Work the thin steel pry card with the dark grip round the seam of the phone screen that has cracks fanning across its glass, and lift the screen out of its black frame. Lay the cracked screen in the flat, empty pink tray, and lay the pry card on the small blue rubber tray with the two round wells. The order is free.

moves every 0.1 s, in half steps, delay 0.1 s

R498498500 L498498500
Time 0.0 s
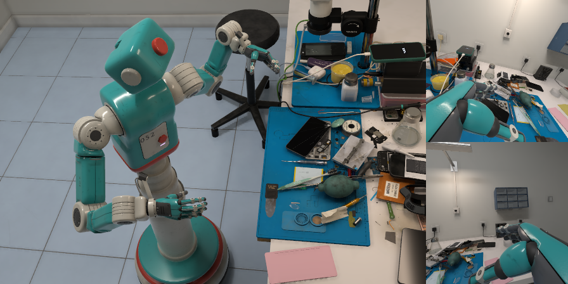C548 R464728410577534553563458435064t510492581i514569582m503570583r492570580l481569568e390759422 L514725515511539409402489483063t510508581i514431582m503430583r492430580l481431568e468757547

Lt500501500i500498500
Lt500505498i500493497m500496498r500498499
Lt500511494i500488493m500490494r500493496l500496498
Lt499514491i500482488m500487492r500487492l499492494
Lt500512490i500488491m500488492r500486491l498488489
Lt500508493i500491492m500490493l498488488
Li500495494r500493495
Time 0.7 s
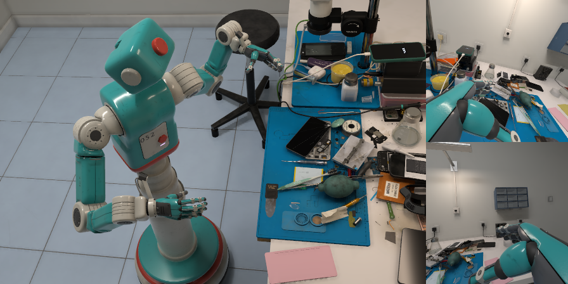C548 R464728410577534553563458435064t510492581i514569582m503570583r492570580l481569568e390759422 L514725515511539409402489483063t509521573i514416574m503418575r492418574l481425563e468757547

hold
Li500497496r500498498
Li500498497
hold
L498500500501500498500t499497503i500502501m500504503r500504503l501502502
L502504500507504494500
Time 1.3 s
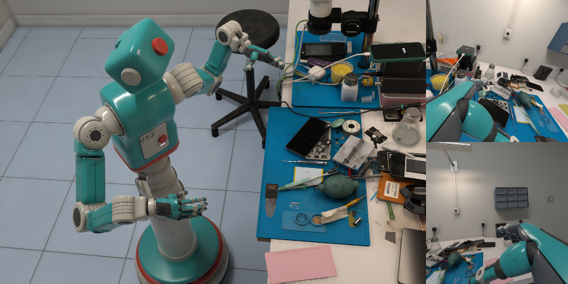C548 R464728410577534553563458435064t510492581i514569582m503570583r492570580l481569568e390759422 L514725515511539409402489483063t510525570i514413572m503412571r492412568l480417555e468757547

L510510498514506491500
L515516494524510486500t501499501
L519518492529510483500
L519520492531512483500i501498498
L519520494529512483500
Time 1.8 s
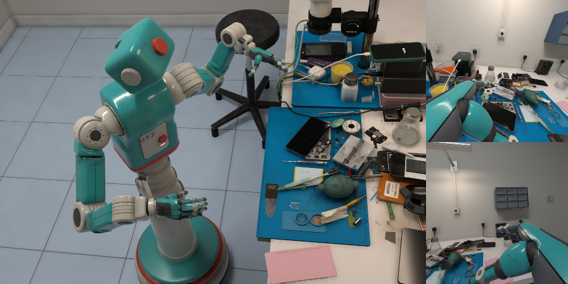C548 R464728410577534553563458435064t510492581i514569582m503570583r492570580l481569568e390759422 L517729514510552415401501489063t510522573i513416575m503416574r492416571l481421559e469757547

L519520494529512483500
L521520491530512481500
L521520491530512481500
R496500501 L519520492529512483500
L519520492529512483500
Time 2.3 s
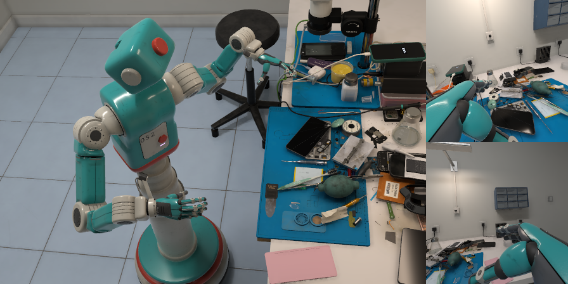C548 R464728410577534553563458435064t510492581i514569582m503570583r492570580l481569568e390759422 L523735512511571431402518502063t510522573i514417575m503416574r492416571l481421559e471756547

L518520490530512481500
L518520490530512481500
L519520492529512483500
L519520492529512483500
L519520492530512481500
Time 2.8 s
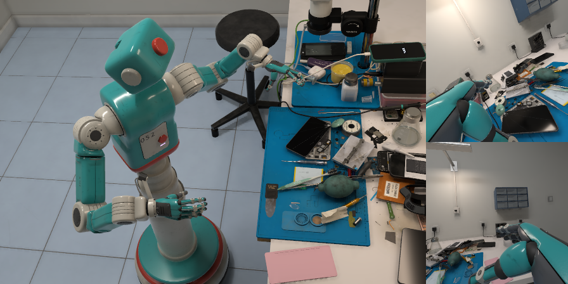C548 R464728410577534553563458435064t510492581i514569582m503570583r492570580l481569568e390759422 L529741510517585450407530519063t510522573i514417575m503416574r492416571l481421559e472755547

L517520492530512481500
L517522492529512483500
L518522490529512483500
L518522490528512481500
L519522492530512481500
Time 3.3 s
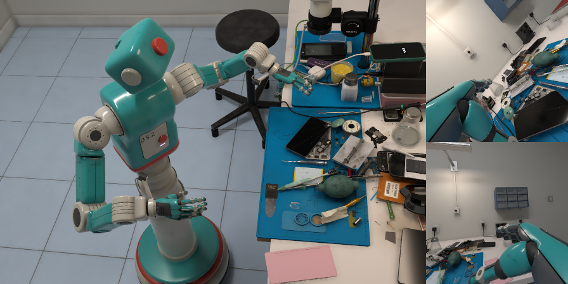C548 R464728410577534553563458435064t510492581i514569582m503570583r492570580l481569568e390759422 L534747508527592472415536538063t510522573i514417575m503416574r492416571l481421559e474753548

L519520492531512483500
L517520492529512483500
L517520492527510483500
L513518493523508484500
L509512494516508490500
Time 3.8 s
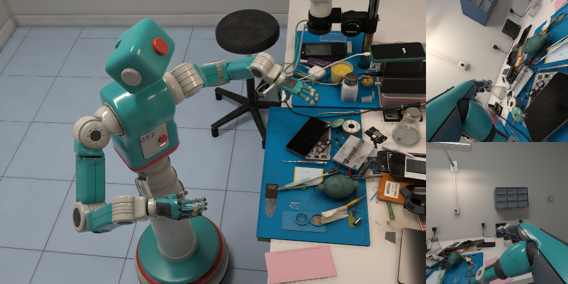C548 R464728410577534553563458435064t510492581i514569582m503570583r492570580l481569568e390759422 L540753506540592494426536556063t510522573i514417575m503416574r492416571l481421559e476752548

L503504497509504494500
L500500500
hold
hold
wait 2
L496498501
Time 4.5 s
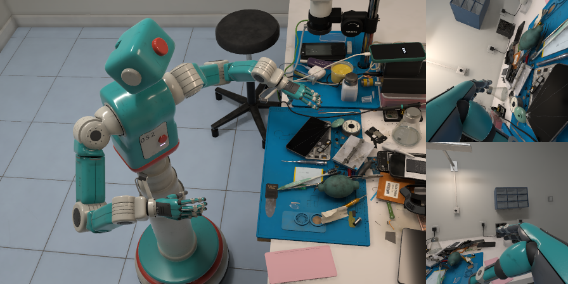C548 R464728410577534553563458435064t510492581i514569582m503570583r492570580l481569568e390759422 L542755506544590499429535561063t510522573i514417575m503416574r492416571l481421559e477751548

L494496501
hold
hold
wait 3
L500508500499500506500t500497502i500505502m500505503r500505504l501503503
L503518497499500515500t500495503i500505502
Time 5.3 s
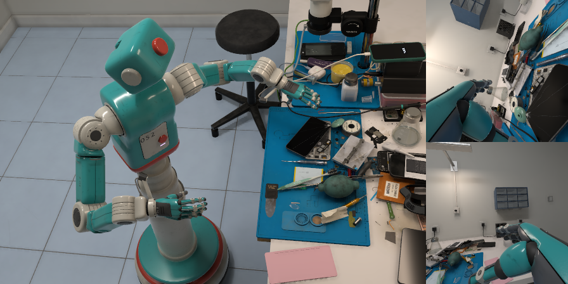C548 R464728410577534553563458435064t510492581i514569582m503570583r492570580l481569568e390759422 L541755506544590499429535561063t510522573i514417575m503416574r492416571l481421559e476751548

L506528492501500522500t500496503i500504502m500501501
L510534489502500528500t500499501i500500499m500502502r500502501
L510538489501500531500t500499501i500498498m500501501
L509540488501502531500i500498498
L509540488500502529500i500498497
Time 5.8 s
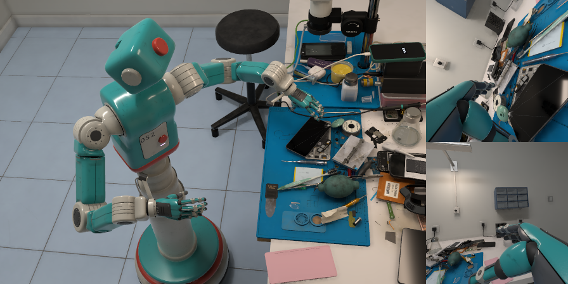C548 R464728410577534553563458435064t510492581i514569582m503570583r492570580l481569568e390759422 L544764503522598500423517562063t510518576i514424579m503421577r492421575l482424562e482749547

L510538489500500529500i500498498
L508532492500500525500
L505524495500500518500
L501512498500500510500
hold
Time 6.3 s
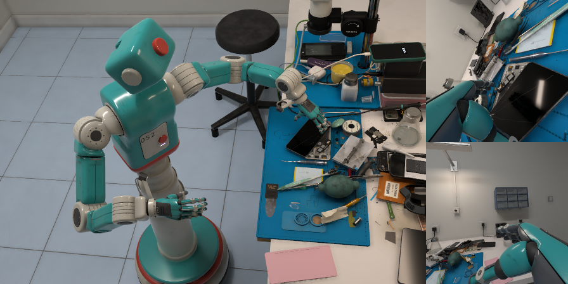C548 R464728410577534553563458435064t510492581i514569582m503570583r492570580l481569568e390759422 L546772501501600500422500562063t510517576i514422577m503421577r492421575l482424562e489745544

hold
L509510510
L518524516
L513528513
L503526505
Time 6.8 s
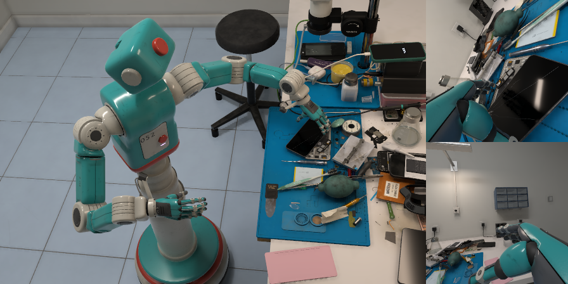C548 R464728410577534553563458435064t510492581i514569582m503570583r492570580l481569568e390759422 L549776503500600500422500562063t510517576i514422577m503421577r492421575l482424562e490745543

L498520500
L496516501
hold
hold
L498498500
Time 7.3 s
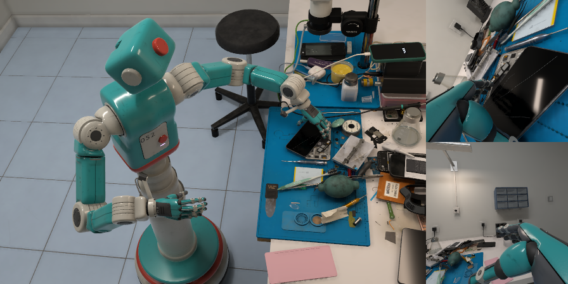C548 R464728410577534553563458435064t510492581i514569582m503570583r492570580l481569568e390759422 L549780503500600500422500562063t510517576i514422577m503421577r492421575l482424562e490746542

hold
hold
L498502500
L498506500
L498506500
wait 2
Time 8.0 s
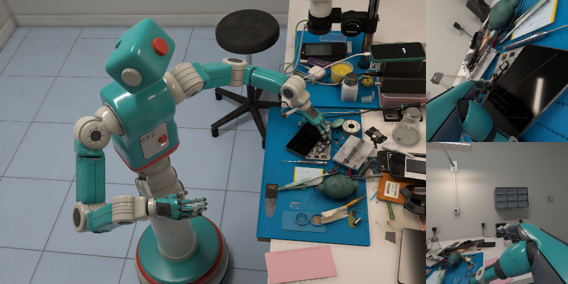C548 R464728410577534553563458435064t510492581i514569582m503570583r492570580l481569568e390759422 L549782503500600500422500562063t510517576i514422577m503421577r492421575l482424562e490747542

hold
L498500500
L498502500
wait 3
L496500501
L496502501
hold
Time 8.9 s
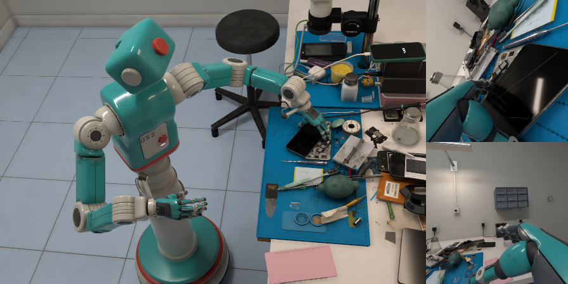C548 R464728410577534553563458435064t510492581i514569582m503570583r492570580l481569568e390759422 L549782503500600500422500562063t510517576i514422577m503421577r492421575l482424562e490747542

hold
hold
L498498500t500495502i500506503m500505503r500505503l500504503
L496496501l500504503
L496496501t500496502i500506503m500505503r500505503l500506505
L496496501t500498502i500504503m500506503r500505503l500507504
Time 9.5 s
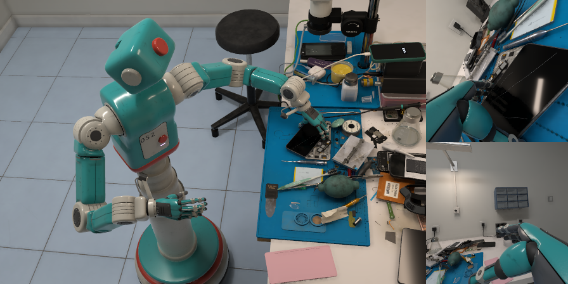C548 R464728410577534553563458435064t510492581i514569582m503570583r492570580l481569568e390759422 L549782503500600500422500562063t510513578i514426579m502422579r492425578l482429566e490747542

Lt500499501i500504502m500506503r500505502
Lt500498501i500505503m500506503r500505502l500503502
Lt500503498i500501500m500507502r500506501l499500500
Lm500507502r500499500
L497500503m500508502r500499500l500504502
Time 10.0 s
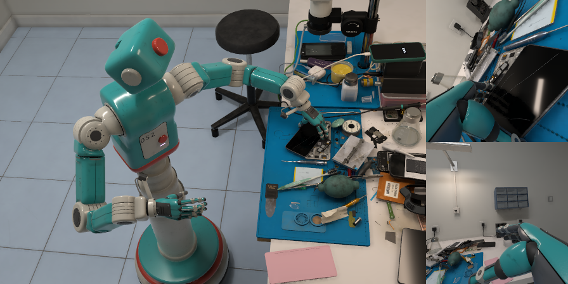C548 R464728410577534553563458435064t510492581i514569582m503570583r492570580l481569568e390759422 L549781503501600500422501562063t510515578i514429581m502425581r492431580l482434569e490747542

Ll500505502
Ll500505502
Ll500504501
Lt500495502i500502501m500503501r500501500l500494497
Lt500490504i500505502m500504501r500502501
Lt500489504m500505501
Li500505502
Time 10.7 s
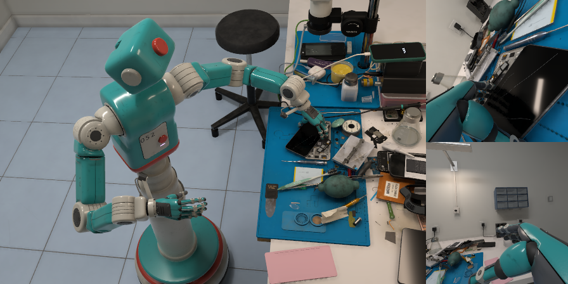C548 R464728410577534553563458435064t510492581i514569582m503570583r492570580l481569568e390759422 L549781503501600500422501562063t510513578i514429581m502426581r492430580l482436570e489747542

L498498500t500491502i500508503m500508502r500503501l500501501
L498496500t499493501i500510503r500504501
L498494500m501505501r500505501
L498492500
L496490501
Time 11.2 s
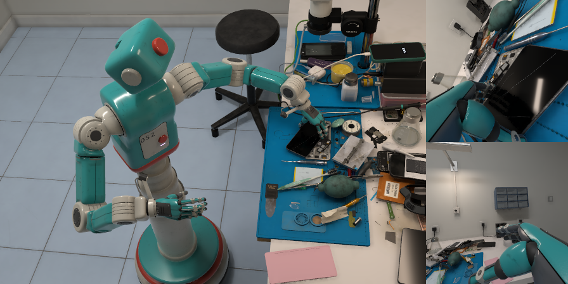C548 R464728410577534554563458435064t510492581i514569582m503570583r492570580l481569568e390759422 L549781503500600500422500562063t511510580i514429581m502429582r492429580l482435570e490747542

Lt500492502m500504501r500499500l500502501
Lt500493502i500504501m500504501r500499500
Lt500494502i500503501l500502501
L498498500t500489503i500508500m500507500l500506502
hold
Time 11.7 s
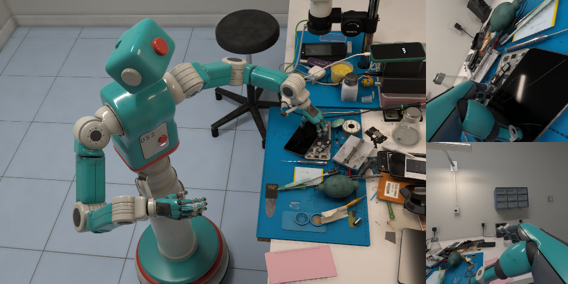C548 R464728410577534553563458435064t510492581i514569582m503570583r492570580l481569568e390759422 L549780503500600500422500562056t510502582i514437584m503435583r492432581l482437571e490746542

Li500507499
hold
L496498501t500494501i500503500m500500499r500499499l500498499
L496496501t499504498i500494498m500492498r500494497l500490496
L497494503t501515494i500484494m500484495r500490495l500483491
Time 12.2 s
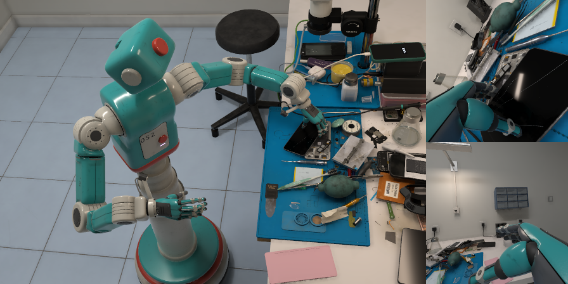C548 R464728410577534553563458435064t510492581i514569582m503570583r492570580l481569568e390759422 L549779503500600500422500562050t510500583i514439583m503439583r492432581l482442572e490746542

L498492500t500519492i500482493m500483495r500489494l500485491
L494494499499498496500t498516493m500487495
L485496497497496488500t498508496e486506509
L479498499496494484500t500502498i500498499
L477500497496494482500l500497498
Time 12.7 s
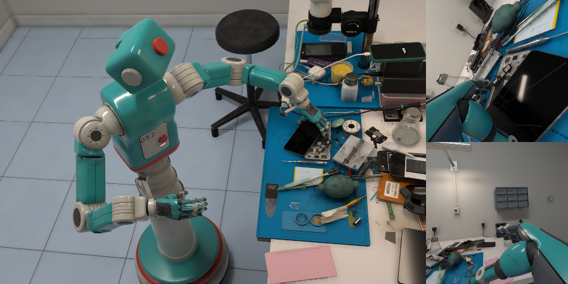C548 R464728410577534554563458435064t510492581i514569582m503570583r492570580l481569568e390759422 L548779503503600500421503561063t508518576i514421576m503420577r491420574l482427564e488747544

L481500498497496486500
L489498498
Ll499497498
hold
hold
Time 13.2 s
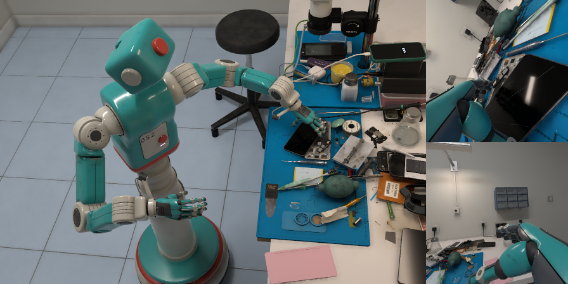C548 R464728410577534553563458435064t510492581i514569582m503570583r492570580l481569568e390759422 L545779502512599498420511559063t509518575i514420576m503419576r491419574l481423561e483750545

L497504503
L495512503l500499499
L497514503
L498512500
hold
hold
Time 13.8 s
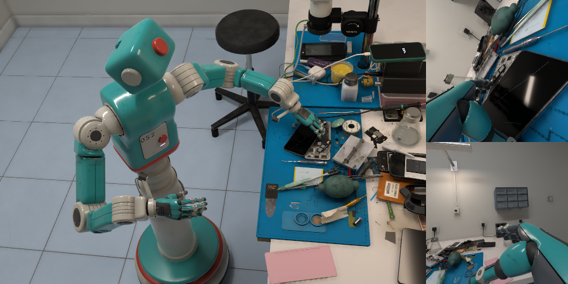C548 R464728410577534553563458435064t510492581i514569582m503570583r492570580l481569568e390759422 L545782502512599498420511559063t509518575i514420576m503419576r491419574l481423561e483750545

hold
Lt501496503i500504503m500505503r500505503l500505504
hold
Li500505503m500505503r500505503
Lt500497501i500506503m500505503r500505503l500507505
Lt500498501i500506503m500504503r500505503
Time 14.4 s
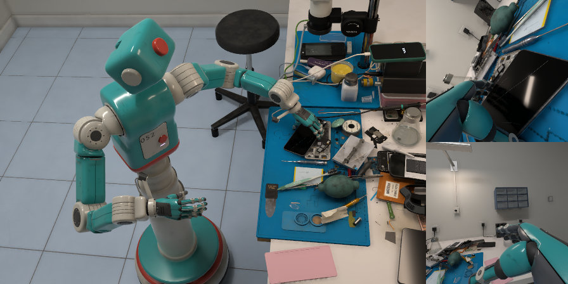C548 R464728410577534553563458435064t510492581i514569582m503570583r492570580l481569568e390759422 L545782502512599498420511559063t510515578i514424578m503424579r492424577l482429566e483751545

Lt500498501m500504503r500505503
Lt500498502m500505502r500505501l500503501
Lt500502499i500499499m500506501r500506501l500502501
Lm500506500r500501500l500499500
Lt500492503i500501501m500501500r500501500
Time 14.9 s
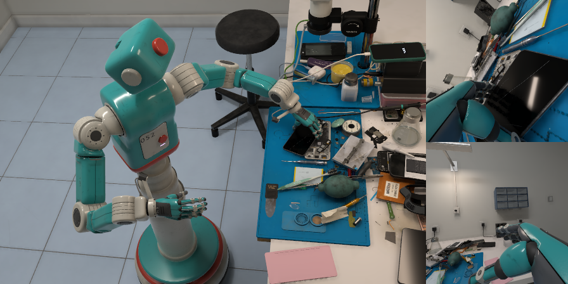C548 R464728410577534553563458435064t510492581i514569582m503570583r492570580l481569568e390759422 L545782502512599498420511559063t510514579i514429581m503430583r492430580l482436570e483751545

Lt499484505i500505502
Lt499481506i500507503m500500501r500502501
Lt499485504m500504501r500504501
Lt500487503m500505501
Lr501503501
Lr501504501
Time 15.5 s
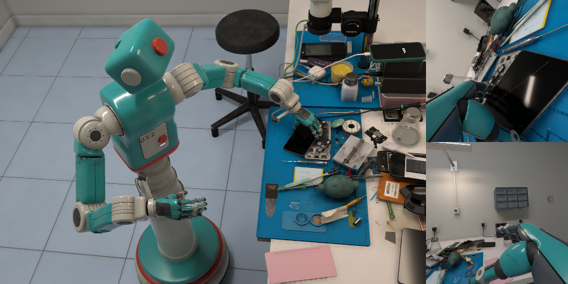C548 R464728410577534553563458435064t510492581i514569582m503570583r492570580l481569568e390759422 L545782502512599498420511559063t510511580i514428581m503429583r492429580l482434569e483751545

hold
Lr500503501
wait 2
L498498500
L498494500t499489503i500507502m500506501r500504501
L498488500
L498486500
L496490501499498502500
L492494502499498506500t501487503i500507502m500506500l500504502
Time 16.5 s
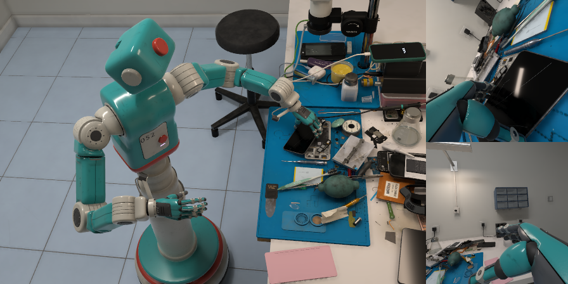C548 R464728410577534553563458435064t510492581i514569582m503570583r492570580l481569568e390759422 L545780502512599498420511559063t509507581i514431582m503432583r492432581l482434569e483750545

L490492502503496512500t501489502
L486490503503494514500t501491501
L480492503501492512500i500503501
L476496503500488508500t500497500i500502500m500501500l500501500
L472498502501486506500t499507498i500500499m500504500r500503499l500503501
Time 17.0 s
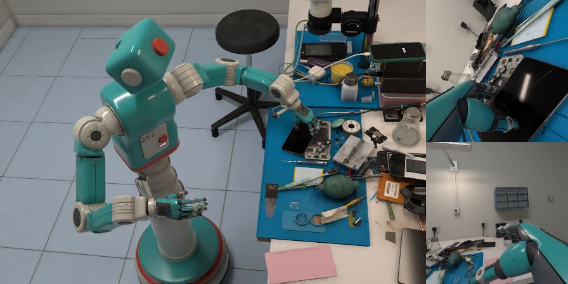C548 R464728410577534553563458435064t510492581i514569582m503570583r492570580l481569568e390759422 L542778503503600499417503555045t510493584i514438584m503438583r492433581l481438571e484749546

L476500502500488502500t499506498i500498498l500504501
Li500499499m500505500r500503499l500507501
Lt500499499i500502499m500505499r500505500
L498498500t500496500i500505500m500505500r500506500l500505500
Lt500495500m500505500r500506500l500504500
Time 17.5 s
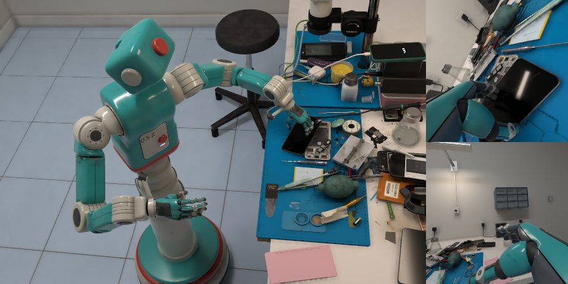C548 R464728410577534553563458435064t510492581i514569582m503570583r492570580l481569568e390759422 L538778503501600499412501548047t510498582i514439583m503443583r492437580l482445572e481750546

Lt500495500i500505500m500505500r500505500l500504500
Lt500495500i500505500m500505500r500505500l500504500
Lt500495500i500505500m500505500r500505500l500504500
Lt500495500i500505500m500505500r500505500l500504500
Lt500496500i500505500m500505500r500505500l500505500
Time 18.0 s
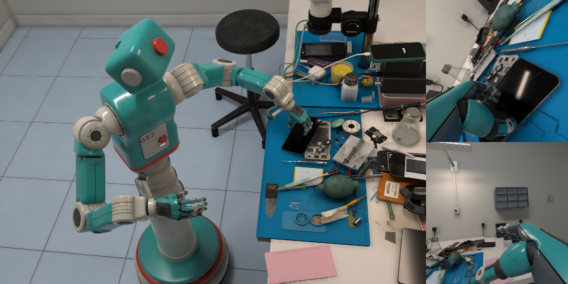C548 R464728410577534553563458435064t510492581i514569582m503570583r492570580l481569568e390759422 L538778503501600499413501548032t510491582i514447583m503451583r492446580l482451572e481750546

Lt500496500i500505500m500505500r500505500l500505500
Lt500496500i500505500m500505500r500505500l500505500
Lt500496500i500505500m500505500r500505500l500506500
Lt500495500i500505500m500505500r500505500l500506500
Lt500495500i500505500m500505500r500505500l501506500
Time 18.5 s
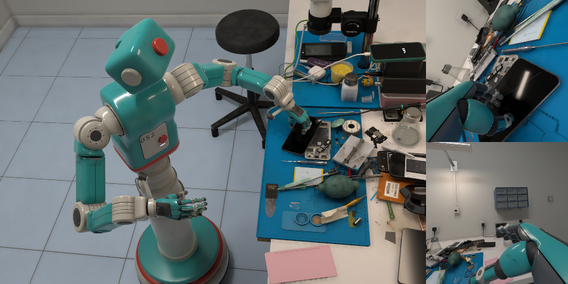C548 R464728410577534553563458435064t510492581i514569582m503570583r492570580l481569568e390759422 L538778503501600500413501548019t510485582i514454583m503458583r492453580l481459572e481750546

Lt500495500i500505500m500506500r500505500l501506500
Lt500495500i500505500m500506500r500505500
Lt500495500i500505500m500505500r500505500
Lt500495500i500506500r500505500
Lt500503500i500499500m500494500r500496500l499495500
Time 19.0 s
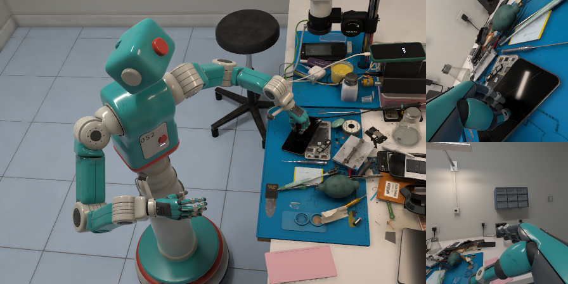C548 R464728410577534553563458435064t510492581i514569582m503570583r492570580l481569568e390759422 L538778503501600500413501548004t510478582i514461583m503466583r492461580l482467572e481750546

L501498504499500496500t500518500i500481500m500477500r500484500l500479500
L505498505499500494500t500529500i500472501m500466500r500474501l499468497
L507498504498500492500t500533496i500462494m500460494r500466496l499464490
L507498504498502492500t499527493i500475493r500474495l500475489
L506498507500502492500t498517493i500485493l501486491
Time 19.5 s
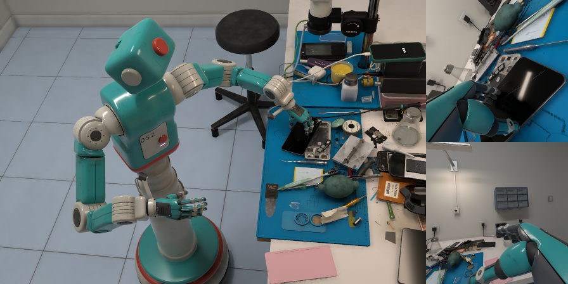C548 R464728410577534553563458435064t510492581i514569582m503570583r492570580l481569568e390759422 L539778504504600499413504548055t510501583i514436584m503436583r492438581l481437570e481750546

L506498507501502494500t499509495i500490494m500494496r500491496
L507498504499500494500t501504498m500498498
L507498504499500494500m500499499r500497498l500498498
hold
hold
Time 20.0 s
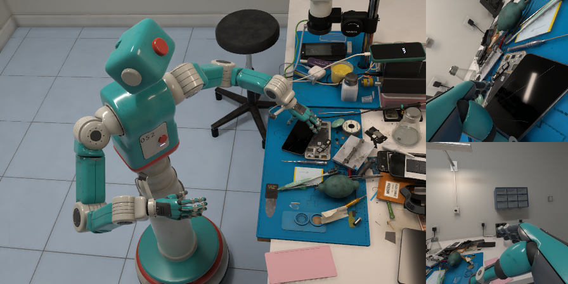C548 R464728410577534553563458435064t510492581i514569582m503570583r492570580l481569568e390759422 L542778505510600498414509549063t510518576i514421577m503420576r492419575l482424562e480751546

L498498500500500498500
hold
hold
L498508500
L498516500
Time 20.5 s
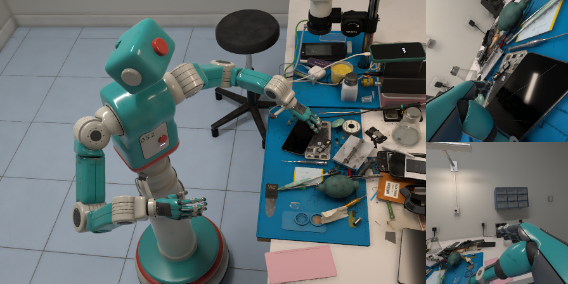C548 R464728410577534553563458435064t510492581i514569582m503570583r492570580l481569568e390759422 L542778505511599498414510549063t510519576i514420577m503420576r491419574l481423561e480751546

L500518500i500499498
L500514500
hold
hold
hold
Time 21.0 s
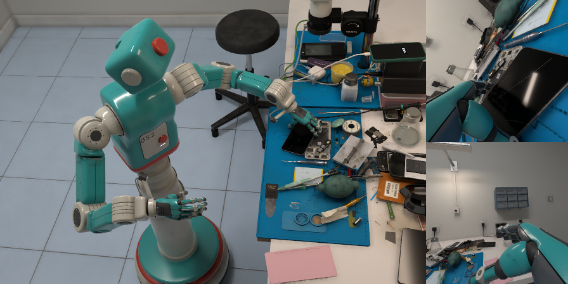C548 R464728410577534553563458435064t510492581i514569582m503570583r492570580l481569568e390759422 L543782505511599498414510549063t510519576i513420577m503420576r491419574l481423561e480752546

Lt500492504i500512505m500512506r500512506l500510507
Lt500488506
Li501508503m500509504l500508505
Lt500497500i500504501m500495497
Lt500494501i500506502m500493496
Lr500502501
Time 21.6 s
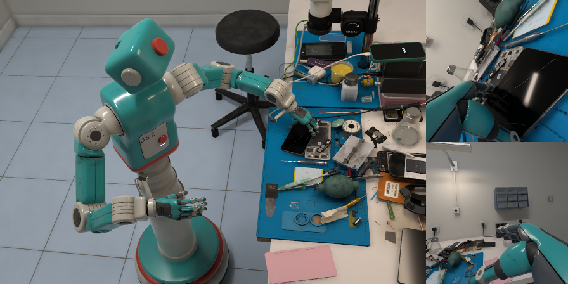C548 R464728410577534553563458435064t510492581i514569582m503570583r492570580l481569568e390759422 L542782505511599498414510549063t510514578i514429582m503427580r492430580l482434569e480752546

Lt500489504i500510502m500504502r500502501l500502501
Li500510502r500503501
hold
Lt500489503i500509501r500501500
hold
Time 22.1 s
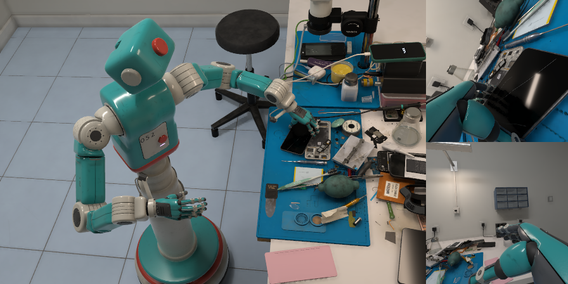C548 R464728410577534553563458435064t510492581i514569582m503570583r492570580l481569568e390759422 L543782505511599498414510549063t510514579i513431582m503429581r491431580l482437570e480752546

hold
L492500500500498500500
L485500499500494500500i500510502r501503501
L477498499500488500500
L469498499500484500500
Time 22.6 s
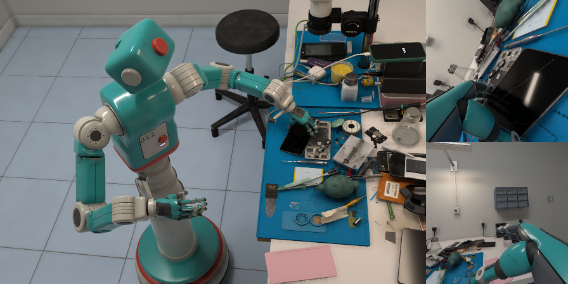C548 R464728410577534554563458435064t510492581i514569582m503570583r492570580l481569568e390759422 L541782505511599498412511547063t510512580i513430582m503429581r492430580l482437570e479753546

L465500500498484500500
L465500500498484500500
L467500499499484502500
L471502499497486507500
L479506499498490511500t500494501i500508501r500501500
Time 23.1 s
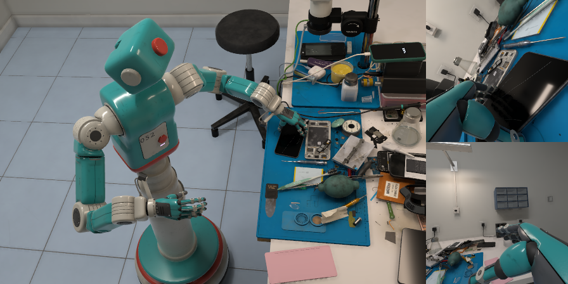C548 R464728410577534553563458435064t510492581i514569582m503570583r492570580l481569568e390759422 L533781504511599498406511534063t509507581i513434583m503429581r492432581l482437570e472757546

L486508501501494514500i501507500
L492508502503496514500
L496508501503498512500t501499501i501507501
Lt501506500i501501501m500506503l499496498
Lt501502501m500507503r499503501
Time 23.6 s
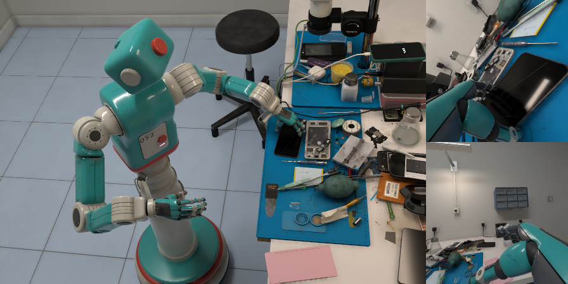C548 R464728410577534554563458435064t510492581i514569582m503570583r492570580l481569568e390759422 L531781504504600499404504529063t510503582i513431582m502425580r492429580l482437570e473757545

Li501503501m500509503
Lt500499500i501503501m501511503r499504501
Lm501512503l500498499
L499506502t500510496i502492496m501501500r500496497l500490493
L499498502t499511496i502490495m501500499r500494497
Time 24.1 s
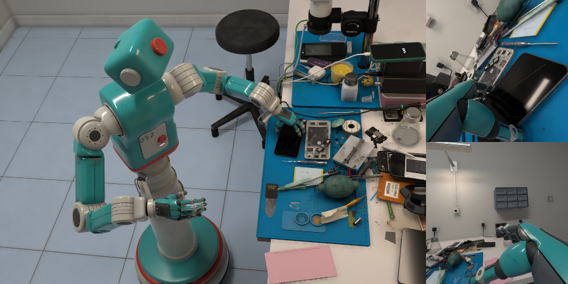C548 R464728410577534554563458435064t510492581i514569582m503570583r492570580l481569568e390759422 L531781504504600499404504529063t510506582i513431582m502426581r492431580l482434569e473757545

L499490502t499509496i502489494r500490495l500493495
L499480502501502504500i500495496m501500498r500494497l500496497
L496474501t500501499i499500499m500497498
L498472500
L498476500i499501501
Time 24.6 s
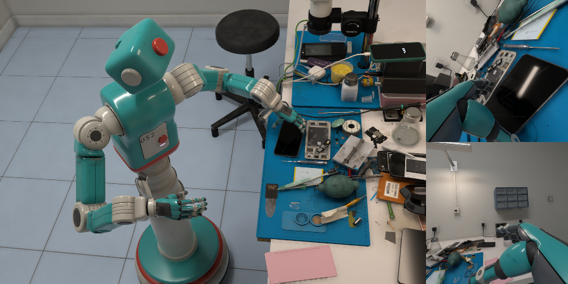C548 R464728410577534553563458435064t510492581i514569582m503570583r492570580l481569568e390759422 L530777504501600500405501530063t510516578i514422576m503424578r491422575l482425563e475756546

hold
Lm500499500
hold
hold
L498492482498498499500t500490504i500511505m500511504r500511505l500509506
L498484457495496497500t500488505i500512506m500512505
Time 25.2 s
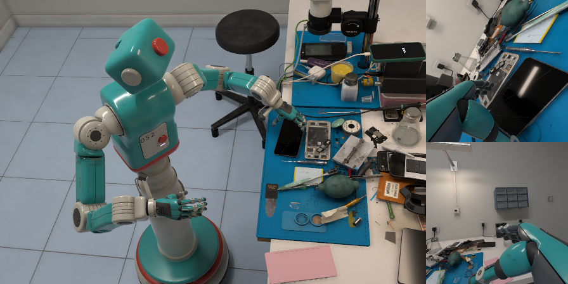C548 R464728410577534553563458435064t510492581i514569582m503570583r492570580l481569568e390759422 L530775504501600499405501530063t510516577i514422577m503422578r491422575l482424562e476755546

L496476431492494494500t500492503i500505502m500503501r500505503l500504503
L495470415492494494500t501484503i500507502m500503501r500503501l500502502
L489470410490494494500t500498501i500503501m500503501r500503501
L483474409490494492500t500501500m500502502l500503502
L471482410490492492500m500503501l500502501
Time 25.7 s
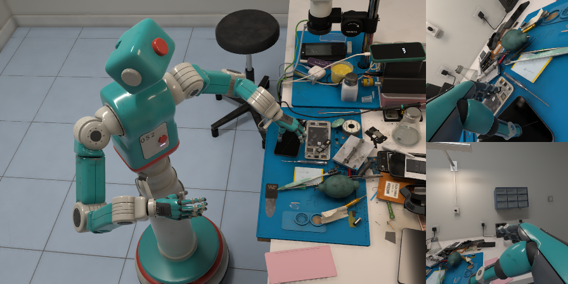C548 R464728410577534553563458435064t510492581i514569582m503570583r492570580l481569568e390759422 L530769484506600493403508524058t510501583i514434583m503432582r492432580l482433568e487754538

L457488413490492494500t500502499r500501500
L450494415490494494500
L446496418490496494500
L444496417491496496500
L444496419493496496500
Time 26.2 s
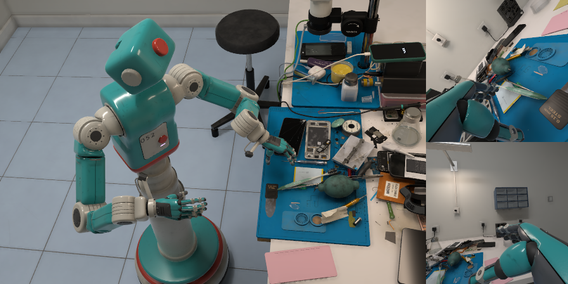C548 R464728410577534553563458435064t510492581i514569582m503570583r492570580l481569568e390759422 L519767461513598486403515517060t510504582i514435583m503434583r492434580l482434569e495758520

L454496433493496496500
L464498451495496495500
L480498474
L492498492
hold
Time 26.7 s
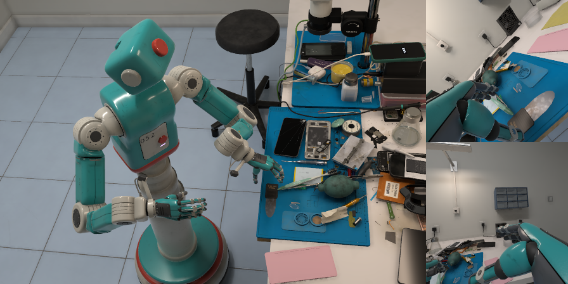C548 R464728410577534554563458435064t510492581i514569582m503570583r492570580l481569568e390759422 L510766447517597483403519513060t510504582i514435583m503434583r492434580l482434569e493762502

L499500502
hold
hold
hold
L501500504
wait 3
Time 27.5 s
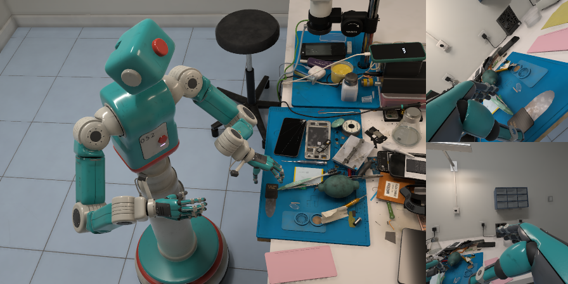C548 R464728410577534554563458435064t510492581i514569582m503570583r492570580l481569568e390759422 L511766447517597483403519513060t510504582i514435583m503434583r492434580l482434569e493762502

Li500499499
Lt500501500i499498499m500509499r500505500l500501501
Lt500502499i498497498m500527489r500523495l501512503
Lt500503498i497497497m501535474r501536481l504532497
Lm501526469r502533469l505539480
Li498498499m501512476r501518469l503527468
hold
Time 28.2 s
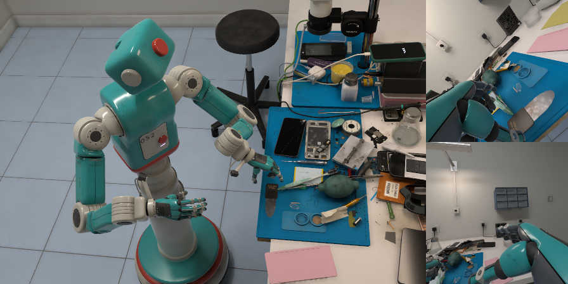C548 R464728410577534554563458435064t510492581i514569582m503570583r492570580l481569568e390759422 L511766447517597483403519513046t510507580i511432580m504469560r493469564l485464567e493762502

Ll500500488
Lr500499498
L500506502503500503500t500495497i500508494r500500499l500500498
L502516501506500507500t500489493i500511493
L505530503513500511500t501486499i501511501m500500499r500500498
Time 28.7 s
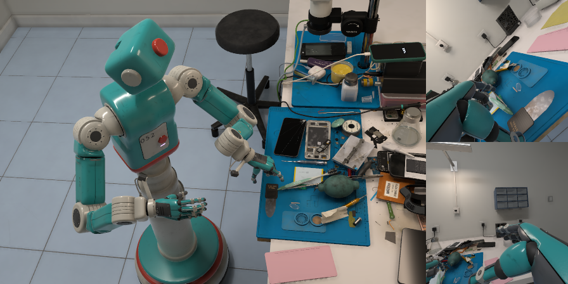C548 R464728410577534554563458435064t510492581i514569582m503570583r492570580l481569568e390759422 L511767447516597483403518514044t510507580i510433580m504472549r493473544l486474541e492762502

L507542503521500518500t500501499i500498500m500499500r500500499e503496493
L509544502521500520500t500499497i500501497
L507536503516500515500t500492499i501511496m500500499
L505522503511500510500t500502498i500500497m500501500
Lt500499498i500498500
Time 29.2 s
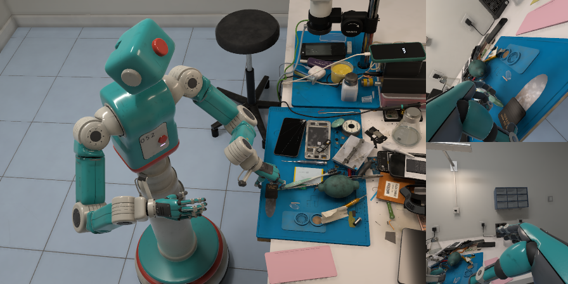C548 R464728410577534554563458435064t510492581i514569582m503570583r492570580l481569568e390759422 L512777448502600498401503515030t510497575i510443575m504471549r493474543l486474539e492762501

Lt499503496i499495498m500500501
Lt499500497
L499500502t500501499
L499502502
L499510502
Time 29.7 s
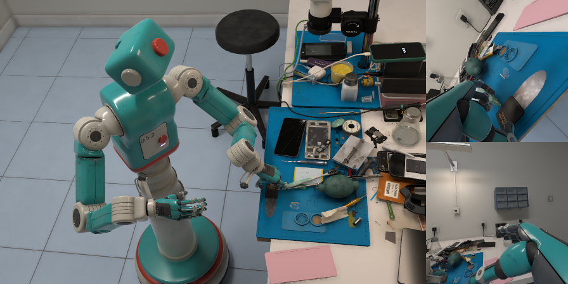C548 R464728410577534554563458435064t510492581i514569582m503570583r492570580l481569568e390759422 L513778448500600500401500515030t510497572i510442573m504471549r493474543l486474539e492762501

L499520502
L497524503500502500500
L496522501
L498516500
L500512502
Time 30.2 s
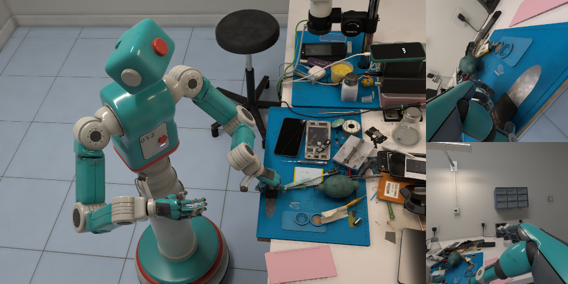C548 R464728410577534554563458435064t510492581i514569582m503570583r492570580l481569568e390759422 L512783448500600500401500516031t510497573i510441573m504471549r493474543l486474539e491763503

L499506502
hold
hold
hold
L500502502
L500504502
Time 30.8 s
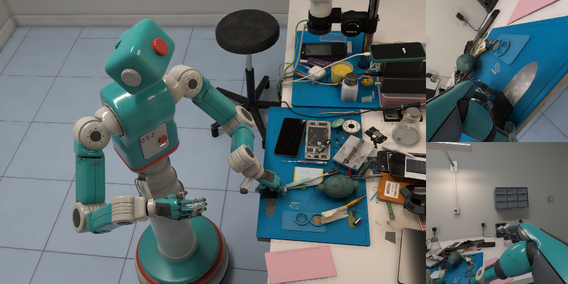C548 R464728410577534554563458435064t510492581i514569582m503570583r492570580l481569568e390759422 L512784448500600500401500516031t510497573i510441573m504471549r493474543l486474539e491764503

hold
Lt499500500
hold
hold
L499504502t499499500
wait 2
Lt500496500i500505500
Lt500494500
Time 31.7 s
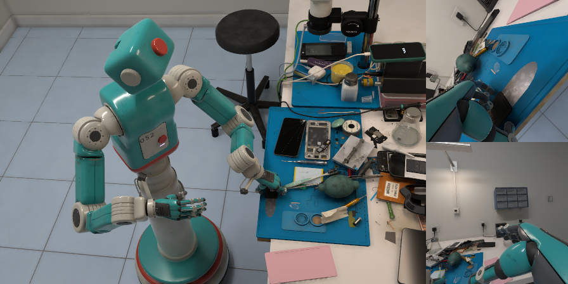C548 R464728410577534554563458435064t510492581i514569582m503570583r492570580l481569568e390759422 L512785448500600500401500516031t510497572i510441573m504471549r493474543l486474539e490764503

hold
Li501505500
Lt501495500i501505500
hold
Li500505500
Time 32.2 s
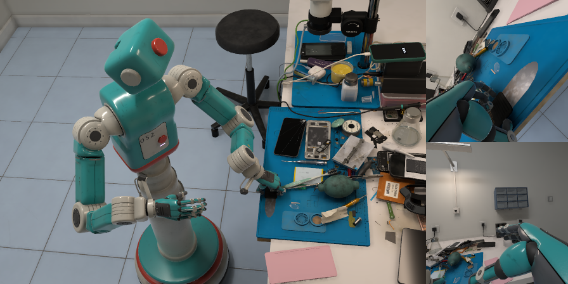C548 R464728410577534554563458435064t510492581i514569582m503570583r492570580l481569568e390759422 L512785448500600500401500516023t509493572i511449572m504471549r493474543l486474539e490764503

Lt500501500i500505500
Li500503500
Lt500497500m500500499
Lm500500498r500500498l501500498
Lt500495500i500503500
Lm500500498
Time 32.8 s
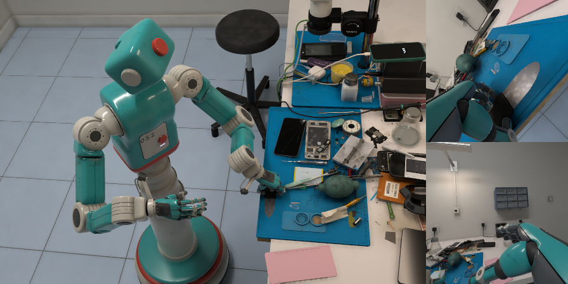C548 R464728410577534554563458435064t510492581i514569582m503570583r492570580l481569568e390759422 L512785448500600500401500516021t510492572i511451572m504471548r493474542l486474538e490764503

Lm500500498r500500498l500500499
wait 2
L499502502500502500500
L499500502500506500500
L496500501500514500500
L492500502500520500500
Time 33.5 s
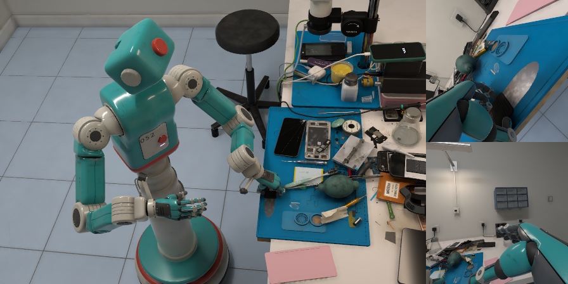C548 R464728410577534554563458435064t510492581i514569582m503570583r492570580l481569568e390759422 L512785448500600500402500519021t510491572i510450573m504471546r493474540l486474537e491764503

L490500502500528500500i501504499m500500499r500499499l500499499
L488498501500532500500t500496499i501505498
L488500501500536500500
L488500501500536500500
L488500503500536500500
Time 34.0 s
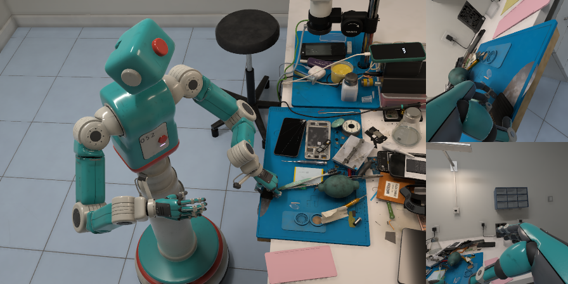C548 R464728410577534554563458435064t510492581i514569582m503570583r492570580l481569568e390759422 L510785448500600500410501544020t510491572i511450572m504471545r493473539l485473536e492763508

L490498502500536500500
L490500502500536500500
L490500500500534500500
L490500500500528500500
L492500502500522500500
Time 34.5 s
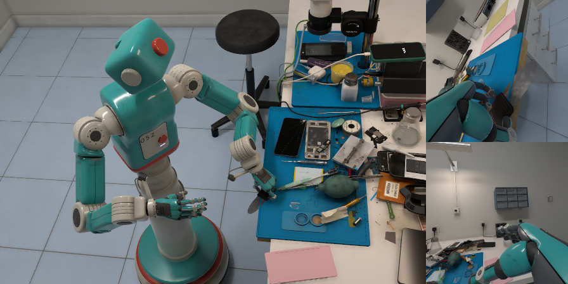C548 R464728410577534554563458435064t510492581i514569582m503570583r492570580l481569568e390759422 L508785448500600500428500570020t510491572i511450572m504471545r493473539l485473536e494760513

hold
L497500503500504500500
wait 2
Lt499497500i500504500
Lt500499500i500501500
Lt500501500i500499500
Lt500504500i500497500
Lt500506500i500495500
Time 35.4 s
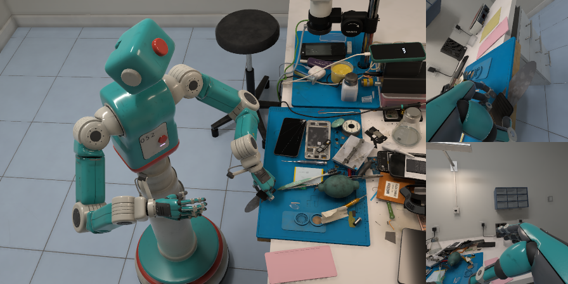C548 R464728410577534554563458435064t510492581i514569582m503570583r492570580l481569568e390759422 L507785448500600500434500575021t510491572i510450572m504471545r493473539l485473536e495759515

Lt499505500i499491500m500500502r500500501l500500501
Lt500503500m500500503r500501502l500500502
Li500493500m500500503
Li500496500m500500502r500501502
L500498500m500500502l500500501
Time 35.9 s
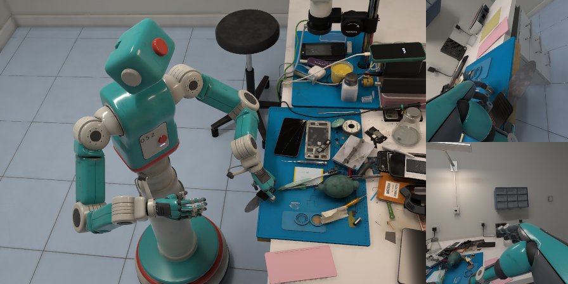C548 R464728410577534554563458435064t510492581i514569582m503570583r492570580l481569568e390759422 L507785448500600500434500575031t510497572i510440572m504471548r493474541l485473537e495759515

L500496500m500500501r500499502l501501502
L499490502i500501501r500499502
L499484502i500502501r500500501l500500501
L499478502r500500501
L498474500i500502500
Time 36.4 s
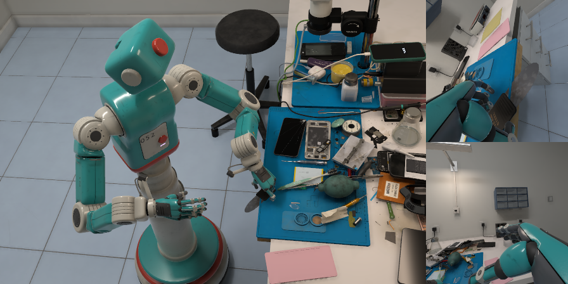C548 R464728410577534554563458435064t510492581i514569582m503570583r492570580l481569568e390759422 L507783448500600500434500575031t510497572i510440573m504471549r493474543l486474539e496759515

L499472502l501500500
L499474502
L498484500
hold
L499498502
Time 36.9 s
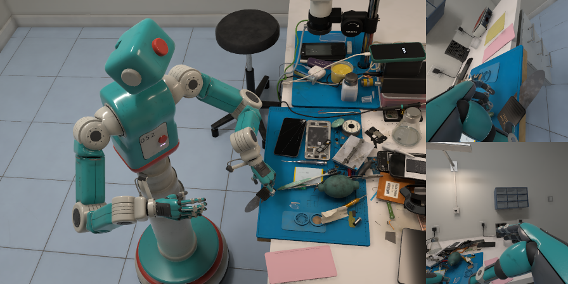C548 R464728410577534554563458435064t510492581i514569582m503570583r492570580l481569568e390759422 L507777448500600500434500575031t510497572i510441573m504471549r493474544l486474539e497757513

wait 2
Li500499501m500500501
Lt500502504i500497505m500499508r500500502l500501501
Lt502505508i502493508m499491522r500500515l501503508
Lt502509508i503491507m499471531r498484532l499495524
Lt500509505i504494504m499462525r498465534l496473531
Lt499505502m500470512r498457521l494456520
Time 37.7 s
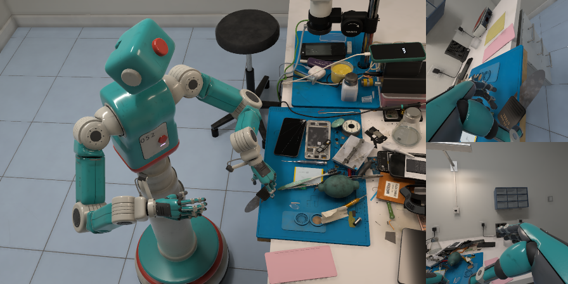C548 R464728410577534554563458435064t510492581i514569582m503570583r492570580l481569568e390759422 L507777448500600500434500575050t512504580i512432581m503457577r493469567l487475555e497757514

Lt498502501i501499501m500482502r500473506
Lm500492500r501487499l499481497
Lm500496500r500494499l500493497
Lt500495501i500505501m500506500r500503500l501503502
L494498501493502496500t500486501i500514501m500512500r500511500l500510503
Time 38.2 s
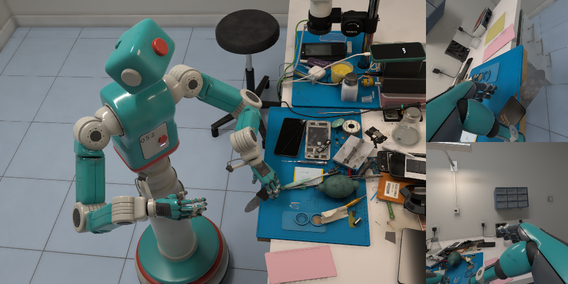C548 R464728410577534554563458435064t510492581i514569582m503570583r492570580l481569568e390759422 L507777448500600500434500575063t510507581i514430582m503430583r492432580l481433569e497757514

L488496503486502491500i500514500m500512500l500510503
L483494506478504485500t500489500i500511500m500512500r500511500l500510502
L479494509471504482500t500491500i500511500m500512500r500511500l500507500e491500539
L478494509467506481500t500494500i500505500m500505500r500505500l500506500
L475494508466506479500i500505500m500505500r500505500l500505500
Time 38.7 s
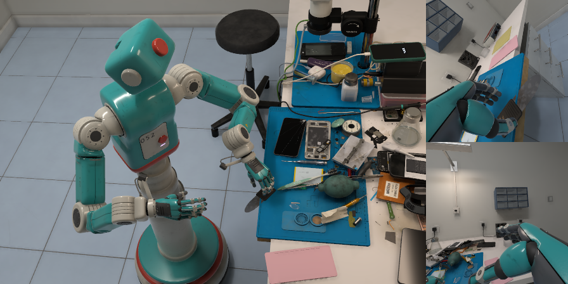C548 R464728410577534554563458435064t510492581i514569582m503570583r492570580l481569568e390759422 L504776448512598482437521575032t510491583i514449583m503449583r492449581l482447572e495758520

L477492507466506479500t500495500i500503500m500503500r500503500
L477494507466506479500t500491498i500506499m500503499
L477496507466504479500t500497500i500502500m500502500
L479496507466504479500
L483498508466504479500
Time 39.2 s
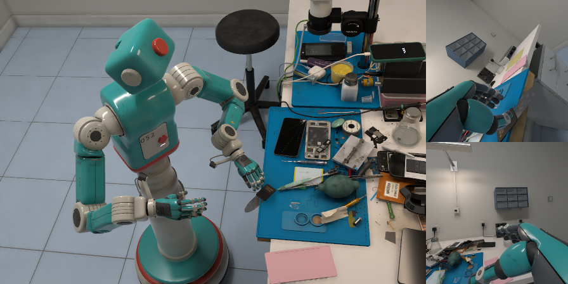C548 R464728410577534554563458435064t510492581i514569582m503570583r492570580l481569568e390759422 L499775449528584454448554567019t510483582i514454583m503453582r492453581l482451572e487760530

L485504508466504477500t500501500
L490510509466506477500
L494512510466506477500e399532505
L496514509471504480500e379536485
L496522507483502488500e459512493
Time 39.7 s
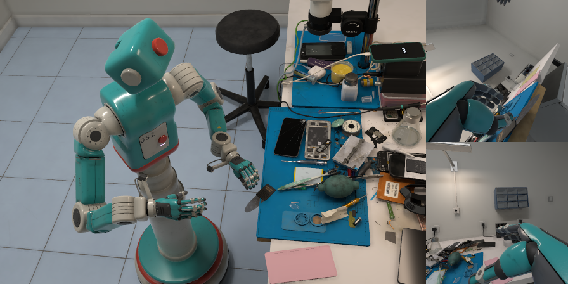C548 R464728410577534554563458435064t510492581i514569582m503570583r492570580l481569568e390759422 L497776450539559430464580548021t510485582i514454583m503453583r492453581l482451572e468766536

L496522507487504489500e549486509
L498514509478506485500e576480509
L496514509469506482500e558488493
L494514508467506481500
L496516507466506479500
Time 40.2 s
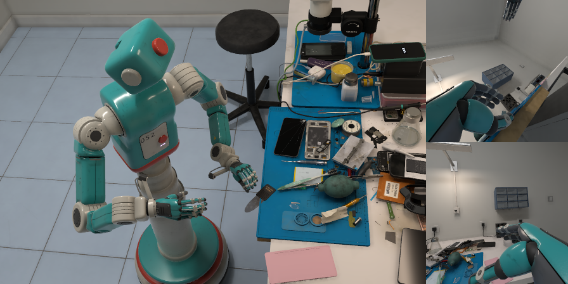C548 R464728410577534554563458435064t510492581i514569582m503570583r492570580l481569568e390759422 L496780452543539419477592532021t510485582i514454583m503453583r492453581l482451572e471765536

L497518505466506479500
L497516503466506479500
L496514501469506481500e516516453
L498510500476504483500e518512455
L500506500483502488500e513506466
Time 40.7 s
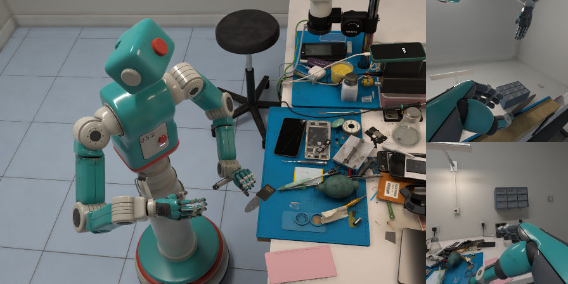C548 R464728410577534553563458435064t510492581i514569582m503570583r492570580l481569568e390759422 L495784452543506410496600505021t510485582i514454583m503453583r492453581l482451572e476768527

L499502502
L499500502
hold
hold
L506498490t500496499i500502499m500501499r500503500l500503500
L510498479t501485496i500508498m500504499e515500474
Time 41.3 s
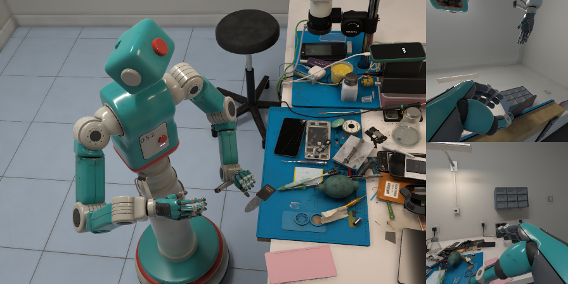C548 R464728410577534553563458435064t510492581i514569582m503570583r492570580l481569568e390759422 L495784452543500410500600500021t510485582i514454583m503453583r492453581l482451572e478769523

L514498470t500493499i500503500m500502500e515502468
L515498468t502484494i500508498m500504499
L512498471t500506502i500497501m500499501
L509498477t499508502m500500501
L507500486m500499501
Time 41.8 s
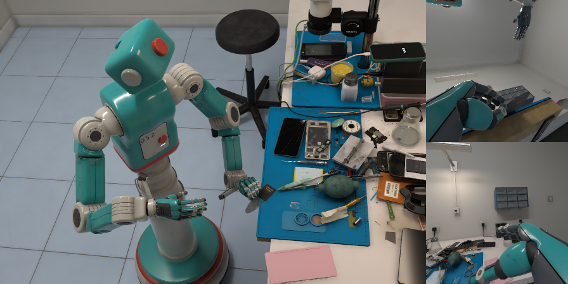C548 R464728410577534554563458435064t510492581i514569582m503570583r492570580l481569568e390759422 L499784445543500410500600500002t511471579i514461581m503457582r492456581l481454572e480770516

L503500493
L501498496
hold
L499498502
hold
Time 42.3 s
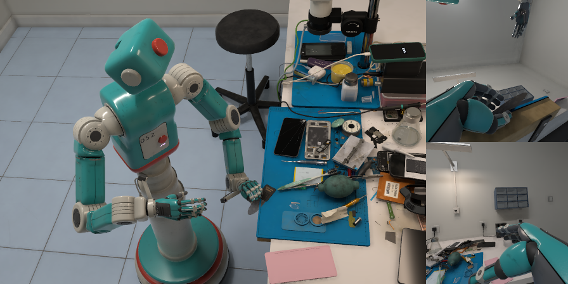C548 R464728410577534553563458435064t510492581i514569582m503570583r492570580l481569568e390759422 L500784443543500410500600500016t510482582i514456583m503456583r492456581l481454572e480770514

hold
Lt500495500i500505500m500505500r500506500l500505500
hold
Li500505500m500505500r500506500l500505500
Lt500496500i500505500m500506500r500506499l501505500
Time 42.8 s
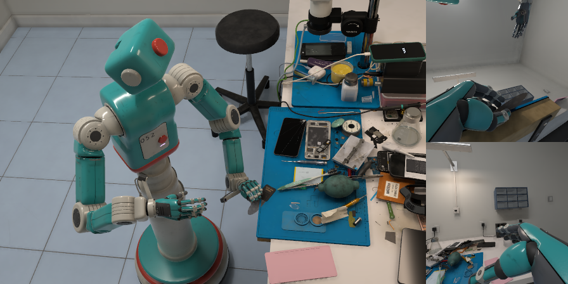C548 R464728410577534554563458435064t510492581i514569582m503570583r492570580l481569568e390759422 L500784443543500410500600500008t510478582i514460583m503460583r492461581l481458572e480770514

Lt500496500i500505500m500505500r500506500l500505500
Lt500496500i500505500m500506500r500505500l500505500
Lt500496500i500505499r500503500l500505500
Lt500495500m500501499r500500499
Lt502485493i500508496m500505496r501504498l501505500
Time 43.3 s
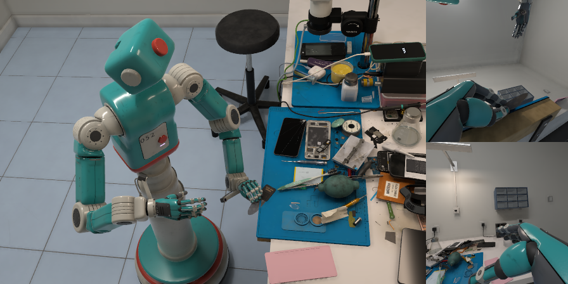C548 R464728410577534553563458435064t510492581i514569582m503570583r492570580l481569568e390759422 L500784443543500410500600500000t510474582i514466583m503466584r492466581l481465572e480770514

Lt505472481i499515492m501509494r501506497l501502499
Lt507465469i498521486m501513492r501507497l502504499
Lt507466470i497520487m502512493l502505498
Lt507466471i498520487l502504498
Lt507467472l502504498
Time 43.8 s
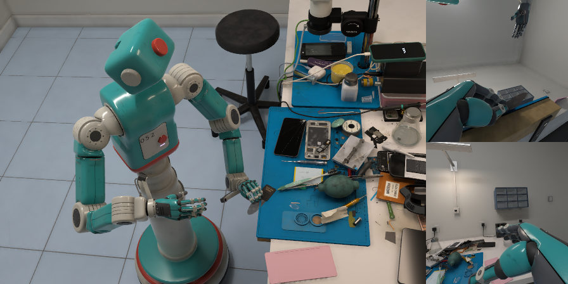C548 R464728410577534554563458435064t510492581i514569582m503570583r492570580l481569568e390759422 L500784443543500410501600500000t510472581i514467582m502467582r491466580l481466573e480770514

hold
hold
L498498500
L498496500
L500494502
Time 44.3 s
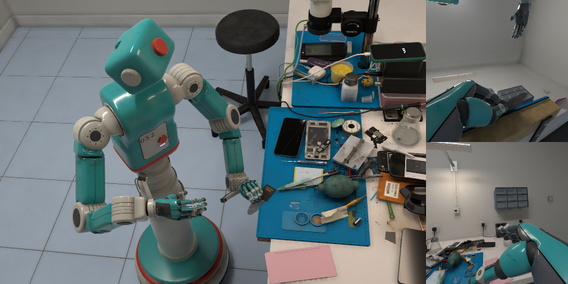C548 R464728410577534554563458435064t510492581i514569582m503570583r492570580l481569568e390759422 L500784443543500410501600500000t510472581i514467582m502467582r491467580l481466572e480770514

L499492502
hold
hold
hold
L500502500
L500506500
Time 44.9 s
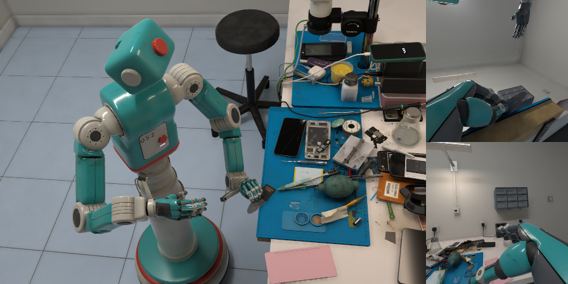C548 R464728410577534554563458435064t510492581i514569582m503570583r492570580l481569568e390759422 L500783443543500410500600500000t511472581i514467582m502467582r492467580l481467572e481770515

hold
L499502502
hold
hold
Lt502480489i499511495m501506497r501503499l501502499
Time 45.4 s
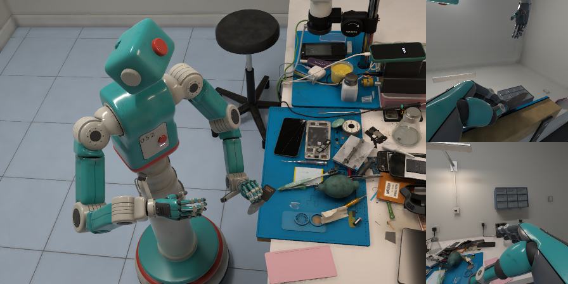C548 R464728410577534554563458435064t510492581i514569582m503570583r492570580l481569568e390759422 L500784443543500410501600500000t510472581i514467582m502467582r491467580l481466572e480770514

Lt501500500i500501500m500501500r500501500l500501500
Lt500502500i500498500m500498500r500498500l500498500
Lt500503500i500496500m499496500r500496500l500496500
Lt500507499i500490500m500491499r500490499l500488499
Lt500508500l500490500
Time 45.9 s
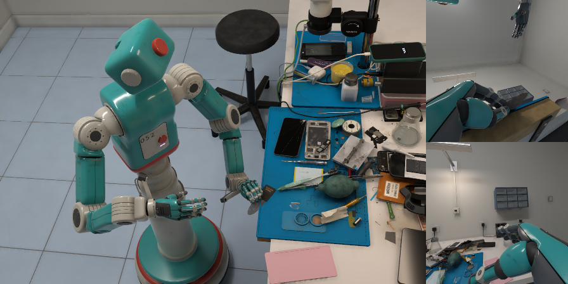C548 R464728410577534554563458435064t510492581i514569582m503570583r492570580l481569568e390759422 L500784443543500410500600500001t510475582i514464582m502464583r491464581l481464572e480770514

Lt500505500i500494500m500494500r500494500l500494500
Ll501498500
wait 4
L500498500
L501498496
L503498493
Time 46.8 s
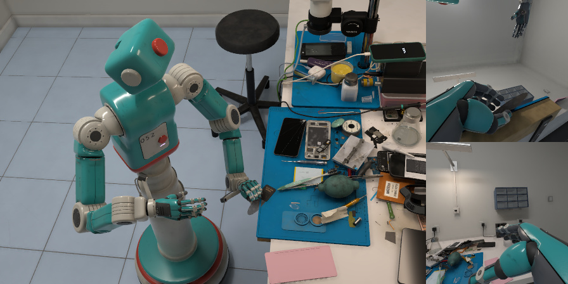C548 R464728410577534554563458435064t510492581i514569582m503570583r492570580l481569568e390759422 L500784443543500410500600500014t510481582i514457582m502457582r491456580l482455572e480770514

L503498493
L503498495
hold
hold
hold
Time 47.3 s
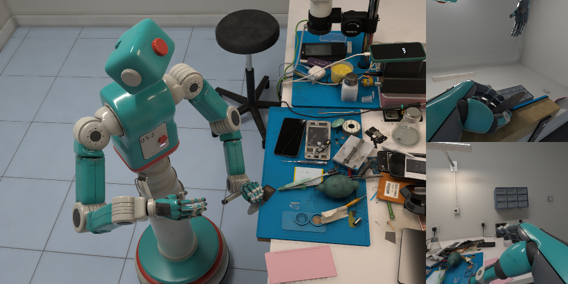C548 R464728410577534554563458435064t510492581i514569582m503570583r492570580l481569568e390759422 L501784441543500410500600500014t510481582i514457582m502457582r491456580l482455572e481770512

Lt500496500i500504500m500505500r500506500l500505500
hold
Li500504500r500506500l500505500
Lt500497500i500504500m500505500r500506500l500505500
Lt500497500i500504500m500505500r500506500l500505500
Li500505500m500505500l500505500
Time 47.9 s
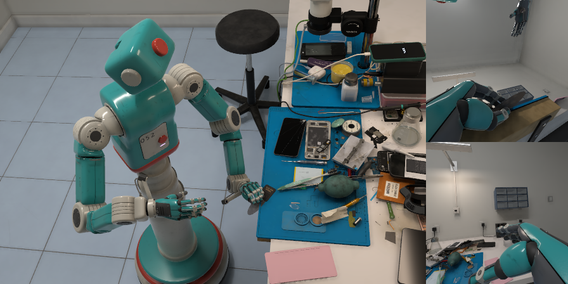C548 R464728410577534554563458435064t510492581i514569582m503570583r492570580l481569568e390759422 L501784441543500410500600500004t510477582i514462583m502463583r491464581l482462572e481770512

Lt500497501i500505500m500504500l500504500
Lt500497501i500504500
Lm500501499r501502499l500502500
L498500500t500494497i500503498m501502498r501503499l500504500
Lt501489495i499505498m501504498l500503500
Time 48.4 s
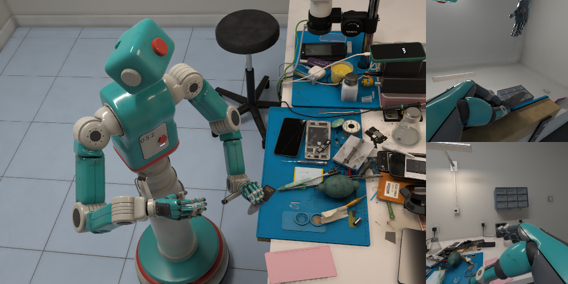C548 R464728410577534554563458435064t510492581i514569582m503570583r492570580l481569568e390759422 L501784441543500410500600500000t510475583i514466583m502466583r491467581l482466573e481770512

Lt501486493i499507497m501505498r501504498l501502499
Ll503504499
Li500508497m500505498
hold
Li500507497r500503499
Lt502486494
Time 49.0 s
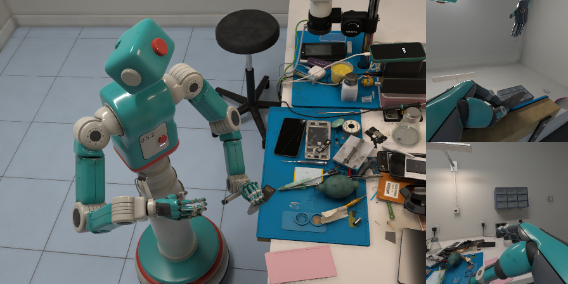C548 R464728410577534554563458435064t510492581i514569582m503570583r492570580l481569568e390759422 L501784441543500410501600500000t510474582i515468583m503467583r492467581l482467573e481770512

hold
hold
L499496502
L499492502
L498486500
L498482500
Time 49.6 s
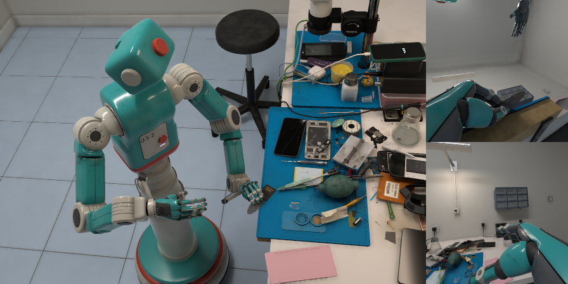C548 R464728410577534554563458435064t510492581i514569582m503570583r492570580l481569568e390759422 L501783441543500410500600500000t511474582i515468582m503468583r491468581l483468573e481770513

L499482502505498503500
L499484502514494507500
L500482500523490511500m500503499r500502499l499501500
L500478500528488514500
L500478500530488516500
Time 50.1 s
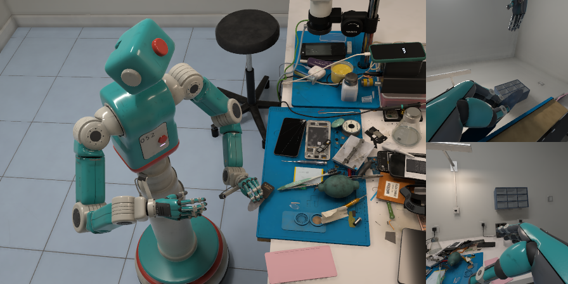C548 R464728410577534554563458435064t510492581i514569582m503570583r492570580l481569568e390759422 L501779441547513413494599512000t511474582i515467583m503468583r492470580l483470572e482768519

L498478500530488516500
L500478500530488516500
L500476500530486516500
L502476501530486514500
L504478501530488514500
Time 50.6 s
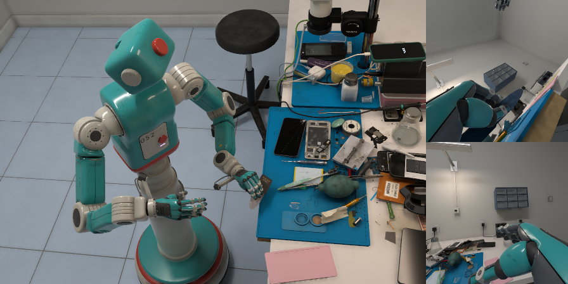C548 R464728410577534554563458435064t510492581i514569582m503570583r492570580l481569568e390759422 L501774441552543427477590536000t511474582i515467583m502469583r491470580l483471572e477768526

L506480501530488514500
L509484502532488515500
L511486502532488515500
L511488502532488515500
L511488504532488515500
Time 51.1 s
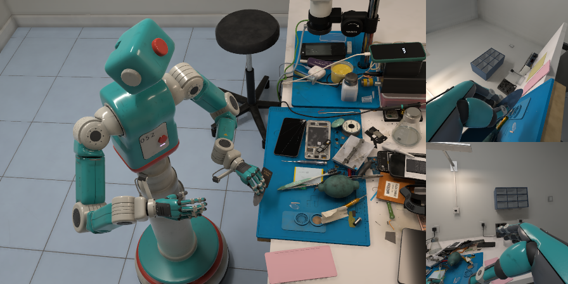C548 R464728410577534554563458435064t510492581i514569582m503570583r492570580l481569568e390759422 L504770441552567447460573555000t511474582i515467583m502469583r491470580l483471572e480768524

L511488504532488515500
L513490505532488515500t499486494i498508496m501503498r501502499
L516492507532486515500
L516494509532486515500
L516496507530488516500
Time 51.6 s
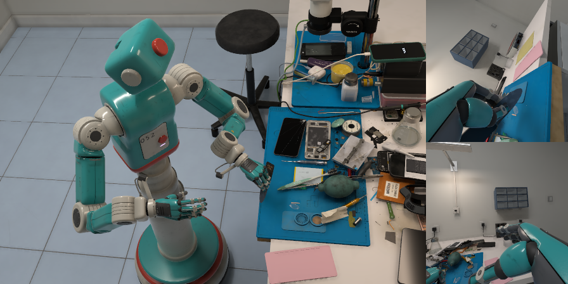C548 R464728410577534553563458435064t510492581i514569582m503570583r492570580l481569568e390759422 L508769443545586476444549568000t511473582i514466583m503469583r492471579l483471572e487766516

L514496507525490513500r501500500
L512496506519492510500
L505496505512496506500
Lr499499500
hold
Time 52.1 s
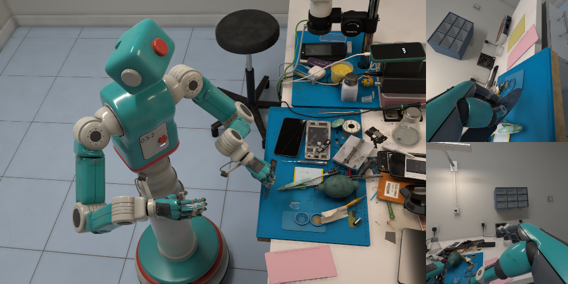C548 R464728410577534554563458435064t510492581i514569582m503570583r492570580l481569568e390759422 L510768445538592494436531571000t511473582i513466583m504468583r493470580l483471572e490764508

hold
R499498502 L500500500
R499492502e495488495 L500502500
R499484502e490476494 Le497488505
R499478502e490468494 Le496482507
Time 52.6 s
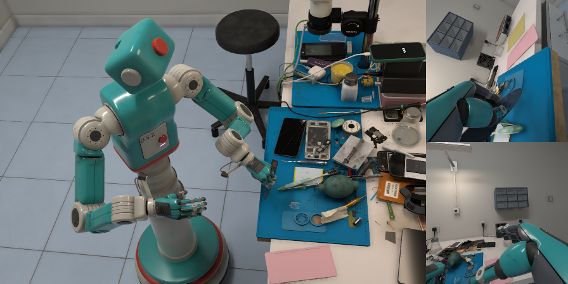C548 R464727410577534554563458435064t510492581i514569582m503570583r492570580l481569568e389758422 L510769444538592494436531571000t511473582i513466583m504468583r492470580l483471572e490764508

R499474502e493464496 L499500502e492478508
R499468502e493460497 Le490474509
R499462502e495456497 Le488470509
R499460502e495452497 Le488466509
R499458502e496450499 Le487464507
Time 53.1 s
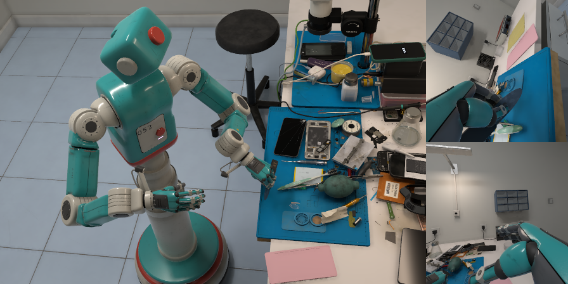C548 R464719410577534554563458435064t510492581i514569582m503570583r492570580l481569568e387748421 L510769444538592494436531571000t511473582i513466583m504468583r492470580l483470572e488758511

R499456502e496448499 Le487464507
R499456502e498450499 Le487464505
R499456502e498450499 Le486464503
R499458502e498452500 Le488464501
R499462502e498456500 Le489466498
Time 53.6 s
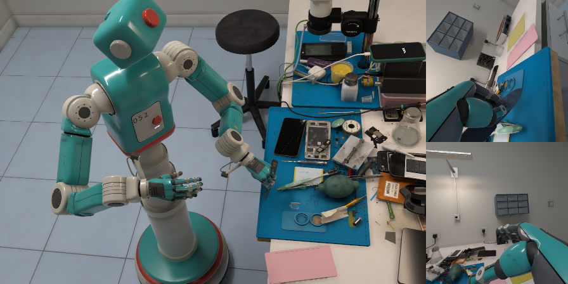C548 R464708410577534554563458435064t510492581i514569582m503570583r492570580l481569568e385735421 L510769445538592494436531571000t511473582i513466583m504468583r492470580l483470572e484749513

R499466502e500460500 L499498502e489470498
R499472502e500466498 Le491476498
R499476502e500472498 L499496502e495480497
R499482502e501480498 Le497486495
Re501486498
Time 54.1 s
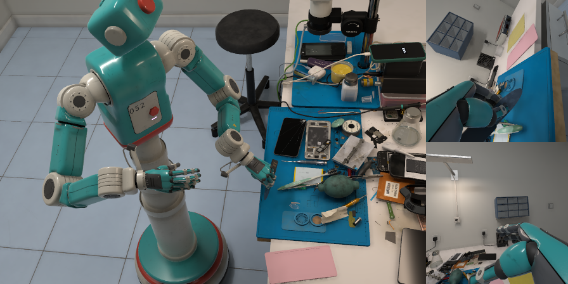C548 R464700410577534554563458435064t510492581i514569582m503570583r492570580l481569568e384725421 L510768445538592494436531571000t511473582i513466583m504468583r492470580l483470572e482741514

R500496502
hold
R499498502
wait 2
L510496516504496501500
L523492536510494500500t499488495i500508497m499504497r501501500
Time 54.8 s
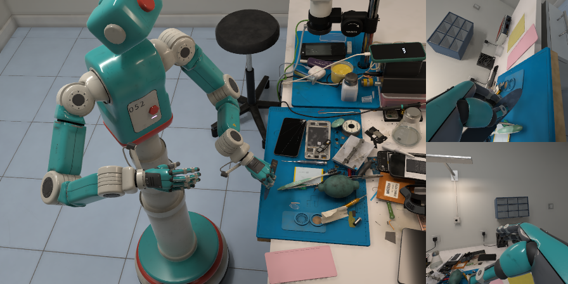C548 R464700410577534553563458435064t510492581i514569582m503570583r492570580l481569568e383724421 L510768445538592494436531571000t511473582i513466583m504468583r492470580l483470572e482740514

L535490553518492500500
L546488565522490499500
L550486573525490500500m501502499
L550488575525490500500
L548488573524490498500
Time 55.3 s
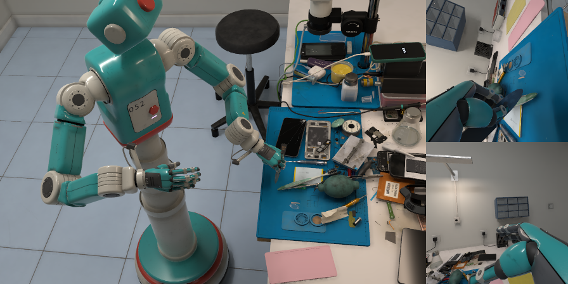C548 R464700410577534554563458435064t510492581i514569582m503570583r492570580l481569568e383724421 L520766459538592512431520570000t511474582i515466583m502468582r492470580l483470572e487735521

L548490573526488498500
L546494576527488500500e525464527
L543500578527488500500e523462528
L541504579527488500500
L539506579527488500500t499487494m500503498r500501499l501500499
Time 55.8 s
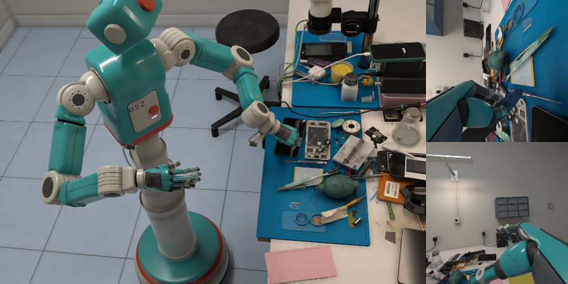C548 R464700410577534554563458435064t510492581i514569582m503570583r492570580l481569568e383724420 L532764479535586536424504565000t511474582i515466583m503468582r492470580l483470572e493726530

L539508579527490500500
L536508576524490498500
L529506565520490499500
L522504550516492500500m500503499l499499500
L513500528510496500500
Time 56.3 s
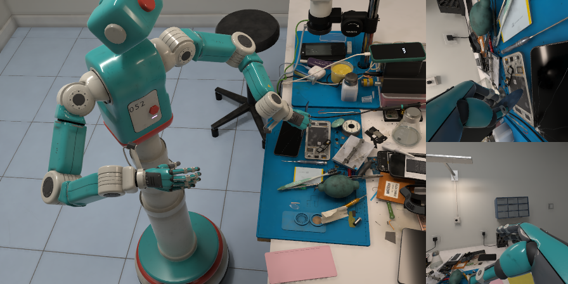C548 R464700410577534553563458435064t510492581i514569582m503570583r492570580l481569568e383724420 L542766498531576557418490557000t511473582i515466583m503468582r492470580l484470571e495719535

L502498510
hold
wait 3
L496498499
hold
hold
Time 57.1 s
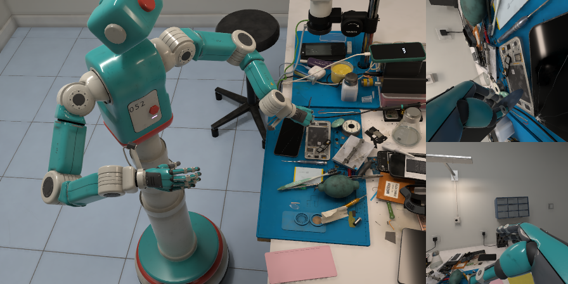C548 R464700410577534553563458435064t510492581i514569582m503570583r492570580l481569568e383724420 L543767502530574561417488555000t511473582i515466583m502468583r492469580l483469571e495718535

hold
L499506494510494498500
L500516484518490498500
L498520484514492499500
L496520493i498509496l499499500
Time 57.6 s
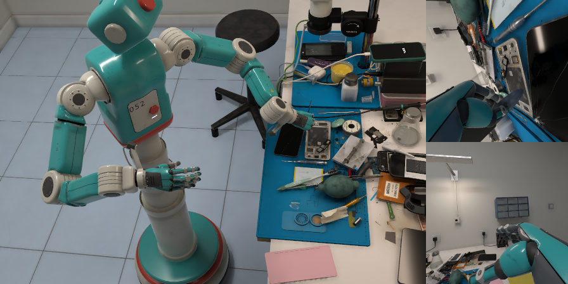C548 R464700410577534553563458435064t510492581i514569582m503570583r492570580l481569568e383724420 L544769500527569567415484550000t511473582i515466583m502468583r492469580l483469571e495723531

L496518501
L499516502
L499510502
L498506500
hold
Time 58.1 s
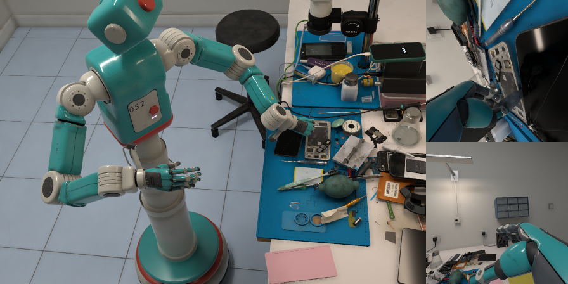C548 R464700410577534553563458435064t510492581i514569582m503570583r492570580l481569568e383724420 L544773500527568568415484549000t511474582i516467583m502468583r492469580l482468572e494726528

hold
hold
L492500502502500489500
L488502503502498483500
L486502501501498487500
L486500503i497509496r500503498
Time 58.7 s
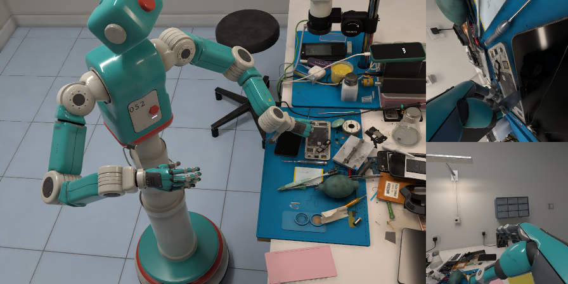C548 R464700410577534553563458435064t510492581i514569582m503570583r492570580l481569568e383724420 L543774500531565569414489549000t511474582i516467583m502468583r492469580l482468572e493727528

L488498503
L490498502
Li495510495
hold
L497498503
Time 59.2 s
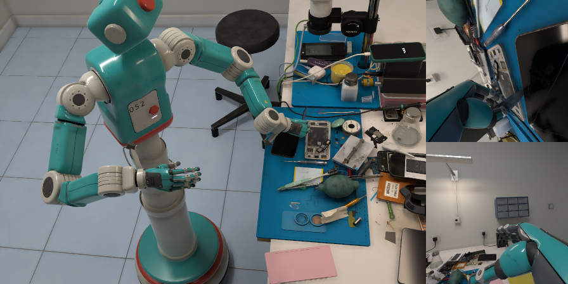C548 R464700410577534553563458435064t510492581i514569582m503570583r492570580l481569568e383724420 L541774500532565569413490549000t511475582i517468582m502469582r492470579l482468571e492728529

Li497508496
hold
L498496500
L500490500i499507497
L501484506
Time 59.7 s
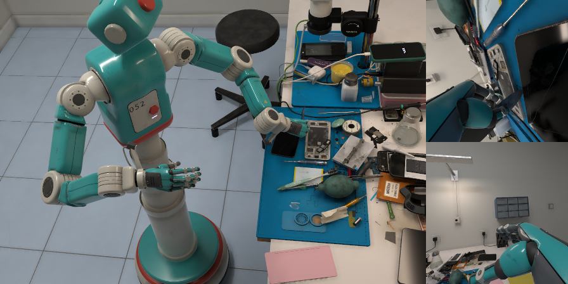C548 R464700410577534553563458435064t510492581i514569582m503570583r492570580l481569568e383724420 L541774500531565569413490549000t510474582i514467583m502469582r492470579l482468571e492728529

L502480516500498500500
L502482528499496502500
L508484541495494505500
L510488551494490510500
L513494555493488512500
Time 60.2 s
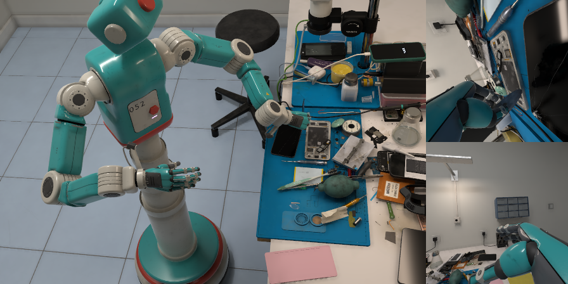C548 R464700410577534553563458435064t510492581i514569582m503570583r492570580l481569568e383724420 L542770505529566569412489547000t510474581i513466583m502469582r492471579l482468571e493723534

L513498548493488512500
L509498539492490510500
L504498526495494505500
L501498512
Li500509496r501501500
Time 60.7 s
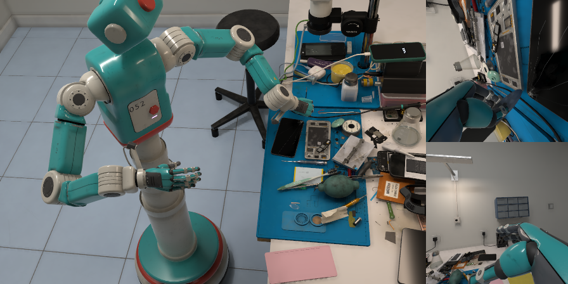C548 R464700410577534553563458435064t510492581i514569582m503570583r492570580l481569568e384724420 L545770516516573567410484540000t510474581i513466583m502469582r492471579l482468571e495716539

L498498500500500500500
hold
Lt499487494i497510495r500501500
L497500503499508502500
L497504505495516503500
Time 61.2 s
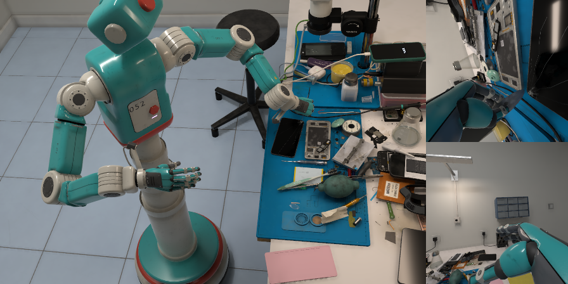C548 R464700410577534553563458435064t510492581i514569582m503570583r492570580l481569568e384724420 L545770516516573567410484540000t511474582i516468583m502468583r492469580l482468572e495716539

L497504507493520504500r501503498
L497506507495518505500
L499506504497512503500
L499506502
Lt499485494r500501499
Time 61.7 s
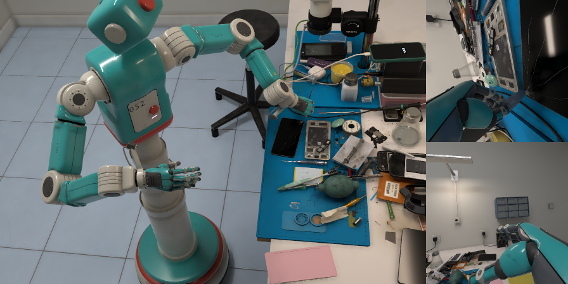C548 R464700410577534553563458435064t510492581i514569582m503570583r492570580l481569568e383724420 L545772517522576561417483552000t510475582i516469582m502469582r493469580l482468572e495712541

hold
hold
hold
hold
hold
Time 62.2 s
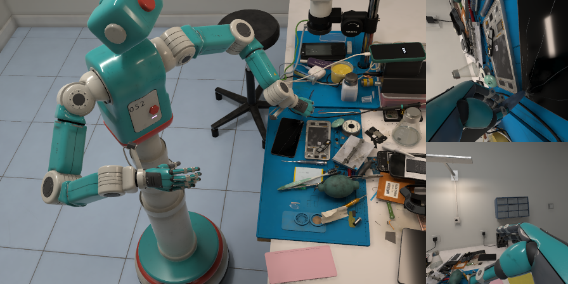C548 R464700410577534553563458435064t510492581i514569582m503570583r492570580l481569568e384724420 L545772517523576561417483553000t510475582i516469582m502468583r492469580l482468572e495713541

L497496503
Lt501485493i497508496m501503498r500502499
hold
Li498507497
Lt501486494i501505498r500499500
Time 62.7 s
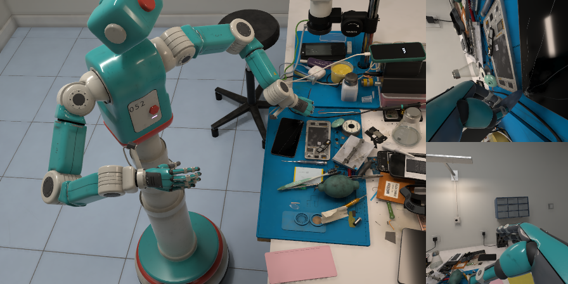C548 R464700410577534553563458435064t510492581i514569582m503570583r492570580l481569568e384724420 L545772517523576561417483553000t510474581i511467582m503468582r492470579l482468572e495712541

L496500501
Lt500487495i499510496r500500501
L498500500
L498500500
Lt500488495i502508497r500501499
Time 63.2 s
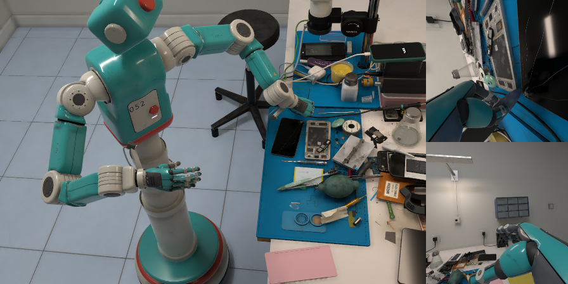C548 R464700410577534553563458435064t510492581i514569582m503570583r492570580l481569568e384724420 L545773517523576561417483553000t510473581i511466583m503468583r492469580l482468572e495713541

hold
hold
L497498503i500510496
L497500503
hold
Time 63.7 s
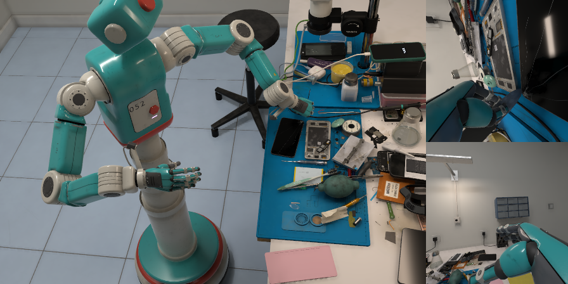C548 R464700410577534553563458435064t510492581i514569582m503570583r492570580l481569568e384724420 L545773517523576561417483553000t510473582i511466583m503468582r492469579l482468572e494713541

hold
hold
L496500501
hold
hold
hold
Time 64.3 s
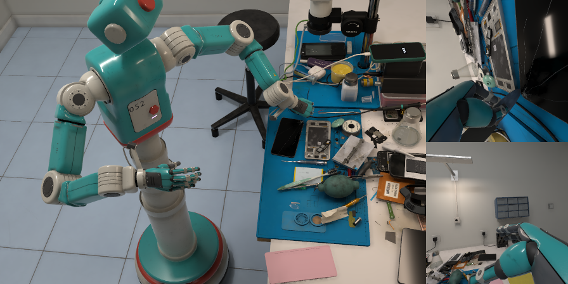C548 R464700410577534553563458435064t510492581i514569582m503570583r492570580l481569568e384724420 L545773517523576561417483553000t510473582i511466583m503468582r492470579l482468572e494713541

L498500500
hold
Lt499488495m500503499
hold
hold
L496500499
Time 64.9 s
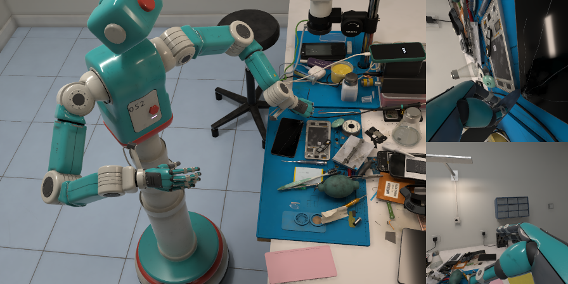C548 R464700410577534553563458435064t510492581i514569582m503570583r492570580l481569568e384724420 L545774517523576561417483553000t509473582i511466583m502468583r492470579l482468572e494714541

L495500495
L494500493
L494500491
L493500489
L493500489
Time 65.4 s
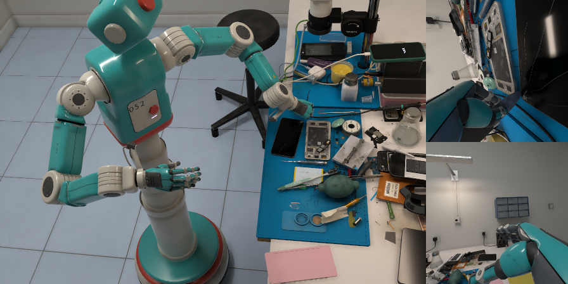C548 R464700410577534553563458435064t510492581i514569582m503570583r492570580l481569568e384724420 L545774515523576561417483553000t508473582i511466583m502468583r492470579l482468572e494715540

L493500489
L493500489t503487494
L493500489
L493500489
hold
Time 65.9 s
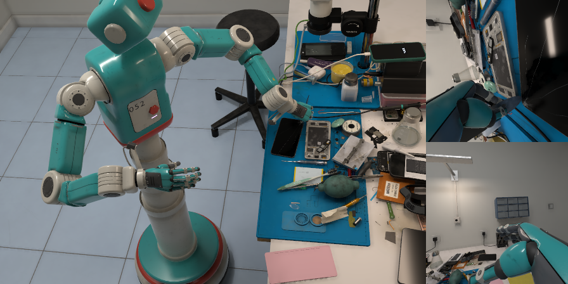C548 R464700410577534553563458435064t510492581i514569582m503570583r492570580l481569568e384724420 L544774512523576561417483553000t508473581i511466583m502468583r492469579l482468572e494717539

hold
L496500501
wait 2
L498500499491498504500t505482492i501513494m501504498
L498498499481494508500t505481491i501513493
L497498497476492510500t505480490m501505497e505484505
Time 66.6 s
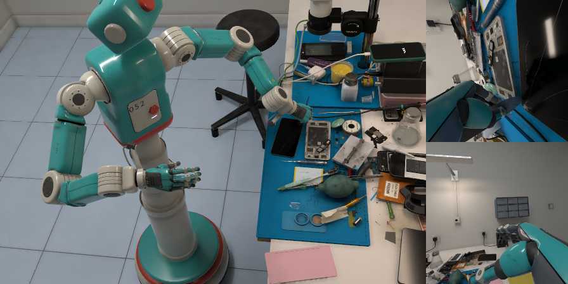C548 R464700410577534553563458435064t510492581i514569582m503570583r492570580l481569568e384724420 L544774511522578559417483553000t508474581i512467583m503468583r492469579l482468572e494717539

L497498497476490510500i499509495m500506496
L497498497476490512500i498508496r501502499l501500500
L497498497476492512500
L497498497476492510500t504481491i499512495m501505498
L495500497477492507500t504483491i501516492m501504498
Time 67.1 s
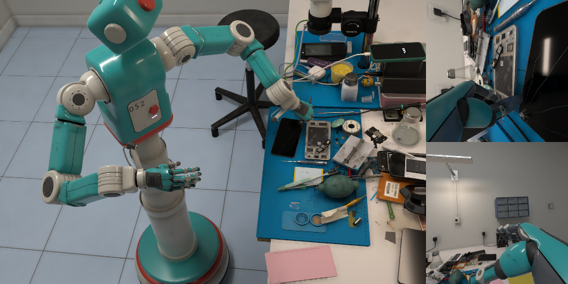C548 R464700410577534553563458435064t510492581i514569582m503570583r492570580l481569568e384724420 L543774510510590543414486549000t509472581i511466583m502468583r492469579l482468572e495713540

L494500493485494506500
L493500489i499513494m501506497r500502499
L491498488t503482491i498511495m501505497
L491498488
Lm500507496
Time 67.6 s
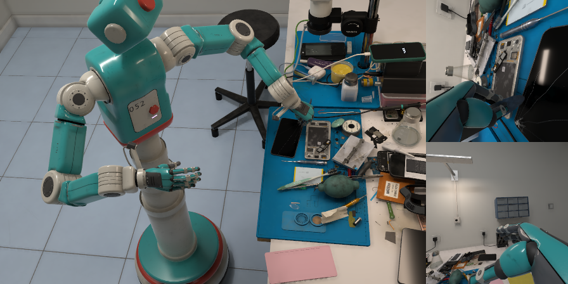C548 R464700410577534553563458435064t510492581i514569582m503570583r492570580l481569568e384724420 L543774507504594533413488547000t510473581i514466583m503468583r492469580l482468572e495713541

Li497510496m500506496
hold
hold
L493500496498498492500
L489500490497498486500
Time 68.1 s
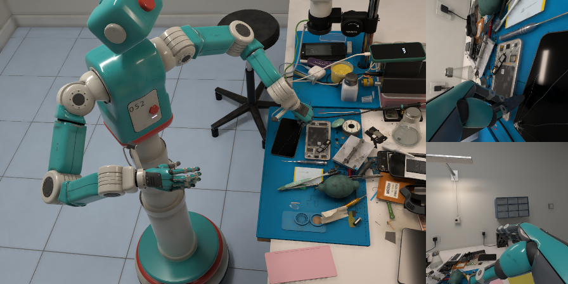C548 R464700410577534553563458435064t510492581i514569582m503570583r492570580l481569568e384724420 L542774506504594533413488547000t511473582i517467583m503468583r492469580l482468572e494714540

L491500488
L495500487
L497500486500498498500t503480490i496508496m500505497r501503498
L495500487
L495500487
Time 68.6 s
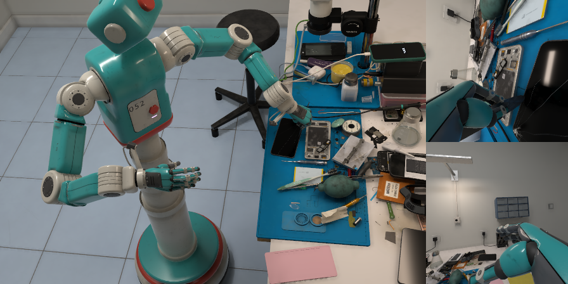C548 R464700410577534553563458435064t510492581i514569582m503570583r492570580l481569568e384724420 L541774503510594532412493546000t511474582i517468583m503468582r492469580l482467572e493717540

L493500489
L494500493
hold
hold
L495500495t505479490m500505498
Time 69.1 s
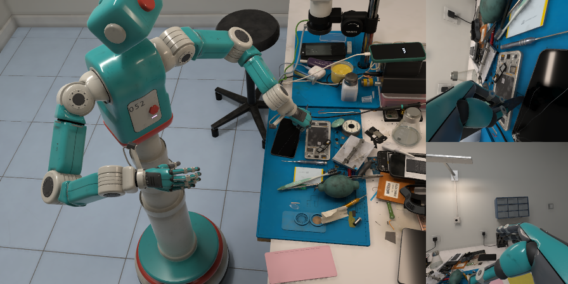C548 R464700410577534553563458435064t510492581i514569582m503570583r492570580l481569568e384724420 L541774501510594532411494546000t510474582i516468582m503468582r493469579l482468572e493718539

L493500489
L493500487
L493500487
L493500487
L491500488
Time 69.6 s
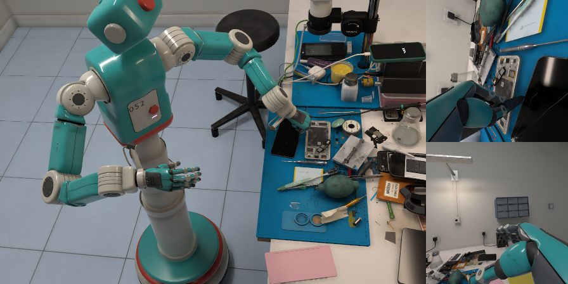C548 R464700410577534553563458435064t510492581i514569582m503570583r492570580l481569568e384724420 L540774498510594532411494546000t511474582i516468582m503468583r493469579l482468572e493719538

L491500488
L493500487
hold
hold
L496500501
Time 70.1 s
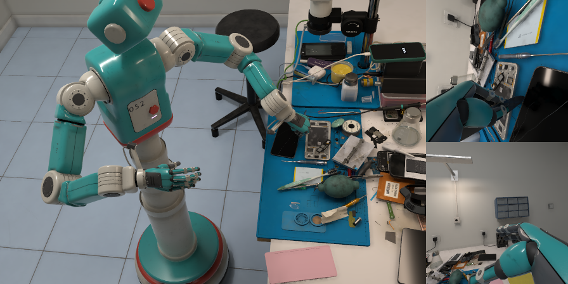C548 R464700410577534553563458435064t510492581i514569582m503570583r492570580l481569568e384724420 L539774495510594532411494546000t511474582i516468582m503468583r493469579l482468572e493721536

Li497509496
hold
L495500497
L494500493
L493500489t504480489i502510495r499498501
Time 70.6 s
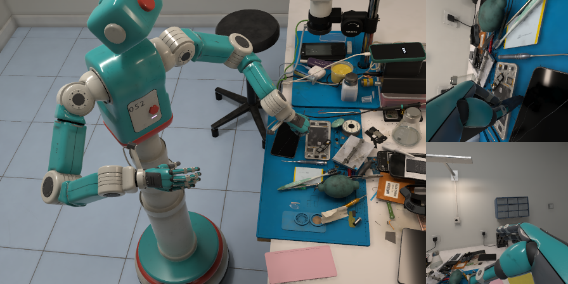C548 R464700410577534553563458435064t510492581i514569582m503570583r492570580l481569568e384724420 L539774495510594532411494546000t511473582i511468582m503469583r493470578l482468572e493722536

L493498487
L493498487
L493498489t499482490i501512494m500502498
L493498487t493487494m500502499r500501500
L493498487t493490495m500501499
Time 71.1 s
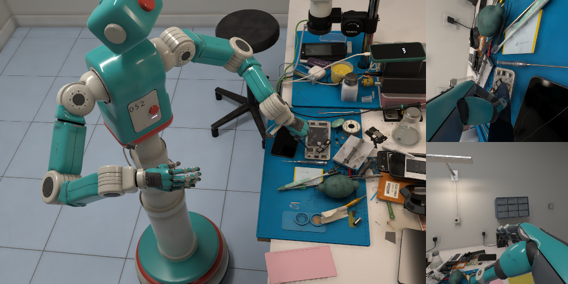C548 R464700410577534553563458435064t510492581i514569582m503570583r492570580l481569568e383724420 L538774491510594532411494546000t520465578i512470582m503473580r492468579l482468572e493723534

L494496491
L495498497
hold
hold
hold
L495498503496508501500
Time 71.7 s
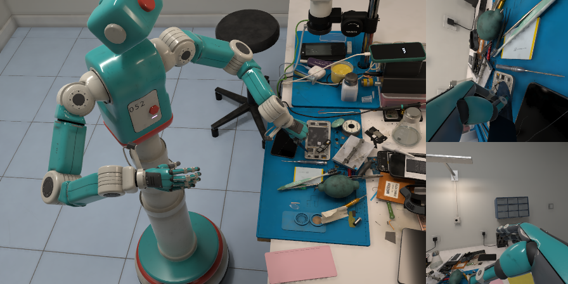C548 R464700410577534553563458435064t510492581i514569582m503570583r492570580l481569568e383724420 L537774489510594532411494546000t522465578i514471581m503474579r492470579l482468572e493725533

L494496508490516502500
L493496512487522505500
L491498512483528506500
L491498514483530506500
L491496514483532506500
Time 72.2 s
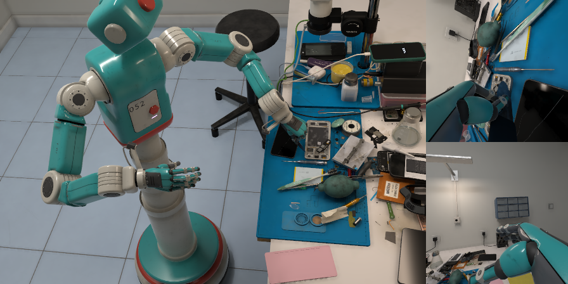C548 R464700410577534553563458435064t510492581i514569582m503570583r492570580l481569568e383724420 L536774491511597522420496559000t522465578i514471581m503474579r492470579l482468572e493719538

L491496514483532508500
L489496513481530508500
L489496513481530506500
L488496511483530506500
L491498504484526504500
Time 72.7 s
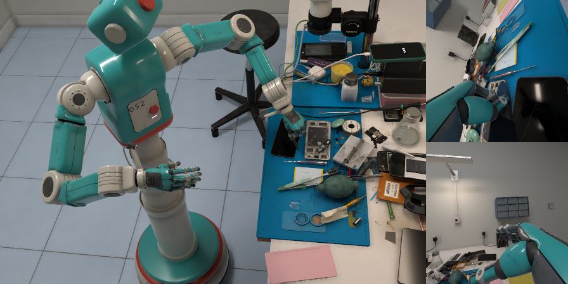C548 R464700410577534553563458435064t510492581i514569582m503570583r492570580l481569568e384724420 L534774493508600503439503580000t522465578i514471581m503474579r492470579l482468572e496708542

L493496506488518503500
Re502498500 L496492509492514502500
L494494510493514504500
L488498511491520504500
L485504514487526507500
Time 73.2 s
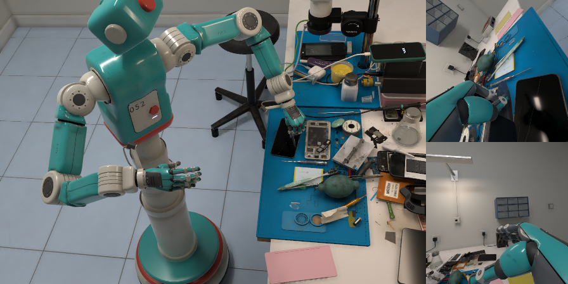C548 R464700410577534553563458435064t510492581i514569582m503570583r492570580l481569568e383723420 L534773494506599492454510588000t522465578i514471581m503474579r492470579l482468572e500700539

L487502513483530508500e504512491
L487506515483530508500e504522489
L491510514481532506500
L489516515483532506500
L490514511485528506500
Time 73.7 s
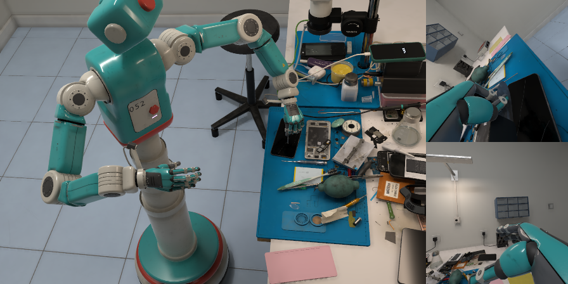C548 R464700410577534553563458435064t510492581i514569582m503570583r492570580l481569568e383724420 L532775497496597478477521595000t522465578i514471581m503474579r492470579l482468572e500705537

L492512508487522505500
L493510506493514504500
L495510503
L496508501
L496506501
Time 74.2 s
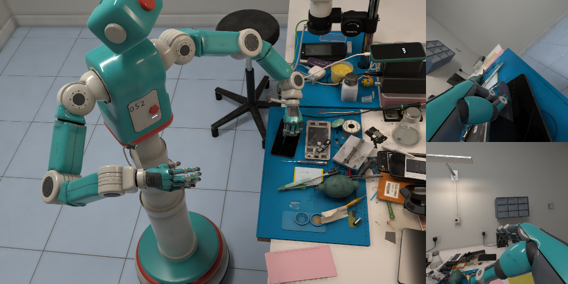C548 R464700410577534553563458435064t510492581i514569582m503570583r492570580l481569568e383724420 L530778499488595470492529595000t522465578i514471581m503474579r492470579l482468572e499714532

L498504500
hold
hold
L496498501500498500500t493490494i499508496r500501500
L496498501501486504500t494492496i499506497m500498501r500499500l500499500
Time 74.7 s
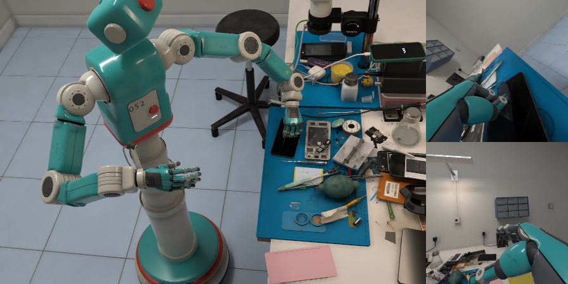C548 R464700410577534553563458435064t510492581i514569582m503570583r492570580l481569568e383724420 L530779499488595471492528596000t522465578i514471581m503474579r492470579l482468572e499715531

L496498499504474509500t492500500i500499500m499494502r500496501l499496500
L496498499505466513500t491509504i501493501m499489503r500493501l499494500
L496498499505466513500t491512504i501491501m499490502r500493501
L494496499507466513500t489513504i501491501l500496500
L494496499507466511500t489510502i501494501m500497501r500497500
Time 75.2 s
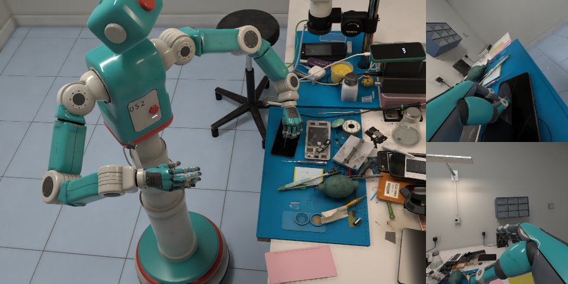C548 R464700410577534553563458435064t510492581i514569582m503570583r492570580l481569568e383724420 L530779499486595471469524592000t519471580i514465582m502465582r492464580l482463572e499711535

L496496499507464511500t493504501i500498501l500498500
L496498499507464513500t498499500i500501500
L496498499507466513500
L496496499507466513500
L496496499507466513500
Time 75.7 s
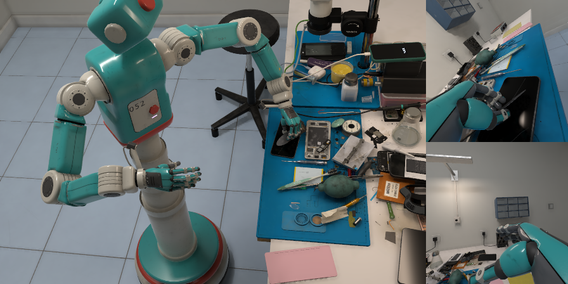C548 R464700410577534553563458435064t510492581i514569582m503570583r492570580l481569568e383724420 L529779498485595472440513579007t509478582i514461583m502462583r492461580l482460572e499706538

L496498501505464511500
L494498501505464511500
L494496501507466511500
L496496499507470511500
L496498499505472511500
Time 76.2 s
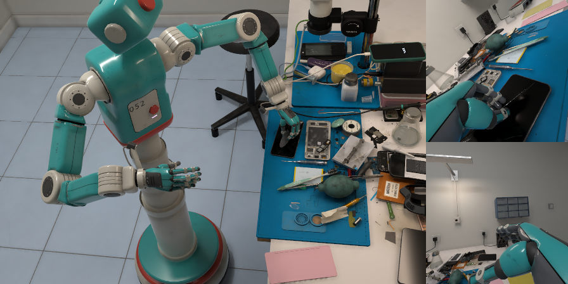C548 R464700410577534553563458435064t510492581i514569582m503570583r492570580l481569568e383724420 L529779498483595472417502556005t509477582i514462582m502462583r492461580l482460572e499703539

L496498499504474509500
L496498501506474509500
L496498501506474509500
L497498503504480507500
hold
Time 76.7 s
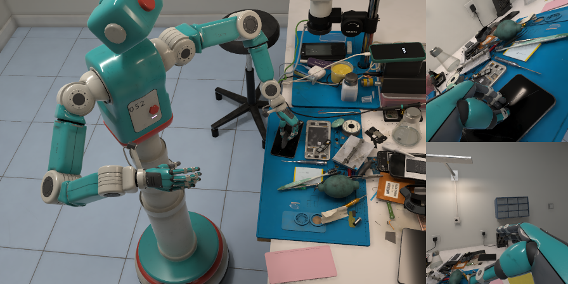C548 R464700410577534553563458435064t510492581i514569582m503570583r492570580l481569568e383724420 L528778497481594472407492535005t509477582i514462582m502462583r492461580l482460572e500701539

L497500505
hold
hold
hold
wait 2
L495500505
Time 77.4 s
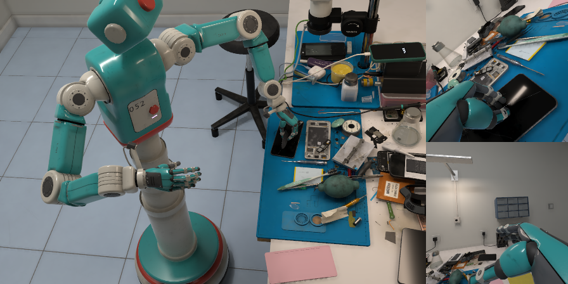C548 R464700410577534553563458435064t510492581i514569582m503570583r492570580l481569568e383724420 L529779498481594472406490531005t509477582i514462582m502462583r492461580l482460572e500701538

hold
hold
hold
Lt500498500m500502500r500501500
L499498502t500494500i500504500m500506500r500505500l500504500
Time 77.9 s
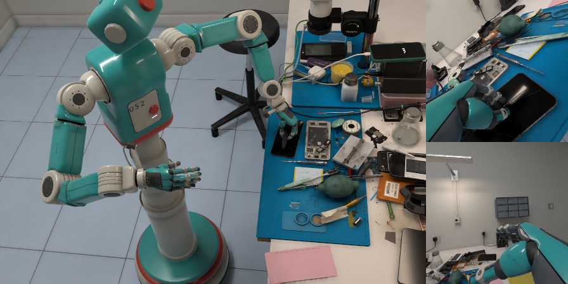C548 R464700410577534553563458435064t510492581i514569582m503570583r492570580l481569568e383724420 L528779498481594472406490531005t509477582i514462582m502462583r492461580l482460572e500701538

L500498502
L500498502t500495499i500504500r500505500l500504500
L500498502t501496499r500506500l500506500
Lt501491496i499503498m501502498r500505500l500506500
Lt501489496i499504498m501503498
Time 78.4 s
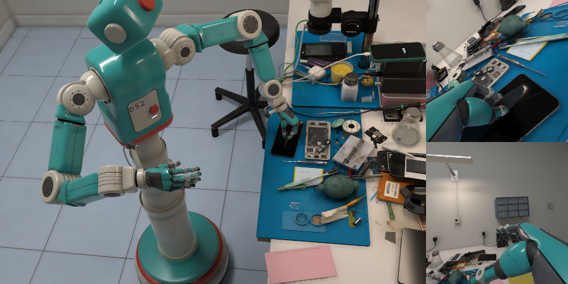C548 R464700410577534553563458435064t510492581i514569582m503570583r492570580l481569568e383724420 L529779498481594471406490531000t510474583i514464583m502466584r492468581l481466572e500701538

L497498503t501489496i499505498r500503500l501503500
Li500506498m500503499r500502499
Lt500490497
Lr501502499
hold
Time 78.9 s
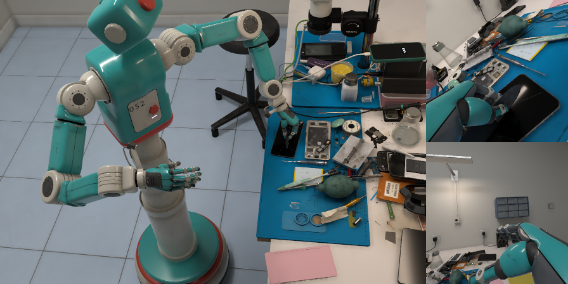C548 R464700410577534553563458435064t510492581i514569582m503570583r492570580l481569568e383724420 L529778498481594471406490531000t510472582i514464583m503467583r491470581l482470572e500701538

Lt499499499i499498500m500498500r499496502l499498500
Lr499497501
hold
Lr499499500l500498500
Ll500498500
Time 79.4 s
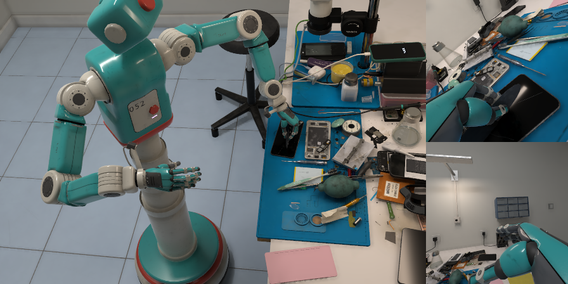C548 R464700410577534553563458435064t510492581i514569582m503570583r492570580l481569568e383724420 L529778498481594471406490531000t510472582i513462583m503464583r491467582l482468572e500701538

Lm500501500
Lm500502500r500501500l500498500
hold
Lm500503499l500498500
Lt499499499
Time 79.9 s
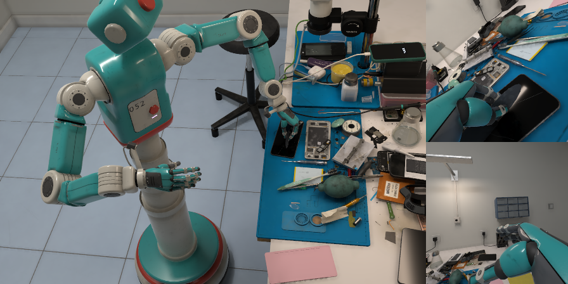C548 R464700410577534553563458435064t510492581i514569582m503570583r492570580l481569568e383724420 L529778498481594471406490531000t510472582i513461583m503465584r490467582l482465572e500701538

Lm501503498l500498500
Ll500498500
Ll500498500
Lm500501499l500498500
Lt499499499
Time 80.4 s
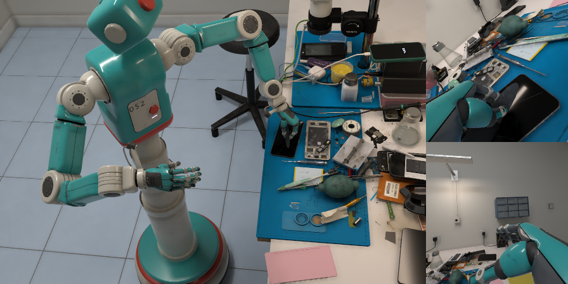C548 R464700410577534553563458435064t510492581i514569582m503570583r492570580l481569568e383724420 L529778498481594471406490531000t509473582i513461583m504466583r490467582l481463572e500701538

hold
hold
hold
Le505498495
hold
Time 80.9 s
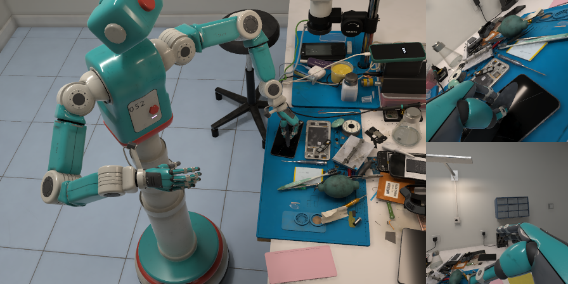C548 R464700410577534553563458435064t510492581i514569582m503570583r492570580l481569568e383724420 L529779498481594472406490531000t509473581i513462583m503466582r490467582l481462572e500701538

hold
L497500503500502498500
Le503498497
L498498500500498500500m500500501
L496498501500488502500t500499500m500500501e505498495
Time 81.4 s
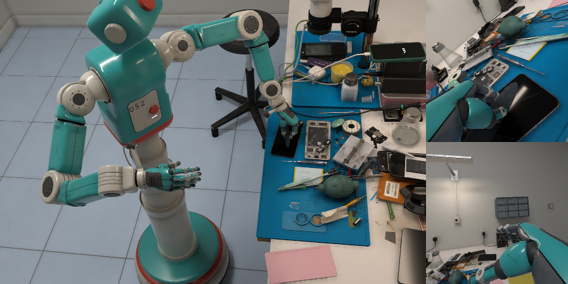C548 R464700410577534553563458435064t510492581i514569582m503570583r492570580l481569568e383724420 L529778498481594471406491532000t509473581i513462583m503466582r490467582l481462572e501701538

L492500502501480504500t500501500i500499500m500499500r500499500l500499500e505496495
Re502498500 L492500500499476504500m500500499e510492483
L494500501500482502500i500499500e513492485
Li500501500
L499498504500496500500i500501500
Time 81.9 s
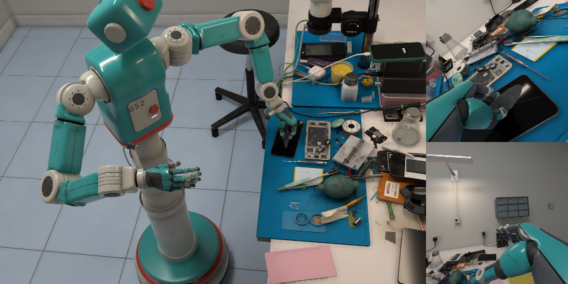C548 R464700410577534553563458435064t510492581i514569582m503570583r492570580l481569568e383723420 L528779497483593469402488518001t509474581i513461583m503465583r490466582l481461572e502699536

hold
hold
hold
hold
hold
L500498498
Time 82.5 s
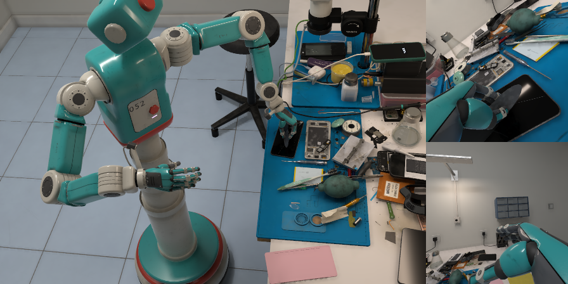C548 R464700410577534553563458435064t510492581i514569582m503570583r492570580l481569568e383723420 L528779498483593468402488517001t509474581i513462583m503465583r490466582l481461572e502699535

hold
hold
hold
L492498500500494492500t500501500i500498500m500499500r500499500l500499500
L487498499500490482500
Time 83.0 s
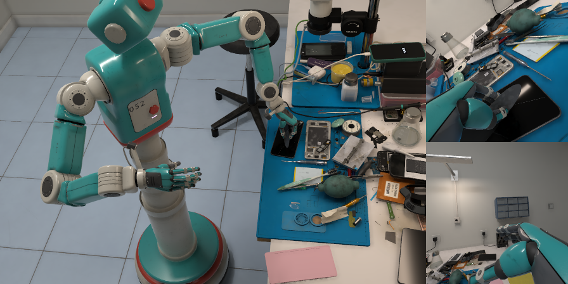C548 R464700410577534553563458435064t510492581i514569582m503570583r492570580l481569568e383723420 L528779497484593468402489516001t509474581i513462583m503465583r490466582l481461572e502699535

L485498497501488477500
L485498497501490479500
L490498492501492487500m500497500r501493499l501499500e501508494
L493498489t501501501i500501500
L497500486t501502501m499497500
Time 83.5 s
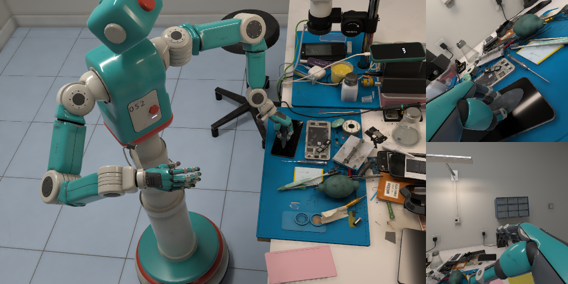C548 R464700410577534553563458435064t510492581i514569582m503570583r492570580l481569568e383723420 L526779496501595469400503508004t509475581i513460583m503463583r491463582l481460572e503700534

L498498484r501499499
L496500484e510500479
L497500486e511494477
Le508496482
hold
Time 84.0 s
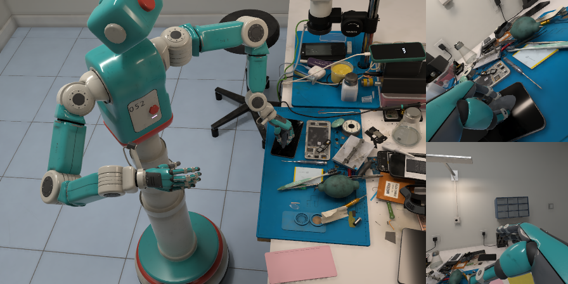C548 R464700410577534553563458435064t510492581i514569582m503570583r492570580l481569568e383723420 L526779492501595469400503508006t510477582i513461583m502461583r492460580l481459572e504701530

L499498502
hold
hold
L496498501t500496500i500504500m500503500r500504500l500503500
L492498500t500495500i500506500m500505500r500505500l500504500
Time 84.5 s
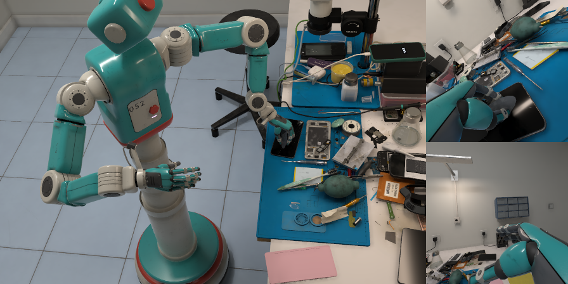C548 R464700410577534553563458435064t510492581i514569582m503570583r492570580l481569568e383723420 L526779492501595469400503508006t510477582i513461583m502461583r492460580l481459572e505701530

Lt500495500r500505500l500505500
Lt500495500i500505499m500505500r500505500l501505500
Lt501494498i500505498m500501499r500507500l501506500
Lt501488495i500506497m500502498
Lt502484492i500508496m501502498r500504500
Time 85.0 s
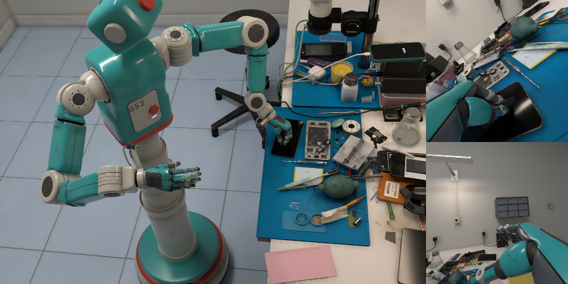C548 R464700410577534553563458435064t510492581i514569582m503570583r492570580l481569568e383723420 L526779492501595469400503508000t510474583i514466583m502466583r491468581l482467572e504701530

Lr501503499
Li499510496m500503499r501503498l500501500
Lt500486494i498511496m500503499r501504498
hold
L498496500500504498500
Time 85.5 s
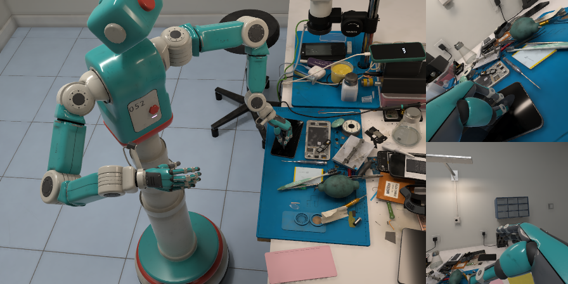C548 R464700410577534553563458435064t510492581i514569582m503570583r492570580l481569568e383723420 L526779492501595469400503508000t512473582i517466583m503467582r491469581l482469572e504701530

L500496498503512493500
L501494496506520490500
L501492494509526488500t499484493m500501500r502504498e497504505
L502490491509530486500e496504509
L502492491509532484500e497506505
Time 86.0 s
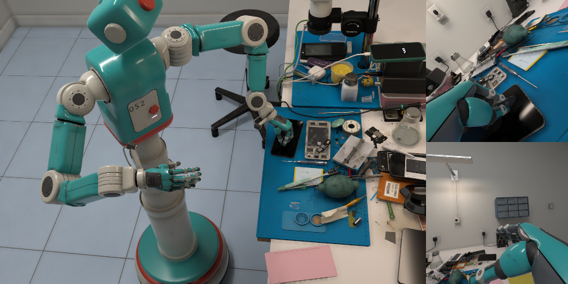C548 R464700410577534553563458435064t510492581i514569582m503570583r492570580l481569568e383723420 L526778491503596473403510523000t511474582i518467583m503467582r491469581l482469572e504701531

L502492491509532484500i495510495m500501499e497502505
L502492491510530483500e497502505
L502492491510530483500
L503494493510532483500i498508496
L503494493509532484500
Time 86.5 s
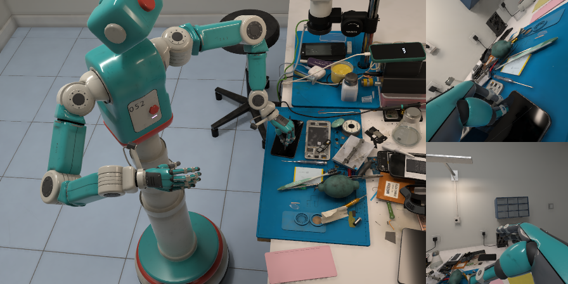C548 R464700410577534553563458435064t510492581i514569582m503570583r492570580l481569568e383723420 L528776489511597480416519550000t511473582i514466583m503467582r492471581l482470572e503701533

L502496491509532486500
L502498491509532486500
L503498493510532483500
L501500494510530483500r500501499
L503500493509530484500
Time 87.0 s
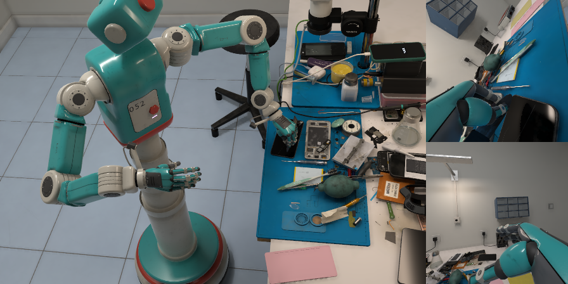C548 R464700410577534553563458435064t510492581i514569582m503570583r492570580l481569568e383723420 L529776487519597485437524574000t510472582i511465583m503467582r492472580l482470572e503701533

L502498491509532486500
L502498491510532483500
L502498491510532483500
L501500494510532483500
L501498494509532484500
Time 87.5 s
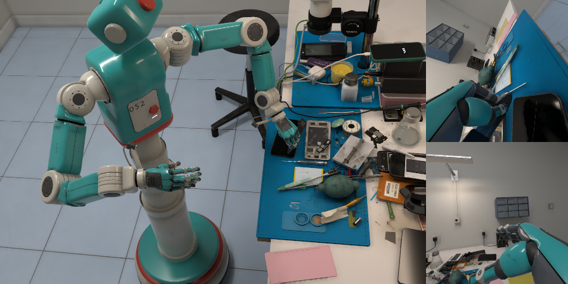C548 R464700410577534553563458435064t510492581i514569582m503570583r492570580l481569568e383723420 L531776485529595487464524590000t510472582i511465583m503467582r492472580l482470572e504702531

L503498493509530486500
L503500493511530485500
L503500493510532483500
L503498493509532484500t499486494i502511496m500502499r500500499
L502498491509532484500
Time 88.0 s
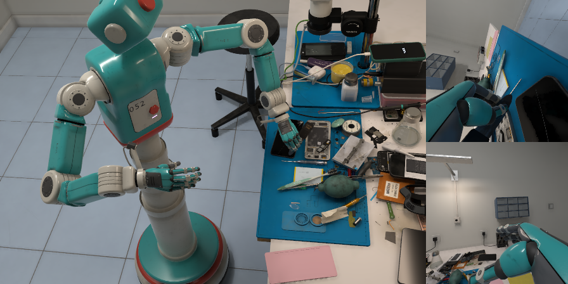C548 R464700410577534553563458435064t510492581i514569582m503570583r492570580l481569568e383723420 L532776483538591486495518598000t510472582i512465583m503467582r492472580l482470572e504702530

L500498492511532485500
L501498494511532485500e501504494
L501498494509530484500i495507497m500501499
L501500496509530484500
L502500491510532483500
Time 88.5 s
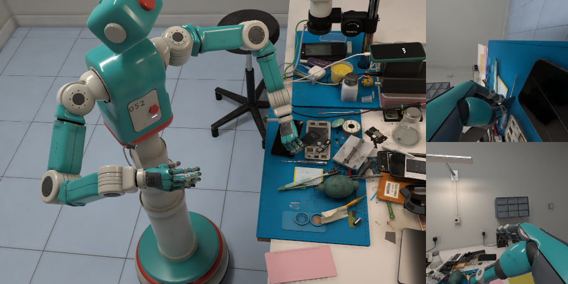C548 R464700410577534553563458435064t510492581i514569582m503570583r492570580l481569568e383723420 L533776481546587482524508597000t510473582i516467583m502467582r491469580l482469572e505703529

L503500493510532483500
L501498494509530486500e504504489
L499498496507524488500
L500498498504514493500
hold
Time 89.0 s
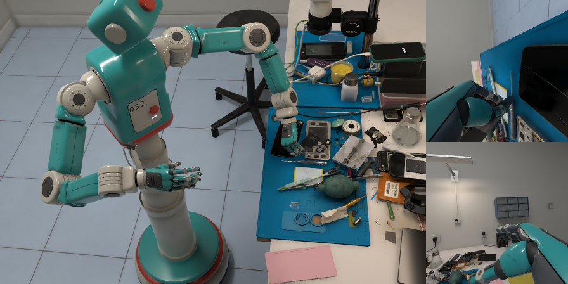C548 R464700410577534553563458435064t510492581i514569582m503570583r492570580l481569568e383724420 L535776479551582477547496588000t510472582i513465583m502467582r491469580l482470572e506703526

L498498499500502498500
hold
hold
L492500502506498501500
L488502503512496499500
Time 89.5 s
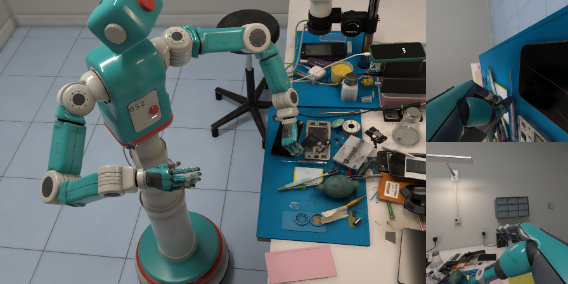C548 R464700410577534553563458435064t510492581i514569582m503570583r492570580l481569568e383724420 L535776479552582476548495587000t509472582i513465583m502467582r491469580l482470572e506703525

L488504501514494499500
L488502501514494499500
hold
L494500501
L496500501
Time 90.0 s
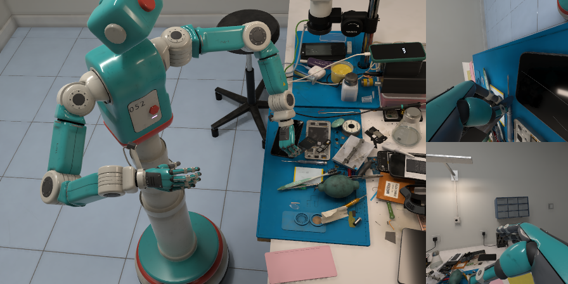C548 R464700410577534553563458435064t510492581i514569582m503570583r492570580l481569568e383724420 L533777479553584487545486588000t509472582i513465583m502467582r491469580l482470572e506702525

hold
hold
L494502501t501485493r501501500
L494504501
L494504501
hold
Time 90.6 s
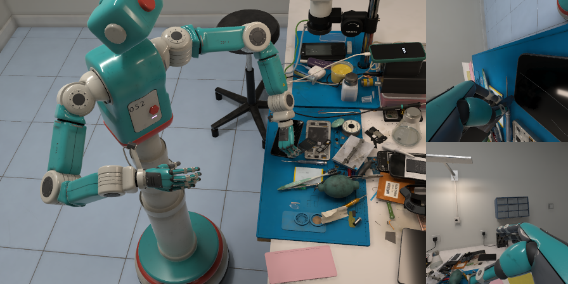C548 R464700410577534553563458435064t510492581i514569582m503570583r492570580l481569568e383724420 L532778480553584487545486588000t510472582i513465583m502466582r492469581l482470572e506702525

hold
hold
hold
L496502501
L490502502
L485500506
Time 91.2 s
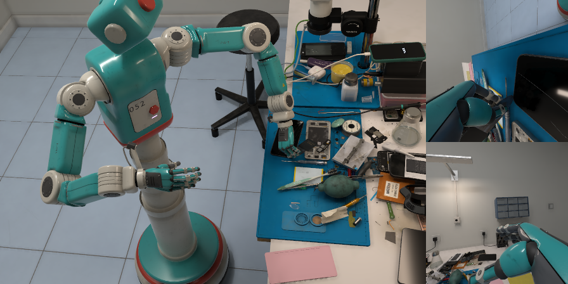C548 R464700410577534553563458435064t510492581i514569582m503570583r492570580l481569568e383724420 L532778480553584486545486588000t509472582i513465583m502466582r492468581l482470572e506703525

L483500506
L481502508
L481502506
L483500506
L487500505
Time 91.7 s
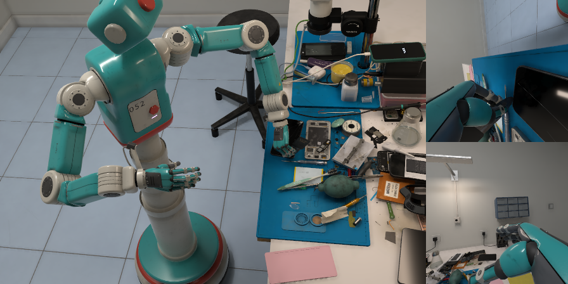C548 R464700410577534553563458435064t510492581i514569582m503570583r492570580l481569568e383724420 L528778481553584486545486588000t508472582i513465583m502466582r492468581l482470572e505703529

hold
hold
hold
L492502502499500506500t503486494i500510496r500503498
L489500505501500512500
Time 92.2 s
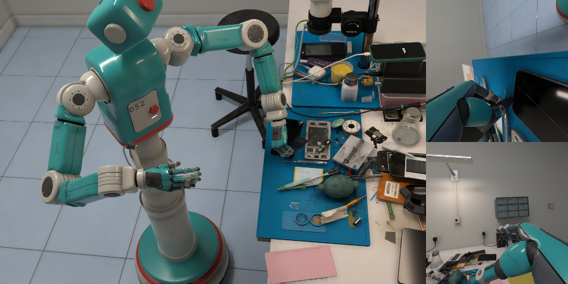C548 R464700410577534553563458435064t510492581i514569582m503570583r492570580l481569568e383724420 L527778481552584486545486588000t509472582i513465583m502466582r492468581l482470572e504703530

L487500505503500514500
L487500507503500514500
L487500507501502514500
L487500507501502514500t503485493r501501500
L487500505502500516500
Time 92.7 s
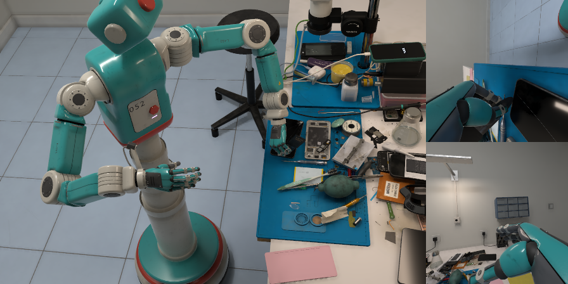C548 R464700410577534553563458435064t510492581i514569582m503570583r492570580l481569568e383724420 L525778482542590487547491588000t509472582i512465583m502466582r491469580l482470572e506700527

L487500505501500514500
L491500504502500508500
L495500503501500504500
hold
hold
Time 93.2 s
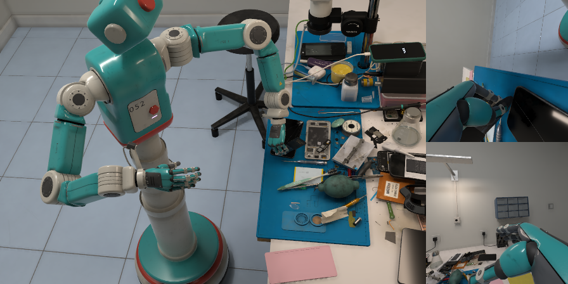C548 R464700410577534553563458435064t510492581i514569582m503570583r492570580l481569568e383724420 L523778483534593488548494588000t510472582i512465583m502466582r492469581l482470572e507699525

L490500502497502497500
L485502506496504493500
L481502506496506491500
L481500506495506489500
L483500506495504489500
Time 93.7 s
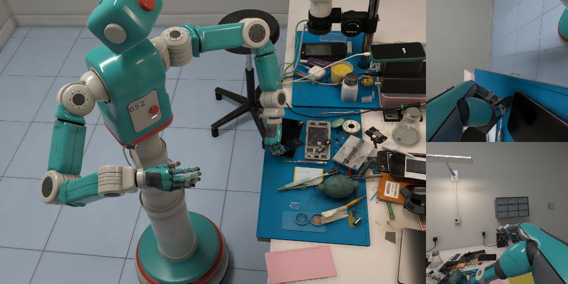C548 R464700410577534553563458435064t510492581i514569582m503570583r492570580l481569568e383724420 L520779483538591484550494586000t510472582i512465583m502466582r492468581l482470572e505700528

L485500508496504491500t502487494i501511495
L489500507
hold
L497500503500500498500t502486494i498508497
hold
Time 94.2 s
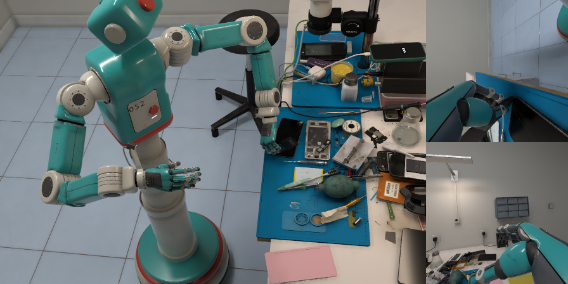C548 R464700410577534553563458435064t510492581i514569582m503570583r492570580l481569568e383724420 L518778484542589481552493585000t510473582i516466583m502466582r492468581l482469572e504701532

hold
L498500500
L503496505
L512486518499498496500
L524480533498496492500i498510496r500503498
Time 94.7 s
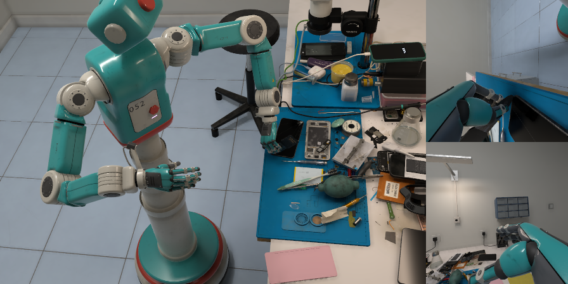C548 R464700410577534553563458435064t510492581i514569582m503570583r492570580l481569568e383724420 L519778485543589481552493585000t511472582i515465584m502466582r492468581l482470572e503701532

L536486549497496488500
L544492558497494486500
L549496561497494486500
L549498562495492487500
L549498562495492487500
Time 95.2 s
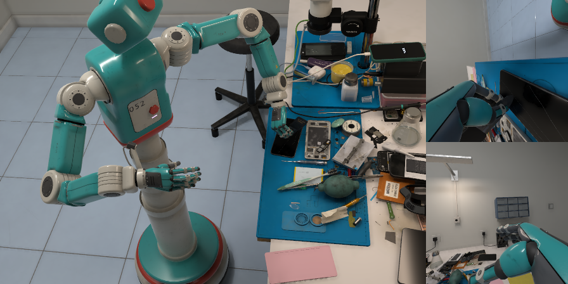C548 R464700410577534553563458435064t510492581i514569582m503570583r492570580l481569568e383724420 L530775499552583481547490588000t511472582i514465584m502466582r492469580l482470572e501699538

L547498561497494486500
L547500561497494488500
L542504556497494488500t500487494i499511495r500501500
L533510544498494490500e502530483
L521510528499496494500
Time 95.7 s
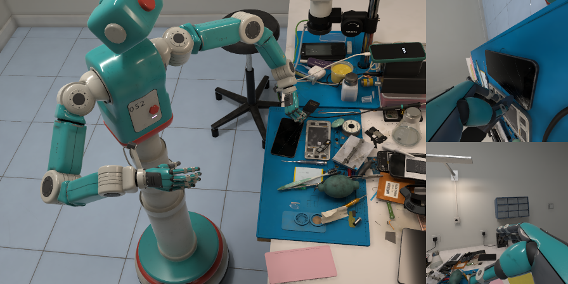C548 R464700410577534553563458435064t510492581i514569582m503570583r492570580l481569568e383724420 L542776514562576482541489591000t511472582i516465583m502466582r491469580l482470572e501701536

Lt499486494i497509496r501503499
L501500504500500498500
L498498500
hold
L496498501
L497500503
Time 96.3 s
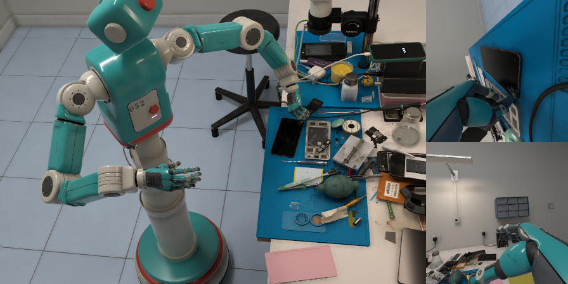C548 R464700410577534553563458435064t510492581i514569582m503570583r492570580l481569568e383723420 L544777517564575482540488591000t511473582i516466583m502467582r491469581l482469572e501705535

L497504505i497510496m501501500r501504498
hold
L496502501
L492502502
L486500503
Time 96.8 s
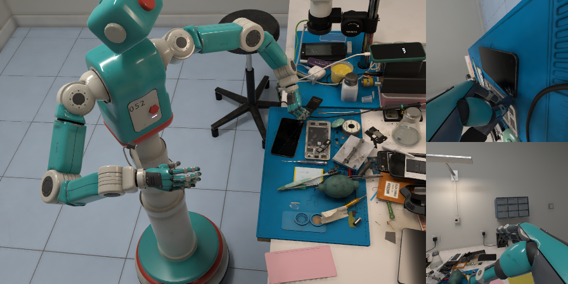C548 R464700410577534553563458435064t510492581i514569582m503570583r492570580l481569568e383723420 L544778517564575482540488591000t510472582i512465583m503466582r492470580l482470572e501706534

L484500504
L485500506
L483500506
L483498506
L483500506t502486494m500502499r500501500
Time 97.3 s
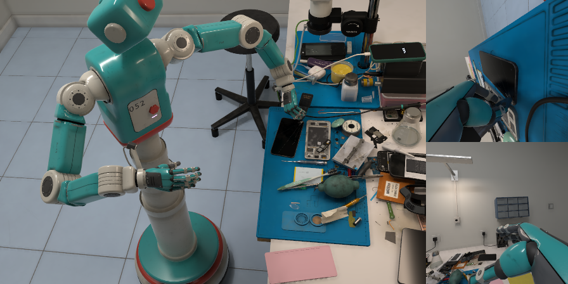C548 R464700410577534553563458435064t510492581i514569582m503570583r492570580l481569568e383723420 L541778518564575482540488591000t509472582i512465583m503466582r492471580l482470572e501704536

L484500504
hold
hold
hold
L496496501
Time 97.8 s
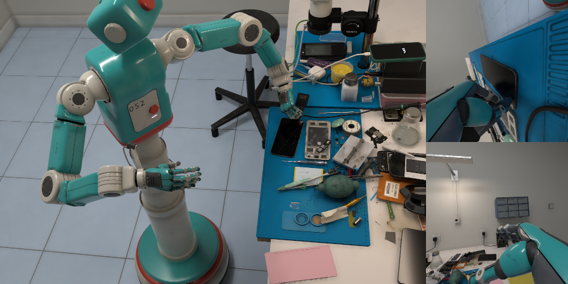C548 R464700410577534553563458435064t510492581i514569582m503570583r492570580l481569568e383723420 L539778519564575482540488591000t509472582i512465583m503466582r491470581l482470572e500703537

L498492500t502486494r501503499
L504492499509504502500
L507496494515508505500
L511498493520510506500
L511498493522510505500
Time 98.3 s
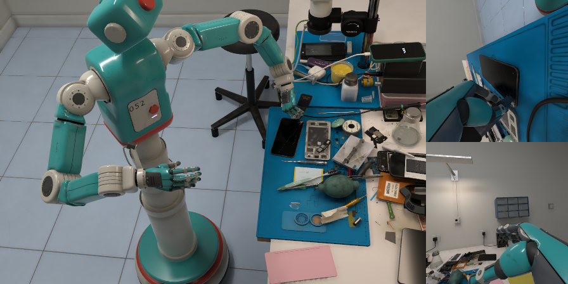C548 R464700410577534553563458435064t510492581i514569582m503570583r492570580l481569568e383723420 L540777518561578485543483589000t510472582i512465583m503466582r492471581l482470572e501702537

L511496493522510505500
L511498495520510506500
hold
L500504500504502501500
L492504502
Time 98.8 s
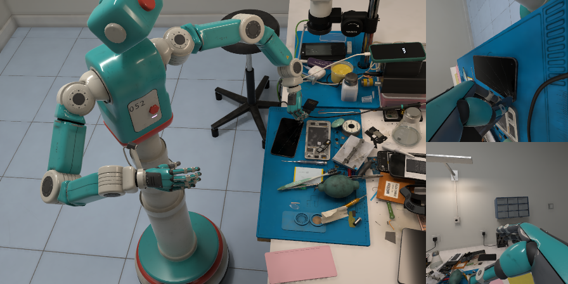C548 R464700410577534553563458435064t510492581i514569582m503570583r492570580l481569568e383723420 L543777517557582493550472582000t510472582i512465583m503466582r492471581l482470572e502702535

L486504503
L485502506
L485500506
L485500506
L484500504
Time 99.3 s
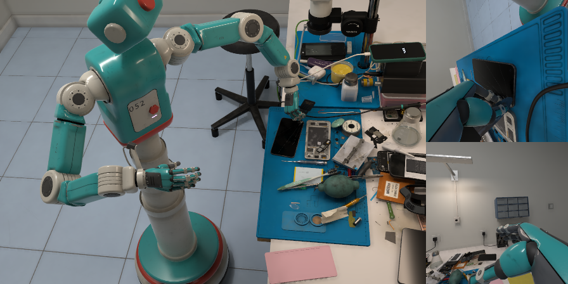C548 R464700410577534553563458435064t510492581i514569582m503570583r492570580l481569568e383723420 L541778518557582493550472582000t510472582i512465583m503467582r492471581l482470572e501701536

L485500506
L484500504
hold
L494500501
hold
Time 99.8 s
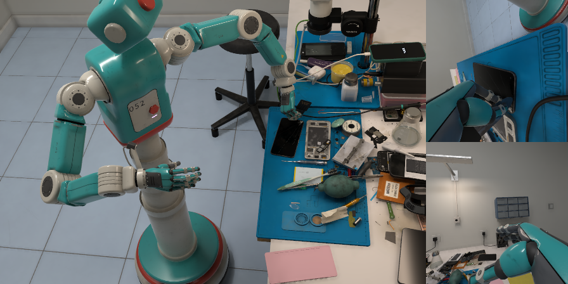C548 R464700410577534553563458435064t510492581i514569582m503570583r492570580l481569568e383723420 L538778519557582493550472582000t510472582i512465583m503467582r492471581l482470572e500700538

hold
L491500504
L485500506
L483500506
L483500506
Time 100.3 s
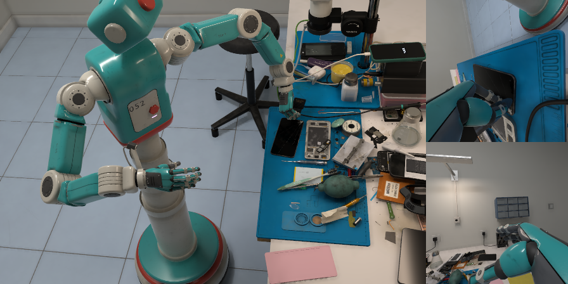C548 R464700410577534553563458435064t510492581i514569582m503570583r492570580l481569568e383723420 L537778519557582493550472582000t510472582i512465583m503467582r492471581l482470572e500699539

L483500506
L483500506
L483502506
L483500506
L483500506t501487494i501511495
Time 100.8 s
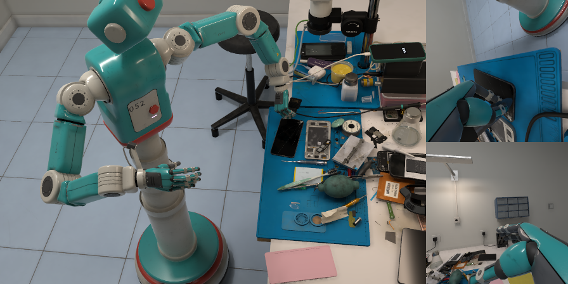C548 R464700410577534553563458435064t510492581i514569582m503570583r492570580l481569568e383723420 L533778521557582493550472582000t510472582i512465583m503467582r492471581l482470572e499698541

L483500506
L483500506
L483500506
hold
L494500501
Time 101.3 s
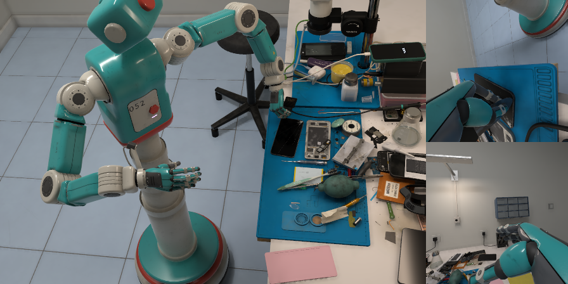C548 R464700410577534553563458435064t510492581i514569582m503570583r492570580l481569568e383723420 L530778522557582493550472582000t510472582i511465583m503467582r492471581l482470572e498696542

hold
hold
L496492501
L496484501500498500500
L496484501505488505500
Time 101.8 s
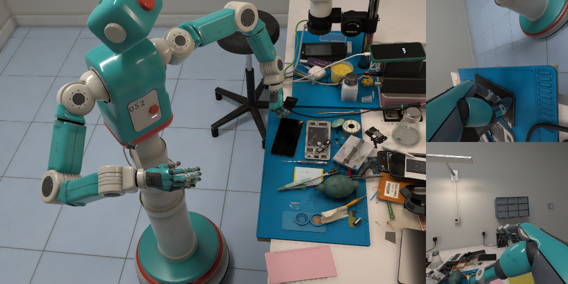C548 R464700410577534553563458435064t510492581i514569582m503570583r492570580l481569568e383723420 L529777522557582493550472582000t510472582i511465583m503467582r492471581l482470572e498696543

L495486503510476508500t499487495m500502499
L495492503512468509500
L495496503510466508500
L495498503510466506500
L495500503510466506500
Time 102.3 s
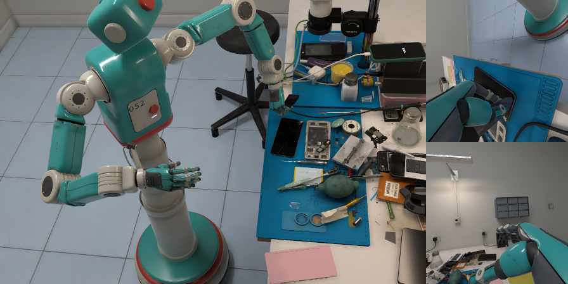C548 R464700410577534553563458435064t510492581i514569582m503570583r492570580l481569568e383723420 L529775523550586513532468589000t510472582i511465583m503467582r492471581l482470572e496692544

L495500503510466506500
L493500504507466504500
L493500504507466503500
L494500501506466501500
L494500501506466499500
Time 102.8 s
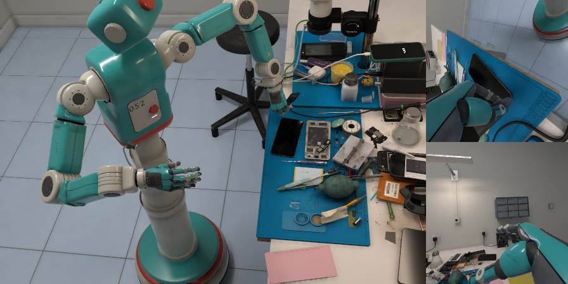C548 R464700410577534553563458435064t510492581i514569582m503570583r492570580l481569568e383723420 L528775524539586533505462592000t510472582i511465583m503467582r492471581l482470572e498690543

L494500501503466497500
L494500499501466496500
L494500499501466496500
L496498499501466494500
L498498499501466494500
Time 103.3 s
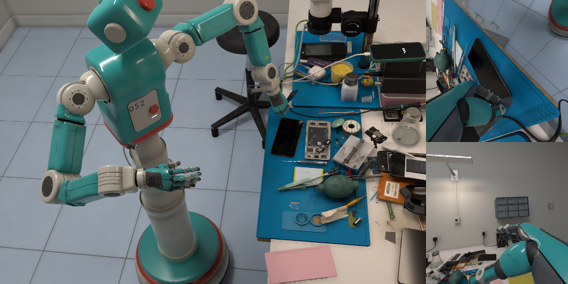C548 R464700410577534553563458435064t510492581i514569582m503570583r492570580l481569568e383723420 L527775524529584546475460589000t510472582i511465583m503467582r492471581l482470572e498691542

L498498499498466492500
L498498499498466490500
L497498497495466489500
L497500495495466489500
L497500495495466487500
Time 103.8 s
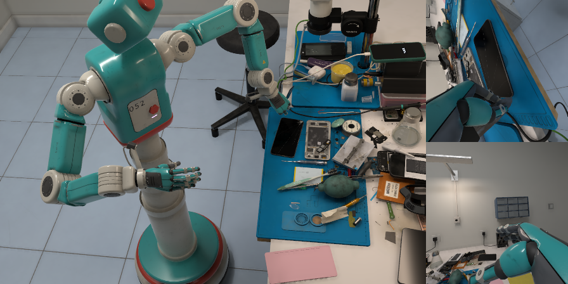C548 R464700410577534553563458435064t510492581i514569582m503570583r492570580l481569568e383723420 L527775523521583551446466577000t510472582i511465583m503467582r492471581l482470572e498692542

L497500497493468487500
L499504494491468486500
L499510494491470486500
L499510496493482489500
L498504500
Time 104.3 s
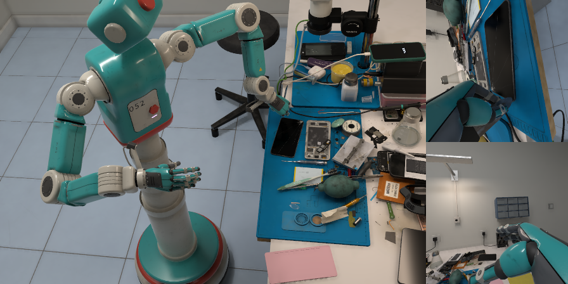C548 R464700410577534553563458435064t510492581i514569582m503570583r492570580l481569568e383723420 L527777522516585551424478561000t510472582i511465583m503467582r492471581l482470572e499696541

L496500501500498500500
L496498501
L498498500500500500500
L500500500
L502504501
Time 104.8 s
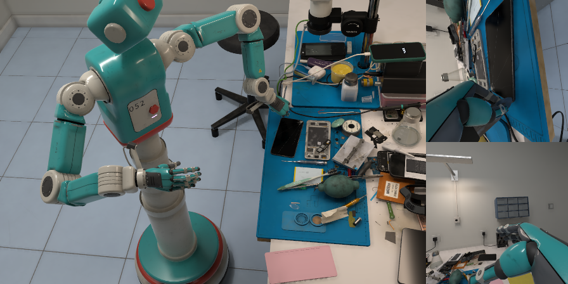C548 R464700410577534553563458435064t510492581i514569582m503570583r492570580l481569568e383723420 L527777522516585551423479560000t510472582i511465583m503467582r492471581l482470572e499697540

L500506498
L496504493
L493502487
L492502485
L492502485
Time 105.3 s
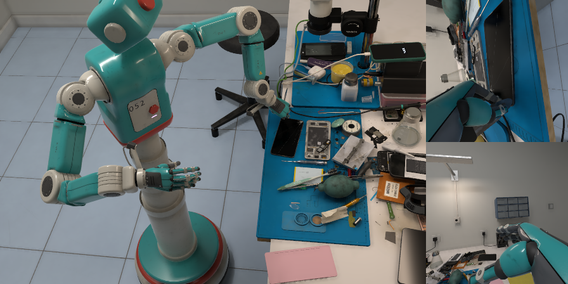C548 R464700410577534553563458435064t510492581i514569582m503570583r492570580l481569568e383723420 L527778520516585551423479560000t509472582i511465583m503467582r492471581l482470572e500698540

L492500485
L492500485
L493500487
L493500487
L491502486
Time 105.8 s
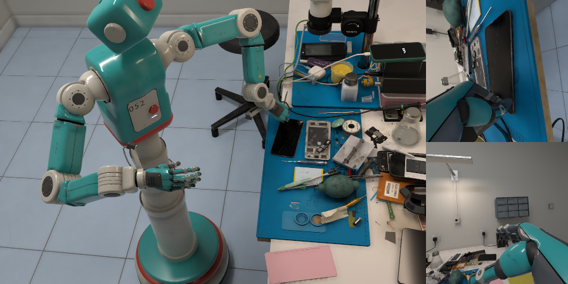C548 R464700410577534553563458435064t510492581i514569582m503570583r492570580l481569568e383723420 L526778517516585551423479560000t509472582i511465583m503467582r492471581l482470572e500699539

L491502486
L492500485
L493500487
L493500487
L493500489
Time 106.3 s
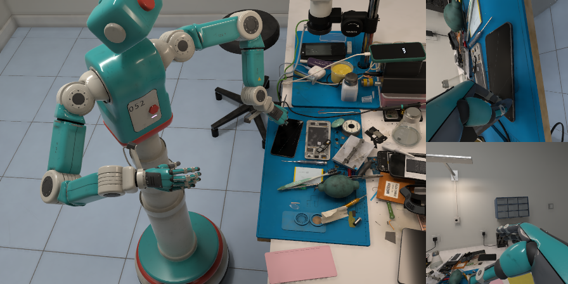C548 R464700410577534553563458435064t510492581i514569582m503570583r492570580l481569568e383723420 L525778513516585551423479560000t509472582i511466583m503467582r492471581l482470572e501701538

hold
hold
hold
L494500493
L493500487
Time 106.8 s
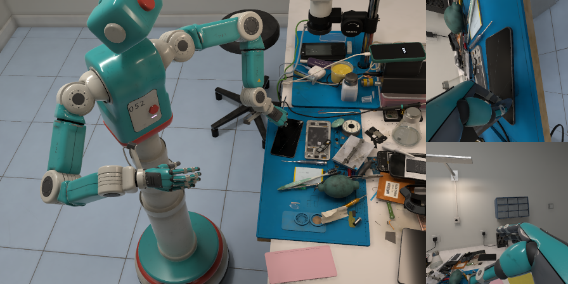C548 R464700410577534553563458435064t510492581i514569582m503570583r492570580l481569568e383723420 L524778512516585551423479560000t509472582i511466583m503467582r491471581l482470572e501701537

L490502484
L490502484
L492500483
L492500483
L492500483
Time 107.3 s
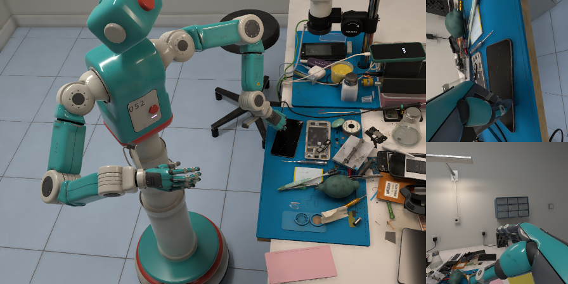C548 R464700410577534553563458435064t510492581i514569582m503570583r492570580l481569568e383723420 L523778508516585551423479560000t509473582i511466583m503467582r491471581l482470572e501703536

L492500483
L492500483
L490500484t502486494
L490500484
L492500483
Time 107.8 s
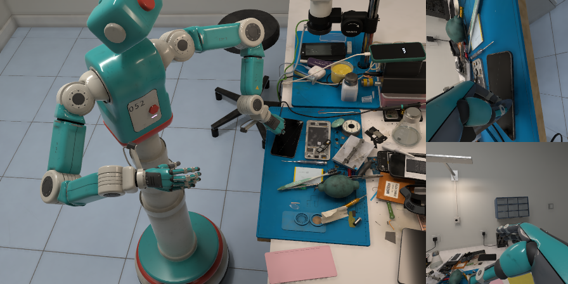C548 R464700410577534553563458435064t510492581i514569582m503570583r492570580l481569568e383723420 L521778503516585551423479560000t509472582i511466583m503467582r492471581l482470572e502705534

L492500483
L492500485
L493500489
hold
hold
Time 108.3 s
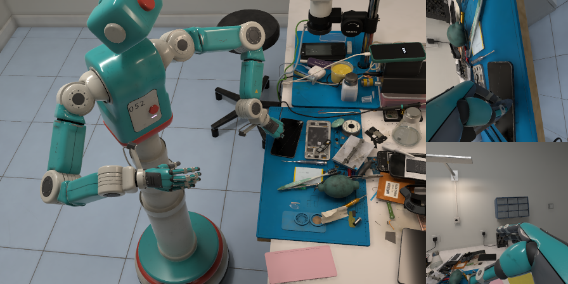C548 R464700410577534553563458435064t510492581i514569582m503570583r492570580l481569568e383723420 L520778500516585551423479560000t509472582i511466583m503467582r492471581l482470572e502707532

hold
L494500493
L493500487
L492502483
L492502481
L492500481
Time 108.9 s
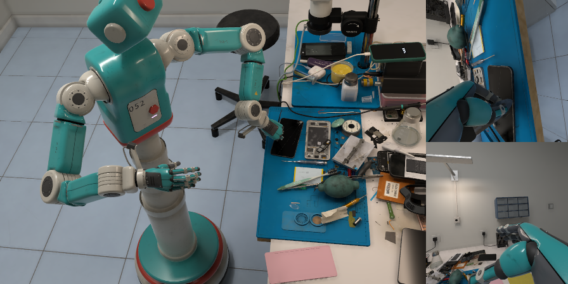C548 R464700410577534553563458435064t510492581i514569582m503570583r492570580l481569568e383723420 L520778498516585551423479560000t509473582i511466583m503467582r492471581l482470572e502708531

L492500481
L490500482
L490500482
L492500483
L492500483
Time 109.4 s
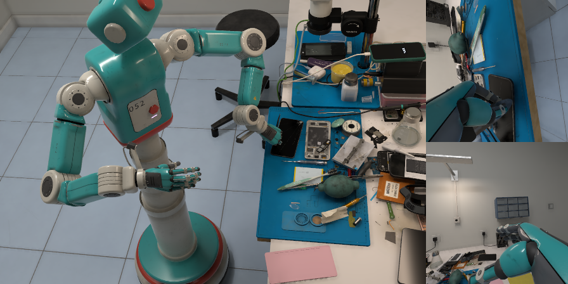C548 R464700410577534553563458435064t510492581i514569582m503570583r492570580l481569568e383723420 L518778493516585551423479560000t509473582i511466583m503467582r492471581l482470572e503711528

L492500483
L492500483
L492500481
L492500483
hold
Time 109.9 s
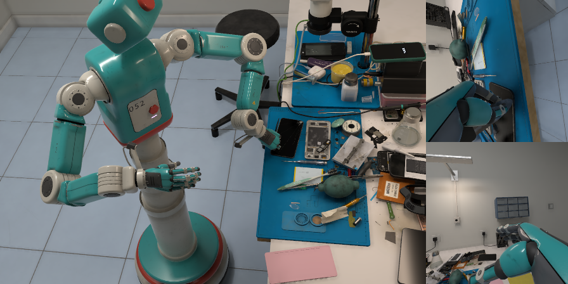C548 R464700410577534553563458435064t510492581i514569582m503570583r492570580l481569568e383723420 L517778488516585551423479560000t509473582i511466583m503467582r492471581l482470572e503713525

L495500497
hold
hold
hold
L509490510
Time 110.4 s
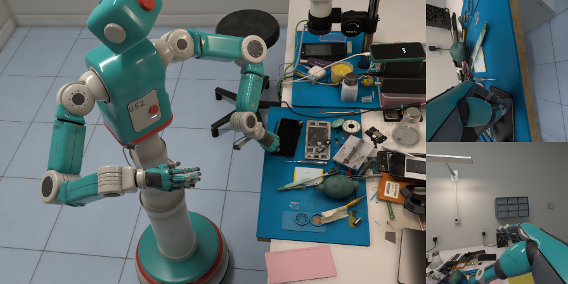C548 R464700410577534553563458435064t510492581i514569582m503570583r492570580l481569568e383723420 L516778487516585551423479560000t510472582i511466583m503467582r492471581l482470572e503714524

L520480522
L536480539
L547486551
L554492557
L557496559
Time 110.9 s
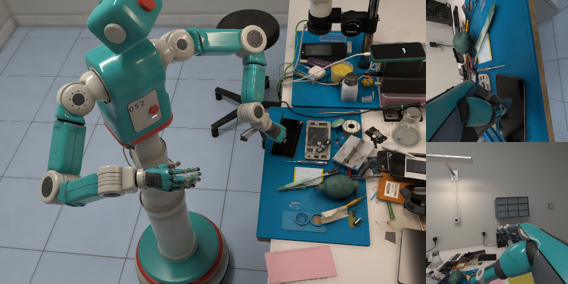C548 R464700410577534553563458435064t510492581i514569582m503570583r492570580l481569568e383723420 L523775494516585550423479560000t510472582i511466583m503467582r492471581l482470572e503708530

L556498557
L554498557
L554498557
L551500554
L541508544
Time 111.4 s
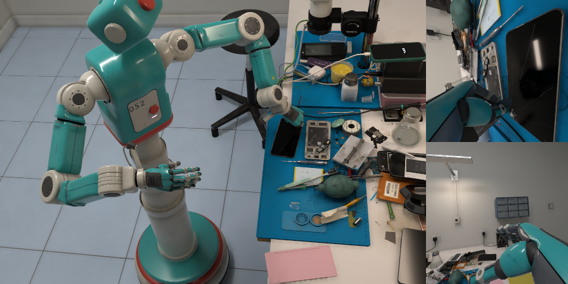C548 R464700410577534553563458435064t510492581i514569582m503570583r492570580l481569568e383723420 L538775509516585551423479560000t510472582i511466583m503467582r492471581l482470572e502702535

L528514533
L514510517
hold
hold
hold
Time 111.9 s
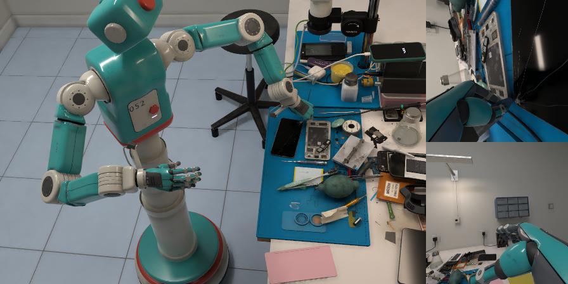C548 R464700410577534553563458435064t510492581i514569582m503570583r492570580l481569568e383723420 L545777516516585551423479560000t510472582i511466583m503467582r492471581l482470572e502702535

L496502501
L496506501
L495506495
L493504487
L490502482
L490502482
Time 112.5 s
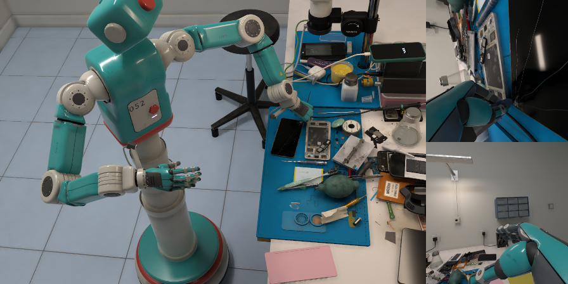C548 R464700410577534553563458435064t510492581i514569582m503570583r492570580l481569568e383723420 L544778515516585551423479560000t509472582i511466583m503467582r492471581l482470572e502704535

L492500481
L492500481
L490500482
L490500484
L490500484
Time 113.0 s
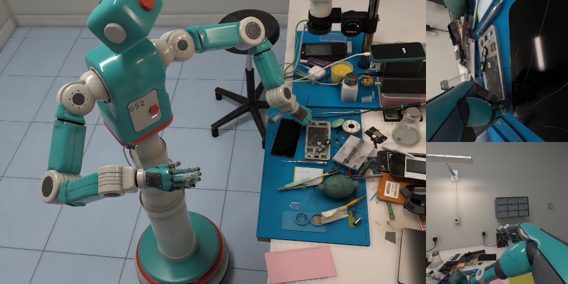C548 R464700410577534553563458435064t510492581i514569582m503570583r492570580l481569568e383723420 L543778511516585551423479560000t510472582i511466583m503467582r492471581l482470572e502705533

L492500483
L492500481
L490500482
L490500482
L492500483
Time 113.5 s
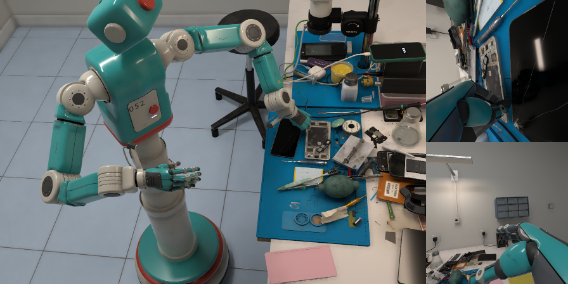C548 R464700410577534553563458435064t510492581i514569582m503570583r492570580l481569568e383723420 L541778506516585551423479560000t510472582i511466583m503467582r492471580l482470572e502706532

L493500489
hold
Lt500486494r500501499
hold
hold
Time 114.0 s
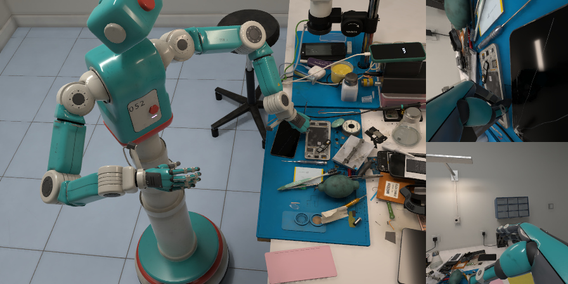C548 R464700410577534553563458435064t510492581i514569582m503570583r492570580l481569568e383723420 L541778504516585551423479560000t510472582i511466583m503467582r492471580l482470572e503707531

L495500495
L493502487
L492502483
L490500484
L490500484
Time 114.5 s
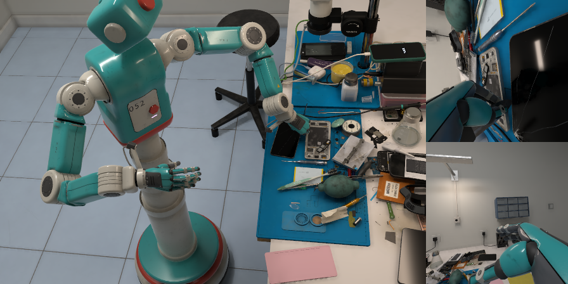C548 R464700410577534553563458435064t510492581i514569582m503570583r492570580l481569568e383723420 L540778502516585551423479560000t509472582i511466583m503467582r491471580l482470572e503708530

L492500481
L492500481
L490500484
L490502484
L490502484
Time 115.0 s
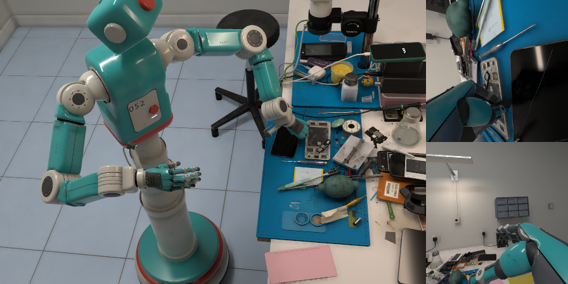C548 R464700410577534553563458435064t510492581i514569582m503570583r492570580l481569568e383723420 L539778498516585551423479560000t509472582i511466583m503467582r491471580l482470572e503709528

L490500484
L490500484
L490500482
L490500484
L493500489
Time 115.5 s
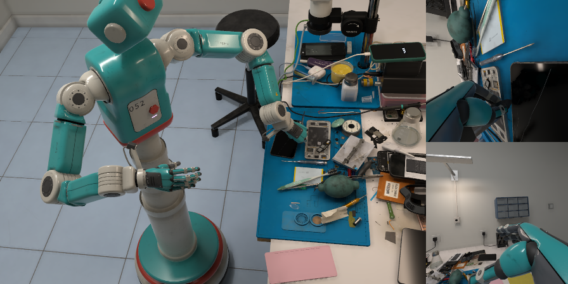C548 R464700410577534553563458435064t510492581i514569582m503570583r492570580l481569568e383723420 L537778493516585551423479560000t509472582i511465583m503467582r491471580l482470572e503711526

hold
hold
hold
L494500493
L491500488
L490500484
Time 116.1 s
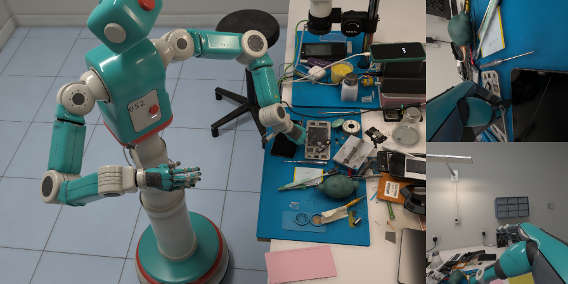C548 R464700410577534553563458435064t510492581i514569582m503570583r492570580l481569568e383723420 L537778492516585551423479560000t509472582i511466583m503467582r491471580l482470572e503711525

L492500481r501500500
L492500481
L490500484
L490500484
L492500483
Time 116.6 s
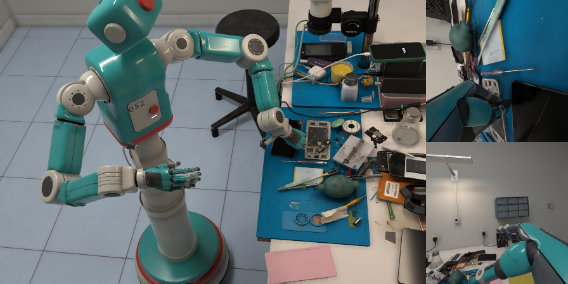C548 R464700410577534553563458435064t510492581i514569582m503570583r492570580l481569568e383723420 L535778487516585551423479560000t509472582i511466583m503467582r492470581l482470572e504713523

L492500483
L490500482
L490500484
L492502485
L493502489
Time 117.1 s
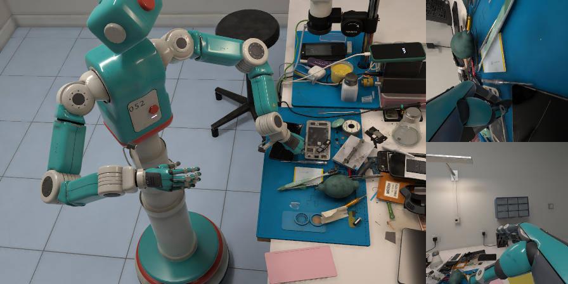C548 R464700410577534553563458435064t510492581i514569582m503570583r492570580l481569568e383723420 L534778483516585551423479560000t509472582i511466583m503467582r492470581l482470572e503714520

hold
Lt503485494r500502498
hold
hold
L499500504
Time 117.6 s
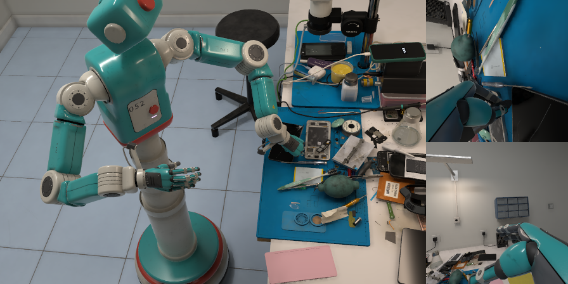C548 R464700410577534553563458435064t510492581i514569582m503570583r492570580l481569568e383723420 L533778481516585551423479560000t509472582i511466583m503467582r491469580l482470572e503715519

hold
L499502504r501501500
hold
hold
L497504503
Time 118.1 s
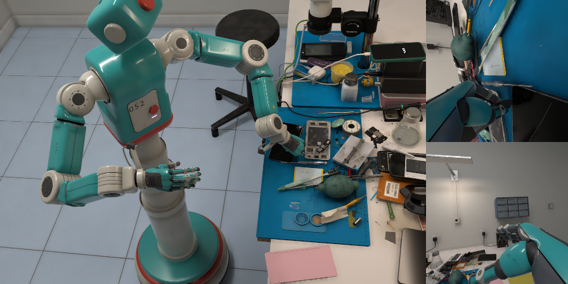C548 R464700410577534553563458435064t510492581i514569582m503570583r492570580l481569568e383723420 L533778482516585551423479560000t509472582i511466583m503466582r491469581l482470572e503715519

hold
hold
hold
L497496503
L497490503
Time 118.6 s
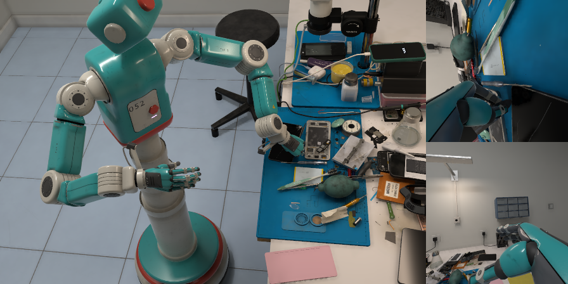C548 R464700410577534553563458435064t510492581i514569582m503570583r492570580l481569568e383723420 L533779482516585551423479560000t509472582i511466583m503466582r492469581l482470572e503715519

L497490507
L496496509
L496500507
L497504505
L497504497
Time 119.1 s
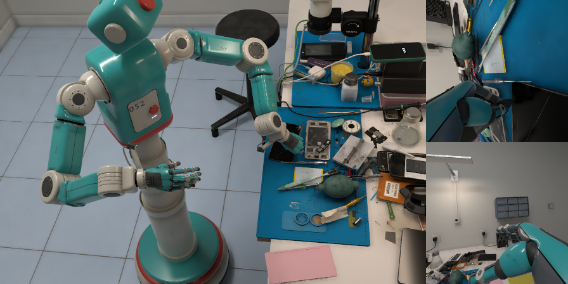C548 R464700410577534553563458435064t510492581i514569582m503570583r492570580l481569568e383723420 L533778483516585551423479560000t510472582i511466583m503466582r492469581l482470572e503714520

L494502491
L493500489
L493500489
L493500487
L493500487
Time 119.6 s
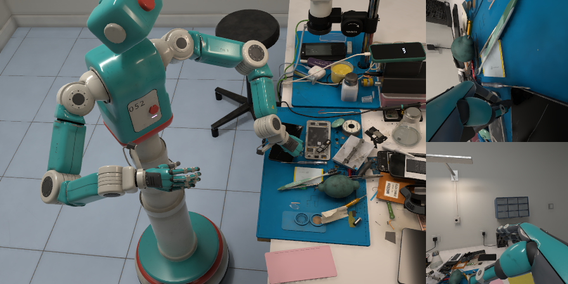C548 R464700410577534553563458435064t510492581i514569582m503570583r492570580l481569568e383723420 L532778481516585551423479560000t509472582i511466583m503466582r492469581l482470572e503715519

hold
hold
hold
L495500497
L494500493
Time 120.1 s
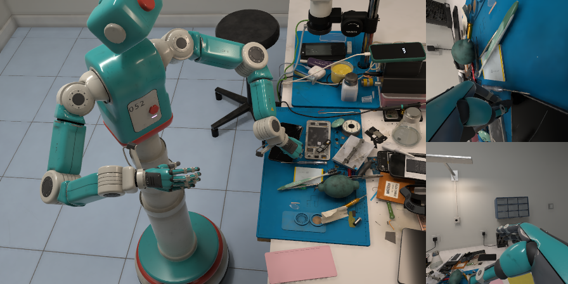C548 R464700410577534553563458435064t510492581i514569582m503570583r492570580l481569568e383723420 L532778479516585551423479560000t509472582i511466583m503466582r492469581l482470572e503716518

L494500491
L494500491
L491500490
L494500491
L495498495e504498489
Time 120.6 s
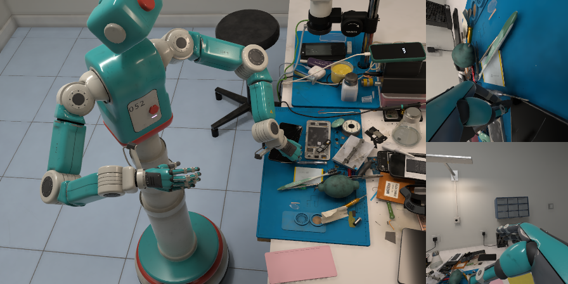C548 R464700410577534553563458435064t510492581i514569582m503570583r492570580l481569568e383723420 L531778477516585551423479560000t509472582i511466583m503466582r492469581l482470572e503717516

hold
hold
L498500500
hold
hold
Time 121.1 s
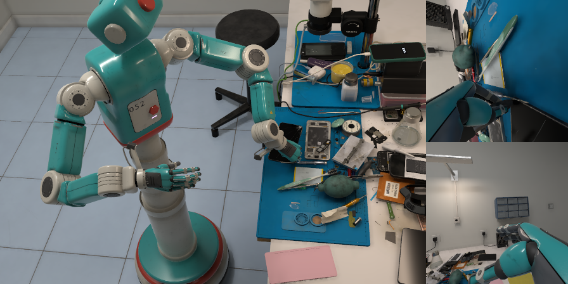C548 R464700410577534553563458435064t510492581i514569582m503570583r492570580l481569568e383724420 L530778476516585551423479560000t509472582i511466583m503466582r492469581l482470572e504716515

L506488515503500497500
L514478532505502495500
L525480554508502492500
L530490569512502489500
L529502565512502489500
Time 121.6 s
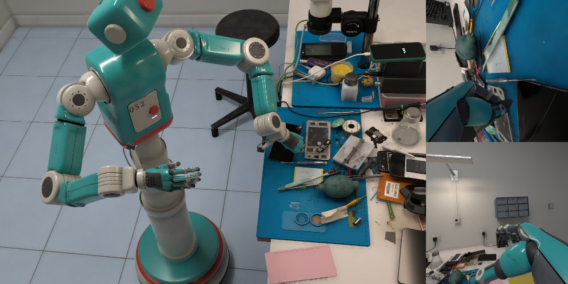C548 R464700410577534554563458435064t510492581i514569582m503570583r492570580l481569568e383724420 L534775484520582554422479559000t510472582i511466583m503466582r492469581l482470572e504713519

L522508550508502492500
L513506528505500495500
hold
hold
L496498501
hold
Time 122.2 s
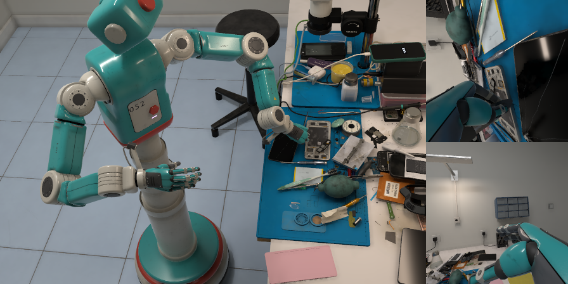C548 R464700410577534553563458435064t510492581i514569582m503570583r492570580l481569568e383724420 L539776493524577559422480559000t510472582i511466583m503466582r492469581l482470572e504712524

L497504503499494502500
L499512504497484505500
L493514506495480505500
L484506510497486503500
L480500511498490500500
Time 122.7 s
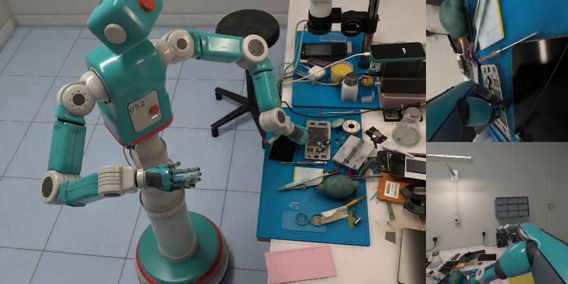C548 R464700410577534553563458435064t510492581i514569582m503570583r492570580l481569568e383724420 L538779494516579559417479551000t510472582i511466583m503466582r492469581l482470572e503713523

L480498511500492500500
L484498510500494500500
L484498510500494500500
L483498508500492500500
L483498508500492500500
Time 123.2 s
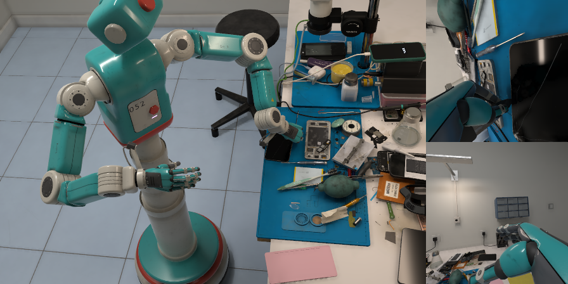C548 R464700410577534553563458435064t510492581i514569582m503570583r492570580l481569568e383724420 L534779496512580559414479546000t510472582i511465583m503466582r492469581l482470572e503713525

L484498510500494500500
L484498510500494500500
L487498507500494500500
L493498504
hold
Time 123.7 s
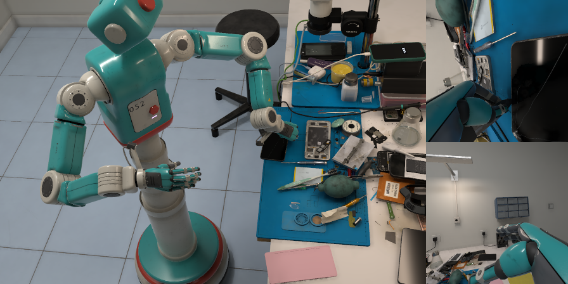C548 R464700410577534553563458435064t510492581i514569582m503570583r492570580l481569568e383724420 L530779498508580560411479541000t510472582i511465583m503466582r492469581l482470572e503712526

hold
L493498504500496500500
L489498507500494500500
L486498509500494500500
L486498509500494500500
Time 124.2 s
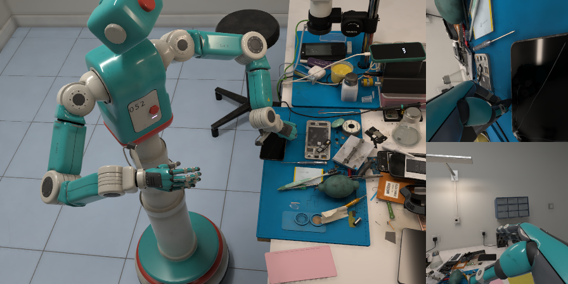C548 R464700410577534553563458435064t510492581i514569582m503570583r492570580l481569568e383724420 L529779499507580560410479538000t510472582i511465583m503466582r492469581l482470572e503712526

L486498509502494500500
L485498508500494500500
L491498504500496500500
L499494502
L502478500
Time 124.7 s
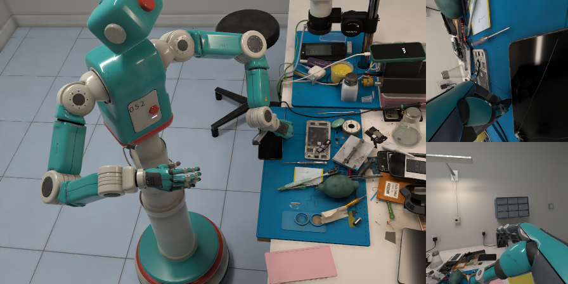C548 R464700410577534553563458435064t510492581i514569582m503570583r492570580l481569568e383724420 L526779501504579561408478534000t510472582i511465583m503466582r492469581l482470572e503712527

L502466500
L500474500
L500488500
hold
hold
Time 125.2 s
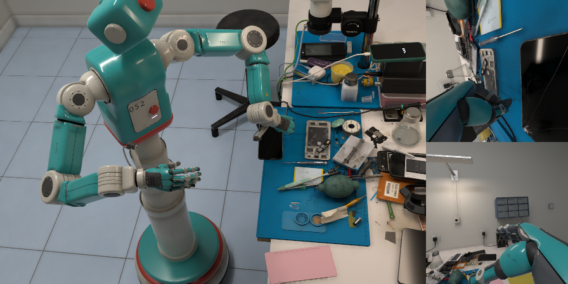C548 R464700410577534553563458435064t510492581i514569582m503570583r492570580l481569568e383724420 L527774500504579561408478534000t510472582i511465583m503466582r492469581l482470572e503709528

hold
L482500502497498497500
L466500504496498491500
L448500504494498485500t500485493
L435502505494496483500
L430504506494496483500
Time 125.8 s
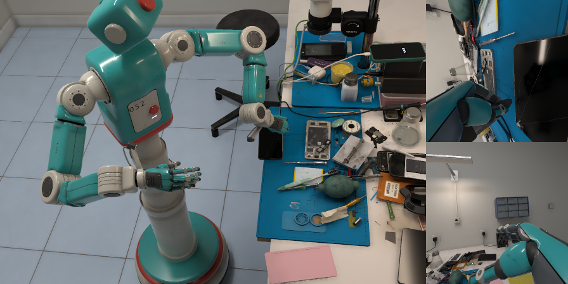C548 R464700410577534553563458435064t510492581i514569582m503570583r492570580l481569568e383724420 L522774501508580559407485533000t510472582i511465583m503466582r492469581l482470572e502710529

L433506505492496483500
L446512504492496485500
L462516503495498489500e494526483
L478512503
hold
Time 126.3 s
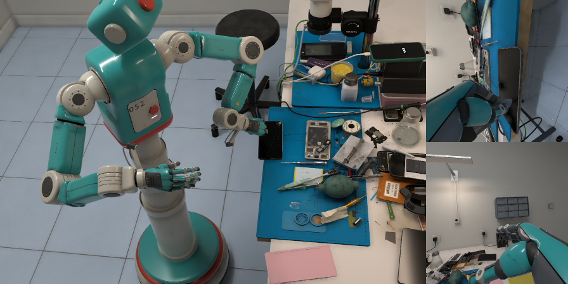C548 R464700410577534553563458435064t510492581i514569582m503570583r492570580l481569568e383724420 L507777501517582555405499531000t510472582i511465583m503466582r492469581l482470572e500716528

L498500500
hold
hold
L500500502
L502502501
L500504502
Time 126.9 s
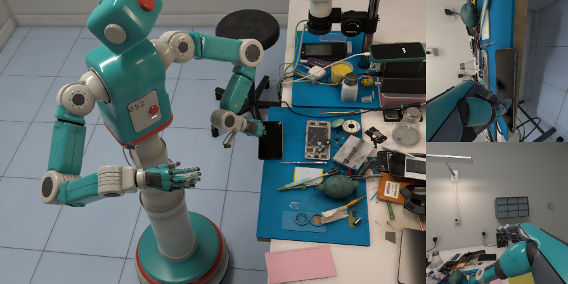C548 R464700410577534553563458435064t510492581i514569582m503570583r492570580l481569568e383724420 L507778501518582555405500531000t510472582i511465583m503466582r492469581l482470572e500717527

L498504500
L498502500
hold
hold
hold
L496500501
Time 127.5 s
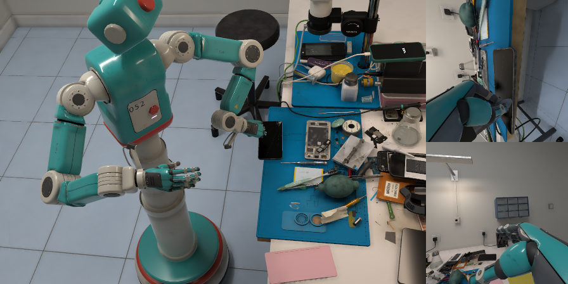C548 R464700410577534553563458435064t510492581i514569582m503570583r492570580l481569568e383724420 L507778501518582555405500531000t509472582i511465583m503466582r492469581l482470572e500717527

hold
hold
hold
L500498502
L502498501
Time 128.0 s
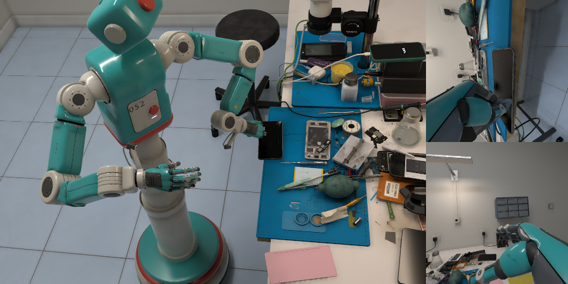C548 R464700410577534553563458435064t510492581i514569582m503570583r492570580l481569568e383724420 L507779501518582555405500531000t509472582i511465583m503466582r492469581l482470572e500718527

hold
L502500500
hold
hold
hold
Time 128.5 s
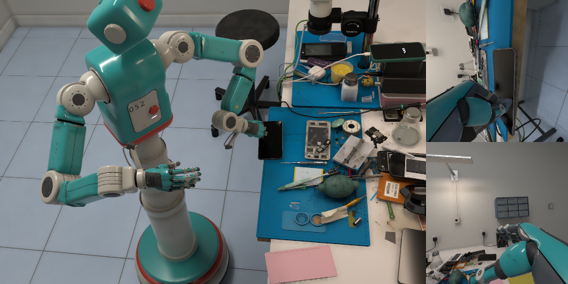C548 R464700410577534553563458435064t510492581i514569582m503570583r492570580l481569568e383724420 L507778501518582555405500531000t509472582i511465583m503466582r492469581l482470572e500717527

L499496502
L499492502500498502500
L500494502501498512500
L502496500501498522500
L504498501500500529500
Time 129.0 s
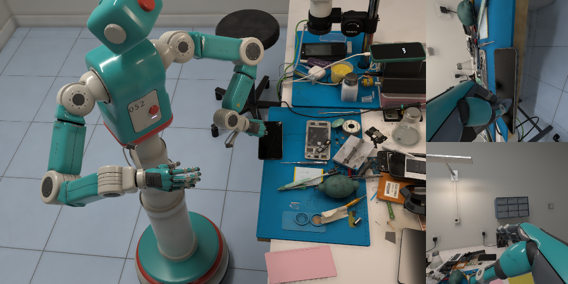C548 R464700410577534553563458435064t510492581i514569582m503570583r492570580l481569568e383724420 L508778501513583555405494530000t509472582i511465583m503466582r492469581l482470572e501716527

L504498501501500531500
L504498501501498531500
L504500499500498527500
L502502500500500516500
L499502502501500506500
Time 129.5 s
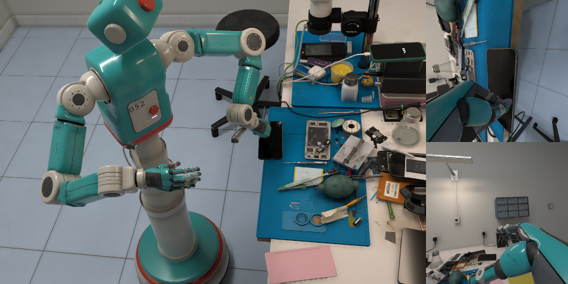C548 R464700410577534553563458435064t510492581i514569582m503570583r492570580l481569568e383724420 L508778501491583555409470529000t509472582i511465583m503466582r492469581l482470572e502711529

L499502502
hold
L498500500500500500500
hold
hold
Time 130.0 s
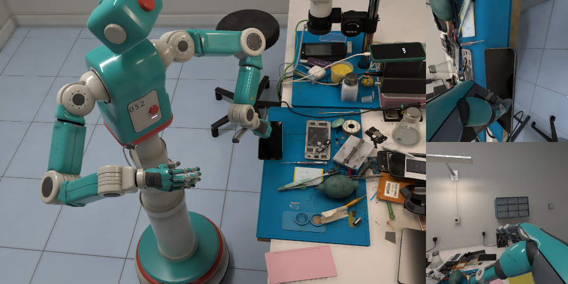C548 R464700410577534553563458435064t510492581i514569582m503570583r492570580l481569568e383724420 L508778501490582556410469529000t509472582i511465583m503466582r492469581l482470572e502711529

hold
L496500501
hold
hold
hold
L499498502
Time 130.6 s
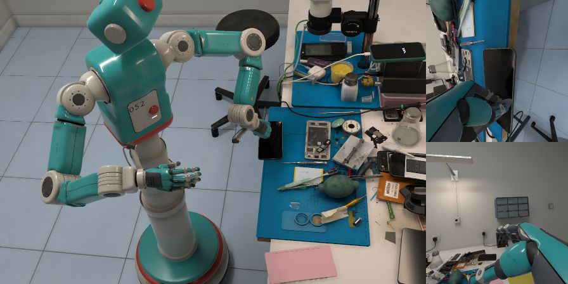C548 R464700410577534553563458435064t510492581i514569582m503570583r492570580l481569568e383724420 L508779501490582556409469529000t509472582i511465583m503466582r492469581l482470572e502711529

L500498502
L502498501
hold
L500500500
hold
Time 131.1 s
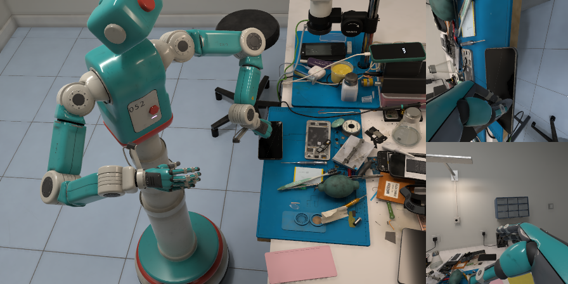C548 R464700410577534553563458435064t510492581i514569582m503570583r492570580l481569568e383724420 L509778501490582556409469529000t509472582i511465583m503466582r492469581l482470572e502711529

hold
hold
L496498501
L494498501
L494498501
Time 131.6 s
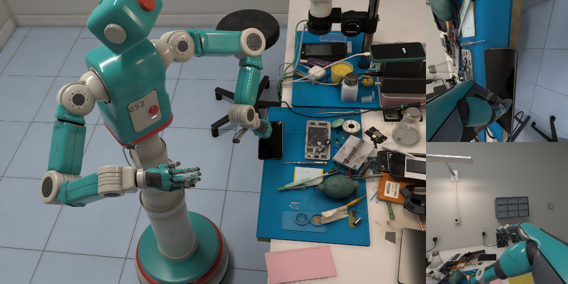C548 R464700410577534553563458435064t510492581i514569582m503570583r492570580l481569568e383724420 L509778501490582556409469529000t509472582i511465583m503466582r492469581l482470572e502711529

L494498501
L494498501
hold
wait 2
L499498502
L499496502
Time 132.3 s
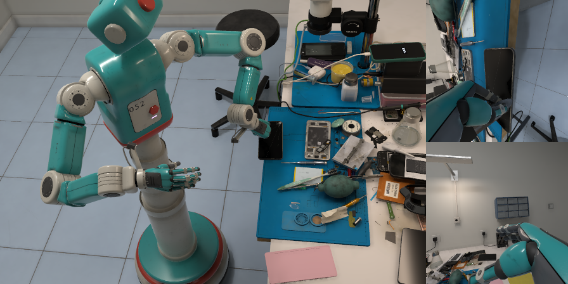C548 R464700410577534553563458435064t510492581i514569582m503570583r492570580l481569568e383724420 L508778501490582556409469529000t509472582i511465583m503466582r492469581l482470572e502711529

L500496500
hold
L500500500
L499502502
L499502502
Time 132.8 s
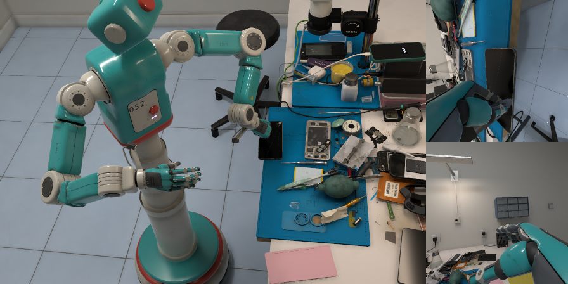C548 R464700410577534553563458435064t510492581i514569582m503570583r492570580l481569568e383724420 L508778501490582556409469529000t509472582i511465583m503466582r492469581l482470572e502711529

hold
hold
L500500500
L502500500
L504498499
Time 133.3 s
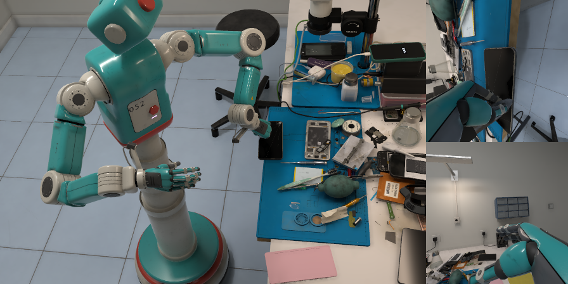C548 R464700410577534553563458435064t510492581i514569582m503570583r492570580l481569568e383724420 L509779501490582556409469529000t509472582i511465583m503466582r492469581l482470572e502711529

hold
L502498501
L500500502
hold
hold
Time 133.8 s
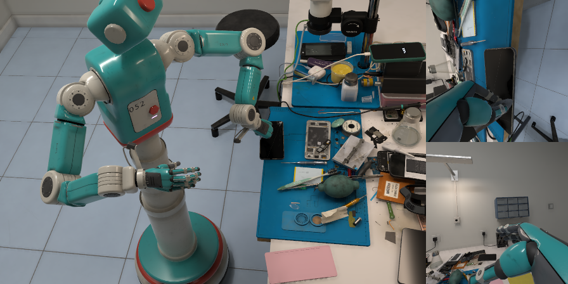C548 R464700410577534553563458435064t510492581i514569582m503570583r492570580l481569568e383724420 L509778501490582556410469529000t509472582i511465583m503466582r492469581l482470572e502711529

hold
L500498500
L502496500
L502496501
L502496501
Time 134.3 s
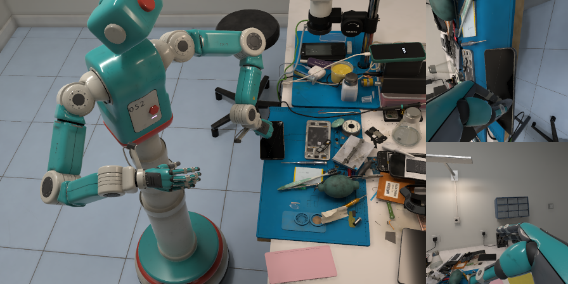C548 R464700410577534553563458435064t510492581i514569582m503570583r492570580l481569568e383724420 L510778501490582556409469529000t509472582i511465583m503466582r492469581l482470572e502711529

L502496501
L502496500
L502496500
hold
hold
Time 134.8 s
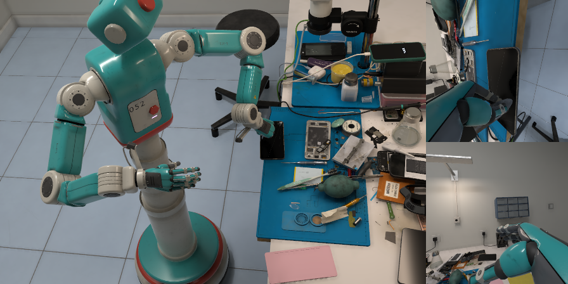C548 R464700410577534553563458435064t510492581i514569582m503570583r492570580l481569568e383724420 L511778501490582556410469529000t509472582i511465583m503466582r492469581l482470572e502710529

hold
L491500498
L487500495
hold
L496502499
L498504500
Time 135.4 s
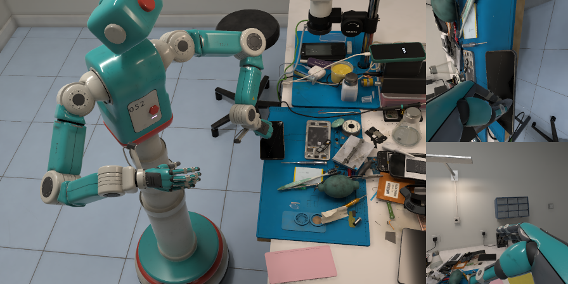C548 R464700410577534553563458435064t510492581i514569582m503570583r492570580l481569568e383724420 L509778500490582556409469529000t509472582i511465583m503466582r492469581l482470572e502711529

hold
hold
Lt500486494m500503498r500502499
hold
hold
L498500500
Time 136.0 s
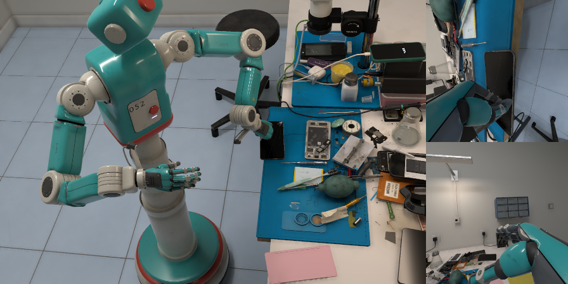C548 R464700410577534553563458435064t510492581i514569582m503570583r492570580l481569568e383724420 L510778500490582556409469529000t509472582i511465583m503466582r491469581l482470572e502711529

hold
hold
L500500502
hold
L502500501
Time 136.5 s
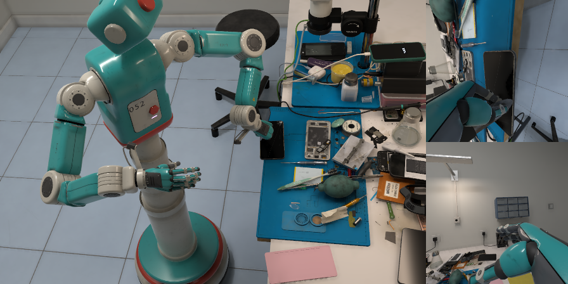C548 R464700410577534553563458435064t510492581i514569582m503570583r492570580l481569568e383724420 L510779500490582556410469529000t509472582i511465583m503466582r491469581l482470572e502711529

hold
L502498500
hold
hold
hold
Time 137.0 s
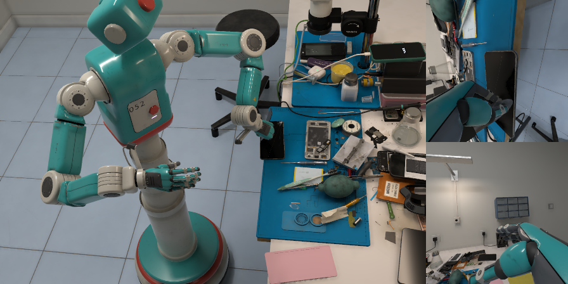C548 R464700410577534553563458435064t510492581i514569582m503570583r492570580l481569568e383724420 L510778500490582556410469529000t509472582i511465583m503466582r491469581l482470572e502711529

L490492509499504494500
L479484517497506486500
L469486526495510479500
L462494529494512473500
L458498532493514469500
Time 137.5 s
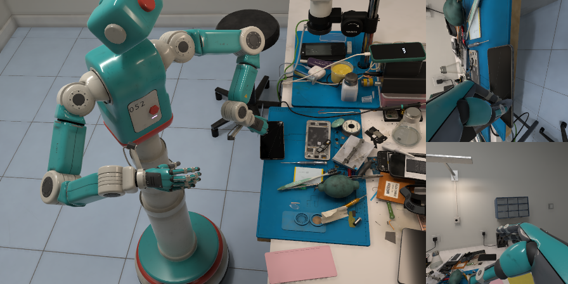C548 R464700410577534553563458435064t510492581i514569582m503570583r492570580l481569568e383724420 L506776503502584554408480535000t509472582i511465583m503466582r491469581l482470572e502710531

L456500533493514469500
L456502533493514469500
L458506532493512471500
L464524529494512475500
L470546523495510479500
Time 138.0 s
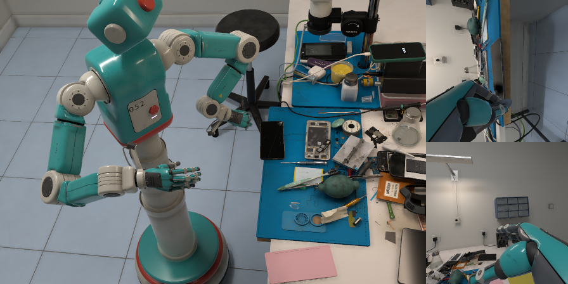C548 R464700410577534553563458435064t510492581i514569582m503570583r492570580l481569568e383724420 L497778511531582547412507546000t509472582i511465583m503466582r491469581l482470572e498716534

L482566512e475552479
L493578506499502496500e475548473
L498582500e473546471
L498582500
L498568500
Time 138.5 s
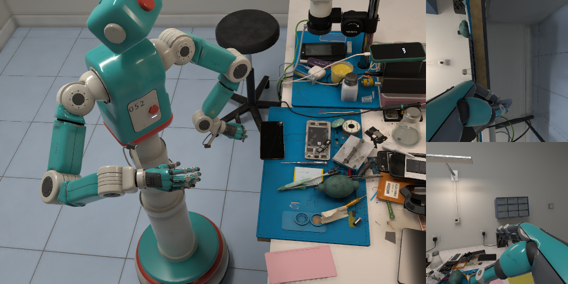C548 R464700410577534554563458435064t510492581i514569582m503570583r492570580l481569568e383723420 L494796513539580545414514550000t509472582i511465583m503466582r491469581l482470572e491729529

L499550502
L499526502
L500510500
L500500500
hold
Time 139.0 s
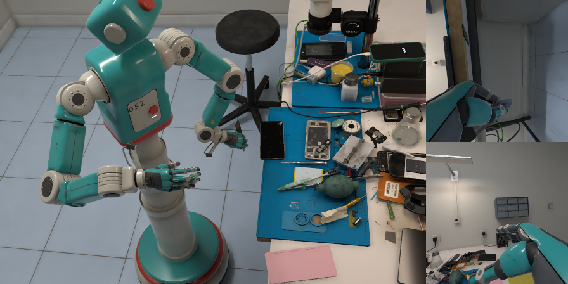C548 R464700410577534553563458435064t510492581i514569582m503570583r492570580l481569568e383723420 L494805514539581545414514549000t509472582i511465583m503466582r491469581l482470572e485735525

hold
L499490502496498493500
L499482502492498483500
L499472504488496476500
L499464504485496471500
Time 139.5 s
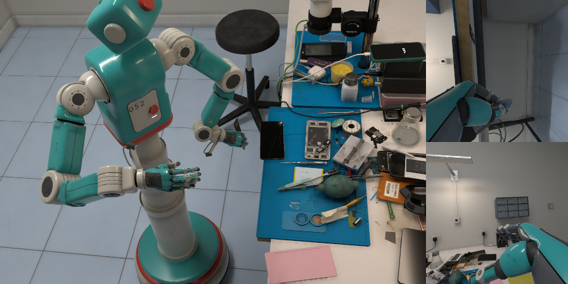C548 R464700410577534553563458435064t510492581i514569582m503570583r492570580l481569568e383723420 L494803514545579542415522548000t509472582i511465583m503466582r491469581l482470572e485735526

L499460504485494469500
L499460504484494467500
L499462504484494467500
L499462502485496469500e474506529
L500462502485496469500e457504547
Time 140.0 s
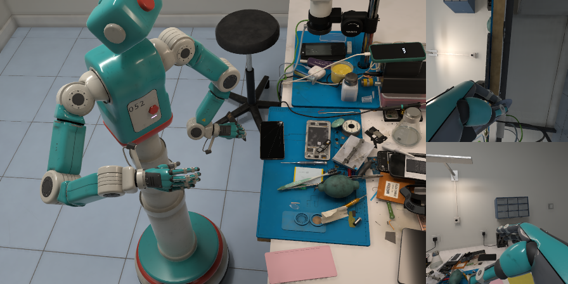C548 R464700410577534553563458435064t510492581i514569582m503570583r492570580l481569568e383723420 L494793514564569534424552539000t509472582i511465583m503466582r491469581l482470572e482736527

L502460508486494466500e449502547
L504462509486494464500e452502534
L511468510488496464500e460504522
L522478513490498465500e473506508
L529486518494498466500e481508498
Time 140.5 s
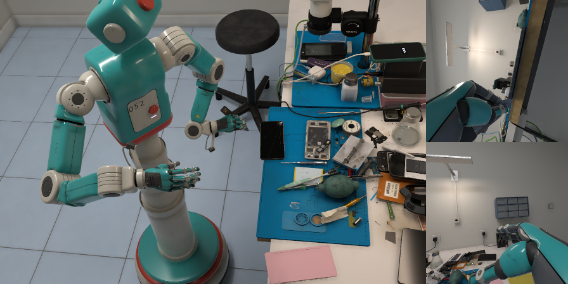C548 R464700410577534554563458435064t510492581i514569582m503570583r492570580l481569568e383723420 L496783516581551530442576528000t509472582i511465583m503466582r491470580l482470572e471737537

L529494518495500470500e486510493
L524498515497500478500e488510491
L512498509499500488500e492506494
L503498503
hold
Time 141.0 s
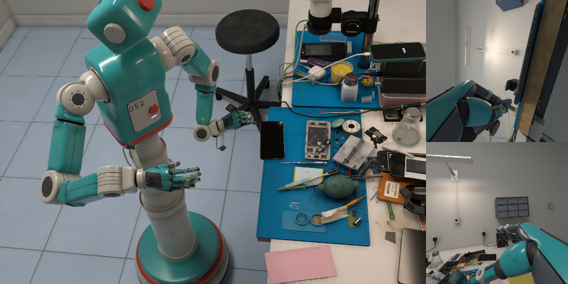C548 R464700410577534553563458435064t510492581i514569582m503570583r492570580l481569568e383723420 L502781519589535530458587526000t509472582i511465583m503466582r491470580l482470572e467739536

Lt500485493m500502499r501502499
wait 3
L500500502
hold
L500500502
hold
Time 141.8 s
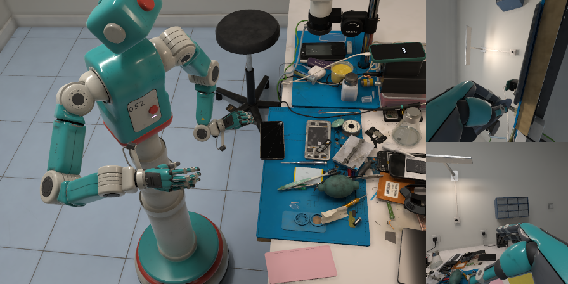C548 R464700410577534553563458435064t510492581i514569582m503570583r492570580l481569568e383723420 L503782519589535529457587526000t509472582i511465583m503466582r492470580l482470572e467739536

hold
L504496499499502502500
L510494500499506504500
L512496499e502494510
L510500500e495500505
L506504501e492502500
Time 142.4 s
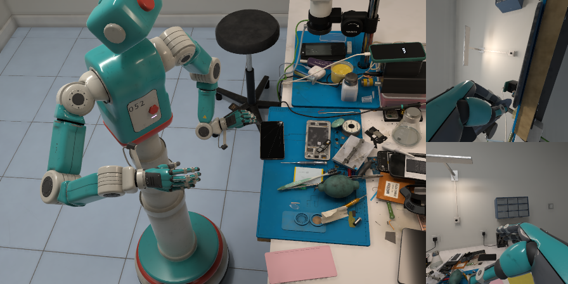C548 R464700410577534553563458435064t510492581i514569582m503570583r492570580l481569568e383723420 L505781519589537527456586527000t509472582i511465583m503466582r492470580l482470572e468738538

L502506501e493504497
Le495502497
hold
hold
hold
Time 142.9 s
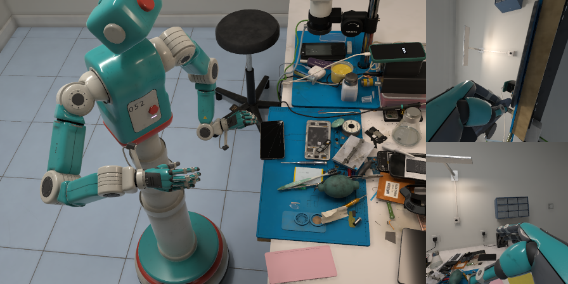C548 R464700410577534553563458435064t510492581i514569582m503570583r492570580l481569568e383723420 L505782519589537527456586527000t509472582i511465583m503466582r492470580l482470572e467738537

L498498492
L498498484
L497500480e490506494
L497500480i502512495r500501500e488506494
L498498482e490506492
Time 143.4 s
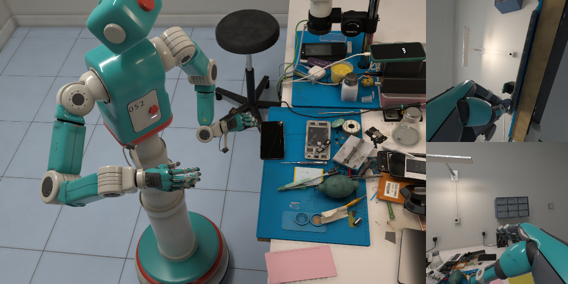C548 R464700410577534553563458435064t510492581i514569582m503570583r492570580l481569568e383724420 L505782515589537527456586527000t509472582i511465583m503466582r492470580l482470572e466739536

L497498480e492506492
L497500480t500486493i500510496e492506492
L497500480e491506490
L498500482e491506490
L498500482e491506490
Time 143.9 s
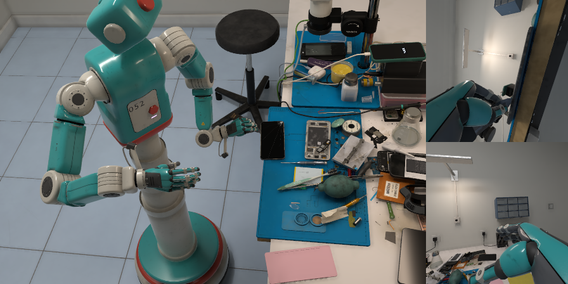C548 R464700410577534553563458435064t510492581i514569582m503570583r492570580l481569568e383724420 L505782510589537527456586527000t510472582i512465583m503466582r491469581l482470572e464741534

L498500482i501512495e491506490
L497500480e493506489
L498500482e495506489
L497500480t500486494i500510496r501502499
L497498480
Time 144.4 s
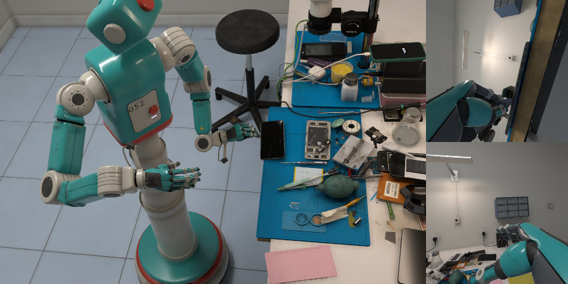C548 R464700410577534553563458435064t510492581i514569582m503570583r492570580l481569568e383724420 L504782505589537527456586527000t510472582i514465583m503466582r491469581l482470572e462743532

L498500482
L498500490
Li499509497r500503498
hold
hold
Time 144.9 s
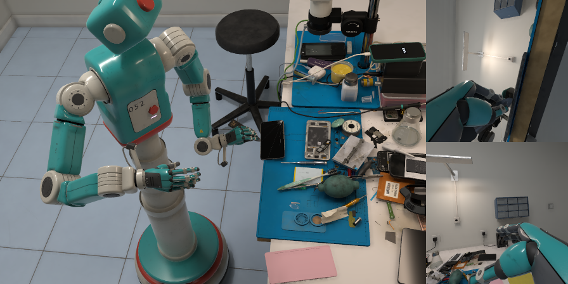C548 R464700410577534553563458435064t510492581i514569582m503570583r492570580l481569568e383724420 L504782502589537527456586527000t510472582i515465584m503466582r491470581l482470572e461743530

hold
hold
hold
L500498492
L500498484
L499498480
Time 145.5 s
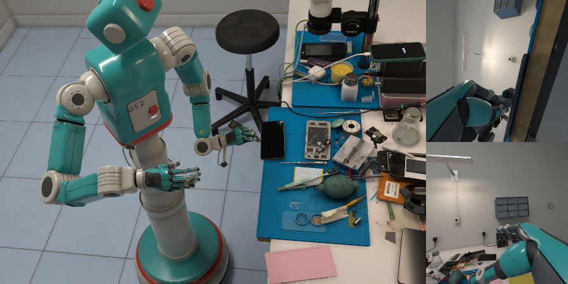C548 R464700410577534553563458435064t510492581i514569582m503570583r492570580l481569568e383724420 L504782500589537527456586527000t511472582i515465583m503467582r491470580l482470572e461744529

L497498480
L497500480
L497500480
L497500480
L497500480
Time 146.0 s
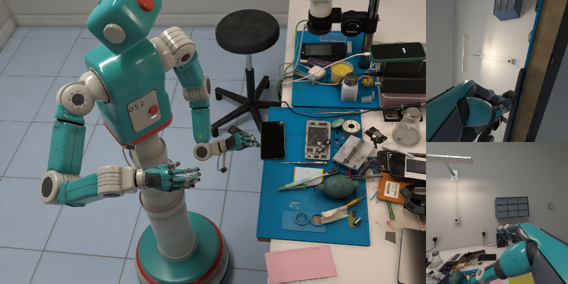C548 R464700410577534553563458435064t510492581i514569582m503570583r492570580l481569568e383724420 L504782495589537527456586527000t511472582i515465583m503467582r491470580l482470572e461745526

L499500480
L499498480
L497500480
L497500480
L497500480
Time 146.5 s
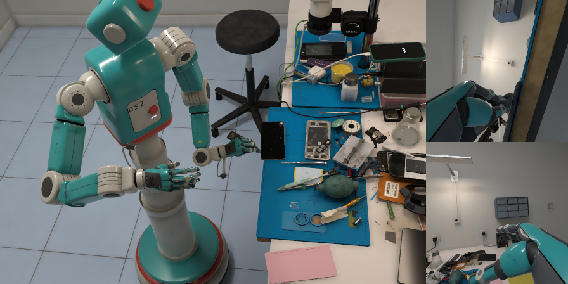C548 R464700410577534553563458435064t510492581i514569582m503570583r492570580l481569568e383724420 L503782489589537527456586527000t511472582i515465583m503467582r491470580l482470572e461746521

L497500480
L497500480
L498498482t499485493i498509496m500501500r501503499
L500498490
hold
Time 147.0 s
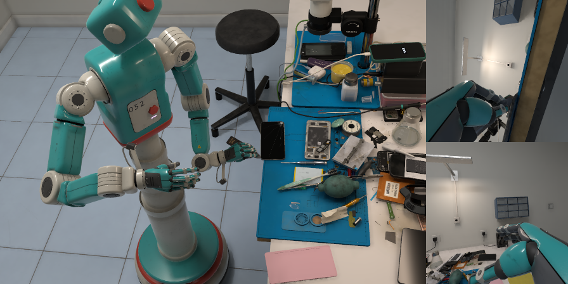C548 R464700410577534553563458435064t510492581i514569582m503570583r492570580l481569568e383724420 L503782484589537527456586527000t510472582i514465583m503467582r491470580l482470572e460747517

L500500502i500511495
hold
hold
L491480496497504503500
L483460490495508505500
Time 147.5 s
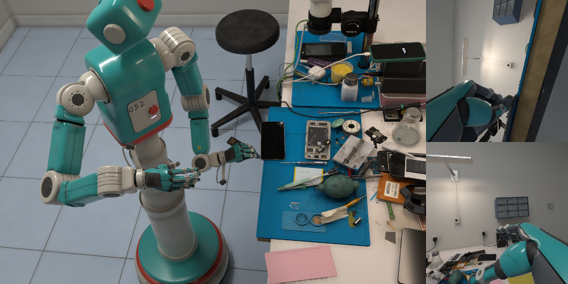C548 R464700410577534553563458435064t510492581i514569582m503570583r492570580l481569568e383724420 L503781484589537527456586527000t511472582i514465583m503466582r491471580l482470572e460747516

L488454476490516509500t498486494i499510496m500502499r502504498
L499458461487524513500
L506462454485528516500
L509466451483528516500
L510468453483528516500r501502498
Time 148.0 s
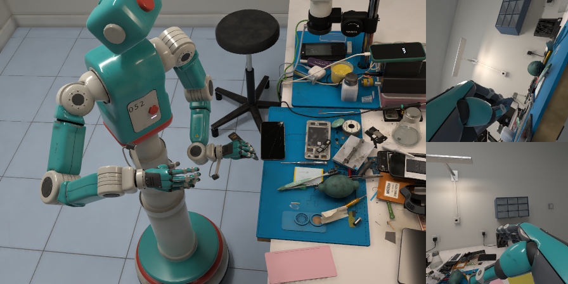C548 R464700410577534554563458435064t510492581i514569582m503570583r492570580l481569568e383724420 L502771474587548506452583526000t511472582i515465583m503467582r492471580l482470572e463745524

L510468453483530516500
L510468453483530516500
L511470452483528516500
L511476452483528516500r500502499
L509480451481528517500
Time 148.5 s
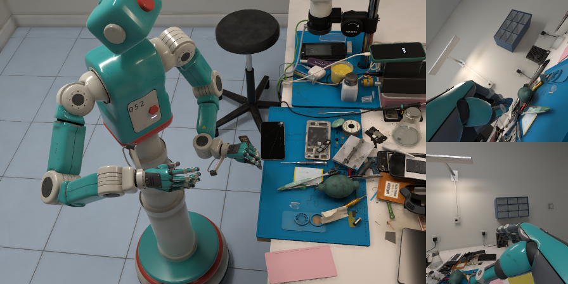C548 R464700410577534553563458435064t510492581i514569582m503570583r492570580l481569568e383724420 L504764460577560477446580527000t511472582i515465583m503467582r492470580l482470572e470743525

L509486451481528517500
L511494452483528516500
L511498452483528516500
L511498452483528516500
L511498452483530516500e531490476
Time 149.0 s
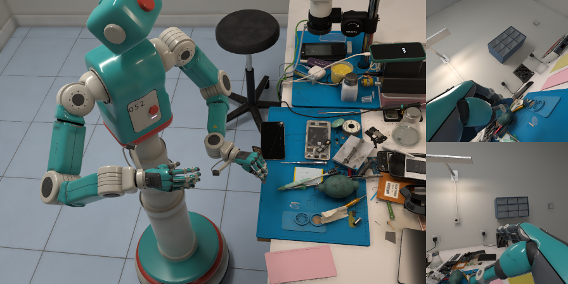C548 R464700410577534553563458435064t510492581i514569582m503570583r492570580l481569568e383724420 L507762446558564450442576529000t511472582i515465583m503467582r492470580l482470572e476742522

L511498452483530516500
L511500452483528516500
R499498502 L511500450483528516500
L509498451483528516500
L510498453483528516500
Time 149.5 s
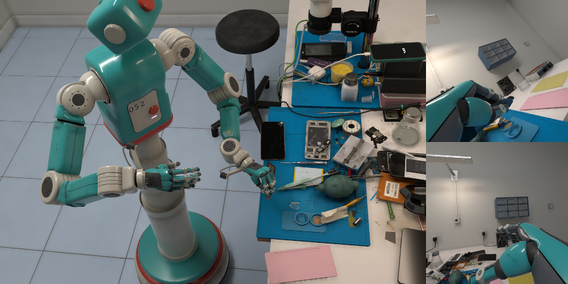C548 R464700410577534553563458435064t510492581i514569582m503570583r492570580l481569568e383724420 L510762432533561428439572533000t511472582i515465583m503467582r492470580l482470572e482740516

L509500461487524513500
L505500470492518510500
L503498485495510505500
L499498496
hold
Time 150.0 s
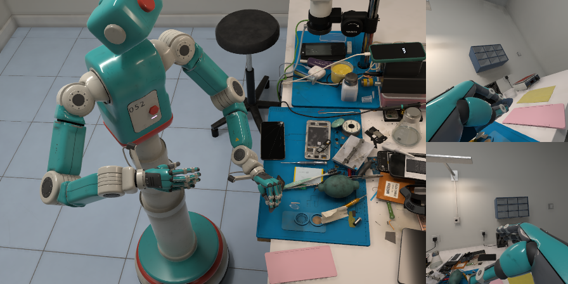C548 R464700410577534553563458435064t510492581i514569582m503570583r492570580l481569568e383723420 L511762424516557419438570537000t511472582i515465583m503467582r492470580l482470572e485738508

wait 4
L499496502
hold
hold
hold
R499504502 L499502502t499486493i498510496r501504498
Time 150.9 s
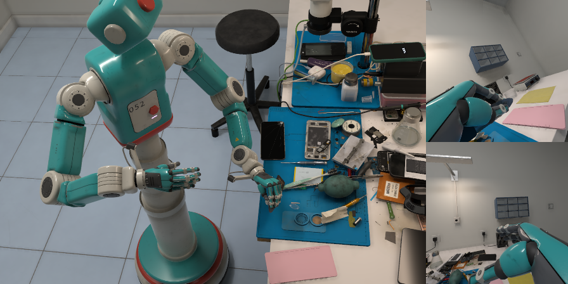C548 R464700410577534554563458435064t510492581i514569582m503570583r492570580l481569568e383723420 L511762424516557419438570537000t511472582i515465583m503467582r492470580l482470572e485738508

R499518502e501516498 L499516502e493522496
R499534502e501530494 L499534502e489544496
R500546502e499542494 L499548502e489554496
R500552502e499544496 L500552502e492552494
R499550502e499544496 L500550502i500512495r500502499e494550493
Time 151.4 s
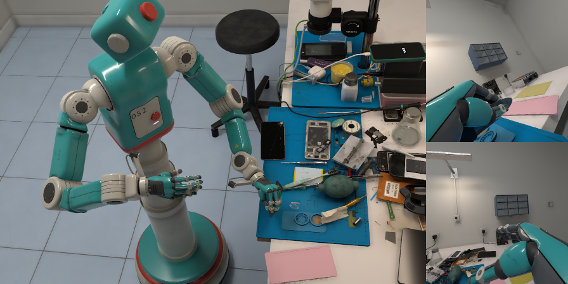C548 R464708410577534553563458435064t510492581i514569582m503570583r492570580l481569568e382729420 L511770424516557419438570537000t511472582i513465583m503467582r492471580l482470572e483746508

R497540503e501540494 L499538502e495550497
R497524505e502532491 L499522502e494546501
hold
hold
hold
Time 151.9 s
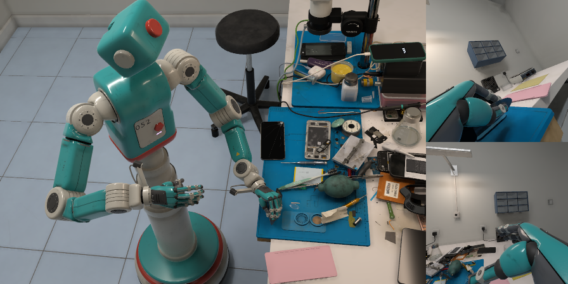C548 R464715410577534554563458435064t510492581i514569582m503570583r492570580l481569568e382738418 L511777424516557419438570537000t510472582i511465583m503467582r492471580l482470572e482757509

hold
L498498500t498487494m500502499r501502499
hold
L499504502
L499510502
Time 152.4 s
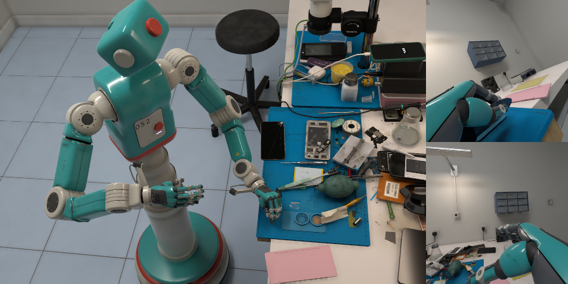C548 R464715410577534553563458435064t510492581i514569582m503570583r492570580l481569568e382737419 L511777424516557419438570537000t510472582i511465583m503467582r492471580l482470572e481757508

L499512502
L499510502r500501499
L499508502
hold
L500502502
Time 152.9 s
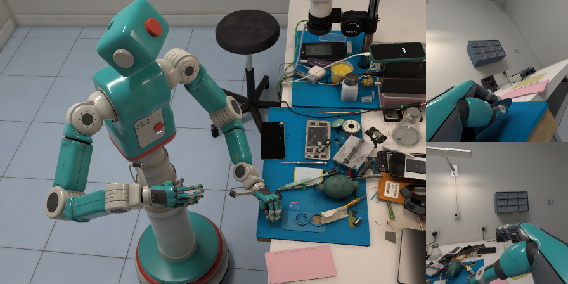C548 R464715410577534553563458435064t510492581i514569582m503570583r492570580l481569568e382738419 L511780424516557419438570537000t510472582i511465583m503467582r492470580l482470572e482756508

L500500502
hold
hold
Lt498492497i501508497r500501500
Lt500499500i500501500m500501500r500501500
Lt500502500i500498500m500498500r500498500l500498500
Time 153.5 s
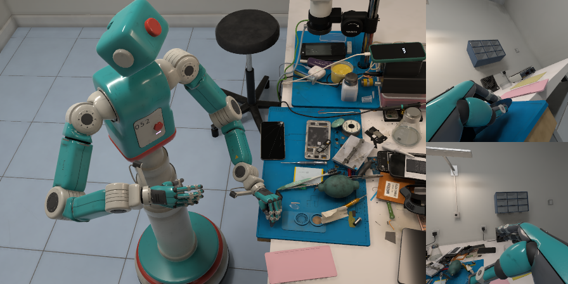C548 R464715410577534554563458435064t510492581i514569582m503570583r492570580l481569568e382738419 L511780424516557419439570537000t510472582i512465583m503467582r492470580l482470572e482756507

Lt500503500i499496500m500496500r500496500l499496500
Lt500505500i499493500m500493500r500491500l499492500
L499498502498500500500t500506499i500491499r500491500l499490501
Lt500504500i502492500r500493500l500493500
Lt500502500i502496499l500495500
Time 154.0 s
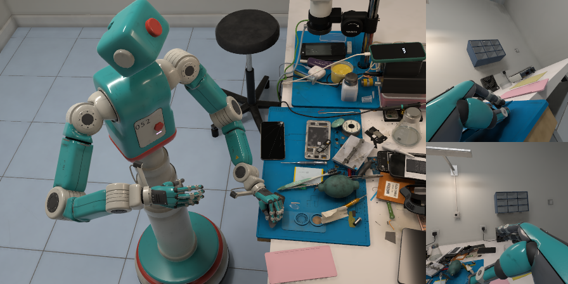C548 R464715410577534554563458435064t510492581i514569582m503570583r492570580l481569568e382738419 L511781424516557419438570537007t510477582i511460584m503461582r492463580l481463572e482756507

Li502501499l501498500
hold
hold
hold
L498498499
L496498491
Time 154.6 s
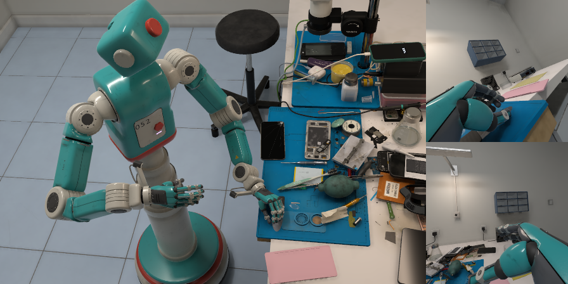C548 R464715410577534553563458435064t510492581i514569582m503570583r492570580l481569568e382738419 L511780424516556419438570537010t510479582i513459583m503459582r492459580l482458572e482756507

L494496485
L494496481
L492498481
L492498483
L492496483
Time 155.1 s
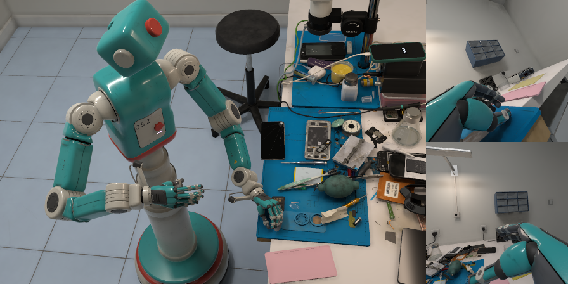C548 R464715410577534553563458435064t510492581i514569582m503570583r492570580l481569568e382738419 L510780419516556419438570537010t510479582i513459583m503459582r492459580l482458572e481757503

L494496483
L494492485
L496482493
L500468498
L500450502
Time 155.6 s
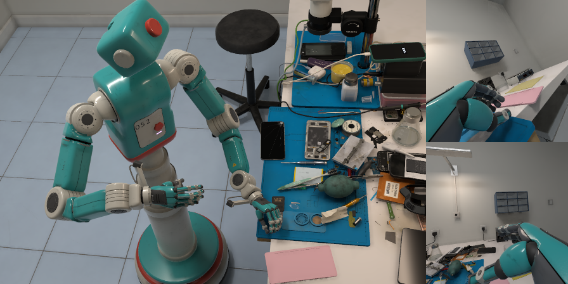C548 R464715410577534554563458435064t510492581i514569582m503570583r492570580l481569568e382738419 L509778415516557419438570537010t510479582i513459583m503459582r492459580l482458572e480757500

L499446504
L499464504
hold
L499496502
hold
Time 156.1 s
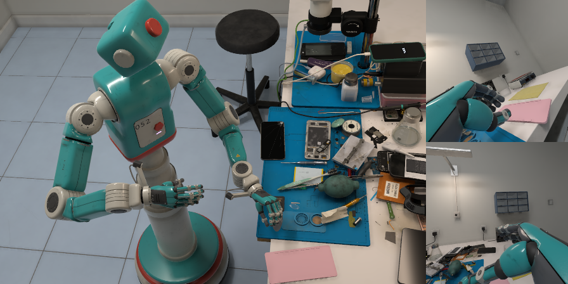C548 R464715410577534554563458435064t510492581i514569582m503570583r492570580l481569568e382738419 L509770416516557419438570537010t510479582i513459583m503459582r492459580l482458572e480757502

hold
L503494505503496503500t500504500i500496500m500496500r500495500l500495500
L505492511510492506500t500516500i500484500m500485500r500484500l499486500
L504490516519486510500t500517500i500483500m500485501r500484500l499485500
L505490519525484513500m500486500r500487500l500489499
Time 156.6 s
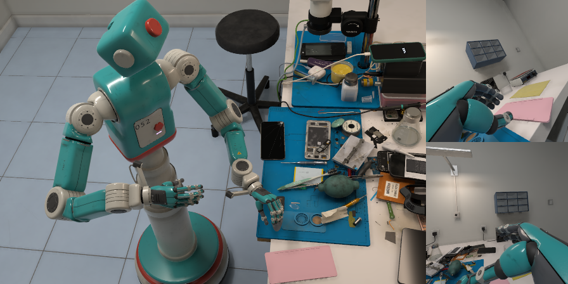C548 R464715410577534554563458435064t510492581i514569582m503570583r492570580l481569568e382738419 L510769417517561422435566537026t510487582i514450583m503451583r491450580l481449573e482756503

L505490521528482514500m500493500
L505490521526482516500l501497499
L506490519526482516500
L506488519526484515500
L507490521526484515500
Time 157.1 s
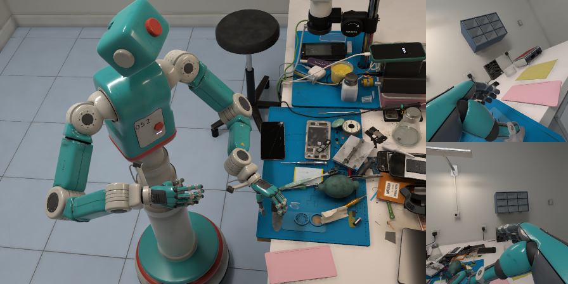C548 R464715410577534553563458435064t510492581i514569582m503570583r492570580l481569568e382738419 L511767422518579442421547539045t510497582i514442583m503441583r491441580l482440572e489751504

L507490521526482515500
L506496519526482515500
L506504519526482515500
L507512521528482514500
L507516521528482514500
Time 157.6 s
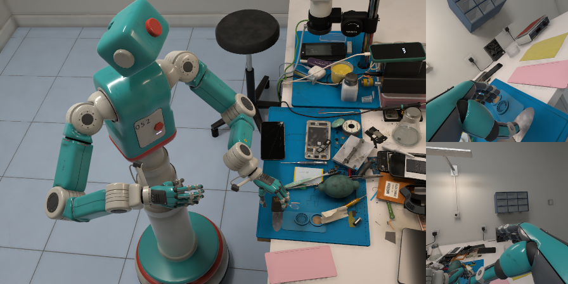C548 R464715410577534554563458435064t510492581i514569582m503570583r492570580l481569568e382738419 L513767428514593465410526534045t510497582i514442583m503441583r491441580l482440572e492749500

L507520521526482515500
L509522521526482515500
L508522519526482515500
L506520519525482513500
L506516517521486512500
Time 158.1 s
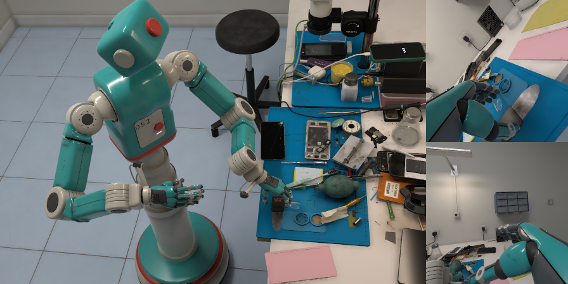C548 R464715410577534553563458435064t510492581i514569582m503570583r492570580l481569568e381738419 L515773433505599490403507523045t510497582i514442583m503441583r491441580l482440572e491748495

L505512513516490509500
L502506508509494504500
hold
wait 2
Lt500501500i500498500m500503499r500501500
Lt500505499i499495499m500515494r500511498l500505501
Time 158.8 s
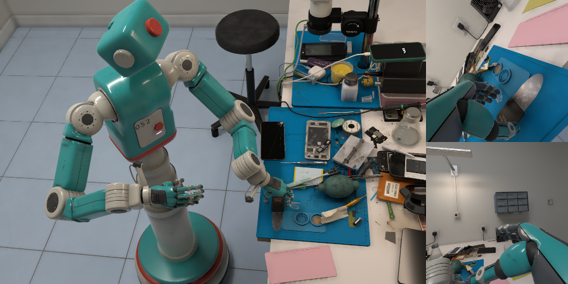C548 R464715410577534553563458435064t510492581i514569582m503570583r492570580l481569568e381738419 L516776435500600500401500517045t510497582i514441583m503441583r491441580l482440572e491747492

Lt500508498i497491498m501527480r501527486l502522499
Lt500509498i497491498m501526470r502531470l504534486
Lt500507498m502515473r502520467l504529470
Li499497499r501507479l502514471
Ll500501481
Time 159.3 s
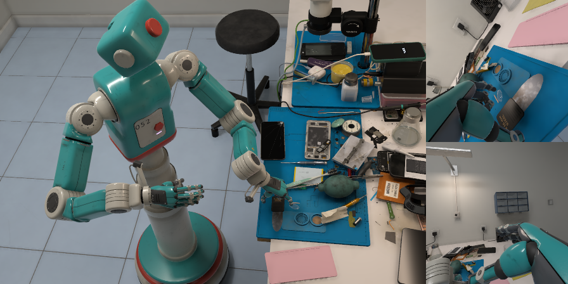C548 R464715410577534554563458435064t510492581i514569582m503570583r492570580l481569568e381738419 L516776435500600500401500517045t510507580i511431581m504471552r493473549l486476552e491747492

Lr500500498l500499494
Lt500498499i500503498r500500497l500499497
Lt500492495i499511493
Lt500490497i499508498
Lt500492500i500506501m500500499r500500498l500500499
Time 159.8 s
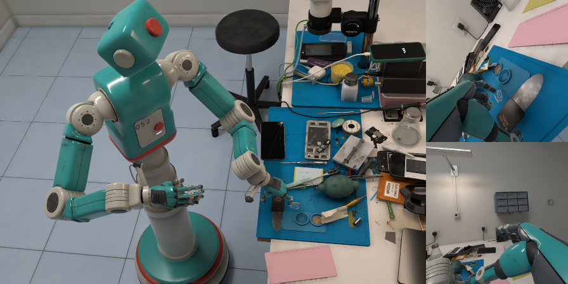C548 R464715410577534554563458435064t510492581i514569582m503570583r492570580l481569568e381738419 L516776435500600500401500517038t510503577i510438577m504471549r493473544l486474540e491747492

Lt500499498i500501497m499500500r500500499
Lt500499496r500500501
Lt500500495r500500501
Lt500499498i500498500
Lt500497500i501504499m501500499r500500499
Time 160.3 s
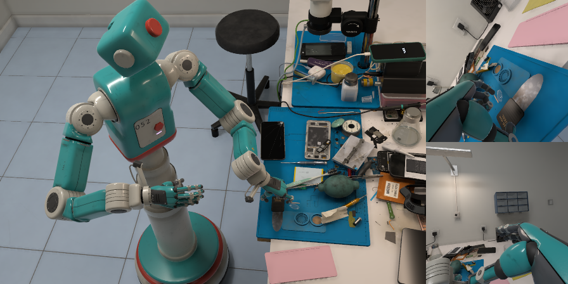C548 R464715410577534554563458435064t510492581i514569582m503570583r492570580l481569568e381738419 L516776435500600500401500517032t510498573i510441573m503471549r493474544l486474539e491747492

Lt500499499i500501499m501500500r500500499
Lt500500499r500499500
Li500498500r500500501l500500501
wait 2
L503514512500498500500
L506530517
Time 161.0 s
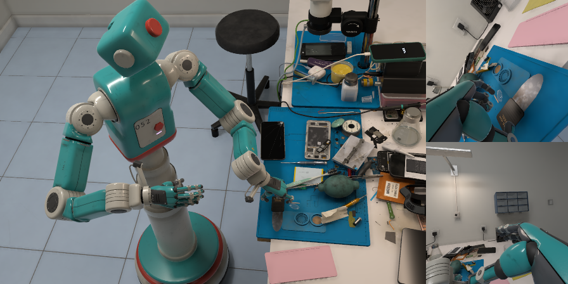C548 R464715410577534554563458435064t510492581i514569582m503570583r492570580l481569568e381738419 L516776435500600500401500517031t510497572i510441573m504471549r493474544l486474540e491747492

L506532515
L502526508
L499522502
L498516500
L499510502
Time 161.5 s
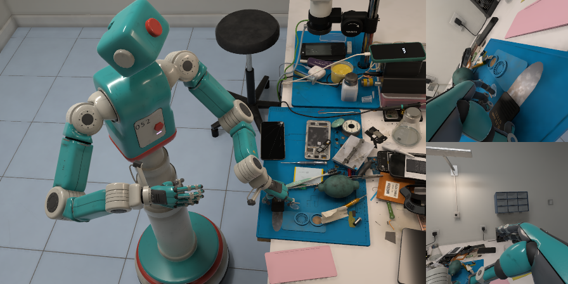C548 R464715410577534553563458435064t510492581i514569582m503570583r492570580l481569568e381738419 L517783437500600500401500516031t510497572i510441573m504471549r493474544l486474540e490749494

L499508502
hold
hold
hold
Lt500495500i500505500
hold
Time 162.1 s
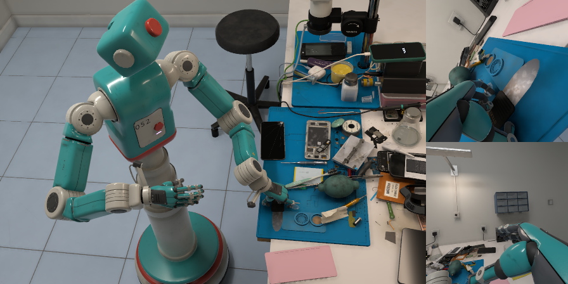C548 R464715410577534554563458435064t510492581i514569582m503570583r492570580l481569568e382738419 L517785437500600500401500516031t510497572i510441573m504471549r493474544l486474540e489749494

Li500505500
Lt500496500i500505500
Lt500497500i500505500
Lt501497500i501505500
Lt501497500i501505500
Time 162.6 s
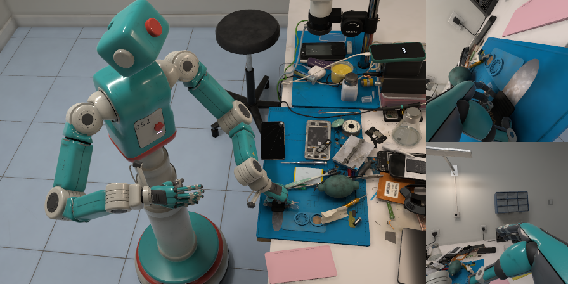C548 R464715410577534554563458435064t510492581i514569582m503570583r492570580l481569568e382738419 L517785437500600500401500516021t510491572i510449572m504471549r493474544l486474540e489749494

Lt500499500i500502500r500500499l501500499
Lt500498500i500503500m500500498r500500498l501500498
Li500503499
Lt500496499i501505499r500500498l500500498
Lm500500498r500500498
Lm500500498
Lt500496500l500499499
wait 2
L500498502
L499496502
L499494502
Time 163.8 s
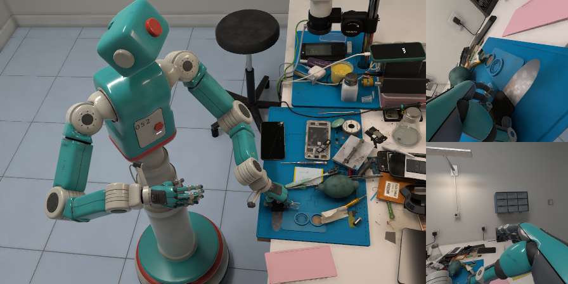C548 R464715410577534554563458435064t510492581i514569582m503570583r492570580l481569568e382738419 L517785437500600500401500516021t510491572i511450572m504471545r494474541l486473536e489749494

hold
L501494504
L501492504
L499488502
L499484502
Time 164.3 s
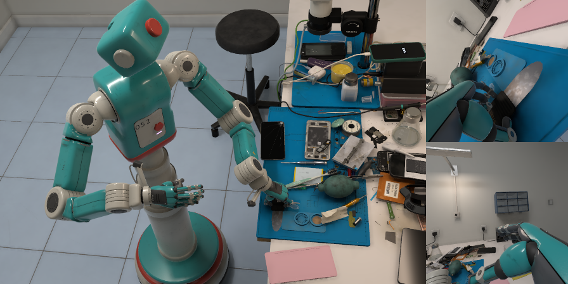C548 R464715410577534554563458435064t510492581i514569582m503570583r492570580l481569568e381738419 L517784437500600500401500516020t510491572i511450572m504471545r494474541l486473536e489749494

L499482502
L499480502e509490496
L499476502
L500476502
L500484502
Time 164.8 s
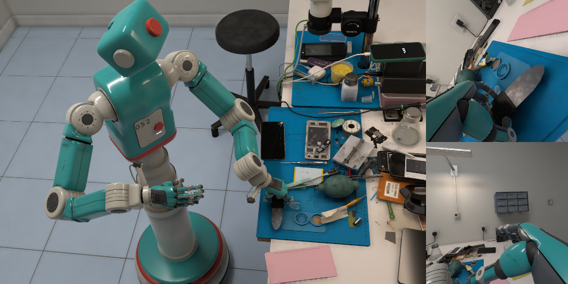C548 R464715410577534553563458435064t510492581i514569582m503570583r492570580l481569568e381737419 L517779437500600500401500516020t510491572i511451572m504471545r494474541l486473536e491748494

L499492502
hold
hold
hold
L499496504500508500500
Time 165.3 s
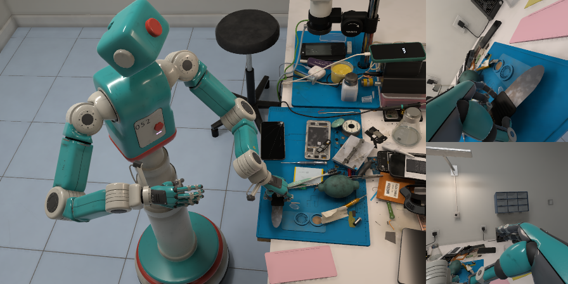C548 R464715410577534554563458435064t510492581i514569582m503570583r492570580l481569568e381737419 L517777437500600500401500516020t510491572i511451572m504471545r494474541l486473536e491747494

L499492506500516500500
L498490511500526500500
L499488513500532500500
L497490513500534502500
L497490513500536502500t502495499i500503500m500500499r500499499
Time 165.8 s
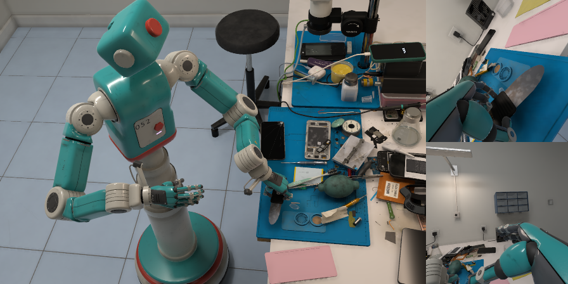C548 R464715410577534554563458435064t510492581i514569582m503570583r492570580l481569568e381737419 L517775439500600500405500532020t510491572i511451572m504471545r494474541l486473536e494746498

L497492513500536500500
L499492513500536500500
L499492513502534500500t500496499i501505499
L499492515502534500500
L497492513500536500500
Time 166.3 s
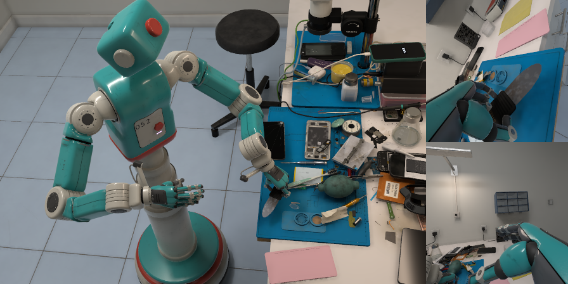C548 R464715410577534554563458435064t510492581i514569582m503570583r492570580l481569568e381737419 L516773442500600501420499560019t511490572i511450573m504471544r494473540l486473536e497744506

L497494513500536500500
L497494513500536500500t500495499i500505498
L499494513502536500500
L499496513502534500500t500496500i500504500
L497496513500534500500t500497500i500502500
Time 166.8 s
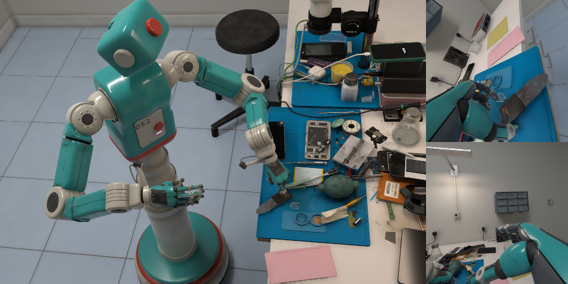C548 R464715410577534554563458435064t510492581i514569582m503570583r492570580l481569568e382738419 L516772445500600502444499583013t511486571i511456571m504471544r494473540l486473536e500740513

L497496513500536498500t500497501i500503502m500500505r500501504l500501503
L497496513500536498500t500497501i500504501
L498498509500524500500t500497501
Lt501496500i501505500
Li501505500
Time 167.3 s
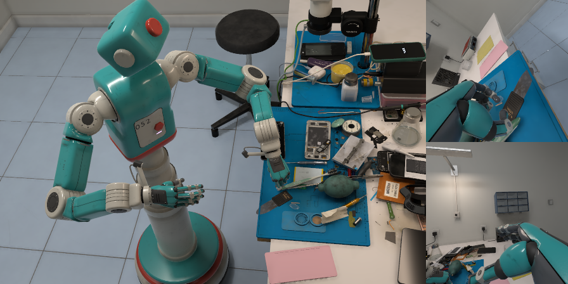C548 R464715410577534553563458435064t510492581i514569582m503570583r492570580l481569568e382738419 L516771447502600502470499595006t511482572i512460573m505471549r494474543l486474539e502736517

Lt500496500i500505500
Lt500497500i500505500
Lt500502500i500498500
L500506498500494500500t499514500i498480500
L502514491498486500500t498519500i497475499
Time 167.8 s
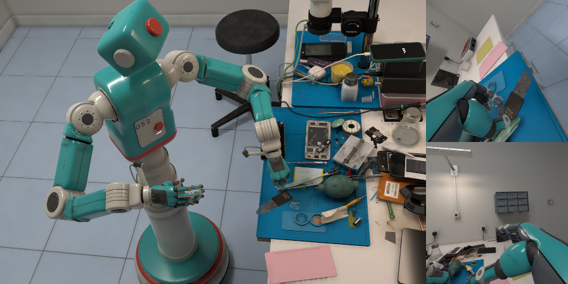C548 R464715410577534553563458435064t510492581i514569582m503570583r492570580l481569568e382738419 L516771447501600502470499595000t511477572i512466573m505471549r494474544l486474539e502736517

L505518487498480500500t499516500i498480499
L505518487498478500500
L505518487498478500500
L503518487496480501500
L502512491498486500500
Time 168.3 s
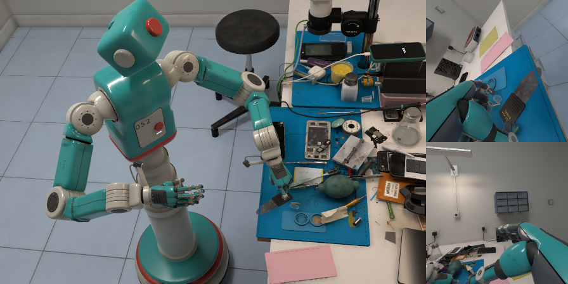C548 R464715410577534553563458435064t510492581i514569582m503570583r492570580l481569568e382737419 L518776444501600501455499589030t510496573i510442573m505471549r494474544l486474539e500740513

hold
hold
hold
L496508501
L496518501500498500500
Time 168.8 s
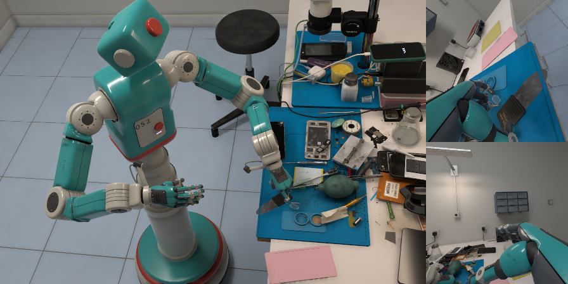C548 R464715410577534553563458435064t510492581i514569582m503570583r492570580l481569568e381737419 L518778443500600500450500586030t510497573i510442573m505471549r494474544l486474539e499742511

L496522501
L499522502
L499518502
L499514502
L498510500
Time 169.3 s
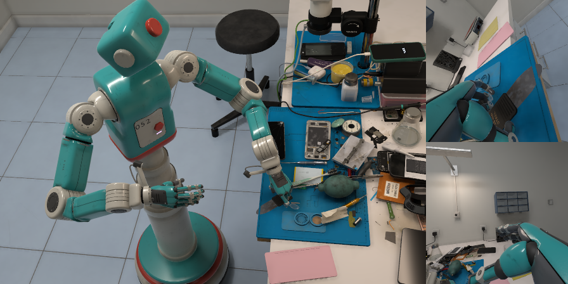C548 R464715410577534553563458435064t510492581i514569582m503570583r492570580l481569568e382737419 L518783443500600500449500586030t510497573i510442573m505471549r494474544l486474539e497744511

L498506500
hold
Lt499500500
hold
Lt499501500
hold
Lt500494500i500505500
L499502502t500497500
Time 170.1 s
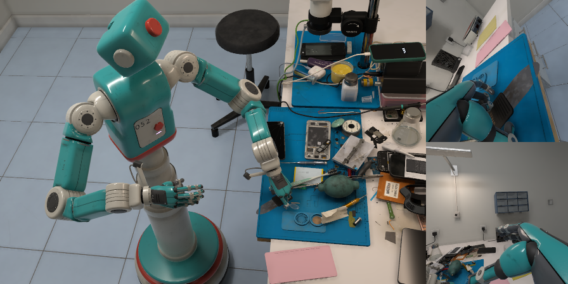C548 R464715410577534554563458435064t510492581i514569582m503570583r492570580l481569568e382738419 L518785442500600500449500586031t510497572i510442573m505471549r494474544l486474539e497744510

Lt500496500i500505500
Lt501495500i501505500
Li501505500
Li501505500
Lt500496500i500505500
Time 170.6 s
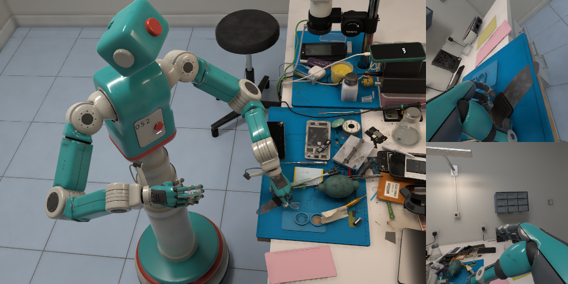C548 R464715410577534554563458435064t510492581i514569582m503570583r492570580l481569568e382738419 L518785442500600500449500586022t510493572i511449572m505471549r494474544l486474539e497744510

Li500503500
Lt500499500m500500499
Lt500497500i500503499m500500498r500500498l500500499
Ll501500498
Lm500500498
Lm500500498r500500498
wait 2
L499498502m500500498r500499499l500500499
L499496502
L499494502
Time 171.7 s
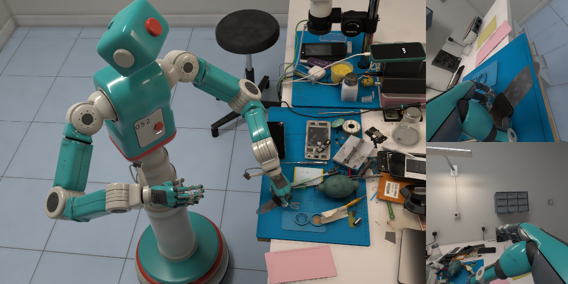C548 R464715410577534554563458435064t510492581i514569582m503570583r492570580l481569568e382738419 L518785442500600500449500586021t510492572i511451572m505471545r494473540l486474537e497744510

Lt501496499i501505499l500499499
L499494502
L499494502
L499490502
L498488500
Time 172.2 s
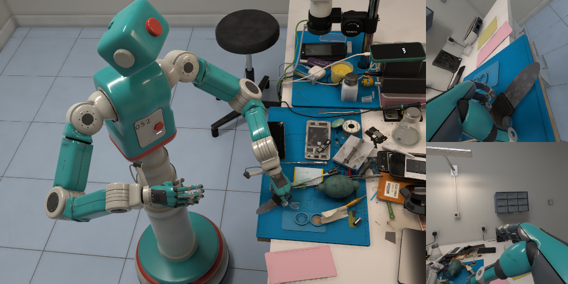C548 R464715410577534553563458435064t510492581i514569582m503570583r492570580l481569568e382737419 L518784443500600500449500586020t511491572i511451573m505471544r494473540l486473536e497744511

L498484500
L499482502
L499482502
L499484502
L499488502t499496499r500500499
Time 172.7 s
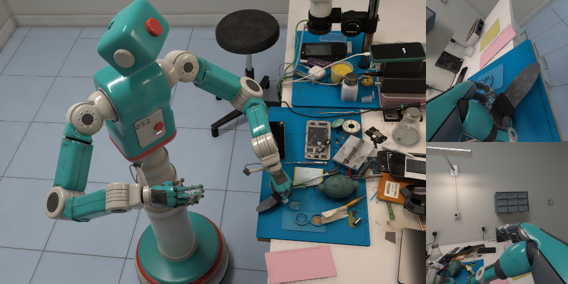C548 R464715410577534553563458435064t510492581i514569582m503570583r492570580l481569568e382737419 L518780443500600500449500586020t511491572i511451573m505471544r494473540l486473536e498743511

hold
L498498500
hold
hold
hold
L499498504500506500500
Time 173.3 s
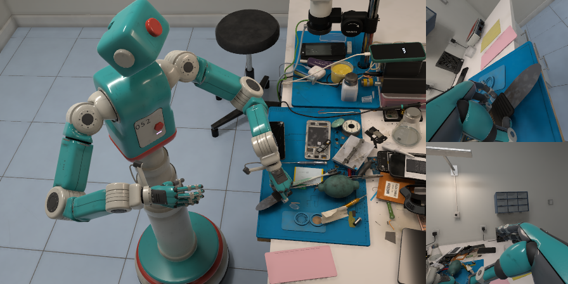C548 R464715410577534553563458435064t510492581i514569582m503570583r492570580l481569568e382737419 L518779442500600500449500586020t510491572i511451573m505471544r494473539l486473535e498742511

L497496507500512500500
L498496509500518500500
L496496509500522500500
L496496511500524500500
L496496511500524500500
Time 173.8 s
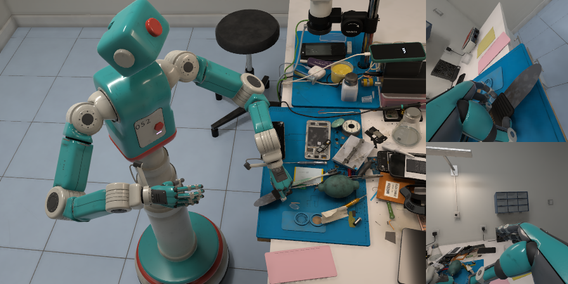C548 R464715410577534553563458435064t510492581i514569582m503570583r492570580l481569568e381737419 L517778444500600500461500592018t510490572i511453572m505471544r494473539l486473535e499741513

L498496511500524498500t501496500i500504500
L496496509500524498500
L496496511500524500500t501495501i500503502m500500505r500501504l500501504
L496498507500516500500t501496500i500503501
Lt500496500i500504501
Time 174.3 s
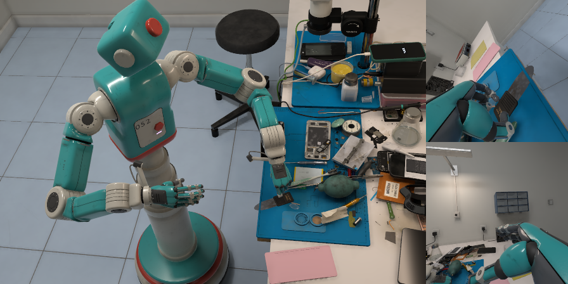C548 R464715410577534553563458435064t510492581i514569582m503570583r492570580l481569568e382738419 L517778446501600500482500598009t511484572i511458573m505471546r494473541l486474537e501738515

L499498502t501497500i501505500
Lt500497500i500505500
Lt500496500i500505500
Lt500496500i501505499
Lt500496500
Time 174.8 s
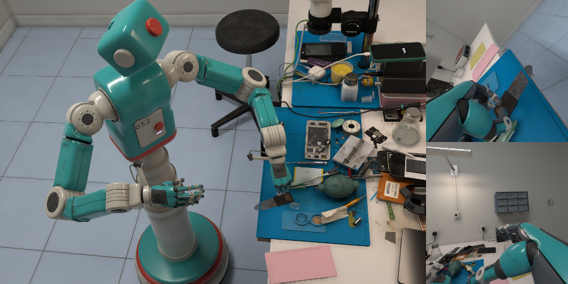C548 R464715410577534553563458435064t510492581i514569582m503570583r492570580l481569568e382738419 L517778446501600500483500599001t511479572i512465573m505471549r494474543l486474539e501737516

Lt500501500i500497500
L497500497500496500500t499513500i497480500
L500502492500492500500t499519500i497475500
L502504489500490500500
L502504489500490500500
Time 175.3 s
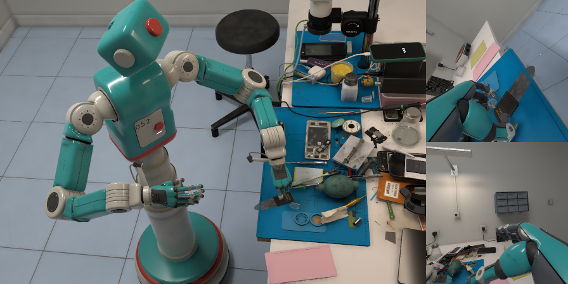C548 R464715410577534553563458435064t510492581i514569582m503570583r492570580l481569568e382738419 L517778445501600500479500598021t510490573i510448573m505471549r494474543l486474539e501738515

L502504489498490500500
L500502490498490500500
L501500494
L500500498
hold
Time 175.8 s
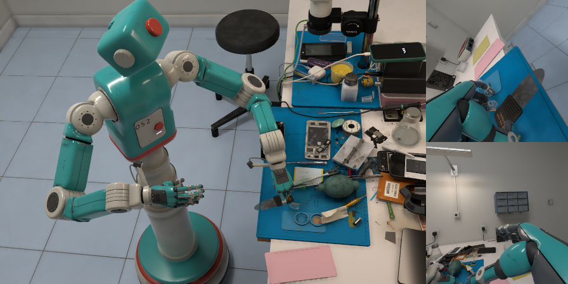C548 R464715410577534553563458435064t510492581i514569582m503570583r492570580l481569568e382737419 L518779443500600500472500596029t510496572i510442573m505471549r494474543l486474539e500740512

hold
hold
L496506501500498500500
L496514499
L498516499
L498514500
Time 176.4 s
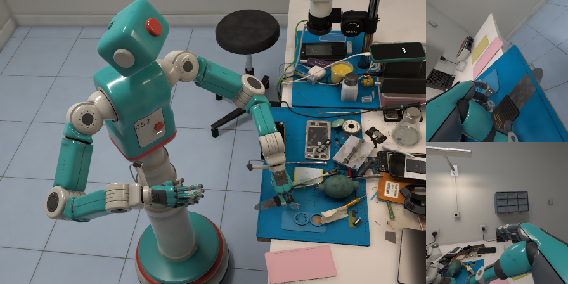C548 R464715410577534553563458435064t510492581i514569582m503570583r492570580l481569568e381737419 L518781442500600500471500596029t510496572i510442573m505471549r494474543l486474539e499741511

L497512503
L499512502
L498510500
L498506500
L499502502
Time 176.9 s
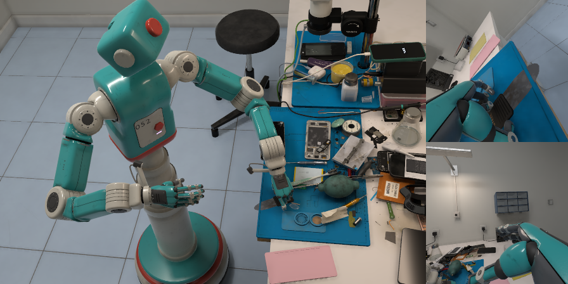C548 R464715410577534553563458435064t510492581i514569582m503570583r492570580l481569568e381737419 L518785442500600500472500596029t510496572i510442573m505471549r494474543l486474539e499742510

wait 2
Lt500495500i500505500
L499502502
hold
Lt500496500i501504500
Lt500496500
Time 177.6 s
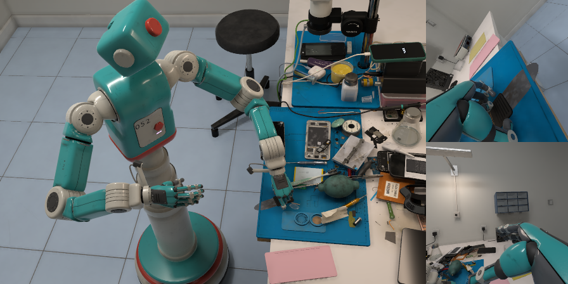C548 R464715410577534553563458435064t510492581i514569582m503570583r492570580l481569568e382738419 L518785442500600500471500596025t510493572i510446573m505471549r494474543l486474539e499742510

Lt500498500i500502500
Lt500498500i500503500m500500499
Lt500496500i500504500m500500498r500500499l500500498
Lr500500498
Li500504500m500500498
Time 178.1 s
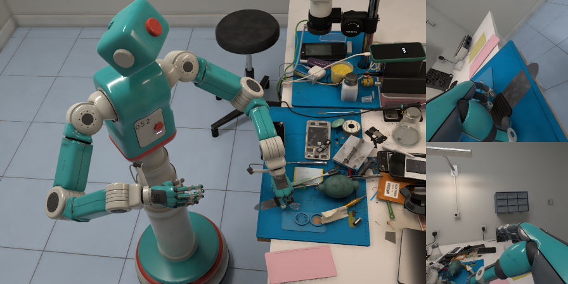C548 R464715410577534554563458435064t510492581i514569582m503570583r492570580l481569568e382738419 L518785442500600500471500596021t510491572i510450572m505471548r494474543l486474539e498742510

Lt501496499i501505499m500500498r500500498l500500498
hold
Lm500500498
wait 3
L497498503
L497496503
L499494502
hold
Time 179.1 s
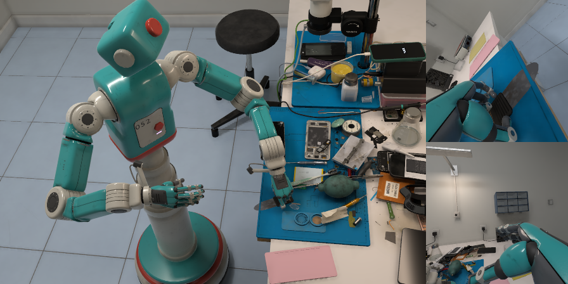C548 R464715410577534554563458435064t510492581i514569582m503570583r492570580l481569568e382738419 L518785442500600500472500596020t511491572i511450573m505471545r494474540l486474536e499742511

L498494500
L498494500t499496500i500504499r500499499l500499499
L498490500t499497500
L499488502l500499500
L499486502
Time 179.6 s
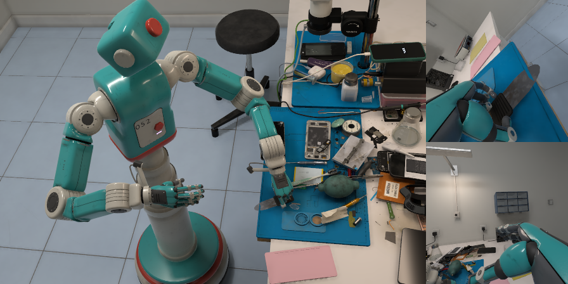C548 R464715410577534553563458435064t510492581i514569582m503570583r492570580l481569568e381737419 L518783442500600500472500596020t510491572i510450573m505471545r494473540l486473535e499742511

L499486502t500497500i500503500
L498486500t500498500i500502500m500500501r500500501
L496486501l501501501
Li500501499m500500502
L499496502t500499499r500500501l500501501
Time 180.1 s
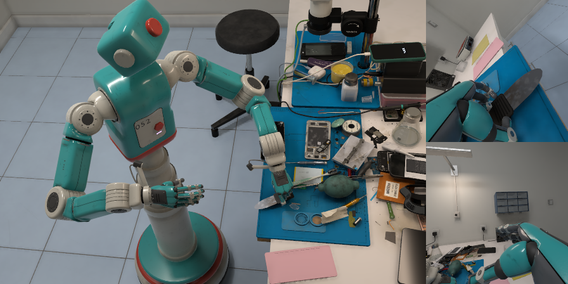C548 R464715410577534553563458435064t510492581i514569582m503570583r492570580l481569568e381737419 L518780442500600500472500596020t510491572i510450573m505471545r494473540l486473536e500740511

Lr500500501l500500501
Li500501500m500500501r500500502
Lt500497500i500503500
L499498504500502500500t501496500i501505499m500500499r499500499
L498494509500508500500t501495500l500500499
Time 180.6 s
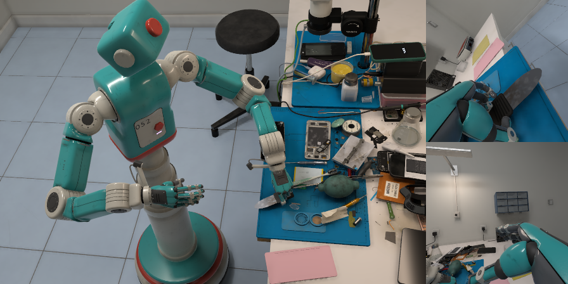C548 R464715410577534553563458435064t510492581i514569582m503570583r492570580l481569568e382737419 L518780442500600500472500596020t510491572i510450573m505471547r494473542l486474538e500740511

L497492513500516500500m500500498
L497490515500522498500t500496499i500504499
L498490517500526498500t500497499i500503499
L497492515500528500500t500498499m500500501
L497494515500528500500i500502500r500500501l500500501
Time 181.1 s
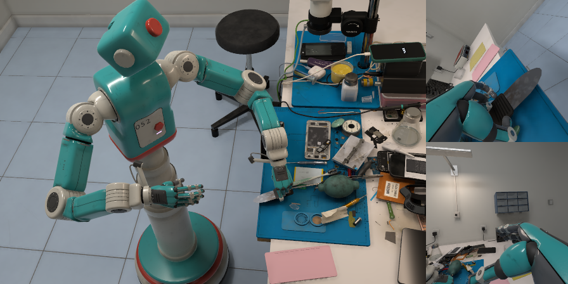C548 R464715410577534553563458435064t510492581i514569582m503570583r492570580l481569568e381737419 L518778445501600500486500599020t510491572i510450573m505471545r493473540l486474537e501738514

L497496513500528498500m500500502
L497498513500526498500
L497498513500526500500t499499500r500500501
L497498513500528500500l501500501
L499498513498528499500m500500501
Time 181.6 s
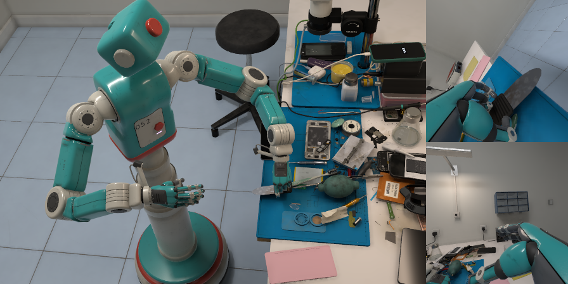C548 R464715410577534553563458435064t510492581i514569582m503570583r492570580l481569568e382738419 L517778448501600499511501599020t510491572i510450573m505471547r493473542l486474538e502736515

L497498513498528499500t500499500
L497498513500526500500i500501499
L497498513500526500500
L498498511500528498500r500500501
L498498511500526498500
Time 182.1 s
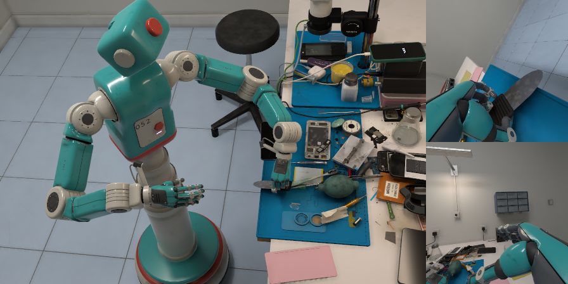C548 R464715410577534553563458435064t510492581i514569582m503570583r492570580l481569568e382737419 L517777451501600498535501594020t510491572i510450573m505471548r493473542l486474538e502735515

L496498509500520500500t500498500i500502500
L496498507500512500500r500500499
Lm500500499
L499498502l500500499
hold
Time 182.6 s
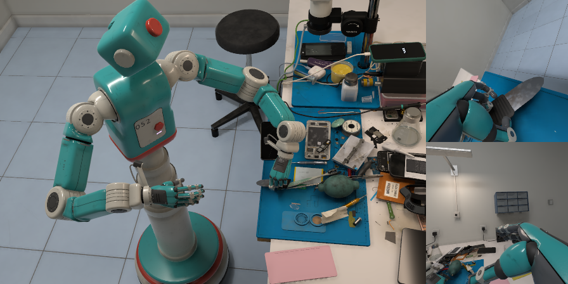C548 R464715410577534553563458435064t510492581i514569582m503570583r492570580l481569568e381737419 L517777453502600498549501587020t510491572i510450573m505471547r493473542l486474538e503735514

hold
hold
Lt501499500m500500501l500500501
Lr500500501
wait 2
L499498502500506500500i500501500
L501498504500512498500
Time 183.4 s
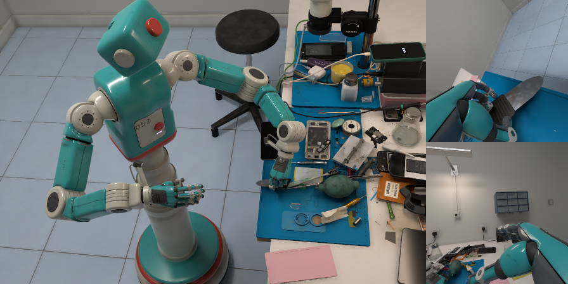C548 R464715410577534553563458435064t510492581i514569582m503570583r492570580l481569568e381737419 L517777453501600498549501587020t511491573i510450573m505471548r493473543l486474539e503735514

L503498505500520498500t499499500
L504498507501524498500
L506498507502524500500
L506498507500524500500
L504498507500526500500
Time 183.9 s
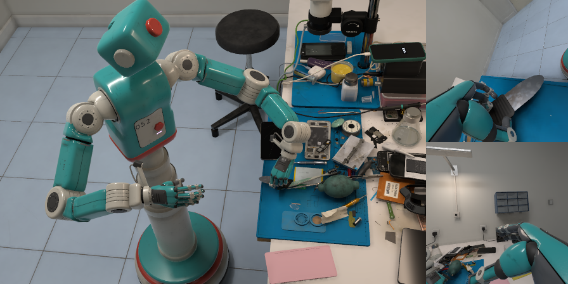C548 R464715410577534553563458435064t510492581i514569582m503570583r492570580l481569568e382737419 L519777454502600498563500578020t510491573i510450573m505471548r493473543l486474539e503735511

L504498507500526498500
L502500508500526498500
L500500508500524500500
L498502509502524500500
L498502509502526500500
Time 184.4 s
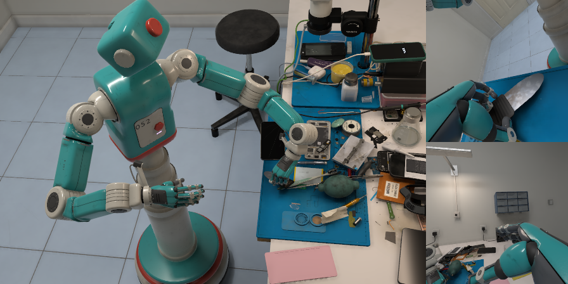C548 R464715410577534553563458435064t510492581i514569582m503570583r492570580l481569568e381737419 L520777455502600497579500562020t510491573i510450573m505471548r493473543l486474539e503734506

L497502507500526500500
L498502509500524500500
L496502509500524498500
L496502509500526498500t501499499
L497502507500526500500
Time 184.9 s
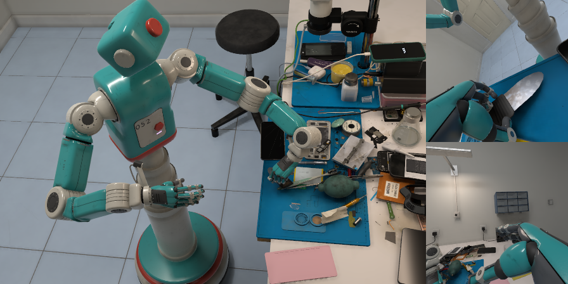C548 R464715410577534553563458435064t510492581i514569582m503570583r492570580l481569568e381737419 L520779457501600497591500542020t510491573i510450573m505471548r493473543l486474539e503734501

L497504507500526500500t500498499i500499499
L496506507500524500500t500499500i500498500m500500501r500500501l500500501
L494510508500524500500
L495510505500520500500
L495508505500516500500
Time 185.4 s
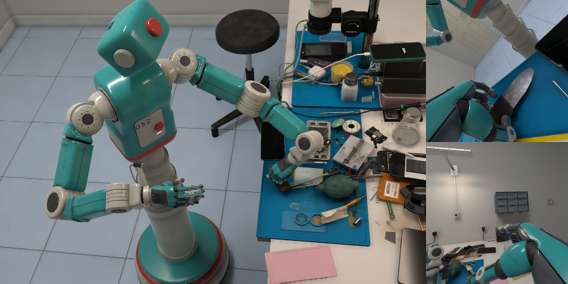C548 R464715410577534553563458435064t510492581i514569582m503570583r492570580l481569568e381737419 L520781458500600497598500521019t510489572i510449573m505471549r493473544l486474539e503733495

hold
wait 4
L495498503
hold
hold
L495498503
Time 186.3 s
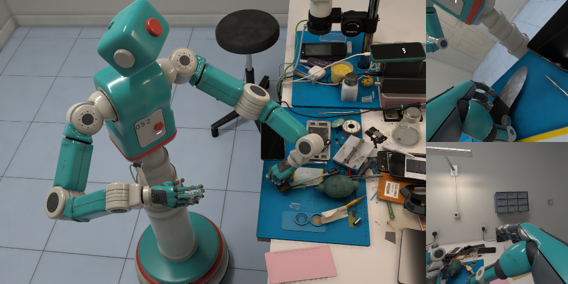C548 R464715410577534553563458435064t510492581i514569582m503570583r492570580l481569568e381737419 L520782458500600497599500514019t510489572i510449573m505471549r493473544l486474540e502733493

L495500503
L495500503
L495500503
hold
hold
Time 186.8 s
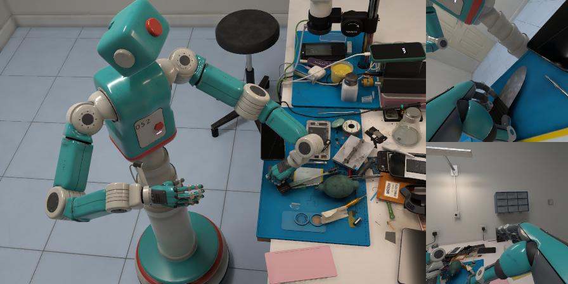C548 R464715410577534553563458435064t510492581i514569582m503570583r492570580l481569568e381737419 L520782458500600497599500514019t510489572i510449573m505471549r493473544l486474540e502733493

hold
Lt499508500i499492499
hold
Lt500507500i500493500
Li500497500
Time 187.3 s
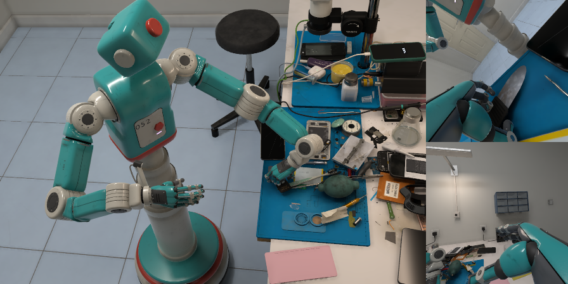C548 R464715410577534553563458435064t510492581i514569582m503570583r492570580l481569568e381737419 L520783459500600497599500514029t509496572i510443572m505471549r493473544l486474540e502733493

hold
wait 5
L495490503
L495482503
L497474503
L497472503
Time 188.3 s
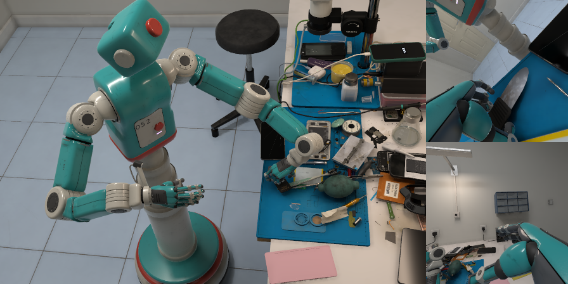C548 R464715410577534554563458435064t510492581i514569582m503570583r492570580l481569568e381737419 L520780459500600497599500514031t510497572i510441573m505471549r493473544l486474540e502733494

L497472503
L495474503
L497482503
L497492503
hold
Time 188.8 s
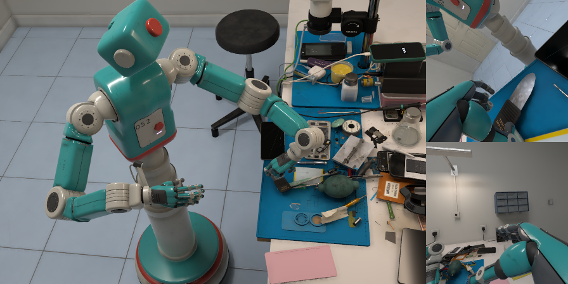C548 R464715410577534553563458435064t510492581i514569582m503570583r492570580l481569568e381737419 L520775459500600497599500514031t510497572i510441573m505471549r493473544l486474540e504731497

hold
Li500499501
Lt500502504i501497505m499500508
Lt501505508i503493509m499492522
Lt502508509i503492508m499473532
Lt500508505i504496505m500463525
Li504500502m501468513
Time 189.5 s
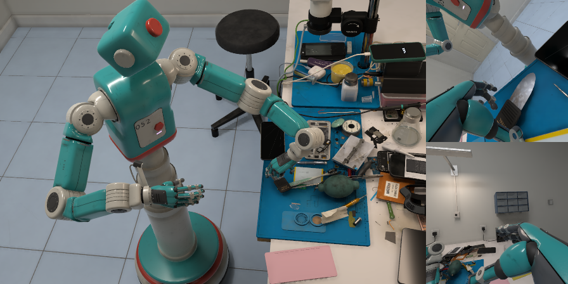C548 R464715410577534553563458435064t510492581i514569582m503570583r492570580l481569568e381737419 L520775459500600497599500514049t511504581i512431582m503458577r493473544l486474540e504731497

Li503499500m501480502
Lt499501500
hold
L496498511500498500500t500485501i500511500m500512500
L497498530500494500500t500485501m500512500
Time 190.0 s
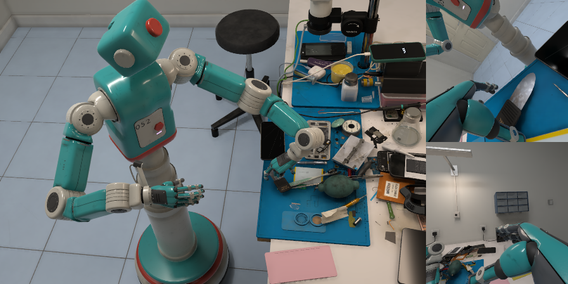C548 R464715410577534553563458435064t510492581i514569582m503570583r492570580l481569568e381737419 L520775459500600497599500514063t510508581i516431582m504431583r493473544l486474540e504731497

L498498552500488500500i500512500m500512500
L498496572502482500500t500491500i500511500m500512500
L497496583502478500500t500497500i500503500m500503500e504486589
L498498587502476501500t501484497i499509499m500508498r500500499l501500499
L498502587500476502500t500495500i500505500m500505500r500501500l501500500
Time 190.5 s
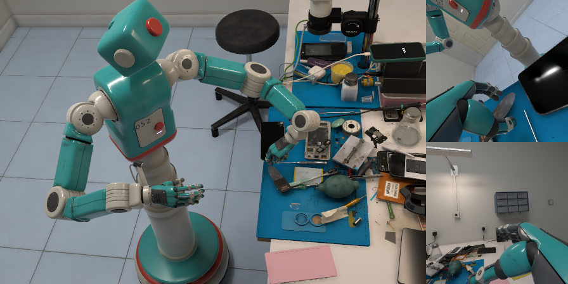C548 R464715410577534553563458435064t510492581i514569582m503570583r492570580l481569568e381737419 L520775475501600498596500528033t510490582i516447583m504448583r493473544l486474540e505731514

L499510584500478502500r500501500
L499514582502478500500t500494499i500503500m500503500r501500500
L499516582502478500500t502480493i499510498m499509497r500500498l500500498
L497514575502480500500t500501500i500501500m500501500r500499500l500501500
L498510560502484501500m500498501l500501500
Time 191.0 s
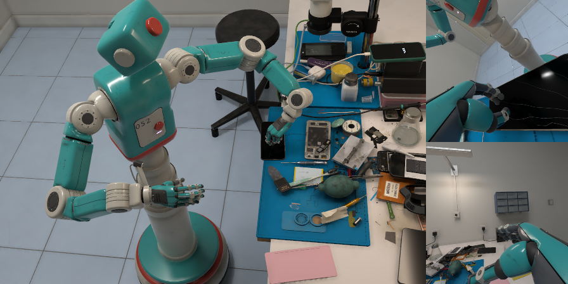C548 R464715410577534554563458435064t510492581i514569582m503570583r492570580l481569568e382737419 L520778496500600499588500547006t511473579i515457582m504457581r494474543l486474539e503722532

L497506540502490501500i501495501r500500501l500500501
L498502519
L497500507i500499500
hold
hold
hold
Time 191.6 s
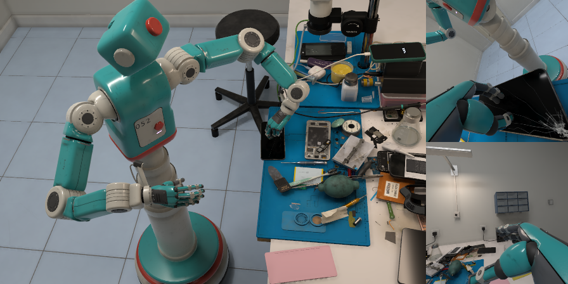C548 R464715410577534553563458435064t510492581i514569582m503570583r492570580l481569568e382737419 L520780503500600500586500552022t510485582i516453583m504453583r494474544l486474539e502717536

hold
hold
L496498499
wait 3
L496504501
L496508501
L496508501
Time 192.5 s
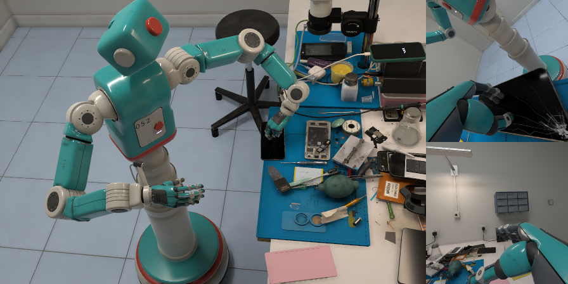C548 R464715410577534553563458435064t510492581i514569582m503570583r492570580l481569568e382737419 L520780503500600500586500552022t510485582i516453583m504453583r494474544l486474539e502717535

L498506500
L496506501
hold
L494506499
Li500499500
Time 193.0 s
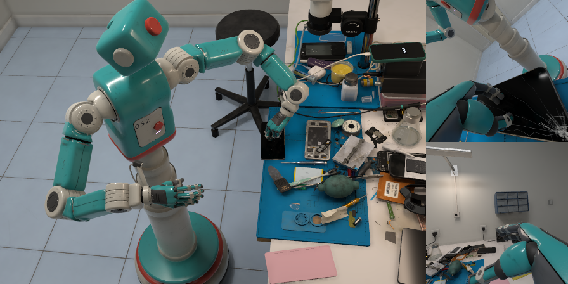C548 R464715410577534553563458435064t510492581i514569582m503570583r492570580l481569568e382737419 L520781502500600500586500552022t510486582i516454583m504454582r494474544l486474539e502719535

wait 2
Lt499498500i500498501
Lm500498501
hold
Lt499497500i500497500
L496506501
L496504501m500497501
L496500501t499496500
L497496503
L499492504i500501500
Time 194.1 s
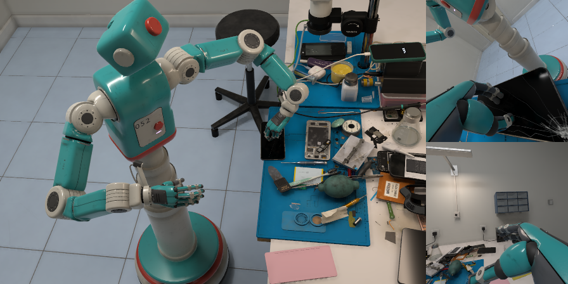C548 R464715410577534553563458435064t510492581i514569582m503570583r492570580l481569568e382737419 L519781502500600500586500552023t510486582i515452583m504454583r494474544l486474539e502718535

L499490504t500499500
L499492502t500502500m500501500
Lm500502499
hold
hold
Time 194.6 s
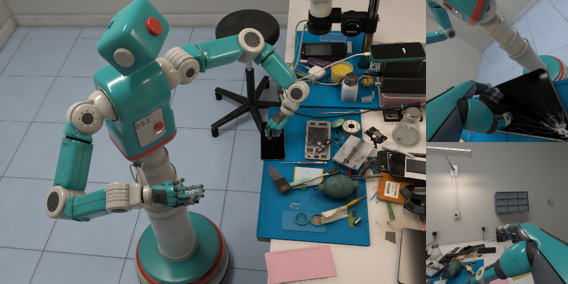C548 R464715410577534553563458435064t510492581i514569582m503570583r492570580l481569568e382737419 L520780503500600500586500552022t509485582i515453583m504453583r494474544l486474539e502717536

L496504501
L496508501
L496510501t501500500
L497506503
L499506502
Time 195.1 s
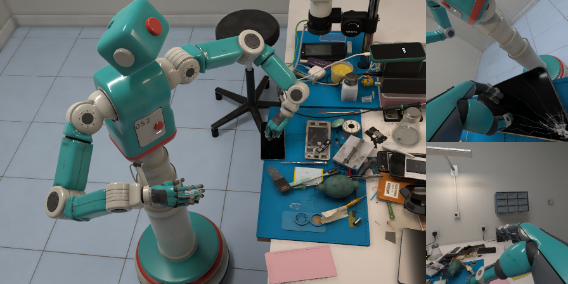C548 R464715410577534553563458435064t510492581i514569582m503570583r492570580l481569568e382737419 L520781502500600500585500552022t509485582i515453583m504453582r494474544l486474539e502718535

L499506504
L501506504i500501500
hold
L501506504
Li500502500
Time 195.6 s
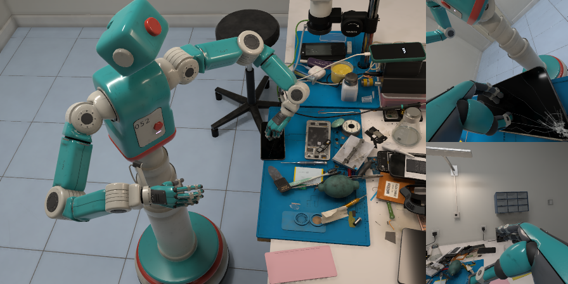C548 R464715410577534554563458435064t510492581i514569582m503570583r492570580l481569568e382737419 L520781503500600500586500552022t510484582i516452583m504453582r494474544l486474539e502719535

Lt501502500
Li500503500m500500501
hold
Lt501503501i500504500
hold
L499504504
L499500504i500504499
L499496504
L494492501i500501499
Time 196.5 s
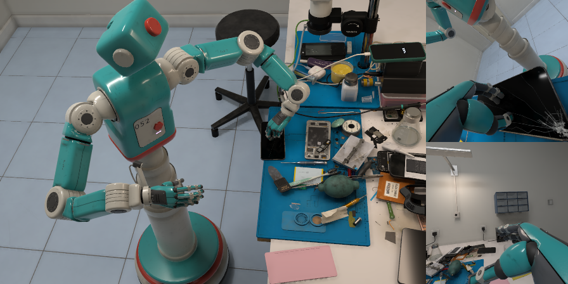C548 R464715410577534554563458435064t510492581i514569582m503570583r492570580l481569568e382737419 L520781503500600500586500552021t510485582i516454583m504453583r494474544l486474539e502719535

L492490500i500498501
Lt499499500
Lm500500499
Li500499500
hold
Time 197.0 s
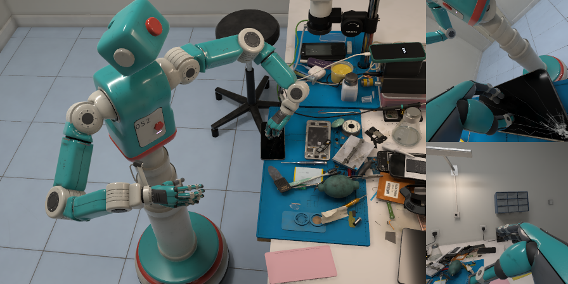C548 R464715410577534553563458435064t510492581i514569582m503570583r492570580l481569568e382737419 L520780503500600500586500552022t510486583i516453583m504453583r494474544l486474539e502717536

hold
L496490482498502499500t500510499i500489499m500489500
L495482462495504497500t500512499i500488499m500488500
L497476441495506497500i500489500
L495474425493508497500t500506500
L495478415493508496500
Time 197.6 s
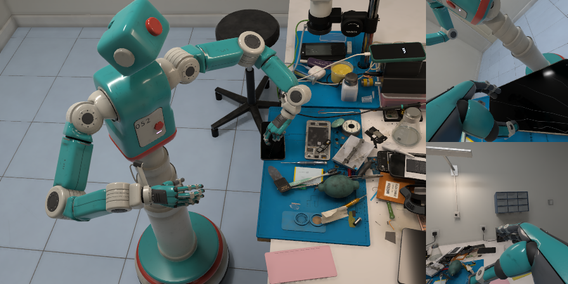C548 R464715410577534553563458435064t510492581i514569582m503570583r492570580l481569568e382737419 L520776493501600497587500549045t510496582i516441583m504442582r494474544l486474539e502719534

L494486413493508496500
L494492413491510496500
L494494413491510496500
L494498413493510496500
L495504415493508496500
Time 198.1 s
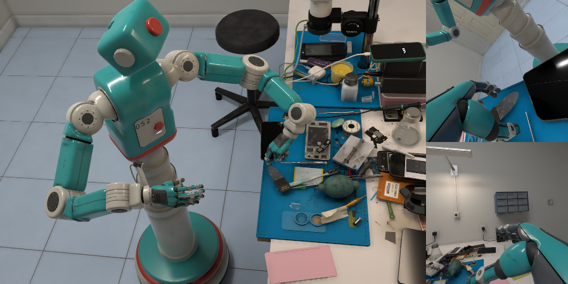C548 R464715410577534553563458435064t510492581i514569582m503570583r492570580l481569568e382737419 L519774470504599490591500541047t510498582i516440583m504441582r494474544l486474539e504730521

L496510429493506496500
L497512449495506497500
L496508474
hold
hold
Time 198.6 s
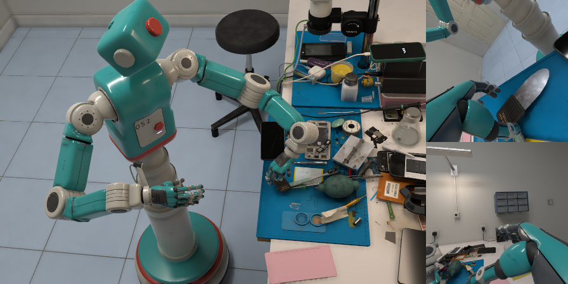C548 R464715410577534553563458435064t510492581i514569582m503570583r492570580l481569568e381737419 L519776456505599487593500537047t510498582i516440583m504441582r494474544l486474539e504734506

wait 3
L499498502
hold
L499498502
hold
hold
L496510501500502500500
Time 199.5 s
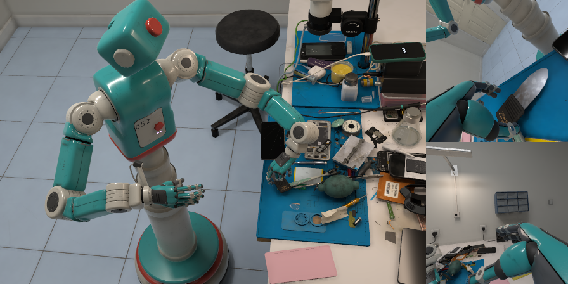C548 R464715410577534553563458435064t510492581i514569582m503570583r492570580l481569568e381737419 L520776457505599486593500537047t510498582i516440583m504441582r494474544l486474539e504734506

L496520501
L496522501
L497518503502500500500
L497512503
L496508501
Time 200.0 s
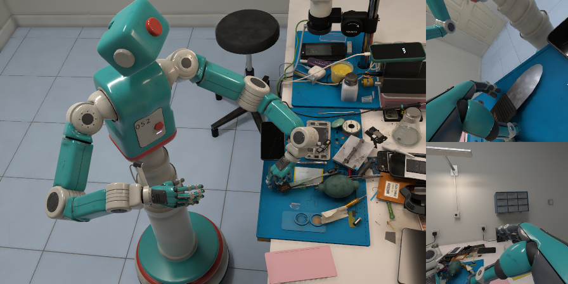C548 R464715410577534553563458435064t510492581i514569582m503570583r492570580l481569568e381737419 L519781456505599487593500536047t510498582i516440583m504441582r494474544l486474539e503735504

hold
hold
hold
Lt500495500i500504500m500505500
hold
Lt500495500m500505500
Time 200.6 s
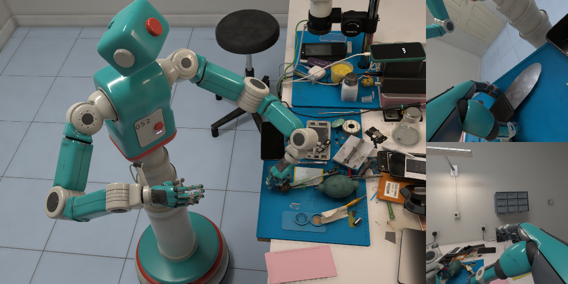C548 R464715410577534553563458435064t510492581i514569582m503570583r492570580l481569568e381737419 L519782456505599487593500536043t510496582i516442583m504443582r494474544l486474539e502736503

Lt500495500i500504500m500505500
Lt500496500i500504500m500505500
Lt500496500i500504500m500505500
Lt500496500i500505500m500505500
Lt500496500i500505500m500505500
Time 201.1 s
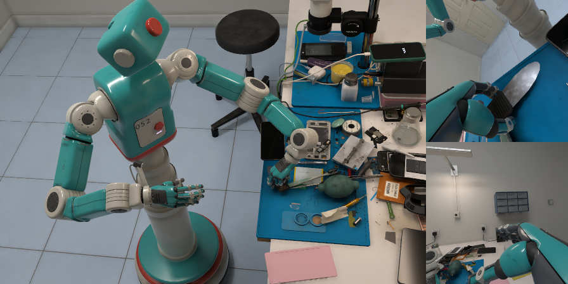C548 R464715410577534553563458435064t510492581i514569582m503570583r492570580l481569568e381737419 L519782456505599487593500536031t510490582i516448583m504451582r494474544l486474539e502736503

Lt500496500i500506500m500505500
Lt500501500i500502500m500505500
Lm500505500
Lm500505500
Lt500499500m500505500
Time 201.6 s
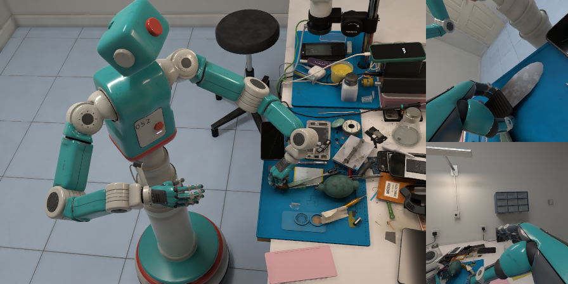C548 R464715410577534553563458435064t510492581i514569582m503570583r492570580l481569568e381737419 L519782456505599487593500536024t510489582i516452583m504458583r494474544l486474539e502736503

Lm500505500
Lm500505500
Lm500505500
Lm500505500
Lt501493499i499504499m500502499
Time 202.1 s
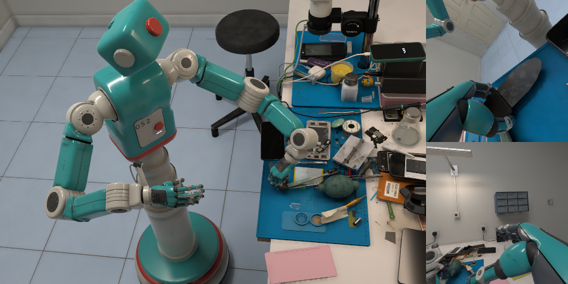C548 R464715410577534553563458435064t510492581i514569582m503570583r492570580l481569568e381737419 L519782456505599487593500536021t510489582i516452583m504465583r494474544l486474539e502736503

Lt501487497i499507498m500503497r500500498l500500499
Lt501483496i499508498m499504496l500500498
Lt500488497
Li500504499m499506498r500500498
Lt500491498i500503500r500500498l501500498
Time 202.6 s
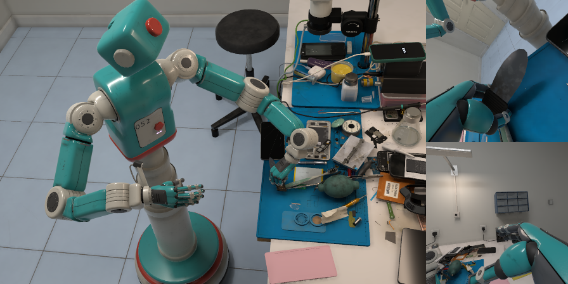C548 R464715410577534553563458435064t510492581i514569582m503570583r492570580l481569568e381737419 L519782456505599487593500536007t510481581i515460581m503467580r494474542l486474538e502736503

Li500503500
Lt500490497r500500498
Lt500489497l500500498
hold
hold
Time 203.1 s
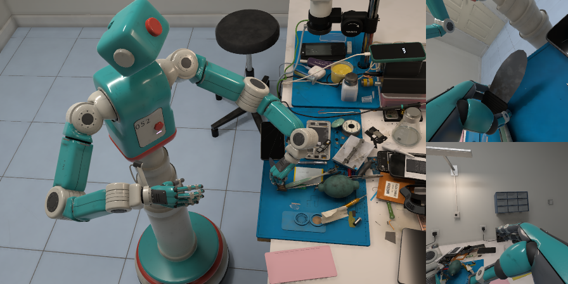C548 R464715410577534553563458435064t510492581i514569582m503570583r492570580l481569568e381737419 L519781456505599487593500536005t510481581i515462581m502469581r494474538l486474535e502736503

hold
L497496503
L497492503
L497486503t499489496i499503499m501505499r499499500l500499500
L497480503
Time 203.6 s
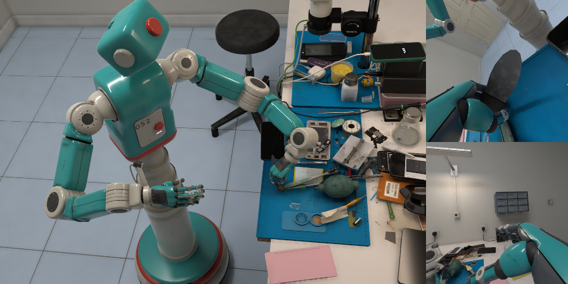C548 R464715410577534554563458435064t510492581i514569582m503570583r492570580l481569568e381737419 L519781456505599487593500536002t510478581i515463581m502469581r494474538l486474534e503736503

L496476501
L498478500t500493498i500502500m499506497r500499500l500499499
L499484502t502492498m499504499
Lt501497500i501499501m499505498
Lt501496499i500500501m499506497r500499500
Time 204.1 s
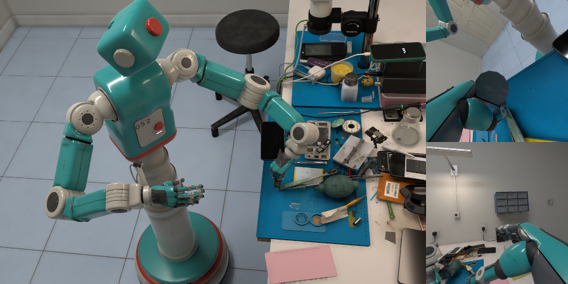C548 R464715410577534553563458435064t510492581i514569582m503570583r492570580l481569568e381737419 L519776456505599487593500536000t510473580i514466581m505469583r494473537l486473534e503734505

Li500501500m498507497
Lt501495499
L497500503
L495502505504500501500t500494498m499507496
L492502510507500504500t500493498i500502500m498507496
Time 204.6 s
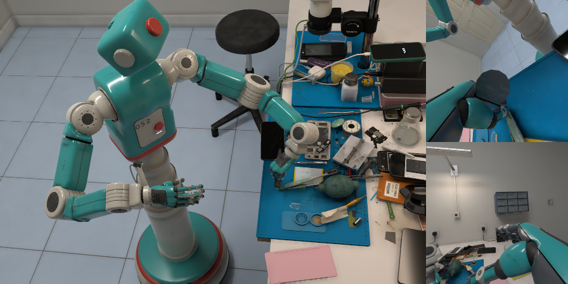C548 R464715410577534553563458435064t510492581i514569582m503570583r492570580l481569568e381737419 L519776457505599488593500536000t511473581i515466581m505471583r494472537l486472533e503734505

L491504512512500506500
L491506514513500503500
L491508516513500503500t500493497i499503499m498508495
L493510514511500504500t500492497
L494512510
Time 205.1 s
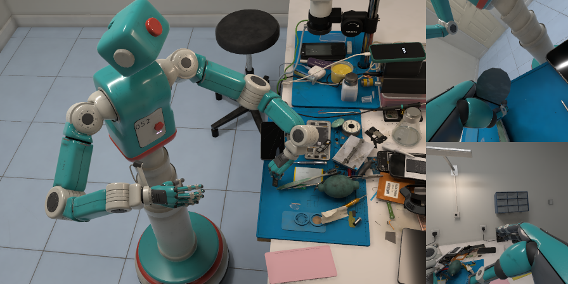C548 R464715410577534553563458435064t510492581i514569582m503570583r492570580l481569568e381737419 L518778460501600498593500536000t511473581i515466582m505471583r494472537l486472533e503734504

L495514505502500501500i500503499
L495512503
L496506501t500491496i500504498
hold
hold
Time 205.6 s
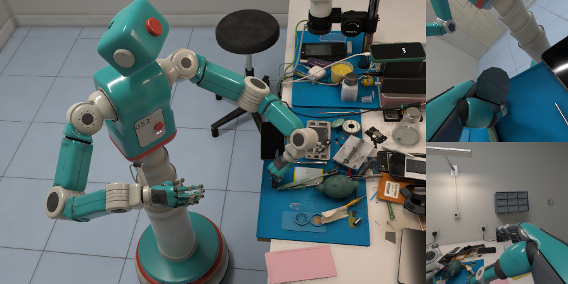C548 R464715410577534553563458435064t510492581i514569582m503570583r492570580l481569568e381737419 L517781461500600500593500536000t511472581i516467581m505471583r494472537l486472533e503735503

Lt499491496m498508495
hold
hold
L497500503t500495498i499501499m499504497
Lt501500500i500499500m500501500
Lt500502500i500498500m501498500
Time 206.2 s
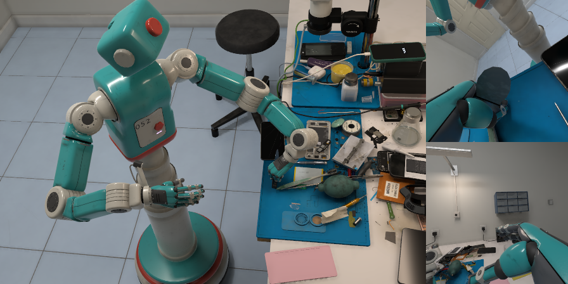C548 R464715410577534553563458435064t510492581i514569582m503570583r492570580l481569568e381737419 L517782461500600500593500536000t510472581i516467581m504471583r494472537l486472533e503735503

Lt500504500i501496500m501496500
Lt500511501i501491501m501486499r500500501l500500501
Lt499511501i500491501m500482498r500502503l500501503
Lt499507501i500492501m499485499r500501504
Lm499494500r500501503l500501504
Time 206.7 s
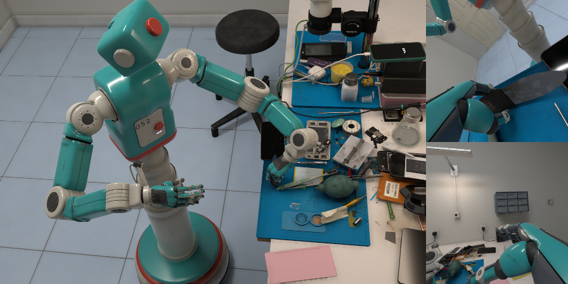C548 R464715410577534553563458435064t510492581i514569582m503570583r492570580l481569568e381737419 L517782461500600500593500536016t511482582i516458582m505456582r494473539l486473535e503735503

Lm499500501r500500503
Li499499500r500500503l500501503
hold
Lt500501500m500501500
L496494501
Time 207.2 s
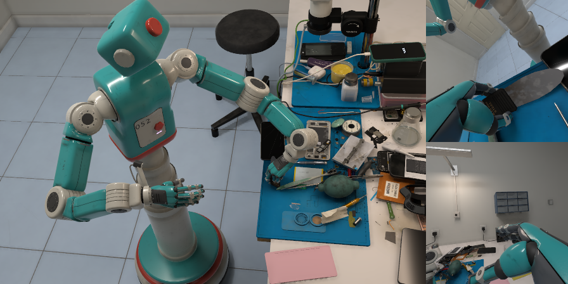C548 R464715410577534553563458435064t510492581i514569582m503570583r492570580l481569568e381737419 L517782461500600500593500536019t510483582i515454582m504454583r494474543l486475539e503735503

L496492501
L499490502
L499492502
L496494501
hold
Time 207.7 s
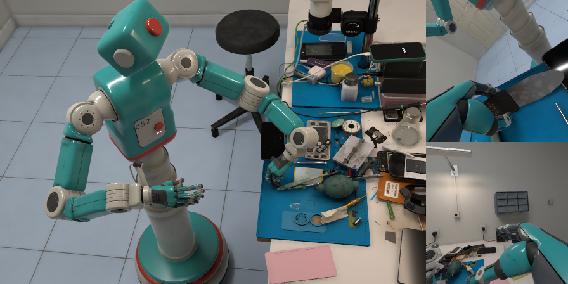C548 R464715410577534553563458435064t510492581i514569582m503570583r492570580l481569568e381737419 L518780461500600500593500536020t510484582i515454582m504454583r494474544l486475539e503735503

hold
L497498503
hold
hold
Lt500496500i500504500m500505500
L497496503
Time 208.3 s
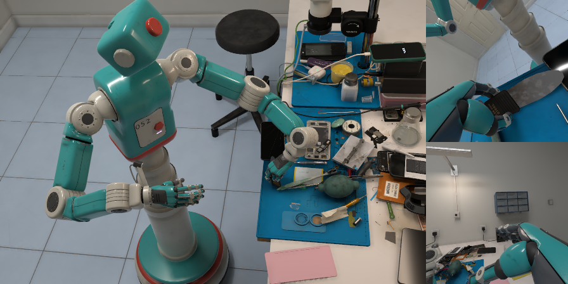C548 R464715410577534553563458435064t510492581i514569582m503570583r492570580l481569568e381737419 L517780461500600500593500536020t510484582i515454582m504454583r494474544l486475539e503735504

Lt500496500m500505500
Lt500496500i500504500m500505500
L498498500i500504500m500505500
Lt500497500m500505500
Lt500496500i500504500m500505500
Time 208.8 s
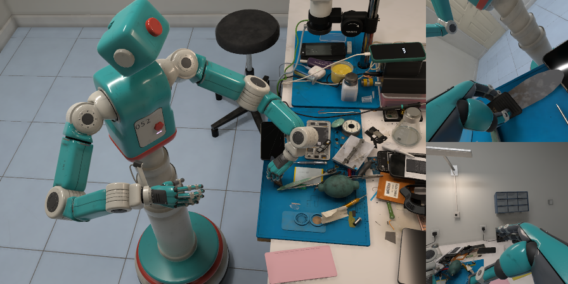C548 R464715410577534553563458435064t510492581i514569582m503570583r492570580l481569568e381737419 L517780461500600500593500536008t510479582i515460582m504461583r494474544l486475539e503735504

Lt500496500i500504500m500505499
Lt500501500i500504500m500503499
L497498503t501495498i500502499m500503498
Lt503480491i498507496m499509495r500500499l501499499
L497498503t505467480i497513493m498515491r500500498l501500498
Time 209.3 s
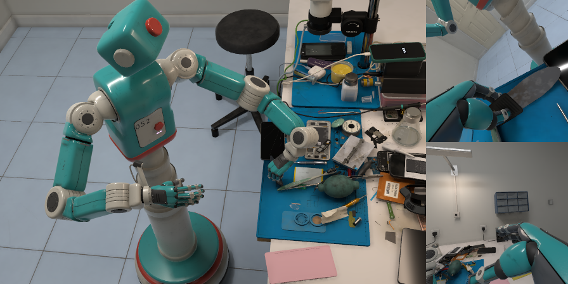C548 R464715410577534553563458435064t510492581i514569582m503570583r492570580l481569568e381737419 L517780461500600500593500536004t510479582i516465583m504466583r494474544l486475539e503735504

L497494503t506466473i496517489m498518486
L496490501t505469475i496518488r500500498l500500498e506492499
L496486501t504471477i496520487m498519486r500500498
L499480502m498518486l500500498
L499476502r500500498l500500498
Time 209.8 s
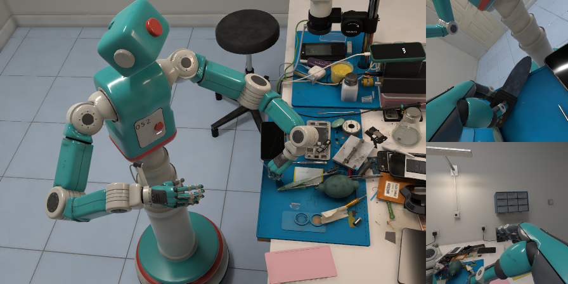C548 R464715410577534554563458435064t510492581i514569582m503570583r492570580l481569568e382738419 L517778461500600500593500536000t512471580i515465582m504467582r494474541l486474537e504734505

L497480503m498517487
hold
L496496501t502470477m498516488r500500498l500499499
hold
hold
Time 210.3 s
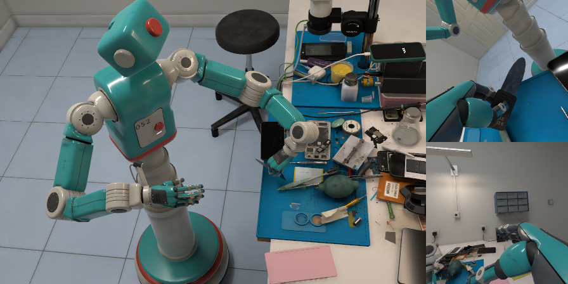C548 R464715410577534553563458435064t510492581i514569582m503570583r492570580l481569568e381738419 L517775461500600500593500536000t513471580i515465582m504469581r494474539l486474535e504733506

hold
L502496508497496497500
L507492513492490494500t501471477i496521486m498515489r499499500l500499499
L513490520489484490500
L518488523487480487500
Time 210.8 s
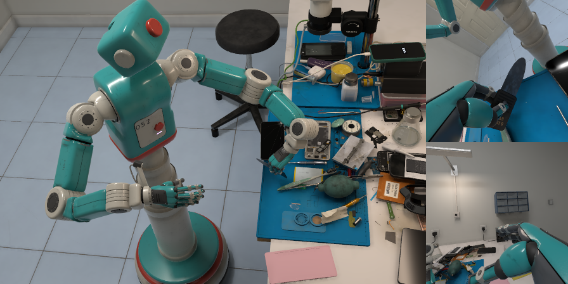C548 R464715410577534554563458435064t510492581i514569582m503570583r492570580l481569568e381738419 L519774462503600497591499540000t513471580i515465582m504469582r493473537l486473534e505732508

L518486525485480487500
L518486523485480487500
L518488523484478485500
L520488524484478485500t500471478r500499499
L518488525485480487500
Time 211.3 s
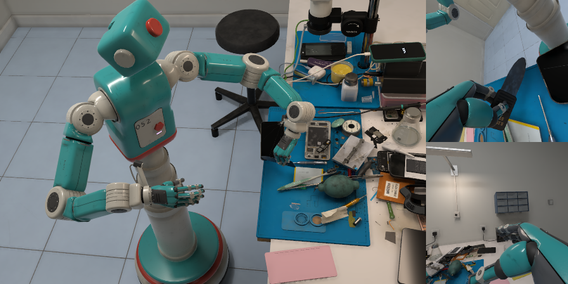C548 R464715410577534554563458435064t510492581i514569582m503570583r492570580l481569568e382738419 L524771467517597485582494558000t512471580i515465582m504469582r493473537l486472533e504729521

L518488523485480487500
L518490523484480485500
L518492523484478485500
L518494523484478485500
L518496525485480487500
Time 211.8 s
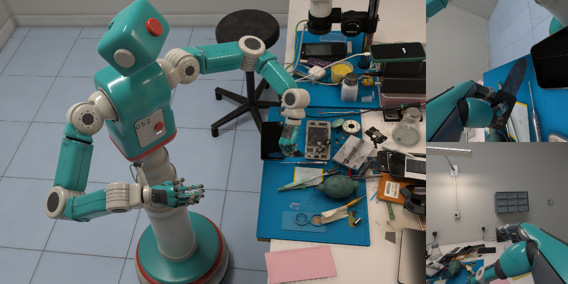C548 R464715410577534553563458435064t510492581i514569582m503570583r492570580l481569568e382738419 L530769473533592477569494573000t512472580i515465582m504469582r493472537l486472533e503722532

L518498525485480487500t499471478i495521486m498515489
L518496523485480487500
L512496518487482489500
L510498516491486490500
L503498512i495519487m498516487
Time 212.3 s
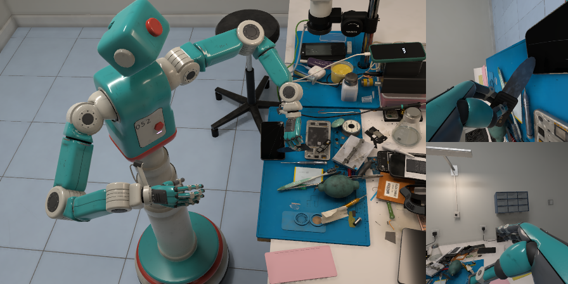C548 R464715410577534553563458435064t510492581i514569582m503570583r492570580l481569568e382738419 L536768477547584473555497584000t509472580i515466582m504467583r493472537l486472533e502710536

Li495517489m497519485
L497496505500498500500t515474479i498509495m497521483
Lt516485489i501499503m497516488
Lt516489493
L487498499500502498500i500499501m498513490
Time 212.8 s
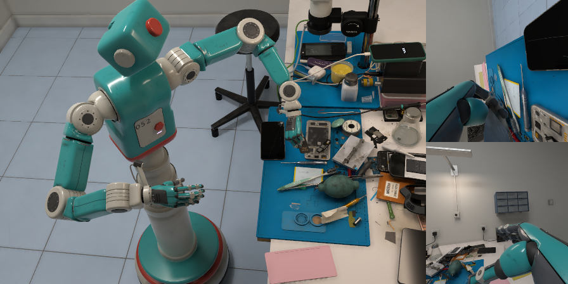C548 R464715410577534553563458435064t510492581i514569582m503570583r492570580l481569568e382738419 L537768478549583473552496585000t498454569i512482574m504472579r493472537l486472533e503708536

L478500493501502496500
L468502485507504494500t516488491i499502499m498514490
L458502477510504491500
L458500477510502489500e510482483
L458498477506504490500e516462463
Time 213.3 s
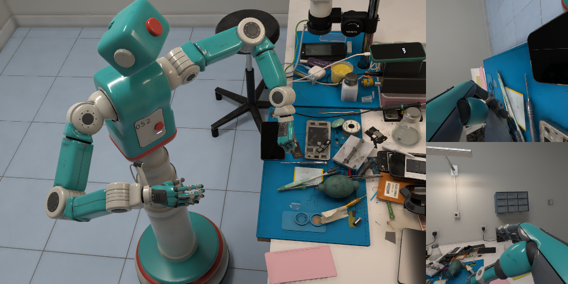C548 R464715410577534553563458435064t510492581i514569582m503570583r492570580l481569568e382738419 L530769474553582476554489583000t498454570i511483574m504471580r493472537l486472533e503707535

L460498477504506493500e523424413
L452504472507506494500e520408364
L447508467507506494500e507436353
L457520473508502490500e499478389
L464534479506502492500e502514428
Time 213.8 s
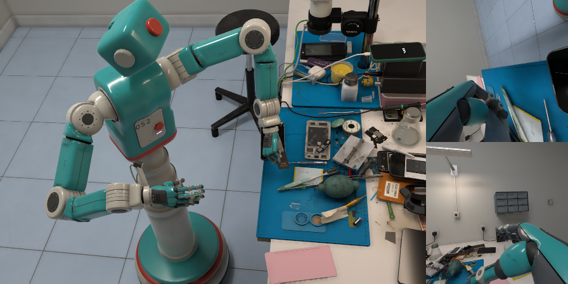C548 R464715410577534553563458435064t510492581i514569582m503570583r492570580l481569568e382738419 L519771466557579479557480580000t498454570i511483574m504471580r493472537l486472533e507691511

L475538487503502495500e507534457
L484534491501502498500e507534478
L491524496e505526487
L496516499e503518493
L498508500e501512498
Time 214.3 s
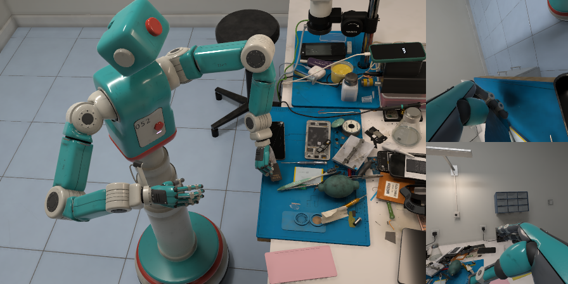C548 R464715410577534553563458435064t510492581i514569582m503570583r492570580l481569568e381737419 L515779463559578480557476579000t498454570i511483574m504471580r493472537l486472533e508696500

L498506500e501510498
Le502506500
hold
L499500502
hold
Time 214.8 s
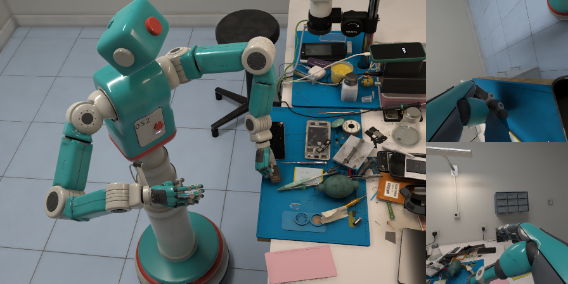C548 R464715410577534553563458435064t510492581i514569582m503570583r492570580l481569568e381737419 L515781463559578480557477579000t498454570i511483574m504471580r493472537l486472533e509698500

hold
Lt515488491i500499500m498514489
Lt513498500i503490505m499505495r500500502l500500501
Lt510516509i504479508m500490501r500501503l501501504
Lt511531512i505470509m501482503r500501504l501502504
Lt512535511i503478505m501480502l501502504
Lt512531505i501485502m500483500
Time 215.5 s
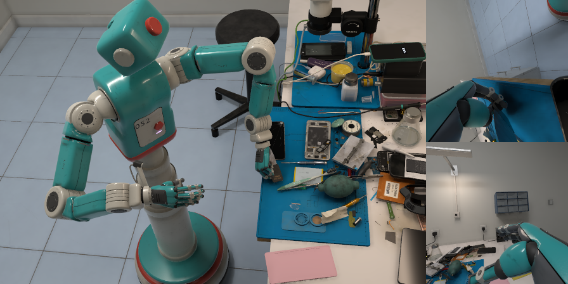C548 R464715410577534553563458435064t510492581i514569582m503570583r492570580l481569568e381737419 L515781463559578480557477579000t500466576i515465581m505462582r493473540l486473536e509698500

Lt506514501i500492500m499492500r500500501l500500502
Lt501502500i500493500m499499500r500500501l500500501
Lt499496500i500493500r500500501l500500501
Li500493500r500500501
Li501494501r500500501
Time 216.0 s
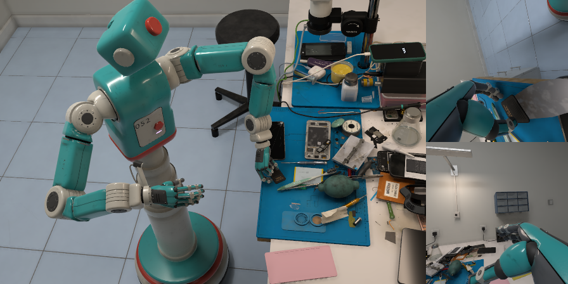C548 R464715410577534553563458435064t510492581i514569582m503570583r492570580l481569568e381737419 L515781463559578480557477579030t511491582i515452582m504449582r493473542l486474539e509698500

Li501494501r500500501
hold
hold
hold
Li502494501
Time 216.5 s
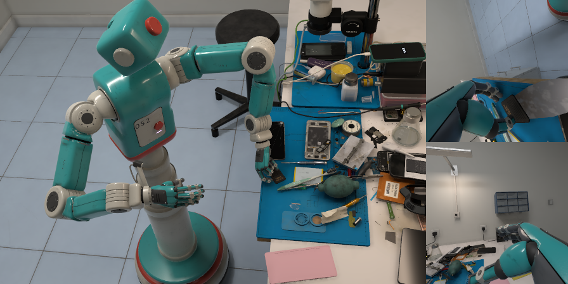C548 R464715410577534553563458435064t510492581i514569582m503570583r492570580l481569568e381737419 L515781463559578480557477579028t510489582i515451582m504450582r493473543l486474539e509698500

hold
hold
Li502493501
L498498500
L498492500
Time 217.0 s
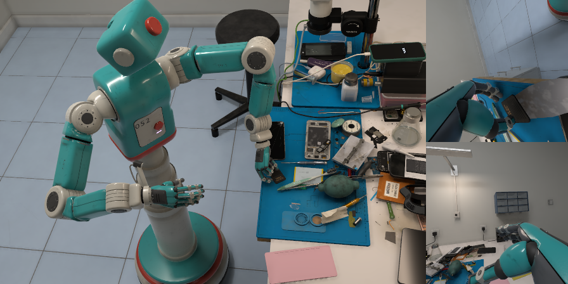C548 R464715410577534553563458435064t510492581i514569582m503570583r492570580l481569568e381737419 L515780463559578480557477579028t510489582i515451582m504450582r493473543l486474539e509698500

L498482500
L498470500i501497500
L499458502i499504499
L499448502i499505499
L498442500
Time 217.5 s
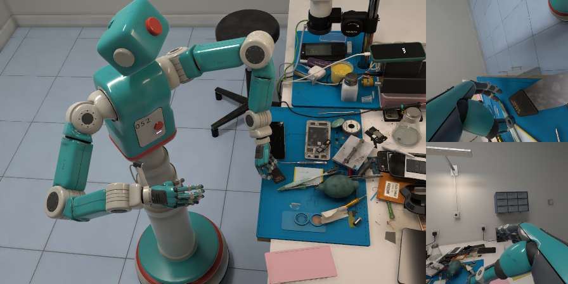C548 R464715410577534553563458435064t510492581i514569582m503570583r492570580l481569568e381737419 L515775463559578480557477579031t510489582i517445583m504450582r493473543l486474539e507693501

L498440500i499502500
L498442500
L498450500
L498458500
L499462502
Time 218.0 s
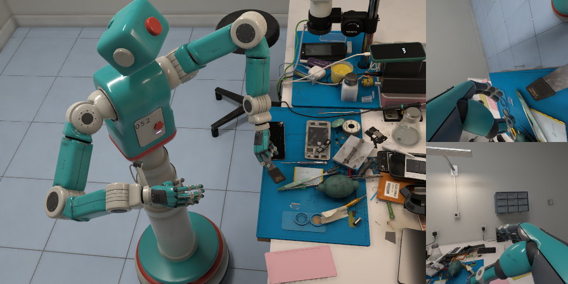C548 R464715410577534554563458435064t510492581i514569582m503570583r492570580l481569568e381737419 L515761463559578480557477579029t510489582i515450583m504450582r493473543l486474539e503680506

L499468502
L499482502
hold
hold
L498498500
hold
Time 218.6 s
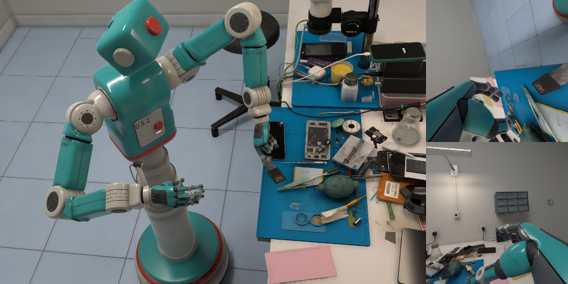C548 R464715410577534554563458435064t510492581i514569582m503570583r492570580l481569568e381737419 L515754463559578480557476579029t510489582i515450583m504450582r493473543l486474539e500676509

L497498503
L493500506500502502500
L488504509502504508500
L483508514503504514500
L476510520506504515500
L471514525508506519500
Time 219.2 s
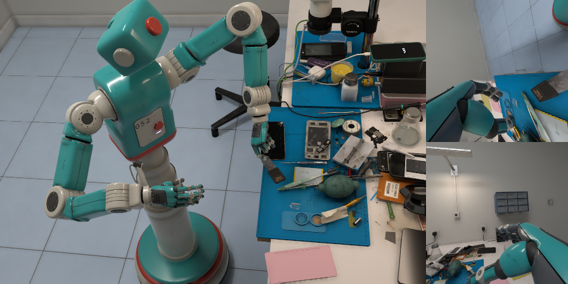C548 R464715410577534553563458435064t510492581i514569582m503570583r492570580l481569568e381737419 L512756465554582480561479577029t510489582i515450583m504450582r493473543l486474539e501678512

L466516532511508520500
L465520537515508519500e508530541
L466522541516508517500
L473526543521504512500e508546545
L477528540522502505500e508552545
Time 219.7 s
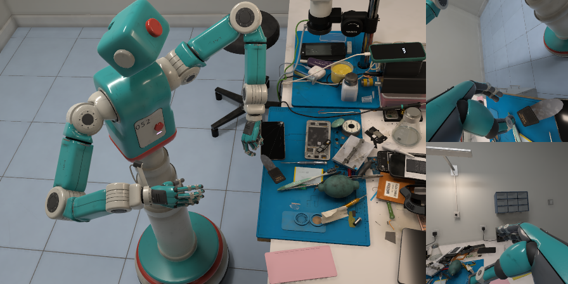C548 R464715410577534554563458435064t510492581i514569582m503570583r492570580l481569568e382738419 L504761474538592488568481570029t510489582i515450583m504450582r493473543l486474539e502684522

L486532536520498497500e506560546
L496532528516492488500e504568542
L508526517511484477500e501570533
L519520504505474468500e499574531
L526512490496462464500
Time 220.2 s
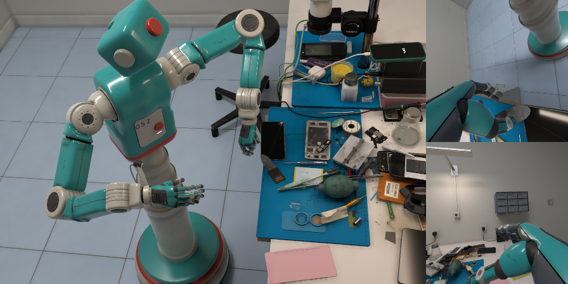C548 R464715410577534553563458435064t510492581i514569582m503570583r492570580l481569568e382737419 L503769481547588505560465572029t510489582i515450583m504450582r493473543l486474539e503699533

L530506481486444464500
L531498474472422469500
L525490474460406478500e487590495
L517486476448402487500e486576485
L511482475441404493500e485572479
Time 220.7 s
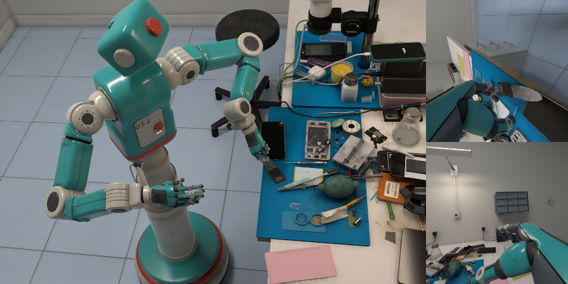C548 R464715410577534553563458435064t510492581i514569582m503570583r492570580l481569568e382737419 L511769476558578523495475597029t510489582i515450583m504450582r493473543l486474539e501721536

L507478478436408496500e480570476
L505472478431414495500e481564472
L502470483431422495500e481556470
L499472486436430496500e483548469
L498472490440440498500e483538471
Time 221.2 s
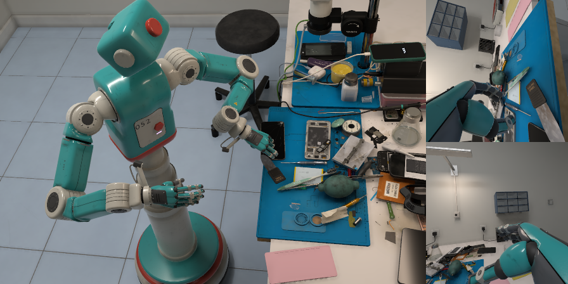C548 R464715410577534553563458435064t510492581i514569582m503570583r492570580l481569568e382738419 L513763470546588513428528564029t510489582i515450583m504450582r493473543l486474539e496737530

L497476495446450498500e484532475
L495480497456460498500e489526478
L496484499467470497500e491518479
L496488501477480499500e495512487
L496494501489490498500e496506493
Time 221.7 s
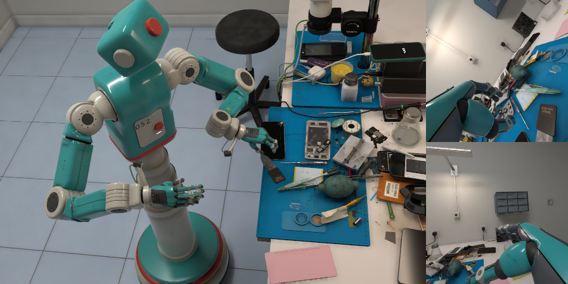C548 R464715410577534553563458435064t510492581i514569582m503570583r492570580l481569568e382737419 L512758468546589494413546517029t510489582i515450583m504450582r493473543l486474539e493745524

hold
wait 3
Li500499500m500501500
Lt499504500i499494500m500507498
Lt499511500i497487499m499518486
Lt500517499i496483498m500519475
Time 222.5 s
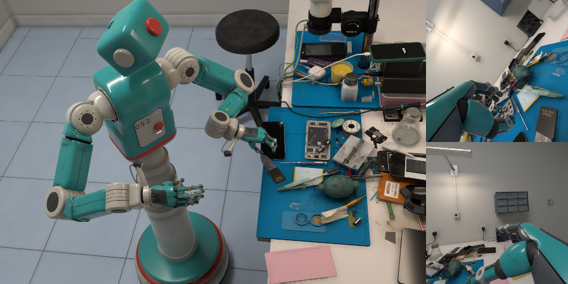C548 R464715410577534553563458435064t510492581i514569582m503570583r492570580l481569568e382737419 L512758468547588493413547514029t510489582i515448583m504451582r493473543l486474539e492745523

Lt500516498i496486498m501514472
Li497492498m501505482
Lm500501490
hold
hold
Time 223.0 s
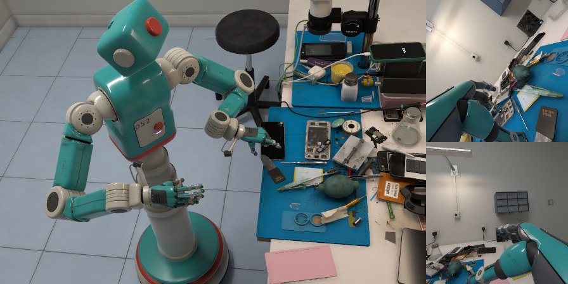C548 R464715410577534553563458435064t510492581i514569582m503570583r492570580l481569568e382737419 L512758468547588493413547514046t510507580i510431580m504471552r493473543l486474539e492745523

L500506502499494506500t501495497i500508495
L502514501498488511500t501489493i500511494
L504520499497480515500t501487499i500509501m500500499
L506524499496476519500t500501499i500498499
L508526500497474521500t499499496i500501496
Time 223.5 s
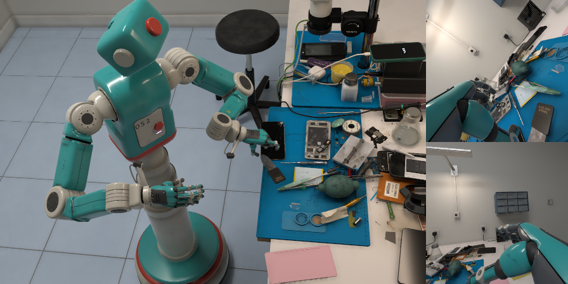C548 R464715410577534553563458435064t510492581i514569582m503570583r492570580l481569568e382737419 L512761468541591496409541506033t511498576i510440576m504471549r493473543l486474539e491747521

L508528500497474523500t499502496i500500495
L506528501497474523500t499499496i500502496
L506528501497474521500t500496499i500502500
L508526500497474521500t501487498i501512498m500500499r500500499l500500499
L508526500497474521500t500495500i500505500m500501500r500501500l500500499e479520470
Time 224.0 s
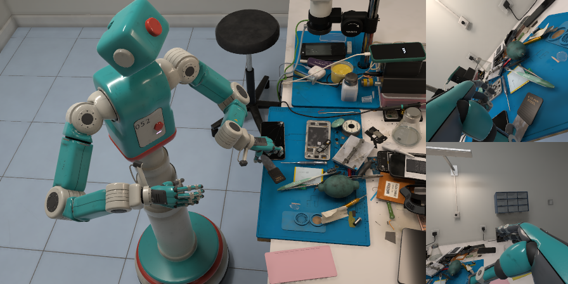C548 R464715410577534553563458435064t510492581i514569582m503570583r492570580l481569568e381737419 L514768467522597501404522483032t510498573i510441573m504471549r493473543l486474539e488752516

L506528501497474521500t500502499i500498499m500500501r500500501l500499500e472524467
L506528501497474521500m500500501r500500501l500500501e472520467
L506524501496478519500i500495500e481512472
L504518501497484515500e489506478
hold
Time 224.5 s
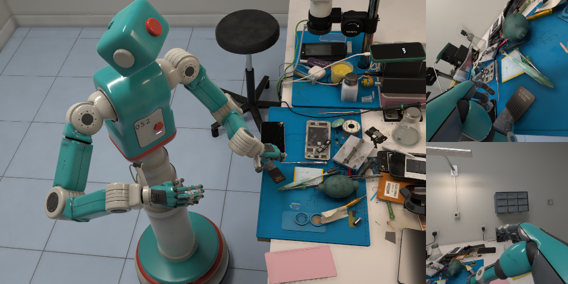C548 R464715410577534553563458435064t510492581i514569582m503570583r492570580l481569568e382737419 L516776467503600500408503461029t510496572i510442572m504471549r493473544l486474539e482756509

hold
hold
L504510507
L508522508
L506526507
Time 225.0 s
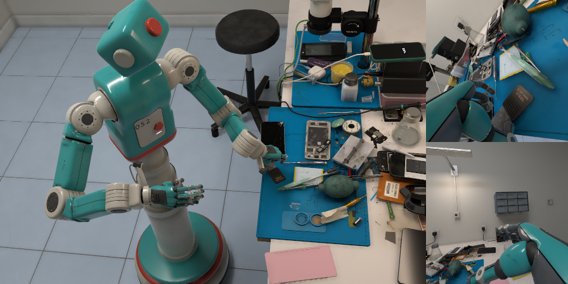C548 R464715410577534553563458435064t510492581i514569582m503570583r492570580l481569568e381737419 L516778467500600500409500458030t510497572i510442573m504471549r493473544l486474540e481757508

L501524504
L499520502
L499516502
L499512502
L499508502
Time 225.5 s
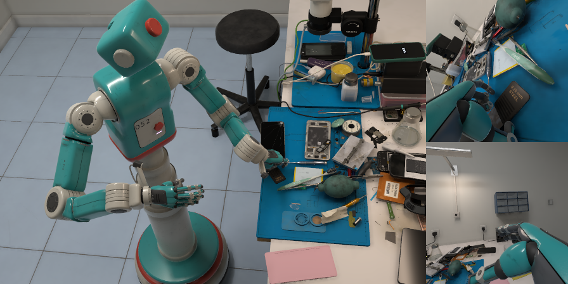C548 R464715410577534553563458435064t510492581i514569582m503570583r492570580l481569568e382737419 L517784468500600500409500458030t510497572i510442573m504471549r493473544l486474540e480757509

L499504502
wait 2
Lt500496500i500505500
hold
L500502500t500495500
Lt500496500i500505500
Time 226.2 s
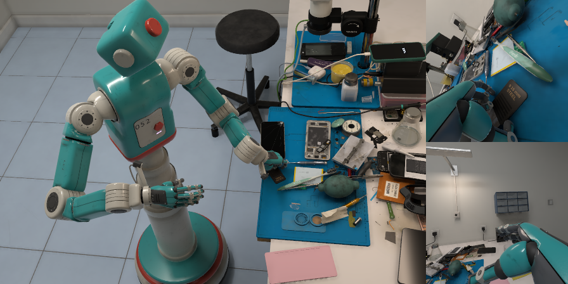C548 R464715410577534553563458435064t510492581i514569582m503570583r492570580l481569568e382737419 L517785468500600500409500458027t510495572i510445572m504471549r493473544l486474540e479758509

Lt500496500
hold
Lt501497500
Lt500499500i500503500l500500499
Lt500498500i500504500m500500498r500500498l501500498
Lt500498500
Lt500497500i500504500m500500498
Li501504500m500500498r500500498l500500499
Lm500500498l500500499
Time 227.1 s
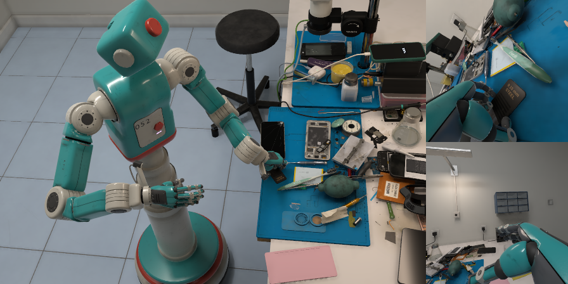C548 R464715410577534553563458435064t510492581i514569582m503570583r492570580l481569568e382737419 L517785468500600500409500458021t510491572i510449572m504471547r493473542l486474538e479758509

Lt501496500i501505500m500500498
hold
hold
L499502502
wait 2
L499498502
L499496502
L499494502
L499492502
L499488502
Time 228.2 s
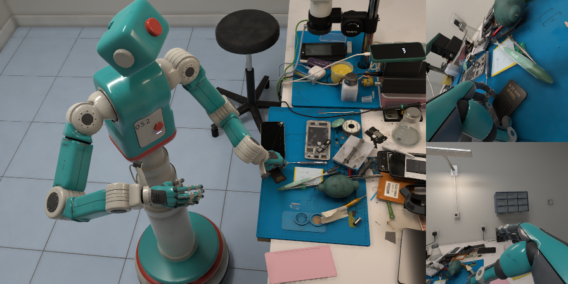C548 R464715410577534554563458435064t510492581i514569582m503570583r492570580l481569568e382737419 L517784468500600500409500458020t510491572i511450573m504471545r493473540l486474537e480758509

L498484500
L492484492500510500500
L486486485500522500500
L483490479500530500500
L483494481500538500500
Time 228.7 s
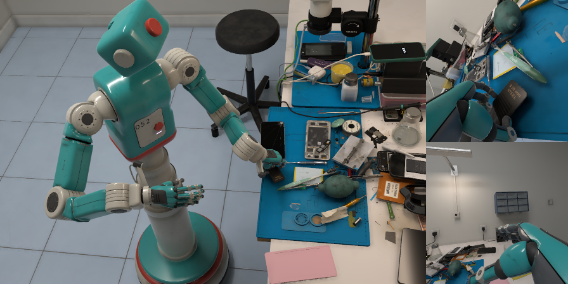C548 R464715410577534553563458435064t510492581i514569582m503570583r492570580l481569568e382737419 L516781466500600500407500464020t510491572i511450573m504471545r493473540l486474537e480757509

L489496488500560500500
L495498497500582500500
L499500502498594500500e533468570
L499500502498598500500
L499498502498598500500
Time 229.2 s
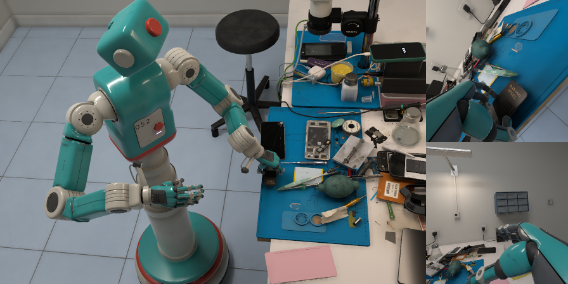C548 R464715410577534554563458435064t510492581i514569582m503570583r492570580l481569568e381737419 L514780463500600500403500523020t510490572i511450573m504471545r493473540l486474537e484754520

L499498502500596500500
L499498502500596500500
L498500500498592500500t499500500i499497500m500500504r500500503l500500502
L495504503498568500500t500501500
L491508504498540500500
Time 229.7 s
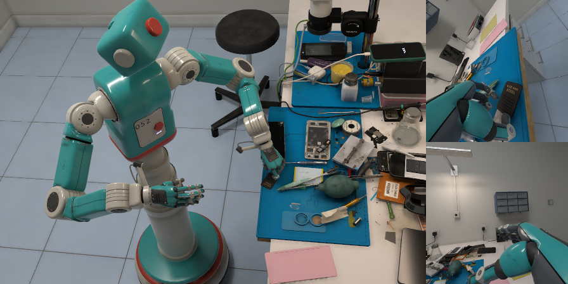C548 R464715410577534553563458435064t510492581i514569582m503570583r492570580l481569568e382737419 L513781463500600501454499589015t511487572i511453572m504471545r493474541l486474537e494739532

L485512506498520500500l500500501
L484512504
L488512503
L494510501
hold
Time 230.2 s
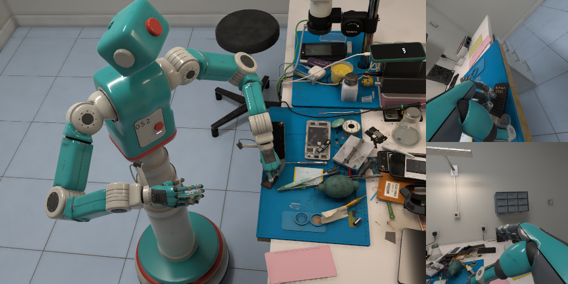C548 R464715410577534553563458435064t510492581i514569582m503570583r492570580l481569568e382737419 L511784464499600499472500596018t511489572i510450573m504471549r493473543l486474539e495737533

L499502502
L499502502i500500501
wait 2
L499498502
L499494502
L499486502
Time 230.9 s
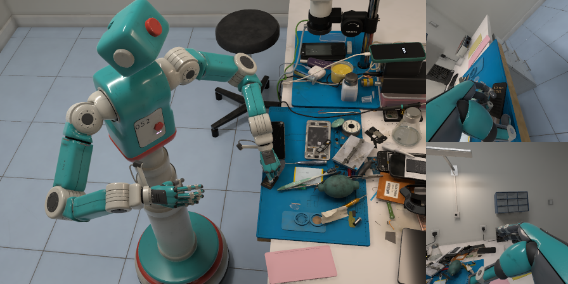C548 R464715410577534553563458435064t510492581i514569582m503570583r492570580l481569568e382737419 L511784464499600499472501596018t511489572i511450572m504471549r493473543l486474539e495737532

L497482503
hold
L498494500
hold
hold
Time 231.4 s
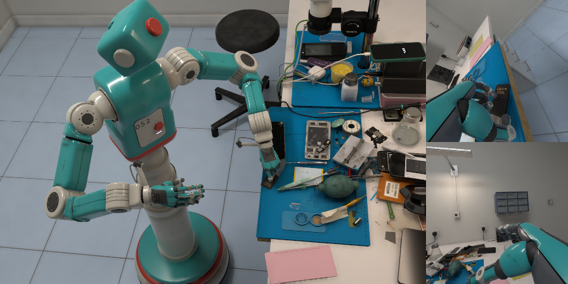C548 R464715410577534553563458435064t510492581i514569582m503570583r492570580l481569568e382737419 L511782464499600500472500596018t511489572i510450573m504471549r493473543l486474539e496736533

hold
L498496499502486500500t500503500i500497500
L498494492502472500500t499508500i499492499
L499492488500464498500
L500490490500464498500
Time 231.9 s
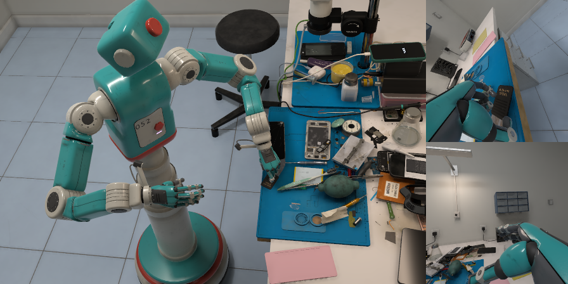C548 R464715410577534553563458435064t510492581i514569582m503570583r492570580l481569568e382737419 L511781463499600500460499592025t510493572i510445573m504471549r493473543l486474539e495738532

L500490490500464500500t500502500i500498500
L500492490500466500500
L497492488500466500500
L497492488500466500500
L500492490500464500500
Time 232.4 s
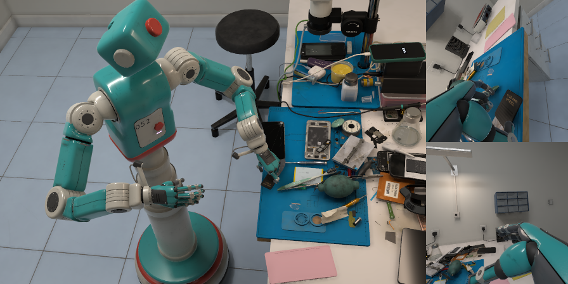C548 R464715410577534553563458435064t510492581i514569582m503570583r492570580l481569568e382737419 L511779460500600500433500575030t510496572i510442573m504471549r493473543l486474539e491745527

L500492490500466500500
L499494494500480500500
L498498500500492498500
L499500502
hold
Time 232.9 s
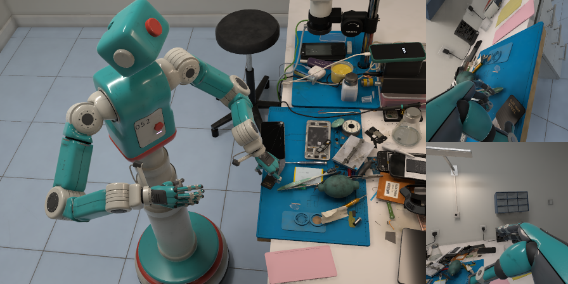C548 R464715410577534553563458435064t510492581i514569582m503570583r492570580l481569568e382737419 L511778458500600500420500560030t510496572i510442573m504471549r493473543l486474539e489749522

hold
L501512506500498500500
L504522507500494500500
L502524508
L501520504
L499516502
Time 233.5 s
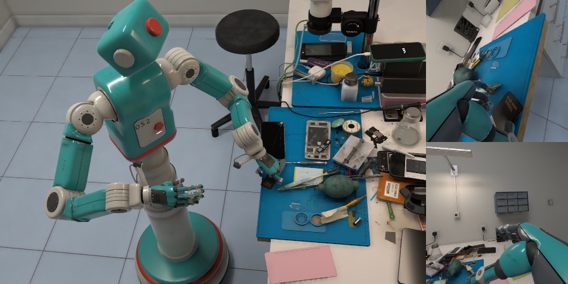C548 R464715410577534553563458435064t510492581i514569582m503570583r492570580l481569568e382737419 L512782459500600500419500558030t510496572i510442573m504471549r493473543l486474539e487750523

L498514500
hold
hold
hold
L499500502t500495500i500505500
hold
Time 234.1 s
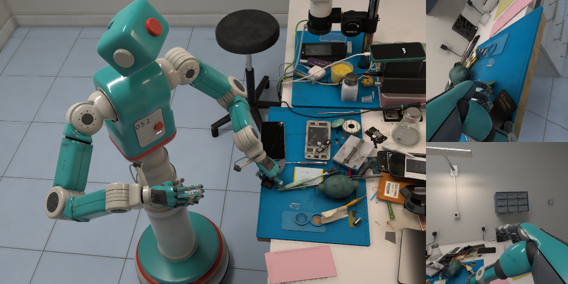C548 R464715410577534553563458435064t510492581i514569582m503570583r492570580l481569568e382737419 L512785459500600500419500558030t510496572i510442573m504471549r493473543l486474539e487751523

Lt500495500i500505500
Lt501496500i501505500
hold
Lt500497500
Lt500501500i500501500
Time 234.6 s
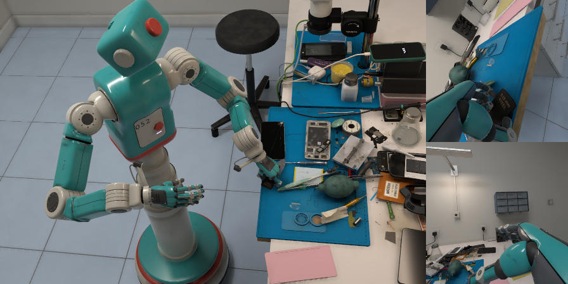C548 R464715410577534553563458435064t510492581i514569582m503570583r492570580l481569568e382737419 L512785459500600500419500558021t510491572i510448573m504471549r493473543l486474539e487751523

Lt500498500i500504499m500500499r500500499l500500499
Lm500500498r500500498
Ll501500498
Lt500496500i500504500m500500498r500500498
Lt500496499m500500498
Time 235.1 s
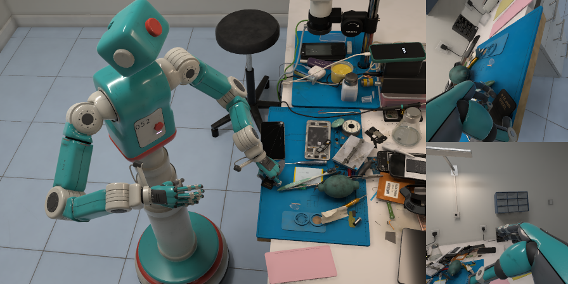C548 R464715410577534553563458435064t510492581i514569582m503570583r492570580l481569568e382737419 L512785459500600500419500558020t510491572i510450572m504471547r493473542l486474538e486751523

Lm500500498l500499499
Lr500499499
hold
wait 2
L499498502
L495498503500508500500
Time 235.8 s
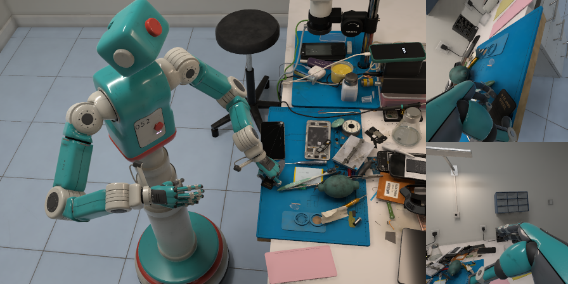C548 R464715410577534553563458435064t510492581i514569582m503570583r492570580l481569568e382737419 L512785459500600500419500558020t510491572i510450573m504471545r494473540l486474536e487751523

L491498506500518500500i501505499r500500499l500500499
L487500507500524500500
L487500507500526500500
L487500507500526500500
L487500507500524500500
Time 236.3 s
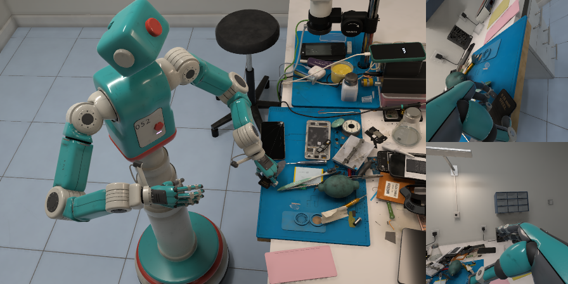C548 R464715410577534553563458435064t510492581i514569582m503570583r492570580l481569568e382737419 L510785460500600500428500570020t510491572i511450573m504471545r494473539l486473536e488749526

L487500507500524500500
L487500507500524500500
L487500507500524500500
L489500507500524500500
L493500504
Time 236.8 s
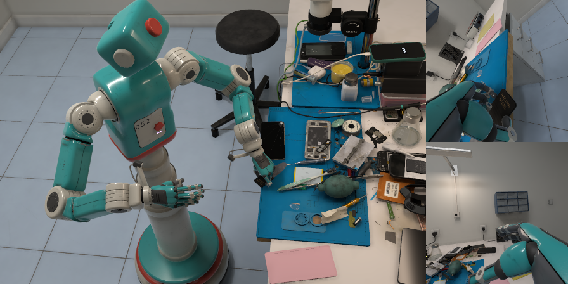C548 R464715410577534553563458435064t510492581i514569582m503570583r492570580l481569568e382737419 L507785461500600500445500584020t511491572i511450573m504471545r494473539l486474535e490745530

L497500503
hold
hold
Lt500498500i501503499
Lt501500500i500501500
Lt500502500i500498500
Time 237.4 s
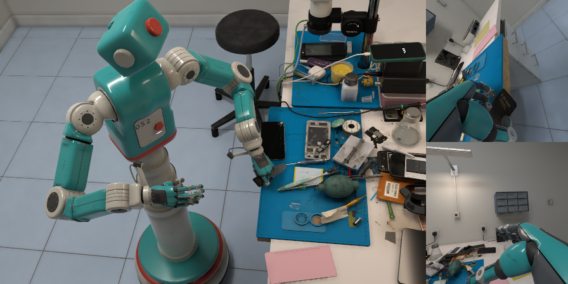C548 R464715410577534553563458435064t510492581i514569582m503570583r492570580l481569568e382737419 L507785461500600500451500587020t511491572i511450573m504471545r494473539l486474535e491743530

Lt499504500i499495500
Lt498508500i499491500m500500501r500500501l500500501
Lt499505500i499492500m500500503r500500502
Li500493500
Lm500500503r500500502l500500501
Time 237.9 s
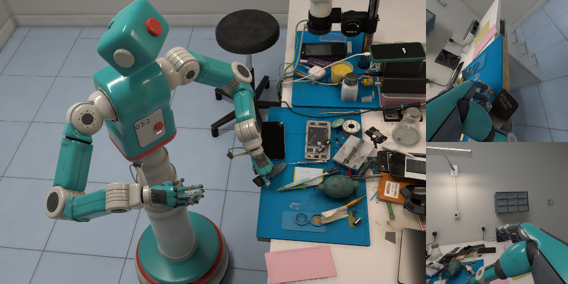C548 R464715410577534553563458435064t510492581i514569582m503570583r492570580l481569568e382737419 L506785461500600500451500587030t510497572i510443573m504471546r494473540l486474536e491743530

Lt500499500i500497500l500500501
Lr500501502l500501503
Li500499500
Li500501500
Lr500500501
Li500502500
hold
Li500502500
L499494502500502500500
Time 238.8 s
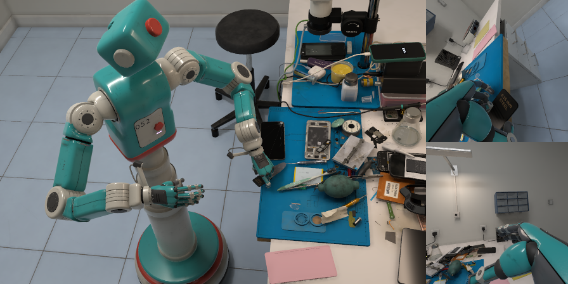C548 R464715410577534553563458435064t510492581i514569582m503570583r492570580l481569568e382737419 L506785461500600500451500587031t510496572i510440572m504471549r494474544l486475540e491744530

L499488502
L498482500
L498476500
L499470502
L499468502
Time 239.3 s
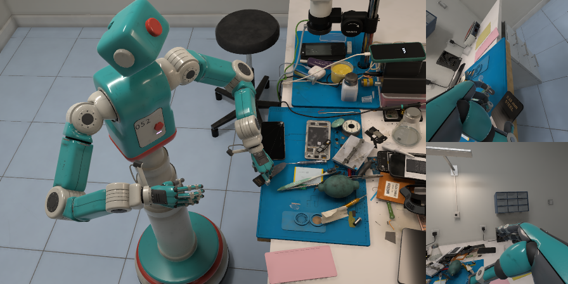C548 R464715410577534553563458435064t510492581i514569582m503570583r492570580l481569568e382737419 L506781461500600500451500587030t510496572i510442572m504471549r494474544l486475540e492742531

L499478502
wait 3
Lt500500501i500500502m500500501
Lt501502505i501497506m500500508r500501503
Lt502506508i502493509m499491523r499499516l501501509
Lt501509508i503491507m499476531r498482533l500493525
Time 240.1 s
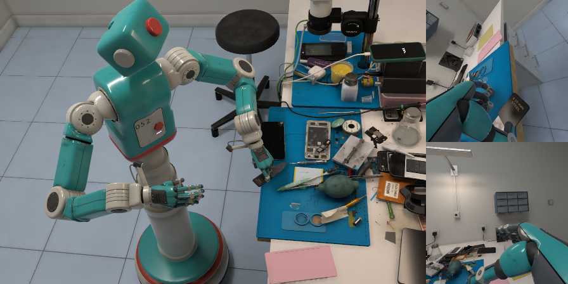C548 R464715410577534553563458435064t510492581i514569582m503570583r492570580l481569568e382737419 L506777461500600500451500587031t510497573i510441575m504471551r494474544l486475540e494740531

Lt500509505i503494504m499462526r498464533l497472531
Lm500470512r499458520l495457519
Li501499500m500479502r500474506l496465506
Lr500488499l499482497
Lr500494499l500495498
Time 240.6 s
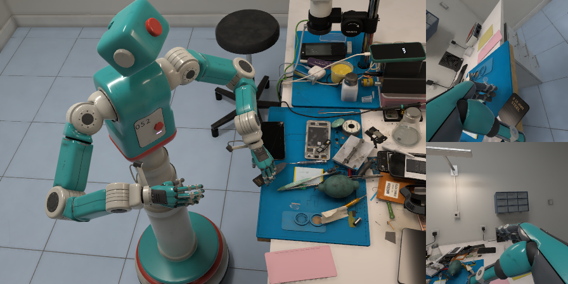C548 R464715410577534553563458435064t510492581i514569582m503570583r492570580l481569568e382737419 L506777461500600500451500587063t510507581i513431582m503435583r492436581l482438571e494740531

L496498501497498497500t499486501i500514501m500512500r500510499l500508503
L491496504492496492500i500515501m500512500r500512500l500507503
L485496506486492485500i500513500m500512500l500507503
L479496507481490480500t500492500i500510500m500511500r500510500l500507501
L475496508478488476500t500496500i500505500m500505500r500505500l500505500e460524522
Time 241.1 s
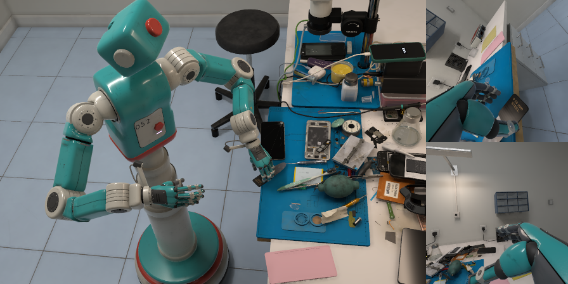C548 R464715410577534553563458435064t510492581i514569582m503570583r492570580l481569568e382737419 L505777462506600495449507586041t510495583i513445583m503442583r492444580l482441572e491741533

L475496508475486473500t500495500i500504500m500505500r500505500e452528521
L477496507475486473500m500503500l500503499e441532518
L477494507475486473500t501496499i500503499m500502499r500502500l500503500e432532516
L477494507477486472500t501485496i500509498m500505498
L477496507477488472500t501494499i500503500m500502500
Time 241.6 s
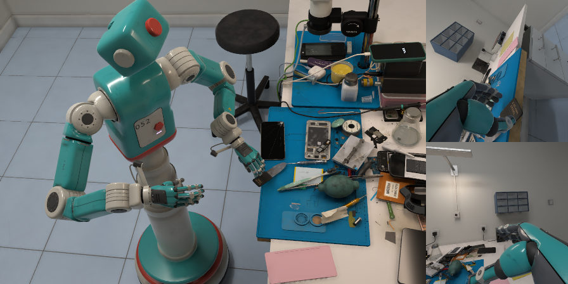C548 R464715410577534553563458435064t510492581i514569582m503570583r492570580l481569568e382737419 L500776463530593477445537575028t510488582i513451583m503450583r492450580l482448572e477748539

L477496507477488472500t500502501i501498501m500500501
L477498507477486472500
L481498506475486473500
L485502506477486472500t500502500i500499500
L489508507479486472500e444508480
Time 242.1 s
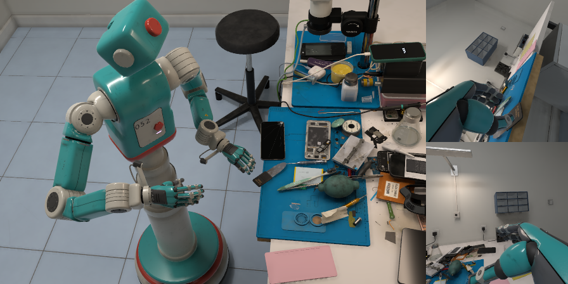C548 R464715410577534554563458435064t510492581i514569582m503570583r492570580l481569568e382737419 L495775464554576464449564558025t510486583i514452583m503451583r492451580l482449572e454754539

L493514506480488474500e479508482
L495516503477490472500e507510484
L497516503475488473500
L497514503475488473500
L497514503475488473500
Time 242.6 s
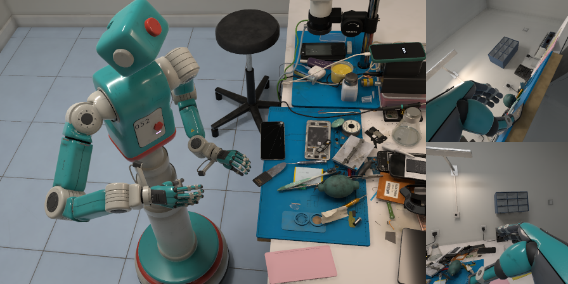C548 R464715410577534554563458435064t510492581i514569582m503570583r492570580l481569568e382737419 L493778464574553459461584538026t510487582i514452583m503451583r492451580l482449572e449756535

L497516503475488473500
L499516502476488475500e518520455
L499516502478486474500e523520449
L499516504478486474500e524518443
L499514504480488476500e516514443
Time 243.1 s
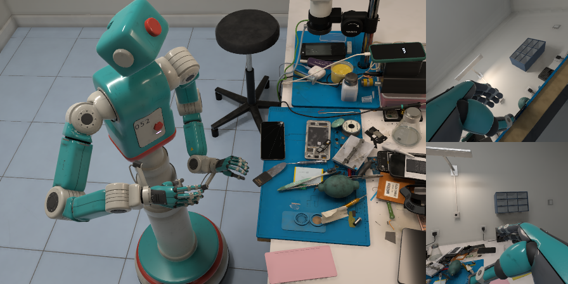C548 R464715410577534553563458435064t510492581i514569582m503570583r492570580l481569568e382737419 L493781465588524460481597515026t510487582i514452583m503451583r492451580l482449572e454761525

L499512502483490479500
L499508502489494486500
hold
hold
hold
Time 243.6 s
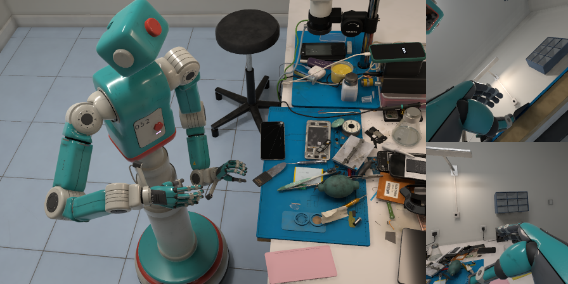C548 R464715410577534553563458435064t510492581i514569582m503570583r492570580l481569568e382737419 L493783465593505464495600502026t510487582i514452583m503451583r492451580l482449572e456763514

hold
hold
L502500501
hold
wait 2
L513500495t500494500i500505500m500505500r500505500l500505500
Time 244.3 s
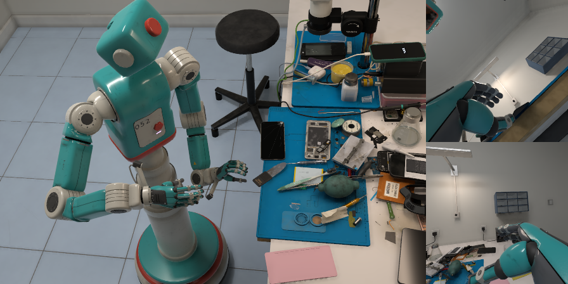C548 R464715410577534554563458435064t510492581i514569582m503570583r492570580l481569568e382737419 L493784465593505465495600502026t510487582i514452583m503451583r492451580l482449572e456763514

L526502490
L534504488t500496500i500503500m500503500r500505500l500505500
L534504488t500490498i500505499m500503499l500503500
L534504486t500499500i500501500m500501500
L530504487t501491497i500506499m500504499
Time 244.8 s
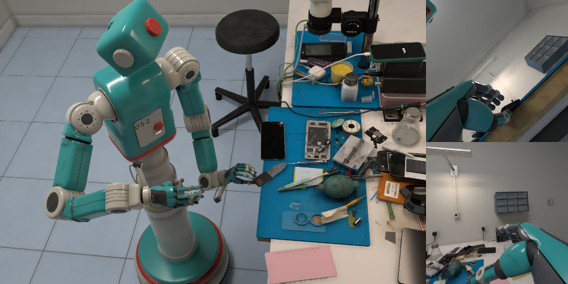C548 R464715410577534554563458435064t510492581i514569582m503570583r492570580l481569568e382737419 L501785462593505465495600502012t510479582i514457582m503456583r492456580l482455572e459763510

L519502494t500503500i500499500m500501500
hold
L500498502m500499500
hold
hold
Lt500497500i500506500m500505500r500505500l500494500
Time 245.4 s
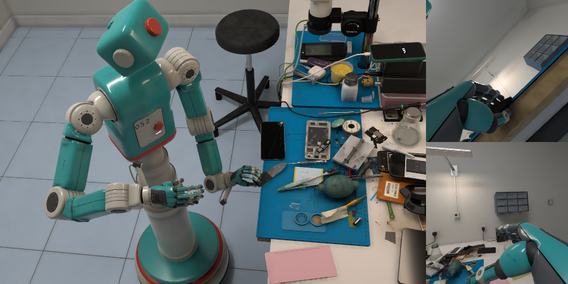C548 R464715410577534553563458435064t510492581i514569582m503570583r492570580l481569568e382737419 L504785460593505465495600502013t510480581i514457582m503458582r492457580l482456572e462763507

Lt501490499i500509498m500510497r500509499
Li500510498m500510497
Li499507498m500507497
Lt500494500i499507498m501510495r500504499
Lt501491498i499510496m501512493r501505498
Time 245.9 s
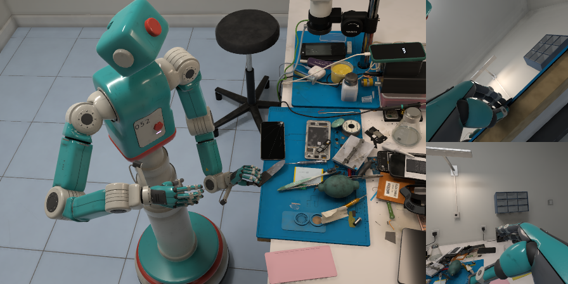C548 R464715410577534553563458435064t510492581i514569582m503570583r492570580l481569568e382737419 L504785460593505465495600502000t511474582i514465582m503464581r492463580l482450572e462763507

Lt501488497i499512495m501512492r501507497
Lt501485494i499513493m500512492r501507496
Lt502482492r501507495
Lt502481489
hold
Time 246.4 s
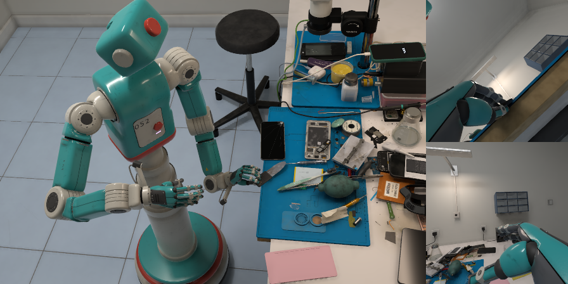C548 R464715410577534554563458435064t510492581i514569582m503570583r492570580l481569568e382737419 L504785460593505465496600502000t510473582i514467581m502465581r492466579l482450572e462763507

hold
hold
L501498504
L501494504
L501486504
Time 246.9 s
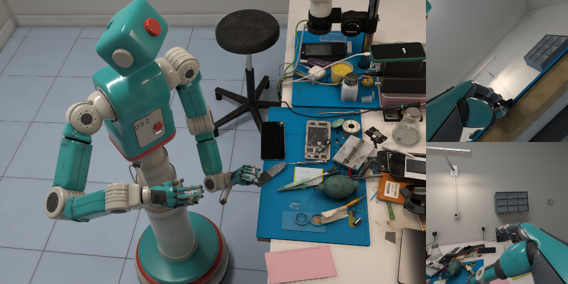C548 R464715410577534554563458435064t510492581i514569582m503570583r492570580l481569568e382737419 L504784460593505465495600502000t510474582i514467581m502466580r492467578l482450572e462763507

L499476502
L499466502t499493498i500501499m501508494r499496503
L499456502t499487497i500497500m501503498
L499452502t500482496i500492503m500502499
L501456504t500481496i500496502r500498501
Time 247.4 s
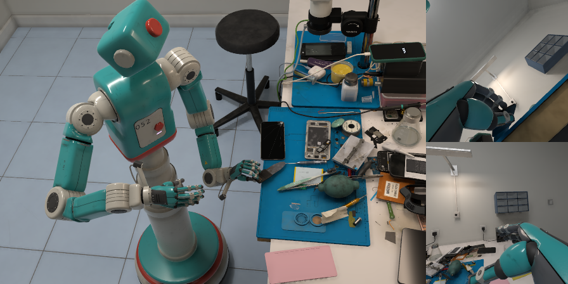C548 R464715410577534554563458435064t510492581i514569582m503570583r492570580l481569568e381737419 L504777460593506465495600502000t509480583i513470579m503473576r492466579l482450572e462763514

L500474502t499493498i500500501m501507495
Lt498495499i500503500m501508494
L500498502t497495499i500506498m501508493
L500498502i500507497m501506495r500501500
Lt497492498i500507496m501505495
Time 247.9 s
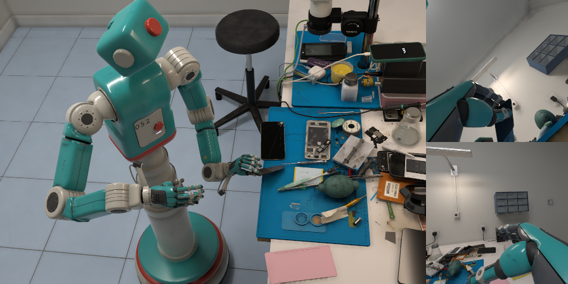C548 R464715410577534554563458435064t510492581i514569582m503570583r492570580l481569568e382737419 L504772461593506465495600502000t510480584i514469581m503474576r492465580l482450572e462762518

Lm501504496
hold
hold
L499512502i501496501
L499524502t499491498
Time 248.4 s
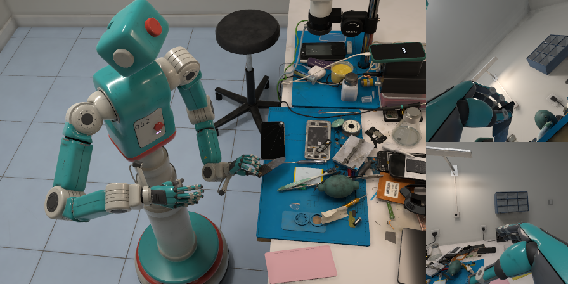C548 R464715410577534553563458435064t510492581i514569582m503570583r492570580l481569568e382737419 L504773461593505465495600502000t509481584i515472579m503474575r492466580l482450572e462762518

L500530500
L500530500i501497501
L499530502i499500501
L499528502i499501500
L500526502
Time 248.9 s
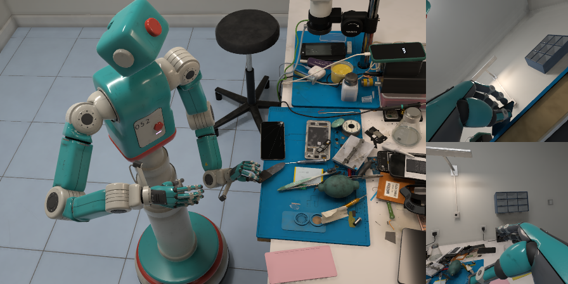C548 R464715410577534553563458435064t510492581i514569582m503570583r492570580l481569568e382737419 L504781460593505464495600502000t509480584i516467581m503473576r492466580l482450572e462763512

L500520502
L500514502i499501500
L500510502
Lt501495500m502508495
Li499501499m502510494
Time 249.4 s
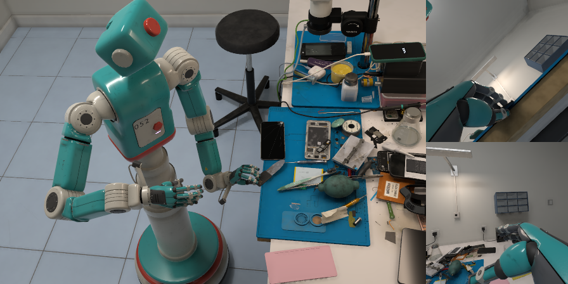C548 R464715410577534554563458435064t510492581i514569582m503570583r492570580l481569568e382737419 L503784460593505465496600502000t508477583i515468581m502468578r492466580l482450572e462763507

Lm502510493
hold
hold
L503502503t500498500i500501500m501506497
Lt500501500i500501500m500501500
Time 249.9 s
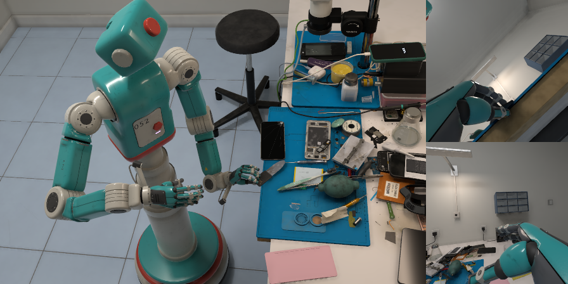C548 R464715410577534554563458435064t510492581i514569582m503570583r492570580l481569568e382737419 L503784460593505465496600502001t508477584i514467581m502467578r492466580l482450572e462763507

L501502504t500503500i500498500m500498500r500498500l500498500
Lt500504499i500496500m499496500r500496500l500496500
Lt501512498i501489501m499489502r499489500l500491499
Lt501508498i500487501m500488503r500491500l500494500
Lt501503499i500490501m501493503l500499500
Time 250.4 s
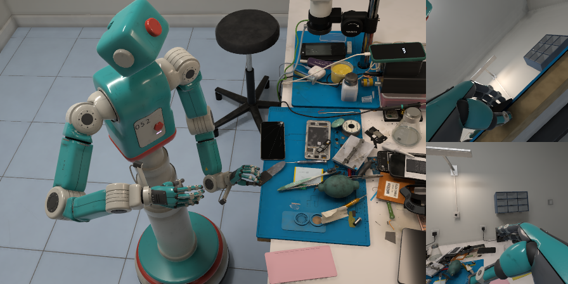C548 R464715410577534554563458435064t510492581i514569582m503570583r492570580l481569568e382737419 L503785461593505465495600502015t509485583i515460582m501460580r491459580l481443572e462763507

Lt501498500i499498501m501499502l500506500
Lt501496500l500509500
Lm500501501r500500501l500507500
Ll500506500
Lm500499500
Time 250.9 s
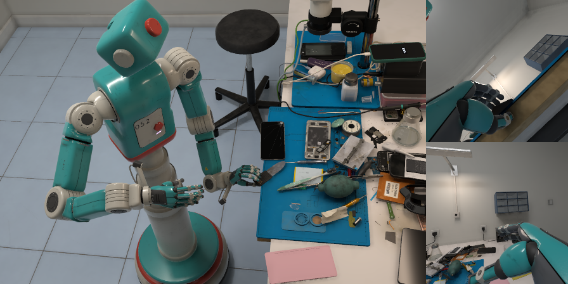C548 R464715410577534553563458435064t510492581i514569582m503570583r492570580l481569568e382737419 L503785461593505465495600502018t510484582i514455583m502456583r492455580l481451572e462763508

hold
L501498504
L503498505
L506498507
L503498505
hold
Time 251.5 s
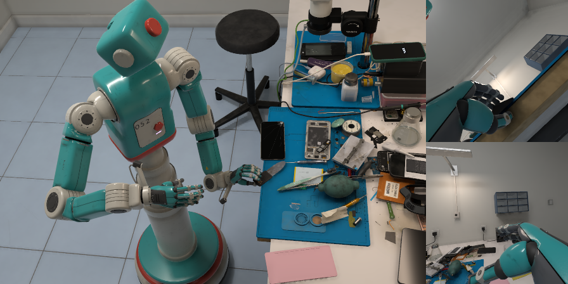C548 R464715410577534554563458435064t510492581i514569582m503570583r492570580l481569568e382737419 L504785461593505465495600502018t510483582i514455583m502455582r492455581l481454572e462763508

hold
Lt500495500i500506500m500504500r500506500l500505500
hold
Lt500495500i500506500m500504500r500506500l500506500
Lt500495500i500506500m500505500r500506499l501506500
Lt500495500i500506500m500505500r500506500l501506500
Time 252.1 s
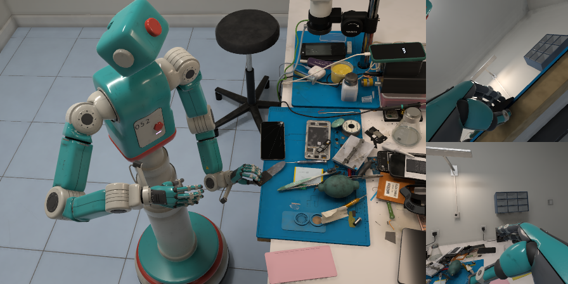C548 R464715410577534554563458435064t510492581i514569582m503570583r492570580l481569568e382737419 L504785461593505465495600502009t510479582i514461583m502459582r492461581l481458572e462763508

Lt500495500i500506499m500505500r500506500l500506500
Lt500494500m500505500r500504500l500504500
Lt500496500m500505500r500500499
Lt501494498i499504499m500500499r500503499l501504500
Lt501489495i499508497m501501498r501504498
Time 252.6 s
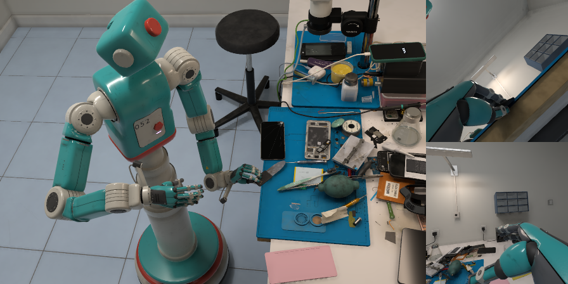C548 R464715410577534553563458435064t510492581i514569582m503570583r492570580l481569568e382737419 L504784461593505465495600502000t510474583i515465583m502465583r491465581l482466572e462763508

Lt502485493i498511496m501503498
Lm501504498r501505498
Lr501504498
Li502511496
L500496502
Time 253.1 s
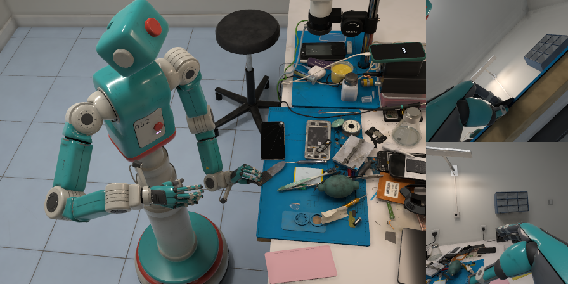C548 R464715410577534554563458435064t510492581i514569582m503570583r492570580l481569568e382737419 L504784461593505465495600502000t510473582i511466583m503465582r491465581l482469572e462763508

L500494502
L499488504
L499480504t502484493m499501500r500501499
L500472502
L500466502i501506497
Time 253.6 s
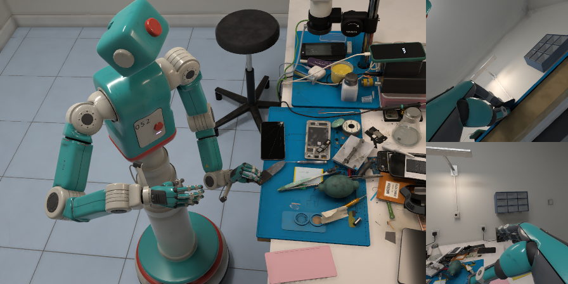C548 R464715410577534554563458435064t510492581i514569582m503570583r492570580l481569568e382737419 L504783462593506465495600503000t510478583i512470582m503467581r492468580l482469572e462763511

L500468502m500501500
hold
Li500498501
hold
hold
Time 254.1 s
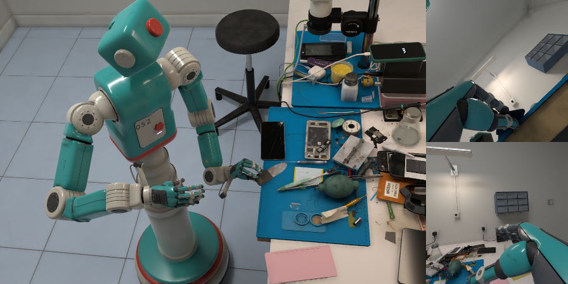C548 R464715410577534554563458435064t510492581i514569582m503570583r492570580l481569568e381737419 L504778462593506465494600502011t510493584i513477578m503468581r492467579l482469572e462762515

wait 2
L496504501
L496514501
L496520501
L498518500
L498516500t502476492i500503498m500501499l500501500
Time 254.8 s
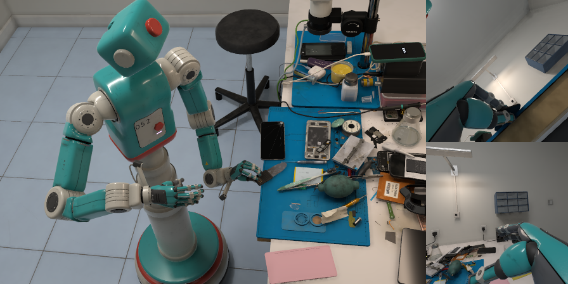C548 R464715410577534553563458435064t510492581i514569582m503570583r492570580l481569568e381737419 L504781462593505465495600502000t510481584i513474580m503468581r492467579l482469572e462763512

L500514502t502481493i499509495
L500510502
Lt502482494i500508496m500501500
hold
Lr500499500
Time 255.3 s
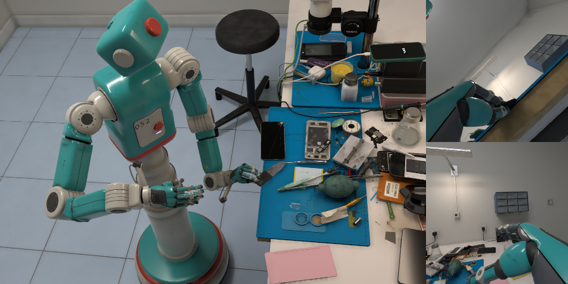C548 R464715410577534554563458435064t510492581i514569582m503570583r492570580l481569568e382737419 L504784462593505465495600502000t510475583i514469582m502467581r492467580l482470572e462763509

Li498511495
hold
Lt502484494i498512494
hold
hold
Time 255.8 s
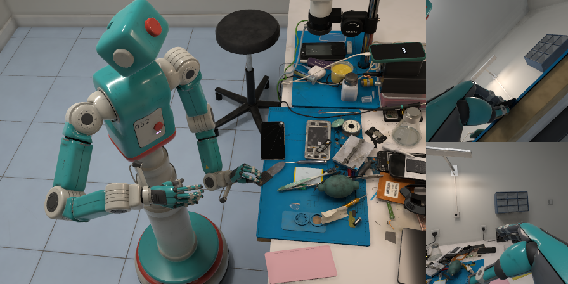C548 R464715410577534554563458435064t510492581i514569582m503570583r492570580l481569568e382737419 L504784462593505465495600502000t510475583i514468582m502467582r492466580l482470572e462763509

L497500503
L493500504
L491500504
L493498504
L494494501
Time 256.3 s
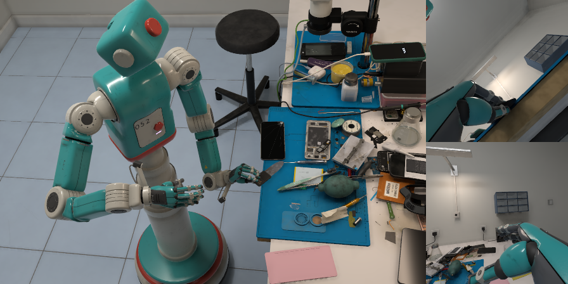C548 R464715410577534554563458435064t510492581i514569582m503570583r492570580l481569568e382737419 L503784462593505465495600502000t510475583i513468582m502467582r492466580l482470572e462763510

L498490500
L500486502t502484494i499514493r500499500
L501484504t502485495r500501500
L499488502
Lt502484494i499511494r500501500
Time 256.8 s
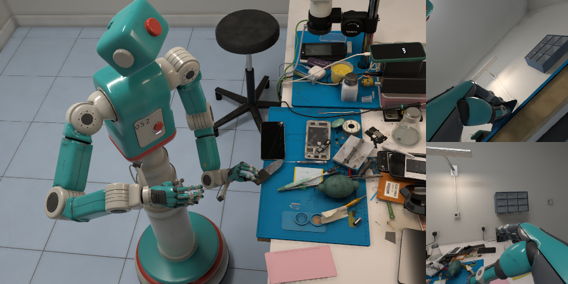C548 R464715410577534554563458435064t510492581i514569582m503570583r492570580l481569568e382737419 L502782462593506465495600502000t510476583i513470582m502467582r492465580l482470572e462763512

L500498502i499512494
hold
hold
hold
L499488502
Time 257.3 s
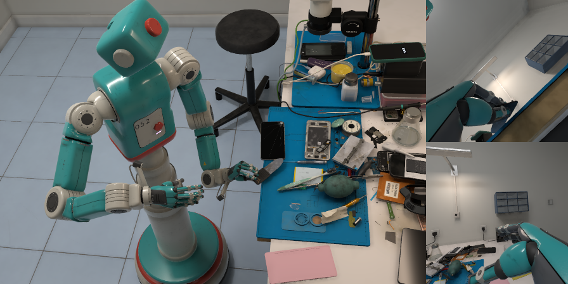C548 R464715410577534554563458435064t510492581i514569582m503570583r492570580l481569568e382737419 L502781462593505465495600502000t510477583i513470582m502467582r492465580l482470572e462763513

L500474502
L508468500
L516468500
L518476500
L514484499
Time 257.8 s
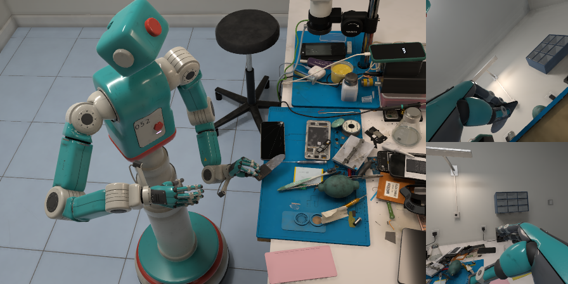C548 R464715410577534553563458435064t510492581i514569582m503570583r492570580l481569568e382737419 L504775462593506465495600502000t510477583i513470582m502467582r492465580l482470572e463762517

L508490500
L502496501
hold
Lt503482494
hold
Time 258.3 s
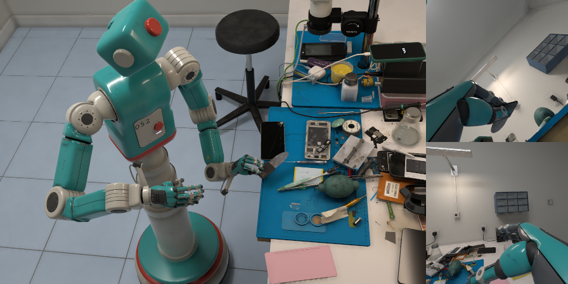C548 R464715410577534554563458435064t510492581i514569582m503570583r492570580l481569568e382737419 L506773461593505465495600502000t510477583i513471582m502467582r492465580l482470572e464762518

hold
R499494502 L500494502
R499480504e502482500 L500480502e512482497
R499464504e502464501 L499464502498500500500e518462496
R499450504e502452501 L499450502e520450497
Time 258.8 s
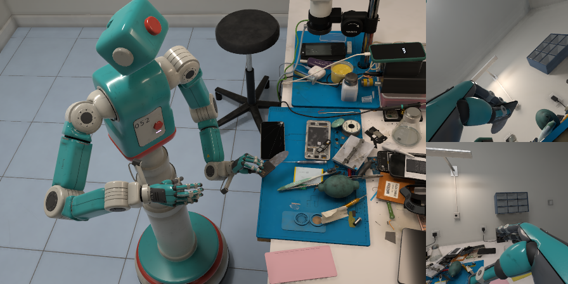C548 R464712410577534553563458435064t510492581i514569582m503570583r492570580l481569568e382736418 L506771461593505465495600502000t510476584i513470582m502467582r492465580l482470572e465761518

R499444504e506448499 L499444502e517450502
R500448502e504450499 L500448502e512452499
R500452502e504454501 L500452502r500499500e510454498
R499456502e502456501 L500458500e509456494
R499466502e501462504 L498468500e506458490
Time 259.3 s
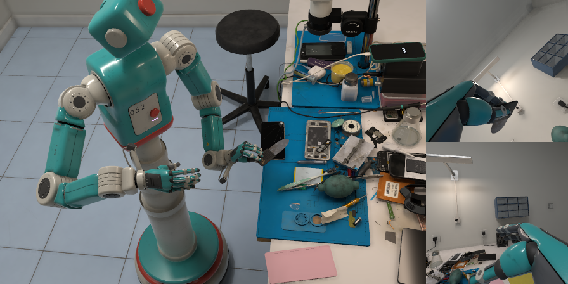C548 R464699410577534554563458435064t510492581i514569582m503570583r492570580l481569568e382723419 L506758461593505465495600501000t510476584i513470582m502467582r492465580l482470572e468748519

Re501476506 L499484502t503483494r500501500e504470489
hold
R500500502
hold
hold
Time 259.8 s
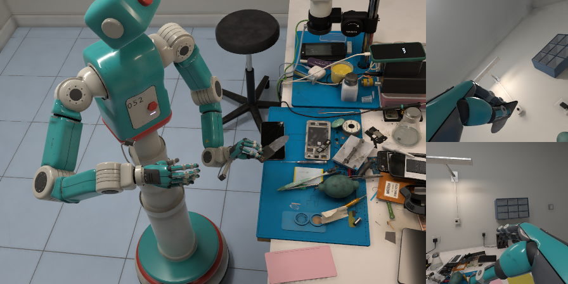C548 R464697410577534554563458435064t510492581i514569582m503570583r492570580l481569568e381718420 L506755461593505465495600501000t510476584i513470582m502467582r492465580l482470572e469742517

hold
L501498504495498503500
L501498506489494507500
L504496509482492510500
L507496511476490512500
L507496511472488513500
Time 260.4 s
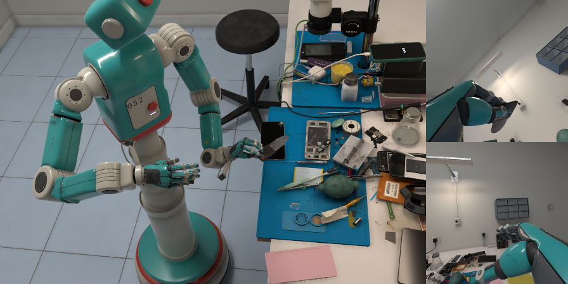C548 R464697410577534553563458435064t510492581i514569582m503570583r492570580l481569568e381718419 L507755462594507468490599492000t510476584i513470582m502467582r492465580l482470572e468742516

L504496509472488513500
L507496511472488513500
L507496511475488514500
L507496511475488514500
L505496511473488515500
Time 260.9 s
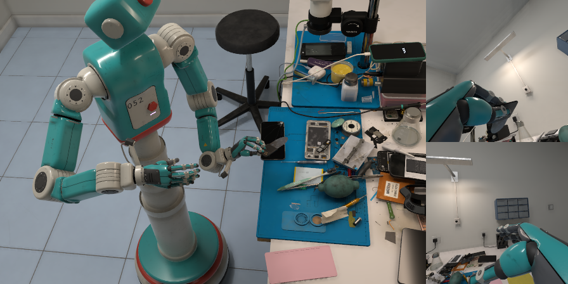C548 R464697410577534554563458435064t510492581i514569582m503570583r492570580l481569568e381718419 L508754465596512476481592467000t510476584i513470582m502467582r492465580l482470572e466743513

L507496511472488513500
L507496511474488512500
L507496511475488514500
L507496511473488515500
L507496511472488513500
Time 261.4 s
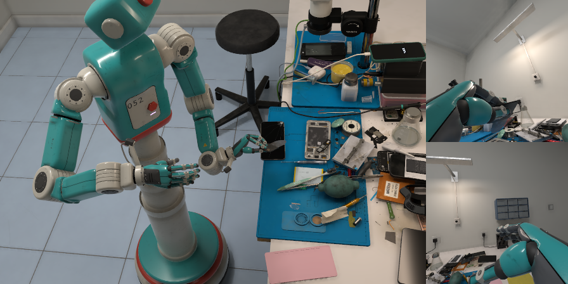C548 R464697410577534554563458435064t510492581i514569582m503570583r492570580l481569568e381718419 L510754467597518483475578443000t510476584i513470582m502467582r492465580l482470572e463744511

L507496511472490513500
L507496513475488514500
L507496513475488514500
L507496511474488512500
L507496511472488513500
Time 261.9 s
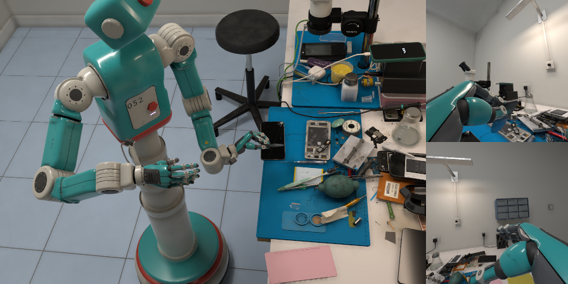C548 R464697410577534554563458435064t510492581i514569582m503570583r492570580l481569568e381718419 L512753470596526488474559424000t510476584i513470582m502467582r492465580l482470572e462744509

L507496511472488513500
L507496513473490515500r500499500
L507496513475490514500
L507496513475488514500r500502499
L507496511474488512500
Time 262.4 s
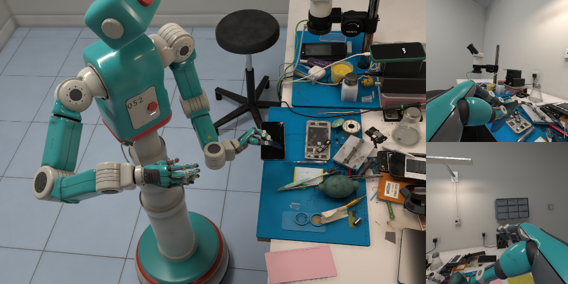C548 R464697410577534554563458435064t510492581i514569582m503570583r492570580l481569568e381718419 L514753472593535490477536410000t510476584i513470582m502467582r492464580l482470572e460744508

L507496511472488513500
L507498513472488513500r501500500
L508498515475488514500
L510502518475488514500
L513508522472488513500
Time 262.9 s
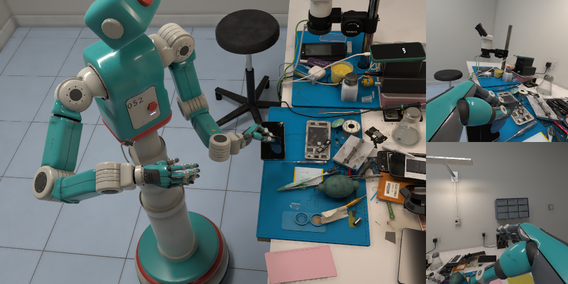C548 R464697410577534554563458435064t510492581i514569582m503570583r492570580l481569568e381718419 L516752475590543490484511402000t510476584i513470582m502467582r492465580l482470572e459744507

L514512524472490513500
L514514525474490512500
L513512522478490511500
L510510516483492508500
L504506509
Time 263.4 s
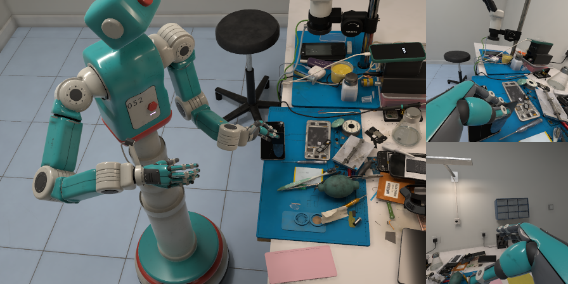C548 R464697410577534553563458435064t510492581i514569582m503570583r492570580l481569568e381718419 L519756480586550488494487401000t510476584i513470582m502467582r493465580l482470572e458744507

L501502506
L501498504500500502500
L500498502
hold
hold
hold
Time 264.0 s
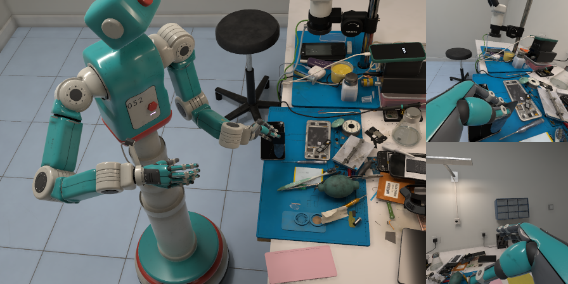C548 R464697410577534554563458435064t510492581i514569582m503570583r492570580l481569568e381718419 L520756481585551488495485401000t510476584i513470582m502467582r493465580l482470572e458744507

L501504504
L501506506
L503508505
L503506503
Lm501500500
hold
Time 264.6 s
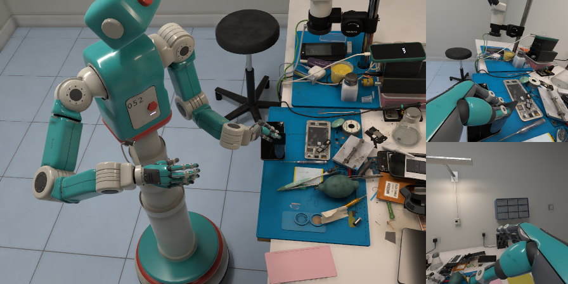C548 R464697410577534553563458435064t510492581i514569582m503570583r492570580l481569568e381718419 L520758481585551488495485401000t510476584i513470582m502467582r493465580l482470572e458744508

hold
L500502502
L500504502
hold
hold
L500502502i499511495r499500500
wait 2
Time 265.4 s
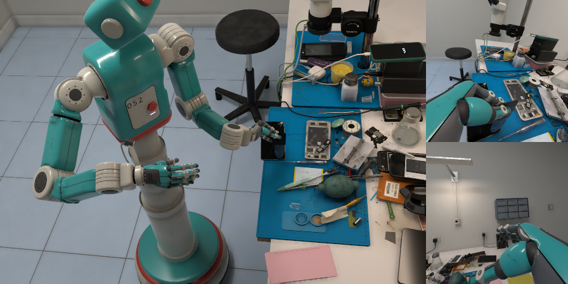C548 R464697410577534554563458435064t510492581i514569582m503570583r492570580l481569568e382718419 L520758481585551488495485401000t511476584i513470582m503466582r492465580l482470572e458744508

hold
L500504502
hold
Lt500483494
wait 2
L505502503
L509502502
L511502502
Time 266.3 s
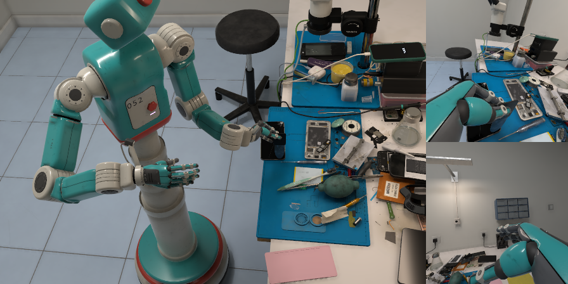C548 R464697410577534554563458435064t510492581i514569582m503570583r492570580l481569568e382718419 L520758481585551488495485401000t511476584i513470582m503466582r492465580l482470572e458744507

L509502502
L500502502
L495502503e503500503
L489502505e501500506
L487502505
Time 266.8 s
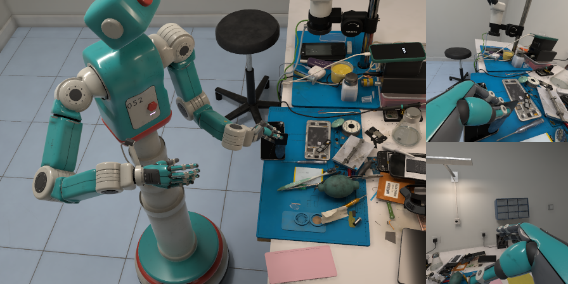C548 R464697410577534554563458435064t510492581i514569582m503570583r492570580l481569568e382718419 L521758481585551488495485401000t511476584i513470582m503466582r492464580l482470572e459744507

L486502503
L486502503t500484494r500502499
L488502503
L490502502
Lt501483494i499512494m500502499r501500500
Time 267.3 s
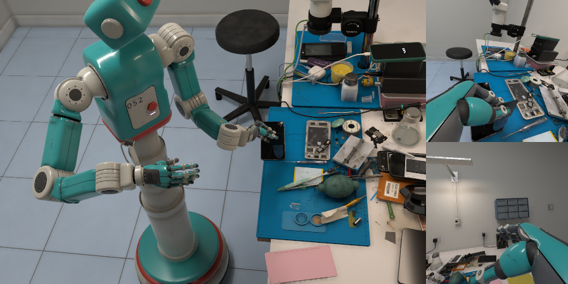C548 R464697410577534554563458435064t510492581i514569582m503570583r492570580l481569568e382718419 L518758481585551488495485401000t510476583i513470582m503466582r491465580l482470572e457744509

hold
hold
L493502504i499510495m500501500r500501500
L489502505
L486502503
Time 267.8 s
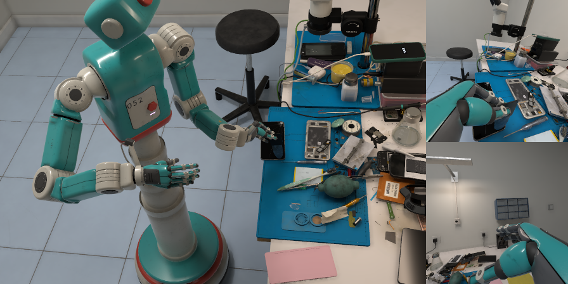C548 R464697410577534554563458435064t510492581i514569582m503570583r492570580l481569568e382718419 L517758481585551488495485401000t510476583i513470582m503467582r492465580l482470572e456744509

L486502503
L484502504i499511494m500502499
L485500506
L486500503
L486500503
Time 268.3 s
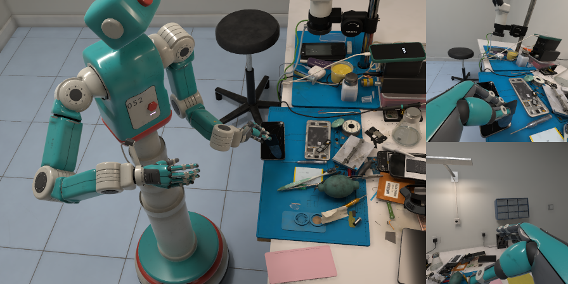C548 R464697410577534554563458435064t510492581i514569582m503570583r492570580l481569568e382718419 L513759482585551488495485401000t510476583i513470582m503467583r492465580l482470572e454744510

L484500504
L484500504
L486500503
L491500504
L495500503
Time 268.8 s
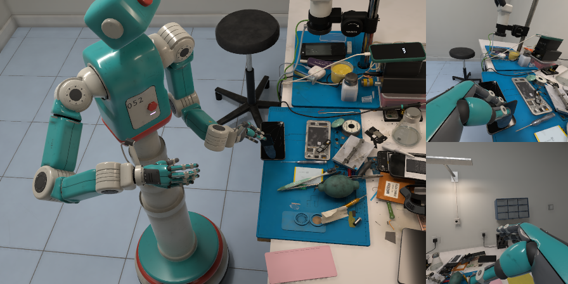C548 R464697410577534554563458435064t510492581i514569582m503570583r492570580l481569568e381718419 L509759482585551488495485401000t510476583i513470582m503467583r492465580l482470572e451744511

hold
hold
hold
L500496502
L499492502
L488494503498500500500
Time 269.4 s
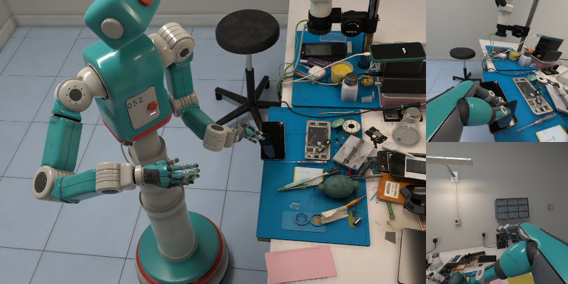C548 R464697410577534554563458435064t510492581i514569582m503570583r492570580l481569568e382718419 L509759482585551488495485401000t510476583i513470582m503467583r492465580l482470572e451744511

L481496505t503483494i499512493m500502498
L484498504
L493500504
L499500502
hold
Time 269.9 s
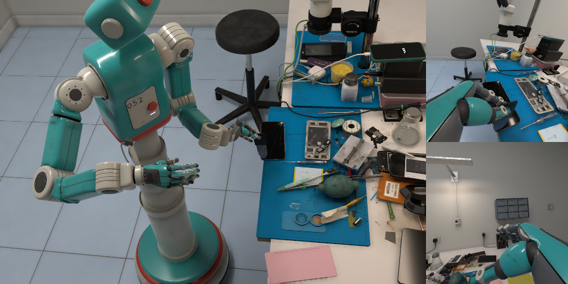C548 R464697410577534553563458435064t510492581i514569582m503570583r492570580l481569568e381718419 L506758482585551487495484401000t510476583i514470582m503467582r492465580l482470572e449744512

hold
L493502504497502488500
L487504505495504481500
L489506505496504484500
hold
L500502502
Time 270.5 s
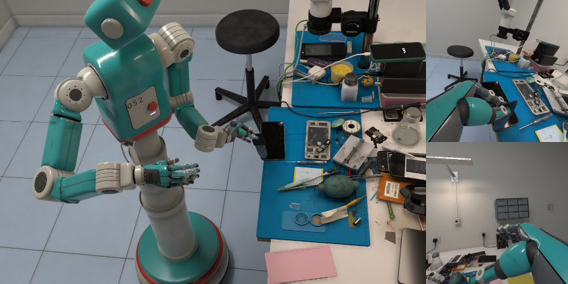C548 R464696410577534554563458435064t510492581i514569582m503570583r492570580l481569568e381718419 L504758482589543485491483402000t510476583i514470582m503467582r492465580l482470572e447744514

hold
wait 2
L500502502i499511494m499501500
L502504501
L507504503
L509504502
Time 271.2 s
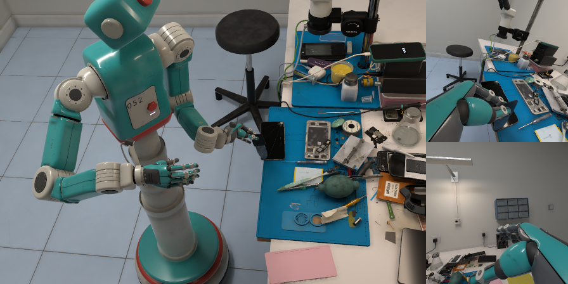C548 R464697410577534554563458435064t510492581i514569582m503570583r492570580l481569568e382718419 L504759482589542485491483402000t511476584i513470582m503467582r492465580l482470572e447744514

L513504501
L515504501
L517502502t500483493i499512493r500499500
L515502503
L515502501t500484494i499511494r500502499
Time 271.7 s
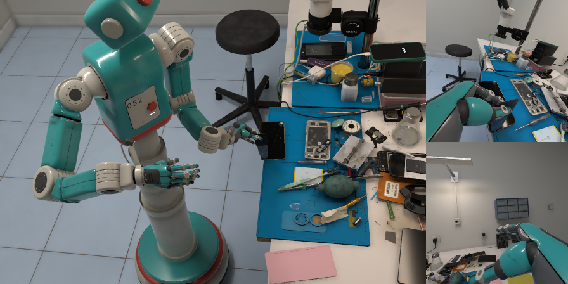C548 R464697410577534554563458435064t510492581i514569582m503570583r492570580l481569568e382718419 L507759482589542485491483402000t511476583i513470582m502467582r492465580l482470572e449744514

L515502501
L516502500
L515502503t500483494i498512493r500500501
L511502502
Lt499483494i498513493r500501500l501500500
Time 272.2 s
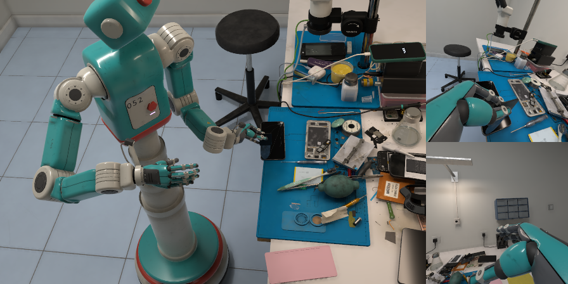C548 R464697410577534553563458435064t510492581i514569582m503570583r492570580l481569568e382718419 L511759482589543485491483402000t511477583i514470582m502467582r492466580l482471572e451744513

hold
hold
L497502503500500492500
L495502503499502486500
L500502502
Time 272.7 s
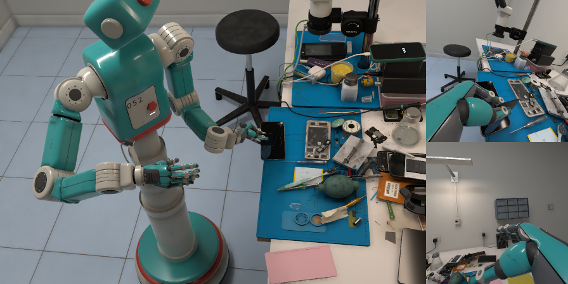C548 R464697410577534554563458435064t510492581i514569582m503570583r492570580l481569568e382718419 L511759482590541485491484402000t511477583i514471582m502467582r492466580l482471572e451744513

L511502502499502494500
L517502502
L517500502i498511494
L515500501
L513500501
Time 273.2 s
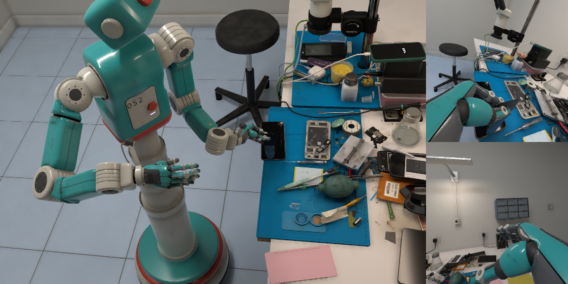C548 R464697410577534554563458435064t510492581i514569582m503570583r492570580l481569568e382718419 L513759482592537484489484402000t511477583i514471582m502467582r492466580l483471572e452744513

L509500502
hold
hold
hold
L500496502
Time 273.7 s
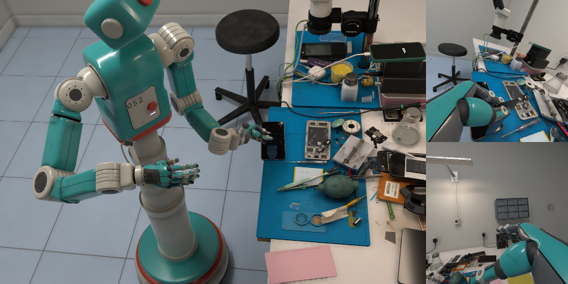C548 R464697410577534554563458435064t510492581i514569582m503570583r492570580l481569568e382718419 L515759482592537484489484402000t511477583i514470582m502467582r492466580l483471572e453744513

L501494504
L503494503
L503496503i498512493m501502499e512500499
L503496503
hold
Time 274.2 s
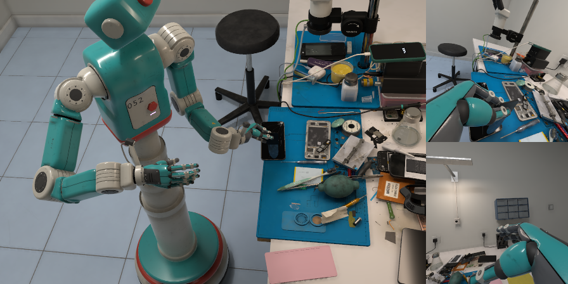C548 R464697410577534554563458435064t510492581i514569582m503570583r492570580l481569568e382718419 L515758482592537484489483402000t510477583i514471582m502467582r492466580l483471572e454744513

hold
hold
L501504498504500499500
L503506495506500501500
L505506497
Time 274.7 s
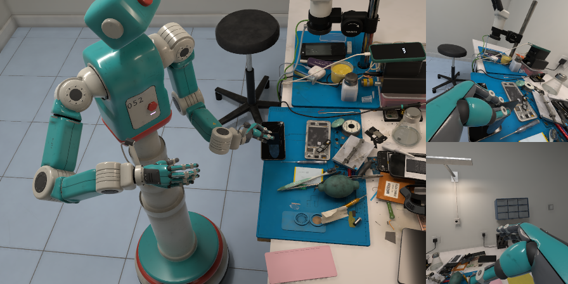C548 R464697410577534553563458435064t510492581i514569582m503570583r492570580l481569568e381718419 L516759481592537484489485402000t510477583i514471582m503467582r492466580l483471572e455744513

L508504500
L511504502
L515502503
L517502502
L516502500
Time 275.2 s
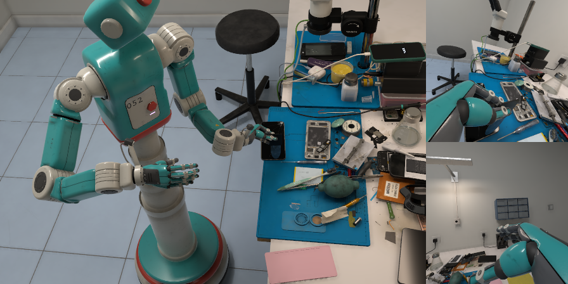C548 R464696410577534554563458435064t510492581i514569582m503570583r492570580l481569568e382718419 L518759481592537485489486402000t511477583i514471582m503468582r492466580l483471572e456744511

L515502501
L515502501
Lm499500500r500501499l501499500
Li498511494r500501500l500499500
hold
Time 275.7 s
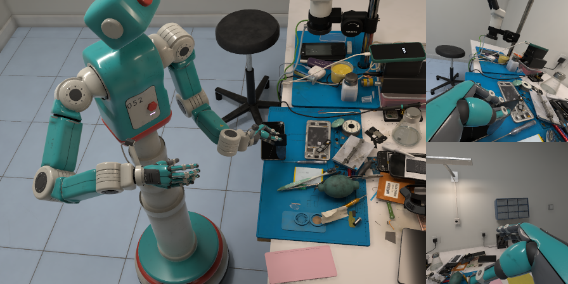C548 R464697410577534554563458435064t510492581i514569582m503570583r492570580l481569568e382718419 L521759481592537485489486402000t511477583i514471582m503468582r492466580l483471572e458744510

L501502504
Li498512493m501502499
L505502503
L509500502
L511498504
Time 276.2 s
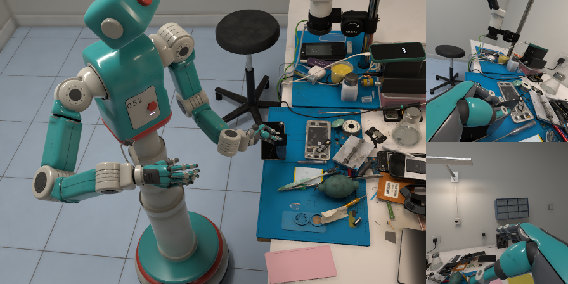C548 R464697410577534554563458435064t510492581i514569582m503570583r492570580l481569568e382718419 L521759481592537485489486402000t511477583i514470582m503468582r492466580l483470572e459744510

L509496504
L509490504m500501500r500502499
L509484504
L505486505
L503492503
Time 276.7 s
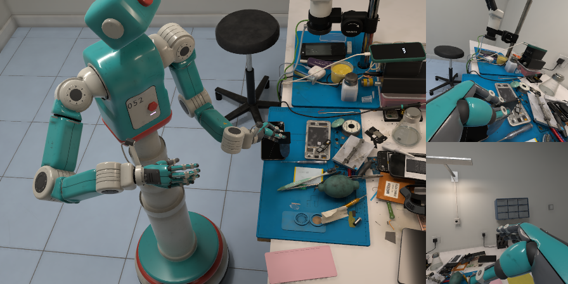C548 R464697410577534554563458435064t510492581i514569582m503570583r492570580l481569568e382718419 L524757481591537485489486402000t510477583i514470582m503467582r491467580l483470572e460744510

hold
hold
hold
L475500506500504500500
L450502507500506500500t502482494m500501499r501502499
L436504509
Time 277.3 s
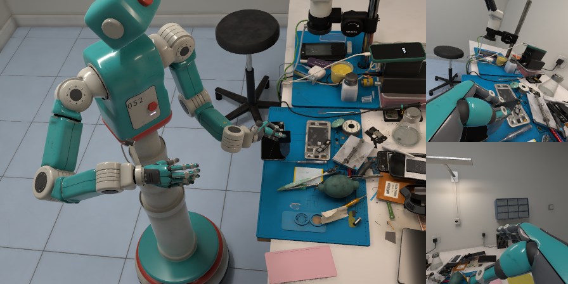C548 R464697410577534554563458435064t510492581i514569582m503570583r492570580l481569568e381718419 L522757481591537484488486402000t510477583i514470582m503467582r491467580l483470572e459744511

L438504506500502498500
L454506505
L472508504500500500500
L488506503
hold
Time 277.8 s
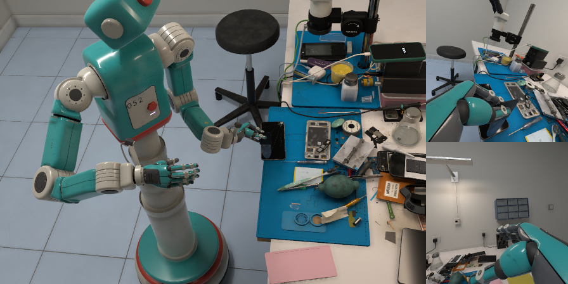C548 R464697410577534554563458435064t510492581i514569582m503570583r492570580l481569568e382718419 L509758482591537482486486402000t510476584i514470582m503467582r492467580l483470572e450744515

hold
L501502504
L501504504
L501504504
L503502503
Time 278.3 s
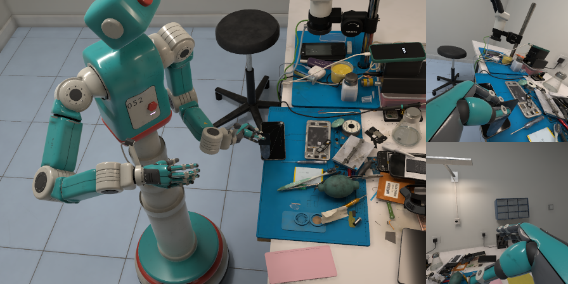C548 R464697410577534554563458435064t510492581i514569582m503570583r492570580l481569568e382718419 L509759482591537482486486402000t510476584i514470582m503467582r492467580l483470572e450744515

L507502504
L511502504i498511494r500501500l500499500
L511502504
L513502501
L513502501
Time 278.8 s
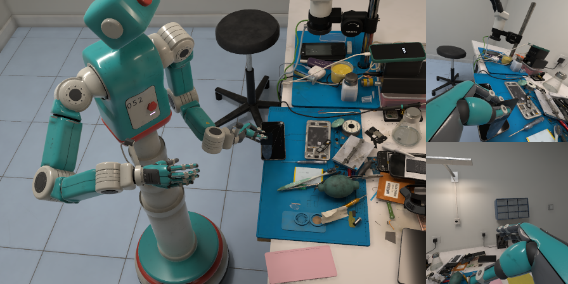C548 R464697410577534554563458435064t510492581i514569582m503570583r492570580l481569568e382718419 L511759483591537482486486402000t511476584i514470582m503467582r492467580l483470572e451744515

L513502503t500483494i498513493
L513500503
L515500501
L513502501e516500498
L513502501
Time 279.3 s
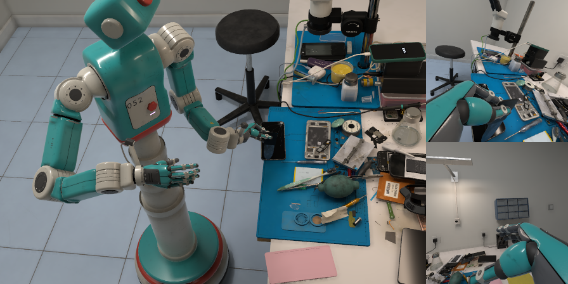C548 R464697410577534554563458435064t510492581i514569582m503570583r492570580l481569568e382718419 L514759483591537482486486402000t511476584i513469582m503467582r492467580l483469572e453744514

L513500501
L511500502
L506500501t500483493i499512493m500500501
hold
hold
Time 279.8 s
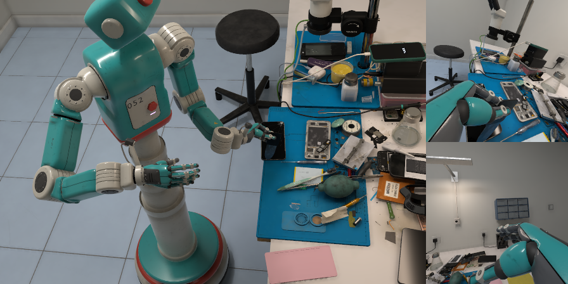C548 R464697410577534553563458435064t510492581i514569582m503570583r492570580l481569568e382718419 L517760482591537482486486402000t510476583i513470582m503467582r492467580l483468572e455744514

hold
L500494502t501483494m500501499l501501499
L500490502
L505494495
L510502489r500502499l501500500
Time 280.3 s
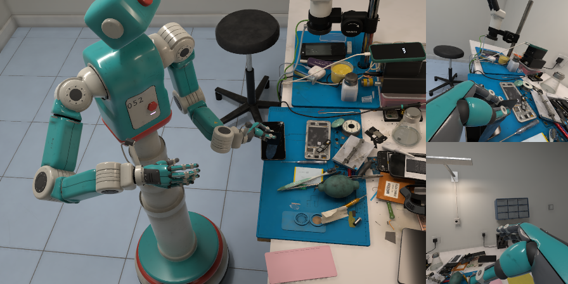C548 R464697410577534553563458435064t510492581i514569582m503570583r492570580l481569568e382718419 L517758482591537482486486402000t510476583i513470582m503467582r492467580l483469572e455744514

L508508490
L505510497
L502508500
L499506502
L492502502501500506500t502483494r501501500l499500500
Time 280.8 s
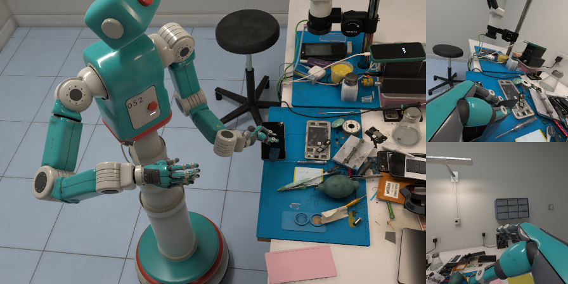C548 R464697410577534553563458435064t510492581i514569582m503570583r492570580l481569568e381718419 L519760480591537482486486402000t510476583i513470582m503467582r491467580l484468572e457744512

L488500503503500512500
L486498501503500514500
L486498501503500514500
L486498501503500514500
L486500501505500513500
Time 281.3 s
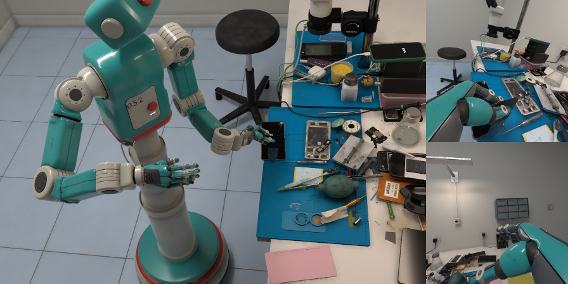C548 R464697410577534554563458435064t510492581i514569582m503570583r492570580l481569568e382718419 L516760480587546483487487402000t511476583i514470582m503467582r492467581l483468572e455744511

L484500502505500513500
L486500501503500514500
L486502501503500514500
L486502501503500514500t499483494i499511494l499500500
hold
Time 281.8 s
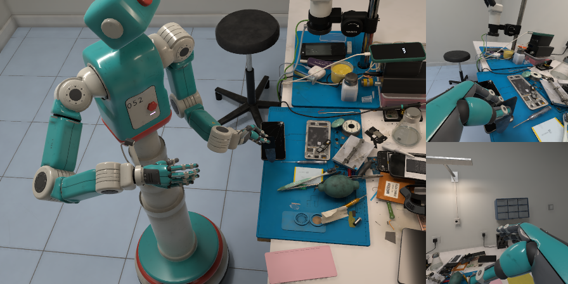C548 R464697410577534554563458435064t510492581i514569582m503570583r492570580l481569568e382718419 L512760480582556485489489401000t512476583i514470582m503467582r492467581l483468572e454744510

hold
L500502502500500502500
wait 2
L497502503502498510500
L495504503503498520500
L497502503502500528500
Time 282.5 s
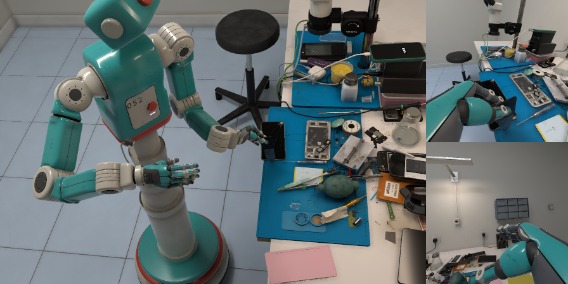C548 R464697410577534554563458435064t510492581i514569582m503570583r492570580l481569568e382718419 L511760480579560486490490401000t511476583i513470582m503467582r492467581l482468572e453744509

L500500502502500534500
L502498501502500536500
L504498501502500536500e526498478
L505500503502500536500
L505500503504500536500e519494469
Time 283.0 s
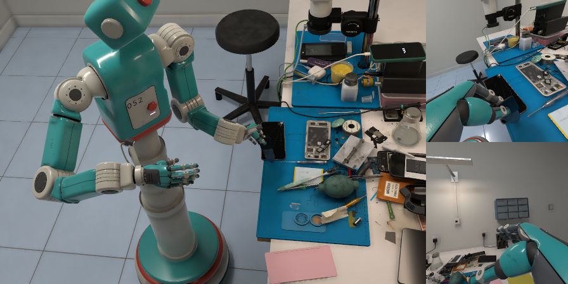C548 R464697410577534554563458435064t510492581i514569582m503570583r492570580l481569568e382718419 L510761479559580487493489401000t510476583i513470582m503467582r492467581l482468572e456744505

L505498503504500536500t503483494i499512494e506492454
L504500501502500534500e498488447
L502496501501500522500e496490458
L500490502500500510500
L499486504e496496482
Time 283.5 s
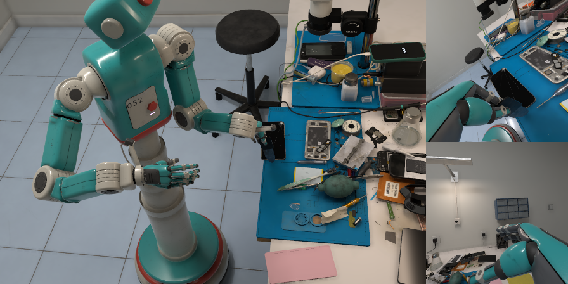C548 R464697410577534554563458435064t510492581i514569582m503570583r492570580l481569568e381718419 L510761479534594489496490401000t510476583i513470582m503467582r492467581l482468572e458742495

L499484504e494494483
L499488502
hold
hold
Lt503483494r499500500
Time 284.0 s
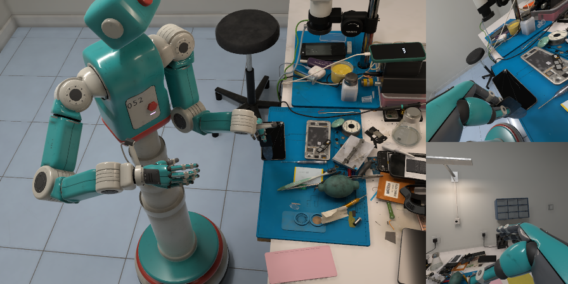C548 R464697410577534553563458435064t510492581i514569582m503570583r492570580l481569568e381718420 L510758479532594489496490401000t510476583i513470582m503467582r492467581l482468572e457741492

hold
hold
R499496504 L500500502
R499488504e504490499 Lr501502499e500490500
R499478502e504480501 Le497480503
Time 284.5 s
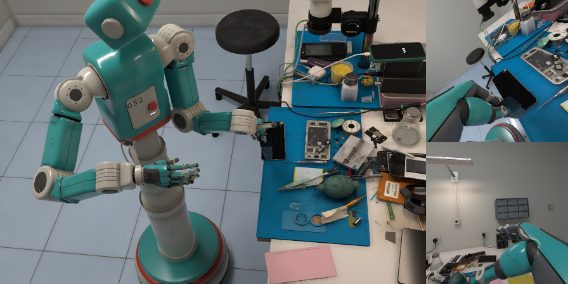C548 R464696410577534554563458435064t510492581i514569582m503570583r492570580l481569568e381718419 L510758479532594489496490401000t510476583i513470582m503467582r491466581l482468572e457741492

R499474502e504474501 Le495474503
R501478504e504478501 Le497476503
R501486504e504486501 Lr500501500
hold
hold
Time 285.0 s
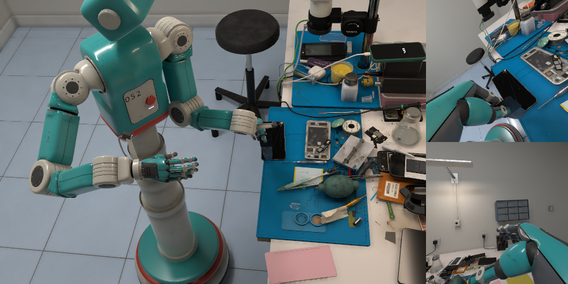C548 R464691410577534553563458435064t510492581i514569582m503570583r492570580l481569568e381713420 L510758479533594489496490401000t510476583i513470582m503467582r492467581l482468572e455736493

hold
hold
hold
Le512504509
Le521506520
L492498508499500494500e511506528
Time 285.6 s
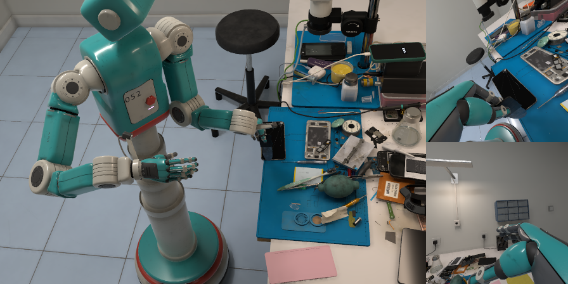C548 R464691410577534554563458435064t510492581i514569582m503570583r492570580l481569568e381713420 L510758479532594489496490401000t510476583i513470582m503467582r492467581l482468572e456737494

L479500515499502486500e490508537
L467504518497502480500e476510547
L465508518497502478500e474508549
L475510514498502482500e484504539
L487508507e499502521
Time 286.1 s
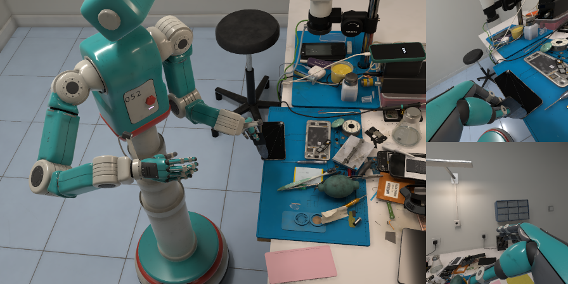C548 R464691410577534553563458435064t510492581i514569582m503570583r492570580l481569568e381713420 L504759483546588487493489401000t510476583i513470582m503467582r492467581l482468572e453739505

L497504503e508500506
hold
hold
hold
L499502502
L499504502
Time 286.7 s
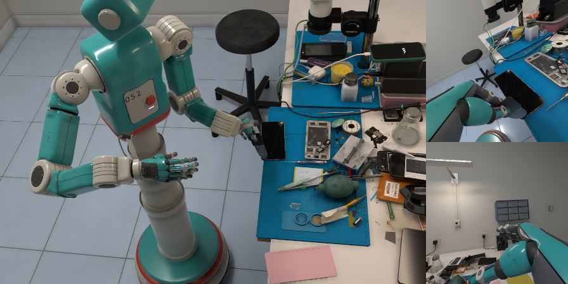C548 R464691410577534554563458435064t510492581i514569582m503570583r492570580l481569568e382713420 L504760483547587487493489401000t510476583i513470582m503467582r492467581l482468572e453739508

L500504502
L505504503
L509504502
L513504501
L515504501t502483494i499511495
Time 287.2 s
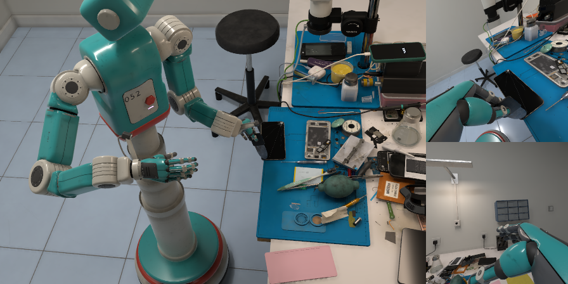C548 R464691410577534554563458435064t510492581i514569582m503570583r492570580l481569568e382713420 L504760483547587487493489401000t510476583i513470582m503467582r492467581l482468572e453739508

L517504502
L517502502i499512494r501503498
L515502501i499510495
L515502501
L515502503r499500500
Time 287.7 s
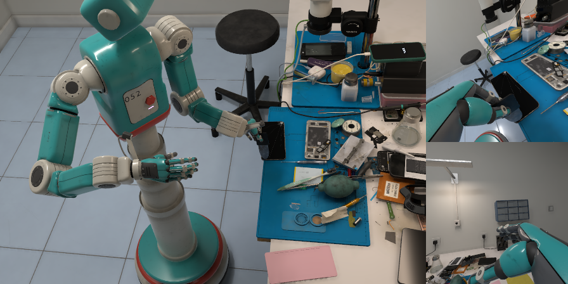C548 R464691410577534553563458435064t510492581i514569582m503570583r492570580l481569568e382713420 L508760483547587487493489401000t511476583i513470582m503467582r492468580l482468572e456739507

L517502502
R501498504 L517504502
L515504501i499511494
L515502501
hold
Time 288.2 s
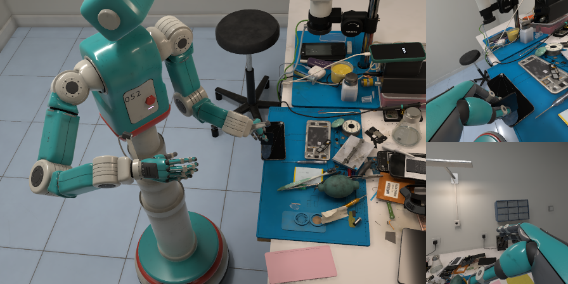C548 R464691410577534554563458435064t510492581i514569582m503570583r492570580l481569568e382712420 L512761482547587487493489401000t511476583i513470582m503467582r491468580l482468572e458739506

L505502503t501483494i499512493r501501500
hold
hold
L507502503
L511502502
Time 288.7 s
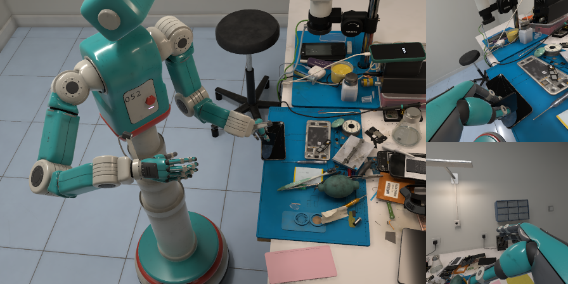C548 R464691410577534553563458435064t510492581i514569582m503570583r492570580l481569568e382712420 L513761482547587487493489401000t510476583i513470582m503467582r492467581l482468572e459739506

L515502501
L515502501
L515500501
L515500503
L515500503
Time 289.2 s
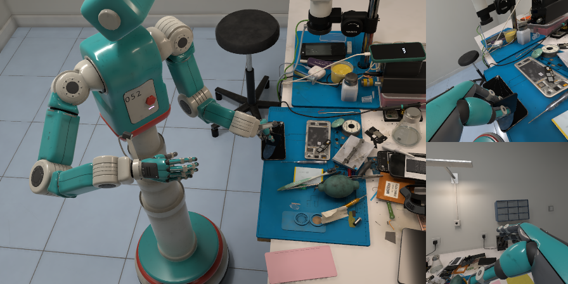C548 R464691410577534554563458435064t510492581i514569582m503570583r492570580l481569568e382712420 L516761482547587487493489401000t510476583i513470582m503467582r492467581l482468572e461738505

L515500501
L513500501
L513500501t503483494i499513493m500501499r500501500
L515500501
L515498501
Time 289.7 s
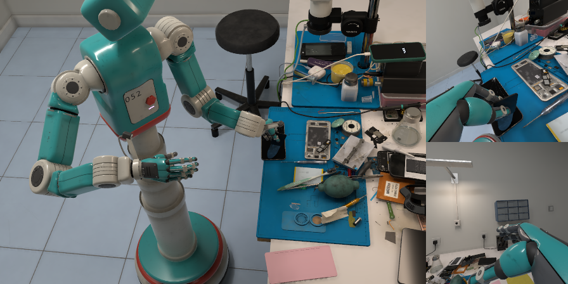C548 R464691410577534553563458435064t510492581i514569582m503570583r492570580l481569568e381712420 L520761482547587487493489401000t510476583i513469582m503467582r492467581l482468572e464738504

L513500501
L513500501
L515500501
L513500501
L509498502
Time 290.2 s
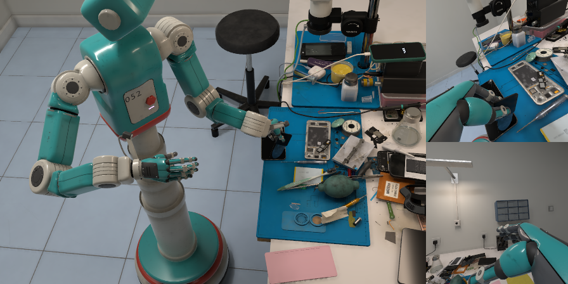C548 R464691410577534553563458435064t510492581i514569582m503570583r492570580l481569568e381712420 L524761482547587487493489401000t510476583i513470582m503467582r492467581l482468572e467737502

L502498501
hold
hold
hold
L500500500
L500500498
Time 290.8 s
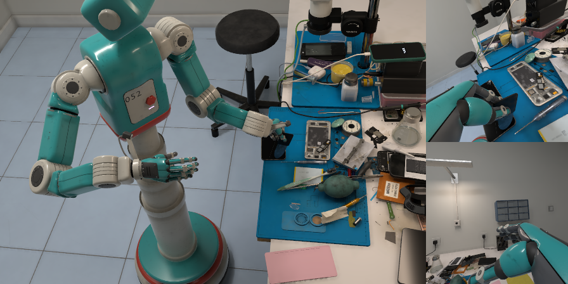C548 R464691410577534553563458435064t510492581i514569582m503570583r492570580l481569568e381712420 L525761482547587487493489401000t510476583i513470582m503467582r491467581l482468572e468737502

L504500499
L506500501
L509500502
L509500502
L509500502
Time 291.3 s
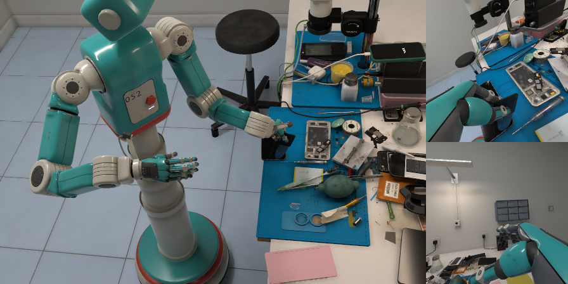C548 R464691410577534554563458435064t510492581i514569582m503570583r492570580l481569568e381712420 L526761481547587487493489401000t510476583i513470582m503467582r491467581l482468572e468736501

L509498502
L509498502
L508500500
Lm500500501
hold
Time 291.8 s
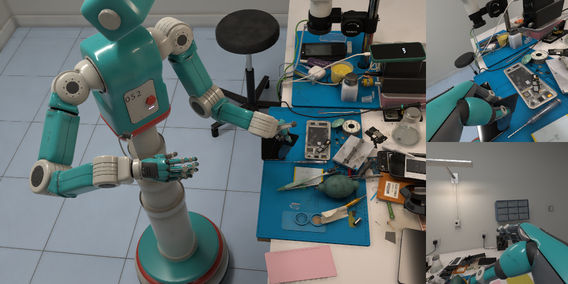C548 R464691410577534553563458435064t510492581i514569582m503570583r492570580l481569568e381712420 L528761481547587487493489401000t510476583i513470582m503467582r491467581l482468572e470736501

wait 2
L500500500m500502498r500501500
L502500500
L504500501
L507500503
L507500503m500501500r500503499
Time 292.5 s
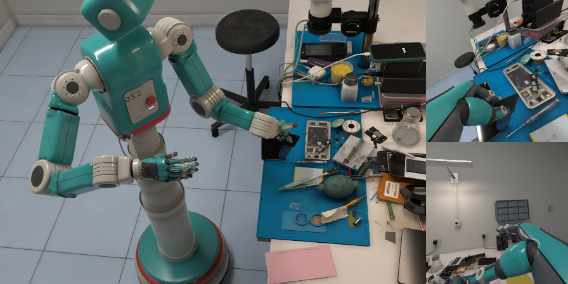C548 R464691410577534553563458435064t510492581i514569582m503570583r492570580l481569568e381712420 L529761480547587487493489401000t510476583i513470582m503467582r491467582l482468572e471735500

hold
L502498501
L502498501
hold
hold
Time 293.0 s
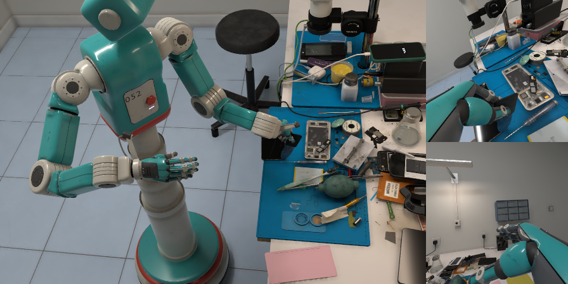C548 R464691410577534553563458435064t510492581i514569582m503570583r492570580l481569568e381712420 L530762480547587487493489401000t510476583i513470582m503467582r491467582l482468572e472735500

Lm500499500r501503499
hold
hold
L499492502t502483494i499512494m500502499r501502499
L501486504
L511482514i499513493
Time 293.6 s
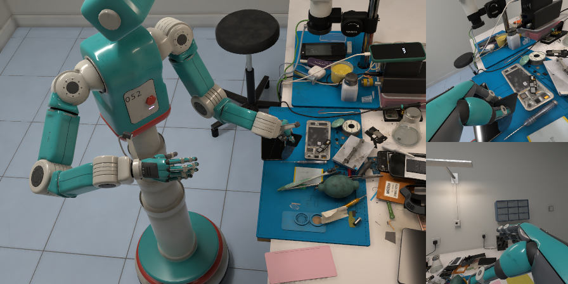C548 R464691410577534553563458435064t510492581i514569582m503570583r492570580l481569568e381712420 L530761480547587487493489401000t510476583i513469582m503467582r491468582l482468572e472735500

L521484522
L516488517
hold
hold
hold
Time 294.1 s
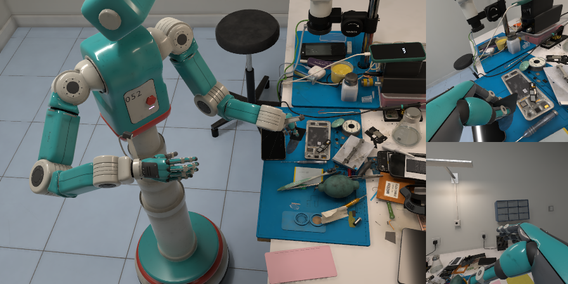C548 R464691410577534553563458435064t510492581i514569582m503570583r492570580l481569568e381712420 L534758483547587487493489401000t510476583i513470582m503467582r491468582l482468572e474734501

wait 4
L499498502500514498500i499512494m500500501e502502516
L499498502500528498500
L499498502498534499500
L500498502498534499500m500502498
L500500502498534499500
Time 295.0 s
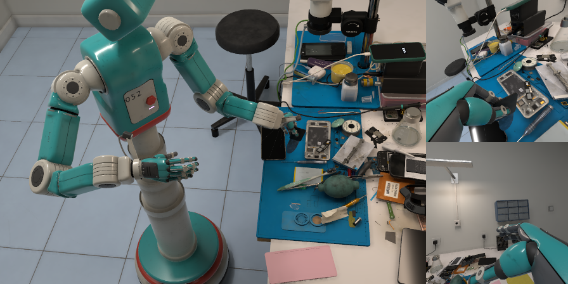C548 R464691410577534554563458435064t510492581i514569582m503570583r492570580l481569568e381712420 L534758483545587479478489403000t510476583i513470582m503467583r491468582l482468572e473735506

L499500502497534497500
L499498502497534497500m500500499
L499498502498534499500
L499500504498534499500
L499500504498534499500m500502500
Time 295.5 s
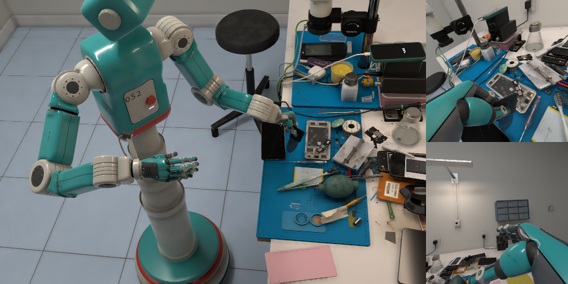C548 R464691410577534554563458435064t510492581i514569582m503570583r492570580l481569568e381712420 L534758483538585465449488415000t510476583i513470582m503467581r491468582l482468572e471736514

L500500502498534499500
L500500502496534499500e507490537
L499500502497534497500
L499498504497534497500
L497498505498534499500
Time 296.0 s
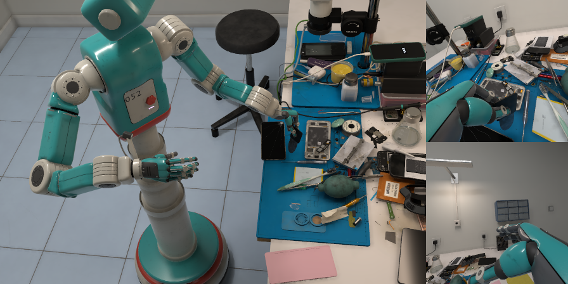C548 R464691410577534554563458435064t510492581i514569582m503570583r492570580l481569568e381712420 L534758483527584453425487435000t510476583i513470582m502468582r491468582l482468572e471734524

L497498505498534499500
L497500503498534499500
L499500504497534497500
L497500505498534499500
L497498505498534499500
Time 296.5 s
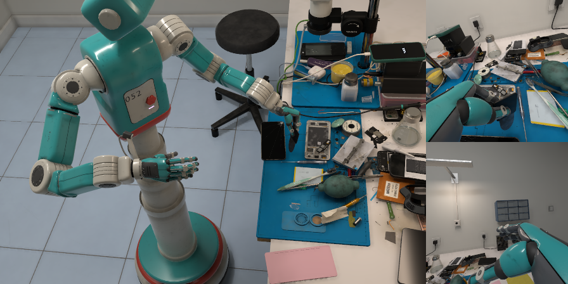C548 R464691410577534553563458435064t510492581i514569582m503570583r492570580l481569568e382712420 L533758483513582445409488461000t510476583i513470582m502468582r491468582l482468572e472730533

L497498505498534499500
L497500507497534497500
L495500505498534499500
L495500505498534499500
L495500505498536499500e534456523
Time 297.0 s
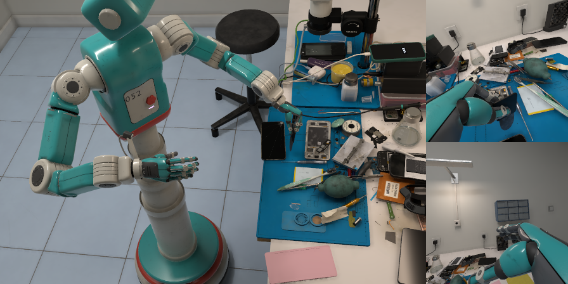C548 R464691410577534553563458435064t510492581i514569582m503570583r492570580l481569568e382712420 L532758484496581442401489491000t510476583i513470582m502468582r491468582l482468572e477723541

L497500507498532499500
L497508505498520499500
L497516503
L496518501
L498512500
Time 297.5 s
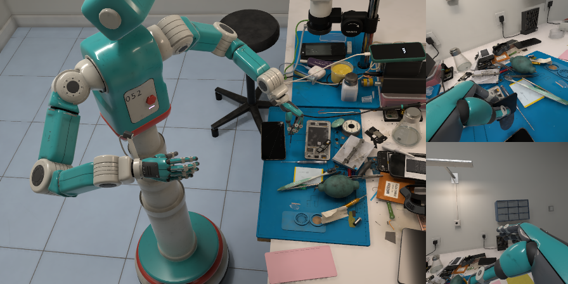C548 R464691410577534553563458435064t510492581i514569582m503570583r492570580l481569568e382712420 L532760485484580442401490513000t510476583i513470582m502468582r491468582l482468572e482716544

L498506500
hold
hold
L498502509506500501500t501484494i499510495m501500500
L499502515512500499500t500485495i499508496m500499500
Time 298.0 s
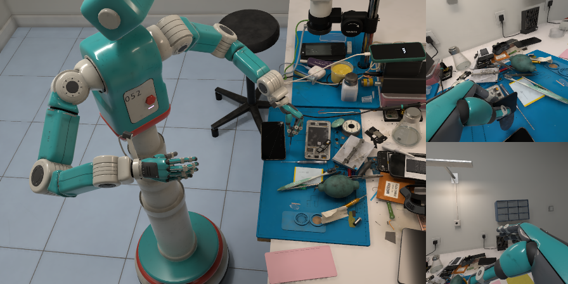C548 R464691410577534553563458435064t510492581i514569582m503570583r492570580l481569568e382712420 L532762485485580442401490513000t511476584i513470582m502468582r491468581l482468572e482717544

L500502516516500498500t500486495
L499502515516500498500t500487496i499507497
L497504515516500498500t499488497m500501500
L498504517514498499500i498507497r500501499
L499502515514498499500m501500500
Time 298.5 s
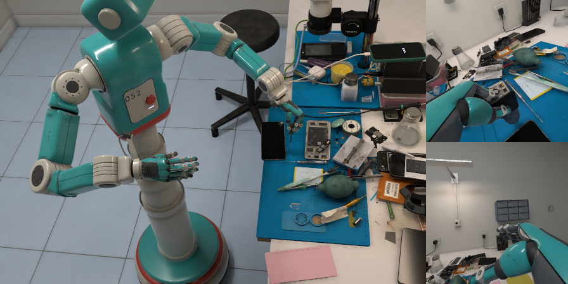C548 R464691410577534553563458435064t510492581i514569582m503570583r492570580l481569568e382712420 L532762489485587452401489512000t511476583i515469582m502467582r491468581l482468572e482716545

L499502515514500499500t501489496i498506497r500501499
L499504515516500498500m500499500r501502499
L499504515516500498500
L499504513514500499500t502490497
L498504511514500499500m500502499
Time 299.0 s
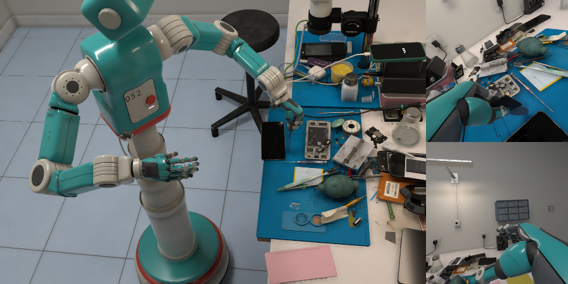C548 R464691410577534553563458435064t510492581i514569582m503570583r492570580l481569568e382712420 L532763492486592464401489510000t510475583i514469582m503464583r492470580l482468572e483715545

L498504509520500497500m500503498r499498501
L497504505526500498500
L498502499530500497500
L497502495534500498500
L497502495538500497500
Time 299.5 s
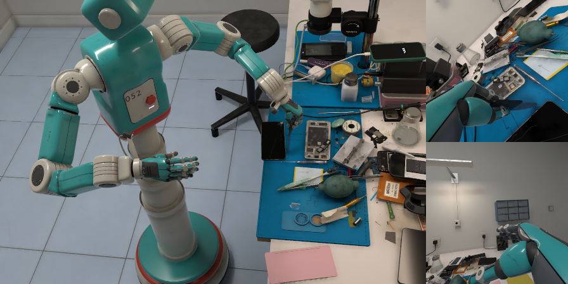C548 R464691410577534553563458435064t510492581i514569582m503570583r492570580l481569568e382712420 L532764494487598483401489507000t509475583i514469582m502465582r491469581l482468572e485715543

L497500497538500497500t503490497m500501500r501502499
L497500497538500495500m500502500r500501500
L497502497538500495500
L497502495538500497500
L497502495536500498500
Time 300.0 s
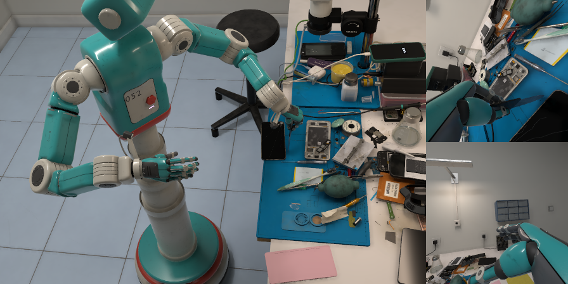C548 R464691410577534553563458435064t510492581i514569582m503570583r492570580l481569568e382712420 L532765494490598517401490503000t509475583i514469582m502465583r491467582l482468572e490717534

L497502497522500499500r501503498
hold
L497500503502502500500
hold
L499502502500500500500
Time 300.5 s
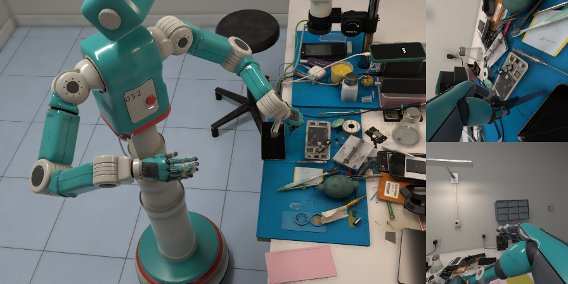C548 R464691410577534553563458435064t510492581i514569582m503570583r492570580l481569568e381712420 L532765493491594533401490502000t510476583i514469582m502465583r491467581l481468572e492719529

Lt501491498i499504499l500499500
hold
L496500499506502501500t502490497i499506498l501500500
L495500497518504500500t502490497i499508497r501502499
L494500493527506500500
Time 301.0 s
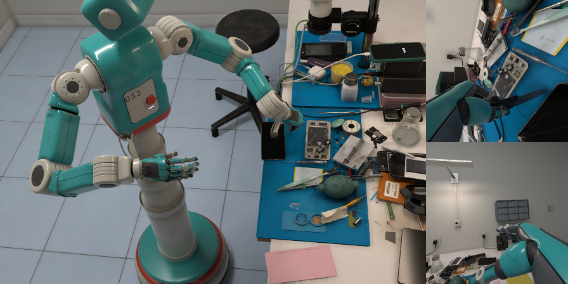C548 R464691410577534553563458435064t510492581i514569582m503570583r492570580l481569568e381712420 L532765493491593535401490502000t510475583i514468583m502465583r491467581l481467572e492719528

L491500490531506499500i498506498m501502499r501503499l500499500
L491502488531504501500i496506497r501502499l500501500
L491504488531504501500
L493506487531504503500
L493508489531504503500t504488497i501504499r500501499
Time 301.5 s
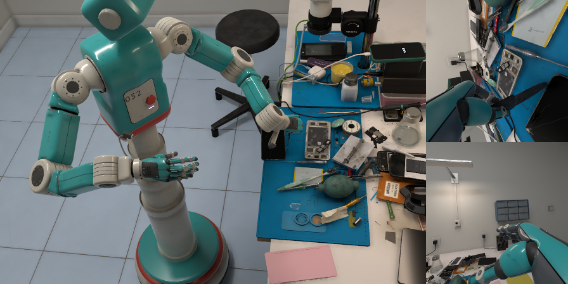C548 R464691410577534553563458435064t510492581i514569582m503570583r492570580l481569568e381712420 L531765491492581558401488503000t509477584i512470582m503467582r492468581l481468572e493722519

L494510491525502500500
L495512495
L497512497t502489496i499507497m500499500
L498514499
L498510499
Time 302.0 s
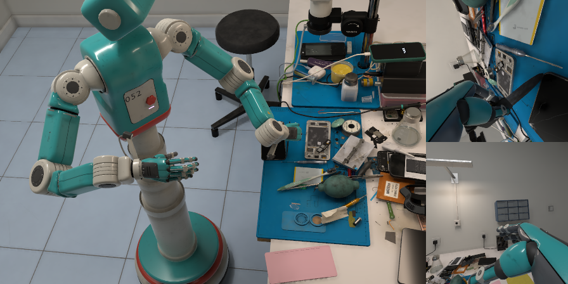C548 R464691410577534553563458435064t510492581i514569582m503570583r492570580l481569568e381712420 L530768489492570571401487503000t510476584i514468582m503467582r491467581l482468572e492724511

L498504500t501490497i501506498m500501500r500499500
hold
L499500502
Lr501502499
L498496500
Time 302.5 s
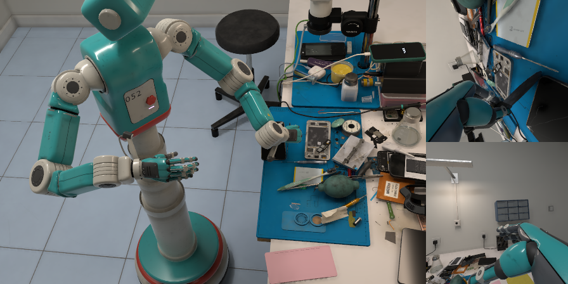C548 R464691410577534553563458435064t510492581i514569582m503570583r492570580l481569568e381712420 L530769489492570571401487503000t511476583i515469582m503467582r491467581l482468572e491724510

L498486500
L499478502500502500500r500499500l500501500
L498478499504514499500
L497484495506526499500
L494488493508532498500r500501500l501500500
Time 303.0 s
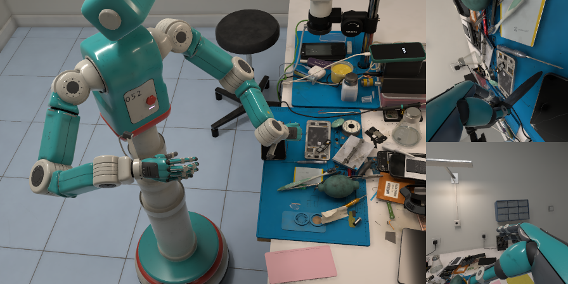C548 R464691410577534553563458435064t510492581i514569582m503570583r492570580l481569568e381712420 L530766488495570571401487506000t511476583i515469582m503467582r492467580l482468572e492723512

L494492491508532498500
L493494489507532496500
L493494487509532494500
L491494490509534494500
L491494490509534494500
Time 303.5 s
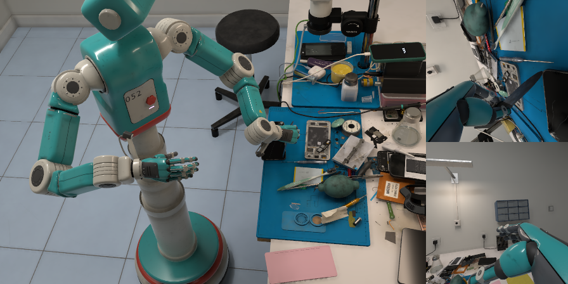C548 R464691410577534553563458435064t510492581i514569582m503570583r492570580l481569568e381712420 L530764486518564575406488533000t511476583i515469582m503467582r492467581l482468573e493722515

L489494490508532492500
L487496489508532492500e505494505
L485496489508532490500
L485496489508532490500
L486496491508532490500
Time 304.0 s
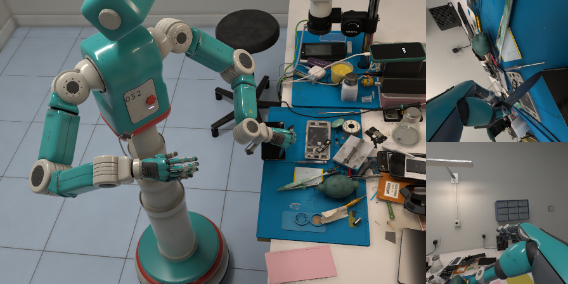C548 R464691410577534553563458435064t510492581i514569582m503570583r492570580l481569568e381712420 L528763482544556570420490559000t511476583i515469582m503467582r492467581l482468573e493721518

L486498491507532488500
L484498491507532486500
L482498492507532486500
L480500494507532486500t499489497l501501500
L480500494505532487500
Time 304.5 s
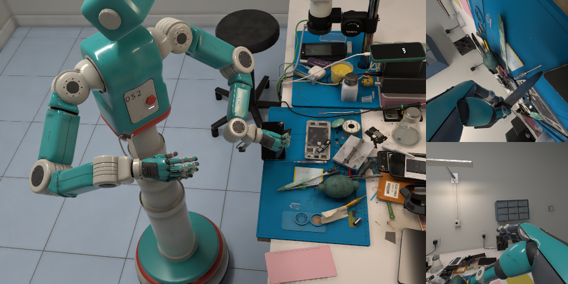C548 R464691410577534553563458435064t510492581i514569582m503570583r492570580l481569568e381712420 L525762479569545557439493579000t511476583i515469582m503467582r492467581l482468573e493721521

L478500495503532485500
L478502495503534485500
L479502499502534483500
L480502501500532484500
L480502501500532484500
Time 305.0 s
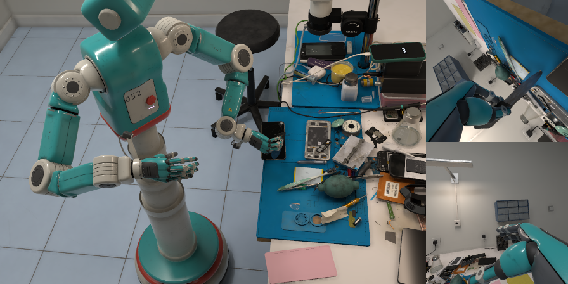C548 R464691410577534553563458435064t510492581i514569582m503570583r492570580l481569568e381712420 L520762477588532535464496593000t511476584i515469582m503467582r492467581l483468573e492720525

L480504501500532484500
L478504503498532482500
L479504505496530484500
L486502503498518490500
Lt501489497r500501499
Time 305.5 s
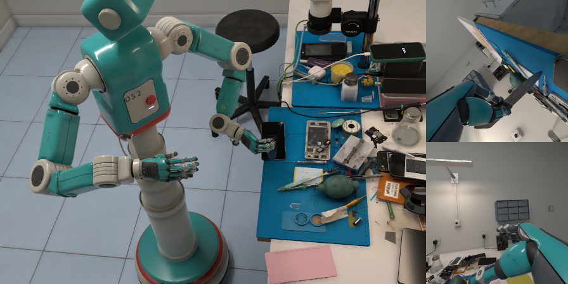C548 R464691410577534553563458435064t510492581i514569582m503570583r492570580l481569568e381712420 L515763476598518508492501600000t511476584i515469582m503467582r492467581l483468573e492719528

hold
L498498500500500500500
Lr500499500
hold
hold
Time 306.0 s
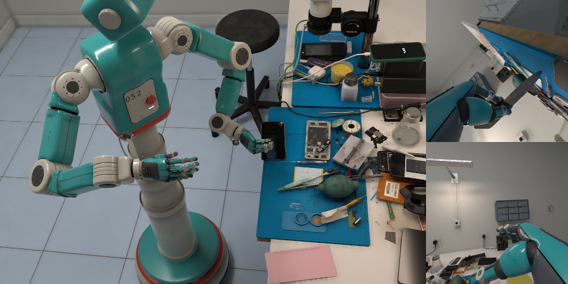C548 R464691410577534553563458435064t510492581i514569582m503570583r492570580l481569568e382712420 L515763476598517505495501600000t511476584i515469582m503467582r492467580l483469573e491719529

L497506503501504496500
L494510501503506493500
L496512501
L498510500
L498506500501500512500
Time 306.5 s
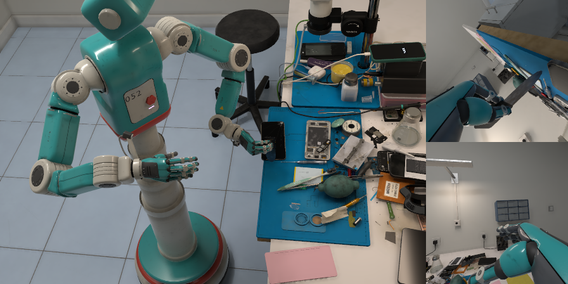C548 R464691410577534553563458435064t510492581i514569582m503570583r492570580l481569568e381712420 L514765476599514503497500600000t511476584i515469582m503467582r492467580l483469573e491721528

L499502502502500524500
L500500502501500533500
L500500502501500533500
L500500502503500532500
L500500502503500532500
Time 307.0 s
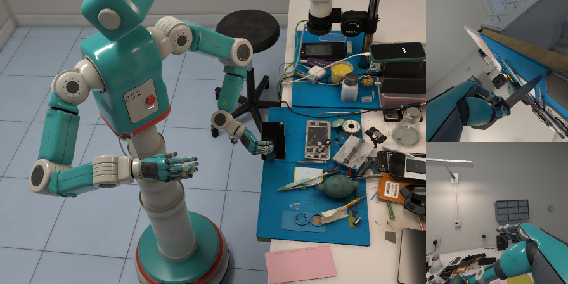C548 R464691410577534553563458435064t510492581i514569582m503570583r492570580l481569568e382712420 L514766476594533503497498600000t510476584i515469582m503467582r492467580l483469573e493717530

L502502500503500532500
L502502500501500531500
L500506502501500520500
L499510502t503489497m500499500l499501500
L499514502t503490497e502506489
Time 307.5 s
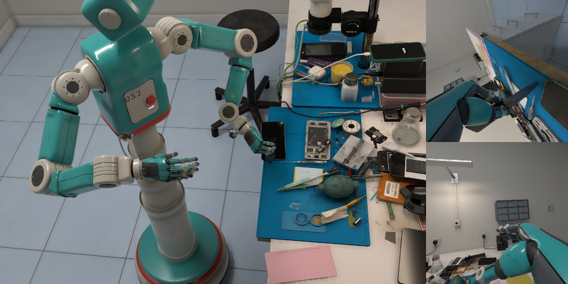C548 R464691410577534554563458435064t510492581i514569582m503570583r492570580l481569568e382712420 L515768476583556504498496600000t510476583i515469582m503467582r492467580l483468573e496711532

L498514500m500500499l499500500
Lm500501500l501500500
hold
L499500502
hold
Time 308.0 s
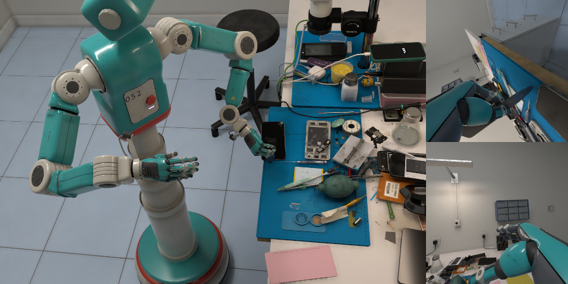C548 R464691410577534553563458435064t510492581i514569582m503570583r492570580l481569568e382712420 L515770476582557504498496600000t511476583i515470582m503467582r492467580l483468573e496712530

hold
L496502501501500498500i498505498
L492506502503500495500
L492510502503500495500
L496514501
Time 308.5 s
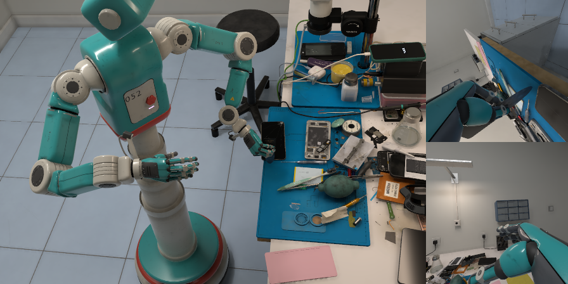C548 R464691410577534553563458435064t510492581i514569582m503570583r492570580l481569568e382712420 L514771476583555505498495600000t510475583i514470582m503467582r492467580l483468573e496713530

L498516500502500501500
L498516500501500506500
L498514500499500506500t501490497l499501500
L500516502499500506500
L500516502
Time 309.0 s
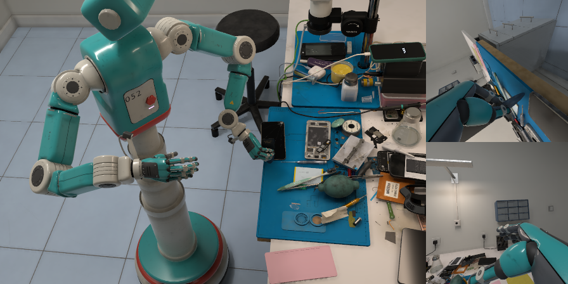C548 R464691410577534553563458435064t510492581i514569582m503570583r492570580l481569568e382712420 L514775476582557505498493600000t511475583i513469582m503467582r492467580l483468573e495715529

L498516500l500502499
L498510500l500501500
L499504502
hold
hold
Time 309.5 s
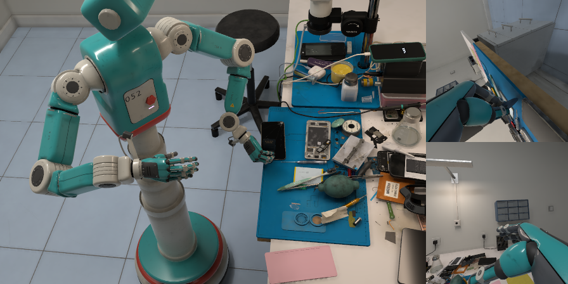C548 R464691410577534553563458435064t510492581i514569582m503570583r492570580l481569568e382712420 L514778476581558505498493600000t509475583i513469582m503467582r492467580l481469573e494717528

Lt503488496i499510495m500501499r500501500
Lt504485494i499514492m500502498
L498498500t504484495i498515492
Lt505483494i498512494m500501500r500501499l501501499
L500494502m500500501r500501499
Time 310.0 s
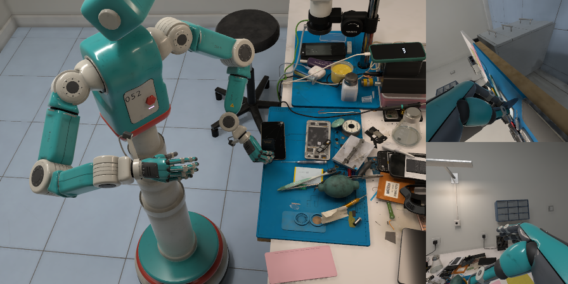C548 R464691410577534553563458435064t510492581i514569582m503570583r492570580l481569568e382712420 L514778476581558505498493600000t509476583i514470582m503468581r492467580l482469573e494717528

L500490502
L499486502t503484494m500501499l499500500
L499486502
L498490500
hold
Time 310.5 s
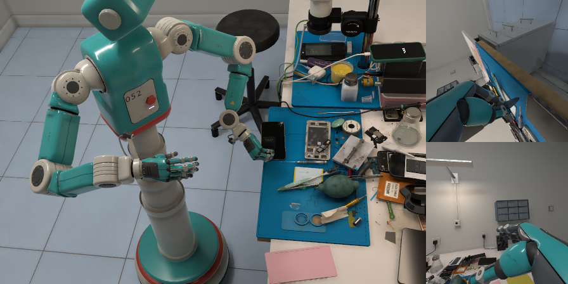C548 R464691410577534553563458435064t510492581i514569582m503570583r492570580l481569568e381712420 L514775476581558505498493600000t511476583i514470582m503468581r492468579l482469572e495715529

hold
hold
L497496507499484502500m500500501l500501500
L499492513497470505500
L498494517495464505500
L496496519495464503500i498512493m500502498l501501500
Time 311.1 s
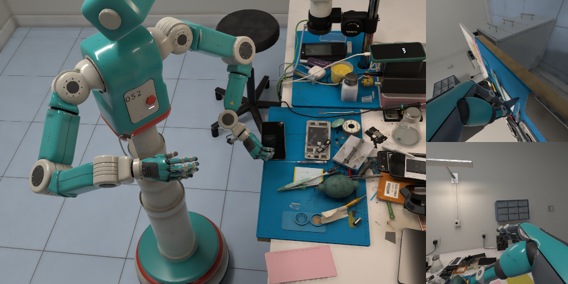C548 R464691410577534553563458435064t510492581i514569582m503570583r492570580l481569568e381712420 L514774477579560513488494599000t511476583i514470582m503468582r492468579l482469573e494716529

L497498521495464505500
L497498523495464505500i498513493m500501499
L496498526495464505500
L494500528495464505500m500499500
L496500528495464505500
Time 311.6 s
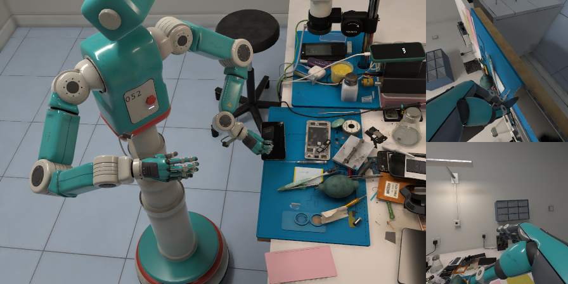C548 R464691410577534553563458435064t510492581i514569582m503570583r492570580l481569568e381712420 L513774483569564534457498590000t511475583i514469582m503468582r492468579l483470573e492718529

L496498528497462503500
L494498528497462503500i498512493m500502499l499500500
L492498528495464505500e500502498
L493498530495464505500
L495498530495464505500
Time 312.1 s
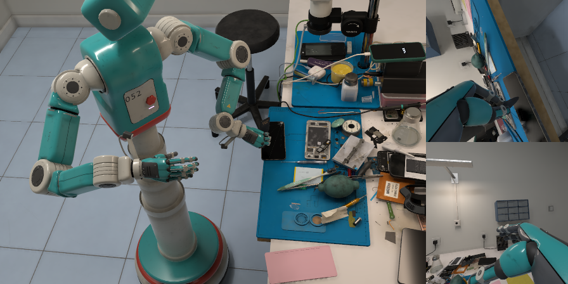C548 R464691410577534553563458435064t510492581i514569582m503570583r492570580l481569568e382712420 L511774491551569552430499571000t511475583i514470582m503468581r492468579l482470572e491720529

L495500530495464505500t502484494i498513493m500500501
L495500530495464505500
L495498530495464505500
L495498530495464505500
L494498528495464505500m500501499
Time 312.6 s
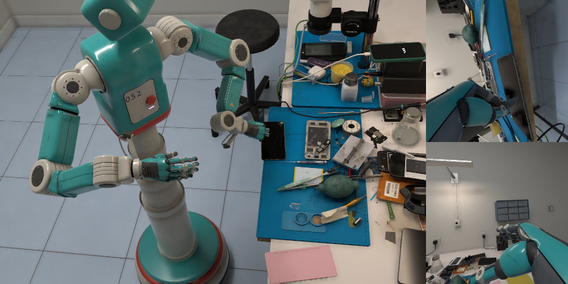C548 R464691410577534553563458435064t510492581i514569582m503570583r492570580l481569568e382712420 L509774499529573561411498545000t510475583i514469582m503468582r492468579l482470572e490720530

L496500526495464505500
L495500524495464503500
L495500524497464503500
L497502521495464505500
L496504517495466505500
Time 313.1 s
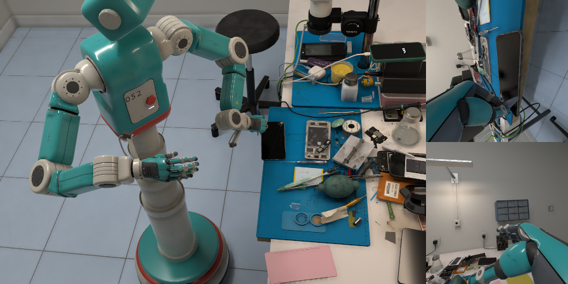C548 R464691410577534553563458435064t510492581i514569582m503570583r492570580l481569568e382713420 L508775505506577564401495515000t510475583i514469582m503468582r492468579l482470572e489720532

L496510511497478503500
L497516505
L499512502
hold
hold
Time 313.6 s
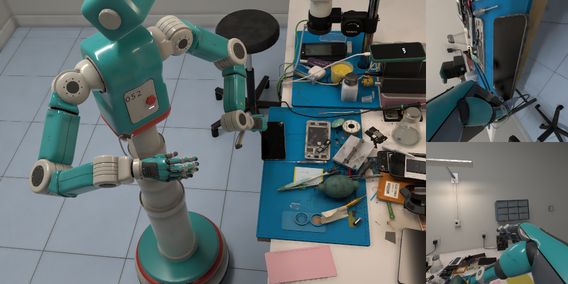C548 R464691410577534553563458435064t510492581i514569582m503570583r492570580l481569568e382713420 L507777507494578562400493498000t510475583i514469582m503468582r492468579l482470572e488721532

Ll498499500
hold
L502498500
L510498498
L514498499
L514500499
L514500499
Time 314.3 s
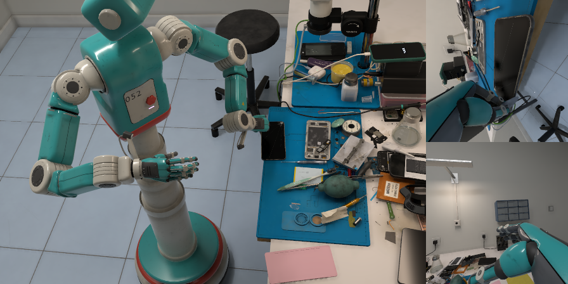C548 R464691410577534553563458435064t510492581i514569582m503570583r492570580l481569568e382713420 L509777507494578562400493499000t510475583i514469582m503468582r492468579l482470573e489721531

L514498499
L515498501
L515498501
L516498500
L516498500
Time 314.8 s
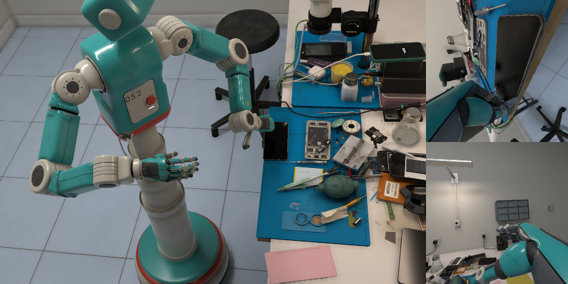C548 R464691410577534553563458435064t510492581i514569582m503570583r492570580l481569568e382712420 L513777507494578562400493499000t510475583i514470582m503468582r492468579l482469573e490720530

L514500499
L514500499t502484494m500502499r500499501l499500500
L515498501
L515498501r500501500
L508498500
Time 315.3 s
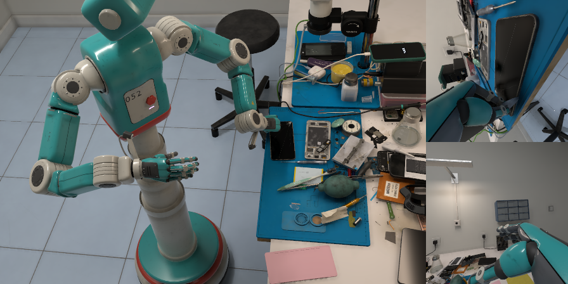C548 R464691410577534553563458435064t510492581i514569582m503570583r492570580l481569568e382712420 L517777506494578562400493498000t510475583i514470582m503468582r492467580l482469573e491720529

L500496500
L494490501e508492498
L494482501
L499482502
L499490502
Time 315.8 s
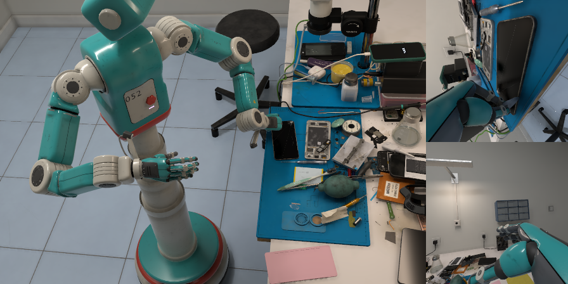C548 R464691410577534553563458435064t510492581i514569582m503570583r492570580l481569568e381712420 L518776506494579562400493499000t510475583i514470582m503468581r491468580l482469573e492718529

hold
hold
L519498483498498500500
L543498463498496500500
L560498449498496500500
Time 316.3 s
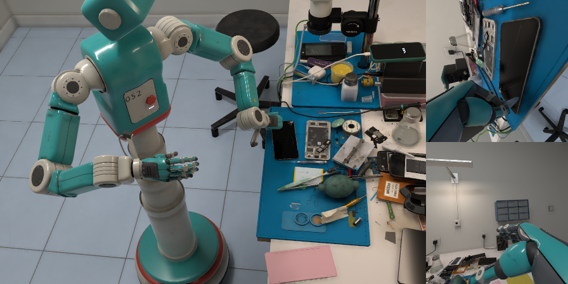C548 R464691410577534553563458435064t510492581i514569582m503570583r492570580l481569568e381712420 L520775505493579561400493498000t510475583i514470582m503468581r491468580l482469573e492718529

L565498446498496499500
L562498449496496499500
L552500457496496499500
L529504475
L508504492
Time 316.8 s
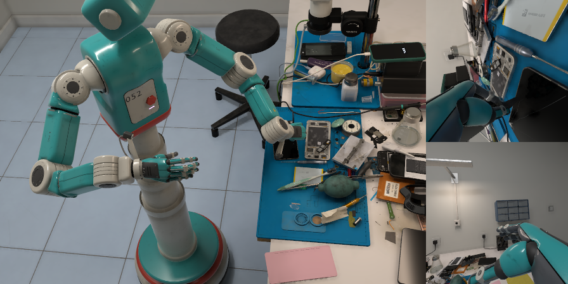C548 R464691410577534553563458435064t510492581i514569582m503570583r492570580l481569568e381712420 L535775492490580559400492494000t510475583i514470582m503468581r491468580l482469573e494721512

hold
L497500503
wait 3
Lr500500501
hold
Lr501502499
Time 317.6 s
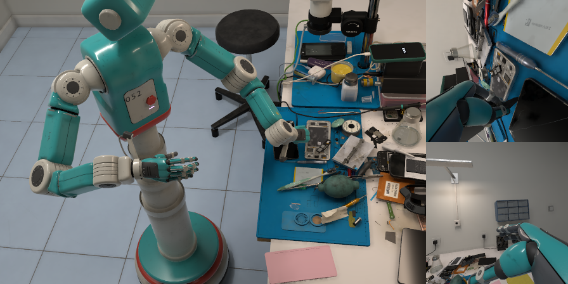C548 R464691410577534553563458435064t510492581i514569582m503570583r492570580l481569568e381712420 L537776491491581559400493494000t510475583i514470582m503468581r491468580l482469573e494721509

hold
hold
L496500501r500499500l501501499
L498502499
L498502499l499500500
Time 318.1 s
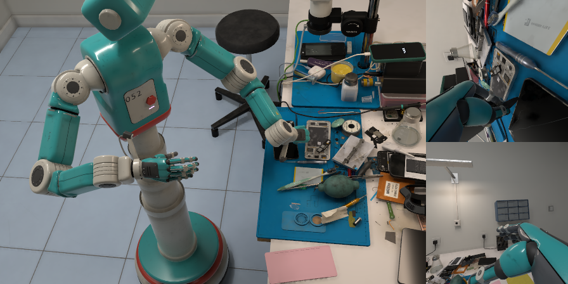C548 R464691410577534553563458435064t510492581i514569582m503570583r492570580l481569568e381712420 L537776491491581559400493494000t510475583i514469582m503468581r492468580l483470572e494721509

Li499512493r500501500
hold
hold
hold
L498500500
hold
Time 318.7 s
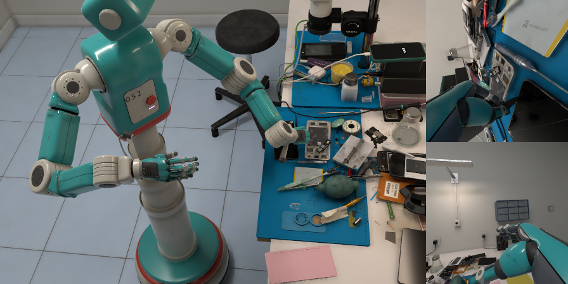C548 R464691410577534553563458435064t510492581i514569582m503570583r492570580l481569568e381712420 L537776491490580559400493494000t510475583i513469582m503468581r492468580l482470572e494722508

hold
L497500503
hold
Li499512494l501501499
hold
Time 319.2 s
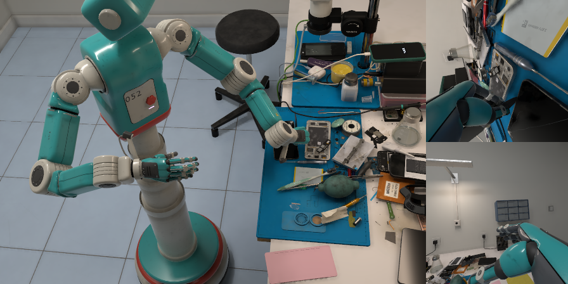C548 R464691410577534553563458435064t510492581i514569582m503570583r492570580l481569568e381712420 L537777491491581559400493494000t510475583i513469582m503468581r492468580l482470573e494722508

Li499513493r500501499l498499500
L498500500
L499500496
L500500492i499511495r500499500
L499500488
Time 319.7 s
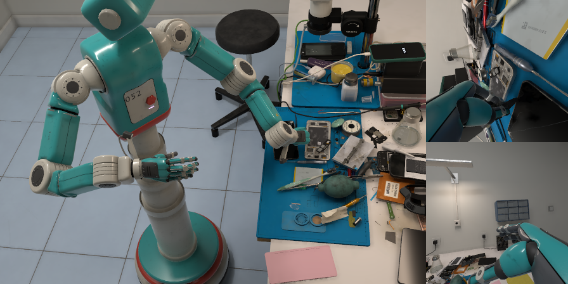C548 R464691410577534553563458435064t510492581i514569582m503570583r492570580l481569568e381712420 L537777490490580559400493494000t509476583i513470582m503468581r492469579l482470572e494722508

L497500486t504483494i499513492
L497500486t505483494i499512493r500501500l497499500
L497500486
L497500486
L497500486
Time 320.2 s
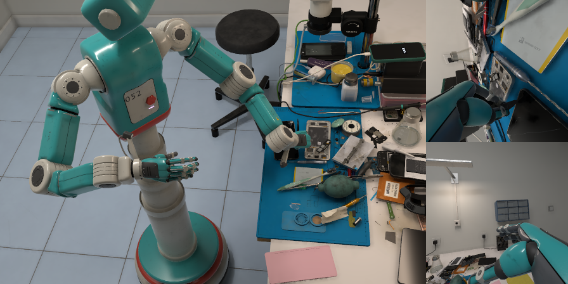C548 R464691410577534553563458435064t510492581i514569582m503570583r492570580l481569568e382712420 L537777486490580559400493494000t509476583i513470582m503468581r492468580l482469573e493722504

L497500486
L497500488
Lt506483494i499512494l498500500
hold
Li499513493
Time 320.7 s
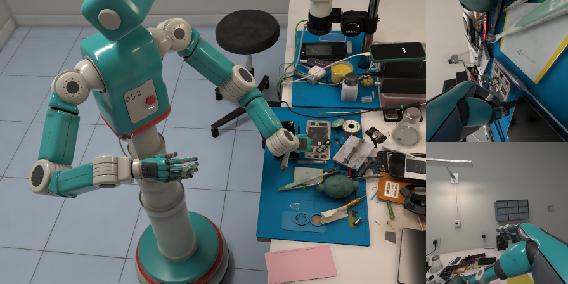C548 R464691410577534553563458435064t510492581i514569582m503570583r492570580l481569568e381712420 L537777483490580559400493494000t509476583i513470582m503468581r492468580l482469573e493721500

Li499511494
hold
L499500504
Li499512493r500500501
L500500508
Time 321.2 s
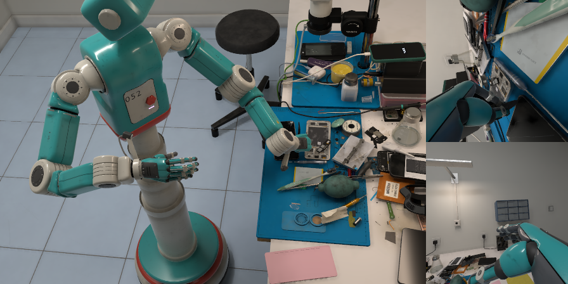C548 R464691410577534553563458435064t510492581i514569582m503570583r492570580l481569568e381712420 L537777484490580559400493494000t509476583i513470582m503468581r492468580l482469573e493721500

L499500513
L498500517t506482494m500501500r500502499
L498500519i499511494r501503498
L498500519
L498498517t503482493r500501500l501502499
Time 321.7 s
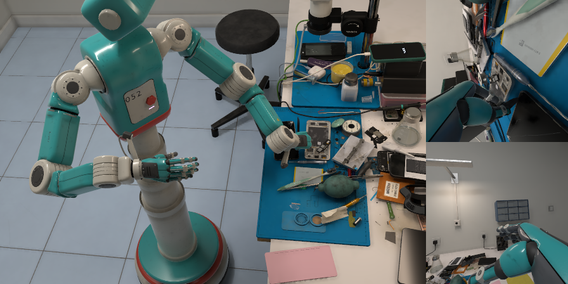C548 R464691410577534554563458435064t510492581i514569582m503570583r492570580l481569568e381712420 L537777486490581558400493494000t511476584i513470582m502468582r492469580l481469573e493722503

L498498517i499512493r500499500
L498498517
L498498511t502484494i499511494r500502499l497498501
hold
hold
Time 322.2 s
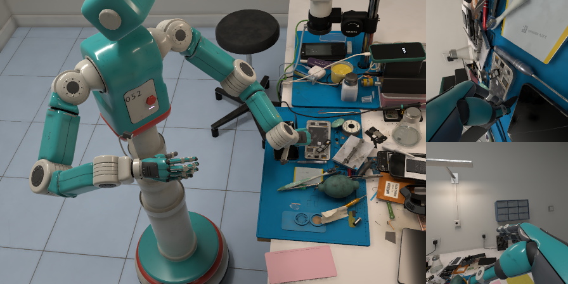C548 R464691410577534553563458435064t510492581i514569582m503570583r492570580l481569568e381712420 L537777489490581558400493494000t511475583i513469582m502468582r492469580l483470572e493722506

Lt501484494i499513493r500500501l501501499
hold
L497496503
L497494505r500502499
hold
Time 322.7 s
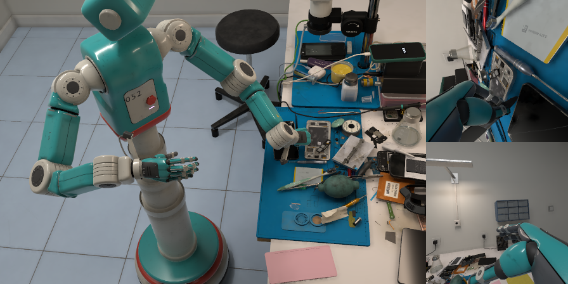C548 R464691410577534553563458435064t510492581i514569582m503570583r492570580l481569568e381712420 L537777490491581559400493494000t511475583i513470582m502468582r491469581l483470572e493722506

L497498503
L495500503
L497502503
L499502502
hold
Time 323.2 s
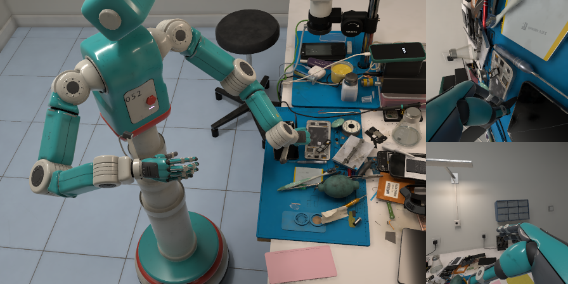C548 R464691410577534553563458435064t510492581i514569582m503570583r492570580l481569568e381712420 L537777490490580559400493494000t510476583i513470582m502468582r491469581l483470572e493722507

L496500501
Li499511494r501502499
hold
hold
L497500497
L498500492
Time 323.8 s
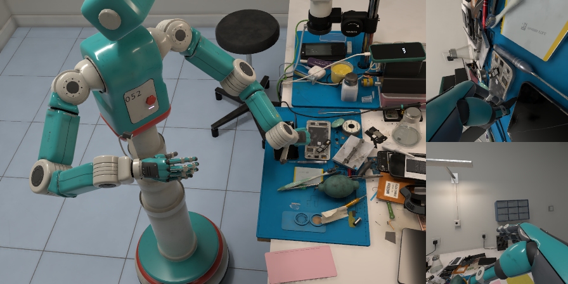C548 R464691410577534553563458435064t510492581i514569582m503570583r492570580l481569568e381712420 L537777490490580559400493494000t510476583i514470582m502469582r491470581l483470572e493722507

L497500488
L497500488
L497500486
L497500486
L497500486
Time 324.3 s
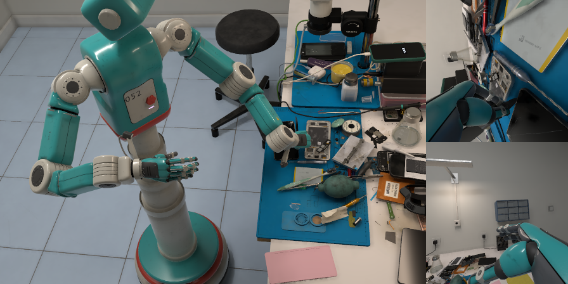C548 R464691410577534553563458435064t510492581i514569582m503570583r492570580l481569568e382712420 L537777487490580559400493494000t509476583i514470582m502469582r491470580l483470572e493722503

L497500486
L497500486
L497500486
hold
hold
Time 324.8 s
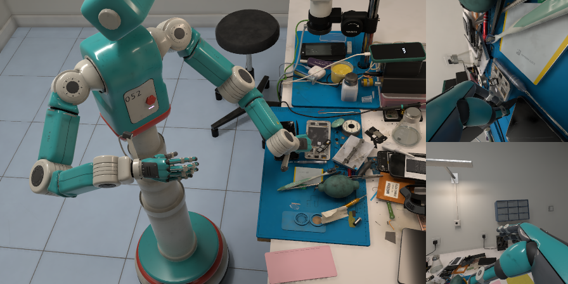C548 R464691410577534553563458435064t510492581i514569582m503570583r492570580l481569568e381712420 L537777483490580559400493494000t509476583i514470582m502469582r491470580l483470572e492722499

L496500501
hold
hold
L498500499
L497500495
L494500493
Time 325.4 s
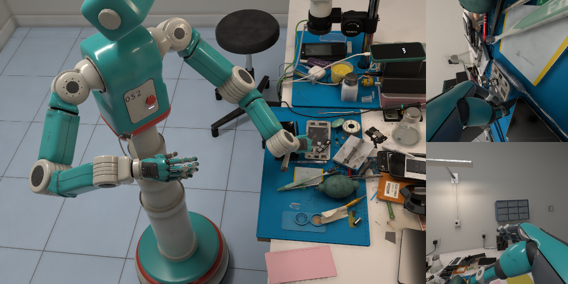C548 R464691410577534553563458435064t510492581i514569582m503570583r492570580l481569568e381712420 L537777483490580559400493494000t509476583i514470582m502469582r491470580l483470572e492721498

L495500495
L493500496t504483494r500501500
L491500496
L489496498
L490492500
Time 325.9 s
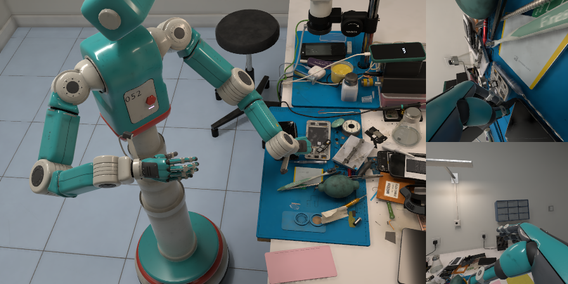C548 R464691410577534553563458435064t510492581i514569582m503570583r492570580l481569568e381712420 L536777481491580559400493494000t509476583i514469582m502469582r491470581l483470572e492721497

L491488504
L493488506i498514493r501502499
L495492503
hold
Lt502483494i498511494
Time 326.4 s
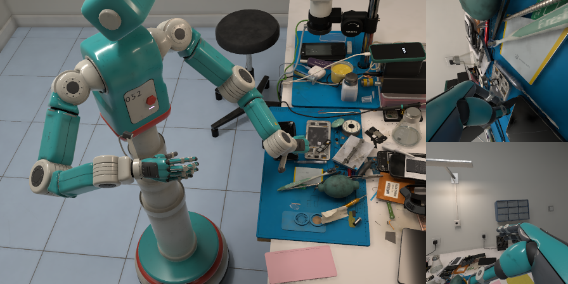C548 R464691410577534553563458435064t510492581i514569582m503570583r492570580l481569568e381712420 L535775481490581559400493494000t510476583i514470582m502468582r491470581l483470572e492722500

hold
hold
L499498502500516500500i498513493
L499498502500532500500
L497498503500538500500
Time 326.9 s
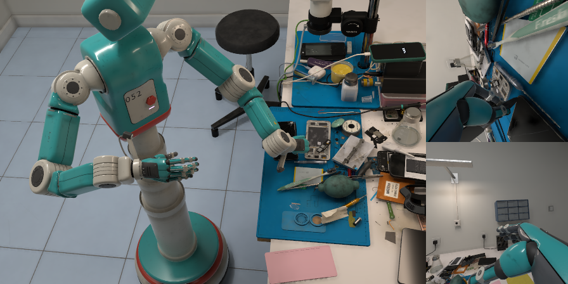C548 R464691410577534554563458435064t510492581i514569582m503570583r492570580l481569568e381712420 L535775481495580559400493501000t510476583i514470582m502469582r491470581l483470572e492722501

L496498501500538500500i498512494
L498498500500540500500
L498498500500540500500
L498498500500540500500e511488530
L498498500500540500500
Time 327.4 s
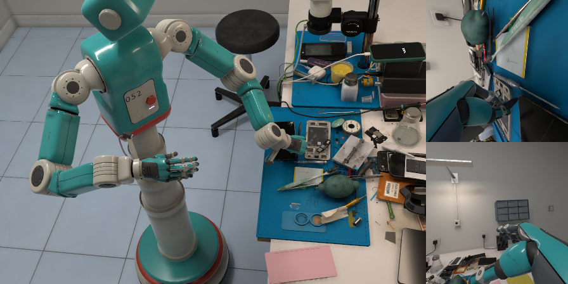C548 R464691410577534553563458435064t510492581i514569582m503570583r492570580l481569568e381712420 L536775481516580558407493536000t510476583i514470582m503469582r491470581l483470572e494722511

L499498502498538500500
L498498500498538500500
L496500501500538500500
L496500501500540500500
L496498501500540500500
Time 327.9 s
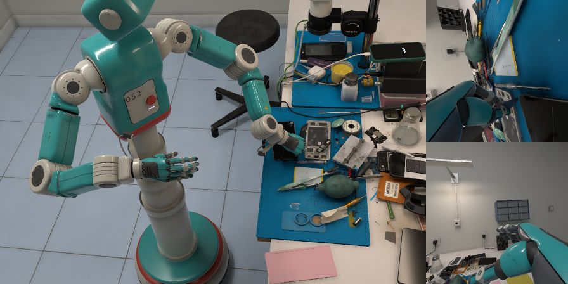C548 R464691410577534553563458435064t510492581i514569582m503570583r492570580l481569568e381712420 L536775480535580548425493566000t510476583i514470582m503469582r491470581l483470572e496718519

L498498500500540500500
L498498500500540500500
L498498500500538500500
L496498501500538500500
L496500501500538500500
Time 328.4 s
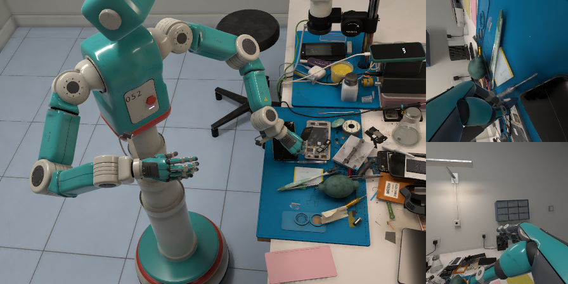C548 R464691410577534553563458435064t510492581i514569582m503570583r492570580l481569568e381713420 L536775480549580533453492588000t510476583i514470582m503469582r491470581l483470572e497714525

L496500501498540500500
L497498503498540500500
L497498503500540498500
L496500501500536498500
L496502501500522500500
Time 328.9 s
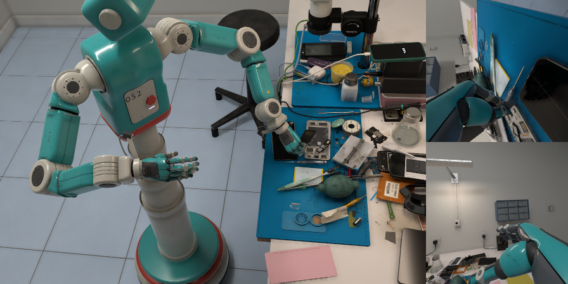C548 R464691410577534553563458435064t510492581i514569582m503570583r492570580l481569568e381713420 L536775479558580514487493599000t510476583i514470582m503469582r491470581l483470572e498710529

L498502500
L498500500500502500500
Lt501483494m500500499r501503498
hold
hold
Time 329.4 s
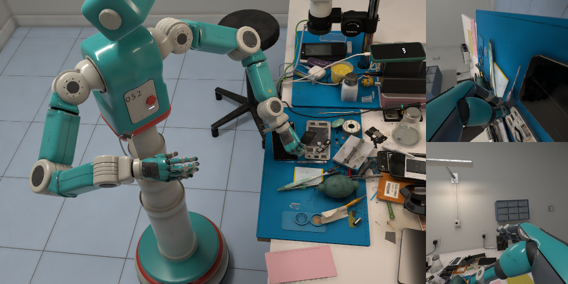C548 R464691410577534553563458435064t510492581i514569582m503570583r492570580l481569568e381713420 L536776479559580510494493600000t510476583i514470582m502469581r492470581l483470572e498710529

L496502499
L495504495t502484494r501502499
L495504495
L496504499
L496504501
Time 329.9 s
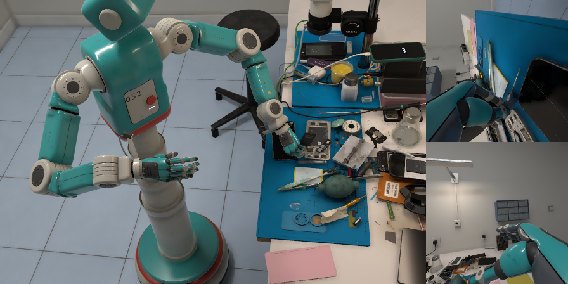C548 R464691410577534553563458435064t510492581i514569582m503570583r492570580l481569568e381713420 L536777478559580510494493600000t510476583i514470582m502468581r492470580l483470572e498711528

L494502501
Lt503483494r500501499
Lt504483494l499499500
hold
hold
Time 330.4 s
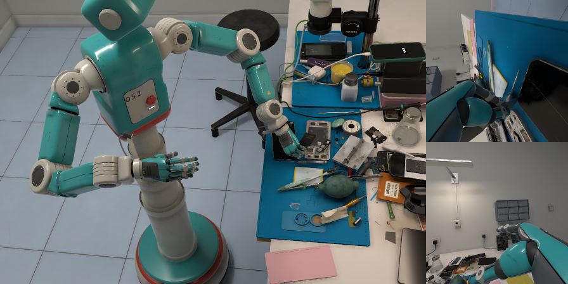C548 R464691410577534553563458435064t510492581i514569582m503570583r492570580l481569568e381713420 L536777478559580510493493600000t509476583i514470582m502468581r492469580l482470572e498711528

L494500501
L490500502
L486500503
L482500502
L480500503
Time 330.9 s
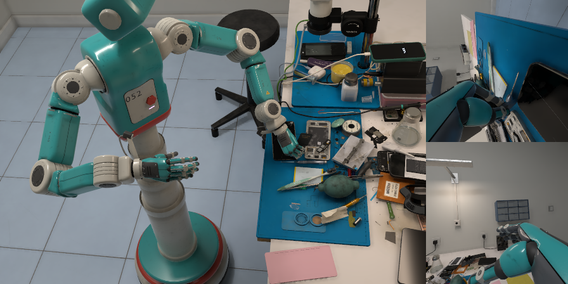C548 R464691410577534553563458435064t510492581i514569582m503570583r492570580l481569568e381713420 L534777478559580510493493600000t509476583i514470582m502468581r492469580l482469572e498711529

L482502502
L482500502
L482500502
L482500504
L484500504
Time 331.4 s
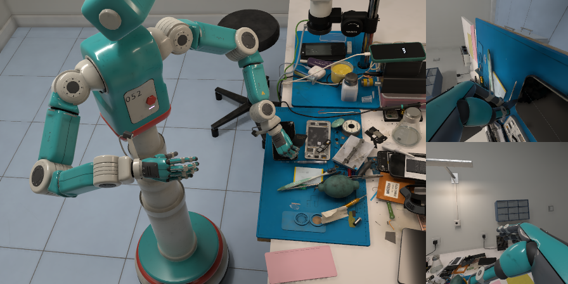C548 R464691410577534553563458435064t510492581i514569582m503570583r492570580l481569568e381713420 L530777478559580510494493600000t509476583i514471582m502468581r492469580l482469572e497711530

L488500503
Lt505483494i498512493r500501500
hold
hold
L494500501i498511494
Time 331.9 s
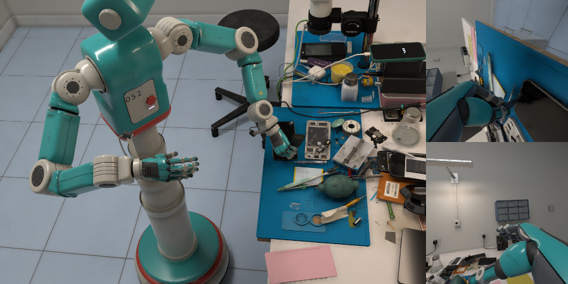C548 R464691410577534553563458435064t510492581i514569582m503570583r492570580l481569568e381713420 L529777478559580510494493600000t510476583i514471582m502468581r492469581l482469572e497711531

L490500500
L488502501
L486502501i498513493r500502499
L484500502
L482500502
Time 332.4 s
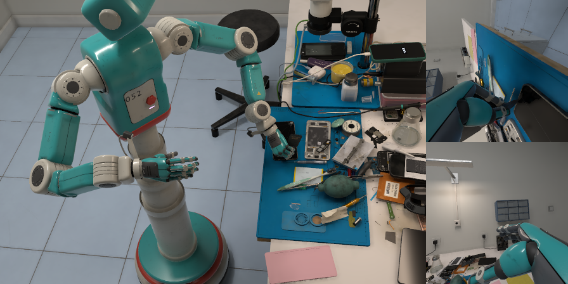C548 R464691410577534553563458435064t510492581i514569582m503570583r492570580l481569568e381713420 L527777478559580510494493600000t509476583i514471581m502468581r492469581l482469572e496712531

L480502503i499510495
L482502504
L482500504
L482500502
L482500502
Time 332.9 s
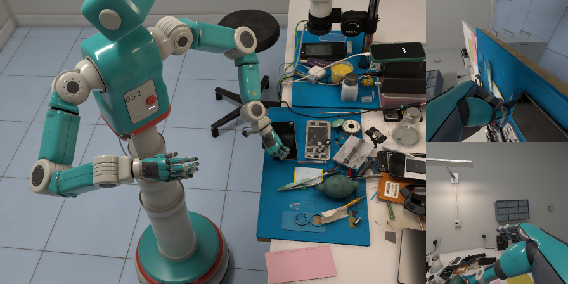C548 R464691410577534553563458435064t510492581i514569582m503570583r492570580l481569568e382713420 L523777478559580510494493600000t510476583i513471582m502468581r491469580l482469572e496712532

L482502502t504483494i499512494
hold
hold
hold
L492500502i499510494r501502499
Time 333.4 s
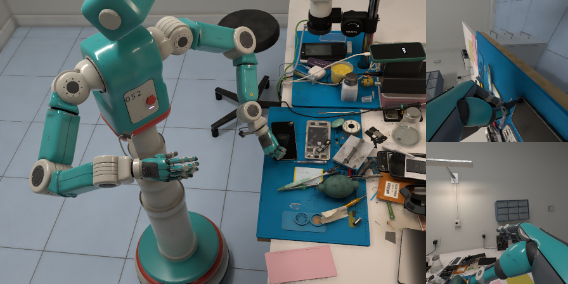C548 R464691410577534553563458435064t510492581i514569582m503570583r492570580l481569568e382713420 L521777478559580510494493600000t510476583i513471582m502468581r491469580l482469572e495712533

L488500503
L488500503
L488498503i499513493r500501499
L490496502
L499494502
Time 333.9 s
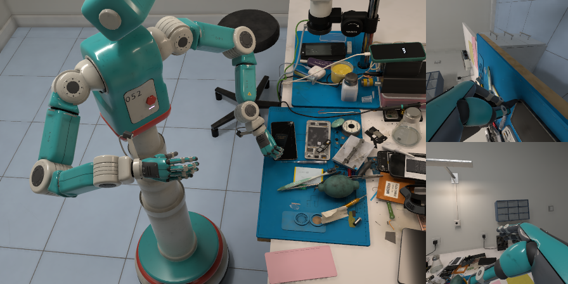C548 R464691410577534553563458435064t510492581i514569582m503570583r492570580l481569568e382713420 L519777478559580510494493600000t511476583i513470582m502468581r492469580l482469572e495712533

L511488502t502484494i499512493
L526484504
L542486511
L553492514
L550496519
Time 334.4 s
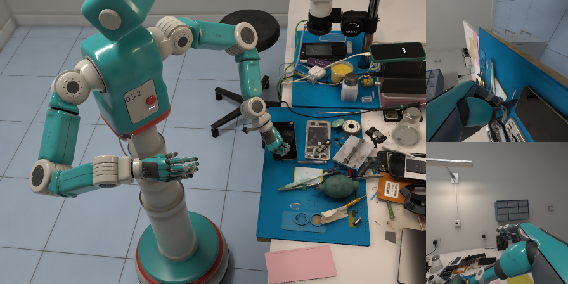C548 R464691410577534553563458435064t510492581i514569582m503570583r492570580l481569568e382713420 L525774480559580510494493600000t511476583i513470582m502468581r491469580l482469572e497709534

L540496522
L522498515
hold
hold
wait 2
L500498529500500502500
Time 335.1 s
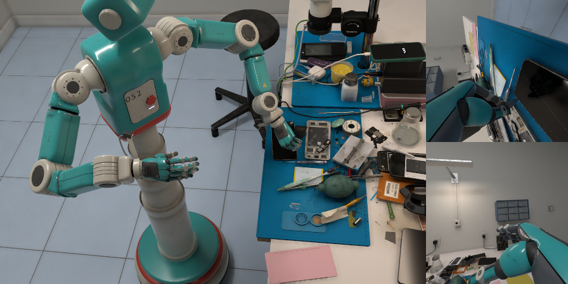C548 R464691410577534553563458435064t510492581i514569582m503570583r492570580l481569568e381713420 L533774483559580510494493600000t511476583i513470582m502468581r491469580l482469572e498707534

L505500558501500504500
L508500580499498506500t501483494m500500501
L508500588e489476533
L508498586499500504500m500501500
L508498578499500506500
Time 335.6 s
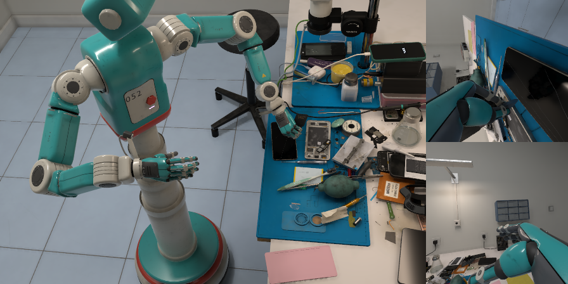C548 R464691410577534553563458435064t510492581i514569582m503570583r492570580l481569568e381712420 L535774497556582510493493600000t510476583i513470582m502468582r491469580l482469572e496703540

L510502580
L510504580503498503500
L507506564
L503506532
L502506508500500500500m501500500r501502499
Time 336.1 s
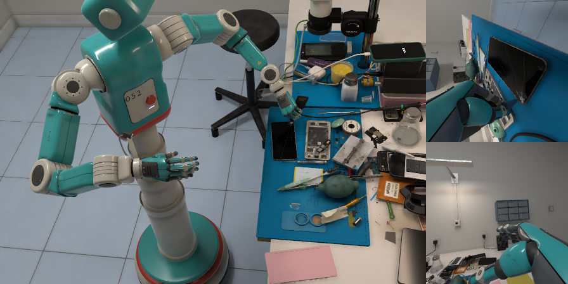C548 R464691410577534553563458435064t510492581i514569582m503570583r492570580l481569568e382712420 L537775516552585510493492599000t510476583i513470582m502468582r491469580l482469572e483709549

hold
hold
Lt502484494m500501499r500501500
hold
hold
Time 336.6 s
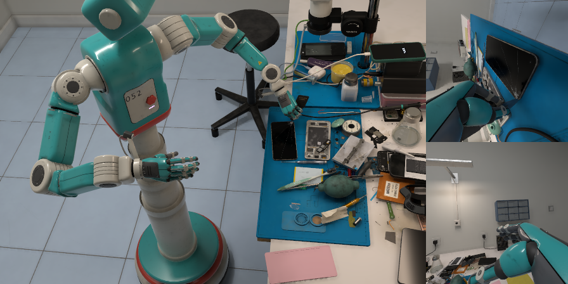C548 R464691410577534553563458435064t510492581i514569582m503570583r492570580l481569568e382712420 L537776517552585511493492599000t510476583i513470582m503468582r492469580l482469572e482711548

Lr501502499
hold
Lm500499500
L498498499
Lm500501499r499500500
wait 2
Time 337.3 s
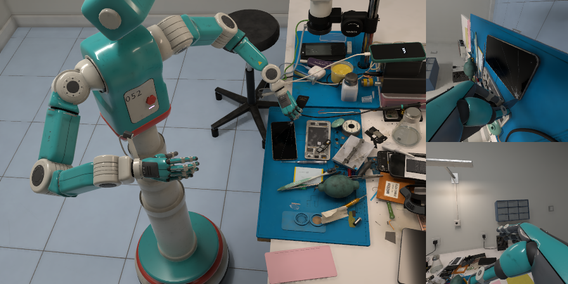C548 R464691410577534553563458435064t510492581i514569582m503570583r492570580l481569568e382712420 L537776517552585510493492599000t510476583i513470582m503468581r492468581l482469572e483711548

L496500501m500500501r501503499
L494504499
L492506500m500501500
L494506501
Lr500501499
Li499511494
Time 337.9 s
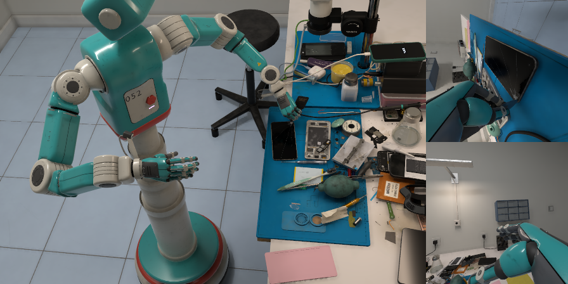C548 R464691410577534553563458435064t510492581i514569582m503570583r492570580l481569568e382712420 L537777517552585511493492599000t509476583i513470581m503468581r492469581l482469572e482712548

hold
Lt504483494
hold
L496502501
hold
L497500503t505483494l499499500
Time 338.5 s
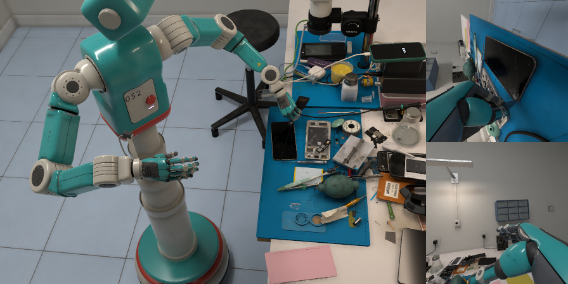C548 R464691410577534553563458435064t510492581i514569582m503570583r492570580l481569568e382712420 L536777517552585511493492599000t509476583i513470582m503468581r492468580l482469572e482712548

hold
L495500503m500499500l501500500
hold
L490502502
L488502503i499511494m500502499r500501500
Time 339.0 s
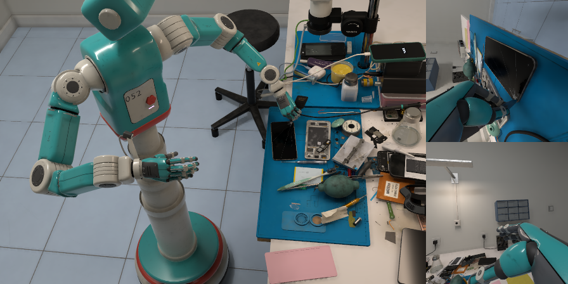C548 R464691410577534553563458435064t510492581i514569582m503570583r492570580l481569568e382712420 L536777517552585511493492599000t509476583i513470582m503467581r492469580l482468572e482711548

L484502504
L484502502
L484502502m500500501r501502499
L484502502
L486500503t506483494i499512493
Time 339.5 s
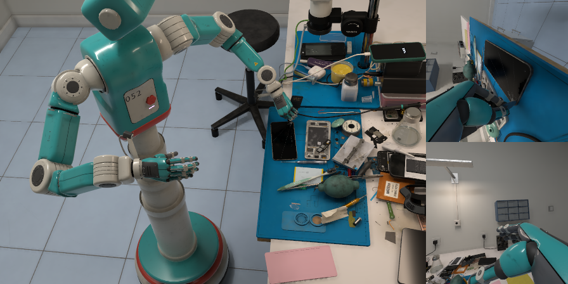C548 R464691410577534553563458435064t510492581i514569582m503570583r492570580l481569568e382712420 L534777517552584511493492599000t509476583i513470582m503468581r492468581l482469572e481711550

Li499512494m500501499r500501499
hold
L496502501
Li499510495
hold
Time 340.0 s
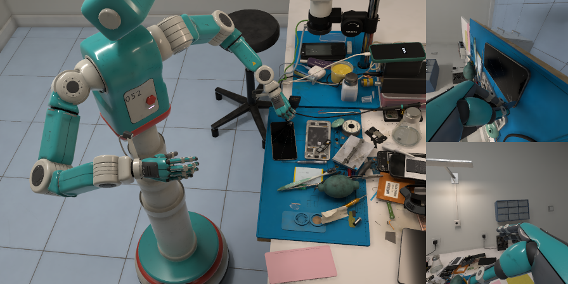C548 R464691410577534553563458435064t510492581i514569582m503570583r492570580l481569568e382712420 L532777517552585511493492599000t509476583i513470582m503468582r492468580l482469572e480710550

L499496502i499511494m500499500
L500492502r500502499l498499500
L511494502m500501499r500501500l499500500
L518496500
L515500501
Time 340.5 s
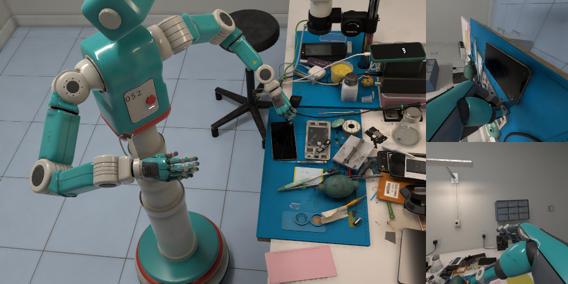C548 R464691410577534553563458435064t510492581i514569582m503570583r492570580l481569568e382713420 L533777517552585510493492599000t510475583i514470582m503467581r492468580l481468572e481709550

L506502501t503484494i498513493m500501500r501502499
L500504500
hold
L494502501i498511494
L492502502
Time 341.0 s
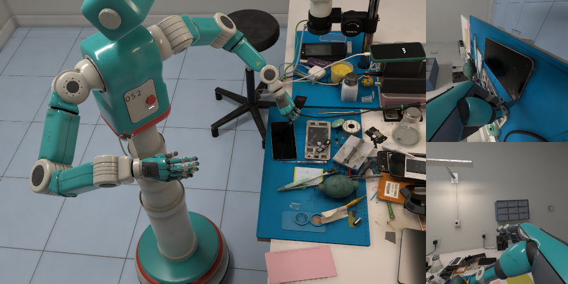C548 R464691410577534553563458435064t510492581i514569582m503570583r492570580l481569568e382712420 L536777517552585511493492599000t510476583i514470582m502468581r492468581l481468572e482711549

L488502503
L486502503
L484502504t505483494i498512493r500501499
L484500502
Lt506483494i498511495
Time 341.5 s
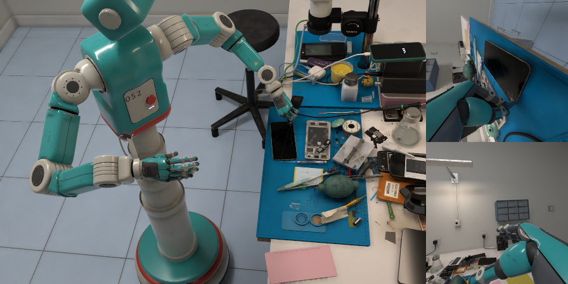C548 R464691410577534553563458435064t510492581i514569582m503570583r492570580l481569568e382712420 L534778517552585510493492599000t509476583i514470582m502468581r492468580l481468572e481711550

L494500501
Li498513493l499500500
Li498510494
hold
Lm500499500l501501500
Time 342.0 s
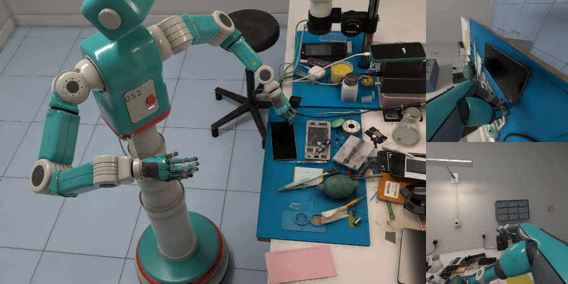C548 R464691410577534553563458435064t510492581i514569582m503570583r492570580l481569568e382712420 L532777517552585510493492599000t509476583i514471582m502468581r492468580l481468572e480710550

L496500499i498512493r500501500
Lm501500500l500501500
L492500500m500502499
L488500501
L484500502
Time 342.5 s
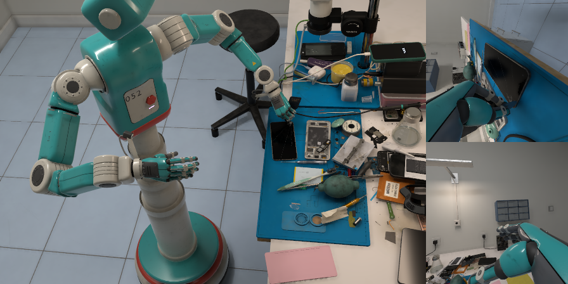C548 R464691410577534553563458435064t510492581i514569582m503570583r492570580l481569568e382712420 L532777517552585511493492599000t510476583i514470582m503468581r492468581l481468572e481710551

L484500502m501500500r500502499
L484500502
L484500500
L484500502
L484500502
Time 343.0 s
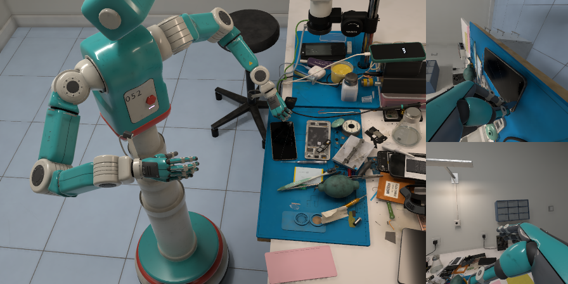C548 R464691410577534553563458435064t510492581i514569582m503570583r492570580l481569568e382712420 L529778517552585511493492599000t509476583i514471581m503468581r492468580l481468572e480708552

L484500502
L486500501
hold
hold
hold
L492500500m499501499l499500500
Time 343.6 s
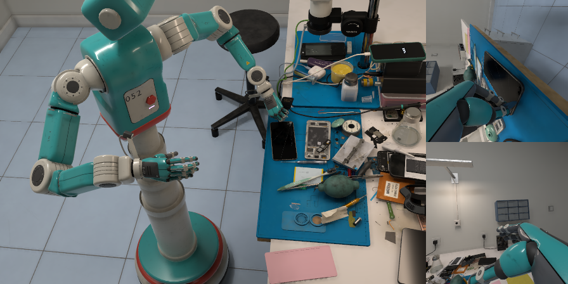C548 R464691410577534553563458435064t510492581i514569582m503570583r492570580l481569568e382712420 L526778517552585511493492599000t509476583i514470581m504468581r492468580l481468572e479707553

L488500501
L486500501
L486500501m500500501l501501499
L484500502
L484500502
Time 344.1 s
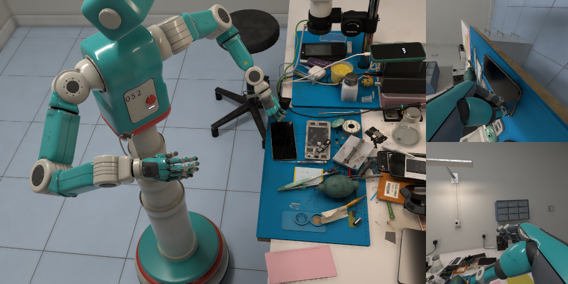C548 R464691410577534553563458435064t510492581i514569582m503570583r492570580l481569568e382712420 L524778517552585511493492599000t509476583i514471581m503468581r492468580l481468572e479707553

L484500500m500501499l499500500
L484500502
L484500502
L486500501m500499500l501501500
hold
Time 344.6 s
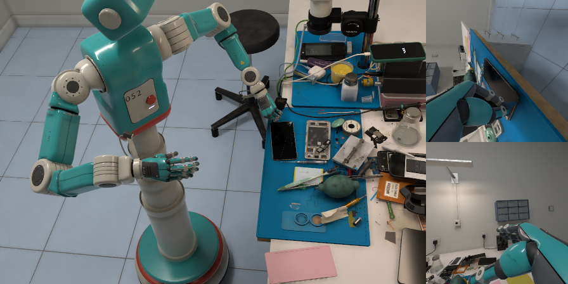C548 R464691410577534553563458435064t510492581i514569582m503570583r492570580l481569568e382712420 L521778517552585511493492599000t509476583i514471581m503468581r492468580l481468572e478705554

Lm500501500r500501500
Ll499500500
hold
Lr501503499
L496498501m501500500l501501500
L496492501
L501486498
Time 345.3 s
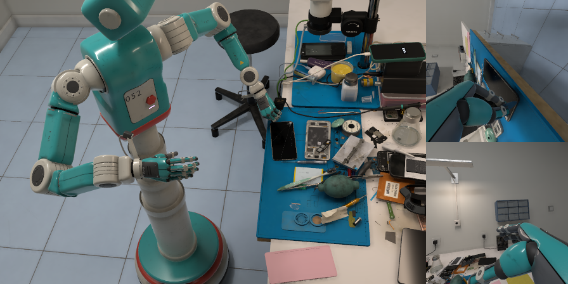C548 R464691410577534553563458435064t510492581i514569582m503570583r492570580l481569568e382712420 L521777517552585511493492599000t510476583i514471581m503468581r492469581l481468572e478705555

L512484489t504483494m500501500r500501500
L521488483
L528490477
L525494482r500502499
L512496491
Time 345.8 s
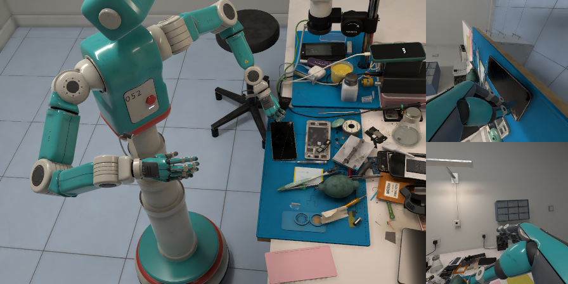C548 R464691410577534553563458435064t510492581i514569582m503570583r492570580l481569568e382712420 L525775514552585510493492599000t510476583i514470582m503468582r492469581l482469572e484701552

hold
hold
Lt503483494r501503499
hold
hold
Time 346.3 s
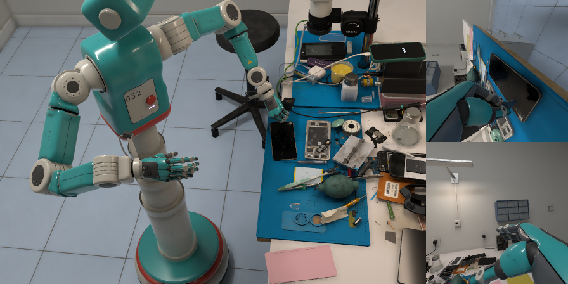C548 R464691410577534553563458435064t510492581i514569582m503570583r492570580l481569568e382712420 L527774513552585510493492599000t510476583i514470582m503468582r492469581l482469572e486701551

L480504519
L465510533
L469512528
L484510512m500499500l500501500
L494508501
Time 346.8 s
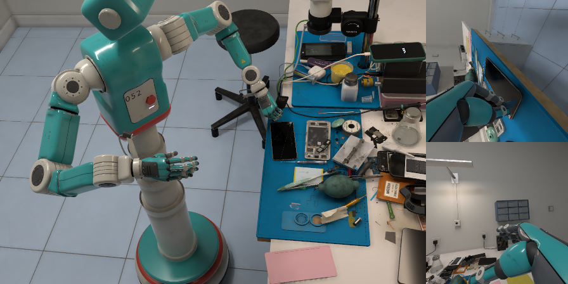C548 R464691410577534553563458435064t510492581i514569582m503570583r492570580l481569568e382712420 L522777517552585510493492599000t510476583i514470582m503468582r492469581l482469572e479704555

L496506499m500501499
L494502501
L490500500498496500500
L492500500498484500500e527482492
L494502499500470500500
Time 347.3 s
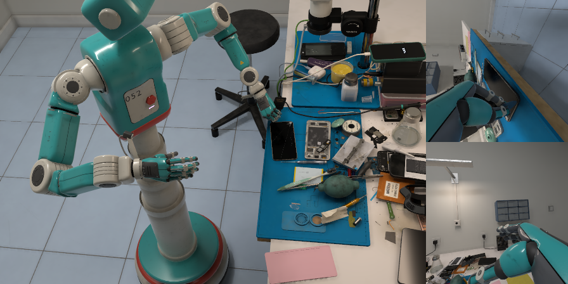C548 R464691410577534553563458435064t510492581i514569582m503570583r492570580l481569568e382712420 L520778517552585511491492599000t509476583i514470581m503469581r492469581l482470572e478705555

L498500500500462500500
L499500502500460500500
L496500501500460500500
L496500501500460500500
L496500501500462502500
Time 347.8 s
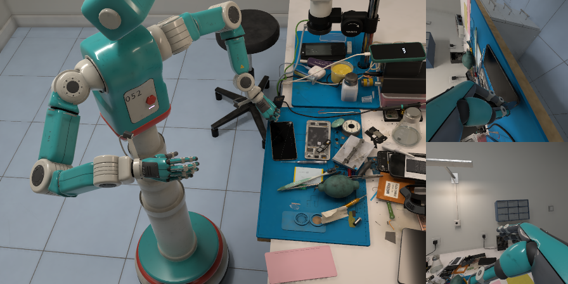C548 R464691410577534553563458435064t510492581i514569582m503570583r492570580l481569568e382712420 L520778517546585527459493591000t509476583i514471581m503469581r492470581l482470572e486701551

L496502501500462502500
L496500501500460500500
L496500501500462500500t505482494m500499501r500503498l501501500
L496502501500476500500
Lm500501500
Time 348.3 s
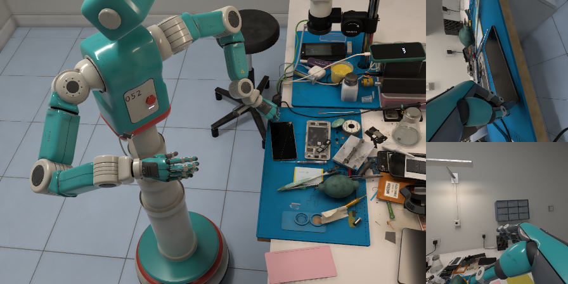C548 R464691410577534553563458435064t510492581i514569582m503570583r492570580l481569568e382712420 L520778517534585541432492573000t509476583i514471581m503468582r492470581l482470572e486704550

L498500500i499511494m500501499
hold
hold
L498496500i499512493
L499494502
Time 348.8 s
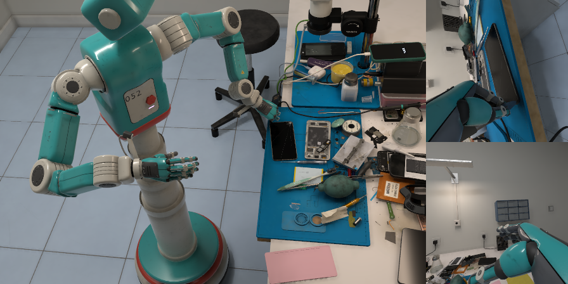C548 R464691410577534553563458435064t510492581i514569582m503570583r492570580l481569568e382712420 L520778517534585541431492572000t509476584i513470582m503469581r491470580l483470572e486705549

L499496504500506500500
L499498506500514500500t503483494i499511494
L499502506500512500500
L497504503500504500500
L496502501500492500500
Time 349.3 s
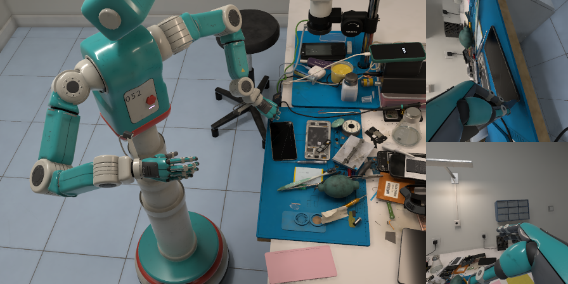C548 R464691410577534553563458435064t510492581i514569582m503570583r492570580l481569568e382712420 L520777518536585539436492576000t510476584i513470582m503469581r491470580l483470572e486703550

L496502501500484500500
L496502499500476500500
L493502497500472500500e498518492
L494502499500480500500
hold
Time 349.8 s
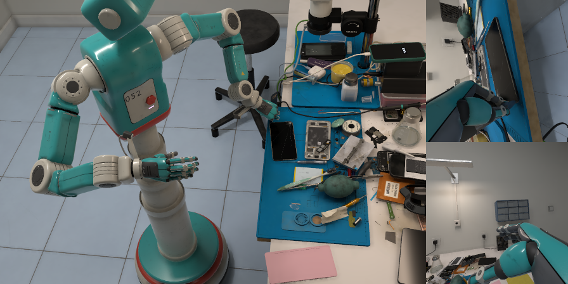C548 R464691410577534553563458435064t510492581i514569582m503570583r492570580l481569568e382713420 L519778518529585545424492564000t509476583i513470582m503469581r491470580l483470572e485706549

hold
L496500501498496500500m500499500r501503499
L496498499498494500500
L496500499500486502500m500501500
L496502501500476500500
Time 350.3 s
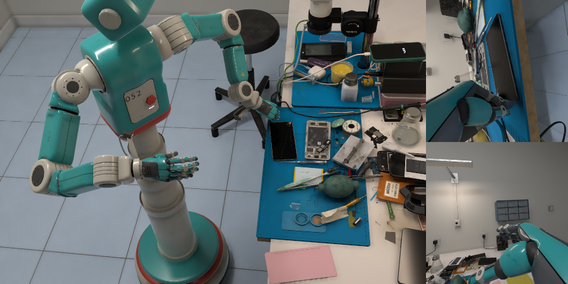C548 R464691410577534553563458435064t510492581i514569582m503570583r492570580l481569568e382713420 L519777518527585545421493561000t510476584i513470582m503468581r491471580l483470572e485707549

L498502500500468500500
L498500499500462500500
L498502499500460500500
L497502497500460500500i499513493
L497500497500460500500
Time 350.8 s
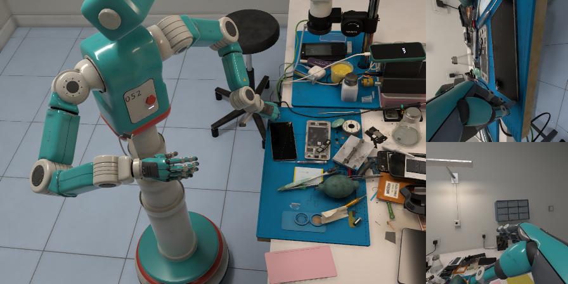C548 R464691410577534553563458435064t510492581i514569582m503570583r492570580l481569568e382713420 L519778518512585552406493534000t509476583i513470582m503469581r491471580l483470572e483713547

L497500497498462500500
L499502496498464500500i499511494
L499502494500466500500
L498500492500470500500
L499500494500476500500
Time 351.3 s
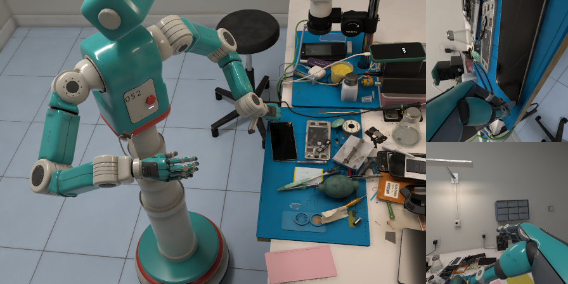C548 R464691410577534553563458435064t510492581i514569582m503570583r492570580l481569568e382713420 L519778517495585553400493503000t509476584i513470582m503469581r491471580l483470572e481720542

hold
Li498512493
hold
L498502499i499511494
hold
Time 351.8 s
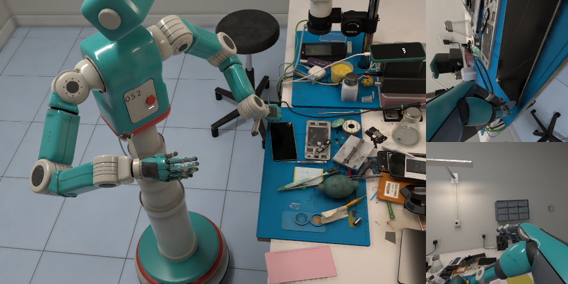C548 R464691410577534553563458435064t510492581i514569582m503570583r492570580l481569568e382713420 L519778516491585552400493495000t510476584i514471582m503469581r491471580l483470572e481722539

hold
L496496501
L497494503
L497496507
L496498509
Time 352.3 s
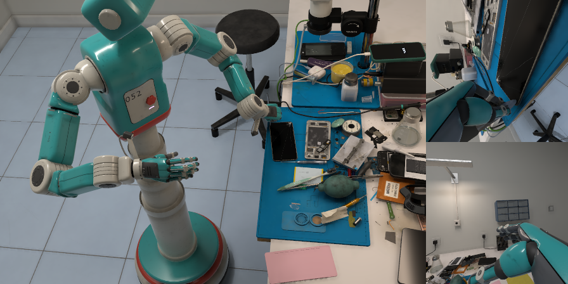C548 R464691410577534554563458435064t510492581i514569582m503570583r492570580l481569568e382713420 L518777516491585552400492495000t511476584i513470582m503469581r491471580l483470572e481721540

L496502507i499512493
L497504505
L498504500
L497502497t502483493i499511494
L499502494
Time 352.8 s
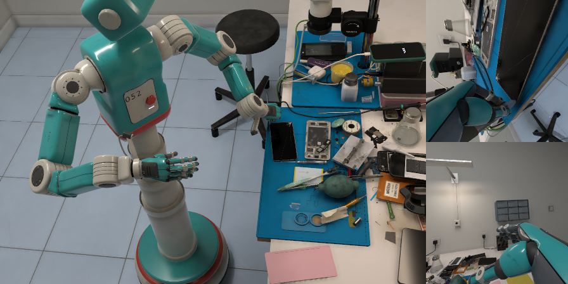C548 R464691410577534553563458435064t510492581i514569582m503570583r492570580l481569568e382713420 L518778517491585552400493495000t510476584i514470582m503469581r491471580l483470572e481721540

hold
L497500497
L498500499i499512493
hold
hold
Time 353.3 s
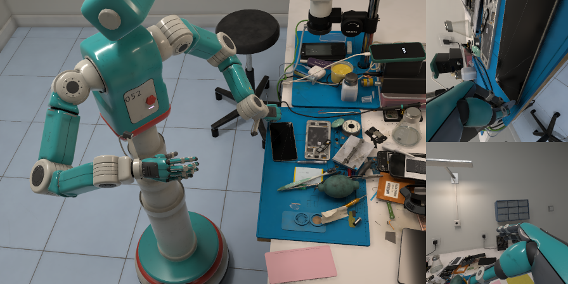C548 R464691410577534553563458435064t510492581i514569582m503570583r492570580l481569568e382713420 L518778516491585552400493495000t510476583i513471581m503469581r491471580l483470572e481722540

Li499510494
hold
L497496503
L497494505t503483494i499512494
L497496507
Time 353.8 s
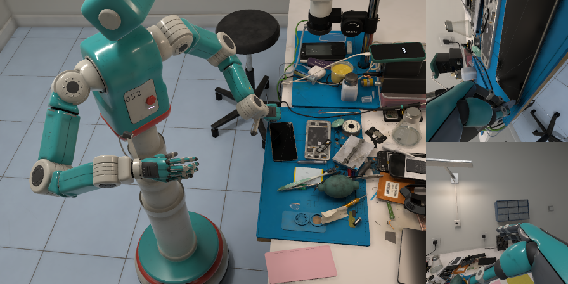C548 R464691410577534553563458435064t510492581i514569582m503570583r492570580l481569568e382713420 L518777516491585552400492495000t510476583i514470581m503469581r491471580l483470572e481722540

L497500507
L497504505
L496504501
L498502499i499510495
L497502497
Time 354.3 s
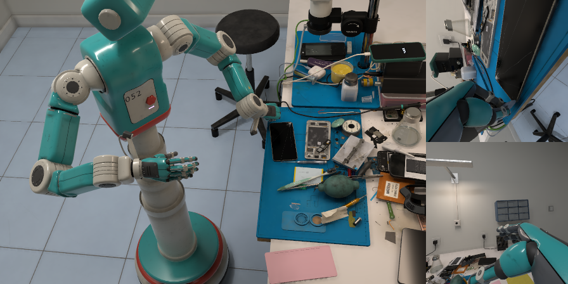C548 R464691410577534553563458435064t510492581i514569582m503570583r492570580l481569568e382713420 L518778517491585552400493495000t510477583i513471582m503469581r491471580l483470572e480721541

L499502494
L499502494
hold
hold
L497500495
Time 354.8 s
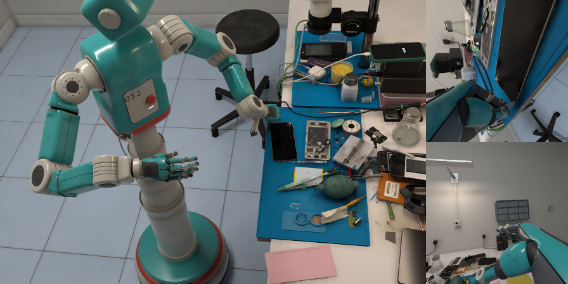C548 R464691410577534553563458435064t510492581i514569582m503570583r492570580l481569568e382713420 L518778516491585552400493495000t509477583i514471581m503469581r491471580l483470572e481722540

L496500493
L498500492
L498500492t504482494i498511494
L496500493
L496502493
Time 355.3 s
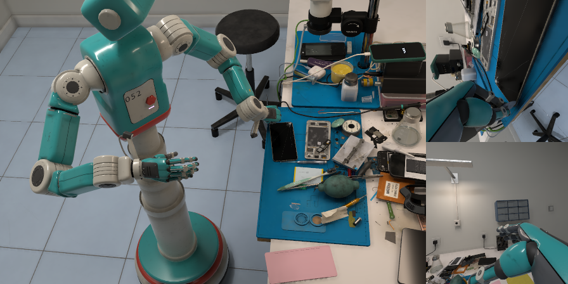C548 R464691410577534553563458435064t510492581i514569582m503570583r492570580l481569568e382713420 L518778514491585552400492495000t510477583i514471581m503469581r491471580l483470572e481723539

Li498510495
hold
hold
L500496498
L499490496
L501486487i498511494
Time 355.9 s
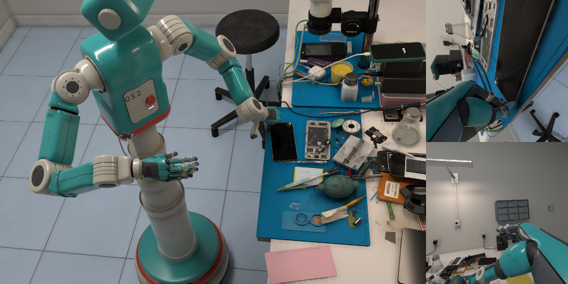C548 R464691410577534553563458435064t510492581i514569582m503570583r492570580l481569568e382713420 L518778513491585552400492495000t510477583i514471581m503469581r491471580l483470572e481723538

L503486479e513500485
L502492483
hold
hold
hold
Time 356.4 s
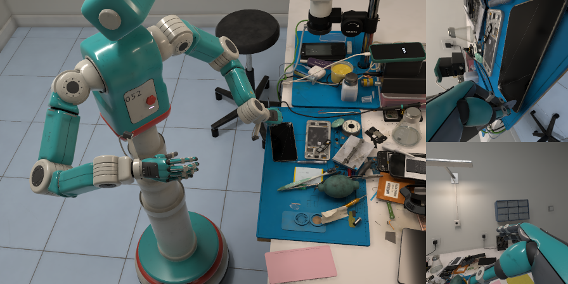C548 R464691410577534553563458435064t510492581i514569582m503570583r492570580l481569568e382712420 L518775510491585552400492495000t510477583i514471582m503469581r491471580l483470572e482723536

hold
L499498502498514500500
L499498504499530502500
L499500506499538502500
L500500508498538500500
L500498508498538500500
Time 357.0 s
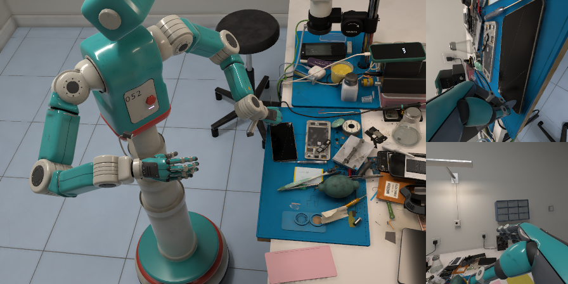C548 R464691410577534553563458435064t510492581i514569582m503570583r492570580l481569568e382712420 L519776511501585552402491516000t510476583i514471582m503469581r491471580l483470572e483720540

L500498508498538500500
L500498508498538500500
L498498511499538502500
L498500511500538502500
L498500511500538500500
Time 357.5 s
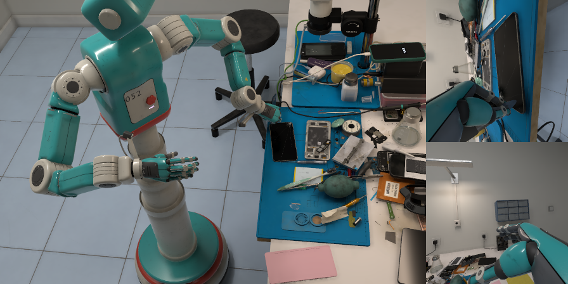C548 R464691410577534553563458435064t510492581i514569582m503570583r492570580l481569568e382713420 L520775513517586548413491548000t510476583i514470582m503469581r491471580l483470572e485712546

L498498511498538500500
L498498511498538500500
L498498511498538500500
L498498511499538502500
L500498510499538502500e513472501
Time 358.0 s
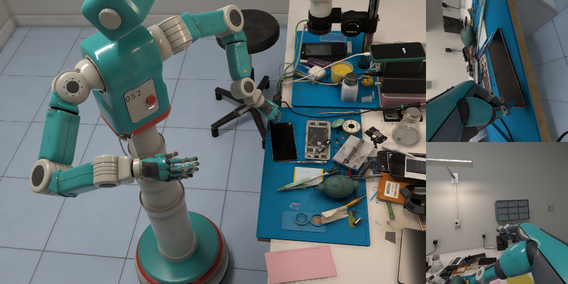C548 R464691410577534553563458435064t510492581i514569582m503570583r492570580l481569568e382713420 L520776515532587538435491575000t510476583i514470582m503469581r491471580l483470572e488703549

L500498508498538500500e510478500
L498498509498538500500
L497498507498538500500t501483494
L497500507498538500500
L496502507498534500500
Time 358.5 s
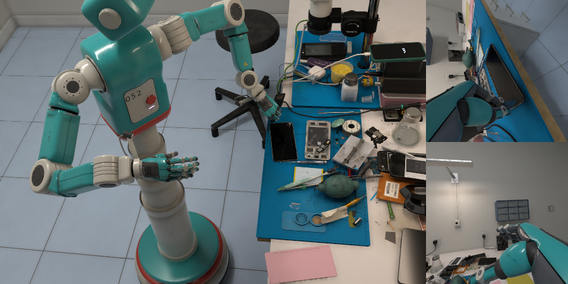C548 R464691410577534553563458435064t510492581i514569582m503570583r492570580l481569568e382712420 L521776516542588524464492593000t510476583i514470582m503469581r491471580l483470572e489698550

L497504505500522500500
hold
L498500500
hold
hold
L498502500
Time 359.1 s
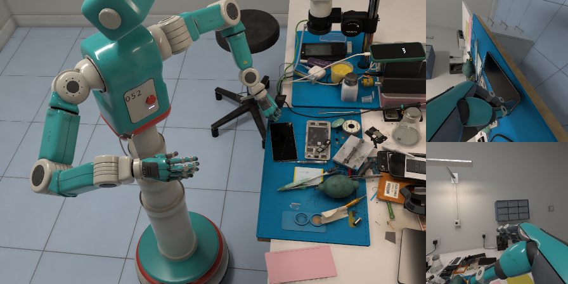C548 R464691410577534553563458435064t510492581i514569582m503570583r492570580l481569568e382712420 L521777516544588518477492597000t510476583i514470582m503469581r491471580l483470572e485700552

L498506500
L498506500
L496506501
L494502499500494500500
L492502500500488500500t503482494r501503499
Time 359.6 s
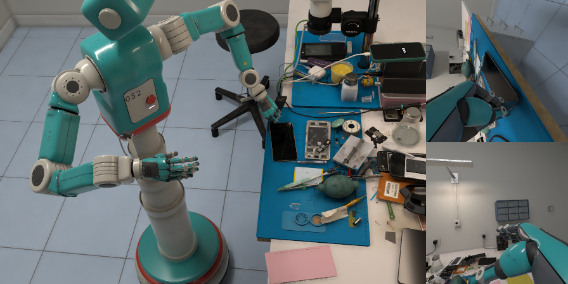C548 R464691410577534553563458435064t510492581i514569582m503570583r492570580l481569568e382712420 L521778516544588518477492597000t509476583i514471582m503469581r491471580l483470572e485701552

L492502500500478502500
L494500499500470502500
L494500499500464500500t506482494
L494500499500464500500
L494500499500476500500
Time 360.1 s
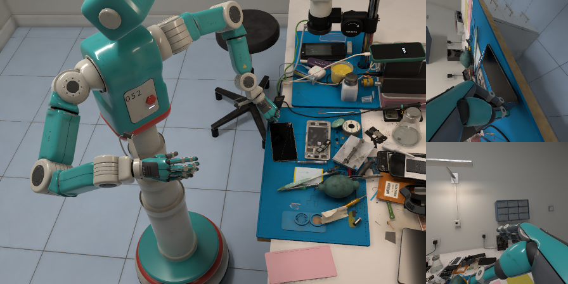C548 R464691410577534553563458435064t510492581i514569582m503570583r492570580l481569568e382712420 L520778516539588527457491590000t508477583i514471582m503469581r491471581l483470572e487701550

hold
hold
hold
L497496503500504500500
L497492503500510500500
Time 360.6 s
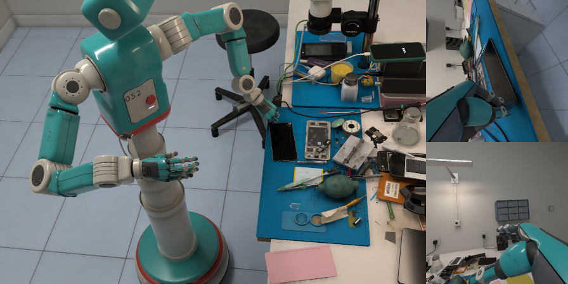C548 R464691410577534553563458435064t510492581i514569582m503570583r492570580l481569568e382712420 L519778516536588531448491585000t509477584i514471582m503469581r491471581l483470572e487702550

L501492504500520500500
L504494507500528500500
L503498505500532500500e499492504
L501500504500532500500
L500502502500524500500
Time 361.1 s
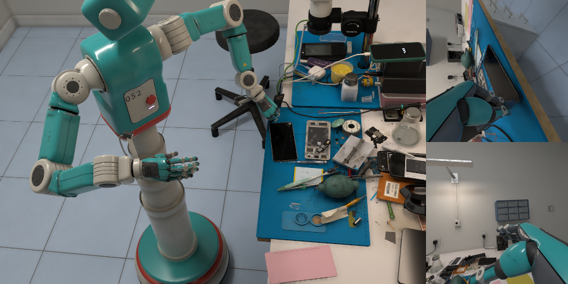C548 R464691410577534553563458435064t510492581i514569582m503570583r492570580l481569568e382713420 L520777517541588524465491593000t510476584i514470582m503469581r491471581l483470572e487699551

L499504502500514500500
L498504500
L498502500500502500500t502483493i498512493
L494502499
L491502498
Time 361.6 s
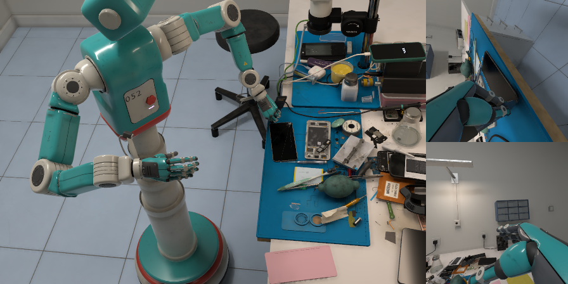C548 R464691410577534553563458435064t510492581i514569582m503570583r492570580l481569568e382713420 L521778517544588519476491597000t510476584i514471582m503469581r491471581l483470572e486701552

L491500498498490500500t504482494i498510495r502503498
L492500500498480500500
L494500499500470498500i498512493
L494500499500468500500r500502499
L494500501500476500500
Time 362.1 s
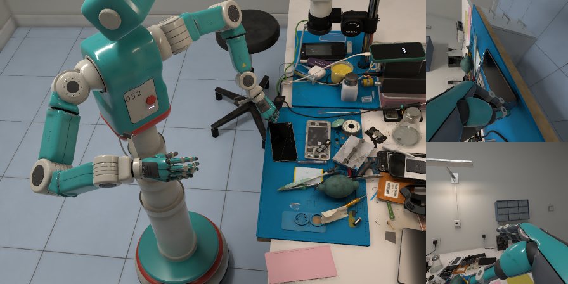C548 R464691410577534553563458435064t510492581i514569582m503570583r492570580l481569568e382713420 L519778516542588523465492593000t509477584i514471581m503469581r492471581l483470572e487701551

Li498510494r500501499
Lr501503498
hold
hold
L498500499500486500500
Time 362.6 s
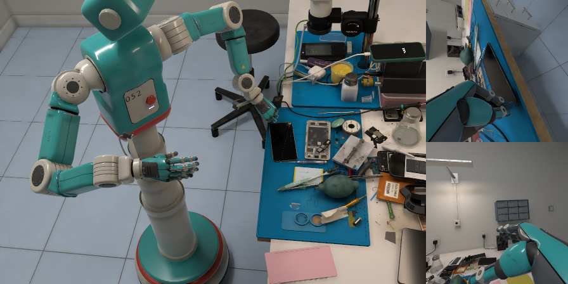C548 R464691410577534553563458435064t510492581i514569582m503570583r492570580l481569568e382713420 L519778516539588528456492589000t509477583i514471581m503469581r491470581l483470572e487701550

L498500499500472500500
L498500499500464500500i498512493e506514488
L498500499500462500500t505481493l499500500
L497500497500460500500
L497500497500460502500
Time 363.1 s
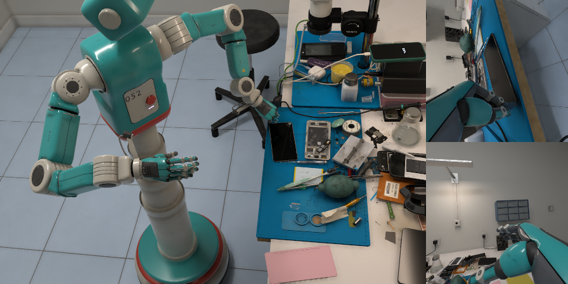C548 R464691410577534553563458435064t510492581i514569582m503570583r492570580l481569568e382713420 L519778516532588536437492577000t509477584i514471581m503469581r491470581l483470572e488703549

L497500497500460502500
L497500497500464500500
L498500499500476500500
hold
L496500501l498499500
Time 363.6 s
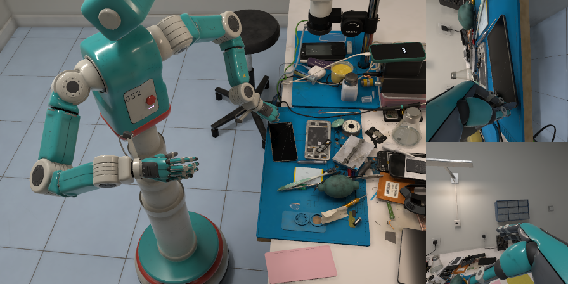C548 R464691410577534553563458435064t510492581i514569582m503570583r492570580l481569568e382713420 L518778515519588544417491554000t509477584i514472581m503469581r491471580l483471572e486708548

hold
hold
L498496500i499511494
L500492498
L506488492l499500500
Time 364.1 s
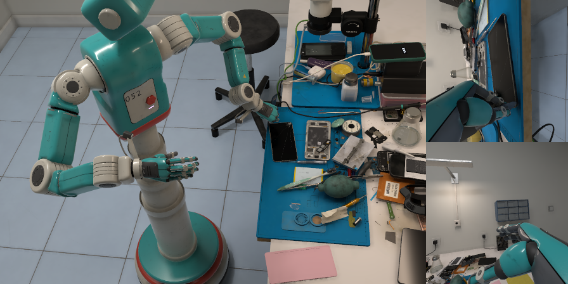C548 R464691410577534553563458435064t510492581i514569582m503570583r492570580l481569568e382713420 L518778515519588544416491554000t510477584i514471581m503469581r491471580l483471572e486708548

L516486488
L522490487
L520496489t503483494r501501499l499499500
L511498495
hold
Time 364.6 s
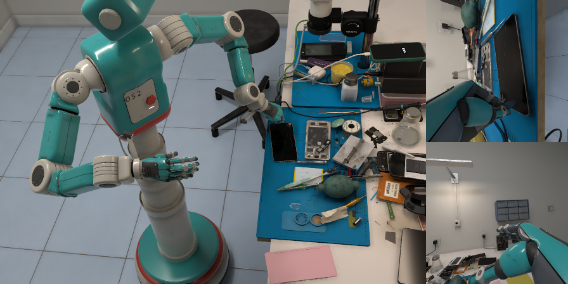C548 R464691410577534553563458435064t510492581i514569582m503570583r492570580l481569568e382713420 L523776512519588544416491553000t510476583i513470582m503469581r492471580l484472572e488708546

Lr500500499
L498498500
hold
hold
L506500482500488498500
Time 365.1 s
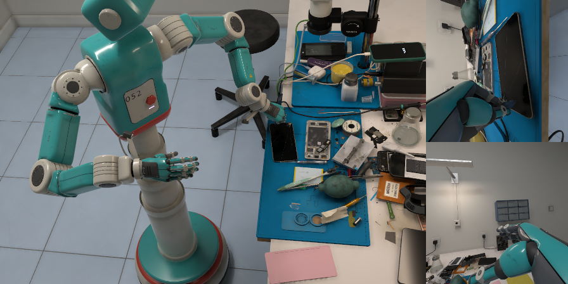C548 R464691410577534553563458435064t510492581i514569582m503570583r492570580l481569568e382713420 L523776512519588544416491553000t510476583i513470582m503469581r492470580l484471572e488708546

L514500464500476498500
L520498446500470500500
L526498436500470500500m500499500r500500501
L529498430500470500500
L528498428500470500500m500500499l498499500
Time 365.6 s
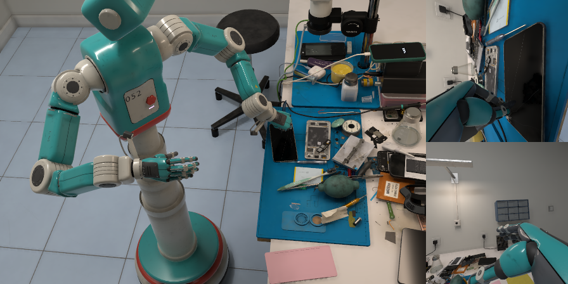C548 R464691410577534553563458435064t510492581i514569582m503570583r492570580l481569568e382713420 L528776502510588547407492536000t510476583i513470582m503469581r492470580l483471572e487719536

L526498428500468500500r501502499
L525498433500468498500
L523498441500470498500
L518498453500472500500t503483494r500500499
L508500473500482500500
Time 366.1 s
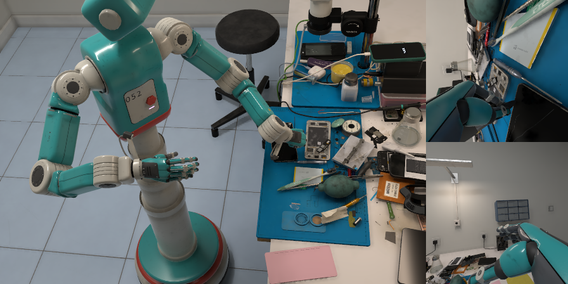C548 R464691410577534553563458435064t510492581i514569582m503570583r492570580l481569568e381712420 L535776484497588548401491509000t510476583i513470582m503468581r492470580l483471572e489726512

L502502491
Lr500499500
hold
Lr500501500l500499500
hold
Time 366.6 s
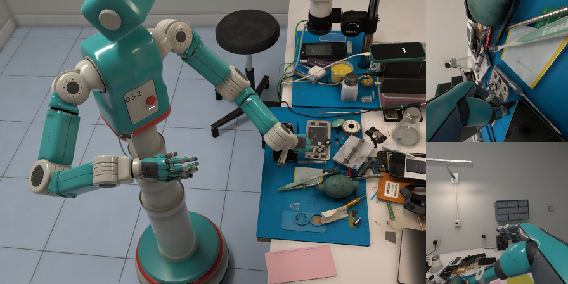C548 R464691410577534553563458435064t510492581i514569582m503570583r492570580l481569568e381712420 L536777481493588547400491501000t510476583i513470582m503468581r492469580l483470572e489726505

hold
hold
hold
L497498505
Ll498499500
hold
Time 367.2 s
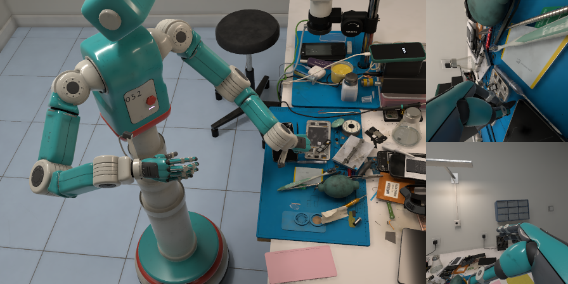C548 R464691410577534553563458435064t510492581i514569582m503570583r492570580l481569568e381712420 L536777481493588547400491501000t510476583i513470582m503468581r492469580l484471572e489726505

hold
L499502504500496500500
L497506507500494500500
L497508507500494500500
L499506502
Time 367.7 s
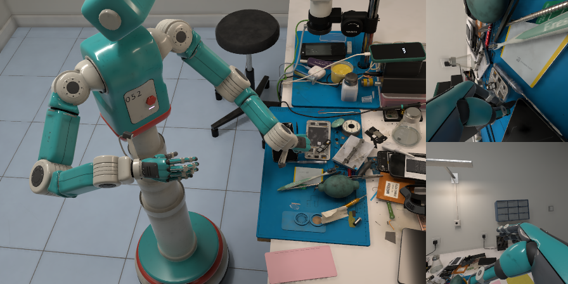C548 R464691410577534553563458435064t510492581i514569582m503570583r492570580l481569568e381712420 L536777481492588547400491499000t510476583i513470582m503468581r492469580l483471572e489726505

Lt504483494i499511494
hold
hold
L497500497
L498500492498502500500
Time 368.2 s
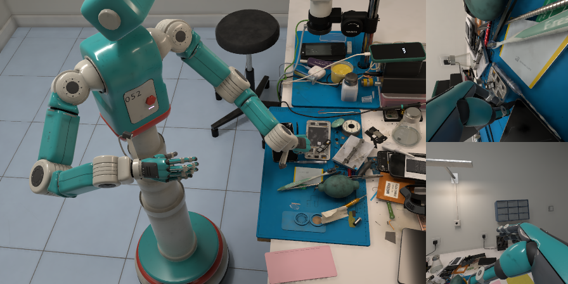C548 R464691410577534554563458435064t510492581i514569582m503570583r492570580l481569568e381713420 L536778482491588547400491497000t509476583i514470582m503468581r492469580l483470572e489726504

L498500492498514500500
L496500493500528500500
L495500495500536500500
L495500495500538500500t505483494l501500500
L493500496500538500500
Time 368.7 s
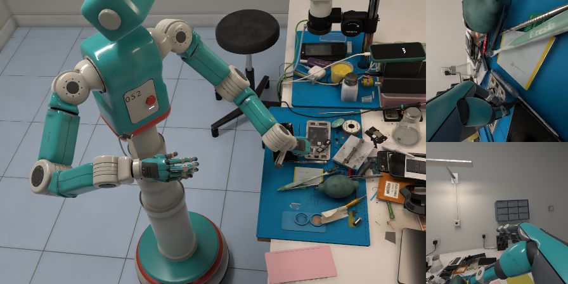C548 R464691410577534553563458435064t510492581i514569582m503570583r492570580l481569568e381713420 L536778479498588548401491513000t510476583i514470582m503468581r492469580l483470572e489726506

L493500496500540500500
L493500497500540500500
L491500498500536500500
L494500499498524500500
Lr500499500l499500500
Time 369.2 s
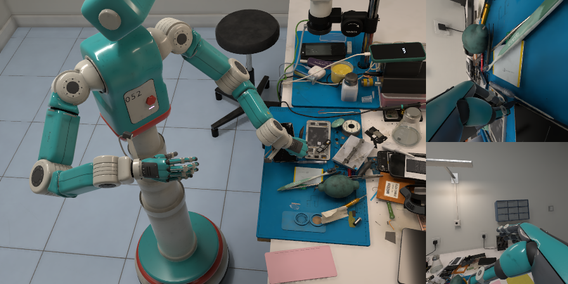C548 R464691410577534553563458435064t510492581i514569582m503570583r492570580l481569568e381713420 L536778478515588546411491545000t510476583i514470582m503468581r492469580l484470572e489726514

hold
hold
L496496501500504500500r500501499
L496492501500510500500e508490506
L499490504500522500500i498512493e512486518
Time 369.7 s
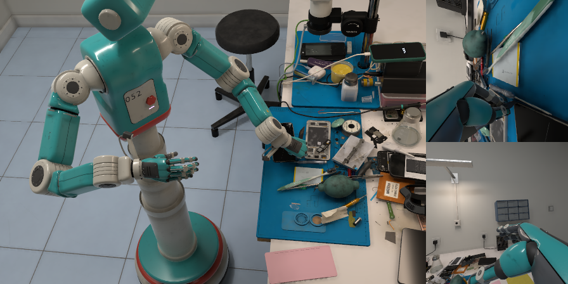C548 R464691410577534554563458435064t510492581i514569582m503570583r492570580l481569568e381713420 L535778478517588544414491550000t510476583i514470582m503468581r492468580l484471572e489726516

L499492504500532500500
L497496505500536500500
L497498505500536500500
L499498502500524500500
hold
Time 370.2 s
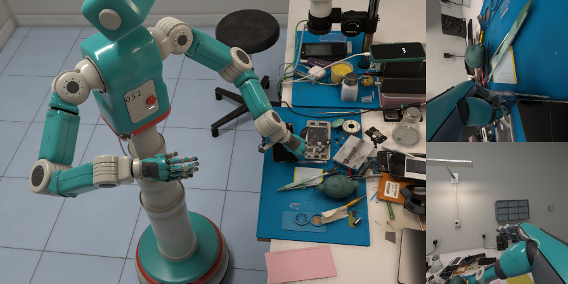C548 R464691410577534553563458435064t510492581i514569582m503570583r492570580l481569568e381712420 L536777478528588539430491571000t511476583i514470582m503468581r492469579l483470572e492722522

hold
Lt502484494l501500500
hold
hold
L496502501500510498500
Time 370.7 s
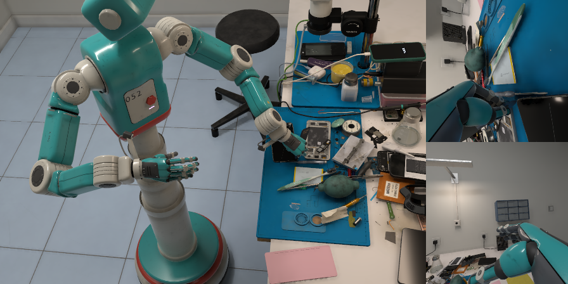C548 R464691410577534553563458435064t510492581i514569582m503570583r492570580l481569568e381712420 L536777478529588538433491574000t510476583i514470582m503468581r492469580l484470572e492722523

L496504501500518498500
L496506501500514500500
L498506500500508500500
L495504497500514500500
L491502496500526500500
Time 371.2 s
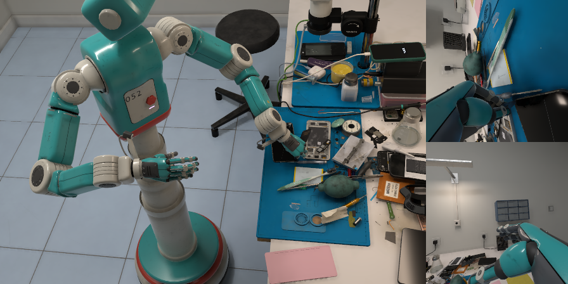C548 R464691410577534553563458435064t510492581i514569582m503570583r492570580l481569568e381712420 L536778478533588535440491580000t510476583i514471581m503468581r492469580l484470572e492721523

L489500498498534500500t504483494i498512493
L490500500498538500500
L490500500500538500500
L490500500500538500500t505482494i498511494l499500500
L490502500500538500500
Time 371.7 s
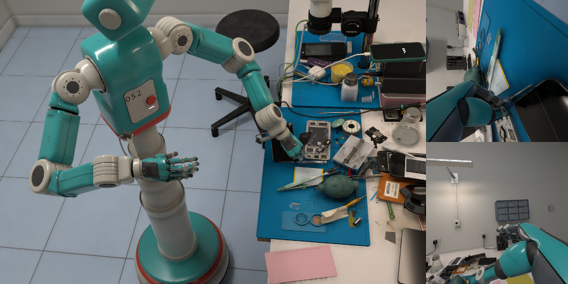C548 R464691410577534553563458435064t510492581i514569582m503570583r492570580l481569568e381712420 L534778477542588524465492593000t509476583i514471581m503468581r492469580l484470572e494718527

L490502502500534500500
L488500503500528500500
L486502503500522502500
Li498510494
L494500501500504500500
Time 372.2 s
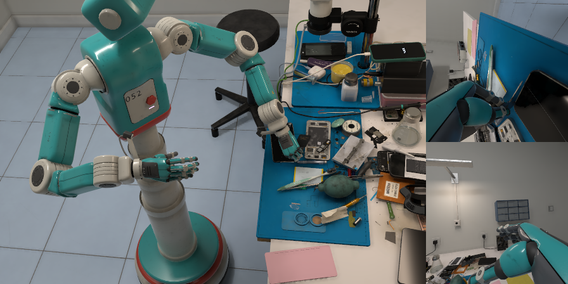C548 R464691410577534553563458435064t510492581i514569582m503570583r492570580l481569568e381712420 L533778476547588511492491599000t509476583i514471582m503468581r492469580l484470572e497713528

hold
Lt506482494i498511494r500500501
hold
L492502502
L484502502500502500500i498512494m500500501r500502499
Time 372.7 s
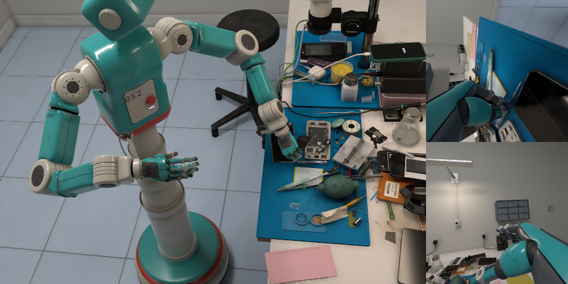C548 R464691410577534553563458435064t510492581i514569582m503570583r492570580l481569568e381712420 L532778476547588511494491599000t510476583i514470582m503468581r492468580l484470572e497713528

L478502501500504500500
L476502502
L476502502i498510494m500501499
L474502502
L476502503
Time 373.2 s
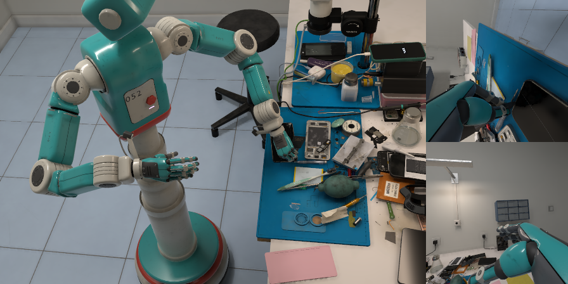C548 R464691410577534553563458435064t510492581i514569582m503570583r492570580l481569568e381712420 L529778476547588510496491600000t510476584i514470582m503468581r491469580l484470572e496713530

L480500503t505482493i498511494r500501500
L484500502
L486500501
L488502503
L490502502
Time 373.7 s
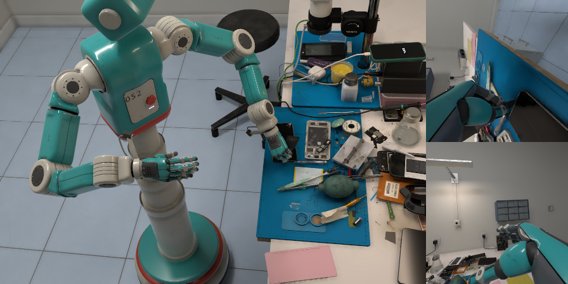C548 R464691410577534553563458435064t510492581i514569582m503570583r492570580l481569568e382712420 L524778476547588510496491600000t510475583i514470582m503468581r491469580l484470572e494714532

L490500502t504484494l499500500
L490500502
L490500502
L490500502
L490500502
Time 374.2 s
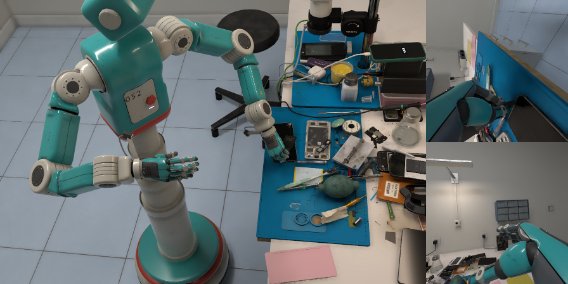C548 R464691410577534553563458435064t510492581i514569582m503570583r492570580l481569568e382712420 L523778476547588510496491600000t510476583i514470582m503468581r491469580l484471572e494715532

L490500502
L490500502
hold
hold
hold
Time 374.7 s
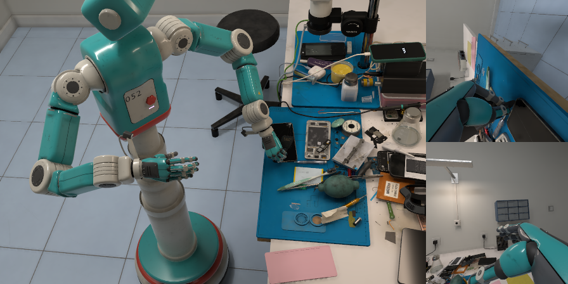C548 R464691410577534553563458435064t510492581i514569582m503570583r492570580l481569568e382712420 L521778476547588510496491600000t510476583i514470582m503468581r491469580l484471572e493715533

L499496502
L500492502
L511492502t502483494i498513493
L519492502
L521496501
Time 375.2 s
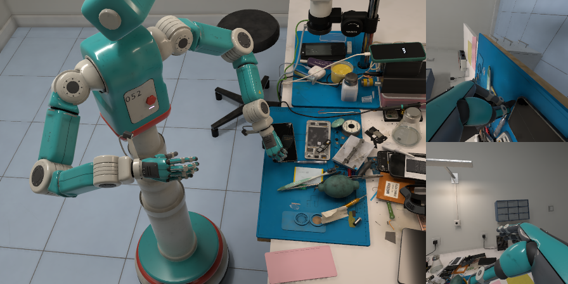C548 R464691410577534553563458435064t510492581i514569582m503570583r492570580l481569568e382712420 L522777476547588510496491600000t511476583i514470582m503468581r491469580l483471572e494714533

L516496500
L509498502
hold
hold
hold
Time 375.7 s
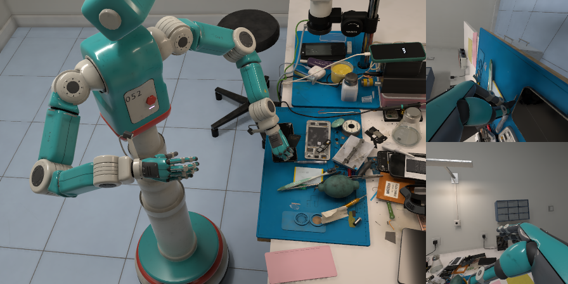C548 R464691410577534553563458435064t510492581i514569582m503570583r492570580l481569568e381712420 L526777476547588510496491600000t510476583i514470582m503468581r491469580l483471572e495713532

hold
hold
L496500501
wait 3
L496502501
L496506501
L496506501
L494504501
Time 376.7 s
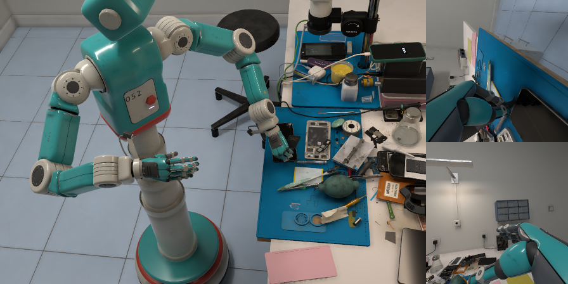C548 R464691410577534553563458435064t510492581i514569582m503570583r492570580l481569568e381712420 L525778476547588510496491600000t510476583i514470582m503468581r491469580l483470572e495714532

L492504502
L492502502t502483494i498511494
hold
hold
L492502502
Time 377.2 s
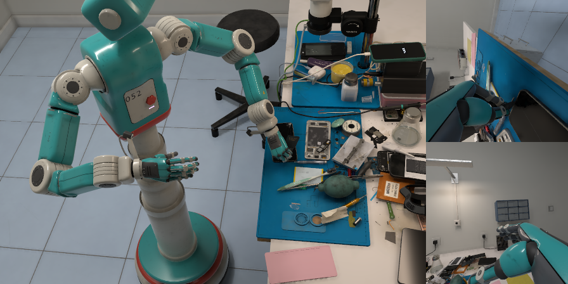C548 R464691410577534553563458435064t510492581i514569582m503570583r492570580l481569568e382712420 L525778476547588510496491600000t509476583i514470582m503468581r491469580l483470572e494714532

L490502502
L490502502t504482493
L490502502
L490500502
L490500502
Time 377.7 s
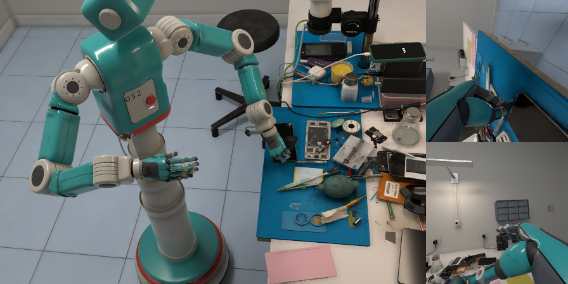C548 R464691410577534553563458435064t510492581i514569582m503570583r492570580l481569568e381712420 L523778476547588510496491600000t509476583i514470582m503468581r491469581l483470572e494715532

hold
Lt505482493
hold
hold
L494502501
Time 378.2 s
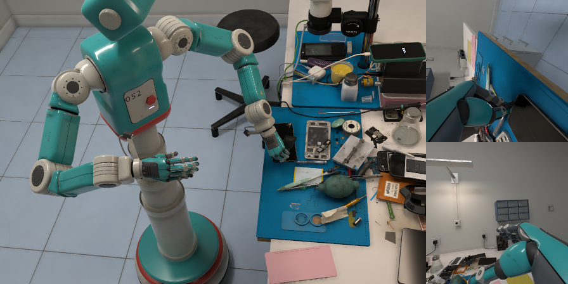C548 R464691410577534553563458435064t510492581i514569582m503570583r492570580l481569568e381712420 L523778476547588510496491600000t509476583i514470582m503468581r491469581l483470572e493715533

L490502500
L488500501
L486500503
L486502503
L486502501
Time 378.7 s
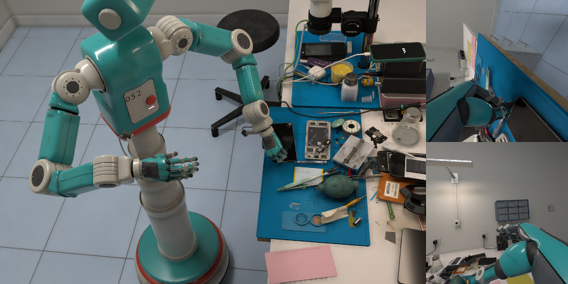C548 R464691410577534553563458435064t510492581i514569582m503570583r492570580l481569568e382712420 L521778476547588510496491600000t509476583i514470582m503468581r491469581l483470572e493715533

L486500501500506500500
L486500501500512502500
L488502503500522502500
L488502503498530500500
L491500504498534500500
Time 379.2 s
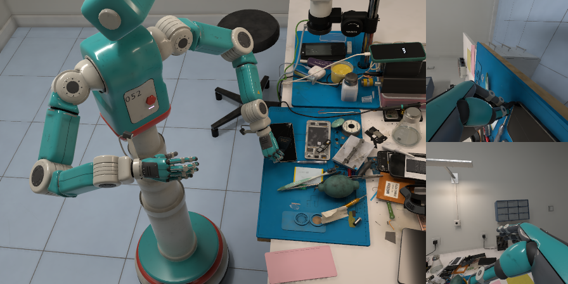C548 R464691410577534553563458435064t510492581i514569582m503570583r492570580l481569568e382712420 L518778476548588505507491599000t509476583i514470582m503468581r491469581l483470572e493714534

L491500506500534500500
L493500506500534500500
L491498504500534500500
L491498506500534500500i498512493r501501500l501500500
L492498508500532500500
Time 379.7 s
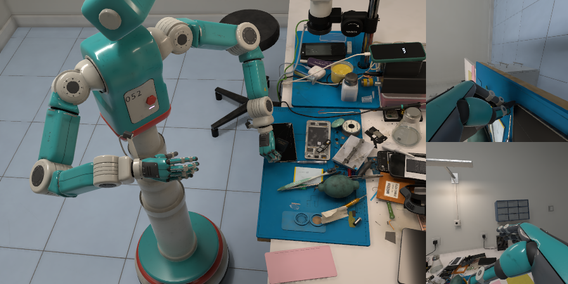C548 R464691410577534553563458435064t510492581i514569582m503570583r492570580l481569568e382712420 L517778476546588490537491593000t510476583i514470582m503468581r491469581l483470572e498708532

L496498507500520500500
hold
Lt503483494i498511494m500500501l498500500
hold
hold
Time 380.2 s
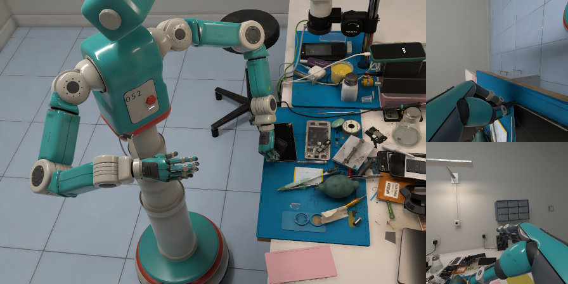C548 R464691410577534553563458435064t510492581i514569582m503570583r492570580l481569568e381712420 L516778477545588484548491587000t510476583i514470582m503468581r492469581l484471572e501704529

L496494501i498512493m500501499
L499490502
L510488506
L521490512
L531492511
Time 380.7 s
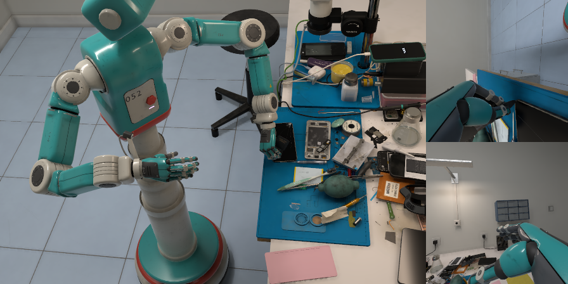C548 R464691410577534553563458435064t510492581i514569582m503570583r492570580l481569568e381712420 L518777478545588484548491587000t511476583i514470582m503468581r492469581l484471572e502702529

L533496511
L520498506t502483494l500499500
L505498503
hold
hold
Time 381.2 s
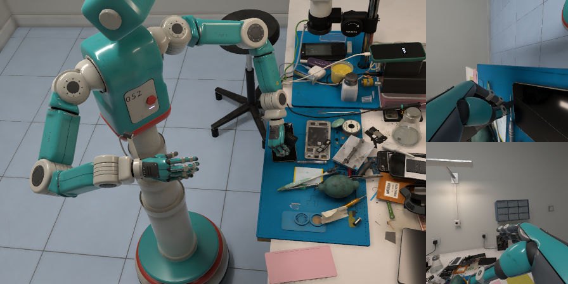C548 R464691410577534553563458435064t510492581i514569582m503570583r492570580l481569568e381712420 L524776480545588484548491588000t510476583i514470582m503468581r492469581l484471572e504699526

hold
L502496501500486500500
L510492500500472498500
L515492501500466498500
L517496502500466500500
L521498501500468500500
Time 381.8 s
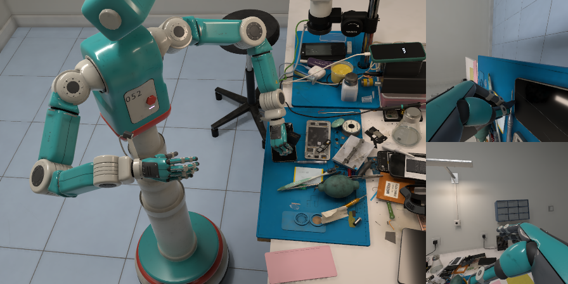C548 R464691410577534553563458435064t510492581i514569582m503570583r492570580l481569568e381712420 L526775480547588491533491594000t510476583i514470582m503468581r492469581l484471572e502701529

L523498501500466500500
L521498501500466500500
L519498502500466498500
L516498500500466498500
L513498503500468498500
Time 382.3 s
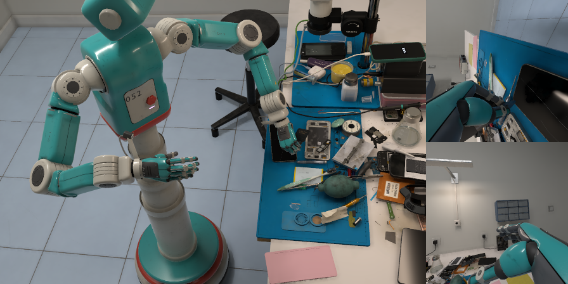C548 R464691410577534553563458435064t510492581i514569582m503570583r492570580l481569568e381712420 L532775480547588506504491600000t510476583i514470582m503468581r492469581l484471572e499707531

L507498503500480500500
hold
hold
hold
L498498500500484500500
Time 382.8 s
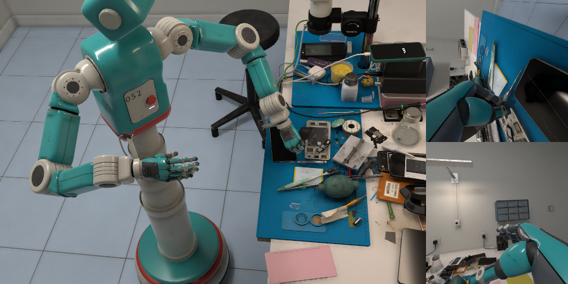C548 R464691410577534553563458435064t510492581i514569582m503570583r492570580l481569568e381712420 L534775481546588513489491599000t510476583i514470582m503468581r492469581l484471572e498709531

L500498500500468500500
L500498500500462498500
L502496500500462498500
L502498500500462500500m500499500l501499500
L500498500500462500500
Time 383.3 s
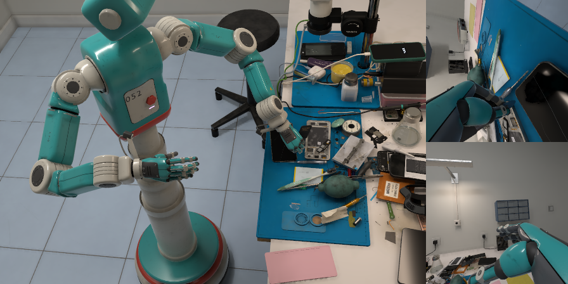C548 R464691410577534553563458435064t510492581i514569582m503570583r492570580l481569568e381712420 L535775481542588524465492593000t510476583i514470582m503468581r492469581l484470572e495713531

L500498500500462500500m500501500r499500500
L501498498500462500500
L501498498500462500500l498499501
L502498500502462500500r501502499
L502498500501460498500
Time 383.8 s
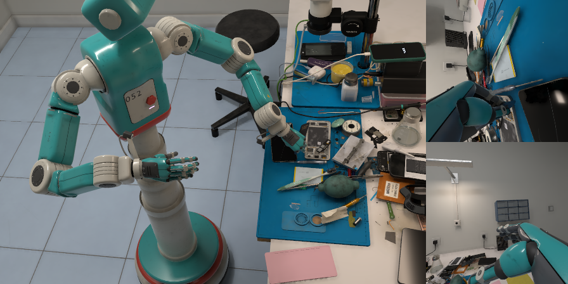C548 R464691410577534553563458435064t510492581i514569582m503570583r492570580l481569568e381712420 L536775481531588536435491576000t510476583i514470582m503468581r491469581l485470572e493719526

L502498500500460498500
L500498500500462500500
L500498500500462500500m500500499r500501500l499501499
L500498500500462500500
L500498500500462500500
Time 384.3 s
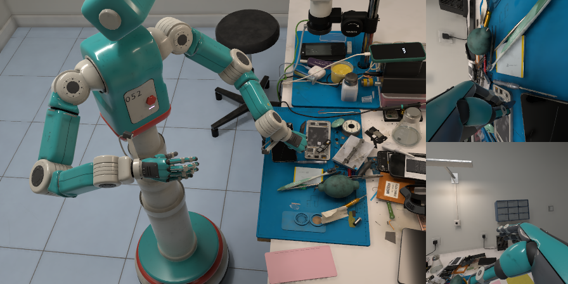C548 R464691410577534553563458435064t510492581i514569582m503570583r492570580l481569568e381712420 L536775481516588545413491549000t510476583i514470582m503468581r492469581l483470572e491723519

L500498500500462500500m500501500r500502499l499499500
L500500500500462500500
L500504502500462500500
L500510502500464500500
L498510500500478500500
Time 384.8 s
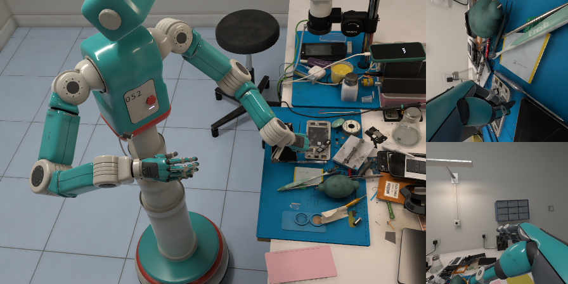C548 R464691410577534553563458435064t510492581i514569582m503570583r492570580l481569568e381712420 L536775480500588547402491516000t510476583i514470582m503468581r491469581l482469572e490725510

hold
L499500502
hold
hold
hold
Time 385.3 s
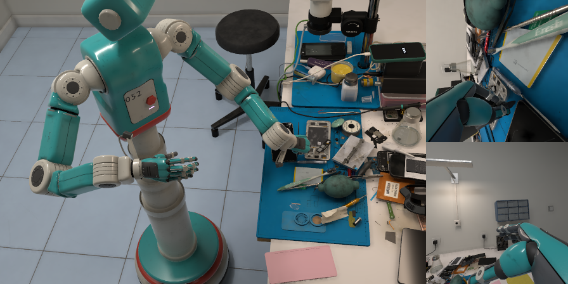C548 R464691410577534553563458435064t510492581i514569582m503570583r492570580l481569568e381712420 L536777480495588547401491507000t510476583i514470582m503468581r491469581l482469572e489726507

L496498501
L496498501500498498500i498512493r501503499
L496500501500496500500
L495502503500494500500
L495504503500494500500
L497506503500500500500
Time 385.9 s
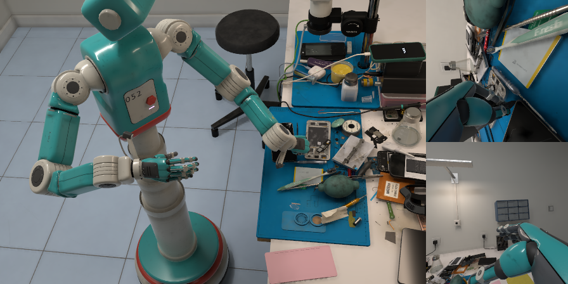C548 R464691410577534553563458435064t510492581i514569582m503570583r492570580l481569568e381712420 L535778480494588547400491504000t510476583i514470582m503469581r491470581l482469572e489726506

L498502499500512500500
L495500497500526500500
L495500497500534500500i498511494m500499500
L495500495500538500500e506496527
L495500495500540500500m500501500
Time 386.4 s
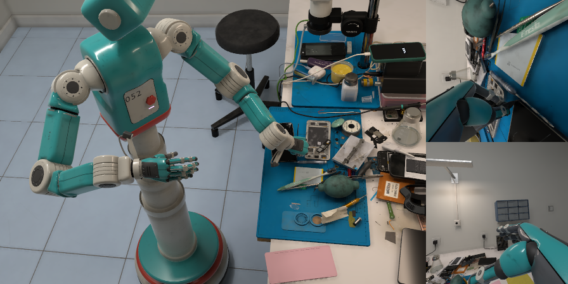C548 R464691410577534553563458435064t510492581i514569582m503570583r492570580l481569568e381712420 L535778480502588548403491521000t509476583i514470582m503468581r491470581l482469572e489726509

L493500497500540500500
L493500497500540500500
L493500497500540500500
L493502497498538500500
L493500497498536500500
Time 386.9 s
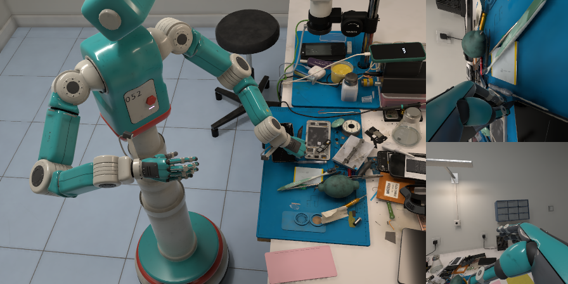C548 R464691410577534553563458435064t510492581i514569582m503570583r492570580l481569568e381713420 L535778478519588544416491554000t509476583i514470582m503469581r491470581l482469572e490725516

L494500499500524500500
hold
hold
L494500501500516500500
L494500499500532500500t504483494m500499500
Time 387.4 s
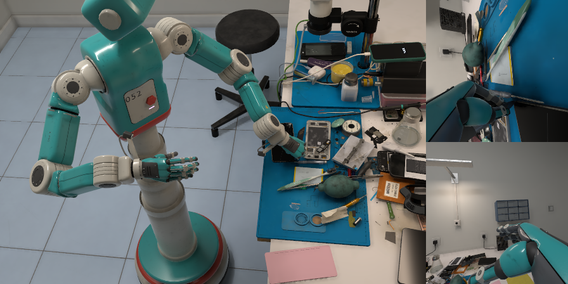C548 R464691410577534553563458435064t510492581i514569582m503570583r492570580l481569568e382713420 L535778478525588541425492565000t509476583i514470582m503469581r491470581l482469572e491723520

L492500500500538500500
L492502500500538500500
L492500502500540500500m500501499
L492500502498540500500
L492502502498538500500
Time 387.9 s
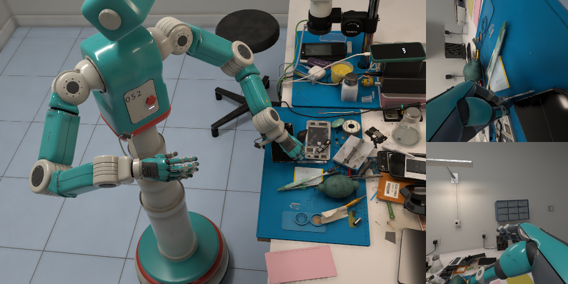C548 R464691410577534553563458435064t510492581i514569582m503570583r492570580l481569568e381713420 L534778477538588530451491587000t510476583i514470582m503468581r491470581l482469572e493720525

L492500500500538500500
L492500500500538500500
L492500502500536500500
L490500502500530500500
L490500502500524500500
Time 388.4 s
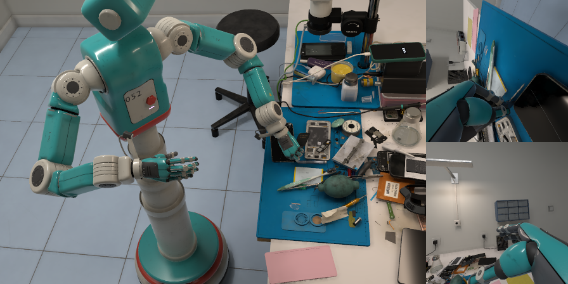C548 R464691410577534553563458435064t510492581i514569582m503570583r492570580l481569568e382713420 L533778476545588516482492598000t510476583i514470582m503468581r491470581l482469572e495715528

L492502502500516500500
hold
L496500501
hold
hold
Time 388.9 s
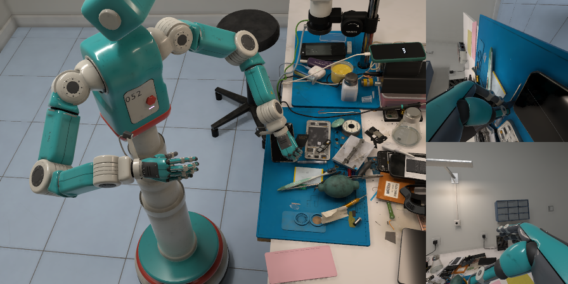C548 R464691410577534553563458435064t510492581i514569582m503570583r492570580l481569568e382713420 L532778476547588512491491599000t510476583i514470582m503468581r491470581l482469572e497713528

L497496503
L497492503
L502488508
L506486515t502483494i498513493
L505490519
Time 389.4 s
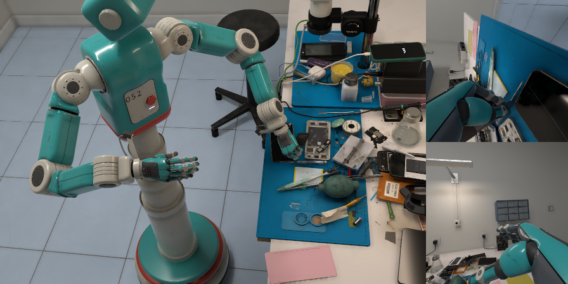C548 R464691410577534553563458435064t510492581i514569582m503570583r492570580l481569568e381713420 L532777477546588512491491599000t510476583i514470582m503469581r491470581l482469572e497712529

L502494516
L500496510
hold
hold
hold
L499502496500486500500
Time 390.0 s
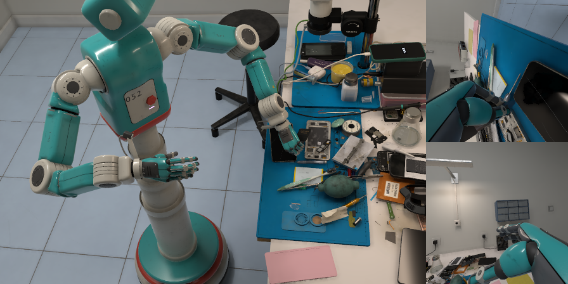C548 R464691410577534553563458435064t510492581i514569582m503570583r492570580l481569568e381713420 L533776480547588512491491599000t510476583i514470582m503469581r491470581l482469572e498710531

L501504494500472500500
L502502491500466500500
L502500491500466500500
L502500491500466500500
L500502492500468500500
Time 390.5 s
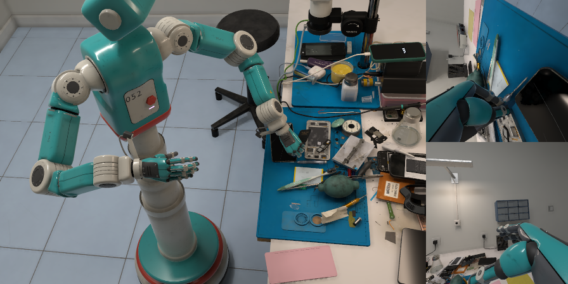C548 R464691410577534553563458435064t510492581i514569582m503570583r492570580l481569568e381713420 L534776478542588522469491595000t510476583i514470582m503469581r491470581l482469572e495715529

L499502496500480500500
L498502499
L498502500
hold
hold
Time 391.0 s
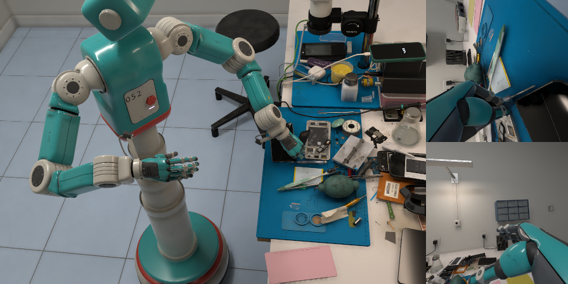C548 R464691410577534553563458435064t510492581i514569582m503570583r492570580l481569568e381713420 L535777477539588528456491589000t510476583i514470582m503469581r491470581l482469572e494718526

hold
L500498502500490500500
L503498503500482500500
L503502503500486500500
L500504502
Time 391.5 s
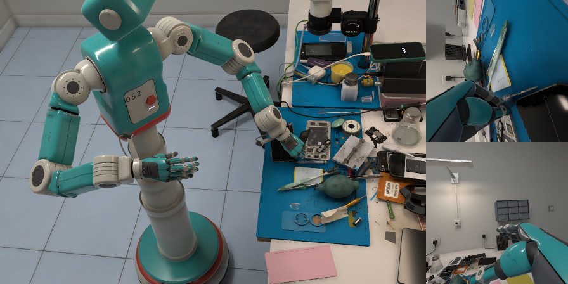C548 R464691410577534553563458435064t510492581i514569582m503570583r492570580l481569568e381713420 L535778477536588531449491586000t510476583i514470582m503469581r491470581l482469572e493719525

L498504500500500498500
L496502501500504498500t502483494i498511494
hold
hold
hold
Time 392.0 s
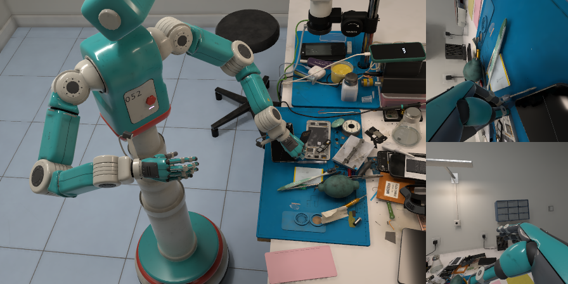C548 R464691410577534553563458435064t510492581i514569582m503570583r492570580l481569568e382713420 L535778477537588530450492586000t509476583i514470582m503469581r491470581l482469572e493720525

L496500501500506500500
L492500500500512500500
L492500500500520500500
L492502500500526500500
L492500500500532500500
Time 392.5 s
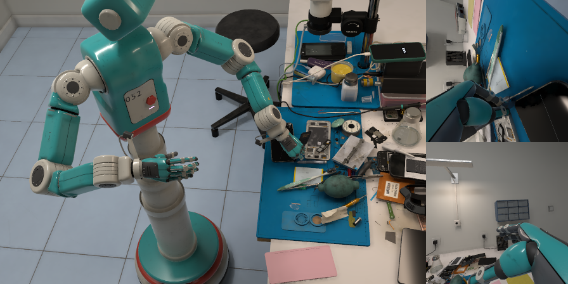C548 R464691410577534553563458435064t510492581i514569582m503570583r492570580l481569568e382713420 L534778477540588526459492591000t509476583i514470582m503469581r491470581l482469572e494719526

L492500500500534500500
L492500502500534500500t504483493r501504498
L490500502500532500500
L488500503500528500500
L490500502500522500500
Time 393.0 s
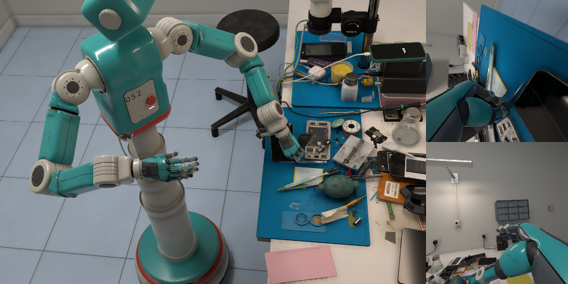C548 R464691410577534553563458435064t510492581i514569582m503570583r492570580l481569568e382713420 L533778476546588514486491599000t510476583i514470582m503469581r491471581l482469572e496714528

L492500502500514500500
hold
hold
hold
L496496501
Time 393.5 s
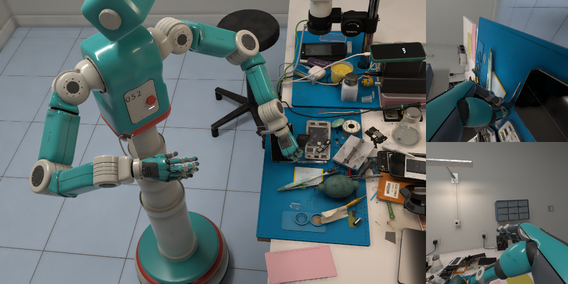C548 R464691410577534553563458435064t510492581i514569582m503570583r492570580l481569568e382713420 L532778476547588510494491599000t510476583i514471582m503469581r491471581l482469572e497713528

L492492502
L474492502500502500500
L453494503500504500500
L443496503500504500500
L446500504500504500500
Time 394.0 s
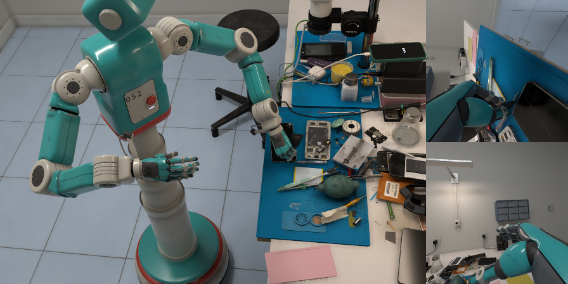C548 R464691410577534553563458435064t510492581i514569582m503570583r492570580l481569568e381713420 L526777476547588510496491600000t510476583i514470582m503469581r491471581l482469572e496712531

L466500502
L486500501t502483494i498512493
hold
hold
hold
L494498501500496500500
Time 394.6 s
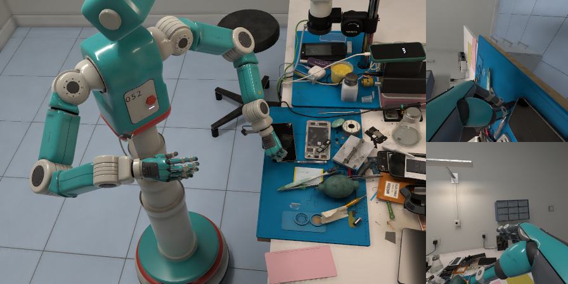C548 R464691410577534554563458435064t510492581i514569582m503570583r492570580l481569568e382713420 L521777476547588509497491600000t510477583i514471581m503469581r491471581l482469572e494713533

L490500502500492500500
L491504504
L495506503
L496504501500504500500
L496500501500508500500i499510494r501502499
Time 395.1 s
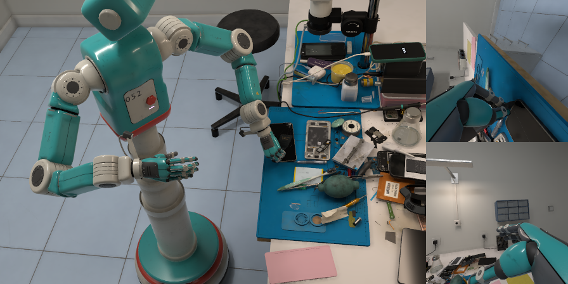C548 R464691410577534553563458435064t510492581i514569582m503570583r492570580l481569568e382713420 L520778477547588510494491599000t510477583i514471581m503469581r491471581l482469572e493715533

hold
hold
L494500501500508500500i499512493
L492500502500516500500
L491500504500524500500
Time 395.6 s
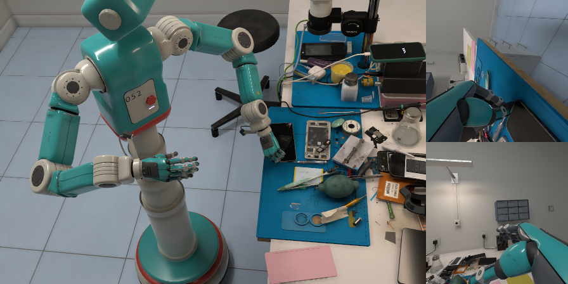C548 R464691410577534553563458435064t510492581i514569582m503570583r492570580l481569568e382713420 L519778476547588507501491600000t509477583i513471581m503469581r491471581l482469572e494714533

L491500504500532500500
L490500502500536500500i499511494r501502499
L492500502498538500500
L493500504498538500500
L493500506500540500500i499512493
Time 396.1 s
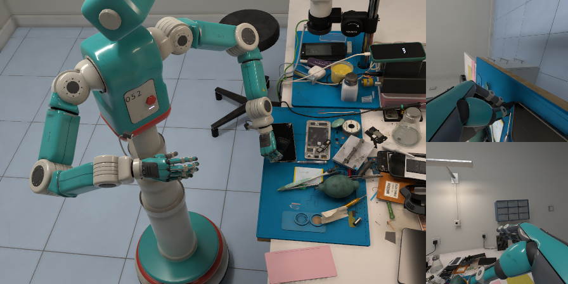C548 R464691410577534553563458435064t510492581i514569582m503570583r492570580l481569568e382713420 L517778476547588493530492595000t510476583i513470582m503469581r491471581l482469572e497709532

L491498506500538500500
L493498506500536500500
L493500506500524500500
hold
Li499511494r501502499
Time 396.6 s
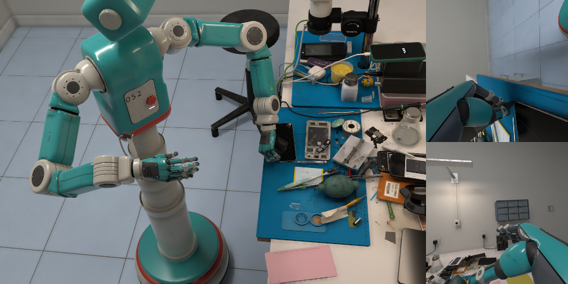C548 R464691410577534553563458435064t510492581i514569582m503570583r492570580l481569568e381713420 L517778477543588480555492583000t510476583i513470582m503469581r491471581l482469572e503702526

hold
hold
L496494501i499513493
L498490500500498500500
L501492496500486498500
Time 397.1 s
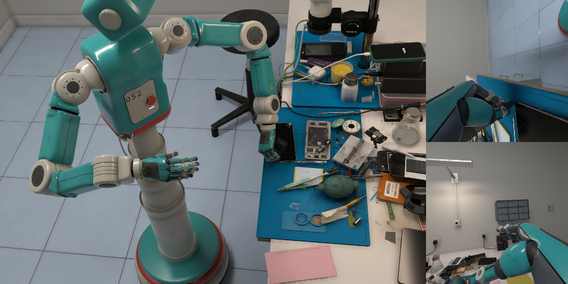C548 R464691410577534553563458435064t510492581i514569582m503570583r492570580l481569568e381713420 L516778477543588480555492583000t510476583i513470582m503469581r491471581l482469572e503702526

L504496493500476498500t502483494i499512493r501501499
L503498495500480500500
hold
hold
Lr500501500
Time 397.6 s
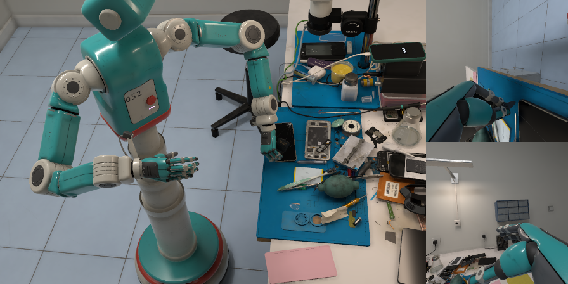C548 R464691410577534553563458435064t510492581i514569582m503570583r492570580l481569568e381713420 L518777476545588486544492589000t510476583i513471582m503469581r492470581l482469572e502704529

hold
L497500503
Lr501503498
hold
L496500501500494500500
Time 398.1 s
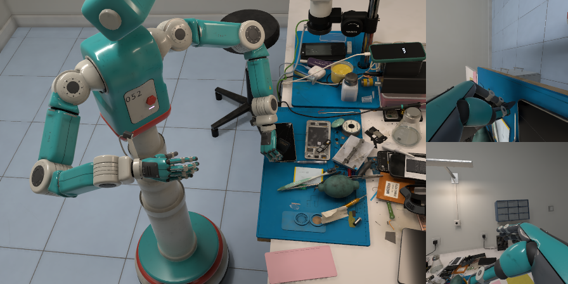C548 R464691410577534553563458435064t510492581i514569582m503570583r492570580l481569568e381713420 L518777476546588486544492589000t510476583i513471581m503469581r492470581l482469572e502704529

L500500502500480500500r500501500
L501502504500474500500
L499506506500478500500
L499506504500486498500t503483494r501503498
L499502502500496498500
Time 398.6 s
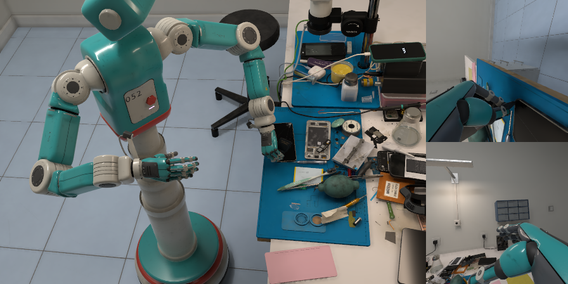C548 R464691410577534553563458435064t510492581i514569582m503570583r492570580l481569568e381713420 L519778477547588493530492595000t509476583i513471581m503469581r491469582l482469572e498708532

L496500501500502500500i499510495m500500501
Lr500501499
Li499512493
hold
Li499511494m500501499
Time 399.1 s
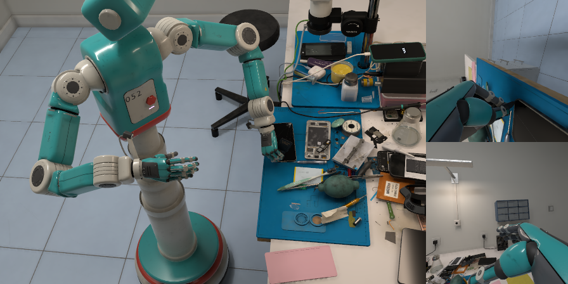C548 R464691410577534554563458435064t510492581i514569582m503570583r492570580l481569568e382713420 L519778476547588493530492595000t509476583i513471581m503468582r491469581l482469572e498708532

hold
L495500503500506500500
L493500504500514500500
L491502504500522500500
L491502504500526500500t504483494i499512493m500499500r501502499
L491500504500530500500
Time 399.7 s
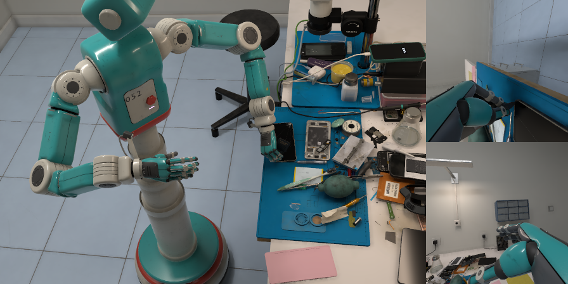C548 R464691410577534553563458435064t510492581i514569582m503570583r492570580l481569568e382713420 L518778476546588489538492592000t509476583i513471582m503468581r491469581l482469572e500706531

L491500506500534498500t505482494i499511494m500501500l499499500
L494500508500534498500
L494500508500532500500
L495500505502522501500m500500499r500501500l501501500
hold
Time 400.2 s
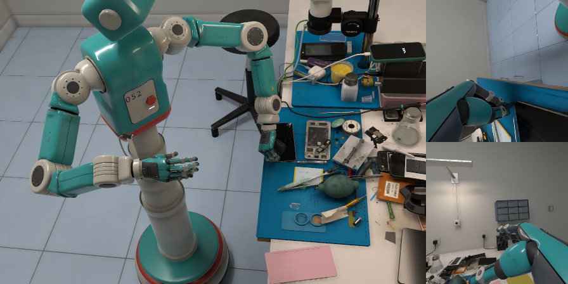C548 R464691410577534553563458435064t510492581i514569582m503570583r492570580l481569568e381713420 L517778477542588476562492578000t509476583i513470582m502468582r492469581l481468572e504701525

hold
hold
L495502505500516500500m500501500r501502499l499500500
L494502508500530498500
L494500508500538500500
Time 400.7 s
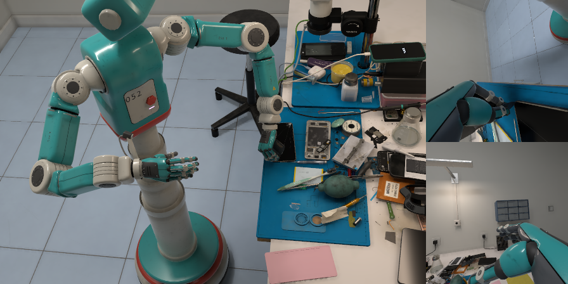C548 R464691410577534553563458435064t510492581i514569582m503570583r492570580l481569568e381713420 L516778477540588474568491573000t509476583i513470582m502468581r492468581l482469572e505700523

L496500509500540500500
L496500509500540500500t505483493m501500500r500501499l501501500
L496500509500538500500
L496500509500538500500e499514486
L498500509500536500500
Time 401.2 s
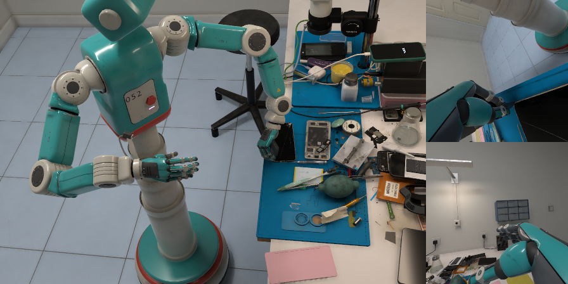C548 R464691410577534553563458435064t510492581i514569582m503570583r492570580l481569568e381713420 L515778478529588462588491546000t509476583i513470582m503468581r492468581l482469572e506700519

L498500511502530500500t505483494m500501500l499500500
L498500511502526500500
L498500509500516500500i499511494r500499500l501501500
Lr500501500
hold
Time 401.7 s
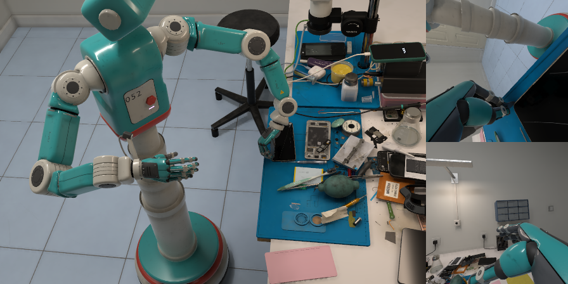C548 R464691410577534553563458435064t510492581i514569582m503570583r492570580l481569568e381712420 L515778480519588456597491524000t510476583i513470582m503468582r492468581l481469573e505702517

Lr500503499l500501499
hold
L499498502
L497494503l498499500
L498490500500492500500i499512494l501500500
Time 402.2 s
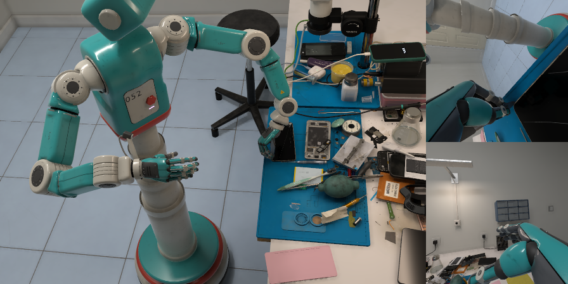C548 R464691410577534553563458435064t510492581i514569582m503570583r492570580l481569568e381712420 L515778480519588456597491524000t510476583i513470582m503468581r491469581l482470572e505702517

L499490496500478500500
L500492492500466500500
L500496490500462500500
L500498490500462500500
L500498490500462500500t503484494i499511494r500501500l499500500
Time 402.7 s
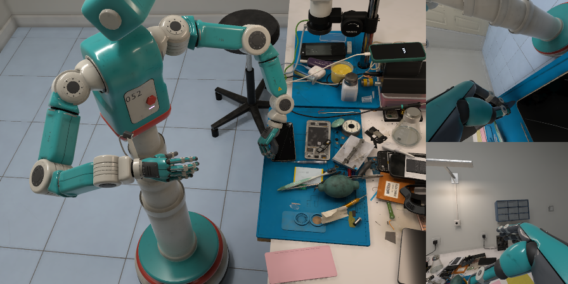C548 R464691410577534553563458435064t510492581i514569582m503570583r492570580l481569568e381712420 L515777478527588461590491543000t511476583i513470582m503468582r491469581l483470572e505700520

L500498490500460500500
L500498490500460500500
L499498494500470500500i499513493r501502499
hold
hold
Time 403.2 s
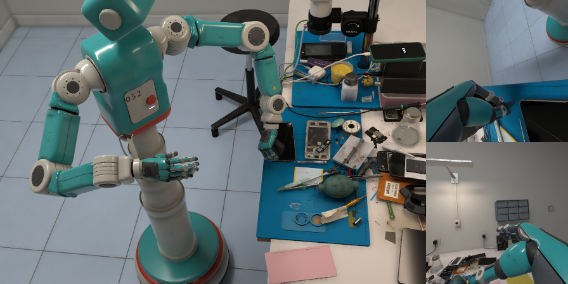C548 R464691410577534553563458435064t510492581i514569582m503570583r492570580l481569568e381712420 L516777476538588472571491570000t511476583i513470582m503468582r491469581l482470572e505700523

hold
L509490531t502484494i499512493r500501500
L523482562
L532484585500502500500
L534494595500504500500
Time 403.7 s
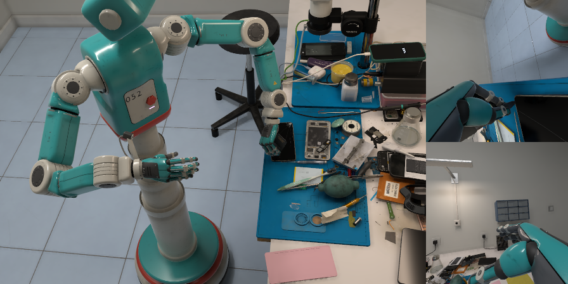C548 R464691410577534554563458435064t510492581i514569582m503570583r492570580l481569568e381712420 L518775482539588472570492571000t510476583i513470582m503468582r491469581l482469572e504698527

L533498591
L528498576500504500500
L517498545
hold
hold
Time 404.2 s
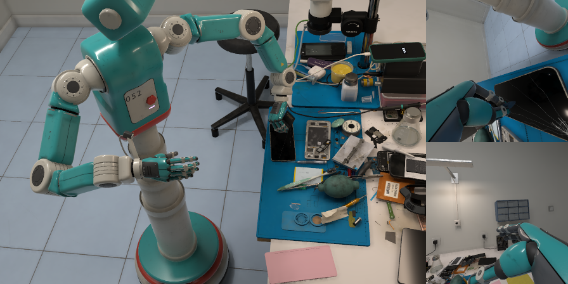C548 R464691410577534553563458435064t510492581i514569582m503570583r492570580l481569568e382712420 L526774502538588471573492568000t510476583i513470582m503468582r491469581l482469572e502697533

hold
hold
hold
R496504501
R496512501e504514499 Le501502506
R498522500e503524497 L498496500e499504513
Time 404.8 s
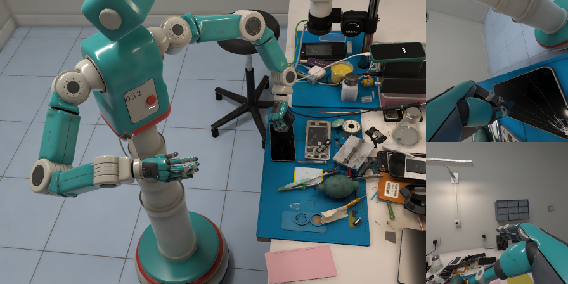C548 R464692410577534553563458435064t510492581i514569582m503570583r492570580l481569568e381713420 L526774502538588471573492568000t510476583i513470582m503468582r491469581l482469572e502697533

R498528500e503532495 Le496506519
R496532501e503534497 Le495510522
R496536501e503538497 Le493514522
R496536501e503538497 Le490516521
R496534501e503536497 L498500500e490516519
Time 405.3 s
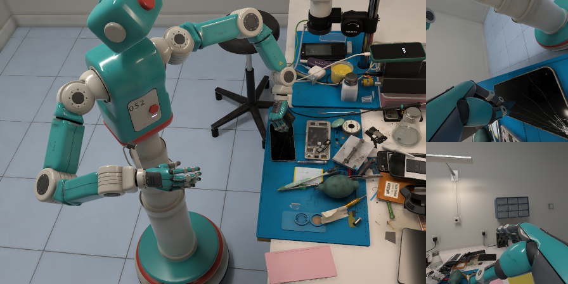C548 R464701410577534554563458435064t510492581i514569582m503570583r492570580l481569568e381721419 L526774502538588471572492568000t510476583i513470582m503468582r491469581l482469572e501699538

R496528501e503530497 Le491516514
R497520503e503522497 Le494512510
R497510503 L496500501
hold
hold
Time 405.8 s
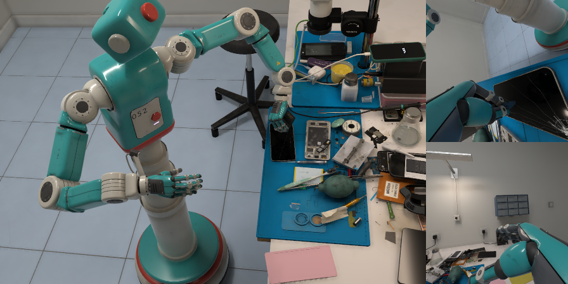C548 R464706410577534553563458435064t510492581i514569582m503570583r492570580l481569568e381727419 L526774502538588471572492568000t510476583i513470582m503468582r491469581l482469572e499702541

hold
L509500512500514498500
L521500528500530498500
L527500539502538500500r501502499
L530500542502538500500
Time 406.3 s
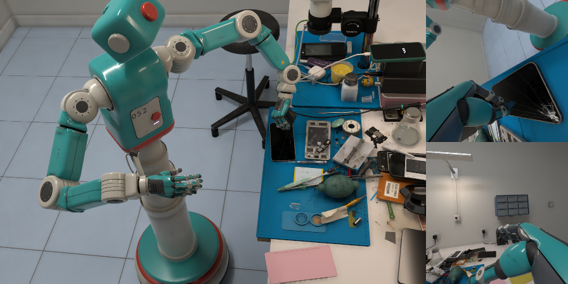C548 R464706410577534553563458435064t510492581i514569582m503570583r492570580l481569568e381727419 L529774506534588466581491558000t510476583i513470582m503468582r491469581l482469572e500703540

L528508541500538500500
L522514534500536500500
L512512518500522498500
L503506505500508498500
hold
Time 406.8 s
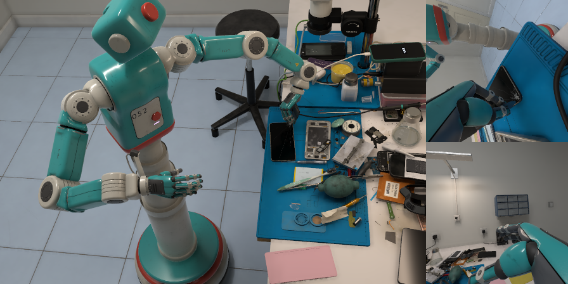C548 R464706410577534553563458435064t510492581i514569582m503570583r492570580l481569568e381727419 L535777513524588458594491534000t510476583i513470582m503468582r492469581l482469572e504712529

hold
L496498501
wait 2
L498500500500504500500
L498504499500508500500
L498506499500508500500r500501499
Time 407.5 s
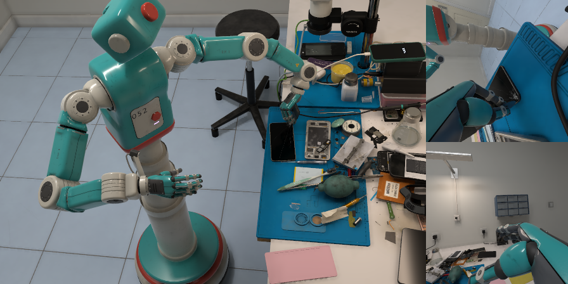C548 R464706410577534553563458435064t510492581i514569582m503570583r492570580l481569568e381727419 L535777513523588458594491533000t510476583i513470582m503468582r492469581l482469572e504713528

L496504499500506500500
L496502501i499511494
hold
hold
L497500503
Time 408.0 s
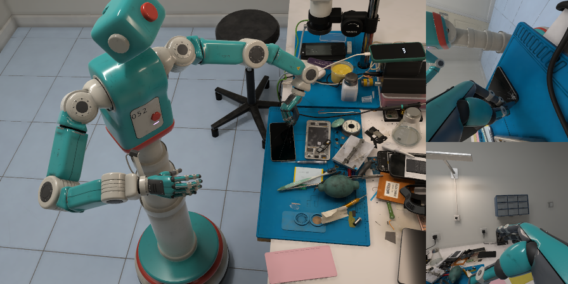C548 R464706410577534553563458435064t510492581i514569582m503570583r492570580l481569568e381727419 L535778513521588457595491529000t509476583i513470582m503468582r492469581l482469572e504716526

hold
L496500501
Lt504483494r500501500
hold
L497500503500498500500
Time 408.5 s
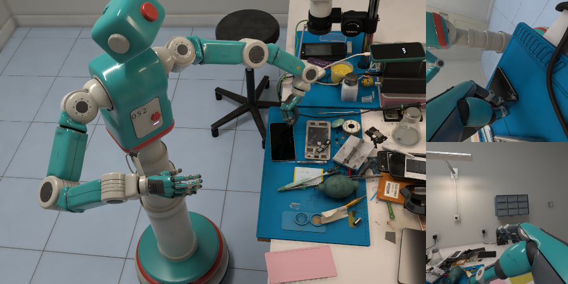C548 R464706410577534553563458435064t510492581i514569582m503570583r492570580l481569568e381727419 L535778513521588457595491529000t509476583i513470582m503468582r492469581l482469572e504716526

L497500505500494500500
L497500505500488500500
L497500505502482500500
L495500505502474500500
L495500505500470500500t505483494r500502499
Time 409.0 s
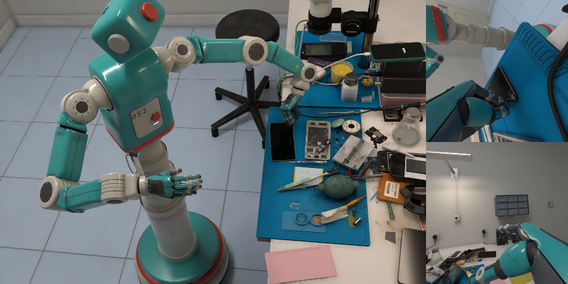C548 R464706410577534553563458435064t510492581i514569582m503570583r492570580l481569568e381727419 L535778514524588459593491536000t509476583i513470582m503468582r491468581l482469572e504714528

L495500503500466500500
L497500503500462500500
L497500503500468500500
hold
hold
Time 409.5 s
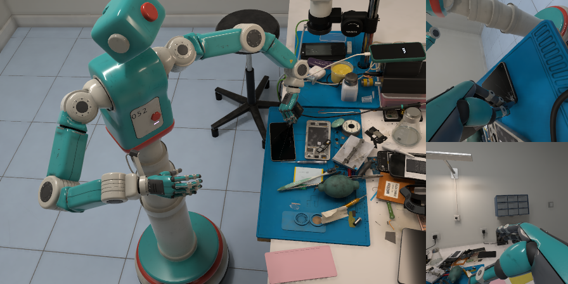C548 R464706410577534553563458435064t510492581i514569582m503570583r492570580l481569568e381727419 L535778515535588468579491561000t509476583i513470582m503468582r491469581l482469572e502709535

hold
L497500503500484500500i499512494r501503499l499500500
L495500503500468498500l501500500
L492500502500462500500
L494500501500460500500i499510495r501502499
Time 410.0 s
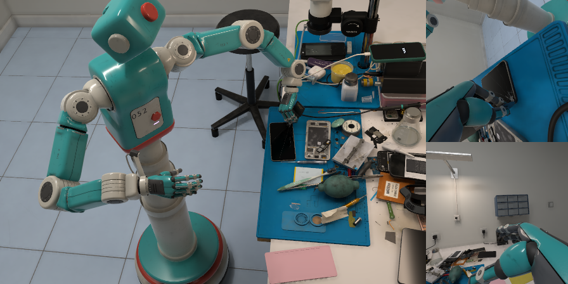C548 R464706410577534553563458435064t510492581i514569582m503570583r492570580l481569568e381727419 L535778515539588472571491570000t509476583i513471582m503468582r491469581l482469572e501707537

L496502501500460500500t504482494i499511494
L496500501500460500500
L494500501500460500500l498500500
L494500501500462500500r500502499l500501500
L494500501500462500500l499500500
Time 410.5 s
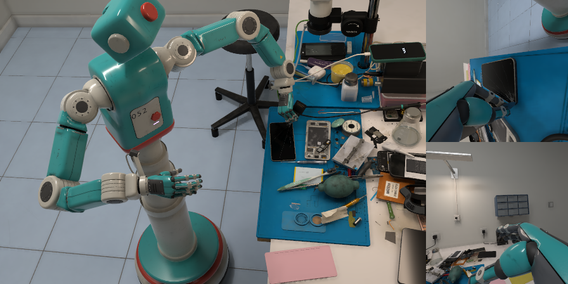C548 R464706410577534553563458435064t510492581i514569582m503570583r492570580l481569568e381727419 L534778516546588487542491590000t509476584i513471581m503468581r491469581l482469572e499702541

L494500499500466500500
L494502499500478500500
hold
L496500501t505482493i499512493r501503499l499500500
hold
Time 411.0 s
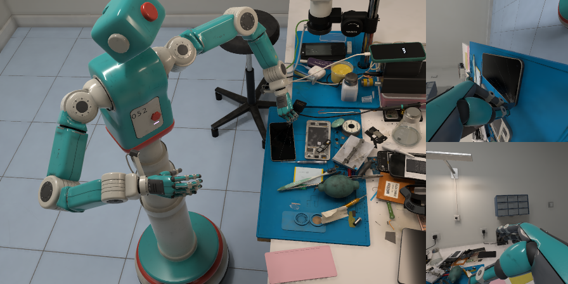C548 R464706410577534553563458435064t510492581i514569582m503570583r492570580l481569568e381727419 L534778516548588498521491597000t509476584i513471581m503468581r491469581l481469572e498700543

hold
L496496501i499511494l501501500
L496490499
L495486487
L494484475
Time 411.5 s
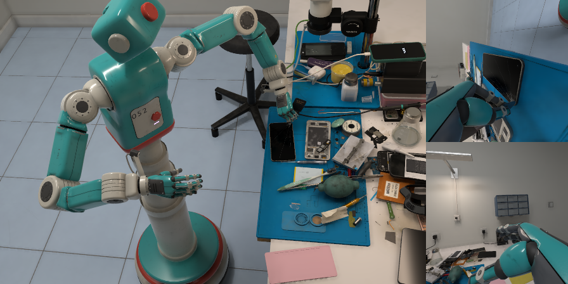C548 R464706410577534553563458435064t510492581i514569582m503570583r492570580l481569568e381727419 L534778516548588498521491597000t510476583i513470582m503468581r491470581l482469572e497700543

L494486466t503483494l500501500
L494490466
L495496477
hold
hold
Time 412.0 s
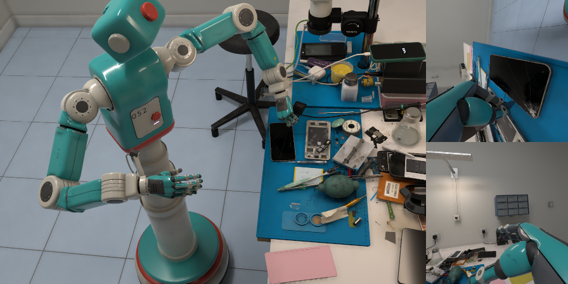C548 R464706410577534553563458435064t510492581i514569582m503570583r492570580l481569568e381727419 L533775509548588498521491597000t510476583i513470582m503468581r491470581l482470573e497699543

hold
L512480479
L527464457
L534470445t502483494
L533488447
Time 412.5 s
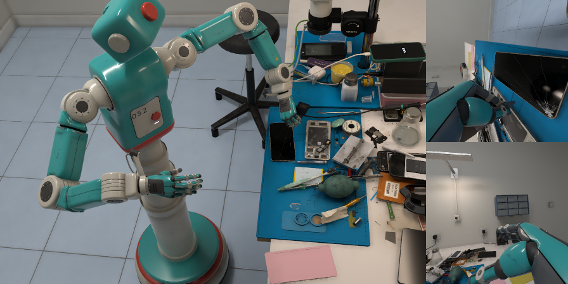C548 R464706410577534553563458435064t510492581i514569582m503570583r492570580l481569568e381727419 L536771504548588498521491597000t510476583i513470582m503468581r491470581l482470572e498698542

L521496468
L506498490
hold
hold
hold
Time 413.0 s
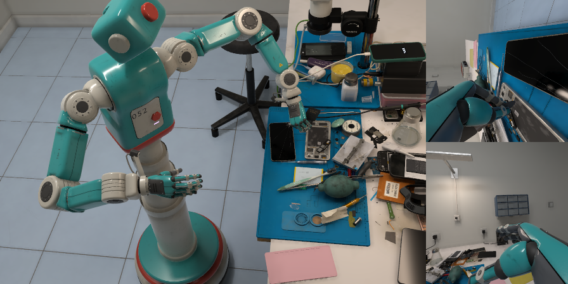C548 R464706410577534553563458435064t510492581i514569582m503570583r492570580l481569568e381727419 L541770497548588498521491597000t510476583i513470582m503468581r491470581l482470572e501700539

hold
L507502521
L515504540
L515504540
L509504531
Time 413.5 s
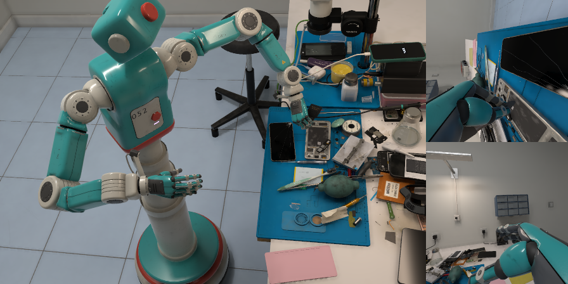C548 R464706410577534553563458435064t510492581i514569582m503570583r492570580l481569568e381727419 L543771501548588498521491597000t510476583i513470582m503468581r491470581l482470572e501701539

L504502516
hold
L497498503
hold
hold
L494492475
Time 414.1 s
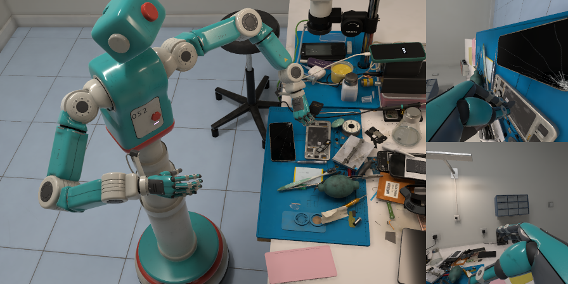C548 R464706410577534553563458435064t510492581i514569582m503570583r492570580l481569568e381727419 L545771504548588498521491597000t510476583i513470582m503468581r491470581l482470572e500701539

L493486444
L494490421500498500500
L494496411
L494498405500496498500
L496496402
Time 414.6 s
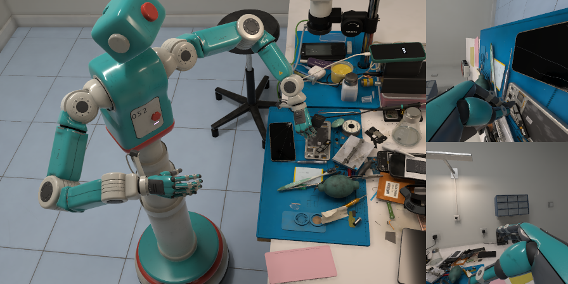C548 R464706410577534553563458435064t510492581i514569582m503570583r492570580l481569568e381727419 L544770487548588498520491598000t510476583i513470582m503468581r491470581l482470572e502705536

L496496411501496498500
L495496427
L496498456
hold
hold
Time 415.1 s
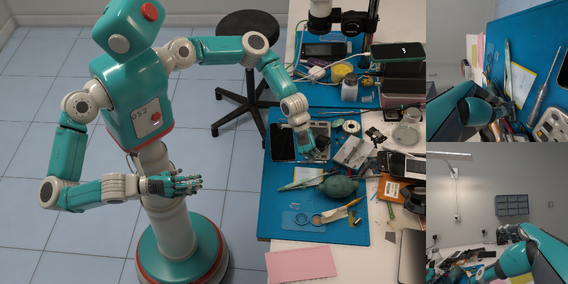C548 R464706410577534553563458435064t510492581i514569582m503570583r492570580l481569568e381727419 L544769469548588500518491598000t510476583i513470582m503468581r491470581l482470572e505713526

hold
hold
hold
R498502500
R498510500e506512499 L496496501e504504499
R498520500e505522497 Le505508503
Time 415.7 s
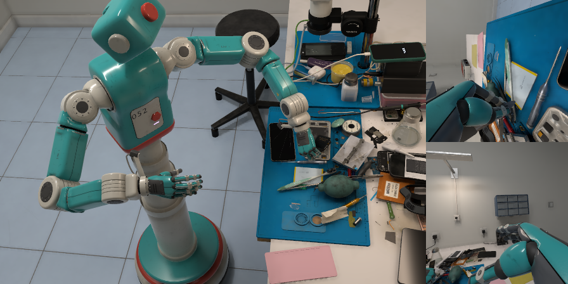C548 R464707410577534553563458435064t510492581i514569582m503570583r492570580l481569568e381727419 L544769469548588499518491598000t510476583i513470582m503468581r491470581l482470572e505714526

R496526501e503530495 Le503514505
R496530501e503534497 L498496500e503520505
R496536501e503538497 Le501522506
R499538502e503542497 Le501524506
R497538503e503542495 Lt501483494r501503499e501526506
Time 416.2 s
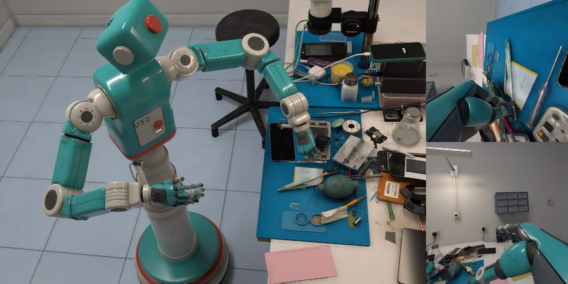C548 R464715410577534553563458435064t510492581i514569582m503570583r492570580l481569568e381735419 L544769469548588500518491598000t510476583i513470582m503468581r491470581l482470572e505717528

R496536501e503540495 Le501526506
R496534501e503536495 L498498500e501524504
R499528502e503530497 Le502522501
R497520503e503524497 Le502518500
R497512503 L496500501
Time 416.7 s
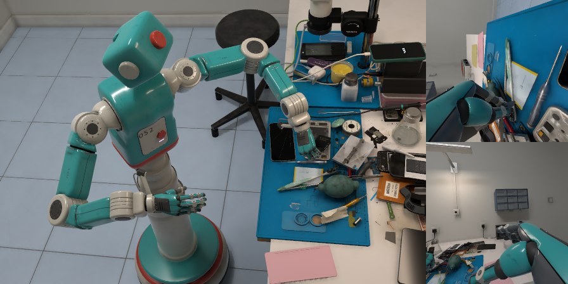C548 R464724410577534553563458435064t510492581i514569582m503570583r492570580l481569568e381745418 L544769469548588499518491598000t510476583i513470582m503468581r491470582l482470572e505722530

hold
hold
hold
hold
L495498495503506495500
L489496490508514490500
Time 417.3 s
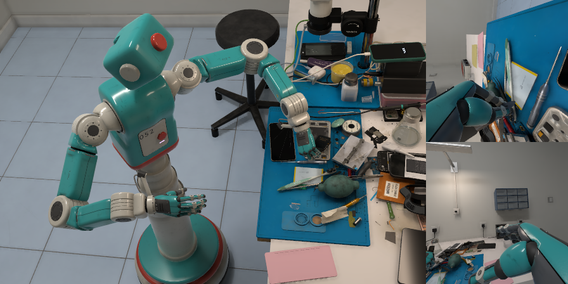C548 R464725410577534553563458435064t510492581i514569582m503570583r492570580l481569568e381746418 L544769469549587499518491598000t510476583i513470582m503468581r491470582l482470572e505723530

L482492486513522485500
L479492480514526482500
L479492478516530482500
L479492478516530480500
L480490478516530480500
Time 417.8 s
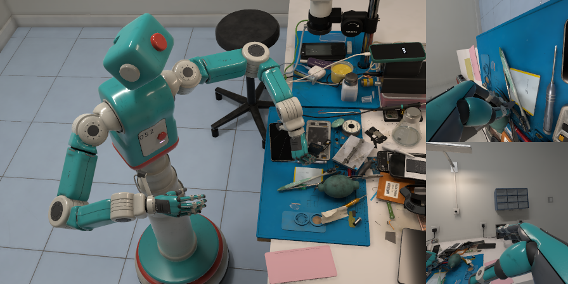C548 R464725410577534553563458435064t510492581i514569582m503570583r492570580l481569568e381746418 L540768464560580498536475590000t510476583i513470582m503468581r491470582l482470572e506724528

L481492480518530479500
L481494480518530481500
L481494480516532482500
L483494479516532480500
L483494479516530480500
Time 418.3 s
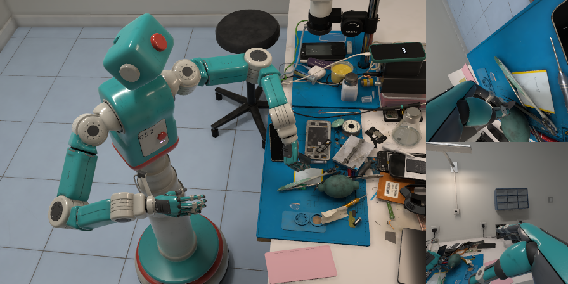C548 R464725410577534553563458435064t510492581i514569582m503570583r492570580l481569568e381746418 L536766458572569491553454572000t510476583i513470582m503468581r491470582l482470572e508726523

L485494481516530480500
L485496481516530482500
L487496480516530482500
L487496480516530480500
L489498480516532480500
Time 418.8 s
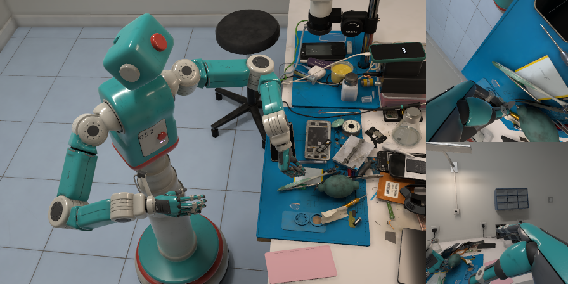C548 R464725410577534553563458435064t510492581i514569582m503570583r492570580l481569568e381746418 L533765452579558480560435548000t510476583i513470582m503468581r491470582l482470572e509728518

L491498479516532482500
L492498481518530481500
L492498481516530480500
L494500481516530480500
L495502481518530481500t503483494r501503498
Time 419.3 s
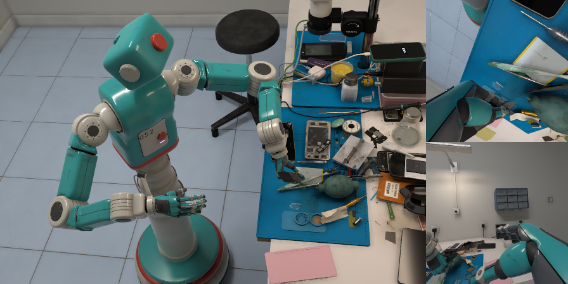C548 R464725410577534553563458435064t510492581i514569582m503570583r492570580l481569568e381746418 L531764446581548466557420520000t510476583i513470582m503468581r491470582l482470572e509729512

L495500481518530481500
L495500481516530480500
L497502480516530480500
L500502482518530479500
L502502481518530479500
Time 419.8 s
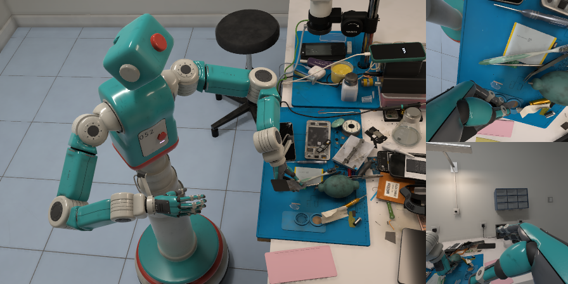C548 R464725410577534553563458435064t510492581i514569582m503570583r492570580l481569568e381746418 L531765440577541452543410492000t510476583i513470582m503469581r491470581l482470572e509730506

L501504479518530481500
L501504479518528481500
L502504481518528479500
L504504481518528479500
L504504481518528479500
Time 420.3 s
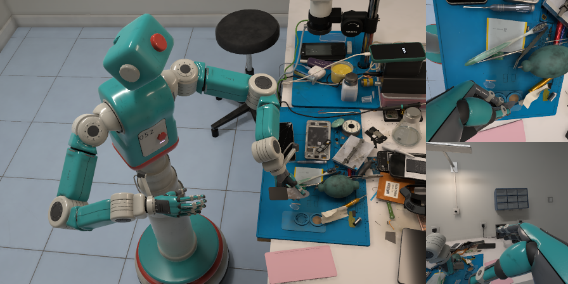C548 R464725410577534553563458435064t510492581i514569582m503570583r492570580l481569568e381746418 L532766434570538439522408468000t510476583i513470582m503469581r491471581l482470572e509731500

L505504478518528479500
L505506478520528479500
L506504480520528479500
L506504480520528479500
L508506480520528479500
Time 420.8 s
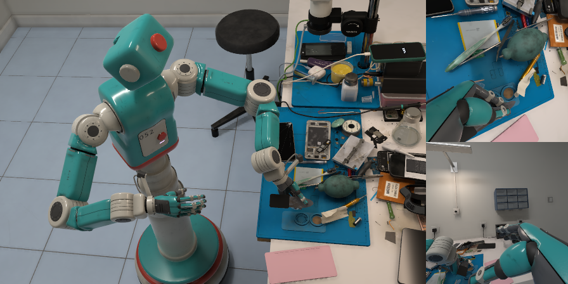C548 R464725410577534553563458435064t510492581i514569582m503570583r492570580l481569568e381746418 L534768428560537429494414450000t510476583i513470582m503469581r491471581l482470572e508731494

L508506480520526479500
L508506480519526477500
L508506480519524477500t502483494r501501499
L506504482516520482500
L503502487513516487500
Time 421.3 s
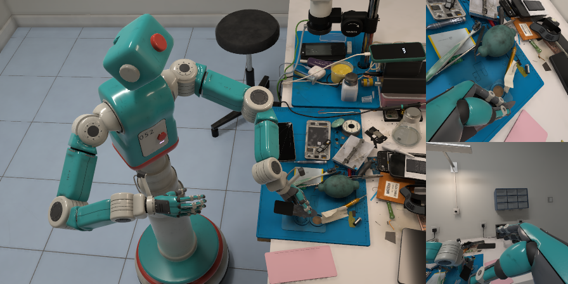C548 R464725410577534553563458435064t510492581i514569582m503570583r492570580l481569568e381746418 L536770422550540423466428440000t510476583i513470582m503469581r491470581l482470572e506731488

hold
L498500500501504498500r500501500
hold
hold
hold
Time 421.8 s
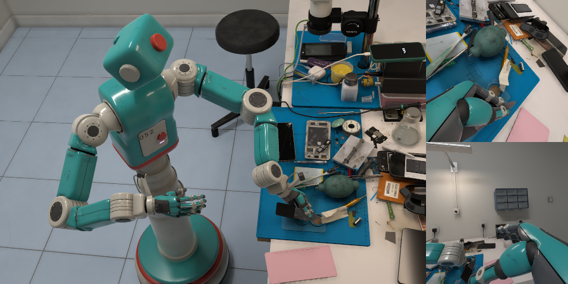C548 R464725410577534553563458435064t510492581i514569582m503570583r492570580l481569568e381746418 L536770420547542422459432439000t510476583i513470582m503468581r491469582l482470572e505731485

hold
hold
L499496504r501502499
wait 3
L502510501500498500500
L509520502
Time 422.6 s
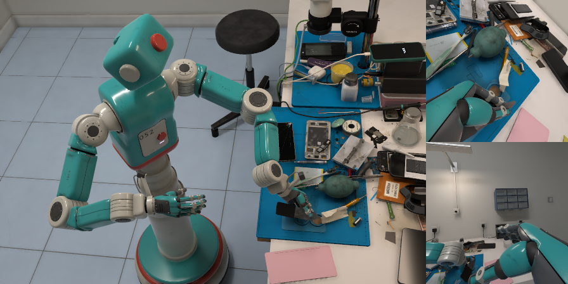C548 R464725410577534554563458435064t510492581i514569582m503570583r492570580l481569568e381746418 L537770421547542422460432439000t510476583i513470582m503468581r492469581l482470572e505731486

L511524502500496500500
L509524502500496500500
L505520503
L505516503500498500500
L502510501
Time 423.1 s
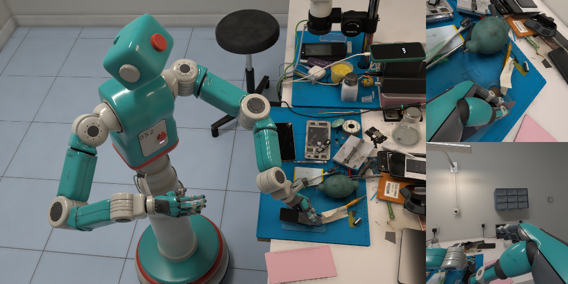C548 R464725410577534554563458435064t510492581i514569582m503570583r492570580l481569568e381746418 L539777421549542424461432438000t510476583i513470582m503468581r492469581l482470572e503734483

L502506501
hold
Lr500501499
hold
hold
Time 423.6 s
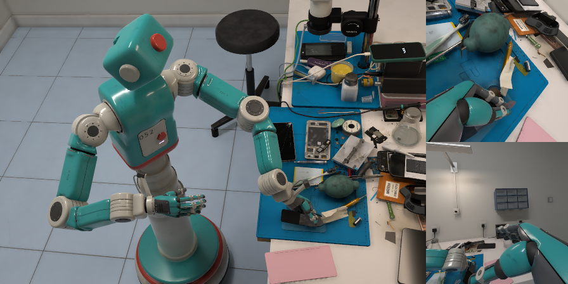C548 R464725410577534553563458435064t510492581i514569582m503570583r492570580l481569568e381746418 L540778420550542424462432437000t510476583i513470582m503468581r492470581l482470572e502735482

L497502505r500499500
L497504505
L499506502
L499506502r499497501
hold
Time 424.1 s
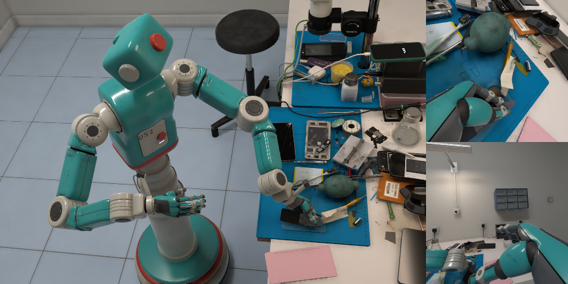C548 R464725410577534553563458435064t510492581i514569582m503570583r492570580l481569568e381746418 L540778420550542424462432437000t510476583i513470582m503469581r493472580l482470572e502735482

hold
Lr498495502
hold
hold
L499500502496500493500
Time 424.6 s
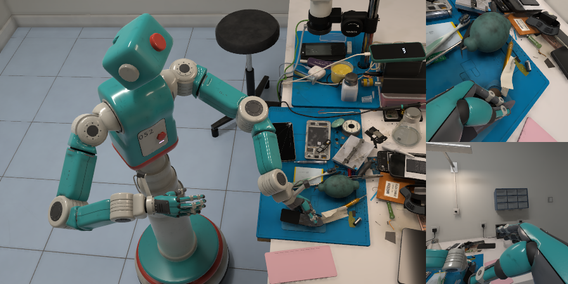C548 R464725410577534554563458435064t510492581i514569582m503570583r492570580l481569568e381746418 L540778420550542424462432437000t510476583i513470582m503469581r492472580l482470572e502735482

L497496503495500487500
hold
Lr499498501
hold
hold
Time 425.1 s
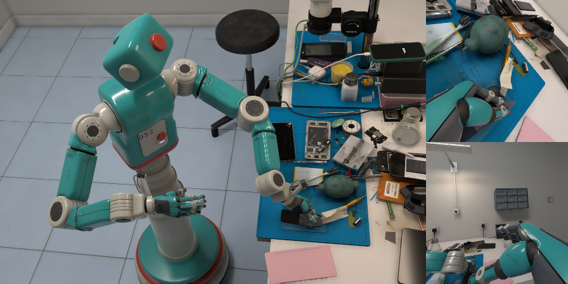C548 R464725410577534553563458435064t510492581i514569582m503570583r492570580l481569568e381746418 L540778420552538424458433438000t510476583i513470582m503469581r491470581l482470572e502735483

Lt501491497i500504498r500499500
Lt500506500i500501500r500499500
Lt499511501
Lt500512501i499501500r500499500
Lt500512500
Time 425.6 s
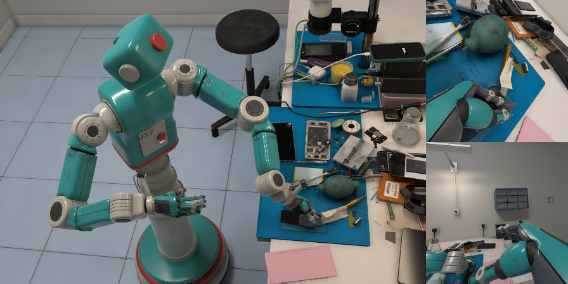C548 R464725410577534553563458435064t510492581i514569582m503570583r492570580l481569568e381746418 L540778420552538424458433438003t510483584i514471582m503469581r492471581l482470572e502735483

Lt499511499
Lt498509499
Lt498509498
Lt498506499
hold
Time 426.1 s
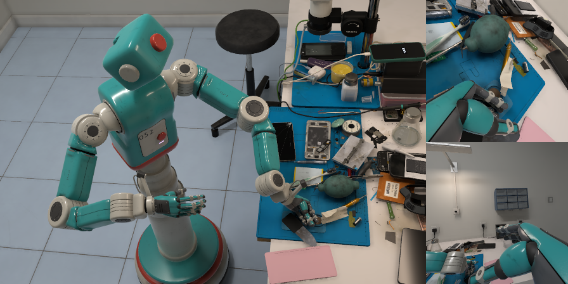C548 R464725410577534553563458435064t510492581i514569582m503570583r492570580l481569568e381746418 L540778420552538424458433438018t508498583i513471581m503469581r492471580l482470572e502735483

hold
L500498508
L501498514
L502498516
L502498518
L500498518r499499501
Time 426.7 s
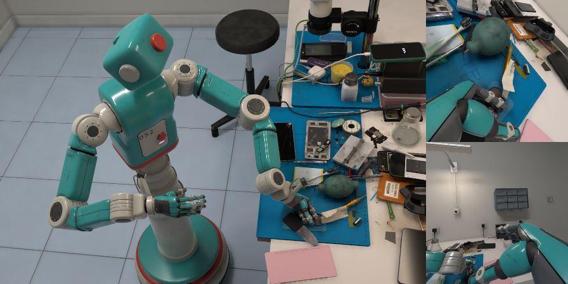C548 R464725410577534554563458435064t510492581i514569582m503570583r492570580l481569568e381746418 L540778422552538424458433438020t507500583i513471581m503469581r492471580l482470572e503735484

L500498518
L502498518
L502498516
L498496511
Lt500499500
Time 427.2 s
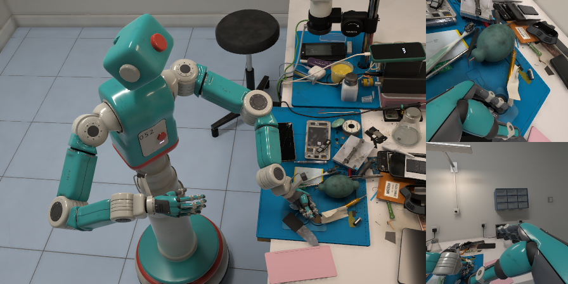C548 R464725410577534554563458435064t510492581i514569582m503570583r492570580l481569568e381746418 L541778426552538424458433438020t507500583i513471581m503469581r491470581l482470572e505735488

hold
hold
L499478502500500498500
L498460500501504498500e508476498
L498460499510512491500
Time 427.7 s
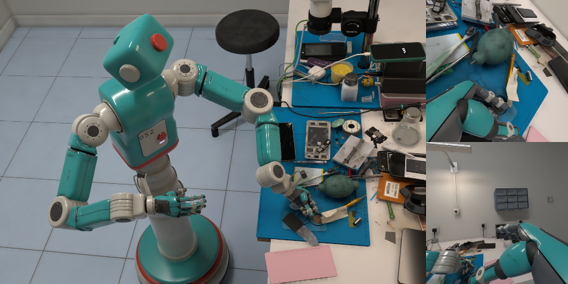C548 R464725410577534554563458435064t510492581i514569582m503570583r492570580l481569568e381746418 L541775426552537423457434439019t507499583i513471581m503469581r491470581l482470572e505734489

L495470495517520486500
L494482493521524483500
L494492493523526482500
L492496494523526482500
L492496494521526483500
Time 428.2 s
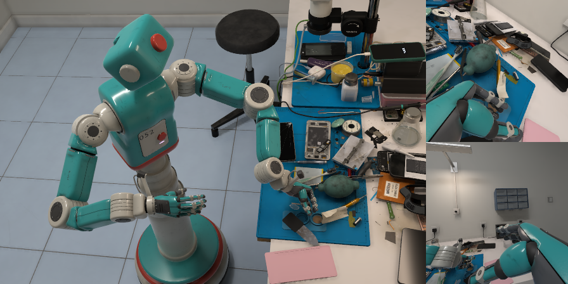C548 R464725410577534553563458435064t510492581i514569582m503570583r492570580l481569568e381746418 L540770424543545421438451439019t507499583i513471581m503469581r491470581l482470572e507729489

L494498491521526483500
L494496491523526482500
L494496493523526482500
L492496494523526482500
L492496494521526483500
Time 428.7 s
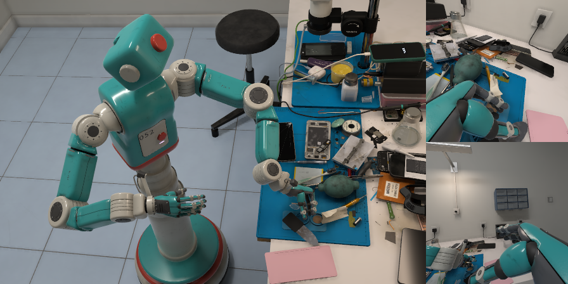C548 R464725410577534554563458435064t510492581i514569582m503570583r492570580l481569568e381746418 L538769422532555423419474448019t507499583i513471581m503469581r491470581l482470572e506728488

L494496491521526485500
L494498491523524484500
L492498494523526482500
L492496494521526483500
L494496493521526483500
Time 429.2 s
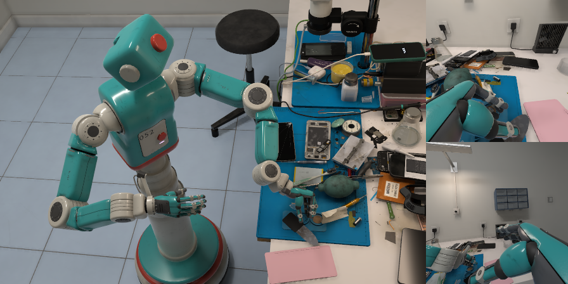C548 R464725410577534554563458435064t510492581i514569582m503570583r492570580l481569568e381746418 L536769419523566429406496465019t507499583i513471581m503469581r491470581l482470572e506726486

L494496491523526482500
L494496491523526482500
L492496492521526483500
L492498492521526483500
L494498491523526482500
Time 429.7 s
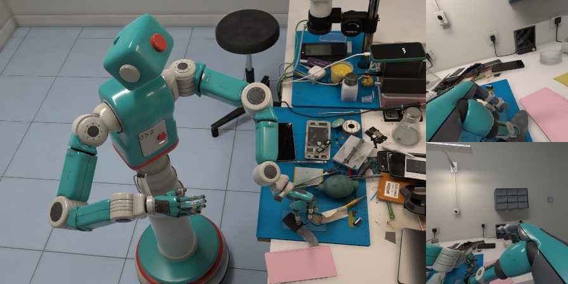C548 R464725410577534554563458435064t510492581i514569582m503570583r492570580l481569568e381746418 L535769416519576438402515489019t507499583i513471581m503469581r491470581l482470572e506724485

L496500491523524482500
L493500489521524483500
L493500489521526483500
L494500491523526482500
L494502491523526484500
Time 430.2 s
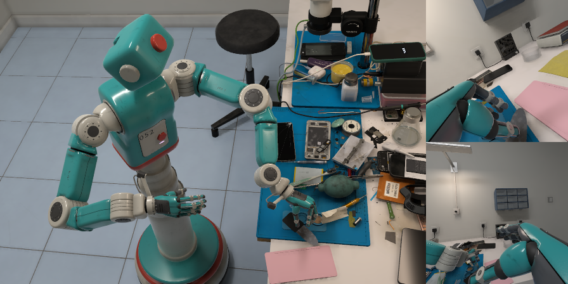C548 R464725410577534554563458435064t510492581i514569582m503570583r492570580l481569568e381746418 L534770413518585450406530516019t507499583i513471581m503469581r491470581l482470572e505723482

L494502491521526485500
L496502491521526483500
L493500489523526482500
L493500489523526482500
L494502491523526482500
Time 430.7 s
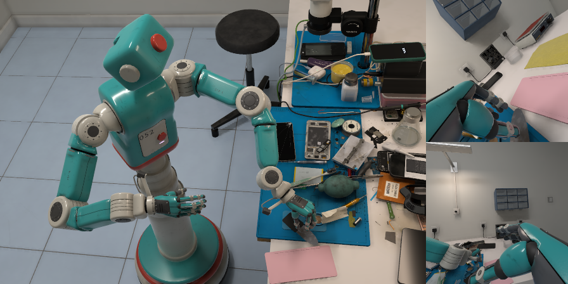C548 R464725410577534553563458435064t510492581i514569582m503570583r492570580l481569568e381746418 L533771410521591464418537544019t507499583i513471581m503469581r491470581l482470572e503721479

L494502491521524483500
L494500493517520486500
L495500495514516491500e493512489
hold
L499500504501502498500
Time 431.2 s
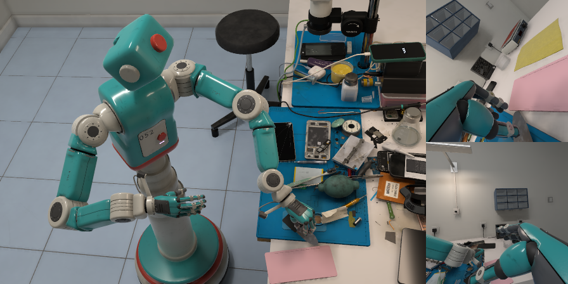C548 R464725410577534554563458435064t510492581i514569582m503570583r492570580l481569568e381746418 L532771408527593474432537564019t507499583i513471581m503469581r491470581l482470572e501721476

hold
L497498505500500500500
hold
hold
Lt503499500i501496502m500499500
Lt521487500i502480504m500492504r499495502l499499500
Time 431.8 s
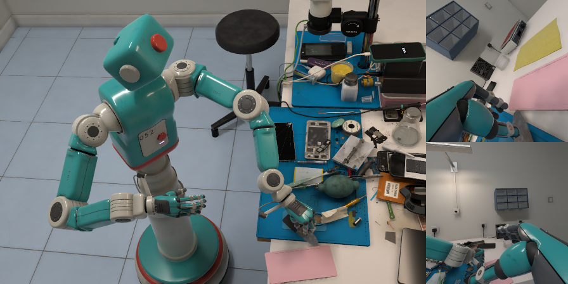C548 R464725410577534554563458435064t510492581i514569582m503570583r492570580l481569568e381746418 L532771408527593474433537564019t507499583i513471581m503469581r491470581l482470572e501721476

Lt536471493i503458500m500467506r496479504l495493502
Lt537455480i503444486m500443495r495456498l488475500
Lt518448470i502454481m500442484r496446487l490458491
Lt497457472i501473482m500461481r499457482l495458483
Lt489474482i501490490r502476486l499471483
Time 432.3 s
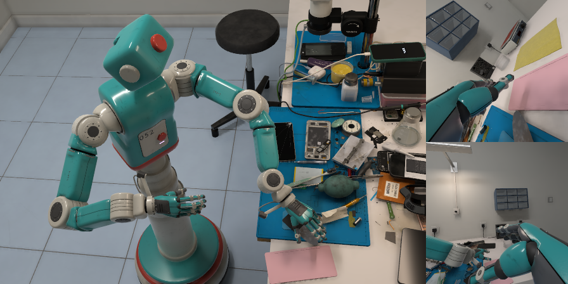C548 R464725410577534554563458435064t510492581i514569582m503570583r492570580l481569568e381746418 L532771408527593474433537564029t551450561i517413572m503410577r486422578l471440571e501721476

Lt491490494i500498498m499496496l499488490
Lt497502502i496513510m499514509r502504503l499496496
Lt495513508i493536517m499546512r502529512l502512507
Lt488523508i495552515m501565491r504557500l509539507
Lt480529502i498548505m502555473r505557475l513551488
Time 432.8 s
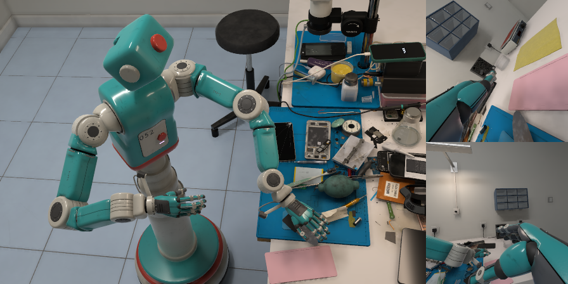C548 R464725410577534554563458435064t510492581i514569582m503570583r492570580l481569568e381746418 L532771408527593474433537564001t537440556i512429581m502429583r489424578l473428564e501721476

Lt481526496m502528470r504537464l511539473
Lm501507484l507516473
Lt493509498i500505499m500502494
Lt497503498i500501500m500500496l500500496
R499500502 Lt498501499
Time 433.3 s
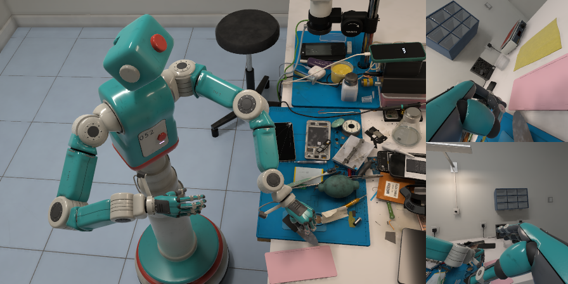C548 R464725410577534554563458435064t510492581i514569582m503570583r492570580l481569568e381746418 L532771408527593474433537564000t516470554i511468582m504472551r493473544l485474541e501721476

R499506502e506508499 Ll500500499e499504496
R499514502e506518499 L499496504e501506498
R500522502e505526497 Le504508501
R500528502e505530497 Le506512501
R499534502e505536495 Le507514503
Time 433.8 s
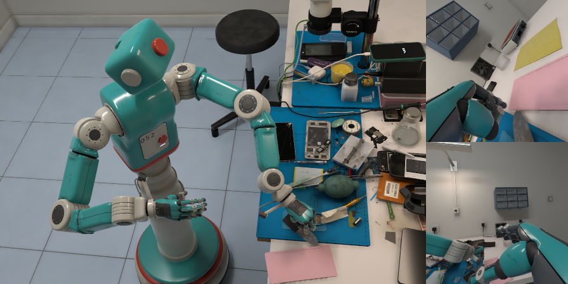C548 R464729410577534554563458435064t510492581i514569582m503570583r492570580l481569568e381749417 L532771408527593474433537564000t514470553i511468582m504471549r493473544l485474539e502722477

R499538502e505540495 Le507514503
R499540502e505544495 Le507516503
R499538504e505542495 Le505518503
R499538504e505542495 L499498502e504518501
R499534504e505538497 Le502518501
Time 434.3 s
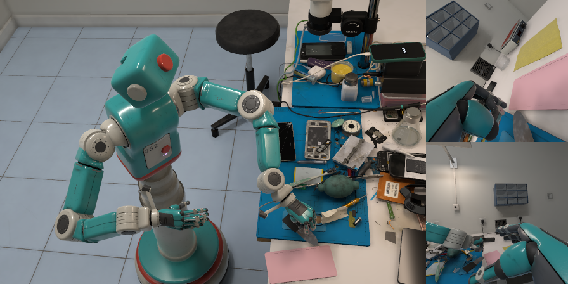C548 R464739410577534554563458435064t510492581i514569582m503570583r492570580l481569568e380760417 L532771408527593474433537564000t514470553i511468582m504471549r493473544l485474539e504725479

R499528502e505534497 L499500502e502518500
R499522502e505526497 Le501514498
R499516502e503520497 Le500512498
R499508504 L499500504
hold
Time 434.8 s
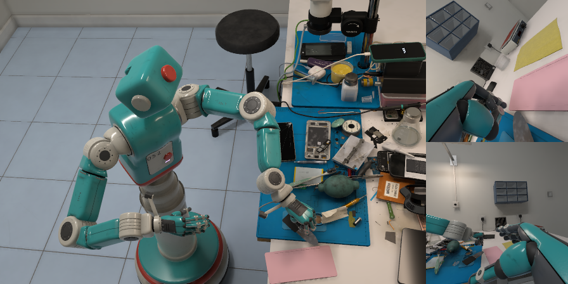C548 R464746410577534554563458435064t510492581i514569582m503570583r492570580l481569568e380767416 L532771408527593474433537564000t514470553i511468582m504471549r493473544l485474539e505728480

hold
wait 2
Lt499501504i499494501
Lt498508517i498482502
Lt497523525i498471500
Lt497533522i499467497l501500500
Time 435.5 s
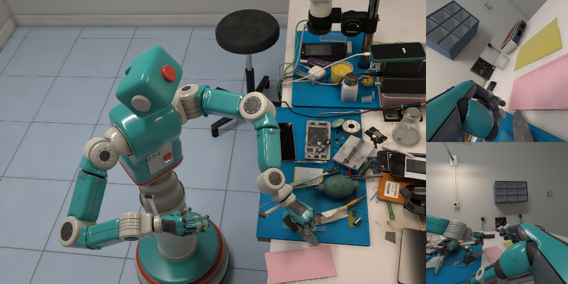C548 R464746410577534554563458435064t510492581i514569582m503570583r492570580l481569568e380768416 L532771408527593474433537564000t513473563i510460584m504471549r493473544l485474539e506728480

Lt498529512i500476496
Li501486496
Lt499509499i500493496
Li500495497
Lt500501498i500500496
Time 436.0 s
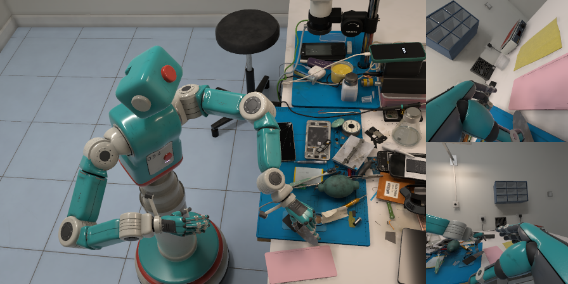C548 R464746410577534554563458435064t510492581i514569582m503570583r492570580l481569568e380768416 L532771408527593474433537564044t510506580i510432582m504471549r493473544l486474539e506728480

L497498505500492500500t500493495i500509492
L494498508499482502500t500489497i500509498
L492498510499472502500t500486501i501513501m500500499r500500499l500500499
L493500512499466502500t500499498i500502497m500500501r500501500l500499500
L491500512499462502500t500501495i500499495m500500501l500499500
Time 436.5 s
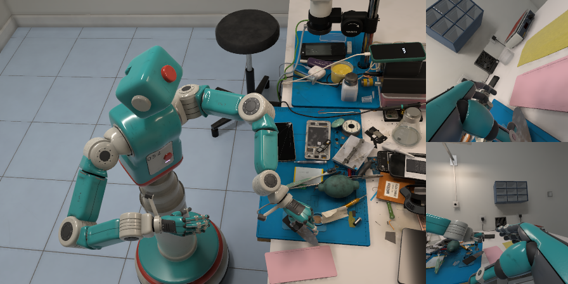C548 R464746410577534553563458435064t510492581i514569582m503570583r492570580l481569568e380768416 L532771409529593478424537553028t510495578i510443579m504471548r493473543l486474539e505728479

L491500512497462503500t500504495m500500501l500500501
L493498514497462505500t500500497i500498499
L493498514499462504500t500491500i501509498m500500499r500499499l500500499
L491498512499462502500t500499500i500501500r500499500l501500500
L493498512499462502500t500495499i500505499r500499500l500500499
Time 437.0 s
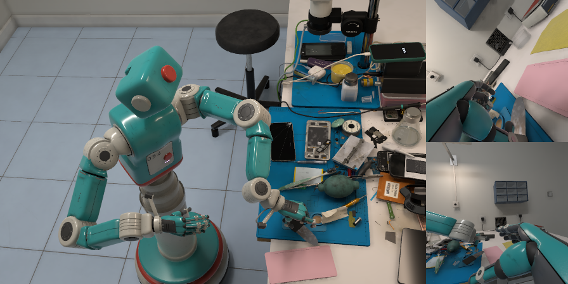C548 R464746410577534554563458435064t510492581i514569582m503570583r492570580l481569568e380768416 L530771412532594487409534523026t510494573i510445573m504471549r493474543l486474539e502728474

L493500514497462503500t500504499i500495500l500500501
L493500514497462505500i500497500m500500501
L493500514499462504500
L493500514499462504500
L491502514499462502500
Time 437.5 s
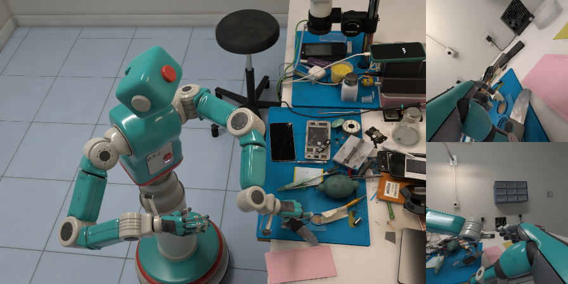C548 R464746410577534554563458435064t510492581i514569582m503570583r492570580l481569568e380768416 L528772415532595496405531491030t510497572i510442573m504471549r493473544l486474540e497730467

L491504516497462503500
L490510519497462503500
L490514521499462504500
L490516521499462504500
L490514521499464502500
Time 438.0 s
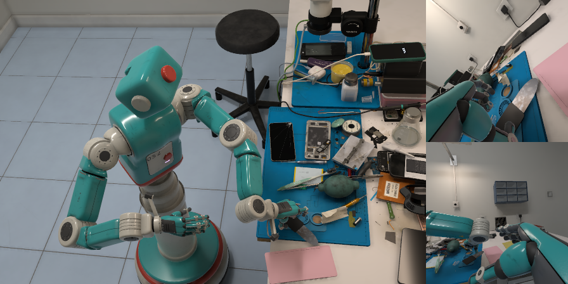C548 R464746410577534554563458435064t510492581i514569582m503570583r492570580l481569568e380768416 L526774418528596505413528458031t510497572i510442573m504471549r493473544l486474540e491735462

L490510519499468502500
L491508516499476502500
L495504513
L498500511498496500500
hold
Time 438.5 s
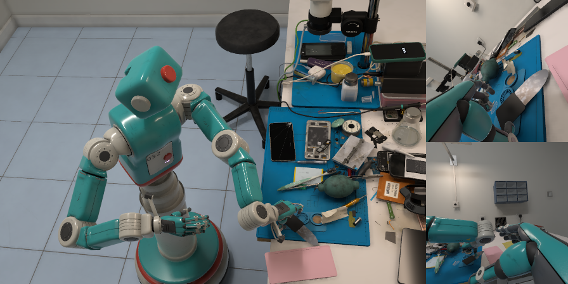C548 R464746410577534554563458435064t510492581i514569582m503570583r492570580l481569568e380768416 L524777421525596509423526441031t510497572i510442573m504471549r493473544l486474540e486740457

L497500507500500500500
hold
hold
L498498509
hold
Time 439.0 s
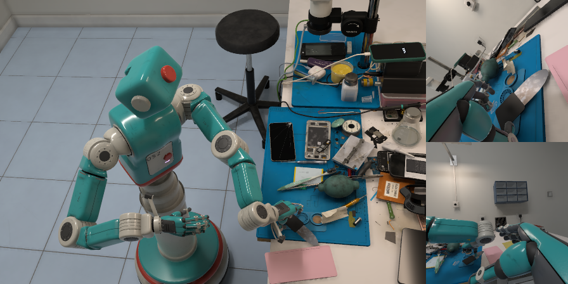C548 R464746410577534554563458435064t510492581i514569582m503570583r492570580l481569568e380768416 L524777421525596509424526441031t510497572i510442573m504471549r493473544l486474540e485740457

hold
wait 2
L501508512t500499500i500501500
L502516516t500495500i500505500m500500499l500500499
L504520516t500499500i500501500
L503518514
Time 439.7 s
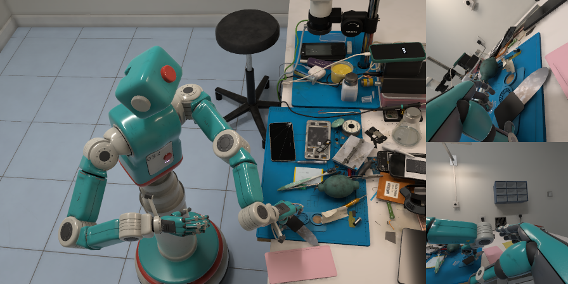C548 R464746410577534554563458435064t510492581i514569582m503570583r492570580l481569568e380768416 L525779422525596509424526441029t510496572i510443573m504471549r493473544l486474540e487740458

L501514512
L498510511m500500501
L498506509
L500504508
L500504508
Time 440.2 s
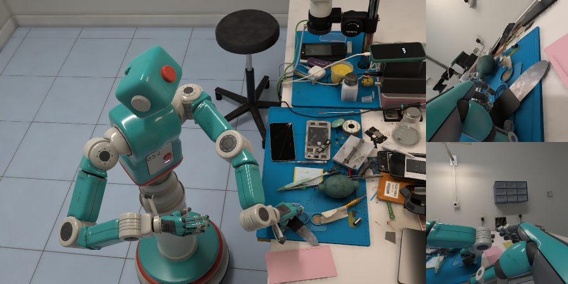C548 R464746410577534554563458435064t510492581i514569582m503570583r492570580l481569568e380768416 L525782423525596509424526441028t510495572i510443573m504471549r493473544l486474539e488742459

hold
Lt499500500
hold
hold
L500506508494498508500
L500506508487498515500
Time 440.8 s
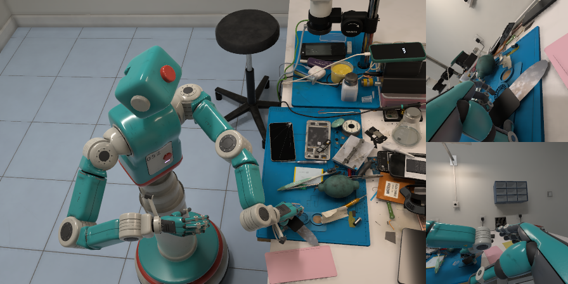C548 R464746410577534554563458435064t510492581i514569582m503570583r492570580l481569568e380768416 L525782423524597509424525440028t510495572i510443573m504471549r493473544l486474539e488742459

L500506508489498513500t499501500
hold
hold
hold
Lt500496500i500505500
hold
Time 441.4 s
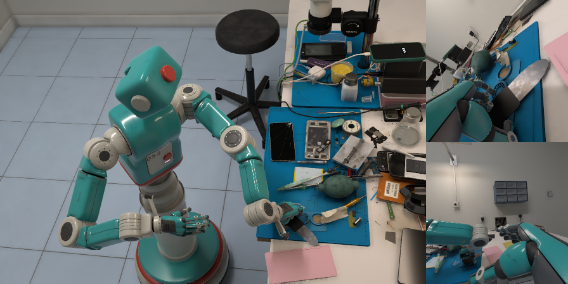C548 R464746410577534554563458435064t510492581i514569582m503570583r492570580l481569568e380768416 L525783423517598503423515438028t510495572i510443573m504471549r493473544l486474539e491740461

Lt500496500i500505500
Lt500496500i500505500
Lt500496500i500505500
Lt500499500i501505500
Lt500501500i500502500
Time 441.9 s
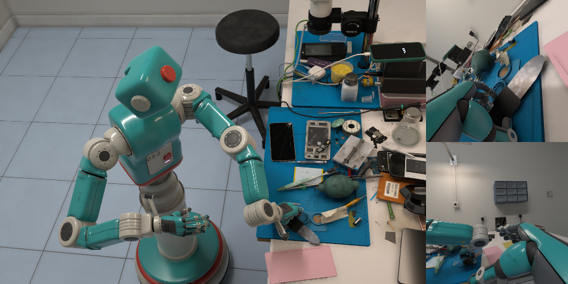C548 R464746410577534554563458435064t510492581i514569582m503570583r492570580l481569568e380768416 L525783423517598503423515438021t510492572i510450573m504471549r493473544l486474539e491740461

Lt500497500i501503499m500500499r500500499
Lm500500498r500500498l501500499
Lt500496500i501504499l501500498
Lm500500498r500500498
Li500504499m500500498r500500498
Ll500500499
hold
Lm500500498r500499499
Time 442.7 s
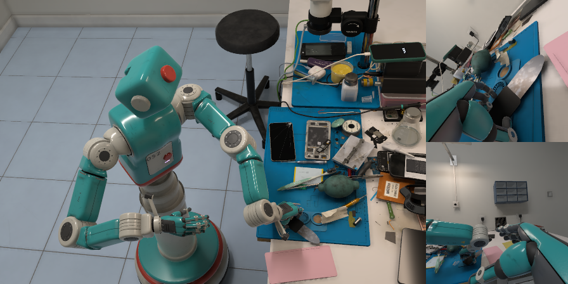C548 R464746410577534554563458435064t510492581i514569582m503570583r492570580l481569568e380768416 L525783423517598503423515438021t510492572i511450573m504471546r494473540l486474537e491740461

hold
L497498507496500499500
L497496507491500498500
L498492509483498496500
L496490511476496493500
L497490513473488492500
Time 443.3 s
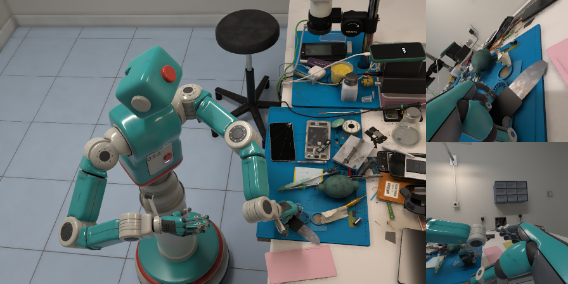C548 R464746410577534554563458435064t510492581i514569582m503570583r492570580l481569568e380768416 L525782423520598495424512436021t510492572i511451573m504471544r494472540l486474536e494738464

L497492515473480492500
L495496515478474495500
L495500515485470497500
L495504515490468500500
L495504515494470501500
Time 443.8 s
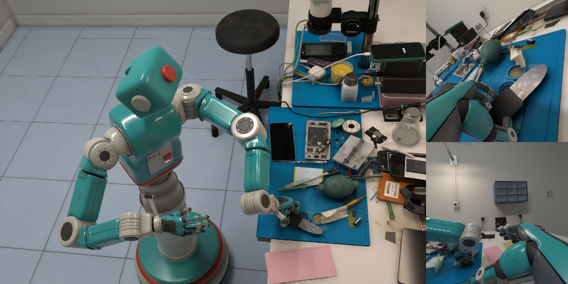C548 R464746410577534554563458435064t510492581i514569582m503570583r492570580l481569568e380768416 L525781426528594482439502421021t510492572i511451573m504471544r494472540l486474536e499737468

L495506515499478502500
L497506513501484504500
L498506509
hold
L499502504
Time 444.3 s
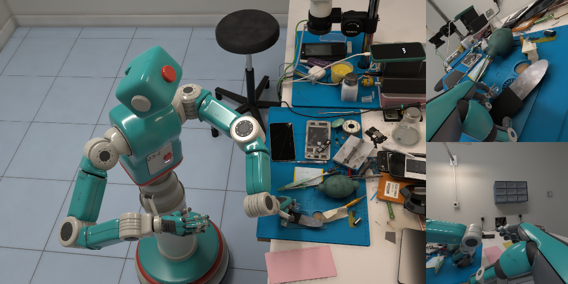C548 R464746410577534554563458435064t510492581i514569582m503570583r492570580l481569568e380768416 L524783428528595485452500412021t510492572i511451572m504471544r494472540l486474536e498738467

L499502504500500500500
hold
hold
hold
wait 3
Lt500498499i500502500
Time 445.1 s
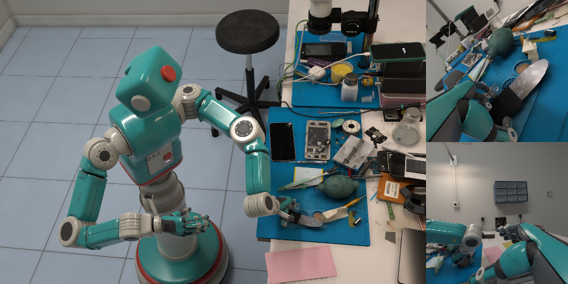C548 R464746410577534554563458435064t510492581i514569582m503570583r492570580l481569568e380768416 L524783428528595485452500412021t510492572i511451572m504471544r494472540l486474536e498738467

L499504504t500499500i500501500
Lt500502500i500498500
Lt500504500i500496500
Lt498506500i499492501m500500501r500500501
Lm500500503l500500501
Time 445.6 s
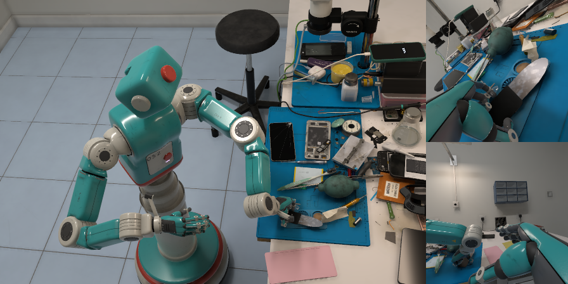C548 R464746410577534554563458435064t510492581i514569582m503570583r492570580l481569568e380768416 L524784428528595485452500412024t511493572i511448572m504471544r494472540l486474536e498739467

Lt498505500
L499500502t499505499m500500503r500500501
Lm500500502r500500501l500500501
Lt499504499r500500501l500500501
Lm500500501r500500501l500500501
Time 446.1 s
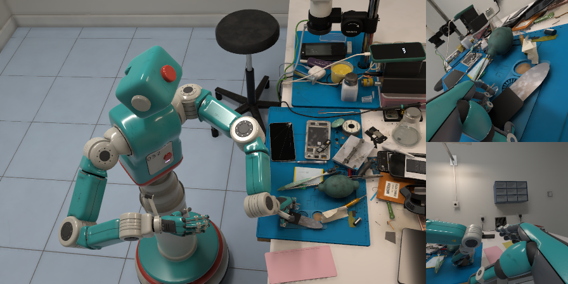C548 R464746410577534554563458435064t510492581i514569582m503570583r492570580l481569568e380768416 L524784428528595485452500412030t510497572i510443573m504471548r494472541l486474538e498739467

Lr500500501l500500501
L499494502
L499488502
L499478504t500498500r500501501
L497472507t501496500
L491464514
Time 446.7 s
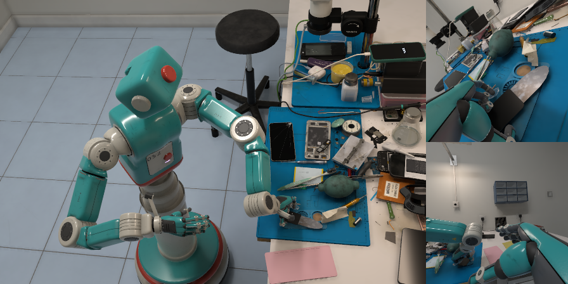C548 R464746410577534554563458435064t510492581i514569582m503570583r492570580l481569568e380768416 L524781428528595485452500412032t509500572i510443573m504471549r494473543l486474539e498737467

L487458522e509468514
Re506504499 L484462528e510462518
L485470532e509464521
L491482523
L496492511
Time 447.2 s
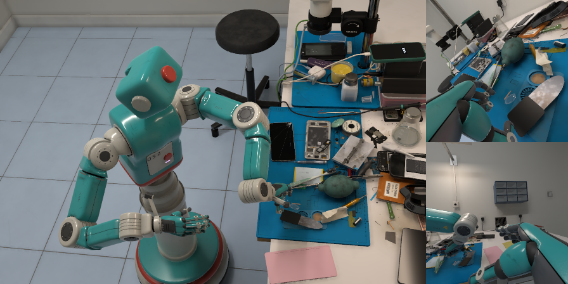C548 R464746410577534554563458435064t510492581i514569582m503570583r492570580l481569568e380768416 L521773433528595485452500412029t510496572i510443573m504471549r494473543l486474539e501729472

hold
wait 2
Lt500502503i500496502m500499504r500500501
Lt501510506i501486502m499492516r499499511l501501505
Lt501518505i502479500m499469527r498483529l500496520
Lt500523498i504475496m499447519r497458531l496472530
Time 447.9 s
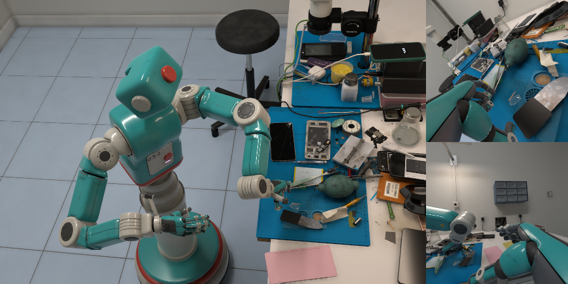C548 R464746410577534554563458435064t510492581i514569582m503570583r492570580l481569568e380768416 L521772434528595485452500412034t510498575i510438574m504470554r493474546l486474540e501728473

Lt499520493m500448506r499440514l493447515
Ll494449499
Lr501475491
Lt500502498i500499499r500492495l500489491
L499498506t500499501i500505504m500505504r500505504l502502502
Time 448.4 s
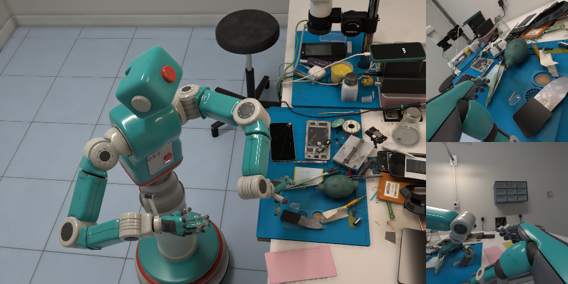C548 R464746410577534554563458435064t510492581i514569582m503570583r492570580l481569568e380768416 L521772434528595485452500412063t510524571i514413571m503413572r492414570l480422560e501728473

L500498518504506501500t500496503m500505504r500505504l502503503
L499496533509514504500m500505504r500505504l501504504e509482522
L500494551514524507500t500497503i500505504m500505504r500505503e517476539
L498494564517528510500t500498502i500505503m500505503l500501501
L500494570519530512500t500498501
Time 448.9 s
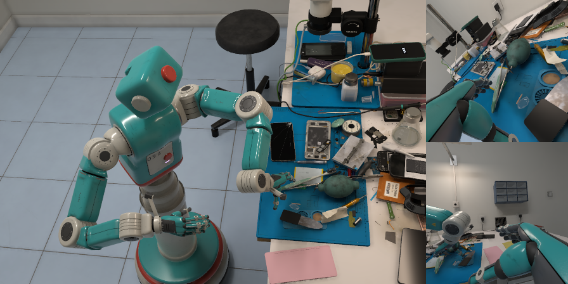C548 R464746410577534554563458435064t510492581i514569582m503570583r492570580l481569568e380768416 L521771439524596488444504417063t510521574i514418575m503418576r492419574l481423561e504725478

L500494570519532512500t500497502
L500492570519532512500t500497502
L498492570519532510500t500493503i500504502m500502501
L500494570519532510500t500501499i500500501m499500500
L501498567519532512500t500497501i500501500m500501500
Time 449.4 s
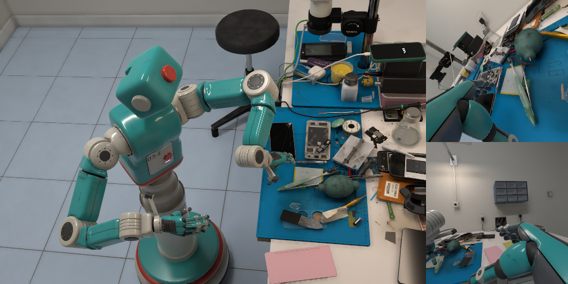C548 R464746410577534554563458435064t510492581i514569582m503570583r492570580l481569568e380768416 L520770457513599499422509438063t510516577i514423577m503422578r492422575l481424562e509722496

L503502567519532512500t501501500i500498499m500499500
L507506566519532510500t500500501
L510508568519530510500t500501500
L510512568519530510500
L509514566519532512500
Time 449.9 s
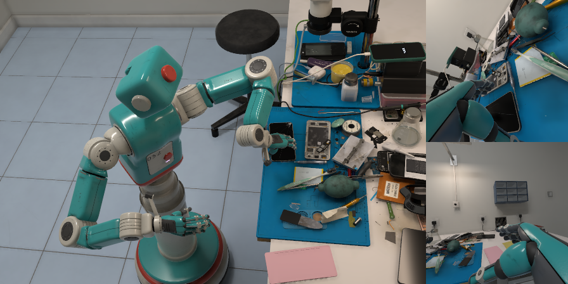C548 R464746410577534554563458435064t510492581i514569582m503570583r492570580l481569568e380768416 L522771475504599513407509464063t510516577i514423577m503422578r492422575l481424562e510727515

L509512564519532512500
L511512563519532510500
Re506502499 L511512563519532510500e467558563
L507510556516526509500e469540550
L504506544513520505500e474520537
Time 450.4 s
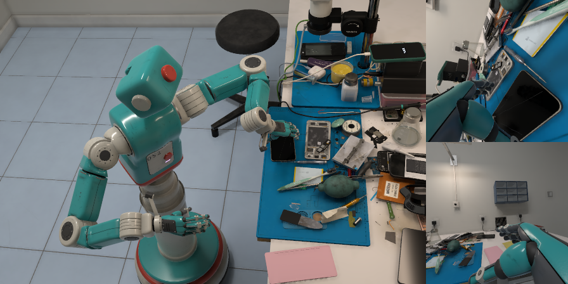C548 R464746410577534554563458435064t510492581i514569582m503570583r492570580l481569568e381768416 L524774492501596528400503494063t510516577i514423577m503422578r492422575l481424562e504741534

L503502522507512503500
L500500508
hold
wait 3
L498498499
hold
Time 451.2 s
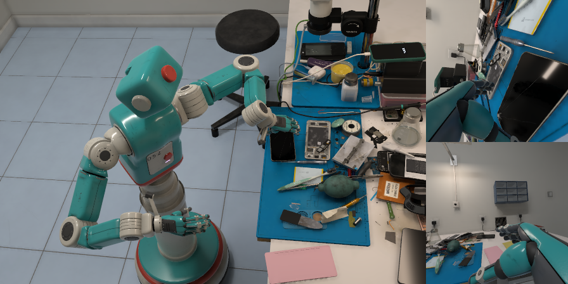C548 R464746410577534553563458435064t510492581i514569582m503570583r492570580l481569568e381768416 L525775498501594534400500503063t510516577i514423577m503422578r492422575l481424562e500744540

hold
hold
L499510502500500498500
L497520503501500496500
L497524503
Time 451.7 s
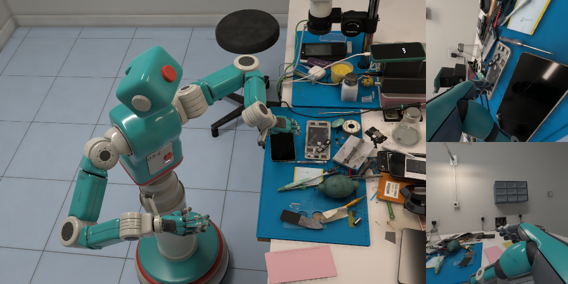C548 R464746410577534553563458435064t510492581i514569582m503570583r492570580l481569568e381768416 L525777498502594534400501503063t510516577i514423577m503422578r492422575l481424562e500744539

L499524502500500498500
L498520500
L498514500
L498510500
L498508500
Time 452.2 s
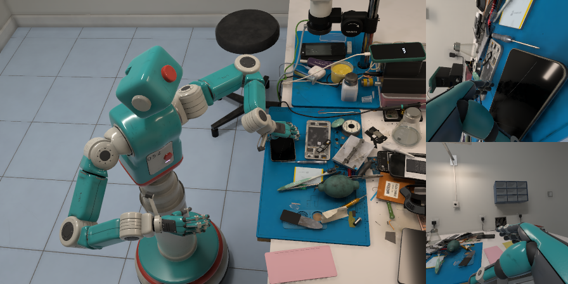C548 R464746410577534553563458435064t510492581i514569582m503570583r492570580l481569568e381768416 L525782498503594534400502503063t510516577i514423577m503422578r492422575l481424562e500744539

hold
hold
L499498502
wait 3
Lt500497502i500502501m500501500r500505503l500505504
L498496500t500490504i500505502m500503501
Lt500497502i500504503m500505503l500504503
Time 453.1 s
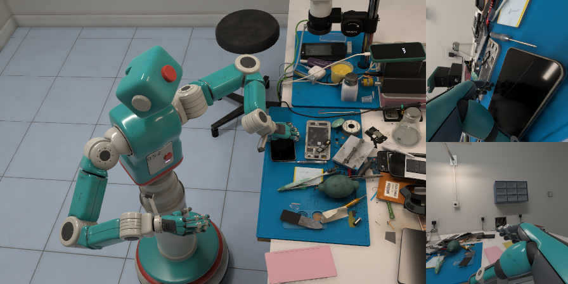C548 R464746410577534553563458435064t510492581i514569582m503570583r492570580l481569568e381768416 L525783498503594534400502503063t510515578i514423578m503422578r492422576l481425563e500744539

Lt500491502i500506502m500505502
Lt500480503i500511503m500507502r500505502l500503502
Lt501479503i500512504m500507502r500506502l500504502
Lt501484502i500510503m500505501l500504503
Lt501482502i500513504m500504501
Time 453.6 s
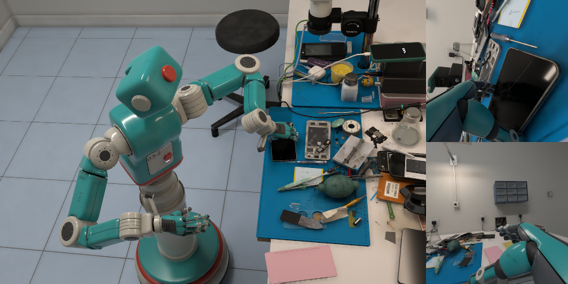C548 R464746410577534553563458435064t510492581i514569582m503570583r492570580l481569568e381768416 L525783498503594534400502503063t509507581i513427580m503429581r492430580l481431567e500744539

Lt501487502i501509502m500503500
Lt501491502i501506502m500502501
Lt501494501i501503501m500500501
Lt501497501i501502501m500499500
Lt501498501i501502501
Lt501500500i501501500m500498499
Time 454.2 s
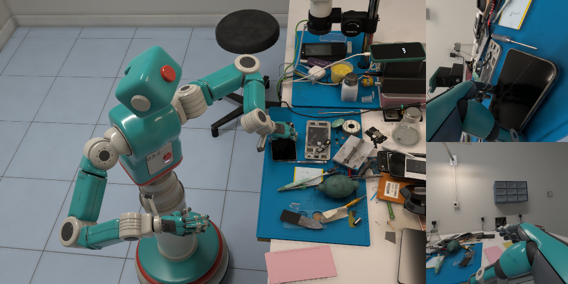C548 R464746410577534554563458435064t510492581i514569582m503570583r492570580l481569568e381768416 L525782497504594534400503503063t509507581i513428581m502430582r492432580l481433569e500744539

L501498504t501500500
L499494504498500500500i501501500
L499494504488500503500t501500500
L501498504478500503500
L501498504476500503500t500503499i500499500m500499500r500494498l500494496
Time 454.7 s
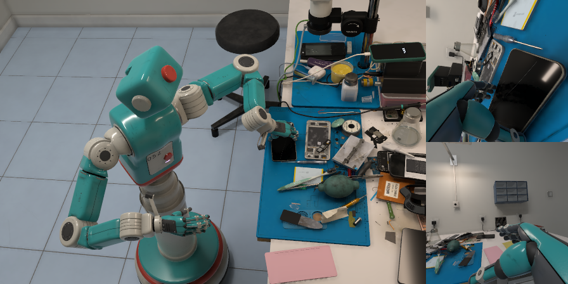C548 R464746410577534553563458435064t510492581i514569582m503570583r492570580l481569568e381768416 L525782498503596529400502503063t510508581i513429580m502428581r492432580l481433569e499745541

L500496502480500503500
L498496500488500501500
L498498500
hold
hold
Lt500499501i501495498m500492499r498491496l496496497
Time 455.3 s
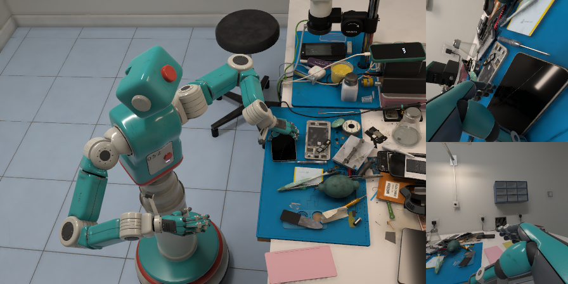C548 R464746410577534553563458435064t510492581i514569582m503570583r492570580l481569568e381768416 L526782498501598517400501503063t510511580i513428580m502428581r492426578l481428566e495747545

Lt500501500m500489497r498489495
Li501495498m501489497r498490495l497496497
Lm501491497r499493496l498496497
Lm500494498r500495497
Lm500494498
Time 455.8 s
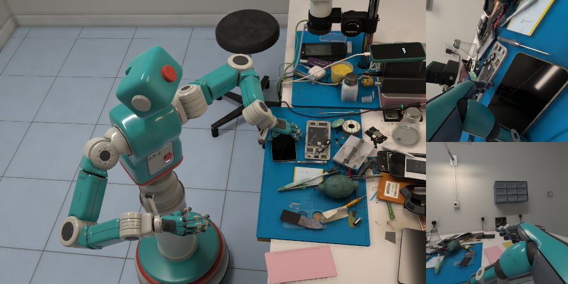C548 R464746410577534553563458435064t510492581i514569582m503570583r492570580l481569568e381768416 L526782498501598517400501503063t510512580i514422578m503414578r490414573l477424562e495747545

Lm500495498
hold
hold
L496502501500500502500
L496506501499500504500
hold
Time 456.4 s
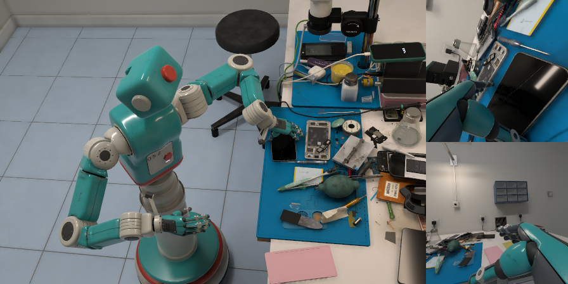C548 R464746410577534553563458435064t510492581i514569582m503570583r492570580l481569568e381768416 L526782498501598518400500503063t510512580i515422578m503408576r490412571l477423561e495747545

L498502500500500502500
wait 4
L499500502
hold
hold
hold
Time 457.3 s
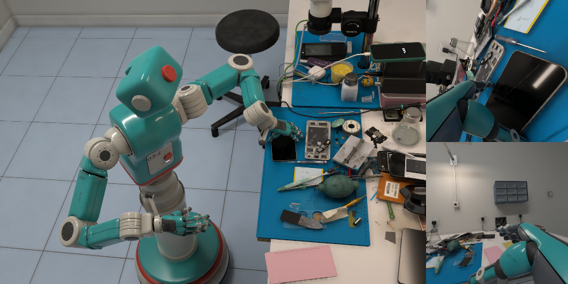C548 R464746410577534553563458435064t510492581i514569582m503570583r492570580l481569568e381768416 L525783498499598518400499503063t510512580i515422578m503408576r490412571l477423561e495747544

L498500500
hold
L496500501
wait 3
L499500502
L499502502t499500500
Lt497500500
L498500500t495500499i501501500
Lt494499499i501502501
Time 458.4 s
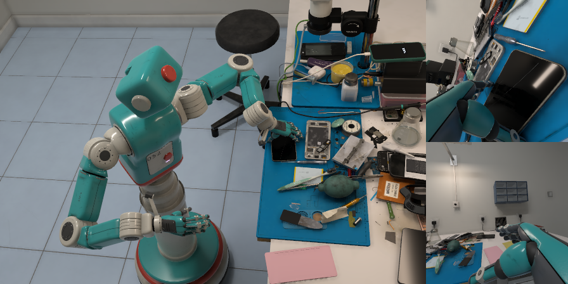C548 R464746410577534553563458435064t510492581i514569582m503570583r492570580l481569568e381768416 L525783498499598518400499503063t509513579i515421578m503408576r490412571l477423561e495747545

Lt494499499
Lt501500501i501503502
L498496500t505500501
L498490500
L500486502492500500500i501503502
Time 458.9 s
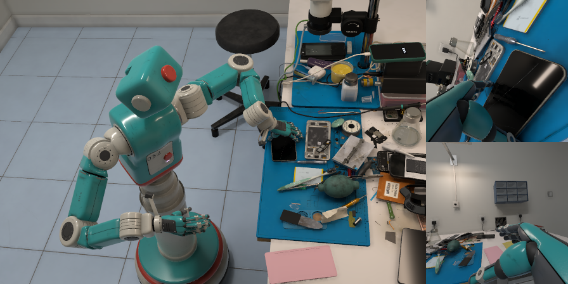C548 R464746410577534553563458435064t510492581i514569582m503570583r492570580l481569568e381768416 L525783498499598518400499503063t506512579i515422578m503408576r490412571l477423561e495747544

L500484502479500499500t502500500i501500500
L500484502475500498500i499498499
L500486500479500499500
L500488500485500499500i499498499
hold
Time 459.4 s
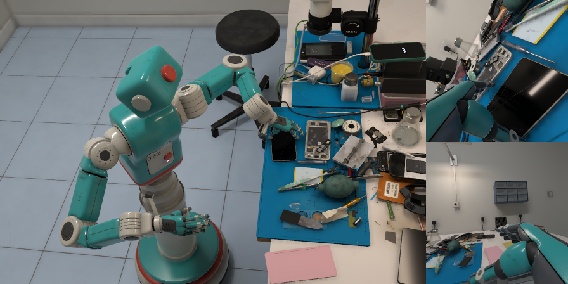C548 R464746410577534553563458435064t510492581i514569582m503570583r492570580l481569568e381768416 L526780497500600503400500503063t510512579i515423579m503408576r490412571l477423561e490749548

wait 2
Lm500501500
Lt500499501i498502501m499514506r500506504l500501500
Lt500497501i496505502m500544503r501532509l502514508
Lt500496501i495508502m501558485r503557493l506537505
Lt500497500m502547469r503553472l508548486
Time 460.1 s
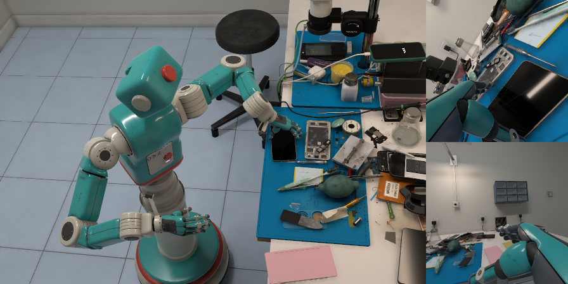C548 R464746410577534553563458435064t510492581i514569582m503570583r492570580l481569568e381768416 L526779497500600500400500503063t510511580i513424579m502424582r490420576l478426564e489750548

Lm502523470r500532466l506537470
Lt500499499r500508477l503516473
Lm500501495r501501493l501502486
Ll501500498
Lt500497501i500503501m500500499r500500498l500499497
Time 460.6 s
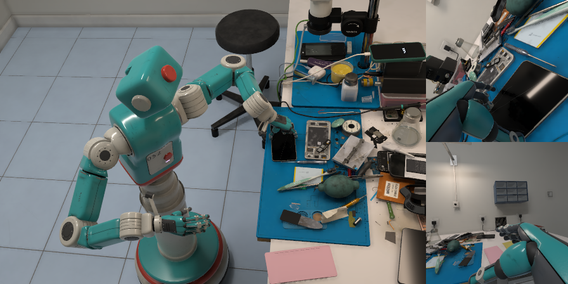C548 R464746410577534553563458435064t510492581i514569582m503570583r492570580l481569568e381768416 L526779497500600500400500503047t510508580i510430580m504472550r493474546l486475542e489750548

Lt500492502i500509502m500500498l500500498
Lt500498500i500502500m500500499
Lt500495501i500505501r500500498l500500499
Lt501491501i501508500m500500498r500500498l500500498
Lt501489501i501511501l501500498
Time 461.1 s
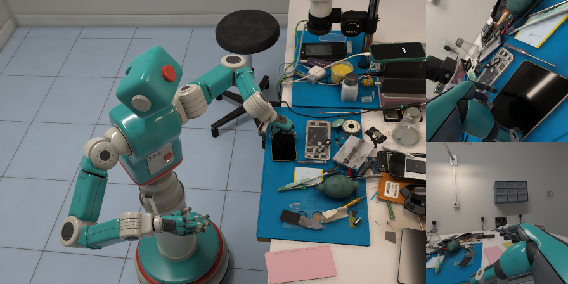C548 R464746410577534553563458435064t510492581i514569582m503570583r492570580l481569568e381768416 L526779497500600500400500503039t510502581i510436582m504471548r493474543l486474539e489750548

Li501509500m500500498r500500498l501500498
Lt500495500m500500498r500500498
Lm500500498l500500498
Ll500500499
Lt500504500i500496500m500500501
Lt499511499i499489499m500500503r500500501l500500501
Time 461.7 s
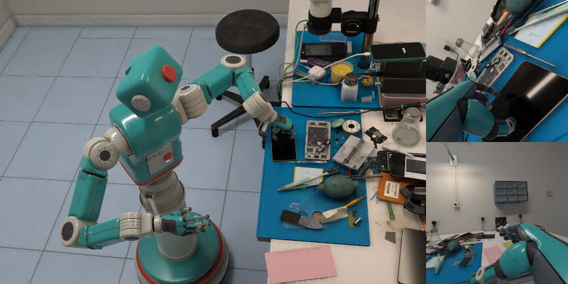C548 R464746410577534553563458435064t510492581i514569582m503570583r492570580l481569568e381768416 L526779497500600500400500503022t510491582i511447582m504471545r493474540l486474536e489750548

Lt499515498i499485498m500500504r500499502l500499503
Lt500513498
Li500493499r500500502l500500502
Lm500500501
hold
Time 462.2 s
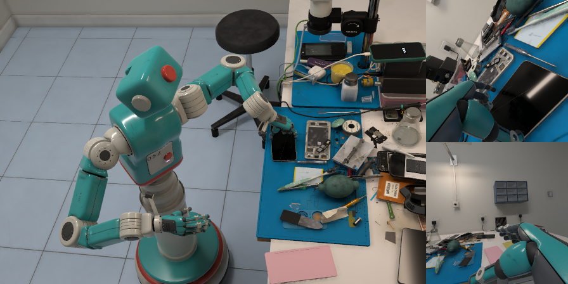C548 R464746410577534553563458435064t510492581i514569582m503570583r492570580l481569568e381768416 L526779497500600500400500503045t510507580i510432580m504471549r493473542l486473539e489750548

Lt500497500i500503500
Lt500488502i500513502m500500499r500500499
Lt500497500i500503500m500499500r500500501
Lt500488501i500511501m500500499r500500499l500500499
Lt501481500i501518499m500500498r500500498l500500498
Lt500506498i500494498m500500501r500500501l500500501
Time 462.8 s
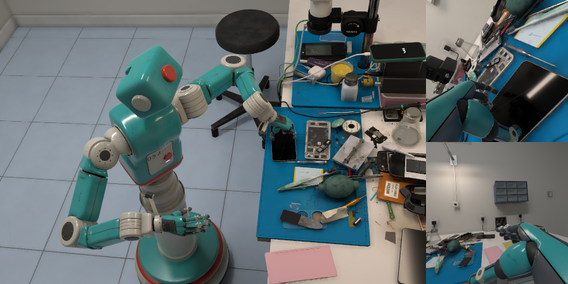C548 R464746410577534553563458435064t510492581i514569582m503570583r492570580l481569568e381768416 L526779497500600500400500503032t510498581i510440582m504471548r493474543l486474539e489750548

Lt500504500i500496500m500500501r500500501l501500501
Lt500499500i500501500m500500499r500499499l501500500
Lt500486500i501515499r500500498l501500498
Lt500508497i500494496m500500501r500500501l500500501
Lt500507492i500489494m500500502l500500501
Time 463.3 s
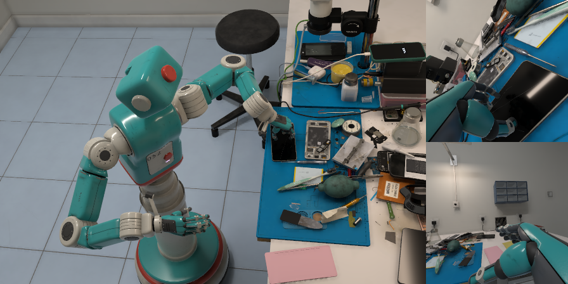C548 R464746410577534553563458435064t510492581i514569582m503570583r492570580l481569568e381768416 L526779497500600500400500503019t510489582i511450581m504471547r494473542l486474538e489750548

Lt499507491i499489494
Lt500500493i500499494
Lt500499496i500503496
Lt500495500i500508499m500500499r500500499
Lt500500499i500501499m499500500r500500499
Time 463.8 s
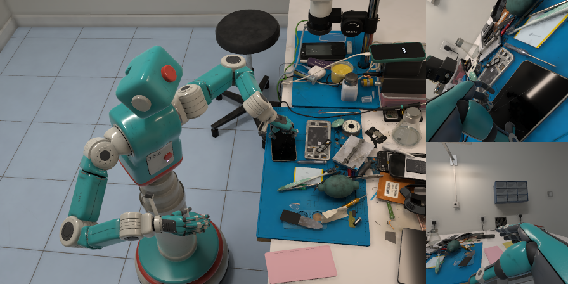C548 R464746410577534553563458435064t510492581i514569582m503570583r492570580l481569568e381768416 L526779497500600500400500503031t510497573i510441573m504471549r494474544l486474539e489750548

Lm499500500r500499500
Lm500500501r500500501
Li500499500m501500500
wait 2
Lt500505505i500492506
Lt501507506
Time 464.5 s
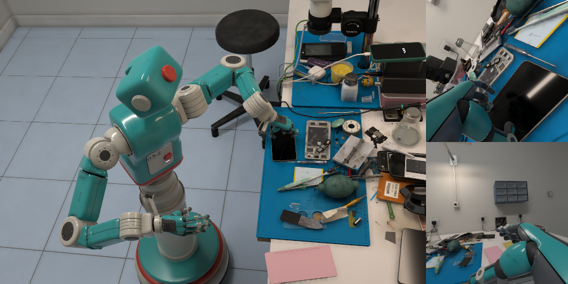C548 R464746410577534553563458435064t510492581i514569582m503570583r492570580l481569568e381768416 L526779497500600500400500503031t510497572i510441573m504471549r494474544l486474539e489750548

Lt500507505
hold
hold
hold
L499506502
L499514502500500502500
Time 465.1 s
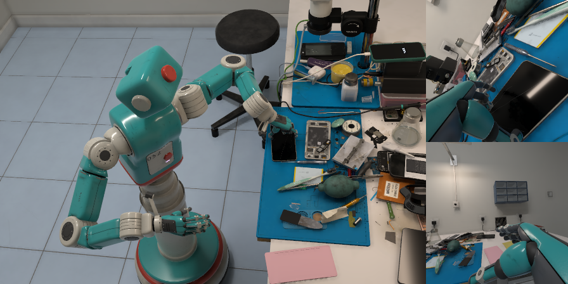C548 R464746410577534553563458435064t510492581i514569582m503570583r492570580l481569568e381768416 L526779497500600500400500503043t510505578i510433578m504471549r494474544l486474539e489750548

L499514502
L498510500
hold
L496502501
hold
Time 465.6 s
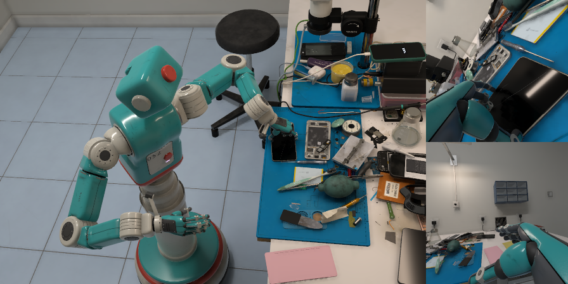C548 R464746410577534553563458435064t510492581i514569582m503570583r492570580l481569568e381768416 L526782497499600500400499503043t510505578i510433578m504471549r494474544l486474539e489750548

hold
hold
L498502500
hold
hold
L499504502i500501500
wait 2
Lt500498499i500504497
Lt500496500i500504501r500500499
Lt500492501i500509501m500500498r500500498l500500499
Lt500491502l500500498
Lt500491501i500510501m500500498r500500498
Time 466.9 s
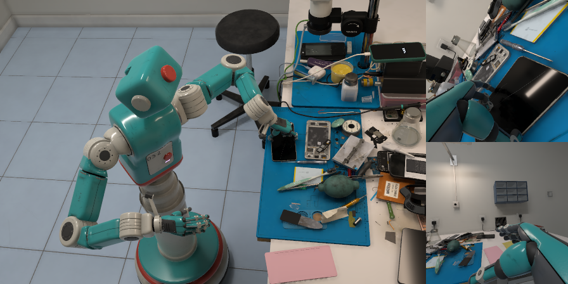C548 R464746410577534553563458435064t510492581i514569582m503570583r492570580l481569568e381768416 L526783497499600500400499503042t510505577i510433578m504471549r494474543l486474539e489750548

Lm500500498r500500498
Lm500500498l500500498
Lm500500498r500500498
hold
Lm500500498r500500498l500499499
hold
L499500502
L499496502
L499494502
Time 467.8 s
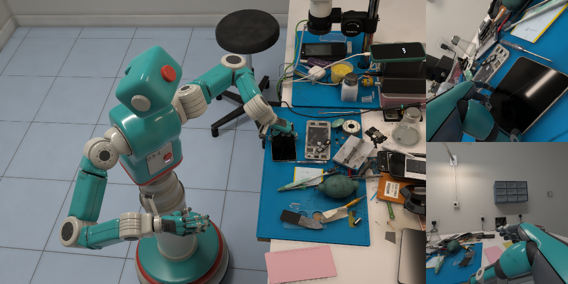C548 R464746410577534553563458435064t510492581i514569582m503570583r492570580l481569568e381768416 L526782497499600500400499503042t510504577i510433578m504471543r494474539l486473535e489750548

L498492500
L498492500500498498500
L498494500500492498500
L498496500500486500500
L498498500500484500500
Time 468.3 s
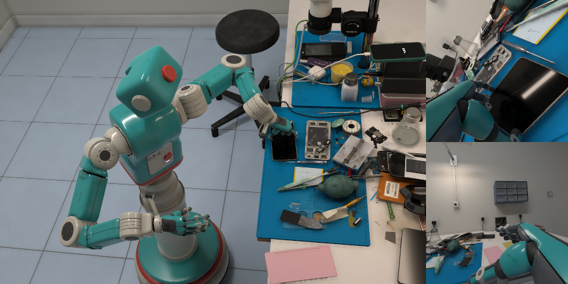C548 R464746410577534553563458435064t510492581i514569582m503570583r492570580l481569568e381768416 L526781497500600500400500500042t510504578i510433578m504471543r494474539l486473535e490749548

L498498500500484500500
L499498502500488500500
hold
hold
hold
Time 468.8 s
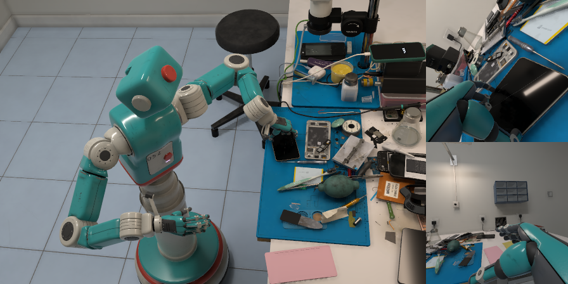C548 R464746410577534553563458435064t510492581i514569582m503570583r492570580l481569568e381768416 L526781497499600500401499489042t510504578i510433578m504471543r494474539l486473535e492748547

hold
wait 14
L502498501500506500500
L505498503500516500500
L508498506500522500500e487510507
L510500508500522500500
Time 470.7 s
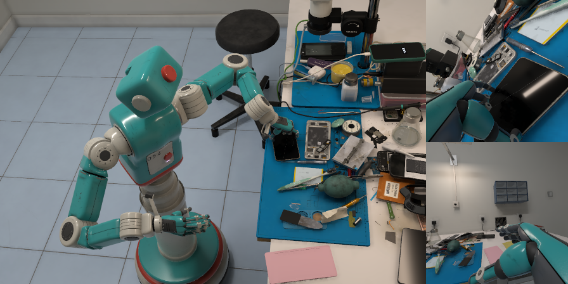C548 R464746410577534553563458435064t510492581i514569582m503570583r492570580l481569568e381768416 L527781498499600500400499497042t510504578i510433578m504471543r494474539l486473535e491749548

L510500506500522500500
L507502504500520500500
L503504503
L500504502
L498502500
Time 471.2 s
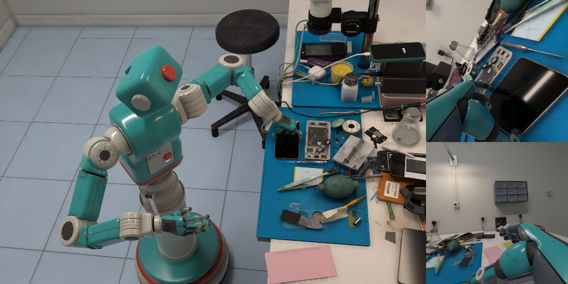C548 R464746410577534553563458435064t510492581i514569582m503570583r492570580l481569568e381768416 L529782499499600500401499511042t510504578i510433578m504471543r494474539l486473535e488750549

L498500500
Lt499492500i501510501m500499499r500499500l500500499
Lt500495500
Lt500497500
Lr500499499
Li501504500
hold
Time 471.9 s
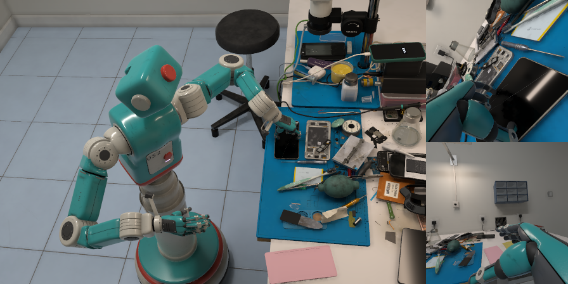C548 R464746410577534553563458435064t510492581i514569582m503570583r492570580l481569568e381768416 L529782499500600500401500511032t510497578i510439578m504470542r494472538l486473534e488750549

hold
L498498500
L498492500
L499490502
L497490503
Lt500507498i499494497m500501507r500501506l501501505
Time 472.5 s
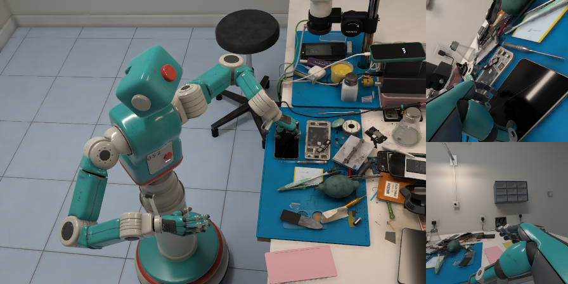C548 R464746410577534553563458435064t510492581i514569582m503570583r492570580l481569568e381768416 L529781499499600500401499511029t510495578i511443578m504470542r494472538l486473534e488750549

Lt500506500i499496499m500501506
Lt500500501i500502499m500501504r500501503l500501503
Lt500501498i500498499m500500502r500500502l500500502
Lt500498500i500502499m499500500r499500500
Lt500501496i500500496m500500501r500500501
Lt500498496
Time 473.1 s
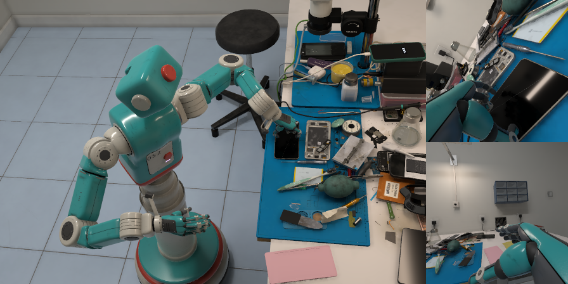C548 R464746410577534553563458435064t510492581i514569582m503570583r492570580l481569568e381768416 L529781499499600500401499511034t510500577i510440576m504471548r493473543l486474539e488750549

hold
Lt500497499i500502499
Lt500499499i500499500
Li500499500
Li500499500
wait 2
Lt500505504i500491506
Lt501509507i500492507
Li500492505
Lt500505503
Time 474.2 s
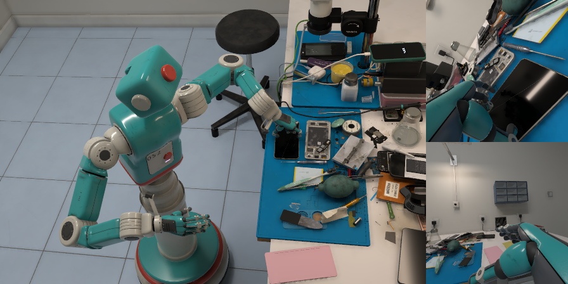C548 R464746410577534553563458435064t510492581i514569582m503570583r492570580l481569568e381768416 L529781499499600500401499511038t510501576i510434578m504471549r494473543l486474539e488750549

hold
hold
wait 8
L498502500
L498506500
L498508500
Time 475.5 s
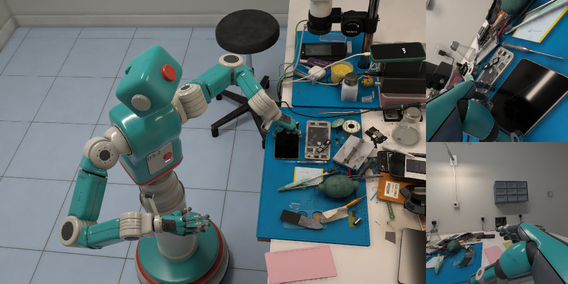C548 R464746410577534553563458435064t510492581i514569582m503570583r492570580l481569568e381768416 L529781499499600500401499511045t510506579i510431579m504471549r494473543l486474539e488750549

L498506500
hold
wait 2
L498502500i500501500
hold
L498502500
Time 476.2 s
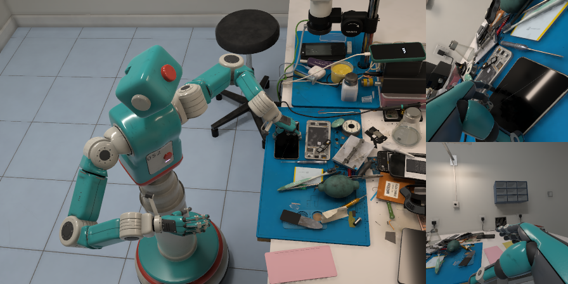C548 R464746410577534553563458435064t510492581i514569582m503570583r492570580l481569568e381768416 L529782499499600500401499511045t510506579i510431579m504471549r494473543l486474539e488750549

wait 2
L499502502
L499504502i501501501
hold
Li501502501
hold
Li500504501
hold
Lt500496497i500502501
Lt500495501i500506502
Lt500491502i500511502m500500498r500500498l500500498
hold
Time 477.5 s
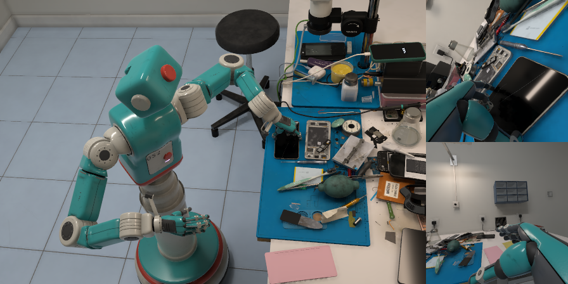C548 R464746410577534553563458435064t510492581i514569582m503570583r492570580l481569568e381768416 L529783499499600500401499511046t510506578i510430579m504471549r494473543l486474539e488750549

Li501511501
Lm500500498r500500498l500500498
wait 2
L499502502t500491501m500500498r500500498l500500498
L499498502
L499496502
hold
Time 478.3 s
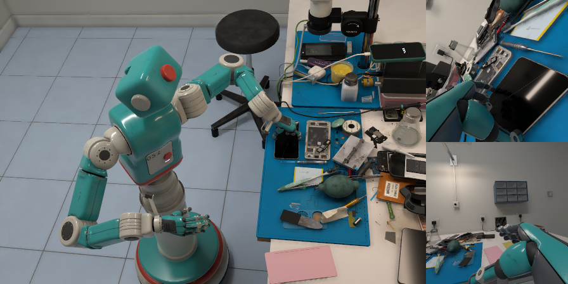C548 R464746410577534554563458435064t510492581i514569582m503570583r492570580l481569568e381768416 L529782499499600500401499511043t510505579i510433579m505471544r494473539l486474535e488750549

L498496500i499509501m500500499r499499499l500499500
hold
hold
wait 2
L496500501
hold
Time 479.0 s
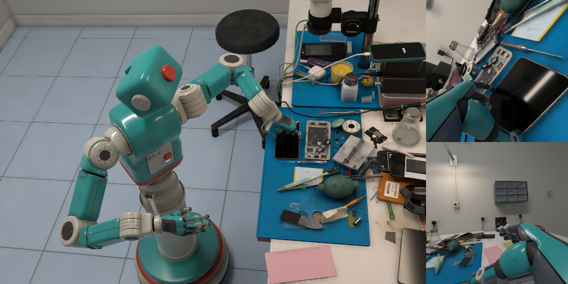C548 R464746410577534553563458435064t510492581i514569582m503570583r492570580l481569568e381768416 L529782499499600500401499511043t510505579i510433579m505471543r493473538l486473535e488750549

hold
hold
Lt500496501i500504501
Lt499500500i500500499
Lt500501501i500499501
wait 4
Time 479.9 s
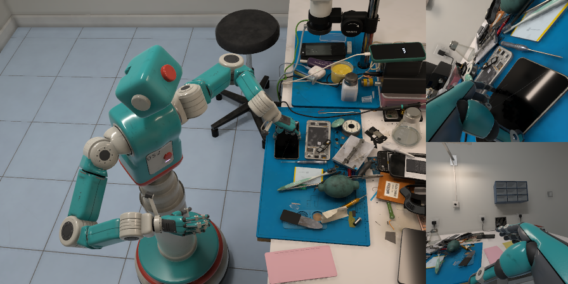C548 R464746410577534553563458435064t510492581i514569582m503570583r492570580l481569568e381768416 L529782499499600500401499511043t510505580i509433580m505471543r493473538l486473535e488750549

L500496502i500499500
L499494502t500501499
L498492500
Lm500500502r500500501l500501501
Lt500501500i501499500m500500504r500500502l501501502
L499498502t500501500l500501504
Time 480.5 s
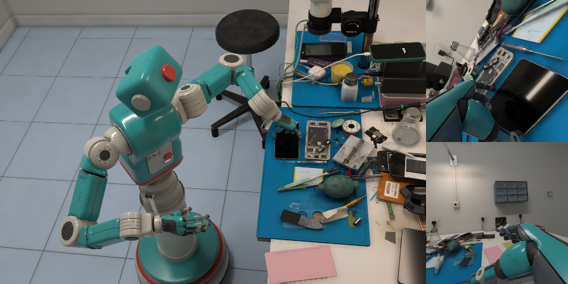C548 R464746410577534553563458435064t510492581i514569582m503570583r492570580l481569568e381768416 L529781499499600500401499511045t510506580i509432580m505471544r493473538l486473535e488749549

Lt500501500m500500504
Lt500501500r500502503l500500502
Lr500501503
Lt500495497i499508494l501500501
Lt500490493i499510493r500499502
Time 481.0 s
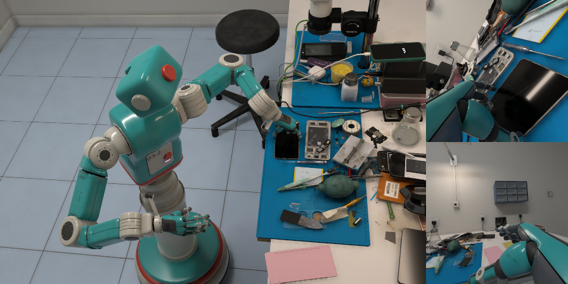C548 R464746410577534553563458435064t510492581i514569582m503570583r492570580l481569568e381768416 L529781499499600500401499511046t510507580i510431580m505472549r493474542l486474539e488749549

Lt500487499i500508501r500500501
Lt500500499i500498500
Lt500499497i501501497
Lt500494499i501509497m500500499r500500499l500500499
Lt500502498i500500497m499500500r500499500l500499500
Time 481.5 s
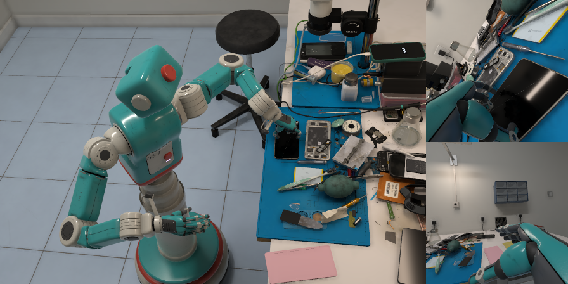C548 R464746410577534553563458435064t510492581i514569582m503570583r492570580l481569568e381768416 L529781499499600500401499511034t510499576i510439577m505471549r493474544l486474539e488749549

Lt500499498i500499500l500499500
Lt501492498i501507498m500500499r500500499l500500499
Lt500501498i500500498m500500501r500501500l500501500
Lt500498500i500503499m501500500
Lt499505499i499495499m500500501r500500501
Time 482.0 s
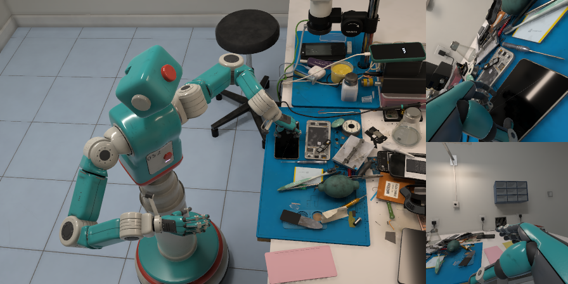C548 R464746410577534553563458435064t510492581i514569582m503570583r492570580l481569568e381768416 L529781499499600500401499511023t510492573i511447574m504471548r493473543l486474539e488749549

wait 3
Li500499500
hold
hold
Lt500506504i500493505
Lt501506504
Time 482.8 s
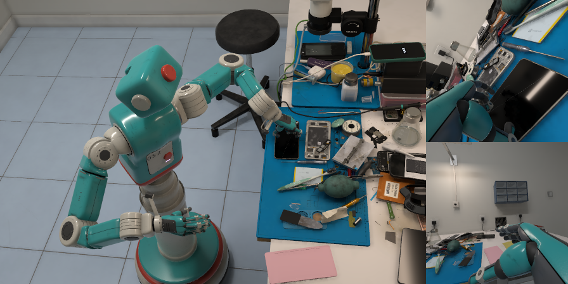C548 R464746410577534553563458435064t510492581i514569582m503570583r492570580l481569568e381768416 L529781499499600500401499511031t510497572i510441573m504472549r493474544l486475539e488749549

hold
Lt500503501
hold
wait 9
L496502501
L494506501e500506500
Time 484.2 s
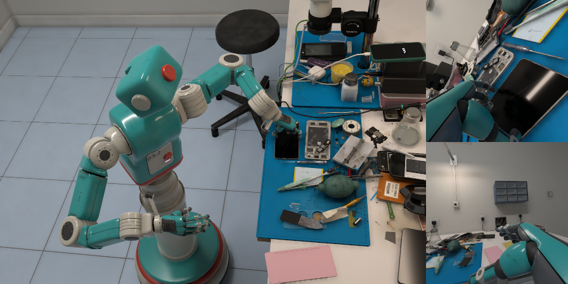C548 R464746410577534553563458435064t510492581i514569582m503570583r492570580l481569568e381768416 L529781499499600500401499511041t510504577i510434578m504472549r493474544l486475539e488749549

L496506501e501508498
L498504500
hold
hold
hold
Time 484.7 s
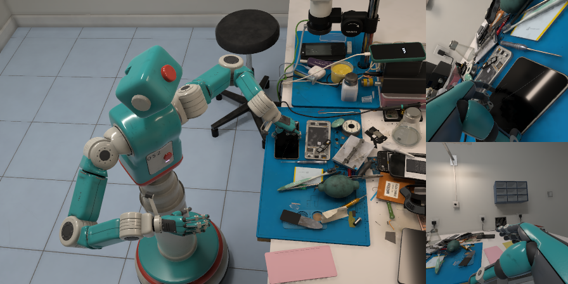C548 R464746410577534553563458435064t510492581i514569582m503570583r492570580l481569568e381768416 L529782499499600500401499511041t510504577i510434577m504472549r493474544l486475539e487751550

L498500500
L498502500
Li500501500
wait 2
L499502502i501501501
L499504502
hold
L498504500
hold
Li501502501
hold
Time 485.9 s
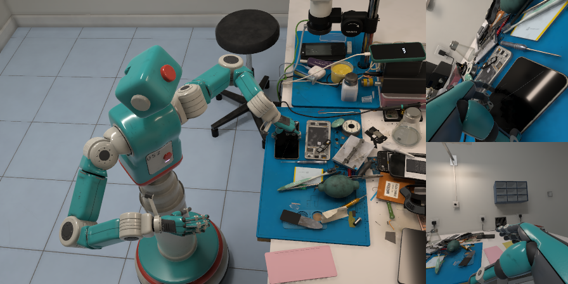C548 R464746410577534554563458435064t510492581i514569582m503570583r492570580l481569568e381768416 L529782499500600500401500511042t510504577i510434577m504471549r493474544l486475539e487751549

L499502502i501503501
L499500502
L499498502500502500500
L498498500500502498500i501503501
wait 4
L498500500i500501500
L498502500500500498500
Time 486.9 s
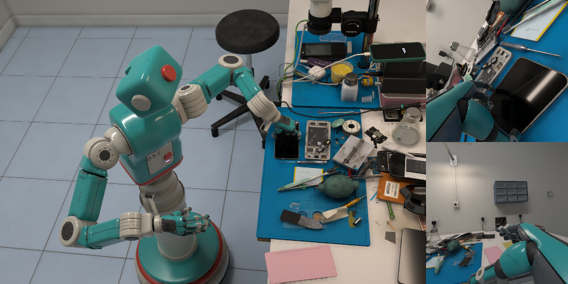C548 R464746410577534553563458435064t510492581i514569582m503570583r492570580l481569568e381768416 L529782499501600500401501512041t510504577i510435578m504471549r493474544l486475539e487751550

hold
L499502502i500500501
L499502502
hold
Lt501499501
hold
Li500499500
Lt500497499i500502499
Lt500494501i500506501m500500499r500500499
Lt500492501i500508501m500500498r500500498l501500498
Li500508501
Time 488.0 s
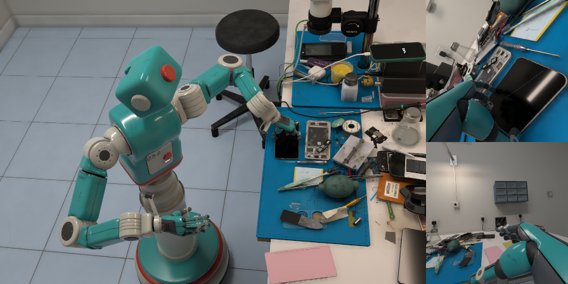C548 R464746410577534553563458435064t510492581i514569582m503570583r492570580l481569568e381768416 L529782499501600500401501512040t510503577i510435578m504471549r493474543l486475539e487751550

Lm500500498r500500498
Lt500492500m500500498r500500498l500500498
Lm500500498
hold
Lm500500498r500500498l500499499
hold
L500498502
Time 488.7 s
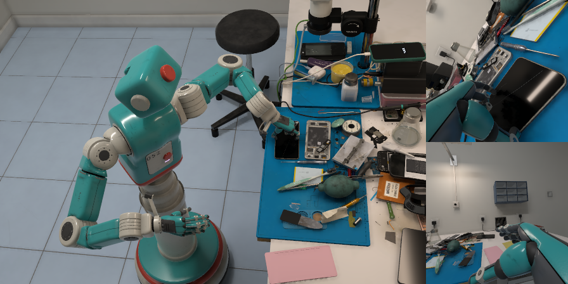C548 R464746410577534554563458435064t510492581i514569582m503570583r492570580l481569568e381768416 L528782499502600500401502512037t510502577i510439578m504471545r494474539l486474536e487751550

L500494502
L500492502m500499499r500499499l500499499
L499492502
Lt500505497i500495496m500500505r500500505l500501504
Lt500505500i500496499
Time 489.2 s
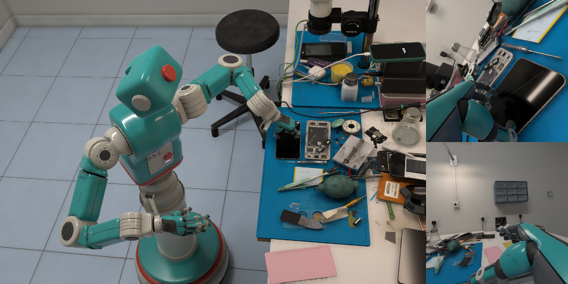C548 R464746410577534553563458435064t510492581i514569582m503570583r492570580l481569568e381768416 L529781499501600500401501512028t510495577i510443579m504471543r494473538l486473535e487750550

Lt500499501i500501500m500500503r500500503l500501503
Lt500502500i500498499m500500502r500500502l500500502
Lt500497500i500503499m500500501r500499500l501500500
Lt500501496i500499496r500500501l500500501
Lt500500496i500501497
L498498500t500500496i500500497
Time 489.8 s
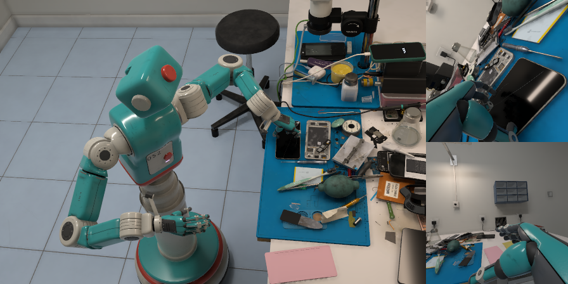C548 R464746410577534553563458435064t510492581i514569582m503570583r492570580l481569568e381768416 L529781499502600500401502512031t510498575i510441575m504471549r494473543l486474539e487750550

Lt500497500i500503499
Lt501489500i501511498m500500498r500500498l501500498
Lt500499500i500502500m500500501r499500500l501500500
Lt500502499i500496500m500500501r500500501
Lm500500501r500500501l500500501
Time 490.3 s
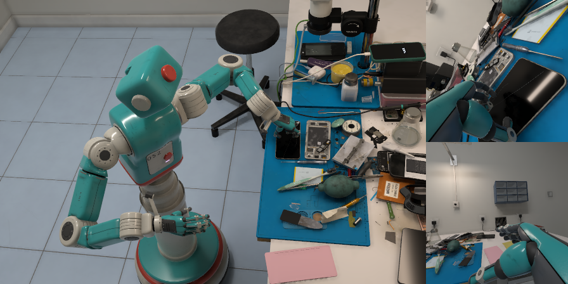C548 R464746410577534553563458435064t510492581i514569582m503570583r492570580l481569568e381768416 L529781499502600500401502512023t510493573i510447573m504471549r493473543l486474539e487750550

Lt500503499
hold
hold
Lt500506504i500493505
Lt501507505
hold
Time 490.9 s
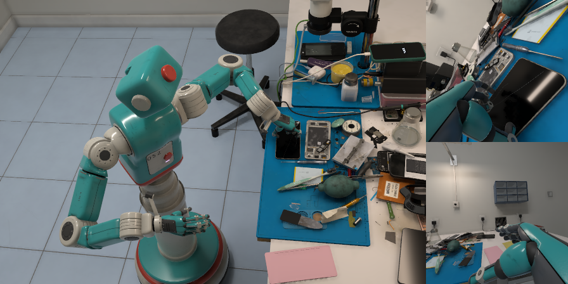C548 R464746410577534553563458435064t510492581i514569582m503570583r492570580l481569568e381768416 L529781499502600500401502512035t510499574i510437576m504471549r494473544l486474539e487750550

Lt500503502
hold
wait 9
L502500501
L504502501500500502500
L502504500
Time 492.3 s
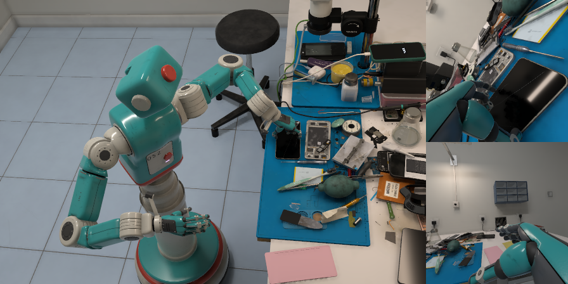C548 R464746410577534553563458435064t510492581i514569582m503570583r492570580l481569568e381768416 L529781499501600500401501512041t510504577i510434578m504471549r494473544l486474539e487750550

hold
L498500500
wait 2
L498500500
L498502500
hold
L499500502
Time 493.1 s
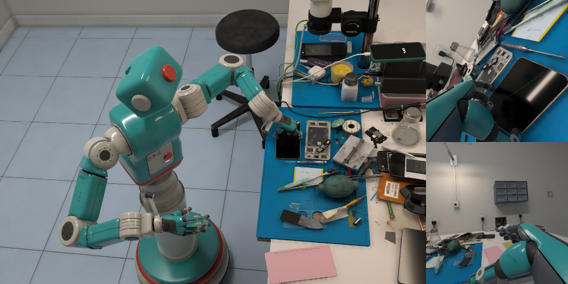C548 R464746410577534553563458435064t510492581i514569582m503570583r492570580l481569568e381768416 L530782499501600500401501512041t510504577i510434578m504471549r494473544l486474539e488750549

hold
hold
Lt499501500
hold
hold
L498502500
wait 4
Lt500496499i500503499
Lt500494501i500506501m500500499l500500499
L499502502t500491501i500509501m500500498r500500498l500500498
hold
Li500510500m500500498
Lm500500498r500500498l501500498
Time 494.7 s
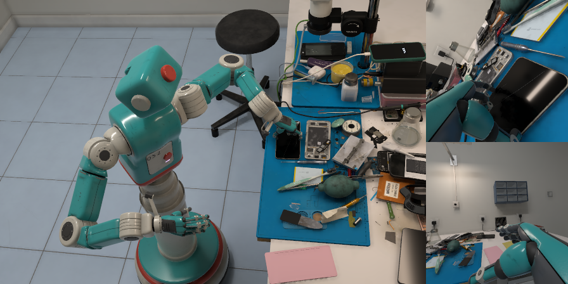C548 R464746410577534553563458435064t510492581i514569582m503570583r492570580l481569568e381768416 L530782499500600500401500512041t510504577i510434578m504471547r494473542l486474538e488750549

Lm500500498
hold
Lm500500498r500500498l500500499
hold
L499500502
L499496502
L499494502m500499499r500499499l500499499
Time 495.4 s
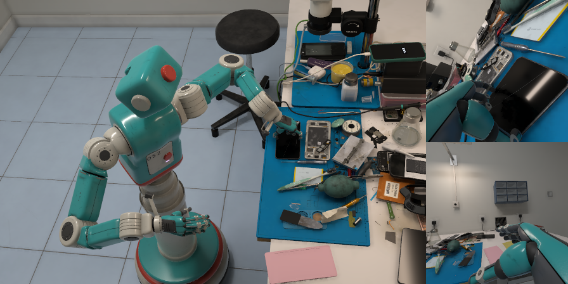C548 R464746410577534553563458435064t510492581i514569582m503570583r492570580l481569568e381768416 L530782499500600500401500512041t510504577i510434577m504471544r494474539l486474535e488750549

L498492500
L498492500500498500500
L498492500500494500500
L498494500500488498500r500499500l500499500
L498498500500484498500
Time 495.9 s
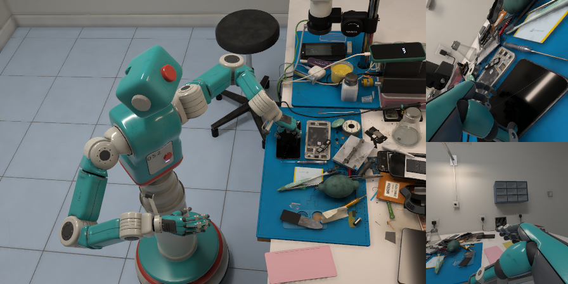C548 R464746410577534553563458435064t510492581i514569582m503570583r492570580l481569568e381768416 L530781499500600500400500509030t510496578i510443578m504470543r494473538l486473535e488750549

L498500500500484500500t500505498i500494499m500501506r500501506l500501505
L498500500500486500500t500502500i500498499m500501505r500501505l500501504
Lt500499500i500501499m500501502r500501502l500501502
L496498501m500500498r500500498l500500498
Li500503500m500500498l501500498
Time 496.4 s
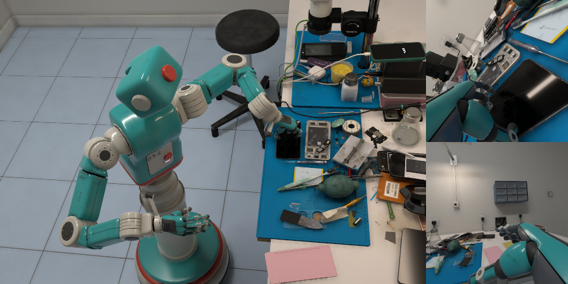C548 R464746410577534553563458435064t510492581i514569582m503570583r492570580l481569568e381768416 L530781499501600500400501498030t510497578i510442577m504471547r494473542l486474538e490749548

Lm500500498
Lm500500498r500500498l500500499
L499498502500504500500
L500498502500510500500m500500498l500500499e497506503
L500498502500516500500m500499499r499499499l500499499e493512504
L499498502500518500500
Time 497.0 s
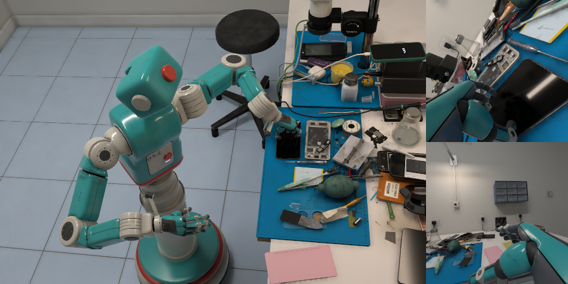C548 R464746410577534553563458435064t510492581i514569582m503570583r492570580l481569568e381768416 L530781499501600500400501501027t510495578i510444577m504471543r494473539l486474535e489749548

L499496502500516500500
hold
hold
hold
Lt500505496i500497496m500501506r500501505l500501505
hold
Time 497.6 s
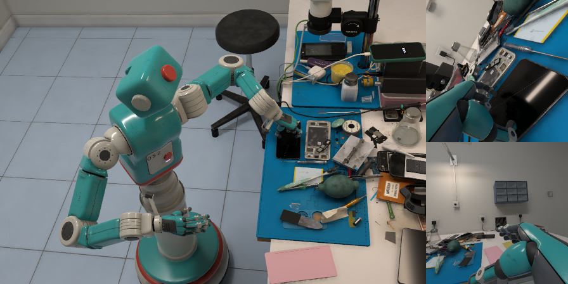C548 R464746410577534553563458435064t510492581i514569582m503570583r492570580l481569568e381768416 L530781499500600500401500512028t510495578i510444577m504470543r493472538l486473535e488751549

Lt500504496i500498497
Lt500498497
Lt500496499i500504499
Lt500489500i501511498m500500499r500500499l501500499
Lt500499500i500502500m500500501r500500501l501500500
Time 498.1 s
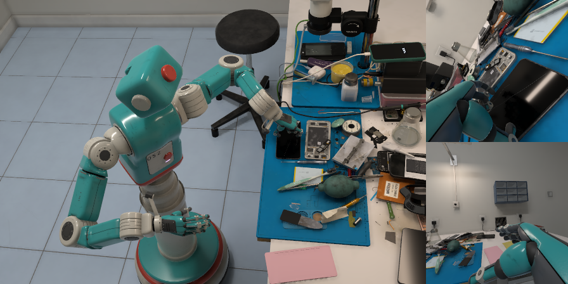C548 R464746410577534553563458435064t510492581i514569582m503570583r492570580l481569568e381768416 L530781499500600500401500512030t510497573i510443573m504471549r493473543l485474540e488751549

Lt500501499i500496501
Li499493501m500500501r500500501
hold
hold
Lt500503501i500495502
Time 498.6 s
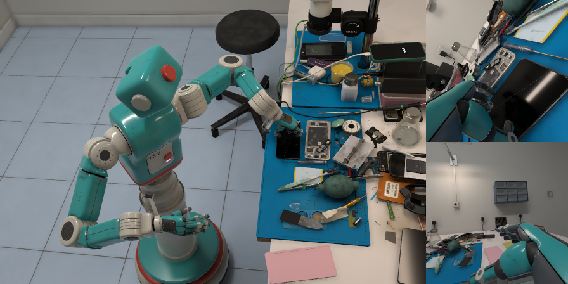C548 R464746410577534553563458435064t510492581i514569582m503570583r492570580l481569568e381768416 L530781499500600500401500512029t510496572i510442573m504471549r493473544l486474540e488751549

Lt501508505i500492505
hold
hold
Lt499502501
hold
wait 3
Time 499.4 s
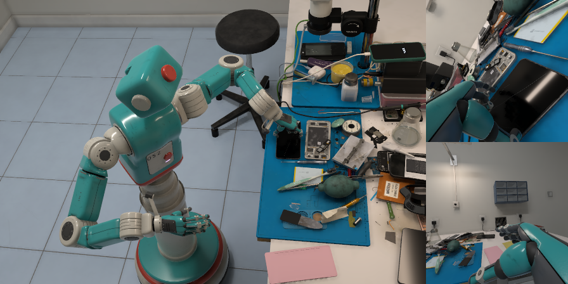C548 R464746410577534553563458435064t510492581i514569582m503570583r492570580l481569568e381768416 L530781499500600500401500512037t510502576i510437576m504471549r493473544l486474540e488751549

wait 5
Lt500495496i500505496
hold
Lt500496496i500504496
Lt500496498i500504498
Lt501494501i501506500m500500499r500500499l500500499
Lt500499500i500502499r501500500l500501500
Lt500495500i500505499l500500499
Lt500487497i501513496m500500498r500500498l500500499
Lt500500499i500499500m500500501r499500500l500499500
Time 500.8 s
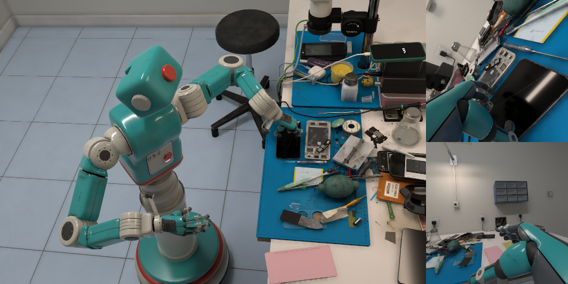C548 R464746410577534553563458435064t510492581i514569582m503570583r492570580l481569568e381768416 L530781499500600500401500512028t510496573i510444573m504471549r494474544l486475539e488751549

Lt500504499m500500501l500500501
Lr500500501
Li500496500
hold
L498500500t500503501i500494502
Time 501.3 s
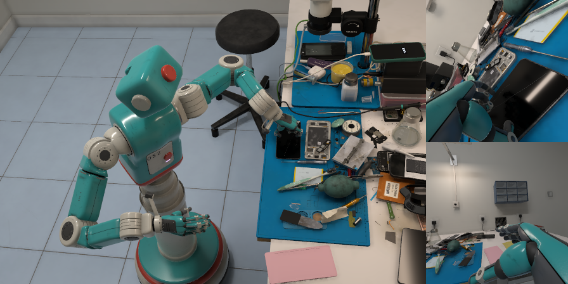C548 R464746410577534553563458435064t510492581i514569582m503570583r492570580l481569568e381768416 L530781499500600500401500512029t510496572i510443573m504471549r493474543l486474540e488751549

Lt501509505i500491505
L498502500t501508505i500492505
hold
L498502500t499502501
hold
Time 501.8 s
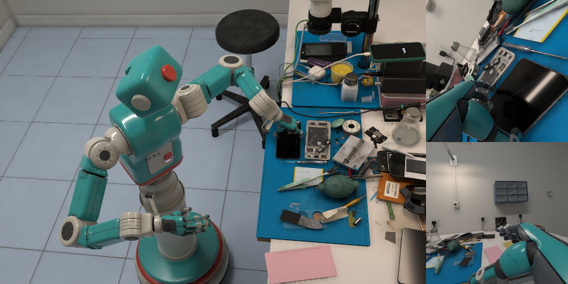C548 R464746410577534553563458435064t510492581i514569582m503570583r492570580l481569568e381768416 L530781499500600500401500512042t511504577i510433578m504471549r494474543l486474540e488751549

L499502502
hold
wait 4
L498500500
L498502500
L498502500
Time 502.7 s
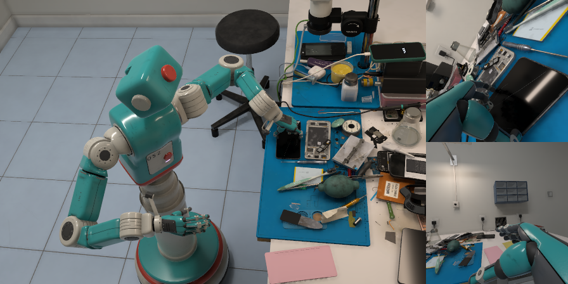C548 R464746410577534553563458435064t510492581i514569582m503570583r492570580l481569568e381768416 L530782499500600500401500512042t510504577i510433578m504471549r494474543l486474540e488751549

L498502500
hold
hold
Lt501500501
hold
hold
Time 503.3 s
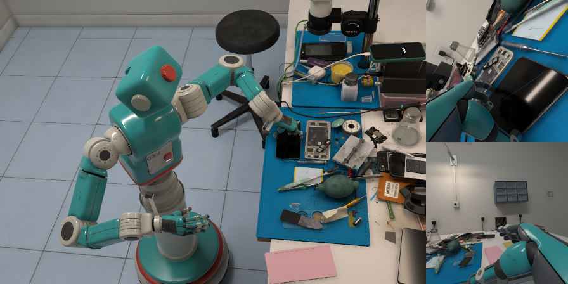C548 R464746410577534553563458435064t510492581i514569582m503570583r492570580l481569568e381768416 L530782499501600500401500512042t510505577i510433578m504471549r494474543l486474540e488751549

hold
L496502501
Lt501501500i500501500
L497504503
hold
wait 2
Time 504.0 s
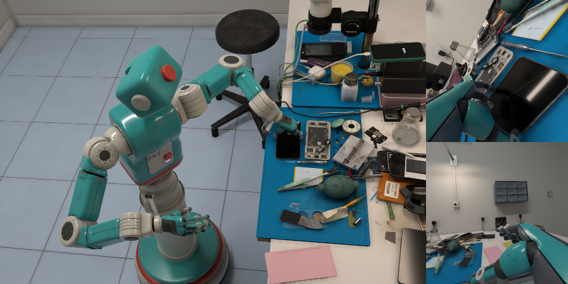C548 R464746410577534553563458435064t510492581i514569582m503570583r492570580l481569568e381768416 L530782499500600500401500512042t510504578i510434578m504471549r494474543l486474540e488750549

Lt501497498i500503498
Lt500495501i500506501m500500499l500500499
Lt500492501i500509501m500500498r500500498l500500498
Ll501500498
Lt500492501i500508500m500500498
Lm500500498r500500498l501500498
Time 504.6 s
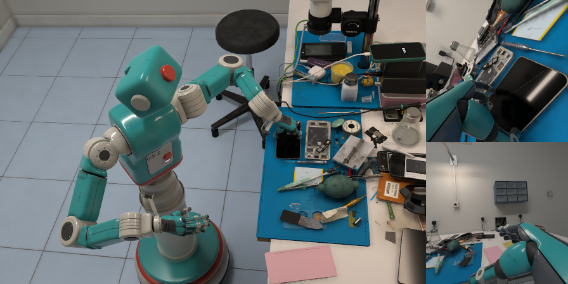C548 R464746410577534553563458435064t510492581i514569582m503570583r492570580l481569568e381768416 L530782499501600500401501512038t510503578i510438578m504471547r494474542l486474538e487751549

Lm500500498
Li501503500m500500498r500500498
Lm500500498r500500498l500500499
Lt501490500i501505500m500500498
L500498502t501482499i501512499r500499499l500499499
L500494502t501481499i501513498
L502494508t501486499i501508499
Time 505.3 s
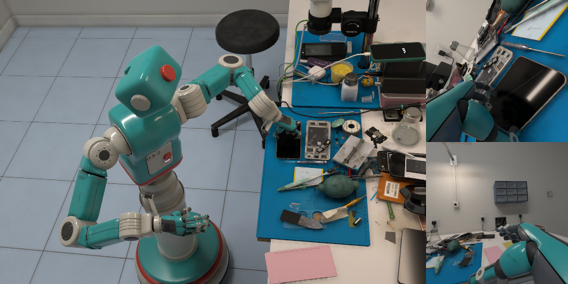C548 R464746410577534554563458435064t510492581i514569582m503570583r492570580l481569568e381768416 L530782499500600500401500512029t510498578i510446577m504471544r494474539l486474535e488750549

L501494512t500509497i499491496m500500504r500500503l500501503
L500496516t498511496l500501503
Li499490497m500500504
Lt499503497m500500503
Lr500500501l500500501
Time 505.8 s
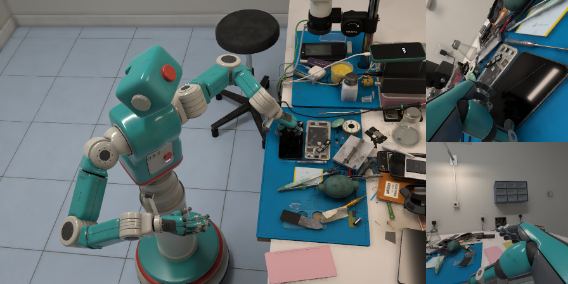C548 R464746410577534553563458435064t510492581i514569582m503570583r492570580l481569568e381768416 L530781501500600500401500512028t509495574i510444573m504471547r494473541l486474538e486751551

Lt501505502i500493504r500500501
L499498504t501508505i500491506r500500501l500500501
L499498506i500493504r500500501
Lt500505503
L499498502
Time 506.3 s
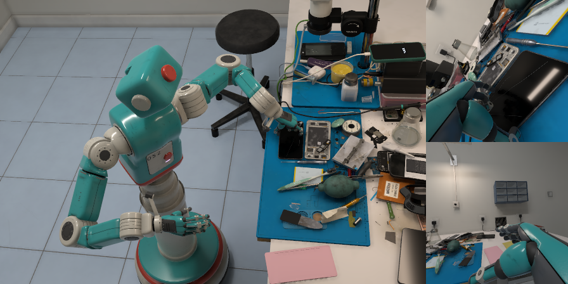C548 R464746410577534553563458435064t510492581i514569582m503570583r492570580l481569568e381768416 L531781502500600500401500511040t510503577i510434578m504471549r494473543l486474539e485751551

hold
L499500502
hold
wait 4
L500498500500500502500
L504498499499498504500
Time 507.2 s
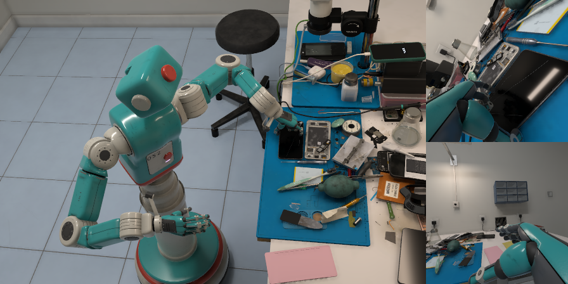C548 R464746410577534553563458435064t510492581i514569582m503570583r492570580l481569568e381768416 L531781502500600500401500512041t510504578i510434578m504471549r494473543l486474539e485751551

L506498499
L504500501500498502500
hold
hold
L498498500
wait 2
L500498500500502502500
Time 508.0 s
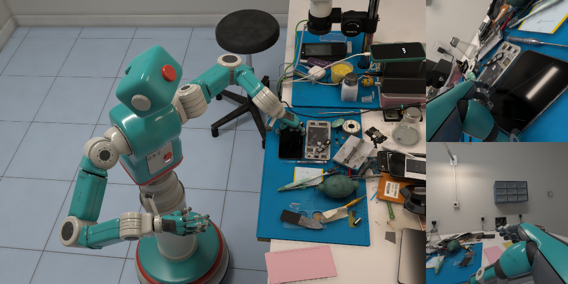C548 R464746410577534553563458435064t510492581i514569582m503570583r492570580l481569568e381768416 L532782502498600500401498510041t510504578i510434578m504471549r494473543l486474539e487750550

L502498501500504502500
L502500501
hold
hold
hold
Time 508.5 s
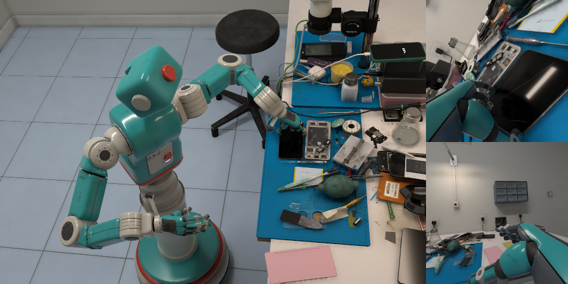C548 R464746410577534553563458435064t510492581i514569582m503570583r492570580l481569568e381768416 L533782502497600501401497512041t510504578i510434578m504471549r494473543l486474539e487750550

hold
L498500500
hold
L498502500
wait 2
L498502500
L498504500i500500501
hold
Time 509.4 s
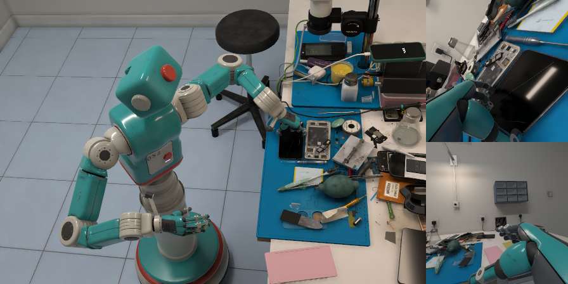C548 R464746410577534553563458435064t510492581i514569582m503570583r492570580l481569568e381768416 L533782502497600500401497512042t510504578i510434577m504471549r494473543l486474539e487750550

hold
Li501500501
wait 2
L499504502
L499504502500500500500
Li502500501
hold
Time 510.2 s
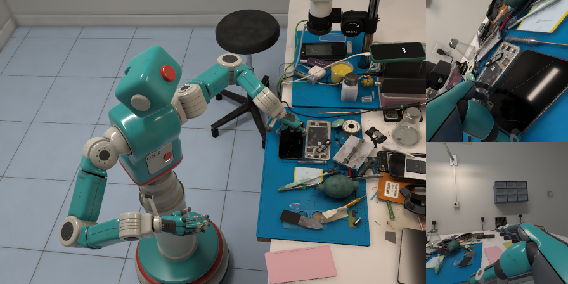C548 R464746410577534554563458435064t510492581i514569582m503570583r492570580l481569568e381768416 L533782502499600500401499512042t510504578i509433578m504471549r494473543l486474539e487750550

hold
L499504502500500500500
Li501501501
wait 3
Lt500498499i500502500
Lt500494501i500507501m500500499r500500499
Lt500494501m500500498r500500498l500500498
hold
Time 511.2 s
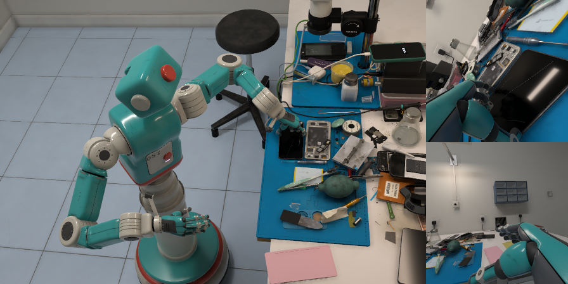C548 R464746410577534553563458435064t510492581i514569582m503570583r492570580l481569568e381768416 L533782502500600500401500512041t510503577i510433578m504471549r494473543l486474539e487750550

Li501507501m500500498r500500498
Lm500500498r500500498l501500498
Lm500500498
Lm500500498
L498502500
hold
L499500502
hold
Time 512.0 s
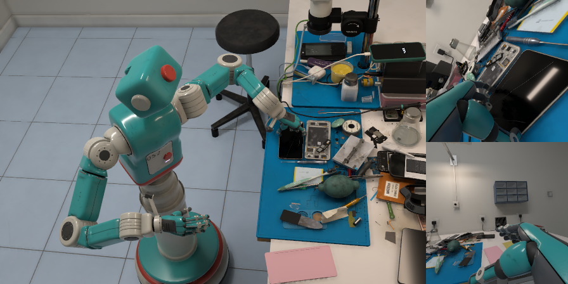C548 R464746410577534553563458435064t510492581i514569582m503570583r492570580l481569568e381768416 L533782502499600501401499512041t510503578i509434578m504471545r494473540l486474536e487750550

L498498500m500499499r499499499l500499500
Lt500496500
hold
hold
L499496502
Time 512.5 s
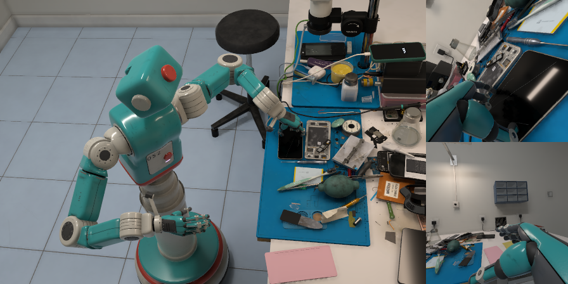C548 R464746410577534553563458435064t510492581i514569582m503570583r492570580l481569568e381768416 L533782502499600500401499512033t510497578i510438579m504470544r493472539l486473536e487750550

L499494502
L498494500
hold
Lt500506498i499496497m500501505r500501505l500501504
Lt500504500i500497499
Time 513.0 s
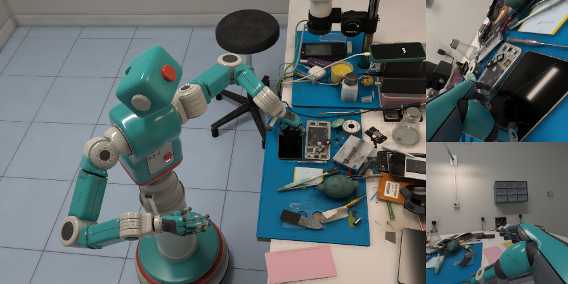C548 R464746410577534553563458435064t510492581i514569582m503570583r492570580l481569568e381768416 L533781502499600501401499512032t510497578i510441579m504470544r493472539l486473536e487750550

Lt500500501i500501500m500501503r500500502l500500502
L497498503
Lt500500501i500500501r500500499
L494498501t500504499i500495500m500500501r500500501l500500501
Lt500506498i500493499l500500501
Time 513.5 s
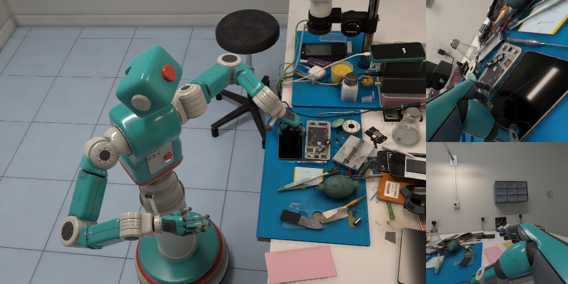C548 R464746410577534553563458435064t510492581i514569582m503570583r492570580l481569568e381768416 L532781502499600500401499512034t510500579i510439579m504472548r493473542l486474538e487750550

L496500501i500495499
Lt500502499
L496500501l501501500
Lr500501500
hold
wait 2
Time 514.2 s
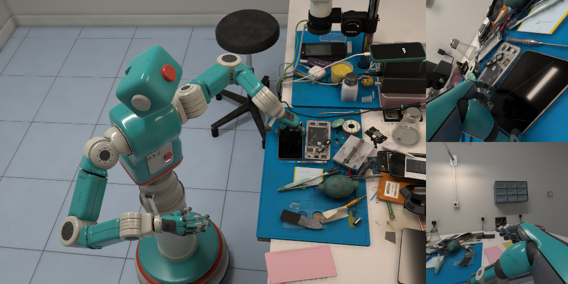C548 R464746410577534553563458435064t510492581i514569582m503570583r492570580l481569568e381768416 L532781502499600501401499512042t510504577i510433578m504472549r493474543l486475539e486750550

hold
L498500500
L500502500
L500502502500500498500
L499502502
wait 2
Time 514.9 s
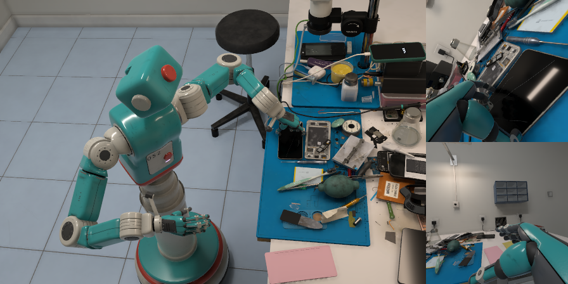C548 R464746410577534553563458435064t510492581i514569582m503570583r492570580l481569568e381768416 L532782502499600500401499512042t510504577i510433578m504472549r493474543l486475539e486750550

hold
hold
L498500500
hold
L498502500
hold
L498504500
Li500501501
Lt500500501
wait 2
Lt500498500i500502501
Lt501495501i501506501m500500499r500500499l500499499
Lm500500498l500500499
Lr500500498l500500498
Li500506501m500500498l500500498
hold
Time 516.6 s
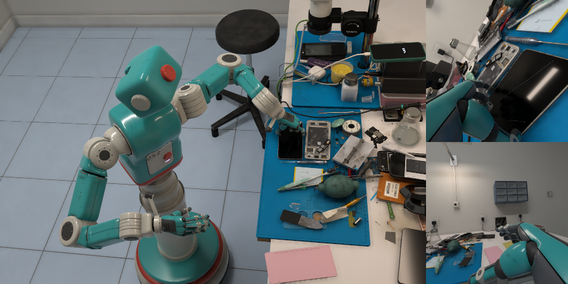C548 R464746410577534553563458435064t510492581i514569582m503570583r492570580l481569568e381768416 L532782502499600500401499512042t510504578i510433578m504472547r493474542l486474538e486750550

hold
hold
L499502502
hold
L499500502
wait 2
L498500500500500502500
hold
L499498502499500504500
L499498502499500504500m500499499r500499499l500499499
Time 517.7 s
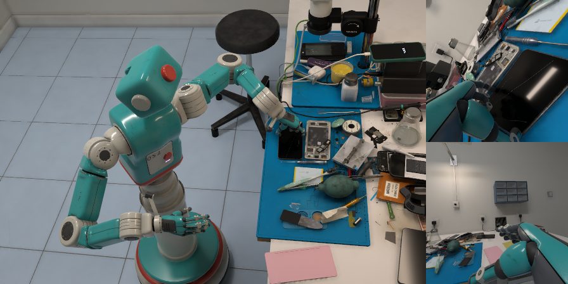C548 R464746410577534553563458435064t510492581i514569582m503570583r492570580l481569568e381768416 L532782502498600501401498512040t510503578i510433579m504472546r493474541l486474537e487750550

L499498502501500506500
L498498500501500506500m500500499
L498498500
hold
hold
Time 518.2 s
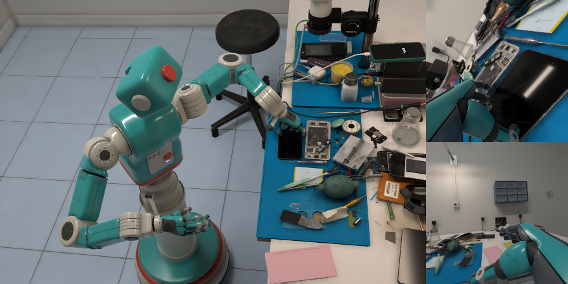C548 R464746410577534553563458435064t510492581i514569582m503570583r492570580l481569568e381768416 L532782502494600501401494512037t510499579i510434579m504471545r493473540l486473536e488749550

hold
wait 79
L496494501
L496488501e505506495
hold
hold
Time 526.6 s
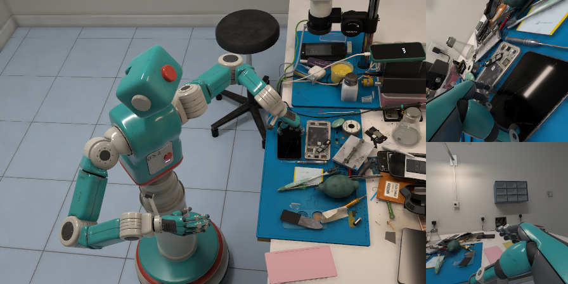C548 R464746410577534553563458435064t510492581i514569582m503570583r492570580l481569568e381768416 L532781502494600501401494512034t510499579i510438579m504471545r493473540l486473536e488750550

hold
Lt500503498i500497498m500500504r500501503l501501503
R497494503e502494500 L499492502t500501501i500501500m500500503e505462503
R497478503e502480501 L499478502t500500501i500501500m500500501r500500501l500500501e507408504
R497462503e503464503 L497464503t500502499i500499498m500500502r500500501l500500501e510372500
R498454500e503456503 L496456499t500500499i500499499m500500501e512366489
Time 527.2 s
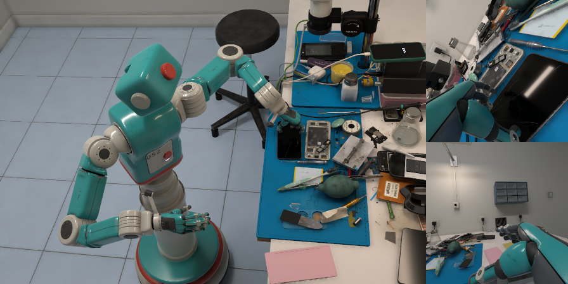C548 R464743410577534553563458435064t510492581i514569582m503570583r492570580l481569568e381766416 L532777502494600501401494512035t510501579i510439579m504471547r493474542l486474538e488742551

R498460500e503456503 L496460499t500499500i500501500m500499500r500500499l501500500e514378482
R498472499e503470503 L498472500t499497500i500502500m500500498l500500499e513404476
Re502488501 L499490502500500502500t500498500l500500498e510438479
R498498500 Lm500500498r500500499e507470484
Lr500499499
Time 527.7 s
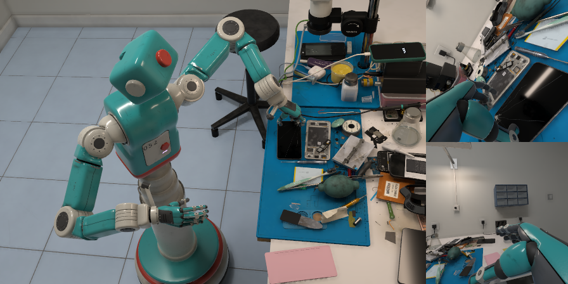C548 R464736410577534553563458435064t510492581i514569582m503570583r492570580l481569568e381758417 L532770502493600501401493512034t510499578i510440578m504471547r493474541l486474537e490714547

Lt500505499i500496499m500500501r500500501l500500501
Lt500503500i500499499m500500503r500500502l500500502
L496498501t500500501i500502500m500500502r500500501l500500501
L496502499t500499501i500502501r500500501
L495510497500500498500t500502501i500497502l501500501
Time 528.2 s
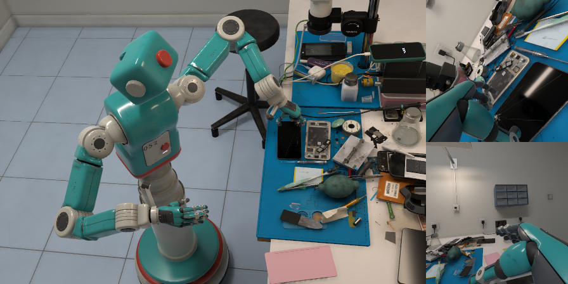C548 R464736410577534553563458435064t510492581i514569582m503570583r492570580l481569568e381758417 L532770502493600501401493512036t510501578i510439577m504471548r493473542l486474538e490713546

L495520495499498496500t500506501i500492503m500500501r500500501
L495526495501498494500t500506501i500492502l500500501
L494530493501500494500
L494530493499500494500
L494526493
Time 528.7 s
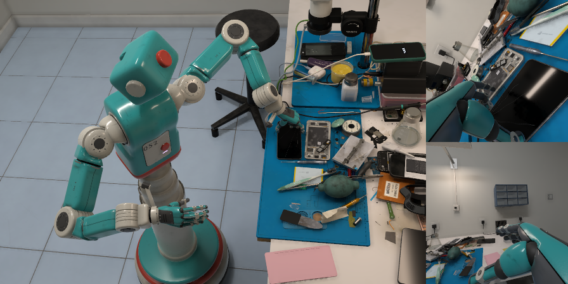C548 R464736410577534553563458435064t510492581i514569582m503570583r492570580l481569568e381758417 L532777500497600501401497512046t510507580i510431580m504471549r493473543l486474539e493715545

L495520495499498496500
L495512497
hold
hold
L500502502
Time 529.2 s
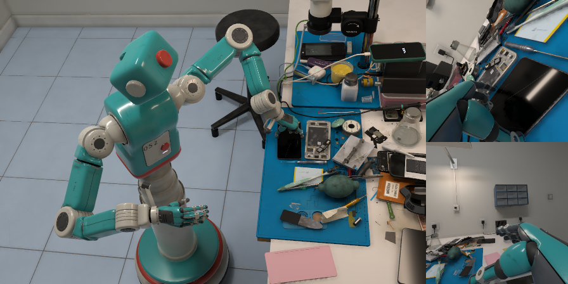C548 R464736410577534553563458435064t510492581i514569582m503570583r492570580l481569568e381758417 L531781499499600500401499511046t510507580i510431580m504471549r493473543l486474539e495718544

L502504501
L500504502
L498504500
L498504500
hold
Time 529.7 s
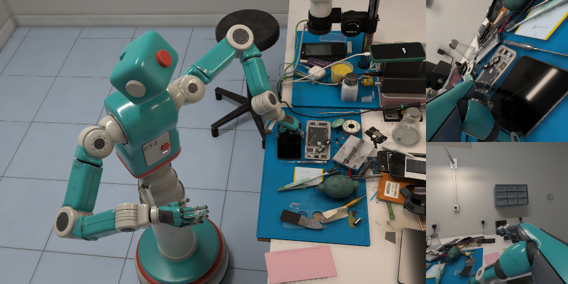C548 R464736410577534553563458435064t510492581i514569582m503570583r492570580l481569568e381758417 L532782499499600500401499511046t510507580i510431580m504471549r493473543l486474539e495719544

L498502500
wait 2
Lt500498499i500504498
Lt500495497i500505497
Lt500496499i500504499
Lt500493503i500505503m500500499l501500499
Lt500493504i500508504m500500498r500500498l501500498
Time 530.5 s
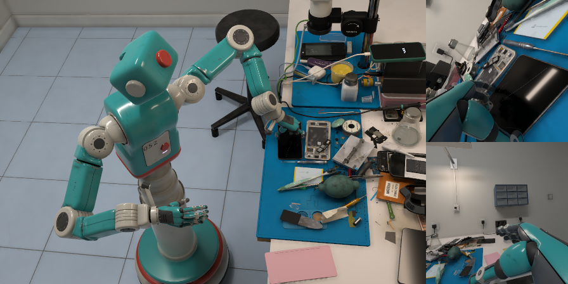C548 R464736410577534553563458435064t510492581i514569582m503570583r492570580l481569568e381758417 L532782499499600500401499511044t510506577i510433577m504471549r493473543l486474539e496719543

Lt500492503
Lt500491500i501509500m500500498
Lm500500498r500500498l500500498
Lm500500498
hold
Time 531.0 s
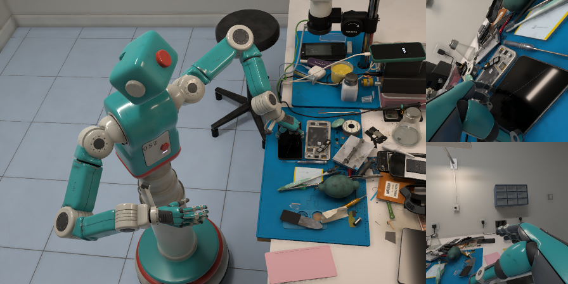C548 R464736410577534553563458435064t510492581i514569582m503570583r492570580l481569568e381758417 L532782499499600500401499511043t510505579i510434579m504471546r494473541l486474537e495719543

Lm500500498r500500498l500499499
L498500500
L494498501
L490498502
L486498503
L484498504
L486498503
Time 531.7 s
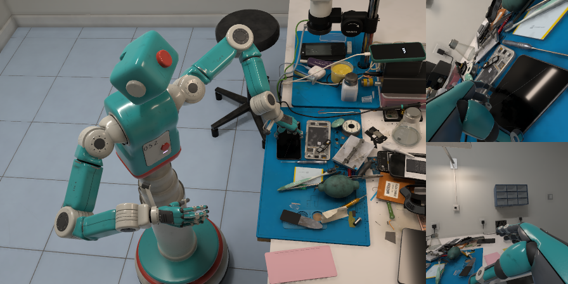C548 R464736410577534553563458435064t510492581i514569582m503570583r492570580l481569568e381758417 L530782499499600500401499511043t510505579i510433579m504471544r494473539l486473535e495718544

hold
L496498501
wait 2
L495498503500494500500
L491498506500486500500
L486500509500478500500
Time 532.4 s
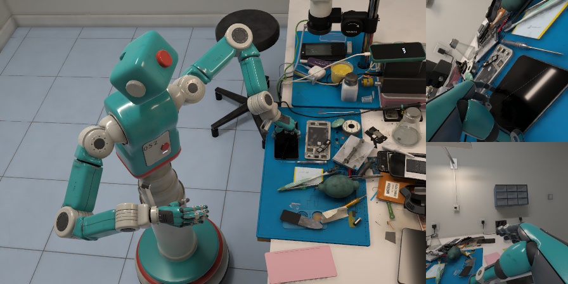C548 R464736410577534553563458435064t510492581i514569582m503570583r492570580l481569568e381758417 L529782500499600500400499509043t510505579i510433579m504471544r494473539l486473535e495718544

L484500512500474500500
L483498514500472500500
L483498514502470500500
L485498514502470500500
L485498514500470498500
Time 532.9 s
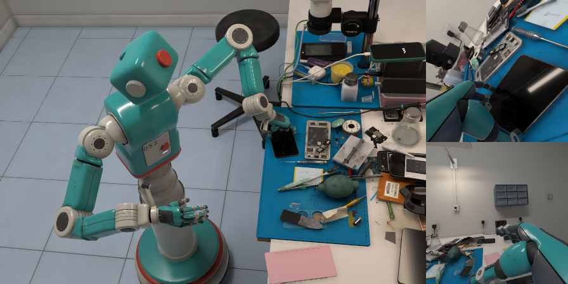C548 R464736410577534553563458435064t510492581i514569582m503570583r492570580l481569568e381758417 L525782503499600500401499486043t510505579i510433579m504471544r494473539l486473535e495718544

L484498512500470500500
L486498511500472500500
L486500511500472500500
L486500511500472500500
L488498509500476500500
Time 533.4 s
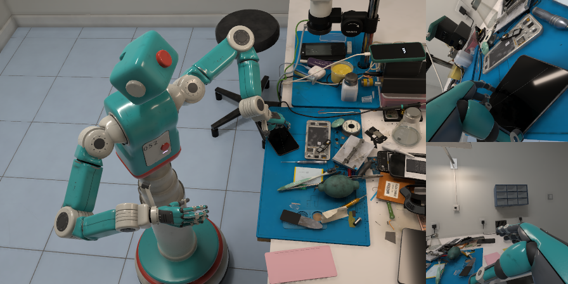C548 R464736410577534553563458435064t510492581i514569582m503570583r492570580l481569568e381758417 L522782505499600500408499461043t510505579i510433579m504471544r494473539l486473535e496720543

L491498506500482500500
L495498505500490500500
hold
Lt501492500m500500499r500499499l500500499
hold
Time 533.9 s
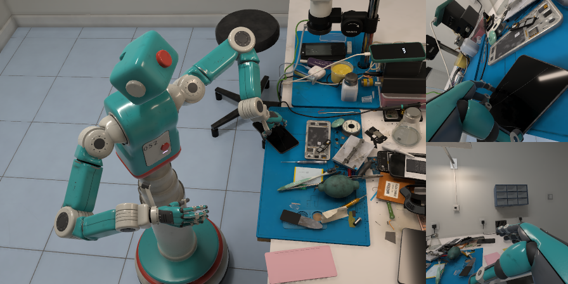C548 R464736410577534553563458435064t510492581i514569582m503570583r492570580l481569568e381758417 L520782507499600499414499448043t510505579i510433579m504471544r494473539l486473535e496720543

hold
Lt500496500i500505500
Lt499500500i500501500m500500501r500501501l500500501
Lt499502501i500498501
hold
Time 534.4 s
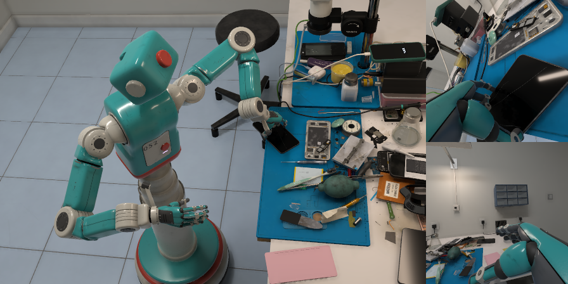C548 R464736410577534553563458435064t510492581i514569582m503570583r492570580l481569568e381758417 L520782507499600499414499449043t511505579i510433578m504471543r494473538l486473535e496720543

Li500498501m500500501r500500501l500500501
Lm500500501
hold
L498496500
L498492500i500500501
L496488501m500500501r500500501
L497482497t500501500m500500502r500500502l501501502
L501476485m500500503r500500503
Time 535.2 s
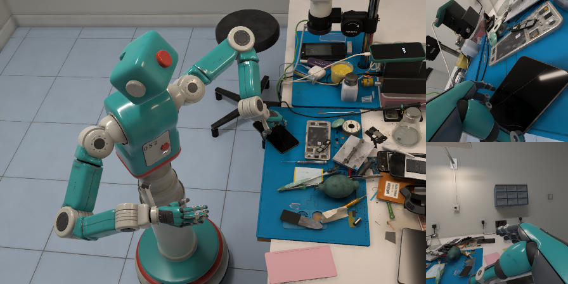C548 R464736410577534553563458435064t510492581i514569582m503570583r492570580l481569568e381758417 L520781507499600500414499449046t510506580i510430580m504471545r494473540l485473536e496720543

L502464475m500500503r500500503l500501503
L504454464r500500501l500500501
L505446460r500500501l500500501
L505444458m500500501
L504448462
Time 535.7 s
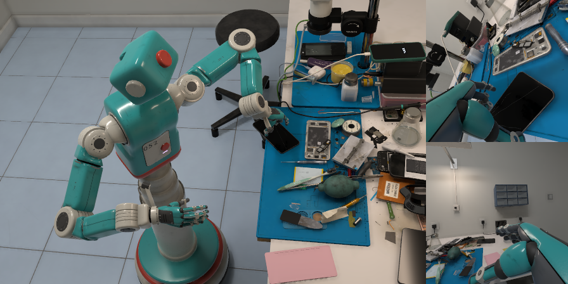C548 R464736410577534553563458435064t510492581i514569582m503570583r492570580l481569568e381758417 L521771500499600499414499449046t510507580i510431581m504471548r494473543l486474539e498722541

L503458469
L501472479
hold
hold
hold
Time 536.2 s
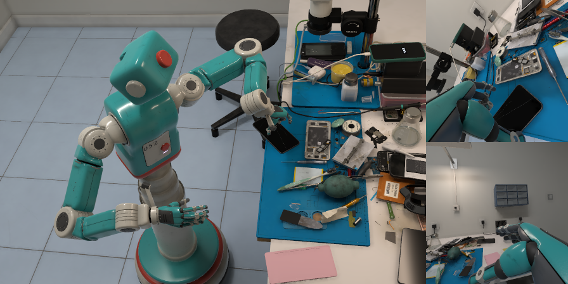C548 R464736410577534553563458435064t510492581i514569582m503570583r492570580l481569568e381758417 L522762492499600499414499448046t510507580i510431581m504471549r494473543l486474539e503727536

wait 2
Li501500500m500500503
Lt500500501i502500501m499497515
Li504500501m499484528
Li505500501m500468529
Lt500500501m501466520
Lm501472507
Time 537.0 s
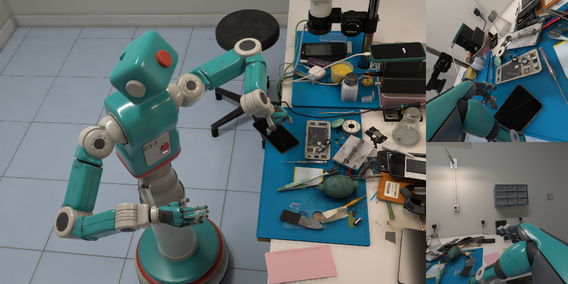C548 R464736410577534553563458435064t510492581i514569582m503570583r492570580l481569568e381758417 L522762493499600499414499449053t510508581i514430582m503459576r494473543l486474539e503726536

hold
Lm500493499
Lt500493501i500506501m500506499
L498494500t500486501i500515501m500512500
L498492500i500515501m500512500
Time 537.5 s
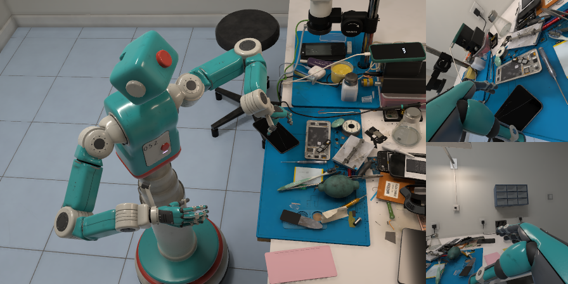C548 R464736410577534553563458435064t510492581i514569582m503570583r492570580l481569568e381758417 L522762493499600499414499449063t510507582i516431582m504432583r494473543l486474539e503726536

Lt500489500i500512500m500512500
L499496502t500491500i500504500
Lt500494500i500505500
Lt500498500i500501500m500501500
Lt500489498i499507499m500505499
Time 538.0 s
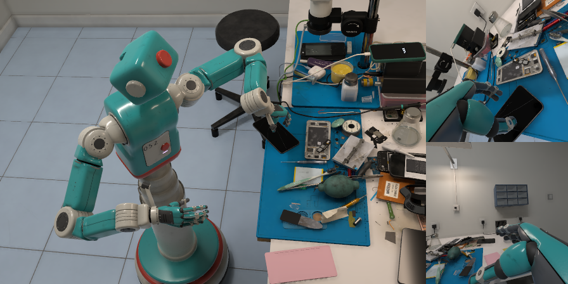C548 R464736410577534553563458435064t510492581i514569582m503570583r492570580l481569568e381758417 L523761493499600499414499449031t510489582i516448583m504448583r494473543l486474539e503726536

L498500500t500493499i499503500m500503500
L495500495t501481495i499510498m500509498r500500499l500500499
L493502487497504503500t500504501i500499501m500500501r500500501l500500501
L491502478494506508500i501498500
L487504470490510511500t499511502m500496501r500500501l500500501
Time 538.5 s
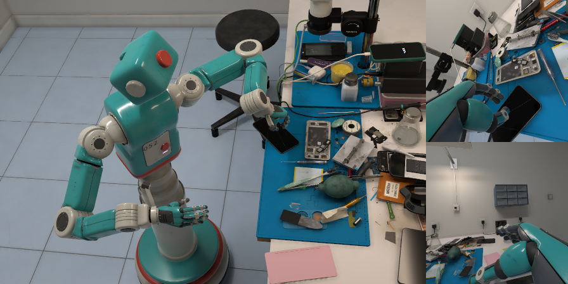C548 R464736410577534553563458435064t510492581i514569582m503570583r492570580l481569568e381758417 L522761491498600499414498449010t511476580i515456582m504455582r494473543l486474539e503727535

L481506461489512515500
L475508454484512520500i500499500
L470510450481512525500e512532471
L463512447476512528500e510546473
L457514448473512535500e506554472
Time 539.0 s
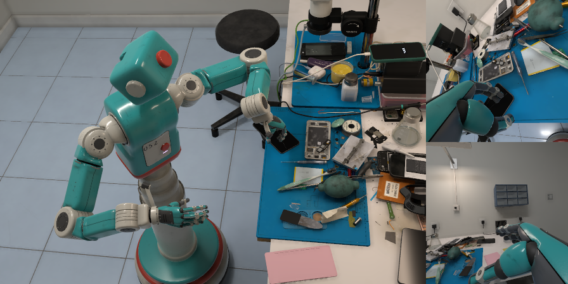C548 R464736410577534553563458435064t510492581i514569582m503570583r492570580l481569568e381758417 L517763480482598488411479460025t510487582i516451583m504451583r494473544l486474540e506732529

L456512453469508542500e499560478
L457510457466504547500e492568481
L459510466464498549500e483572488
L466508477461492554500e474570494
L475506489460484557500e463572507
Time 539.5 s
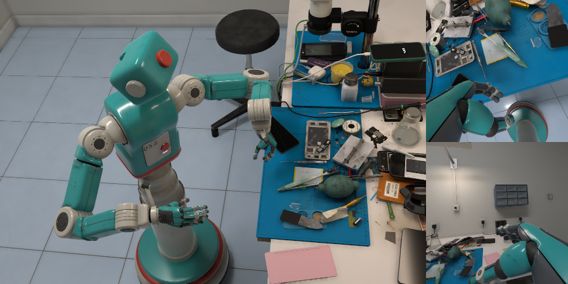C548 R464736410577534553563458435064t510492581i514569582m503570583r492570580l481569568e381758417 L506766467448577464425438476025t510487582i516451583m504451583r494473544l486474540e505747525

L487504505460474557500e452572515
L500506525464466556500e442566524
L510510543465458553500e432556532
L518512561468450548500e423544540
L525516580473444541500e418532546
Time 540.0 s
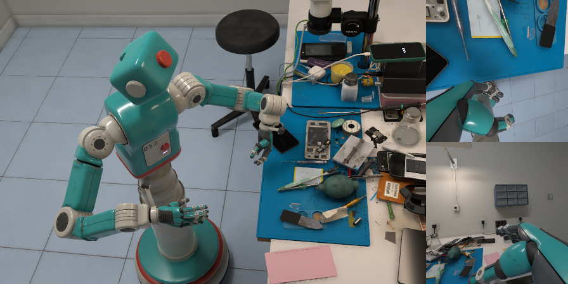C548 R464736410577534553563458435064t510492581i514569582m503570583r492570580l481569568e381758417 L503767469435527429469405492025t510487582i516451583m504451583r494473544l486474540e491765530

L527518598478442536500e415518548
L522516612482440529500e415506548
L516510622488438521500e415494548
L509504625495440515500e420484543
L500494625500444508500e425476538
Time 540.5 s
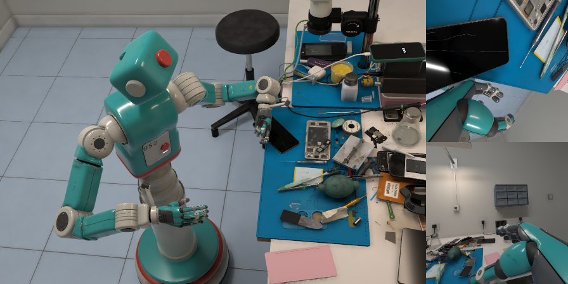C548 R464736410577534554563458435064t510492581i514569582m503570583r492570580l481569568e381758417 L510770494478495403500400505025t510487582i516451583m504451583r494473544l486474540e468769542

L493488619503448503500e431472530
L488482607504454501500e438470525
L484476592506462499500e449470520
L483476576508470498500e458472516
L484478557507476496500e469478509
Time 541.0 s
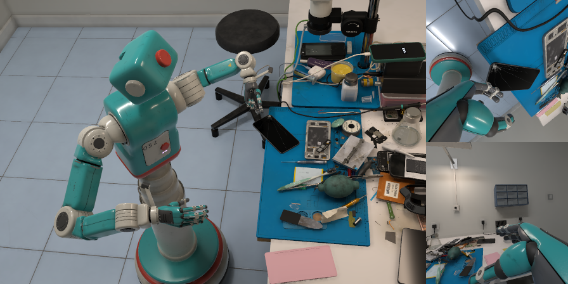C548 R464736410577534554563458435064t510492581i514569582m503570583r492570580l481569568e381758417 L509767524523497403502400504025t510487582i516451583m504451583r494473544l486474540e451762550

L491484539503484497500e479486505
L495490522501492498500
hold
hold
L498500500
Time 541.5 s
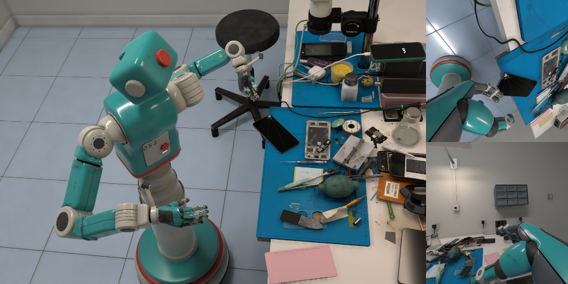C548 R464736410577534553563458435064t510492581i514569582m503570583r492570580l481569568e381758417 L508764533535500406500400500025t510487582i516451583m504451583r494473544l486474540e446758551

hold
L498506500
L500524498
L500548498
L501572496
L502582491
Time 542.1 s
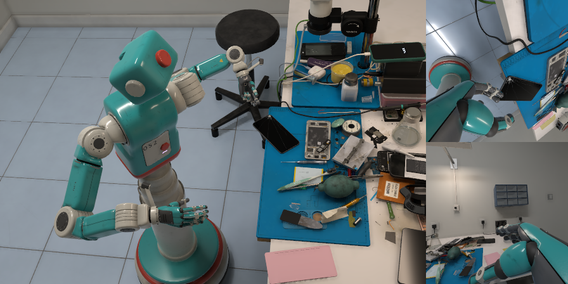C548 R464736410577534553563458435064t510492581i514569582m503570583r492570580l481569568e381758417 L508771533535500406500400500025t510487582i516451583m504451583r494473544l486474540e445760550

L504570483
L504548481
L502522489
L500506498
hold
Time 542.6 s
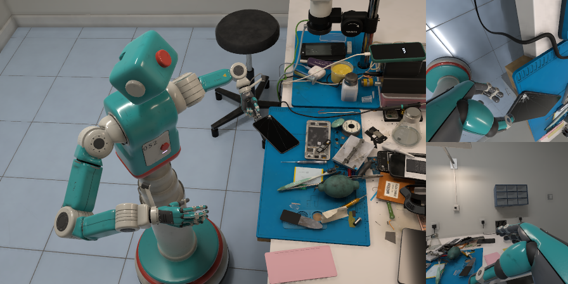C548 R464736410577534553563458435064t510492581i514569582m503570583r492570580l481569568e381758417 L509784529535500406500400500025t510487582i516451583m504451583r494473544l486474540e446766545

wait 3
L500500502
hold
L500500502
hold
hold
L502498489
L507498476
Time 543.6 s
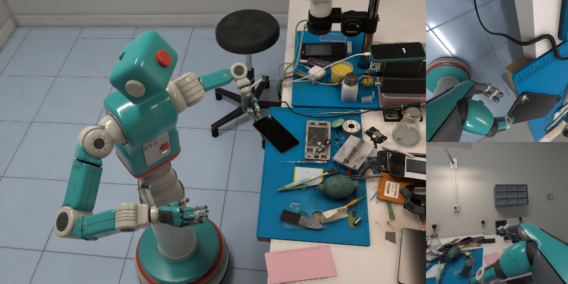C548 R464736410577534553563458435064t510492581i514569582m503570583r492570580l481569568e381758417 L509784529535500406500400500025t510487582i516451583m504451583r494473544l486474540e446766546

L507498470
L507500470500498500500
L505500476
L504498483
L502498491
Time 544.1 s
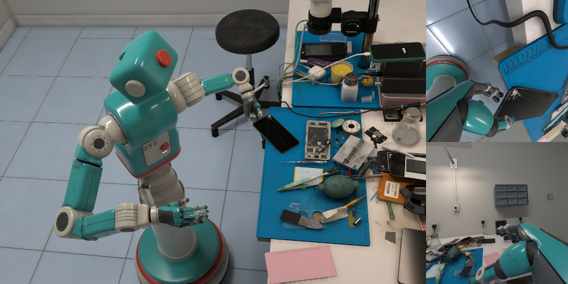C548 R464736410577534553563458435064t510492581i514569582m503570583r492570580l481569568e381758417 L511784522535500407500400500025t510487582i516451583m504451583r494473544l486474540e446768544

hold
hold
Lt500495500i500505500m500505500
hold
Lt500495500i500505500m500505500
Lt500495500i500505500m500505500
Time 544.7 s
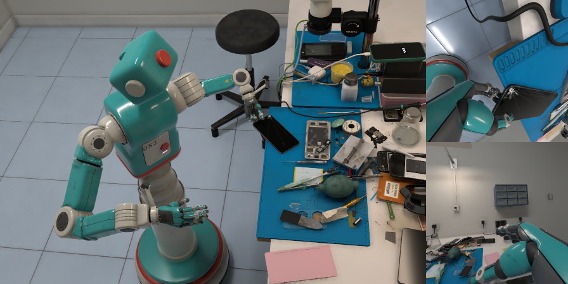C548 R464736410577534553563458435064t510492581i514569582m503570583r492570580l481569568e381758417 L511784521535500406500400500019t510484582i516455583m504454583r494473544l486474540e446768544

Li500505500m500505500
Lt500496500i500505500m500505500
Lt500496500i500505500m500505500
Lt500495500i500505500m500505500
Lt500495500i500505500m500505500
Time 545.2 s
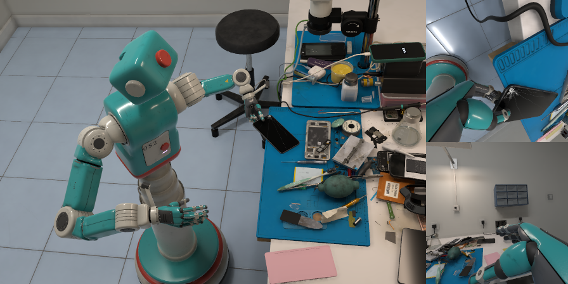C548 R464736410577534553563458435064t510492581i514569582m503570583r492570580l481569568e381758417 L511784521535500406500400500006t510478582i516462583m504461583r494473544l486474540e446768544

Lt500495500i500505500m500505500
Lt501493497i499503498m500503498
Lt502484492i498507496m499507495r500500498l500500498
Lt503476486i497511494m499510492
Lt503475486i497512494m498512493l501500498
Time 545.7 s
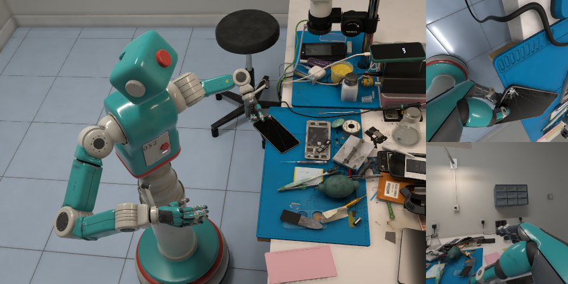C548 R464736410577534553563458435064t510492581i514569582m503570583r492570580l481569568e381758417 L511784521535500406500400500001t510475582i516465583m505464583r494473544l486474539e446768544

Lr500500498l501500498
hold
L499498502i499513494r500500498
L498494500m498511493r500500498l500500498
L498488500
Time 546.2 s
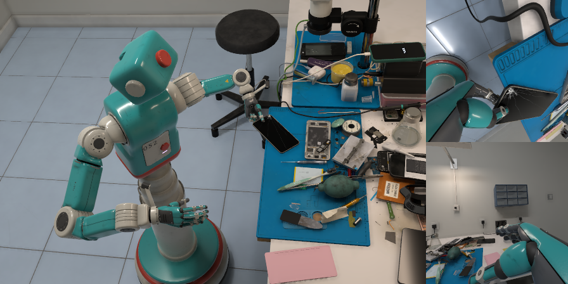C548 R464736410577534553563458435064t510492581i514569582m503570583r492570580l481569568e381758417 L511784521535500406500400500000t509474582i512465582m505465582r494474541l486474536e446768544

L500484500
L500484502i497511494r500500498l500499499
L499486502
L499490502
L498494500
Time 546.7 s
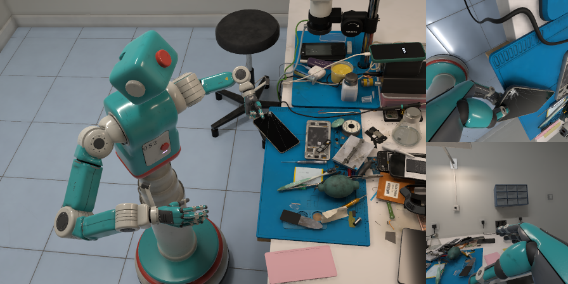C548 R464736410577534553563458435064t510492581i514569582m503570583r492570580l481569568e381758417 L512781521535500406500400500000t510475582i517466582m504465582r494474538l486473534e447767545

Li496509496r499499500
hold
hold
L499494502493500497500i497511494r500499499
L499486502487500495500
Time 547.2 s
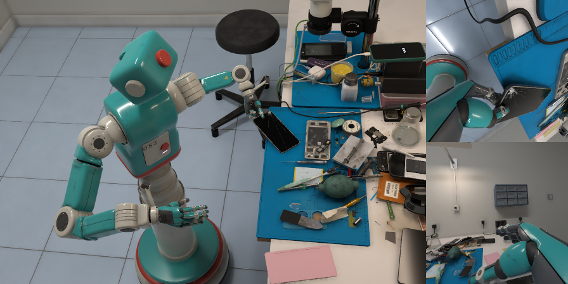C548 R464736410577534553563458435064t510492581i514569582m503570583r492570580l481569568e381758417 L512780521535500406500400500000t510474582i515465583m504465582r493473538l486473534e446767545

L498482500482500494500
L500482500482500494500i495508496l500499499
L500486500484500493500
L498488500488500494500
L499492502493500497500i499512494
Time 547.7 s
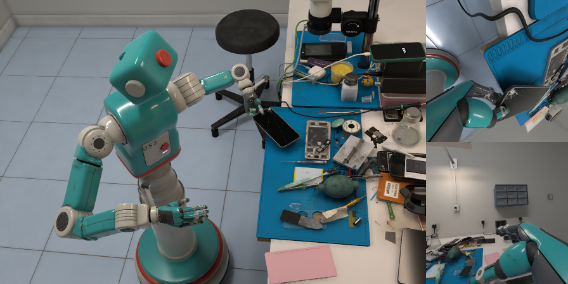C548 R464736410577534553563458435064t510492581i514569582m503570583r492570580l481569568e381758417 L512776521535486407495401513000t510475582i513465582m504465582r493472537l486472533e447768544

hold
hold
Li496510495m499510494
hold
L500498500497500505500t504470480i495512494m499513492
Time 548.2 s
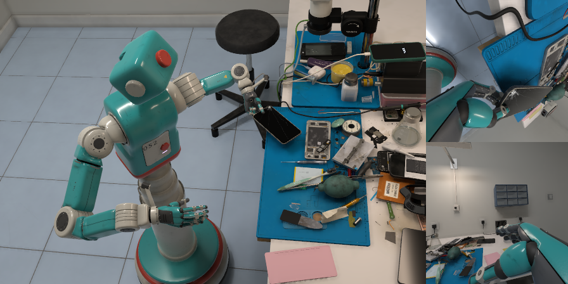C548 R464736410577534553563458435064t510492581i514569582m503570583r492570580l481569568e381758417 L512775521535483408494401516000t511475582i517466582m504465582r493472537l486472533e447768543

L500494500493500512500t504470479i498516491
L502492500488500521500t503470479i498518490
L504488499484498528500i496517491m500513492
L504486499483498533500
L504486499481498535500e518496508
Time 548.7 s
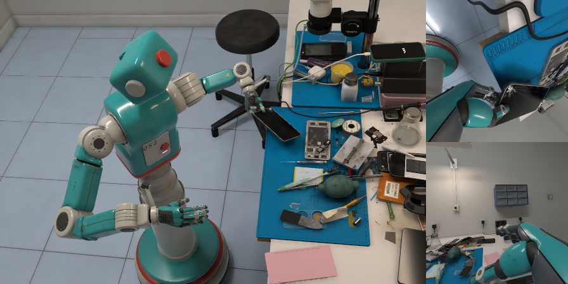C548 R464736410577534553563458435064t510492581i514569582m503570583r492570580l481569568e381758417 L512774521538481409508403524000t511474582i516465582m503465582r493472537l486472533e449767545

L504486499481498535500e518496506
L504486499481498535500
L504486499479496536500
L503488497479498536500
L501490498477498534500
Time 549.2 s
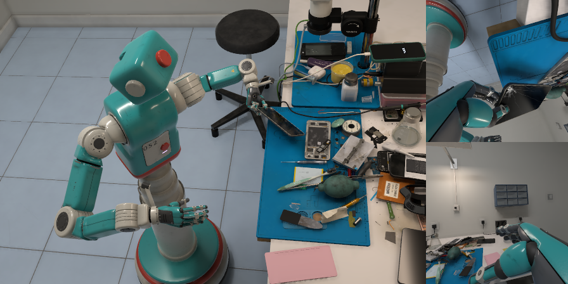C548 R464736410577534553563458435064t510492581i514569582m503570583r492570580l481569568e381758417 L514770521546479414536416540000t511474582i516465583m503465582r493472537l486472533e453765547

L501490498477498532500
L501492498477496532500t502471479m499514491
L501492498477496532500
L501492498475498533500
L503492497475498533500
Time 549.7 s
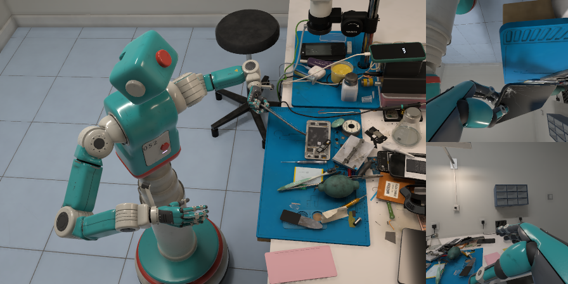C548 R464736410577534553563458435064t510492581i514569582m503570583r492570580l481569568e381758417 L515768520555477420557440556000t510474581i516465582m504465582r493472537l486472533e455764548

L503492497475498533500t504471480i496514492m498515490
L501492498476496530500
L501492498476496530500
L501492498475498533500m498517489
L501492498475498533500
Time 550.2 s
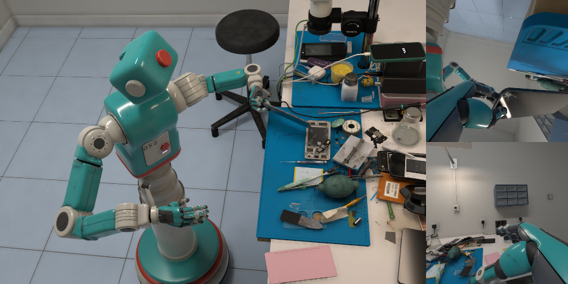C548 R464736410577534553563458435064t510492581i514569582m503570583r492570580l481569568e381758417 L517766519564477427568473568000t508473581i515466582m504464583r493472537l486472533e456765548

L500492498474500531500
L498496500474502531500
L496500501474504531500t507471481i497513493m498518488
L495504503474506529500
L493506504471508527500
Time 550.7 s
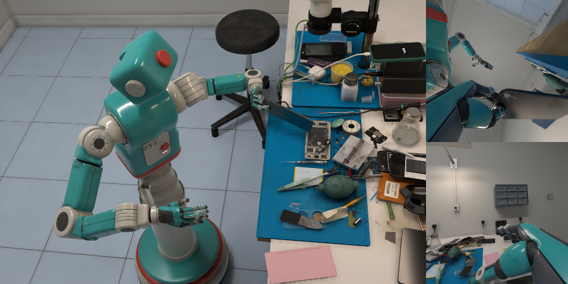C548 R464736410577534553563458435064t510492581i514569582m503570583r492570580l481569568e381758417 L517765519570480431571510569000t507473581i515467582m504463583r493472537l486472533e456766547

L493506504471510527500
L495504503471510527500t508472481m498518487
L495504503474510529500
L493506504474508529500
L493506504471508527500
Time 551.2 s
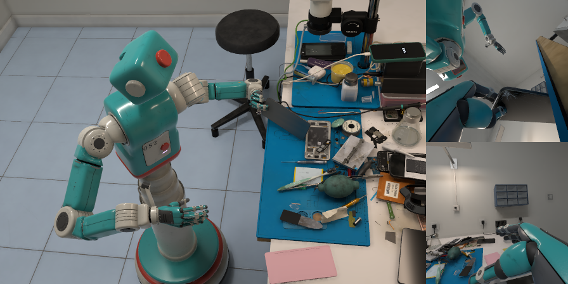C548 R464736410577534553563458435064t510492581i514569582m503570583r492570580l481569568e381758417 L516767520569480431570544557000t508473581i515466582m504464583r493472537l486472533e457768545

L493504504471508527500
L493504504471510527500i497514492m498519486
L493506506474510529500
L495506503474510529500
L495506503472508529500
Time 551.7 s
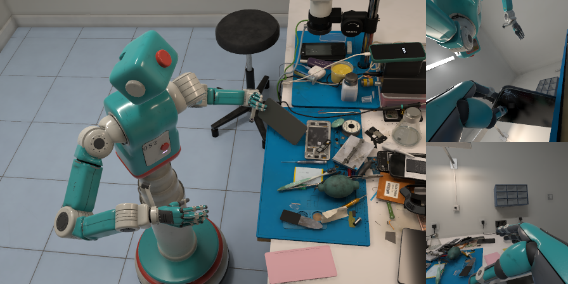C548 R464736410577534553563458435064t510492581i514569582m503570583r492570580l481569568e381758417 L514769521569480430559572537000t508473581i516466582m504464583r493472537l486472533e456770543

L493508504472508529500
L491510504474508529500
L493508504474506529500
L493508504474506531500
L493508506474508531500t508472481i496513493m498520485
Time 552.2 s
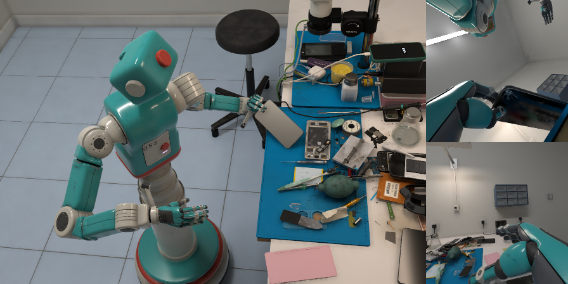C548 R464736410577534553563458435064t510492581i514569582m503570583r492570580l481569568e381758417 L513771521569481430539591513000t508473581i516466582m504464583r493472537l486472533e453771541

L493510506474508529500
L493508504475506526500e483506490
L495506503480506521500e483506490
L497504503487504515500t508472482i496515492
hold
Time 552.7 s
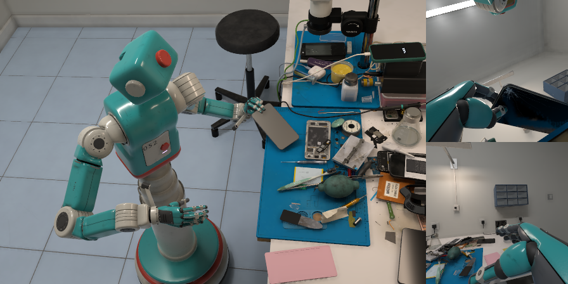C548 R464736410577534553563458435064t510492581i514569582m503570583r492570580l481569568e381758417 L511774522569482430515598490000t509473581i516465583m504464583r493472537l486472533e449772539

hold
hold
L499508502502500501500
L499520502505500505500
L499528502508500506500
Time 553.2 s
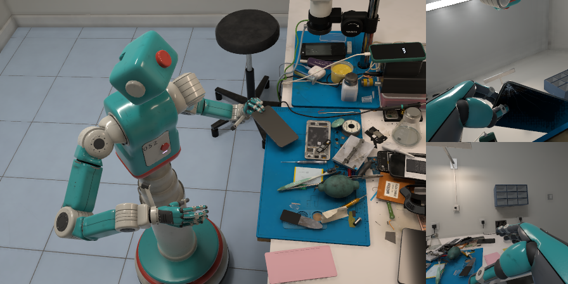C548 R464736410577534553563458435064t510492581i514569582m503570583r492570580l481569568e381758417 L511775522569484430511599488000t511473581i516464583m504465583r493472537l486472533e448772539

L499528502508500508500t504472481i495517490m499516487
L499526502508500506500
L499522502508500506500t501472481m499513490
L500516502505500505500
L500512502503500503500
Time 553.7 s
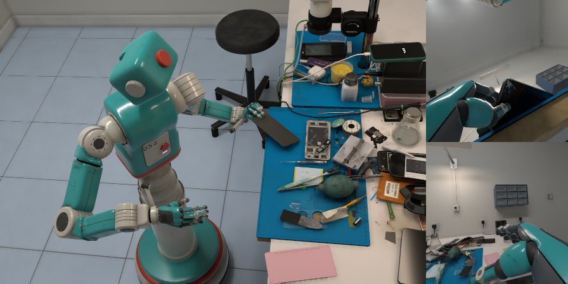C548 R464736410577534553563458435064t510492581i514569582m503570583r492570580l481569568e381758417 L511782523570493429505600495000t514474581i516464583m504467581r493472537l486472533e450773539

L500510502505500505500
L500508502508500508500
Lt502472482i495516492m499516489
hold
hold
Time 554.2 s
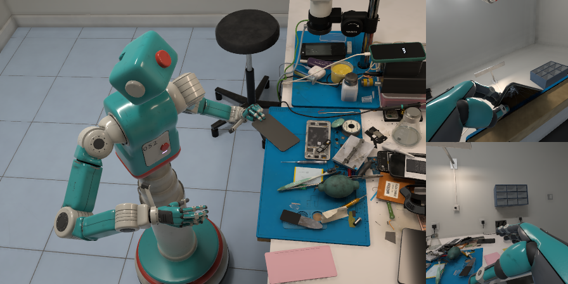C548 R464736410577534553563458435064t510492581i514569582m503570583r492570580l481569568e381758417 L511784523570500429500600500000t511474581i516465583m504465582r493472537l486472533e449772540

L495502503
L488502503
hold
hold
hold
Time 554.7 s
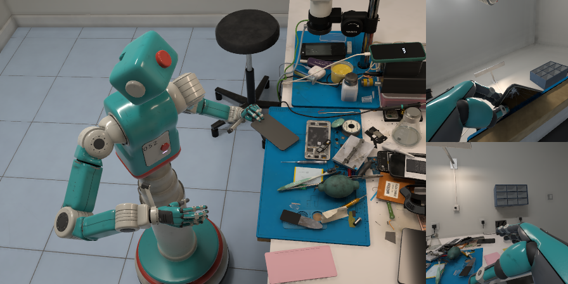C548 R464736410577534553563458435064t510492581i514569582m503570583r492570580l481569568e381758417 L510784523570500429500600500000t511474582i516465583m504465582r493472537l486472533e448772540

Lt502477487i496512494m499513492
Lt500492497i499504498m500505498
Lt500501500i500499500m500499500
Lt500503500i500496500m500497500
Lt500504500i500495500m500495500
Lt500510500i500488500m500489500r500500502l500501502
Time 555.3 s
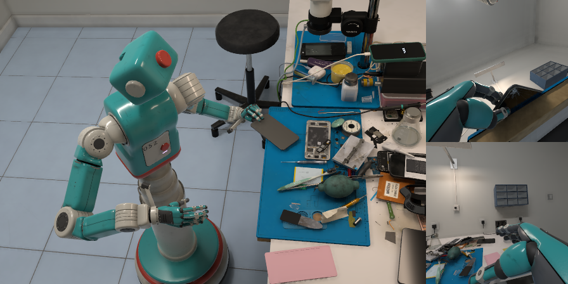C548 R464736410577534553563458435064t510492581i514569582m503570583r492570580l481569568e381758417 L510784523570500429500600500004t510477582i517463583m504463582r493472537l486472533e448772540

Lt500508500i499489500m500488500r500501502
Li499493500m500493500r500501505l500501504
Lm500498500r500500503l500501502
Li499501500m500501500r500500502l501501502
Lr500500501l501501502
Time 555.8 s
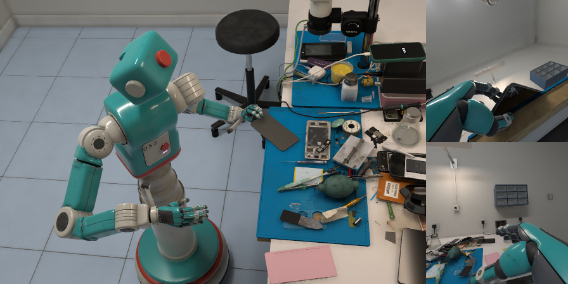C548 R464736410577534553563458435064t510492581i514569582m503570583r492570580l481569568e381758417 L510784523570500429500600500023t510485582i515453583m504453582r494473541l486474537e448772540

Li500501500r500500501
Lr500500501l500500501
Lr500500501l500500501
L497500503r500500501
L490500511
L484498518r500500501
L475498526
L474500529
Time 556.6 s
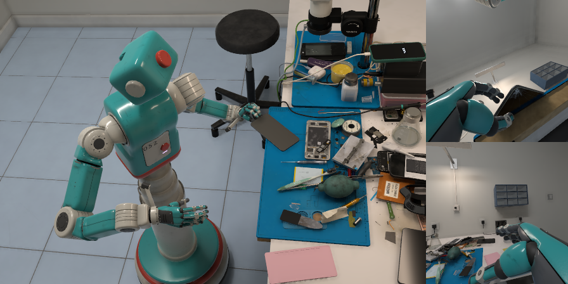C548 R464736410577534553563458435064t510492581i514569582m503570583r492570580l481569568e381758417 L508784525570500429500600500022t510485582i516453583m504453582r494473543l486475539e447771540

L482500519
hold
L499498502
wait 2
Li500499500m500501500
Lt499505501i499493500m500506497
Lt499513500i497485499m499514487
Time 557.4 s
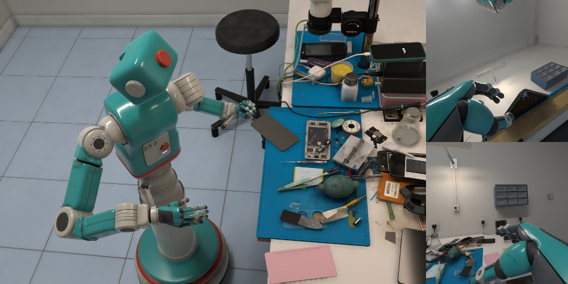C548 R464736410577534553563458435064t510492581i514569582m503570583r492570580l481569568e381758417 L504784528570500429500600500022t510485582i516453583m504453582r494473543l486475539e446770541

Lt500519499i496481498m500517474
Lt500518497i496483497m500513474
Li496490497m501505482
Li498496499m500501490
hold
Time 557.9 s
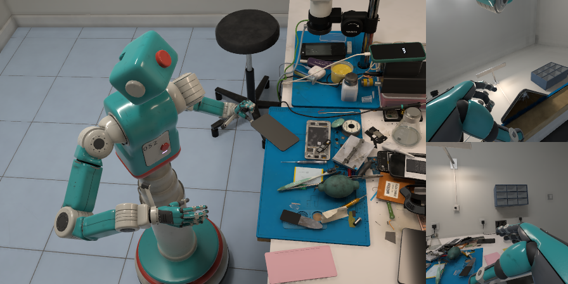C548 R464736410577534553563458435064t510492581i514569582m503570583r492570580l481569568e381758417 L505784528570500429500600500044t510506580i511432580m504472554r494473543l486475539e446770541

hold
L499490502508506500500t500496497i500505497
L500480502514512499500
L500468502522518499500t500496496i500504496
L500460502528522498500t500496496i500503496
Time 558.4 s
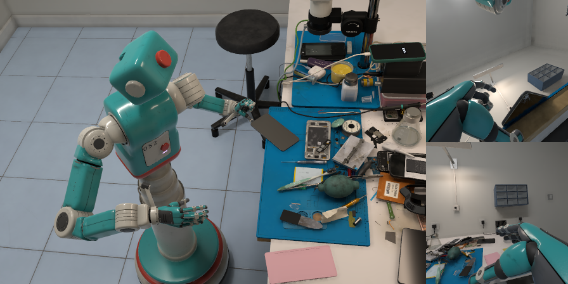C548 R464736410577534553563458435064t510492581i514569582m503570583r492570580l481569568e381758417 L505782528567503426500600505041t510504578i510435578m504472549r494473543l486475539e446768543

L500456502532524497500t500493501i500507500
L502458501532524497500t500498499i500502498
L505468497530524497500t500494500i500506500
L508476492530524497500t501486498i501513497m500500498r500500498l500500499e521472520
L512482489530524497500t500499500i500501500m501500500r500501500l500499500e521486510
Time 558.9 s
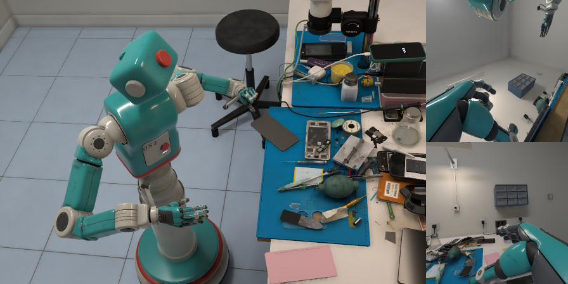C548 R464736410577534553563458435064t510492581i514569582m503570583r492570580l481569568e381758417 L505773528551524417506595531032t510499576i510441575m504472549r494473543l486475539e448757553

L513488487532524497500t500505498i500494499e522496505
L513490485532524497500m500500501r500500501l500500501e526498504
L513490485532524497500e527500502
L513490485530524497500e531496503
L513490485530524497500t500501500e534492504
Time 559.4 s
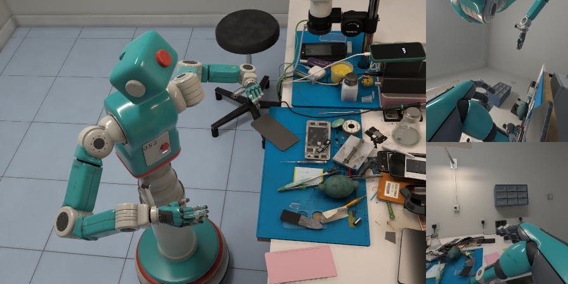C548 R464736410577534553563458435064t510492581i514569582m503570583r492570580l481569568e381758417 L508770524534547418518582554034t510499574i510439574m504472549r494474543l486474540e454755554

L513488485532524497500e534490504
L513488485532524497500e535490502
L513490485532524497500e539488501
L511490485530524497500e541486501
L511492485530524497500e541486499
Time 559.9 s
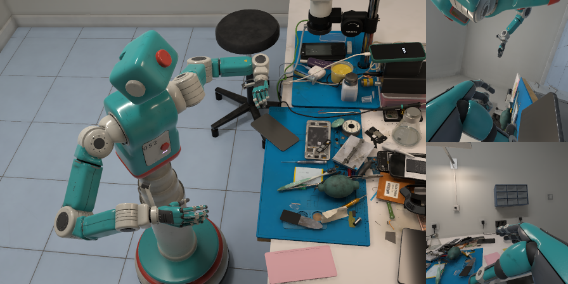C548 R464736410577534553563458435064t510492581i514569582m503570583r492570580l481569568e381758417 L512768520518568429533563570035t510500574i510439574m504472549r494473543l486474540e463753555

L511496485532524497500e542486496
L511500485532524497500
L509504486532524497500
L509508486530524497500
L509510486530524497500e542492486
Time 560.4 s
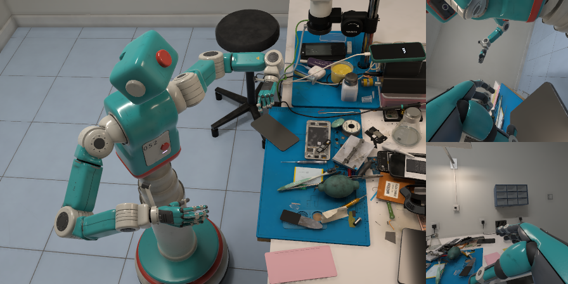C548 R464736410577534553563458435064t510492581i514569582m503570583r492570580l481569568e381758417 L515768516506586449550541576035t510500574i510439574m504472549r494473543l486474540e473748555

L509510486532524497500e541496482
L507508486532524497500e540484485
L507508486532524497500
L507510486530524497500
L507512486530524497500
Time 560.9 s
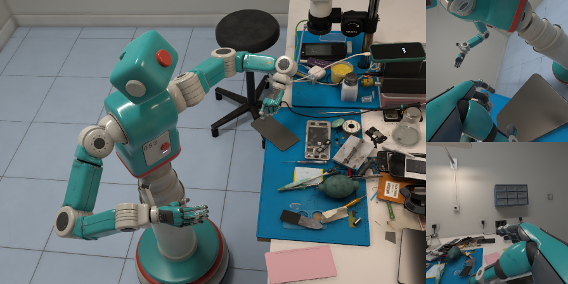C548 R464736410577534553563458435064t510492581i514569582m503570583r492570580l481569568e381758417 L517772513500597475567519571035t510500574i510439574m504472549r494473543l486474540e484744551

L507514486530522497500e539490474
L506520488526518496500
L504524493520514497500
L500516498
L498506499504504499500
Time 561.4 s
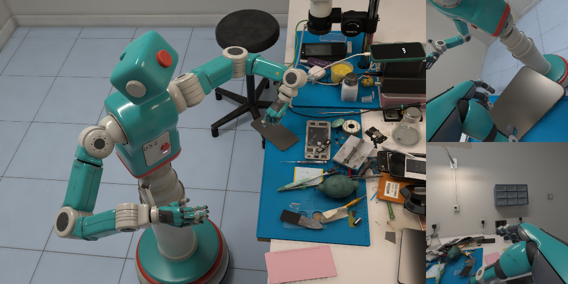C548 R464736410577534553563458435064t510492581i514569582m503570583r492570580l481569568e381758417 L520777511500600499580501561035t510500574i510439574m504472549r494473543l486474540e492740547

hold
hold
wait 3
L496498499
hold
hold
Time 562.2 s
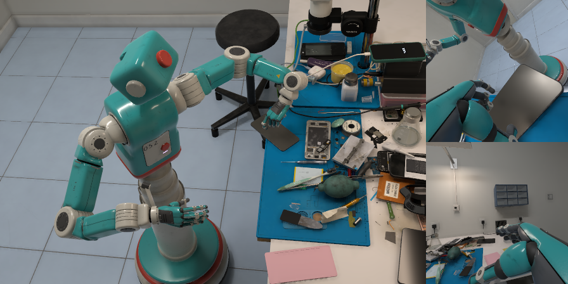C548 R464736410577534553563458435064t510492581i514569582m503570583r492570580l481569568e381758417 L520778510500600500581500559035t510500574i510439574m504472549r494473543l486474540e493740546

hold
L495502503t500505504i500493505
L491508504t500507505
L489512505500500498500t500506505
L489512505
L491508504501500498500i500500501
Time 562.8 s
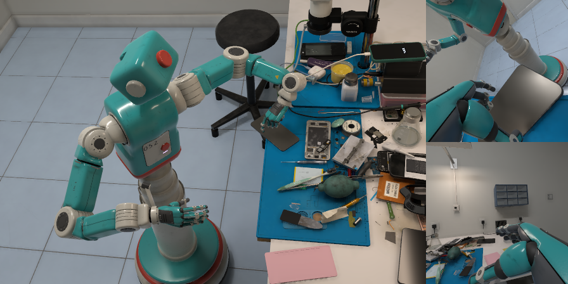C548 R464736410577534553563458435064t510492581i514569582m503570583r492570580l481569568e381758417 L519779511500600500581500559045t510506578i510432579m504472549r494473543l486474540e492741547

L494506501
L496502501
hold
hold
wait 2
L498502500
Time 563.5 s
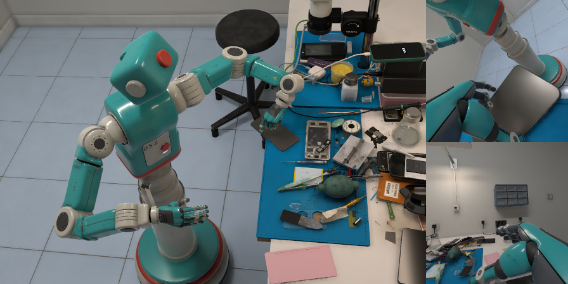C548 R464736410577534553563458435064t510492581i514569582m503570583r492570580l481569568e381758417 L518781511501600501581498559045t510507579i510431580m504472549r494473543l486474540e491741548

L498506500
L498506500
L498504500
hold
hold
L498502500t500498498i500504497
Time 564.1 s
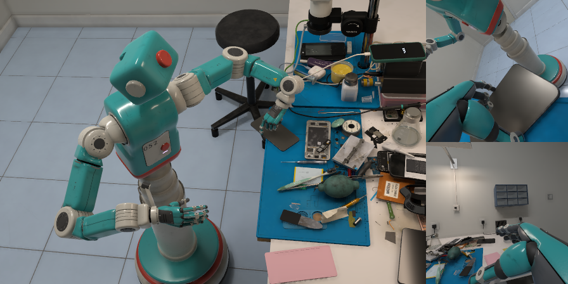C548 R464736410577534553563458435064t510492581i514569582m503570583r492570580l481569568e381758417 L518782511501600501581499559046t510507579i510431580m504472549r494473543l486474540e491741547

Lt500495499i500504500
Lt500492501i500508501m500500499r500500499l500500499
Lt500491501i500509501m500500498r500500498l501500498
L496502501
Li500509501m500500498r500500498
Lm500500498r500500498l500500498
L499502502499500502500m500500498
hold
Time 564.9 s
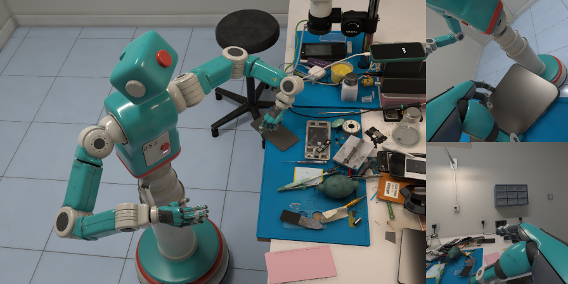C548 R464736410577534553563458435064t510492581i514569582m503570583r492570580l481569568e381758417 L518782511501600501581498559043t510505579i510433578m504471546r494473541l486474537e491741547

Lm500500498r500500498l500500499
L496502501
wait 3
L496498501m500499499r500499499l500499499
hold
L498496500
L498492500
L500492498
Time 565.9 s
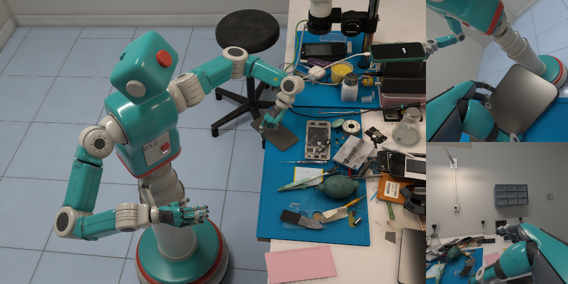C548 R464736410577534553563458435064t510492581i514569582m503570583r492570580l481569568e381758417 L518782511500600501581499559043t510505578i510433579m504471543r494473538l486473535e491741547

L504494491
L509498484
L512498481
L512498481
L506498488
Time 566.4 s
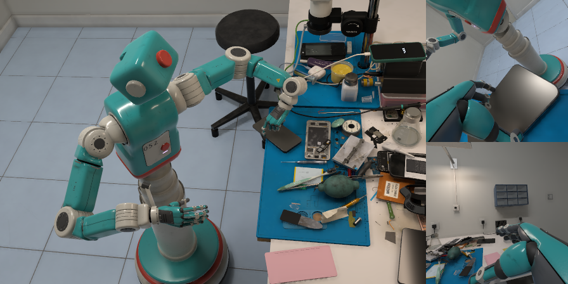C548 R464736410577534553563458435064t510492581i514569582m503570583r492570580l481569568e381758417 L520781508500600501581500559043t510505578i510433579m504470543r494473538l486473535e494740545

L501498496500498498500
hold
hold
L496502501
L496504501
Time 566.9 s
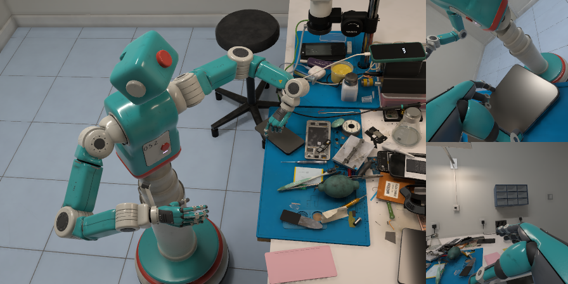C548 R464736410577534553563458435064t510492581i514569582m503570583r492570580l481569568e381758417 L521781507501600500580499560043t510505578i510433579m504470543r494473538l486473535e495740544

L496504501
L498504500
L497504503
hold
L491502512
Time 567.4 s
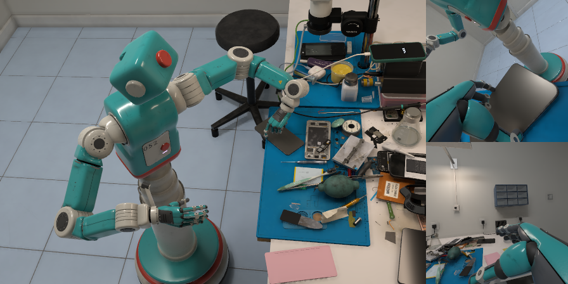C548 R464736410577534553563458435064t510492581i514569582m503570583r492570580l481569568e381758417 L521782507501600500580499560043t510505578i510432579m504470543r494473538l486473535e495740544

L484502520
L481502525
L481502525
L486502518
L490502511
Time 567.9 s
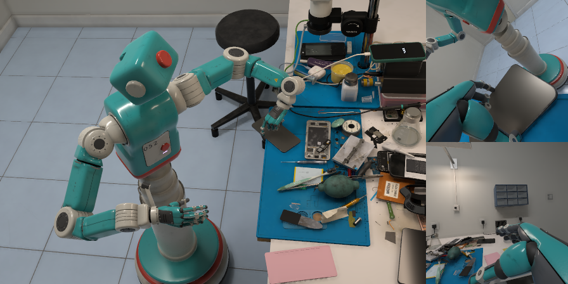C548 R464736410577534553563458435064t510492581i514569582m503570583r492570580l481569568e381758417 L518782511501600500580499560043t508504578i509432578m504470543r494473538l486473535e491742547

L494502508
L495502505t504492501i502510501
hold
hold
L499500502503502503500
L498498500505502505500
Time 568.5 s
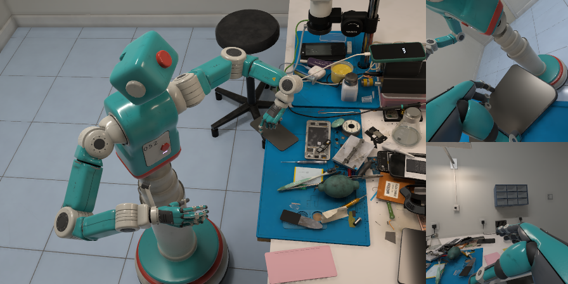C548 R464736410577534553563458435064t510492581i514569582m503570583r492570580l481569568e381758417 L517782512501600500580499560043t508505578i509432578m504470543r494473538l486473535e490742548

L498496500507500504500
L498494500510498506500
L500492498510500506500
L500492498508500506500
Lt499492501i500510501
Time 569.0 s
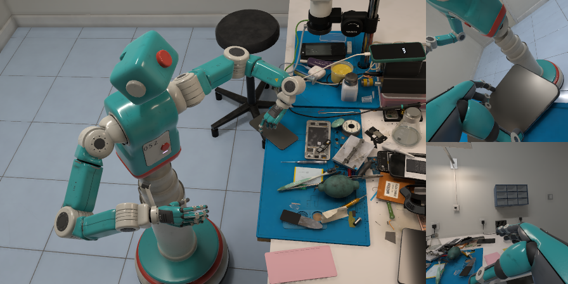C548 R464736410577534553563458435064t510492581i514569582m503570583r492570580l481569568e381758417 L517782512496600507580499559043t511505578i510433578m504470543r494473538l486473535e492741546

L496496501
hold
hold
hold
L503498495
L506498490
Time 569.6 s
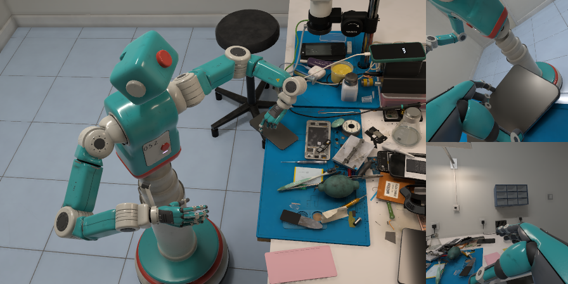C548 R464736410577534553563458435064t510492581i514569582m503570583r492570580l481569568e381758417 L517781512494599509580499559043t511505579i510433579m504470543r494473538l486473535e493740546

L509498484
L510500481
L512500483
L509498486
hold
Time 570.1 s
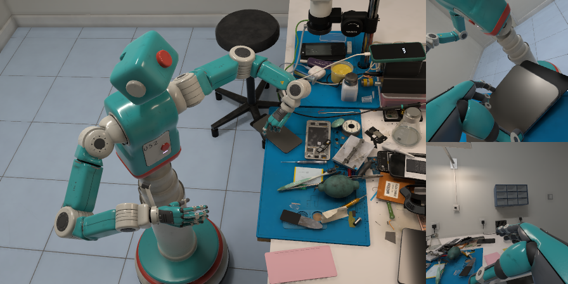C548 R464736410577534553563458435064t510492581i514569582m503570583r492570580l481569568e381758417 L520781508494599509580499560043t511505579i510433579m504470543r494473538l486473535e497738543

hold
hold
L498500500500500498500
L498502500498500499500
L496504501498500499500
L496502501498500499500
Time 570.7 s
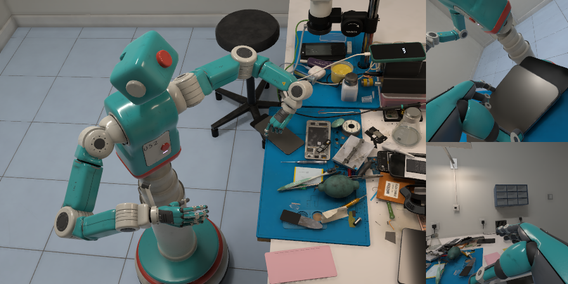C548 R464736410577534553563458435064t510492581i514569582m503570583r492570580l481569568e381758417 L521782507495600508580499559043t511505579i510433579m504470543r494473538l486473535e497737542

hold
hold
Lt499496501i500505501
Lt499500500i499500500
Lt500502501i500498501
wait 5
L496496501
L496490501
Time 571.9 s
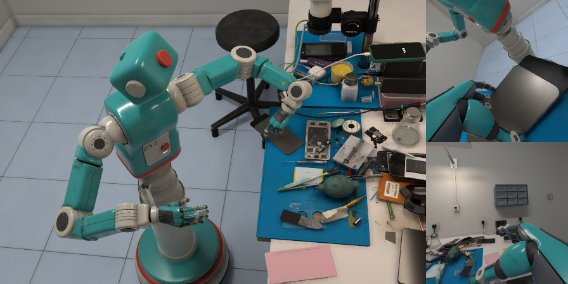C548 R464736410577534553563458435064t510492581i514569582m503570583r492570580l481569568e381758417 L521782507496600507580499559046t511507580i510431580m504470543r494473538l486473535e497738542

L497482503498500499500
L494474508495500495500i500499501m500500502r500500501l500500501
L494474508492500494500m500500504r500501503l500501502
Lm500501505r500501502l500501503
Lt499501500i500501500r500502502
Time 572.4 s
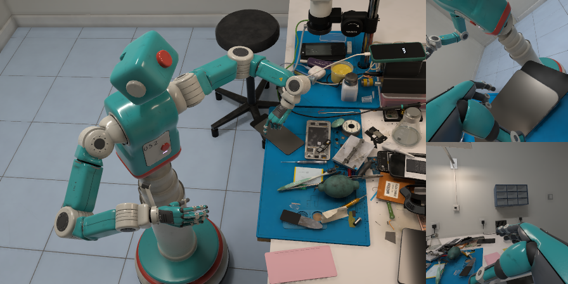C548 R464736410577534553563458435064t510492581i514569582m503570583r492570580l481569568e381758417 L520777508498600504580499560047t511507580i510430580m504471545r494473539l486473535e495739544

Lr500500503l500500503
L496498501m500500501l500500501
Lr500499503l500500501
hold
hold
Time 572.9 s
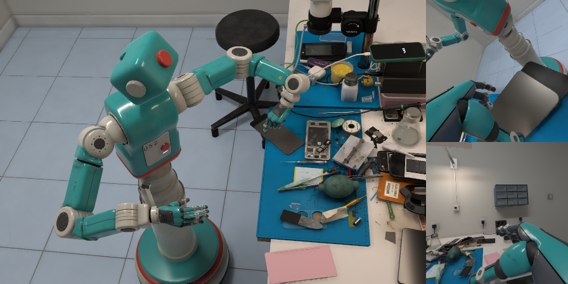C548 R464736410577534553563458435064t510492581i514569582m503570583r492570580l481569568e381758417 L520777508498600503580499560047t510508580i510431580m504471548r494474543l486474539e494739545

L498498500m500500503
Lt500500501i502499501m500499514r499501509l501501504
Li503499502m499485528r499494525l501499518
Li503500502m499464530r497470535l498484531
Li502501501m499464520r499458528l494462526
Lm500475508r499462512l494460513
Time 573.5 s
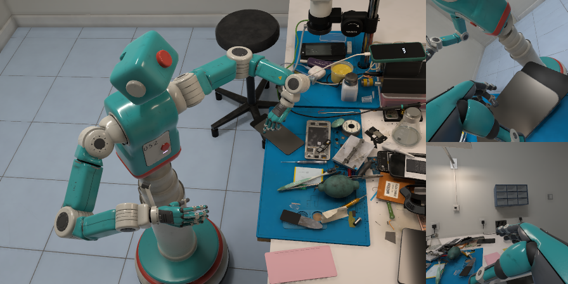C548 R464736410577534553563458435064t510492581i514569582m503570583r492570580l481569568e381758417 L520777508498600503580499560058t510508581i513430582m503451580r492460575l485469564e495739544

Lm500487500r500482501l498473500
Lr500492499l500487496
hold
L497492503496498499500t500483501i500510500m500512500r500511500l501508503
L493478506490492500500r500512500
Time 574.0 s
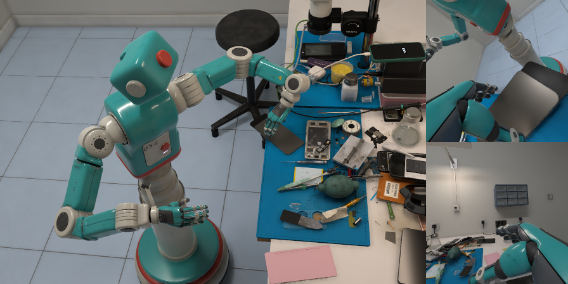C548 R464736410577534553563458435064t510492581i514569582m503570583r492570580l481569568e381758417 L520777508498600503580499560063t510507581i513432582m503431582r492430581l481432568e495739544

L490472511482486500500t500485501i500511500m500512500r500510499
L487476515474480502500t500496500i500510500m500510500r500510499l500507501
L486484518470476503500t500496500i500505500m500505500r500504500
L484488518469474501500i500504500m500505500r500505500l500504500
L484488518469474501500t500496500m500501500r500503500l500503500
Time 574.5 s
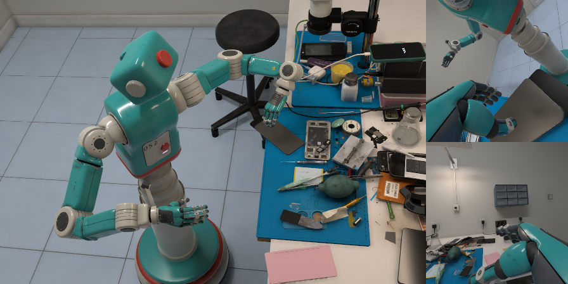C548 R464736410577534553563458435064t510492581i514569582m503570583r492570580l481569568e381758417 L518772511498598482570514570033t510491582i513447583m503448583r492447580l482446572e488744549

L484488518467476501500t501485497i500507499m500504499
L486488518467476501500t500494499i500504499m500502499
L485488516467476501500t500502500i500501500m500501500
L483488516467476501500
L484490518467474501500m500499501
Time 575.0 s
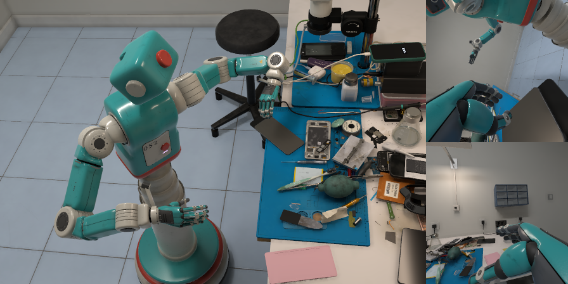C548 R464736410577534553563458435064t510492581i514569582m503570583r492570580l481569568e381758417 L515769514505589455553536577023t510484581i513451582m503451582r492449580l482448572e476752552

L484492518467474501500
L484494518467476501500
L484500518469476501500
L484504518470476503500
L482506519468476503500
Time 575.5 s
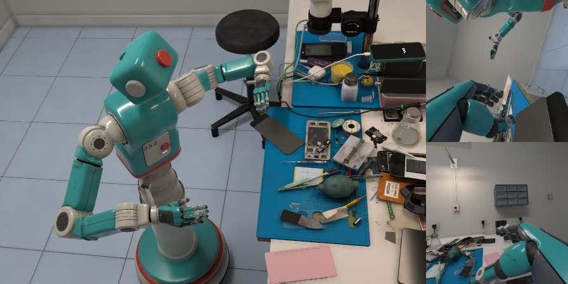C548 R464736410577534553563458435064t510492581i514569582m503570583r492570580l481569568e381758417 L511767519517573434535558573028t510488582i513450583m503450583r492449580l482448572e465759551

L482508519467474501500
L481508517467474501500
L481508517467476501500
L482508519467476501500
L484508518469476501500
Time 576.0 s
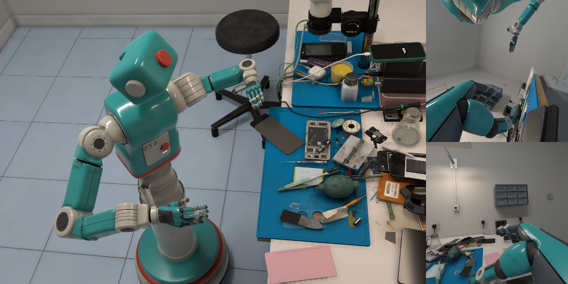C548 R464736410577534553563458435064t510492581i514569582m503570583r492570580l481569568e381758417 L507769523532552421519579559028t510488582i513450583m503450583r492449580l482448572e454766547

L484508518469476501500
L482510519467474501500
L481510517467474501500
L483510516467476501500
L487516513467476501500
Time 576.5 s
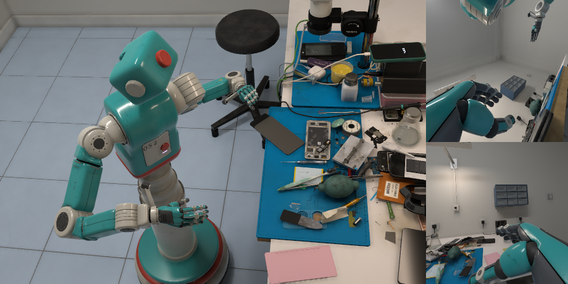C548 R464736410577534553563458435064t510492581i514569582m503570583r492570580l481569568e381758417 L503771527550529418507593537028t510488582i513450583m503450583r492449580l482448572e446771540

L490528509467476501500
L495540503467476501500
L498548499468476503500e494514473
L499548496472478502500e496506484
L500540498478482501500e500504490
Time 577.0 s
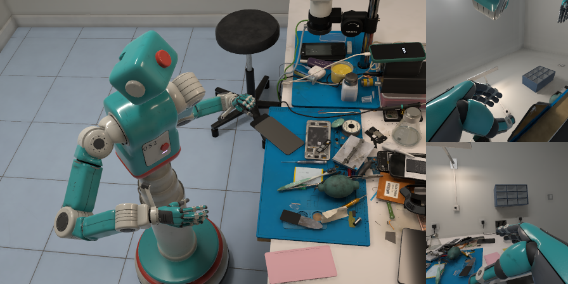C548 R464736410577534553563458435064t510492581i514569582m503570583r492570580l481569568e381758417 L502780528567507426500600509028t510488582i513450583m503450583r492449580l482448572e442776531

L500526500486488501500e503504493
L500512500494494501500e501502498
L499502502498498500500
L499500502
hold
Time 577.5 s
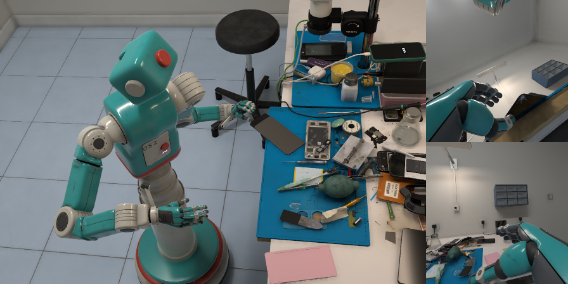C548 R464736410577534553563458435064t510492581i514569582m503570583r492570580l481569568e381758417 L502784528573500431500600500028t510488582i513450583m503450583r492449580l482448572e442777530

L502500500
L512498491
L522498480e505500505
L529500473e508498508
L530500470e512500506
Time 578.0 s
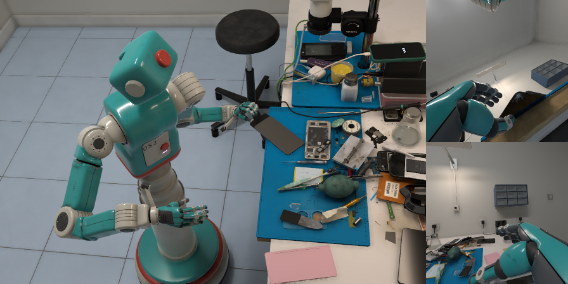C548 R464736410577534554563458435064t510492581i514569582m503570583r492570580l481569568e381758417 L505784525573500431499600500028t510488582i513450583m503450583r492449580l482448572e443777530

L529500473e514504499
L524500478
L517500484
L510498489
hold
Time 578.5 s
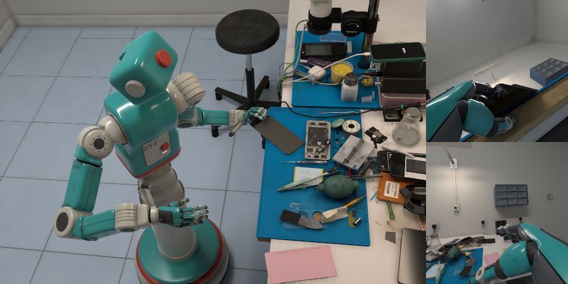C548 R464736410577534553563458435064t510492581i514569582m503570583r492570580l481569568e381758417 L512784519573500431500600500028t510488582i513450583m503450583r492449580l482448572e446778530

L500500500
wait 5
L500500502
hold
L500500502
hold
hold
Lt501490500i501508500m500509500
Lt502481498i501513497m500513496
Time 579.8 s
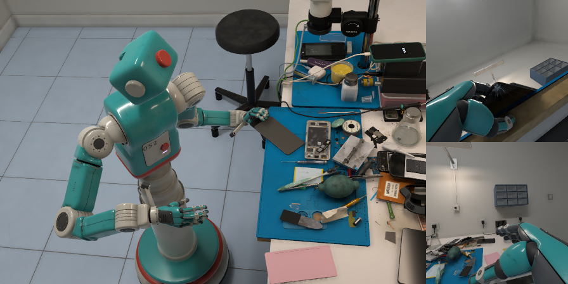C548 R464736410577534553563458435064t510492581i514569582m503570583r492570580l481569568e381758417 L512784519573501431500600500028t510488582i513450583m503450583r492449580l482448572e447778530

Li500513496m500513495
Li499513495m501513493
Lt501492498i499511496m501511494
Lt501488496m500511493
Lt501482494m499511493
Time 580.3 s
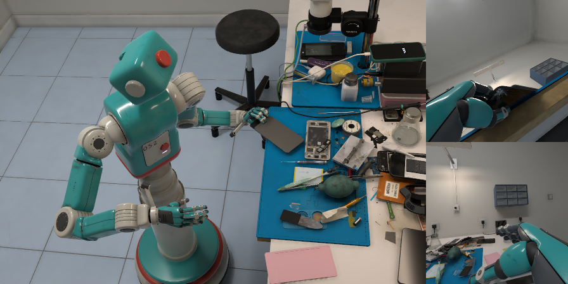C548 R464736410577534553563458435064t510492581i514569582m503570583r492570580l481569568e381758417 L512784519573500431500600500002t511476582i514464580m505463579r492449580l482448572e447778530

Lt502476490i500506497
Lt502474488m498510493
Li499508496
Lt503477489
Li499510495m501512492
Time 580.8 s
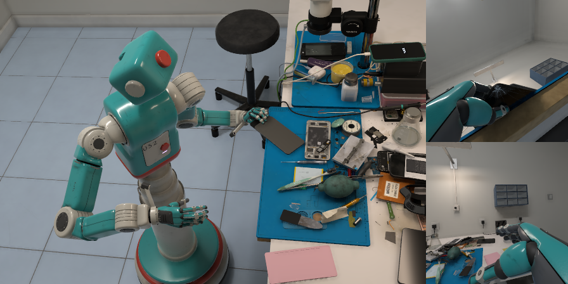C548 R464736410577534553563458435064t510492581i514569582m503570583r492570580l481569568e381758417 L512784519573501431500600500001t510473582i514462581m502462580r492449580l482448572e447778530

Lt503478489i500511495
hold
L499496502498500499500
L498490500495500495500
L496482501494500493500
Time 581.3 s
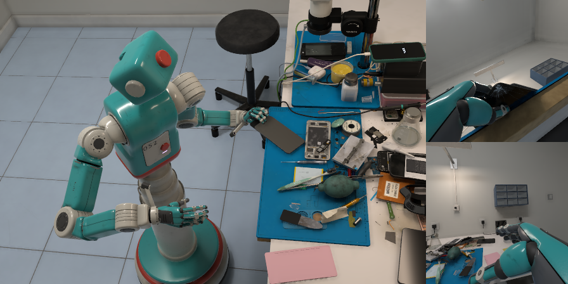C548 R464736410577534553563458435064t510492581i514569582m503570583r492570580l481569568e381758417 L512784519573500431500600500001t511474583i515463581m504463579r492449580l482448572e447778530

L495478503492500492500m499511493
L495474503489500490500
L494472501489500488500
L496474501491500490500
L496480501492500494500
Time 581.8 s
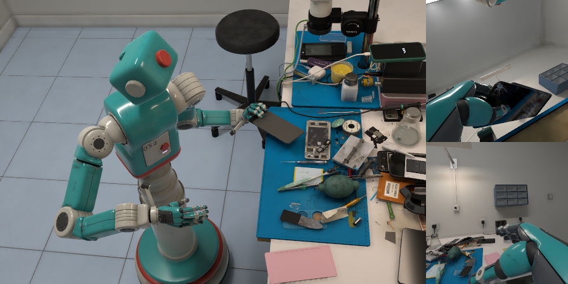C548 R464736410577534553563458435064t510492581i514569582m503570583r492570580l481569568e381758417 L511777519572488432509599492001t512474583i515463581m505463579r492449580l482448572e446778529

L497488503495500495500m499511494
L499496502
Lm499510494
Li498512494
Lt500477488m501508495
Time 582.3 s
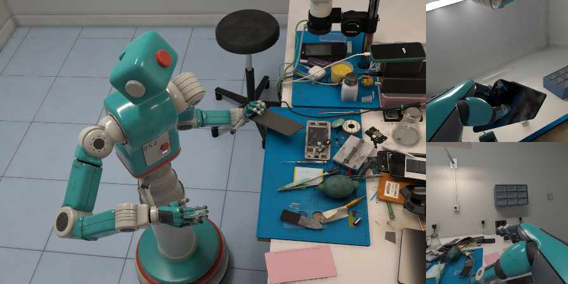C548 R464736410577534553563458435064t510492581i514569582m503570583r492570580l481569568e381758417 L511775519572484432511599489001t513474583i515462581m503464579r492449580l482448572e446778528

hold
Lt498478489i501511495m499507496
hold
Lt497478489
Li502511495m499506496
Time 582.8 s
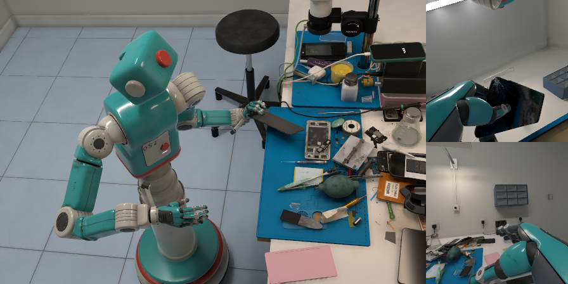C548 R464736410577534553563458435064t510492581i514569582m503570583r492570580l481569568e381758417 L511775519572485432511599489000t513474583i511463581m504465579r492449580l482448572e446778528

Lt497479490
hold
Lm501507496
Lm502507496
hold
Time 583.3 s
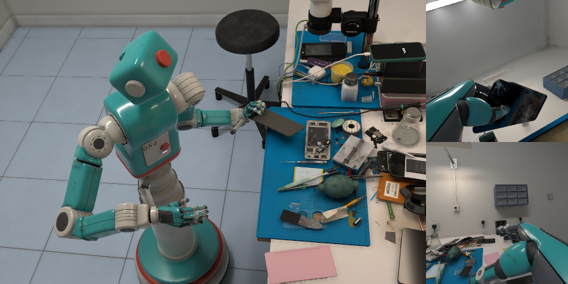C548 R464736410577534553563458435064t510492581i514569582m503570583r492570580l481569568e381758417 L511775519572485432511599489001t511474583i514462581m501465579r491449580l482448572e446778528

Li499512494
Lm500507496
Lm500507496
hold
Lt499479490
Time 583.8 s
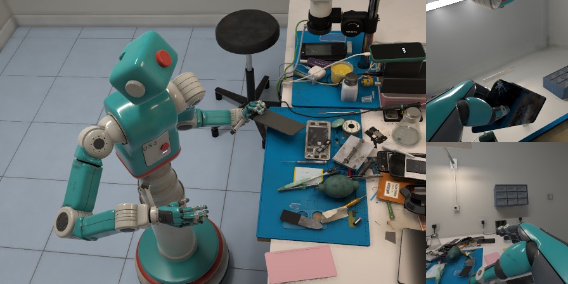C548 R464736410577534553563458435064t510492581i514569582m503570583r492570580l481569568e381758417 L511775519572485432511599489001t510474583i511463581m503464579r492449580l482448572e446778528

Lm500507497
Lm499507497
hold
Lt501479490
Lm501508496
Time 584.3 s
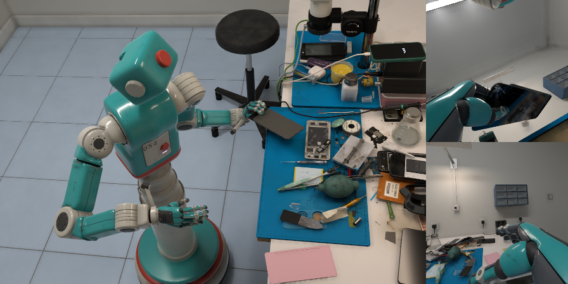C548 R464736410577534553563458435064t510492581i514569582m503570583r492570580l481569568e381758417 L511775519572485432511599489001t509474583i511463581m502463580r492449580l482448572e446778528

hold
hold
L500496502504498493500m501507496
L500492502511498485500
L503488503517496477500
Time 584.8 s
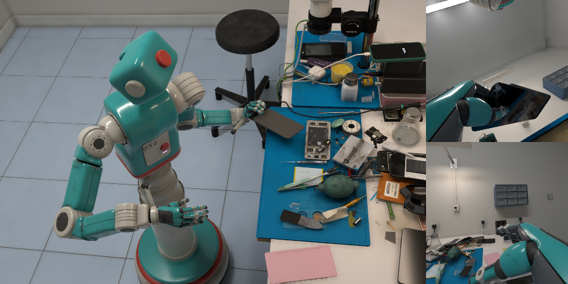C548 R464736410577534553563458435064t510492581i514569582m503570583r492570580l481569568e381758417 L511775519572484432515599492001t509474583i511463581m502463580r492449580l482448572e446778528

L505486505522494470500i502512494
L505484505523494468500
L505484503523494468500i501511494
L503484503523494468500i498510495
L503486505523494468500
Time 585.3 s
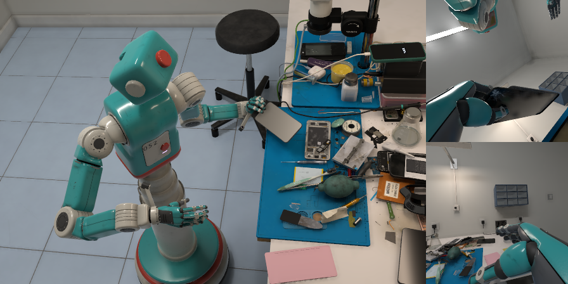C548 R464736410577534553563458435064t510492581i514569582m503570583r492570580l481569568e381758417 L512771520570479432539591513001t508475583i513464580m502463580r492449580l482448572e451778531

L505486505526494469500i501510495
L505488503526494469500t503478490
L504490499526492469500
L504490499526490471500
L504492499527490473500
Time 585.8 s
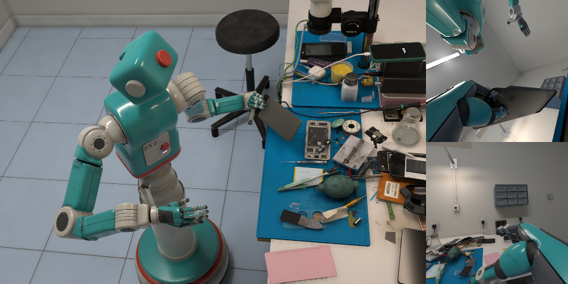C548 R464736410577534553563458435064t510492581i514569582m503570583r492570580l481569568e381758417 L514768520568476431560572535001t508474583i511463580m502463580r492449580l482448572e456777534

L502492500526490471500
L502492500526490471500e509498502
L504492499528490471500e508498500
L503494497529490473500
L503494497527490473500
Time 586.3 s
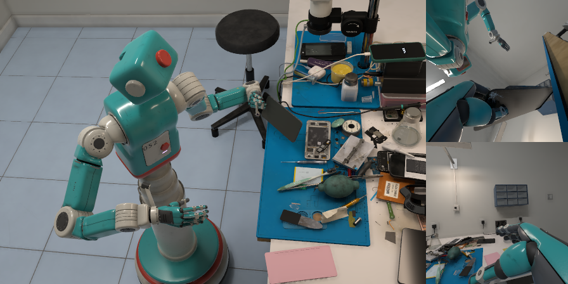C548 R464736410577534553563458435064t510492581i514569582m503570583r492570580l481569568e381758417 L515766520569476431571543556001t508474583i511463580m502463580r492449580l482448572e458775536

L504492499527490473500t503478490
L504492499526490471500
L502492500526490471500
L502494500526490471500
L500498500526494469500t503478489m501507496
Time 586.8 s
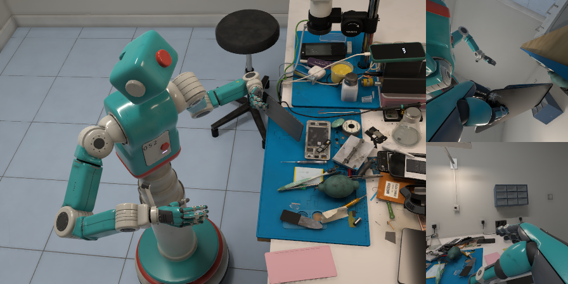C548 R464736410577534553563458435064t510492581i514569582m503570583r492570580l481569568e381758417 L516765519569476432572510569001t509474583i511463580m502463580r492449580l482448572e459774537

L498500500525496467500
L497502503523498468500e499492513
L497504503523500468500
L497506503523500468500t502479490e497490515
L497506503523500468500e492486518
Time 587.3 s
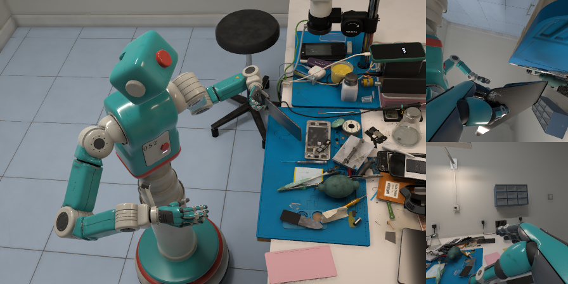C548 R464736410577534553563458435064t510492581i514569582m503570583r492570580l481569568e381758417 L516765519564473428567474569001t509474583i511463580m502463580r492449580l482448572e458773540

L495506503523500466500
L495504503523500466500t501479490m501506497
L497504503523500466500
L497504503523500468500
L497504503521500468500
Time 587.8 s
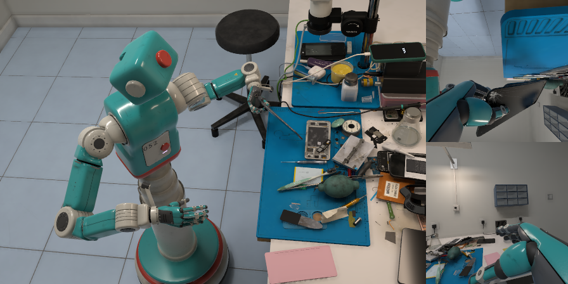C548 R464736410577534553563458435064t510492581i514569582m503570583r492570580l481569568e381758417 L515767519555471422555441560001t510474583i511463580m502463580r492449580l482448572e457771542

L495504503521500466500
L495506503523500466500
L494508501523500466500
L494508501521500466500t500479490
L495510503519500465500e485500497
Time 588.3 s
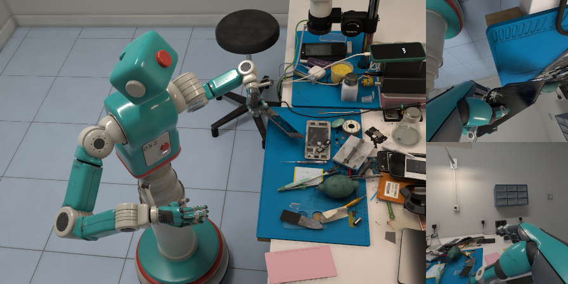C548 R464736410577534553563458435064t510492581i514569582m503570583r492570580l481569568e381758417 L514769520547473416533417545001t510474583i511463580m502463580r492449580l482448572e455771542

L495510503519500465500e482496502
L495510503519500465500e481498498
L494510501519500465500
L494510501519500465500
L496508501516500470500
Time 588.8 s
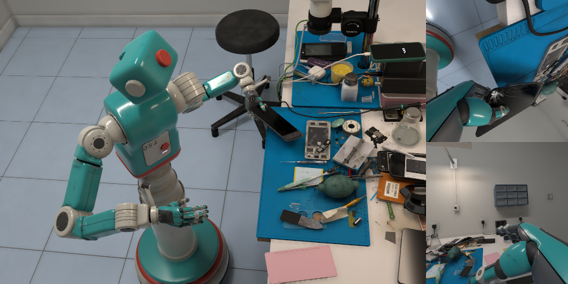C548 R464736410577534553563458435064t510492581i514569582m503570583r492570580l481569568e381758417 L513772520539475411505405529001t509474583i511463580m502463580r492449580l482448572e450771541

L497506503511500477500
hold
L498500500501500496500i502511494
hold
Lt500479490
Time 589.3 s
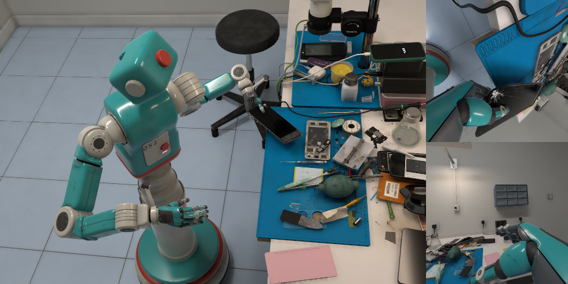C548 R464736410577534553563458435064t510492581i514569582m503570583r492570580l481569568e381758417 L512773520535476410491403522001t509474583i512463580m502463580r492449580l482448572e448772539

Li501511495m501506498
L499500502
L499506502504500499500
L499514502508500498500m501506497
L498520500510498498500
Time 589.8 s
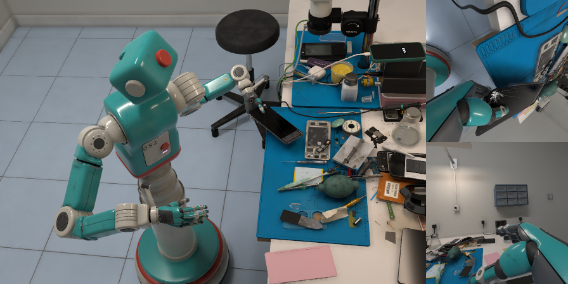C548 R464736410577534553563458435064t510492581i514569582m503570583r492570580l481569568e381758417 L512774520535478409491403521001t509474583i512463580m502463580r492449580l482448572e448772539

L498522500511498495500
L498520500511500495500
L500518502510500498500
L500518502508500498500
L498516500505500497500
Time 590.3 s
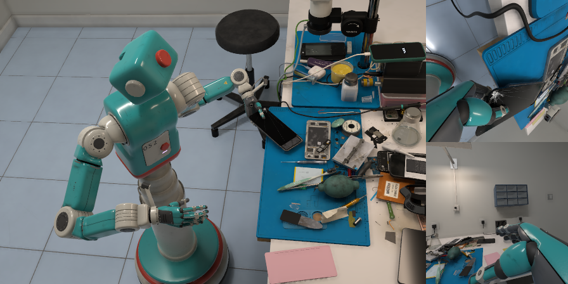C548 R464736410577534553563458435064t510492581i514569582m503570583r492570580l481569568e381758417 L512780520535485408489401511001t509474583i512463580m502463580r492449580l482448572e447773538

L498516500505500497500
L498514500504500499500
L499512502504500499500
L500508502
Li501511495
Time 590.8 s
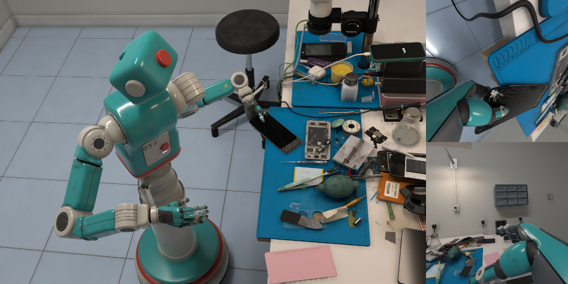C548 R464736410577534553563458435064t510492581i514569582m503570583r492570580l481569568e381758417 L512784520535489407487401507001t509474583i512463580m502463580r492449580l482448572e447773537

hold
L498500500
Li498510496
Lt501479490
Lt501483493i498507496m501505497
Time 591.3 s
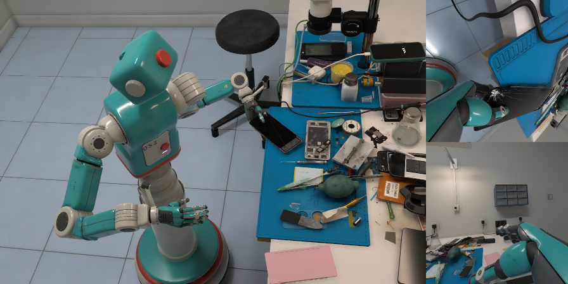C548 R464736410577534553563458435064t510492581i514569582m503570583r492570580l481569568e381758417 L512784520535489407487401507001t509474583i515463581m502463580r492449580l482448572e447774537

L499500502501500506500t500494498i501503498m500502499
L499500502503500514500t500501500i502500500m500499500r500499500l500499500
L499500502504498516500t500503500i502498500m500497500r500496500l500496500
L499500502504498516500t500504500i502495501m500495501r500494500l500494500
Lt500513499i501487502m500489502r500492500l500493499
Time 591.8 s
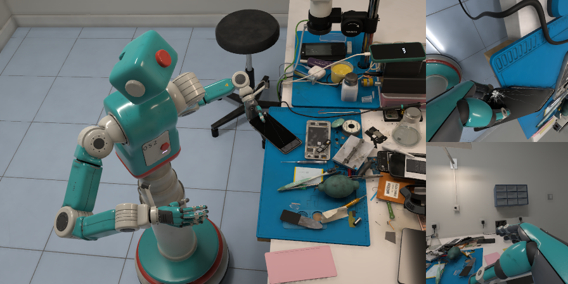C548 R464736410577534553563458435064t510492581i514569582m503570583r492570580l481569568e381758417 L512784520537493407495400505006t509478583i516462581m502461580r492447580l482446573e447773538

Lt501513498i499490502m500492502r500497500l500498500
Lt501509498i498495501m501494501r500503500
L499500502500502500500t501502499r500507500l500505500
L499498502500508500500t500498500i499500500r500508500l500507500
L497498505500514500500t500498501r500505500
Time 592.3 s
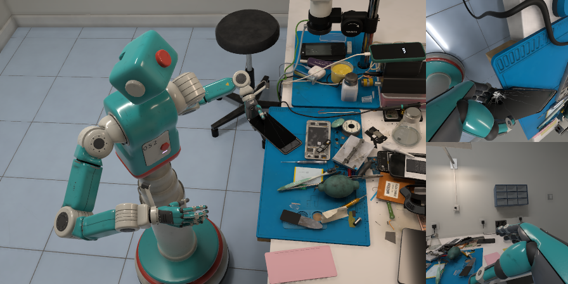C548 R464736410577534553563458435064t510492581i514569582m503570583r492570580l481569568e381758417 L512784520536495407498400504027t510489581i515452582m503452582r492447580l482445573e447772539

L498498509500522500500i499499500l500503500
L498498511500528500500l500501500
L498498511500532500500
L496496511500534500500e535474529
L496496511502534500500e534468533
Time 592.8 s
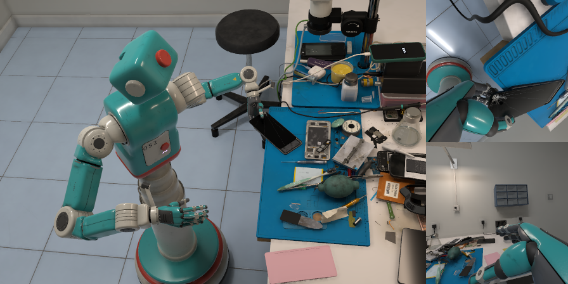C548 R464736410577534553563458435064t510492581i514569582m503570583r492570580l481569568e381758417 L511784522514495401500400505026t510487582i514451582m503452582r492451580l482449572e454769543

L498498511502532500500e533466529
L497498507500528500500e532472521
L497498507500522500500
hold
hold
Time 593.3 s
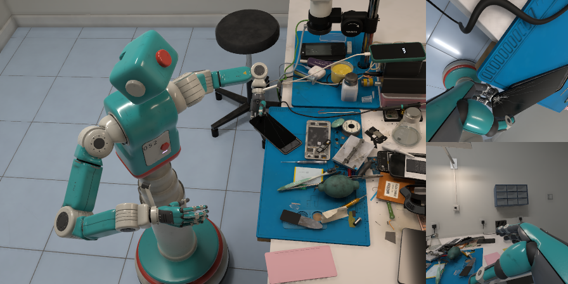C548 R464736410577534553563458435064t510492581i514569582m503570583r492570580l481569568e381758417 L510784524489496401501400504026t510487582i514451582m503452582r492451580l482449572e461762550

L498498500500500500500
hold
hold
L497500503e499494504
L495500505e498490509
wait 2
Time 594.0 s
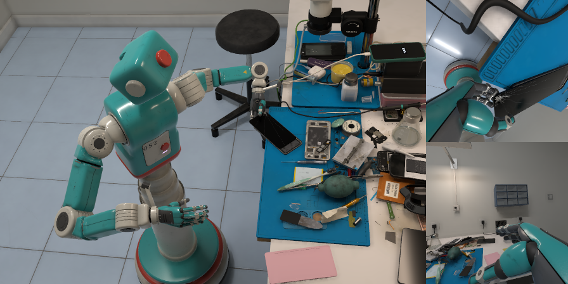C548 R464736410577534553563458435064t510492581i514569582m503570583r492570580l481569568e381758417 L510784525489496401501400504026t510487582i514451582m503452582r492451580l482449572e461761551

hold
Lt501489500i500507501m500507501
Lt502482498i500512497m500512496
Li500513497m500512496
Li500514495m500512494
L498500500t501492498i500511496m501510496
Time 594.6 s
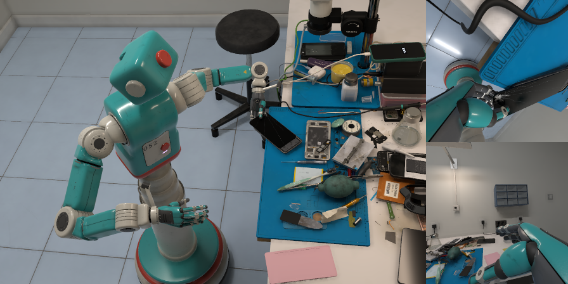C548 R464736410577534553563458435064t510492581i514569582m503570583r492570580l481569568e381758417 L510784525489496401501400504000t511473581i514463580m503463579r492451580l482449572e461760551

Lt501489496i499511495m501510495
Lt501484494i498511493
Lt501479490i498512492
Lt501477489
Li498511492
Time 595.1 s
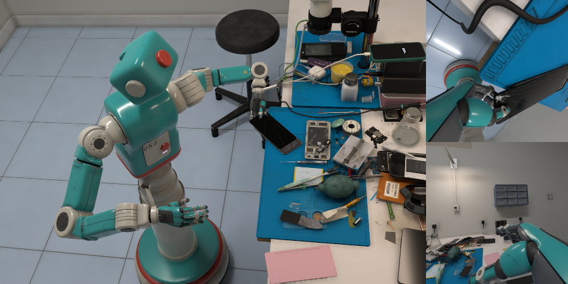C548 R464736410577534553563458435064t510492581i514569582m503570583r492570580l481569568e381758417 L510784525489496401501400504000t511475582i514468579m502467578r492451580l482449572e461761551

Li500512492
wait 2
L498496500498500500500
L498494500496500501500
L498490500492500502500
L500486500490500500500e505492503
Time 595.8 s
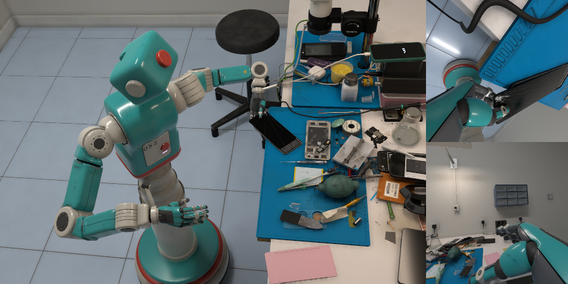C548 R464736410577534553563458435064t510492581i514569582m503570583r492570580l481569568e381758417 L510783525489494401501400506000t511474582i513468579m502467578r492451580l482449572e461761551

L500482500488500501500e505490505
L500482498488500501500e505492505
L500482498488500501500e505496503
L500484498488500501500
L498488500490500500500i500509495
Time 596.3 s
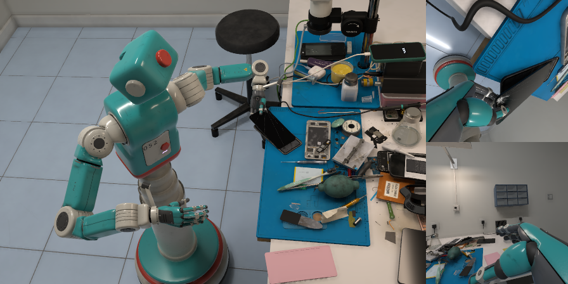C548 R464736410577534553563458435064t510492581i514569582m503570583r492570580l481569568e381758417 L510779524489484402502401516000t511474582i513468579m502468578r492451580l482449572e462759552

L498492500492500502500i500510494
hold
Li498511493
L498498500i498512492
hold
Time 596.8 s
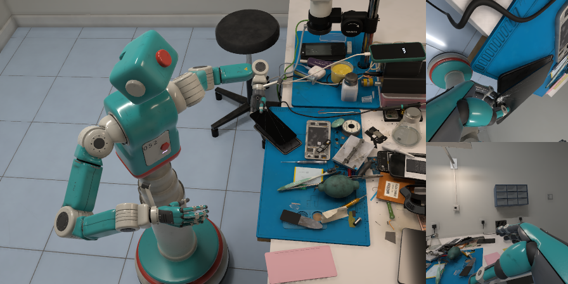C548 R464736410577534553563458435064t510492581i514569582m503570583r492570580l481569568e381758417 L510777524489479403503402521000t512474582i515467579m502468578r492451580l482449572e462759552

hold
hold
hold
Le503510493
Le503520487
L500494498501500498500e503520485
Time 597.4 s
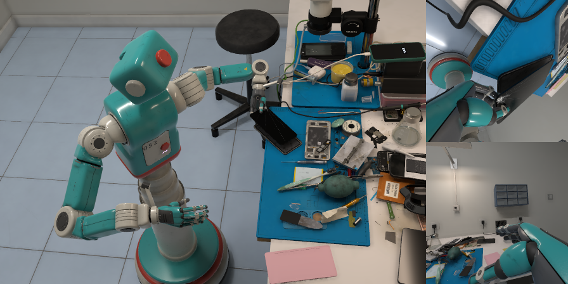C548 R464736410577534553563458435064t510492581i514569582m503570583r492570580l481569568e381758417 L510777524489479403503402521000t512474582i515467579m502468578r492451580l482449572e462760551

L504478491503498493500e500510492
L510462481506496488500e500502500
L519446465507496486500
L526438451509494484500
L535448439509494484500
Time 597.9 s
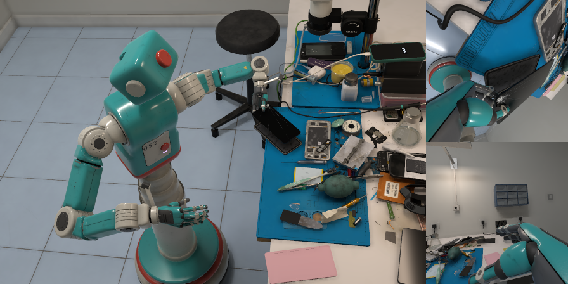C548 R464736410577534553563458435064t510492581i514569582m503570583r492570580l481569568e381758417 L513770520490484402496402517000t512474582i515467579m502468578r492451580l482449572e463762550

L540466431509494486500
L542476425507494488500
L542480423506492488500
L539482421506490490500
L532484419506488492500
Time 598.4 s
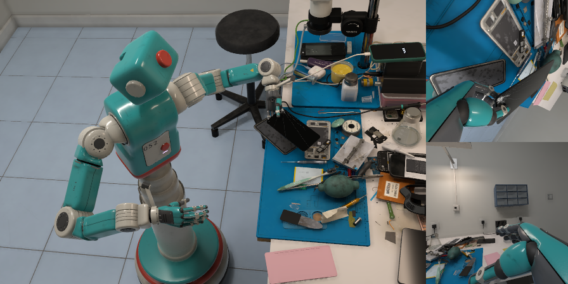C548 R464736410577534553563458435064t510492581i514569582m503570583r492570580l481569568e381758417 L524761502494492400483402509000t512474582i515467579m502468578r492451580l482449572e472761548

L523488415506486492500
L515492412507482494500
L510494409505480495500
L508494410503478495500
L508496410503478495500
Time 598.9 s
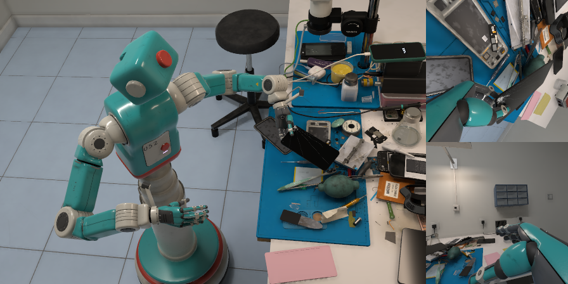C548 R464736410577534553563458435064t510492581i514569582m503570583r492570580l481569568e381758417 L530759479507498400477403500000t512474582i515467579m503468578r492451580l482449572e483759544

L504496409505478497500
L495498409504476499500e567462454
L487500411502474500500e562470440
L485500417500474498500e549496427
L486498423500476498500e533524410
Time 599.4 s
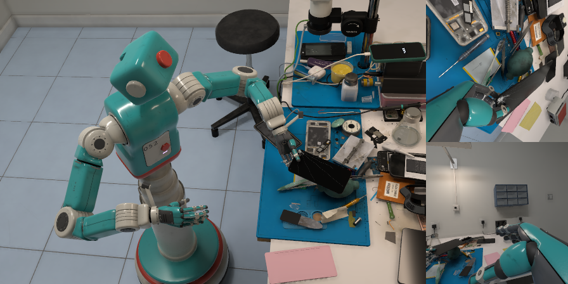C548 R464736410577534553563458435064t510492581i514569582m503570583r492570580l481569568e381758417 L531758455527500404476403493000t512474582i514467579m503468577r492451580l482449572e498751534

L483498418500476500500e516546392
L480498412500476500500
L471500410500476500500
L461504412500476502500e483528381
L452508417499478502500e501484399
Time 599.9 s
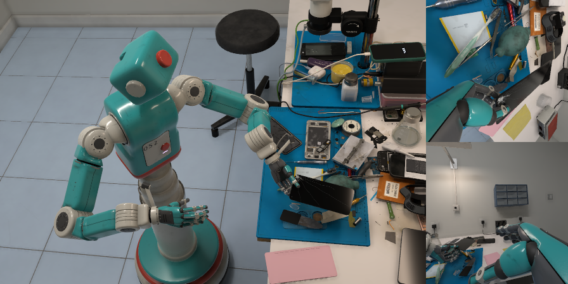C548 R464736410577534553563458435064t510492581i514569582m503570583r492570580l481569568e381757417 L528759433548500412478403488000t512474582i514468579m503469577r492451580l482449572e502760508

L449510423497478503500e517446414
L451514429497478503500e511436413
L450514427497478503500e486448405
L448514426497478503500e465462401
L446516426497478505500e447472404
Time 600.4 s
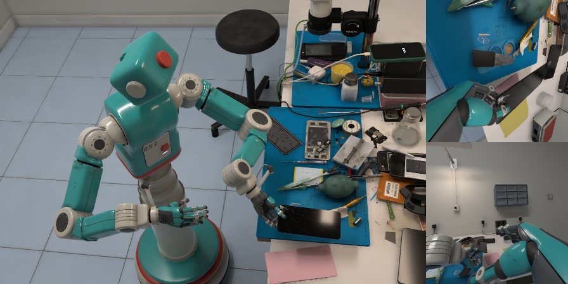C548 R464736410577534553563458435064t510492581i514569582m503570583r492570580l481569568e380758417 L516762412565500424484402486000t512474582i514468579m503469577r492451580l482449572e502751484

L447524430496480507500e433482413
L446536436492482508500e425486423
L453538449492486508500e428488439
L465532463492490508500e436492453
L479520480495494505500e454496472
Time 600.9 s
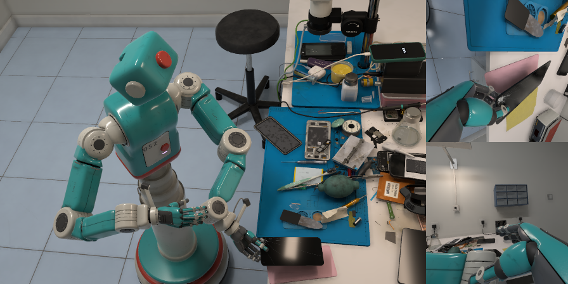C548 R464736410577534554563458435064t510492581i514569582m503570583r492570580l481569568e380758417 L504769394577500436491401489000t512474582i514468579m503469577r492451580l482449572e486746463

hold
hold
hold
hold
hold
L499498506
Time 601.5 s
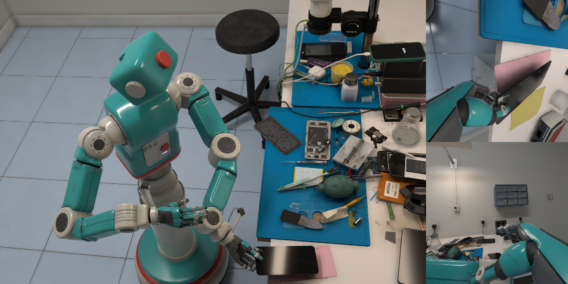C548 R464736410577534554563458435064t510492581i514569582m503570583r492570580l481569568e380758417 L501772391579500438494401491000t512474582i514468579m503469577r492451580l482449572e481745459

L502496508
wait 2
L499498504
hold
L499502504498498500500
L501508506
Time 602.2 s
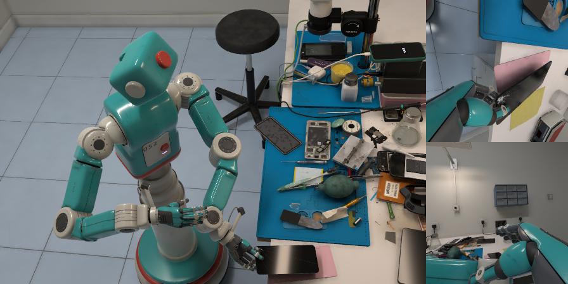C548 R464736410577534554563458435064t510492581i514569582m503570583r492570580l481569568e380758417 L501772391579501438494401491000t512474582i514467579m503468577r492451580l482449572e482745460

L501514506497498503500
L503520505497498503500e493502497
L503522505495500503500e495502497
L503522505495500503500e493504497
L501522506e489506498
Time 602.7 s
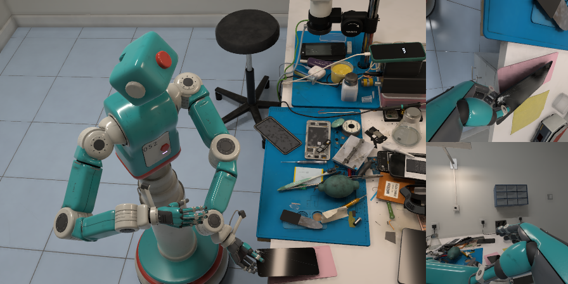C548 R464736410577534554563458435064t510492581i514569582m503570583r492570580l481569568e380758417 L502776391580500439496400494000t512474582i514467579m503468577r492451580l482449572e481746460

L499522504497500503500e489506496
L499520504497500503500e489506496
L499516504497500505500
L497512505497500505500
L497510505
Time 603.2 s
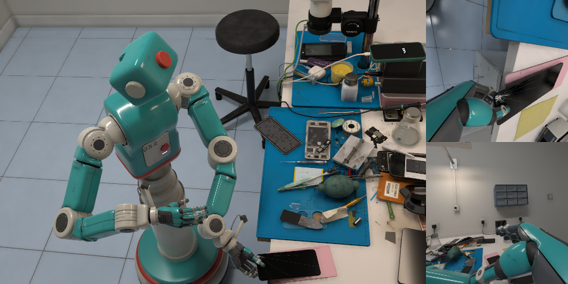C548 R464736410577534554563458435064t510492581i514569582m503570583r492570580l481569568e380758417 L502782391580500439498400497000t512474582i515468579m502468578r492451580l482449572e480748459

L499506506
hold
hold
L499502504t501480490i499505497
L499504504t500490497i499502499m500503499
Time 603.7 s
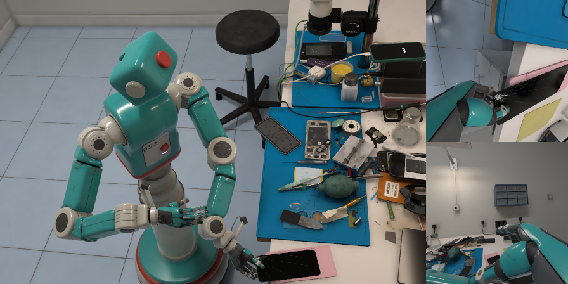C548 R464736410577534554563458435064t510492581i514569582m503570583r492570580l481569568e380758417 L502784392580501440499400498000t511474582i515468579m502467578r492451580l482449572e479748460

Lt500501500i500499500m500499500
Lt500503500i500498500m500498500r500497500l500497500
Lt500504500i501496500m500496500r500495500l500496500
L499498504t500509499i501490502m500491502r500494500l500494500
L493498504t499508499i500491503m500492503r500499500l500498500
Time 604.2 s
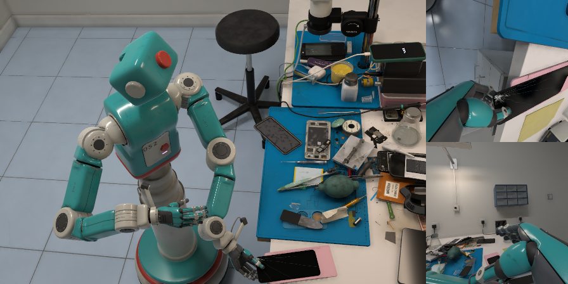C548 R464736410577534554563458435064t510492581i514569582m503570583r492570580l481569568e380758417 L501785391580501439500400498002t511477583i515465579m502465578r492448580l482447572e478749459

L484498504t499505499m500493503r500504500l500502500
L479496505t499502500m501496502r500508500l500506500
L476496503i499499500l500506500
L476498503i499499500
L481498505m500499501l500503500
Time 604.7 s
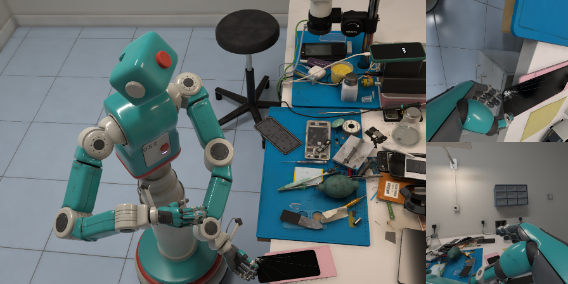C548 R464736410577534554563458435064t510492581i514569582m503570583r492570580l481569568e380758417 L497785391580501439500400498019t510485582i515456582m503455582r492452580l482449572e477749459

L489498505
hold
hold
hold
L501492504504504509500
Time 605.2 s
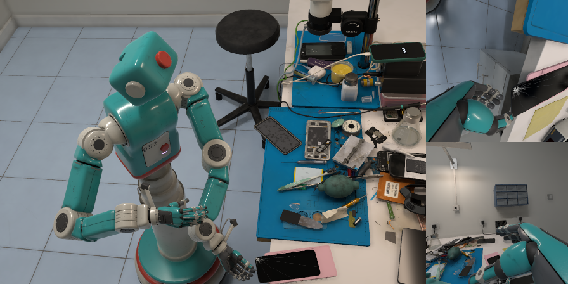C548 R464736410577534554563458435064t510492581i514569582m503570583r492570580l481569568e380758417 L495785391580501440500400498020t510485582i514455582m503454583r492453580l482452572e475749458

L500486502511508520500
L502480501516512525500
L502478501520514524500
L505480503522514524500e509470494
L507482503521514522500
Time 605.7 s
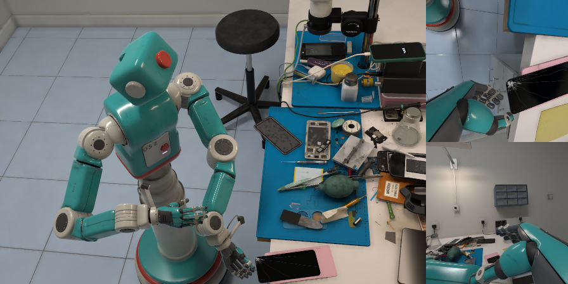C548 R464736410577534554563458435064t510492581i514569582m503570583r492570580l481569568e380758417 L495782390572523434517403485020t510485582i514455582m503454583r492453580l482452572e480746459

L511486504516512517500
L513494505511510512500
L516496507506508507500
L518496508502506501500
L521498510
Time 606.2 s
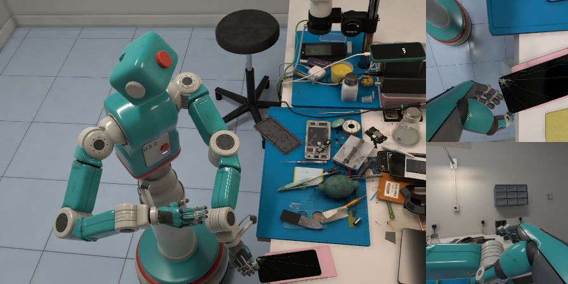C548 R464736410577534554563458435064t510492581i514569582m503570583r492570580l481569568e380758417 L498780390562538431526408472020t510485582i514455582m503454583r492453580l482452572e481741458

L520498508
L520496508
L518496508
L514496509
L510498508
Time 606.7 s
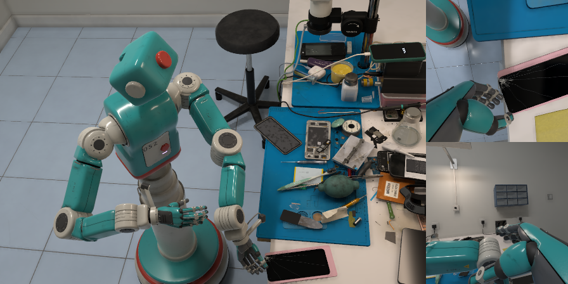C548 R464736410577534554563458435064t510492581i514569582m503570583r492570580l481569568e380758417 L503780390562538431525407471020t510485582i514455582m503454583r492453580l482452572e483741459

hold
L499498506
L495496505i500499501
L491494506
L481490506500502500500
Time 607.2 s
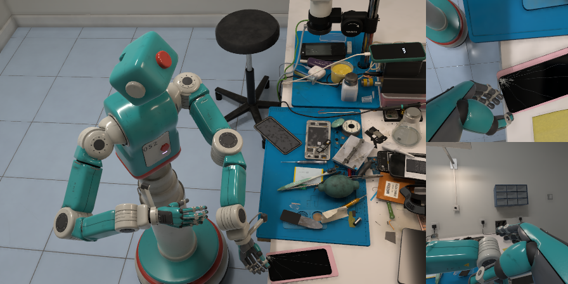C548 R464736410577534554563458435064t510492581i514569582m503570583r492570580l481569568e380758417 L504780390562538431525407472020t510485582i514454583m503454583r492453580l482452572e483741459

L475486506500504500500
L481488505
hold
hold
hold
L507500504503502505500
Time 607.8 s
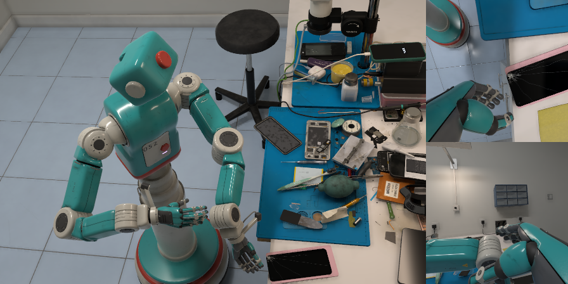C548 R464736410577534554563458435064t510492581i514569582m503570583r492570580l481569568e380758417 L500778390561538430524407471021t510485582i514454583m503454583r492453580l482452572e484740459

L513502503508504508500
L517502504510506508500
L516502507508506506500
L514500507
L512500509
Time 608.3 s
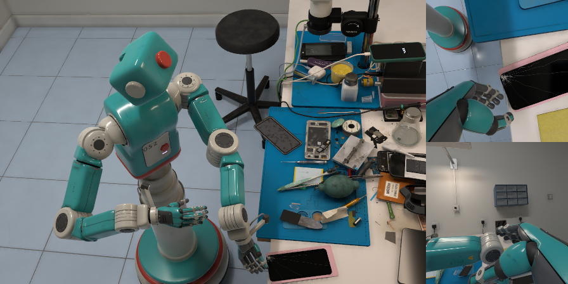C548 R464736410577534554563458435064t510492581i514569582m503570583r492570580l481569568e380758417 L503779390556545430528411465021t510485582i514454583m503454583r492453580l482452572e480739457

L511498510
L508498508
hold
L498496509
L496494509
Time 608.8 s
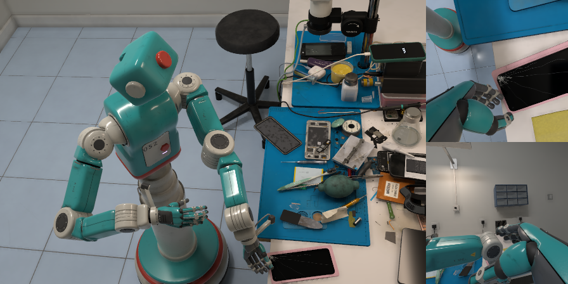C548 R464736410577534554563458435064t510492581i514569582m503570583r492570580l481569568e380758417 L506779390555546430529411464021t510485582i514454583m503454583r492453580l482452572e477738456

L494490510
L490480511502504501500
L486472509502506501500
L490480509502506501500
L496490507
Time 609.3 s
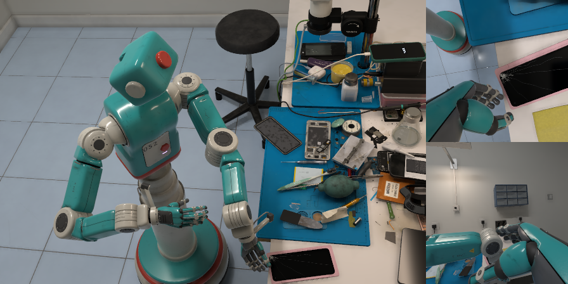C548 R464736410577534554563458435064t510492581i514569582m503570583r492570580l481569568e380758417 L504776390553547430528412463021t510485582i514454583m503454583r492453580l482452572e480737457

hold
L498498509
hold
hold
hold
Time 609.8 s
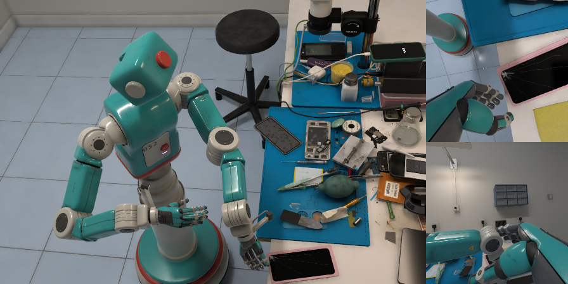C548 R464736410577534554563458435064t510492581i514569582m503570583r492570580l481569568e380758417 L504775390552548429528412462021t510485582i514454583m503454583r492453580l482452572e481737457

hold
hold
L496498509
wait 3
R501494504 L500492508
R499482504e504486499 L500480508e494482499
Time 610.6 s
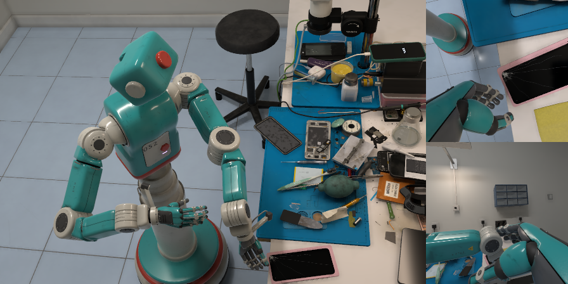C548 R464736410577534554563458435064t510492581i514569582m503570583r492570580l481569568e380758417 L504775390552548429528412462021t510485582i514454583m503454583r492453580l482452572e481737457

R499466504e504470501 L498464509498500500500e487466499
R499452506e507456503 L498450509e481452498
R499442506e508450500 L498442509e476446495
R501448504e508452500 L498448509e476448495
R500452502e506456501 L496452511e485452499
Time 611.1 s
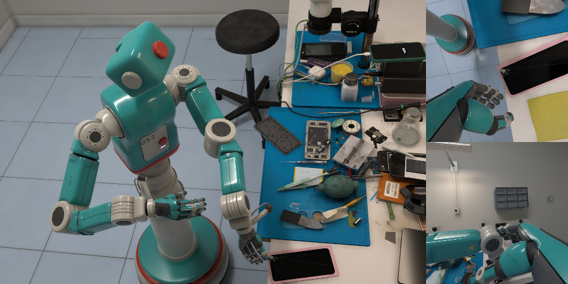C548 R464727410577534554563458435064t510492581i514569582m503570583r492570580l481569568e381749417 L504765390552547429528412462021t510485582i514454583m503454583r492453580l482452572e479727457

R501458504e507460503 L496452511500500498500e492456502
R501460504e505462503 L498452511498500499500e492458502
R501460504e505462503 L498450511498500499500e492458502
R501460504e505460503 L498448511498500499500e492458502
R501466504e505462505 L496454511e485458499
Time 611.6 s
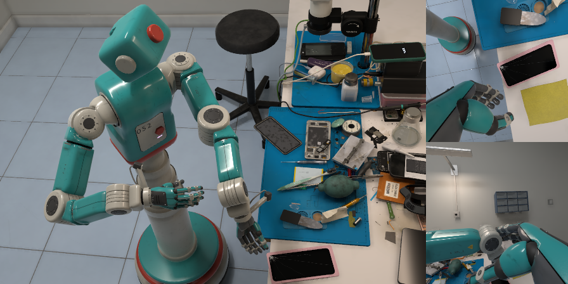C548 R464715410577534554563458435064t510492581i514569582m503570583r492570580l481569568e381738417 L504753390553546428527411463021t510485582i514454583m503454583r492453580l482452572e477715457

R500478502e504472507 L496470511e476468495
hold
hold
hold
hold
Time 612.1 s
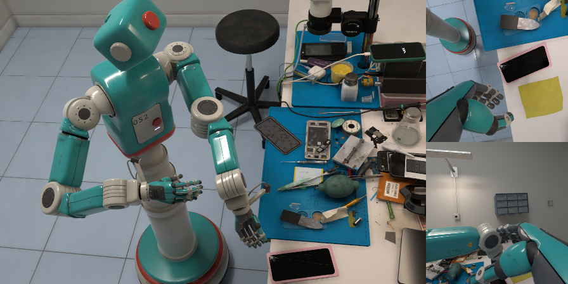C548 R464711410577534554563458435064t510492581i514569582m503570583r492570580l481569568e381732419 L503747390553545428527411463021t510485582i514454583m503454583r492453580l482452572e474709457

hold
hold
Lt500502500i500497500m500502499r500501500
Lt500508501i499490500m500510492r500507497l501504499
Lt500517499i498482498m501516480r501516486l503514493
Lt500520498i497480497m501515473r502519472l505522481
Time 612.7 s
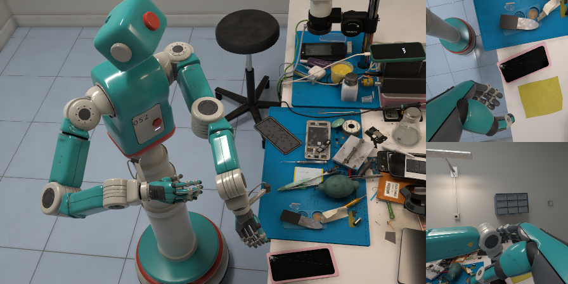C548 R464711410577534554563458435064t510492581i514569582m503570583r492570580l481569568e381732419 L503747390553545428527411464024t510489583i513448583m503460579r491457579l482454572e474709457

Lt500516497i497486497m501507477r502512469l503518471
Lm501501485r501505479l501508475
Lm500500493l500501487
Lr500500496l501500496
L498498511t500499499i500502498l500500498
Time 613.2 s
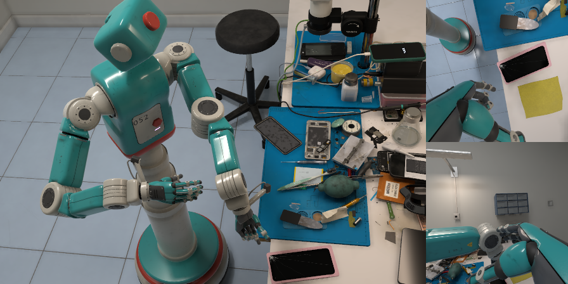C548 R464711410577534554563458435064t510492581i514569582m503570583r492570580l481569568e381732418 L503747390553545428527411464046t510507580i510431580m504471550r494474546l486475542e474709457

L505500523504506499500t500496497i500504497
L511502540510512498500i500504496
L520506561518520496500t500496496i500504496l500500499
L523508573521526495500t500496496i500503497
L524510579524530497500t500493501i500507501m500500499r500500499
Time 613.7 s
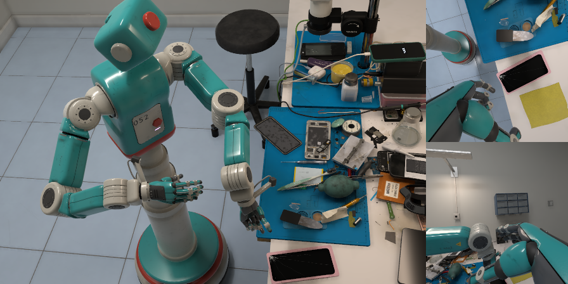C548 R464711410577534554563458435064t510492581i514569582m503570583r492570580l481569568e381732418 L507748398547551427521414453038t510502576i510437576m504472549r494474544l486475540e486710464

L526510576524530497500t500499499i500501499
L527510574526530496500t500500499
L527510574526530496500
L527510574526530496500
L527510574524530497500r500500501
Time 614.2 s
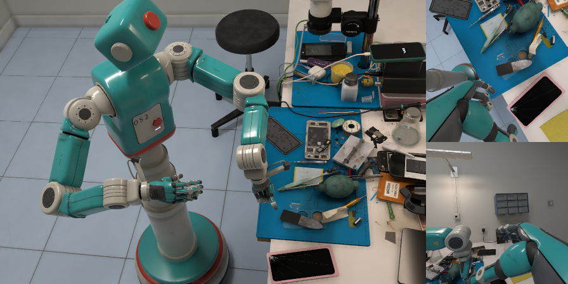C548 R464711410577534554563458435064t510492581i514569582m503570583r492570580l481569568e381732419 L513751417529565430503427432035t510500574i510439574m504472549r494474543l486475539e500710478

L527510572524530497500
L527510572526530496500
L527512572525530494500
L527512572523528495500
L525512572524528497500
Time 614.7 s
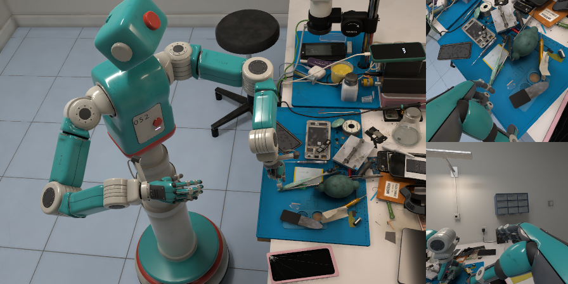C548 R464711410577534554563458435064t510492581i514569582m503570583r492570580l481569568e381732418 L520755436514579440480443420035t510500574i510439574m504472549r494474544l486475539e507709491

L519512574526530496500e510490543
L511514575526530496500
L506514579526530496500
R499500502 L502516582524528497500
L501518582523528495500
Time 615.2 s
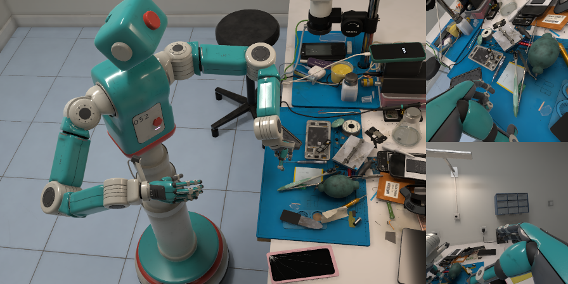C548 R464711410577534554563458435064t510492581i514569582m503570583r492570580l481569568e381732419 L524759456503590457456463418035t510500574i510439574m504472549r494474544l486475539e509707504

L500518580525530494500
L500518580526530496500
L498518581526530496500
L498518581524530497500
L499522582523528495500
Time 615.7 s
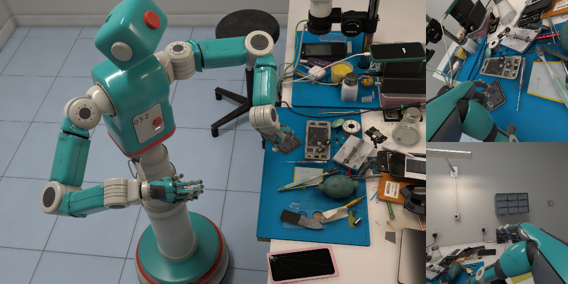C548 R464711410577534554563458435064t510492581i514569582m503570583r492570580l481569568e381732419 L524764477498598478434483427035t510500574i510439574m504472549r494474544l486475539e509708518

L499528586523528495500
L498538589520524497500
L496548589516518498500
L495546577512512497500
L495536559508508498500
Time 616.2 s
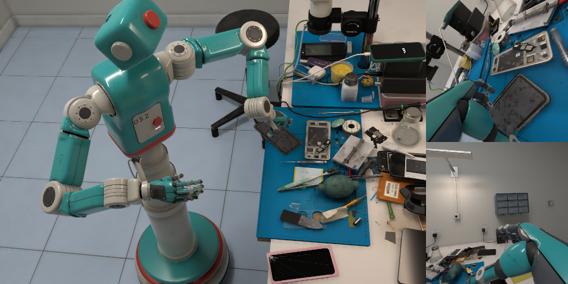C548 R464711410577534553563458435064t510492581i514569582m503570583r492570580l481569568e381732419 L523774500498600496420496441035t510500574i510439574m504472549r494474544l486475539e504709532

L497520533
hold
hold
hold
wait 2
L497500497
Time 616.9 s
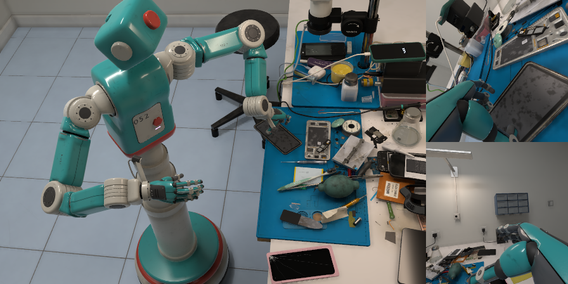C548 R464711410577534553563458435064t510492581i514569582m503570583r492570580l481569568e381732419 L523778506499600499418498442035t510500574i510439574m504472549r494474544l486475539e502709536

L499500494
L499500494
hold
hold
hold
L496502501t500504503i500493505
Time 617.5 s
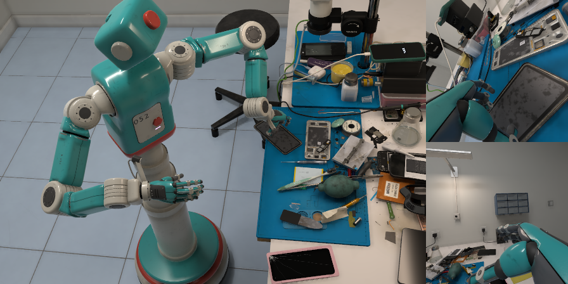C548 R464711410577534553563458435064t510492581i514569582m503570583r492570580l481569568e381732419 L523779505499600499418498442035t510500574i510439574m504472549r494474544l486475539e503709535

L496506501t500506505
L496508499
L496508499t500504502
L496506499
hold
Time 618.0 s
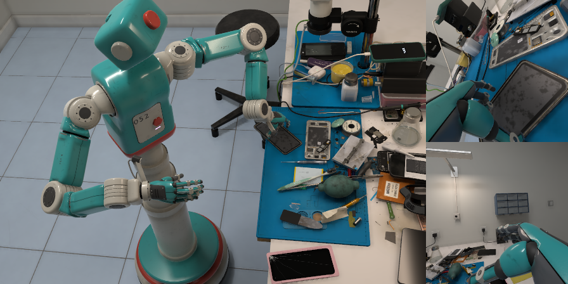C548 R464711410577534553563458435064t510492581i514569582m503570583r492570580l481569568e381732419 L523781504499600499418498442045t510506579i510431579m504472549r494474544l486475539e503710533

L498500500
L498500500
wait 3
L498502500
L498504500
L498504500
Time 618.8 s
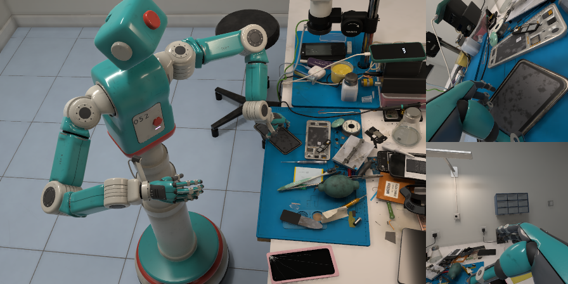C548 R464711410577534553563458435064t510492581i514569582m503570583r492570580l481569568e381732419 L523781504499600499418498443046t510507579i510431579m504472549r494474544l486475539e504710533

L498504500
hold
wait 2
Lt500495497i500504497
L498500500t500494501i500505501r500500499
Lt500491501i500510501m500500498r500500498l501500498
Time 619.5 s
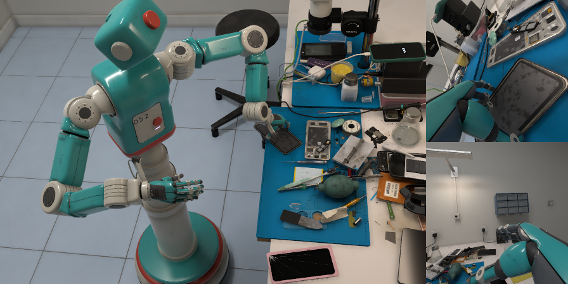C548 R464711410577534553563458435064t510492581i514569582m503570583r492570580l481569568e381732419 L523782504499600499418498442042t510505578i510433578m504472549r494474544l486475539e504711532

L496500501t500492501i500509501
L496502501r500500498
Lm501500498r500500498l500500498
L498502500500500500500r500500498
Lm500500498r500500498
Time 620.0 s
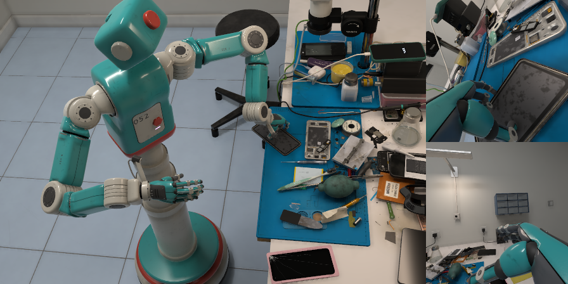C548 R464711410577534553563458435064t510492581i514569582m503570583r492570580l481569568e381732419 L523782504499600499418499442030t510495579i510440578m504472546r494474541l486474536e504711532

Lm500500498r500500498l500499499
hold
Lm500500498r500499499l500499499
Lm500499499
Lm500499499r500499499
Ll500499499
hold
L496500501
L496496501
L496492501
L498490500
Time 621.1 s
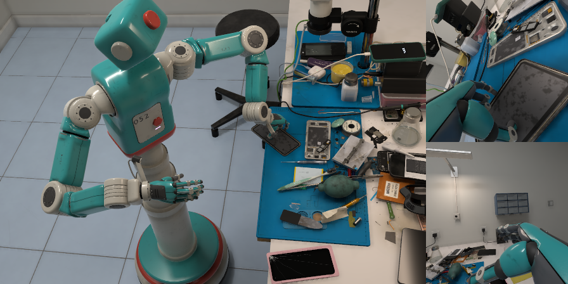C548 R464711410577534553563458435064t510492581i514569582m503570583r492570580l481569568e381732419 L523782504499600499418499442029t510495579i510442579m504471543r494473538l486472534e504711532

L498492500
hold
Lt500507498i500492499m500501506r500501506l500502505
Lt500504501i500497499r500501505
Lt500500501i500502499m500500503r500500502l500501502
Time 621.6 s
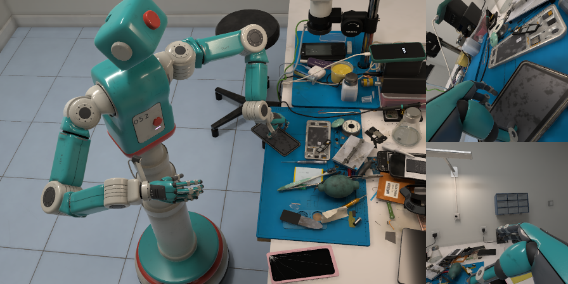C548 R464711410577534553563458435064t510492581i514569582m503570583r492570580l481569568e381732419 L523781504499600499418499442033t510498578i510440579m504471545r494473541l486474536e504710533

Lt500507501i500493501m500500502r500500502l500500502
L496498499501498498500i500491502
L493498496501496498500t500508500
L492498494500494498500
L492498494500494500500
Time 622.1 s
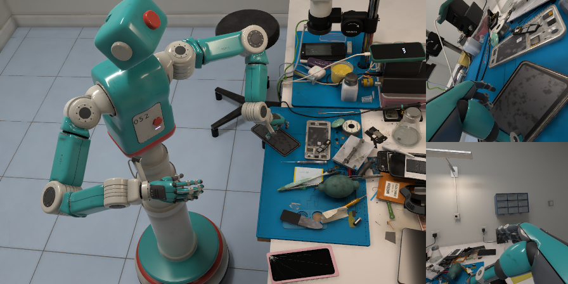C548 R464711410577534553563458435064t510492581i514569582m503570583r492570580l481569568e381732419 L522781504500600499419500441045t510506579i510431580m504472549r494474544l486474539e504711532

hold
L496500499
hold
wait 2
L496500499501498498500
L493502497501496498500
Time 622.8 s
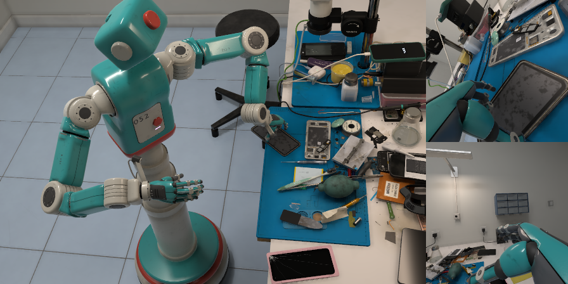C548 R464711410577534553563458435064t510492581i514569582m503570583r492570580l481569568e381732419 L521781503500600499421500439046t510507580i510431580m504472549r494474544l486474540e505711531

L495502497
L498504499500498500500
L498504500
L498504500
hold
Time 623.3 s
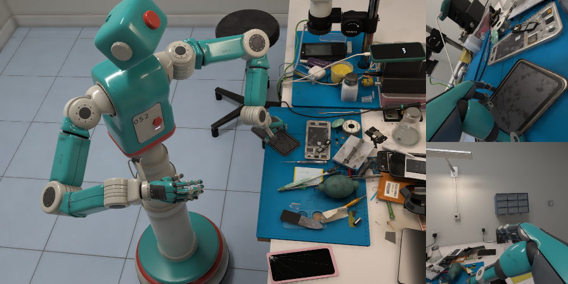C548 R464711410577534553563458435064t510492581i514569582m503570583r492570580l481569568e381732419 L521782502501600500422501437046t510507579i510431580m504472549r494474544l486474540e505712529

hold
L499502502
L499502502498500500500
hold
Li500501500
hold
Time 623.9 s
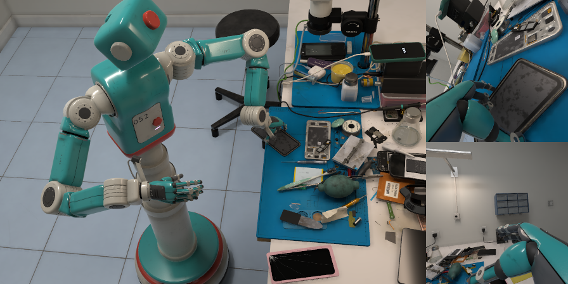C548 R464711410577534553563458435064t510492581i514569582m503570583r492570580l481569568e381732419 L521782502501600499422500437047t510508579i510430579m504472549r494474544l486474540e505712529

hold
Lt500495497i500505497
L499502502t500494501i500506501r500500499
Lt500490502i500510502m500500498r500500498l501500498
Li500509502
Lt500491500i500510500m500500498r500500498
Lm500500498r500500498l500500498
Lt500491500m500500498
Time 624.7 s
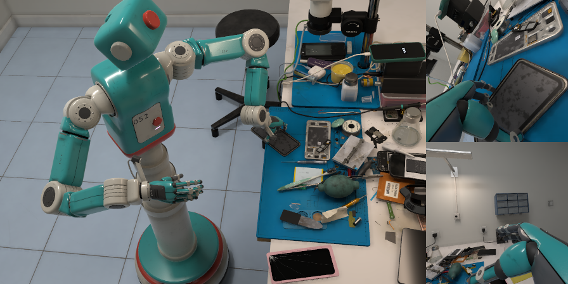C548 R464711410577534553563458435064t510492581i514569582m503570583r492570580l481569568e381732419 L521782502500600499422500437043t510505579i510433579m504472547r494474542l486474538e505712529

hold
Lt500492501m500500498r500500498l500500498
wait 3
L498498500
L498496500
L498494500
L499490502500502500500
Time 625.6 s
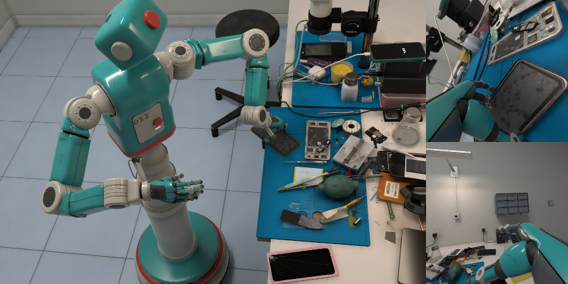C548 R464711410577534553563458435064t510492581i514569582m503570583r492570580l481569568e381732419 L521782502500600499422500437043t510505579i509433578m504472544r494474539l486474535e505712529

L500488502500506500500
L502486501500512500500m500499499r499499500l500499500
L504488499500516500500
L504490501500518500500t500506498i500493499m500500505r500500505l500500505
L506494501500520500500t500503500i500498499r500500504l500501504
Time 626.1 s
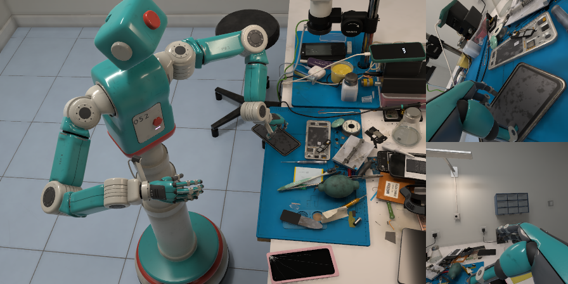C548 R464711410577534553563458435064t510492581i514569582m503570583r492570580l481569568e381732419 L522779502500600499417500445030t510497580i510443579m504471543r493473539l486473535e504710532

L510496500500526500500t500499500i501501499m500500502r500500501l500500501
L512496499500532500500m500500498r500500498
L515494501500534498500m500500498r500500498
L515496501500534498500i500501500m500500498r500500498l500500498
L518496500500534500500m500500498
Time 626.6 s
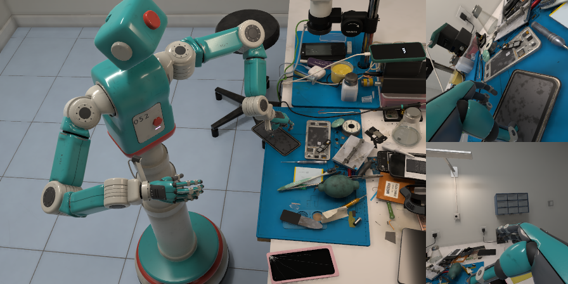C548 R464711410577534553563458435064t510492581i514569582m503570583r492570580l481569568e381732419 L525778502500600499405500468030t510497580i511443578m504471545r494473540l486474537e502709536

L520496499500534500500
L520498499500534500500m500500498r500499499l500499499
L520498499500534500500m500499499
L520498499500534500500r500499499
L520498499500534498500
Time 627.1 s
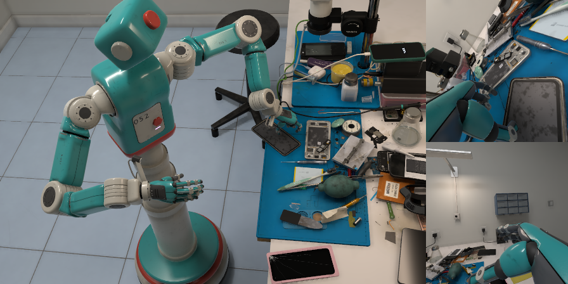C548 R464711410577534553563458435064t510492581i514569582m503570583r492570580l481569568e381732419 L531778502500600500400500498029t510496580i510443578m504471543r494473539l485473535e500708539

L520498497500536498500
L520498497500536500500
L522498499500534500500
L527500500500534500500
L531502499500534500500
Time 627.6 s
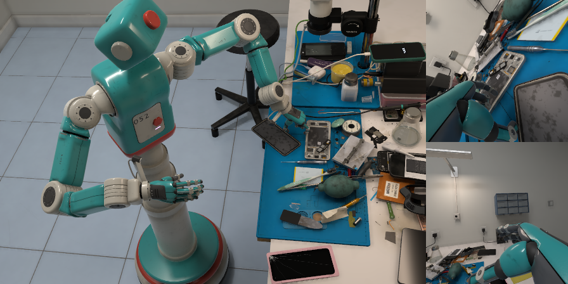C548 R464711410577534553563458435064t510492581i514569582m503570583r492570580l481569568e381732419 L537778501500600500404500530030t510496580i510443578m504470543r494472538l485473535e499707541

L533502499500532500500
L529502500500528500500
L524500498500522500500
L514498499
hold
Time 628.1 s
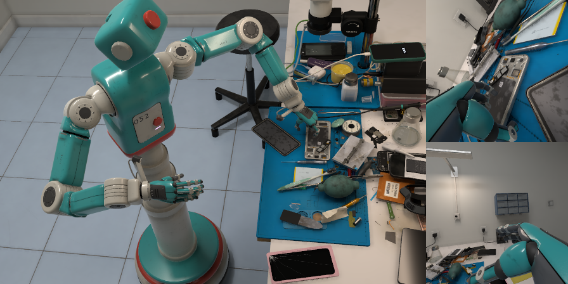C548 R464711410577534553563458435064t510492581i514569582m503570583r492570580l481569568e381732419 L545779501500600500414500552030t510496580i510443578m504470543r494472538l485473535e501708538

hold
hold
hold
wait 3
L488498503500492500500t500496500i500504500m500500499
L482496502500484500500t500495500i500505500r500499499l500500499
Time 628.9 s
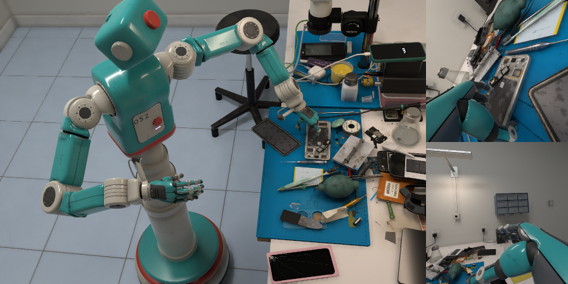C548 R464711410577534553563458435064t510492581i514569582m503570583r492570580l481569568e381732419 L546779501500600500414500551030t510496580i510443578m504470543r494472538l485473535e501708538

L476494503500474498500t500495500
L472492504500466498500
L470492505500464500500t500505497i500497497m500501507r500502506l501502505
L478494503500474500500t499508495i499489498
Lt500510498i500488500
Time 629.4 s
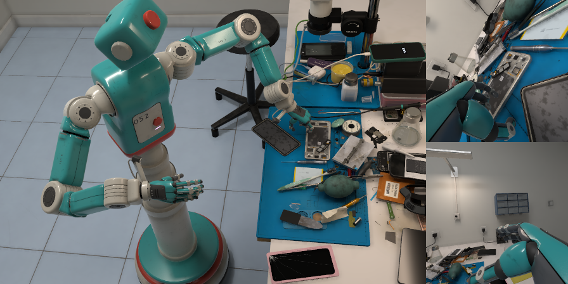C548 R464711410577534553563458435064t510492581i514569582m503570583r492570580l481569568e381732419 L540777502500600500404500528025t510494579i510446577m504471545r494473540l486474536e500707540

L496498501t500506499i500491501l500500502
Lt500505500
Li500499500
Lt500502501i500499502m499500504
Lt500503504i502497504m499497516
Lt500504505i504495504m499481529
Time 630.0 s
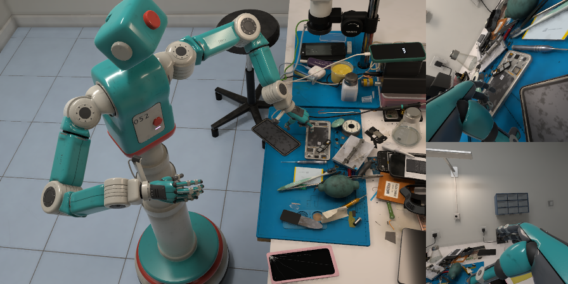C548 R464711410577534553563458435064t510492581i514569582m503570583r492570580l481569568e381732419 L539777502500600500403500526040t510503577i510435578m504471550r494474543l486475539e499707540

Li504497503m500466529
Lt500502501i504501502m501462518
Li502502501m501478506
Li501500500m501487500
hold
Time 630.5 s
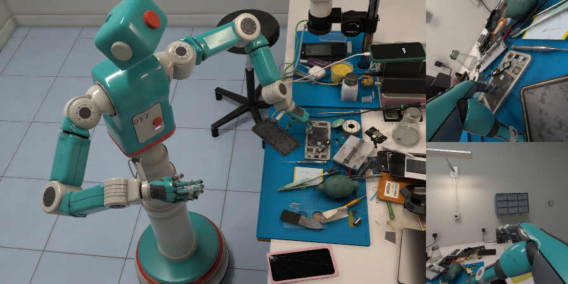C548 R464711410577534553563458435064t510492581i514569582m503570583r492570580l481569568e381732419 L539777502500600500403500526063t510507581i515432582m504435583r494474543l486475539e499707540

Lt501498501i499500501m499498500
Lt500505498i499494497m498493498
Lt499506498
Li500497499
Li500497499m500495499
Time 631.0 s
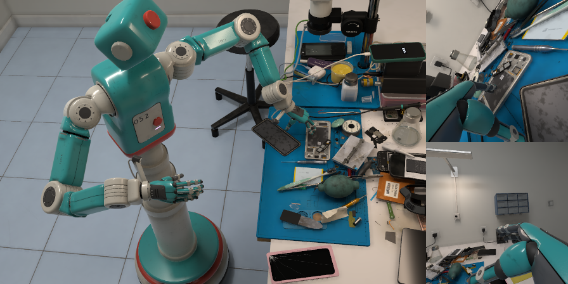C548 R464711410577534553563458435064t510492581i514569582m503570583r492570580l481569568e381732419 L539777502500600500403500526063t510511580i514429581m503426582r494474543l486475539e499707540

Li500497499
hold
Li500497499m500497500
hold
Li500497499m500498500
Lm500498500
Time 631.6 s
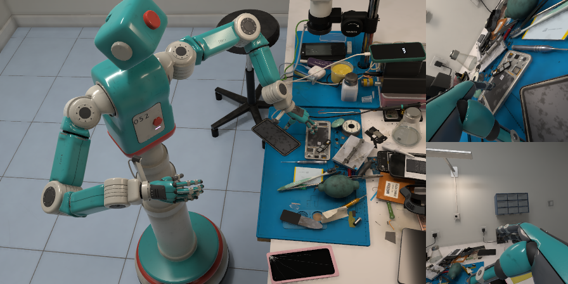C548 R464711410577534553563458435064t510492581i514569582m503570583r492570580l481569568e381732419 L539777502500600500403500526063t509513579i515425580m503419581r494474543l486475539e499707540

Li500497499
Li501497498m500499499
hold
L496498501500498500500
L490498502502490500500
L484498502504482499500
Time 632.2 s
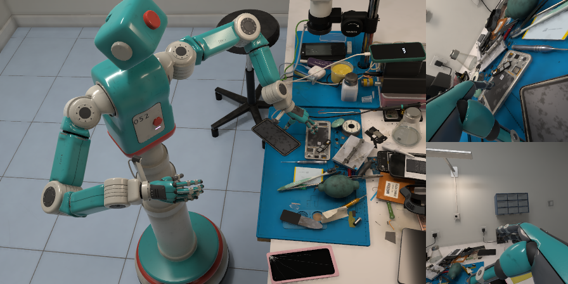C548 R464711410577534553563458435064t510492581i514569582m503570583r492570580l481569568e381732419 L539777502500600500403500525063t509513579i515423579m503418580r494474543l486475539e499707540

L478498501506474499500
L474498502508468500500
L470498503508464500500
L470498503508464500500
L470498505508464500500
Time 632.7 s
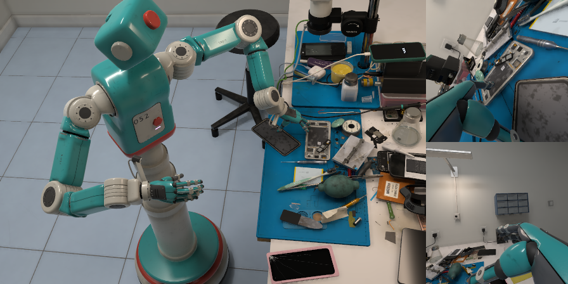C548 R464711410577534553563458435064t510492581i514569582m503570583r492570580l481569568e381732419 L533777503499600506400499498063t509513579i515422578m503418580r494474543l486475539e500707539

L470498503508464500500
L470498503508462500500i500497499
L470498503506462501500
L472498504506464501500
L472498504508464500500
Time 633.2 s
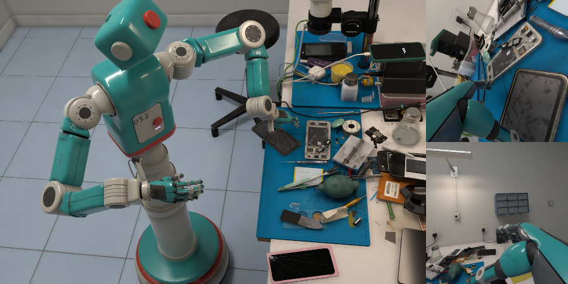C548 R464711410577534553563458435064t510492581i514569582m503570583r492570580l481569568e381732419 L526777503495599512406500465063t509513579i515420577m503418580r494474543l486475539e503709535

L470500503509464502500
L472502502508466500500i500501500
L476512503506472501500
L482518502504480501500
L490512502502488501500i500502501
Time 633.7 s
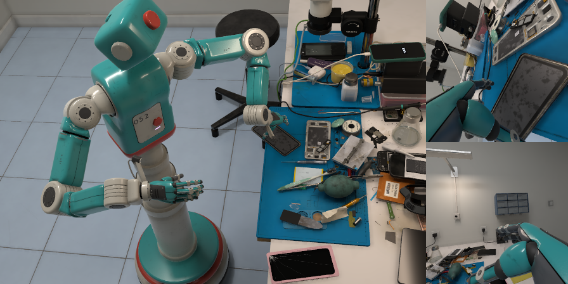C548 R464711410577534553563458435064t510492581i514569582m503570583r492570580l481569568e381732419 L519779504490598516420502440063t509513579i515421577m503418580r494474543l486475539e505712529

hold
hold
Li500502501
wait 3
L500498500
hold
hold
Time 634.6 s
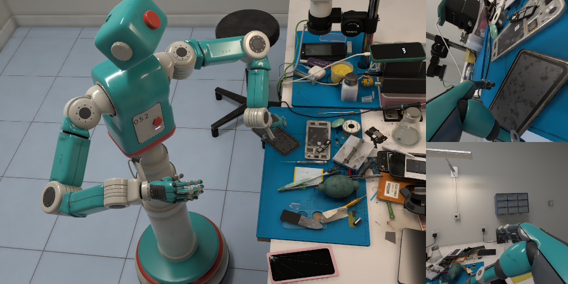C548 R464711410577534553563458435064t510492581i514569582m503570583r492570580l481569568e381732419 L519780504489598516422502437063t509513579i515424578m503418580r494474543l486475539e505713528

L498500500
L502506500500502498500
L503510497500504498500
L501512498
L500510500
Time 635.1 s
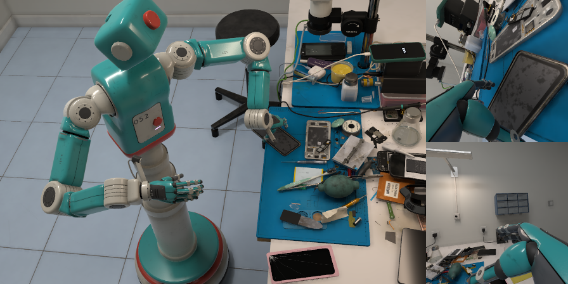C548 R464711410577534553563458435064t510492581i514569582m503570583r492570580l481569568e381732419 L520781504490598516421502439063t509513579i515424578m503418580r494474543l486475539e506714527

L499508502
L499506502
L498504500
hold
Lt501500500
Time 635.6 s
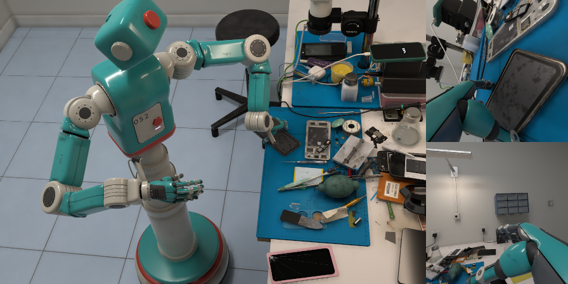C548 R464711410577534553563458435064t510492581i514569582m503570583r492570580l481569568e381732419 L520783504490598516421502439063t509514579i515424578m503418580r494474543l486475539e506715526

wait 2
L495498503
L494498508500500502500t502499500
Lt501500500
hold
Lt499500500
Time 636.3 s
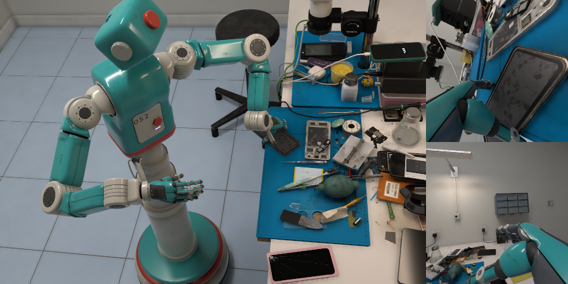C548 R464711410577534553563458435064t510492581i514569582m503570583r492570580l481569568e381732419 L519783504489598517421502439063t509514579i515424578m503418580r494474543l486475539e506714527

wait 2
Lt500498501i499502502m500506503
Lt501493503m500506502
Lt501493503m500506502
Lt501494502i498503501m500507502
Lt501491503m500507502
Lt502489503i498504502
Lt502485503i499503501
Li500503502m501505501
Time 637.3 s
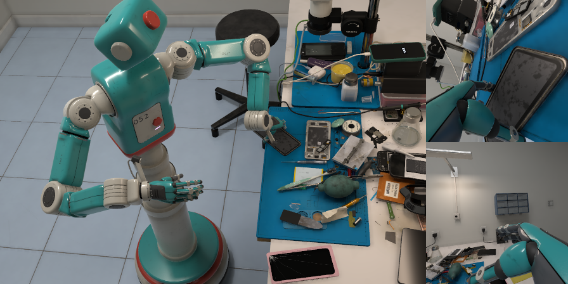C548 R464711410577534553563458435064t510492581i514569582m503570583r492570580l481569568e381732419 L519783504490598517421502439063t510508581i513425579m502424582r494474543l486475539e506714527

Lm501504501
Lt503487503i500504502
Li500505502
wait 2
L500500502
L500498502
L499496502
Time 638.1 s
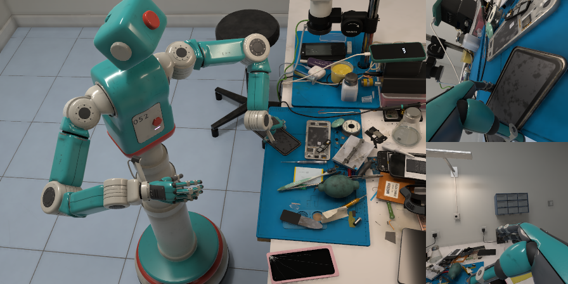C548 R464711410577534553563458435064t510492581i514569582m503570583r492570580l481569568e381732419 L519783504489598516421502439063t510507581i513425579m503424582r494474543l486475539e506714527

L499494502
L499492502m500504501
L499492502t500490502m500505501
Lm501507501
Lt499494501m501508502
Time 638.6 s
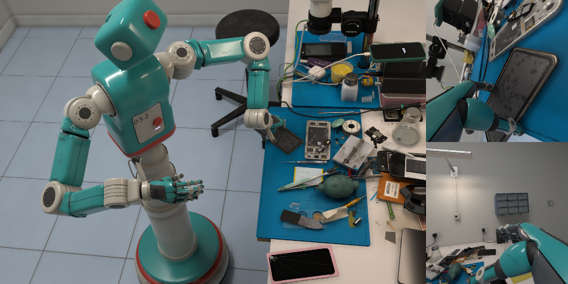C548 R464711410577534553563458435064t510492581i514569582m503570583r492570580l481569568e381732419 L519782504489598516421502439063t512500583i513429581m503424582r494474543l486475539e505714528

Lt499492501
hold
hold
L498502500
L498504500
L498504500
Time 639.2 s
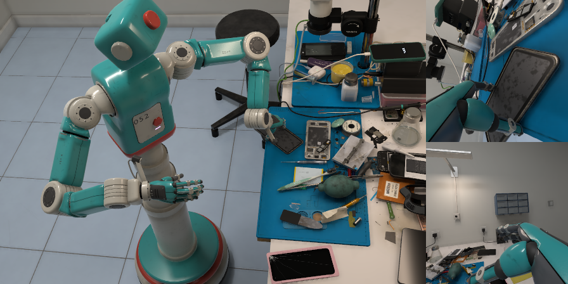C548 R464711410577534553563458435064t510492581i514569582m503570583r492570580l481569568e381732419 L519782504489598516421502439063t512500583i513429581m503424582r494474543l486475539e505714528

L498502500
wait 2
Lt498507498i502494498m500494498
Lt498514495
Lt498515495i502494498
Lt499514495i501496498m501494497
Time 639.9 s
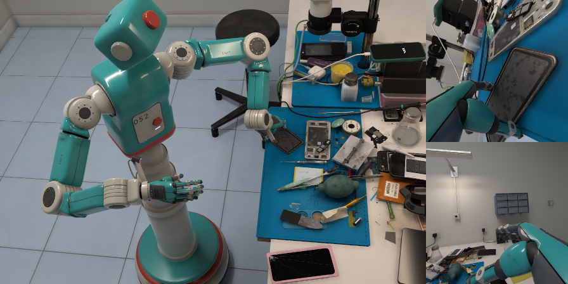C548 R464711410577534553563458435064t510492581i514569582m503570583r492570580l481569568e381732419 L519782504489598516421502439063t510504582i515425580m503421581r494474543l486475539e506714527

Lt500501500i500497498m501495498
Lt500496502m500499500
Lt500499501m499502501
hold
Lt500502499
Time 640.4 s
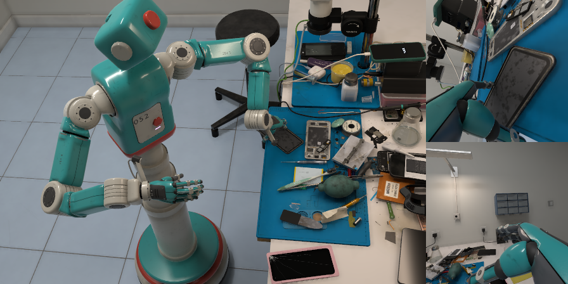C548 R464711410577534553563458435064t510492581i514569582m503570583r492570580l481569568e381732419 L519782504489598517421502439063t509511580i515422578m503416579r494474543l486475539e506714527

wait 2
L498494500
L496490501
L491482506
L489476513
L487478515
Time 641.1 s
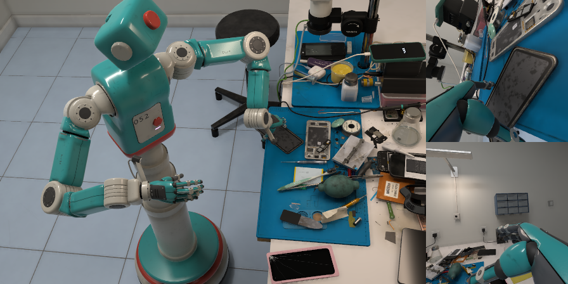C548 R464711410577534553563458435064t510492581i514569582m503570583r492570580l481569568e381732419 L519781505489598517421502439063t509513579i515422578m503417580r494474543l486475539e505713528

L489484513i500497498
hold
hold
hold
Lt500498501i499506503m500506503
Lt500495502i500506503
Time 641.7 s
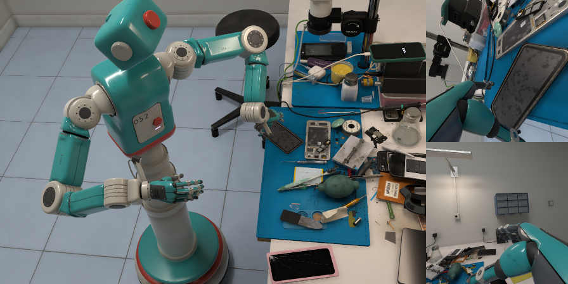C548 R464711410577534553563458435064t510492581i514569582m503570583r492570580l481569568e381732419 L517777507489598516421502439063t509513579i515421578m503417580r494474543l486475539e504711532

Li500506503m499507503
Lt501495502i502506503m499507502
Lt501497501i503506502m499507502
Li503507502m500507501
Lt500498500i502507502m501507501
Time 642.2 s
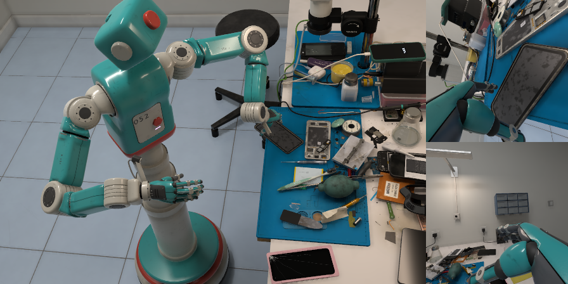C548 R464711410577534553563458435064t510492581i514569582m503570583r492570580l481569568e381732419 L517778507489598517421502439063t510507582i516431582m502427584r494474543l486475539e504711532

Lt500496501i501507502m501507501
Lt501494501i500507501m501507501
Lt501493500i499507501m500507500
Lt501495500i499507501m500507500
Lt501495500i499507501m500507500
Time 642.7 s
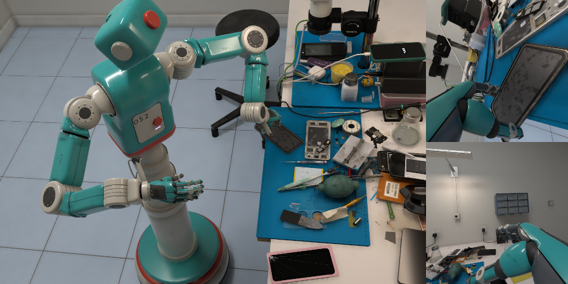C548 R464711410577534553563458435064t510492581i514569582m503570583r492570580l481569568e381732419 L517778507489598517421502439051t511501583i518442585m503438585r494474543l486475539e504711532

Li499507500m500507500
L495498505500500498500i498515499m500515497
L491496512i498515498m500515497
L485496522503498495500i498515497m500514496
L480496529504498493500i499510497m501513494
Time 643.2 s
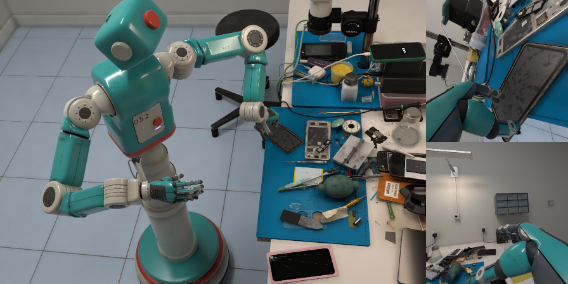C548 R464711410577534553563458435064t510492581i514569582m503570583r492570580l481569568e381732419 L516777508490598516421502439030t512496583i515458585m503454583r494474543l486475539e504711532

L477496532506500492500i499507497m501513493
L475496535506500492500i499505497m500512492
L475498535506498492500m500511491
L477500534504498493500i500503497m500510490
L480506527505498495500i500503497m501508490
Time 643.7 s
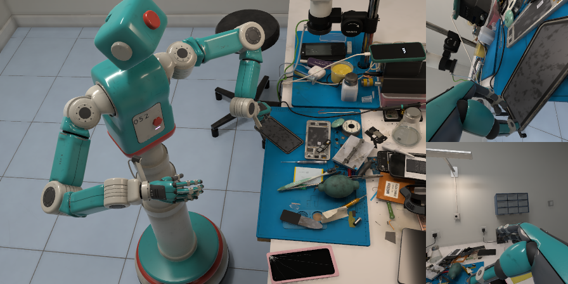C548 R464711410577534553563458435064t510492581i514569582m503570583r492570580l481569568e381732419 L511777516496598521422511438014t512496583i514470580m503473573r494474543l486475539e502710536

L486512518i500503497m500505492
L492514510i499504497m500502494
Li499503496m500500495
L499500502500500498500i499503496m500500495
L498498500i500502497m500499496
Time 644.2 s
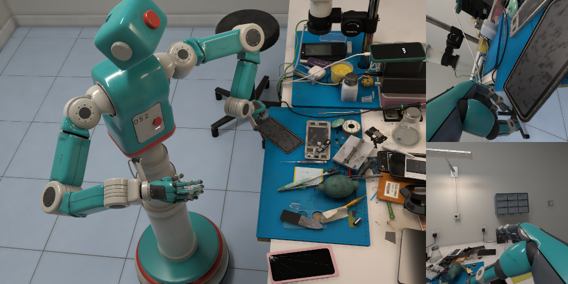C548 R464711410577534553563458435064t510492581i514569582m503570583r492570580l481569568e381732419 L508779520498597524423514438008t512496583i513475575m504481561r494474543l486475539e502711536

Li500502496m500499495
Li500502496m500499496
Li500502496m500499496
Li500501496m500498496
Li500501496m500498496
Li500501496m500498496
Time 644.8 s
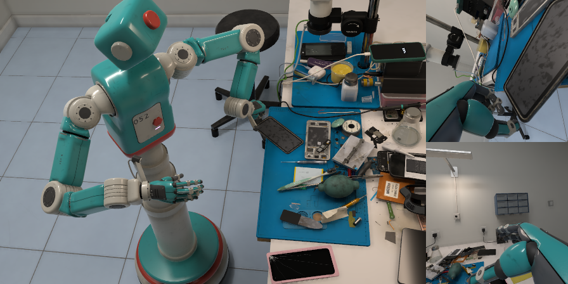C548 R464711410577534553563458435064t510492581i514569582m503570583r492570580l481569568e381732419 L508779520499597523423514438007t512496583i513479567m504479552r494474543l486475539e502711536

Li500501496m500498497
Li500501496
Li500500496
Li500500496
Li500500496
Li500500496
Li500499496
Li500499496
Li500499497
Li500499496
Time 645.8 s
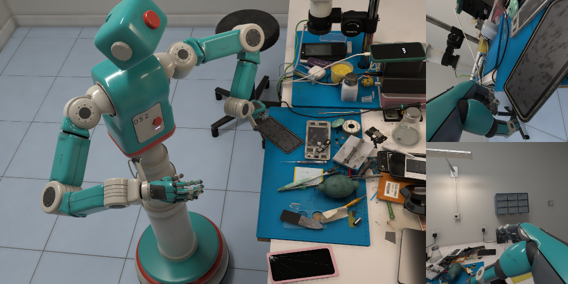C548 R464711410577534553563458435064t510492581i514569582m503570583r492570580l481569568e381732419 L508779520499597523423514438008t512496583i513479554m504476548r494474543l486475539e502711536

L502502501i500499496
L505504503
L503506503i500498497
L500506502
L498506500i500499498
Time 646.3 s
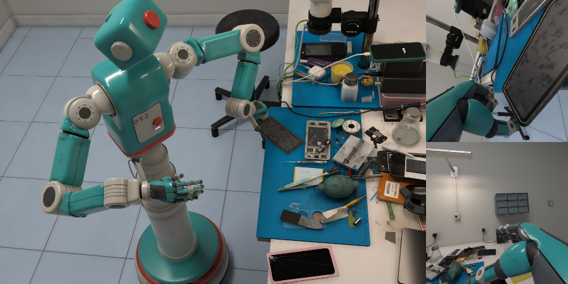C548 R464711410577534553563458435064t510492581i514569582m503570583r492570580l481569568e381732419 L509780521499597523423514438009t512496583i513478549m504476548r494474543l486475539e502711536

L498506500t499500499
L498504500t498499499
L498504500t498500499
Lt499500500
hold
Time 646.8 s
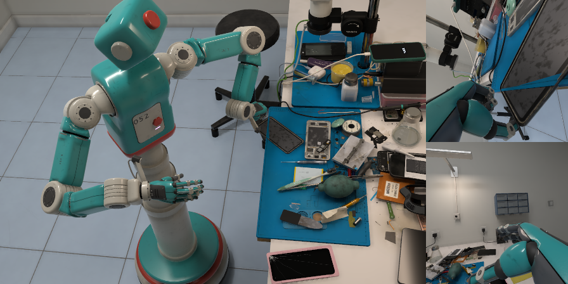C548 R464711410577534553563458435064t510492581i514569582m503570583r492570580l481569568e381732419 L509782521499597523423514438009t510495582i513477548m504476548r494474543l486475539e502712535

Lt501500501
Lt502500500
hold
Lt500499500
hold
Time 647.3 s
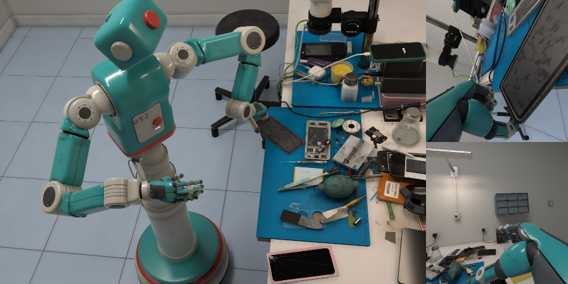C548 R464711410577534553563458435064t510492581i514569582m503570583r492570580l481569568e381732419 L509782521499597523423514438009t511496582i513477548m504476548r494474543l486475539e502712535

L498498500
L497492503t501500500
L495484503
L495480503
L494480501
L496484501
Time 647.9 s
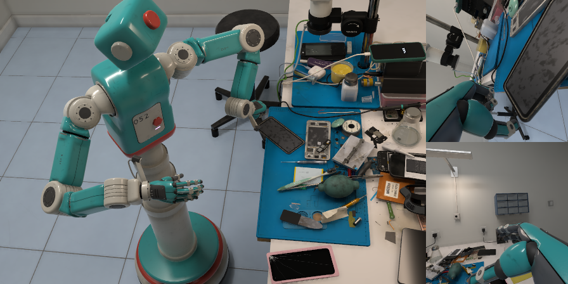C548 R464711410577534553563458435064t510492581i514569582m503570583r492570580l481569568e381732419 L509779521499597523423514438008t511495582i513477548m504476548r494474543l486475539e502711537

L498486500
hold
hold
hold
Li501501504m500499507
Li501500505m500497509
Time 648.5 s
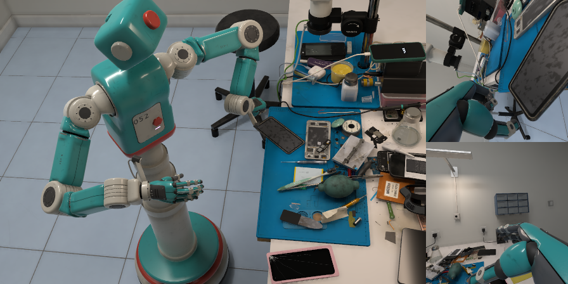C548 R464711410577534553563458435064t510492581i514569582m503570583r492570580l481569568e381732419 L509777521499597523423514438008t511495582i513477548m504476548r494474543l486475539e501709538

Li501500505m500497509
Li500500505m500495509
Li500501504m500494509
Li500501504m500494508
Li500501504m499496507
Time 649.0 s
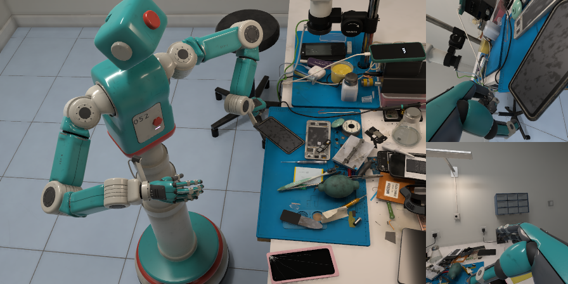C548 R464711410577534553563458435064t510492581i514569582m503570583r492570580l481569568e381732419 L509777521499597523423514438010t511495582i514478555m504471561r494474543l486475539e501709538

Li500500504m500498505
Li499500504m500499504
Li500500504m500499504
Li500500504m500499504
Li500500504m500498504
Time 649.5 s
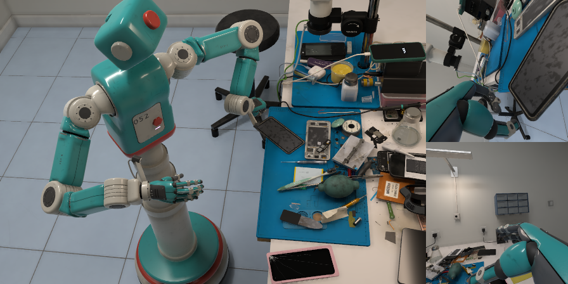C548 R464711410577534553563458435064t510492581i514569582m503570583r492570580l481569568e381732419 L509777521499597523423514438013t511495582i513478563m503467572r494474543l486475539e501709538

Li500499504m500498504
L498500499498498500500i500499504m500498504
L497502495493496504500i500499504m500498504
L496504491487492505500i500499504m500498504
L493504489481488506500i500498504m499497504
L493506487477486507500i500498504m499497504
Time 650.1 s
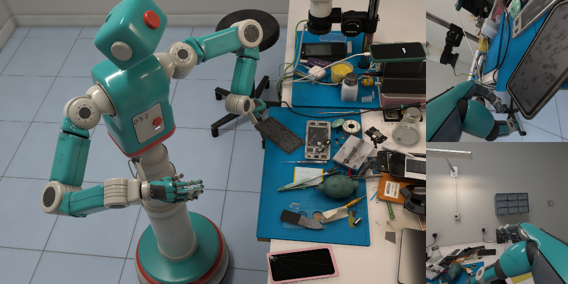C548 R464711410577534553563458435064t510492581i514569582m503570583r492570580l481569568e381732419 L508777520496598519424509435015t511495582i513477569m503463578r494474543l486475539e501709538

L492508485478486509500i500498504m499497503
L493508487479488509500i500498504
L493504489483490506500i500497503
L494502493488492503500i500497504
Li500496503
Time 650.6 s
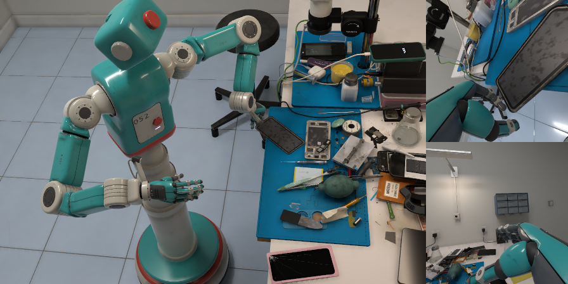C548 R464711410577534553563458435064t510492581i514569582m503570583r492570580l481569568e381732419 L507779516489599499432492427018t511495582i513474575m502460582r494474543l486475539e500707540

Li500497503
Li500497502
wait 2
L497504503
L497510503
L497512503
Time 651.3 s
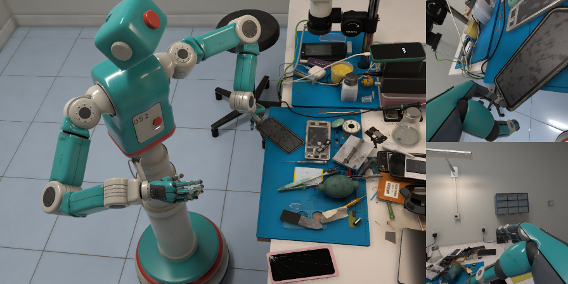C548 R464711410577534553563458435064t510492581i514569582m503570583r492570580l481569568e381732419 L507780515488599497434490426021t511495582i513469580m502460582r494474543l486475539e500707540

L497512503
L498510500
L498508500
L498506500
L498504500
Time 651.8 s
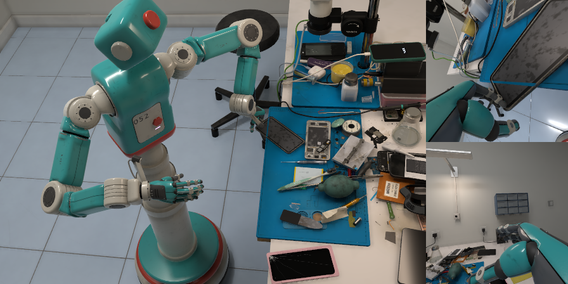C548 R464711410577534553563458435064t510492581i514569582m503570583r492570580l481569568e381732419 L507783515488599497433490426021t511495582i513469580m502460582r494474543l486475539e501709539

L498502500
hold
Li501500501
hold
Li501500501
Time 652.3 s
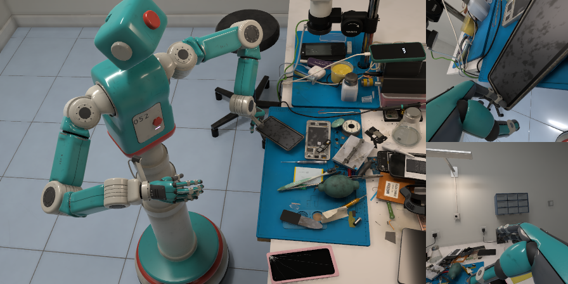C548 R464711410577534553563458435064t510492581i514569582m503570583r492570580l481569568e381732419 L507784515488599497434490426021t511495582i513469580m502460582r494474543l486475539e501709538

hold
hold
L499498502490500500500i499500499
L499498504480500501500i499498499
L497496505476500502500i499499499
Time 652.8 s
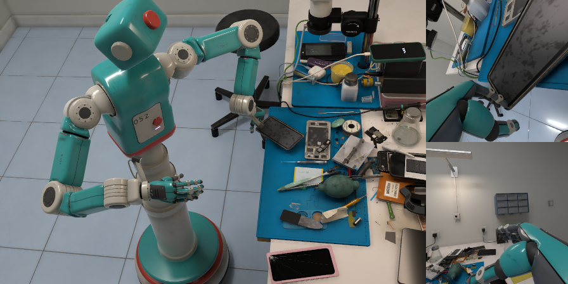C548 R464711410577534553563458435064t510492581i514569582m503570583r492570580l481569568e381732419 L507784515488599495434488426021t511495582i514469581m502460582r494474543l486475539e500708539

L497496505476498502500
L500498502484498500500
L501498498494500499500i500500501
L504500493i501500501
L506498490
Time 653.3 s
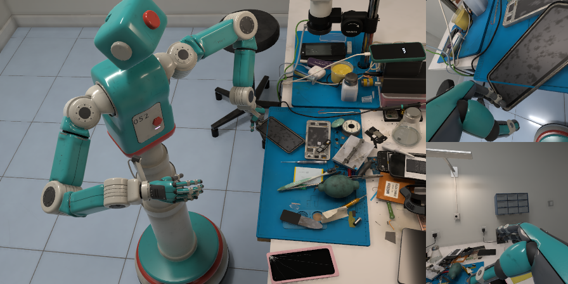C548 R464711410577534553563458435064t510492581i514569582m503570583r492570580l481569568e381732419 L507783515488597479434476429021t511495582i513468580m502460582r494474543l486475539e497705543

L506498490m501499501
L506498490
L506498490m502499501
L506498492i499500500
L503498495m501501500
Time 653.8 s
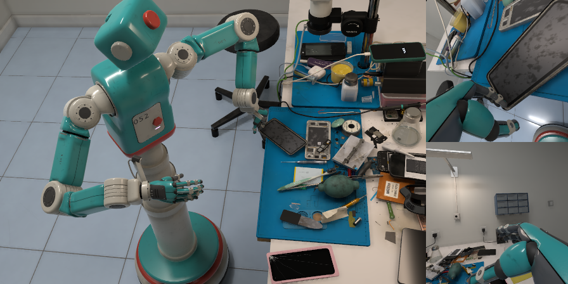C548 R464711410577534553563458435064t510492581i514569582m503570583r492570580l481569568e381732419 L509783513488597479434476429022t511495582i514469580m503458583r494474543l486475539e498706542

Li499499500m499502499
hold
Li501499500m499501499
hold
Lm500499500
hold
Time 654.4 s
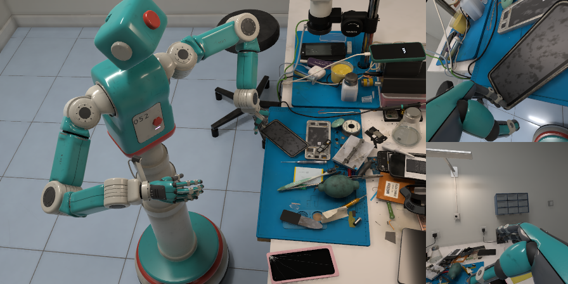C548 R464711410577534553563458435064t510492581i514569582m503570583r492570580l481569568e381732419 L510783512488597479434476429021t511495582i514469580m503459582r494474543l486475539e499706542

hold
hold
Li499500500
hold
hold
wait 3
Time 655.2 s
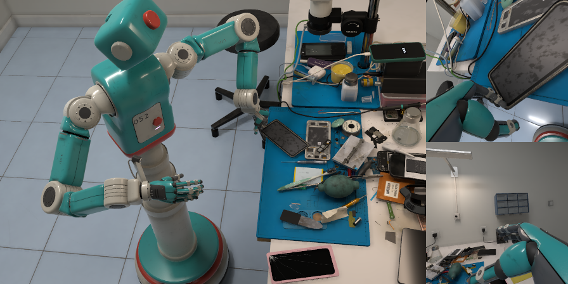C548 R464711410577534553563458435064t510492581i514569582m503570583r492570580l481569568e381732419 L510783512488597479434476429021t511495582i513469580m503459583r494474543l486475539e499706542

hold
Li501500501
hold
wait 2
Li500499499
hold
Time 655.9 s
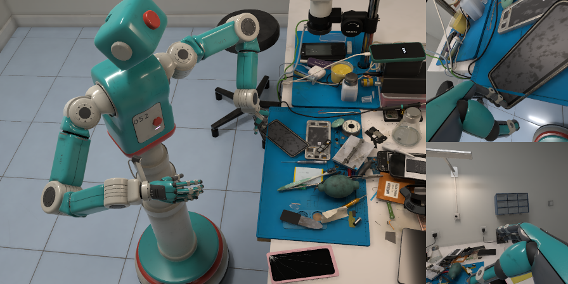C548 R464711410577534553563458435064t510492581i514569582m503570583r492570580l481569568e381732419 L510783512488597479434476429021t511495582i514469580m503459583r494474543l486475539e499706542

hold
hold
Li500500501
hold
hold
hold
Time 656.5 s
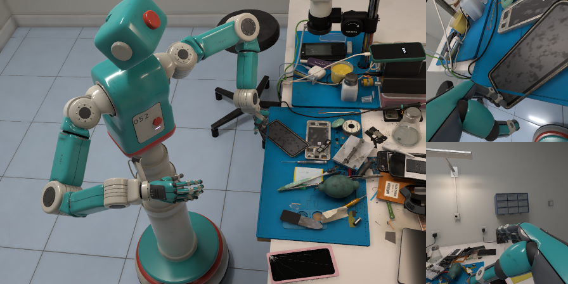C548 R464711410577534553563458435064t510492581i514569582m503570583r492570580l481569568e381732419 L510783512488597479434476429021t511495582i514469580m503459583r494474543l486475539e499706542

hold
hold
hold
hold
hold
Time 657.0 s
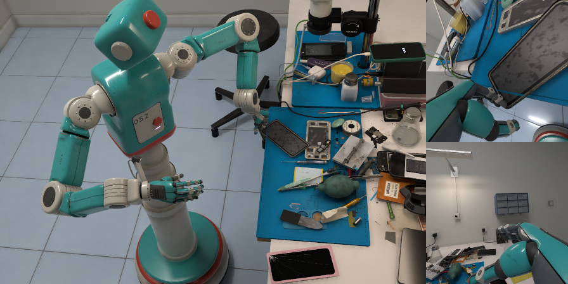C548 R464711410577534553563458435064t510492581i514569582m503570583r492570580l481569568e381732419 L510783512488597479434476429021t511495582i514469580m503459583r494474543l486475539e499706542

hold
hold
hold
hold
hold
hold
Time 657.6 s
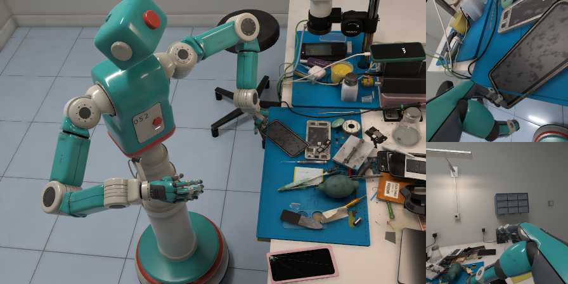C548 R464711410577534553563458435064t510492581i514569582m503570583r492570580l481569568e381732419 L510783512488597479434476429021t511495582i514469580m503459583r494474543l486475539e499706542

hold
hold
hold
hold
hold
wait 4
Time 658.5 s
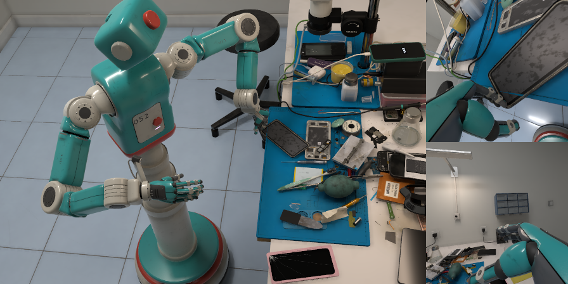C548 R464711410577534553563458435064t510492581i514569582m503570583r492570580l481569568e381732419 L510783512488597479434476429021t511495582i514469580m503459583r494474543l486475539e499706542

hold
hold
hold
hold
hold
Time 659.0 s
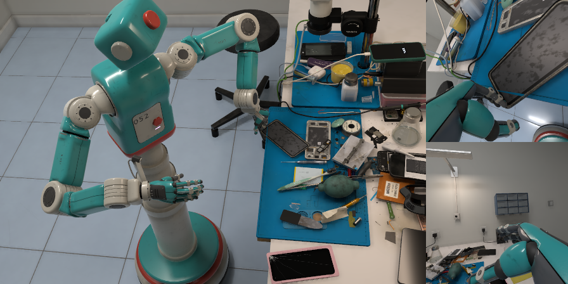C548 R464711410577534553563458435064t510492581i514569582m503570583r492570580l481569568e381732419 L510783512488597479434476429021t511495582i514469580m503459583r494474543l486475539e499706542

hold
hold
hold
hold
hold
hold
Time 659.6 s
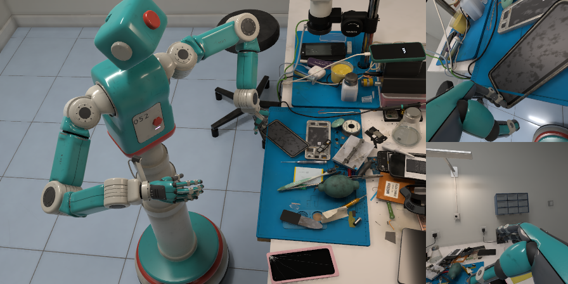C548 R464711410577534553563458435064t510492581i514569582m503570583r492570580l481569568e381732419 L510783512488597479434476429021t511495582i514469580m503459583r494474543l486475539e499706542

hold
hold
hold
hold
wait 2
L497494503
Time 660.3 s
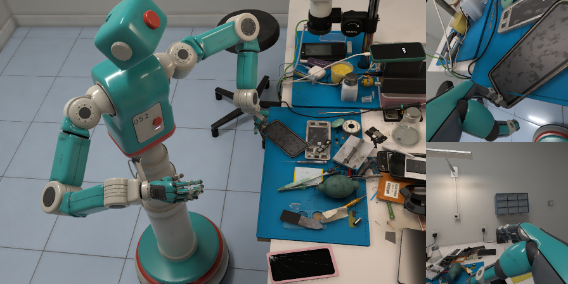C548 R464711410577534553563458435064t510492581i514569582m503570583r492570580l481569568e381732419 L510783512488597479434476429021t511495582i514469580m503459583r494474543l486475539e499706542

L495488503
L495484503
L497480503
L499480502
L499484502
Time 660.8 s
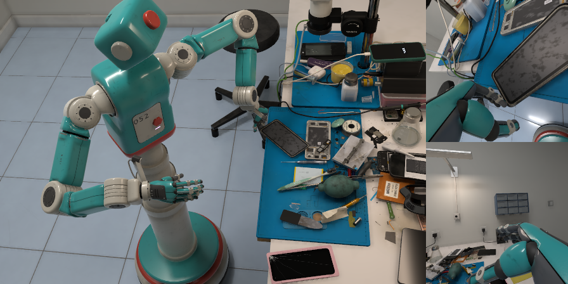C548 R464711410577534553563458435064t510492581i514569582m503570583r492570580l481569568e381732419 L509780513488597479434476429021t511495582i514469580m503459583r494474543l486475539e497704543

L498490500
hold
hold
hold
Lt499505500i500491502m500491500
Lt498512500m500490501
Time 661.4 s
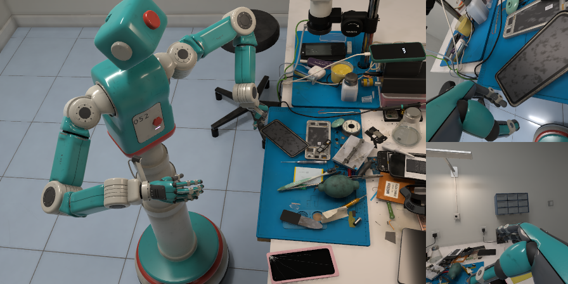C548 R464711410577534553563458435064t510492581i514569582m503570583r492570580l481569568e381732419 L509778513488597479434476429022t511495582i514469580m503459583r494474543l486475539e496703544

Lt498514499i499485504m500485503
Lt498513497i500485503m500485502
Li500485501m500485500
Li501485500m500484499
Li501485498m500485497
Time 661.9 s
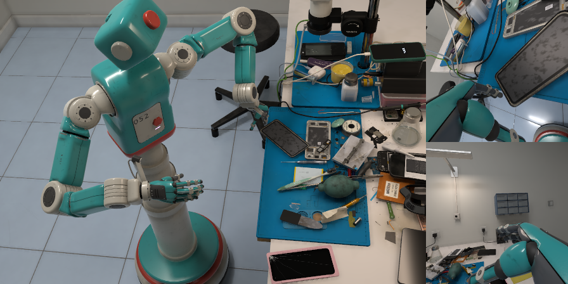C548 R464711410577534553563458435064t510492581i514569582m503570583r492570580l481569568e381732419 L509778513488597479434476429060t509512580i514447584m503437585r494474543l486475539e496703544

Li501485497m500485496
Li501486496m500486495
Li501486495
Li501487494
Li500491495
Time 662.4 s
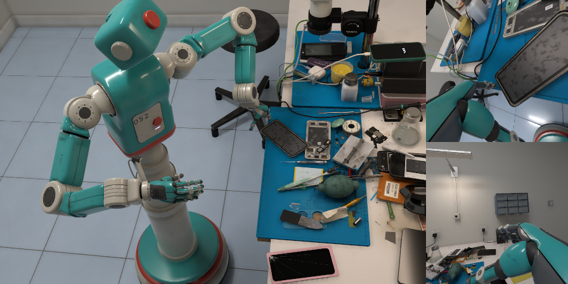C548 R464711410577534553563458435064t510492581i514569582m503570583r492570580l481569568e381732419 L509778513488597479434476429063t508513579i515424580m503416579r494474543l486475539e496703544

Li500495497
L503498497502502500500
L512498489506504499500
L522498480512508497500
L531498472516512496500
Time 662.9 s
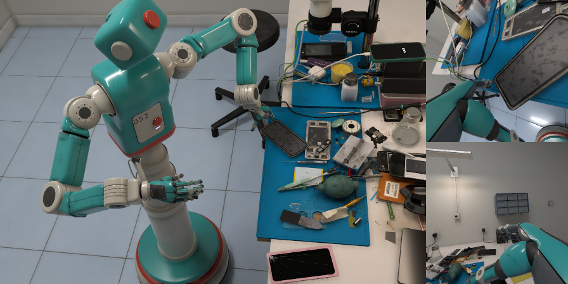C548 R464711410577534553563458435064t510492581i514569582m503570583r492570580l481569568e381732419 L511778511488598482432478430063t508513579i515418576m503415579r494474543l486475539e497704544

L538496469518514496500
L539496466518514496500
L540496468518514496500
L540496468519514495500
L534500470518512496500
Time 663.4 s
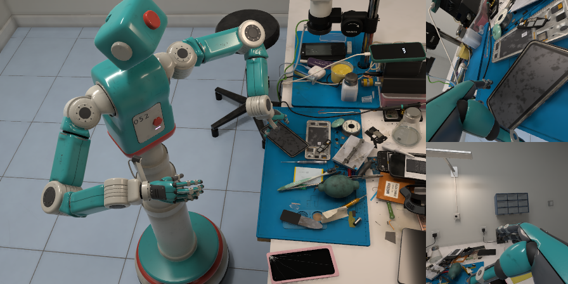C548 R464711410577534553563458435064t510492581i514569582m503570583r492570580l481569568e381732419 L522777504489599499424491436063t508513579i515418576m503415579r494474543l486475539e503709535

L525504476514510497500
L515506486508506498500
hold
hold
hold
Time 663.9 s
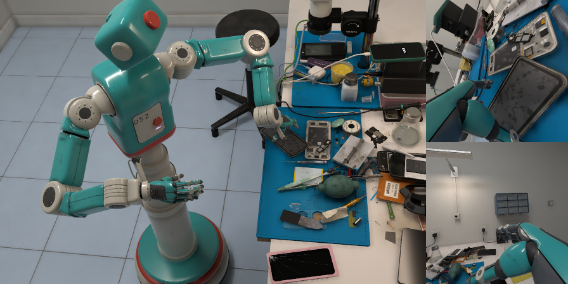C548 R464711410577534553563458435064t510492581i514569582m503570583r492570580l481569568e381732419 L527778500491599508420498440063t508513579i515418576m503415579r494474543l486475539e505713528

hold
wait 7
L498506499506502499500
L495512497512502499500
L496516499
L496516501504500499500
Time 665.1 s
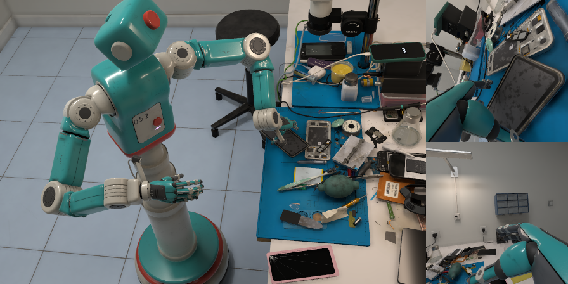C548 R464711410577534553563458435064t510492581i514569582m503570583r492570580l481569568e381732419 L527780499491599513419501441063t508513579i515418576m503415579r494474543l486475539e506714526

L498512500
L498508500
hold
hold
hold
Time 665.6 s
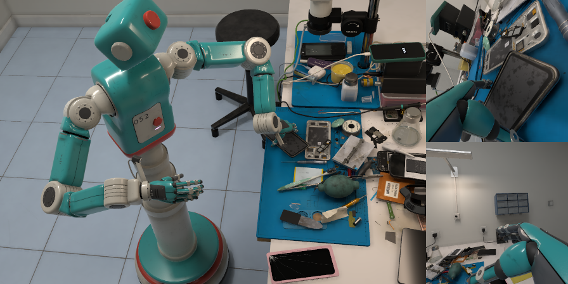C548 R464711410577534553563458435064t510492581i514569582m503570583r492570580l481569568e381732419 L526783499492599514419502441063t508513579i515418576m503415579r494474543l486475539e506716524

Lt501493503i499505503m500506503
Li499504503
Lt501494502i499504503m500506503
Lt501495502i500505503m500506502
L499500502t502493502i500506503
Lt503492502i500504502
Lt504490503i499505503m500503501
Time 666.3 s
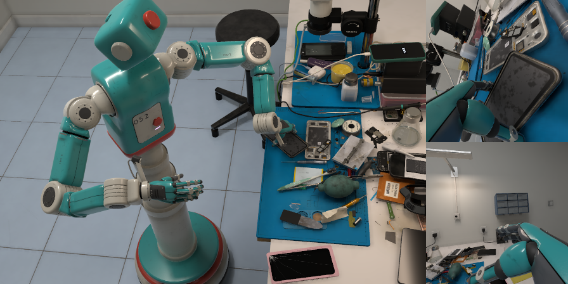C548 R464711410577534553563458435064t510492581i514569582m503570583r492570580l481569568e381732419 L527783499492599514419502441063t509508581i515423579m503424583r494474543l486475539e506716525

Lt503488503m500504501
Lt502490503
Lt502488503
hold
Li500505502m499503501
hold
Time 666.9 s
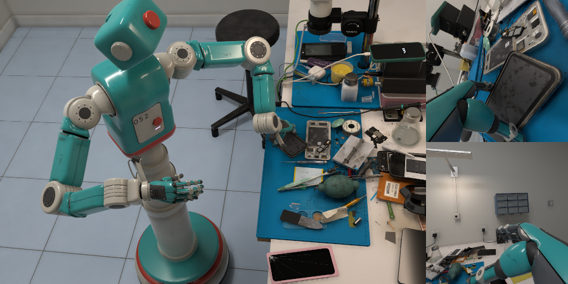C548 R464711410577534553563458435064t510492581i514569582m503570583r492570580l481569568e381732419 L526783499492599514419502441063t510507581i514424579m502424583r494474543l486475539e506716525

L498500500
L498498500
L498496500
L498494500501500498500
L498494500
L498494500
Lt502493501i500504501
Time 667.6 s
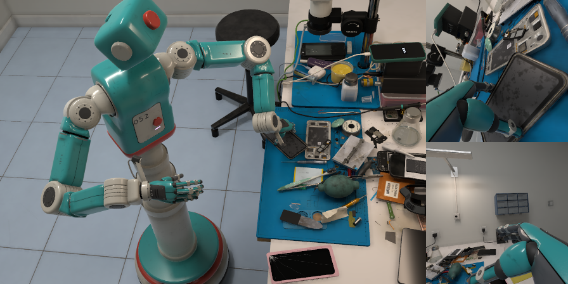C548 R464711410577534553563458435064t510492581i514569582m503570583r492570580l481569568e381732419 L527781499492599515419503441063t511502583i514427580m502426584r494474543l486475539e506716525

hold
Lt503492501m500502500
Li500502501
hold
Lt499500500i500496498m500496499
Lt500501500i501495498
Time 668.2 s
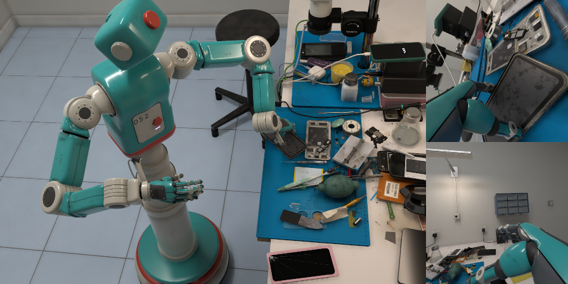C548 R464711410577534553563458435064t510492581i514569582m503570583r492570580l481569568e381732419 L527781499492599515419503441063t511502583i514427581m502427583r494474543l486475539e506716525

Li501495497m500495499
Li501495498m500498500
Li499500500m500500501
Li499502501m500501500
hold
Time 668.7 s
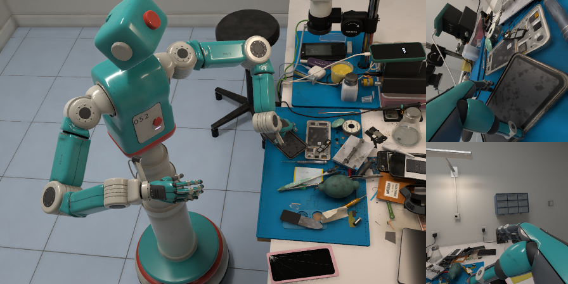C548 R464711410577534553563458435064t510492581i514569582m503570583r492570580l481569568e381732419 L527781499492599515419503441063t511503583i515421578m502422583r494474543l486475539e506716525

Lm500501500
hold
hold
L499496502
L499494502
hold
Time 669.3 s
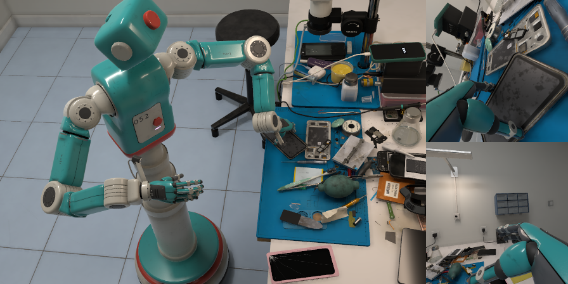C548 R464711410577534553563458435064t510492581i514569582m503570583r492570580l481569568e381732419 L527781499492599515419503441063t511503583i514426580m502424583r494474543l486475539e506715525

L498496500t500499500
hold
hold
hold
Lt499509497
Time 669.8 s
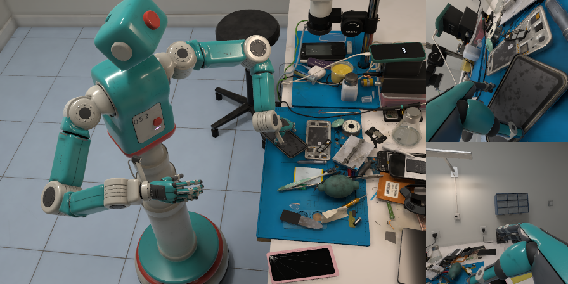C548 R464711410577534553563458435064t510492581i514569582m503570583r492570580l481569568e381732419 L527781499492599515419503441063t511502583i514425580m502424583r494474543l486475539e506715525

Lt499510497
Lt499510497i501498499
Lt499506498m500499499
Li501497499
Lm501499499
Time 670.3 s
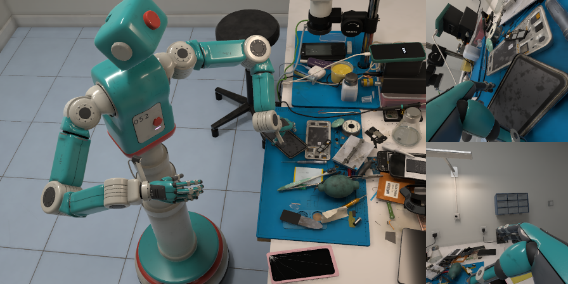C548 R464711410577534553563458435064t510492581i514569582m503570583r492570580l481569568e381732419 L527781499492599515419503441063t510513579i514425580m502423583r494474543l486475539e506715525

hold
hold
hold
L496502501
L496506501500502500500
L496508499
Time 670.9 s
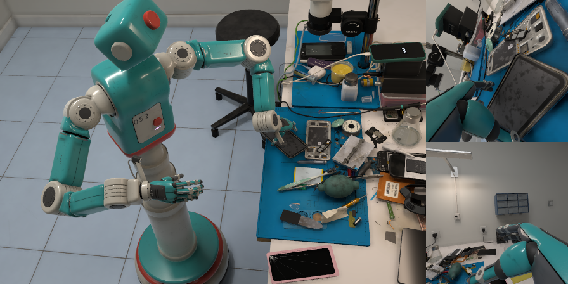C548 R464711410577534553563458435064t510492581i514569582m503570583r492570580l481569568e381732419 L527781499492599515419503441063t509514579i515422578m503423582r494474543l486475539e506715525

L496506499499504502500
L496504501
L496504501
hold
hold
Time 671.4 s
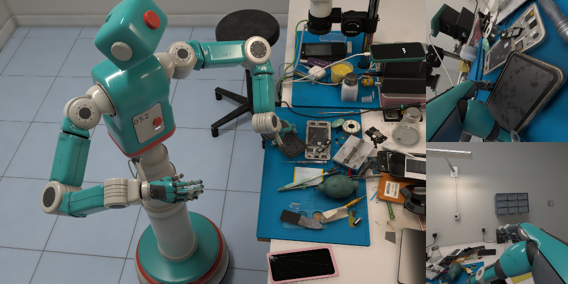C548 R464711410577534553563458435064t510492581i514569582m503570583r492570580l481569568e381732419 L526783499492599514418502443063t509514579i515422578m503423582r494474543l486475539e506716525

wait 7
Lt501494502i500502501m500502500
Lt501491503
Lt501492503
Lt500498501i500502501m500501500
Lt500501500i499502501
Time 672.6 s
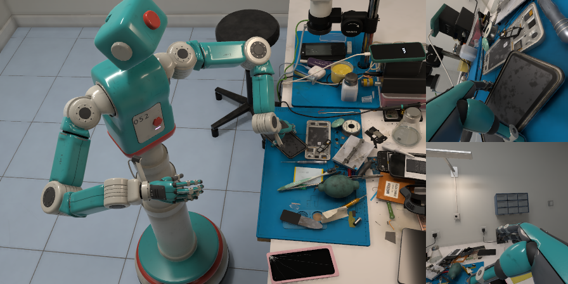C548 R464711410577534553563458435064t510492581i514569582m503570583r492570580l481569568e381732419 L526783499492599514418501443063t510510580i515423579m503424582r494474543l486475539e506716525

hold
Lm500501500
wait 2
R496500501 L498498500i500502501
R498506500e504508499 L498496500e501502498
R498516500e504516499 Le502506501
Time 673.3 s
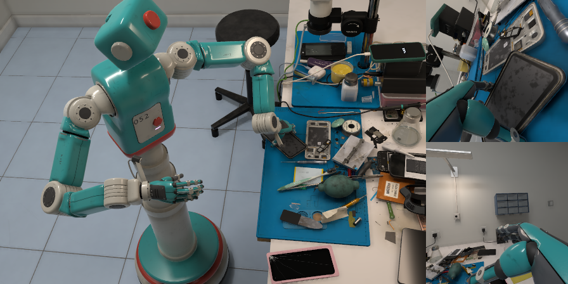C548 R464711410577534554563458435064t510492581i514569582m503570583r492570580l481569568e381732419 L526783499492599514418501443063t510512580i514424579m503425582r494474543l486475539e506716525

R499522502e503526497 Le501512506
R497528503e503532497 Li501502501e500518510
R496534501e503536495 Le501522512
R498538500e503540495 Le499524513
R499538502e505542495 Le499526513
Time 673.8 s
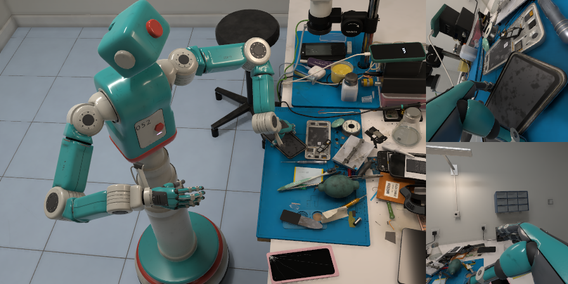C548 R464718410577534553563458435064t510492581i514569582m503570583r492570580l481569568e381739418 L526783499492599514418501443063t510512580i515425580m503425582r494474543l486475539e506719527

R499538502e503544497 Li500501500e498528511
R497538503e503542497 Li499500500e498528511
R496536501e503538497 Le498526509
R496532501e503534497 Li498502500e499524506
R499524502e503528497 L498500500i499501500e499520504
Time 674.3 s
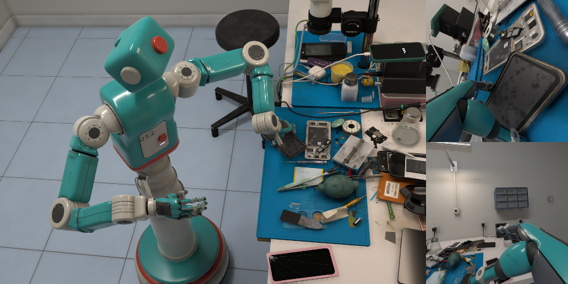C548 R464728410577534553563458435064t510492581i514569582m503570583r492570580l481569568e381749417 L526782499492599514418501443063t510512580i514425580m503425582r494474543l486475539e505726531

R499516502e503520497 Li500501500e500516502
R497510503e503510497 Li501502501
L499500502i502502501
Li502502501
R498498500 Li502502501
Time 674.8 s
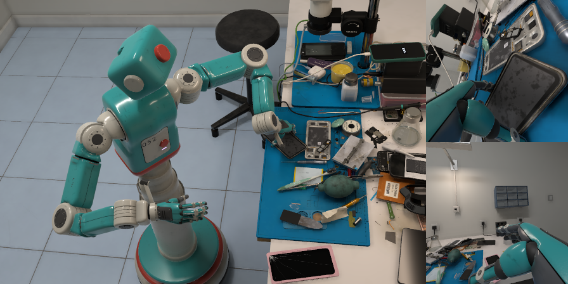C548 R464732410577534553563458435064t510492581i514569582m503570583r492570580l481569568e381754417 L526782499492599514418501443063t510512580i514426580m503425582r494474543l486475539e505729532

hold
Li499502501
hold
L500500500501504498500i497502500
L502498501501508498500
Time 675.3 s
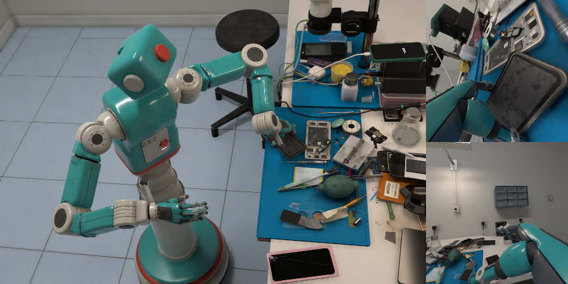C548 R464732410577534553563458435064t510492581i514569582m503570583r492570580l481569568e381754417 L526783499492599514418502443063t510512580i515427581m503425582r494474543l486475539e505729532

L504498501501514496500
L507498503503516495500
L507498503503518493500
L507498503503520493500
L506498501503520495500
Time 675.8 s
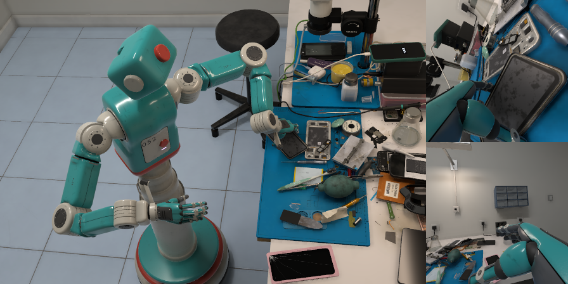C548 R464732410577534553563458435064t510492581i514569582m503570583r492570580l481569568e381754417 L528782499498598517411506454063t510513579i513428580m503425582r494474543l486475539e504729533

L506496501503518495500
L506496501501518496500
L505498503501520496500
L505498503501516496500i502502501
L502498501499512496500t500499500
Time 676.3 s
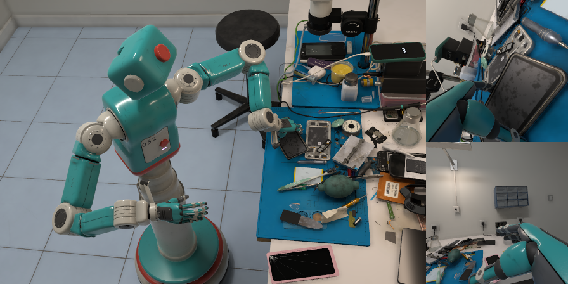C548 R464732410577534553563458435064t510492581i514569582m503570583r492570580l481569568e381754417 L530782500505598519405511471063t510513579i513428580m503425582r494474543l486475539e503728535

L500498502500508498500i502502501
Li502502501
Lt499499501
Li500502501
Li499502501
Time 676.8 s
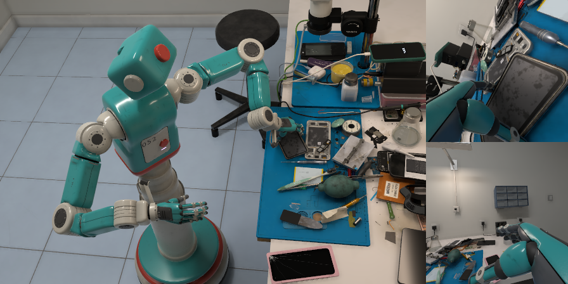C548 R464732410577534553563458435064t510492581i514569582m503570583r492570580l481569568e381754417 L531782500507598519404512475063t510513579i516429581m503425582r494474543l486475539e502727537

L500498500500502500500
L502498500500508500500
L504498501500514498500
L509500502501520498500
L511500502502524500500
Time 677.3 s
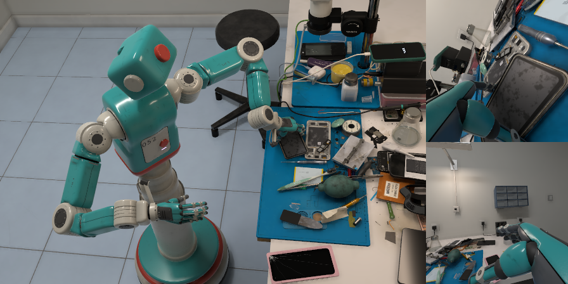C548 R464732410577534553563458435064t510492581i514569582m503570583r492570580l481569568e381754417 L532782500509598518402512482063t510514579i515429581m503425582r494474543l486475539e502727537

L511498502500526500500
L511498502500526498500
L511498502501524498500
L511498502502524500500
L511498502500526500500
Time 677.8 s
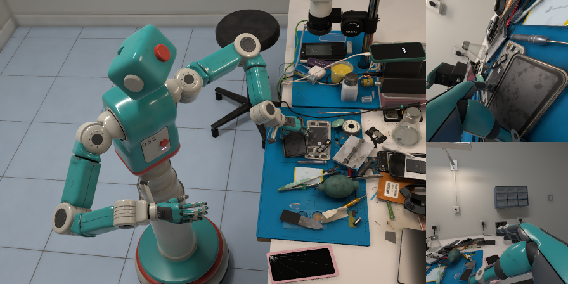C548 R464732410577534553563458435064t510492581i514569582m503570583r492570580l481569568e381754417 L536782500513598517401513504063t510514579i515429581m503425582r494474543l486475539e500725540

L511498502500526498500
L511498502501526498500
L510498500502522500500e496504507
L508498500500518500500
L504498501500514500500
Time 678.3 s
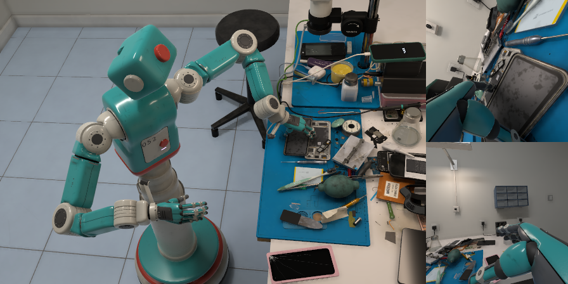C548 R464732410577534553563458435064t510492581i514569582m503570583r492570580l481569568e381754417 L539781500517597515404513525063t510514579i515430581m503425582r494474543l486475539e497723543

hold
hold
hold
L500500500500504498500
L504498501500510498500
L509498502501516498500
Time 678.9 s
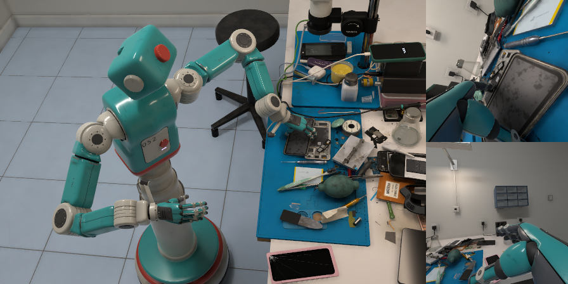C548 R464732410577534553563458435064t510492581i514569582m503570583r492570580l481569568e381754417 L540781500518597514406513531063t510514579i515429581m503425582r494474543l486475539e497723544

L511498502501520498500
L513498501501522498500
L513498501501524498500
L513498503501524498500
L513498503501522498500
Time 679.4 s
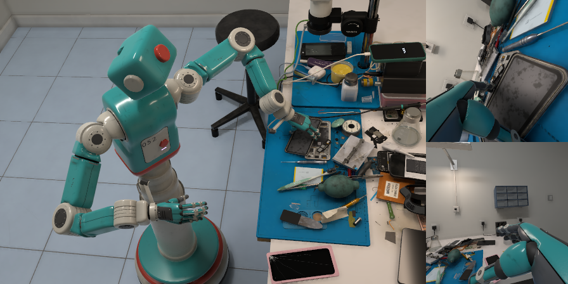C548 R464732410577534553563458435064t510492581i514569582m503570583r492570580l481569568e381754417 L543781500522597512413514547063t510514579i515429581m503425582r494474543l486475539e496722545

L511498502501518498500
L506498501500514498500
hold
hold
hold
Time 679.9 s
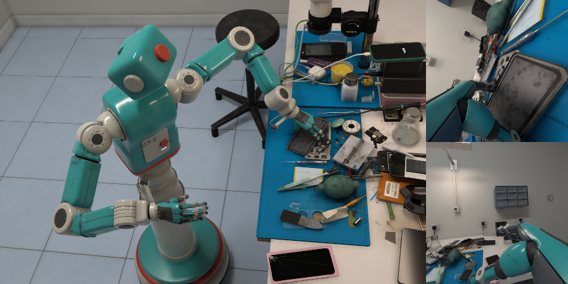C548 R464732410577534553563458435064t510492581i514569582m503570583r492570580l481569568e381754417 L546781500525596509421515559063t510514579i515429581m503425582r494474543l486475539e495721545

L500500500500500502500
L502498500501502504500
L502498500501502504500
L502498500501502506500
hold
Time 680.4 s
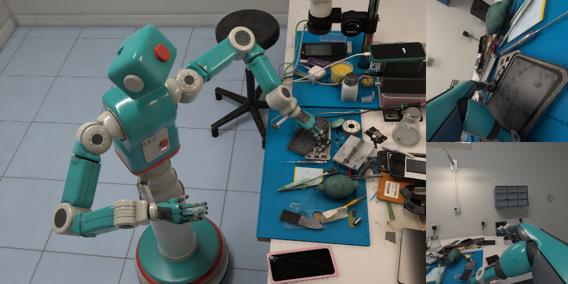C548 R464732410577534553563458435064t510492581i514569582m503570583r492570580l481569568e381754417 L546781500523597509421513560063t509515579i515429581m503425582r494474543l486475539e496721544

L500500500501502504500
hold
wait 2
Lt500503499i501498499m500498500
Lt499504498
hold
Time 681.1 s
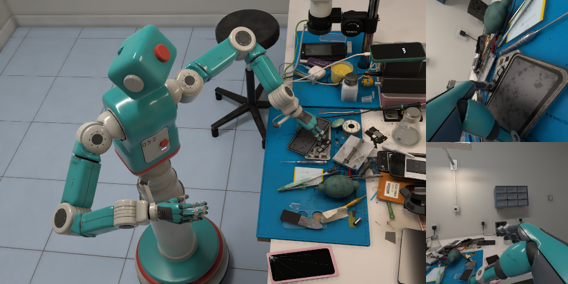C548 R464732410577534553563458435064t510492581i514569582m503570583r492570580l481569568e381754417 L547781500520597510421510561063t509515578i515429581m503424582r494474543l486475539e496721544

Li500498499
Lt500502499i500497499
Lt500501500i500496498
Lt500499500i500496498
Li499497498
Li499499500
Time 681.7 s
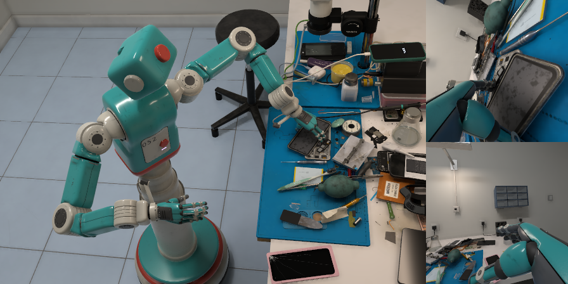C548 R464732410577534553563458435064t510492581i514569582m503570583r492570580l481569568e381754417 L547781500520597510421510561063t509515578i516423578m503423582r494474543l486475539e496721544

Li499501501
Li500501501
Li500499499
Lt500501500
L496494501
L496490501t500500501i500498499
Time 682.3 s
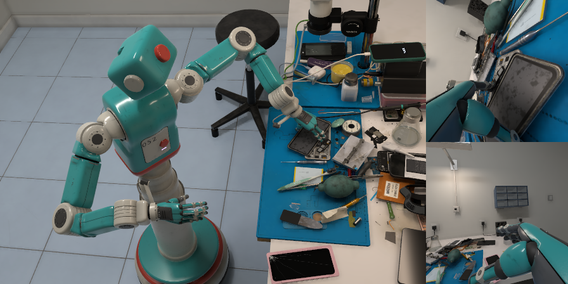C548 R464732410577534553563458435064t510492581i514569582m503570583r492570580l481569568e381754417 L547781500520597510421510561063t509516578i515423579m503423582r494474543l486475539e496721544

L496484501i500498499
L495480503
L495474503t500502499i500498499
L492466502500498500500
L490454500498494500500
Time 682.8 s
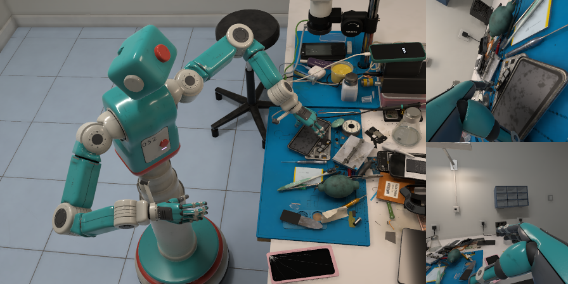C548 R464732410577534553563458435064t510492581i514569582m503570583r492570580l481569568e381754417 L546776500520597510421510561063t509515578i515421578m503423582r494474543l486475539e495719545

L486444501494486499500
L484442504491478498500
L485448506489474498500e483496514
L485454506489472498500
L485458506489472498500
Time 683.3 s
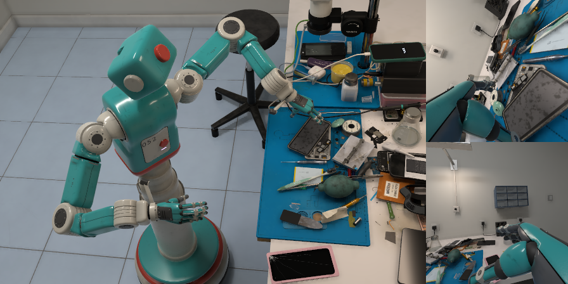C548 R464732410577534553563458435064t510492581i514569582m503570583r492570580l481569568e381754417 L543763501519598506412514546063t509516578i515420577m503423582r494474543l486475539e490715548

L483458506489472496500
L485458506487472497500
L484458504487472499500
L484458504489472498500
L485462506491474498500
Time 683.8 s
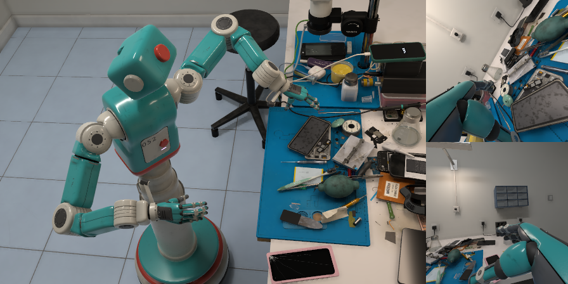C548 R464732410577534553563458435064t510492581i514569582m503570583r492570580l481569568e381754417 L539752502520598501404519520063t509516578i515420577m503423582r494474543l486475539e487714551

L487470505491480498500
L491480504494486499500
L494490501
L498496500
hold
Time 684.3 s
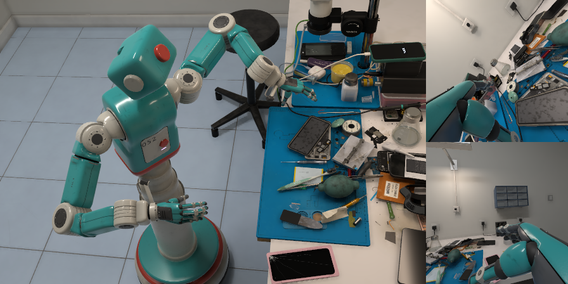C548 R464732410577534553563458435064t510492581i514569582m503570583r492570580l481569568e381754417 L537747503521598499402521506063t509516578i515420577m503423582r494474543l486475539e485714551

hold
hold
hold
hold
hold
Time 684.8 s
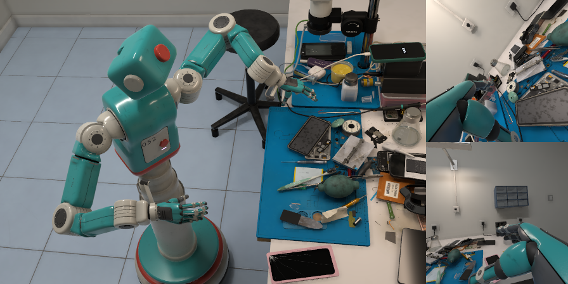C548 R464732410577534553563458435064t510492581i514569582m503570583r492570580l481569568e381754417 L538747503521598499402521507063t509516578i515420577m503423582r494474543l486475539e486714551

hold
hold
hold
hold
hold
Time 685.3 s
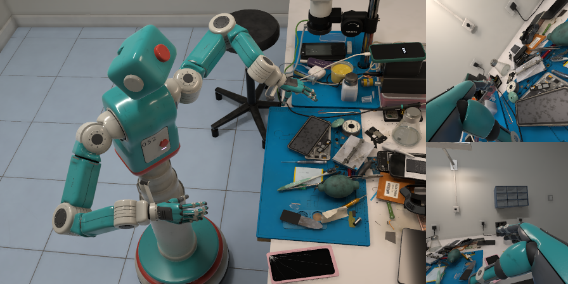C548 R464732410577534553563458435064t510492581i514569582m503570583r492570580l481569568e381754417 L538747503521598499402521507063t509516578i515420577m503423582r494474543l486475539e486714551

done
